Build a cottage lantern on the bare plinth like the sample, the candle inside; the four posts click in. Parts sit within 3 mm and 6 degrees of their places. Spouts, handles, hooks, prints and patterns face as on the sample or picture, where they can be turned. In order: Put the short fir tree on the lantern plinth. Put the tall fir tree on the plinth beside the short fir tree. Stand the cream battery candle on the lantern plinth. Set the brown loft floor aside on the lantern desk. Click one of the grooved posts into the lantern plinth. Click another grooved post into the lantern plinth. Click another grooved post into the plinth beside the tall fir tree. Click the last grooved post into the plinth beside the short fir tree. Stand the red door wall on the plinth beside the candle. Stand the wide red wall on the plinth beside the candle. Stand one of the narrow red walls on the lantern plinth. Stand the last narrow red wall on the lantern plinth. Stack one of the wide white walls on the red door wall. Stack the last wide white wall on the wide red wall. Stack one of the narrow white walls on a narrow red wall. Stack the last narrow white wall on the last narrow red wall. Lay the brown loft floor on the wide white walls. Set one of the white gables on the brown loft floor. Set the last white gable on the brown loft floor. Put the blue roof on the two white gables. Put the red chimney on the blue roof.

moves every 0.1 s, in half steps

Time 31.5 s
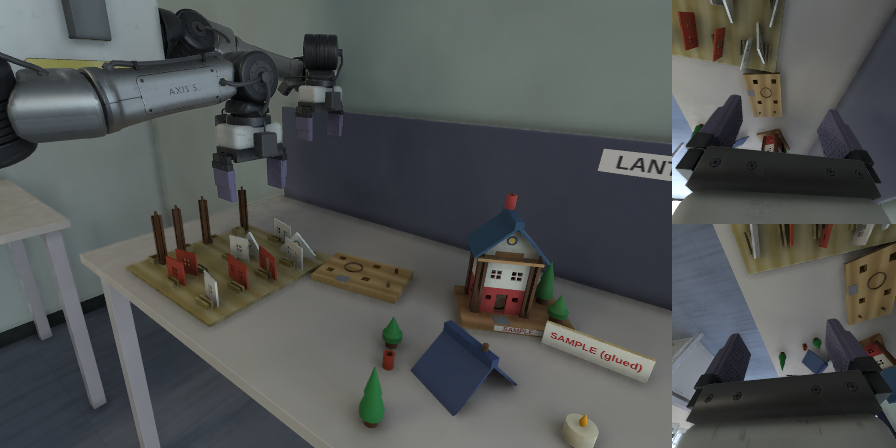C521 R469542407500600500562500578094e410505350 L493530480500600500562500578094e482497560

hold
B500499506
B500495520
B500490538
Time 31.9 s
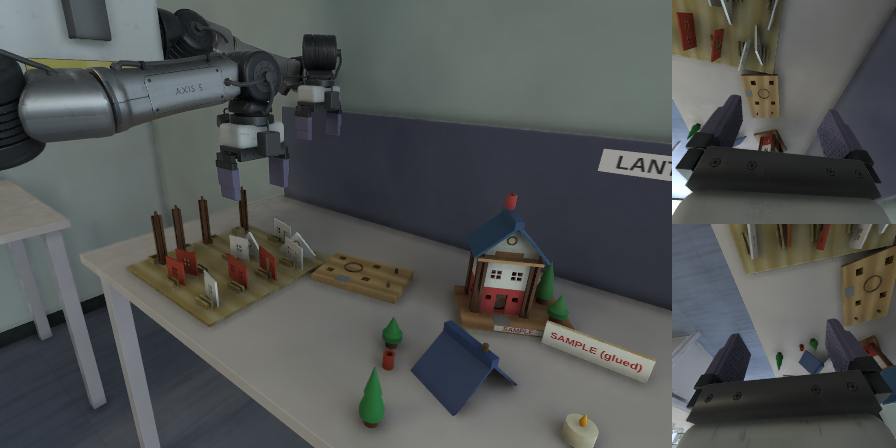C521 R470542410500600500559500581094e412505351 L492530483500600500559500581094e479497562

B500485553
B499483561
B498484562
B498486554
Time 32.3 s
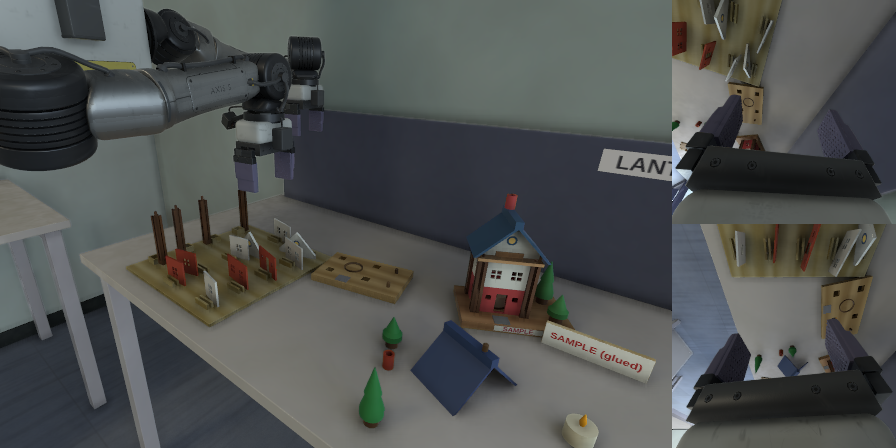C521 R472543423500600500545500590094e425505355 L481530499500600500544500590094e457497574

B499490540
B499495520
B499499508
B500500509
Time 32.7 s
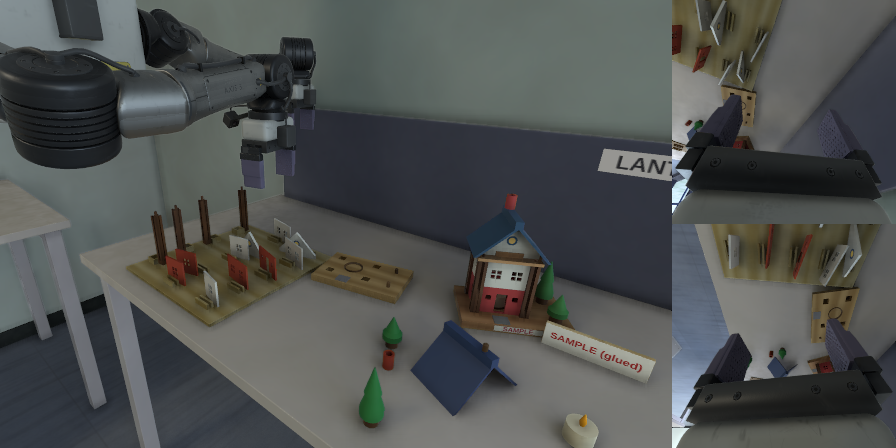C521 R472542428500600500539500592094e431505357 L477530504500600500539500592094e445497578

B501500519
B500500530
B500500540
B500500548
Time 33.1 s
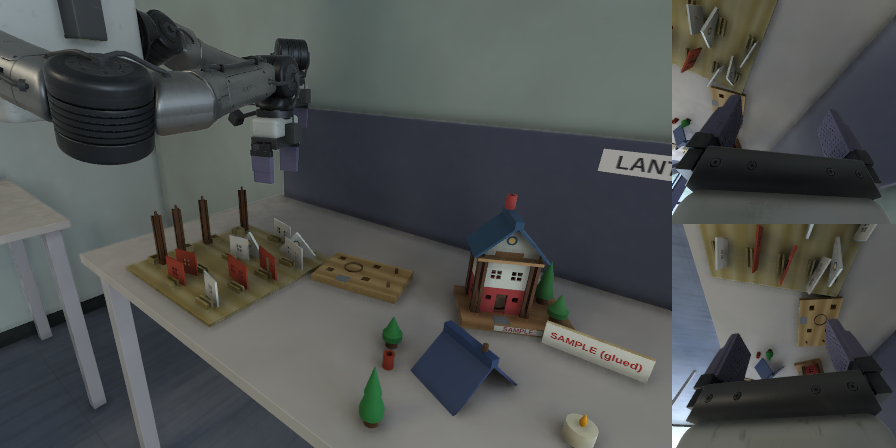C521 R474543438500600500530500595094e439505363 L471530515500600500530500595094e435497584

B500500556
B500500563
B500500570
B500500575
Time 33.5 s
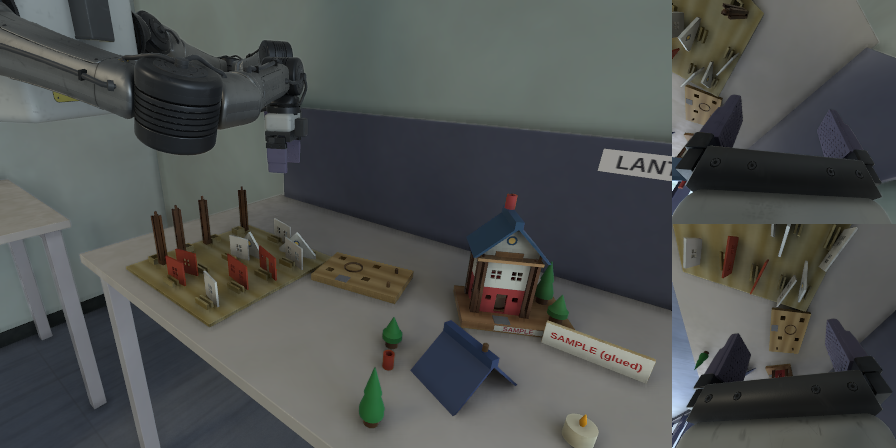C521 R475542459500600500512500599094e453505378 L457530534500600500512500599094e410497595

B500500579
B500500581
B500500583
B500500584
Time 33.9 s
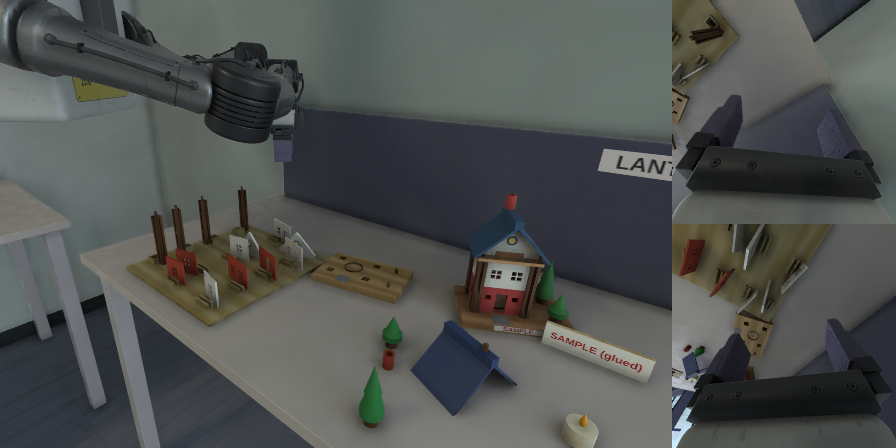C521 R470542486500600500488500599094e468505401 L435530554500600500488500599094e375497602

B500500584
B500500581
B500500578
B500500575
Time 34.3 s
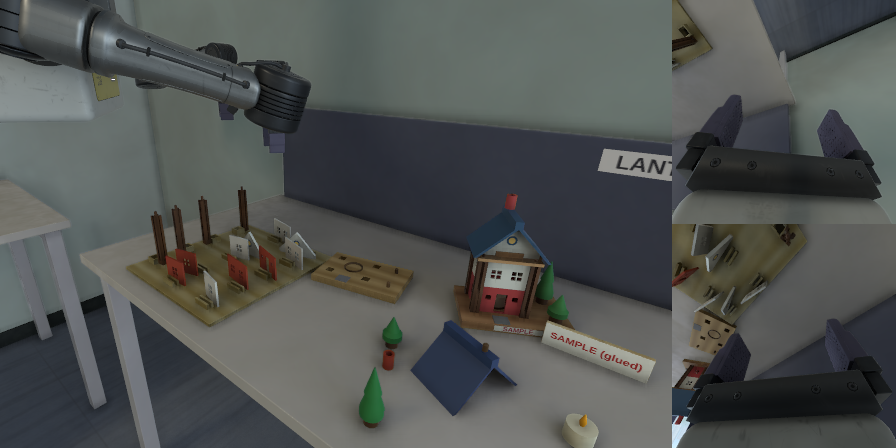C521 R459542510500600500465500594094e477505428 L409530568500600500465500594094e339497601

B500500570
B500500564
B500500556
B500500548
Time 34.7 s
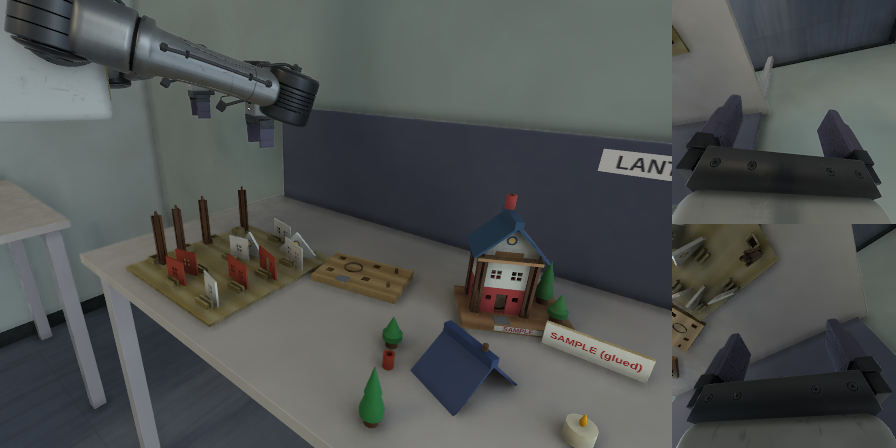C521 R446542526500600500448500586094e479505450 L387530575500600500448500586094e311497593

B500500540
B500500531
B500500522
B500500512
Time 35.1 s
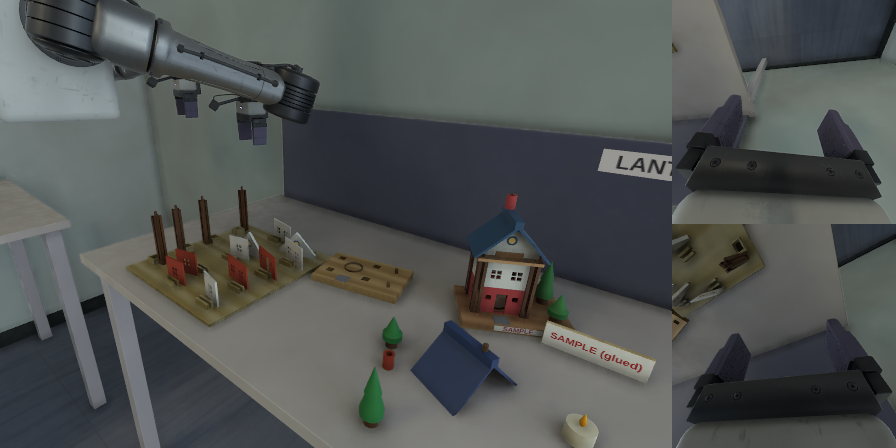C521 R440542533500600500441500581094e479505461 L376530576500600500441500581094e297497588

hold
hold
hold
hold
hold
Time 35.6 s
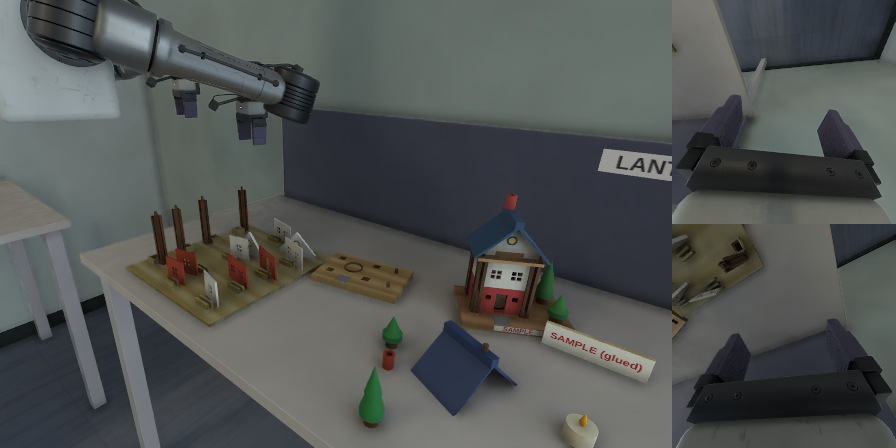C521 R440542533500600500441500581094e479505462 L376530576500600500441500581094e297497587

R500504500 L500504500
R500512500e500512500 L500512500e500512500
R500526500e500526500 L500524500e500526500
R500538500e500538500 L500538500e500538500
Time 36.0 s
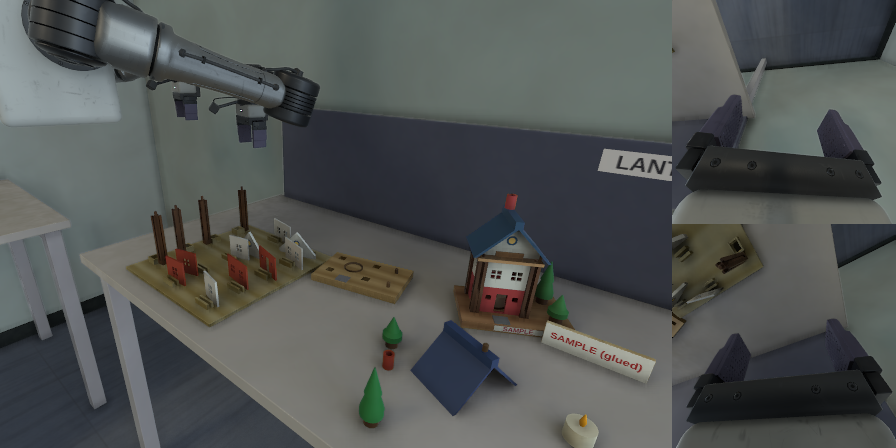C521 R440545533500600500441500581094e479508462 L376533576500600500441500581094e296500587

R500548500e500544500 L500548500e498542500
R500554500e500550498 L500556500e498546498
R500550500e500548498 L500550500e498544498
R500540500e500540500 L500540500e500540500
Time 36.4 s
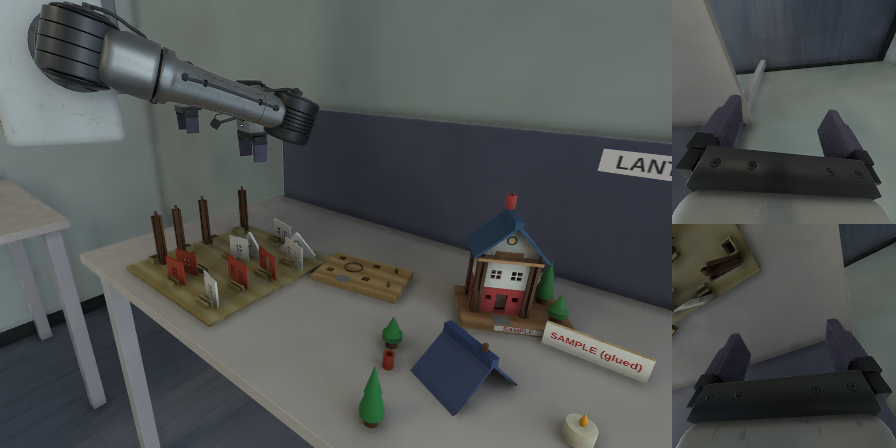C521 R440556533500600500441500581094e478518461 L376543576500600500441500581094e296509587

R500538500e500538500 L500538500e500540500
R500536500e500538500 L500538500e500540500
R500538500e500540500 L500540500e500540500
R500540500e500540500 L500540500e500540500
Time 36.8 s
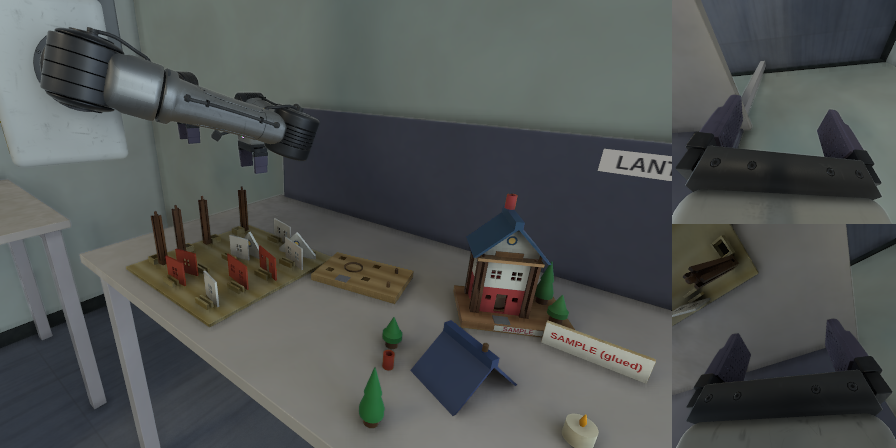C521 R440564533500600500441500581094e478526461 L376552576500600500441500581094e296517587

R500538500e500538500 L500538500e500540500
R500536500e500538500 L500536500e500538500
R500538500e500538500 L500538500e500538500
R500540500e500538500 L500538500e500538500
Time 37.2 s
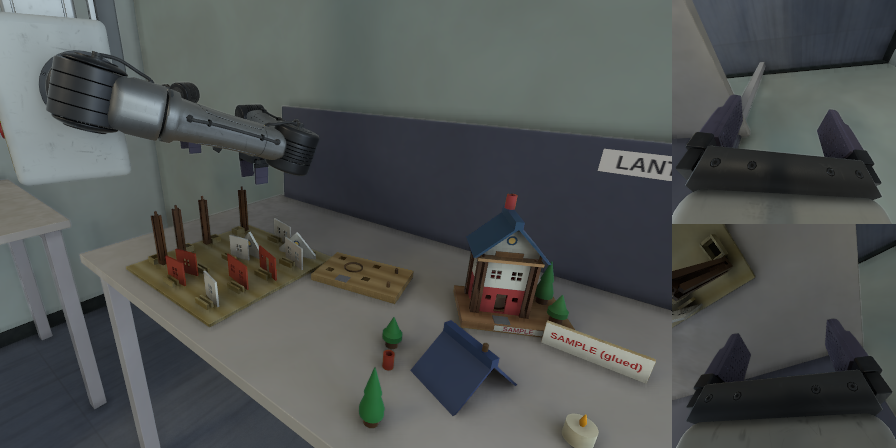C521 R440572533500600500441500581094e478534461 L376560576500600500441500581094e296526587

R500536500e500536500 L500536500e500536500
R500534500e500536500 L500534500e500534500
R500528500e502532502 L500528500e500534502
R500516500e502522502 L500516500e502528502
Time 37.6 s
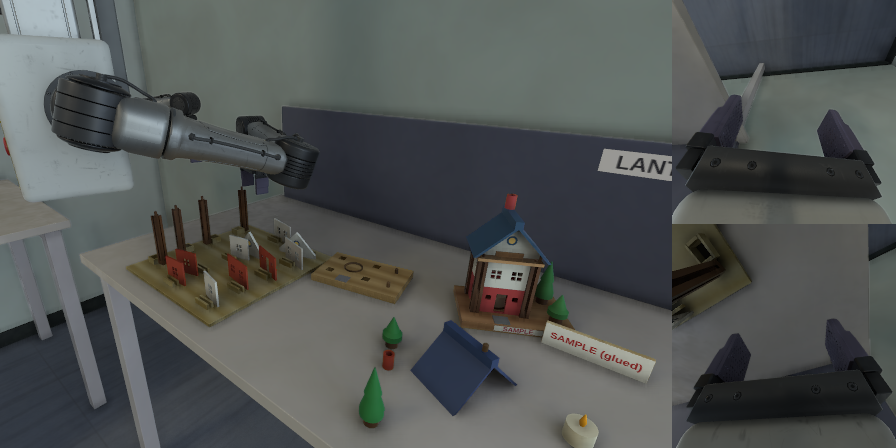C521 R440579533500600500441500581094e479542462 L376567576500600500441500581094e296533587

hold
hold
hold
hold
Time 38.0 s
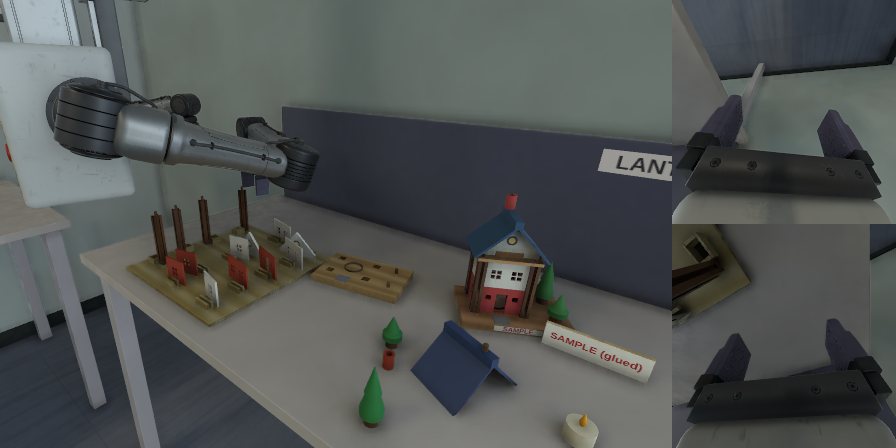C521 R440580533500600500441500581094e479543462 L376567576500600500441500581094e297535587

R500500496500500500460
R511486483
R524472464
R542468437
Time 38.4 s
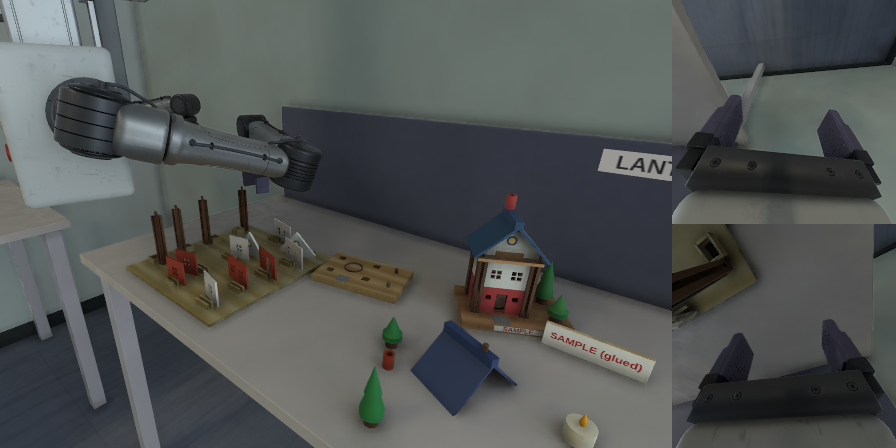C521 R442577530500600500441500581082e481542458 L376567576500600500441500581094e297535587

R553474416e551484420
R558480406e558462406
R558486404e551466398
R560490406e541476395
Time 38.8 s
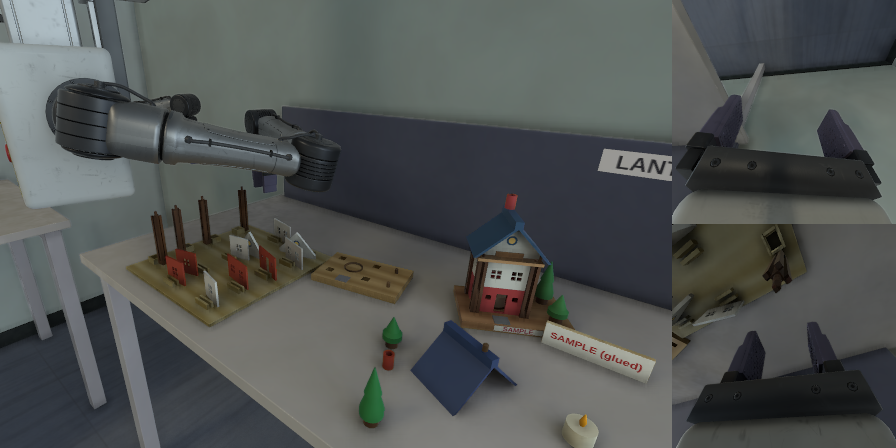C521 R453572511500600501441500581054e492536440 L376567576500600500441500581094e297535587

R560494404
R560494404
R560496404
R560498406
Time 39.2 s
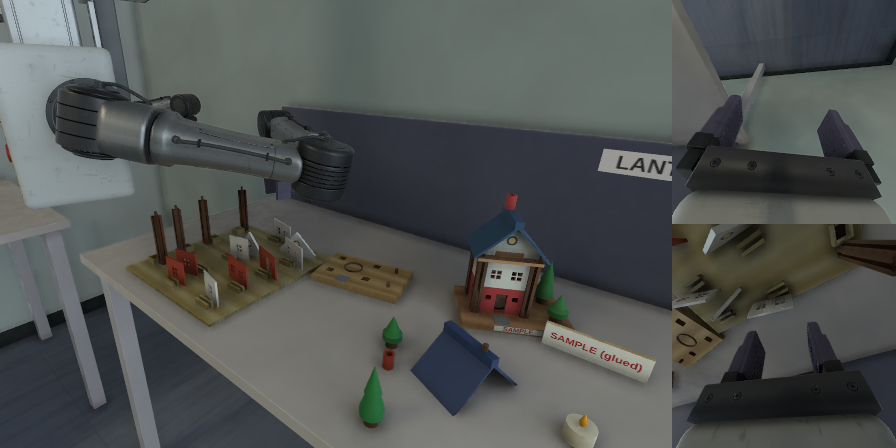C521 R466571491500600501441500581054e497534416 L376567576500600500441500581094e297535587

R558500406
R558500406
R560500404
R560502404
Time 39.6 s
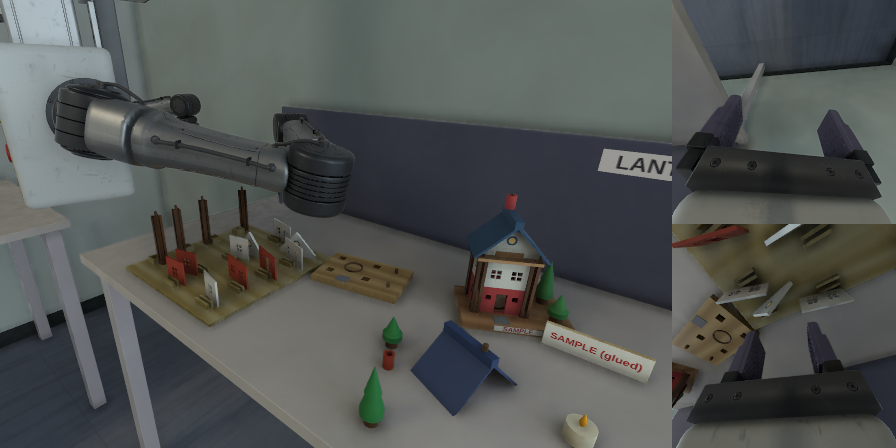C521 R478571471500600500441500581054e496532391 L376567576500600500441500581094e297535587

R558502406
R558502406
R560504406
R560506406
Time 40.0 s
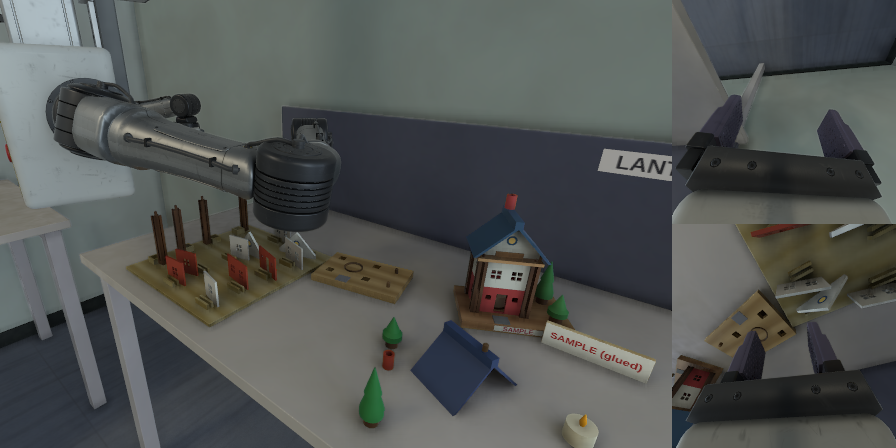C521 R490571451500600500441500581054e489528369 L376567576500600500441500581094e297535587

R560506406
R558506406
R558508404
R560510404
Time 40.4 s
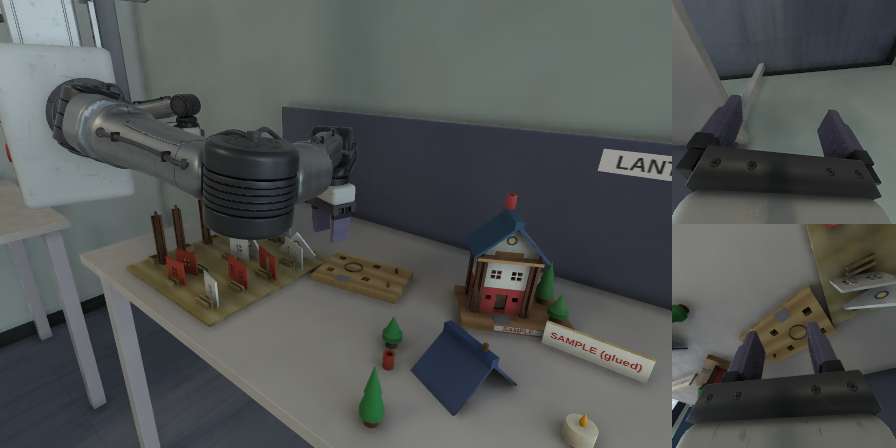C521 R503573431500600500441500581054e479523352 L376567576500600500441500581094e297535587

R560510406
R558512408
R558514408
R558516406
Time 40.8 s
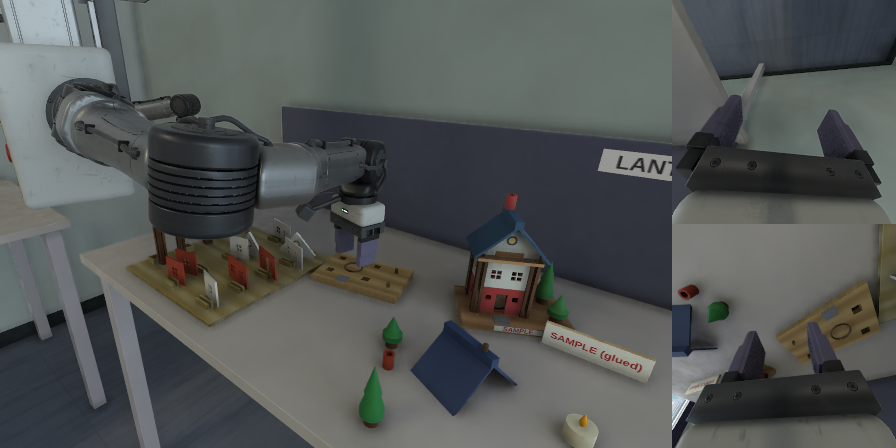C521 R515575411500600500441500581054e471519342 L376567576500600500441500581094e297535587

R558518406
R556524408
R553530416
R538536439
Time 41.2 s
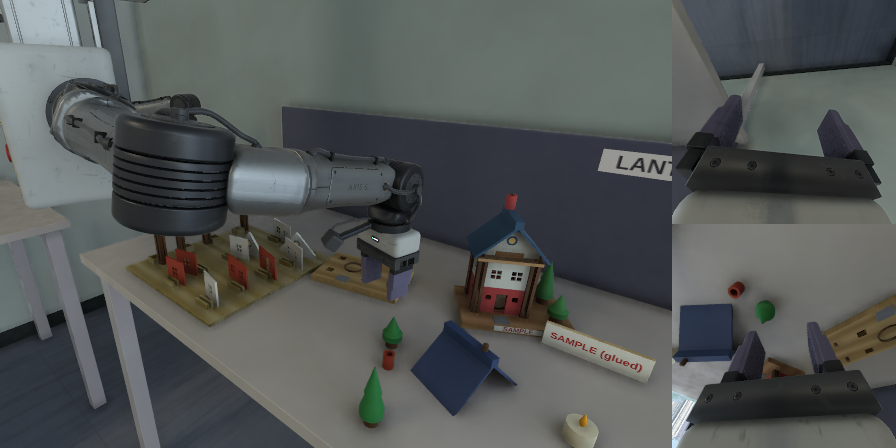C521 R527580392500600500441500581054e467517338 L376567576500600500441500581094e297535587

R522538464
R507526485
R502510498
hold
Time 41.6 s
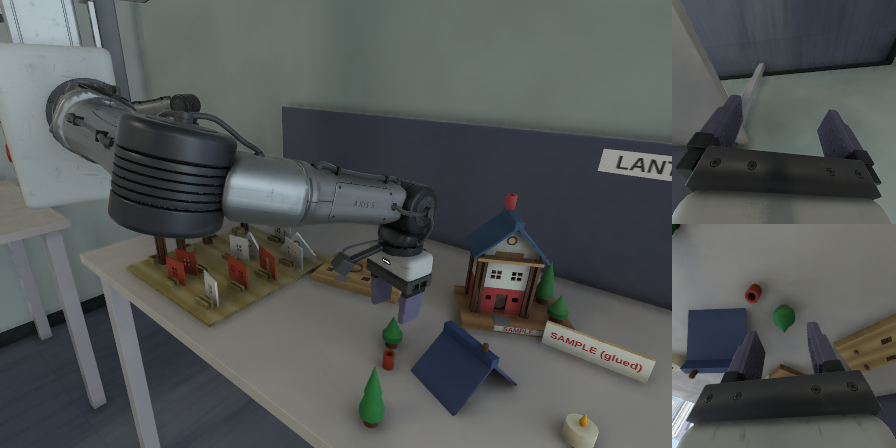C521 R529585387500600500441500581054e467518339 L376567576500600500441500581094e297535587

hold
R500524502
R502550502
R500564502
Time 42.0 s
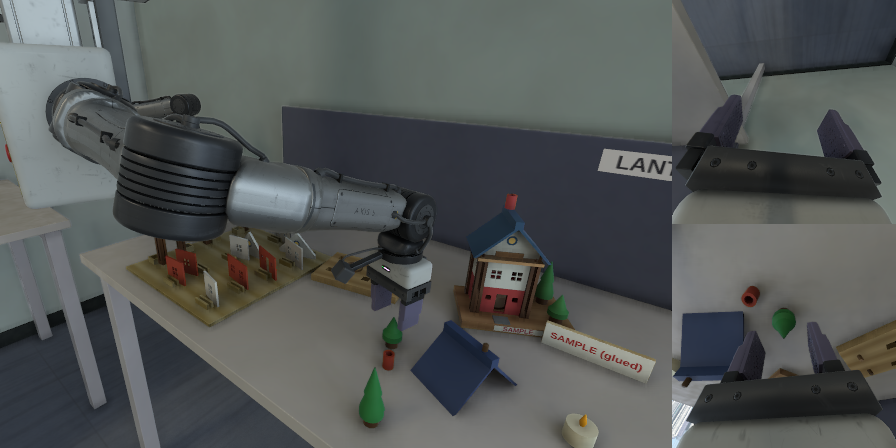C521 R530590387500600500441500581054e468519340 L376567576500600500441500581094e297535587

R500560500
R500544500
R500526500
R500510500
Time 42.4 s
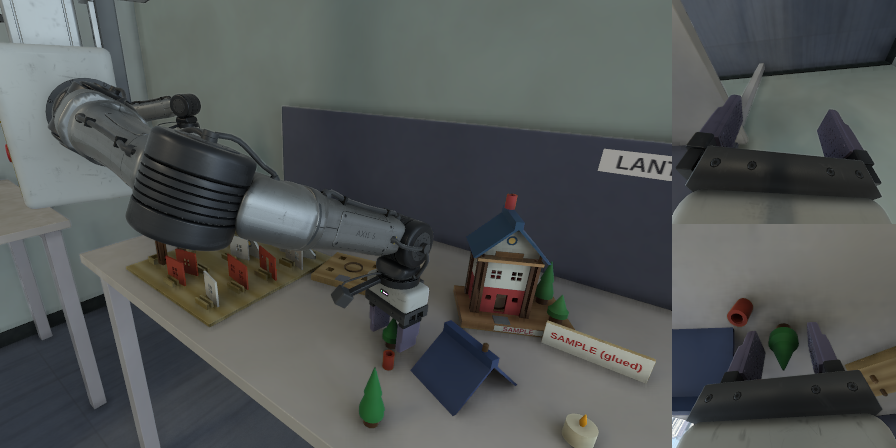C521 R530600387500600500441500581054e470522341 L376567576500600500441500581094e297535587

R500504500
hold
R500500500500500500471
hold
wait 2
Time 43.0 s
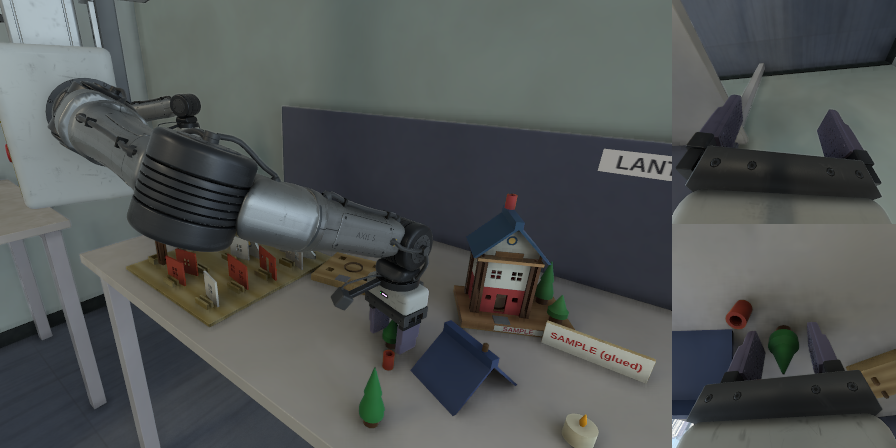C521 R530600387500600500441500581051e470522342 L376567576500600500441500581094e297535587

hold
hold
hold
hold
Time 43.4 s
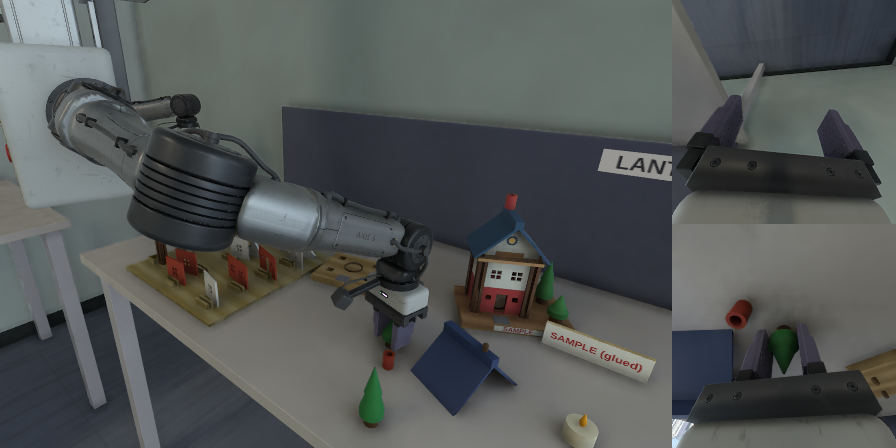C521 R530600387500600500441500581032e470522342 L376567576500600500441500581094e297535587

R500488502
R501464508
R502448530500500500490
R504446562
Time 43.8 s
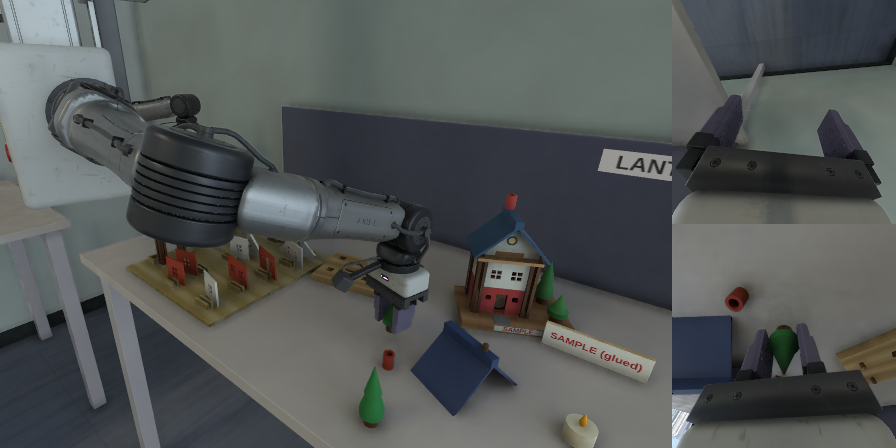C521 R530593391500600500441500581032e470521341 L376567576500600500441500581094e297535587

R508454590e534510534
R509466606
R509476608
R505486606
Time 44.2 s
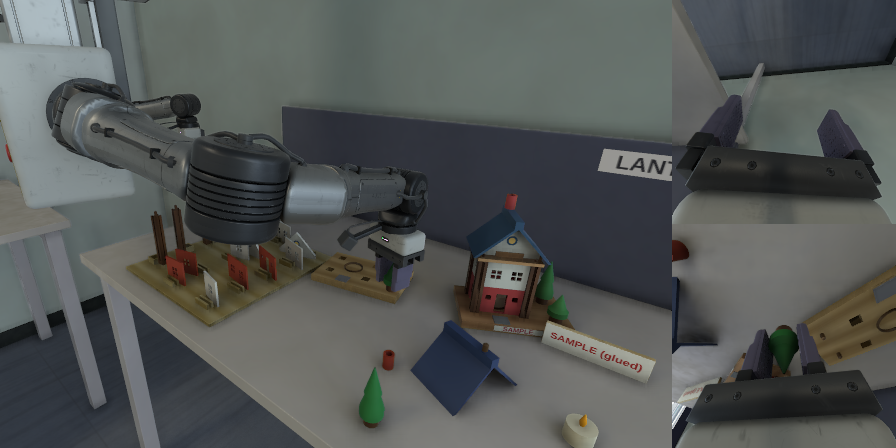C521 R532586413500600500441500581032e478524350 L376567576500600500441500581094e297535587

R507496600
R506512590
R504524564
R502530530
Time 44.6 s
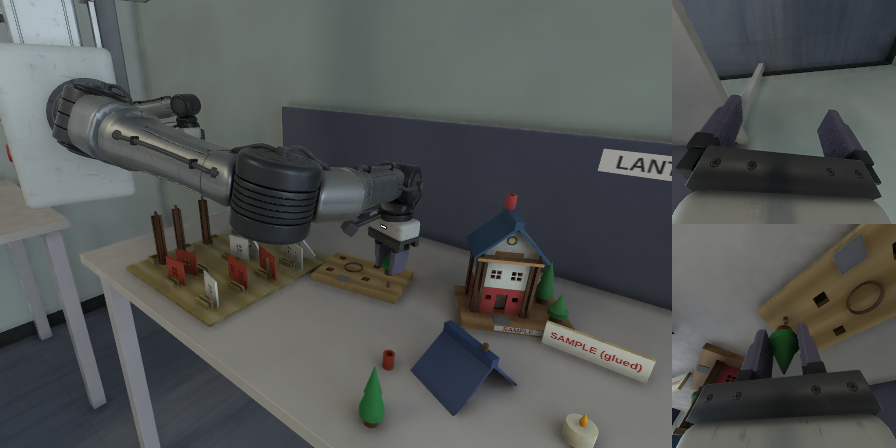C521 R533589429500600500441500581032e486529363 L376567576500600500441500581094e297535587

R500526504
R500514496
R500504498
hold
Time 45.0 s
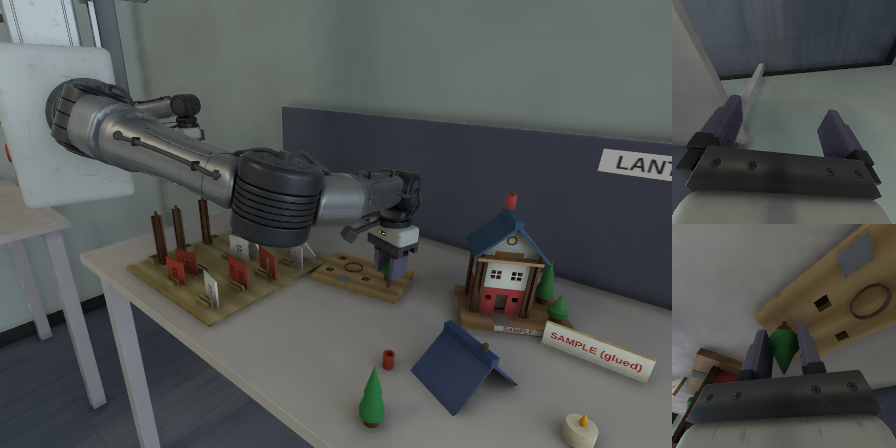C521 R533591429500600500441500581032e486531363 L376567576500600500441500581094e297535587

hold
R500502500
R500504500
R500508500
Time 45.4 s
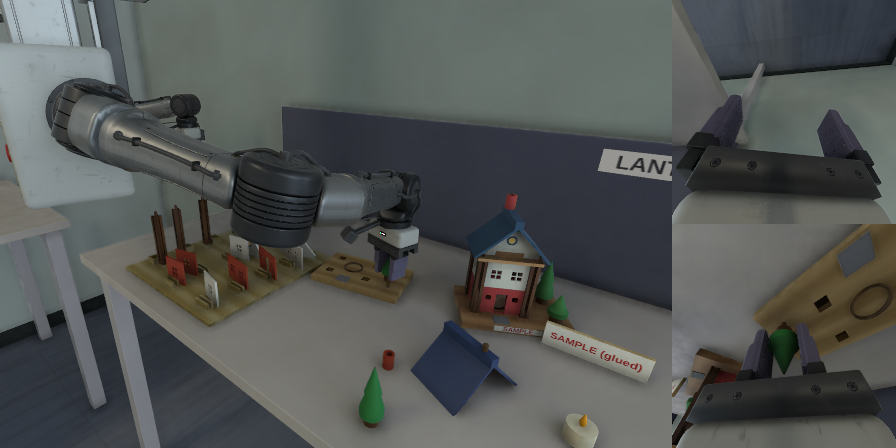C521 R533592429500600500441500581032e486531364 L376567576500600500441500581094e297535587

R500510500
R500514500
R500516500
R500516502
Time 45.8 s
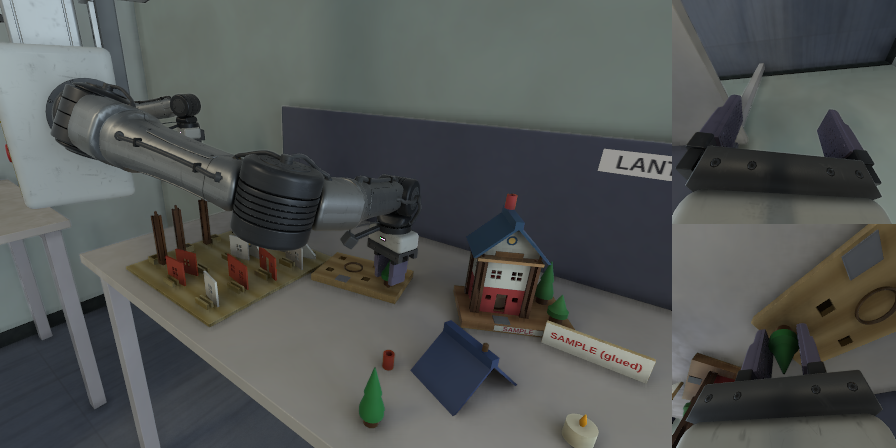C521 R533595429500600500441500581032e486532364 L376567576500600500441500581094e297535587

R500514502
hold
R500502500
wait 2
R500500500500500500512
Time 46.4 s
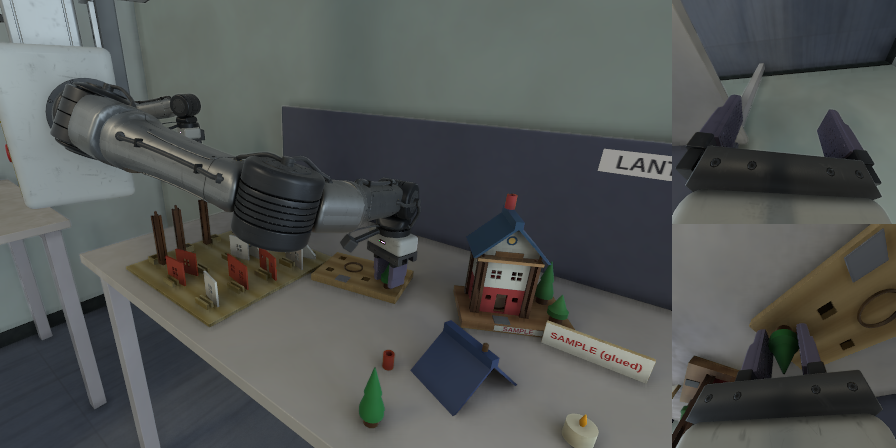C521 R533596429500600500441500581032e486532364 L376567576500600500441500581094e297535587

hold
hold
hold
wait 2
R500488500
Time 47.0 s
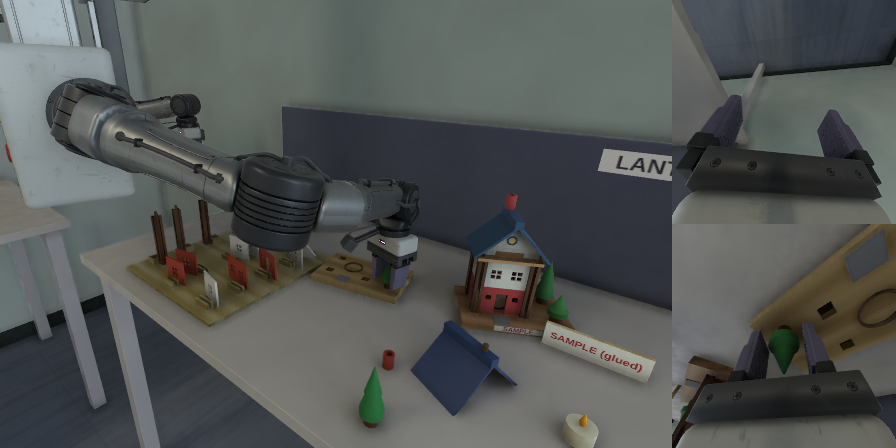C521 R533596429500600500441500581044e486532364 L376567576500600500441500581094e297535587

R500466500
R500446500500500500503
R500438500
R497440480
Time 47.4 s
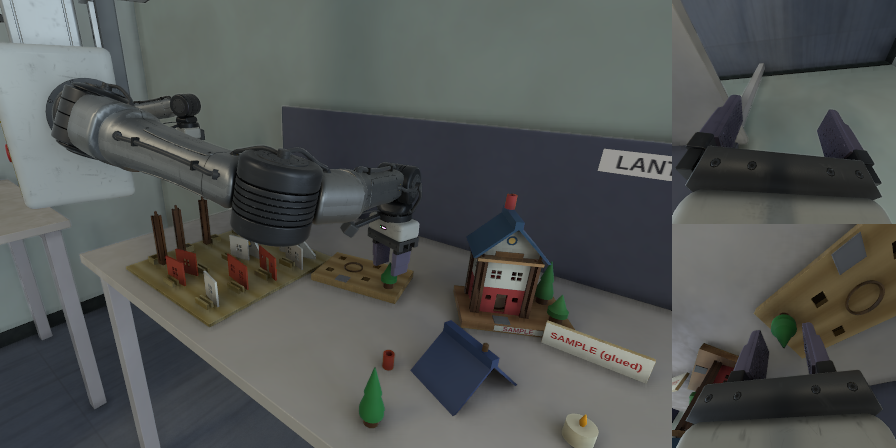C521 R533587429500600500441500581044e486529363 L376567576500600500441500581094e297535587

R490444447
R486454415498500500503
R483464399
R481472393
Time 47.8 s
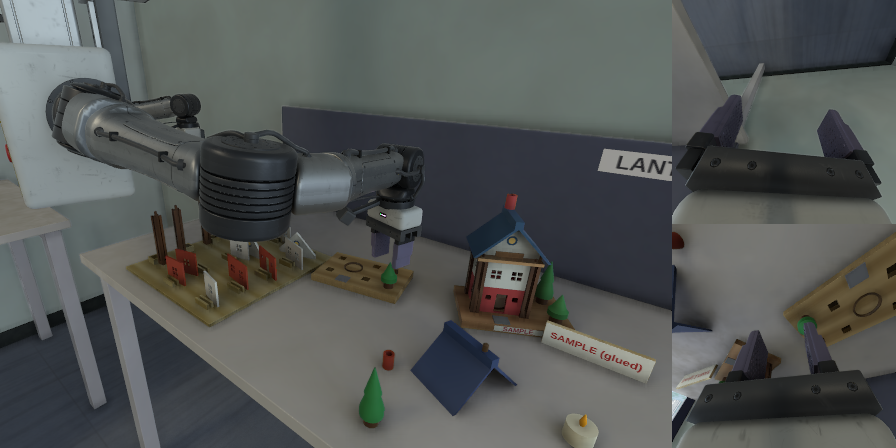C521 R530577414500600499441501581047e479523351 L376567576500600500441500581094e297535587

R479478391
R481482391
R481486391
R481486389
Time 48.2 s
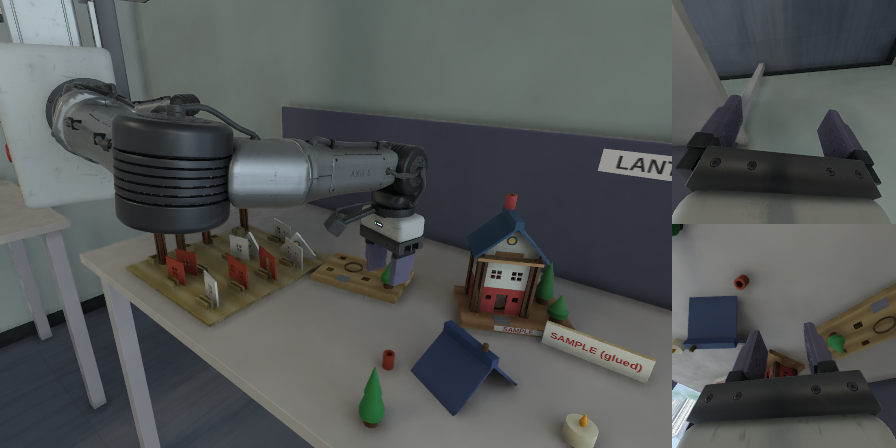C521 R526573391500600500441501581047e465516337 L376567576500600500441500581094e297535587

R481490389
R481494391e439476458
R481496391
R481502391
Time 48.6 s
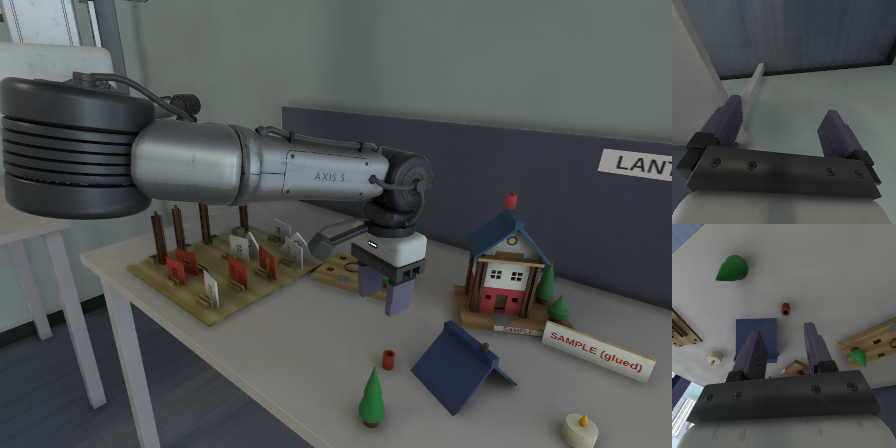C521 R522571368500600500441500581047e452510328 L376567576500600500441500581094e297535587

R479510391
R484518409
R490526439
R496526468
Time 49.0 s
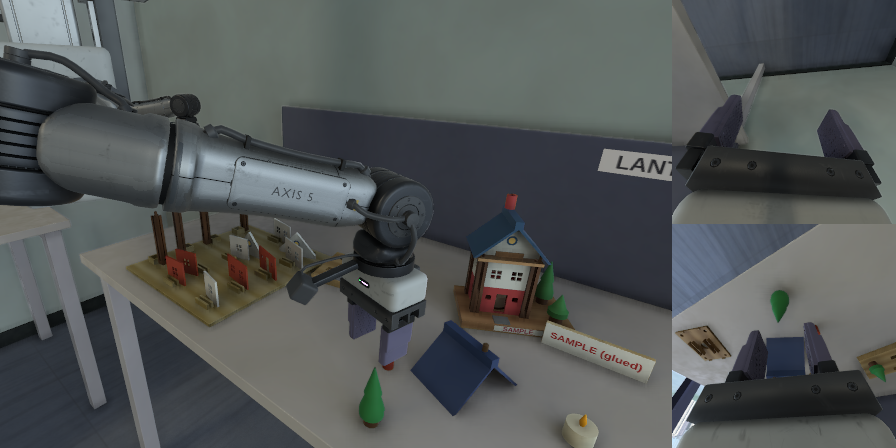C521 R518575349500600500441500581047e444506324 L376567576500600500441500581094e297535587

hold
hold
hold
hold
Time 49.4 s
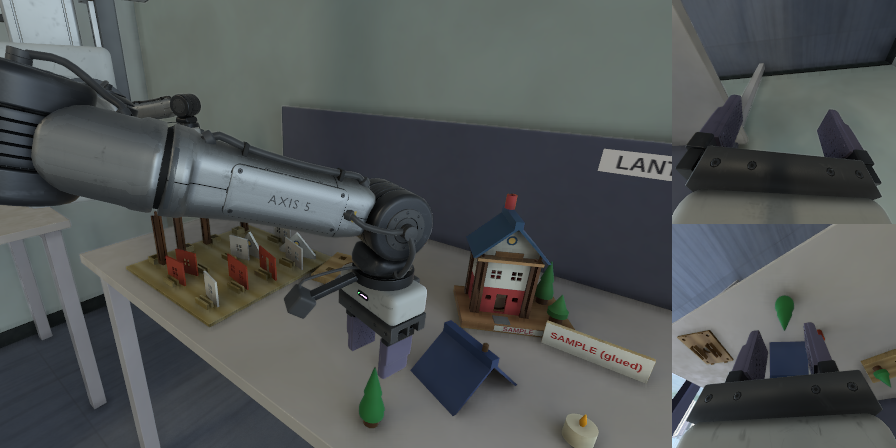C521 R518576348500600499441501581047e444506324 L376567576500600500441500581094e297535587

R500520502
R500540502
R498548500
R498546500
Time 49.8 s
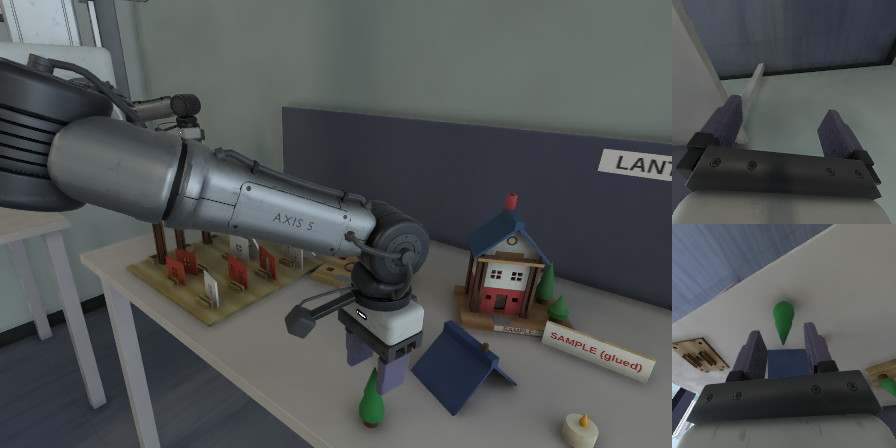C521 R518584348500600500441500581047e445507325 L376567576500600500441500581094e297535587

R500546498
R500546500
R500536500
R500524500
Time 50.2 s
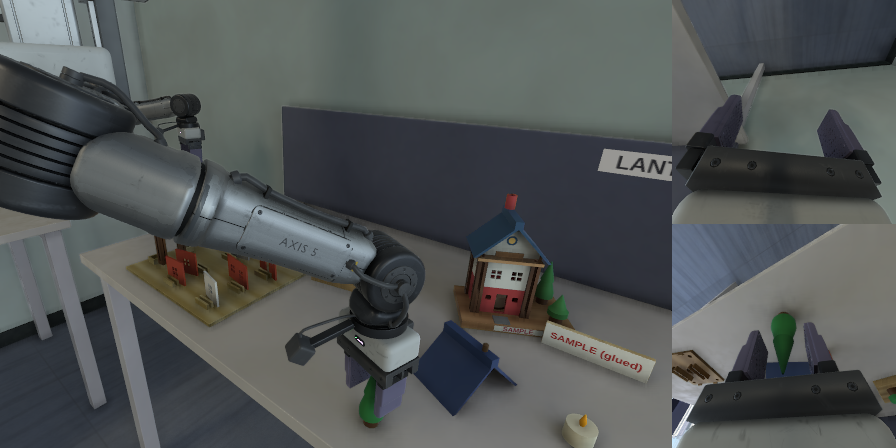C521 R518593348500600499441500581047e448508326 L376567576500600500441500581094e297535587

hold
hold
R500500500
R500500500500500500469
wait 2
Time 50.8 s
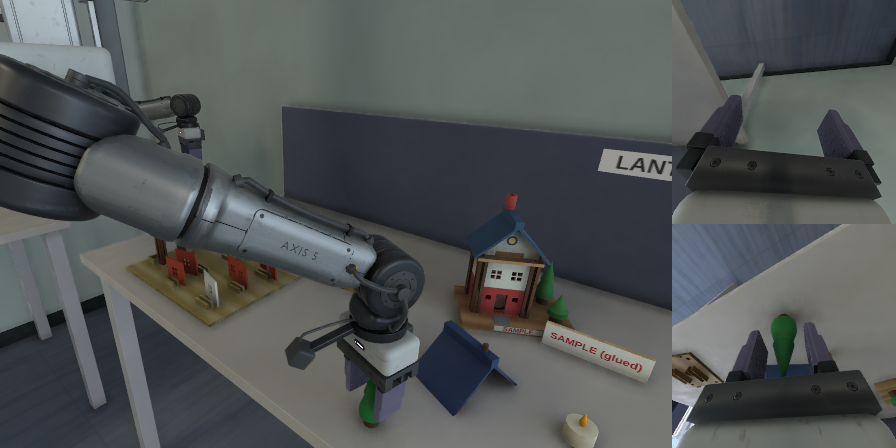C521 R518593348500600499441501581047e449509327 L376567576500600500441500581094e297535587

hold
hold
hold
hold
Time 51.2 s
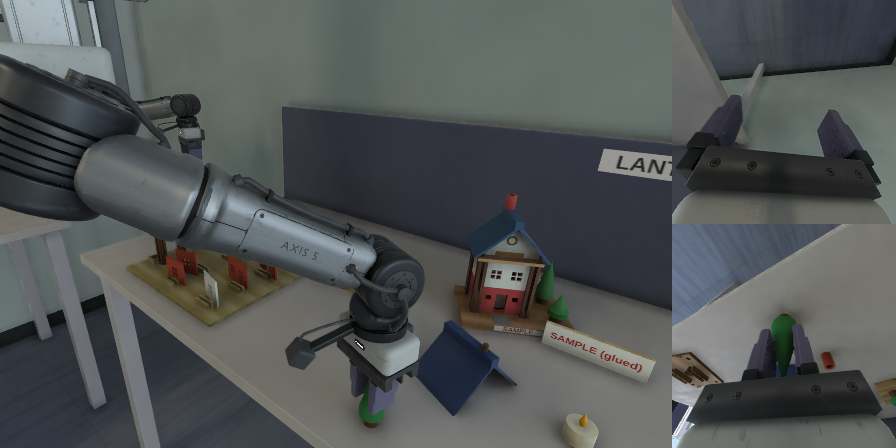C521 R518593348500600499441501581023e449509327 L376567576500600500441500581094e297535587

hold
R500488504
R503466512500500500492
R508450536
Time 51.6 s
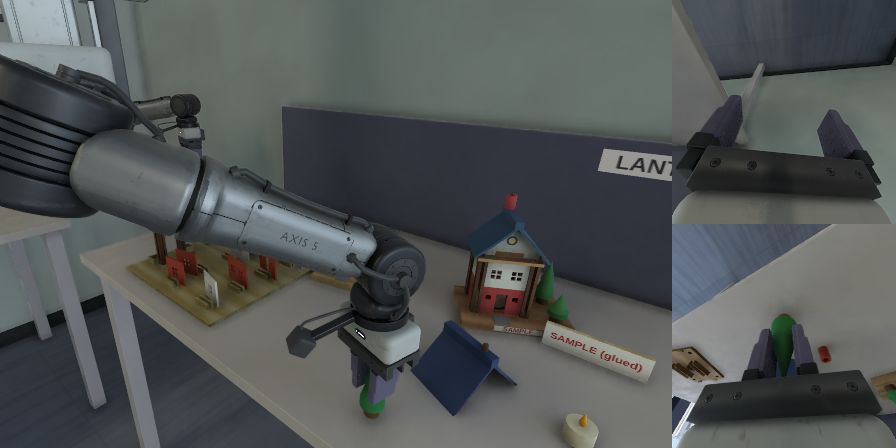C521 R518589350500600499441501581023e448508326 L376567576500600500441500581094e297535587

R515446567
R520450593
R523456605
R525462607
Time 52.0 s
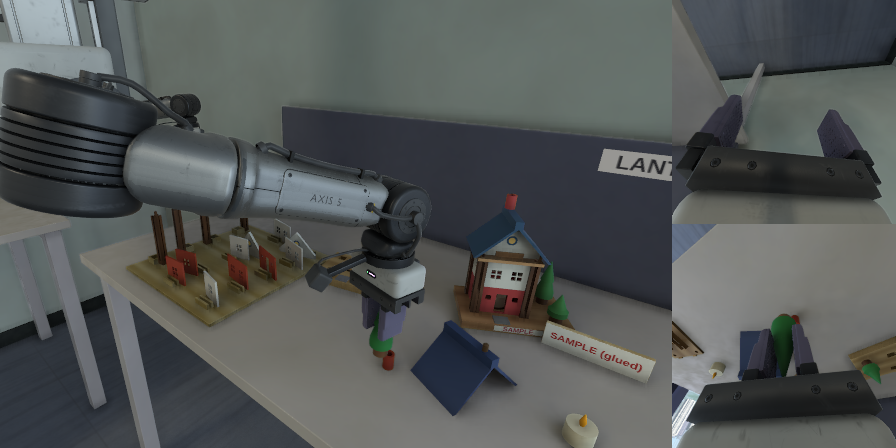C521 R523579369500600499441501581022e453510329 L376567576500600500441500581094e297535587

R523466607502500500500
R523470607
R523474609
R523478611
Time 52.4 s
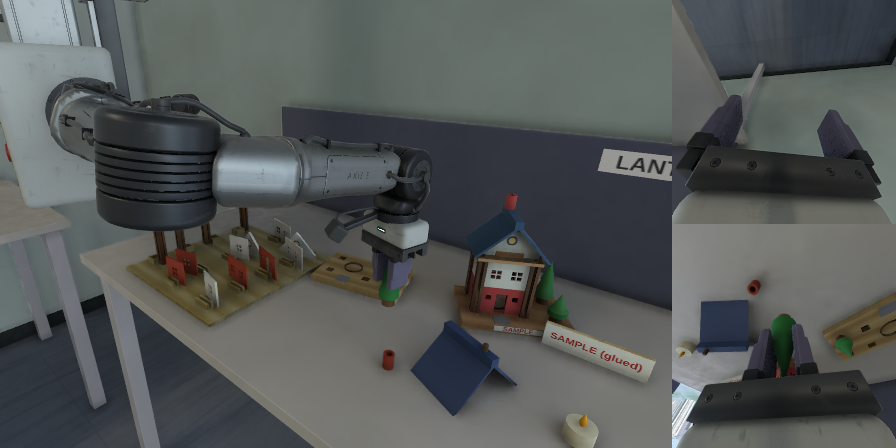C521 R528573391500600500441500581022e465515337 L376567576500600500441500581094e297535587

R523480609
R523484609
R525486611e565520574
R525492611
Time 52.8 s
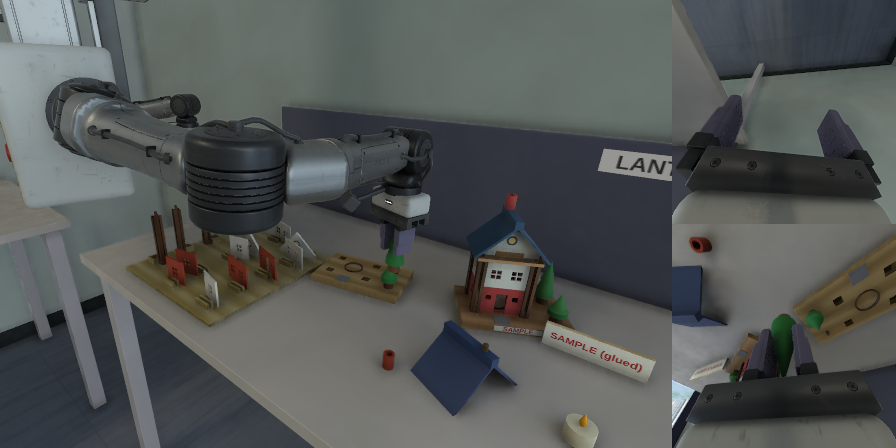C521 R533569414500600500441500581022e478521350 L376567576500600500441500581094e297535587

R525496611
R523510609
R521522609
R518540593
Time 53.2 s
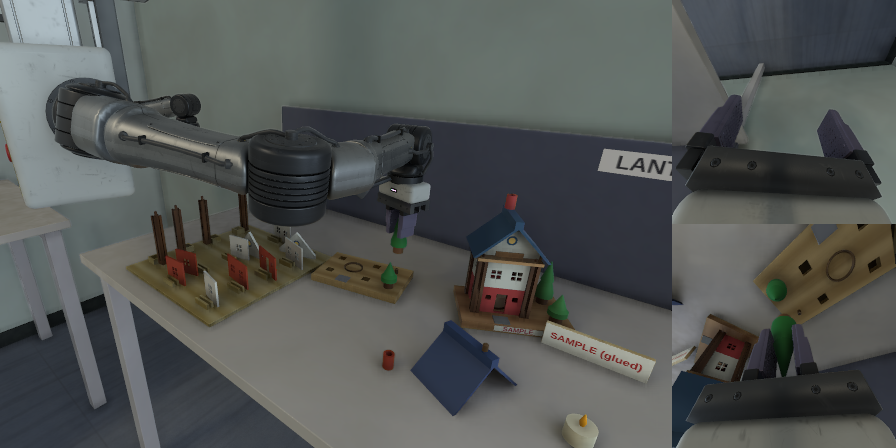C521 R538572437500600500441500581022e489525368 L376567576500600500441500581094e297535587

R515558567
R509562538
R503552514
R500534500e500504502
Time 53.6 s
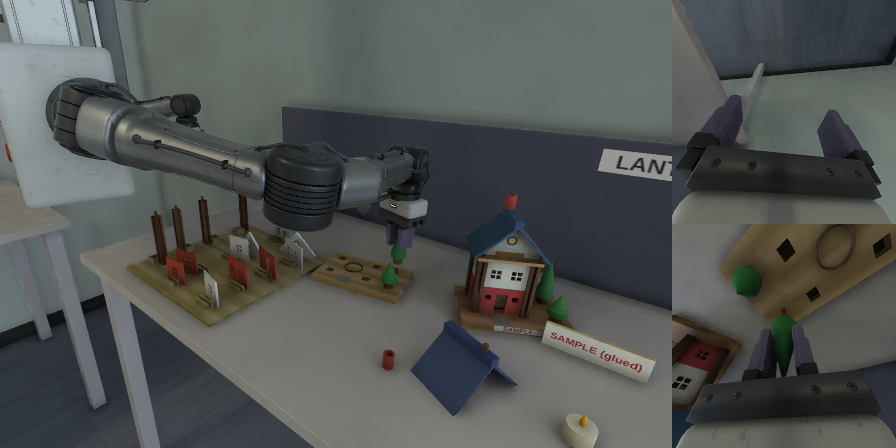C521 R539584444500600500441500581022e492531378 L376567576500600500441500581094e297535587

R500514498
hold
R500500500
hold
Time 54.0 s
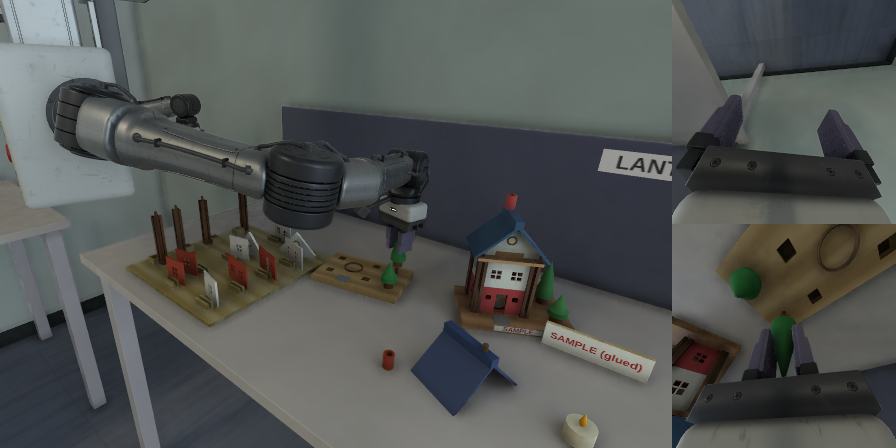C521 R539584444500600500441500581022e493530378 L376567576500600500441500581094e297535587

hold
R500504500
R500508500
R500510500
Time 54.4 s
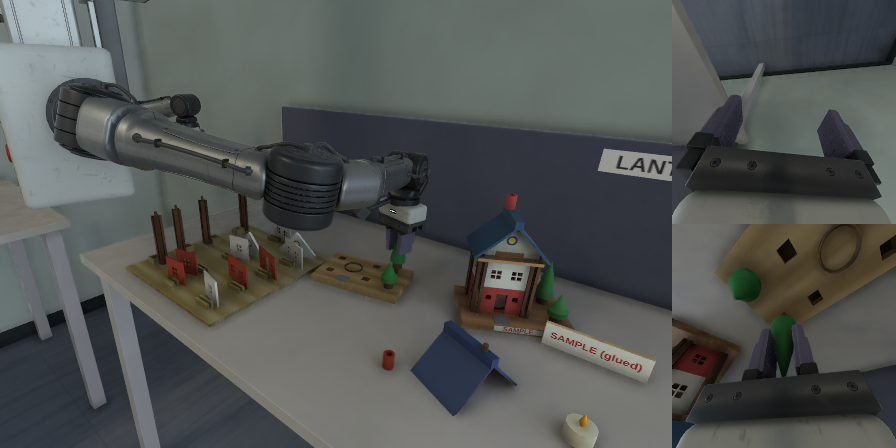C521 R539586444500600500441500581022e492531378 L376567576500600500441500581094e297535587

R500512500
R500514500
R500514500
R500514500
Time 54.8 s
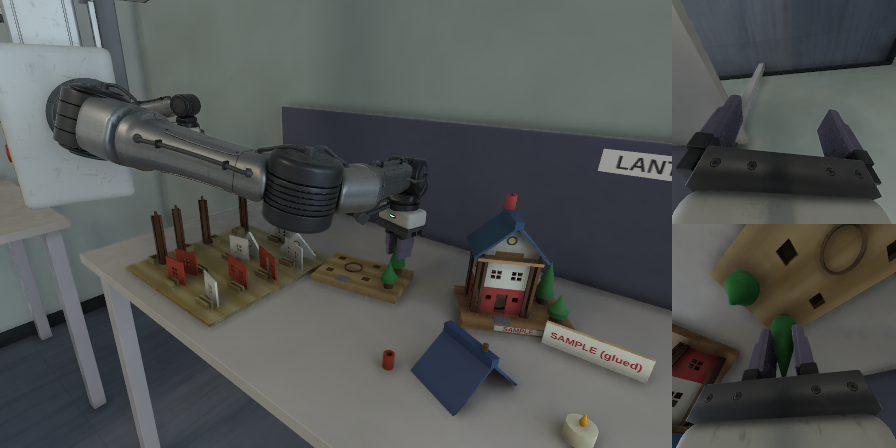C521 R539588444500600500441500581022e492532378 L376567576500600500441500581094e297535587

R500512500
hold
hold
R500502500500500500514
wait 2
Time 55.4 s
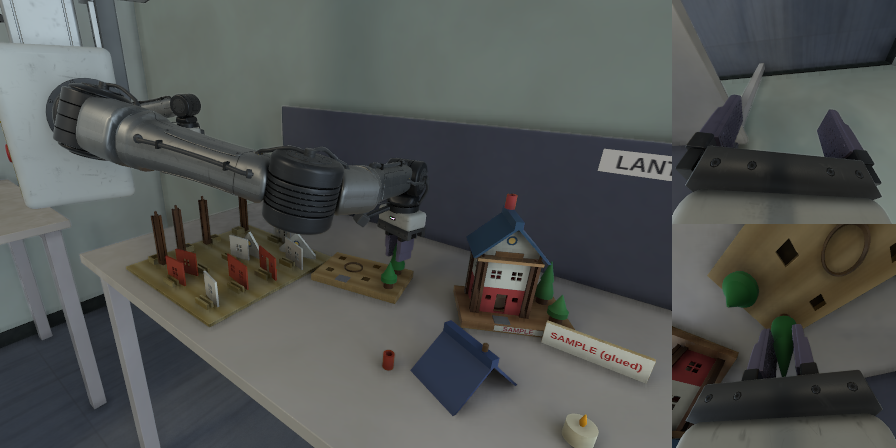C521 R539589444500600500441500581022e492532378 L376567576500600500441500581094e297535587

hold
hold
hold
R500488500
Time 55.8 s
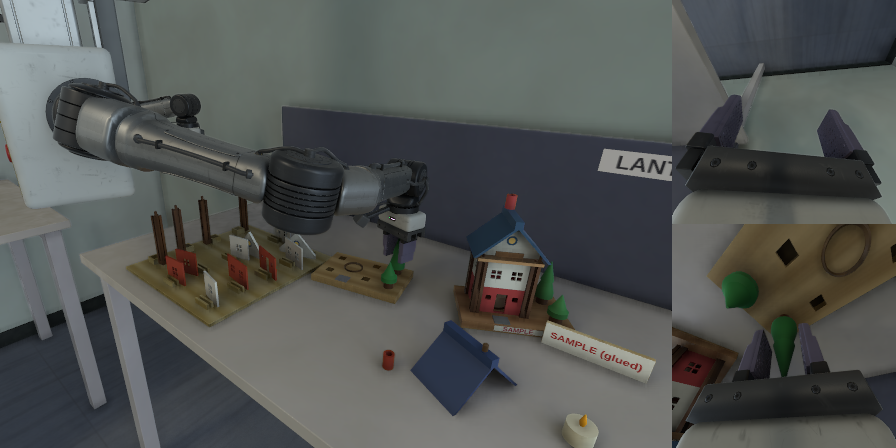C521 R539589444500600500441500581036e492532378 L376567576500600500441500581094e297535587

R500466500
R500446500
R500438500
R503434492500496502520
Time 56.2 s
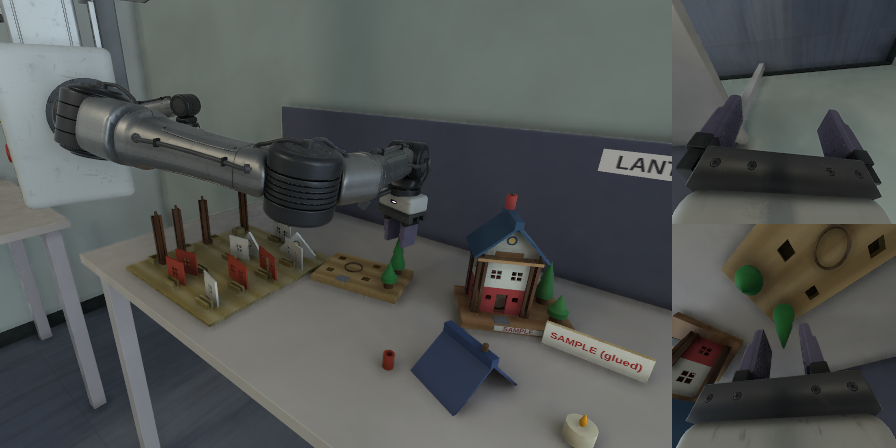C521 R539578444500600500441500581036e493529377 L376567576500600500441500581094e297535587

R509426481498490502500
R516428465496480504500
R521442451494470506500
R526460438493466509500
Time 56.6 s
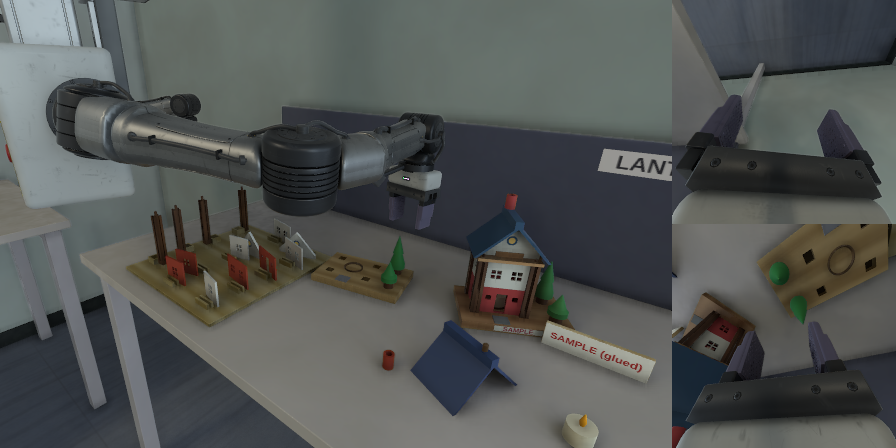C521 R543565436497600497428500570056e492524375 L376567576500600500441500581094e297535587

R528472436491464509500
R528480436490462507500
R528486438490462505500e497484490
R528490436490464505500e497486490
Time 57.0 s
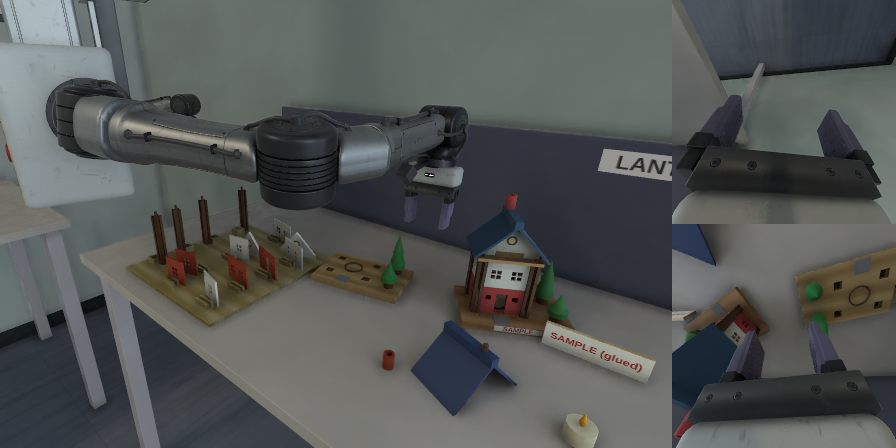C521 R548561422494599489412500548056e492521372 L376567576500600500441500581094e297535587

R528492436490464505500e497486490
R528494436490462505500
R528494438490462503500
R528498438488464501500
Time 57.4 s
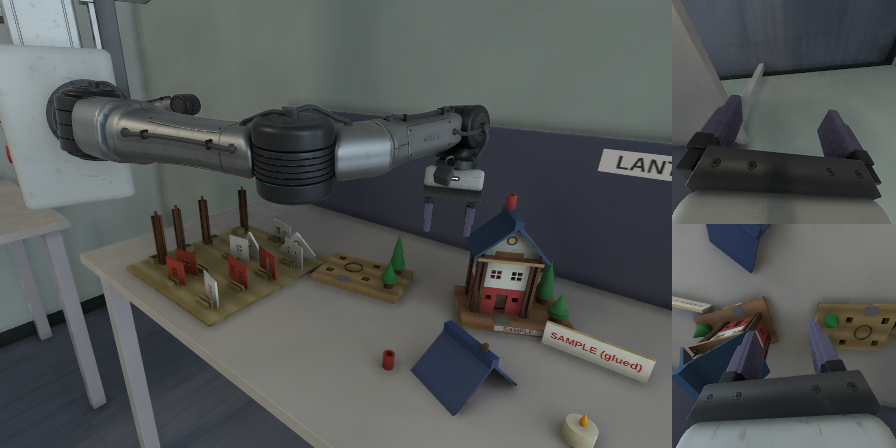C521 R554560409495598481403500523056e491519370 L376567576500600500441500581094e297535587

R530500436488464501500
R530502436488462501500
R530502438490462501500
R530504438490464499500
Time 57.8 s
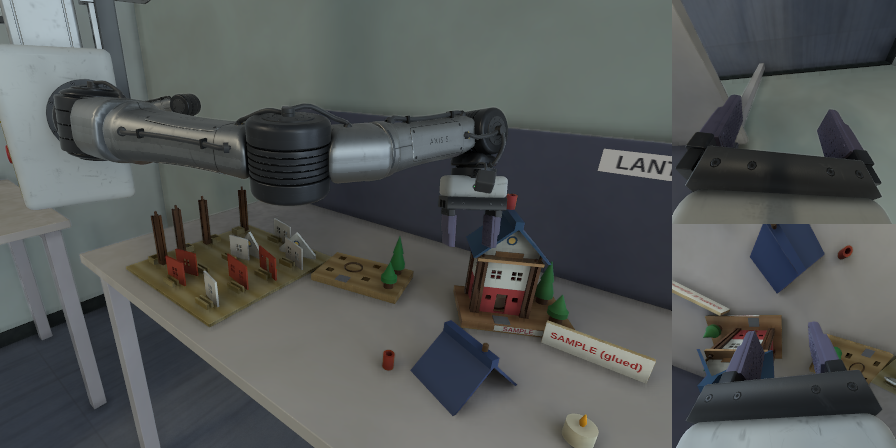C521 R561560396501596472400500496056e490519368 L376567576500600500441500581094e297535587

R530506436490464499500
R530508436488462499500
R532508438488462497500
R532508440490462497500
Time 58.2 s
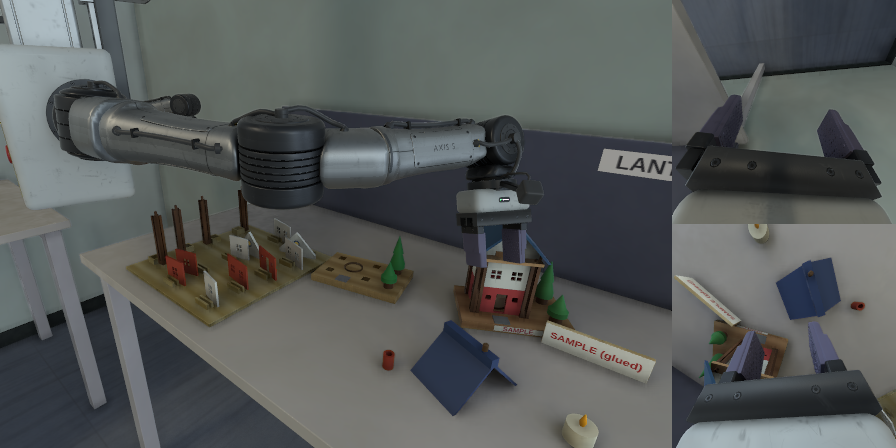C521 R567562382511594466405500469056e488519365 L376567576500600500441500581094e297535587

R530510438490464497500
R530512438490464495500
R532514440491464493500e489494479
R532518440491462493500e487500479
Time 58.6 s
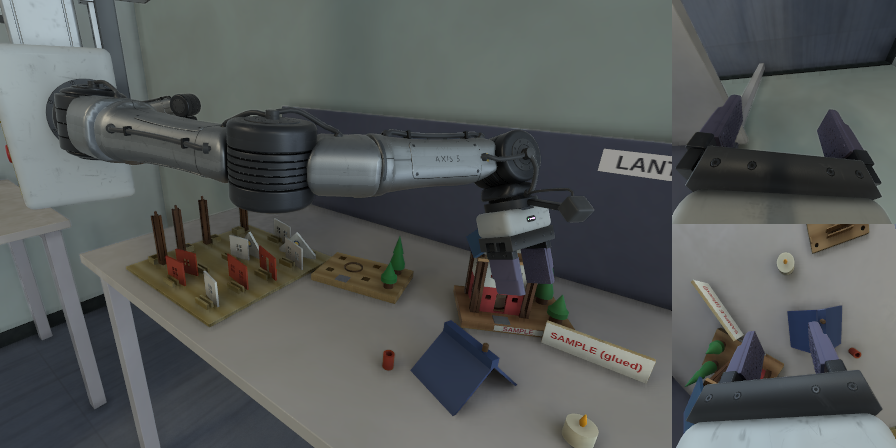C521 R574564369523591464416500445056e486519361 L376567576500600500441500581094e297535587

R532518440491462493500e489506481
R530522438491464493500e489504481
R532524440491464493500e489506487
R532528442493462492500
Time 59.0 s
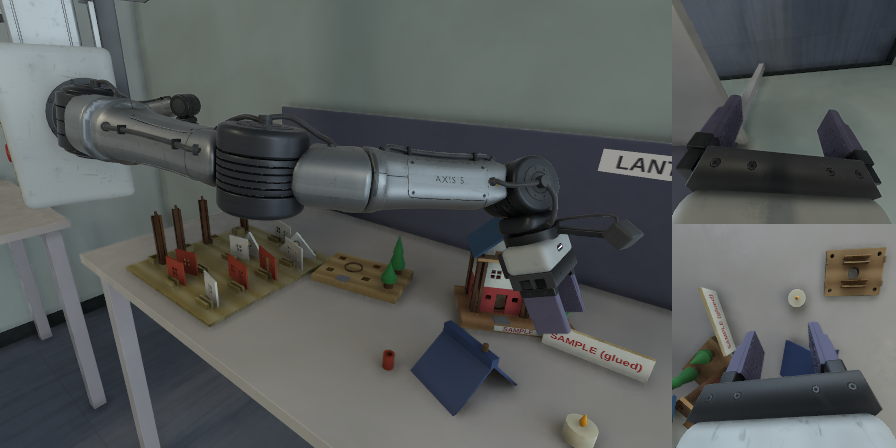C521 R580569357537587467434499425056e483520357 L376567576500600500441500581094e297535587

R532532442493462490500
R530544442495464490500
R528558444495466490500
R523562454495472492500
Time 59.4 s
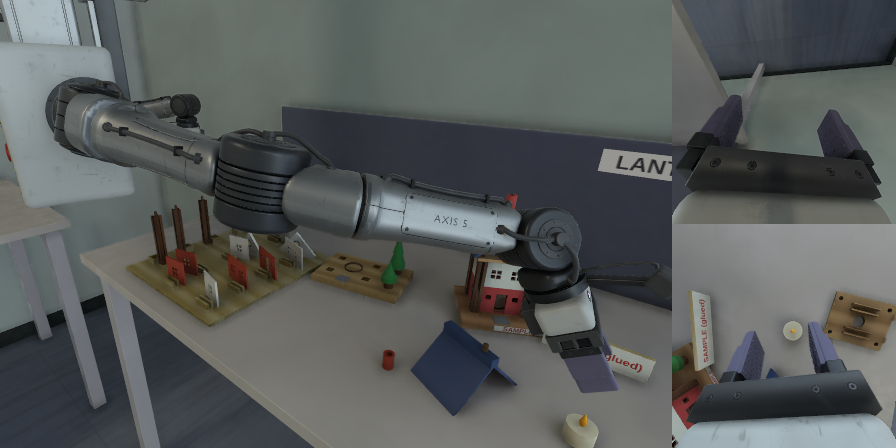C521 R587579344550583475455500411056e483524357 L376567576500600500441500581094e297535587

R514558475498482494500
R507544491
R502522498
hold
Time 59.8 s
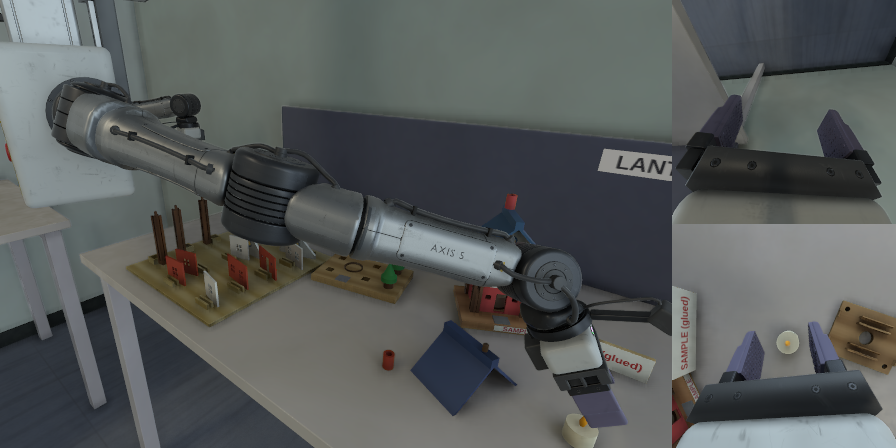C521 R588586342553582477460500408056e485529361 L376567576500600500441500581094e297535587

hold
hold
R500522502
R500544502
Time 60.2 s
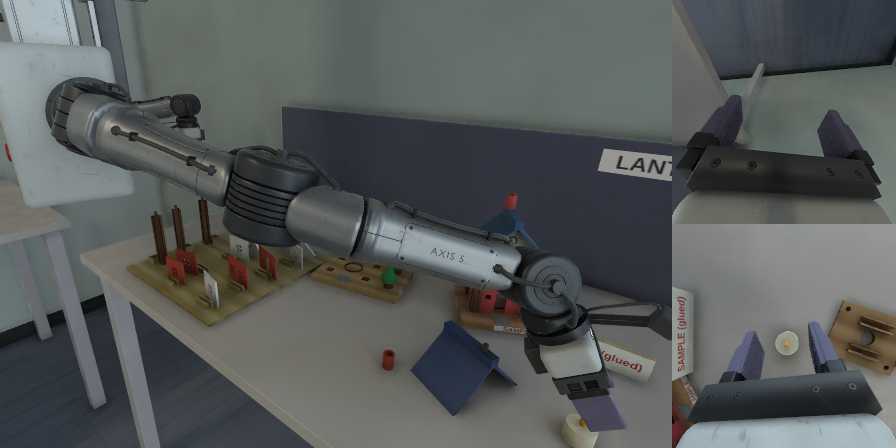C521 R588589342553582477460500408056e485530361 L376567576500600500441500581094e297535587

R500554504
R500550502
R500538500
R500524498
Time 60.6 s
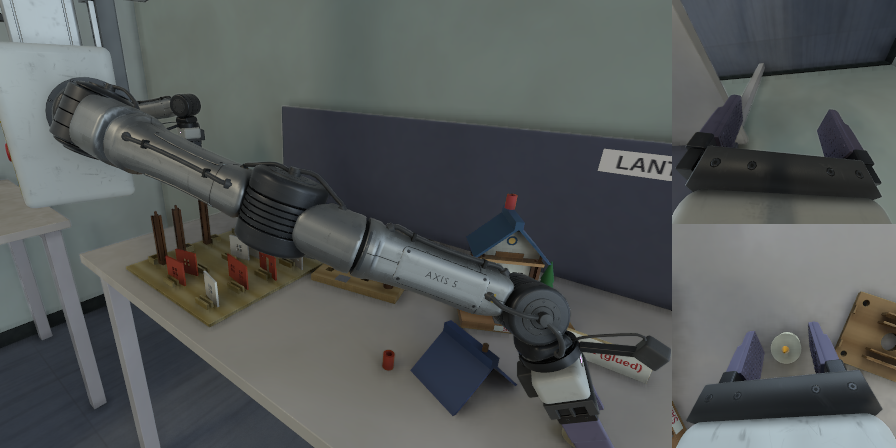C521 R588599342553582477460500408056e487536367 L376567576500600500441500581094e297535587

R500512498
hold
hold
R500498500500500500460
R500498500500500500460
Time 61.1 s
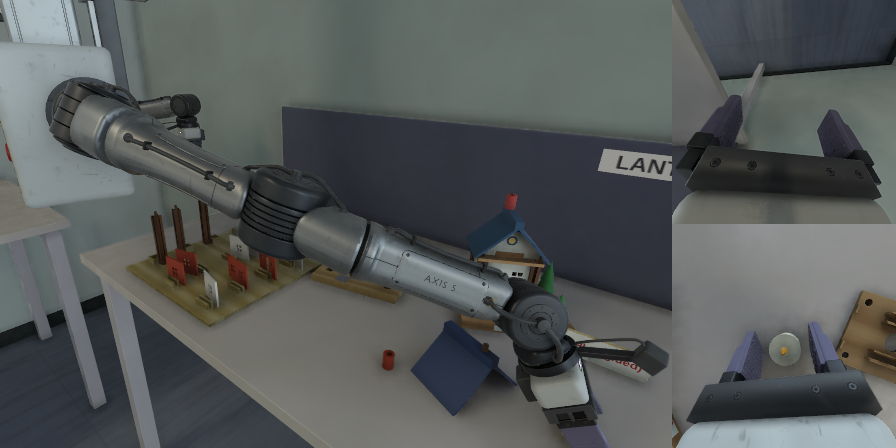C521 R588600342553582477460500408056e487537369 L376567576500600500441500581094e297535587

R500500500500500500460
hold
hold
R500500500500500500460
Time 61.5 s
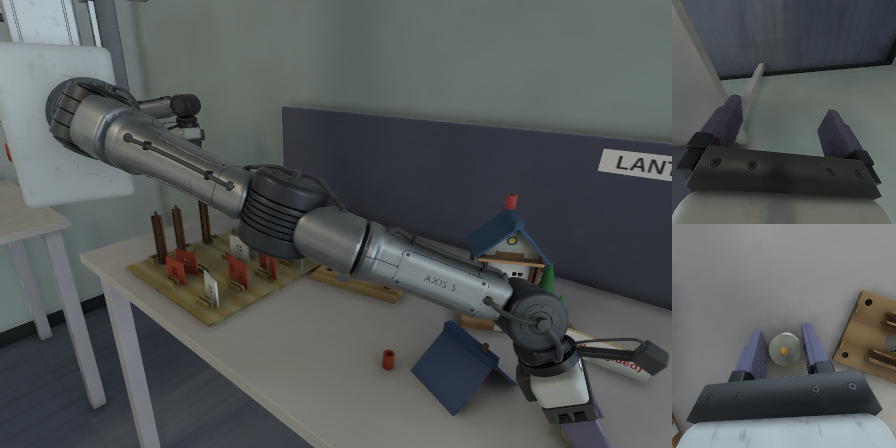C521 R588600342553582477460500408038e487537369 L376567576500600500441500581094e297535587

R500500500500500500462
hold
R500496500
R500474502
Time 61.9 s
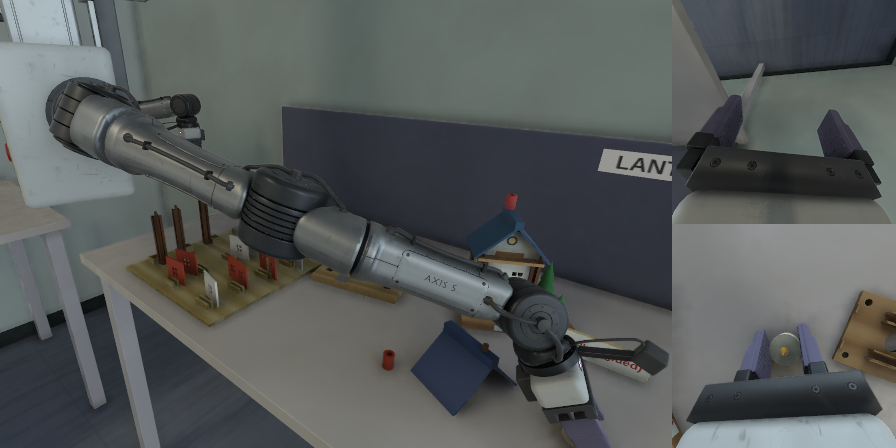C521 R588599342553582477460500408034e487537368 L376567576500600500441500581094e297535587

R497452508
R486438523
R471438540
R458444559
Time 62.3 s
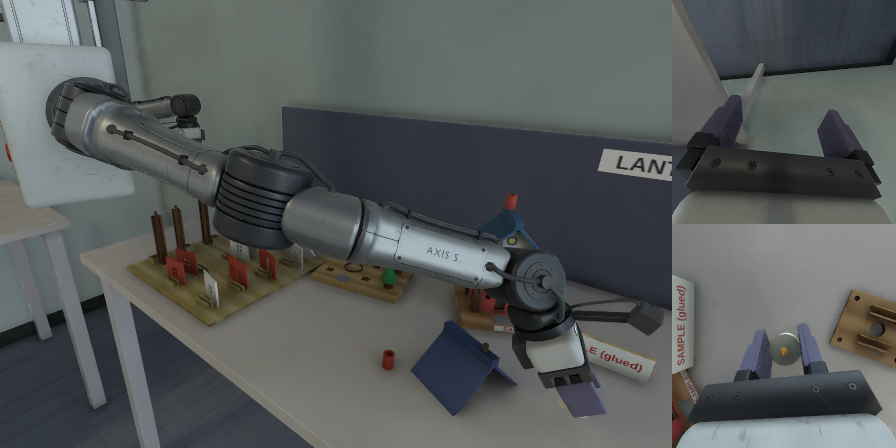C521 R585588347553582477460500408034e482528356 L377567576500600500441500581094e297535587

R449454574
R443462584500502502500
R442468588
R442476590
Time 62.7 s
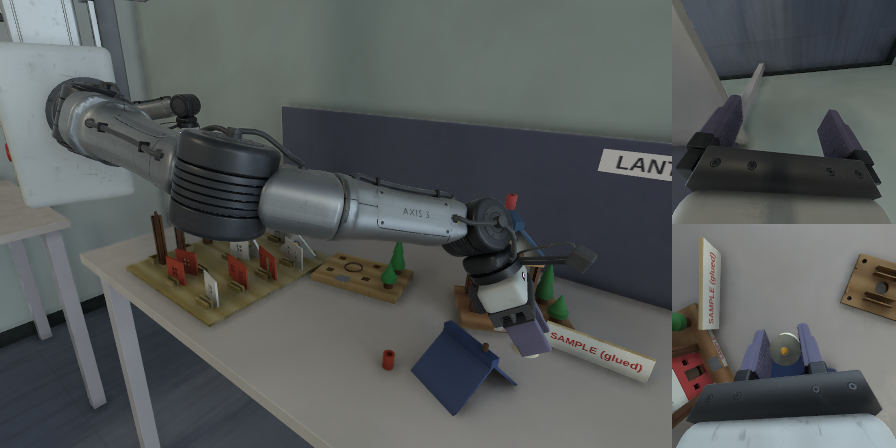C521 R574579364552582476459499409034e475522347 L376567576500600500441500581094e297535587

R440482590
R440486592502502500500
R440488590
R440492590e508496505
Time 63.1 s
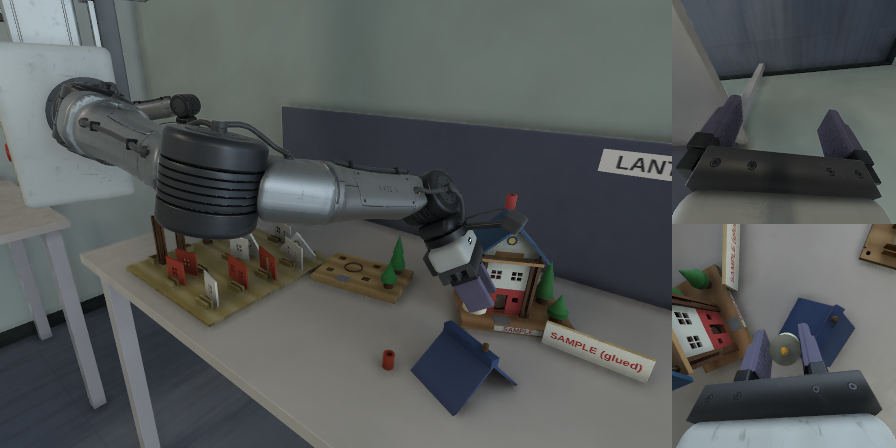C521 R561575382553582476458500409034e473520345 L376567576500600500441500581094e297535587

R438494592e513498513
R440496594500502502500e519502521
R438500592
R440502594
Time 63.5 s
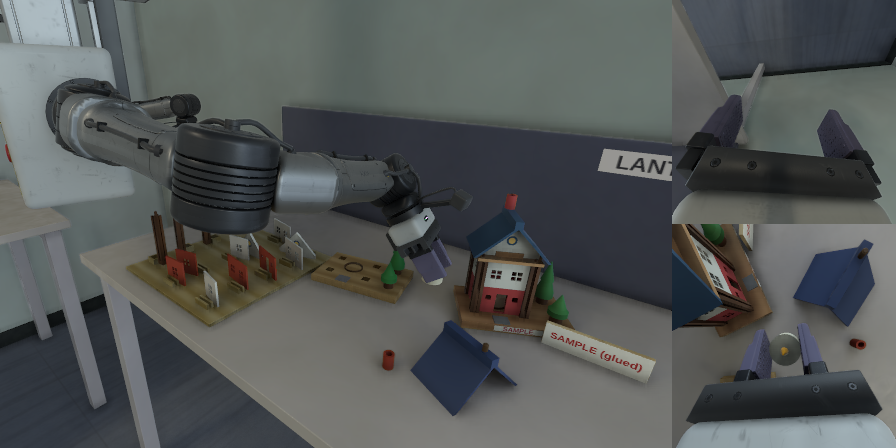C521 R548574401552582476457500410034e476520348 L376567576500600500441500581094e297535587

R440506592
R440508592500502500500
R438510590
R440512590
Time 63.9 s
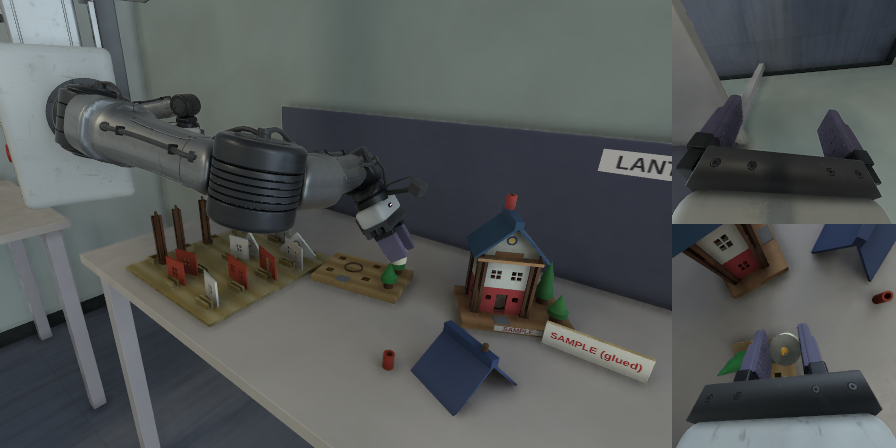C521 R536575421552582475457500410034e483524357 L376567576500600500441500581094e297535587

R440516590
R440524588500502502500e537518572
R442532586
R451540575
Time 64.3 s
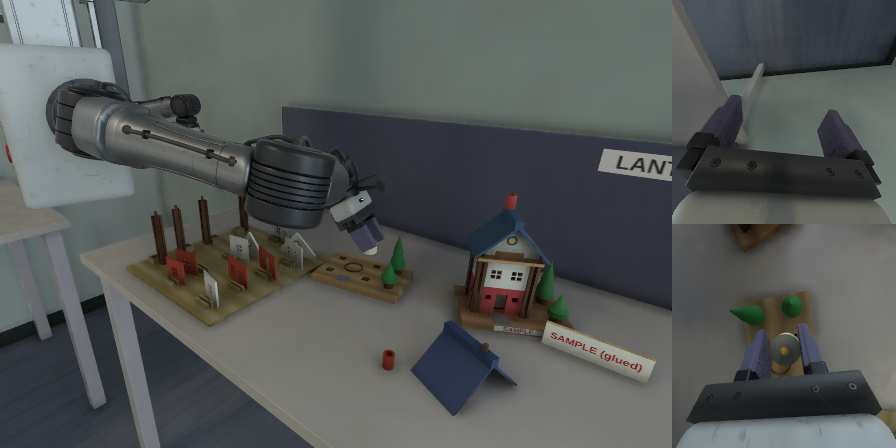C521 R523580439551582475456500410034e490528371 L376567576500600500441500581094e297535587

R462552559
R476552534
R489544513
R498528502500500500500
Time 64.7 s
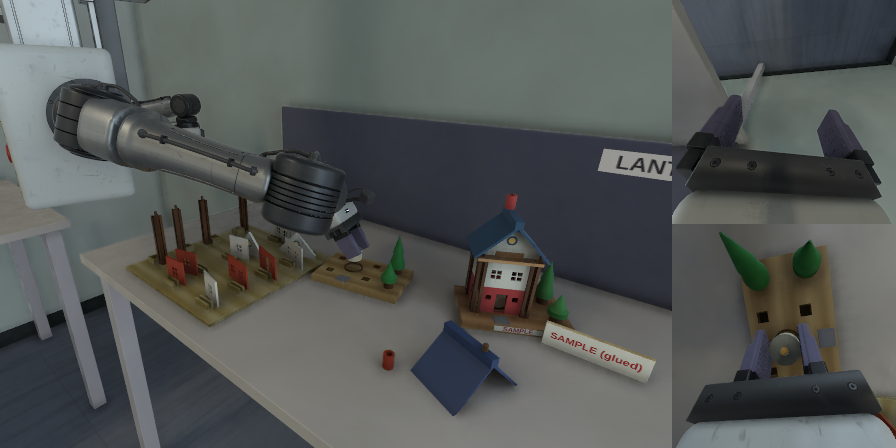C521 R517590448551582474456500410034e493534380 L376567576500600500441500581094e297535587

hold
R500502500
R500500500
hold
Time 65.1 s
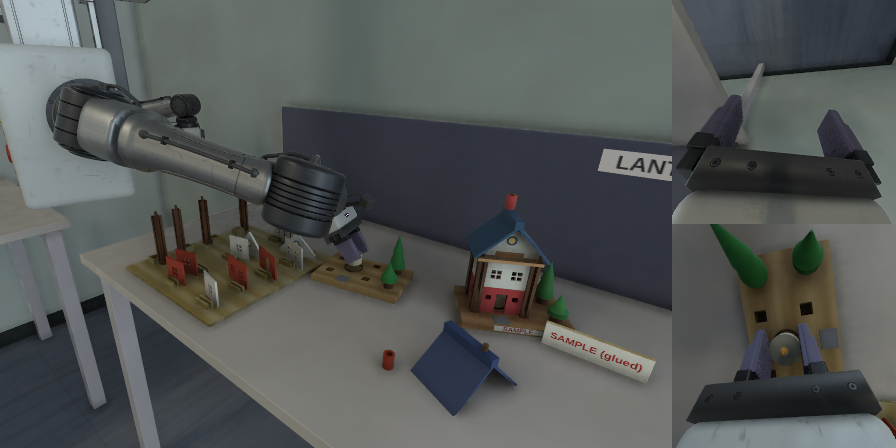C521 R517592448551582475456500410034e493535380 L376567576500600500441500581094e297535587

R500504498
R500508498
R500512500
R500514500
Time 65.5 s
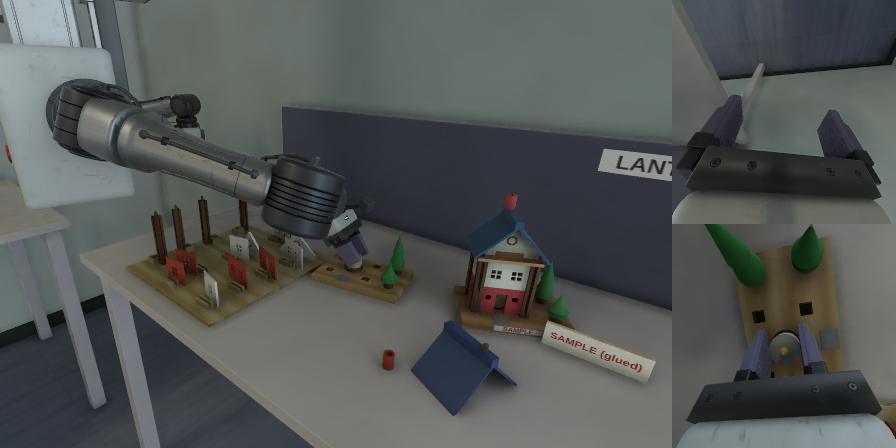C521 R517594448551582474455500410034e492536380 L376567576500600500441500581094e297535587

R500512500
R500510500
hold
hold
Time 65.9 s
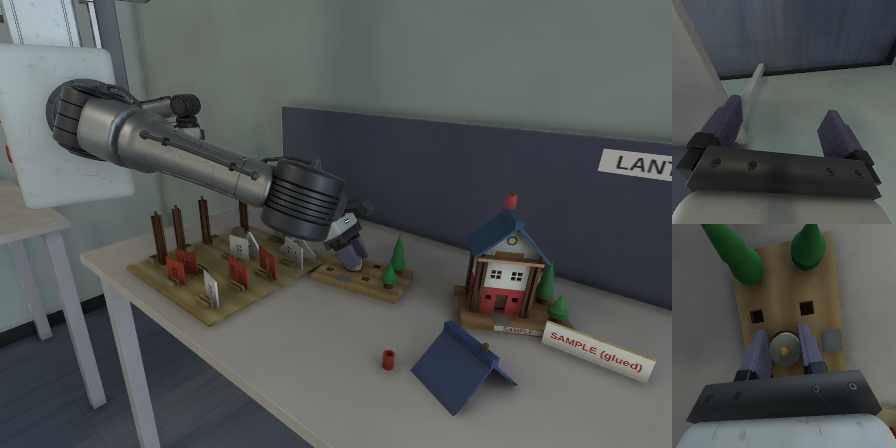C521 R517596448551582474455500410034e492537380 L376567576500600500441500581094e297535587

hold
R500502500500500500513
hold
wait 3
R500500500
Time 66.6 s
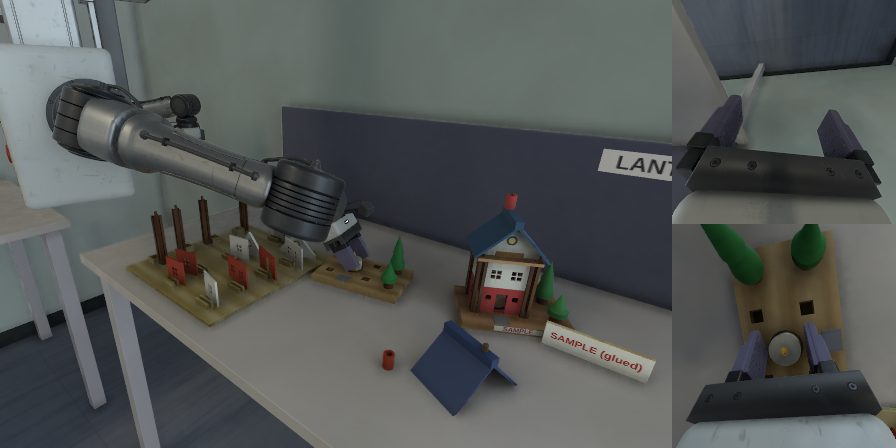C521 R517596448551582474456500410047e492537380 L376567576500600500441500581094e297535587

R500494500
R500474500
R500454498500500500519
R504442494
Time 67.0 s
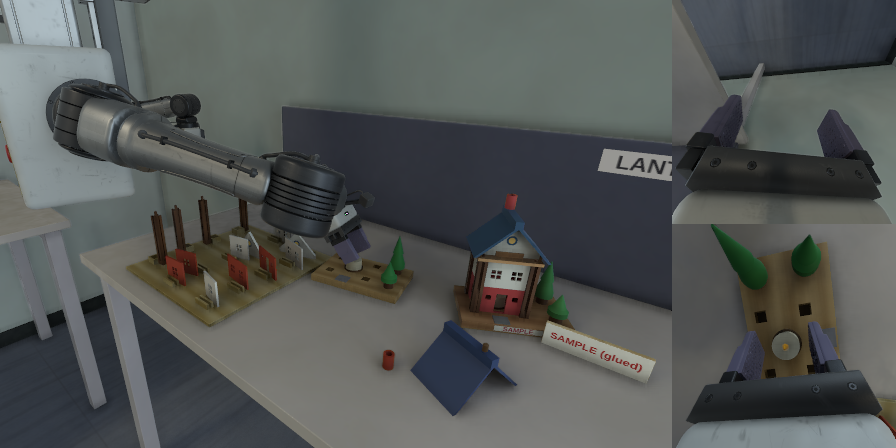C521 R517589447551582475456500410061e492535380 L376567576500600500441500581094e297535587

R511444479500502500500
R522452446500506500500
R533464418500510500500
R539474399500510500500
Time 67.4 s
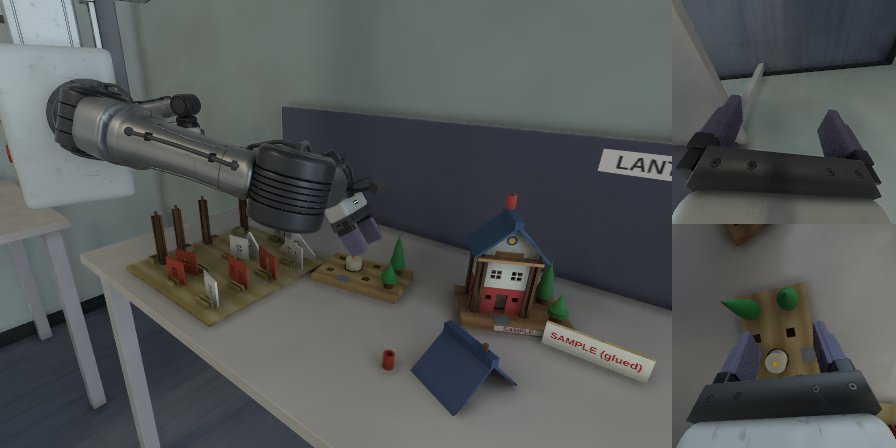C521 R522580435550582472451500413066e490529370 L376567576500600500441500581094e297535587

R541480397500510500500
R541482399500510500500
R539486399500510500500
R541488397500510500500
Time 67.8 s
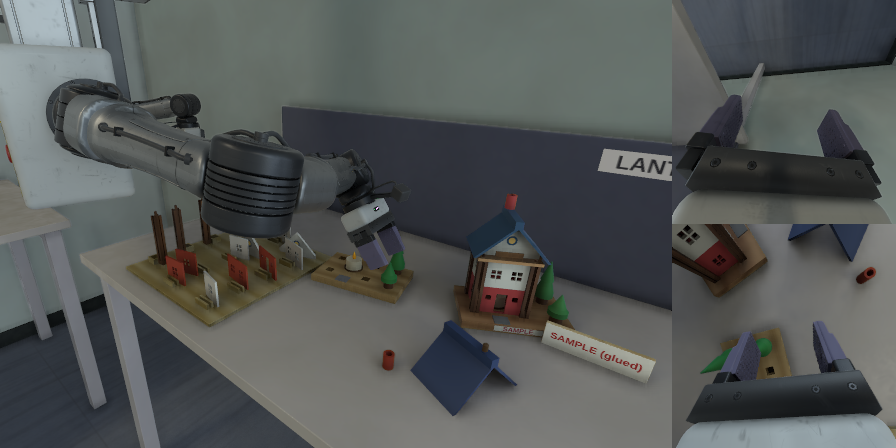C521 R531577413548582469445500416066e481524354 L376567576500600500441500581094e297535587

R541490397498510500500
R539492397498510500500
R539494399500512498500
R541494397500512498500
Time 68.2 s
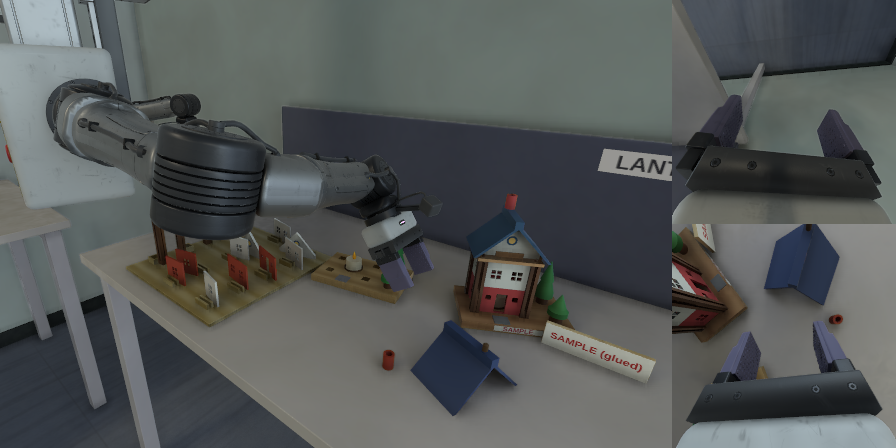C521 R539575392545582465439500421066e473520344 L376567576500600500441500581094e297535587

R541496397500510500500
R541498397500510500500
R539500399500510500500
R539500399500510500500
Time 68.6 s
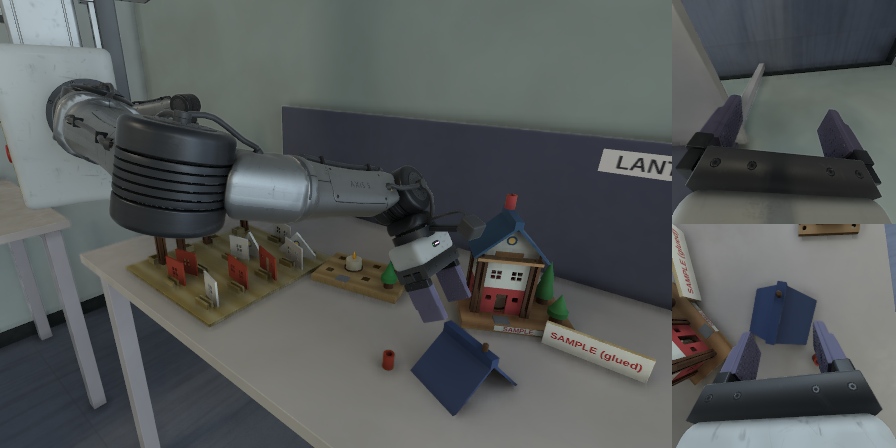C521 R548575370542582462433500426066e467518339 L376567576500600500441500581094e297535587

R539502399500510500500
R541506397500510498500
R541510397500510498500
R539512399500510500500
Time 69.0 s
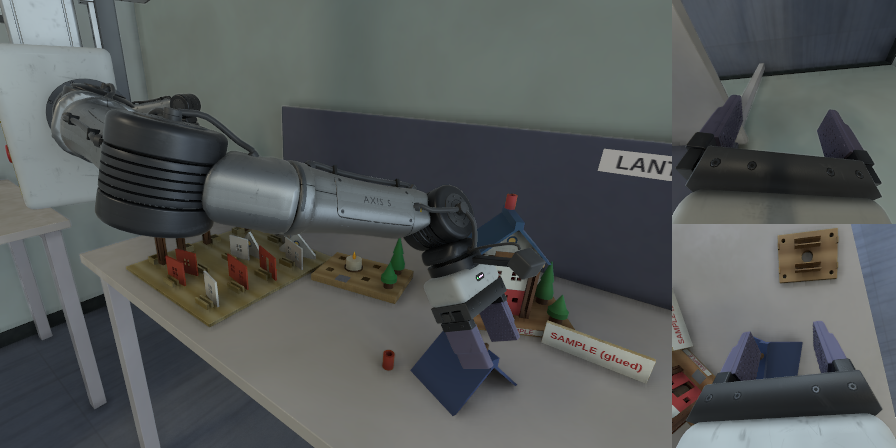C521 R556576348540582459428500431066e465517337 L376567576500600500441500581094e297535587

R539516401498510500500
R539522401498510500500
R538532405500510500500
R536546413500510498500e534518532
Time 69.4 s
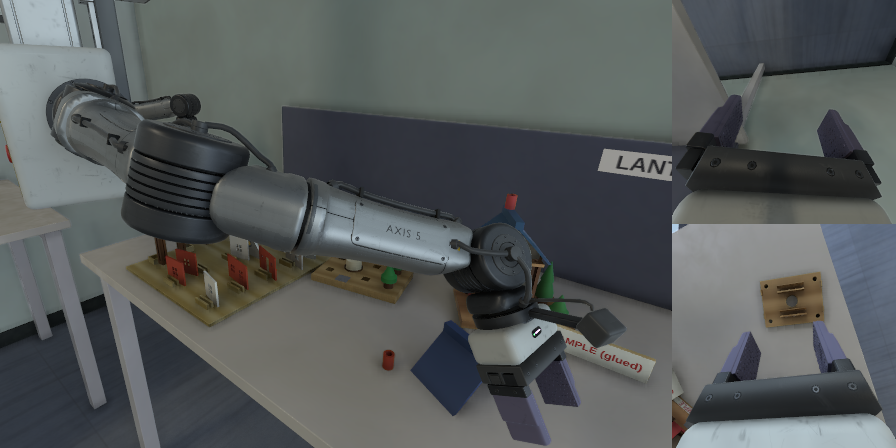C521 R564582327536582456423500436066e469520340 L376567576500600500441500581094e297535587

R531554426500508498500
R521552454
R509550479
R502530496
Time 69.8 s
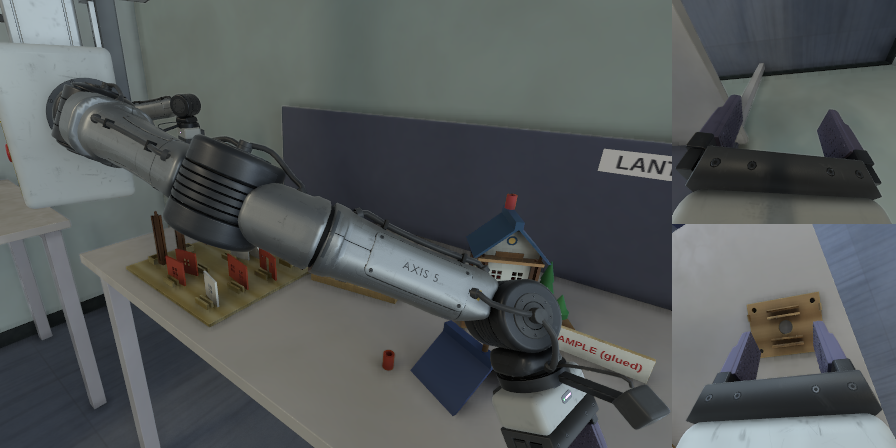C521 R568592318535582455421500438066e475525348 L376567576500600500441500581094e297535587

R500512500
hold
hold
hold
R500502502
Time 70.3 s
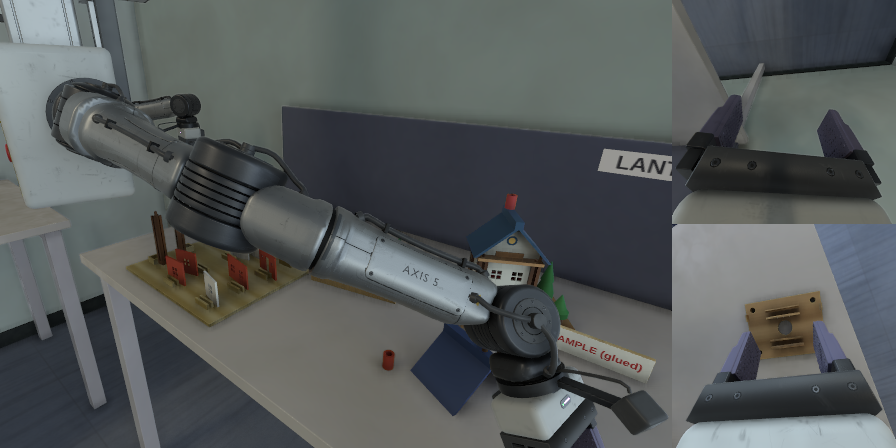C521 R568593318535582455421500438066e476525348 L376567576500600500441500581094e297535587

R500516502
R500532500
R500532500
R500524502
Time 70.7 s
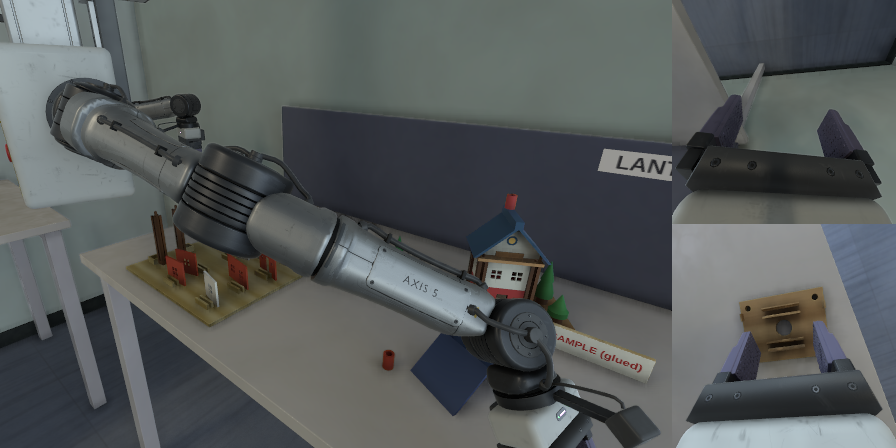C521 R568598319535582455421500438066e477528350 L376567576500600500441500581094e297535587

hold
hold
hold
R500500500500502500460
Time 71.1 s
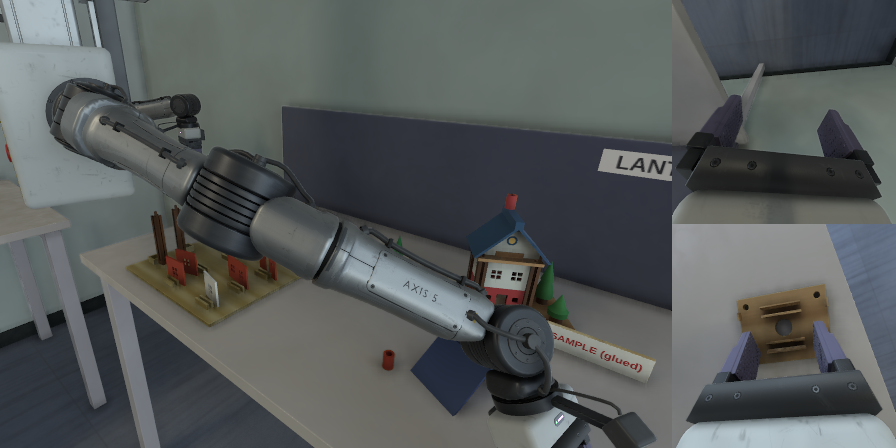C521 R568599319535582455421500438066e478529351 L376567576500600500441500581094e297535587

R500500500500502500460
R500500500500500500460
R500500500
R500500500500500500460
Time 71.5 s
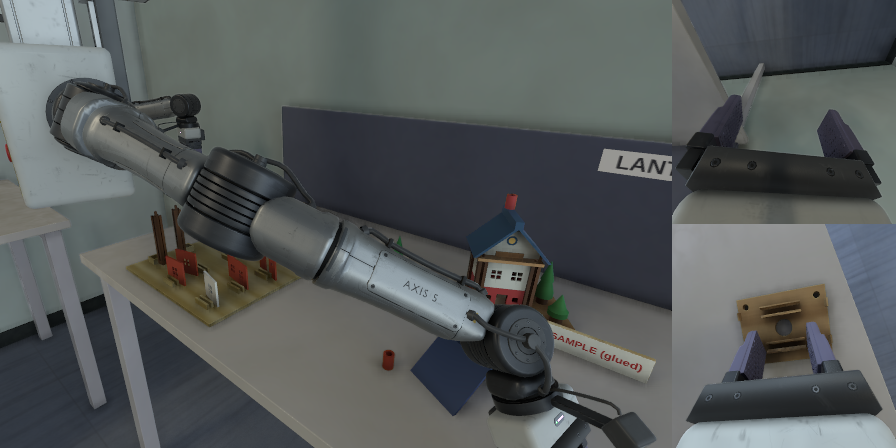C521 R568599319535582455421500439048e478529351 L376567576500600500441500581094e297535587

R500500500500500500460
R500500500500500500490
R500500500500500500490
R496486502500500500490
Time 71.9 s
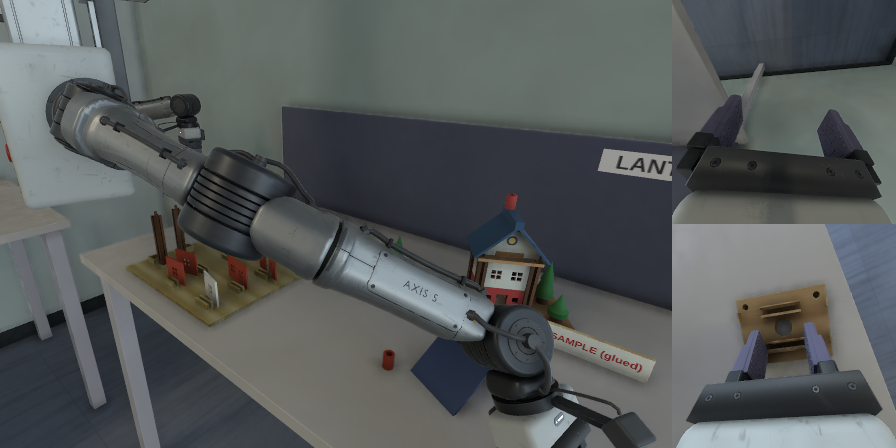C521 R568599319535582455421500439047e478529351 L376567576500600500441500581094e297535587

R492464507500502500500
R475448520500506500500
R449446544500512502500
R424456563500516500500
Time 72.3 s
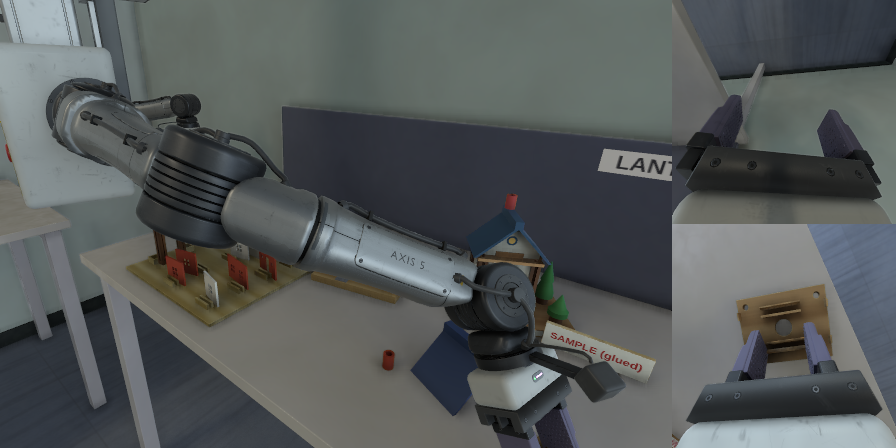C521 R561589325532582453418500443047e471522343 L377567576500600500441500581094e297535587

R415470572500520500500
R411482574500520500500
R413486576500520502500
R411490576500520502500
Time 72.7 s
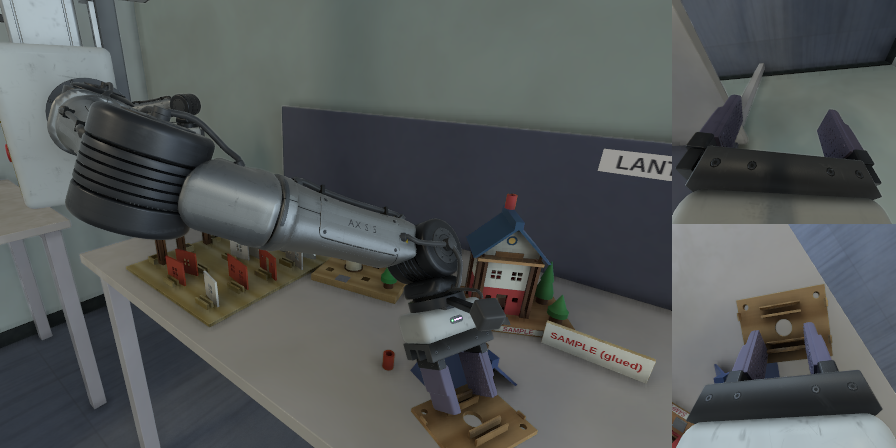C521 R542584341526582448410500456047e462516335 L376567576500600500441500581094e297535587

R411496576500522502500
R409502576500522502500
R411506576500520502500
R411510576500520500500
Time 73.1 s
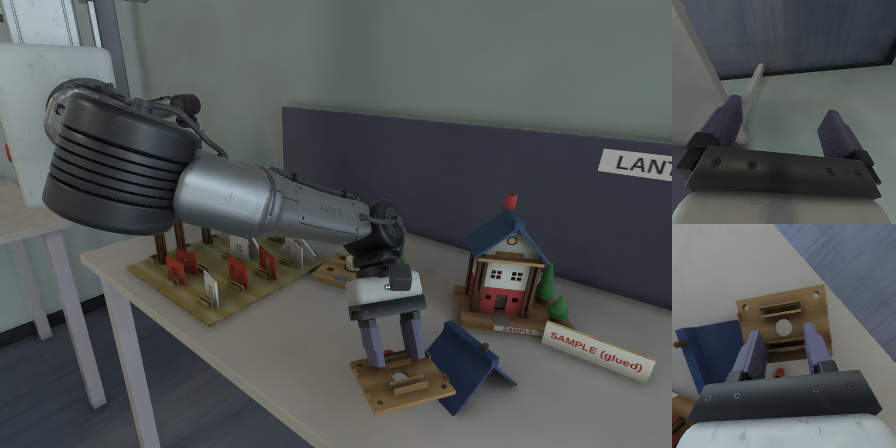C521 R524584357518582445405500469047e459514333 L376567576500600500441500581094e297535587

R411514576500522500500
R411522574500522502500
R415534574502520502500
R430542559500516502500
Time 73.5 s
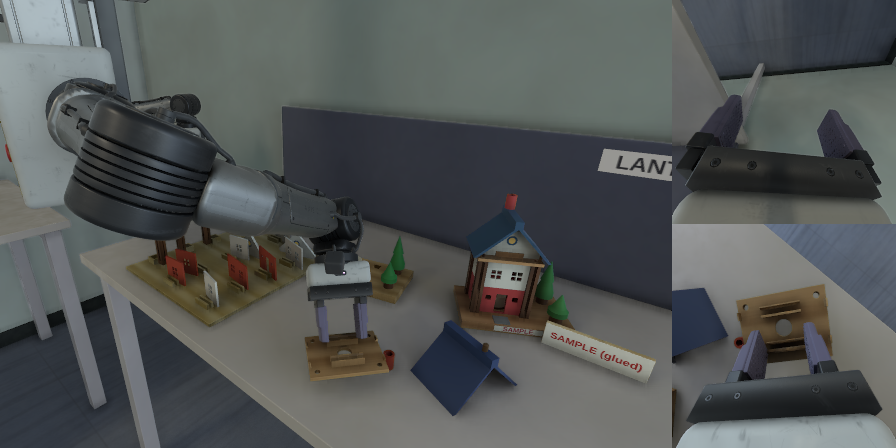C521 R506589372511582443401501483047e462516335 L376567576500600500441500581094e297535587

R454548537500510502500
R477540518
R492520507
hold
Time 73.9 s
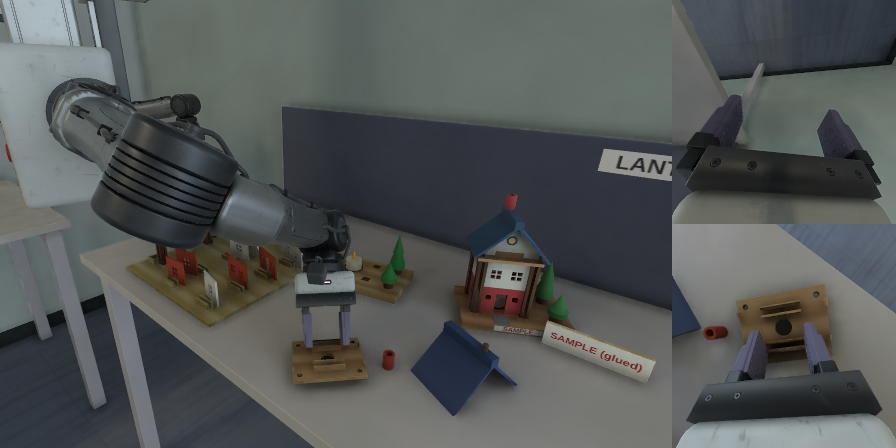C521 R502596375508582443401500486047e466519338 L376567576500600500441500581094e297535587

hold
R500510500
R500520500
R498520500
R500512502
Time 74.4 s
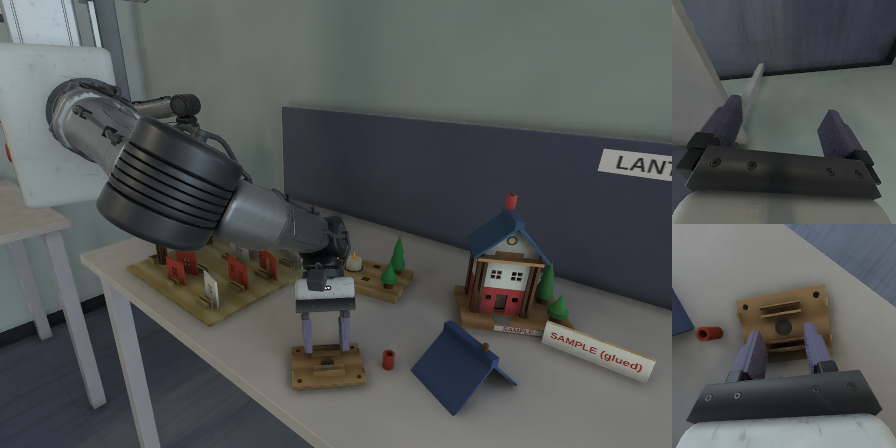C521 R502599375508582443401500486047e467520338 L376567576500600500441500581094e297535587

hold
hold
hold
R500502498500502500512
hold
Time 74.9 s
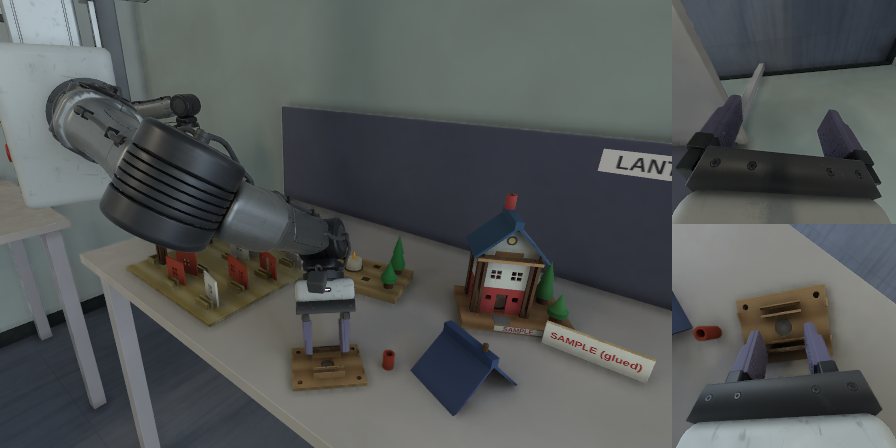C521 R502599376508582443401500486047e467520339 L376567576500600500441500581094e297535587

hold
hold
hold
hold
R500490500
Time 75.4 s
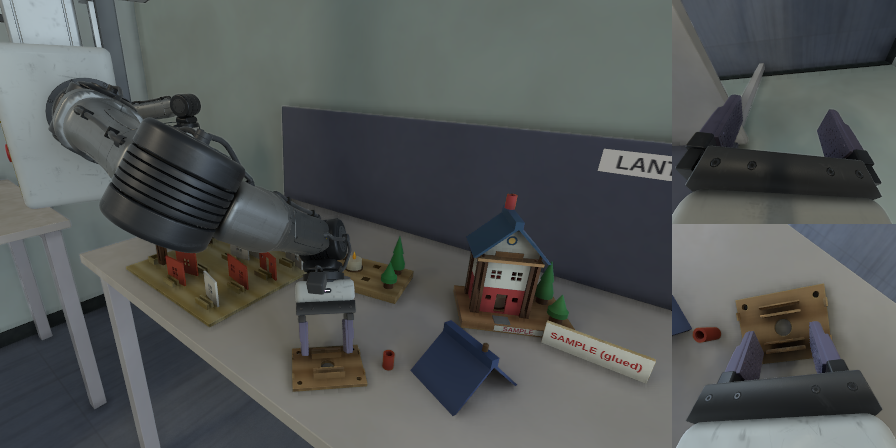C521 R502599375508582443401500487059e467520339 L376567576500600500441500581094e297535587

R500472500
R500460500
R500462502
R500474500
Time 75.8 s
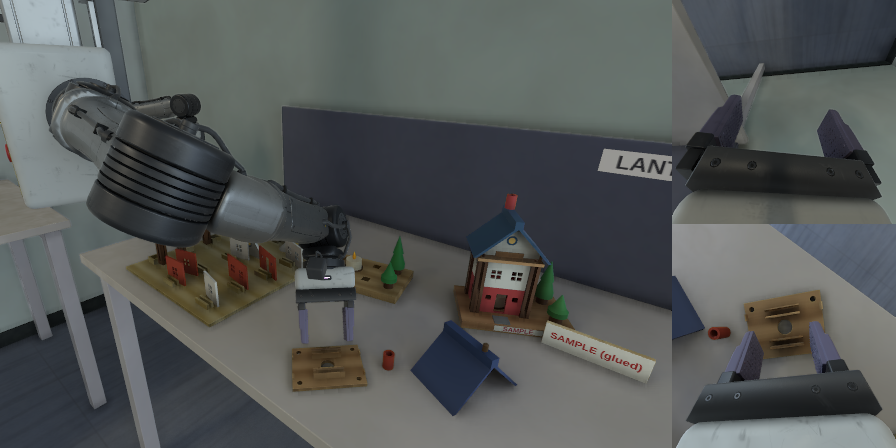C521 R502593375508582443401500487059e465518337 L376567576500600500441500581094e297535587

R500488500
hold
hold
R500500500
R500498500 L500498500
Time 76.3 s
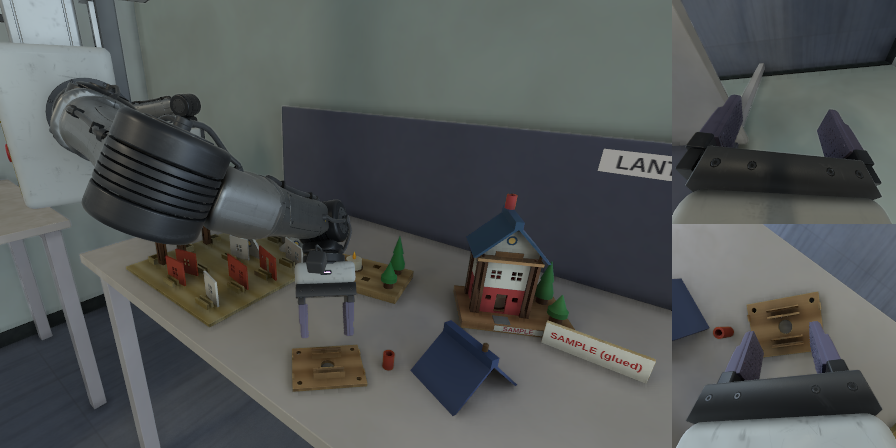C521 R502591375508582443401500487059e464518336 L376567576500600500441500581094e297535587

R500492500e500492500 L500492500e500492500
R500484500e500484500 L500484500e500482500
R500476500e500474500 L500476500e500474500
R500468500e500468500 L500468500e500468500
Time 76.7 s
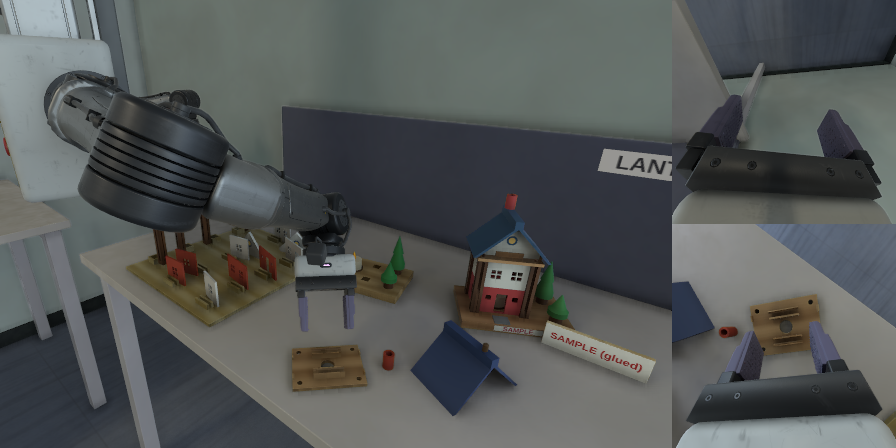C521 R502587375508582443401500487059e464515336 L376563576500600500441500581094e297532587

R500460500e500460500 L500460500e500462500
R500452500e500456500 L500452500e500456500
R500446500e498452498 L500446500e502454502
R500452500e498456498 L500452500e502456500
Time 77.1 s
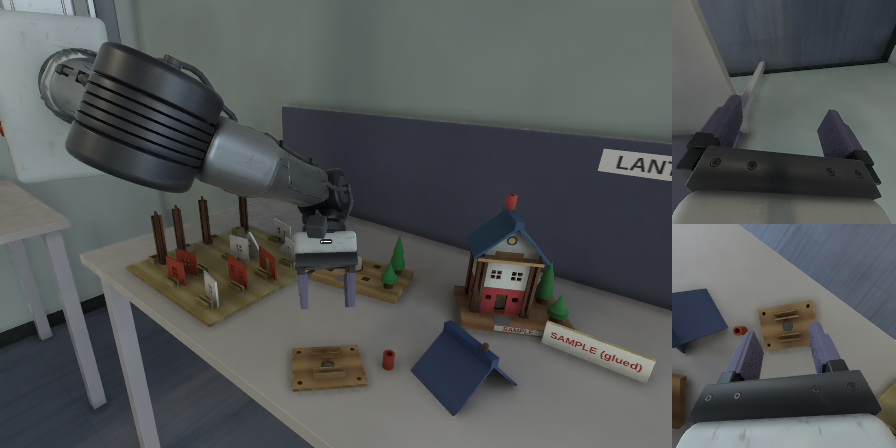C521 R502577375508582443401500487059e464506336 L376553576500600500441500581094e297523587

R500456500e500458500 L500456500e500458500
R502456502e500458500 L500458500e500458500
R500458500e500458500 L500458500e500458500
R500462500e500458500 L500462500e500458500
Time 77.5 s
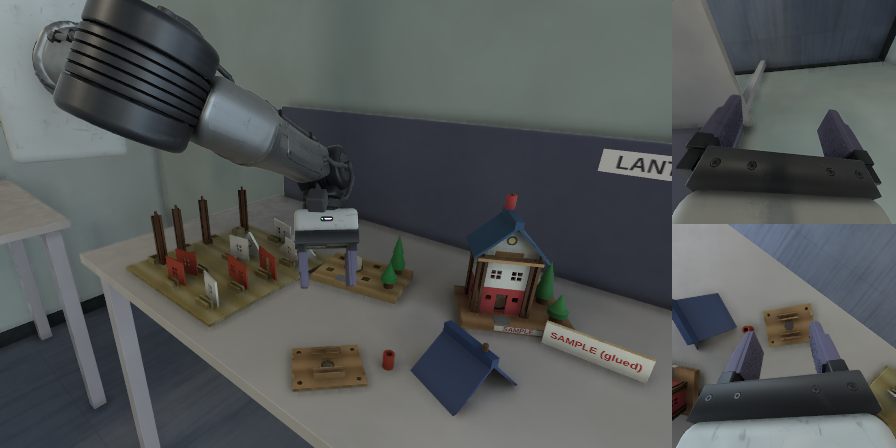C521 R502568376508582443401500487059e464497336 L376544576500600500441500581094e297514587

R500460500e500458500 L500458500e500458500
R500460500e500458500 L500458500e500458500
R500456500e500458500 L500456500e500458500
R500458500e500458500 L500460500e500458500
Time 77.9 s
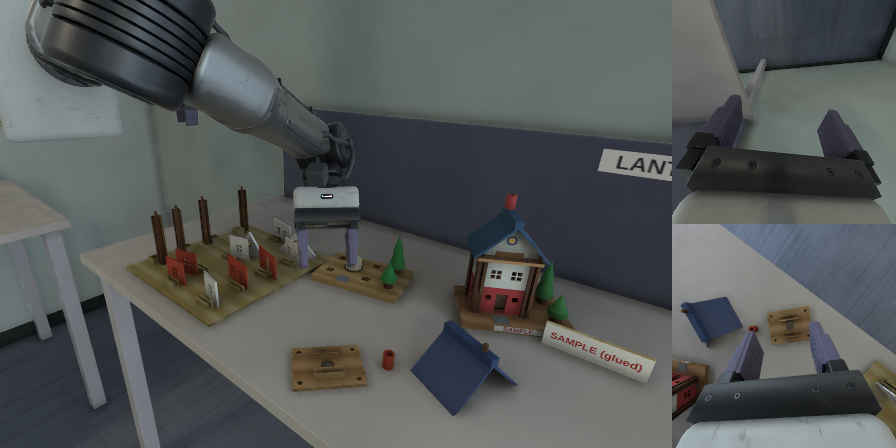C521 R502559376508582443401500487059e464488336 L376535576500600500441500581094e297505587

R500460500e500458500 L500460500e500458500
R500458500e500458500 L500458500e500458500
R500456500e500458500 L500456500e500458500
R500458500e500458500 L500458500e500458500
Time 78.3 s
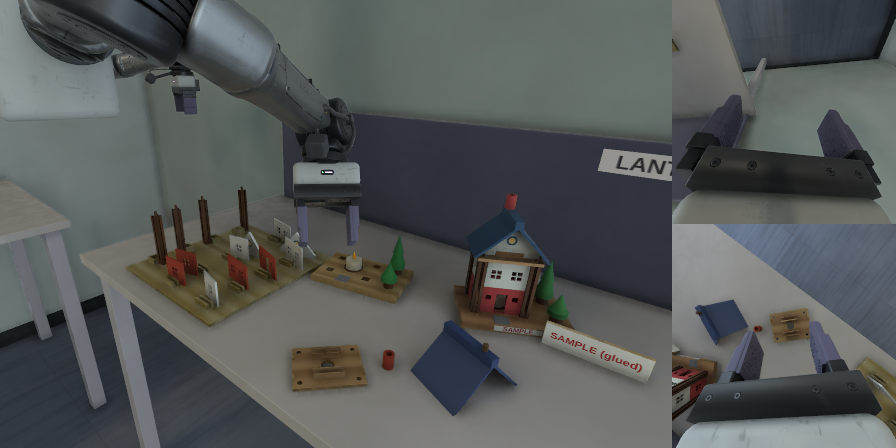C521 R502550375508582443401500487059e464479336 L376526576500600500441500581094e297496587

R500458500e500458500 L500458500e500458500
R500458500e500458500 L500460500e500458500
R500460500e500458500 L500460500e500458500
R500458500e500458500 L500458500e500458500
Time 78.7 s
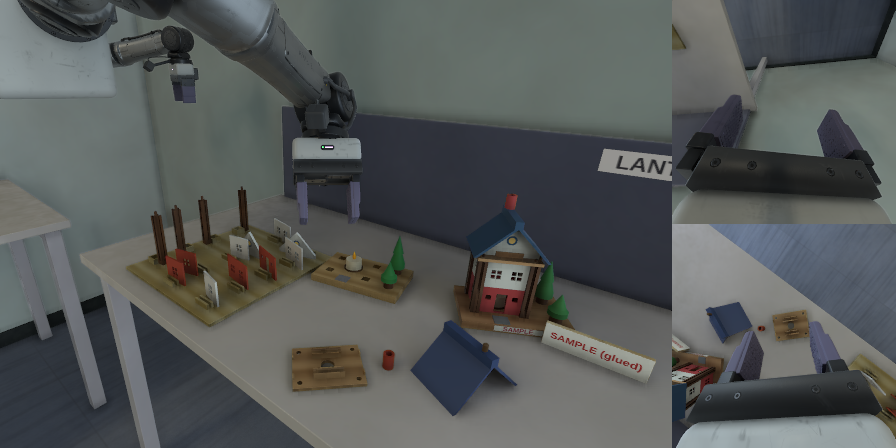C521 R502541375508582443401500487059e464470336 L376517576500600500441500581094e297487587

R500458500e500458500 L500458500e500458500
R500458500e500458500 L500458500e500458500
R500458500e500458500 L500458500e500458500
R500460500e500458500 L500460500e500458500
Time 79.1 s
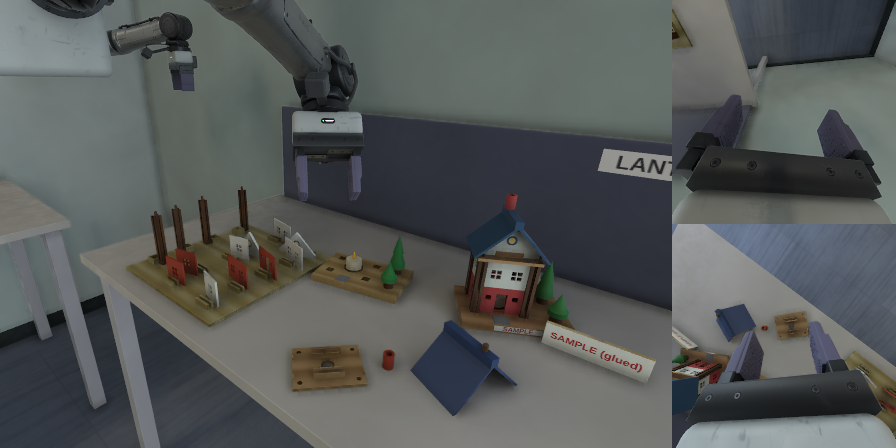C521 R502532375508582443401500487059e464461336 L376509576500600500441500581094e297479587

R500460500e500458500 L500460500e500458500
R500460500e500460500 L500460500e500460500
R500460500e500460500 L500458500e500460500
R500458500e500460500 L500458500e500460500
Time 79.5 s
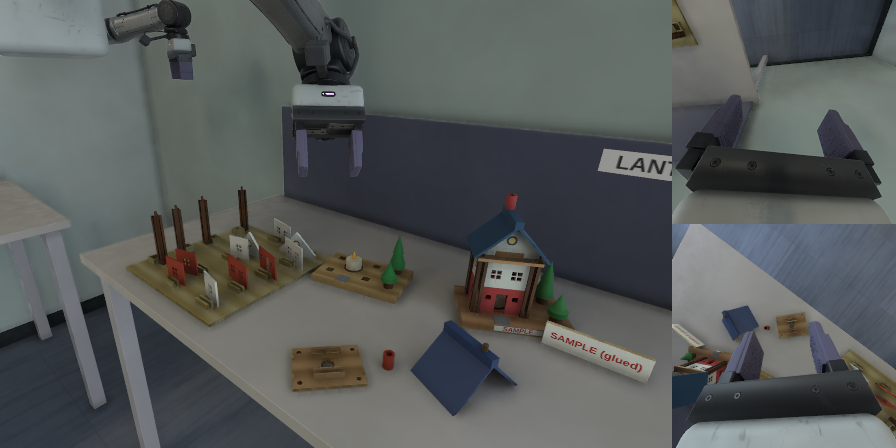C521 R502524375508582443401500487059e464453336 L376500576500600500441500581094e297470587

R500460500e500460500 L500460500e500460500
R500464500e502462502 L500466500e500460500
R500472500e504464504 L500472500e498462498
R500482500e502472502 L500480500e498472498
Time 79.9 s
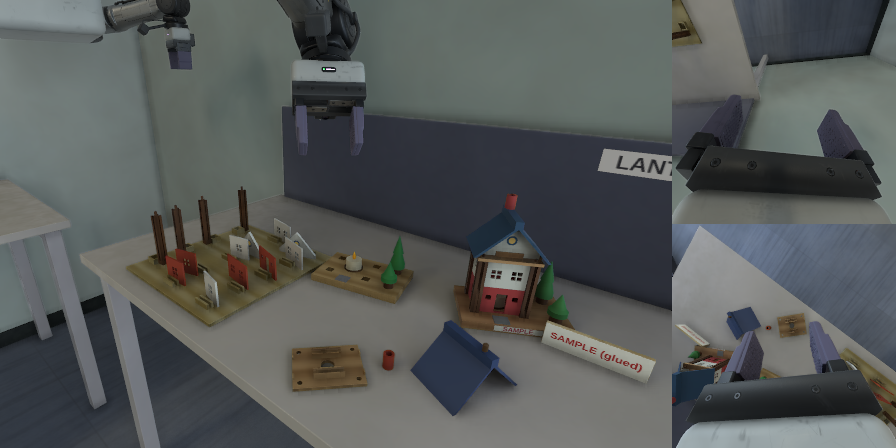C521 R502517375508582443401500487059e464445336 L376493576500600500441500581094e297462587

R500490500e502486502 L500490500e500486498
hold
L500498500
hold
hold
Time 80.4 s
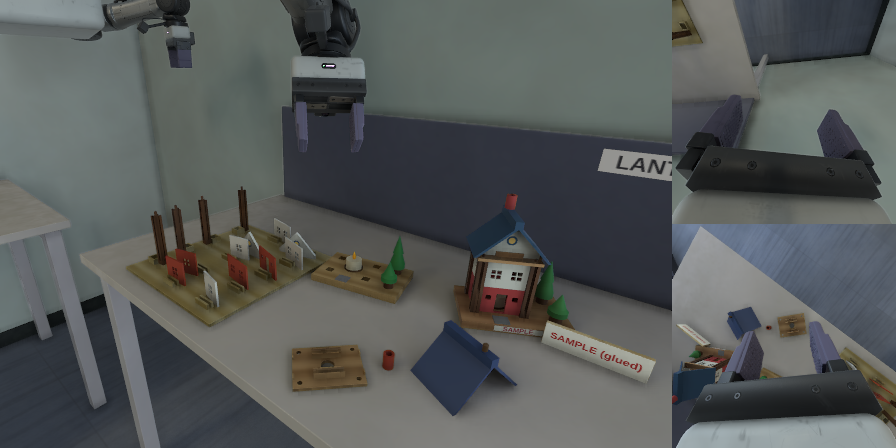C521 R502516375508582443401500487059e464443337 L376493576500600500441500581094e297460587

hold
R488492523502502502479
R475490548506506502500
R461498577510510501500
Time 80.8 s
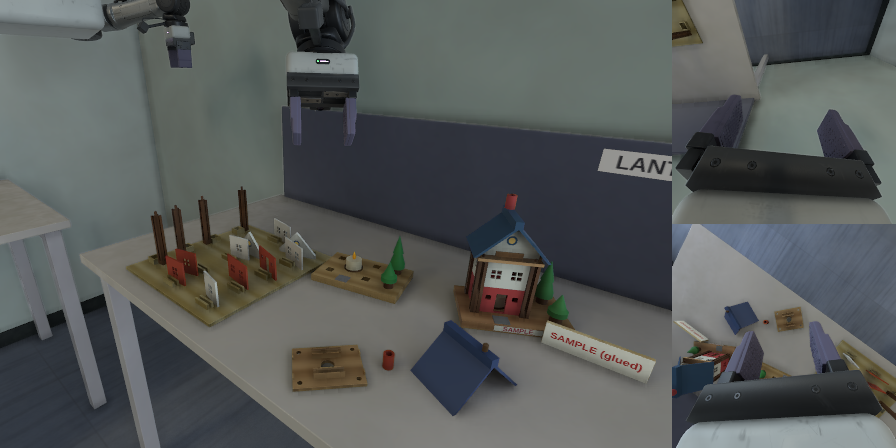C521 R499515382506583445401500490059e466444338 L376493576500600500441500581094e297460587

R452510591512512501500
R449520600514514501500
R449522600514514501500
R449524600514514501500
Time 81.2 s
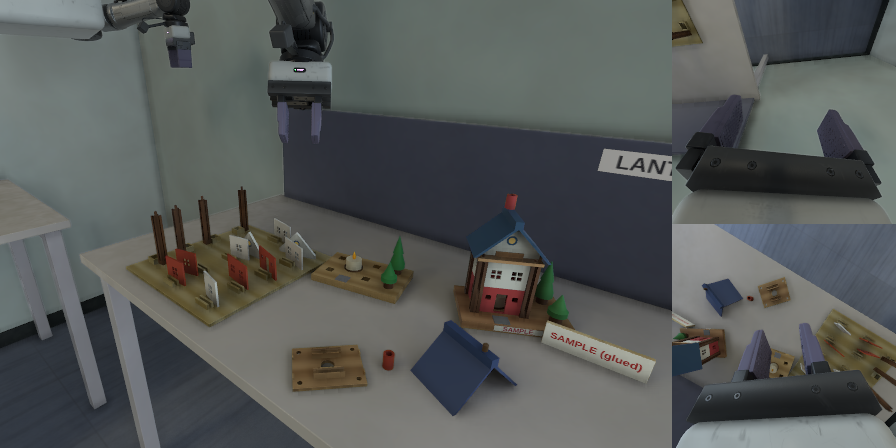C521 R488519403500588453400500499038e474450347 L376493576500600500441500581094e297460587

R449526600514514501500
R449528600514514499500
R448530598514512499500
R450530598514512499500e533548572
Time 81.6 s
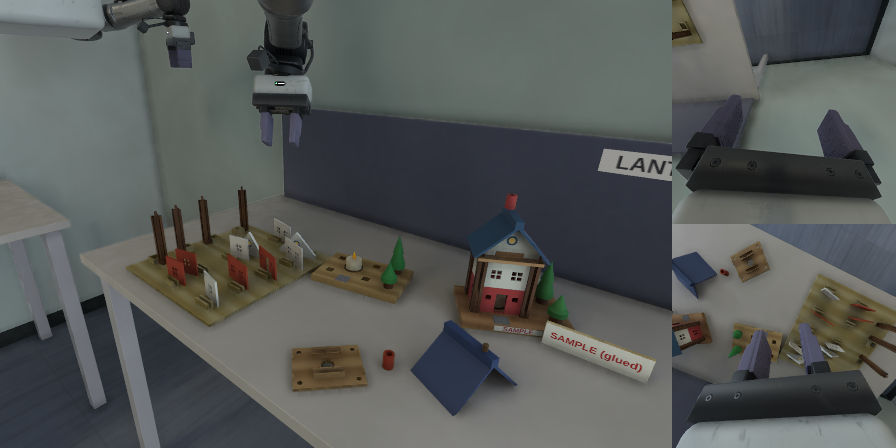C521 R477525424497593462400500509038e483461360 L376492576500600500441500581094e297460587

R450532598514514499500e529548576
R450532598514514499500e525546580
R450532598514512499500e517550581
R450532598514512499500
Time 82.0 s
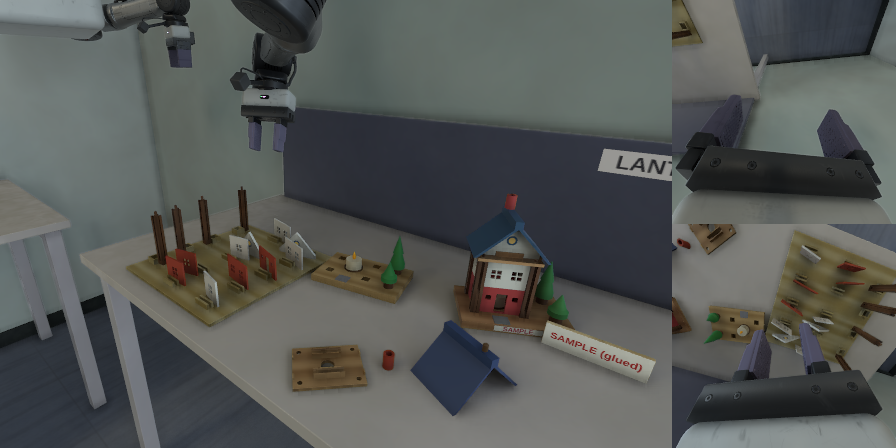C521 R467532444495596472402500518038e488471377 L376492576500600500441500581094e297460587

R450534598514514497500
R450536596514514497500
R452536595514512497500
R452538595514512497500
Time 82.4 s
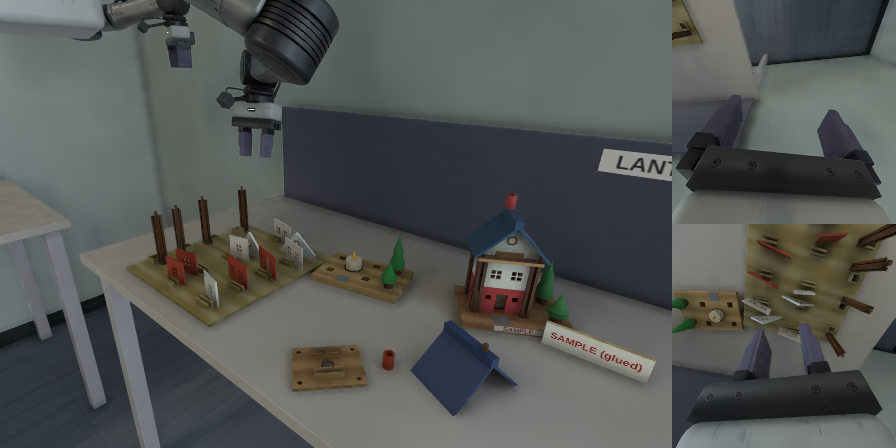C521 R457539465495598481404500527038e488483395 L376492576500600500441500581094e297460587

R452538595514512495500
R452540595514512495500e480544586
R454540595514512495500
R456542593512512495500
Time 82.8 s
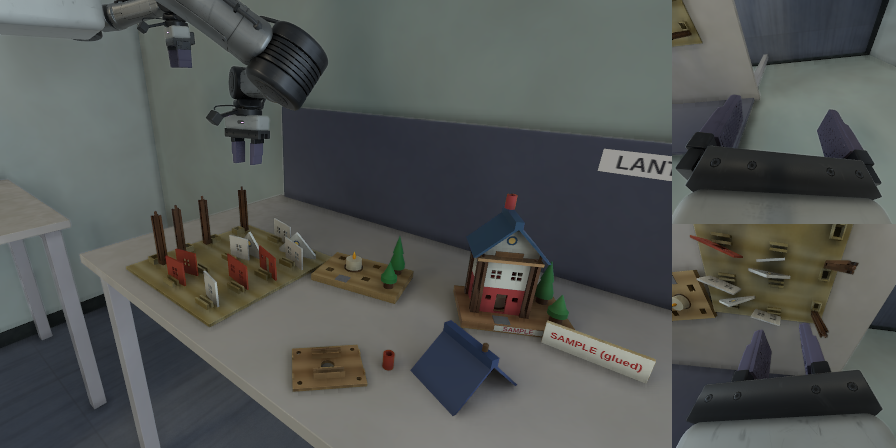C521 R447548485497600491407500536038e483493413 L376492576500600500441500581094e297460587

R454546591512512497500
R454554587512512495500
R459556581512512495500
R472554556508508497500
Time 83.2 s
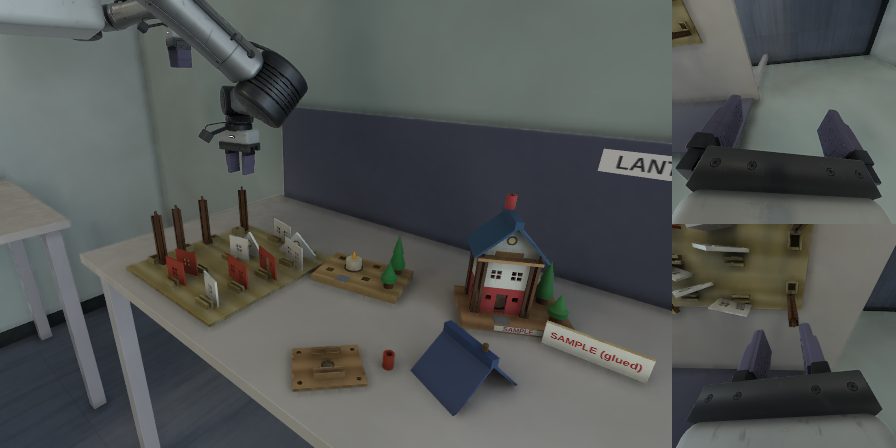C521 R438559503499600499410500544038e474502429 L376492576500600500441500581094e297460587

R486546531506504498500
R497526510
hold
hold
hold
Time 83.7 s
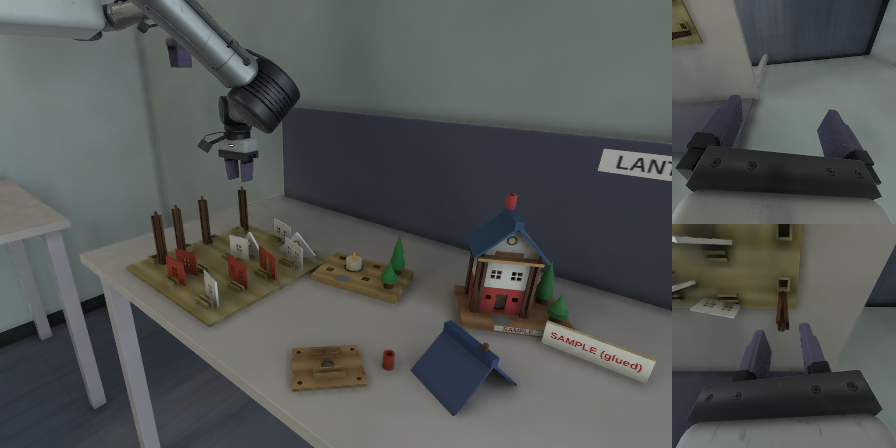C521 R437564505500600500411500545038e470505432 L376492576500600500441500581094e297460587

hold
R502520500500506500500
R502542500500510500500
R500556500e484514503
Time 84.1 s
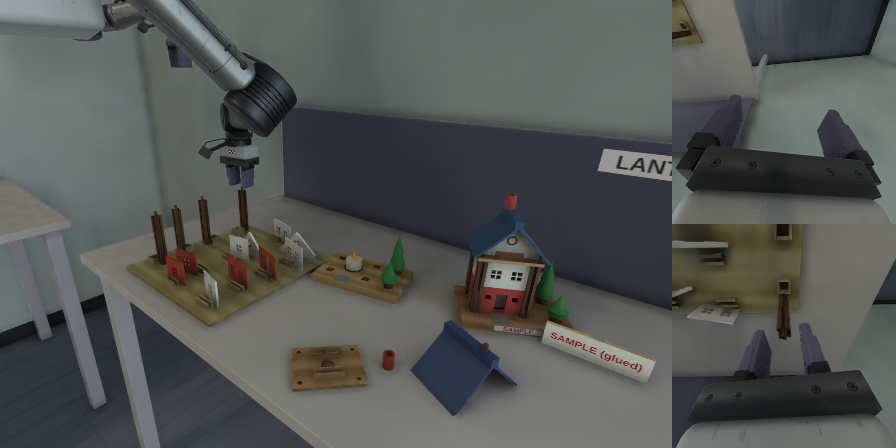C521 R437569505500600500413500549038e469507431 L376492576500600500441500581094e297460587

R500558500500502500500
R502560500
R498558500
R498544500
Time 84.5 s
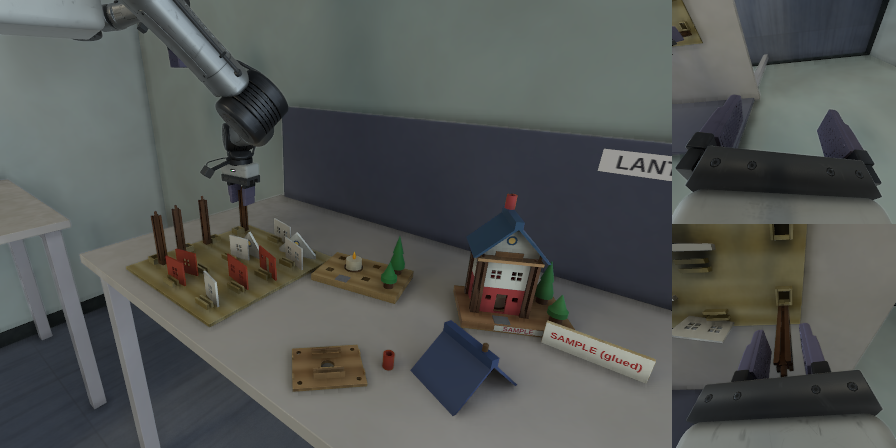C521 R437582505500600500413500549038e465510432 L376492576500600500441500581094e297460587

R500526500
R502510500
hold
hold
R500500500500500500462
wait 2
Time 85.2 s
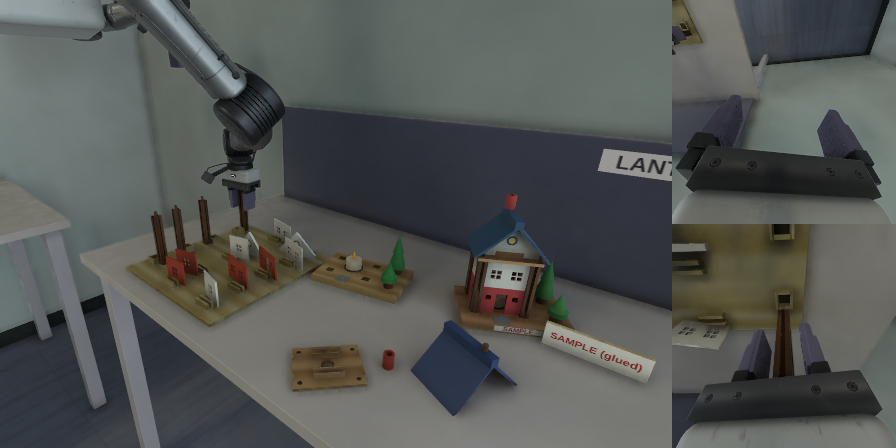C521 R437584505500600500413500549038e463511432 L376492576500600500441500581094e297460587

hold
hold
hold
hold
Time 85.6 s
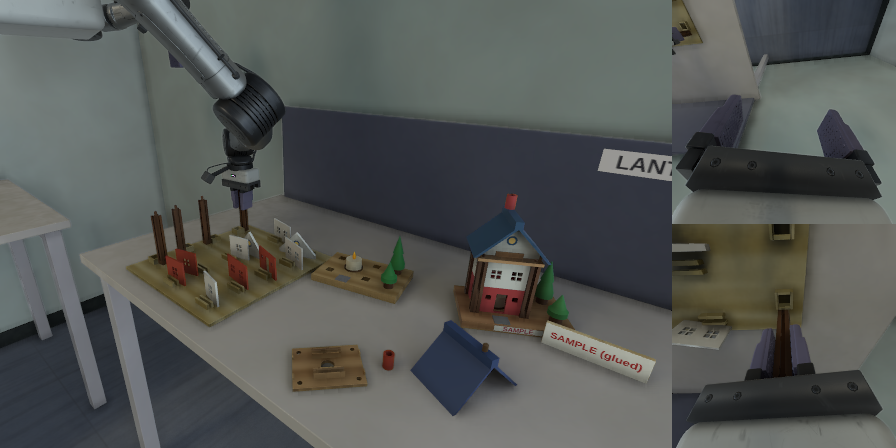C521 R437584505500600500413500549016e463511432 L376492576500600500441500581094e297460587

hold
hold
hold
R500486500
R500462500
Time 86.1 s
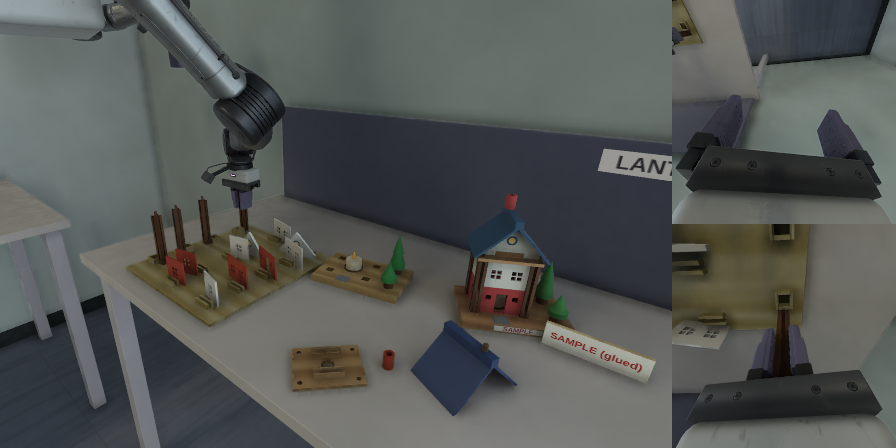C521 R437583505500600500413500549016e463511432 L376492576500600500441500581094e297460587

R517440491
R542430475
R567438459e557458452
R583454450498498500500
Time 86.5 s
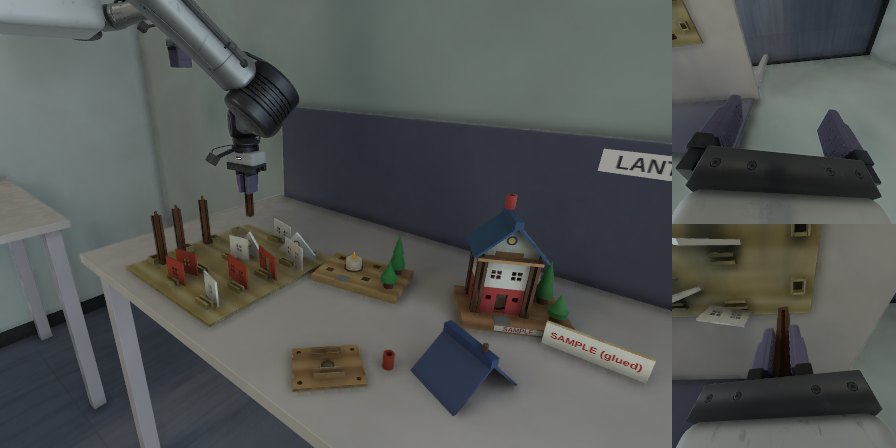C521 R445570501500600501413500549016e472505426 L376492576500600500441500581094e297460587

R591470446
R592480444500498500500
R594486442500498500500
R596492441500496500500
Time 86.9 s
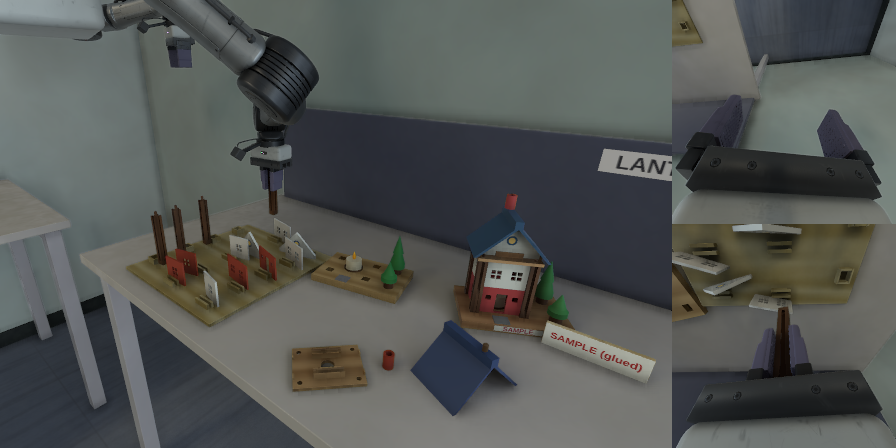C521 R464565489500600500412500548016e480497412 L376492576500600500441500581094e297460587

R596498443
R594504444e520464447
R594508442500498500500
R594510442
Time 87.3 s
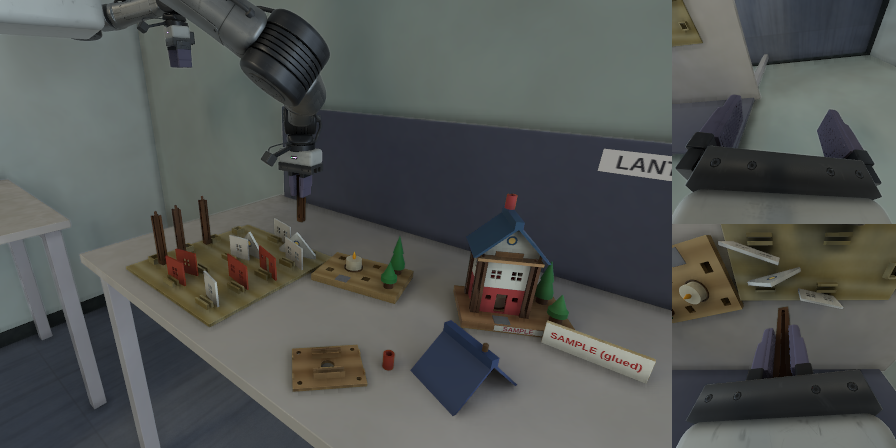C521 R484565477500600500411500546016e485490400 L376492576500600500441500581094e297460587

R594518444500498500500
R593526446
R583536450
R565546460500498498500
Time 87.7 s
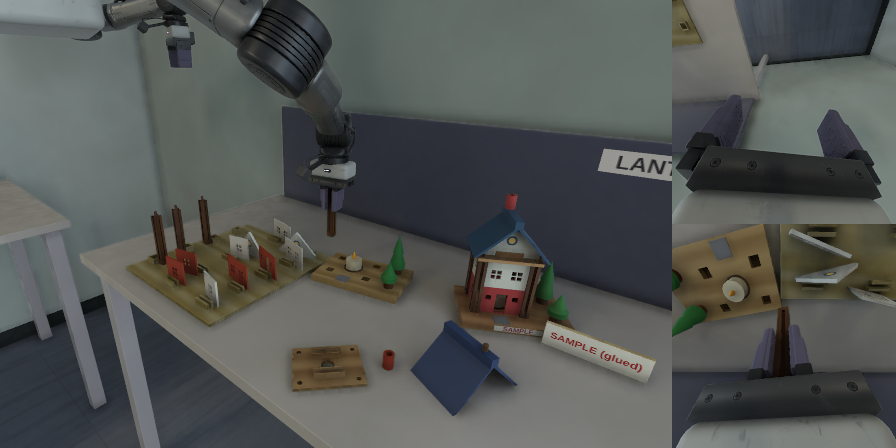C521 R503570465500600500411500545016e485488394 L376492576500600500441500581094e297460587

R540550473
R517546489
R504532500500500500500
hold
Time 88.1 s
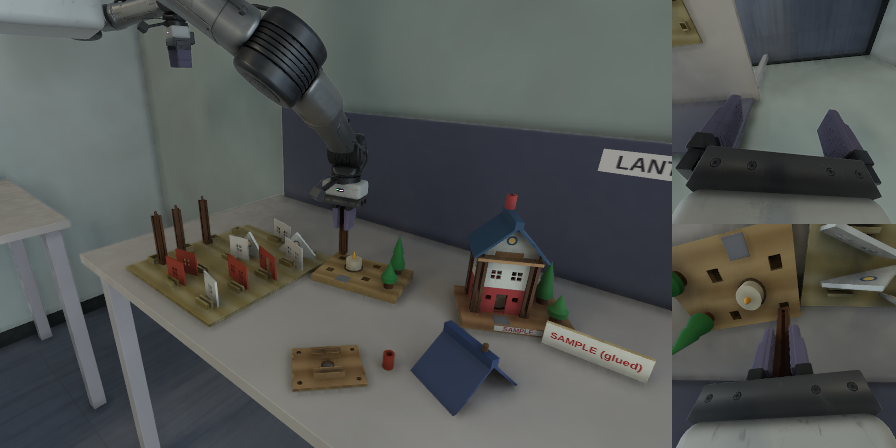C521 R509580462500600500410500544016e483491396 L376492576500600500441500581094e297460587

hold
hold
hold
R498504498
R498508498
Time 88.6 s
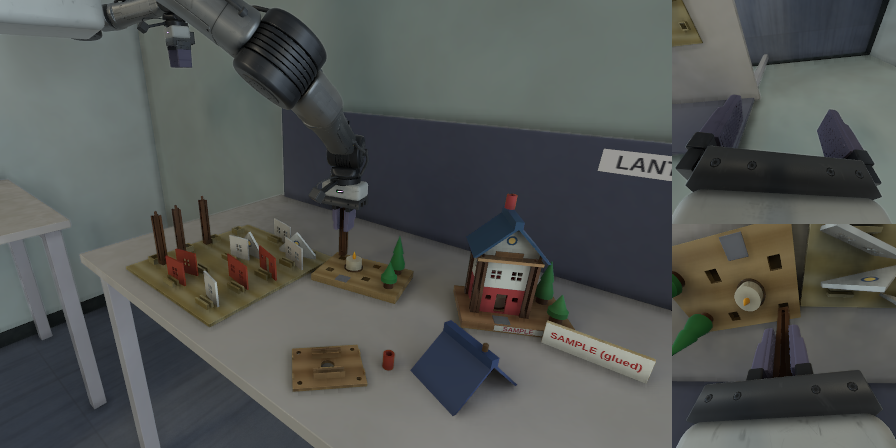C521 R509580461500600500410500544016e483491396 L376492576500600500441500581094e297460587

R498510498
R500510500
R500512500
R500516500500500500511
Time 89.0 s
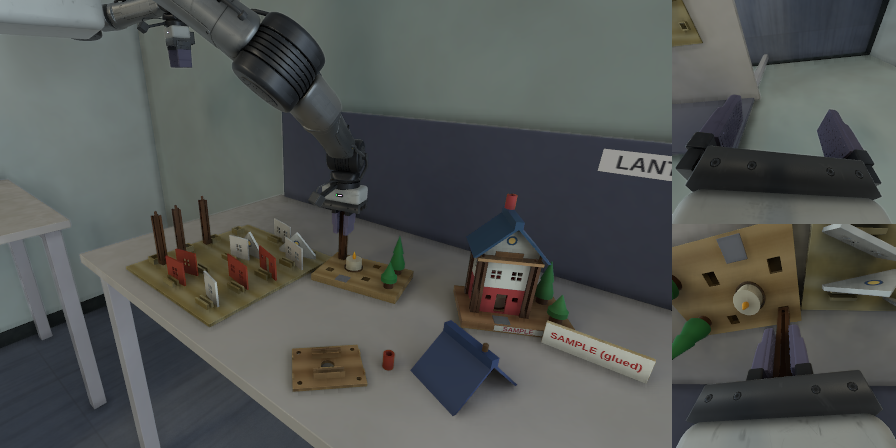C521 R508582461500600500410500544016e483492397 L376492576500600500441500581094e297460587

R500518500
R500518500
R500516500
R500518500e501504510
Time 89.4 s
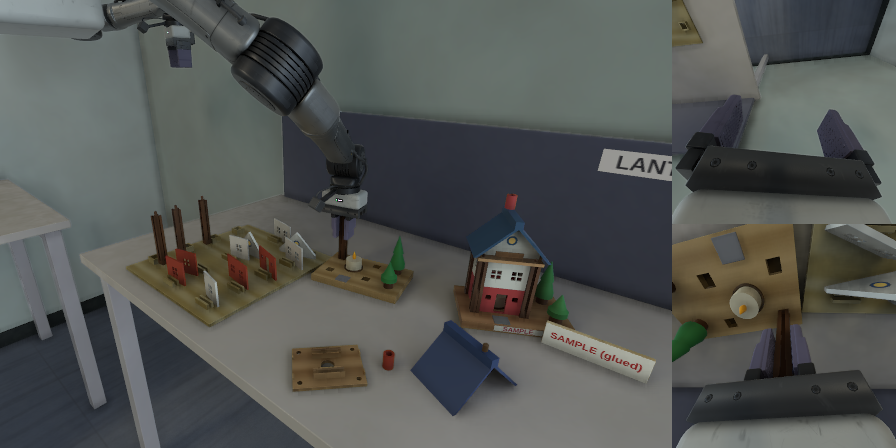C521 R509585461500600500410500544023e482494398 L376492576500600500441500581094e297460587

R498524498
R498528498
R496530496
hold
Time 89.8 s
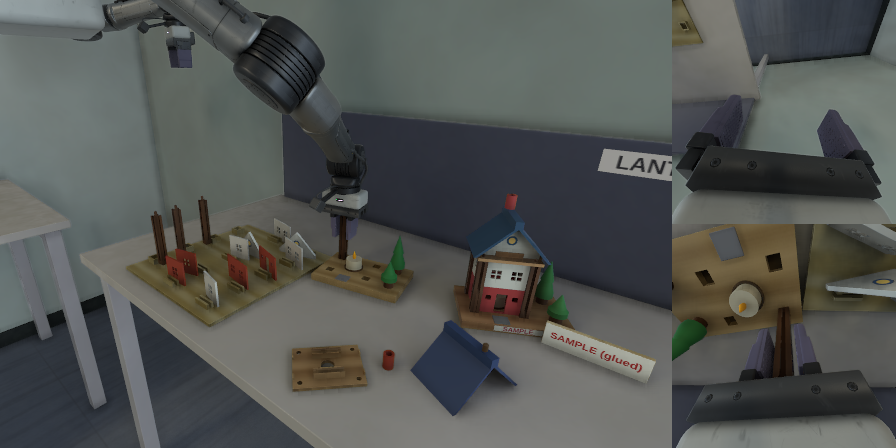C521 R509585462501600501410501544027e482493399 L377493576500600500441500581094e297460587

hold
R494508494
R494484494
R498458500
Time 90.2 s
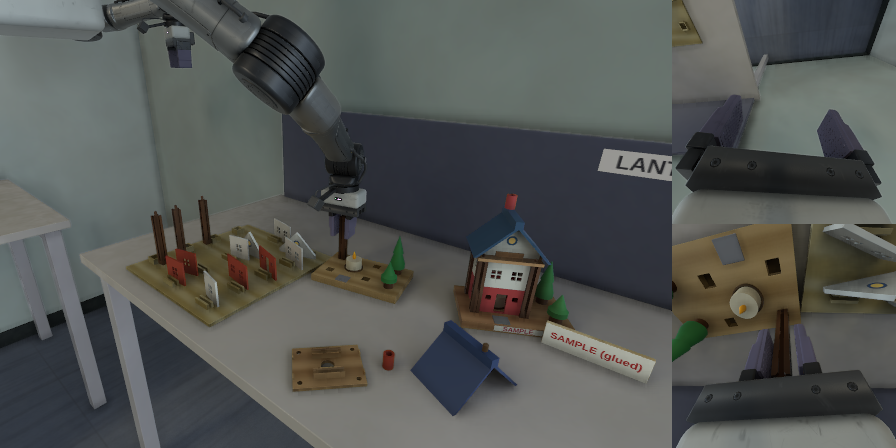C521 R508583461500600500410500544027e483493398 L376493576500600500441500581094e297461587

R504438500
R502434500
R494436500500500502511
R470440506500502502500
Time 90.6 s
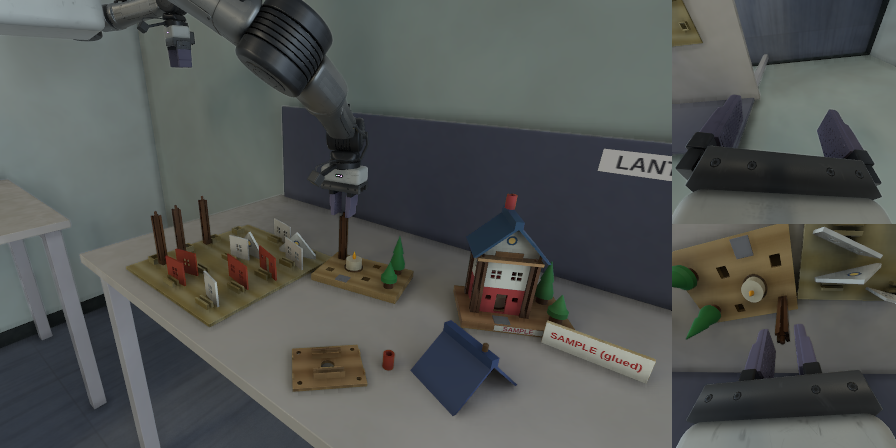C521 R507569461500600500410500544027e486487392 L376492576500600500441500581094e297460587

R443448512500504500500
R415460518500508500500e501490488
R399472523500508500500e498500496
R393480523500508500500e494510504
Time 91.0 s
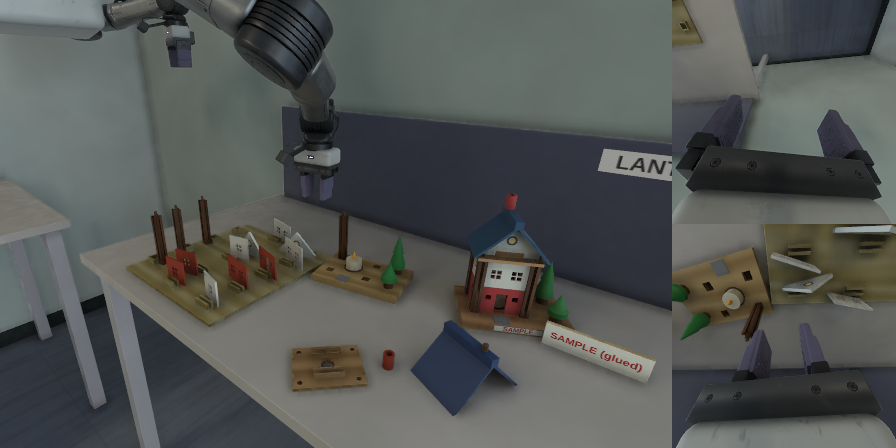C521 R489561465500600500413500549038e486484389 L376492576500600500441500581094e297460587

R391486523500508502500
R391488523500510502500
R391490523500510500500
R389492523500510500500
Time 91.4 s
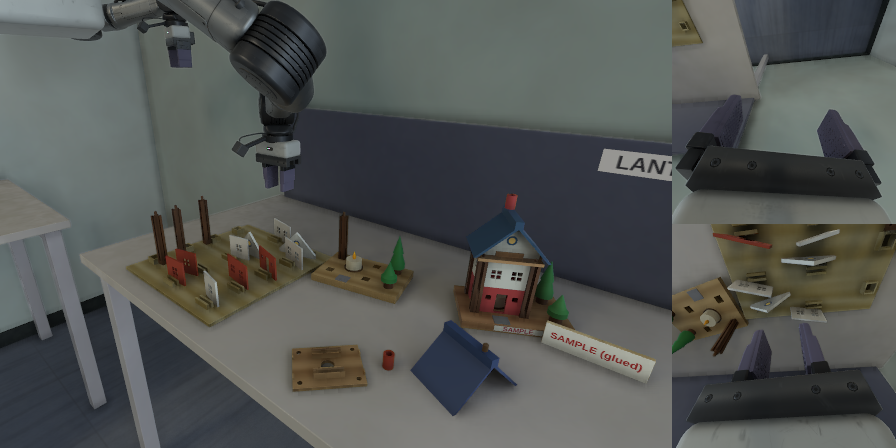C521 R467558470500600500416500555038e483490392 L376492576500600500441500581094e297460587

R389496523498508500500
R389498523498508502500
R391498523500508502500e475542546
R391502523500510500500
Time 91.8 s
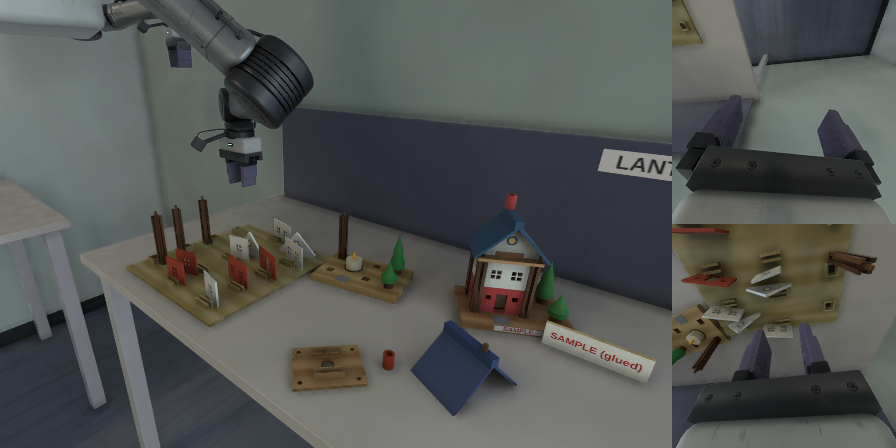C521 R444558475500600500420500560038e478499401 L376492576500600500441500581094e297460587

R391504523500510500500
R389510523500508500500
R397518521500508500500
R425526515
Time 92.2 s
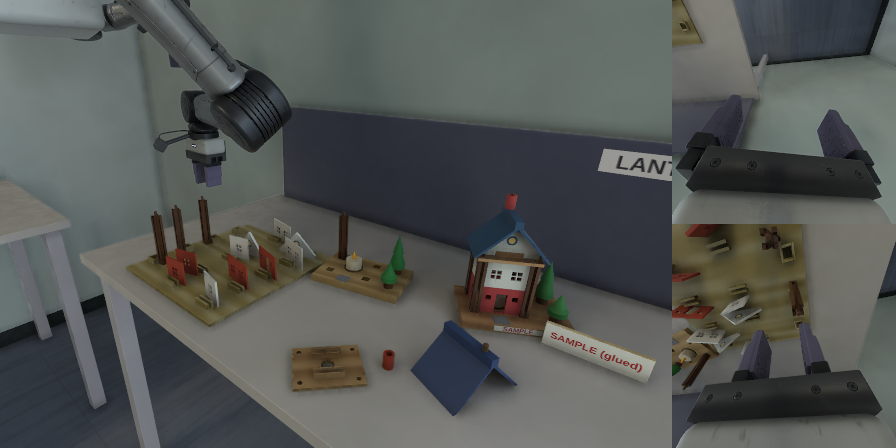C521 R421561480500600500424500565038e469510412 L376492576500600500441500581094e297460587

R456530509500504500500
R484522503
R496508500
hold
hold
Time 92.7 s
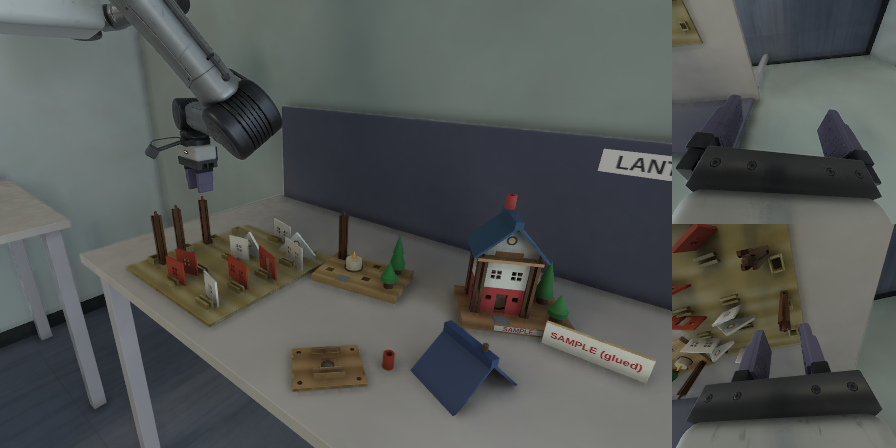C521 R418564481500600500425500566038e464513414 L376492576500600500441500581094e297460587

R500500500
R500504500
R500520502500502500500e498502500
R500538502500506500500e494506498
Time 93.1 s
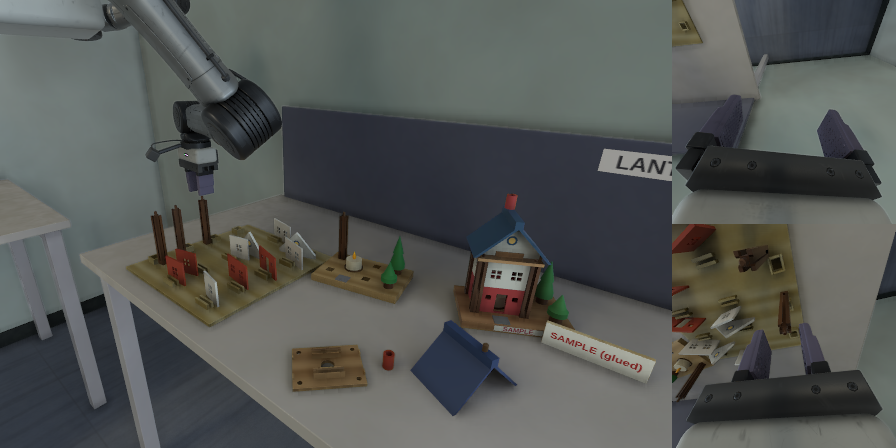C521 R418567481500600500426500567038e464514414 L376492576500600500441500581094e297460587

R498550502
R498556500
R500560500
R500558500
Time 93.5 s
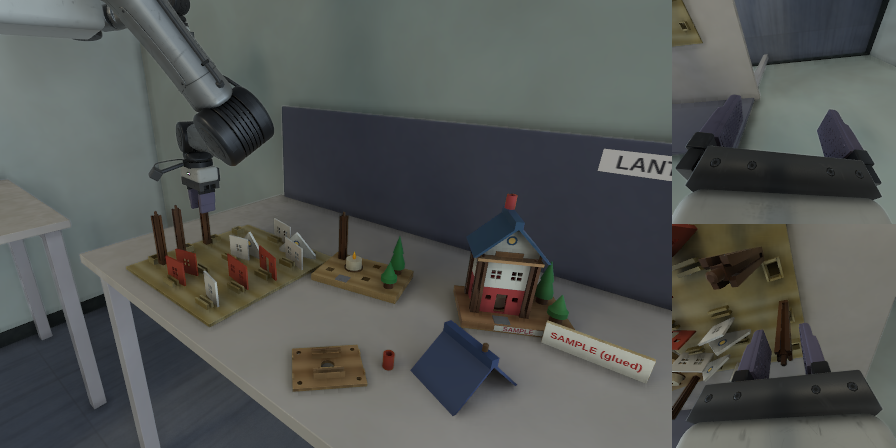C521 R418579481500600500427500568038e461516413 L376492576500600500441500581094e297460587

R500542500
R500526500
hold
hold
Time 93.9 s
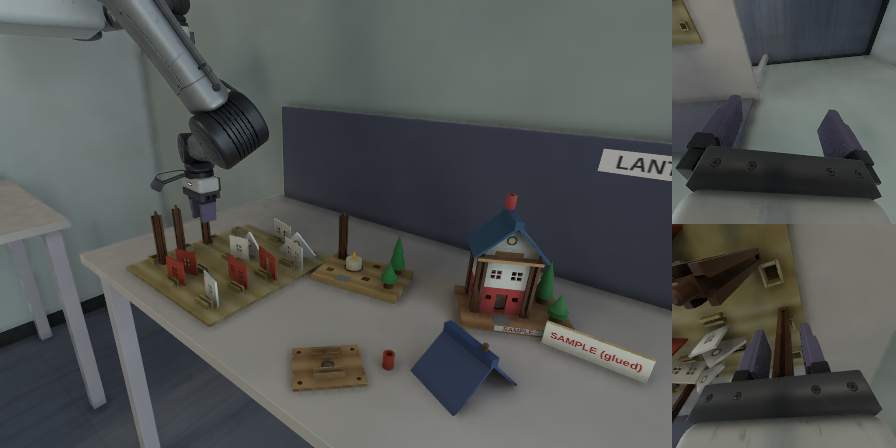C521 R418584481500600500427500568038e459518413 L376492576500600500441500581094e297460587

R500500500
R500500500500500500463
hold
hold
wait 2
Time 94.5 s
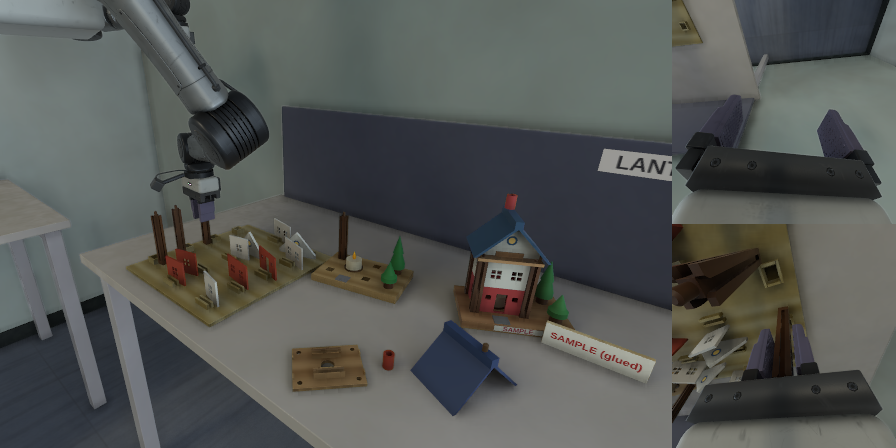C521 R418584481500600500427500568019e459518413 L376492576500600500441500581094e297460587

hold
hold
hold
R500486500
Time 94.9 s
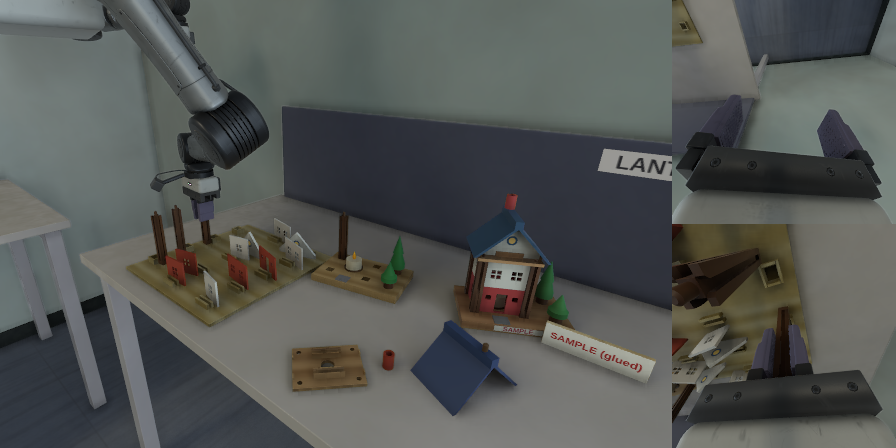C521 R418584481500600500427500568016e459518413 L376492576500600500441500581094e297460587

R502464500e516488501
R518442495
R543432483500496500500
R566436472500494500500
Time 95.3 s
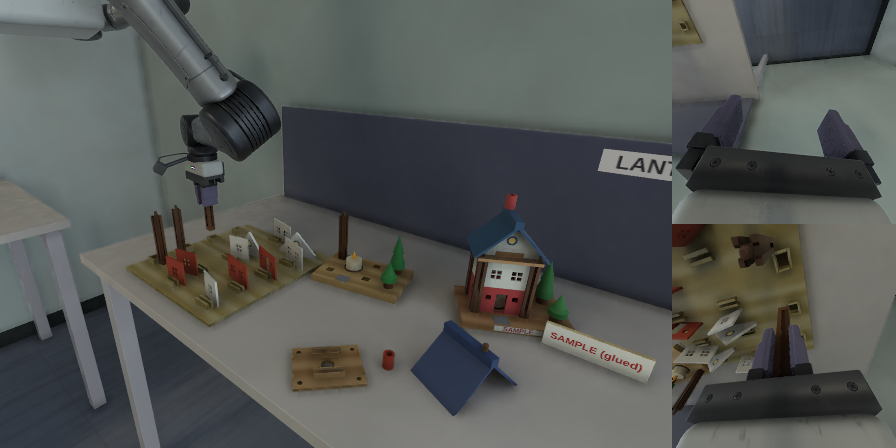C521 R423572479500600500425500567016e464514411 L376492576500600500441500581094e297460587

R584450464500492500500
R594464462500490500500
R598474461500490500500e552440444
R600480461498490500500
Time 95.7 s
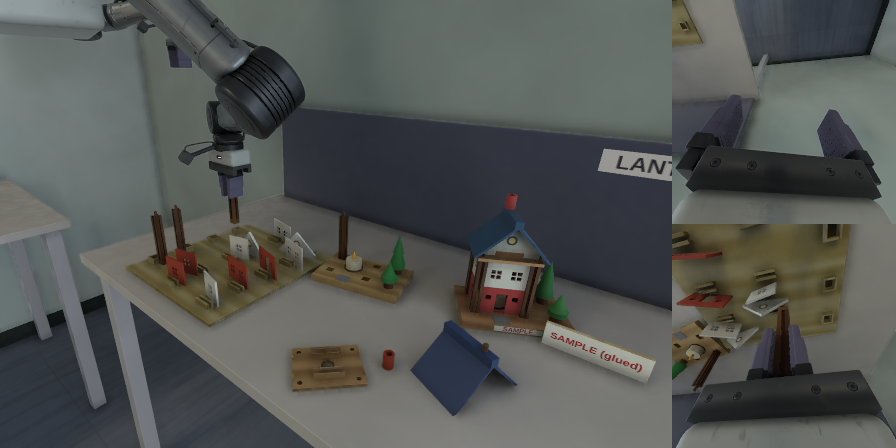C521 R443564471500600500421500561016e475502400 L376492576500600500441500581094e297460587

R600486461498490500500
R599492459500490500500
R599496459500490500500
R601500459500490500500
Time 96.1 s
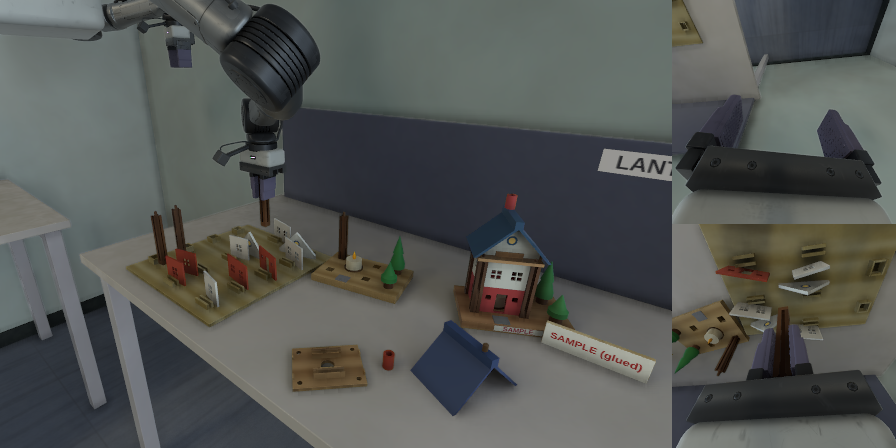C521 R464562462500600500417500555016e482491388 L376492576500600500441500581094e297460587

R601504459500490500500
R599508459500490500500
R598514459500490500500e510466475
R598522461500492500500
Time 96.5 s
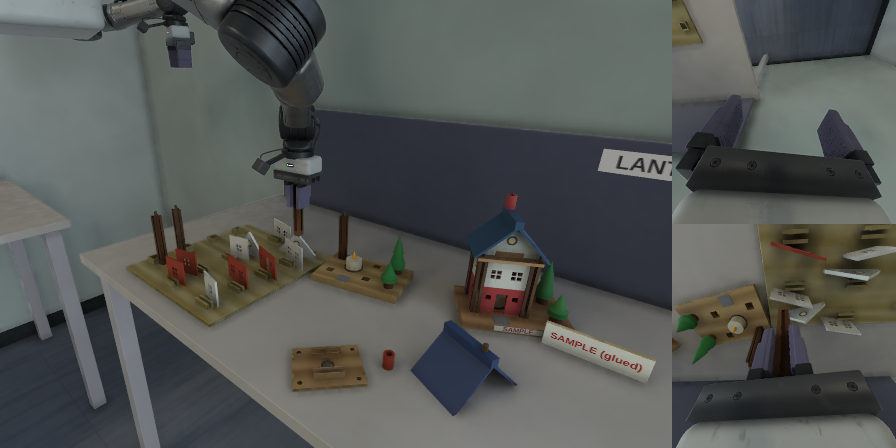C521 R485565454499600500413500549016e484483381 L376492576500600500441500581094e297460587

R596530464500492498500
R582542466500492498500
R561554476500492500500
R535556486
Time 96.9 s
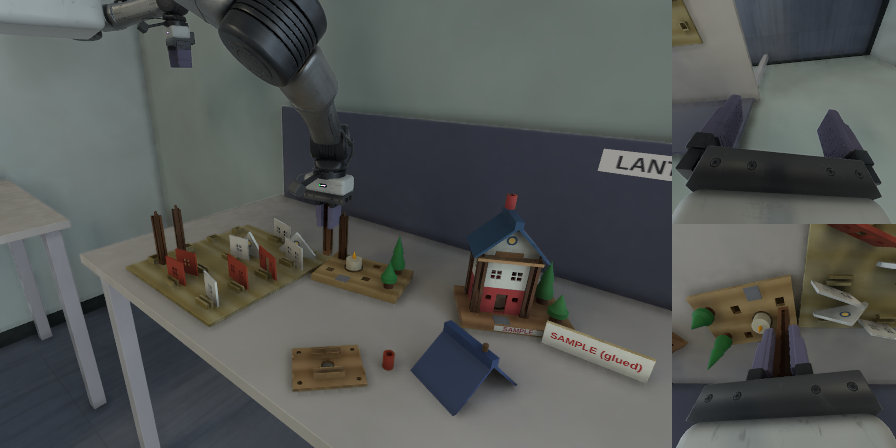C521 R501574447499600500410500544016e484483380 L376492576500600500441500581094e297460587

R514548493
R502530498
R500512500
hold
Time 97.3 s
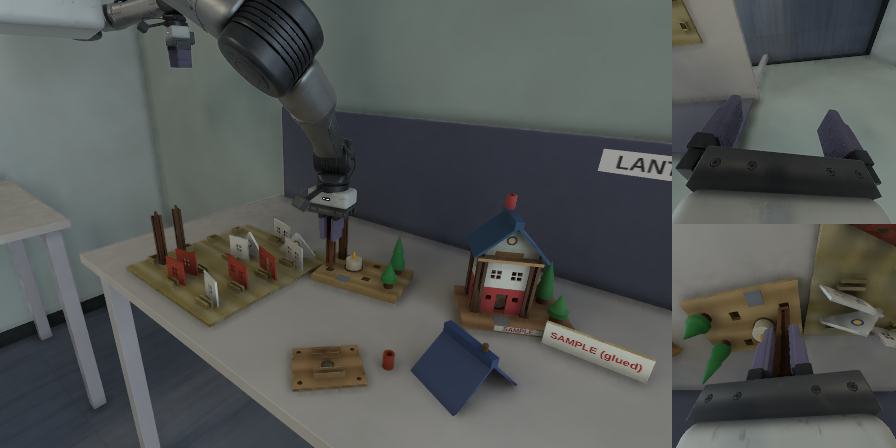C521 R501580447500600500410500544016e483486383 L376492576500600500441500581094e297460587

hold
hold
R498504500
R498508498
R498512498
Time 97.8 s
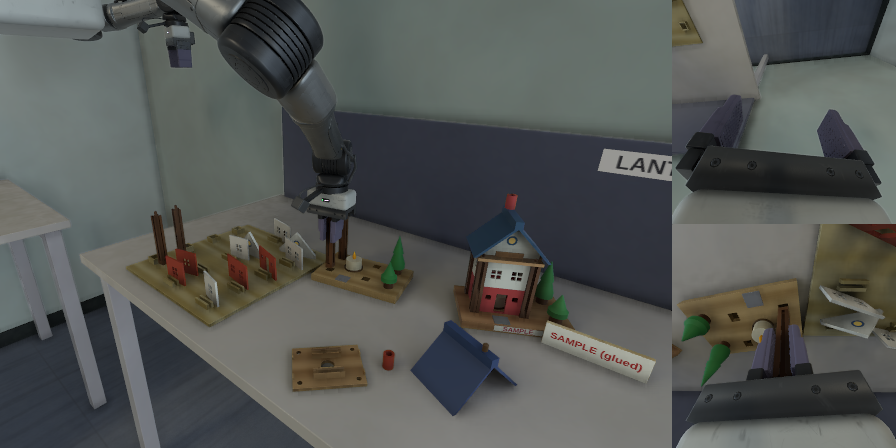C521 R501581447500600500410500544016e483487383 L376492576500600500441500581094e297460587

R500512498
R500512500
R500514500500500500512
R500516500
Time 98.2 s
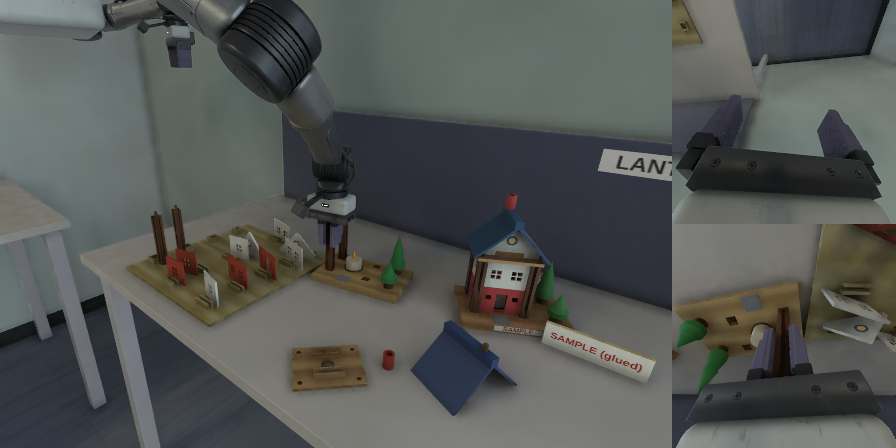C521 R501584447500600500410500544016e482488384 L376492576500600500441500581094e297460587

R500518500
R500516502
R500520500
R498526500
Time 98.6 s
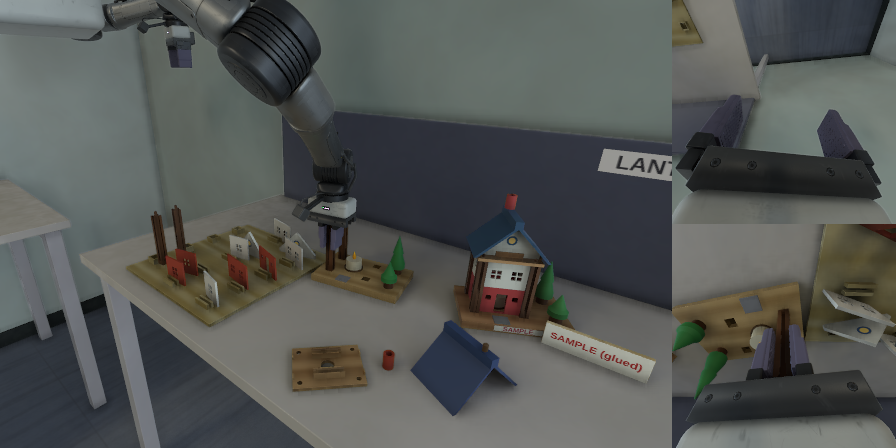C521 R501585447499600500410499544021e482489385 L376493576500600500441500581094e297460587

R498530500
R496530498
hold
hold
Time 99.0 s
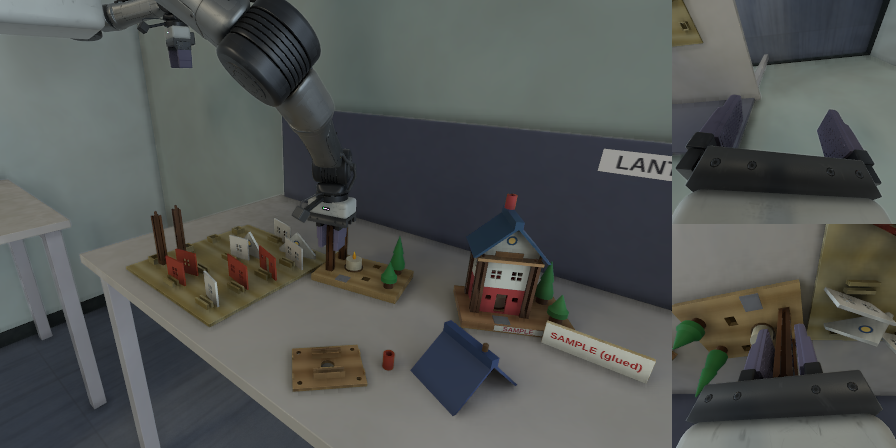C521 R502585447501600501410500544028e482489385 L377493576500600500441500581094e297460587

R494530498498500502500
hold
hold
R494508496
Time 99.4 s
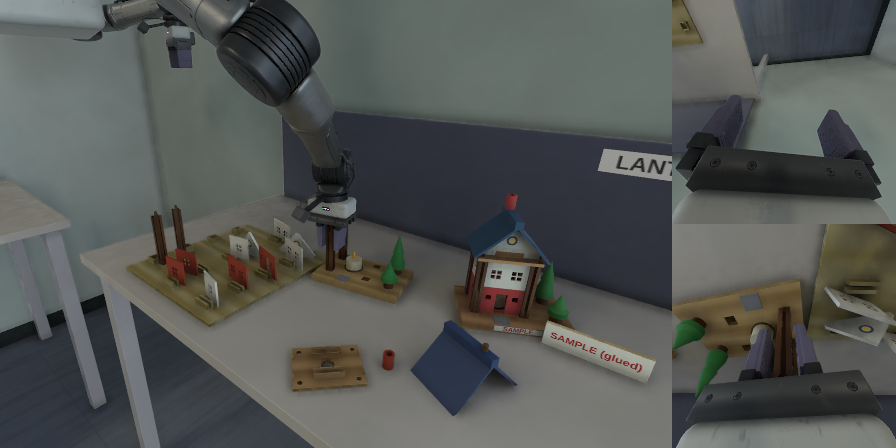C521 R502585447501600501410501544028e482489385 L377493576500600500441500581094e297460587

R494484496e508484495
R498458500
R504438500
R502434498
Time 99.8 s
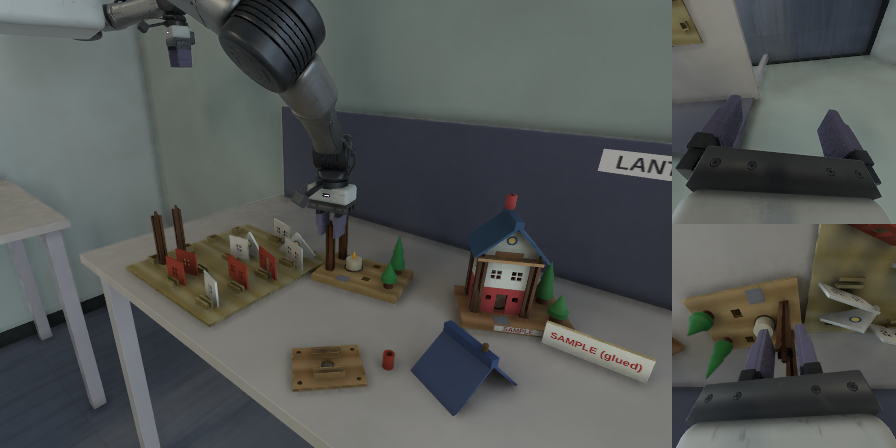C521 R501576447500600500410500544028e483485382 L376492576500600500441500581094e297460587

R492436501500500500510
R468440506500502500500
R441448510500506502500
R413460516500508502500
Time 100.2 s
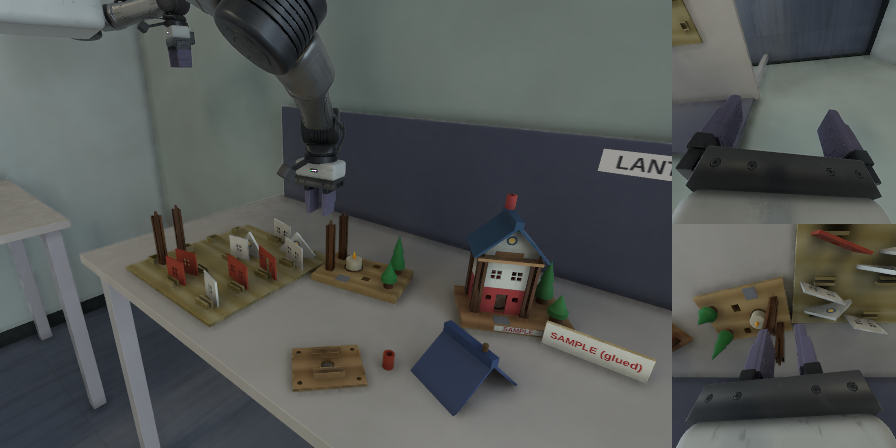C521 R493564448500600500412500547031e484480377 L376492576500600500441500581094e297460587

R395472517500508500500
R389482519500510500500
R389486519500510500500e495522512
R389488519500510500500e495526520
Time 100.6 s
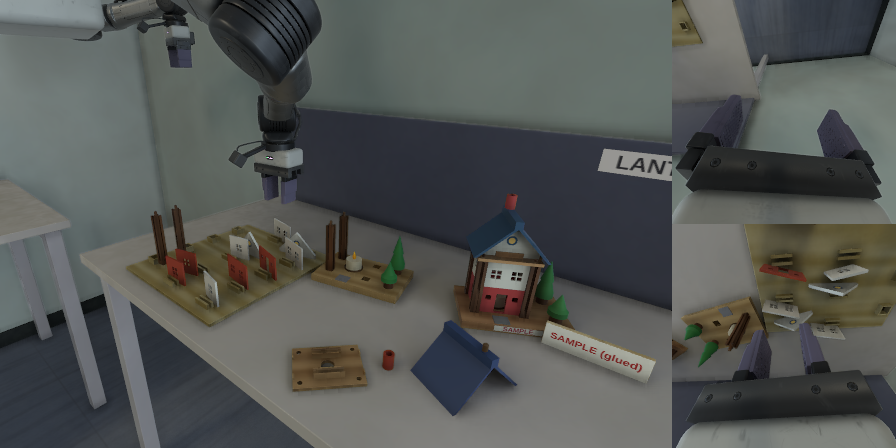C521 R470560452501600500415500553038e483483377 L376492576500600500441500581094e297460587

R389490519500510502500
R389494517500510502500
R389496519500510500500
R389498519500510500500
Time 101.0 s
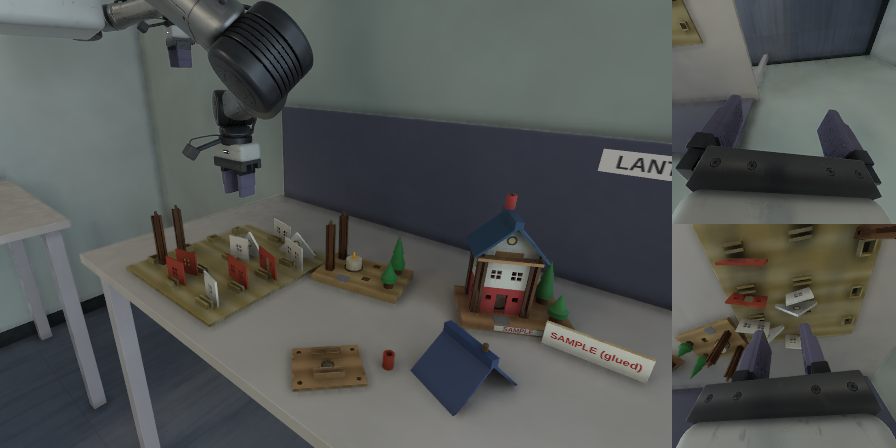C521 R446558456500600500419500559038e480491382 L376492576500600500441500581094e297460587

R387498520500510502500
R389502517500510502500
R389506517500510500500
R389512519500510500500e450564555
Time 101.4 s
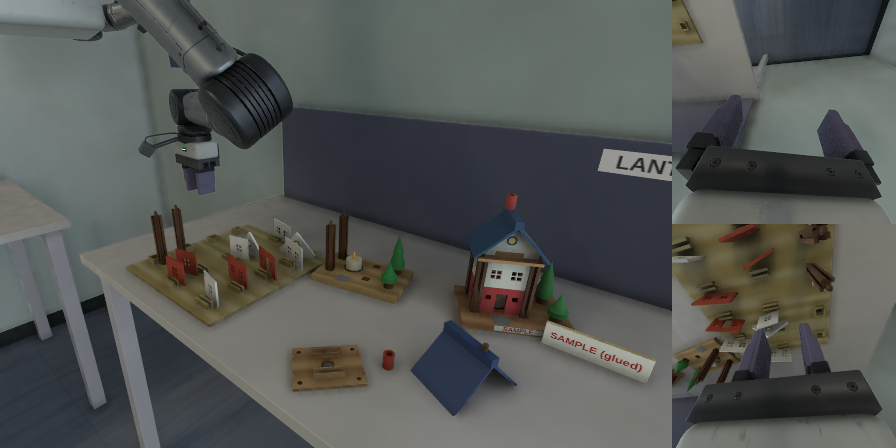C521 R423559460500600501424500565038e472505392 L376492576500600500441500581094e297460587

R395516519500508500500e447560554
R425526513500506500500e454544537
R454530505
R482520501
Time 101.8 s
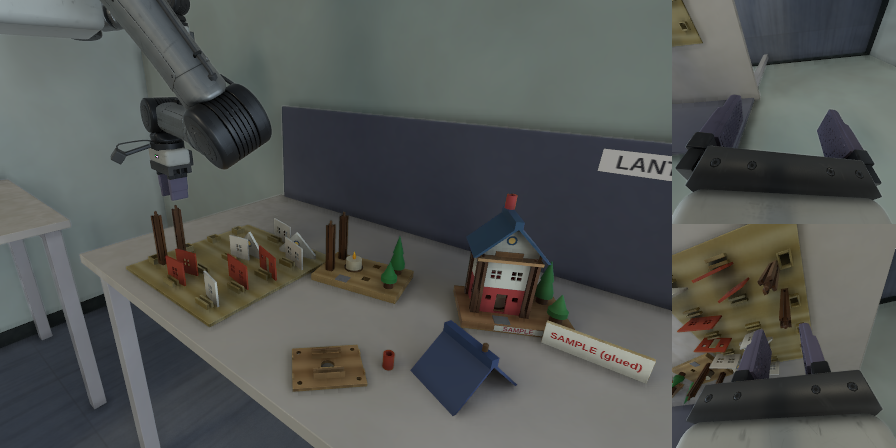C521 R409564462500600500426500568038e462514400 L376492576500600500441500581094e297460587

R494508500
hold
hold
R502520500498510500500
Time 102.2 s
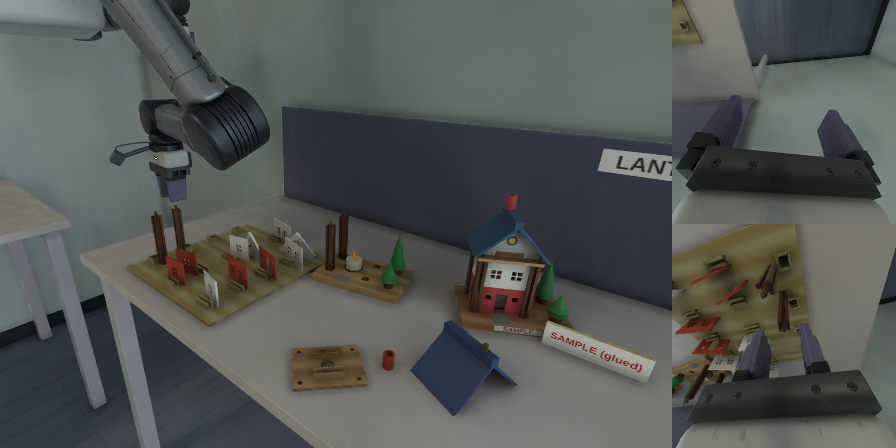C521 R408565463500600501427500568038e462515400 L376492576500600500441500581094e297460587

R502540502500518500500
R500554502500514500500
R500556500
R502558500
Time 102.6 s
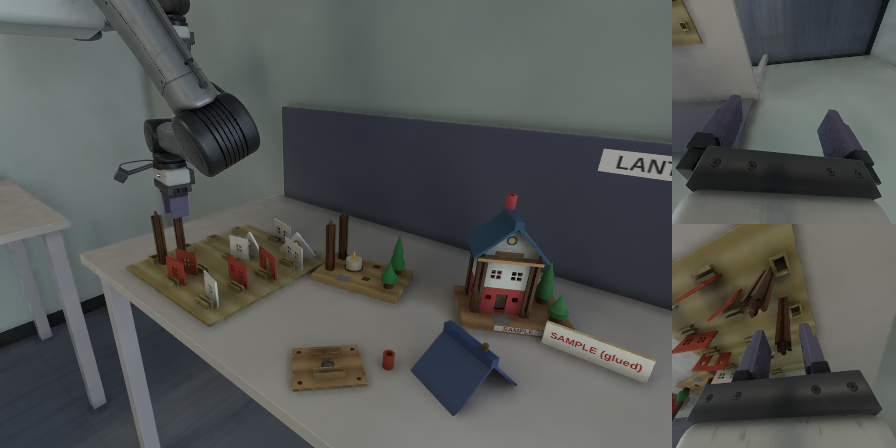C521 R409576463500600500432500574038e458517399 L376492576500600500441500581094e297460587

R500556500
R500544498e494504502
R500526500
hold
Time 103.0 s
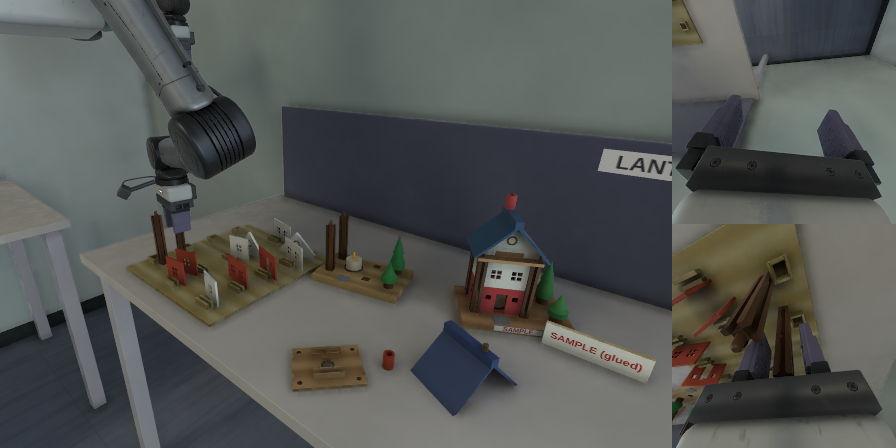C521 R409584463500600500432500574038e456519399 L376492576500600500441500581094e297460587

R500504500
hold
R500500500500500500463
hold
hold
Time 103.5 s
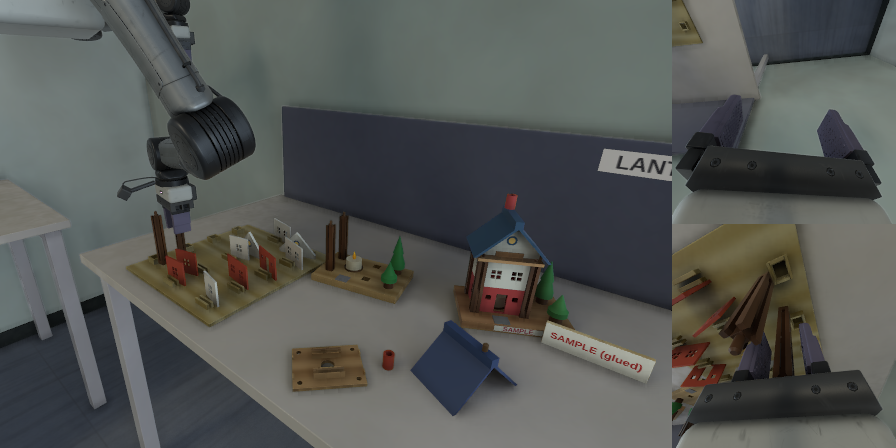C521 R409584463500600500432500574038e456519399 L376492576500600500441500581094e297460587

hold
hold
hold
hold
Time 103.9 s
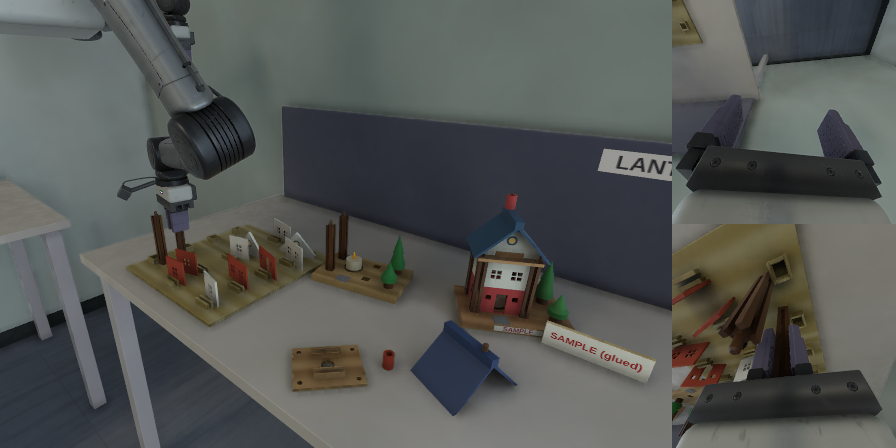C521 R409584463500600500432500574016e456519399 L376492576500600500441500581094e297460587

hold
R500486500
R502460500
R522438499500498500500
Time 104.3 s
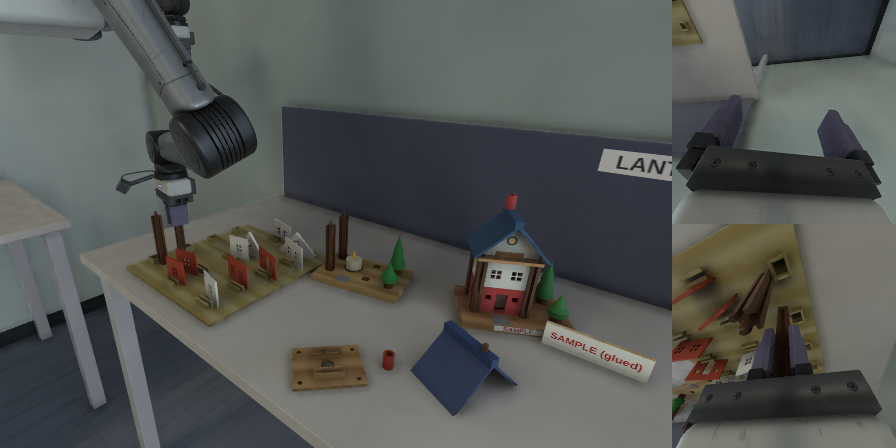C521 R409578463500600500432500574016e457518399 L376492576500600500441500581094e297460587

R554428494500496500500
R582430493500494500500e565448478
R596438492500492500500
R602446491500490500500
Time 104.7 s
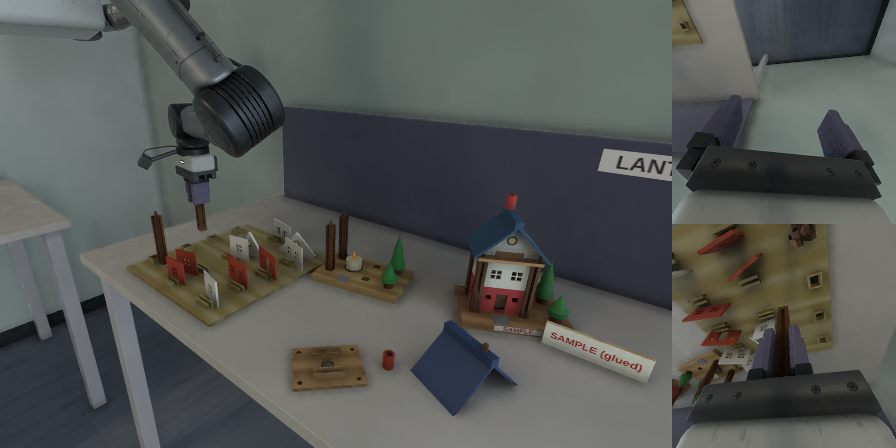C521 R426564461500600501429500570016e469508394 L376492576500600500441500581094e297460587

R604454491498490500500
R606458491498490500500
R608460491500492500500
R610464491500492500500
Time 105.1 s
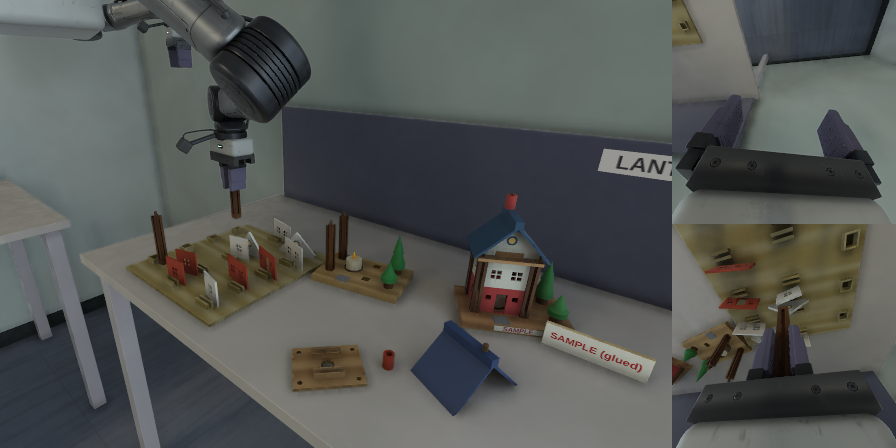C521 R448555459500600500424500565016e479495386 L376492576500600500441500581094e297460587

R612468491500490500500e532434470
R612472491500490500500e528438472
R612476491500490498500e522446474
R612480491500490498500
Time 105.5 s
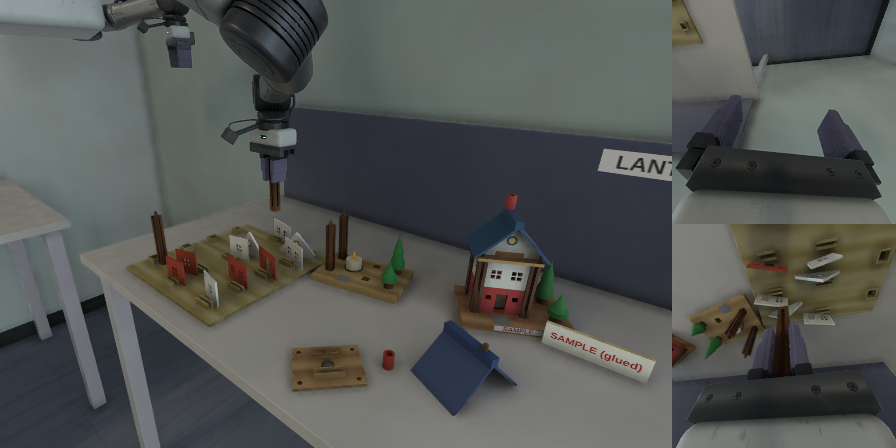C521 R472550457500600500419500559016e484482380 L376493576500600500441500581094e297460587

R614484490500490500500
R616490490500490500500
R614496490500490500500
R614504490500490500500
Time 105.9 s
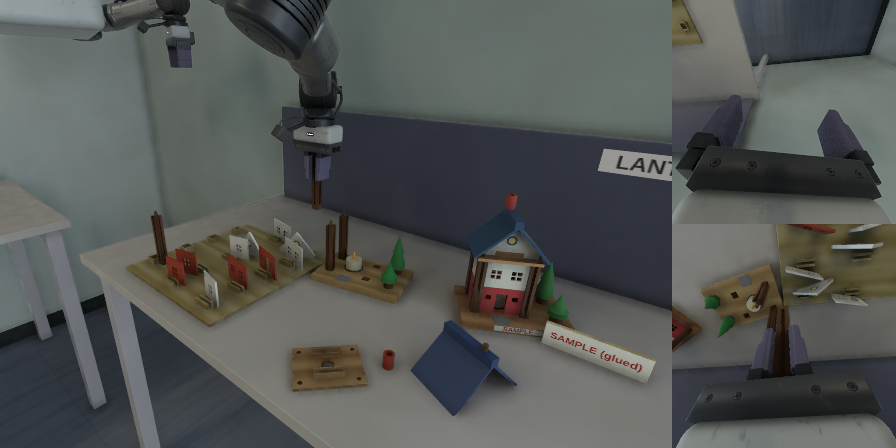C521 R496548455499600500415499553016e487476378 L376492576500600500441500581094e297460587

R612514491500490498500
R610528491500490498500
R604542491500490498500
R592562492500492498500
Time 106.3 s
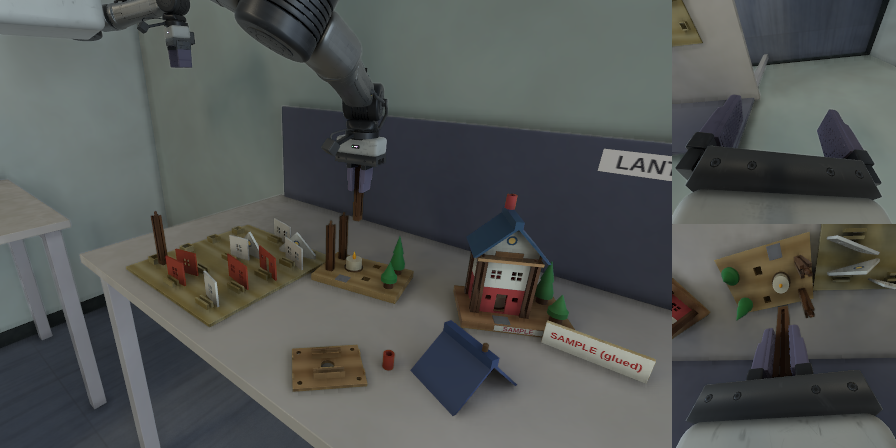C521 R519555453500600500412500547016e488476383 L376492576500600500441500581094e297460587

R574582493500494500500e500532554
R552594497500496500500e494540559
R530594498500496498500e490544555
R512582499
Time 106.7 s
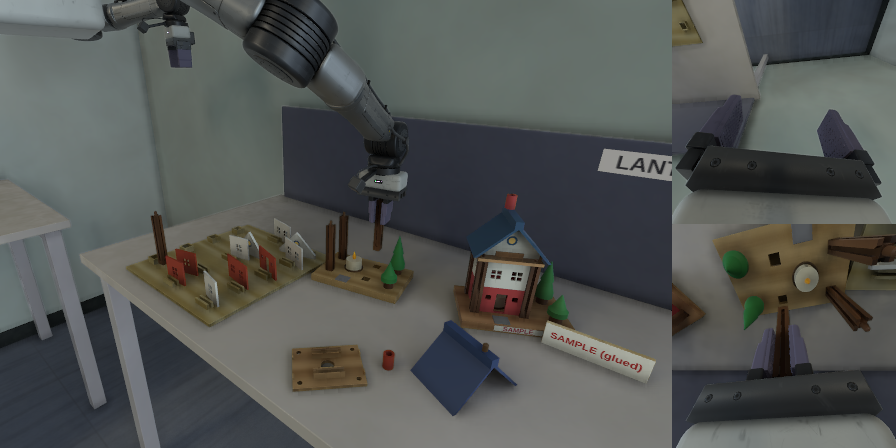C521 R529573452499600500410499544016e487484394 L376492576500600500441500581094e297460587

R502562500
R498536500
R498516500
hold
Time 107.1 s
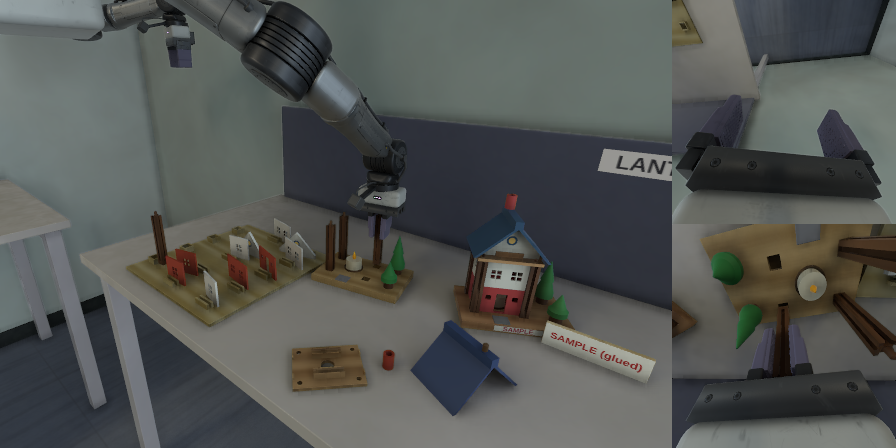C521 R529580452500600500410500544016e485489399 L376492576500600500441500581094e297460587

hold
hold
R500504500
R500506498
R500508500
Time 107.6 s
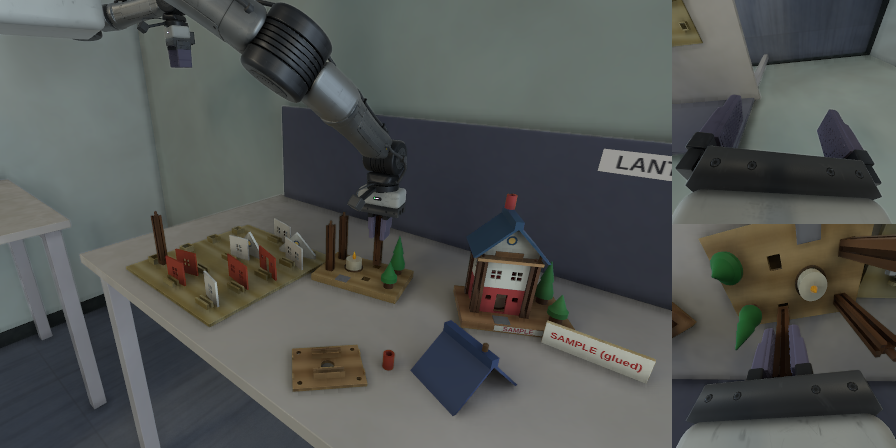C521 R529581452500600500410500544016e485489399 L376492576500600500441500581094e297460587

R500510500
R500514500
R500516500500500500511
R498518500
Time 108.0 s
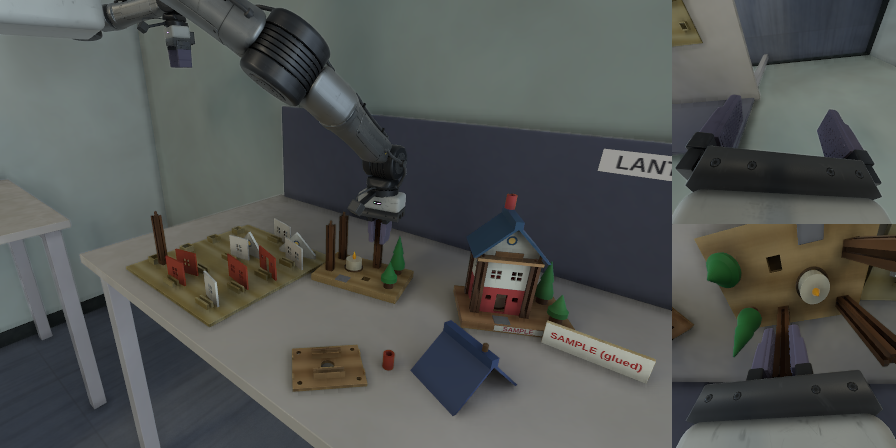C521 R529583452500600500410500544016e484491401 L376492576500600500441500581094e297460587

R498518500
R500516500
R500518500
R498524500
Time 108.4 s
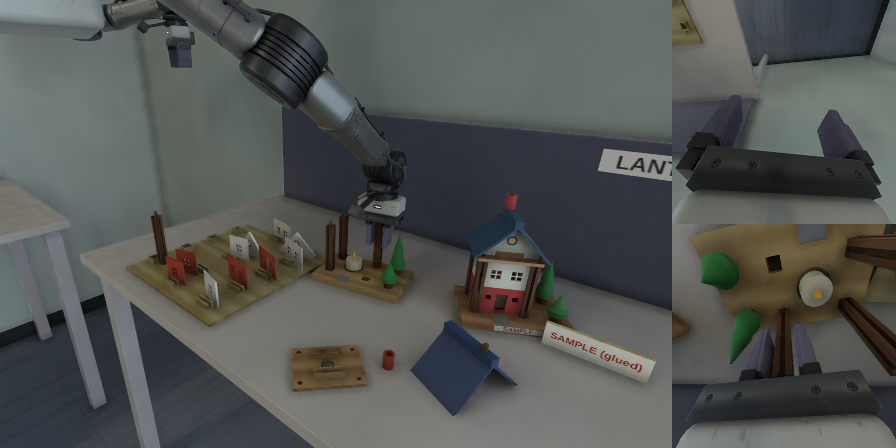C521 R529585452500600500410500544027e484492402 L376492576500600500441500581094e297460587

R496528498
R496530496
hold
hold
hold
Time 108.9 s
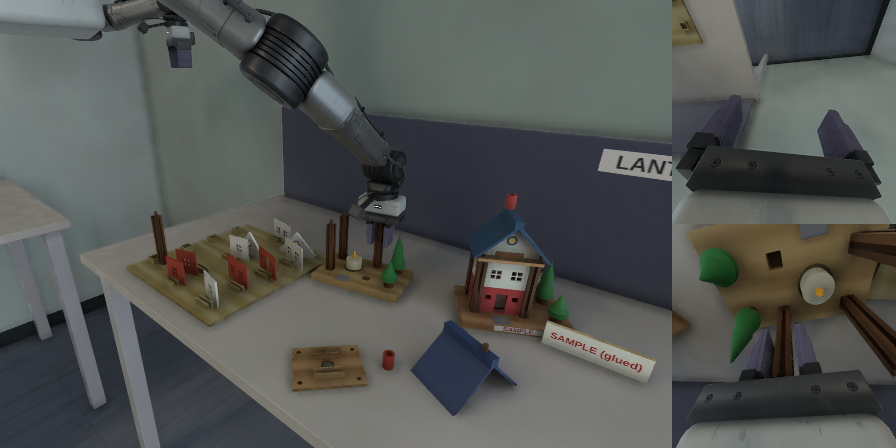C521 R530585452502600501410501544027e484492402 L377493576500600500441500581094e297460587

R492508495
R492484495
R498458500
R504438502
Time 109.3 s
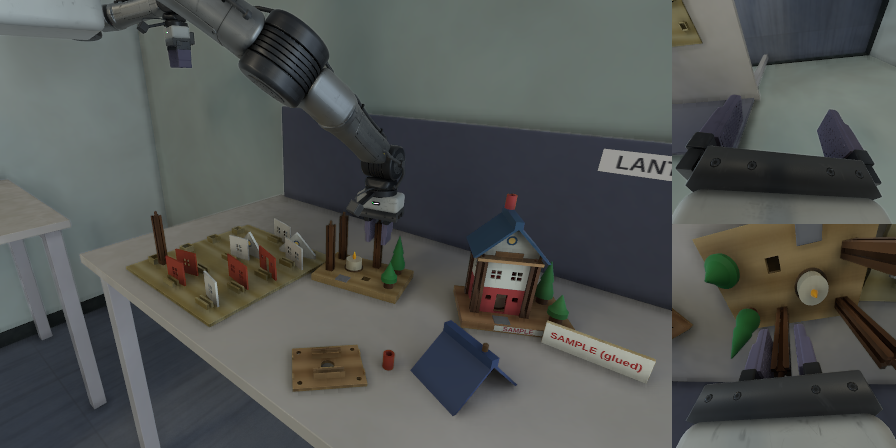C521 R528581452500600500410500544027e485490399 L376492576500600500441500581094e297460587

R502434498
R494436498500500502511e516460467
R472438500
R448440499
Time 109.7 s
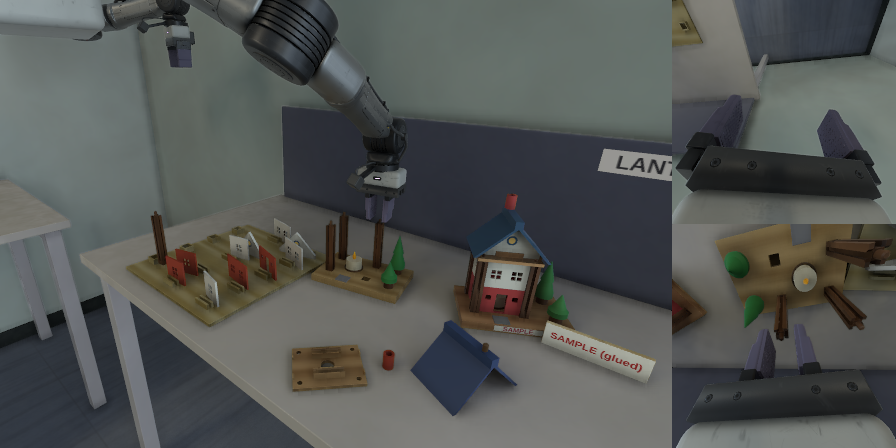C521 R527567452500600500410500544027e488482391 L376492576500600500441500581094e297460587

R418454498500502500500
R400470499
R390480499500502502500
R388484500500502502500
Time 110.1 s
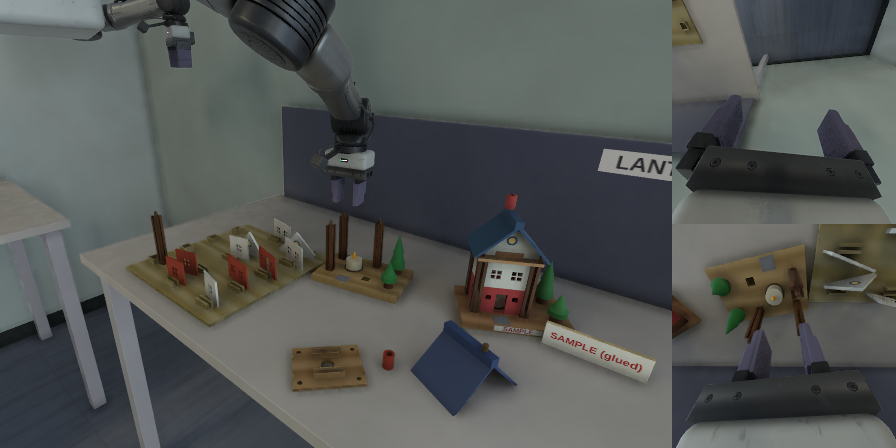C521 R507560452500600500411500545038e486478381 L376492576500600500441500581094e297460587

R388488500
R386492500498502500500e491504483
R388492500500504500500e491508491
R388494500e489514493
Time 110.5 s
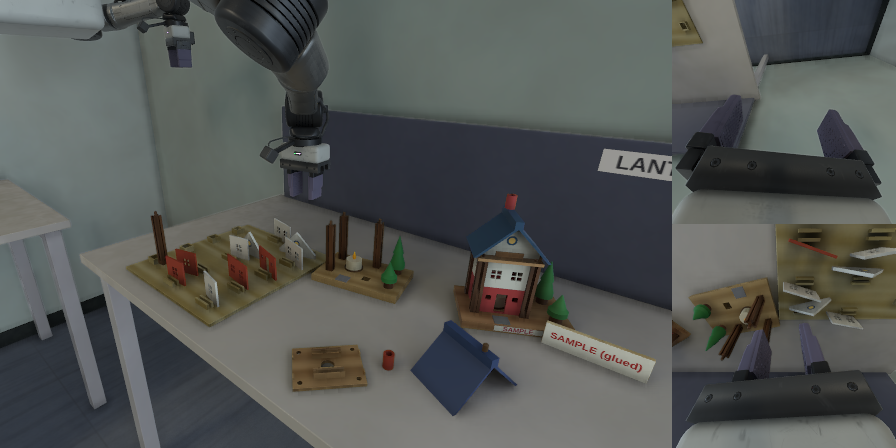C521 R484557452501600500412501547038e484479376 L376492576500600500441500581094e297460587

R388496500500502502500
R388498500
R388498502500502502500
R390500499
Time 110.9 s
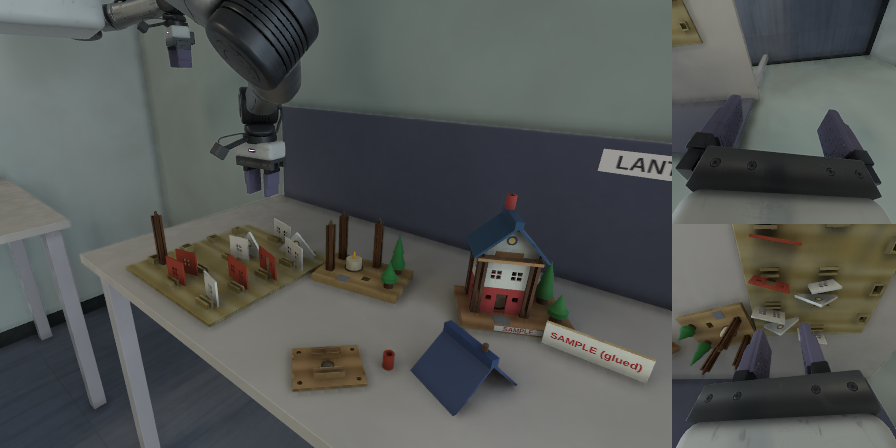C521 R460556452500600500412500548038e481485377 L376492576500600500441500581094e297460587

R390500499500502500500
R388502500500502500500
R388504500500504500500e474552532
R388506500
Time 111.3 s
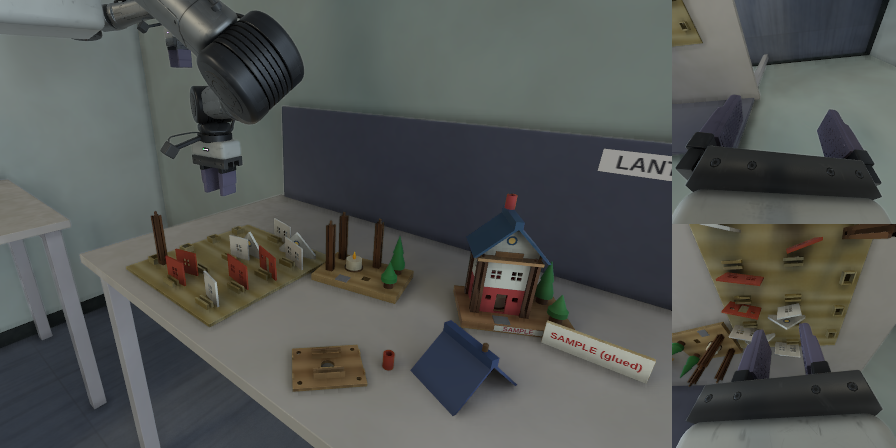C521 R437557451500600500413500550038e476495381 L376492576500600500441500581094e297460587

R390508499
R388510500500502502500
R390516499
R398520499500502500500e444562538
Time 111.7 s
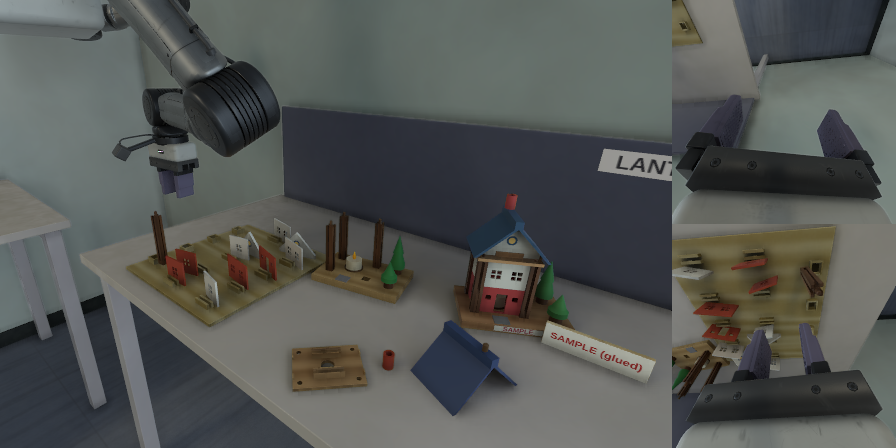C521 R414559451500600500414500551038e466509389 L376492576500600500441500581094e297460587

R424526499
R454528499
R480520499
hold
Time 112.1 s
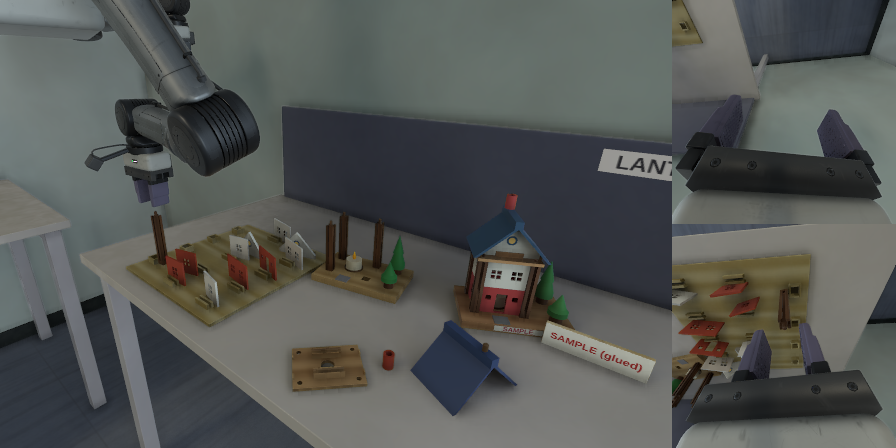C521 R402564451500600500414500552038e459516393 L376492576500600500441500581094e297460587

hold
hold
hold
hold
R502520500
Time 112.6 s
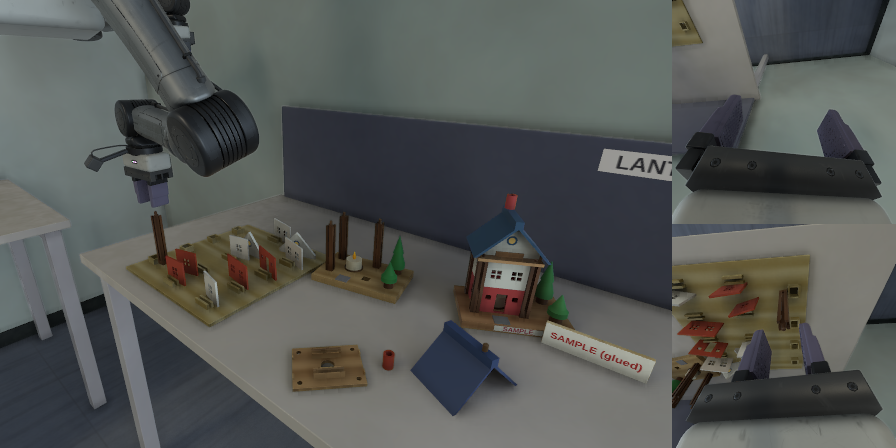C521 R402564451500600500414500552038e459516393 L376492576500600500441500581094e297460587

R502540500
R500554498
R498558498
R498560500e490506503
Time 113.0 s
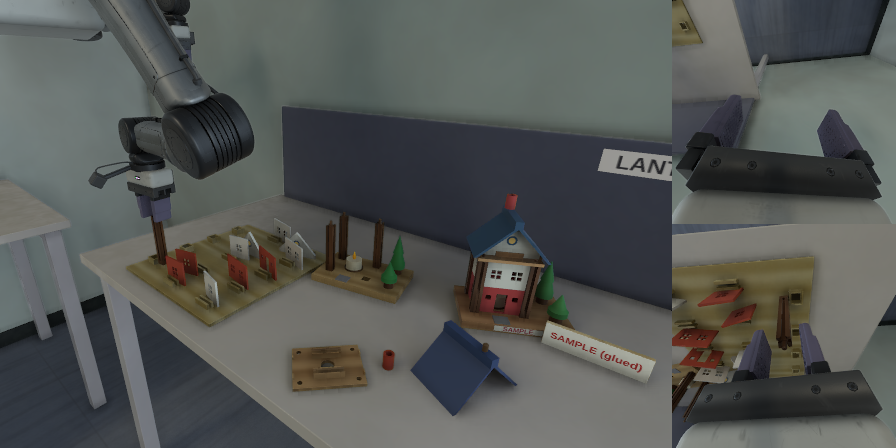C521 R402574451500600500414500552038e457517392 L376492576500600500441500581094e297460587

R500558500e492504505
R502542500
R500526500
R500512500
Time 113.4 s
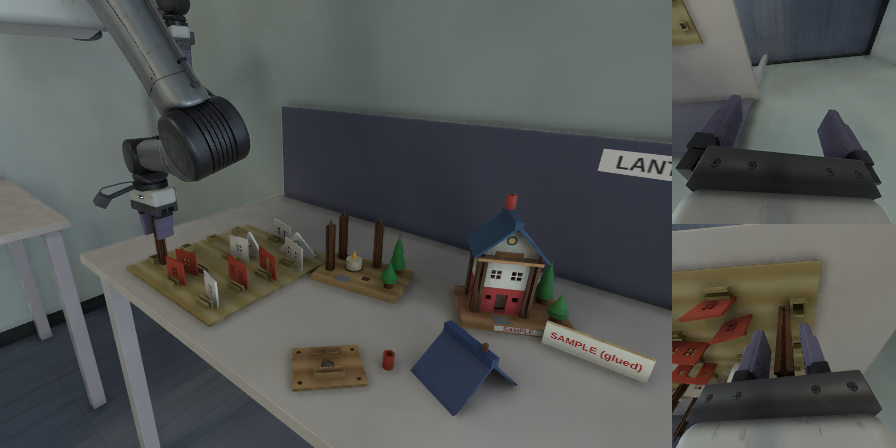C521 R402583451500600500414500552038e455518392 L376492576500600500441500581094e297460587

hold
hold
R500500500500500500463
hold
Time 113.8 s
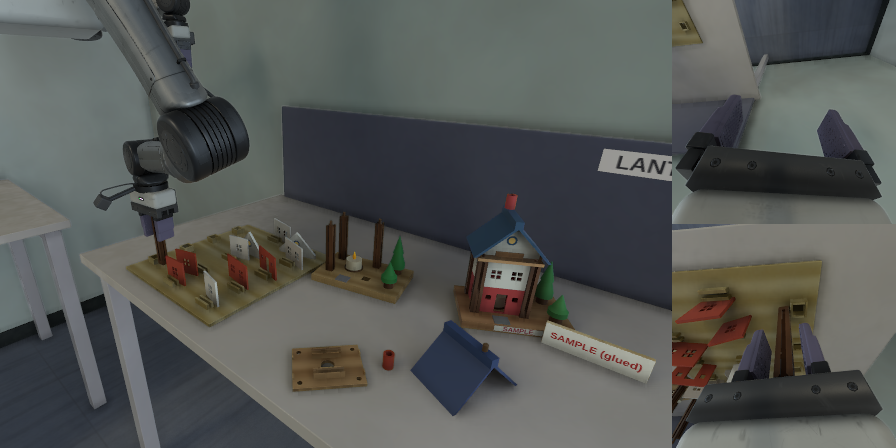C521 R402584451500600500414500552037e455518392 L376492576500600500441500581094e297460587

hold
hold
hold
hold
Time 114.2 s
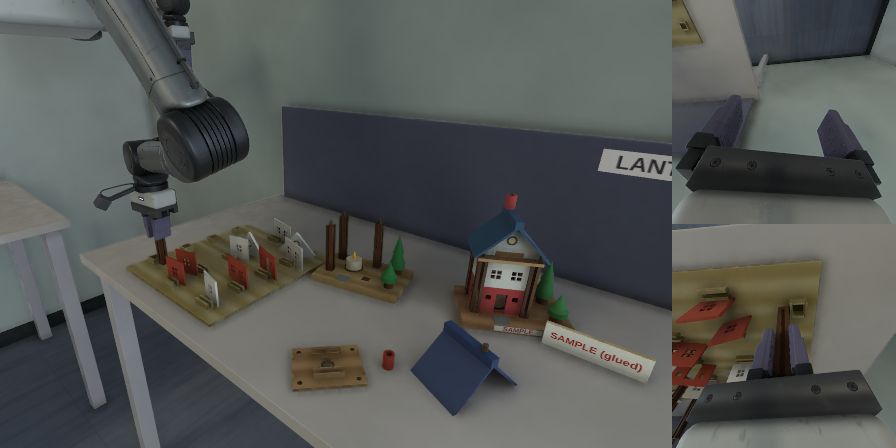C521 R402584451500600500414500552016e455518392 L376492576500600500441500581094e297460587

R500496500
R500474500
R504450500
R522428497
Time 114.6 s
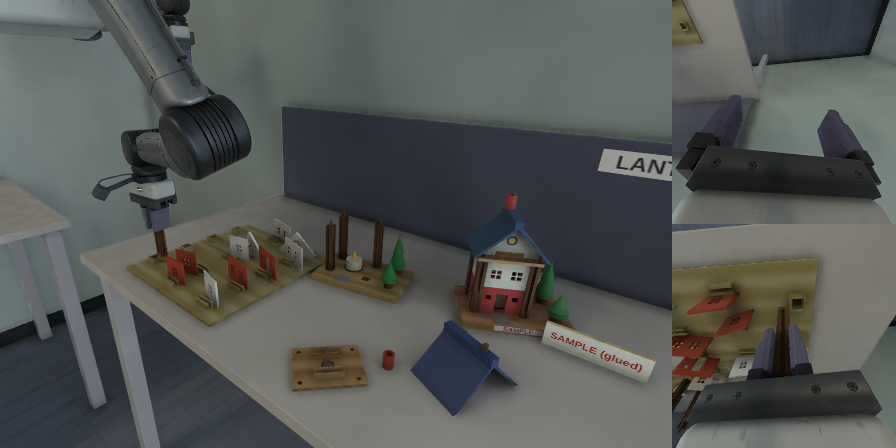C521 R403577451500600500414500552016e456517392 L376492576500600500441500581094e297460587

R546418495e545464487
R570422491
R586434490498498500500
R594446490
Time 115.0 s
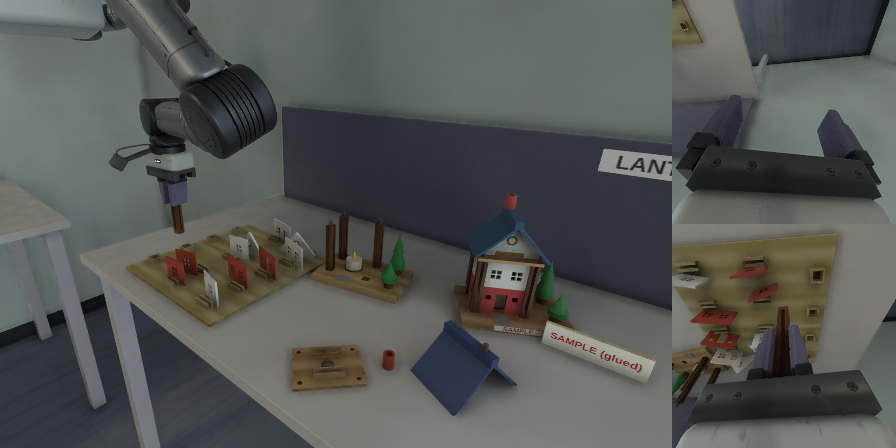C521 R417561449500600500414500551016e467508387 L376492576500600500441500581094e297460587

R600452489500498500500
R602458489
R603464487500498500500
R603470487e537426459
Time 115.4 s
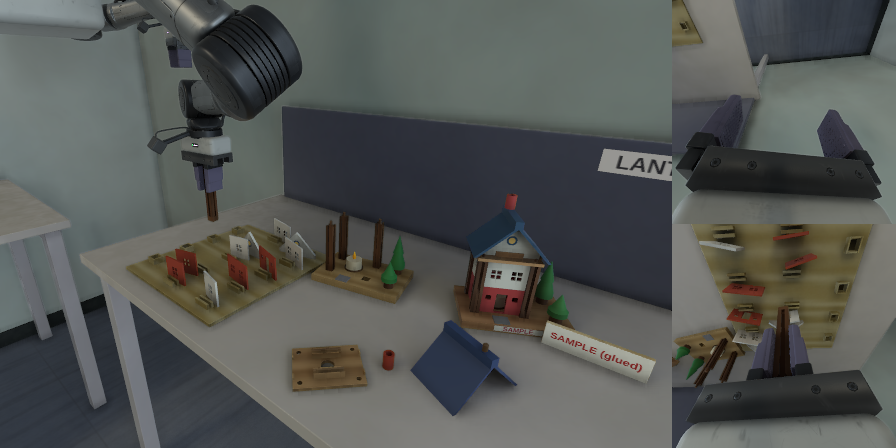C521 R439553447499600500413500550016e476493378 L376492576500600500441500581094e297460587

R605474489500498500500e532428462
R607478489500496500500e522434464
R605480487
R607486487500498498500
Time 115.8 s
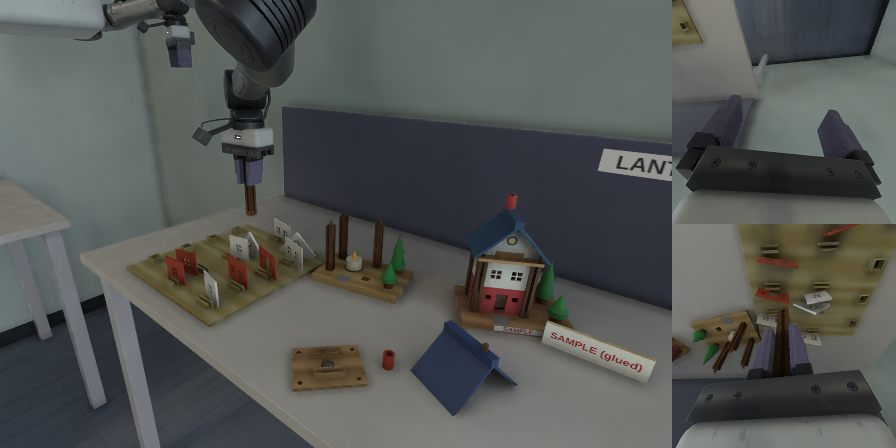C521 R461548444499600500412499548016e482479370 L376492576500600500441500581094e297460587

R607490487500498498500
R607494489
R607498489500498500500
R609504487
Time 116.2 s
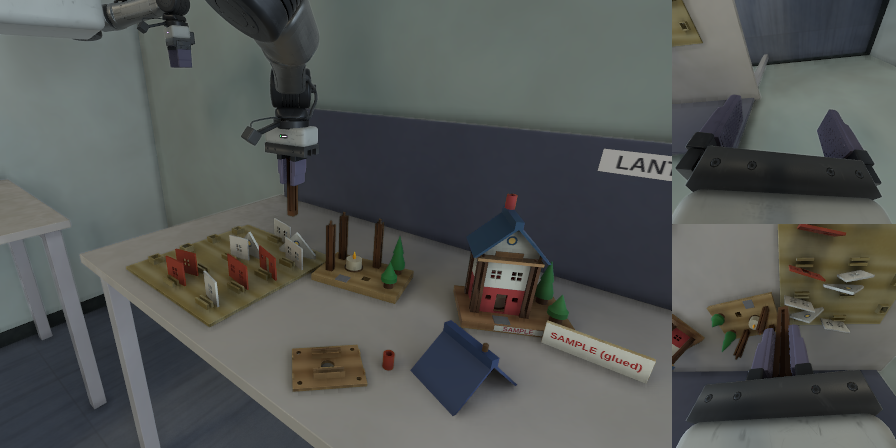C521 R484548442499600500412499547016e483471366 L376492576500600500441500581094e297460587

R609510487500498500500
R605518489500496498500
R602526489
R598540489
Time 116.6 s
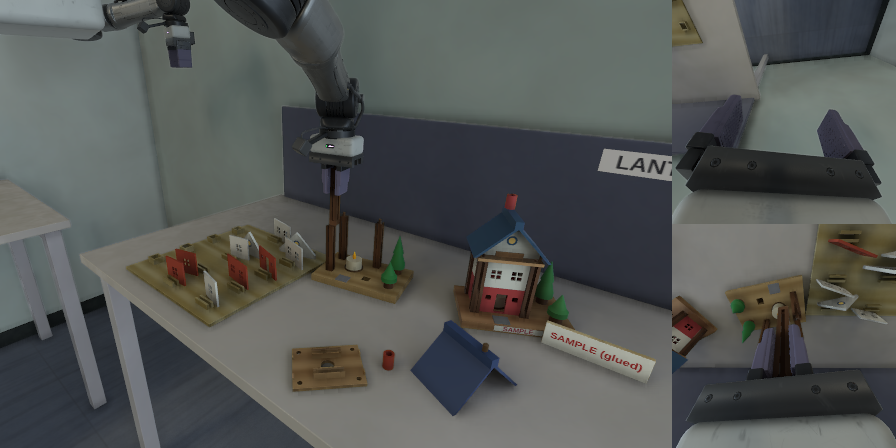C521 R506552439500600500411500545016e484470368 L376492576500600500441500581094e297460587

R593554488500498500500e513516537
R576572491
R558584494
R530590496
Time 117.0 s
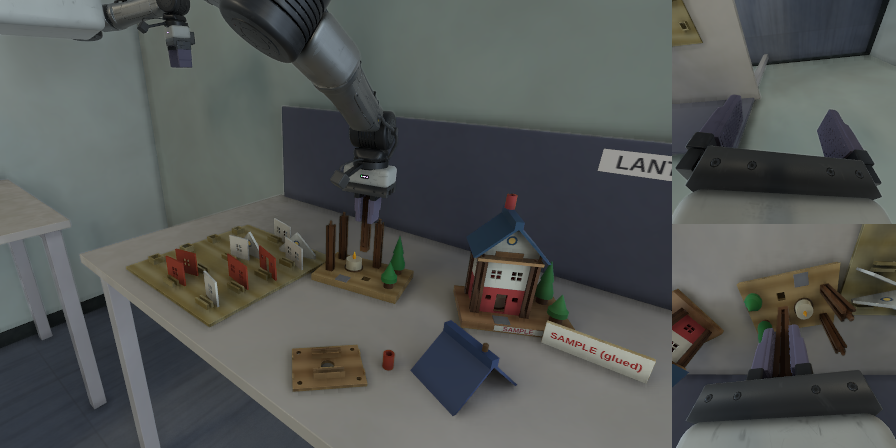C521 R521567437499600500410499544016e486476376 L376492576500600500441500581094e297460587

R512584499
R500566500
R496546500
R498522500
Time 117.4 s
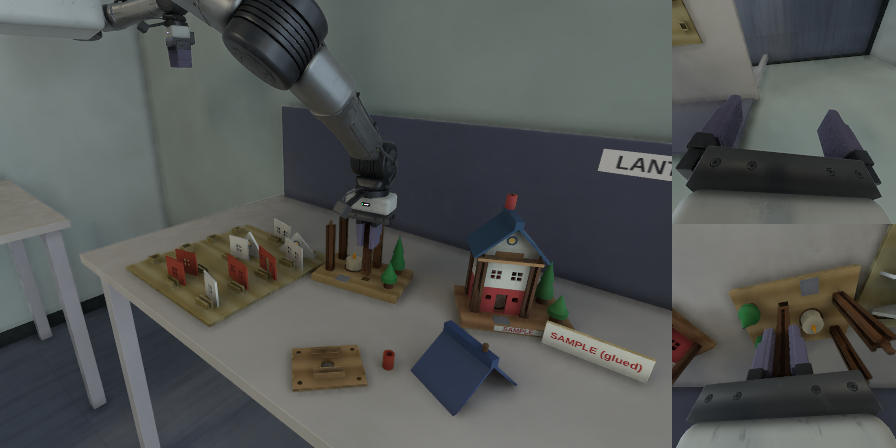C521 R522579437500600500410500544016e484484383 L376492576500600500441500581094e297460587

R500508500
hold
hold
R498504500500498500500
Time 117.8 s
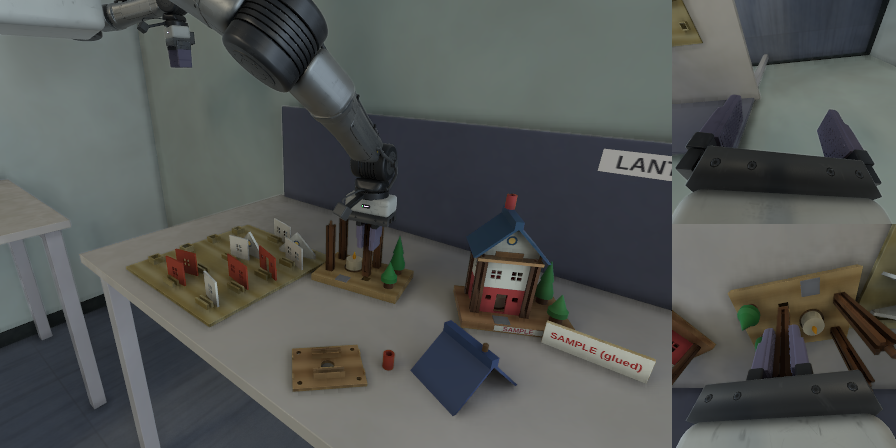C521 R522580437500600500410500544016e484485383 L376492576500600500441500581094e297460587

R498506498
R498510498500498500500
R500510500
R500514502
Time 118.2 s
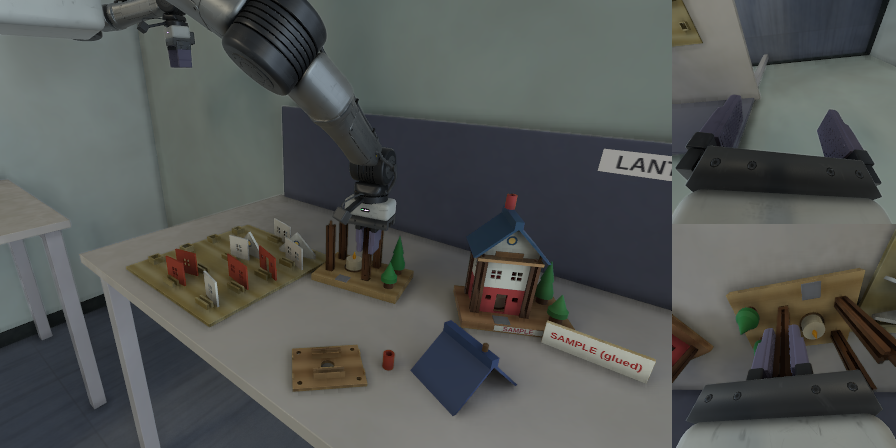C521 R521582437500600500410500543016e484486384 L376492576500600500441500581094e297460587

R500514502500500500512
R500516500
R500518498
R500518500
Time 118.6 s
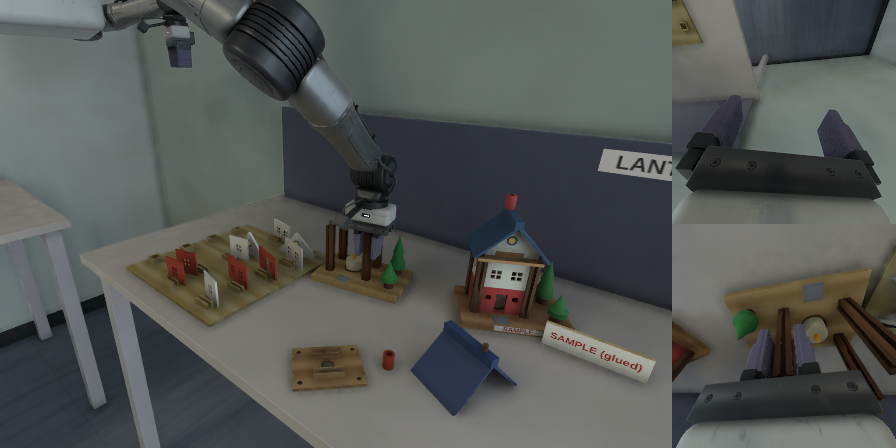C521 R522585437500600500410500543028e483488386 L376492576500600500441500581094e297460587

R498518498
R492526499
R490530497
hold
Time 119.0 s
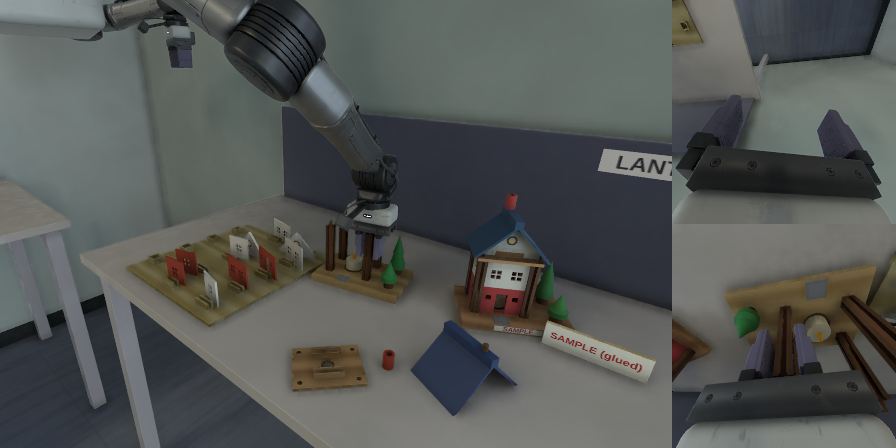C521 R523585437500600500410500543028e483488387 L377493576500600500441500581094e297460587

R488530497
hold
hold
R488508497
R488484497
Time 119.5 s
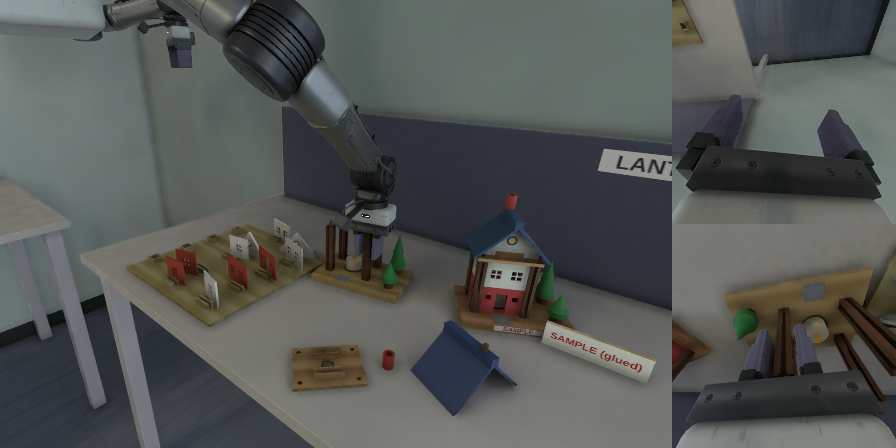C521 R521585437500600500410500543028e483488386 L376493576500600500441500581094e297460587

R496460498e511470481
R504438500
R504432498
R496436500500498502495
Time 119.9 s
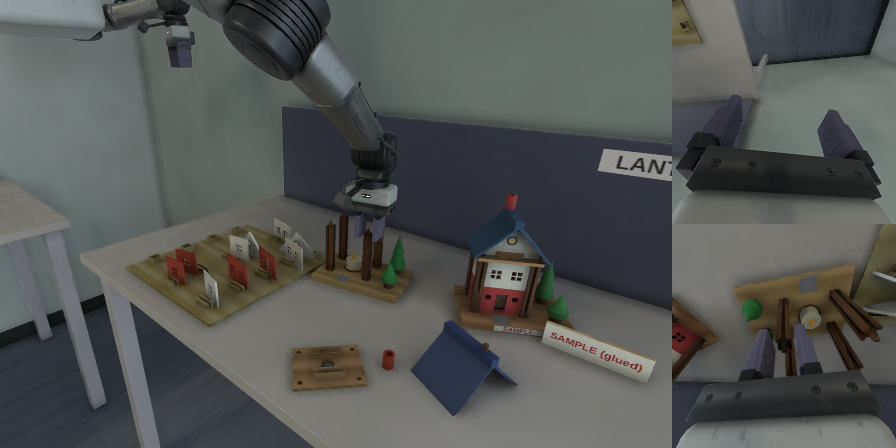C521 R521573437500600500410500543028e485481381 L376492576500600500441500581094e297460587

R484438503500490500500
R468442504500482500500
R448462503500472500500
R436482504500464502500
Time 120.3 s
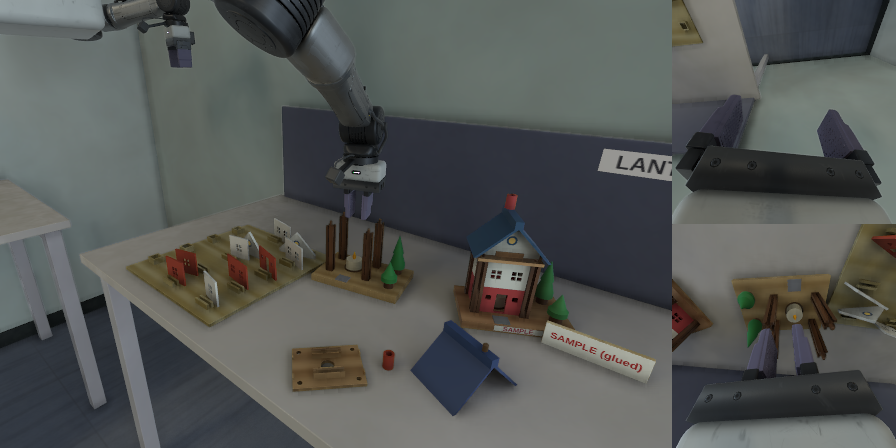C521 R513563437500600500404500528023e485475374 L376492576500600500441500581094e297460587

R432498505500462502500
R434504506500462500500
R432508507500462500500
R432510507500462500500
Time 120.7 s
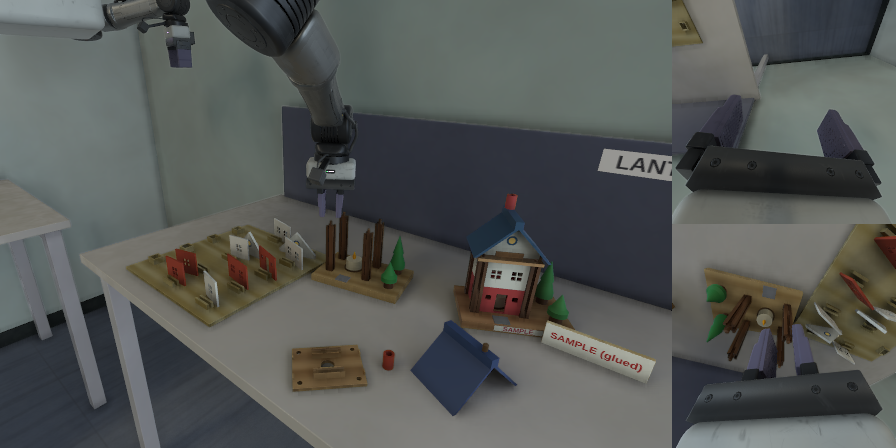C521 R499563439500600500400500501023e484475371 L376492576500600500441500581094e297460587

R434516504500462500500
R434520504500462502500
R432522507500462502500e498510506
R432524507500462500500e499512510
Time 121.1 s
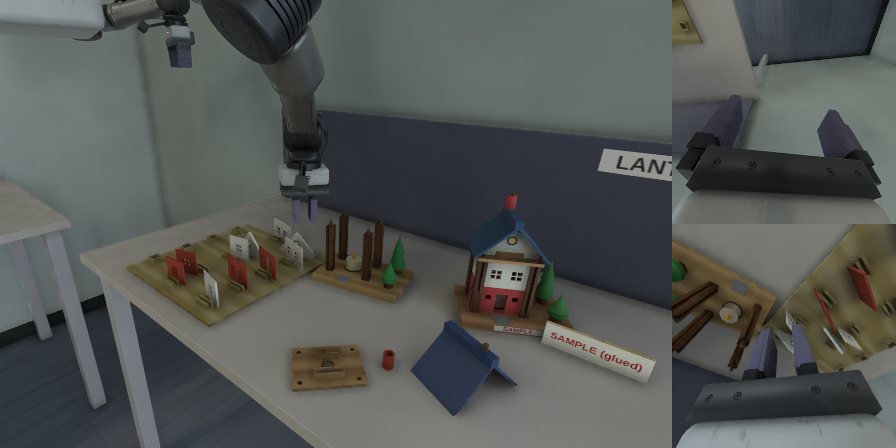C521 R485567440500600500404500473023e483477371 L376492576500600500441500581094e297460587

R434528506500462500500
R432536507500462500500
R434546506500464500500
R436554506500466502500
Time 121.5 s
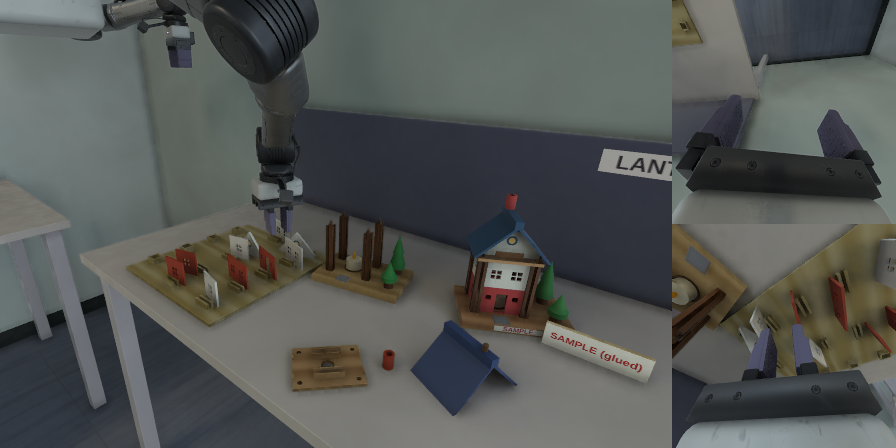C521 R471576441500600500414500448023e482482374 L376492576500600500441500581094e297460587

R456554503500476502500
R476548502500486500500
R492530499
hold
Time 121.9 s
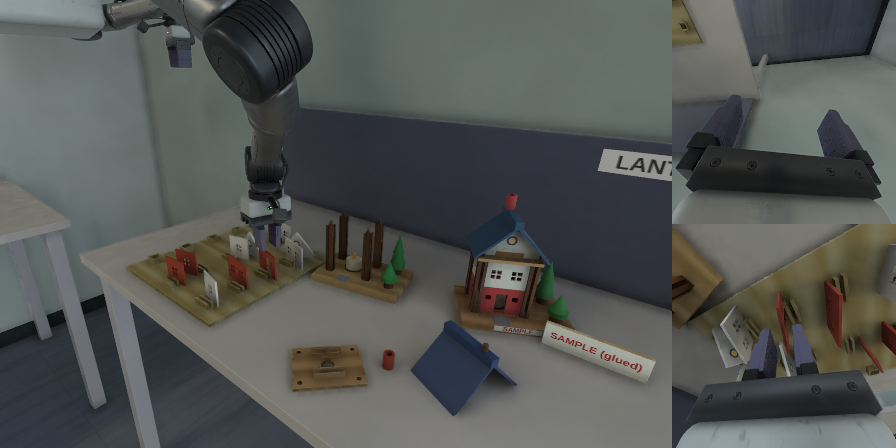C521 R466584442500600500420500440023e480488378 L376492576500600500441500581094e297460587

R502500500
hold
hold
hold
R500516500
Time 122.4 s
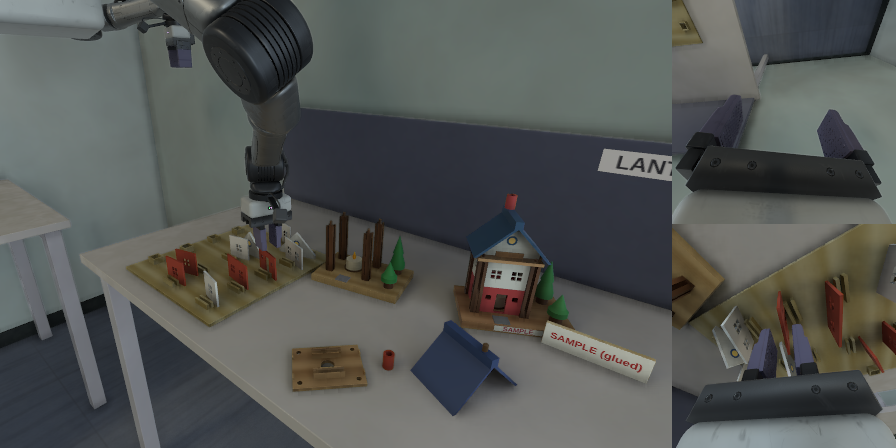C521 R467584442500600500420500441023e480488378 L376492576500600500441500581094e297460587

R500532500
R498534500
R500524500
hold
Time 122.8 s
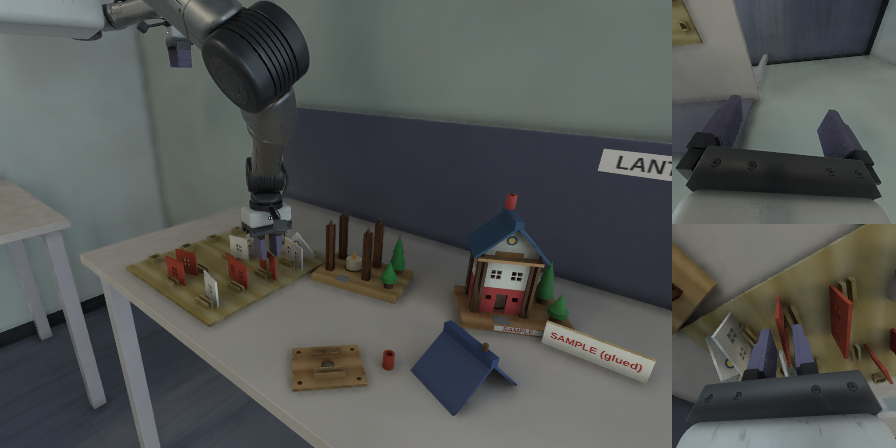C521 R467590442500600500420499441023e479491380 L376492576500600500441500581094e297460587

hold
R500500500
R500500500500500500478
hold
hold
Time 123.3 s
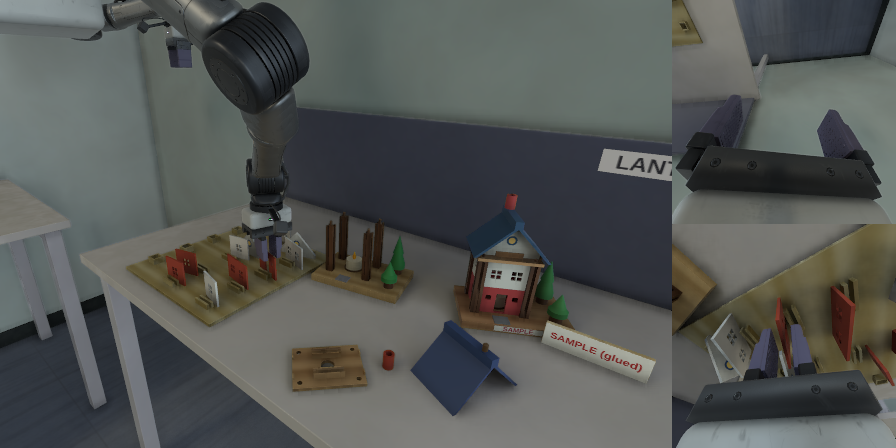C521 R467590442500600500420499441016e479491380 L376492576500600500441500581094e297460587

hold
hold
hold
R500488500
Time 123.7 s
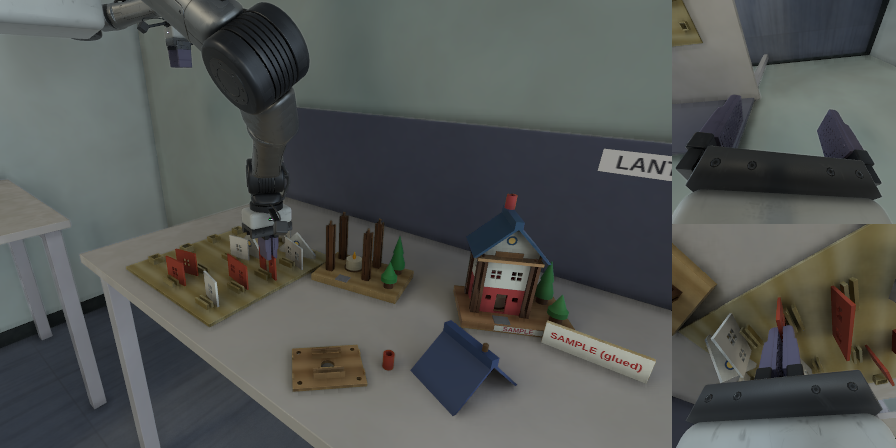C521 R467590442500600500420500441003e479491380 L376492576500600500441500581094e297460587

R500468500
R514444499502496500500
R536428498502490502500
R558424498502484502500e527438478
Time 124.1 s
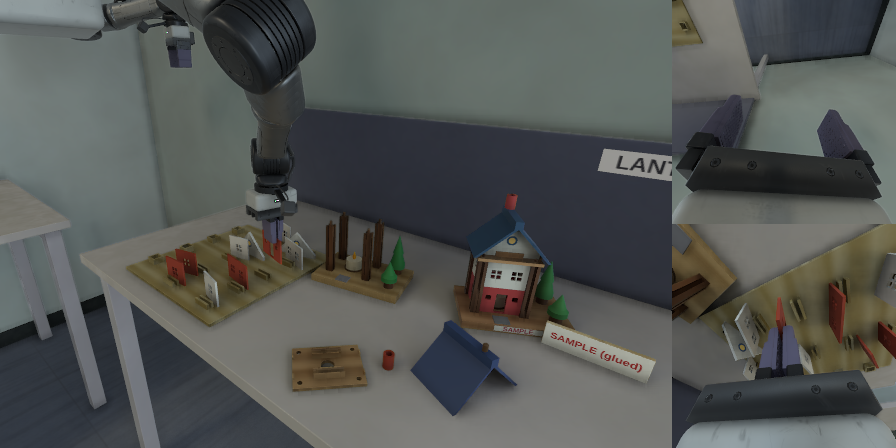C521 R471578442499600501422500437003e481485376 L376492576500600500441500581094e297460587

R570426499502480504500
R576432499504478504500
R578436497504478504500
R582440497502476504500
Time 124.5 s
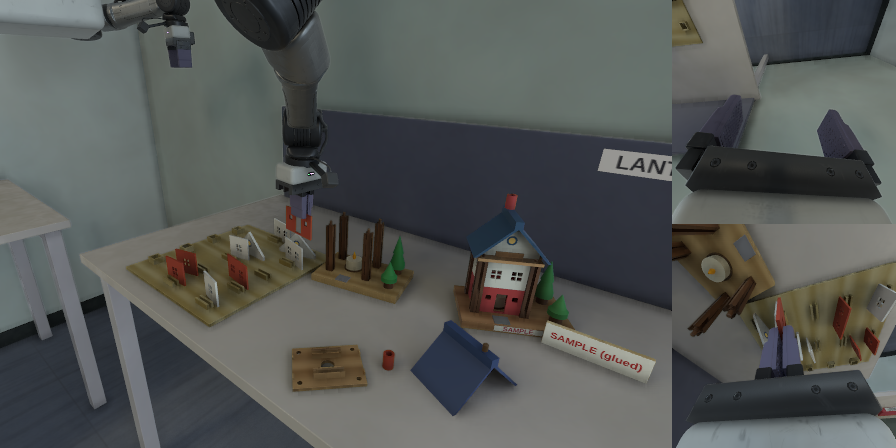C521 R487563441496600503434500425003e485473372 L376492576500600500441500581094e297460587

R584442498502476504500
R586446500504474504500
R588450498504474504500
R584466496502476504500
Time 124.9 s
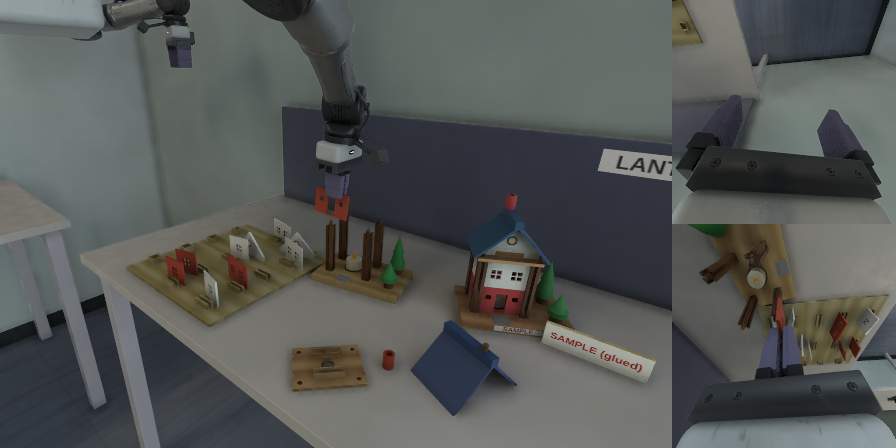C521 R506552440493600505448500414003e487465371 L376492576500600500441500581094e297460587

R572488497502478504500
R548510501502484502500
R522524501
R504524500
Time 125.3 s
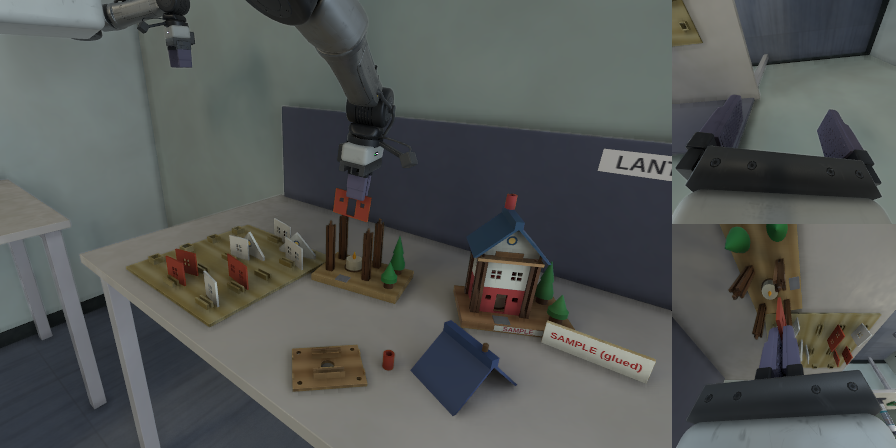C521 R514555440491599505456500410003e489466375 L376492576500600500441500581094e297460587

R498514498
hold
hold
hold
R500510500
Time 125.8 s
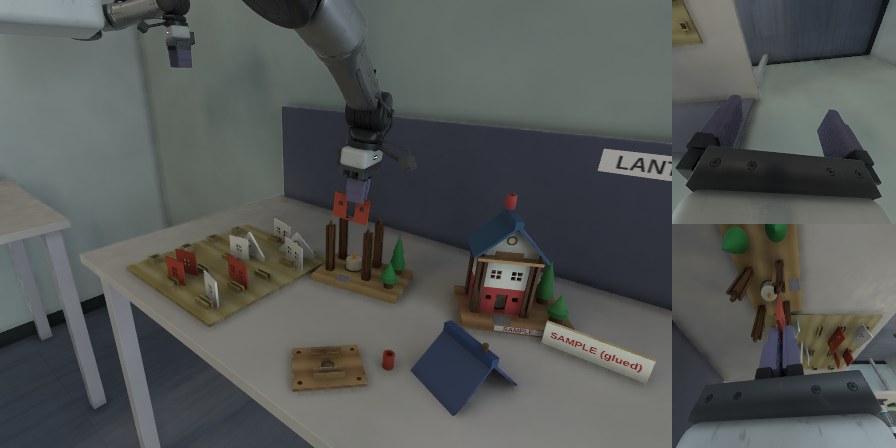C521 R514556440491599505456500410003e489467375 L376492576500600500441500581094e297460587

R500520500
R498524500
R500520500
R502512500
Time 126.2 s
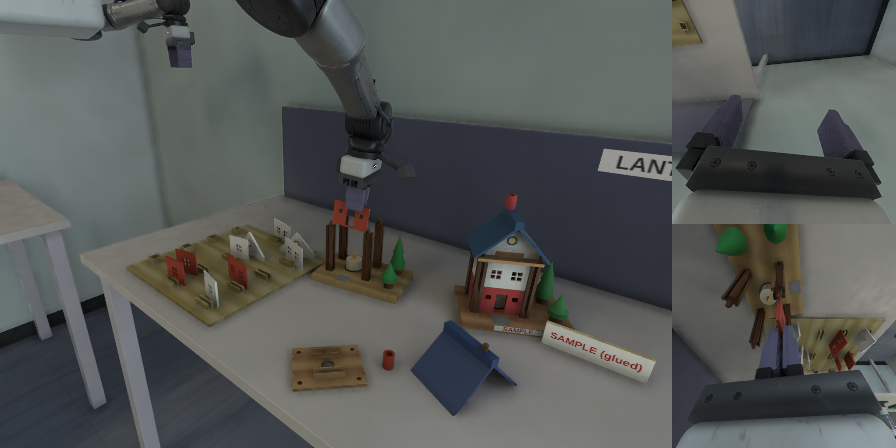C521 R514560440491599505456500410003e488469376 L376492576500600500441500581094e297460587

R504506498
R502508500
R500514500498500498500
R500512500
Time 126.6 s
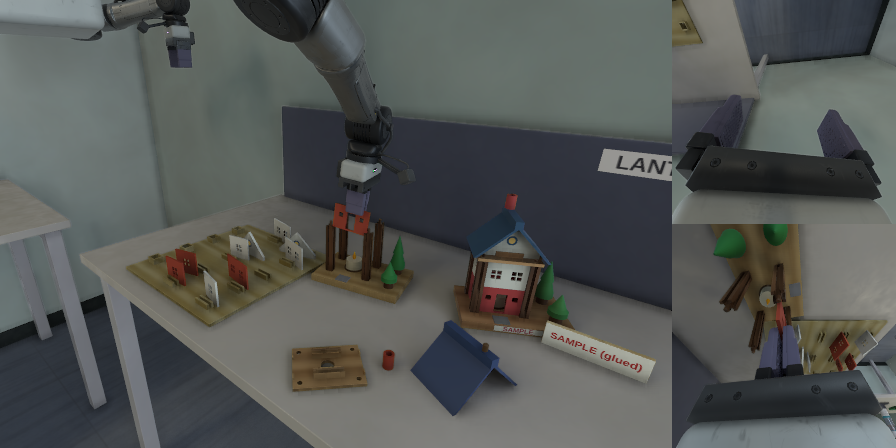C521 R514562440491600504456500410003e488470377 L376492576500600500441500581094e297460587

hold
hold
hold
R498508500495500490500e504496506
R494518502493500484500
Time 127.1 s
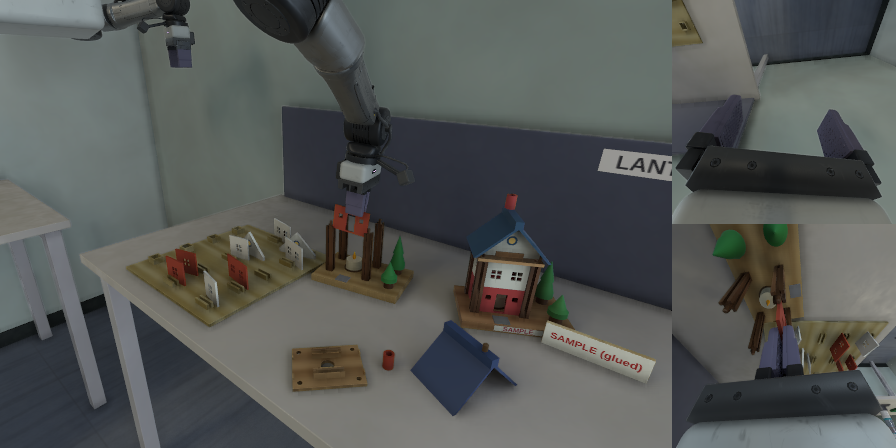C521 R514563440494600503456500410003e489470378 L376492576500600500441500581094e297460587

R494534502495500486500
R496548500498500494500
R498560500
R498564502
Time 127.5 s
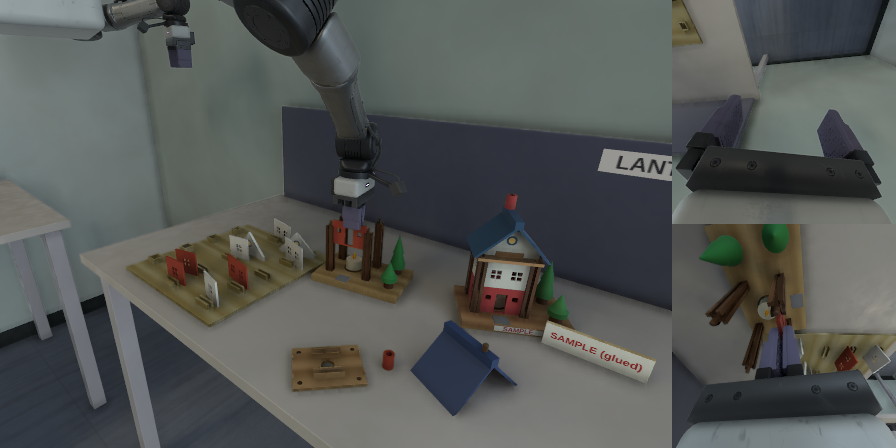C521 R513572441500600500456500410003e488475382 L376492576500600500441500581094e297460587

R500562500
R500556500
R500546500
R500534500
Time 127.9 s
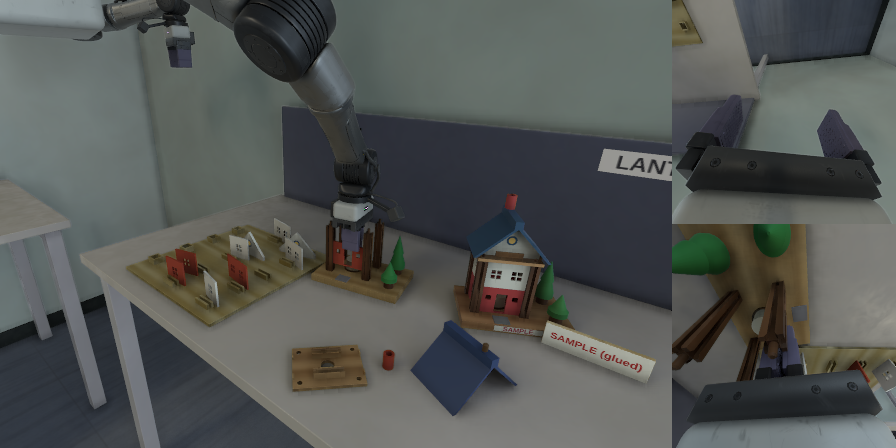C521 R513584441499600500456500410003e487482387 L376492576500600500441500581094e297460587

R500524500
R500516500
hold
hold
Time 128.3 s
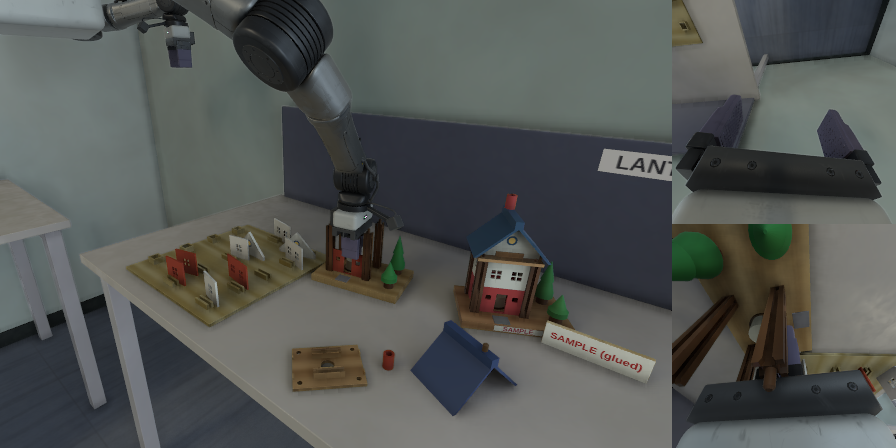C521 R513588441500600500456500410003e486485389 L376492576500600500441500581094e297460587

R500500500
hold
R500500500500500500512
hold
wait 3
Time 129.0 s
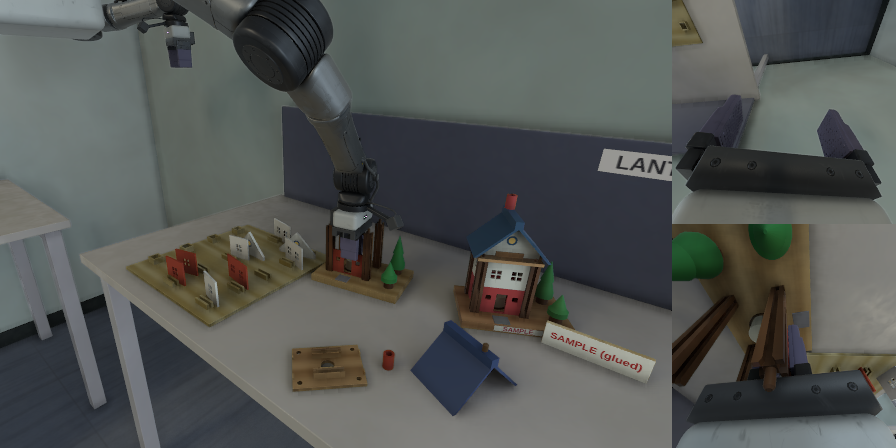C521 R513588441500600500456500410015e486485389 L376492576500600500441500581094e297460587

hold
R500496500500500500507
R500476500
R500450500
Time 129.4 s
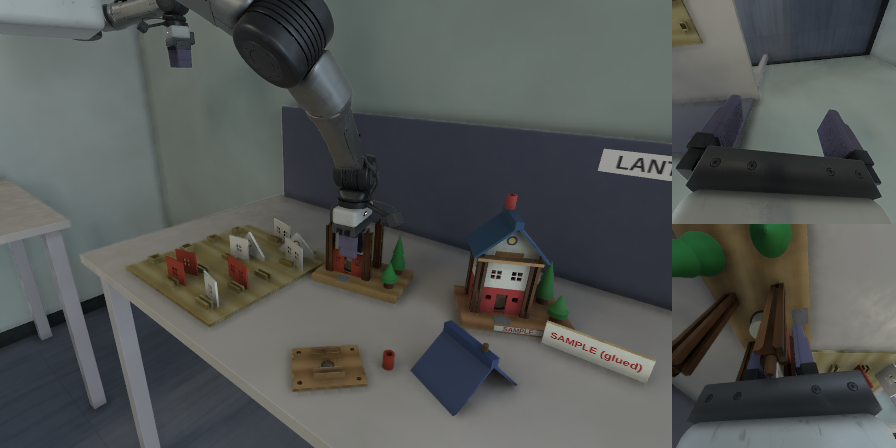C521 R513585441500600500456500410022e486483388 L376492576500600500441500581094e297460587

R496422498e516448465
R484408497500502500500
R464408494498506500500
R441420490498512500500
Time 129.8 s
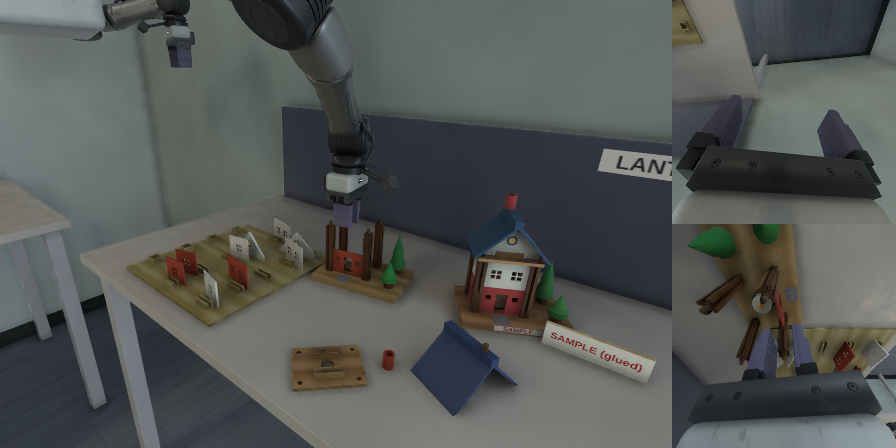C521 R508566440500600500454500411022e488472379 L376492576500600500441500581094e297460587

R419444485500514500500
R405468484500516502500
R395494483500518502500
R393512483500518502500
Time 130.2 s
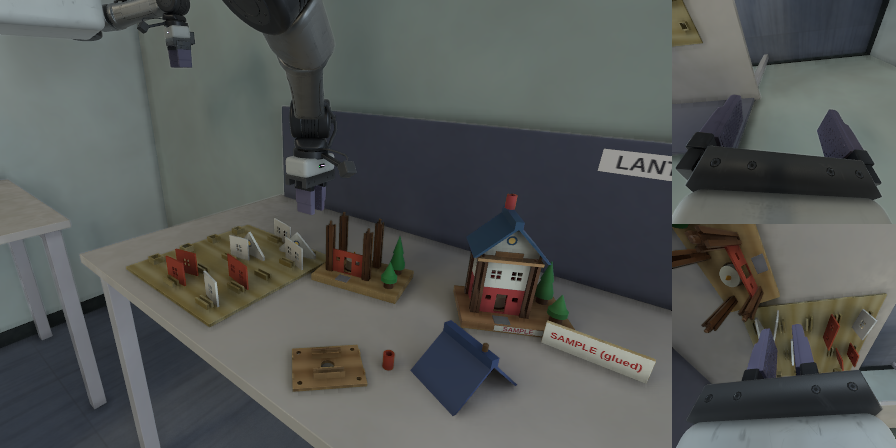C521 R488561437500600500443500418022e485469369 L376492576500600500441500581094e297460587

R397528483500518500500
R401536485500518500500
R405546484500516502500e486534503
R407552484500516502500
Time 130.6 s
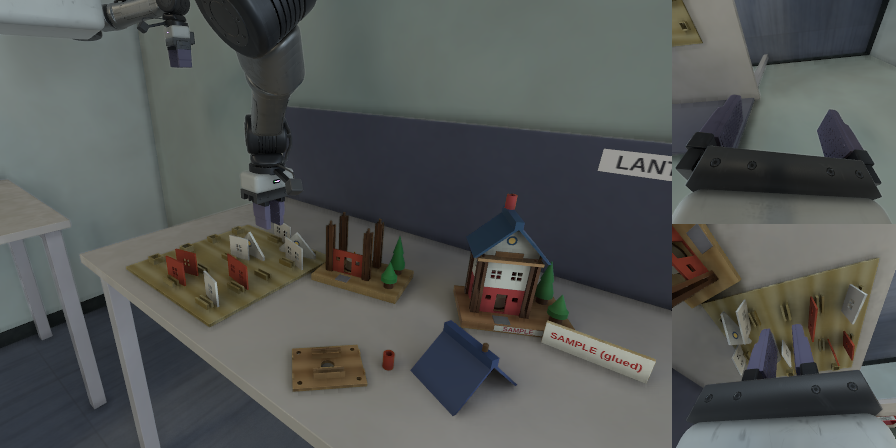C521 R467569433500600500433500425022e482475367 L376492576500600500441500581094e297460587

R415558486500514500500
R423564487500512500500
R447558490500510500500
R472546494
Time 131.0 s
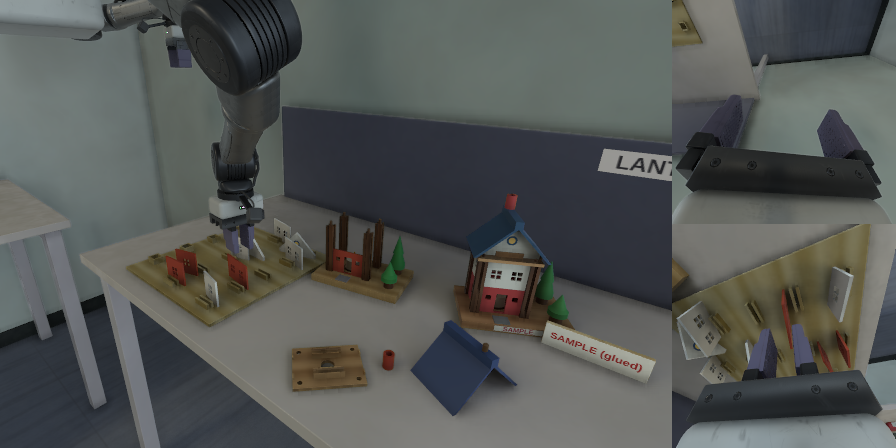C521 R453581431500600500427500431022e477485370 L376492576500600500441500581094e297460587

R490526499
hold
hold
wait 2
R500518500
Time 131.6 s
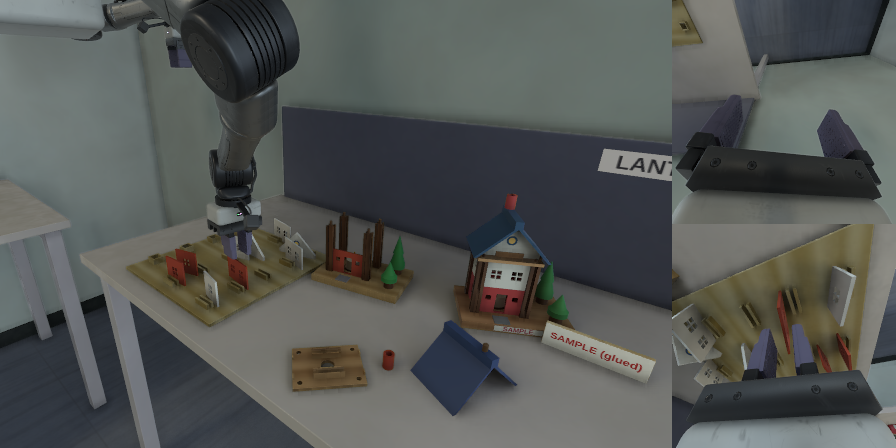C521 R453584431500600500427500431022e477488370 L376492576500600500441500581094e297460587

R502534500
R500534500
R500522500
R500510500
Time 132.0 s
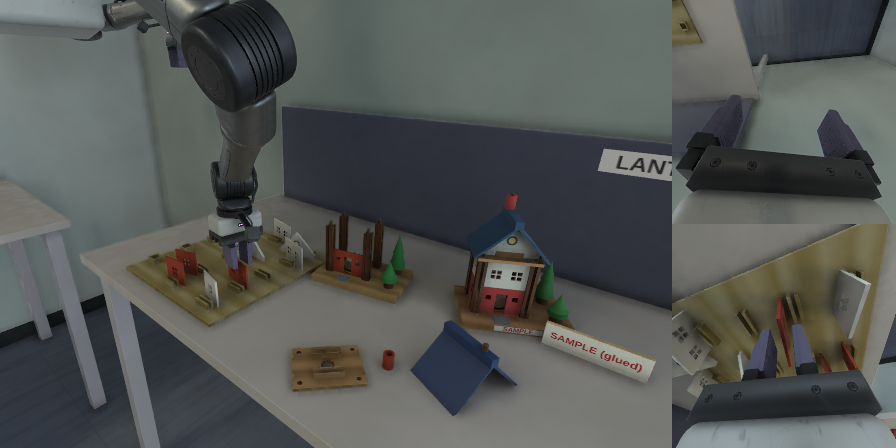C521 R453590431500600500427500431022e475491372 L376492576500600500441500581094e297460587

hold
R500500500
R500500500500500500478
hold
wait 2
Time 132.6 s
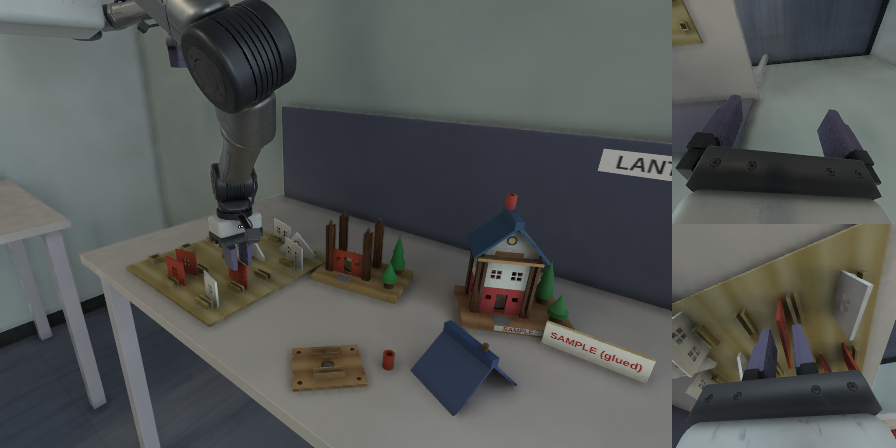C521 R453590431500600500427500431019e475491373 L376492576500600500441500581094e297460587

hold
hold
hold
hold
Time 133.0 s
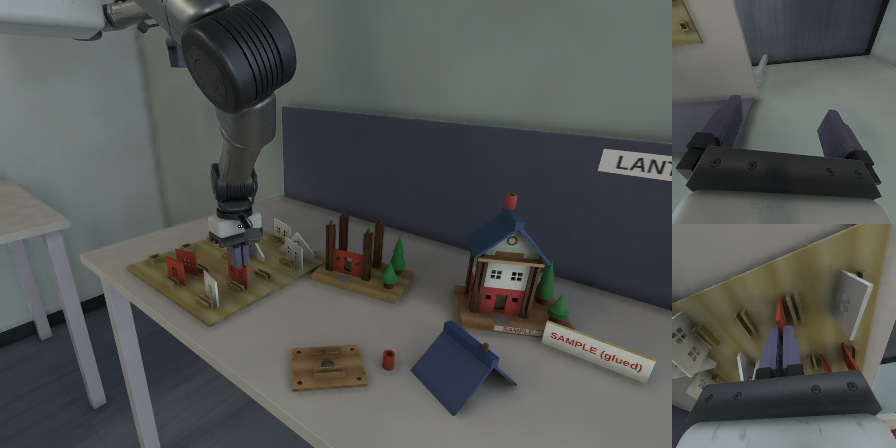C521 R453590431500600500427500431004e475491373 L376492576500600500441500581094e297460587

R500488500
R502466500
R514442505
R537426512500496502500
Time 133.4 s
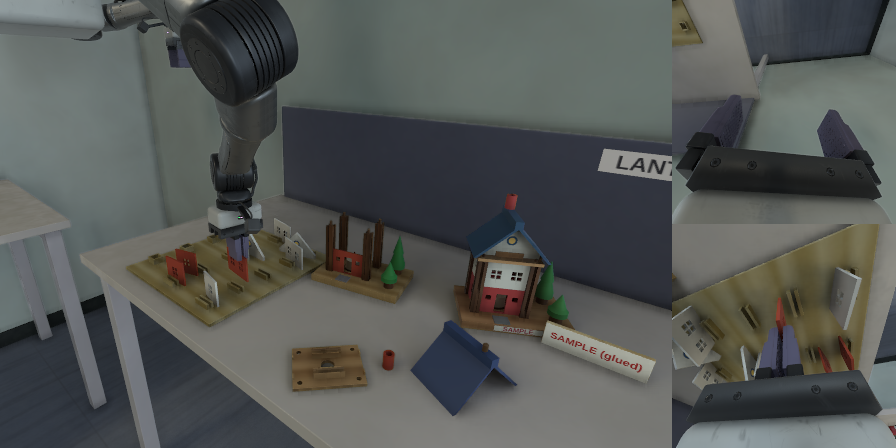C521 R454584431500600500427500431003e477488370 L376492576500600500441500581094e297460587

R557424520502490502500
R572430527502488502500
R578438529502488504500e528450504
R584442530502488504500e527452508
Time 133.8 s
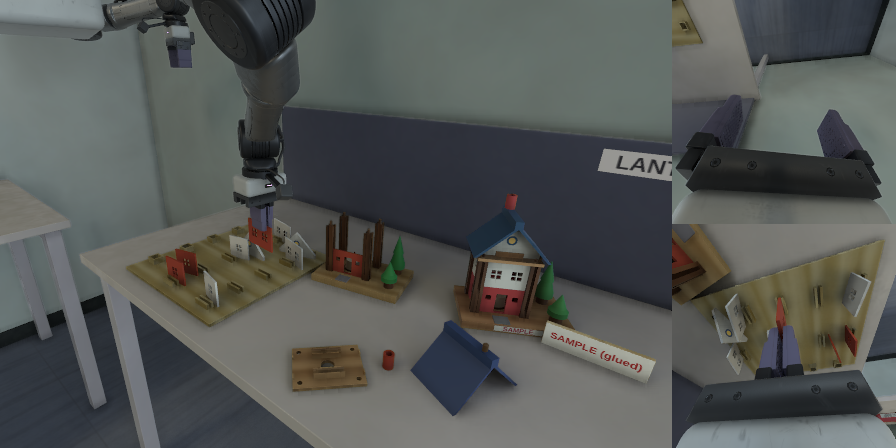C521 R467569436498600502433500426003e482477369 L376492576500600500441500581094e297460587

R588446530502488502500
R588450532502486502500
R588456532502486504500
R590458534502486504500
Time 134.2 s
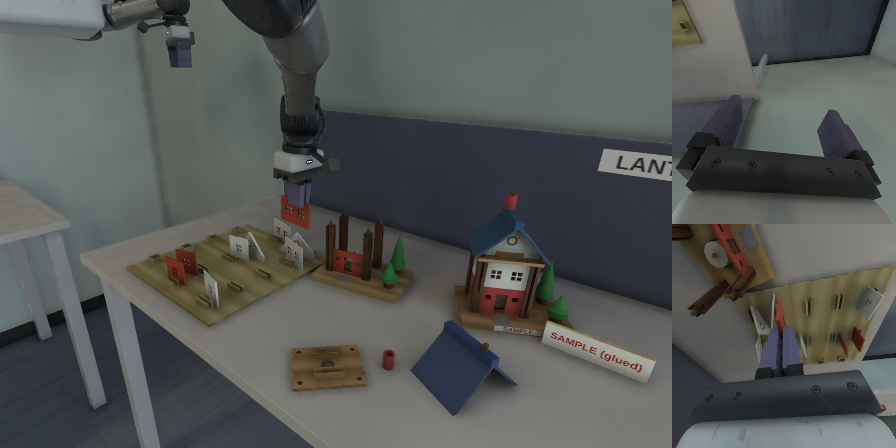C521 R486558443496600503440500420003e486469372 L376492576500600500441500581094e297460587

R590460534502486502500
R592464534502486502500
R594470534502486504500
R595476536502486504500
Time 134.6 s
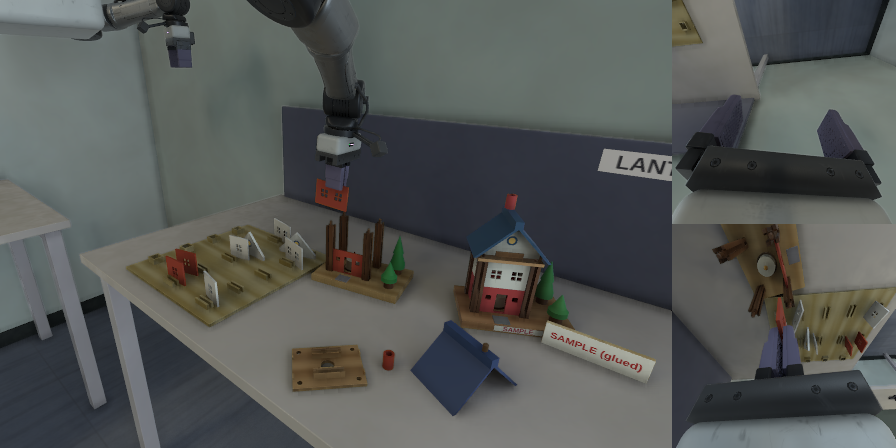C521 R506550450492600504449500414003e490466378 L376492576500600500441500581094e297460587

R588492532502486502500e517498551
R572514525502488502500
R547530515
R518536507500498500500
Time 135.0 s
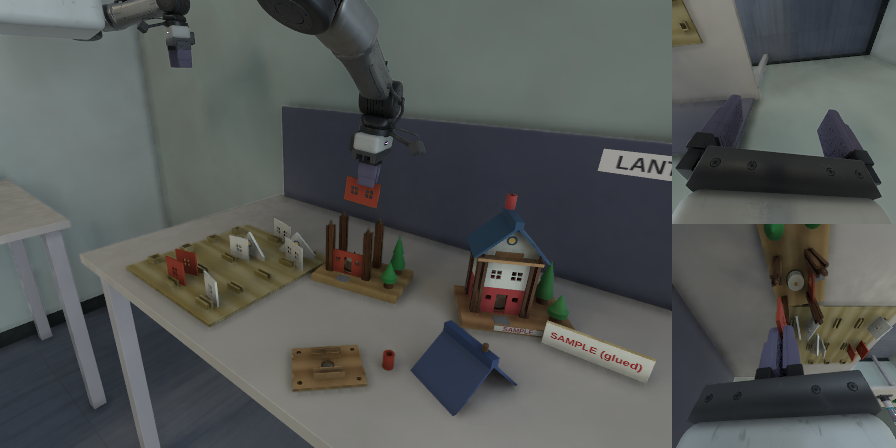C521 R521552455490599505456500410003e493468388 L376492576500600500441500581094e297460587

R502530502
hold
hold
R500500500
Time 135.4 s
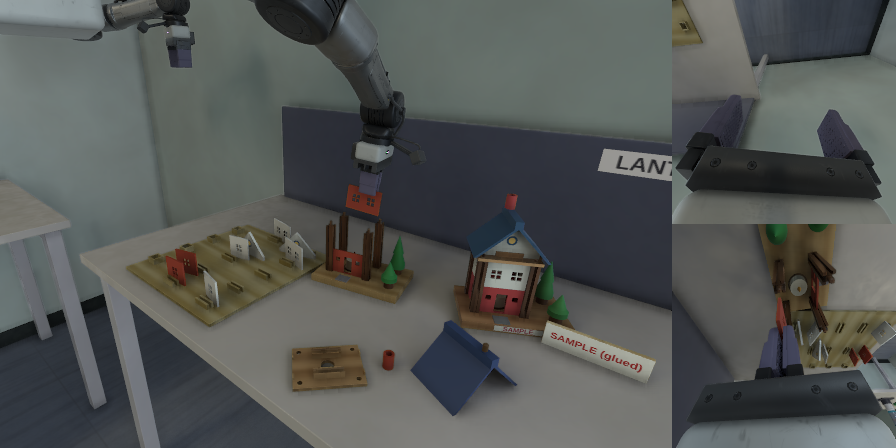C521 R521556455490599504456500410003e492470390 L376492576500600500441500581094e297460587

hold
R500506500
R500516498
R498524498
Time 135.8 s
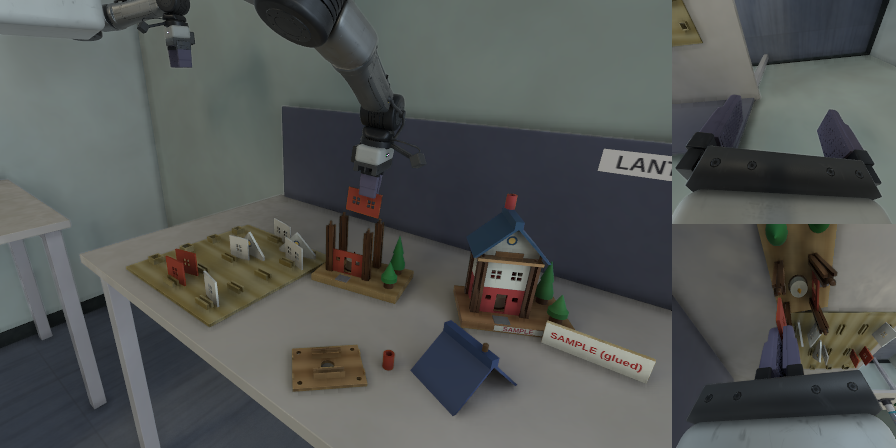C521 R521558455490599504456500410003e492471390 L376492576500600500441500581094e297460587

R498524500
R502516500
R506508498
R504508498
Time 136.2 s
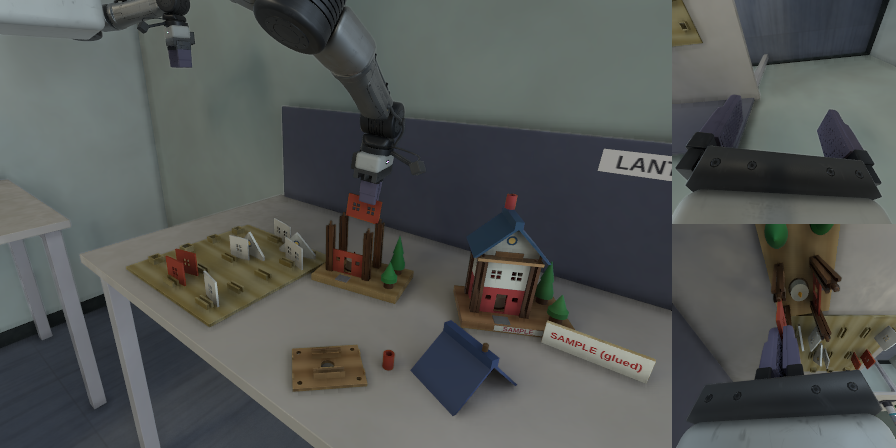C521 R522561455490599505456500410003e492473392 L376492576500600500441500581094e297460587

R500514500500500496500
R498518500497500492500
R494520502493500486500
R494526502493500486500
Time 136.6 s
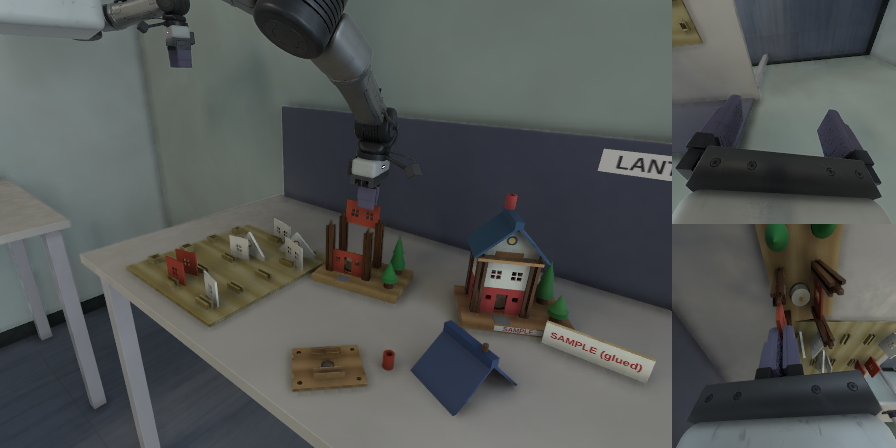C521 R521565455497600502456500410003e491474393 L376492576500600500441500581094e297460587

R496542502495500490500
R498554500498500496500
R498562500e490530529
R500562500e490530533
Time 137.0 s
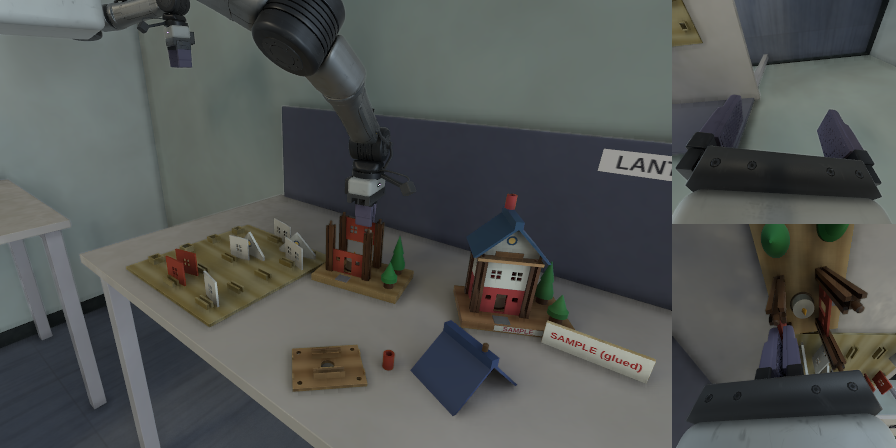C521 R520576455499600500456500410003e490480397 L376492576500600500441500581094e297460587

R500560500
R498552500
R500540500
R500530500
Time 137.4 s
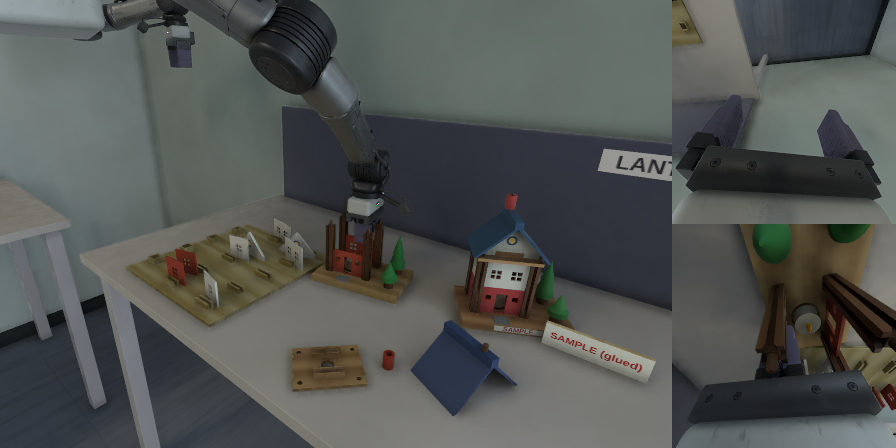C521 R521586455499600500456500410003e487486403 L376492576500600500441500581094e297460587

R500520500
R500510500
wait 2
R500504500500500500512
hold
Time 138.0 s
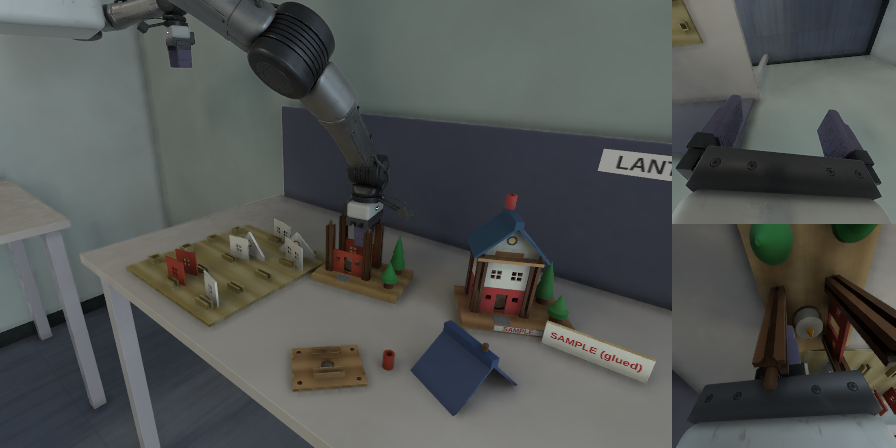C521 R520588456499600500456500410003e486488405 L376492576500600500441500581094e297460587

hold
hold
hold
hold
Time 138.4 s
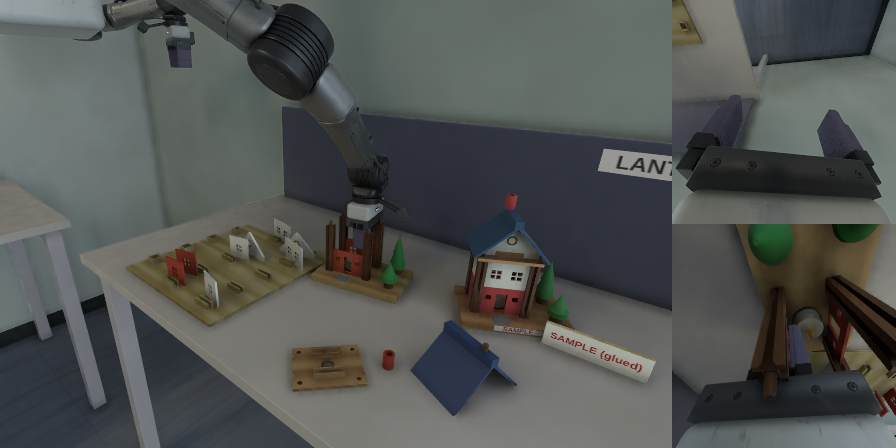C521 R520589456499600500456500410015e486488405 L376492576500600500441500581094e297460587

R500484500500500500507
R500460500
R498430498
R490408495
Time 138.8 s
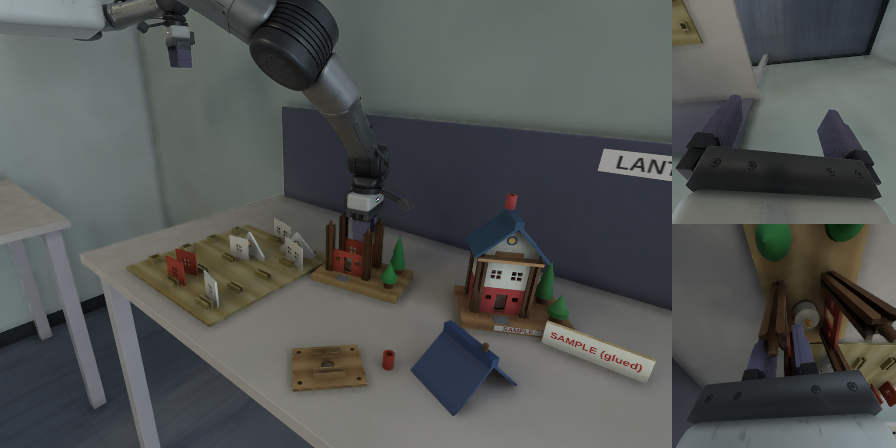C521 R520581456500600500456500410022e488483400 L376492576500600500441500581094e297460587

R469402492
R443414486500502500500e512442435
R418434479
R402454474500504500500
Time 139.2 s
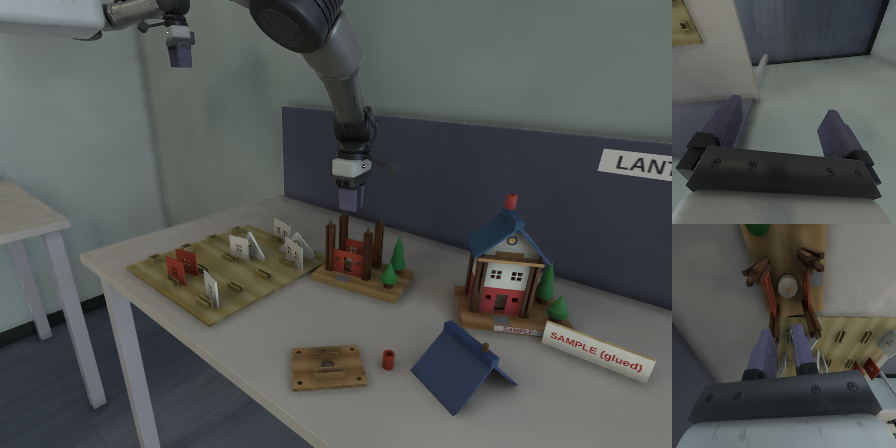C521 R510563453500600500455500411022e491472387 L376492576500600500441500581094e297460587

R392472473500504502500
R388488473500504502500
R388498473500504502500
R388506473500504502500
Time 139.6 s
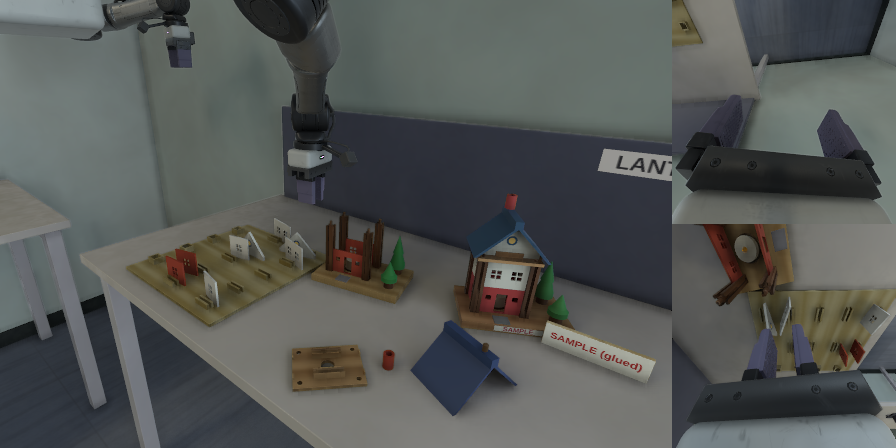C521 R487559447500600500453500412022e488471377 L376492576500600500441500581094e297460587

R388512473498504502500e487518483
R390518473498504500500e487522489
R392522473500504500500e484530493
R392526473500504500500e482538495
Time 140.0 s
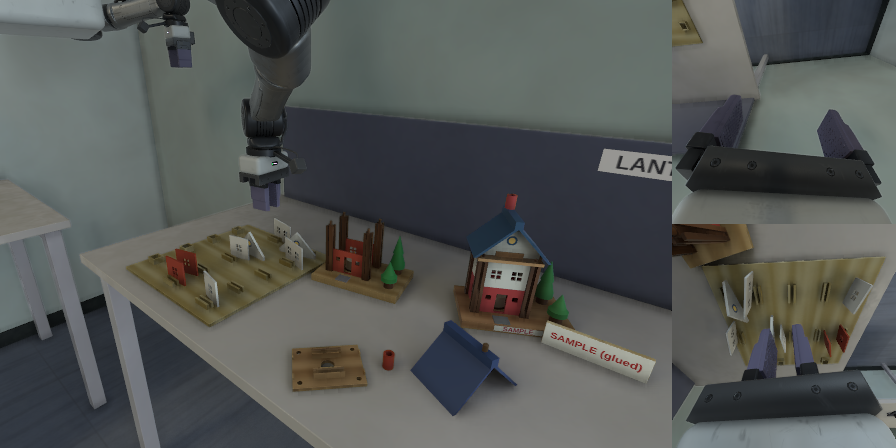C521 R464562442500600500450500413022e485476374 L376492576500600500441500581094e297460587

R392530473500504500500
R394534475500504502500
R396536475500504502500
R398540475500504500500
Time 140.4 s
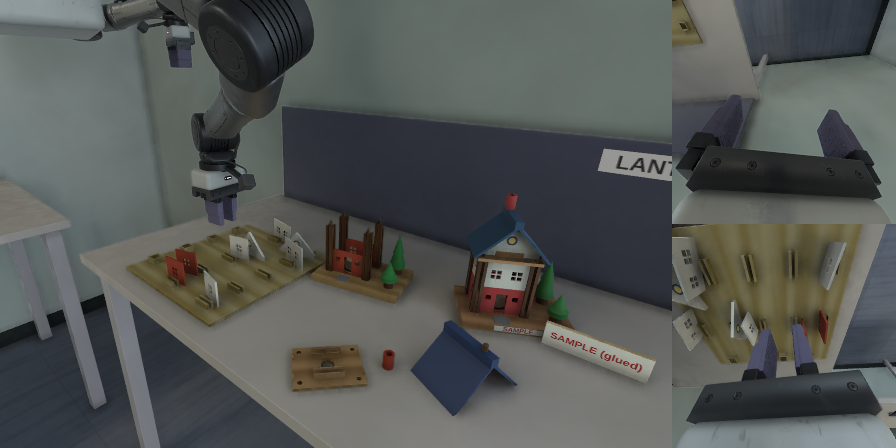C521 R442569437500600500447500415022e480486374 L376492576500600500441500581094e297460587

R398544475
R402550476500502500500
R421552481500502500500
R447548488500502500500
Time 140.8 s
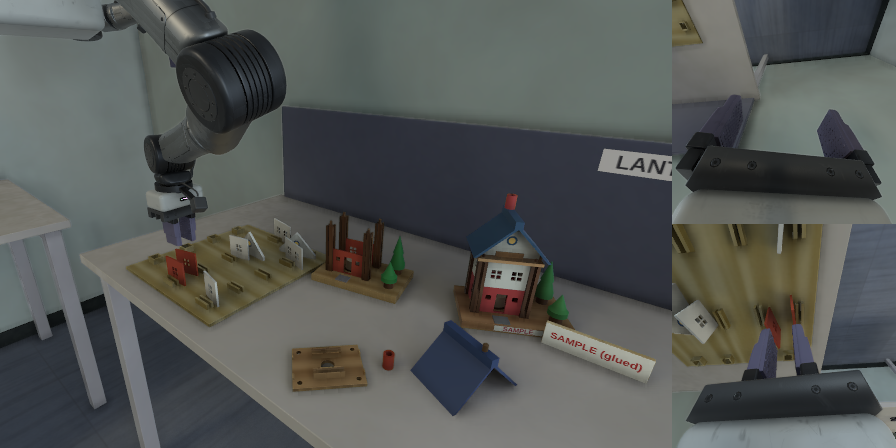C521 R422579432500600500446500416022e471499376 L376492576500600500441500581094e297460587

R474534494
R492516497
Re502498506
hold
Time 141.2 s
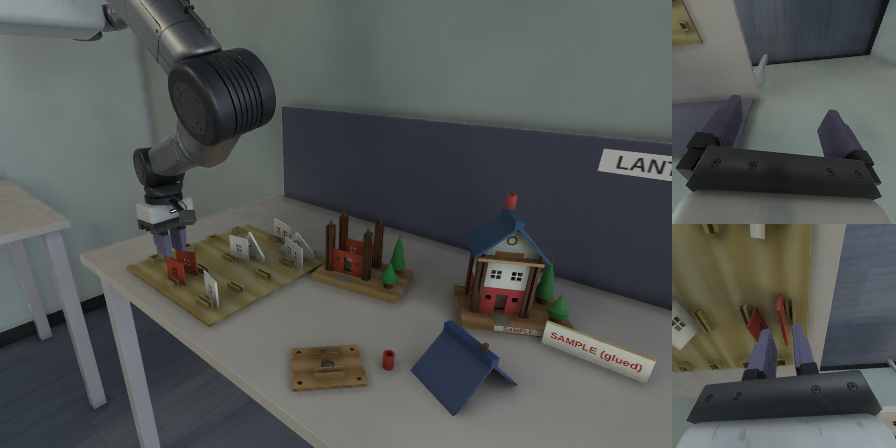C521 R418584431500600500445500416022e468502377 L376492576500600500441500581094e297460587

hold
hold
R500516500
R502530500
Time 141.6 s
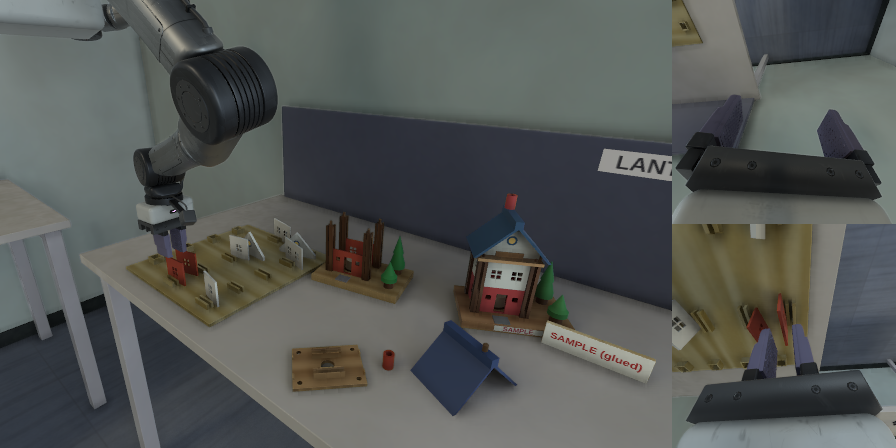C521 R418585431500600500445500416022e468502378 L376492576500600500441500581094e297460587

R500530502
R500520500
R500512500
hold
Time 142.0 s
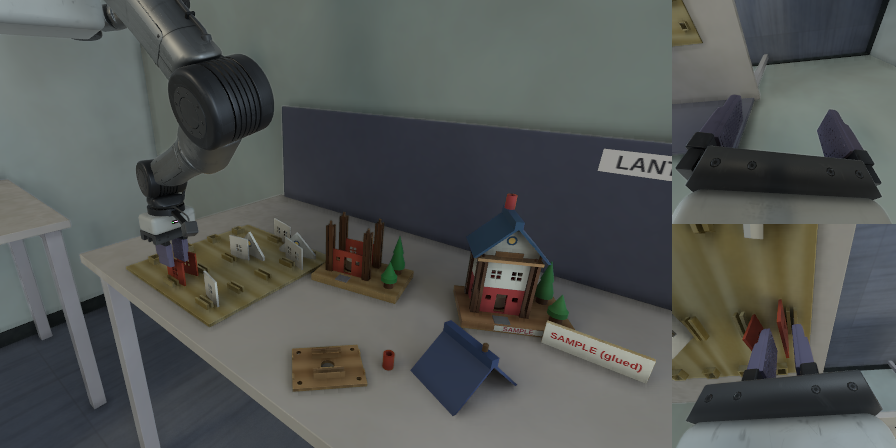C521 R418590431500600500445500416022e467504379 L376492576500600500441500581094e297460587

R500500500
R500498500500500500478
hold
hold
hold
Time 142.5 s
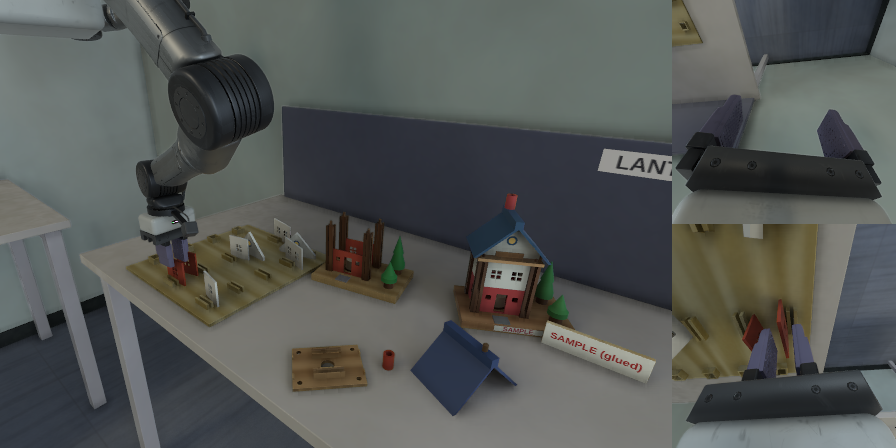C521 R418590431500600500445500416022e467504379 L376492576500600500441500581094e297460587

hold
hold
hold
hold
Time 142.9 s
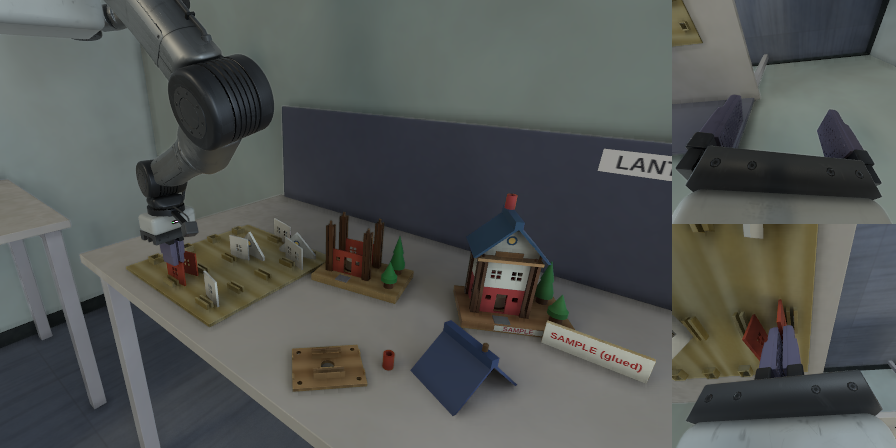C521 R418590431500600500445500416004e467504379 L376492576500600500441500581094e297460587

R500496500
R500474500
R504448500500502500500
R518422503500508502500
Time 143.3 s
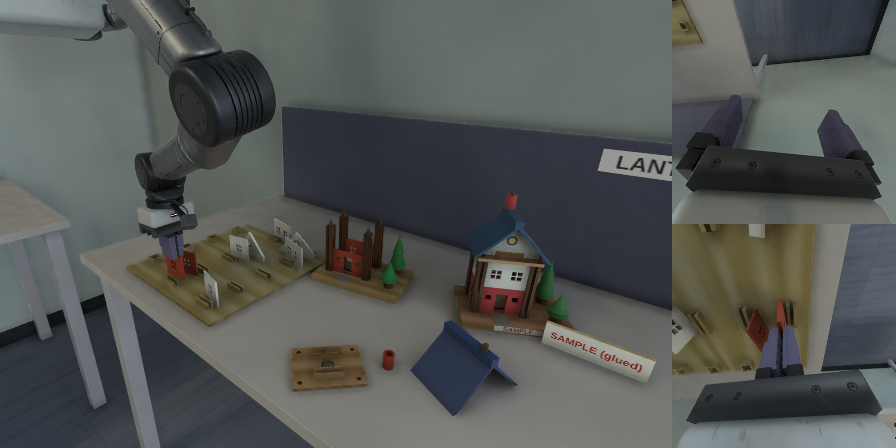C521 R419584431500600500445500416003e468502377 L376492576500600500441500581094e297460587

R535410508500516502500
R555414514502526502500
R569428519502534502500e532442476
R578442521502538502500
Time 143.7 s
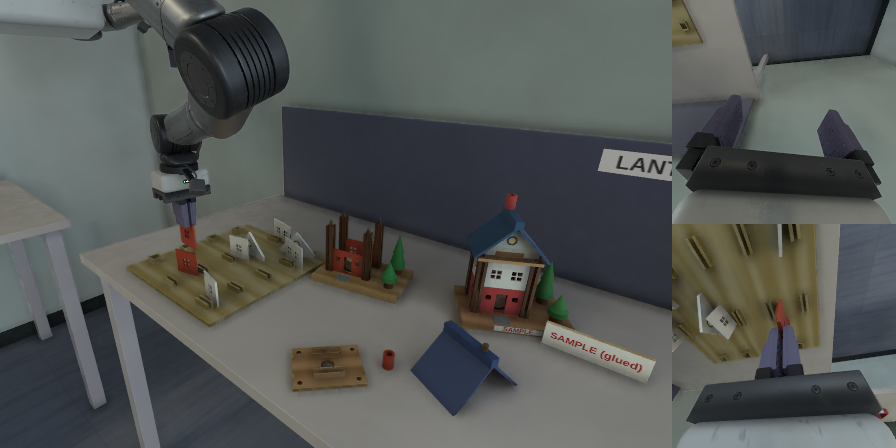C521 R429567434498600501432500427003e474491371 L376492576500600500441500581094e297460587

R582452521502540502500
R580462521502540502500
R580466521504538502500
R580470521504538502500
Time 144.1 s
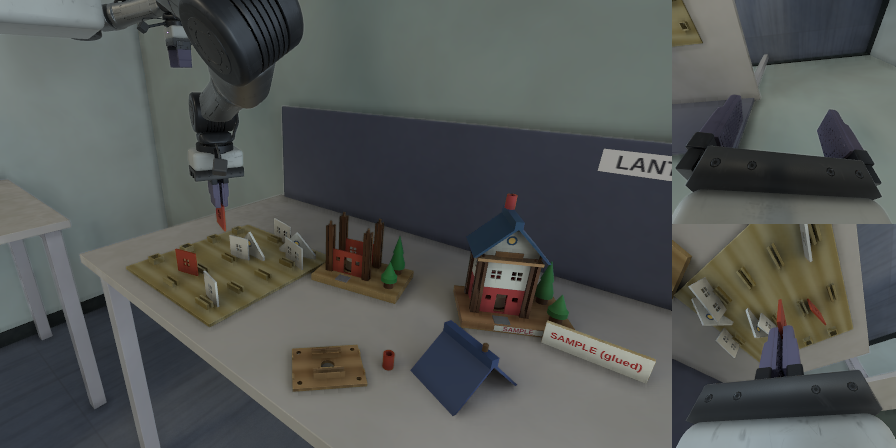C521 R446558438498600504414500449003e478482367 L376492576500600500441500581094e297460587

R580472521504538502500
R580476521504538502500
R580480521504538502500
R580482521502538500500
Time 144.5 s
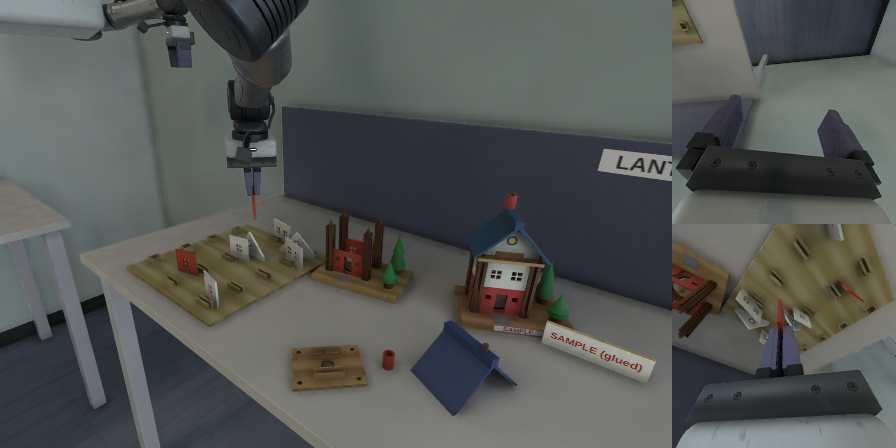C521 R462553442498600507403500475003e480476365 L376492576500600500441500581094e297460587

R580484521502538500500
R580484521504538500500
R580486521504538500500e513486509
R580490521504538498500
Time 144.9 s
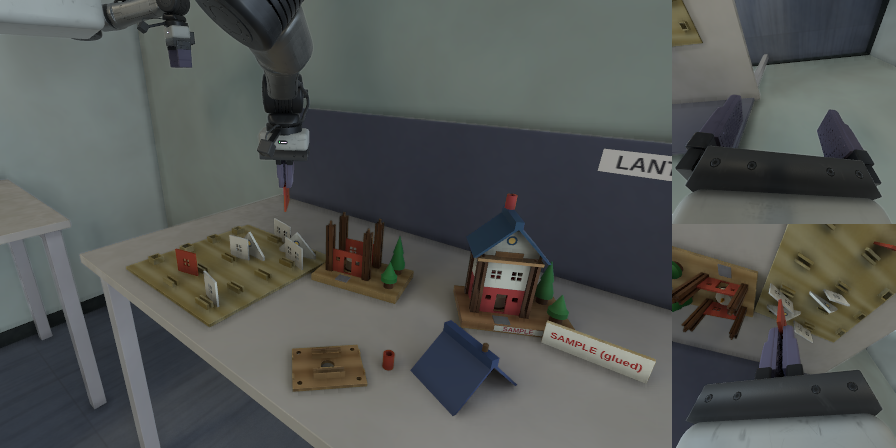C521 R479549446500600510400499503003e482473366 L376492576500600500441500581094e297460587

R580494521504540498500
R580496521504540498500
R578500521504538500500
R571510519504534498500
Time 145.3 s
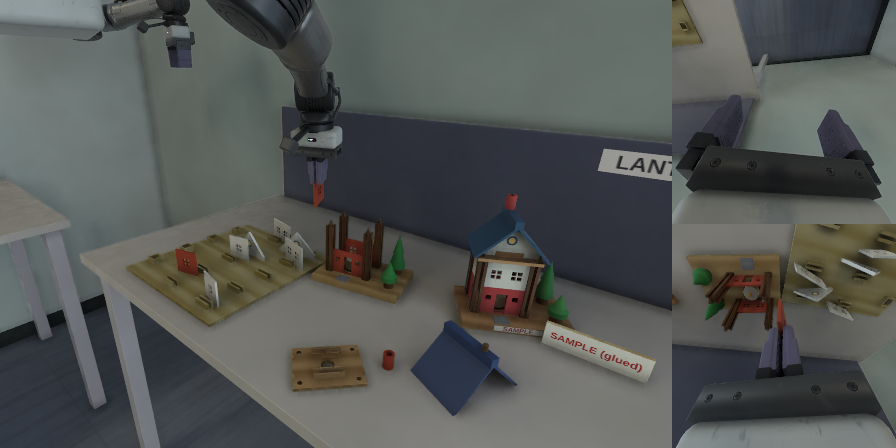C521 R496549451504599512405500531003e484473370 L376492576500600500441500581094e297460587

R561522514502528498500
R537532508502516498500
R512532503500506500500
R500522500
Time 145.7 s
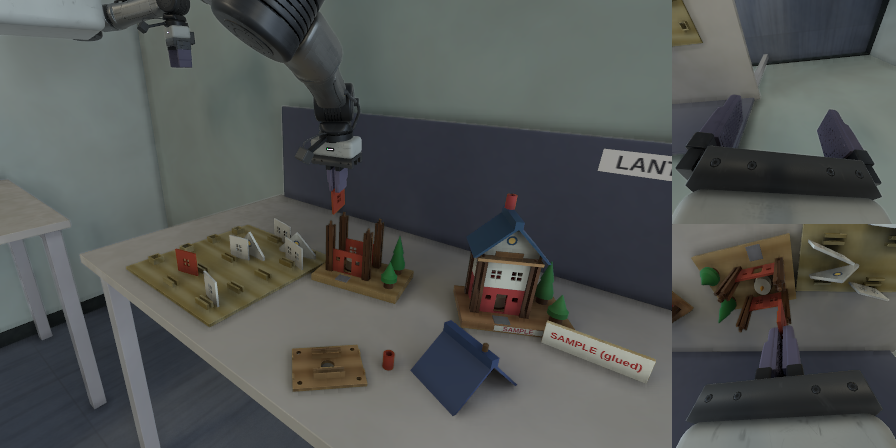C521 R504554453506599512410500544003e484477374 L376492576500600500441500581094e297460587

R498508500500500500500
R500500500
hold
R500502500
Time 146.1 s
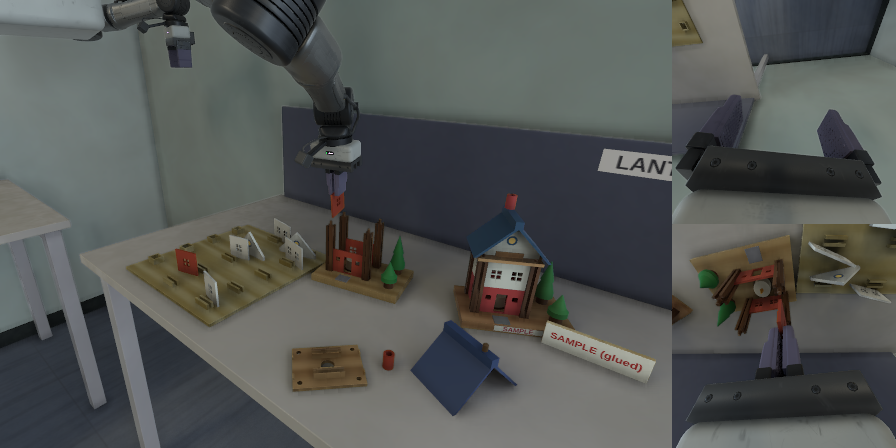C521 R504555453506599512410500544003e484477374 L376492576500600500441500581094e297460587

R500510500
R500518500
R500522502
R500520500
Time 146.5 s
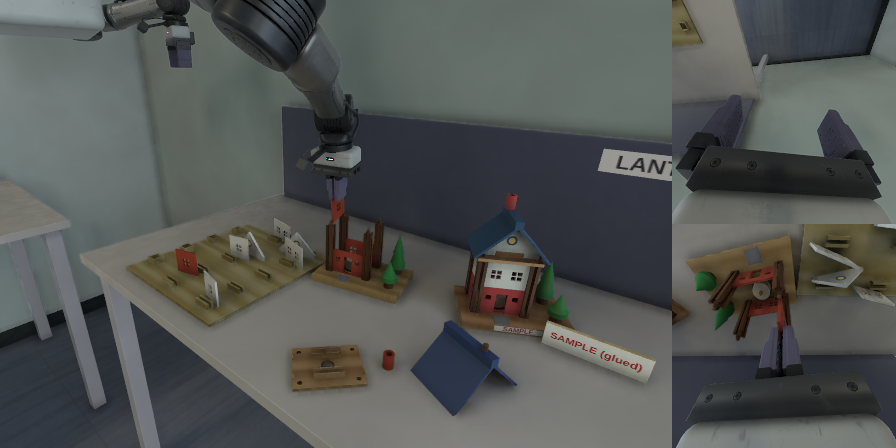C521 R504559453506599513410500544003e484479375 L376492576500600500441500581094e297460587

R498512498
R498512496
R498516498496500502500
R502514502494500502500
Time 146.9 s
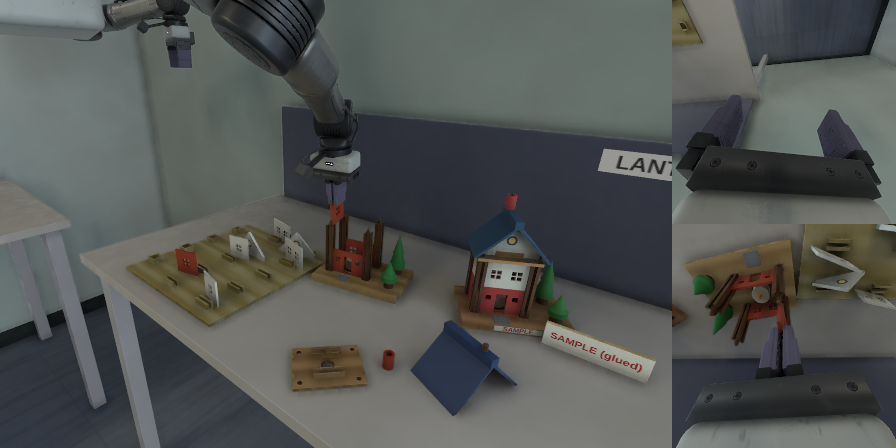C521 R504561453505599511410500544003e484480375 L376492576500600500441500581094e297460587

R504518506486500507500
R503524510481500509500
R503536508484500507500e507516546
R502548504492500503500
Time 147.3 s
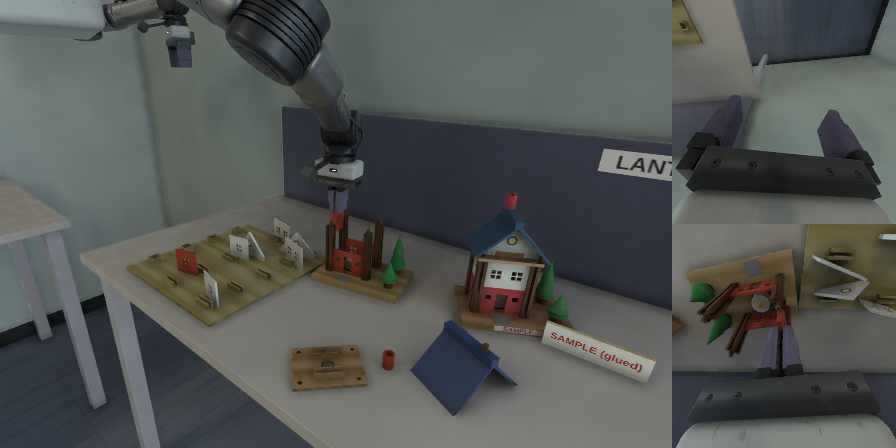C521 R505567454500600501410500544003e485483383 L376492576500600500441500581094e297460587

R502558500498500500500
R498564500
R498562500
R500556500
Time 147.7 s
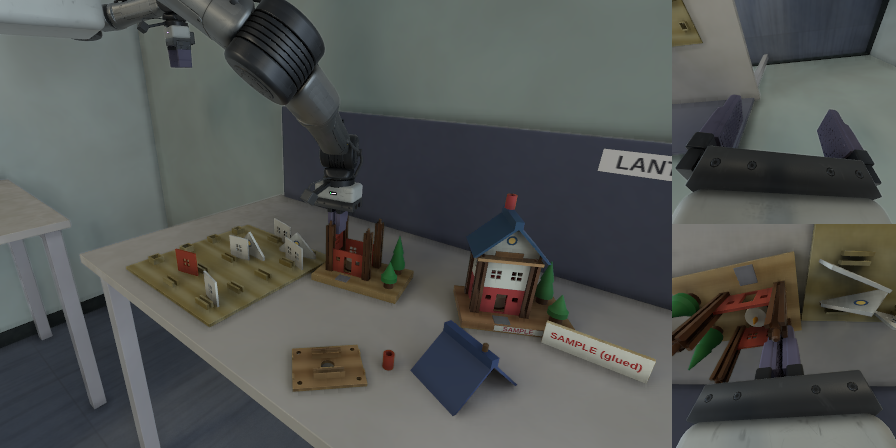C521 R505580454500600500410500544003e483489388 L376492576500600500441500581094e297460587

R500542500
R500526500
R500516500
R500512500
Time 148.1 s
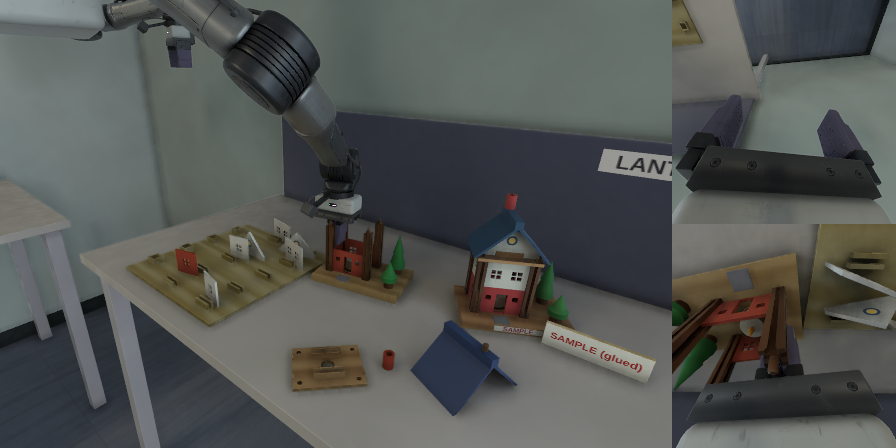C521 R505586454500600500410500544003e481492391 L376492576500600500441500581094e297460587

R500508500
hold
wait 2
R500500500500500500512
hold
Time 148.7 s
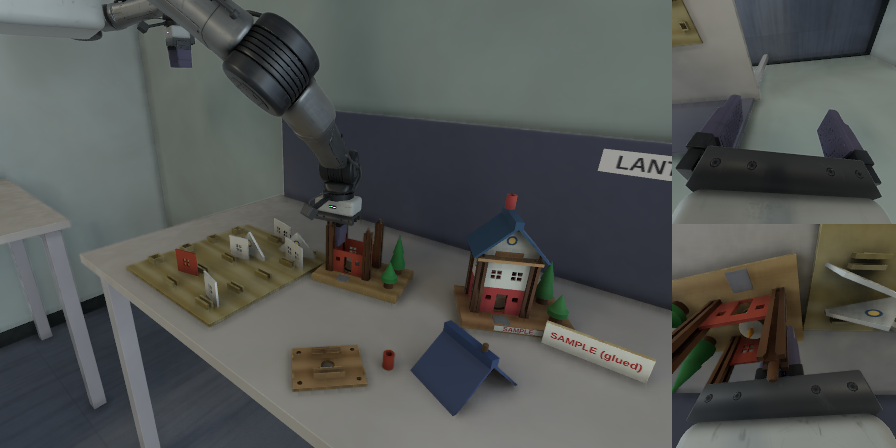C521 R505587454500600500410500544003e481493392 L376492576500600500441500581094e297460587

hold
hold
hold
hold
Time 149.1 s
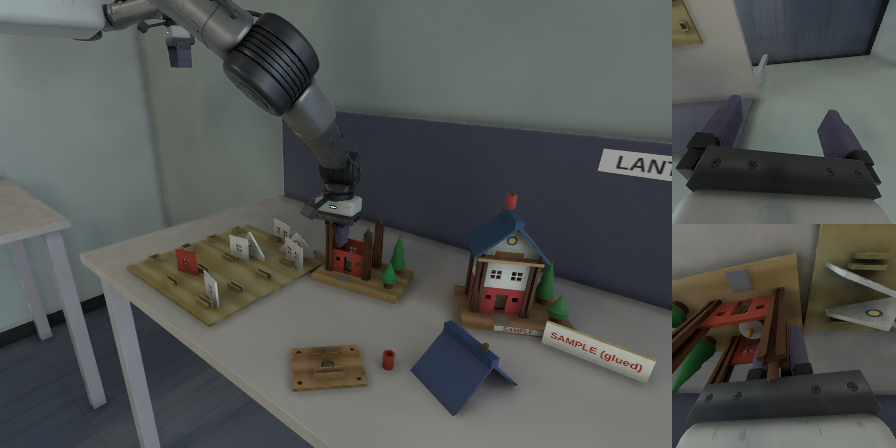C521 R505587454500600500410500544015e481493392 L376492576500600500441500581094e297460587

R500484500500500500507
R500458500
R502428500
R498406498498498500500e522450466
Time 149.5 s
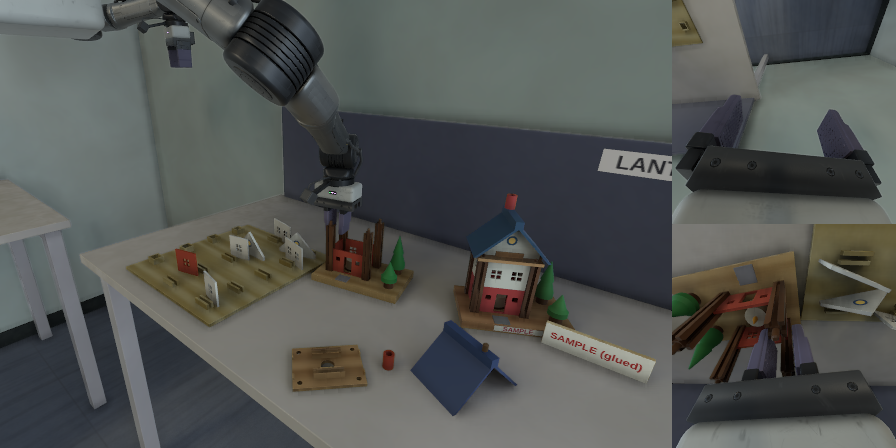C521 R505576454500600500410500544022e483489388 L376492576500600500441500581094e297460587

R482408497498490500500e520448463
R455432493500476502500
R435460488500464502500
R427480487500460502500
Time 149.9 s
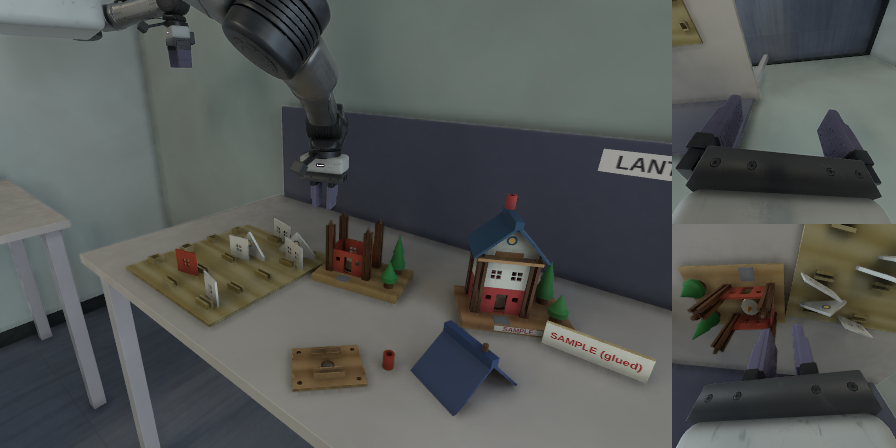C521 R495563453500600500403500526022e485481381 L376492576500600500441500581094e297460587

R429492489500460500500
R429500491500462500500
R429504489500462500500
R429506489500462502500
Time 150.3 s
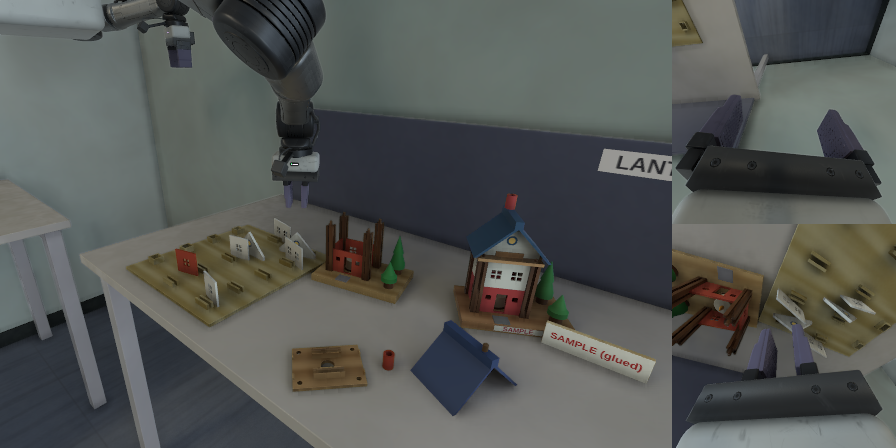C521 R480563450500600500400500498022e484481377 L376492576500600500441500581094e297460587

R429506489500460502500
R429510489500460500500
R429512489500462500500
R429512489500462500500e496510506
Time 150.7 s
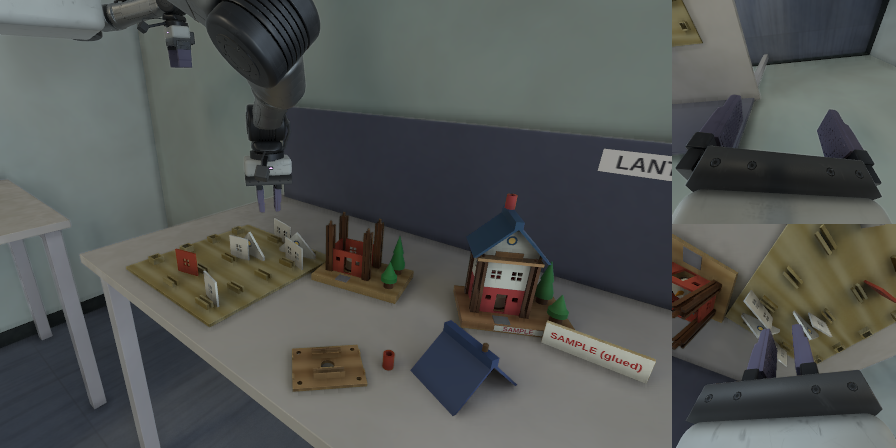C521 R465565448500600500405500470022e482483376 L376492576500600500441500581094e297460587

R429514489500462500500
R431516491500462500500
R429518489500462500500
R429518489500462500500
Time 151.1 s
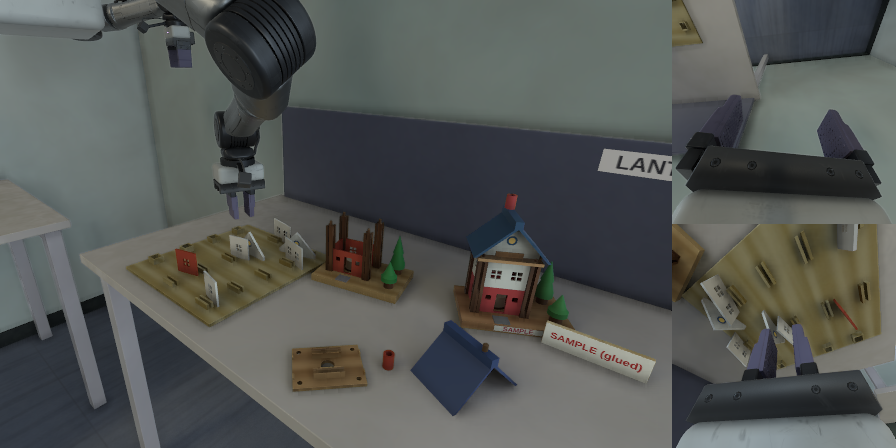C521 R450568446500600500417501444022e481487378 L376492576500600500441500581094e297460587

R429520489500462502500
R429522489500460500500
R429524489500460500500
R429526489500462500500
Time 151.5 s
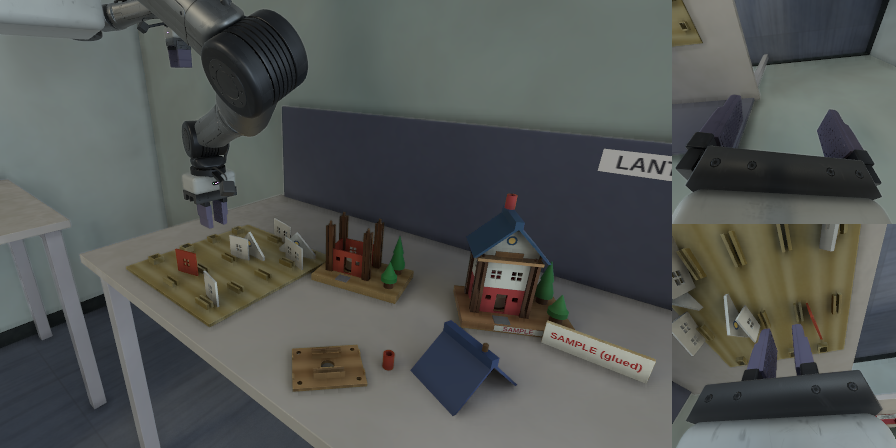C521 R435573443500600500436500423022e478493381 L376492576500600500441500581094e297460587

R431530489500462500500
R431536489500462500500
R441538490500468500500e484532531
R459540493500478500500e486526527
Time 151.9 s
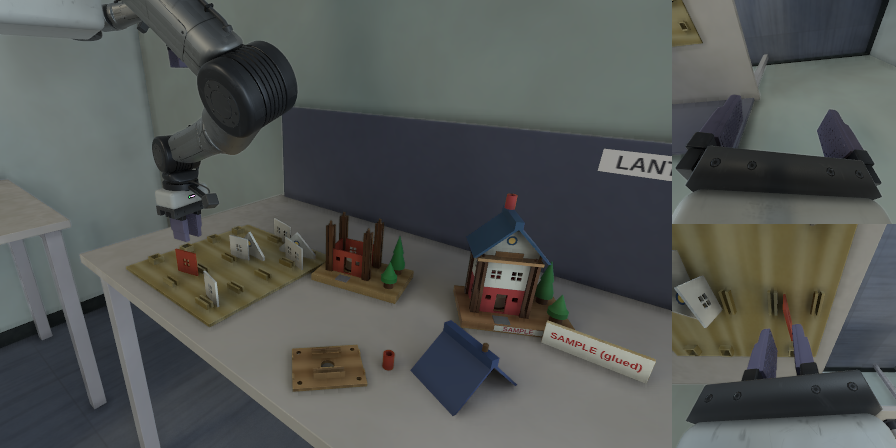C521 R422581441500600500457500410022e474500386 L376492576500600500441500581094e297460587

R480532497500488500500e489518517
Re492510507
hold
R500500500
R500500500
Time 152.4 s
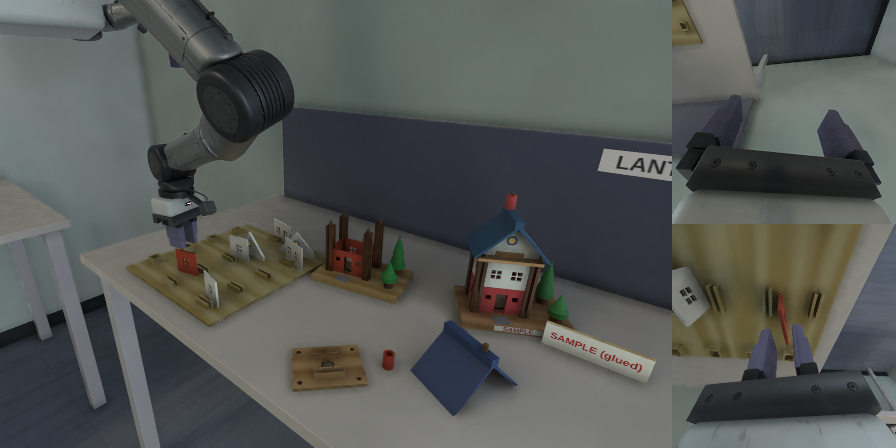C521 R420584441500600500460500408022e473503389 L376492576500600500441500581094e297460587

R500508500
R502522500
R502530500
R500526500
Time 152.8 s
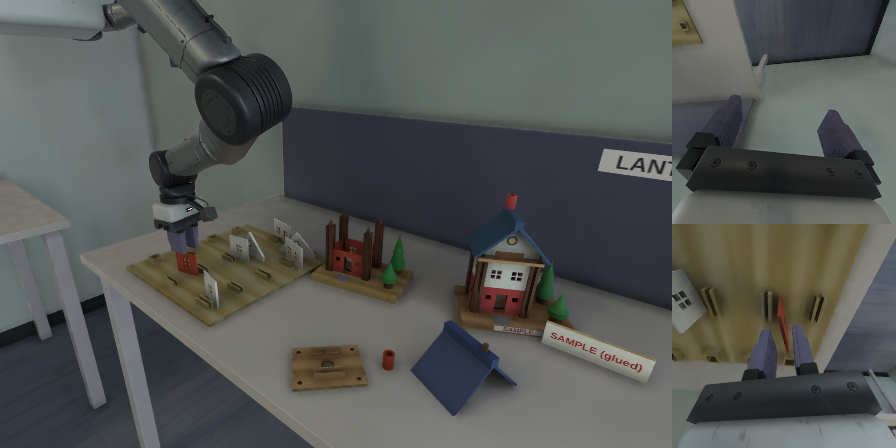C521 R421587441500600500460500408022e472504389 L376492576500600500441500581094e297460587

R500516500
R500508500
hold
hold
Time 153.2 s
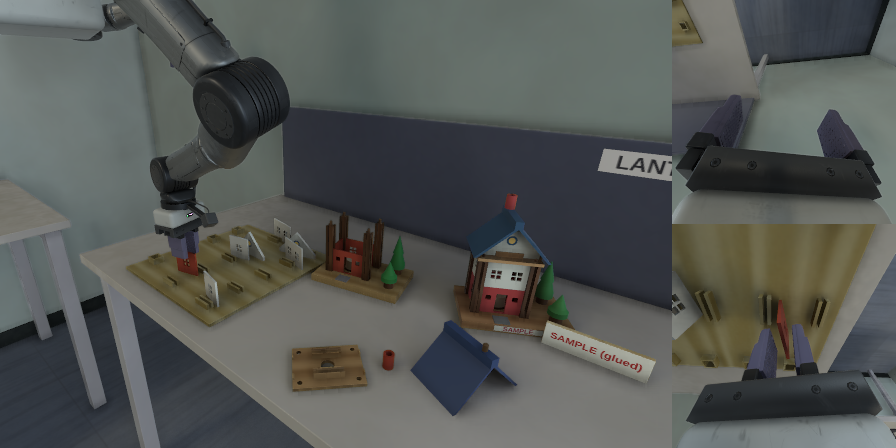C521 R421590441500600500460500408022e471505389 L376492576500600500441500581094e297460587

R500498500500500500478
hold
hold
hold
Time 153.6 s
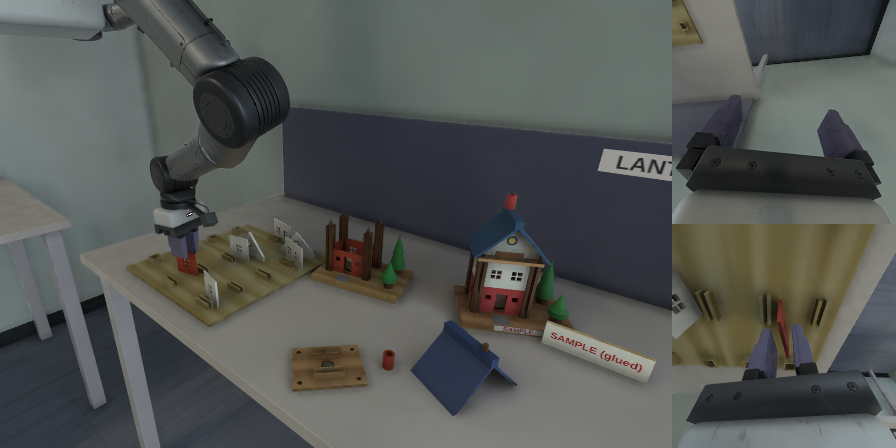C521 R421590441500600500460500408017e471505389 L376492576500600500441500581094e297460587

hold
hold
hold
hold
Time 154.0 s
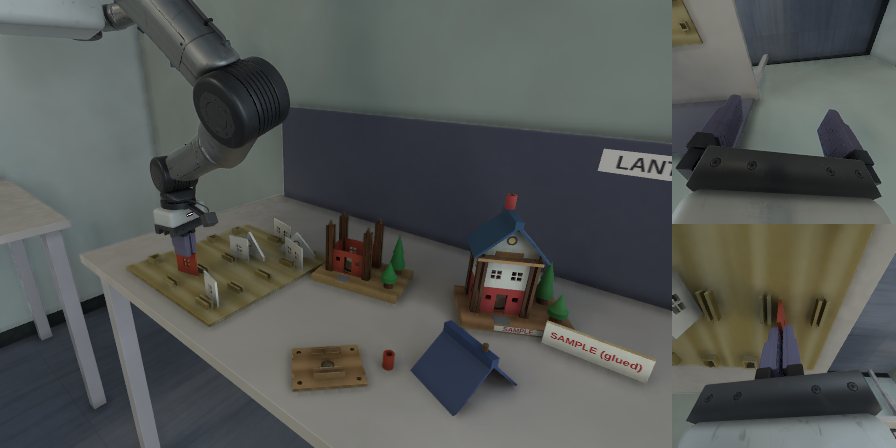C521 R421590441500600500460500408004e471505389 L376492576500600500441500581094e297460587

R500488500
R500464500
R518442499500508500500
R548432501500520502500
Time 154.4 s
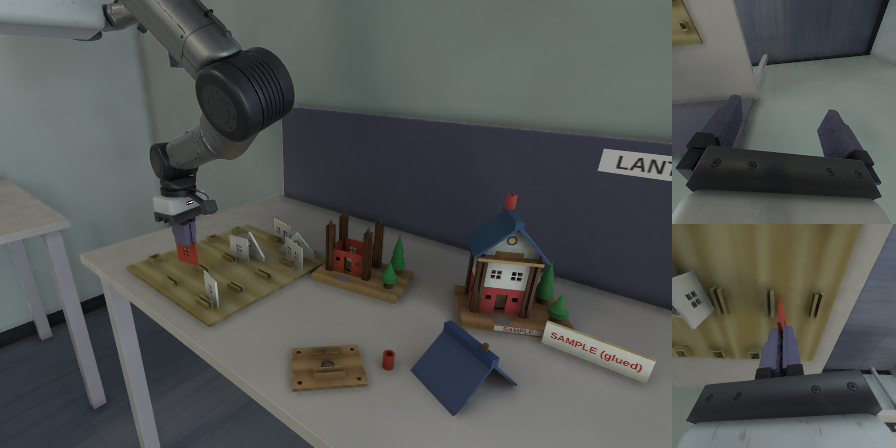C521 R423581441500600500457500410003e473502387 L376492576500600500441500581094e297460587

R572436501500532502500
R582446502500536504500
R582456502502538504500
R584462502502538502500
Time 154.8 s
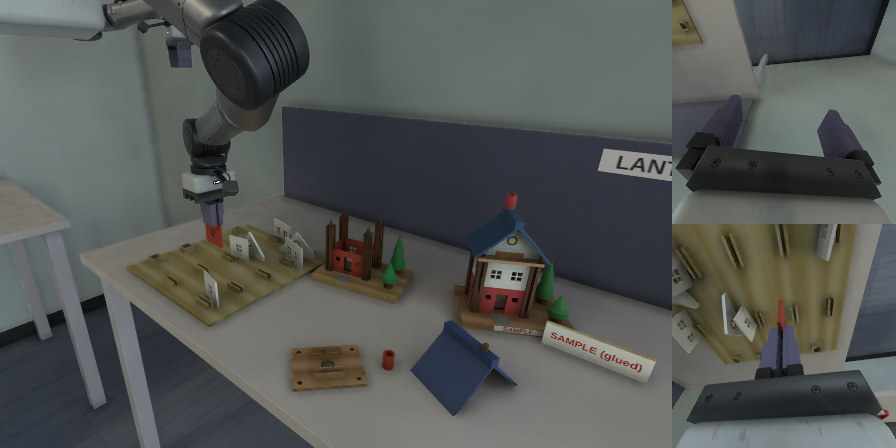C521 R440570441498600502435500424003e479490378 L376492576500600500441500581094e297460587

R584464502502538502500
R584468502502538502500e516450471
R584470502502538502500
R586472502502538502500
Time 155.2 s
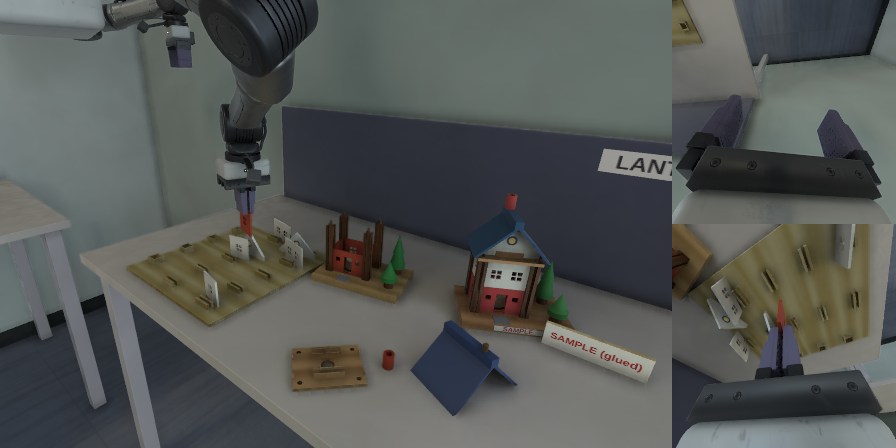C521 R458563442497600504416499445003e482480372 L376492576500600500441500581094e297460587

R584472500502538502500
R584474502504538500500
R584474502504538500500
R584476502504536500500
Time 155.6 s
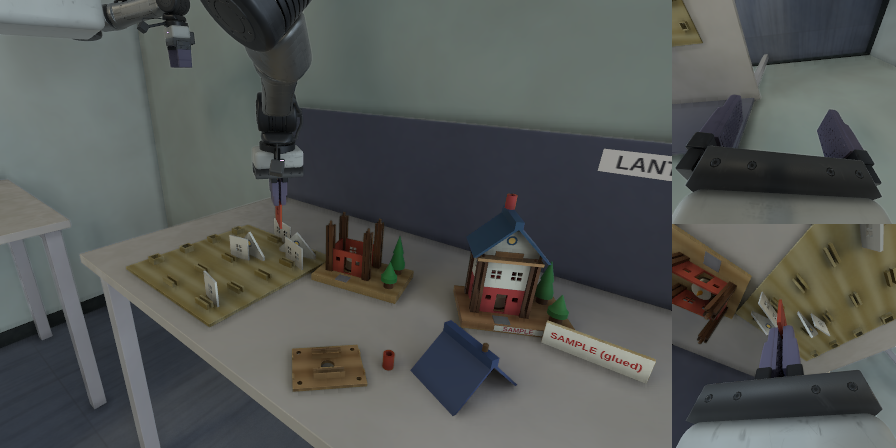C521 R475557442498600507405500470003e483473367 L376492576500600500441500581094e297460587

R584478502502538500500
R584478502502538500500
R584480502504538500500
R586482502504538500500
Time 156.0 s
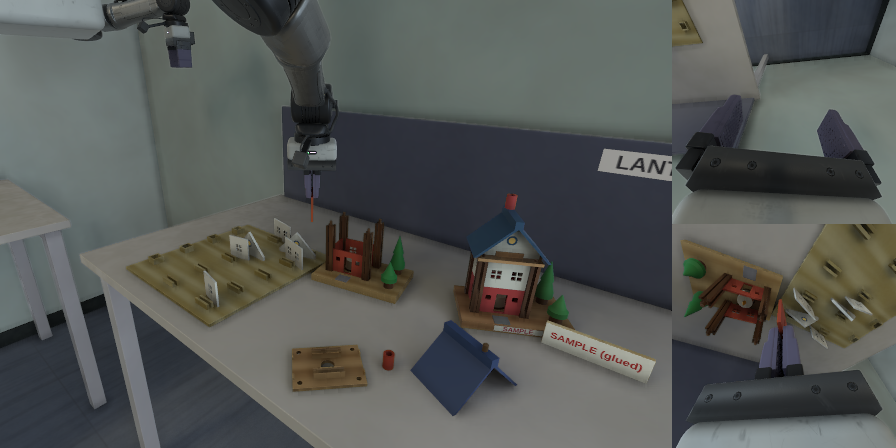C521 R493553442500600510400500498003e483470366 L376492576500600500441500581094e297460587

R586482502504538500500
R584484502504538500500e511488511
R584486502502536500500
R586490502502536498500
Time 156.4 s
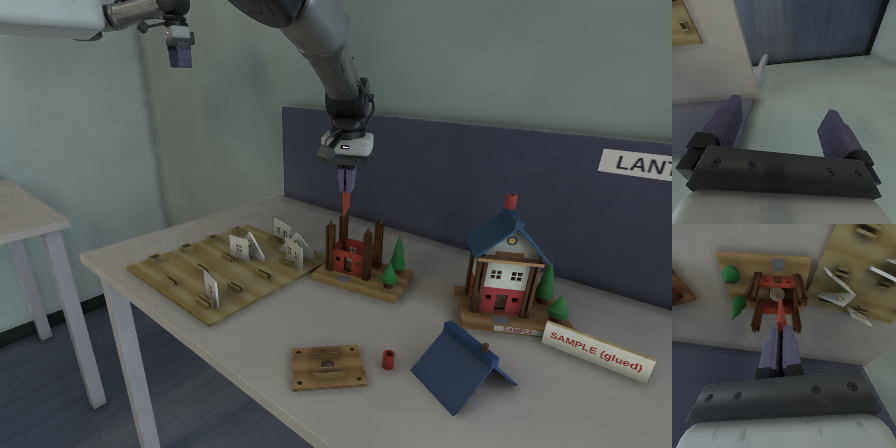C521 R511550443502599512403499525003e485468368 L376492576500600500441500581094e297460587

R580496503502536498500
R570508501502532498500
R550520501502524498500
R524530498
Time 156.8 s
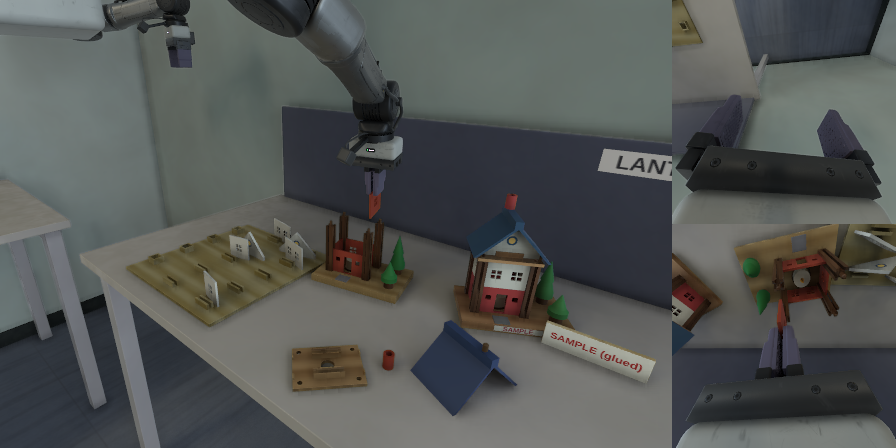C521 R525552443506599512410500544003e487470373 L376492576500600500441500581094e297460587

R504528500
R500514500500500500500
hold
R500500500
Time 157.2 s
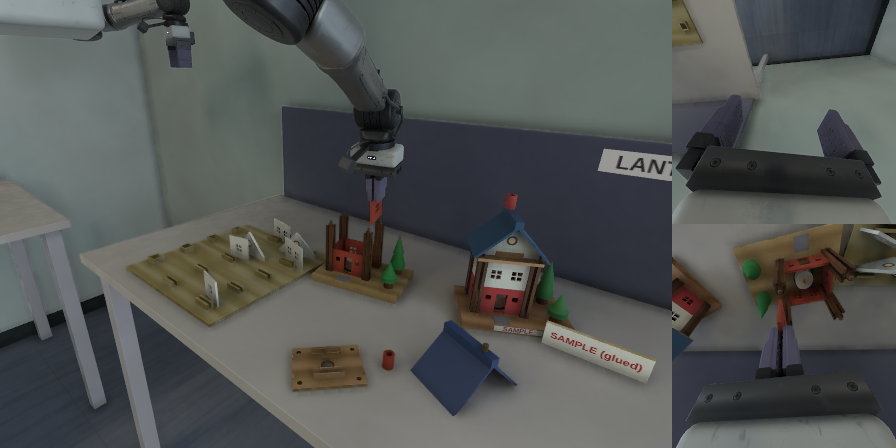C521 R525555443506599512410500545003e487471374 L376492576500600500441500581094e297460587

R498500500
hold
R500502500
R500510500
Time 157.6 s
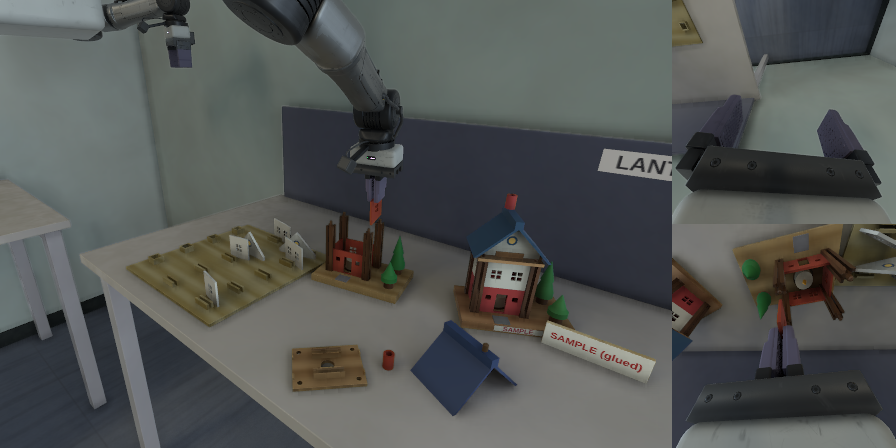C521 R525555443506599512410500544003e487472374 L376492576500600500441500581094e297460587

R498520500
R496522500
R498520498
R500512496
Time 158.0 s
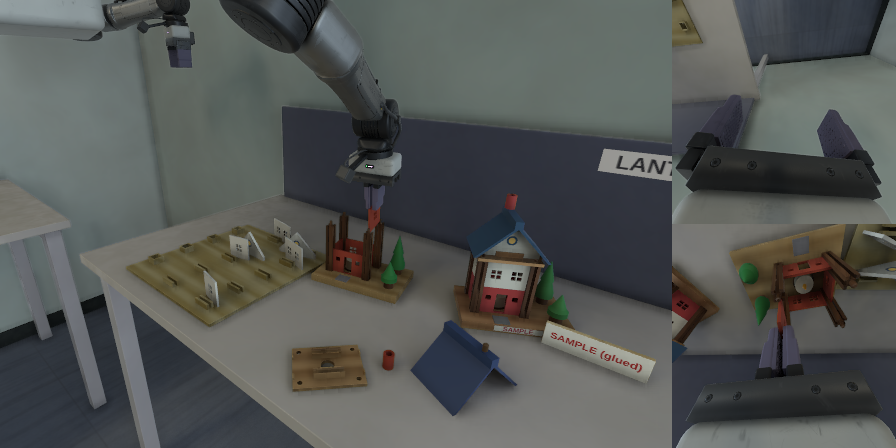C521 R524560443506599512410500544003e486474375 L376492576500600500441500581094e297460587

R500506496
R500508498498500502500
R500516502494500504500
R502520506486500507500
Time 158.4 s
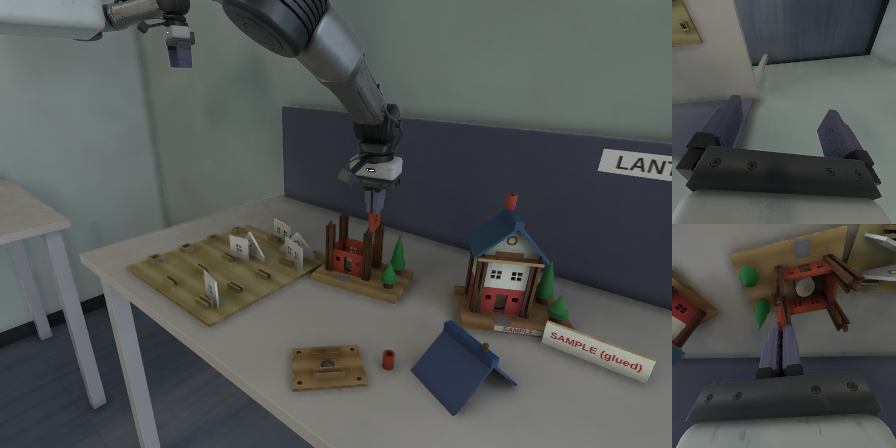C521 R524562443504599510410499544003e486475376 L376492576500600500441500581094e297460587

R503524508481500509500
R503536508482500507500
R502548504
R500558500
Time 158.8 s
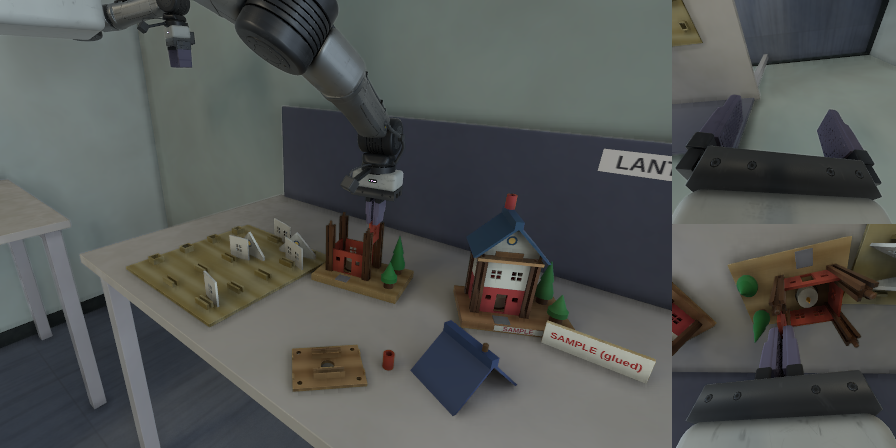C521 R525570444500600500410500544003e487480385 L376492576500600500441500581094e297460587

R500564500500500500500e492530533
R500562500e492530535
R500556500
R498542500
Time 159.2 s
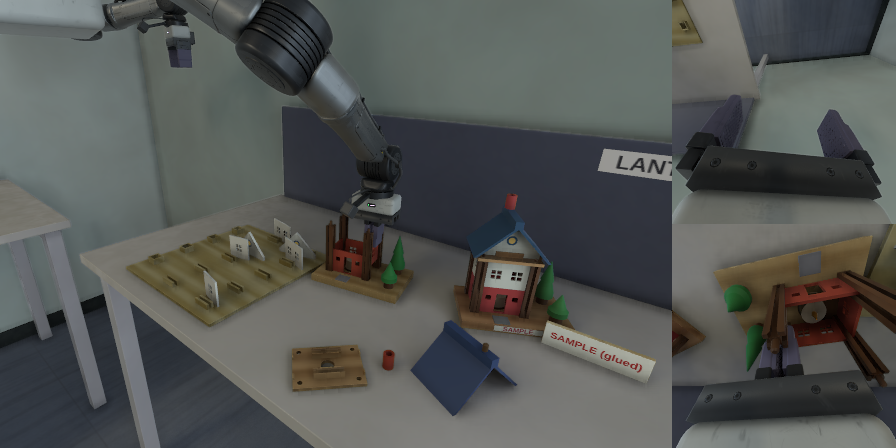C521 R525583444500600500410500544003e486486392 L376492576500600500441500581094e297460587

R500528500
R500518500
R500514500
hold
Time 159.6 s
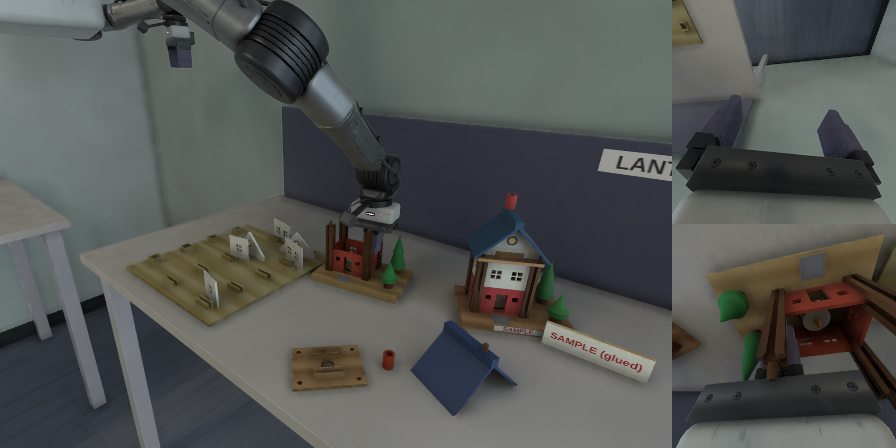C521 R525587444500600500410500544003e484489395 L376492576500600500441500581094e297460587

hold
hold
hold
R500500500500500500512
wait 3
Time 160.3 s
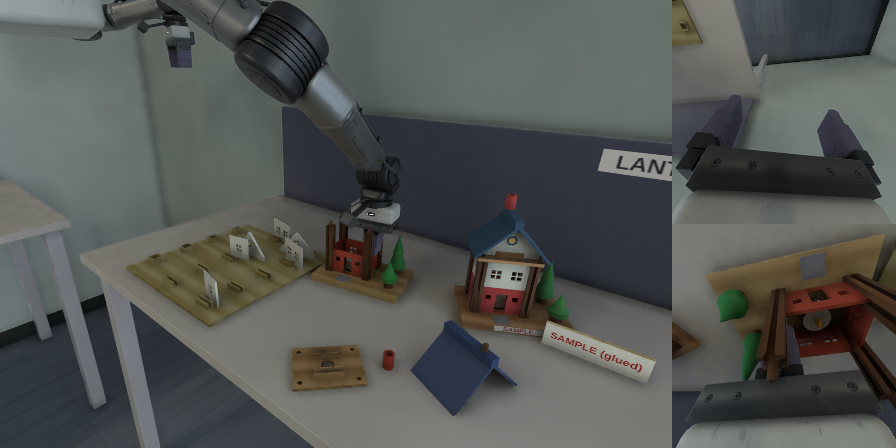C521 R525586444500600500410500544007e484489395 L376492576500600500441500581094e297460587

hold
hold
R500496500500500500507
R500474500
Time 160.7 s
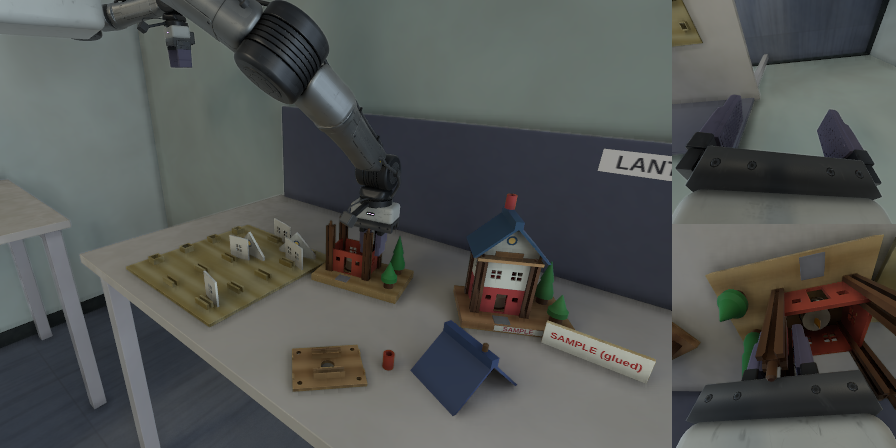C521 R525586444500600500410500544022e484489395 L376492576500600500441500581094e297460587

R500446500
R502418500
R496406500500496500500
R476418506500484500500e513452459
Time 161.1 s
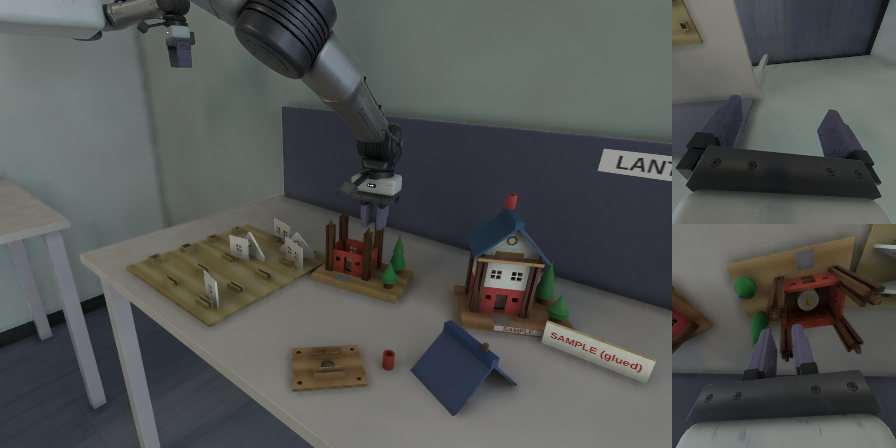C521 R524569444501600500409500542022e487481386 L376492576500600500441500581094e297460587

R457442511500470502500e508462469
R445468514500464502500
R443482514500462500500
R443494514500462500500
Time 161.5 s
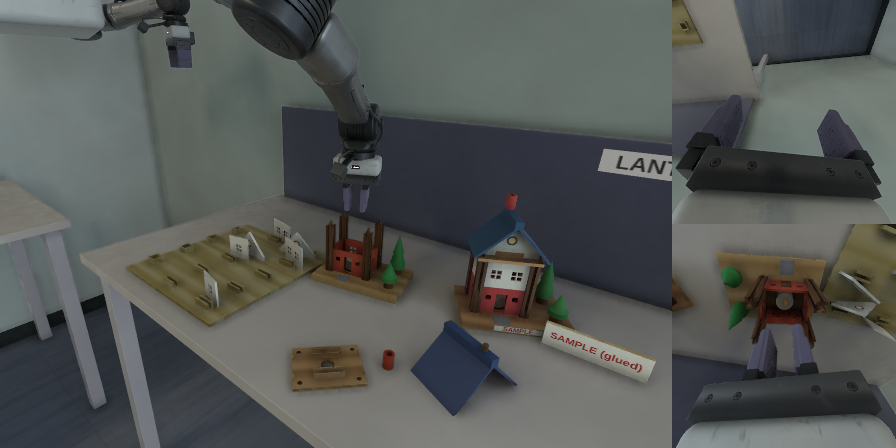C521 R513562447500600500402500517022e488475381 L376492576500600500441500581094e297460587

R445498516500462502500
R445502516500464502500
R445506514500464500500
R445510514500462500500
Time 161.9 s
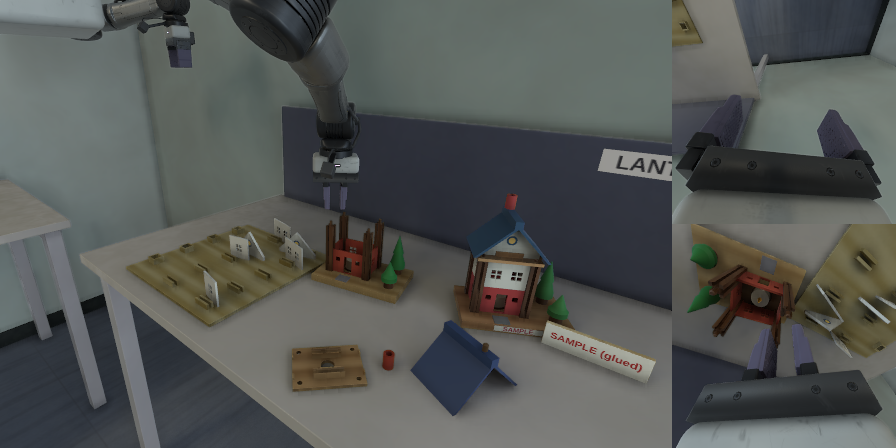C521 R501563450500600500400500491022e487476381 L376492576500600500441500581094e297460587

R445512514500462500500
R443518516500464500500
R443522516500464500500
R445528516500462500500e501514522
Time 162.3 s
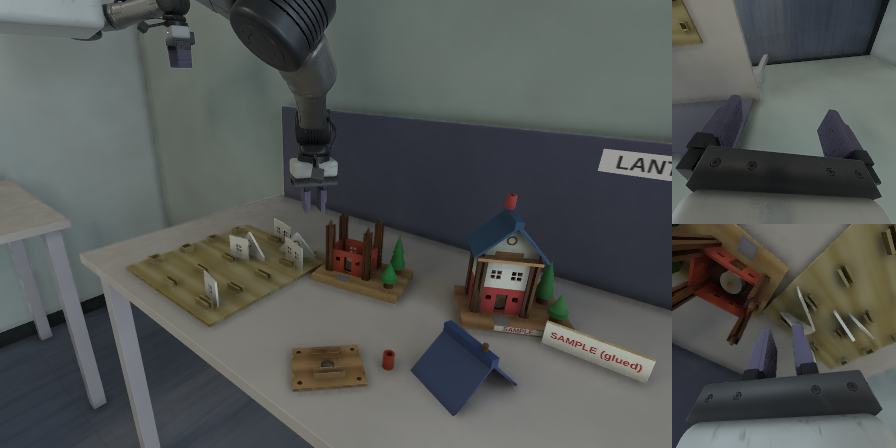C521 R490567454500600500407500464022e487479383 L376492576500600500441500581094e297460587

R447536514500462500500
R449552513500466500500
R453566511500470502500
R468566508500480502500
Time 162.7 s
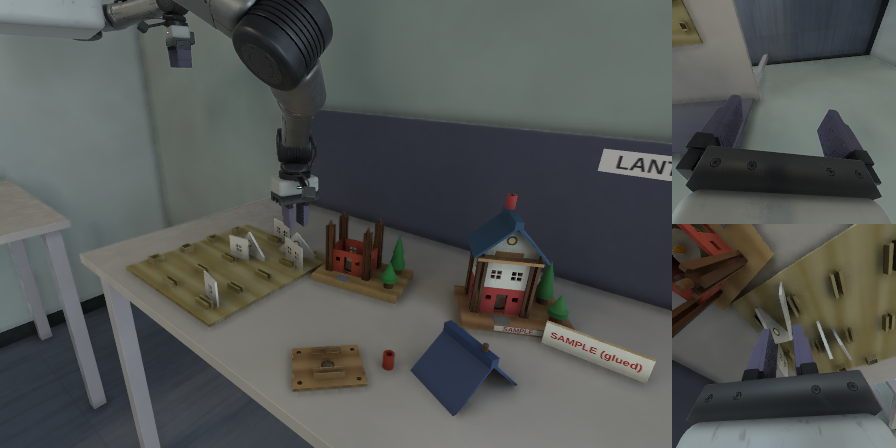C521 R479578456499600500418500443022e486484389 L376492576500600500441500581094e297460587

R488552503
R500530500
hold
hold
hold
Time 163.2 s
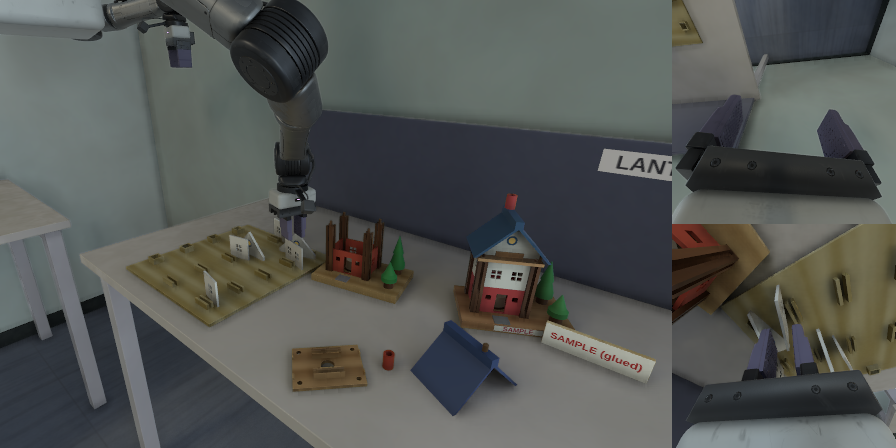C521 R479584456499600500419500442022e484488391 L376492576500600500441500581094e297460587

R500526500
R500550500
R498546500
R500526500
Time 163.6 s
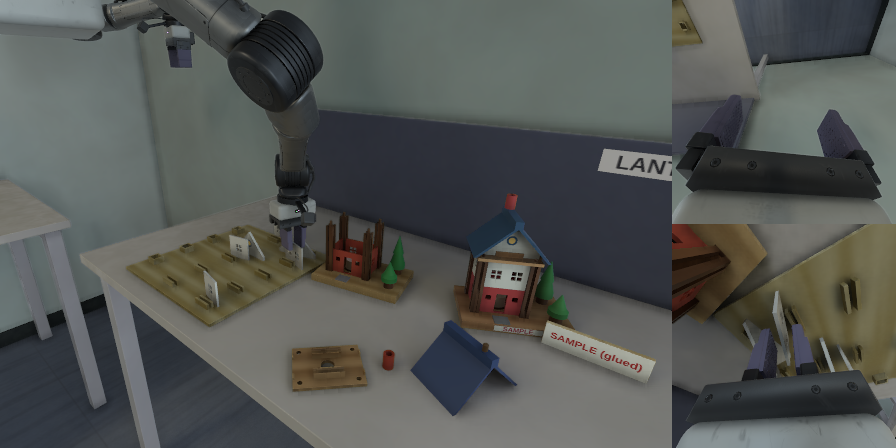C521 R479591457499600500419499442022e482492394 L376492576500600500441500581094e297460587

R502512500
R502504500
hold
R502498500500500498478
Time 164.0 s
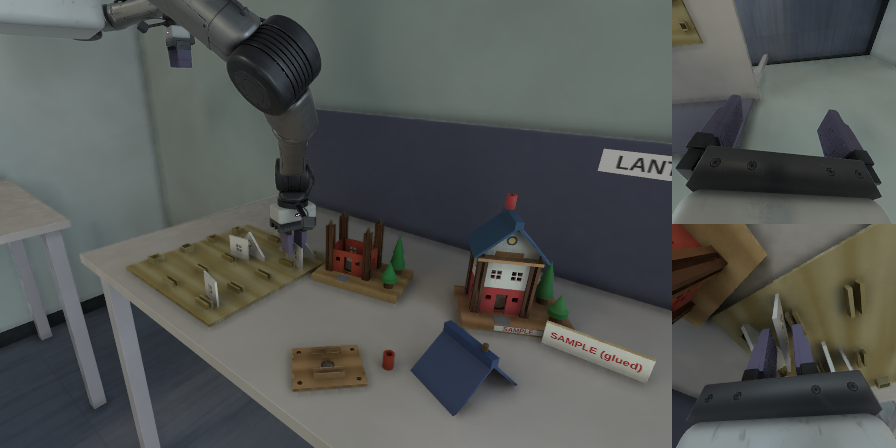C521 R479593456499600500419500442022e482493394 L376492576500600500441500581094e297460587

hold
R498500500500500500500
hold
hold
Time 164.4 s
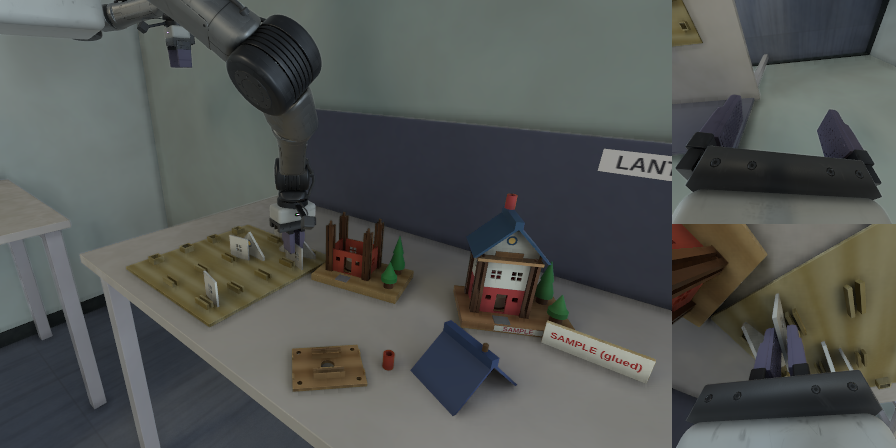C521 R479592456500600500419500442007e482493394 L376492576500600500441500581094e297460587

hold
R500496500
R502476500
R502450500
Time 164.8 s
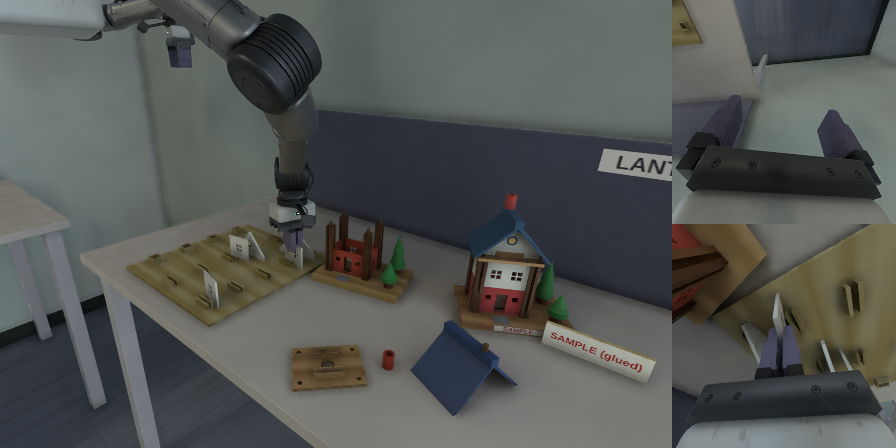C521 R479591456500600500419500442004e482492394 L376492576500600500441500581094e297460587

R506424498500498500500
R508408495500496502500e526444470
R518400493500492502500
R527400488502488502500
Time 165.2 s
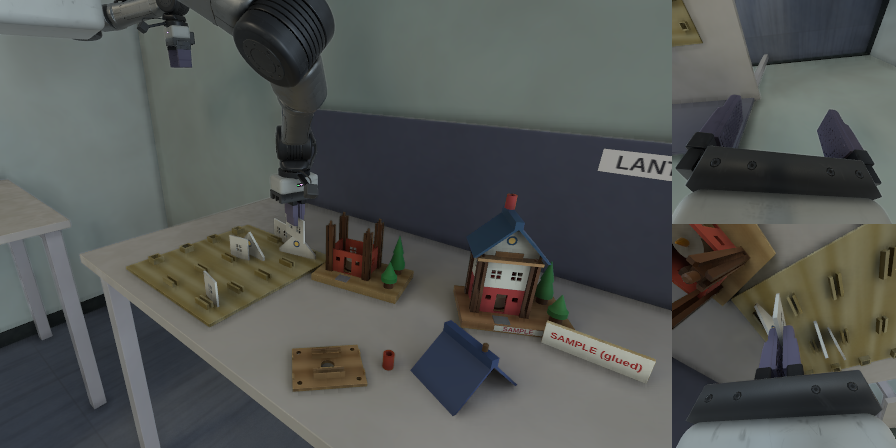C521 R481572456500600501420500440004e487482387 L376492576500600500441500581094e297460587

R541406481502484502500
R553414476502478504500
R568430471504472506500
R576448467504468506500
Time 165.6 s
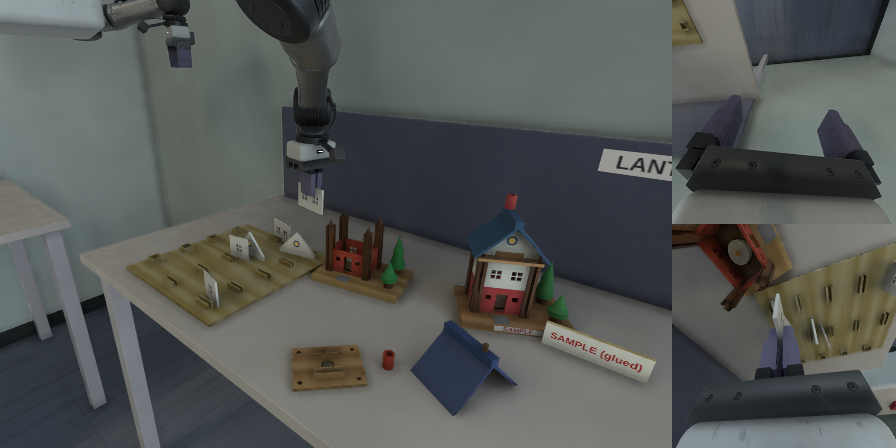C521 R491554451497600503431500428004e489469378 L376492576500600500441500581094e297460587

R582470462504466506500
R582488464504464506500
R572510467504468506500
R556526474502474504500
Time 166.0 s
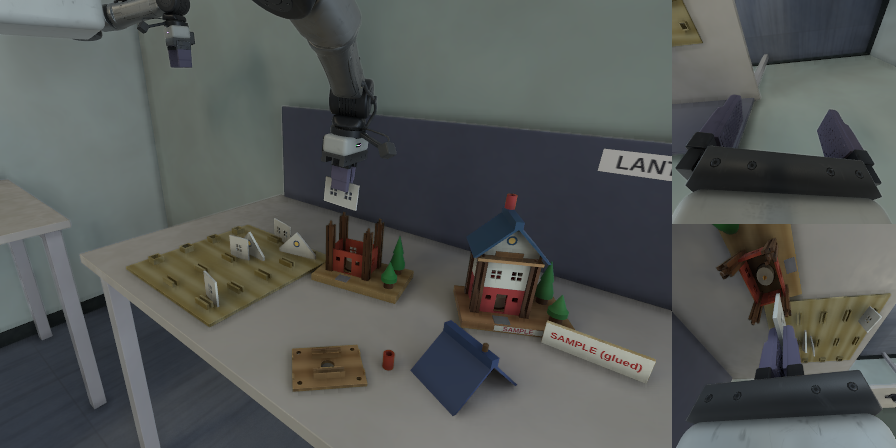C521 R508551443491600505450500413004e489465374 L376492576500600500441500581094e297460587

R531536484
R510534495500494500500
R500520500
hold
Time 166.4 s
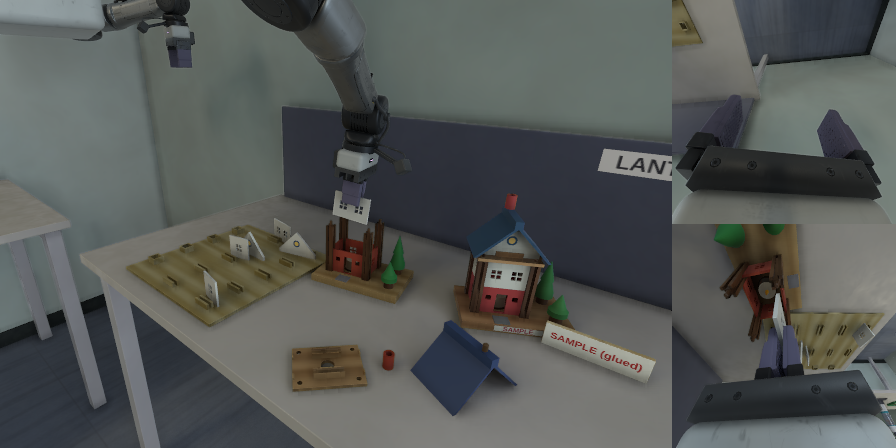C521 R512557441490599504456500410004e489468376 L376492576500600500441500581094e297460587

R500500500
hold
R500504500
R500512500
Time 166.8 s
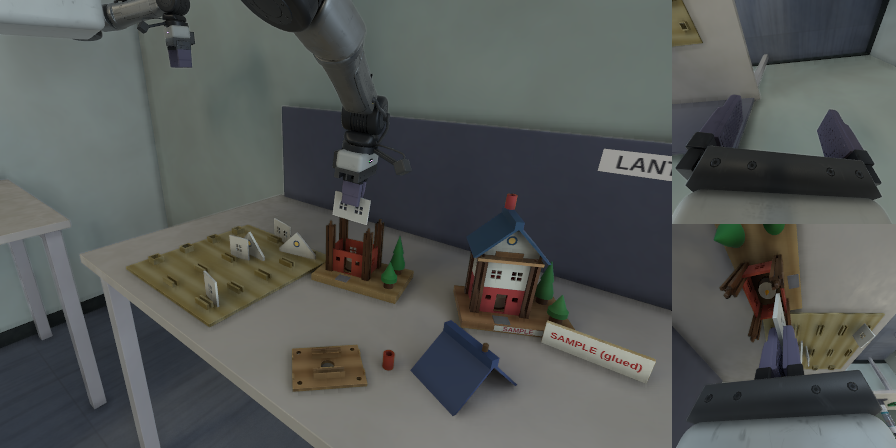C521 R512558441490599504456500410004e489468376 L376492576500600500441500581094e297460587

R498522500e503506512
R498524500
R502520502
R502512500
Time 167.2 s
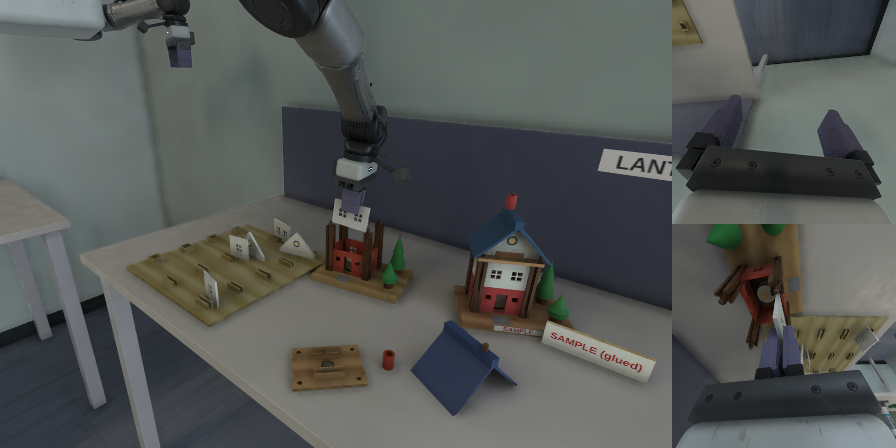C521 R512562441490599504456500410004e489469378 L376492576500600500441500581094e297460587

R504506498
R502510498500500498500
R500516500498500494500
R496520502495500488500
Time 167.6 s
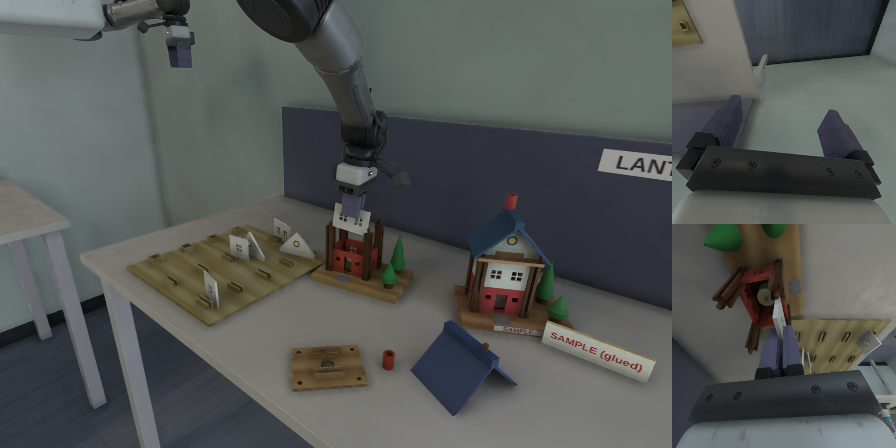C521 R512564441492600504456500410004e489470379 L376492576500600500441500581094e297460587

R496522502493500486500
R496530502495500488500
R498538502497500492500
R498540500
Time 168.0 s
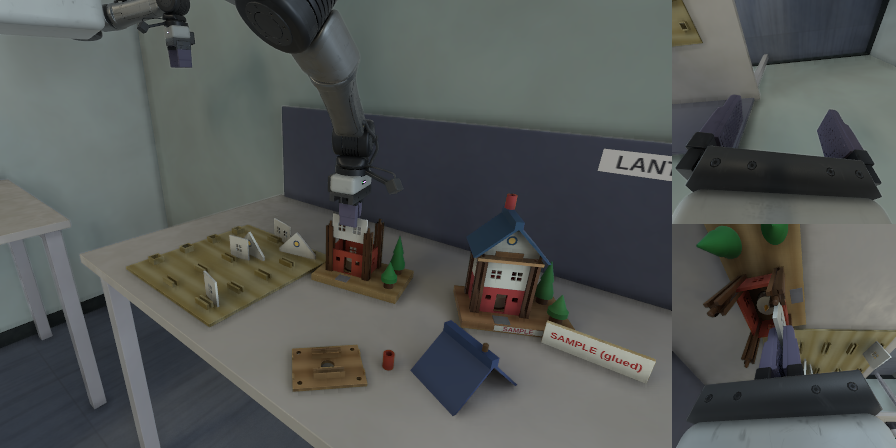C521 R511571442500600500456500410004e489474382 L376492576500600500441500581094e297460587

R500536500
R500526500
R500516500
R500508500
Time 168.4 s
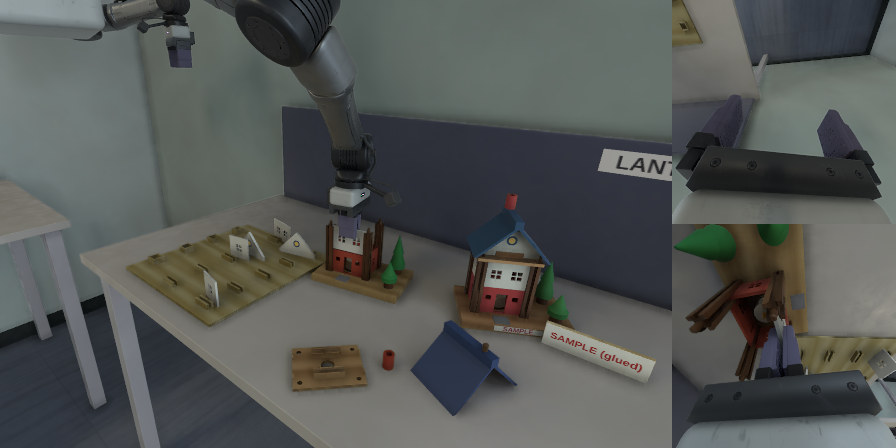C521 R511576442500600500456500410004e488477384 L376492576500600500441500581094e297460587

hold
hold
R500502500500500500511
hold
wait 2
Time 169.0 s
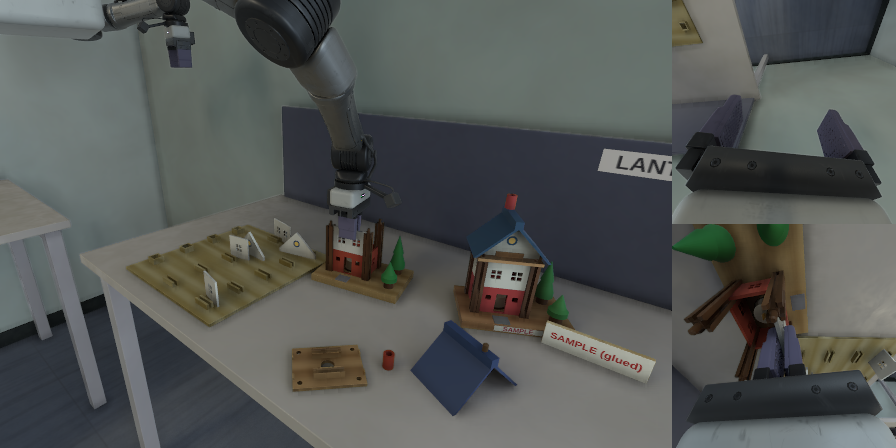C521 R511577442500600500456500410011e488477384 L376492576500600500441500581094e297460587

R500500500
hold
R500486500500500500507
R500466500
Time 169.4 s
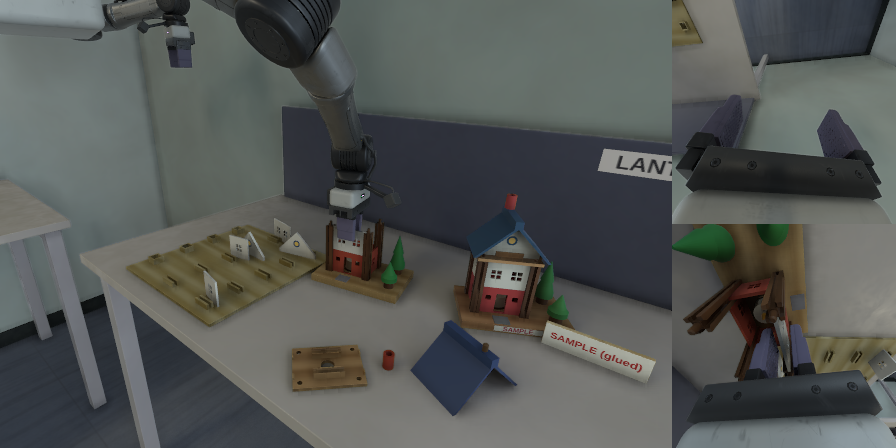C521 R511576442500600500456500410022e488477384 L376492576500600500441500581094e297460587

R491450511500504500500
R474444528500508500500
R451456553500512500500e511484515
R434480569500516500500
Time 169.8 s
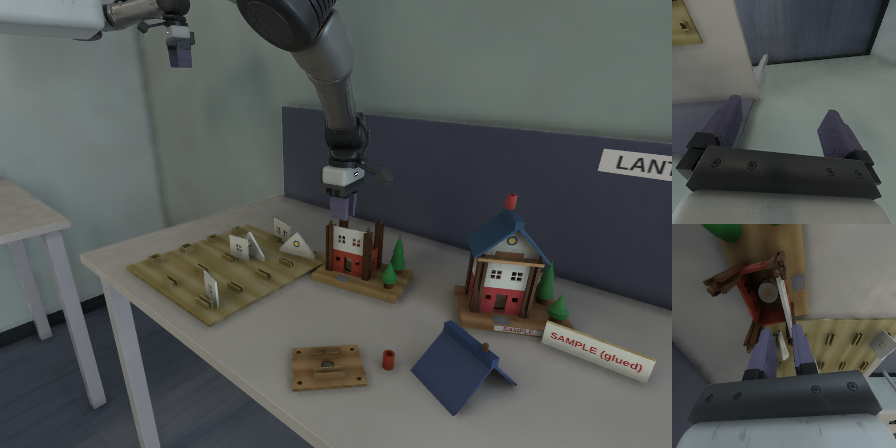C521 R506566447500600500451500413022e490472383 L376492576500600500441500581094e297460587

R427500579500520500500
R423512579498522502500
R425518579500520502500
R427522577500520500500
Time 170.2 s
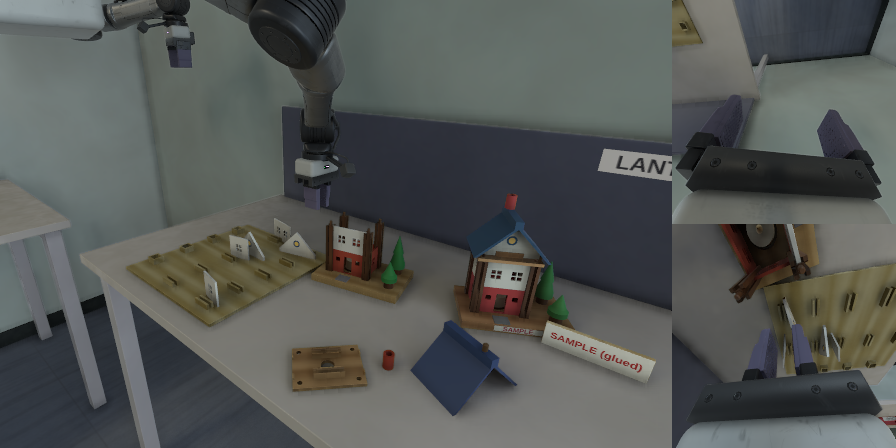C521 R491567464500600500439500421022e490479394 L376492576500600500441500581094e297460587

R427528575500520500500
R427534575500520500500
R429540575500518500500e477546576
R433546571500518500500e471546576
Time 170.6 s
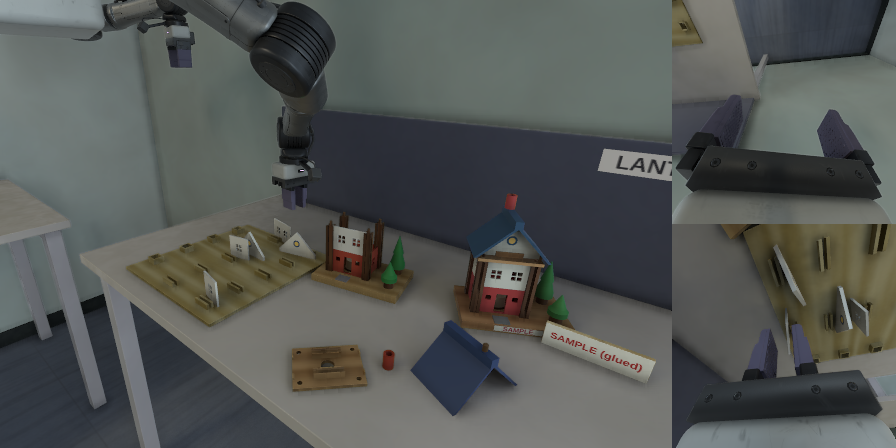C521 R475574480500600500428500430022e486489409 L376492576500600500441500581094e297460587

R448548556500514500500
R466548534500510500500
R485536515
hold
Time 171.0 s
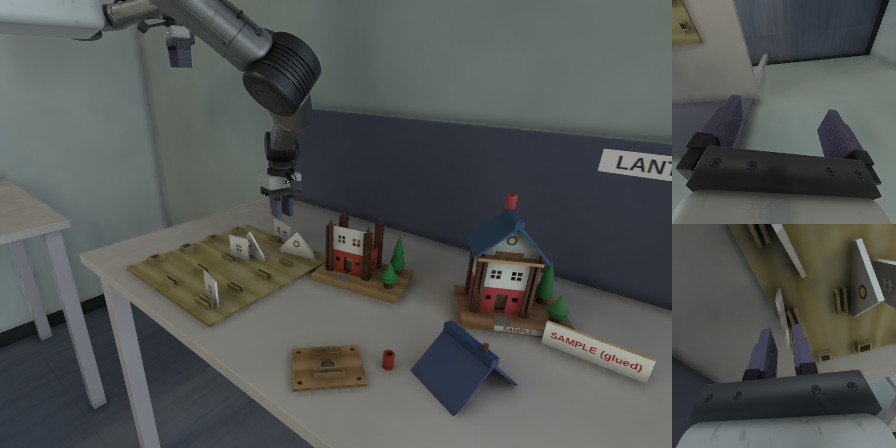C521 R467584488500600499423499436022e480496419 L376492576500600500441500581094e297460587

R500502500
hold
hold
R500526500
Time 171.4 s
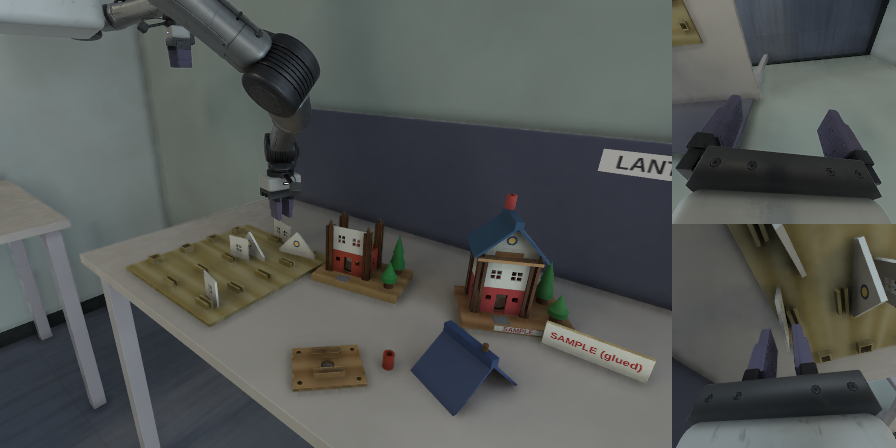C521 R467584488500600500423500436022e480496419 L376492576500600500441500581094e297460587

R500548500
R498546500
R500528500
hold
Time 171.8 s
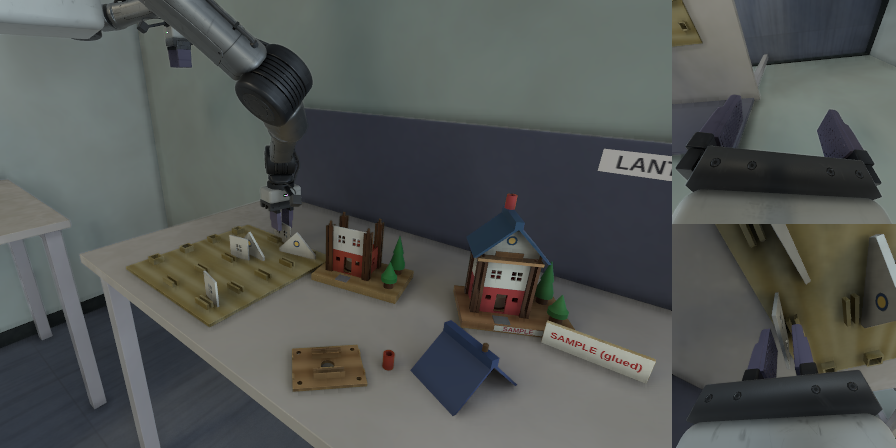C521 R467592488500600500423499436022e477500421 L376492576500600500441500581094e297460587

R502504500
hold
R500500500500500500478
hold
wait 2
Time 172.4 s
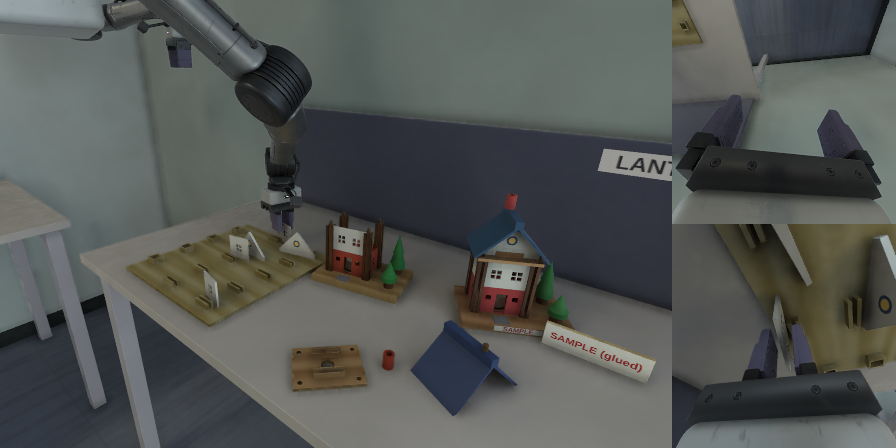C521 R467593488500600500423500436017e476501421 L376492576500600500441500581094e297460587

hold
hold
hold
hold
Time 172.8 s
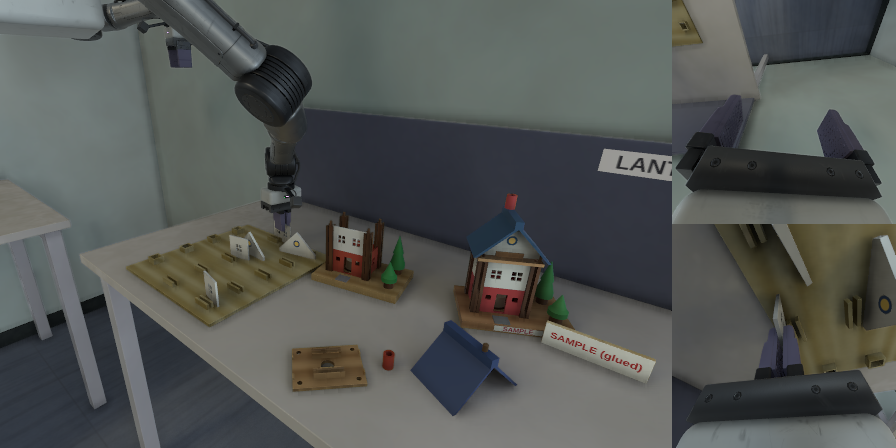C521 R467593488500600500423500436004e476501421 L376492576500600500441500581094e297460587

R500486500
R500464500
R512438495502498500500
R527418486502494500500e542450465
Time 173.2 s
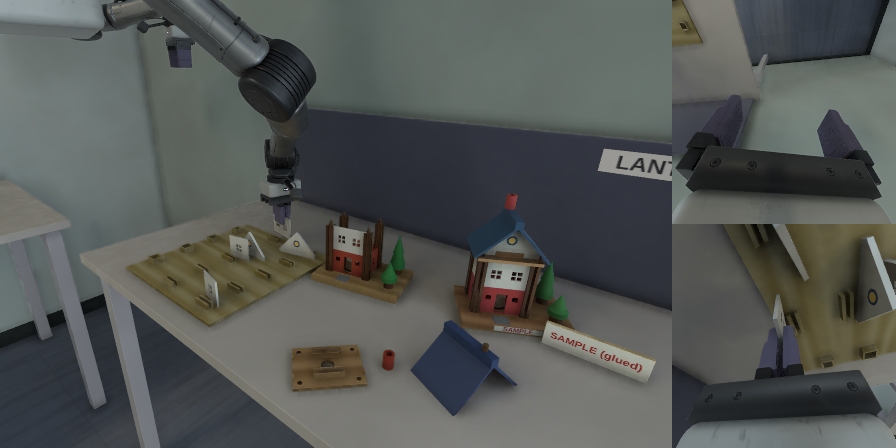C521 R468586488500600500424500435004e479497419 L376492576500600500441500581094e297460587

R544412473502490502500
R558418464500488504500
R567428457502486504500
R573434455502484504500
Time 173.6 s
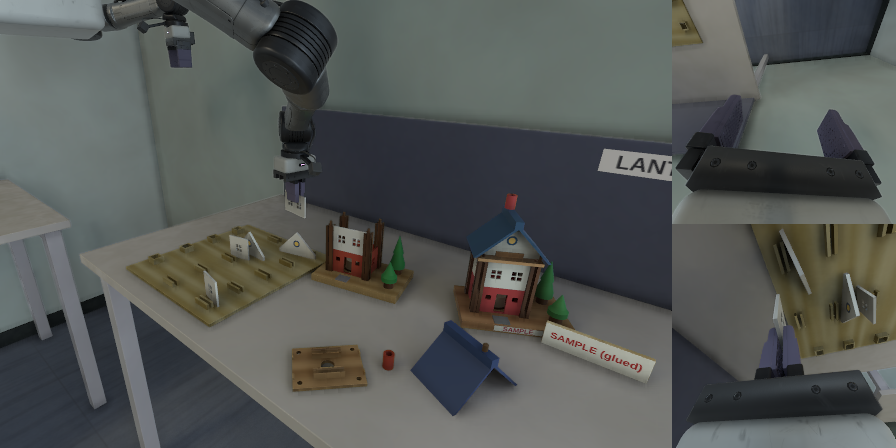C521 R479568481498600502429500429004e488485408 L376492576500600500441500581094e297460587

R577440453502482504500
R579446451502482504500
R581452450502482504500
R583456448502480504500
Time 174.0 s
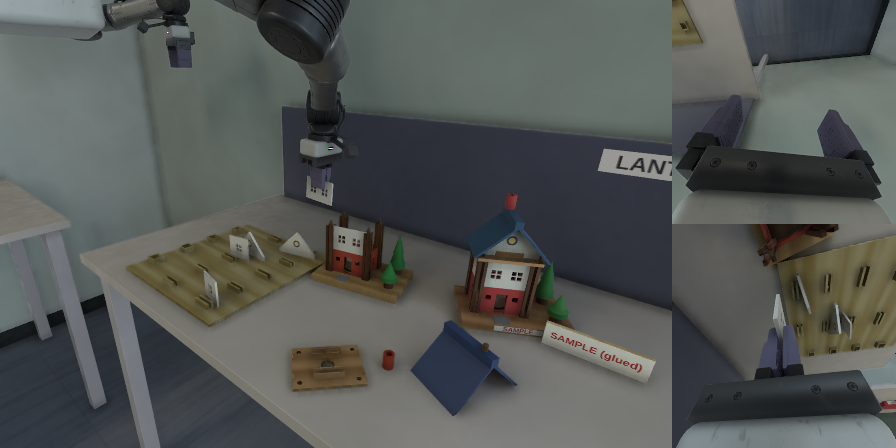C521 R496557471495600503439500421004e492475396 L376492576500600500441500581094e297460587

R587462448502480504500e507460459
R589472446502480504500e506464468
R583490450502482504500
R567514457502484502500
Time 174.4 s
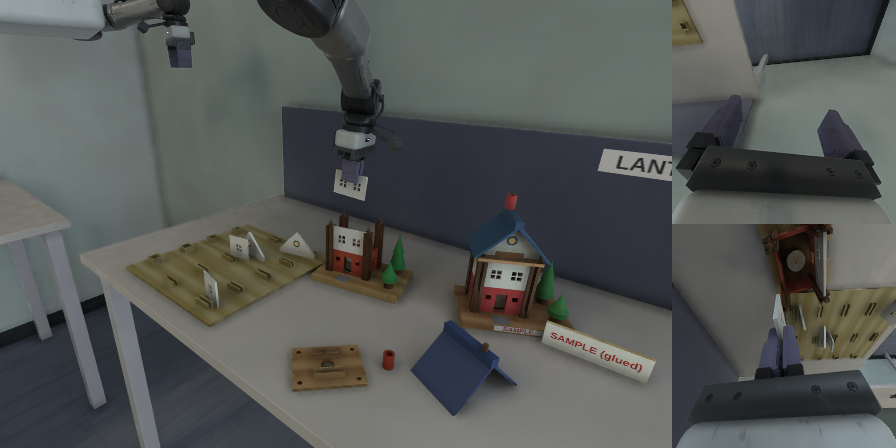C521 R514551460492600504451500413004e493468389 L376492576500600500441500581094e297460587

R542532471502490502500
R519538487
R504530498500498500500
hold
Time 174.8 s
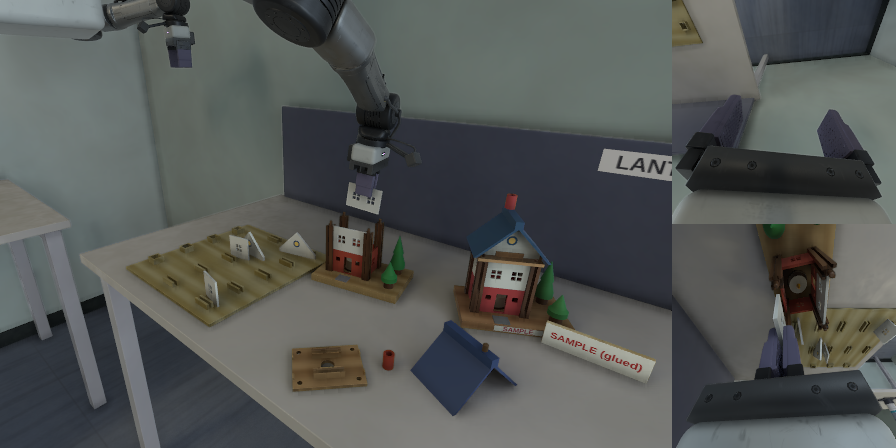C521 R519557456490599505455500410004e492471390 L376492576500600500441500581094e297460587

hold
hold
hold
R500512502
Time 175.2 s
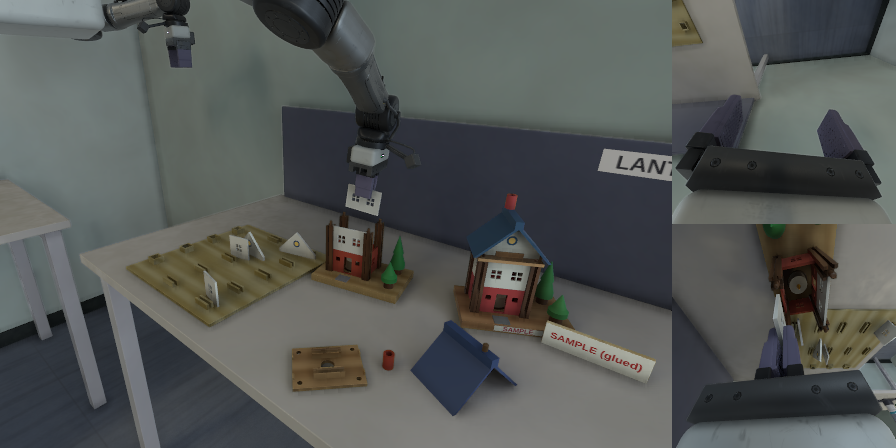C521 R519558456491599505456500410004e492472390 L376492576500600500441500581094e297460587

R502522502
R500526502
R500520500
R502512498
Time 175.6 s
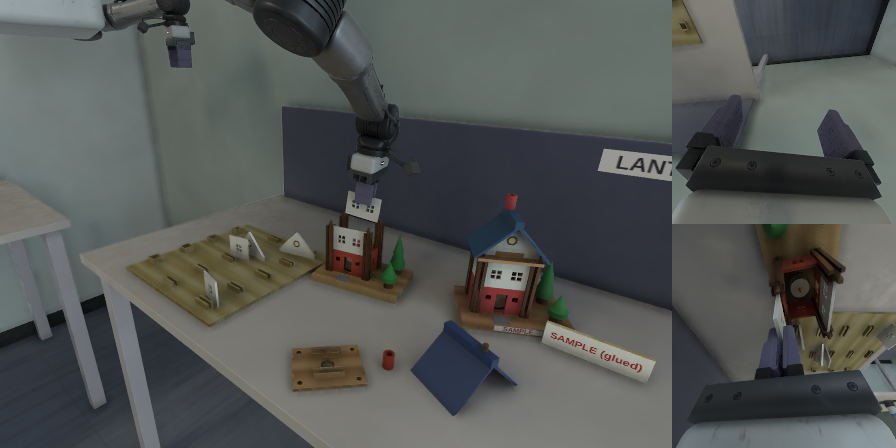C521 R519562456490599505456500410004e491474392 L376492576500600500441500581094e297460587

R504506498
R504510500500500498500
R500516500498500494500
R498520500495500488500
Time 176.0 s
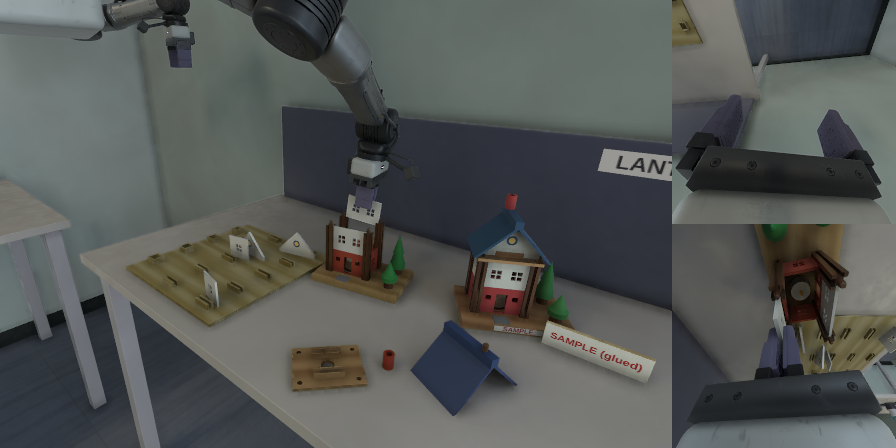C521 R520564456492600504456500410004e491475393 L376492576500600500441500581094e297460587

R496522502493500484500
R496532502493500488500
R498540500496500494500
R498540500
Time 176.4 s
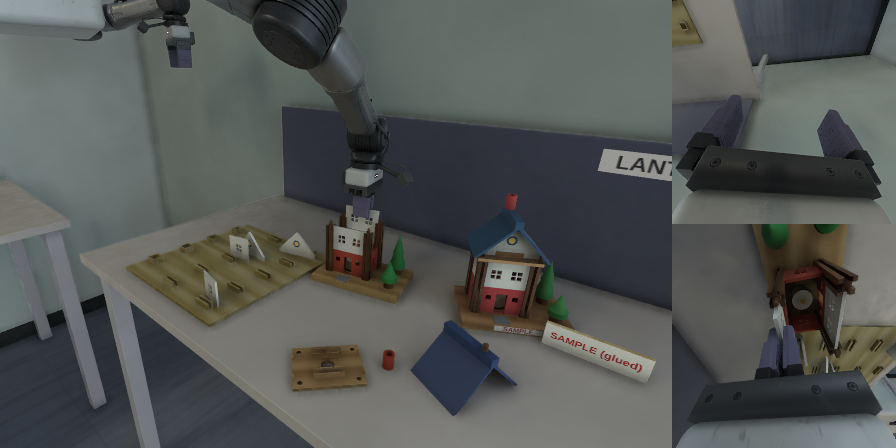C521 R519571457499600500456500410004e490478396 L376492576500600500441500581094e297460587

R500536500500500498500
R500526500
R500516500
hold
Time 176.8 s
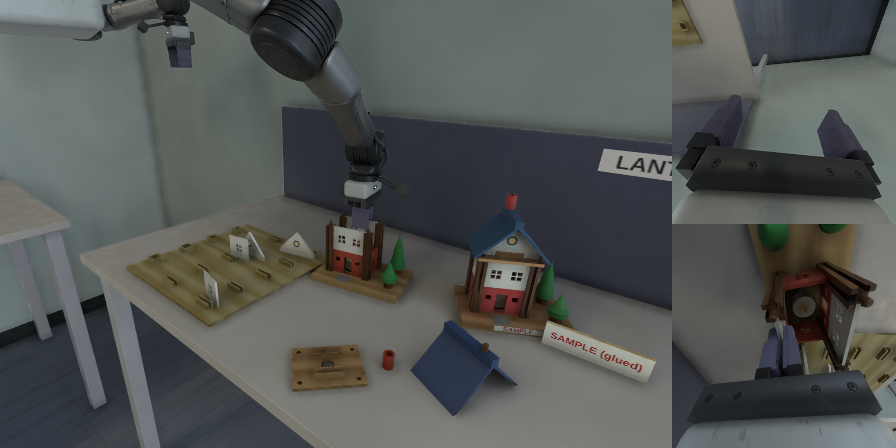C521 R519577456500600500456500410004e489482398 L376492576500600500441500581094e297460587

hold
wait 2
R500500500500500500511
hold
hold
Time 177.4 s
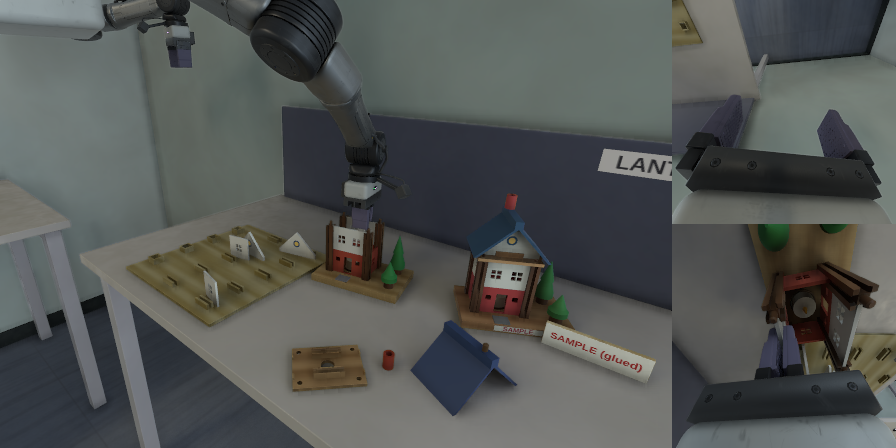C521 R519577457500600500456500410004e489482398 L376492576500600500441500581094e297460587

hold
hold
hold
R500490500
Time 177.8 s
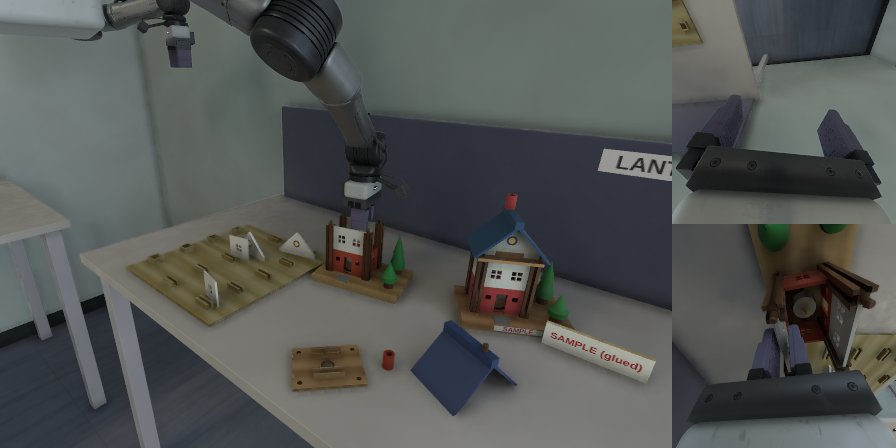C521 R519577456500600500456500410015e489482398 L376492576500600500441500581094e297460587

R500468500e509476489
R487450493500502500507
R467444480500506500500
R439458464500510500500
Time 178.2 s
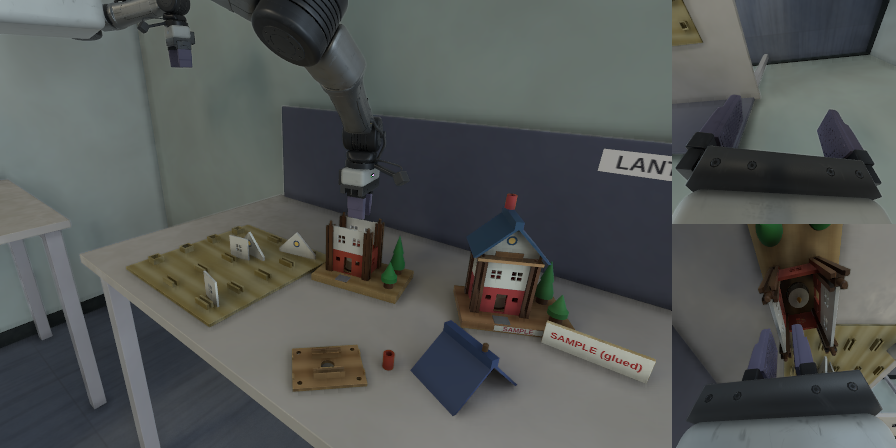C521 R516568455500600500454500411022e491476392 L377492576500600500441500581094e297460587

R421476453500512502500
R408492448500514502500
R404502448500514500500
R406508448500514500500
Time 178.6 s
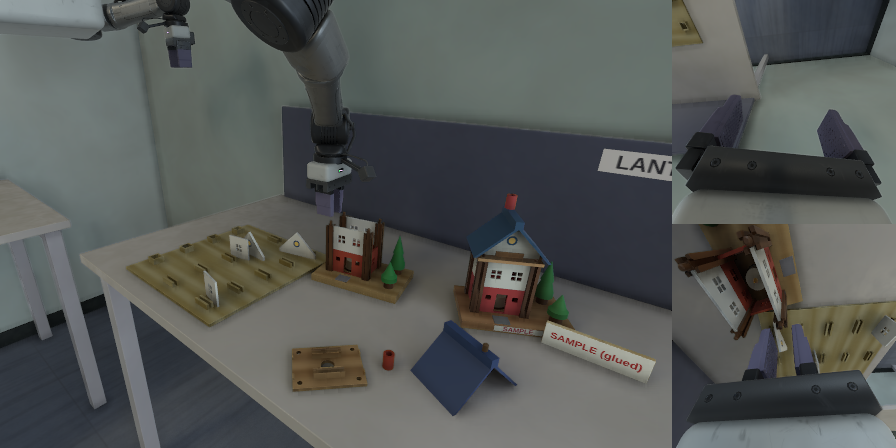C521 R498565445501600500446500416022e488473378 L376492576500600500441500581094e297460587

R406512448500514502500e481498451
R406516446500514502500e481500457
R406518446500516500500
R406520448500516500500
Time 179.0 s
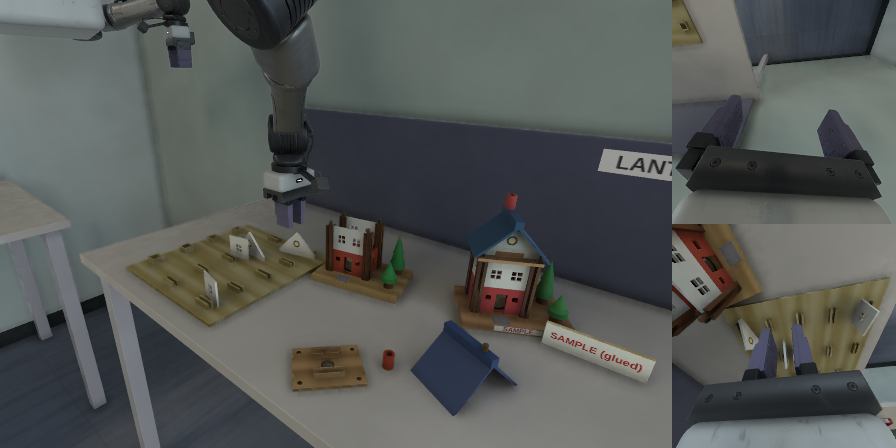C521 R478568434500600500437500422022e483473368 L376492576500600500441500581094e297460587

R408524448500514500500
R408526450500514502500
R410528448500514502500
R412534450500514500500
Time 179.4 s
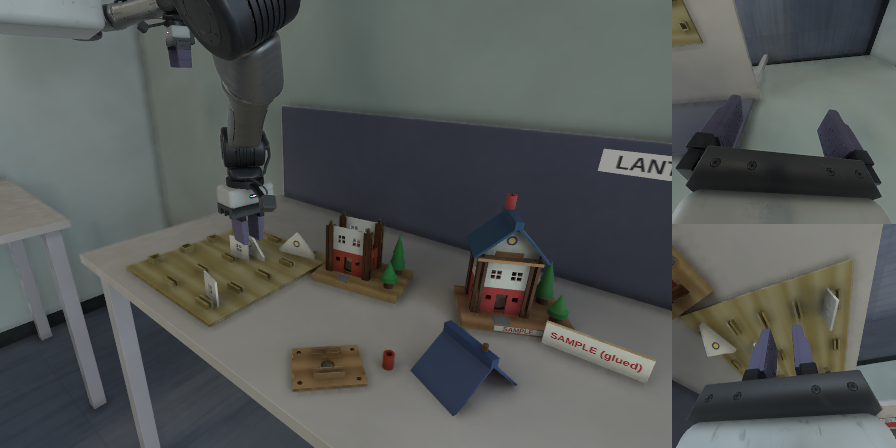C521 R459573423500600500429500430022e477477361 L376492576500600500441500581094e297460587

R415540452500512500500
R429542463500510500500
R454542475500506500500
R479532487500504500500
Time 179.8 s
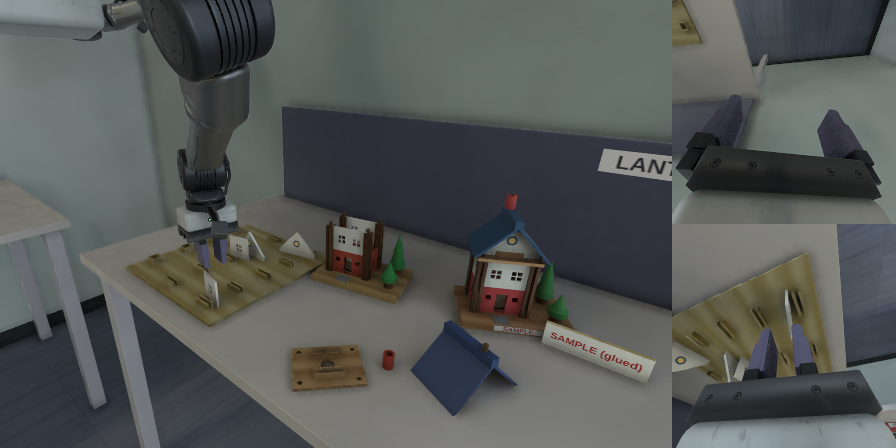C521 R444582415500600500424501435022e472483358 L376492576500600500441500581094e297460587

R494514496
R500502500
hold
R500500500
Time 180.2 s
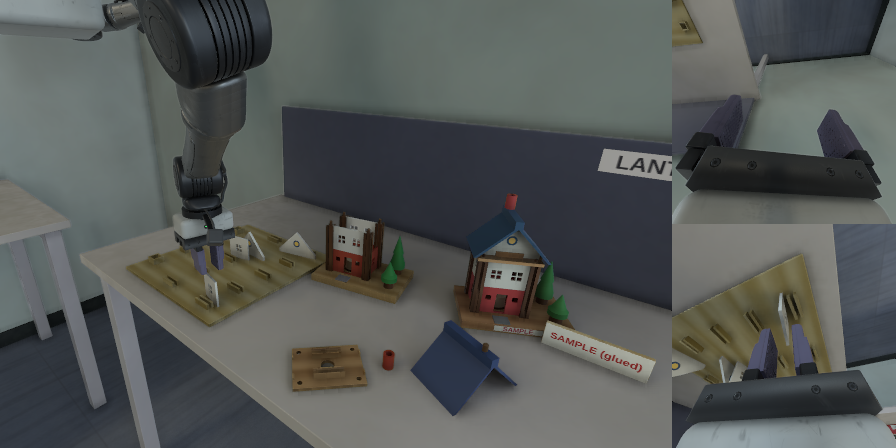C521 R443584414500600500423500436022e471484359 L376492576500600500441500581094e297460587

R500514500
R500540500e501520520
R498548500
R500536500
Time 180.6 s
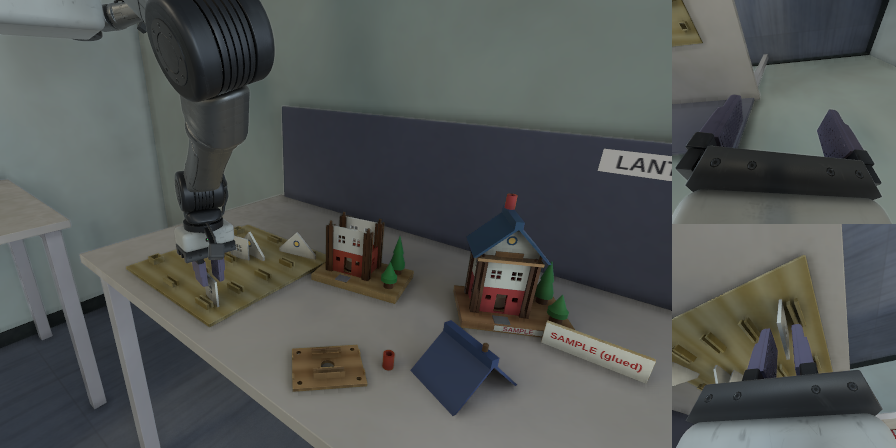C521 R443591415500600501424500436022e471488362 L376492576500600500441500581094e297460587

R500518498
R500508500
hold
hold
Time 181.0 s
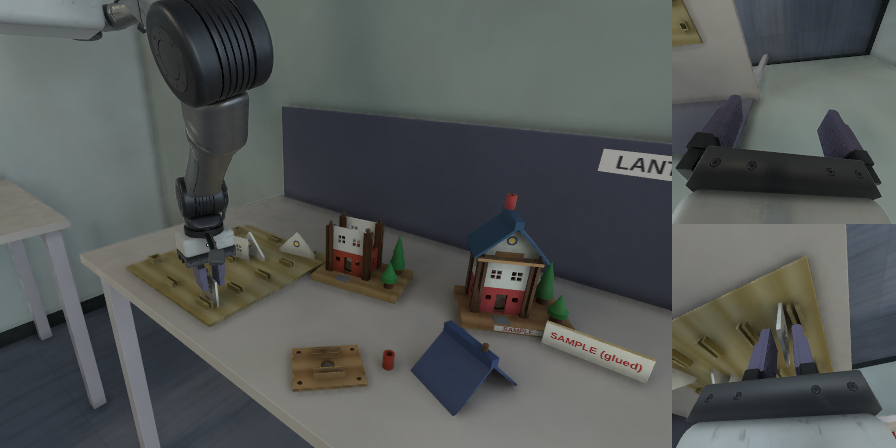C521 R443593415500600500424500436022e470489363 L376492576500600500441500581094e297460587

R502498498498500500478
hold
R500500500500500500500
hold
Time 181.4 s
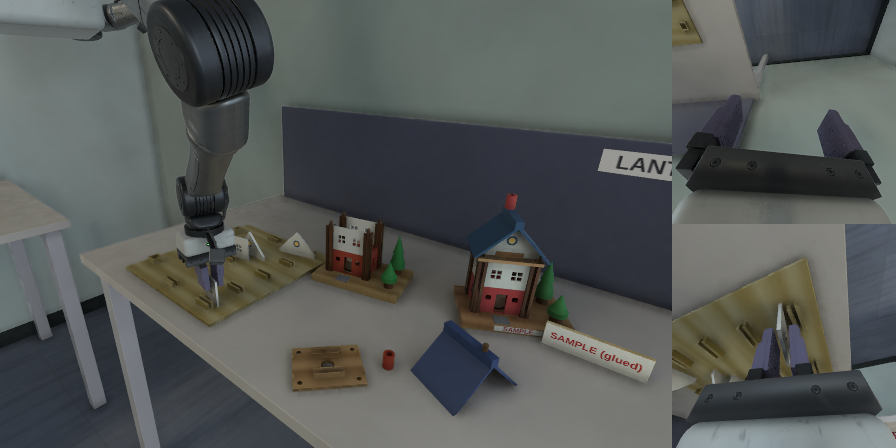C521 R443593414500600500424500436011e471489363 L376492576500600500441500581094e297460587

hold
hold
hold
hold
R500486500
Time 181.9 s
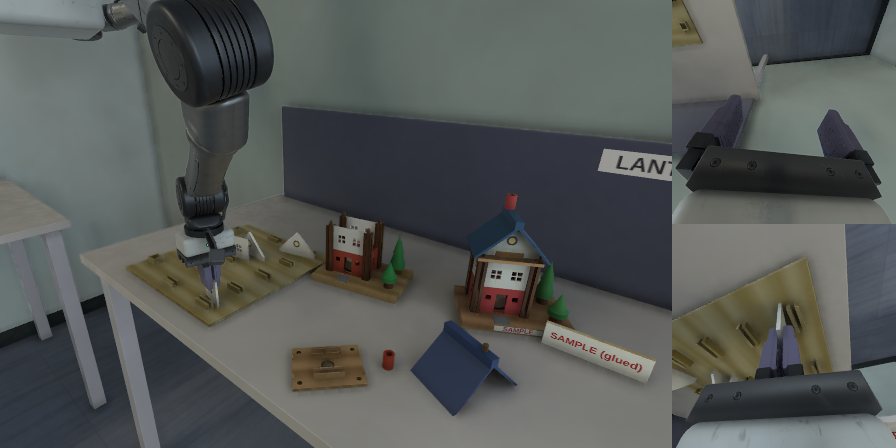C521 R443593414500600500424500436004e471489363 L376492576500600500441500581094e297460587

R502462500
R515440509500508500500
R536428522502520502500
R552428535502528504500
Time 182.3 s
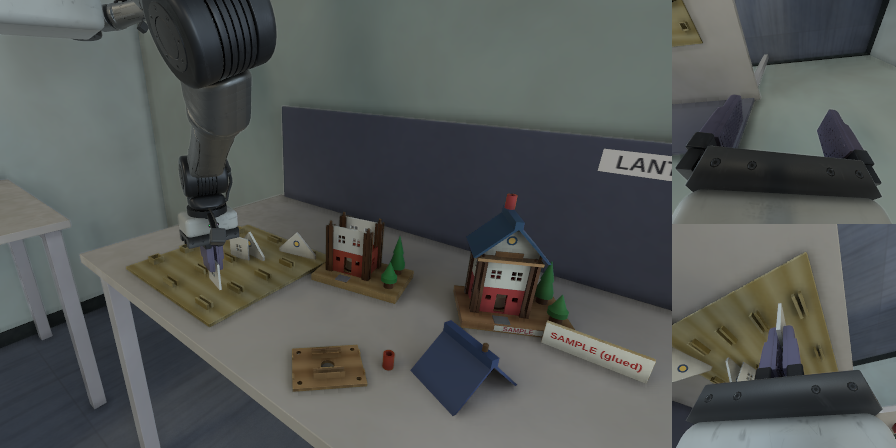C521 R446582416500600501419500441004e472483359 L376492576500600500441500581094e297460587

R563436542504534502500
R567444544504536502500
R567452544504536502500
R567456544504536502500
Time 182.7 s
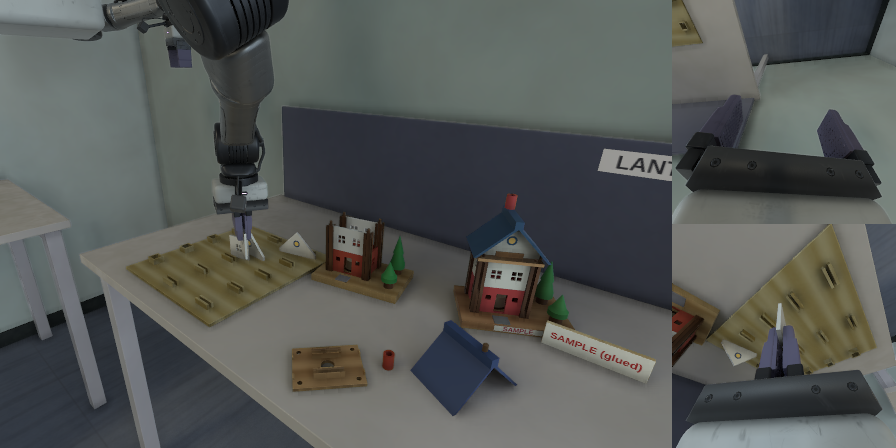C521 R460569425499600504407500463004e476476358 L376492576500600500441500581094e297460587

R567460546504538502500
R569462545504538502500
R569466543504536500500
R567468544504536500500e517490521
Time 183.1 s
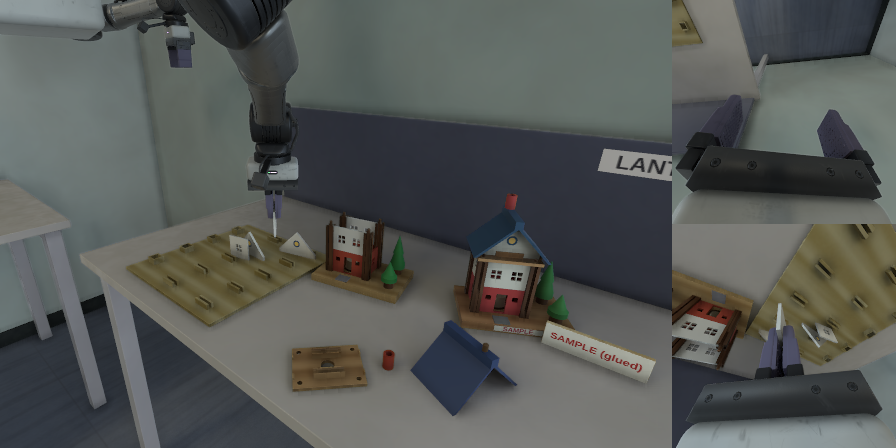C521 R474561434499600507401500489004e479473361 L376492576500600500441500581094e297460587

R567470544506538500500e518490523
R569472543506538500500
R569474543504536500500
R567478544504536498500
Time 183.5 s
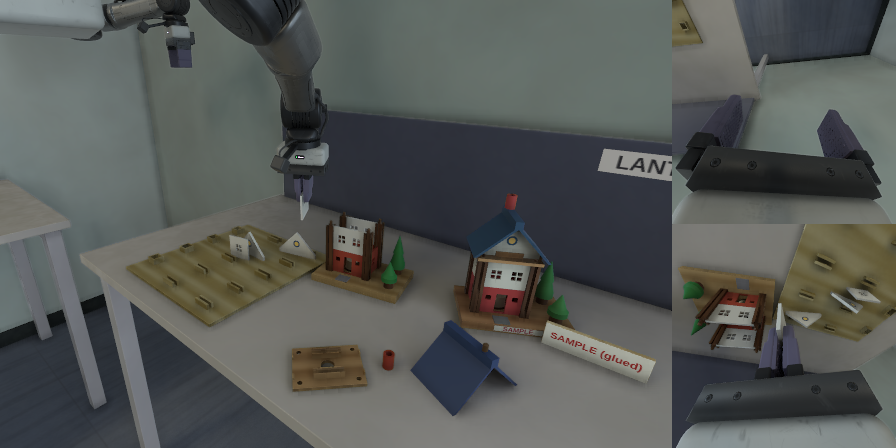C521 R489555443501599510401499516004e482472366 L376492576500600500441500581094e297460587

R569480543504536498500
R565490540504534498500
R557504536504530498500
R538520526502522498500
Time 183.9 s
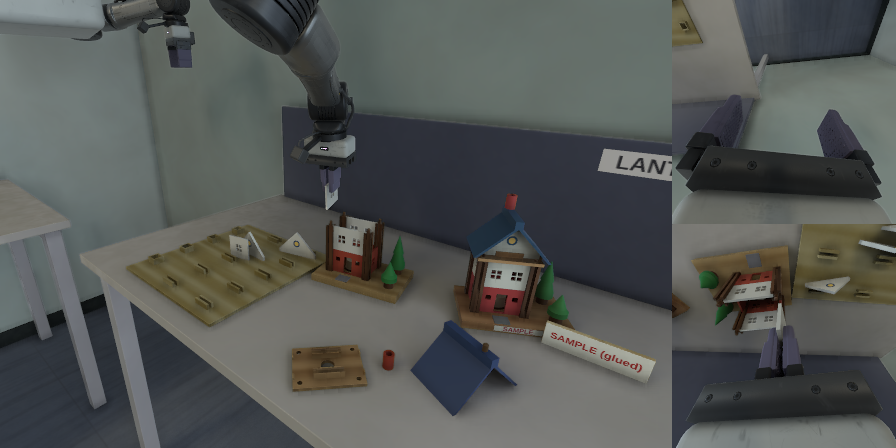C521 R502553452505599512408500540004e485475373 L376492576500600500441500581094e297460587

R519530513
R504526502
R500514498500500500500
hold
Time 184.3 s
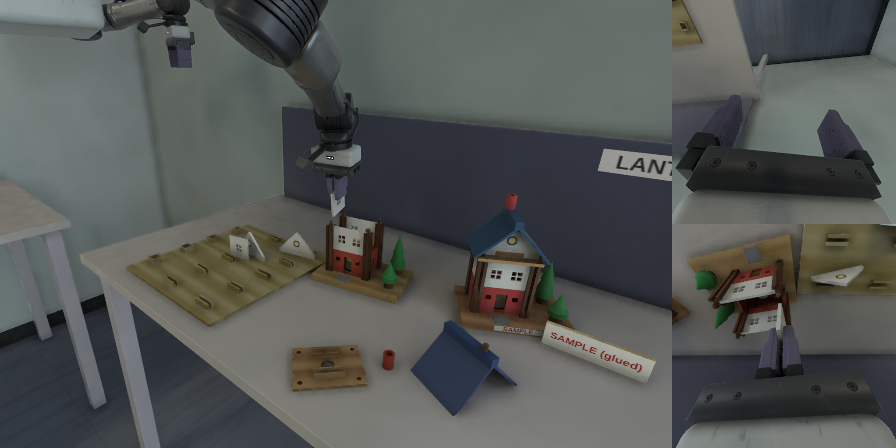C521 R505558453506599512410500544004e485478376 L376492576500600500441500581094e297460587

hold
hold
R498510500
R498520500
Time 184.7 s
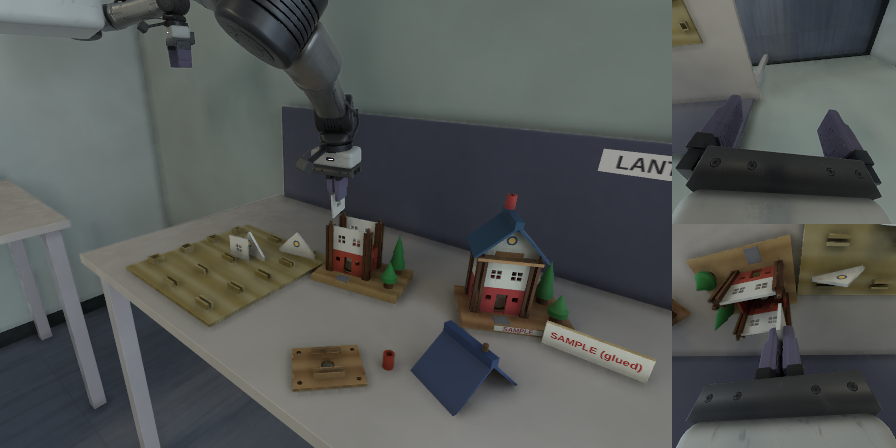C521 R505559453506599512410500544004e485478376 L376492576500600500441500581094e297460587

R498524500
R500520500
R500512498
R498508496
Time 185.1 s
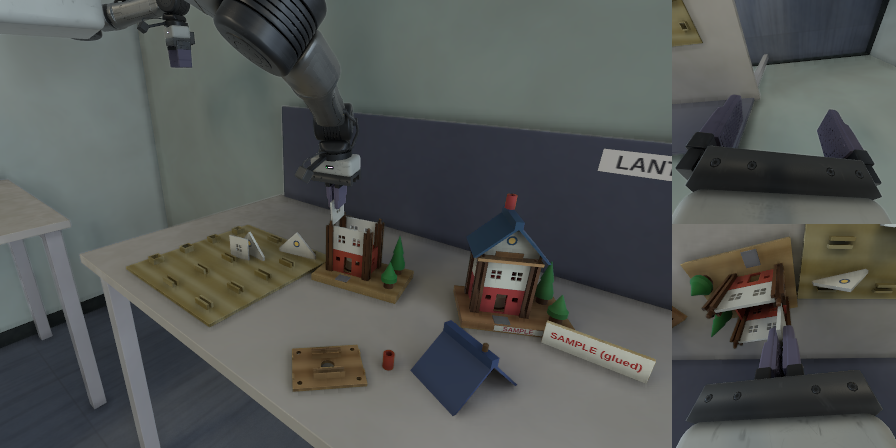C521 R504563453506599512410500544004e484480377 L376492576500600500441500581094e297460587

R500510498498500502500
R500516500494500502500
R502520504486500507500
R503522508481500509500
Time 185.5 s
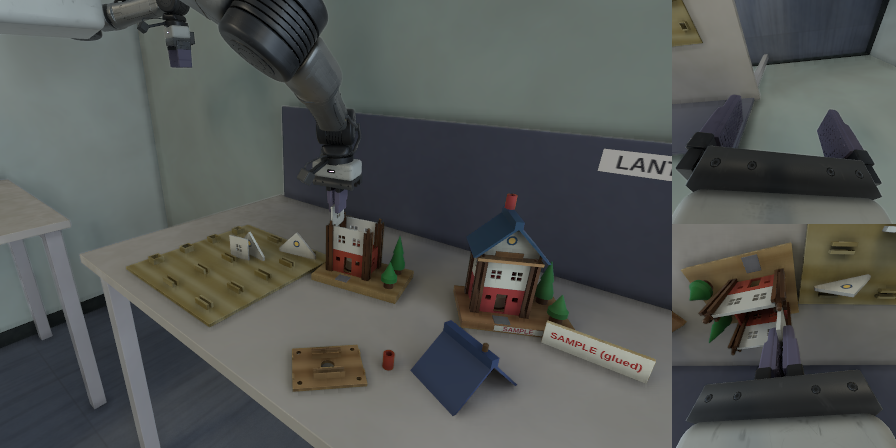C521 R505566454502600506410500544004e484482380 L376492576500600500441500581094e297460587

R502530506484500507500e509514544
R500538504492500503500
R502538500
R500536500
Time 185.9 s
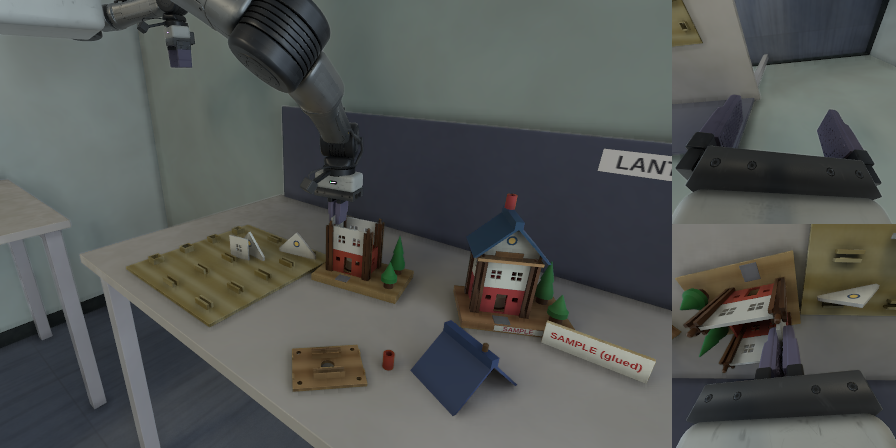C521 R505574454500600500410500544004e485485387 L376492576500600500441500581094e297460587

R500526500500500500500
R500516502
R500508500
hold
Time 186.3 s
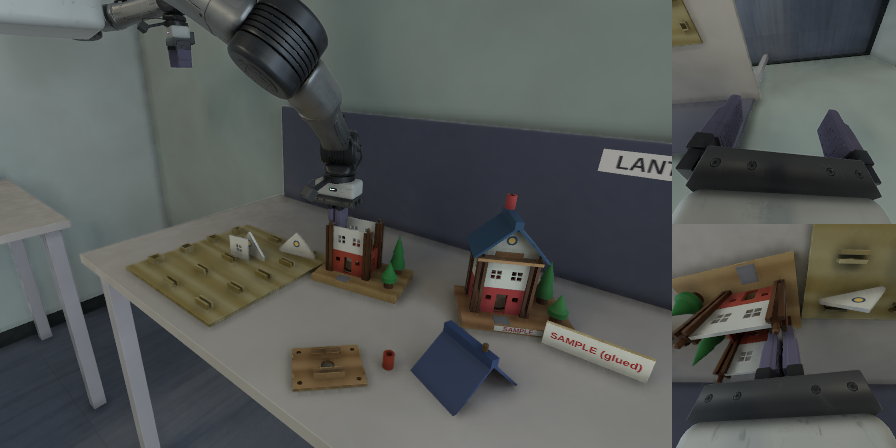C521 R505577454500600500410500544004e484487388 L376492576500600500441500581094e297460587

hold
R500500500500500500511
hold
hold
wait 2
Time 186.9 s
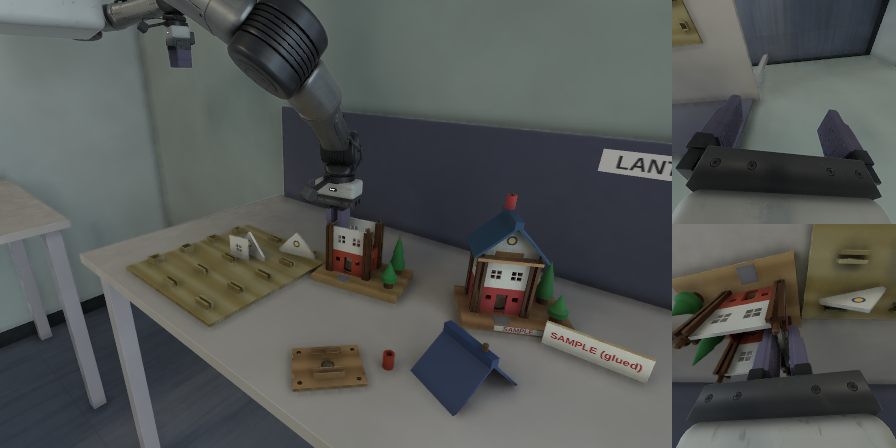C521 R505577454500600500410500544015e484487388 L376492576500600500441500581094e297460587

hold
R500496500
R500478500
R498456500500498500500
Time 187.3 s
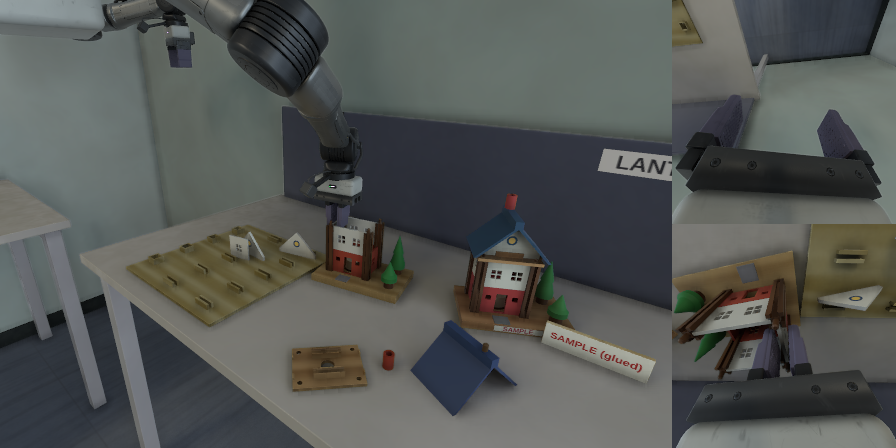C521 R505574454500600500410500544015e484486387 L376492576500600500441500581094e297460587

R486446501500488500500
R470448504500478500500
R456464505500470500500
R450480505500464502500
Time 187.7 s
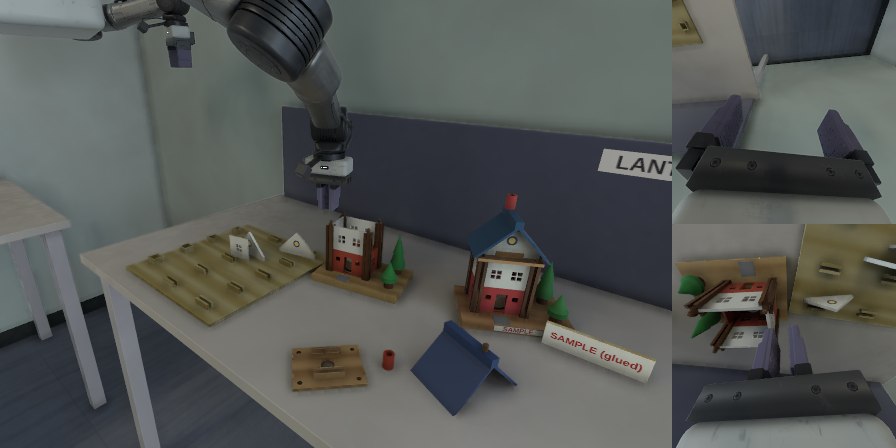C521 R498565455500600500404500528015e486482383 L376492576500600500441500581094e297460587

R446490508500462502500
R448496507500462500500
R448500507500462500500e502498506
R448502507500462500500
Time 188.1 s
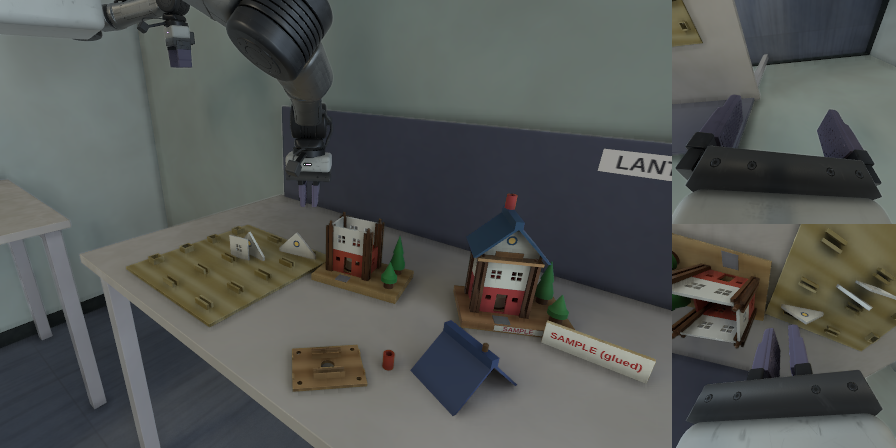C521 R487564456500600500400500501015e486481383 L376492576500600500441500581094e297460587

R448504507500462500500
R446508506500462500500
R446508506500462502500
R448510505500462502500
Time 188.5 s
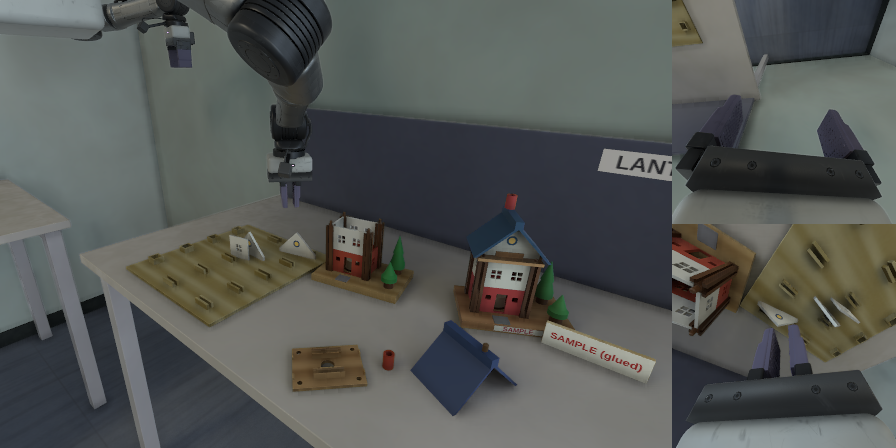C521 R476565458500600500404500473015e486483385 L376492576500600500441500581094e297460587

R448510507500462500500
R446512508500462500500
R448514507500462500500
R448516505500462500500
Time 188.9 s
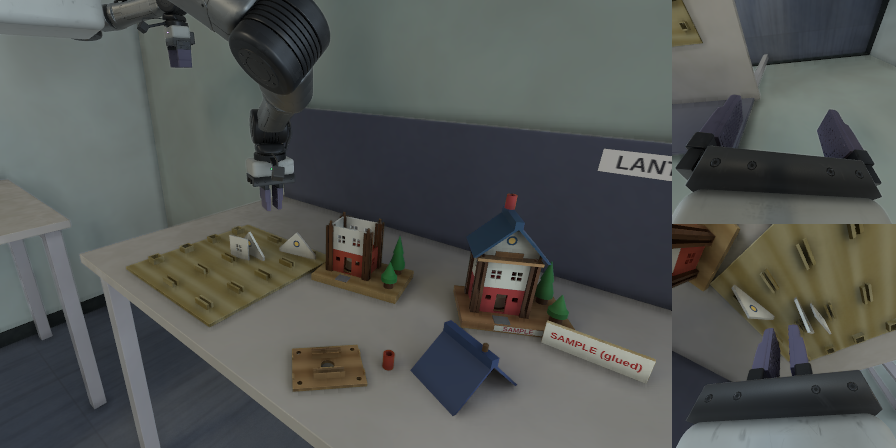C521 R465568459500600500415500447015e485486388 L376492576500600500441500581094e297460587

R448518505500462500500
R448522505500462500500
R446524508500462500500e496518530
R448528507500462500500e496518534
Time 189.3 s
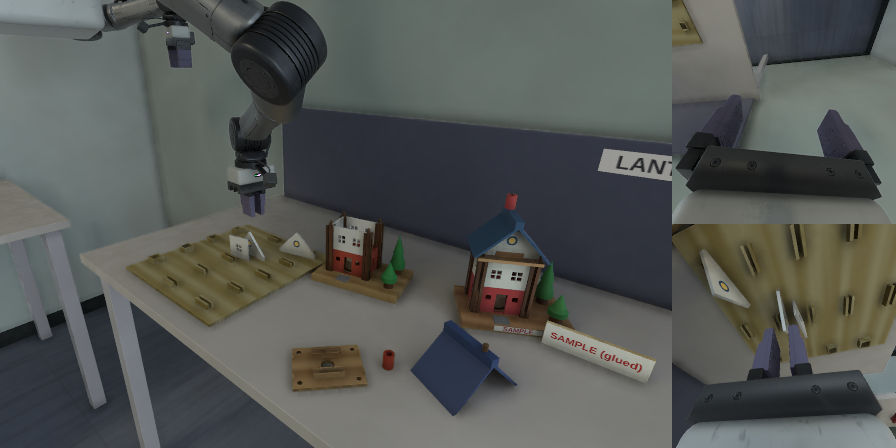C521 R454573461500600500433500426015e484489393 L376492576500600500441500581094e297460587

R448534507500462500500
R450540505500464500500
R462546505500474500500
R480544503500486500500
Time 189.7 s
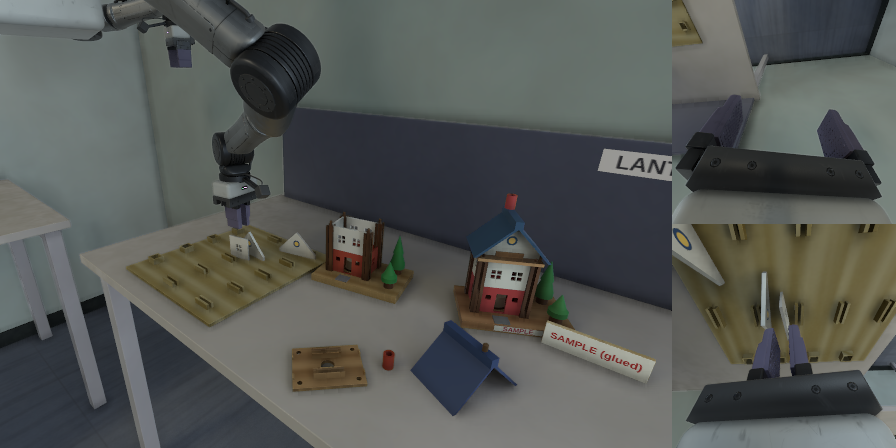C521 R445581462500600500451500413015e481495400 L376492576500600500441500581094e297460587

R494528500500494500500
hold
hold
hold
R500518500
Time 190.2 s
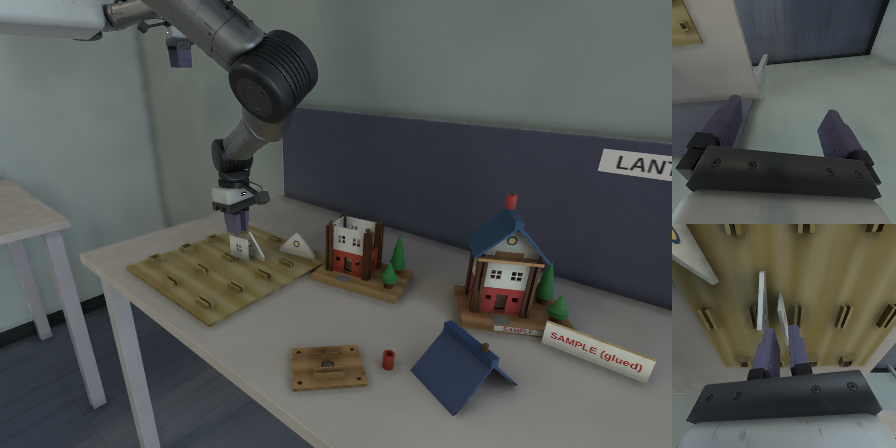C521 R445584462500600500453500412015e480497401 L376492576500600500441500581094e297460587

R500534500
R498534500
R500524500
hold
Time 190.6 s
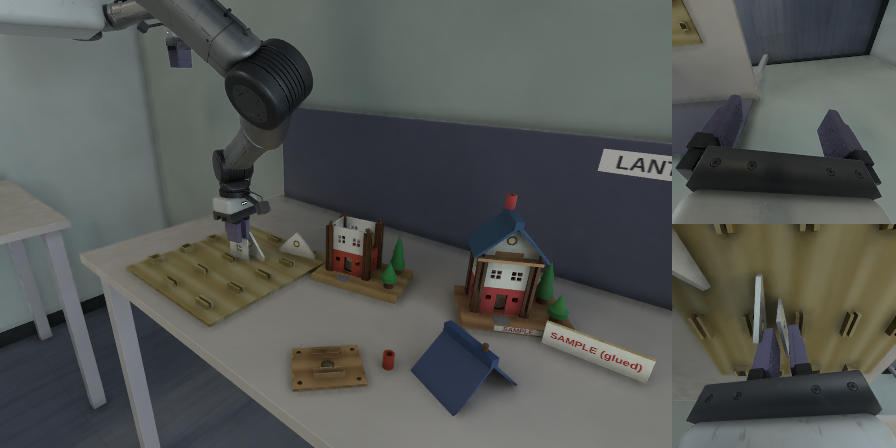C521 R445590462500600500452500412015e478499402 L376492576500600500441500581094e297460587

R500504500
hold
R500500500500500500485
hold
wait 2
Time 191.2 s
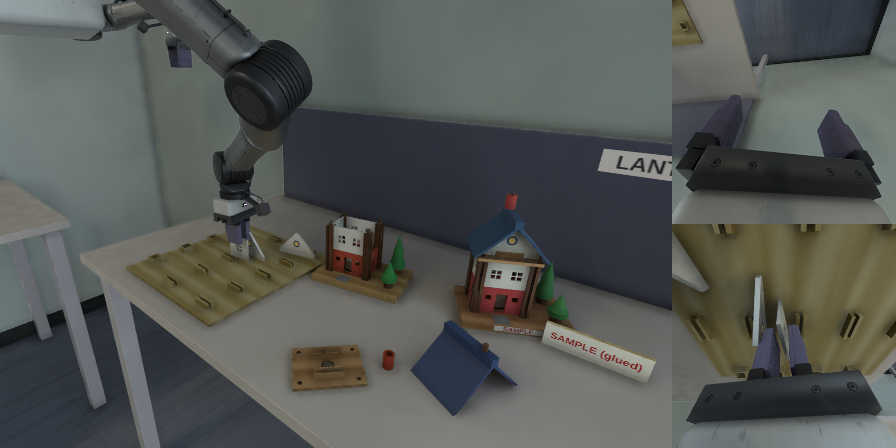C521 R445590462500600500452500412012e478500402 L376492576500600500441500581094e297460587

hold
hold
hold
hold
R500486500
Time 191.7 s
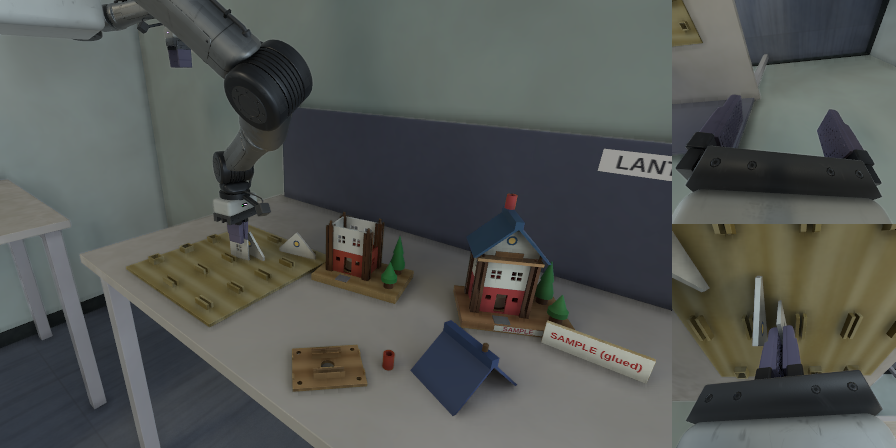C521 R445590462500600500452500412003e478500402 L376492576500600500441500581094e297460587

R500464500
R508436499500504502500
R522416495500512502500
R538412491500520502500
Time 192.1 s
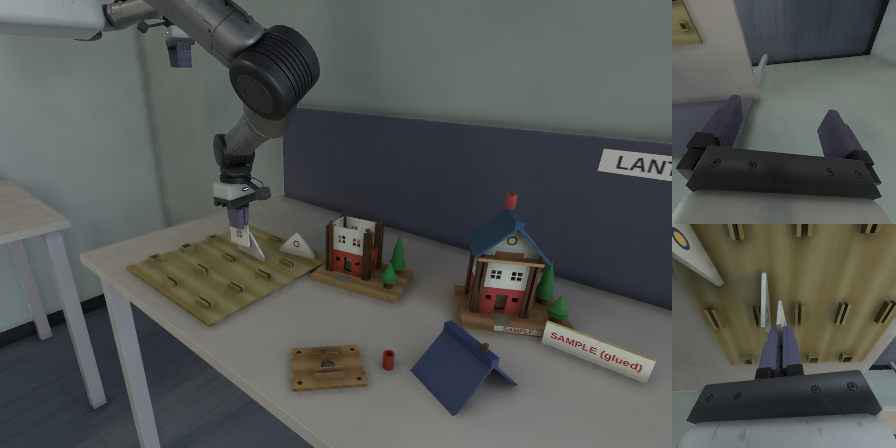C521 R447578462500600501449500414003e482494398 L376492576500600500441500581094e297460587

R553422486500530502500e527446456
R563436486502536502500e521448454
R569448483502538502500
R567460483502538504500
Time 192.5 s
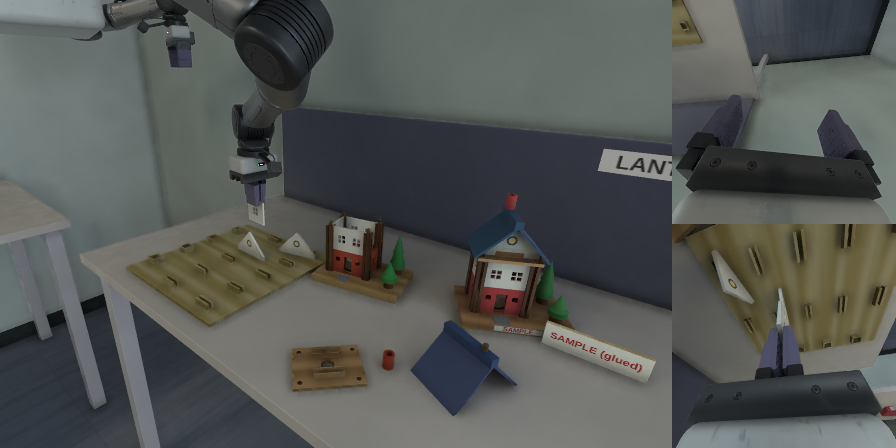C521 R459564459498600502430500428003e486483389 L376492576500600500441500581094e297460587

R567466483502538504500
R567470483502536502500
R567472483502536502500
R567474485502536502500
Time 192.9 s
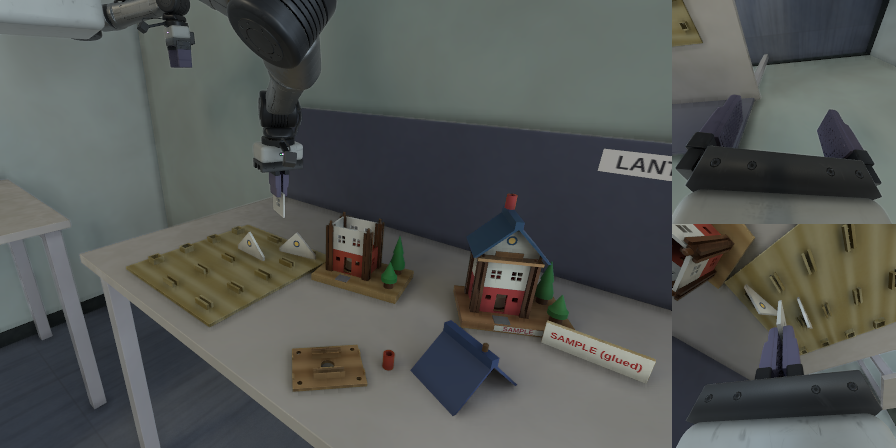C521 R473557455497600504414500450003e487477380 L376492576500600500441500581094e297460587

R569478485504538500500
R567480485504538500500
R567482483502538500500
R567484485502536500500
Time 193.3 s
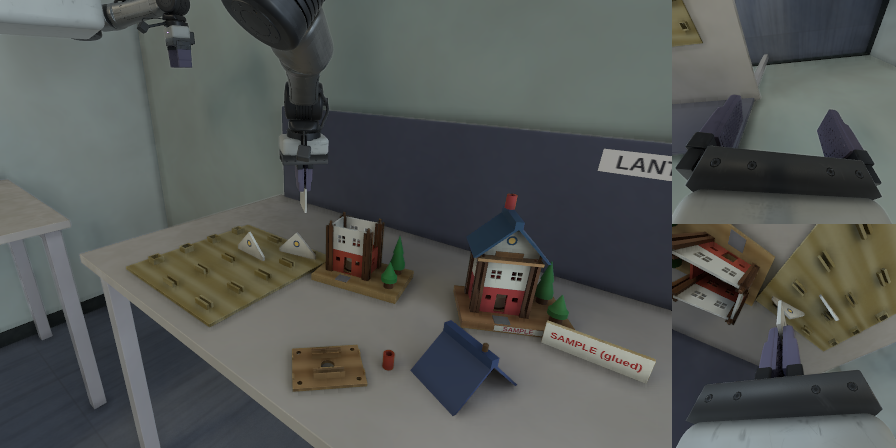C521 R487553452498600507403500475003e487472374 L376492576500600500441500581094e297460587

R569486483504536500500
R567486485504538500500
R567488483504538500500
R567490485504536500500
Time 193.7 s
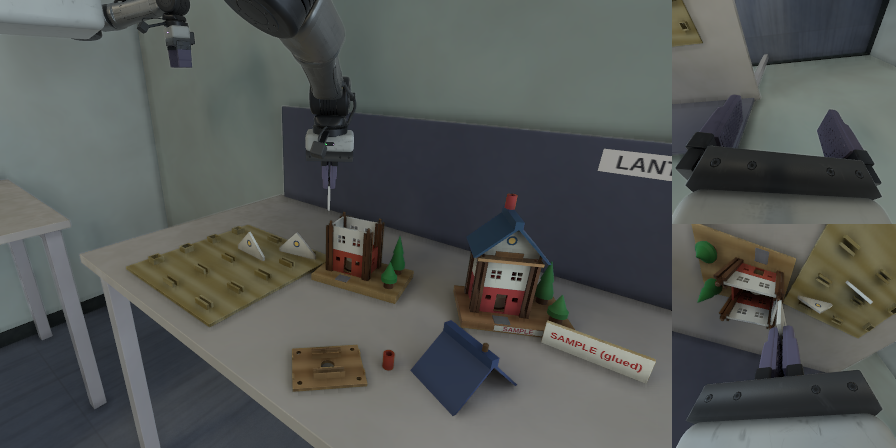C521 R502550448500600510400500502003e486470371 L376492576500600500441500581094e297460587

R569494483504536500500e504488498
R569496483504538500500
R569498483502538500500
R563506486502534498500
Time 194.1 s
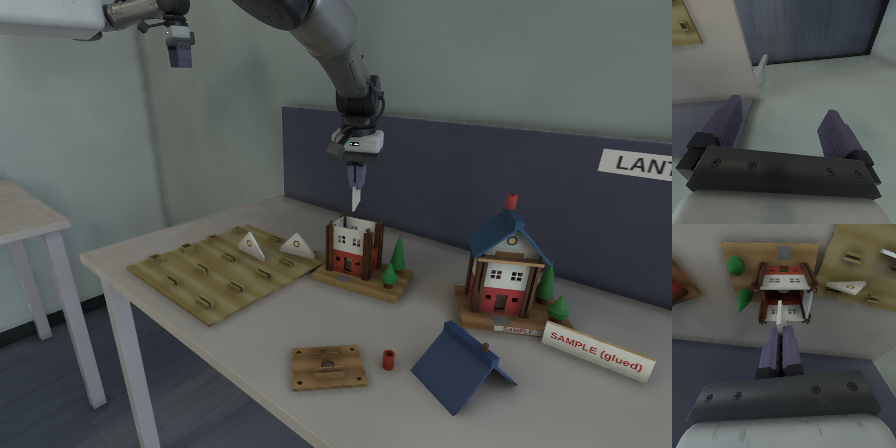C521 R516549445503599512404499529003e487468371 L376492576500600500441500581094e297460587

R555518486502530498500
R540526491502522498500
R518532497502510500500
R504528500
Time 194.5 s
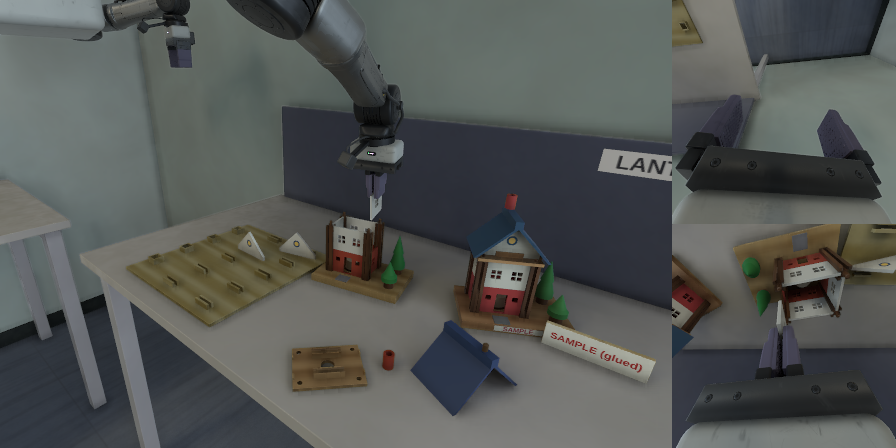C521 R525554443506599513410500544003e487471374 L376492576500600500441500581094e297460587

R500514500500500500500
hold
hold
R498512500
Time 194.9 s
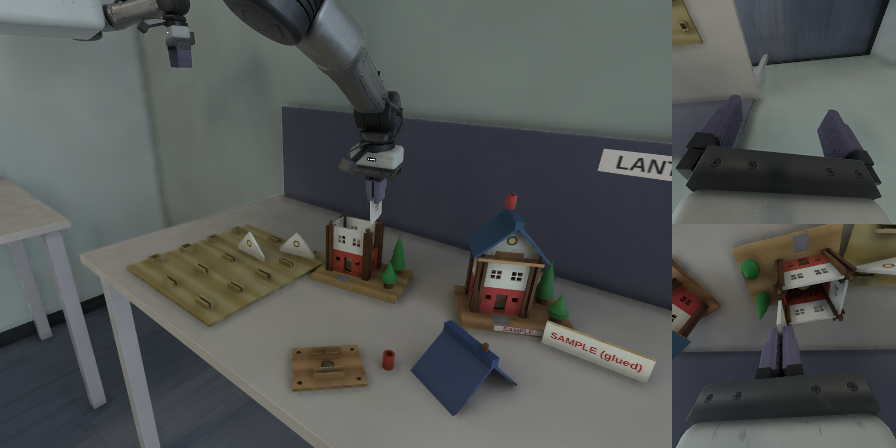C521 R525556443506599513410500544003e487472374 L376492576500600500441500581094e297460587

R498522500
R498526500
R500520498
R500512498
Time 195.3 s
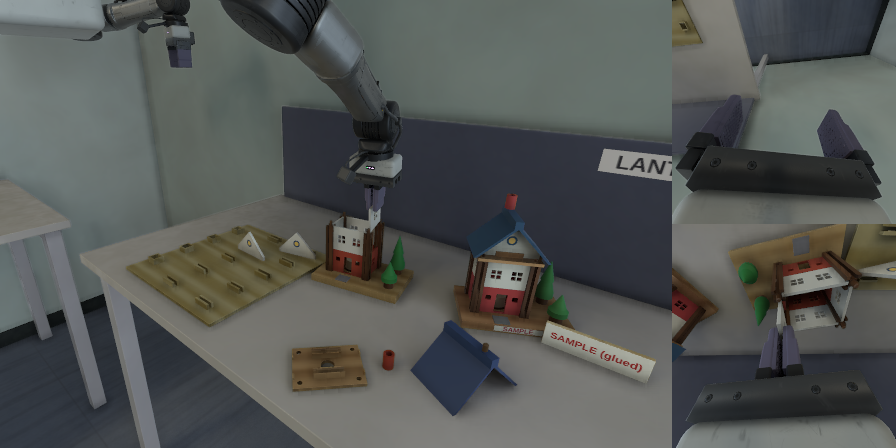C521 R524560443506599513410500544003e486474376 L376492576500600500441500581094e297460587

R500506496
R500508498498500500500
R500514500494500502500
R502520506484500507500
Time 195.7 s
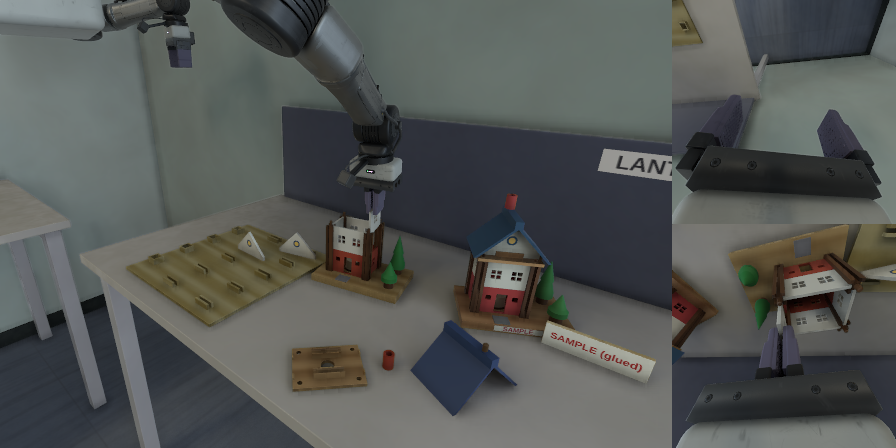C521 R525562443505599511410500544003e486475377 L376492576500600500441500581094e297460587

R505524508479500509500
R503530508482500507500
R500538504
R500540500498500500500
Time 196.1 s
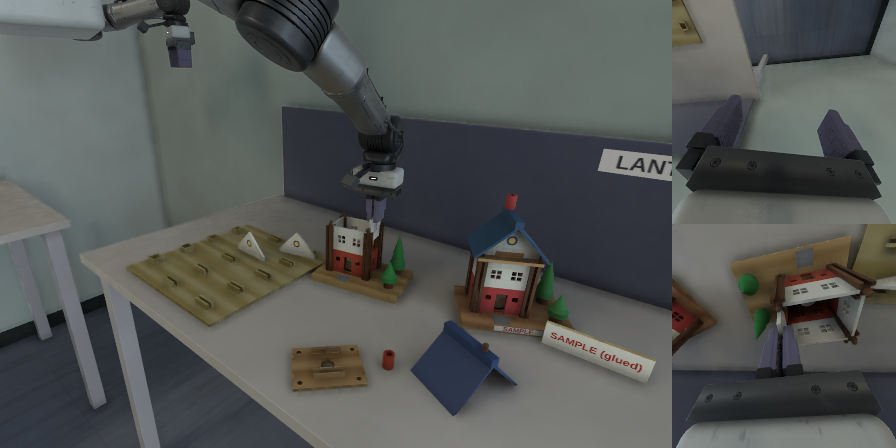C521 R525569444500600500410500544003e488479386 L376492576500600500441500581094e297460587

R500536500
R500526502
R500516500500500500500
hold
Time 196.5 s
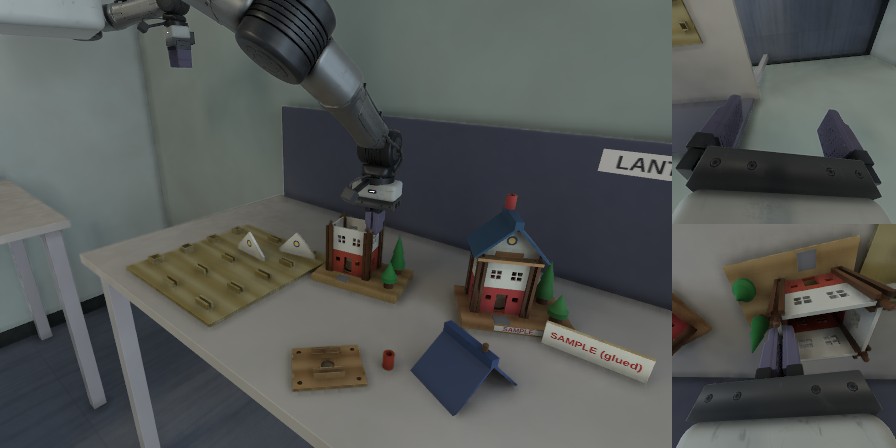C521 R525574444500600500410500544003e487483388 L376492576500600500441500581094e297460587

R500502500
hold
hold
R500502500500500500512
hold
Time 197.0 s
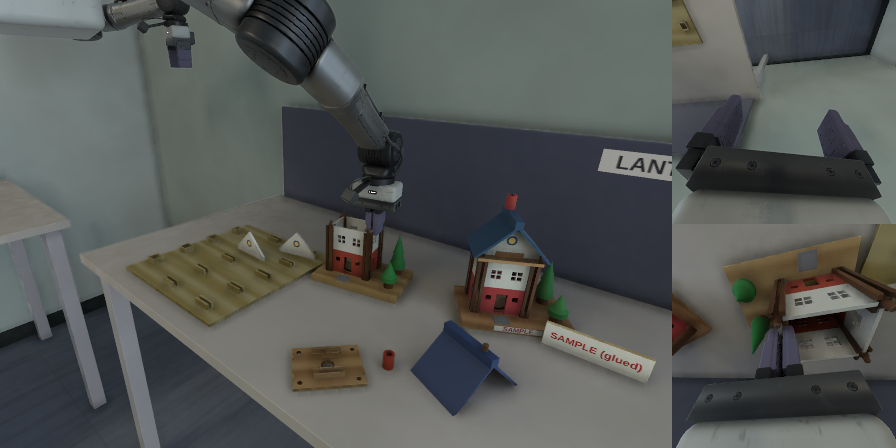C521 R525575444500600500410500544003e487483388 L376492576500600500441500581094e297460587

hold
hold
R500496500500500500540
R500476498500502500540e507480489
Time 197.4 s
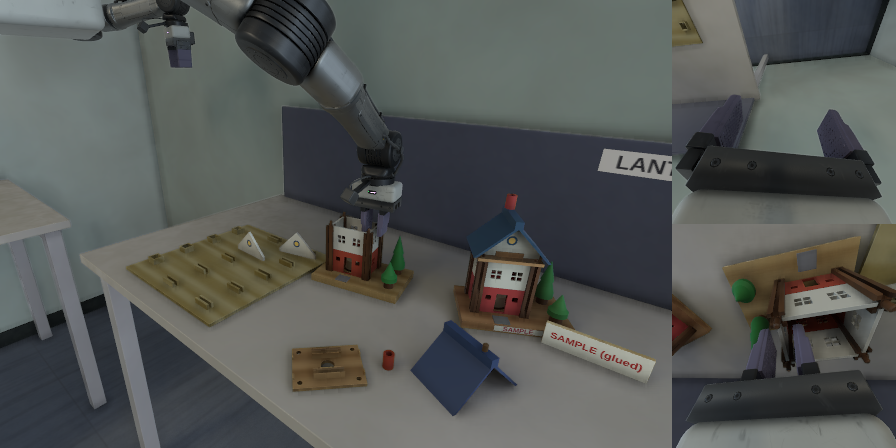C521 R525574444500600500410500544029e487483388 L376492576500600500441500581094e297460587

R497456490500504500540
R491446462500514500540
R479450431500526500533
R472458410500534500500
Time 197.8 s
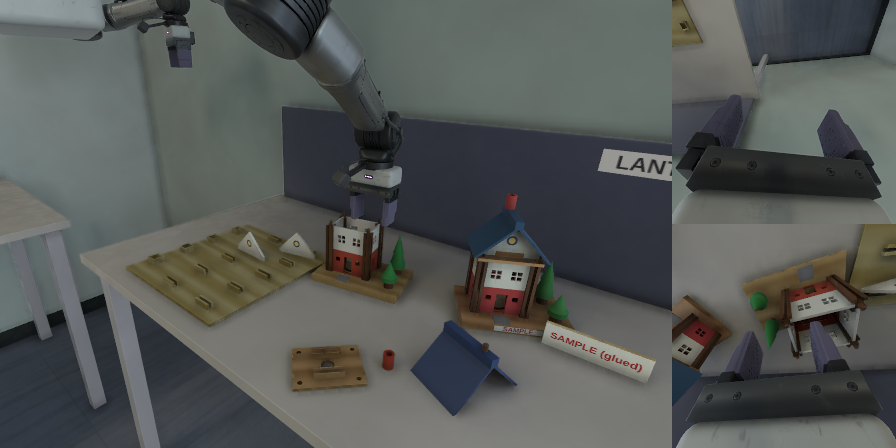C521 R522564434500600500417500556065e487475378 L376492576500600500441500581094e297460587

R470466406500536500500
R470474406500536502500
R470478406500536502500
R472480406500536500500
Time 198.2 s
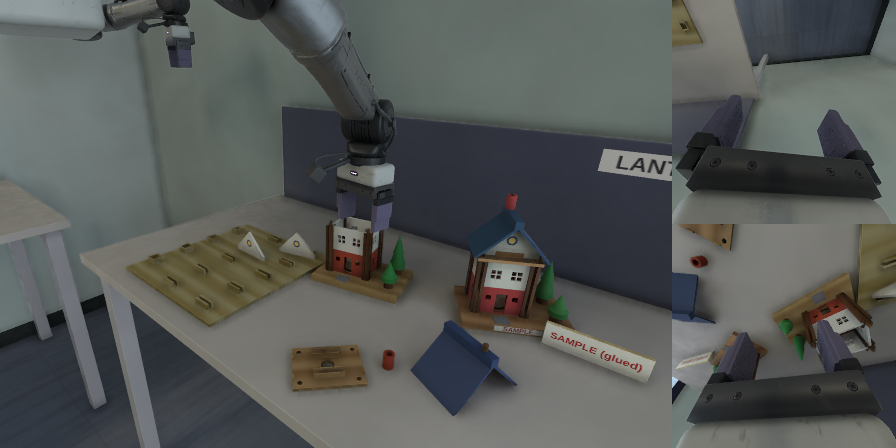C521 R516558415500600500435500576075e481467360 L376492576500600500441500581094e297460587

R472482408500536500500
R472486406500536500500
R470488406500536502500
R470490406500536500500
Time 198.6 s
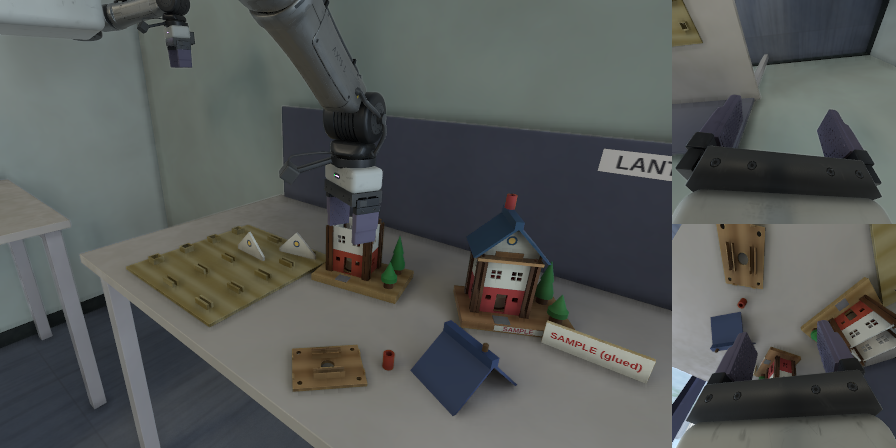C521 R509555395500600500457500590075e473457346 L376492576500600500441500581094e297460587

R472494406500536500500
R472500408500536500500
R472506412500534500500
R477514433500526500500
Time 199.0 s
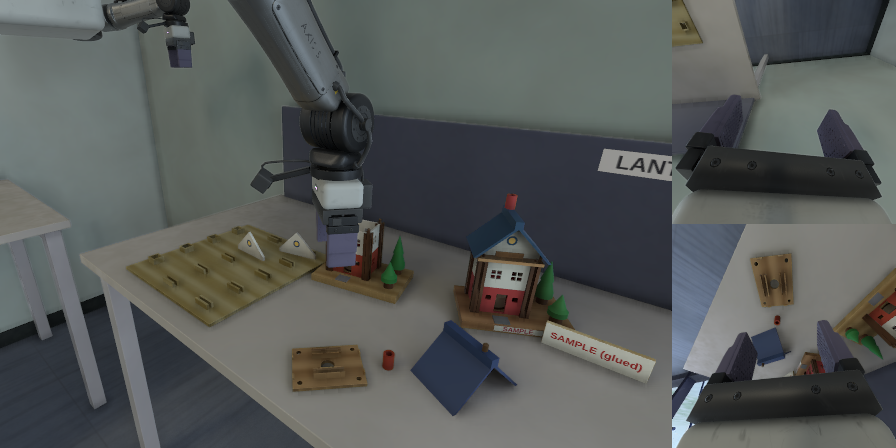C521 R503555376500600500481500598075e466448338 L376492576500600500441500581094e297460587

R487522457500516500500
R495516480500508500500
hold
R500500498
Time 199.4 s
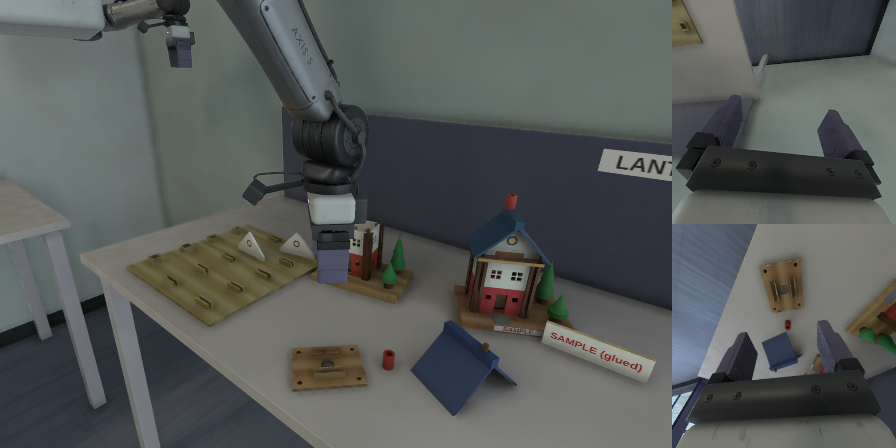C521 R502558372500600500486500599075e465448337 L376492576500600500441500581094e297460587

hold
hold
R500506500 L500506500
R500518500e502518502 L500518500e500516500
R500534500e500534500 L500532500e500532500
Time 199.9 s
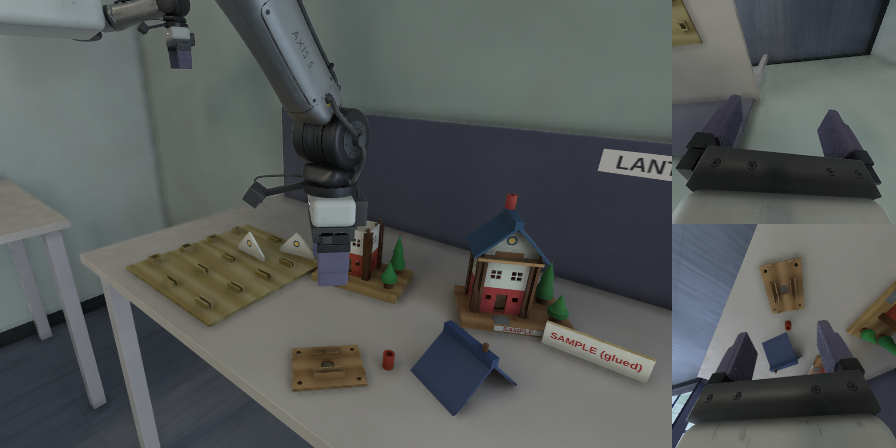C521 R502560372500600500486500599075e465449338 L376494576500600500441500581094e297461587

R500544502e500546500 L498544500e500542500
R498552500e502550504 L500552500e498544498
R500546500e504544504 L500548500e498540498
R500538500e502536502 L500538500e500536500
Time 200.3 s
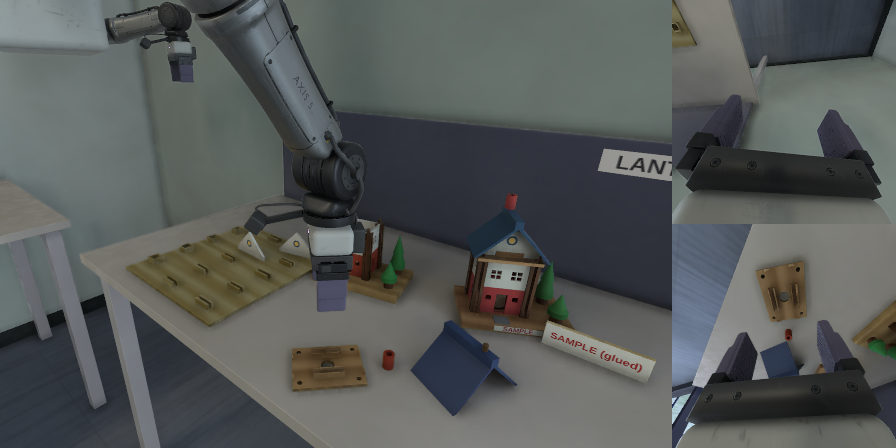C521 R502570372500600500486500599075e466459338 L376504576500600500441500581094e296470587

R502536502e500536500 L500536500e500536500
R500538500e500538500 L500536500e500538500
R498536498e500538500 L500536500e500536500
R500534500e500536500 L500536500e500536500
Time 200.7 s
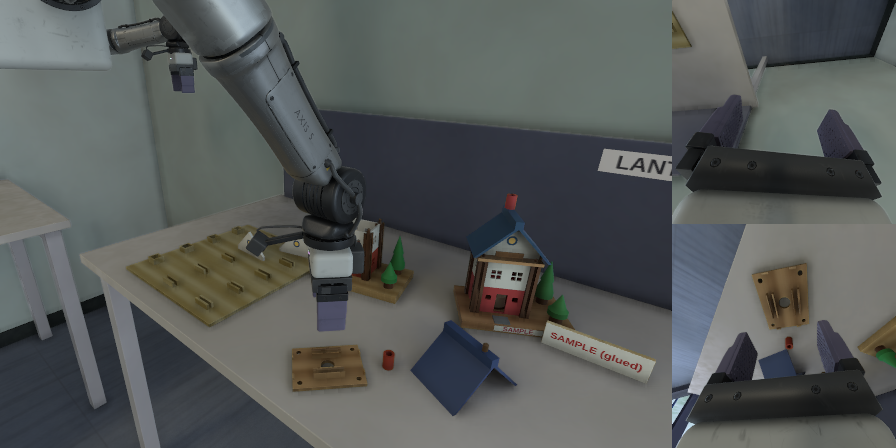C521 R502578372500600500486500599075e466466338 L376512576500600500441500581094e296478587

R500534500e500536500 L500534500e500536500
R500534500e500536500 L500534500e500536500
R500536500e500536500 L500536500e500536500
R500534500e500536500 L500534500e500534502
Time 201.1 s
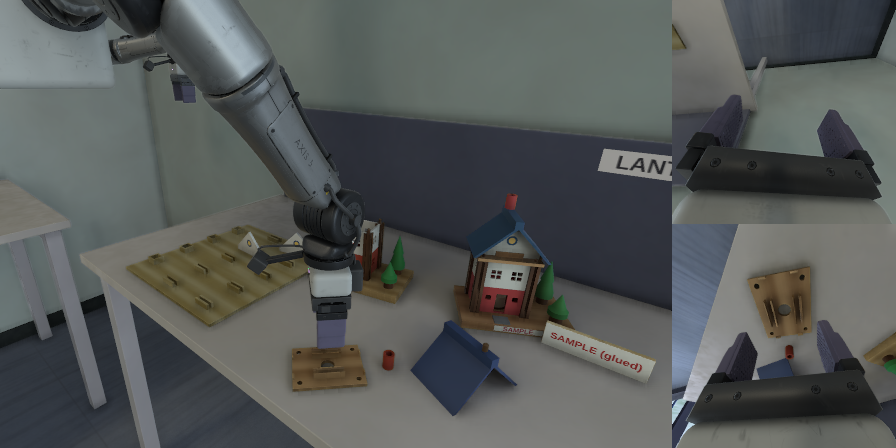C521 R502585372500600500486500599075e466474338 L376519576500600500441500581094e296485587

R500538502e500540500 L500538500e500538502
R500542502e500544500 L500542500e500544500
R500542500e500542500 L500542500e500544500
R500532498e498534496 L500530500e502540502
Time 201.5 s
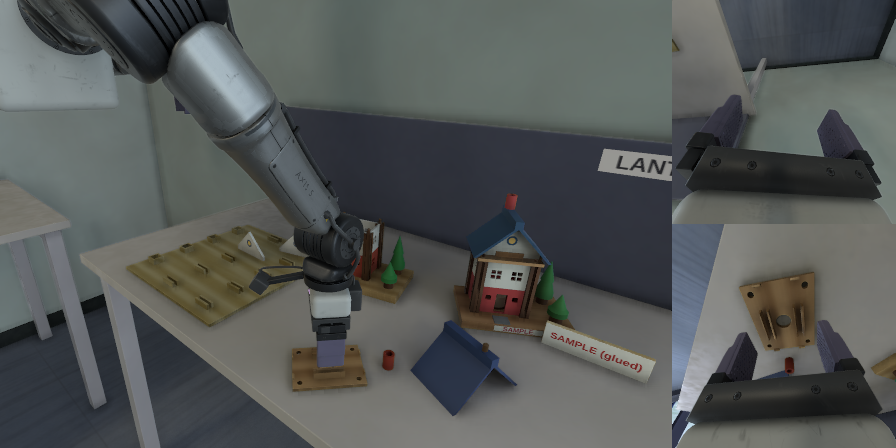C521 R502594372500600500486500599075e466483338 L376528576500600500441500581094e296494587

R502516500e496520496 L500516500e502526502
hold
hold
hold
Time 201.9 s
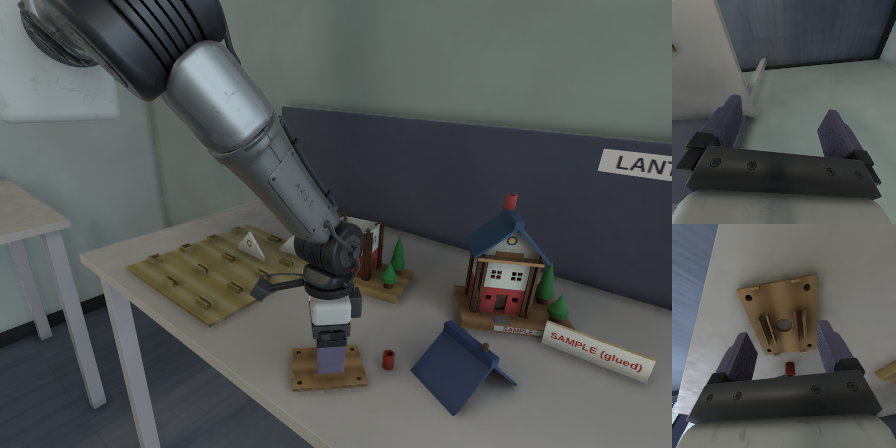C521 R502595372500600500486500599075e465485337 L376530576500600500441500581094e297497587

hold
hold
R500518500
R500534500
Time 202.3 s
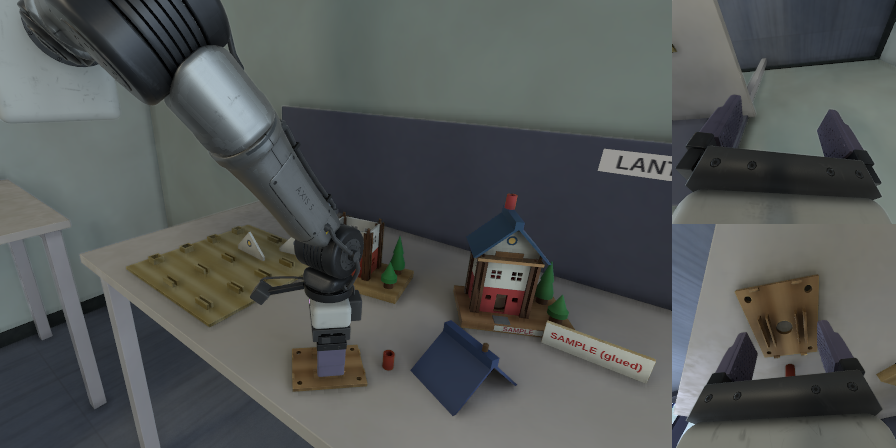C521 R502598372500600500486500599075e466486338 L376530576500600500441500581094e297497587

R500536500
R500524500
R500512500
hold
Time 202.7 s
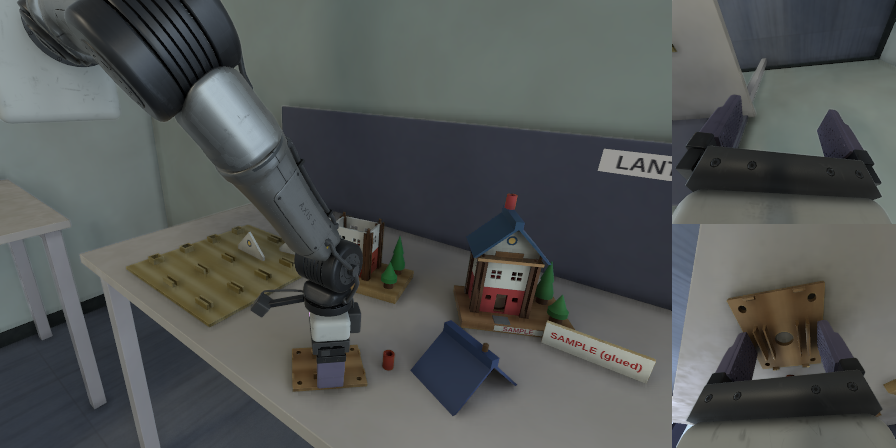C521 R502602372500600500486500599075e467489340 L376530576500600500441500581094e297497587

hold
R500500500500500500460
R502500500500500500460
R502500500500500500460
R500500500
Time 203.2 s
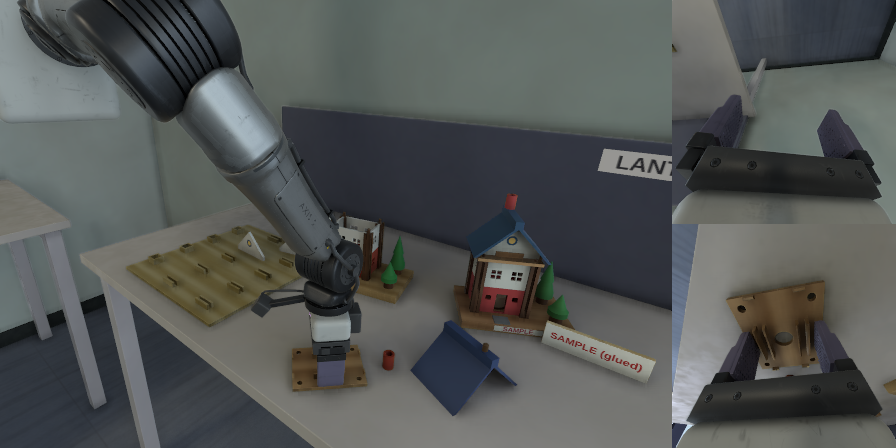C521 R502602372500600500486500599065e467489340 L376530576500600500441500581094e297497587

R500500500500500500460
R500500500500500500460
R500500500500500500490
R500500500500500500490
R500496500500500500490
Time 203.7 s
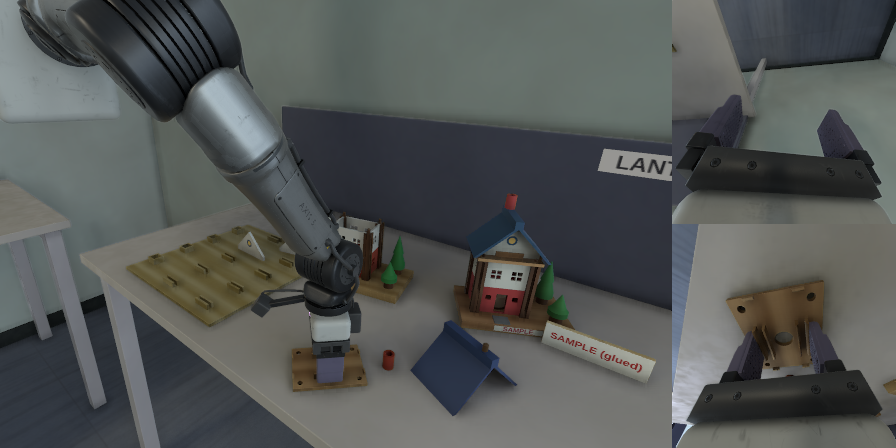C521 R502602372500600500486500599056e467489340 L376530576500600500441500581094e297497587

R500476504500502500500
R503452512500504500500
R506434534500508500500
R510426559500512500500
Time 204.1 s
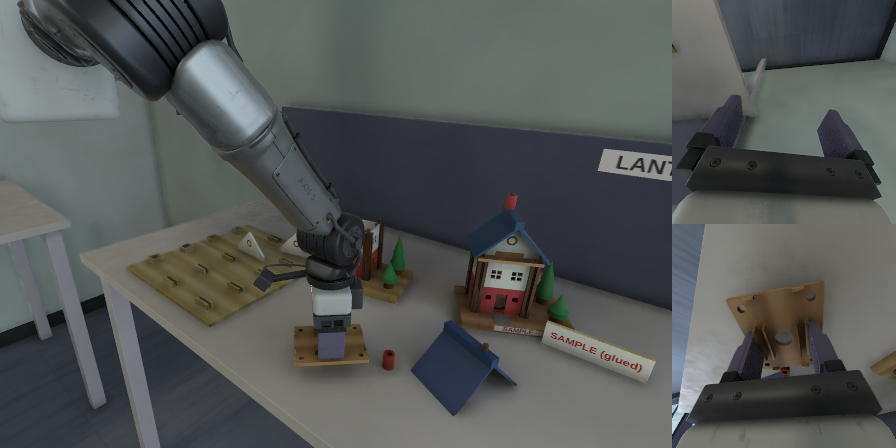C521 R503591377500600500490500600056e465485338 L376530576500600500441500581094e297497587

R513428579500516502500 L500500502
R516434587500520502500
R516440591500520500500
R514444593500520500500
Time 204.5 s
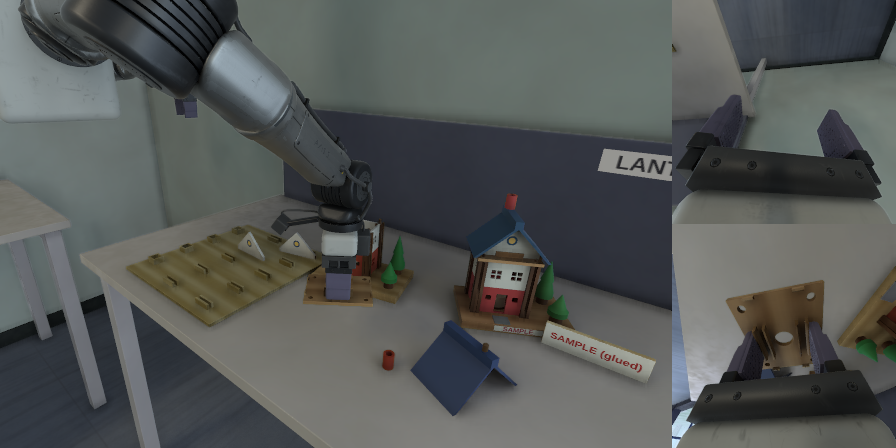C521 R506578395500600500504500600056e467485339 L376530576500600500441500581094e297497587

R514448595500520500500
R516452595500522500500
R517454597500522500500
R517456599500522500500
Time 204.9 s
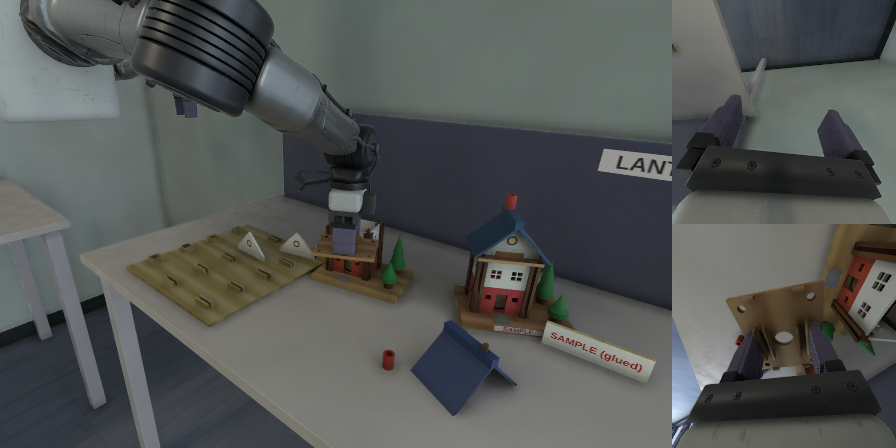C521 R510567415500600500520500598056e474490347 L376530576500600500441500581094e297497587

R517460601500522500500
R517464603500522500500
R515468603500522500500
R515478601502522500500
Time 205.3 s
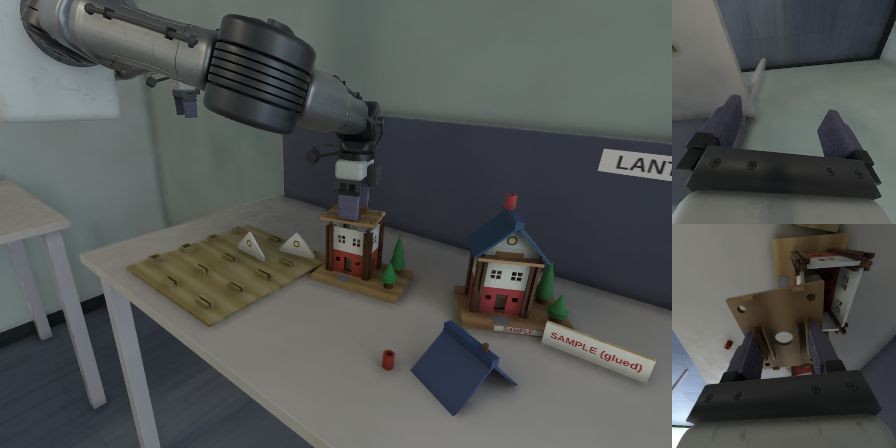C521 R513560437500600500535501594056e483496360 L376530576500600500441500581094e297497587

R514500589502520500500e535524574
R513520571500516500500
R507532540
R501532512
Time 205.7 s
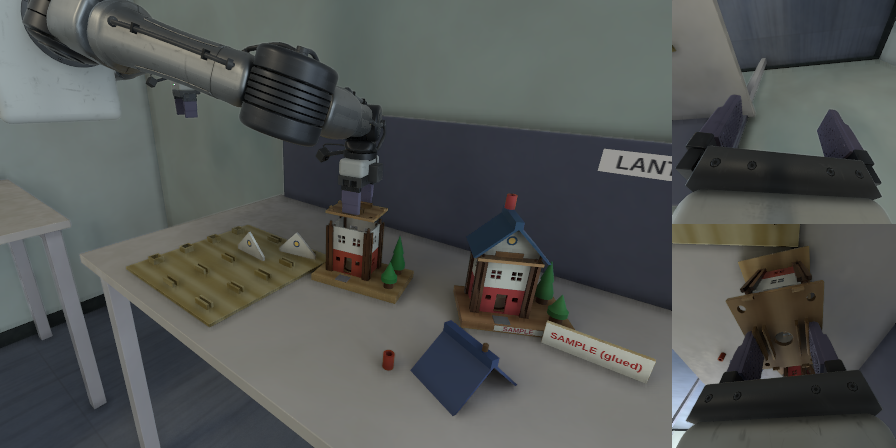C521 R515564449499600500544501590056e489502373 L376530576500600500441500581094e297497587

R500522498
hold
hold
hold
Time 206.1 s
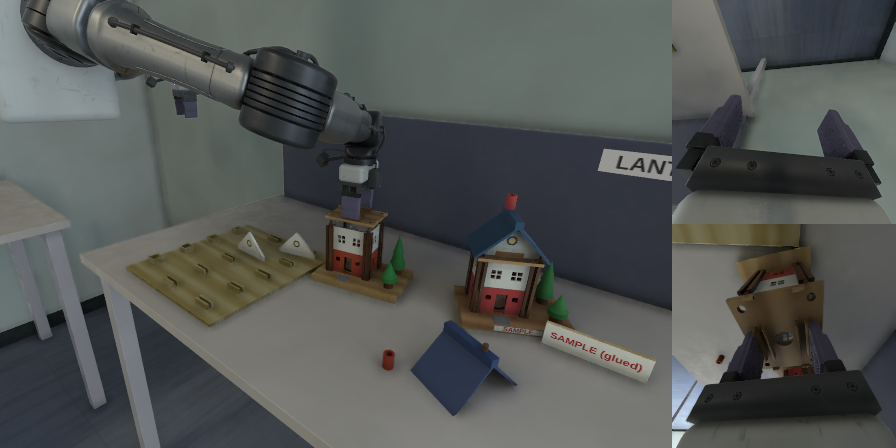C521 R515566449500600500544500590056e489503374 L376530576500600500441500581094e297497587

R498502500
R496506500
R498508502
R500510500
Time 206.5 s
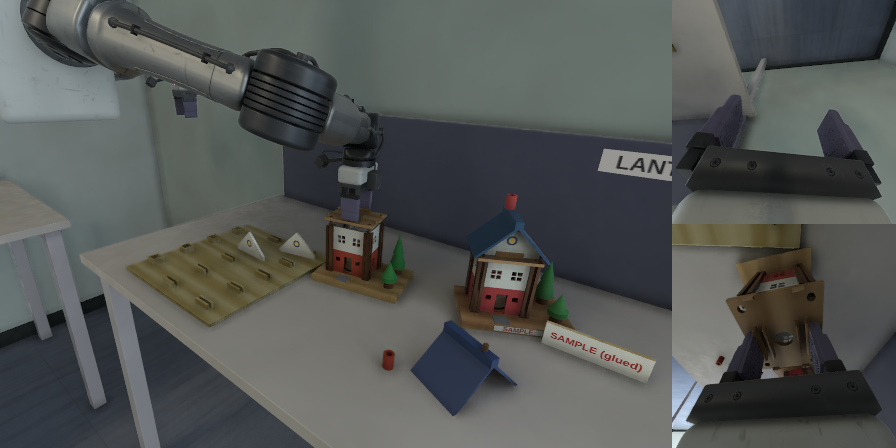C521 R515567449499600500544500590056e489503374 L376530576500600500441500581094e297497587

R500512500
R500516500
R500514500
R500510500
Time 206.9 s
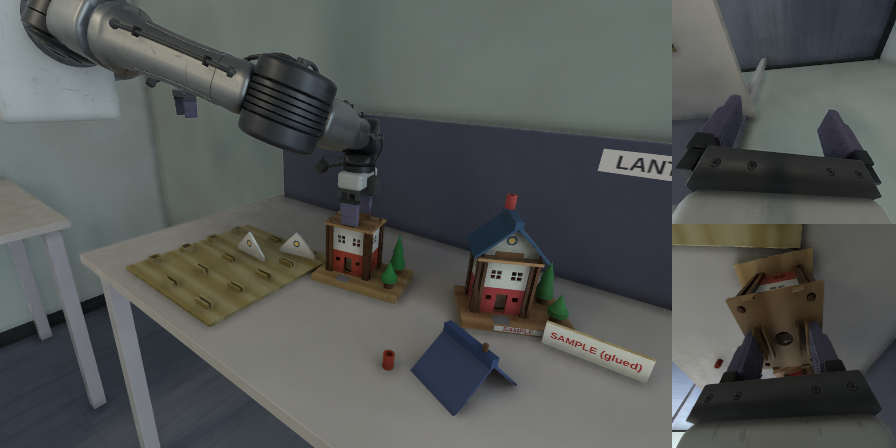C521 R515570449500600500544500590056e489504374 L376530576500600500441500581094e297497587

hold
hold
R500502500500500500512
hold
hold
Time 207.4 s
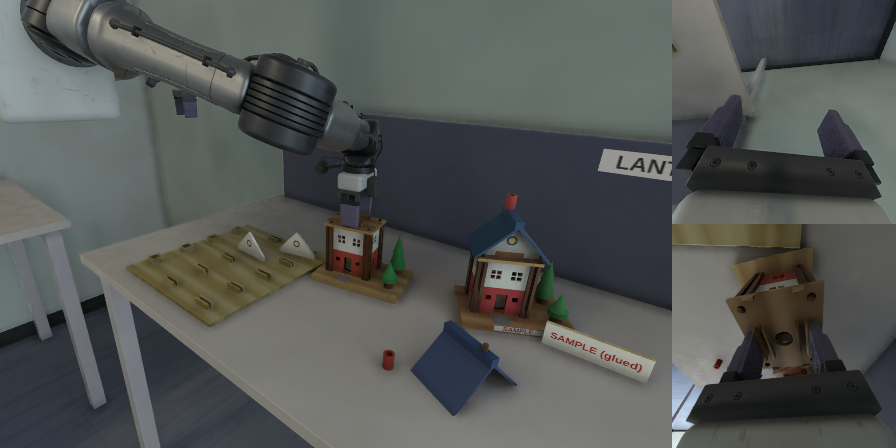C521 R515570449500600500544500590060e488505374 L376530576500600500441500581094e297497587

hold
R500496500500500500460
R496478502500500500460
R490460505500500500460
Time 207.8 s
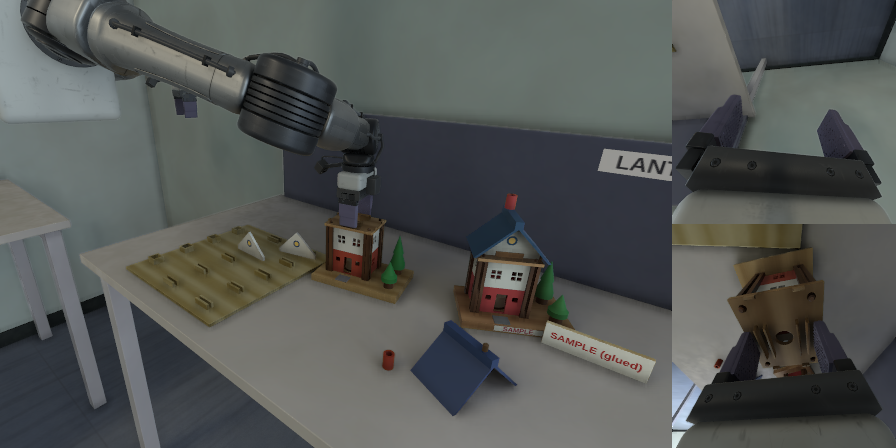C521 R515569449500600500544500590068e488504374 L376530576500600500441500581094e297497587

R463460521
R434474536
R413498546500498502464
R409516548e506520532
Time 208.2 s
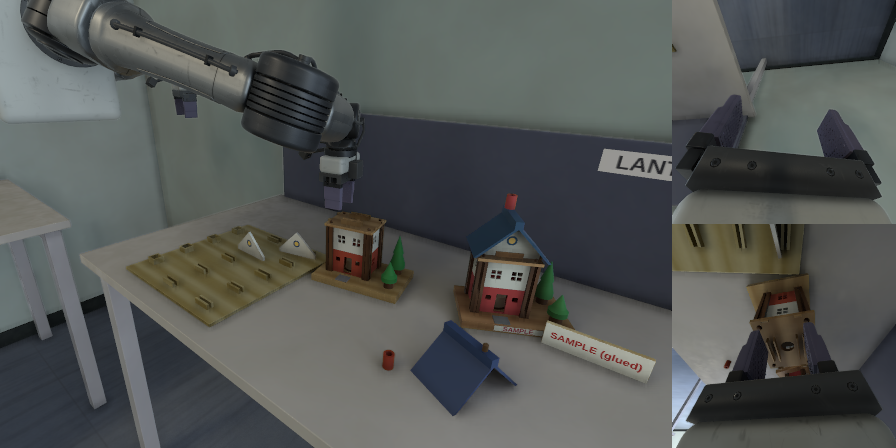C521 R503563456500600500543500590042e489504376 L376530576500600500441500581094e297497587

R411532546500498500500e505528540
R417540546e501536544
R424554539500498500500e497542542
R436564532
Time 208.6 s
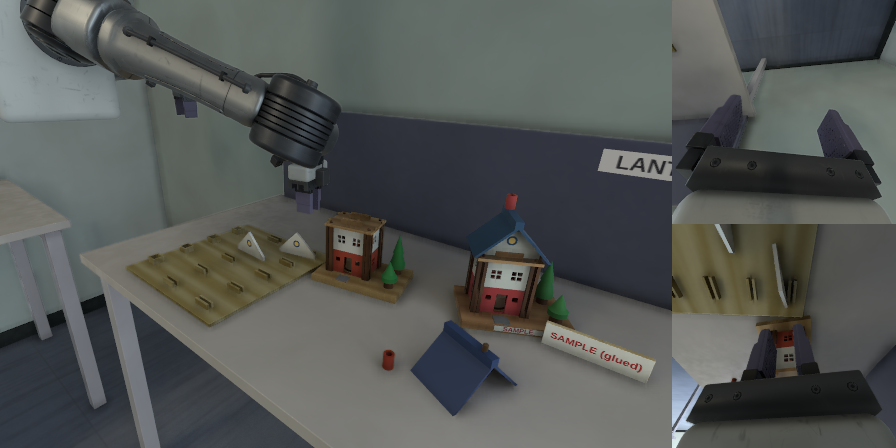C521 R485572465500600500542500591024e490512385 L376530576500600500441500581094e297497587

R459560521
R481550509
R494528502
hold
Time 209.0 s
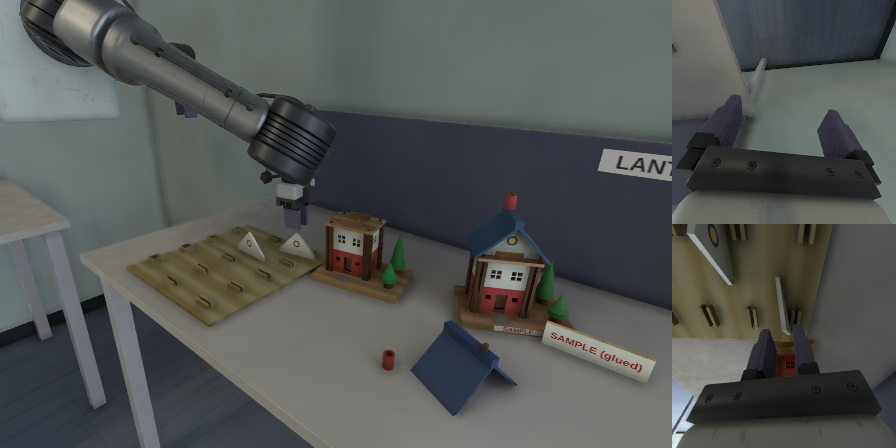C521 R480582468500600500542500591024e488518389 L376530576500600500441500581094e297497587

hold
hold
R502516500
R502532500
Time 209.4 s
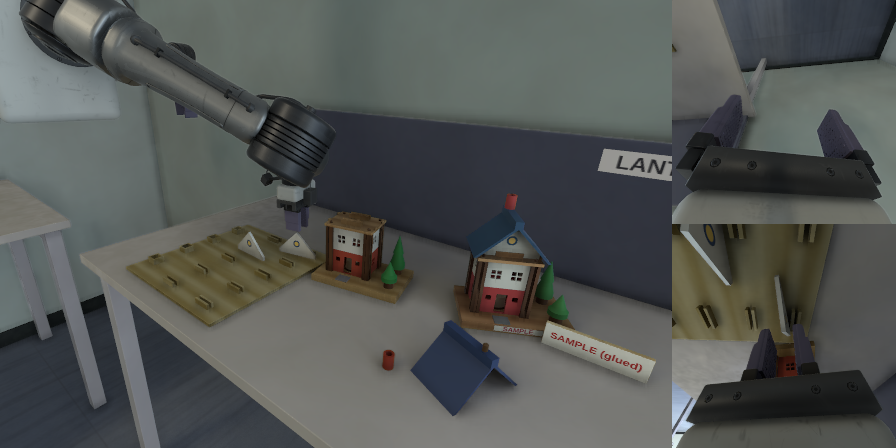C521 R480584468500600500542500591024e488518389 L376530576500600500441500581094e297497587

R500542500
R498540502
R500532500
R500522500
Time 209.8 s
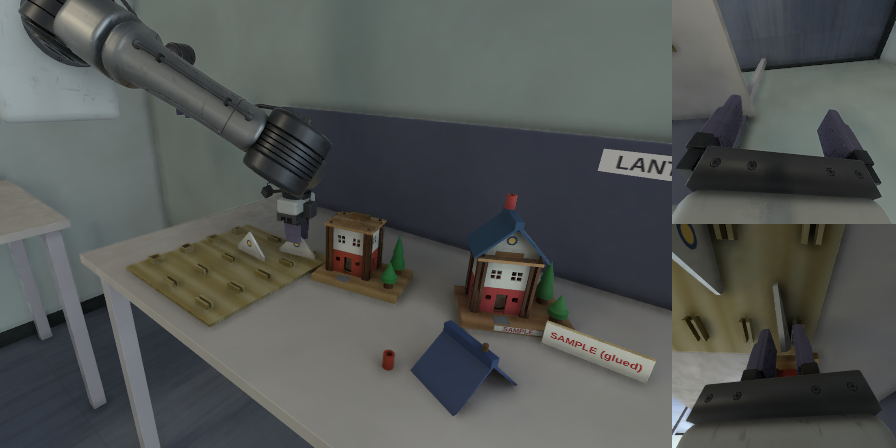C521 R480592468500600500542500591024e486522390 L376530576500600500441500581094e297497587

hold
hold
R500500500
R500500500500500500476
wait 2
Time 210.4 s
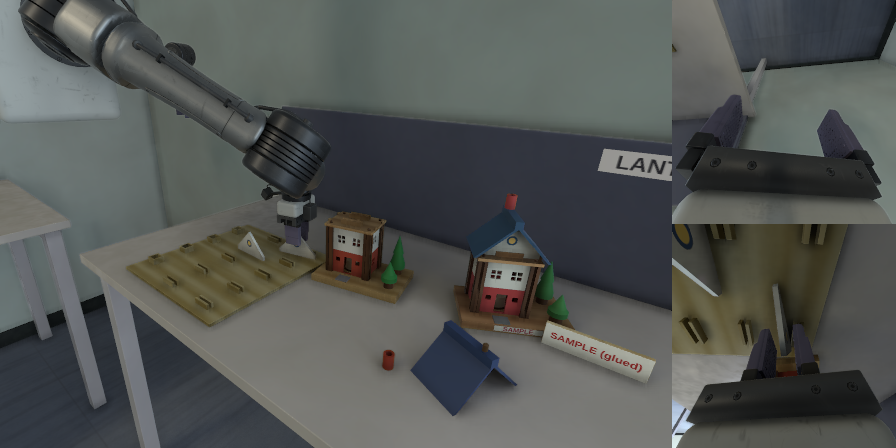C521 R480593468500600500542500591024e486523390 L376530576500600500441500581094e297497587

hold
hold
hold
hold
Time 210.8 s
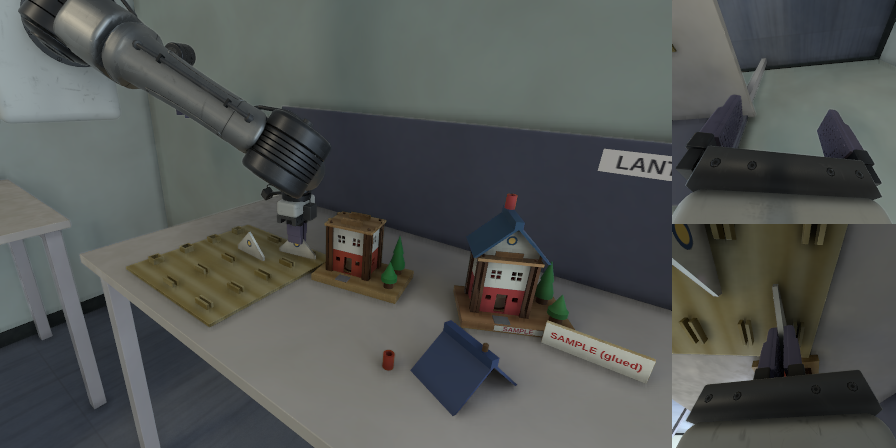C521 R480592468500600500542500591005e486523390 L376530576500600500441500581094e297497587

hold
R502486500
R502462500
R504434500e515468491
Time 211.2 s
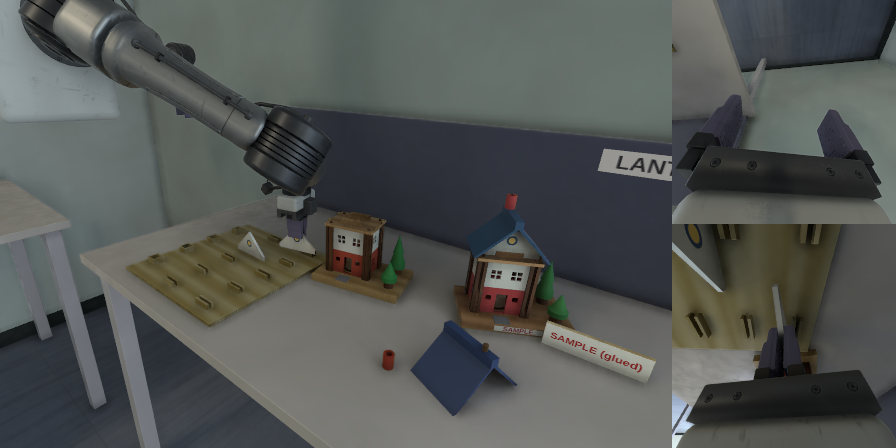C521 R480587468500600500542500591005e486521390 L376530576500600500441500581094e297497587

R506412498e519456489
R514398495
R522396493
R535400488
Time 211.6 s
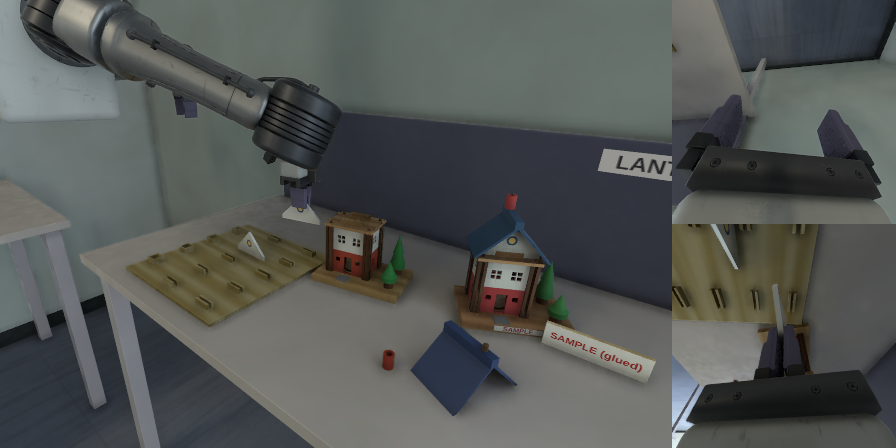C521 R483566467500600500542500591005e490512387 L376530576500600500441500581094e296497587

R551408481500502500500
R567422475
R580438471
R590458468500502500500
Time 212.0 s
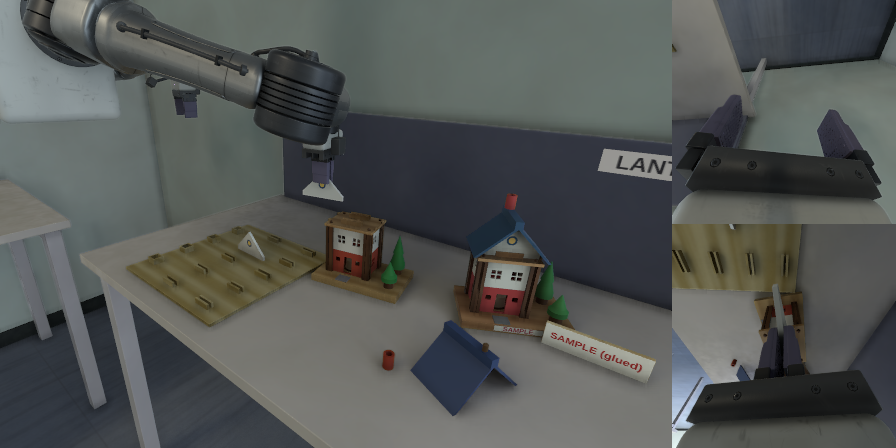C521 R498551462500600500543500590005e491502381 L376530576500600500441500581094e296497587

R598476465500504500500e501468478
R592500466
R580520471
R553534478
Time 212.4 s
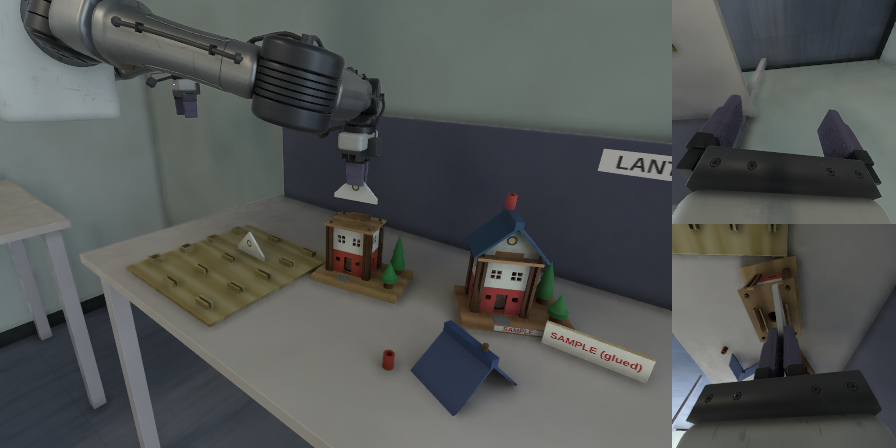C521 R516552455499600500544500590005e491499377 L376530576500600500441500581094e296497587

R523538490500502498500
R504530498
hold
hold
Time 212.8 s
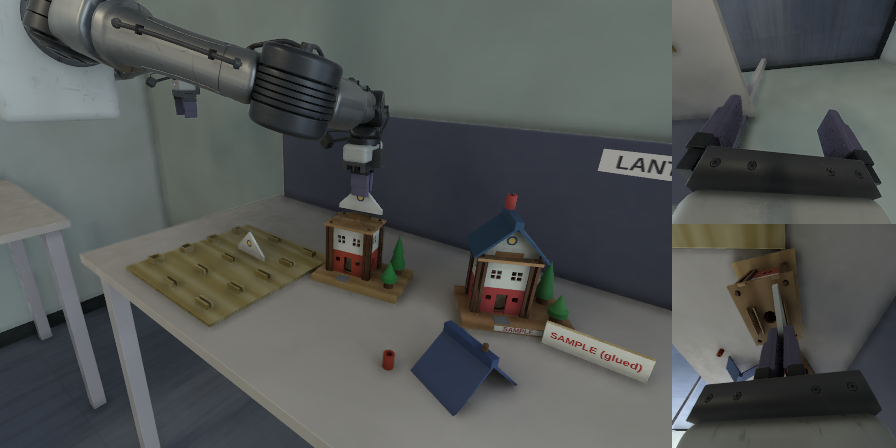C521 R517557454500600500545500589005e491500377 L376530576500600500441500581094e297497587

R500500500
hold
R500504502
R498506502
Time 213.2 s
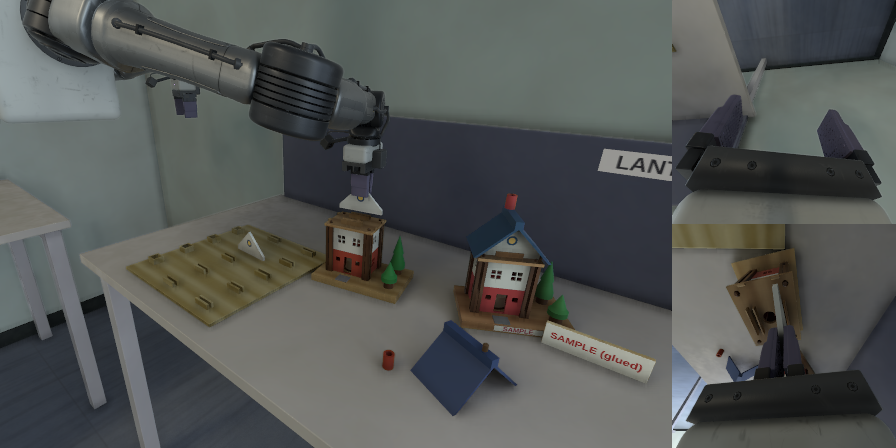C521 R517557454500600500545500589005e491501377 L376530576500600500441500581094e297497587

R498510502
R498510500
R500512500
R500514500
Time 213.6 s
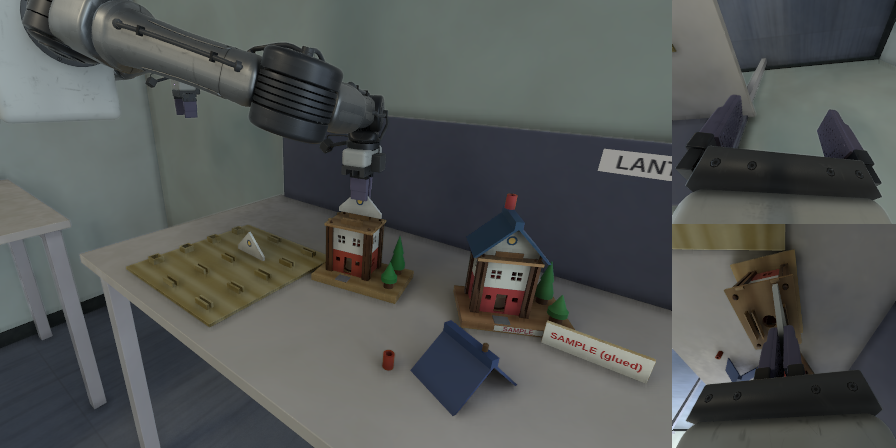C521 R517559454500600500545500589005e491502378 L376530576500600500441500581094e297497587

R500514500
R500512500
R500508500
hold
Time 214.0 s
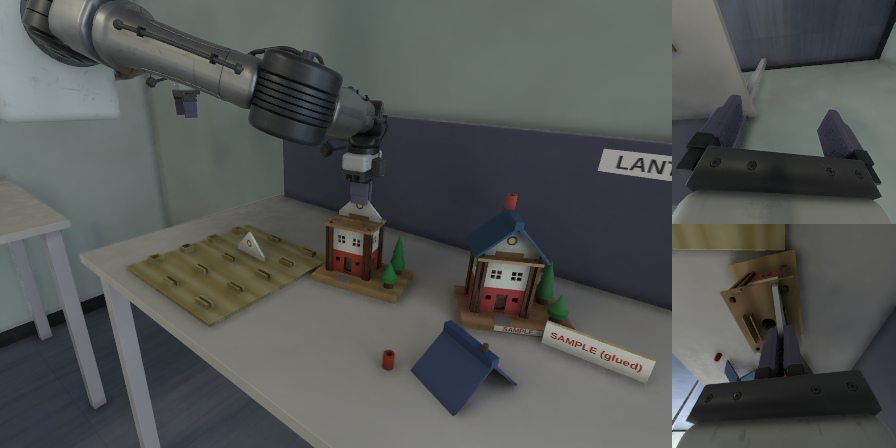C521 R517561454500600500545500589005e490503378 L376530576500600500441500581094e297497587

hold
R500502500500500500512
hold
hold
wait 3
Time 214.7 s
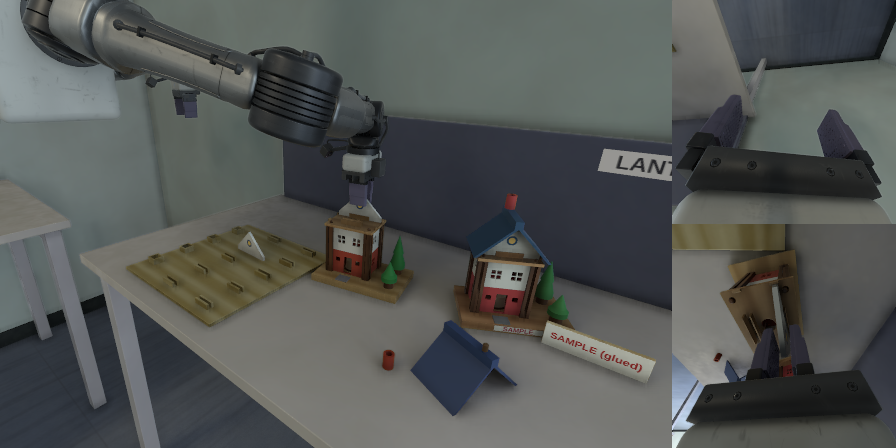C521 R517562454500600500545500589017e490503378 L376530576500600500441500581094e297497587

R500486500
R500464500
R496452500500494500507
R490454503500484500500
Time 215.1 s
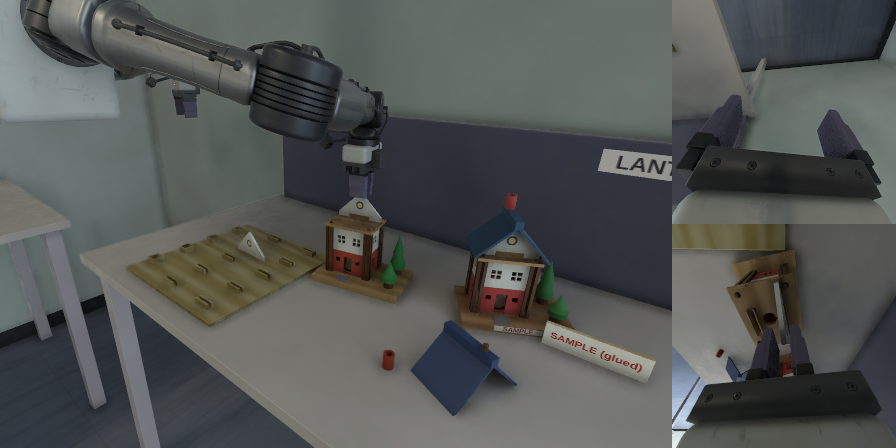C521 R517556454500600500544500590017e491501377 L376530576500600500441500581094e297497587

R480470503500474500500
R472486506500466502500
R468498506500462502500
R468502506500462500500
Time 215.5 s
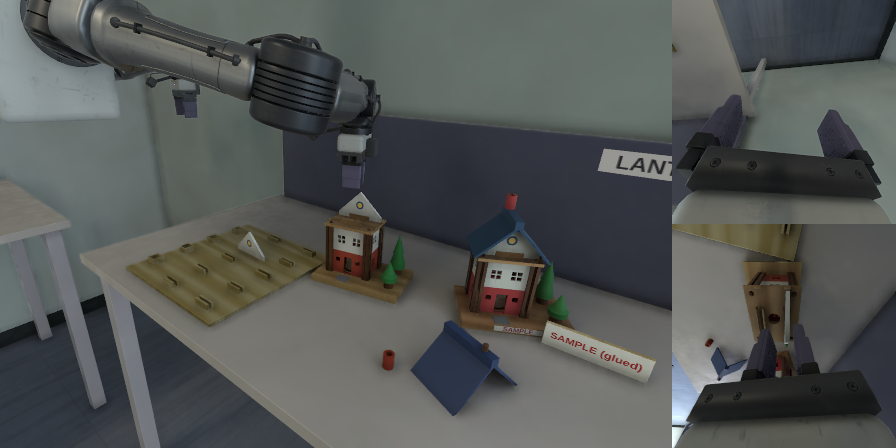C521 R512552455499600500522500597024e491499376 L376530576500600500441500581094e297497587

R468504506500460500500
R468506506500460500500
R468508506500462500500e502494502
R468508506500462500500e502496502
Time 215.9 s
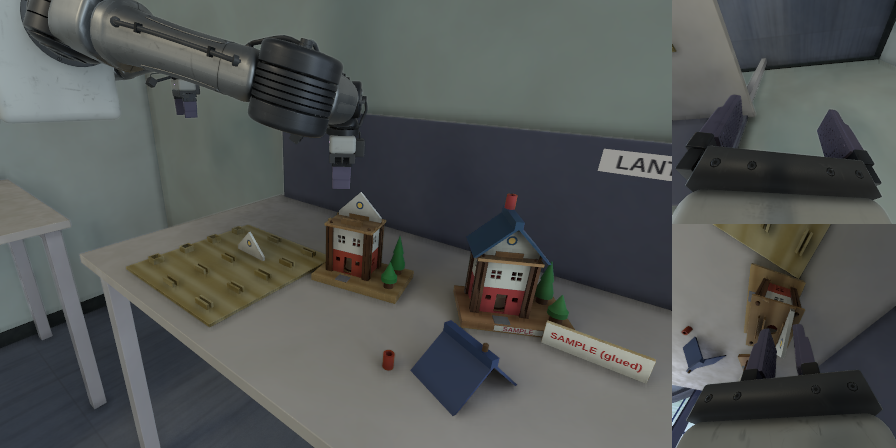C521 R505553457500600500494500600024e491499376 L376530576500600500441500581094e297497587

R468508506500460500500
R468510506500460500500
R468510506500460500500
R468510506500462500500
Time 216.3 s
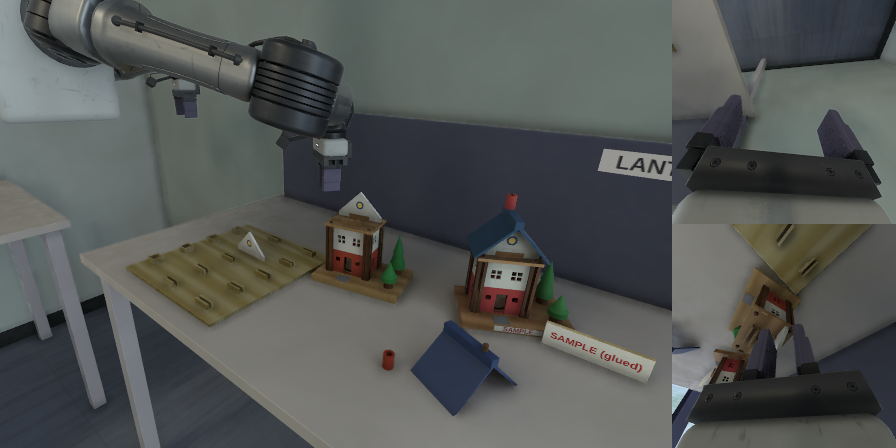C521 R499555458500600500465500594024e491500377 L376530576500600500441500581094e297497587

R468510506500460502500
R468510506500460502500
R468510506500460500500
R468512506500462500500
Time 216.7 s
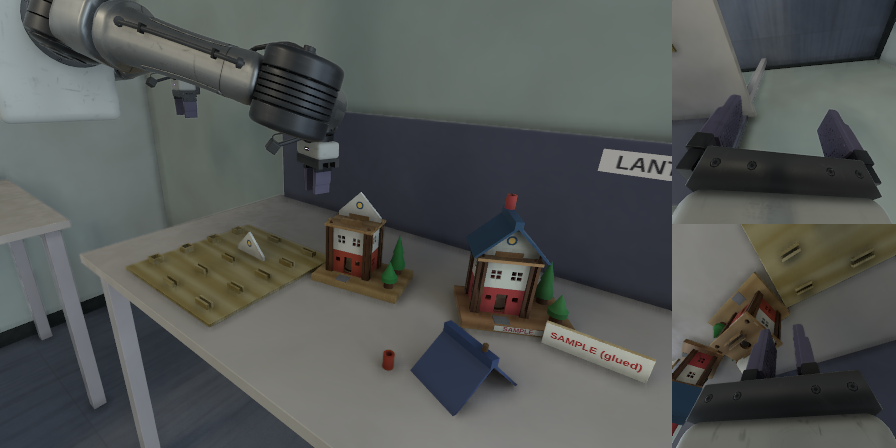C521 R492557459500600500440500580024e491501378 L376530576500600500441500581094e297497587

R468512506500462500500
R468512504500462500500
R468512504500460500500
R468514506500460500500
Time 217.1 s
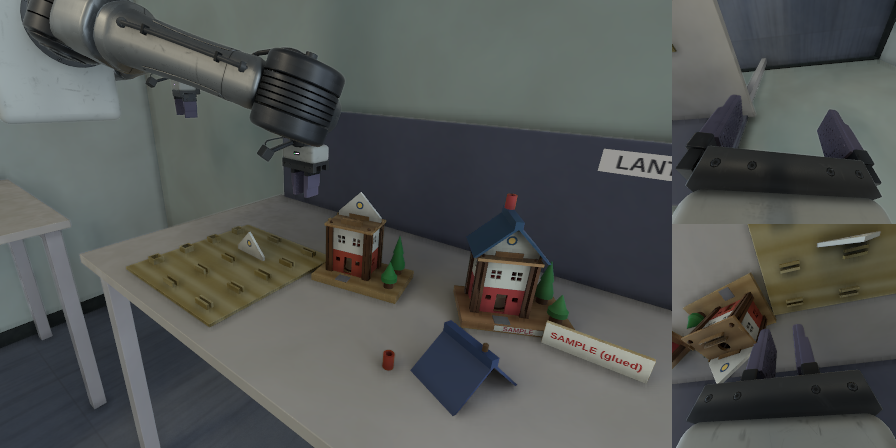C521 R485559460500600500420500560024e491503379 L376530576500600500441500581094e297497587

R468514506500460500500e503502512
R468512506500462500500
R470512506500462500500
R468514506500460502500
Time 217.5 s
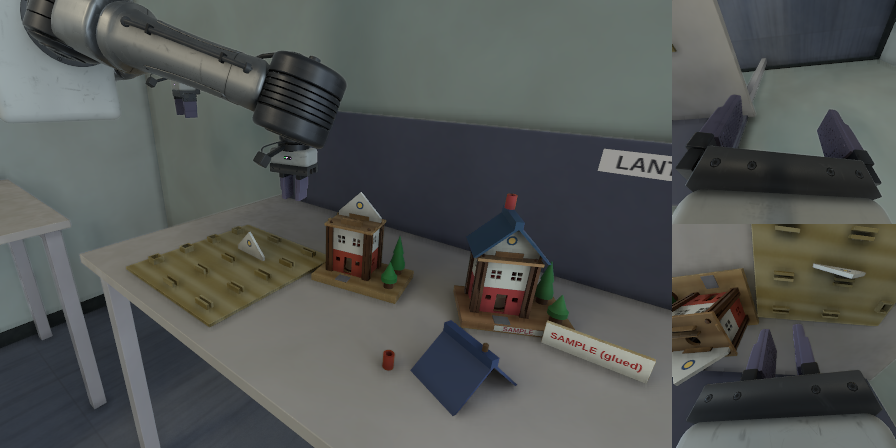C521 R479562462500600500406500534024e491504382 L376530576500600500441500581094e297497587

R466514506500460500500
R468514506500462500500
R468516504500462500500
R468516506500460500500
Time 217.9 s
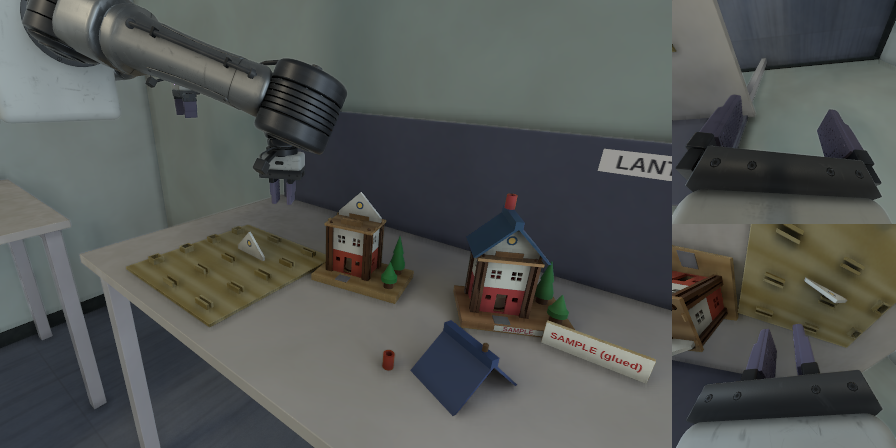C521 R472565463500600500400500506024e492506385 L376530576500600500441500581094e297497587

R468516506500460500500
R468516506500460500500
R468516506500462500500
R468518506500462502500
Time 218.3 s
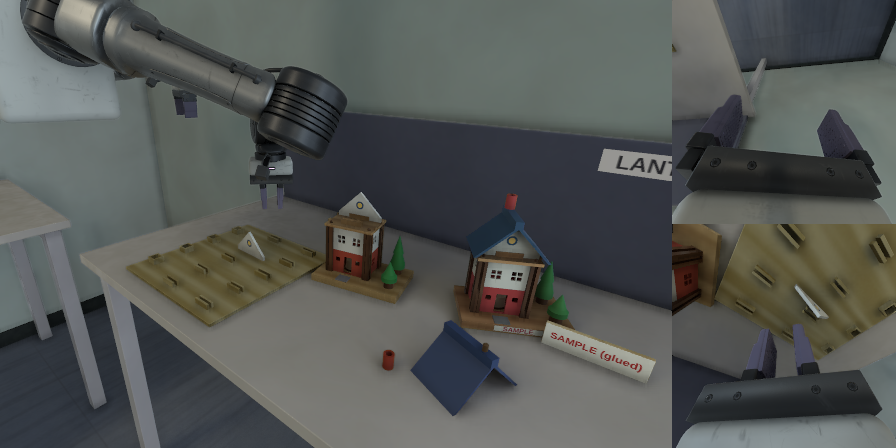C521 R465569464500600500403500477024e492509388 L376530576500600500441500581094e297497587

R470518506500460502500e503504520
R468518504500460500500
R468518506500460500500
R468522506500462500500
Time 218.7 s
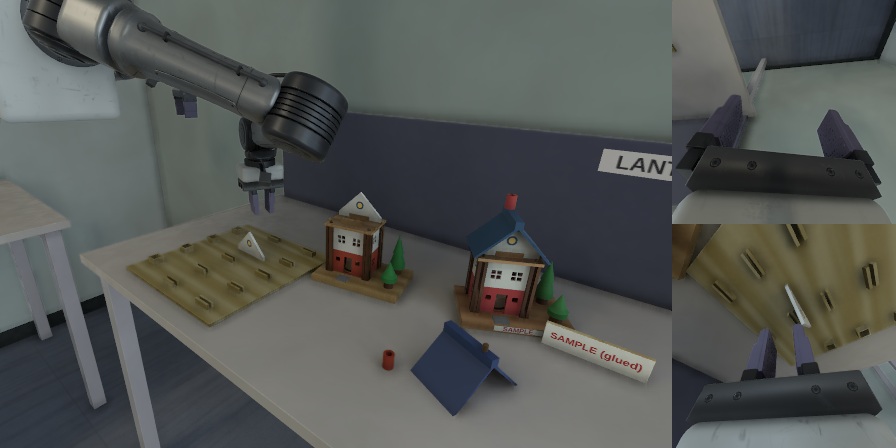C521 R458573465500600500413499450024e492510393 L376530576500600500441500581094e297497587

R468524506500462500500
R468526506502462500500
R472530504502466500500
R480534503500476500500
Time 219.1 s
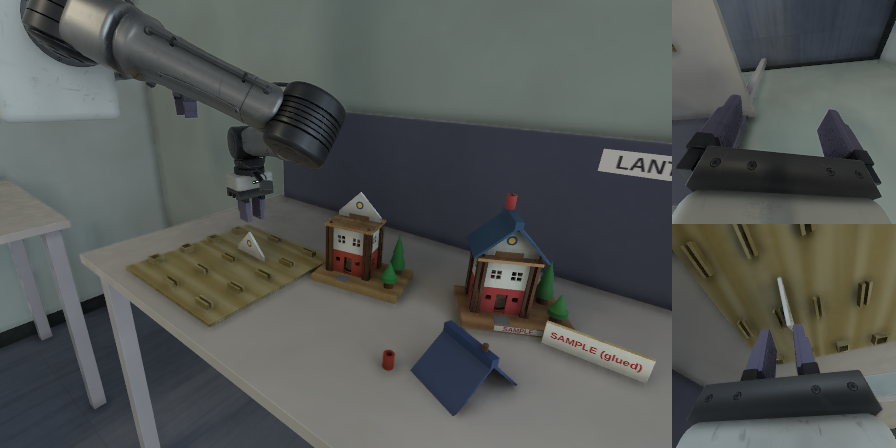C521 R452578467500600500430500429024e491514397 L376530576500600500441500581094e297497587

R488528503500486500500
hold
hold
hold
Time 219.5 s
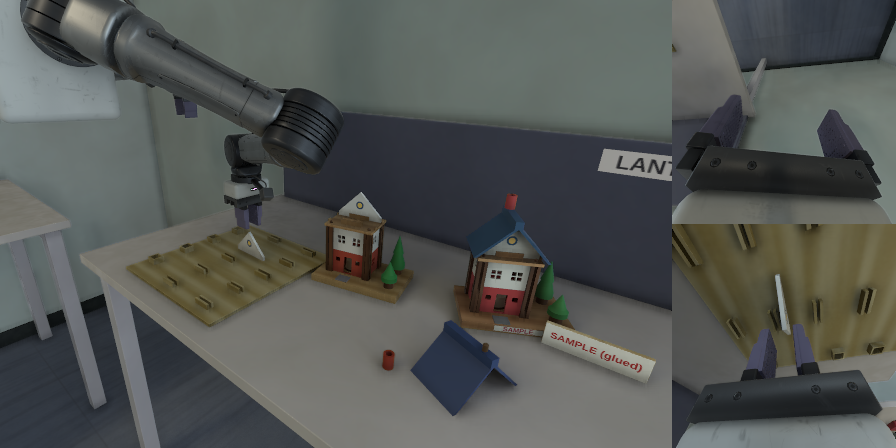C521 R451582467500600500435500424024e491516399 L376530576500600500441500581094e297497587

hold
R500516500
R500534498
R498542498
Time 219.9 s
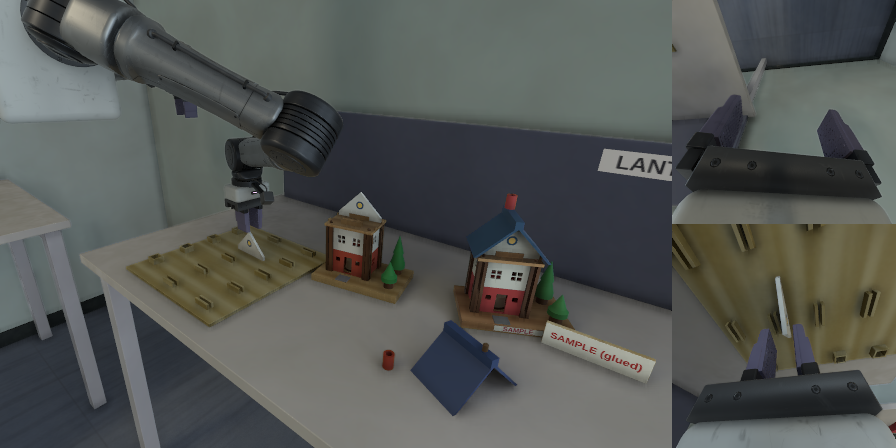C521 R451585467500600500434500424024e490517399 L376530576500600500441500581094e297497587

R498540500
R500532500
R500522500
R500510500
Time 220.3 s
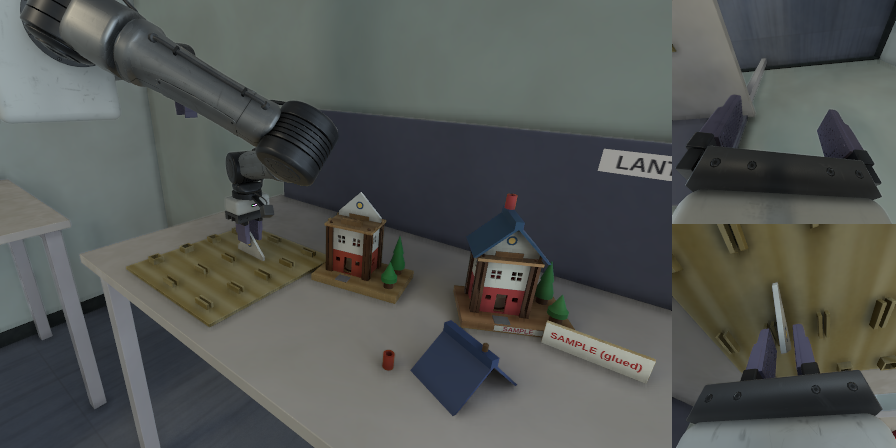C521 R450592467500600500434500425024e489520399 L376530576500600500441500581094e297497587

hold
hold
R500500500500500500476
hold
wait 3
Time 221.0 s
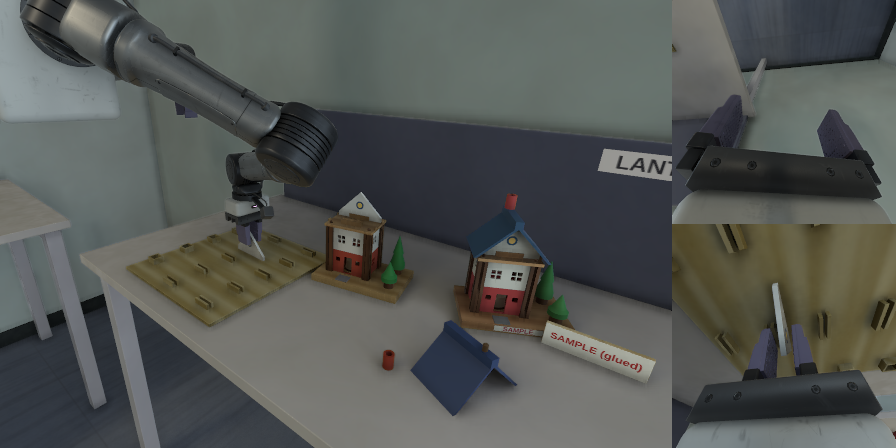C521 R450593467500600500434500425017e488521399 L376530576500600500441500581094e297497587

hold
hold
hold
R502486500
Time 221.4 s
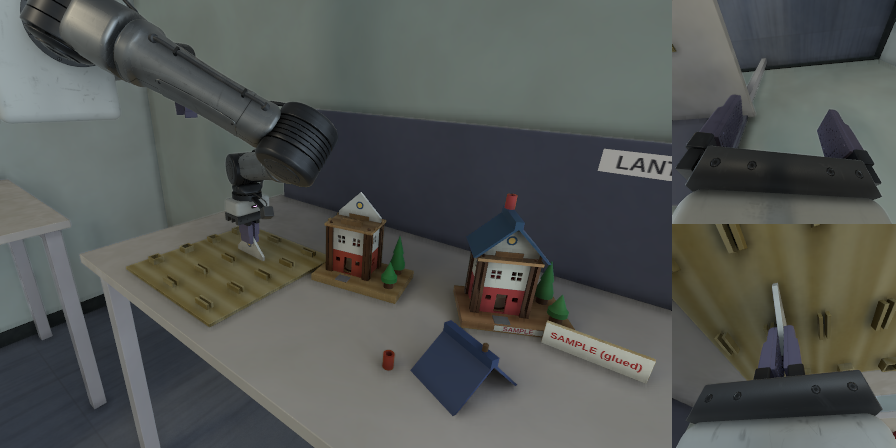C521 R450593467500600500434500425005e488521399 L376530576500600500441500581094e297497587

R502462500
R514434495500498500500e517458491
R533416490500496500500
R555410480500494500500
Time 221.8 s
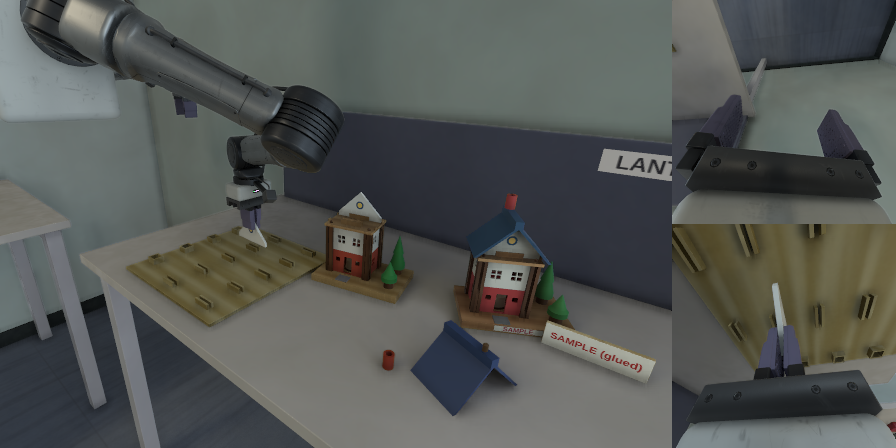C521 R453580466500600500435500424005e492513396 L376530576500600500441500581094e296497587

R571418475498492500500
R580428471498490500500
R586434470500490500500
R592440468500490500500
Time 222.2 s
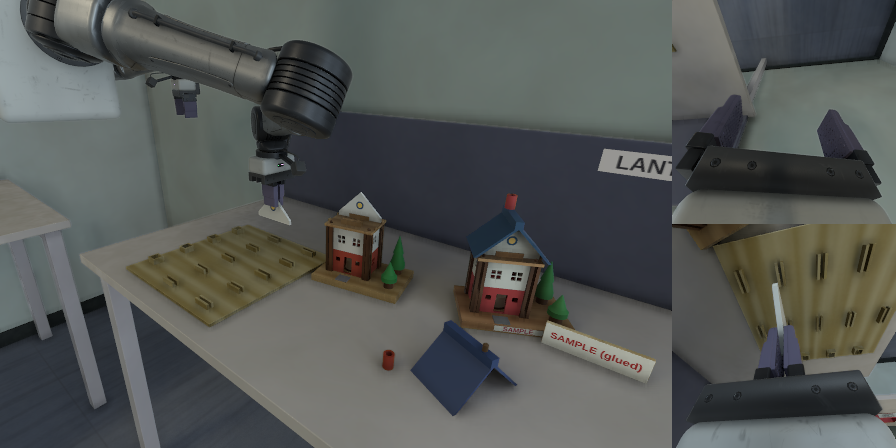C521 R470564460500600500441500420005e493499384 L376530576500600500441500581094e296497587

R594446466500490500500
R596450466500488500500
R598456465500488500500
R600462465500488500500
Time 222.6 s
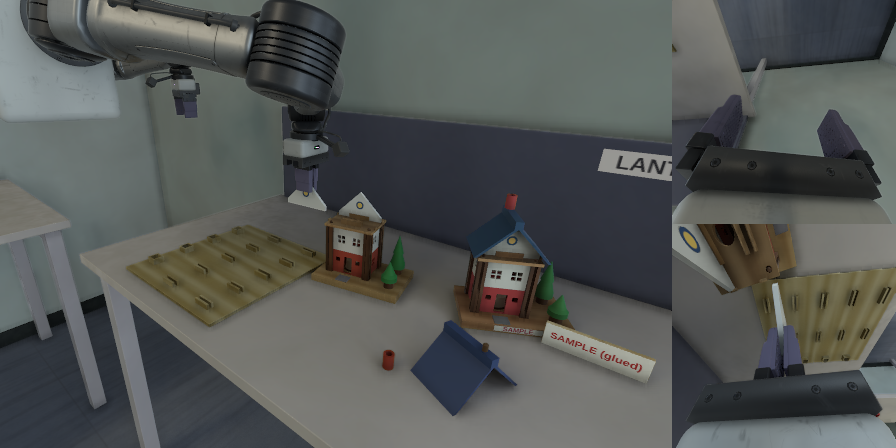C521 R490554453499600500447500415005e491490373 L376530576500600500441500581094e296497587

R602470465500488500500
R596488466500488498500
R582512470500490498500e497490492
R557532480e500502500
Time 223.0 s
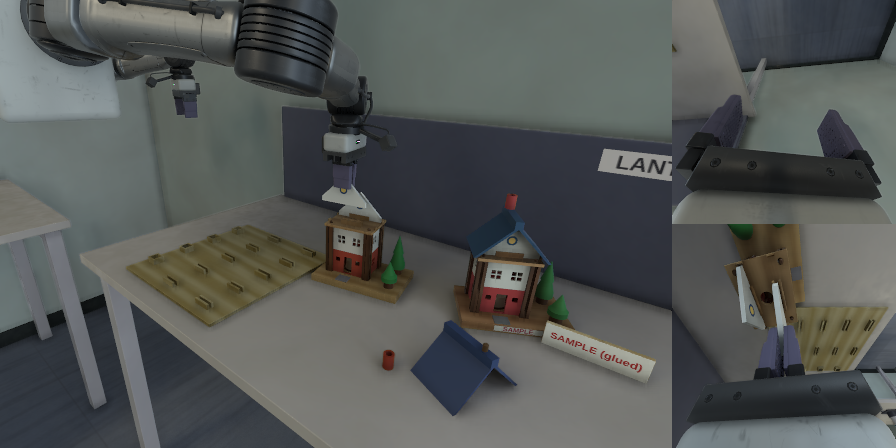C521 R509551445499600500455500411005e489487368 L376530576500600500441500581094e296497587

R526538492e503510508
R504530500500498500500
R498516500
hold
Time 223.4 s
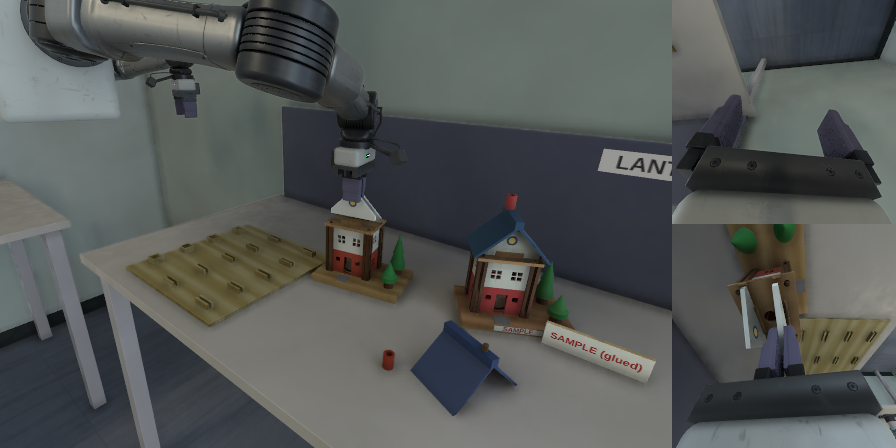C521 R513557444499600500456500410005e490489369 L376530576500600500441500581094e297497587

hold
hold
R498502500
R498506500
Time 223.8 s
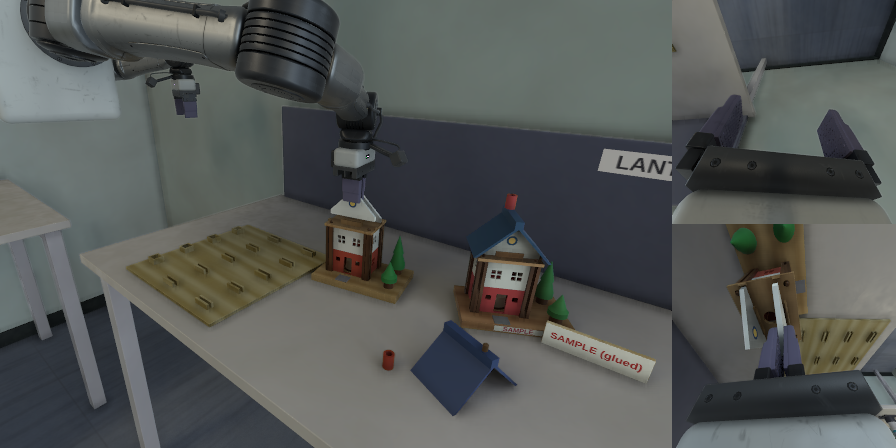C521 R513557444500600500456500410005e490489369 L376530576500600500441500581094e297497587

R498508498
R500510500
R500512500
R500516500
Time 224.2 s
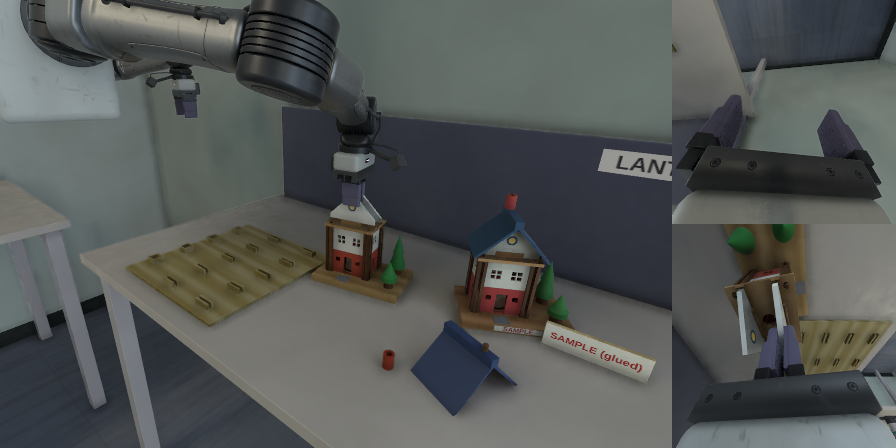C521 R513559444500600500456500410005e490490369 L376530576500600500441500581094e297497587

R500514500
R500510500
hold
R500502500
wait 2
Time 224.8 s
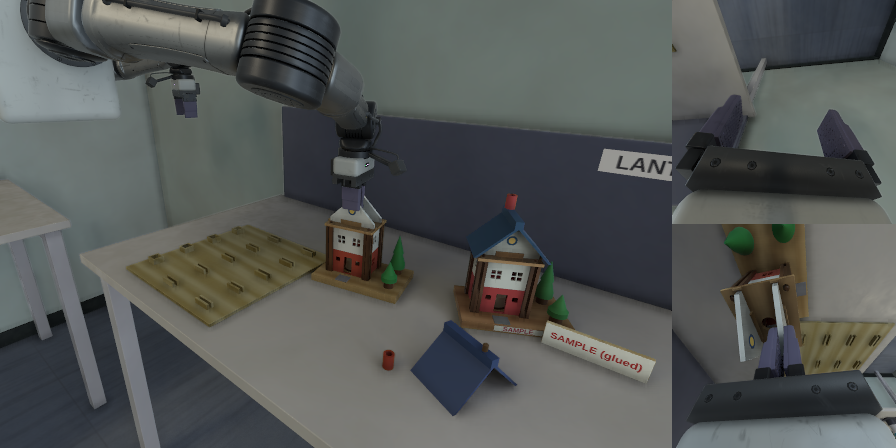C521 R513561444500600500456500410005e490490370 L376530576500600500441500581094e297497587

R500500500500500500512
hold
hold
hold
hold
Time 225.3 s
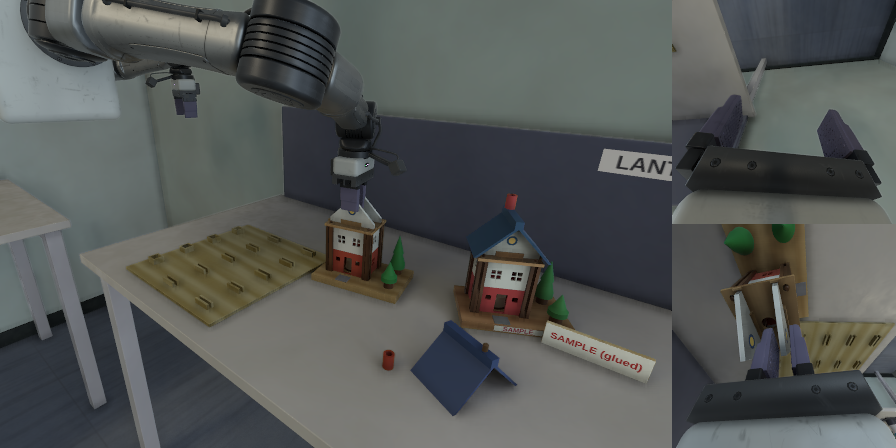C521 R513561444500600500456500410017e490490370 L376530576500600500441500581094e297497587

hold
R500488500
R500466500
R502452496500506500517
R507456487500516500500
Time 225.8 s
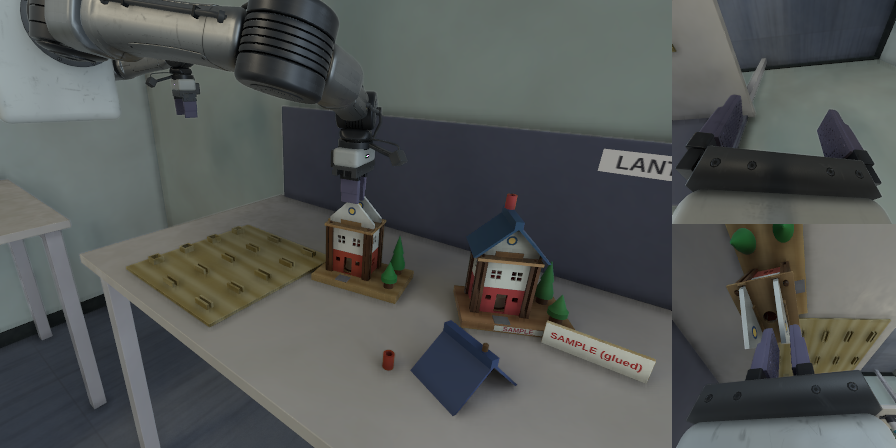C521 R513556444500600500455500411017e489488368 L376530576500600500441500581094e297497587

R513470481500528500500
R514486475500536500500
R514494473500538500500
R514498473500540500500
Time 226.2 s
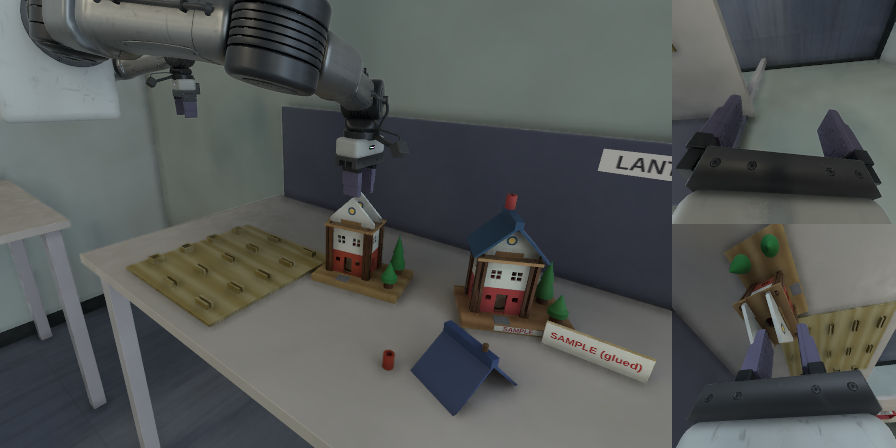C521 R515551439500600500435500424034e487487364 L376530576500600500441500581094e297497587

R516500473500540500500
R516500473500540500500
R516500473498538500500
R516502473498538500500
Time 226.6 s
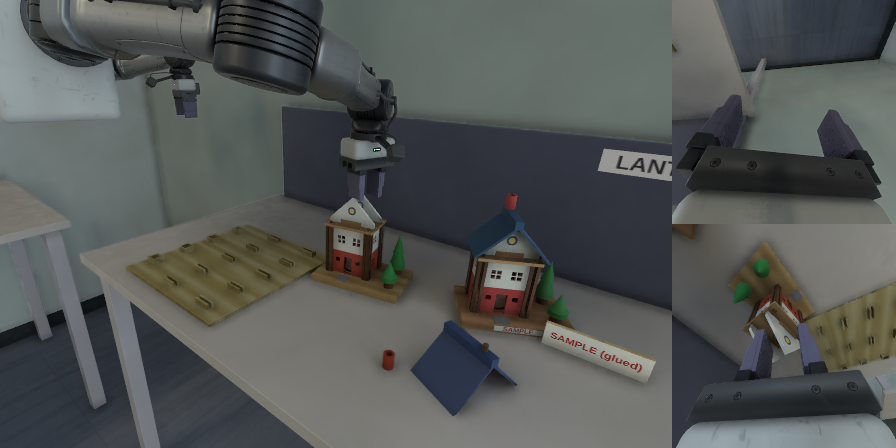C521 R519551434500600500416500446034e486487361 L376530576500600500441500581094e296497587

R516502473500540500500
R516502473500540500500
R516504473500540500500e493494488
R516504473500540500500e493492488
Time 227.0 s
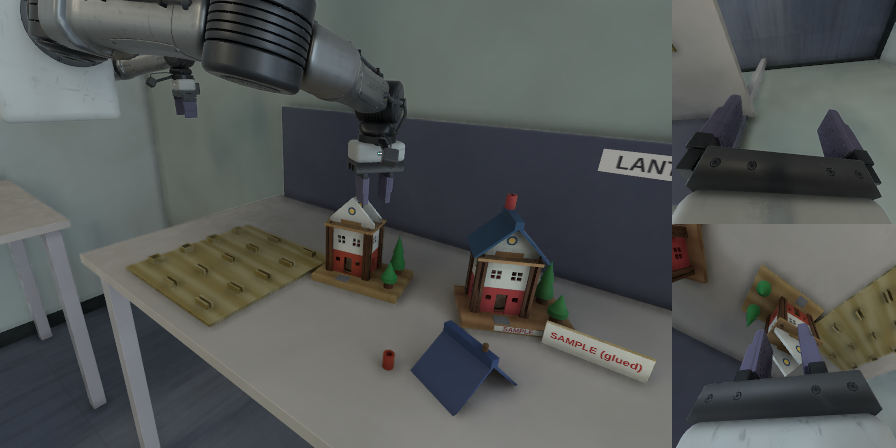C521 R522552428500600500404500472034e484486358 L376530576500600500441500581094e296497587

R514504473500538500500
R514504473500538500500
R516504473500540500500
R516504473500540498500
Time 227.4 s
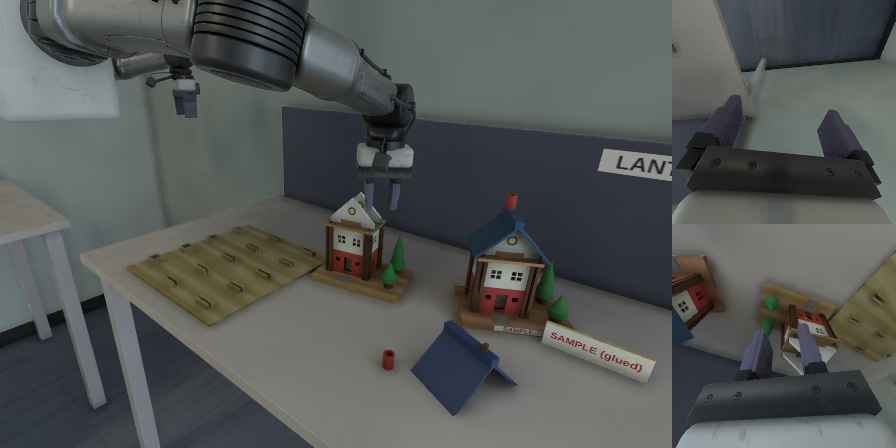C521 R525553422499600500400499501034e482485356 L376530576500600500441500581094e296497587

R516506473500538498500
R516506473500538500500
R516506471500540500500
R516506473500540500500
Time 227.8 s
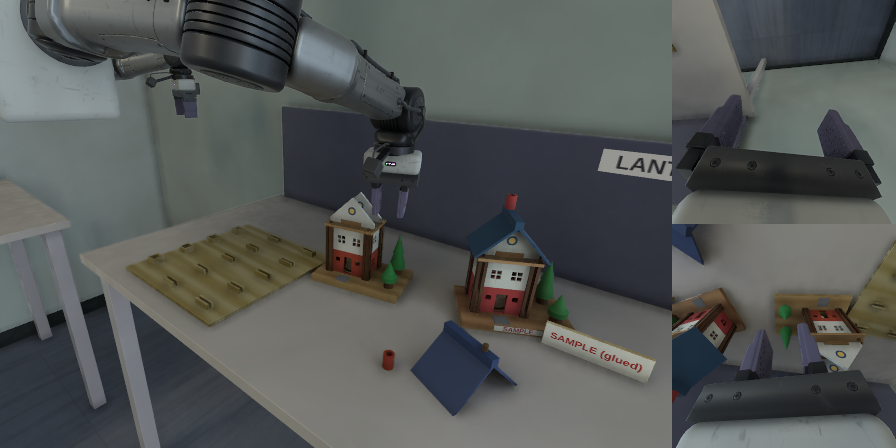C521 R529554416500600500404500529034e481485354 L376530576500600500441500581094e296497587

R516506473500540500500
R514506473500538500500
R514506473500538500500
R516506473500540500500
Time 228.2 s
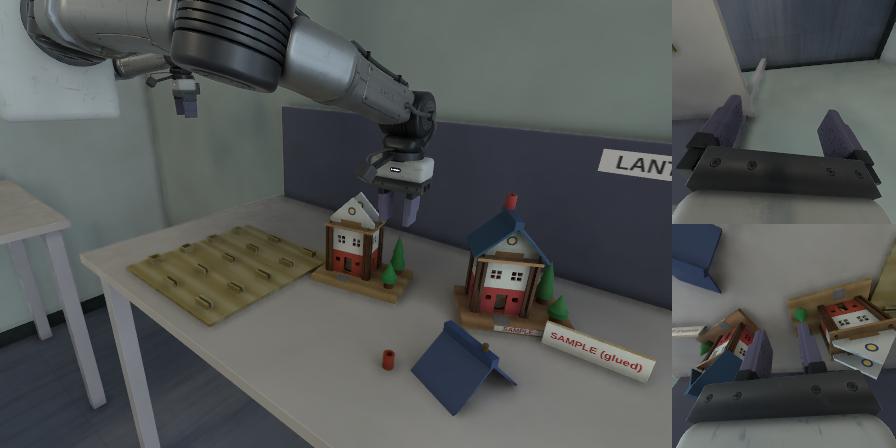C521 R532555410500600500417500555034e479486352 L376530576500600500441500581094e296497587

R516508473500540500500
R516508471498540500500
R516508471498538500500
R516508473500538500500
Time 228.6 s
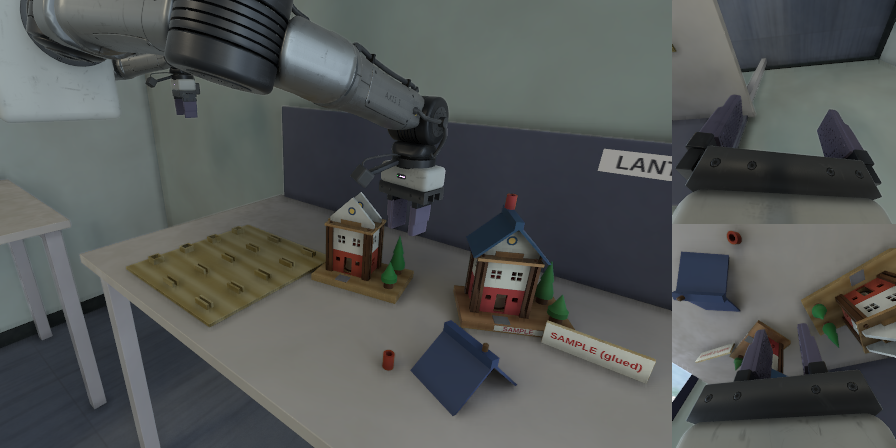C521 R535557405500600500436500577034e479486351 L376530576500600500441500581094e296497587

R516508473500540500500
R514508473500540500500
R514508473500538500500
R516508473500538500500
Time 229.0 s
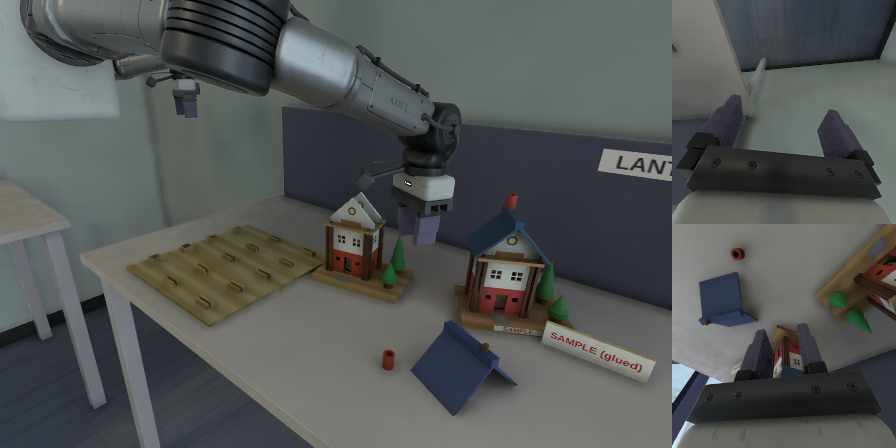C521 R538559399499600500461500592034e478486351 L376530576500600500441500581094e296497587

R516508473500540498500e502494500
R516510475500540498500
R516510473500540500500
R514510473500538500500
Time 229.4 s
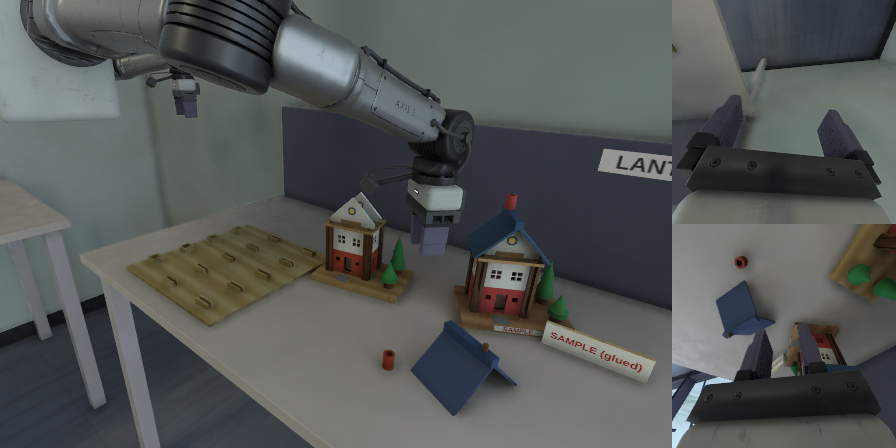C521 R542561393500600500489500599034e478486351 L376530576500600500441500581094e297497587

R516510473500538500500
R516510473500540500500
R516512473500540500500
R516512473500540500500
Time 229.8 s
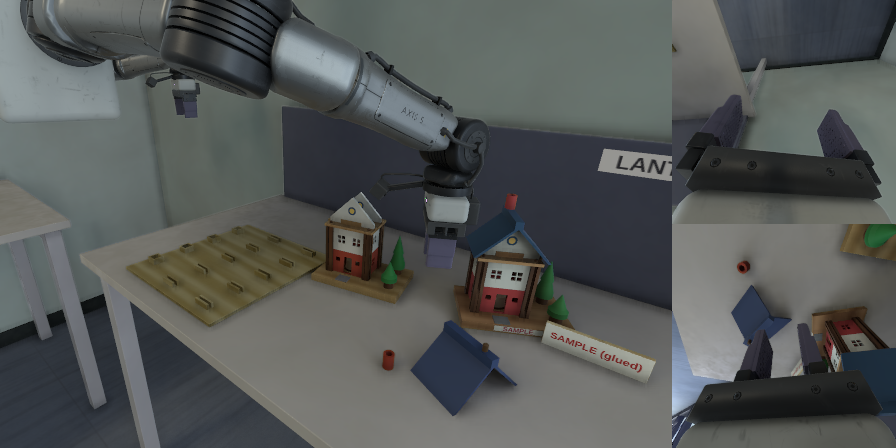C521 R545563387500600500518500598034e478487351 L376530576500600500441500581094e297497587

R516512473500538500500
R514512473500538500500
R514512473498540500500
R516514473498540500500
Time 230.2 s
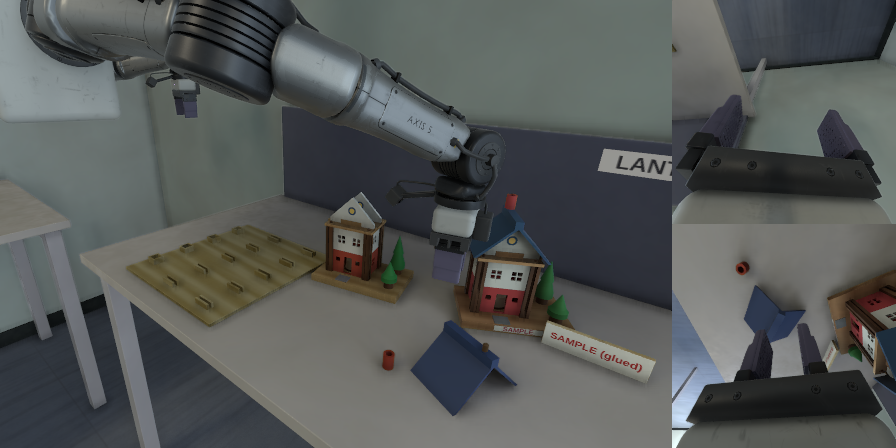C521 R548565382499600500545500589034e479488352 L376530576500600500441500581094e297497587

R516514473500540498500
R516516473500538498500
R516518471500538500500
R516520473500538500500
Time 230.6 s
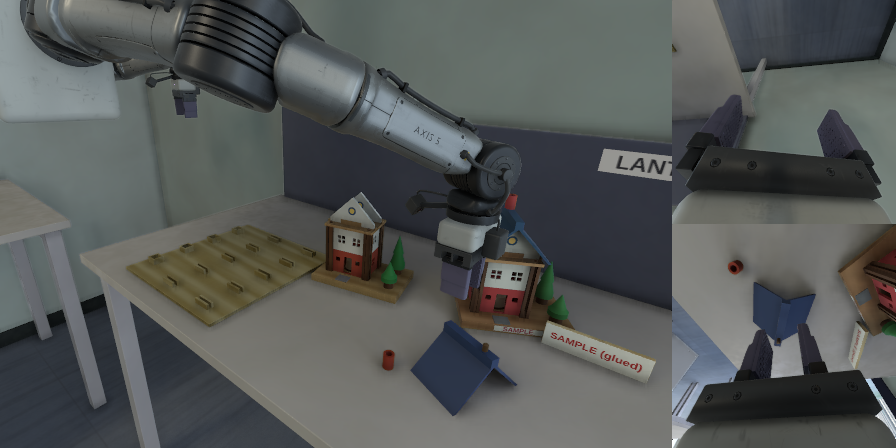C521 R552569376500600500568500573034e480490354 L376530576500600500441500581094e297497587

R516522473500540500500
R514526473500540500500
R512530477500534500500
R509536483500522500500
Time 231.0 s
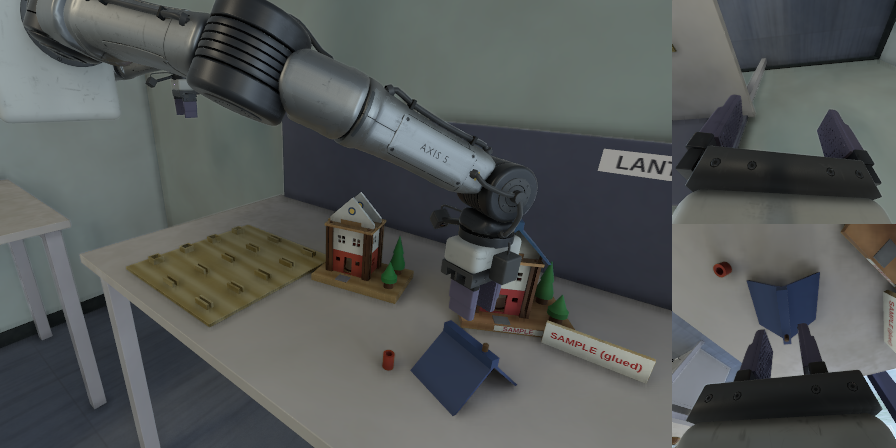C521 R555574370499600500586500551034e482493357 L376530576500600500441500581094e297497587

R505530492500512498500
hold
R502502500498502500500
hold
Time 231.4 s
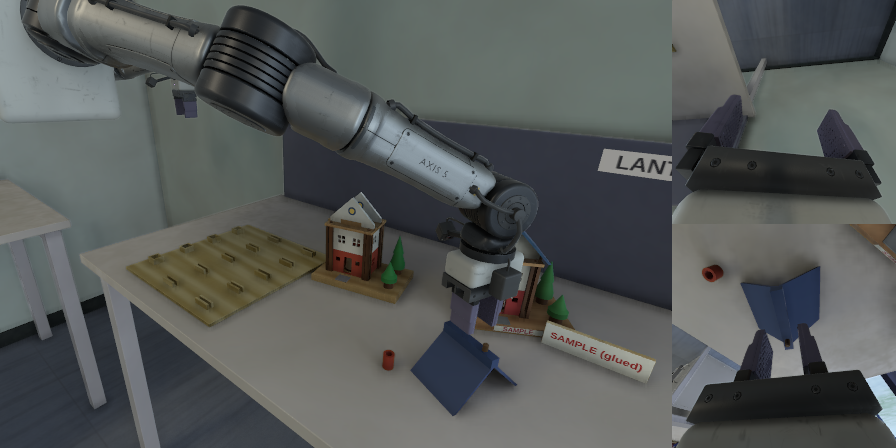C521 R556578369500600500589500546034e483496359 L376530576500600500441500581094e297497587

R500500500500500500500
R498508500e502500502
R500524498e507506514
R500536500
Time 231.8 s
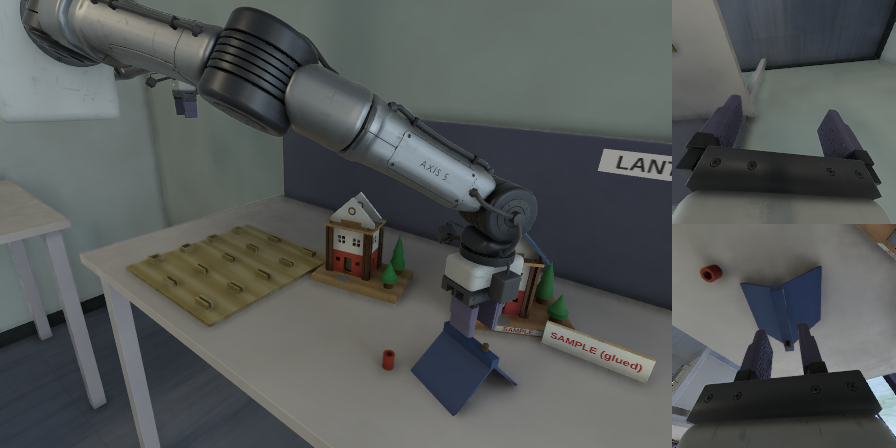C521 R556580369500600500589500546034e484496361 L376530576500600500441500581094e297497587

R500538502
R498534500
R500528500
R502516500
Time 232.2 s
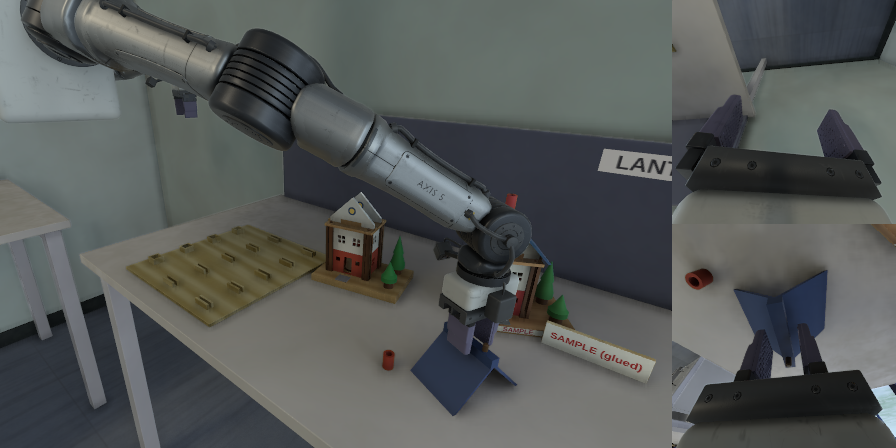C521 R555587369500600500589500546034e485501365 L376530576500600500441500581094e297497587

hold
R500500500
R500500500500500500466
hold
hold
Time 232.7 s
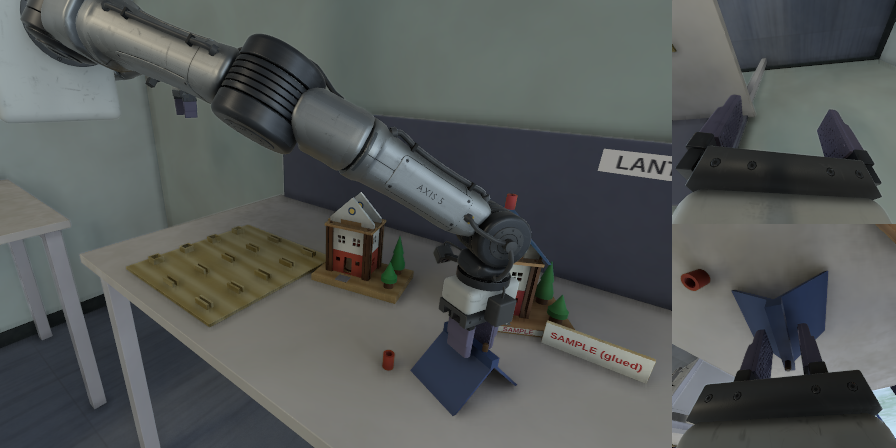C521 R556588369500600500589500546034e485501365 L376530576500600500441500581094e297497587

hold
hold
hold
hold
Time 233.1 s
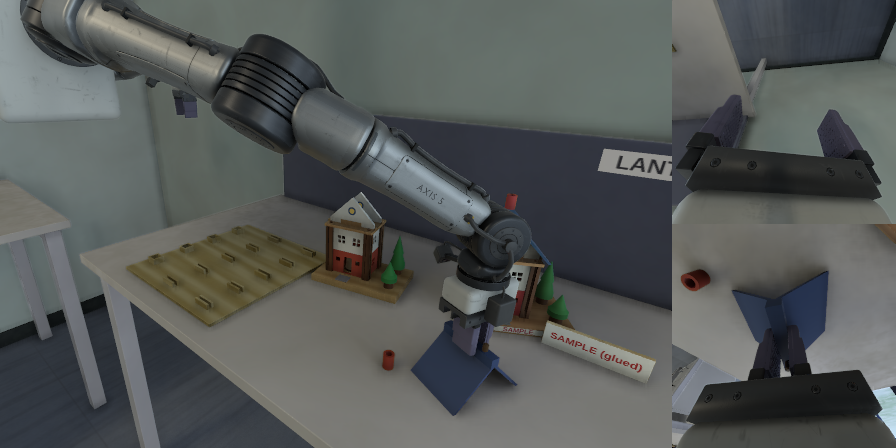C521 R556588369500600500589500546013e485501365 L376530576500600500441500581094e297497587

hold
R500496500
R498476502500498500500
R497450508500494500500
R489430521500482500500
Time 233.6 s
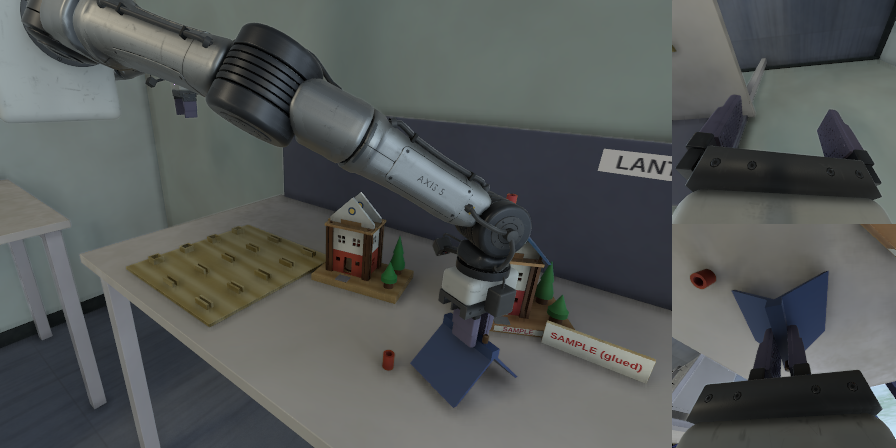C521 R555583370500600500588500548013e484498362 L376530576500600500441500581094e296497587

R480424537500470500500
R475430548500462500500
R475440550500462502500
R475448550500462502500
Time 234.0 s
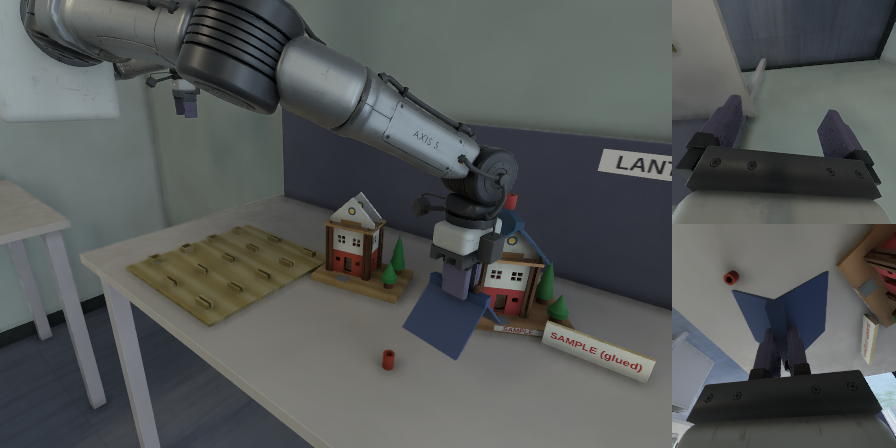C521 R551569379500600499573500568013e480489354 L376530576500600500441500581094e296497587

R475452550502462502500
R475454548502462500500
R475458548500462500500
R475460548500460500500
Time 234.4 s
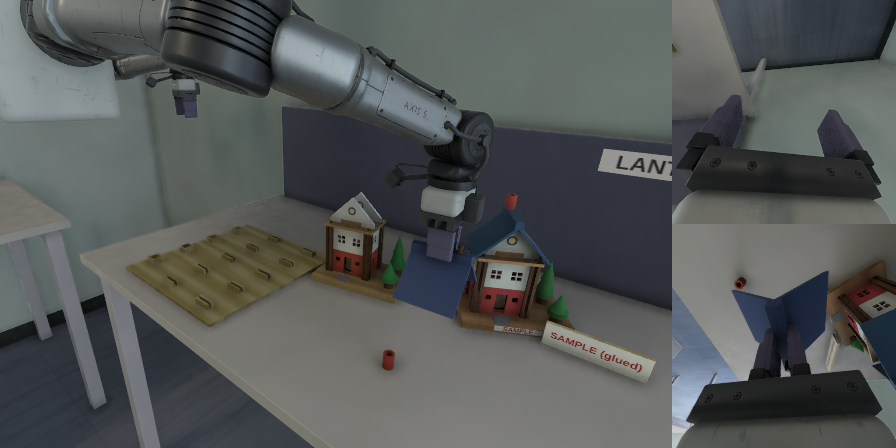C521 R545559389500600500552500585013e478486351 L376530576500600500441500581094e297497587

R475462550500460502500
R475464550500462502500
R475464550500462500500
R475466550500462500500
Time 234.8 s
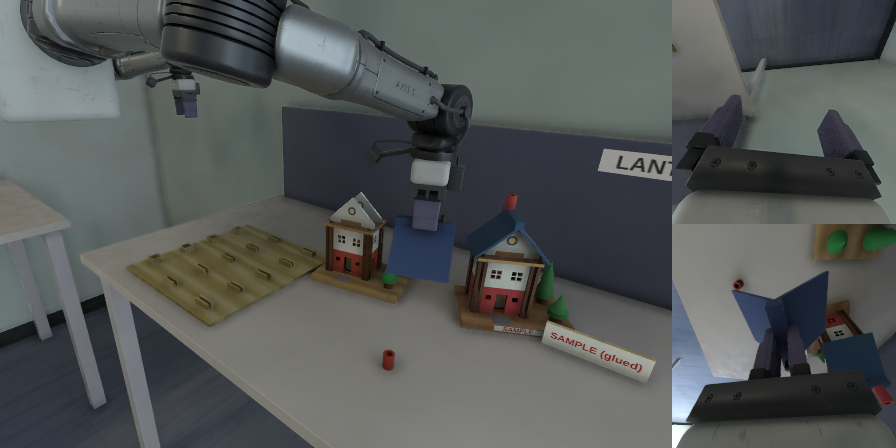C521 R540551399500600500526500597013e478484350 L376530576500600500441500581094e297497587

R475468548500462500500
R475470550500462502500e506486506
R475470550500462502500e509490511
R475470548500462500500e509492509
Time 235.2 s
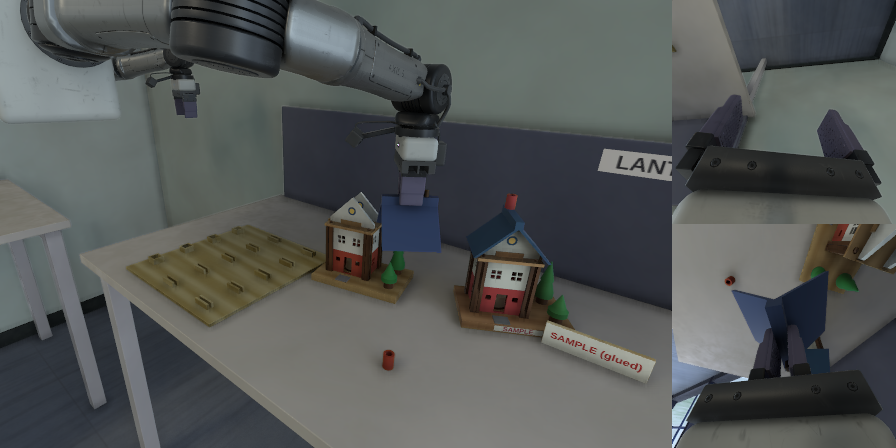C521 R535544410500600500498500600013e480483352 L376530576500600500441500581094e297497587

R475474548500462500500e509494511
R475476548500462500500e511500515
R475476548500462502500e511500515
R475478550502462502500
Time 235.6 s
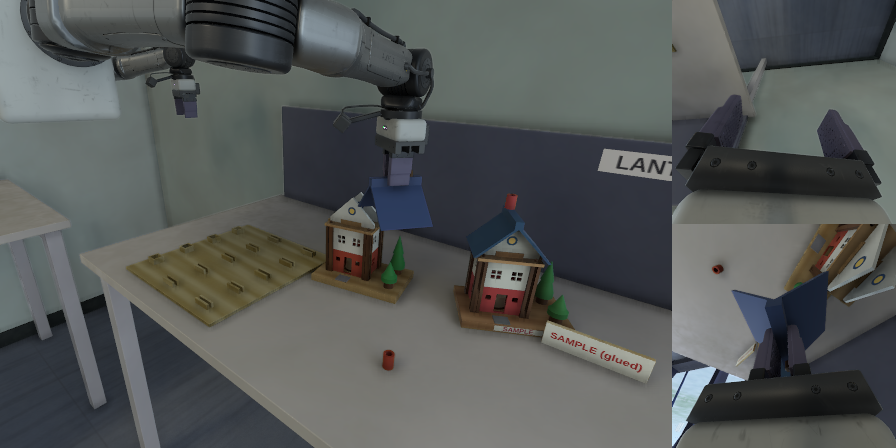C521 R530539420500600499470501595013e482482355 L376530576500600500441500581094e297497587

R475480550502462500500
R475484548500462500500
R475484548500462500500
R475488550500462500500
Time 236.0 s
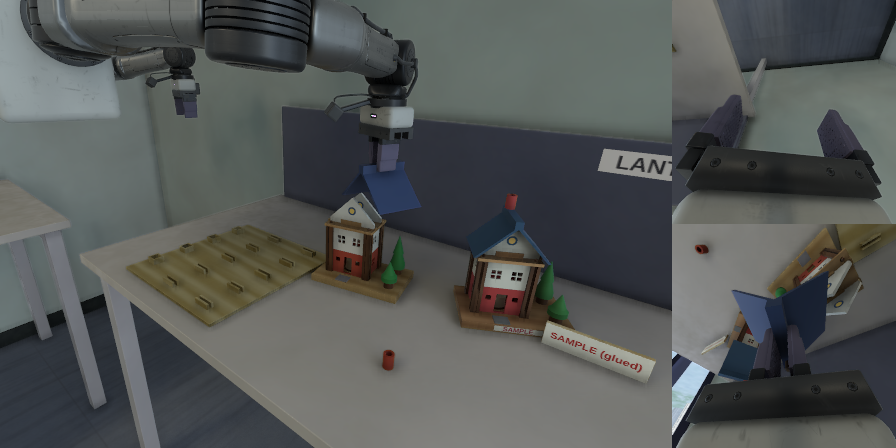C521 R525535430500600500445500583013e485482359 L376530576500600500441500581094e297497587

R475490550500462500500
R475496548500462500500
R475502548500462502500
R475512550500462502500e518502535
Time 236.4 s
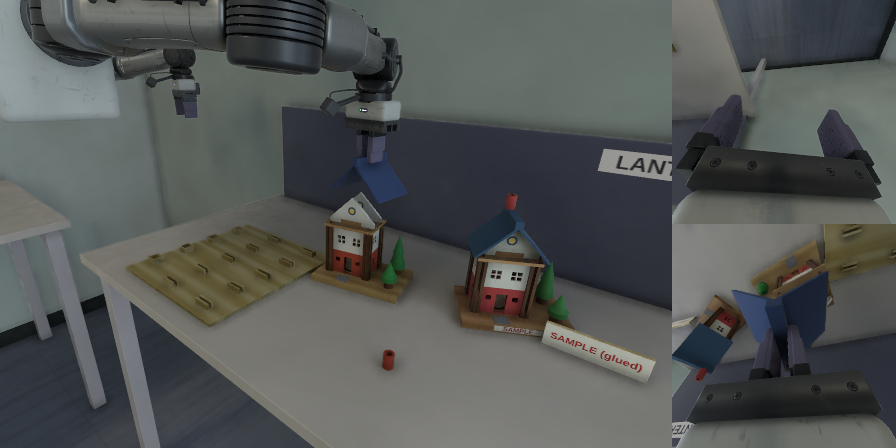C521 R519534440500600500424500565013e488483365 L376530576500600500441500581094e297497587

R477524548500462500500e516506533
R481546539500470500500e514512531
R484564527500478500500
R491558513
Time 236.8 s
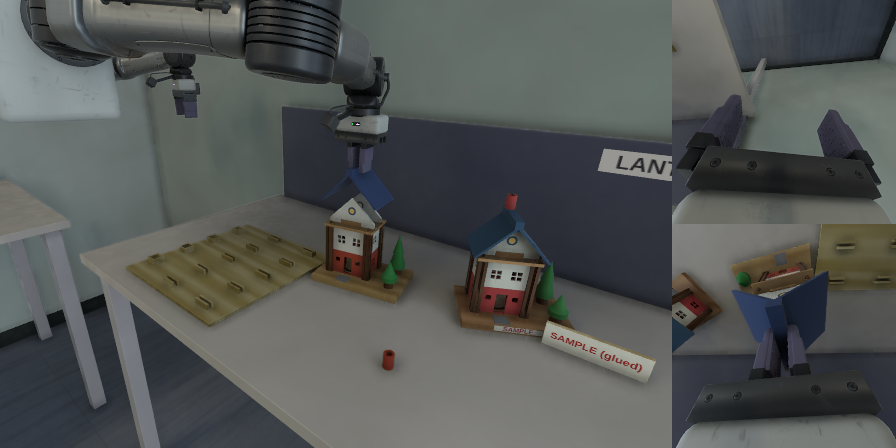C521 R515543449500600499411500546013e491485372 L376530576500600500441500581094e297497587

R498542504
R502522500502500500500
hold
hold
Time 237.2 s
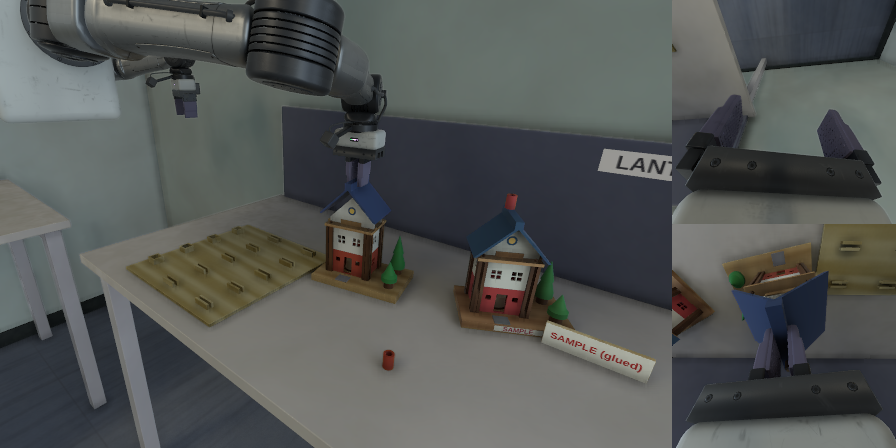C521 R515549449500600500411500545013e491487372 L376530576500600500441500581094e297497587

hold
R500508498
R500516498
R500518500
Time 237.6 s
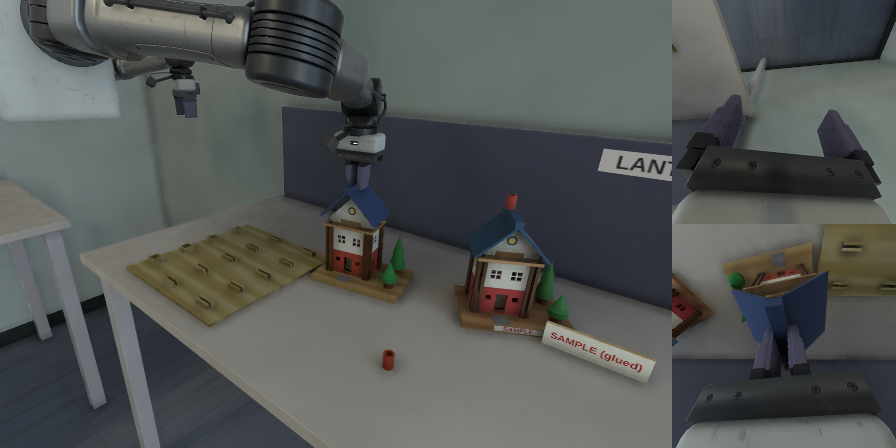C521 R515551449500600500411500545013e491488372 L376530576500600500441500581094e297497587

R500514500
R500516500
R500516500
R500510500
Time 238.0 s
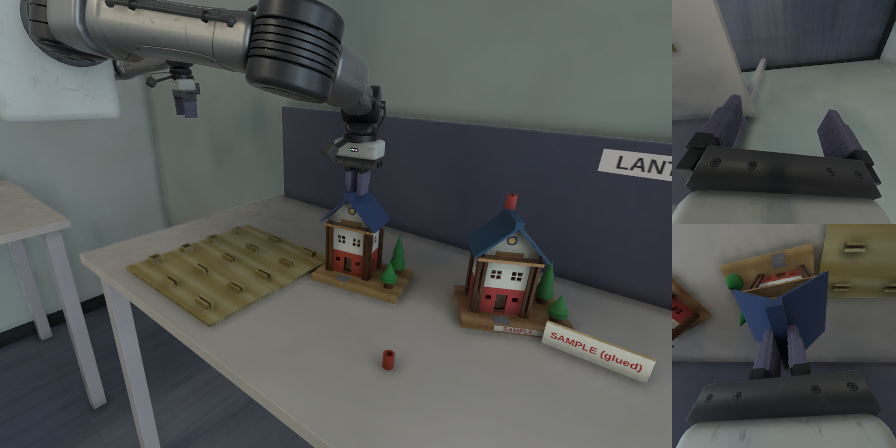C521 R515554449500600500411500545013e491489373 L376530576500600500441500581094e297497587

hold
hold
R500500500500500500512
hold
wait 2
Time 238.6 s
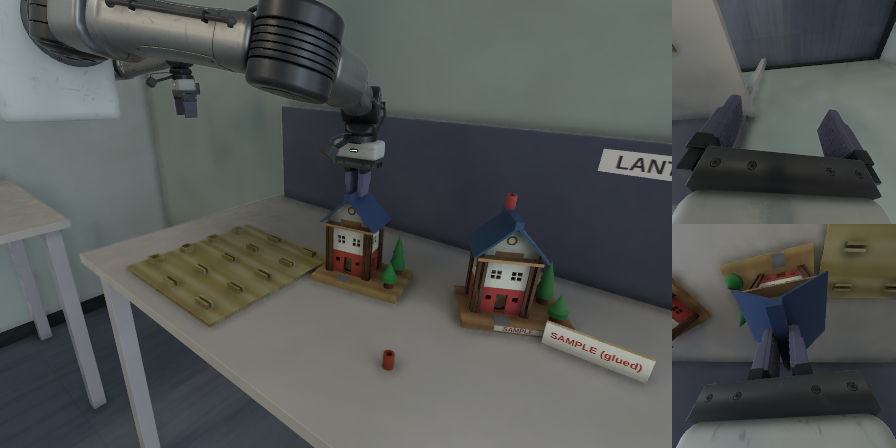C521 R515554449500600500411500545020e491489373 L376530576500600500441500581094e297497587

hold
hold
R500488500
R500466500
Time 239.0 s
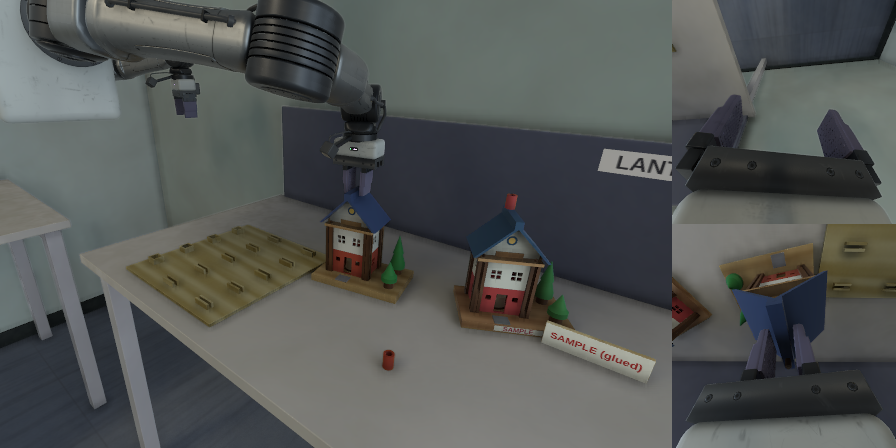C521 R515553449500600500411500545025e491489373 L376530576500600500441500581094e297497587

R503448488500500500513
R506444466
R512464437
R514498411
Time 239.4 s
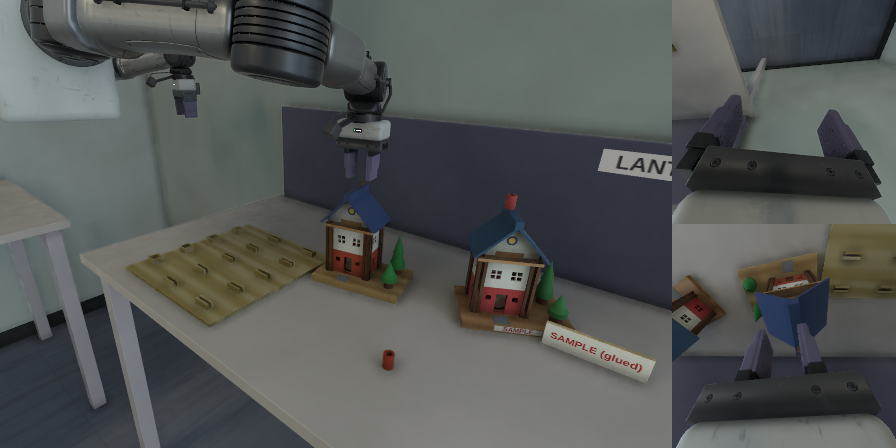C521 R517544440500600500411500545037e488485366 L376530576500600500441500581094e296497587

R515526397
R515542395
R517548399
R518554403
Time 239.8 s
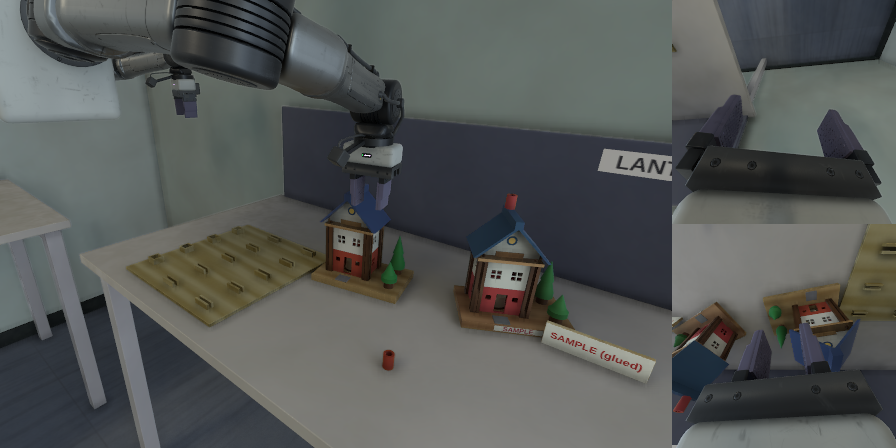C521 R520553418500600500411500545038e480485352 L376530576500600500441500581094e296497587

R516558405
R514560405
R514562407
R514566409
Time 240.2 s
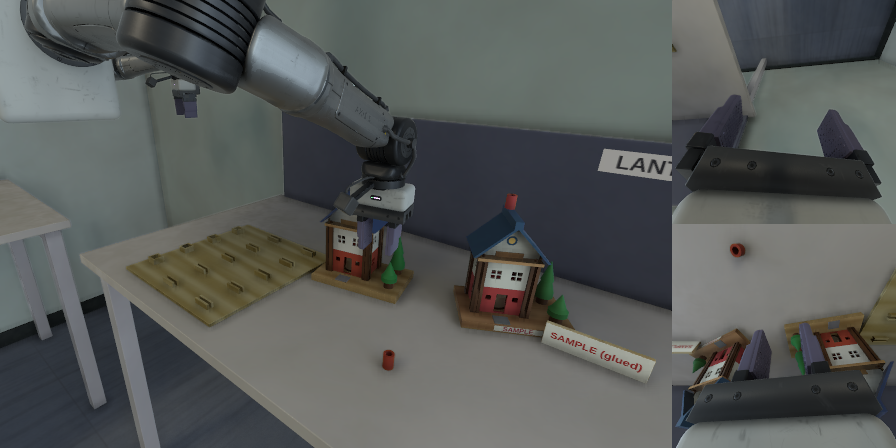C521 R523566398499600500411499545038e473485345 L376530576500600500441500581094e296497587

R514568413
R514570415
R513576419
R513580423
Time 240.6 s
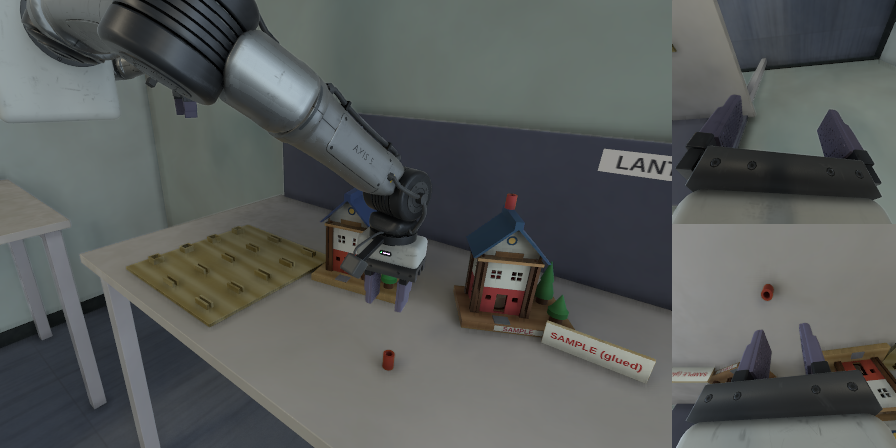C521 R526581381499600500411499545038e471486343 L376530576500600500441500581094e296497587

R510576441e515518517
R506564466
R503540486
R500520494
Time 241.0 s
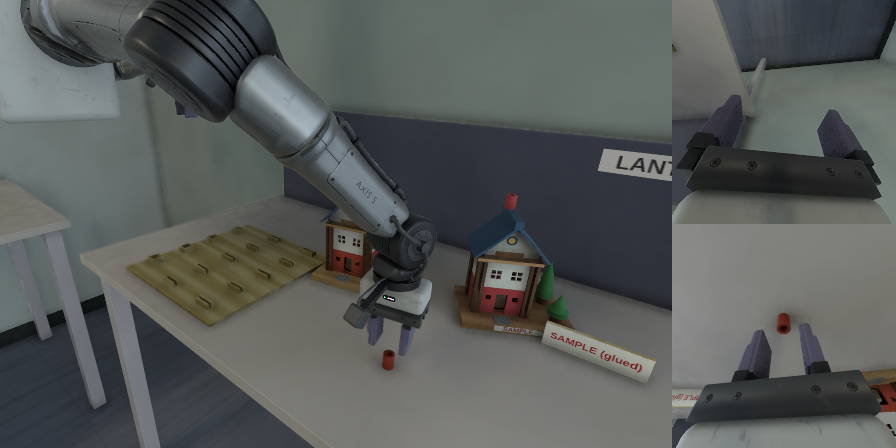C521 R527593374500600500411500545038e474490346 L376530576500600500441500581094e297497587

hold
hold
hold
hold
R500528500
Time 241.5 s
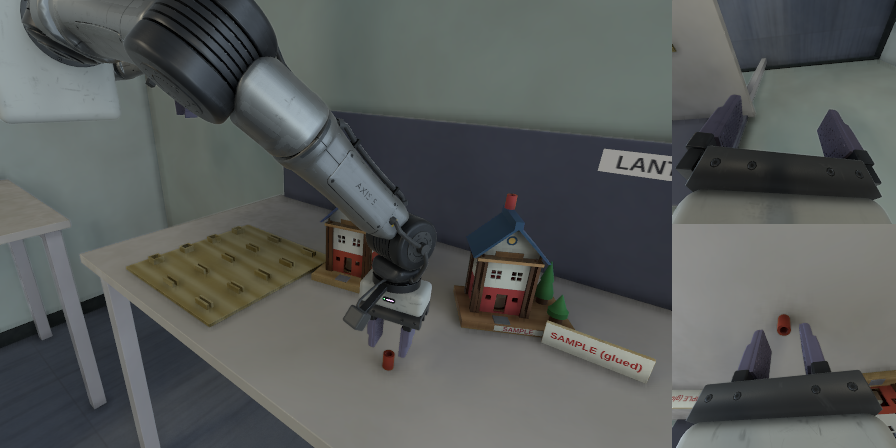C521 R527593374500600500411500545038e474490347 L376530576500600500441500581094e297497587

R500552500
R498550502
R498528502
R500512498
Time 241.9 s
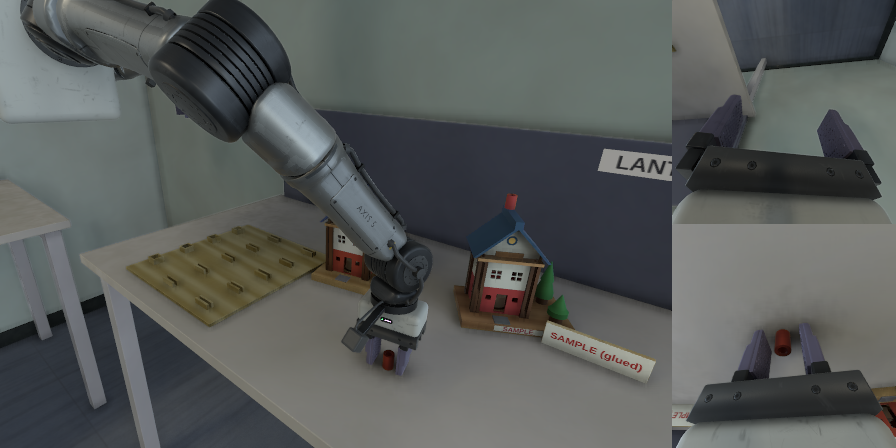C521 R527602374500600500411499545038e477495351 L376530576500600500441500581094e297497587

hold
hold
R500500502500500500462
hold
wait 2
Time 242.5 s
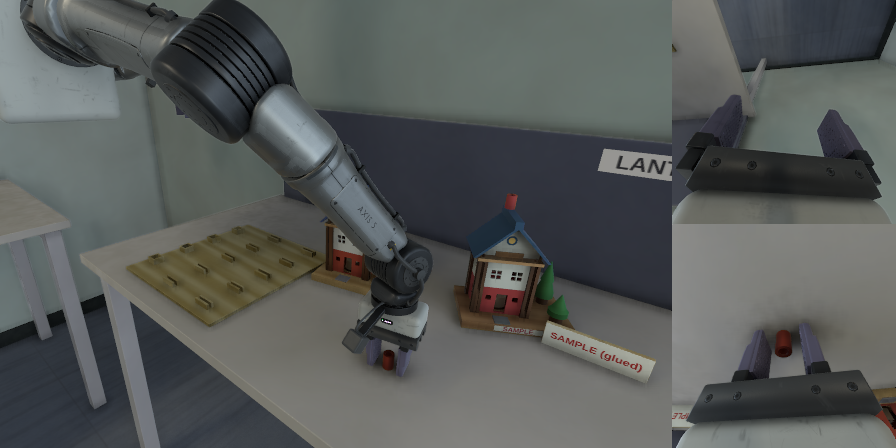C521 R527602374500600500411500545038e477496351 L376530576500600500441500581094e297497587

hold
hold
hold
hold
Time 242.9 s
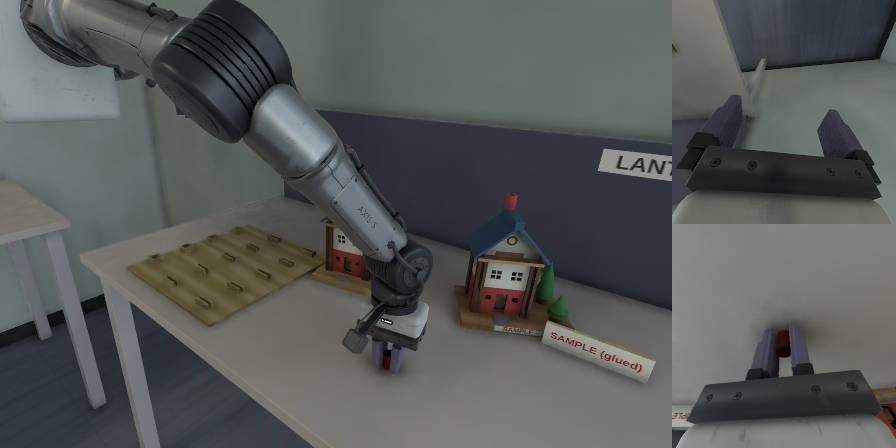C521 R527602374500600500411500545017e477496351 L376530576500600500441500581094e297497587

R500496500
R500476502
R499452510
R496430532
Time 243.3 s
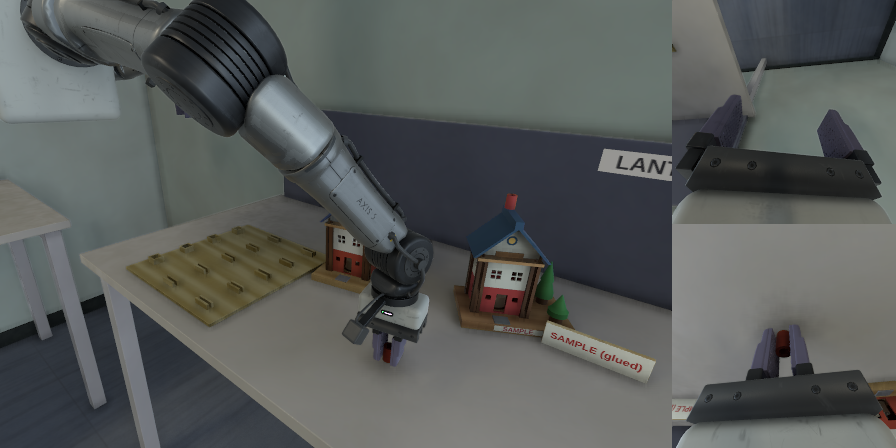C521 R527597375500600500411500545016e475493349 L376530576500600500441500581094e297497587

R494422555
R493422573
R491426581
R492428583
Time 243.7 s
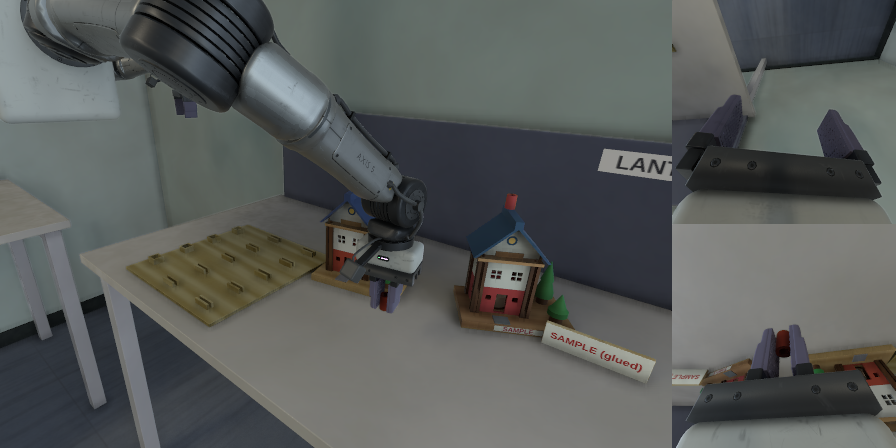C521 R525581388500600500411500545016e474488346 L376530576500600500441500581094e297497587

R490432583
R490434587500500500500
R490436589
R490438591
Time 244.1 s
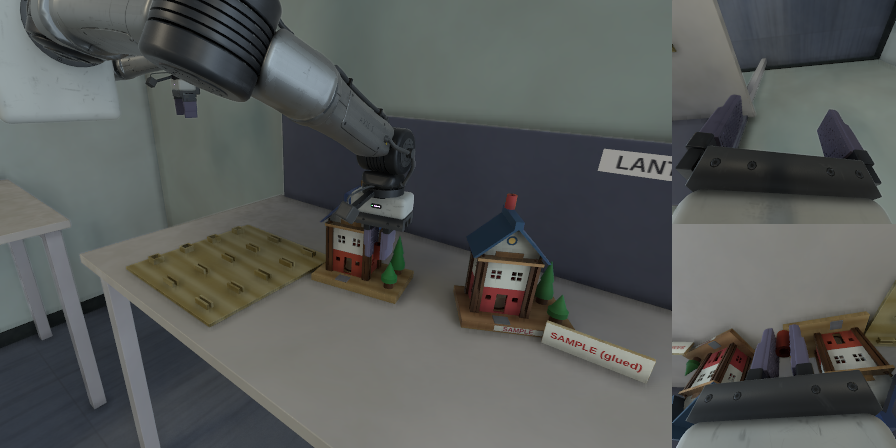C521 R523567406500600500411500545016e476486349 L376530576500600500441500581094e297497587

R490440591e530490536
R490440591e533490542
R492440591
R488446591
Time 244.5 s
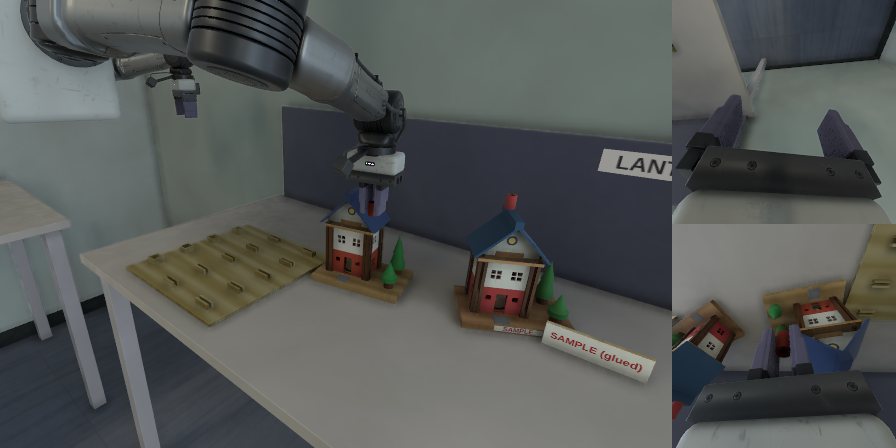C521 R521554425500600500411500545016e483485357 L376530576500600500441500581094e297497587

R488446595
R488450597
R490454595
R490470587
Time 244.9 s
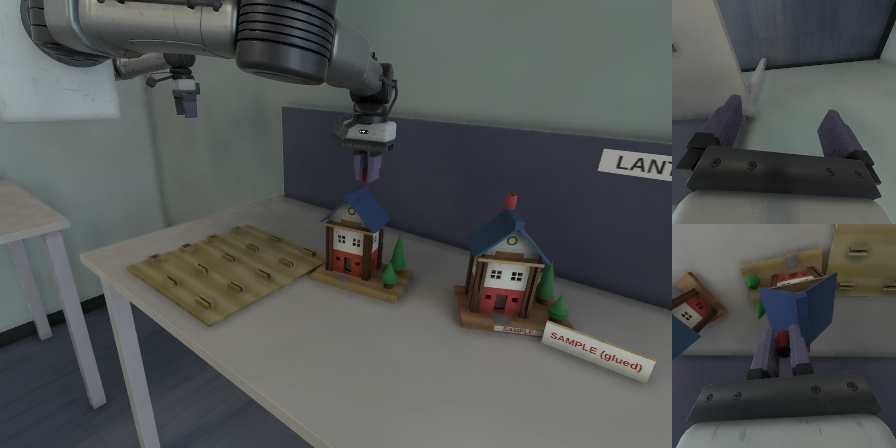C521 R519543445500600500411500545016e490485370 L376530576500600500441500581094e297497587

R491488575
R495512544
R499526516
R500522498
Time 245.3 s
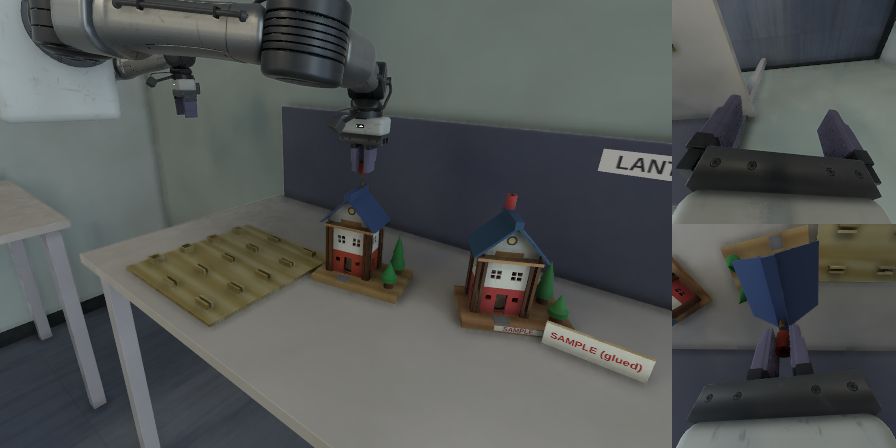C521 R518544456500600500411500545016e494486379 L376530576500600500441500581094e297497587

hold
hold
hold
R502502500
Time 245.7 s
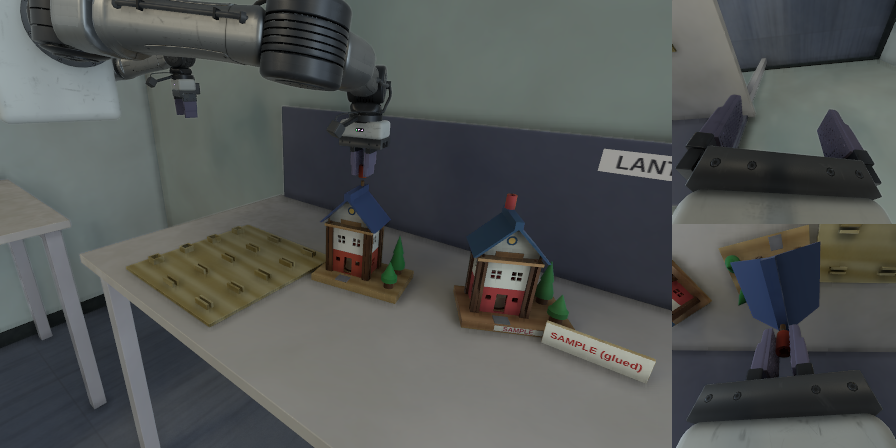C521 R518545456500600500411500545016e494487378 L376530576500600500441500581094e297497587

R502504498
R500508500
R500510500
R500514500
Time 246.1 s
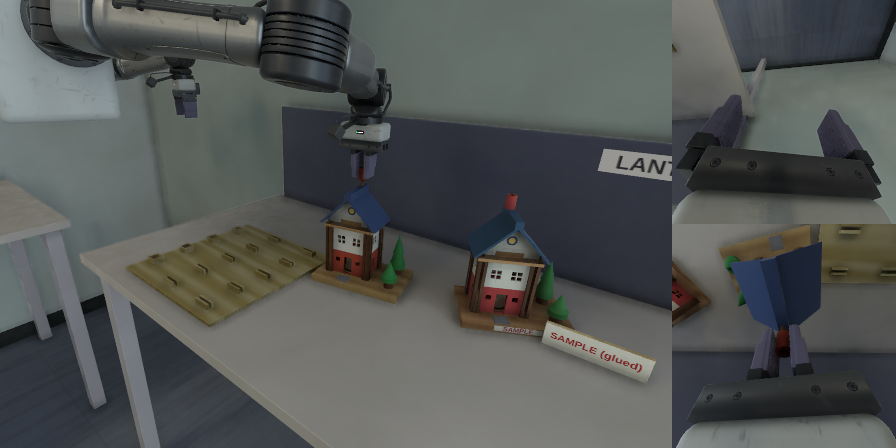C521 R518547455500600500411500545016e494487378 L376530576500600500441500581094e297497587

R500516500
R500516500
R500514500
Re500496500
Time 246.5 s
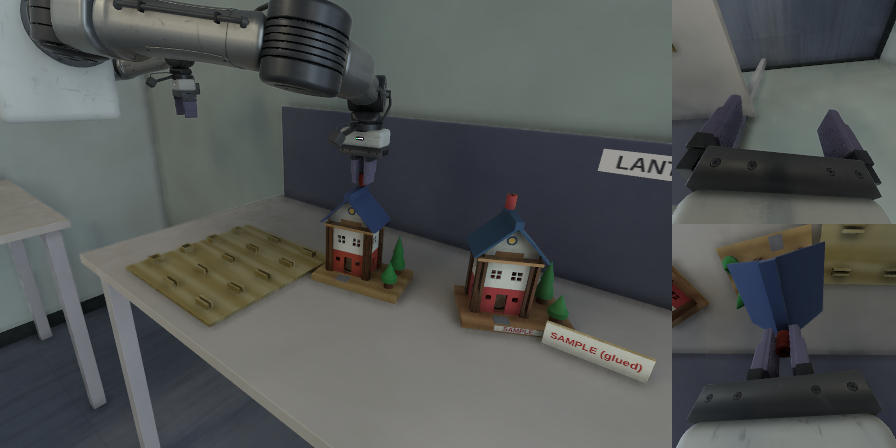C521 R518550455500600500411500545016e494488379 L376530576500600500441500581094e297497587

hold
hold
hold
R500500500500500500513
hold
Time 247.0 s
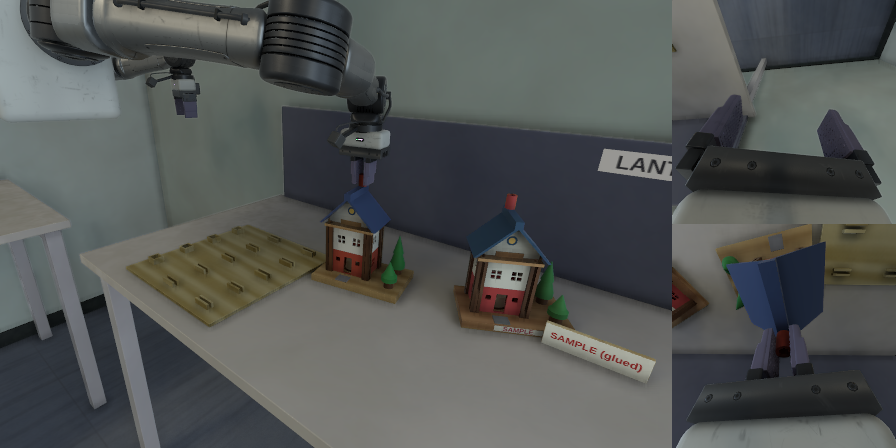C521 R518550455500600500411500545016e494488379 L376530576500600500441500581094e296497587

hold
hold
hold
hold
R500498500
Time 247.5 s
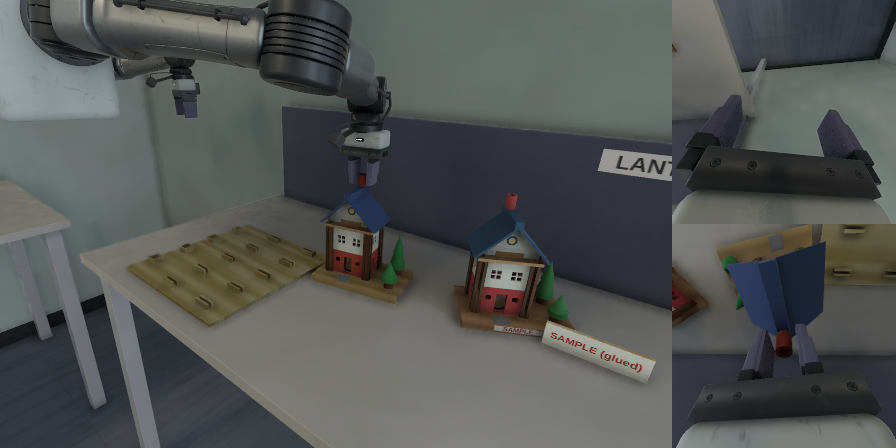C521 R518550455500600500411500545029e494488379 L376530576500600500441500581094e296497587

R500480500
R502460498500500500540
R513446483500500500540
R528446462500500500540
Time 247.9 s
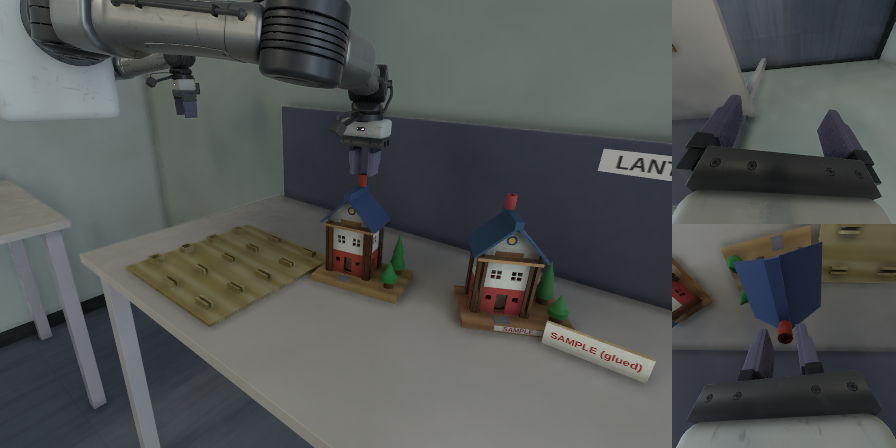C521 R519543454500600500410500545029e493485377 L376530576500600500441500581094e296497587

R544458441500500500540
R553470426500500500540
R559482418498500500540
R561490418498500500540
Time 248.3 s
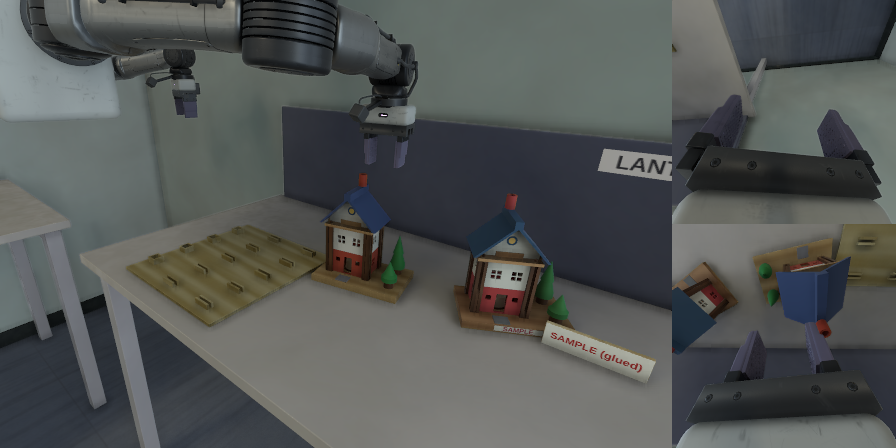C521 R529536440500600500411500545054e490483369 L376530576500600500441500581094e296497587

R561496418500500500540e484492467
R561504418e486492473
R559512420
R553520426
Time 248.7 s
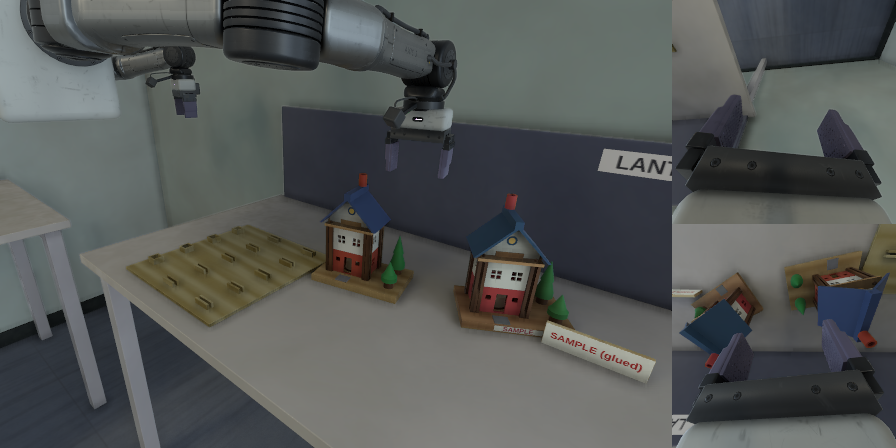C521 R542537422500600500411500545090e487482363 L376530576500600500441500581094e296497587

R538528445
R524530466
R511522487
R504508498
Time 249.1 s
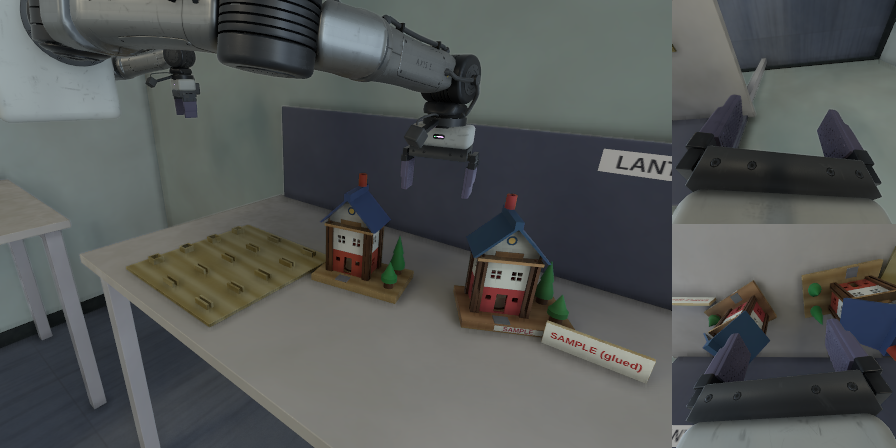C521 R548542414500600500411500545094e486483362 L376530576500600500441500581094e296497587

hold
hold
hold
hold
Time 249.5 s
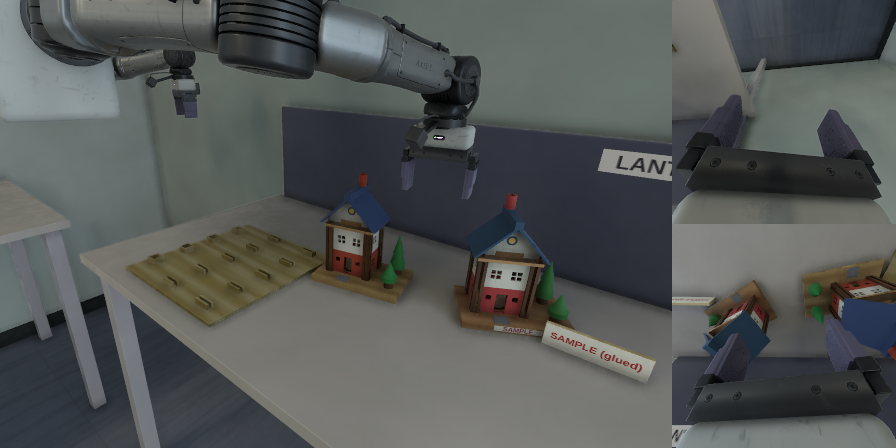C521 R548542414500600500411500545094e486483362 L376530576500600500441500581094e296497587

hold
hold
hold
hold
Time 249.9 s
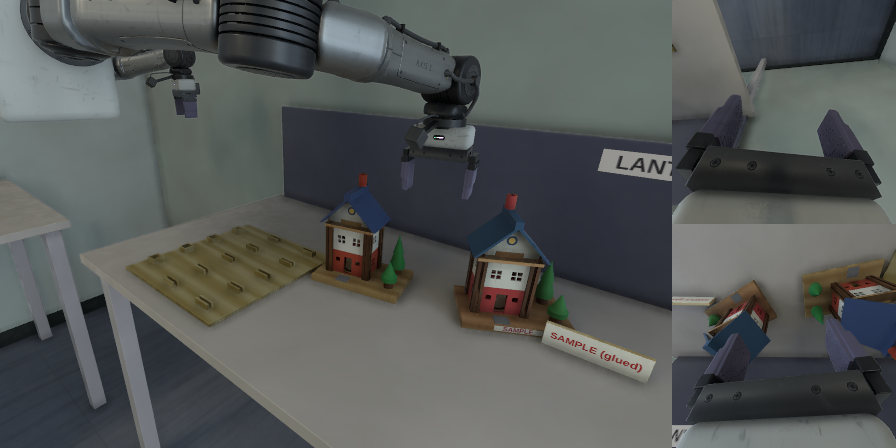C521 R548542414500600500411500545094e486483362 L376530576500600500441500581094e296497587

done
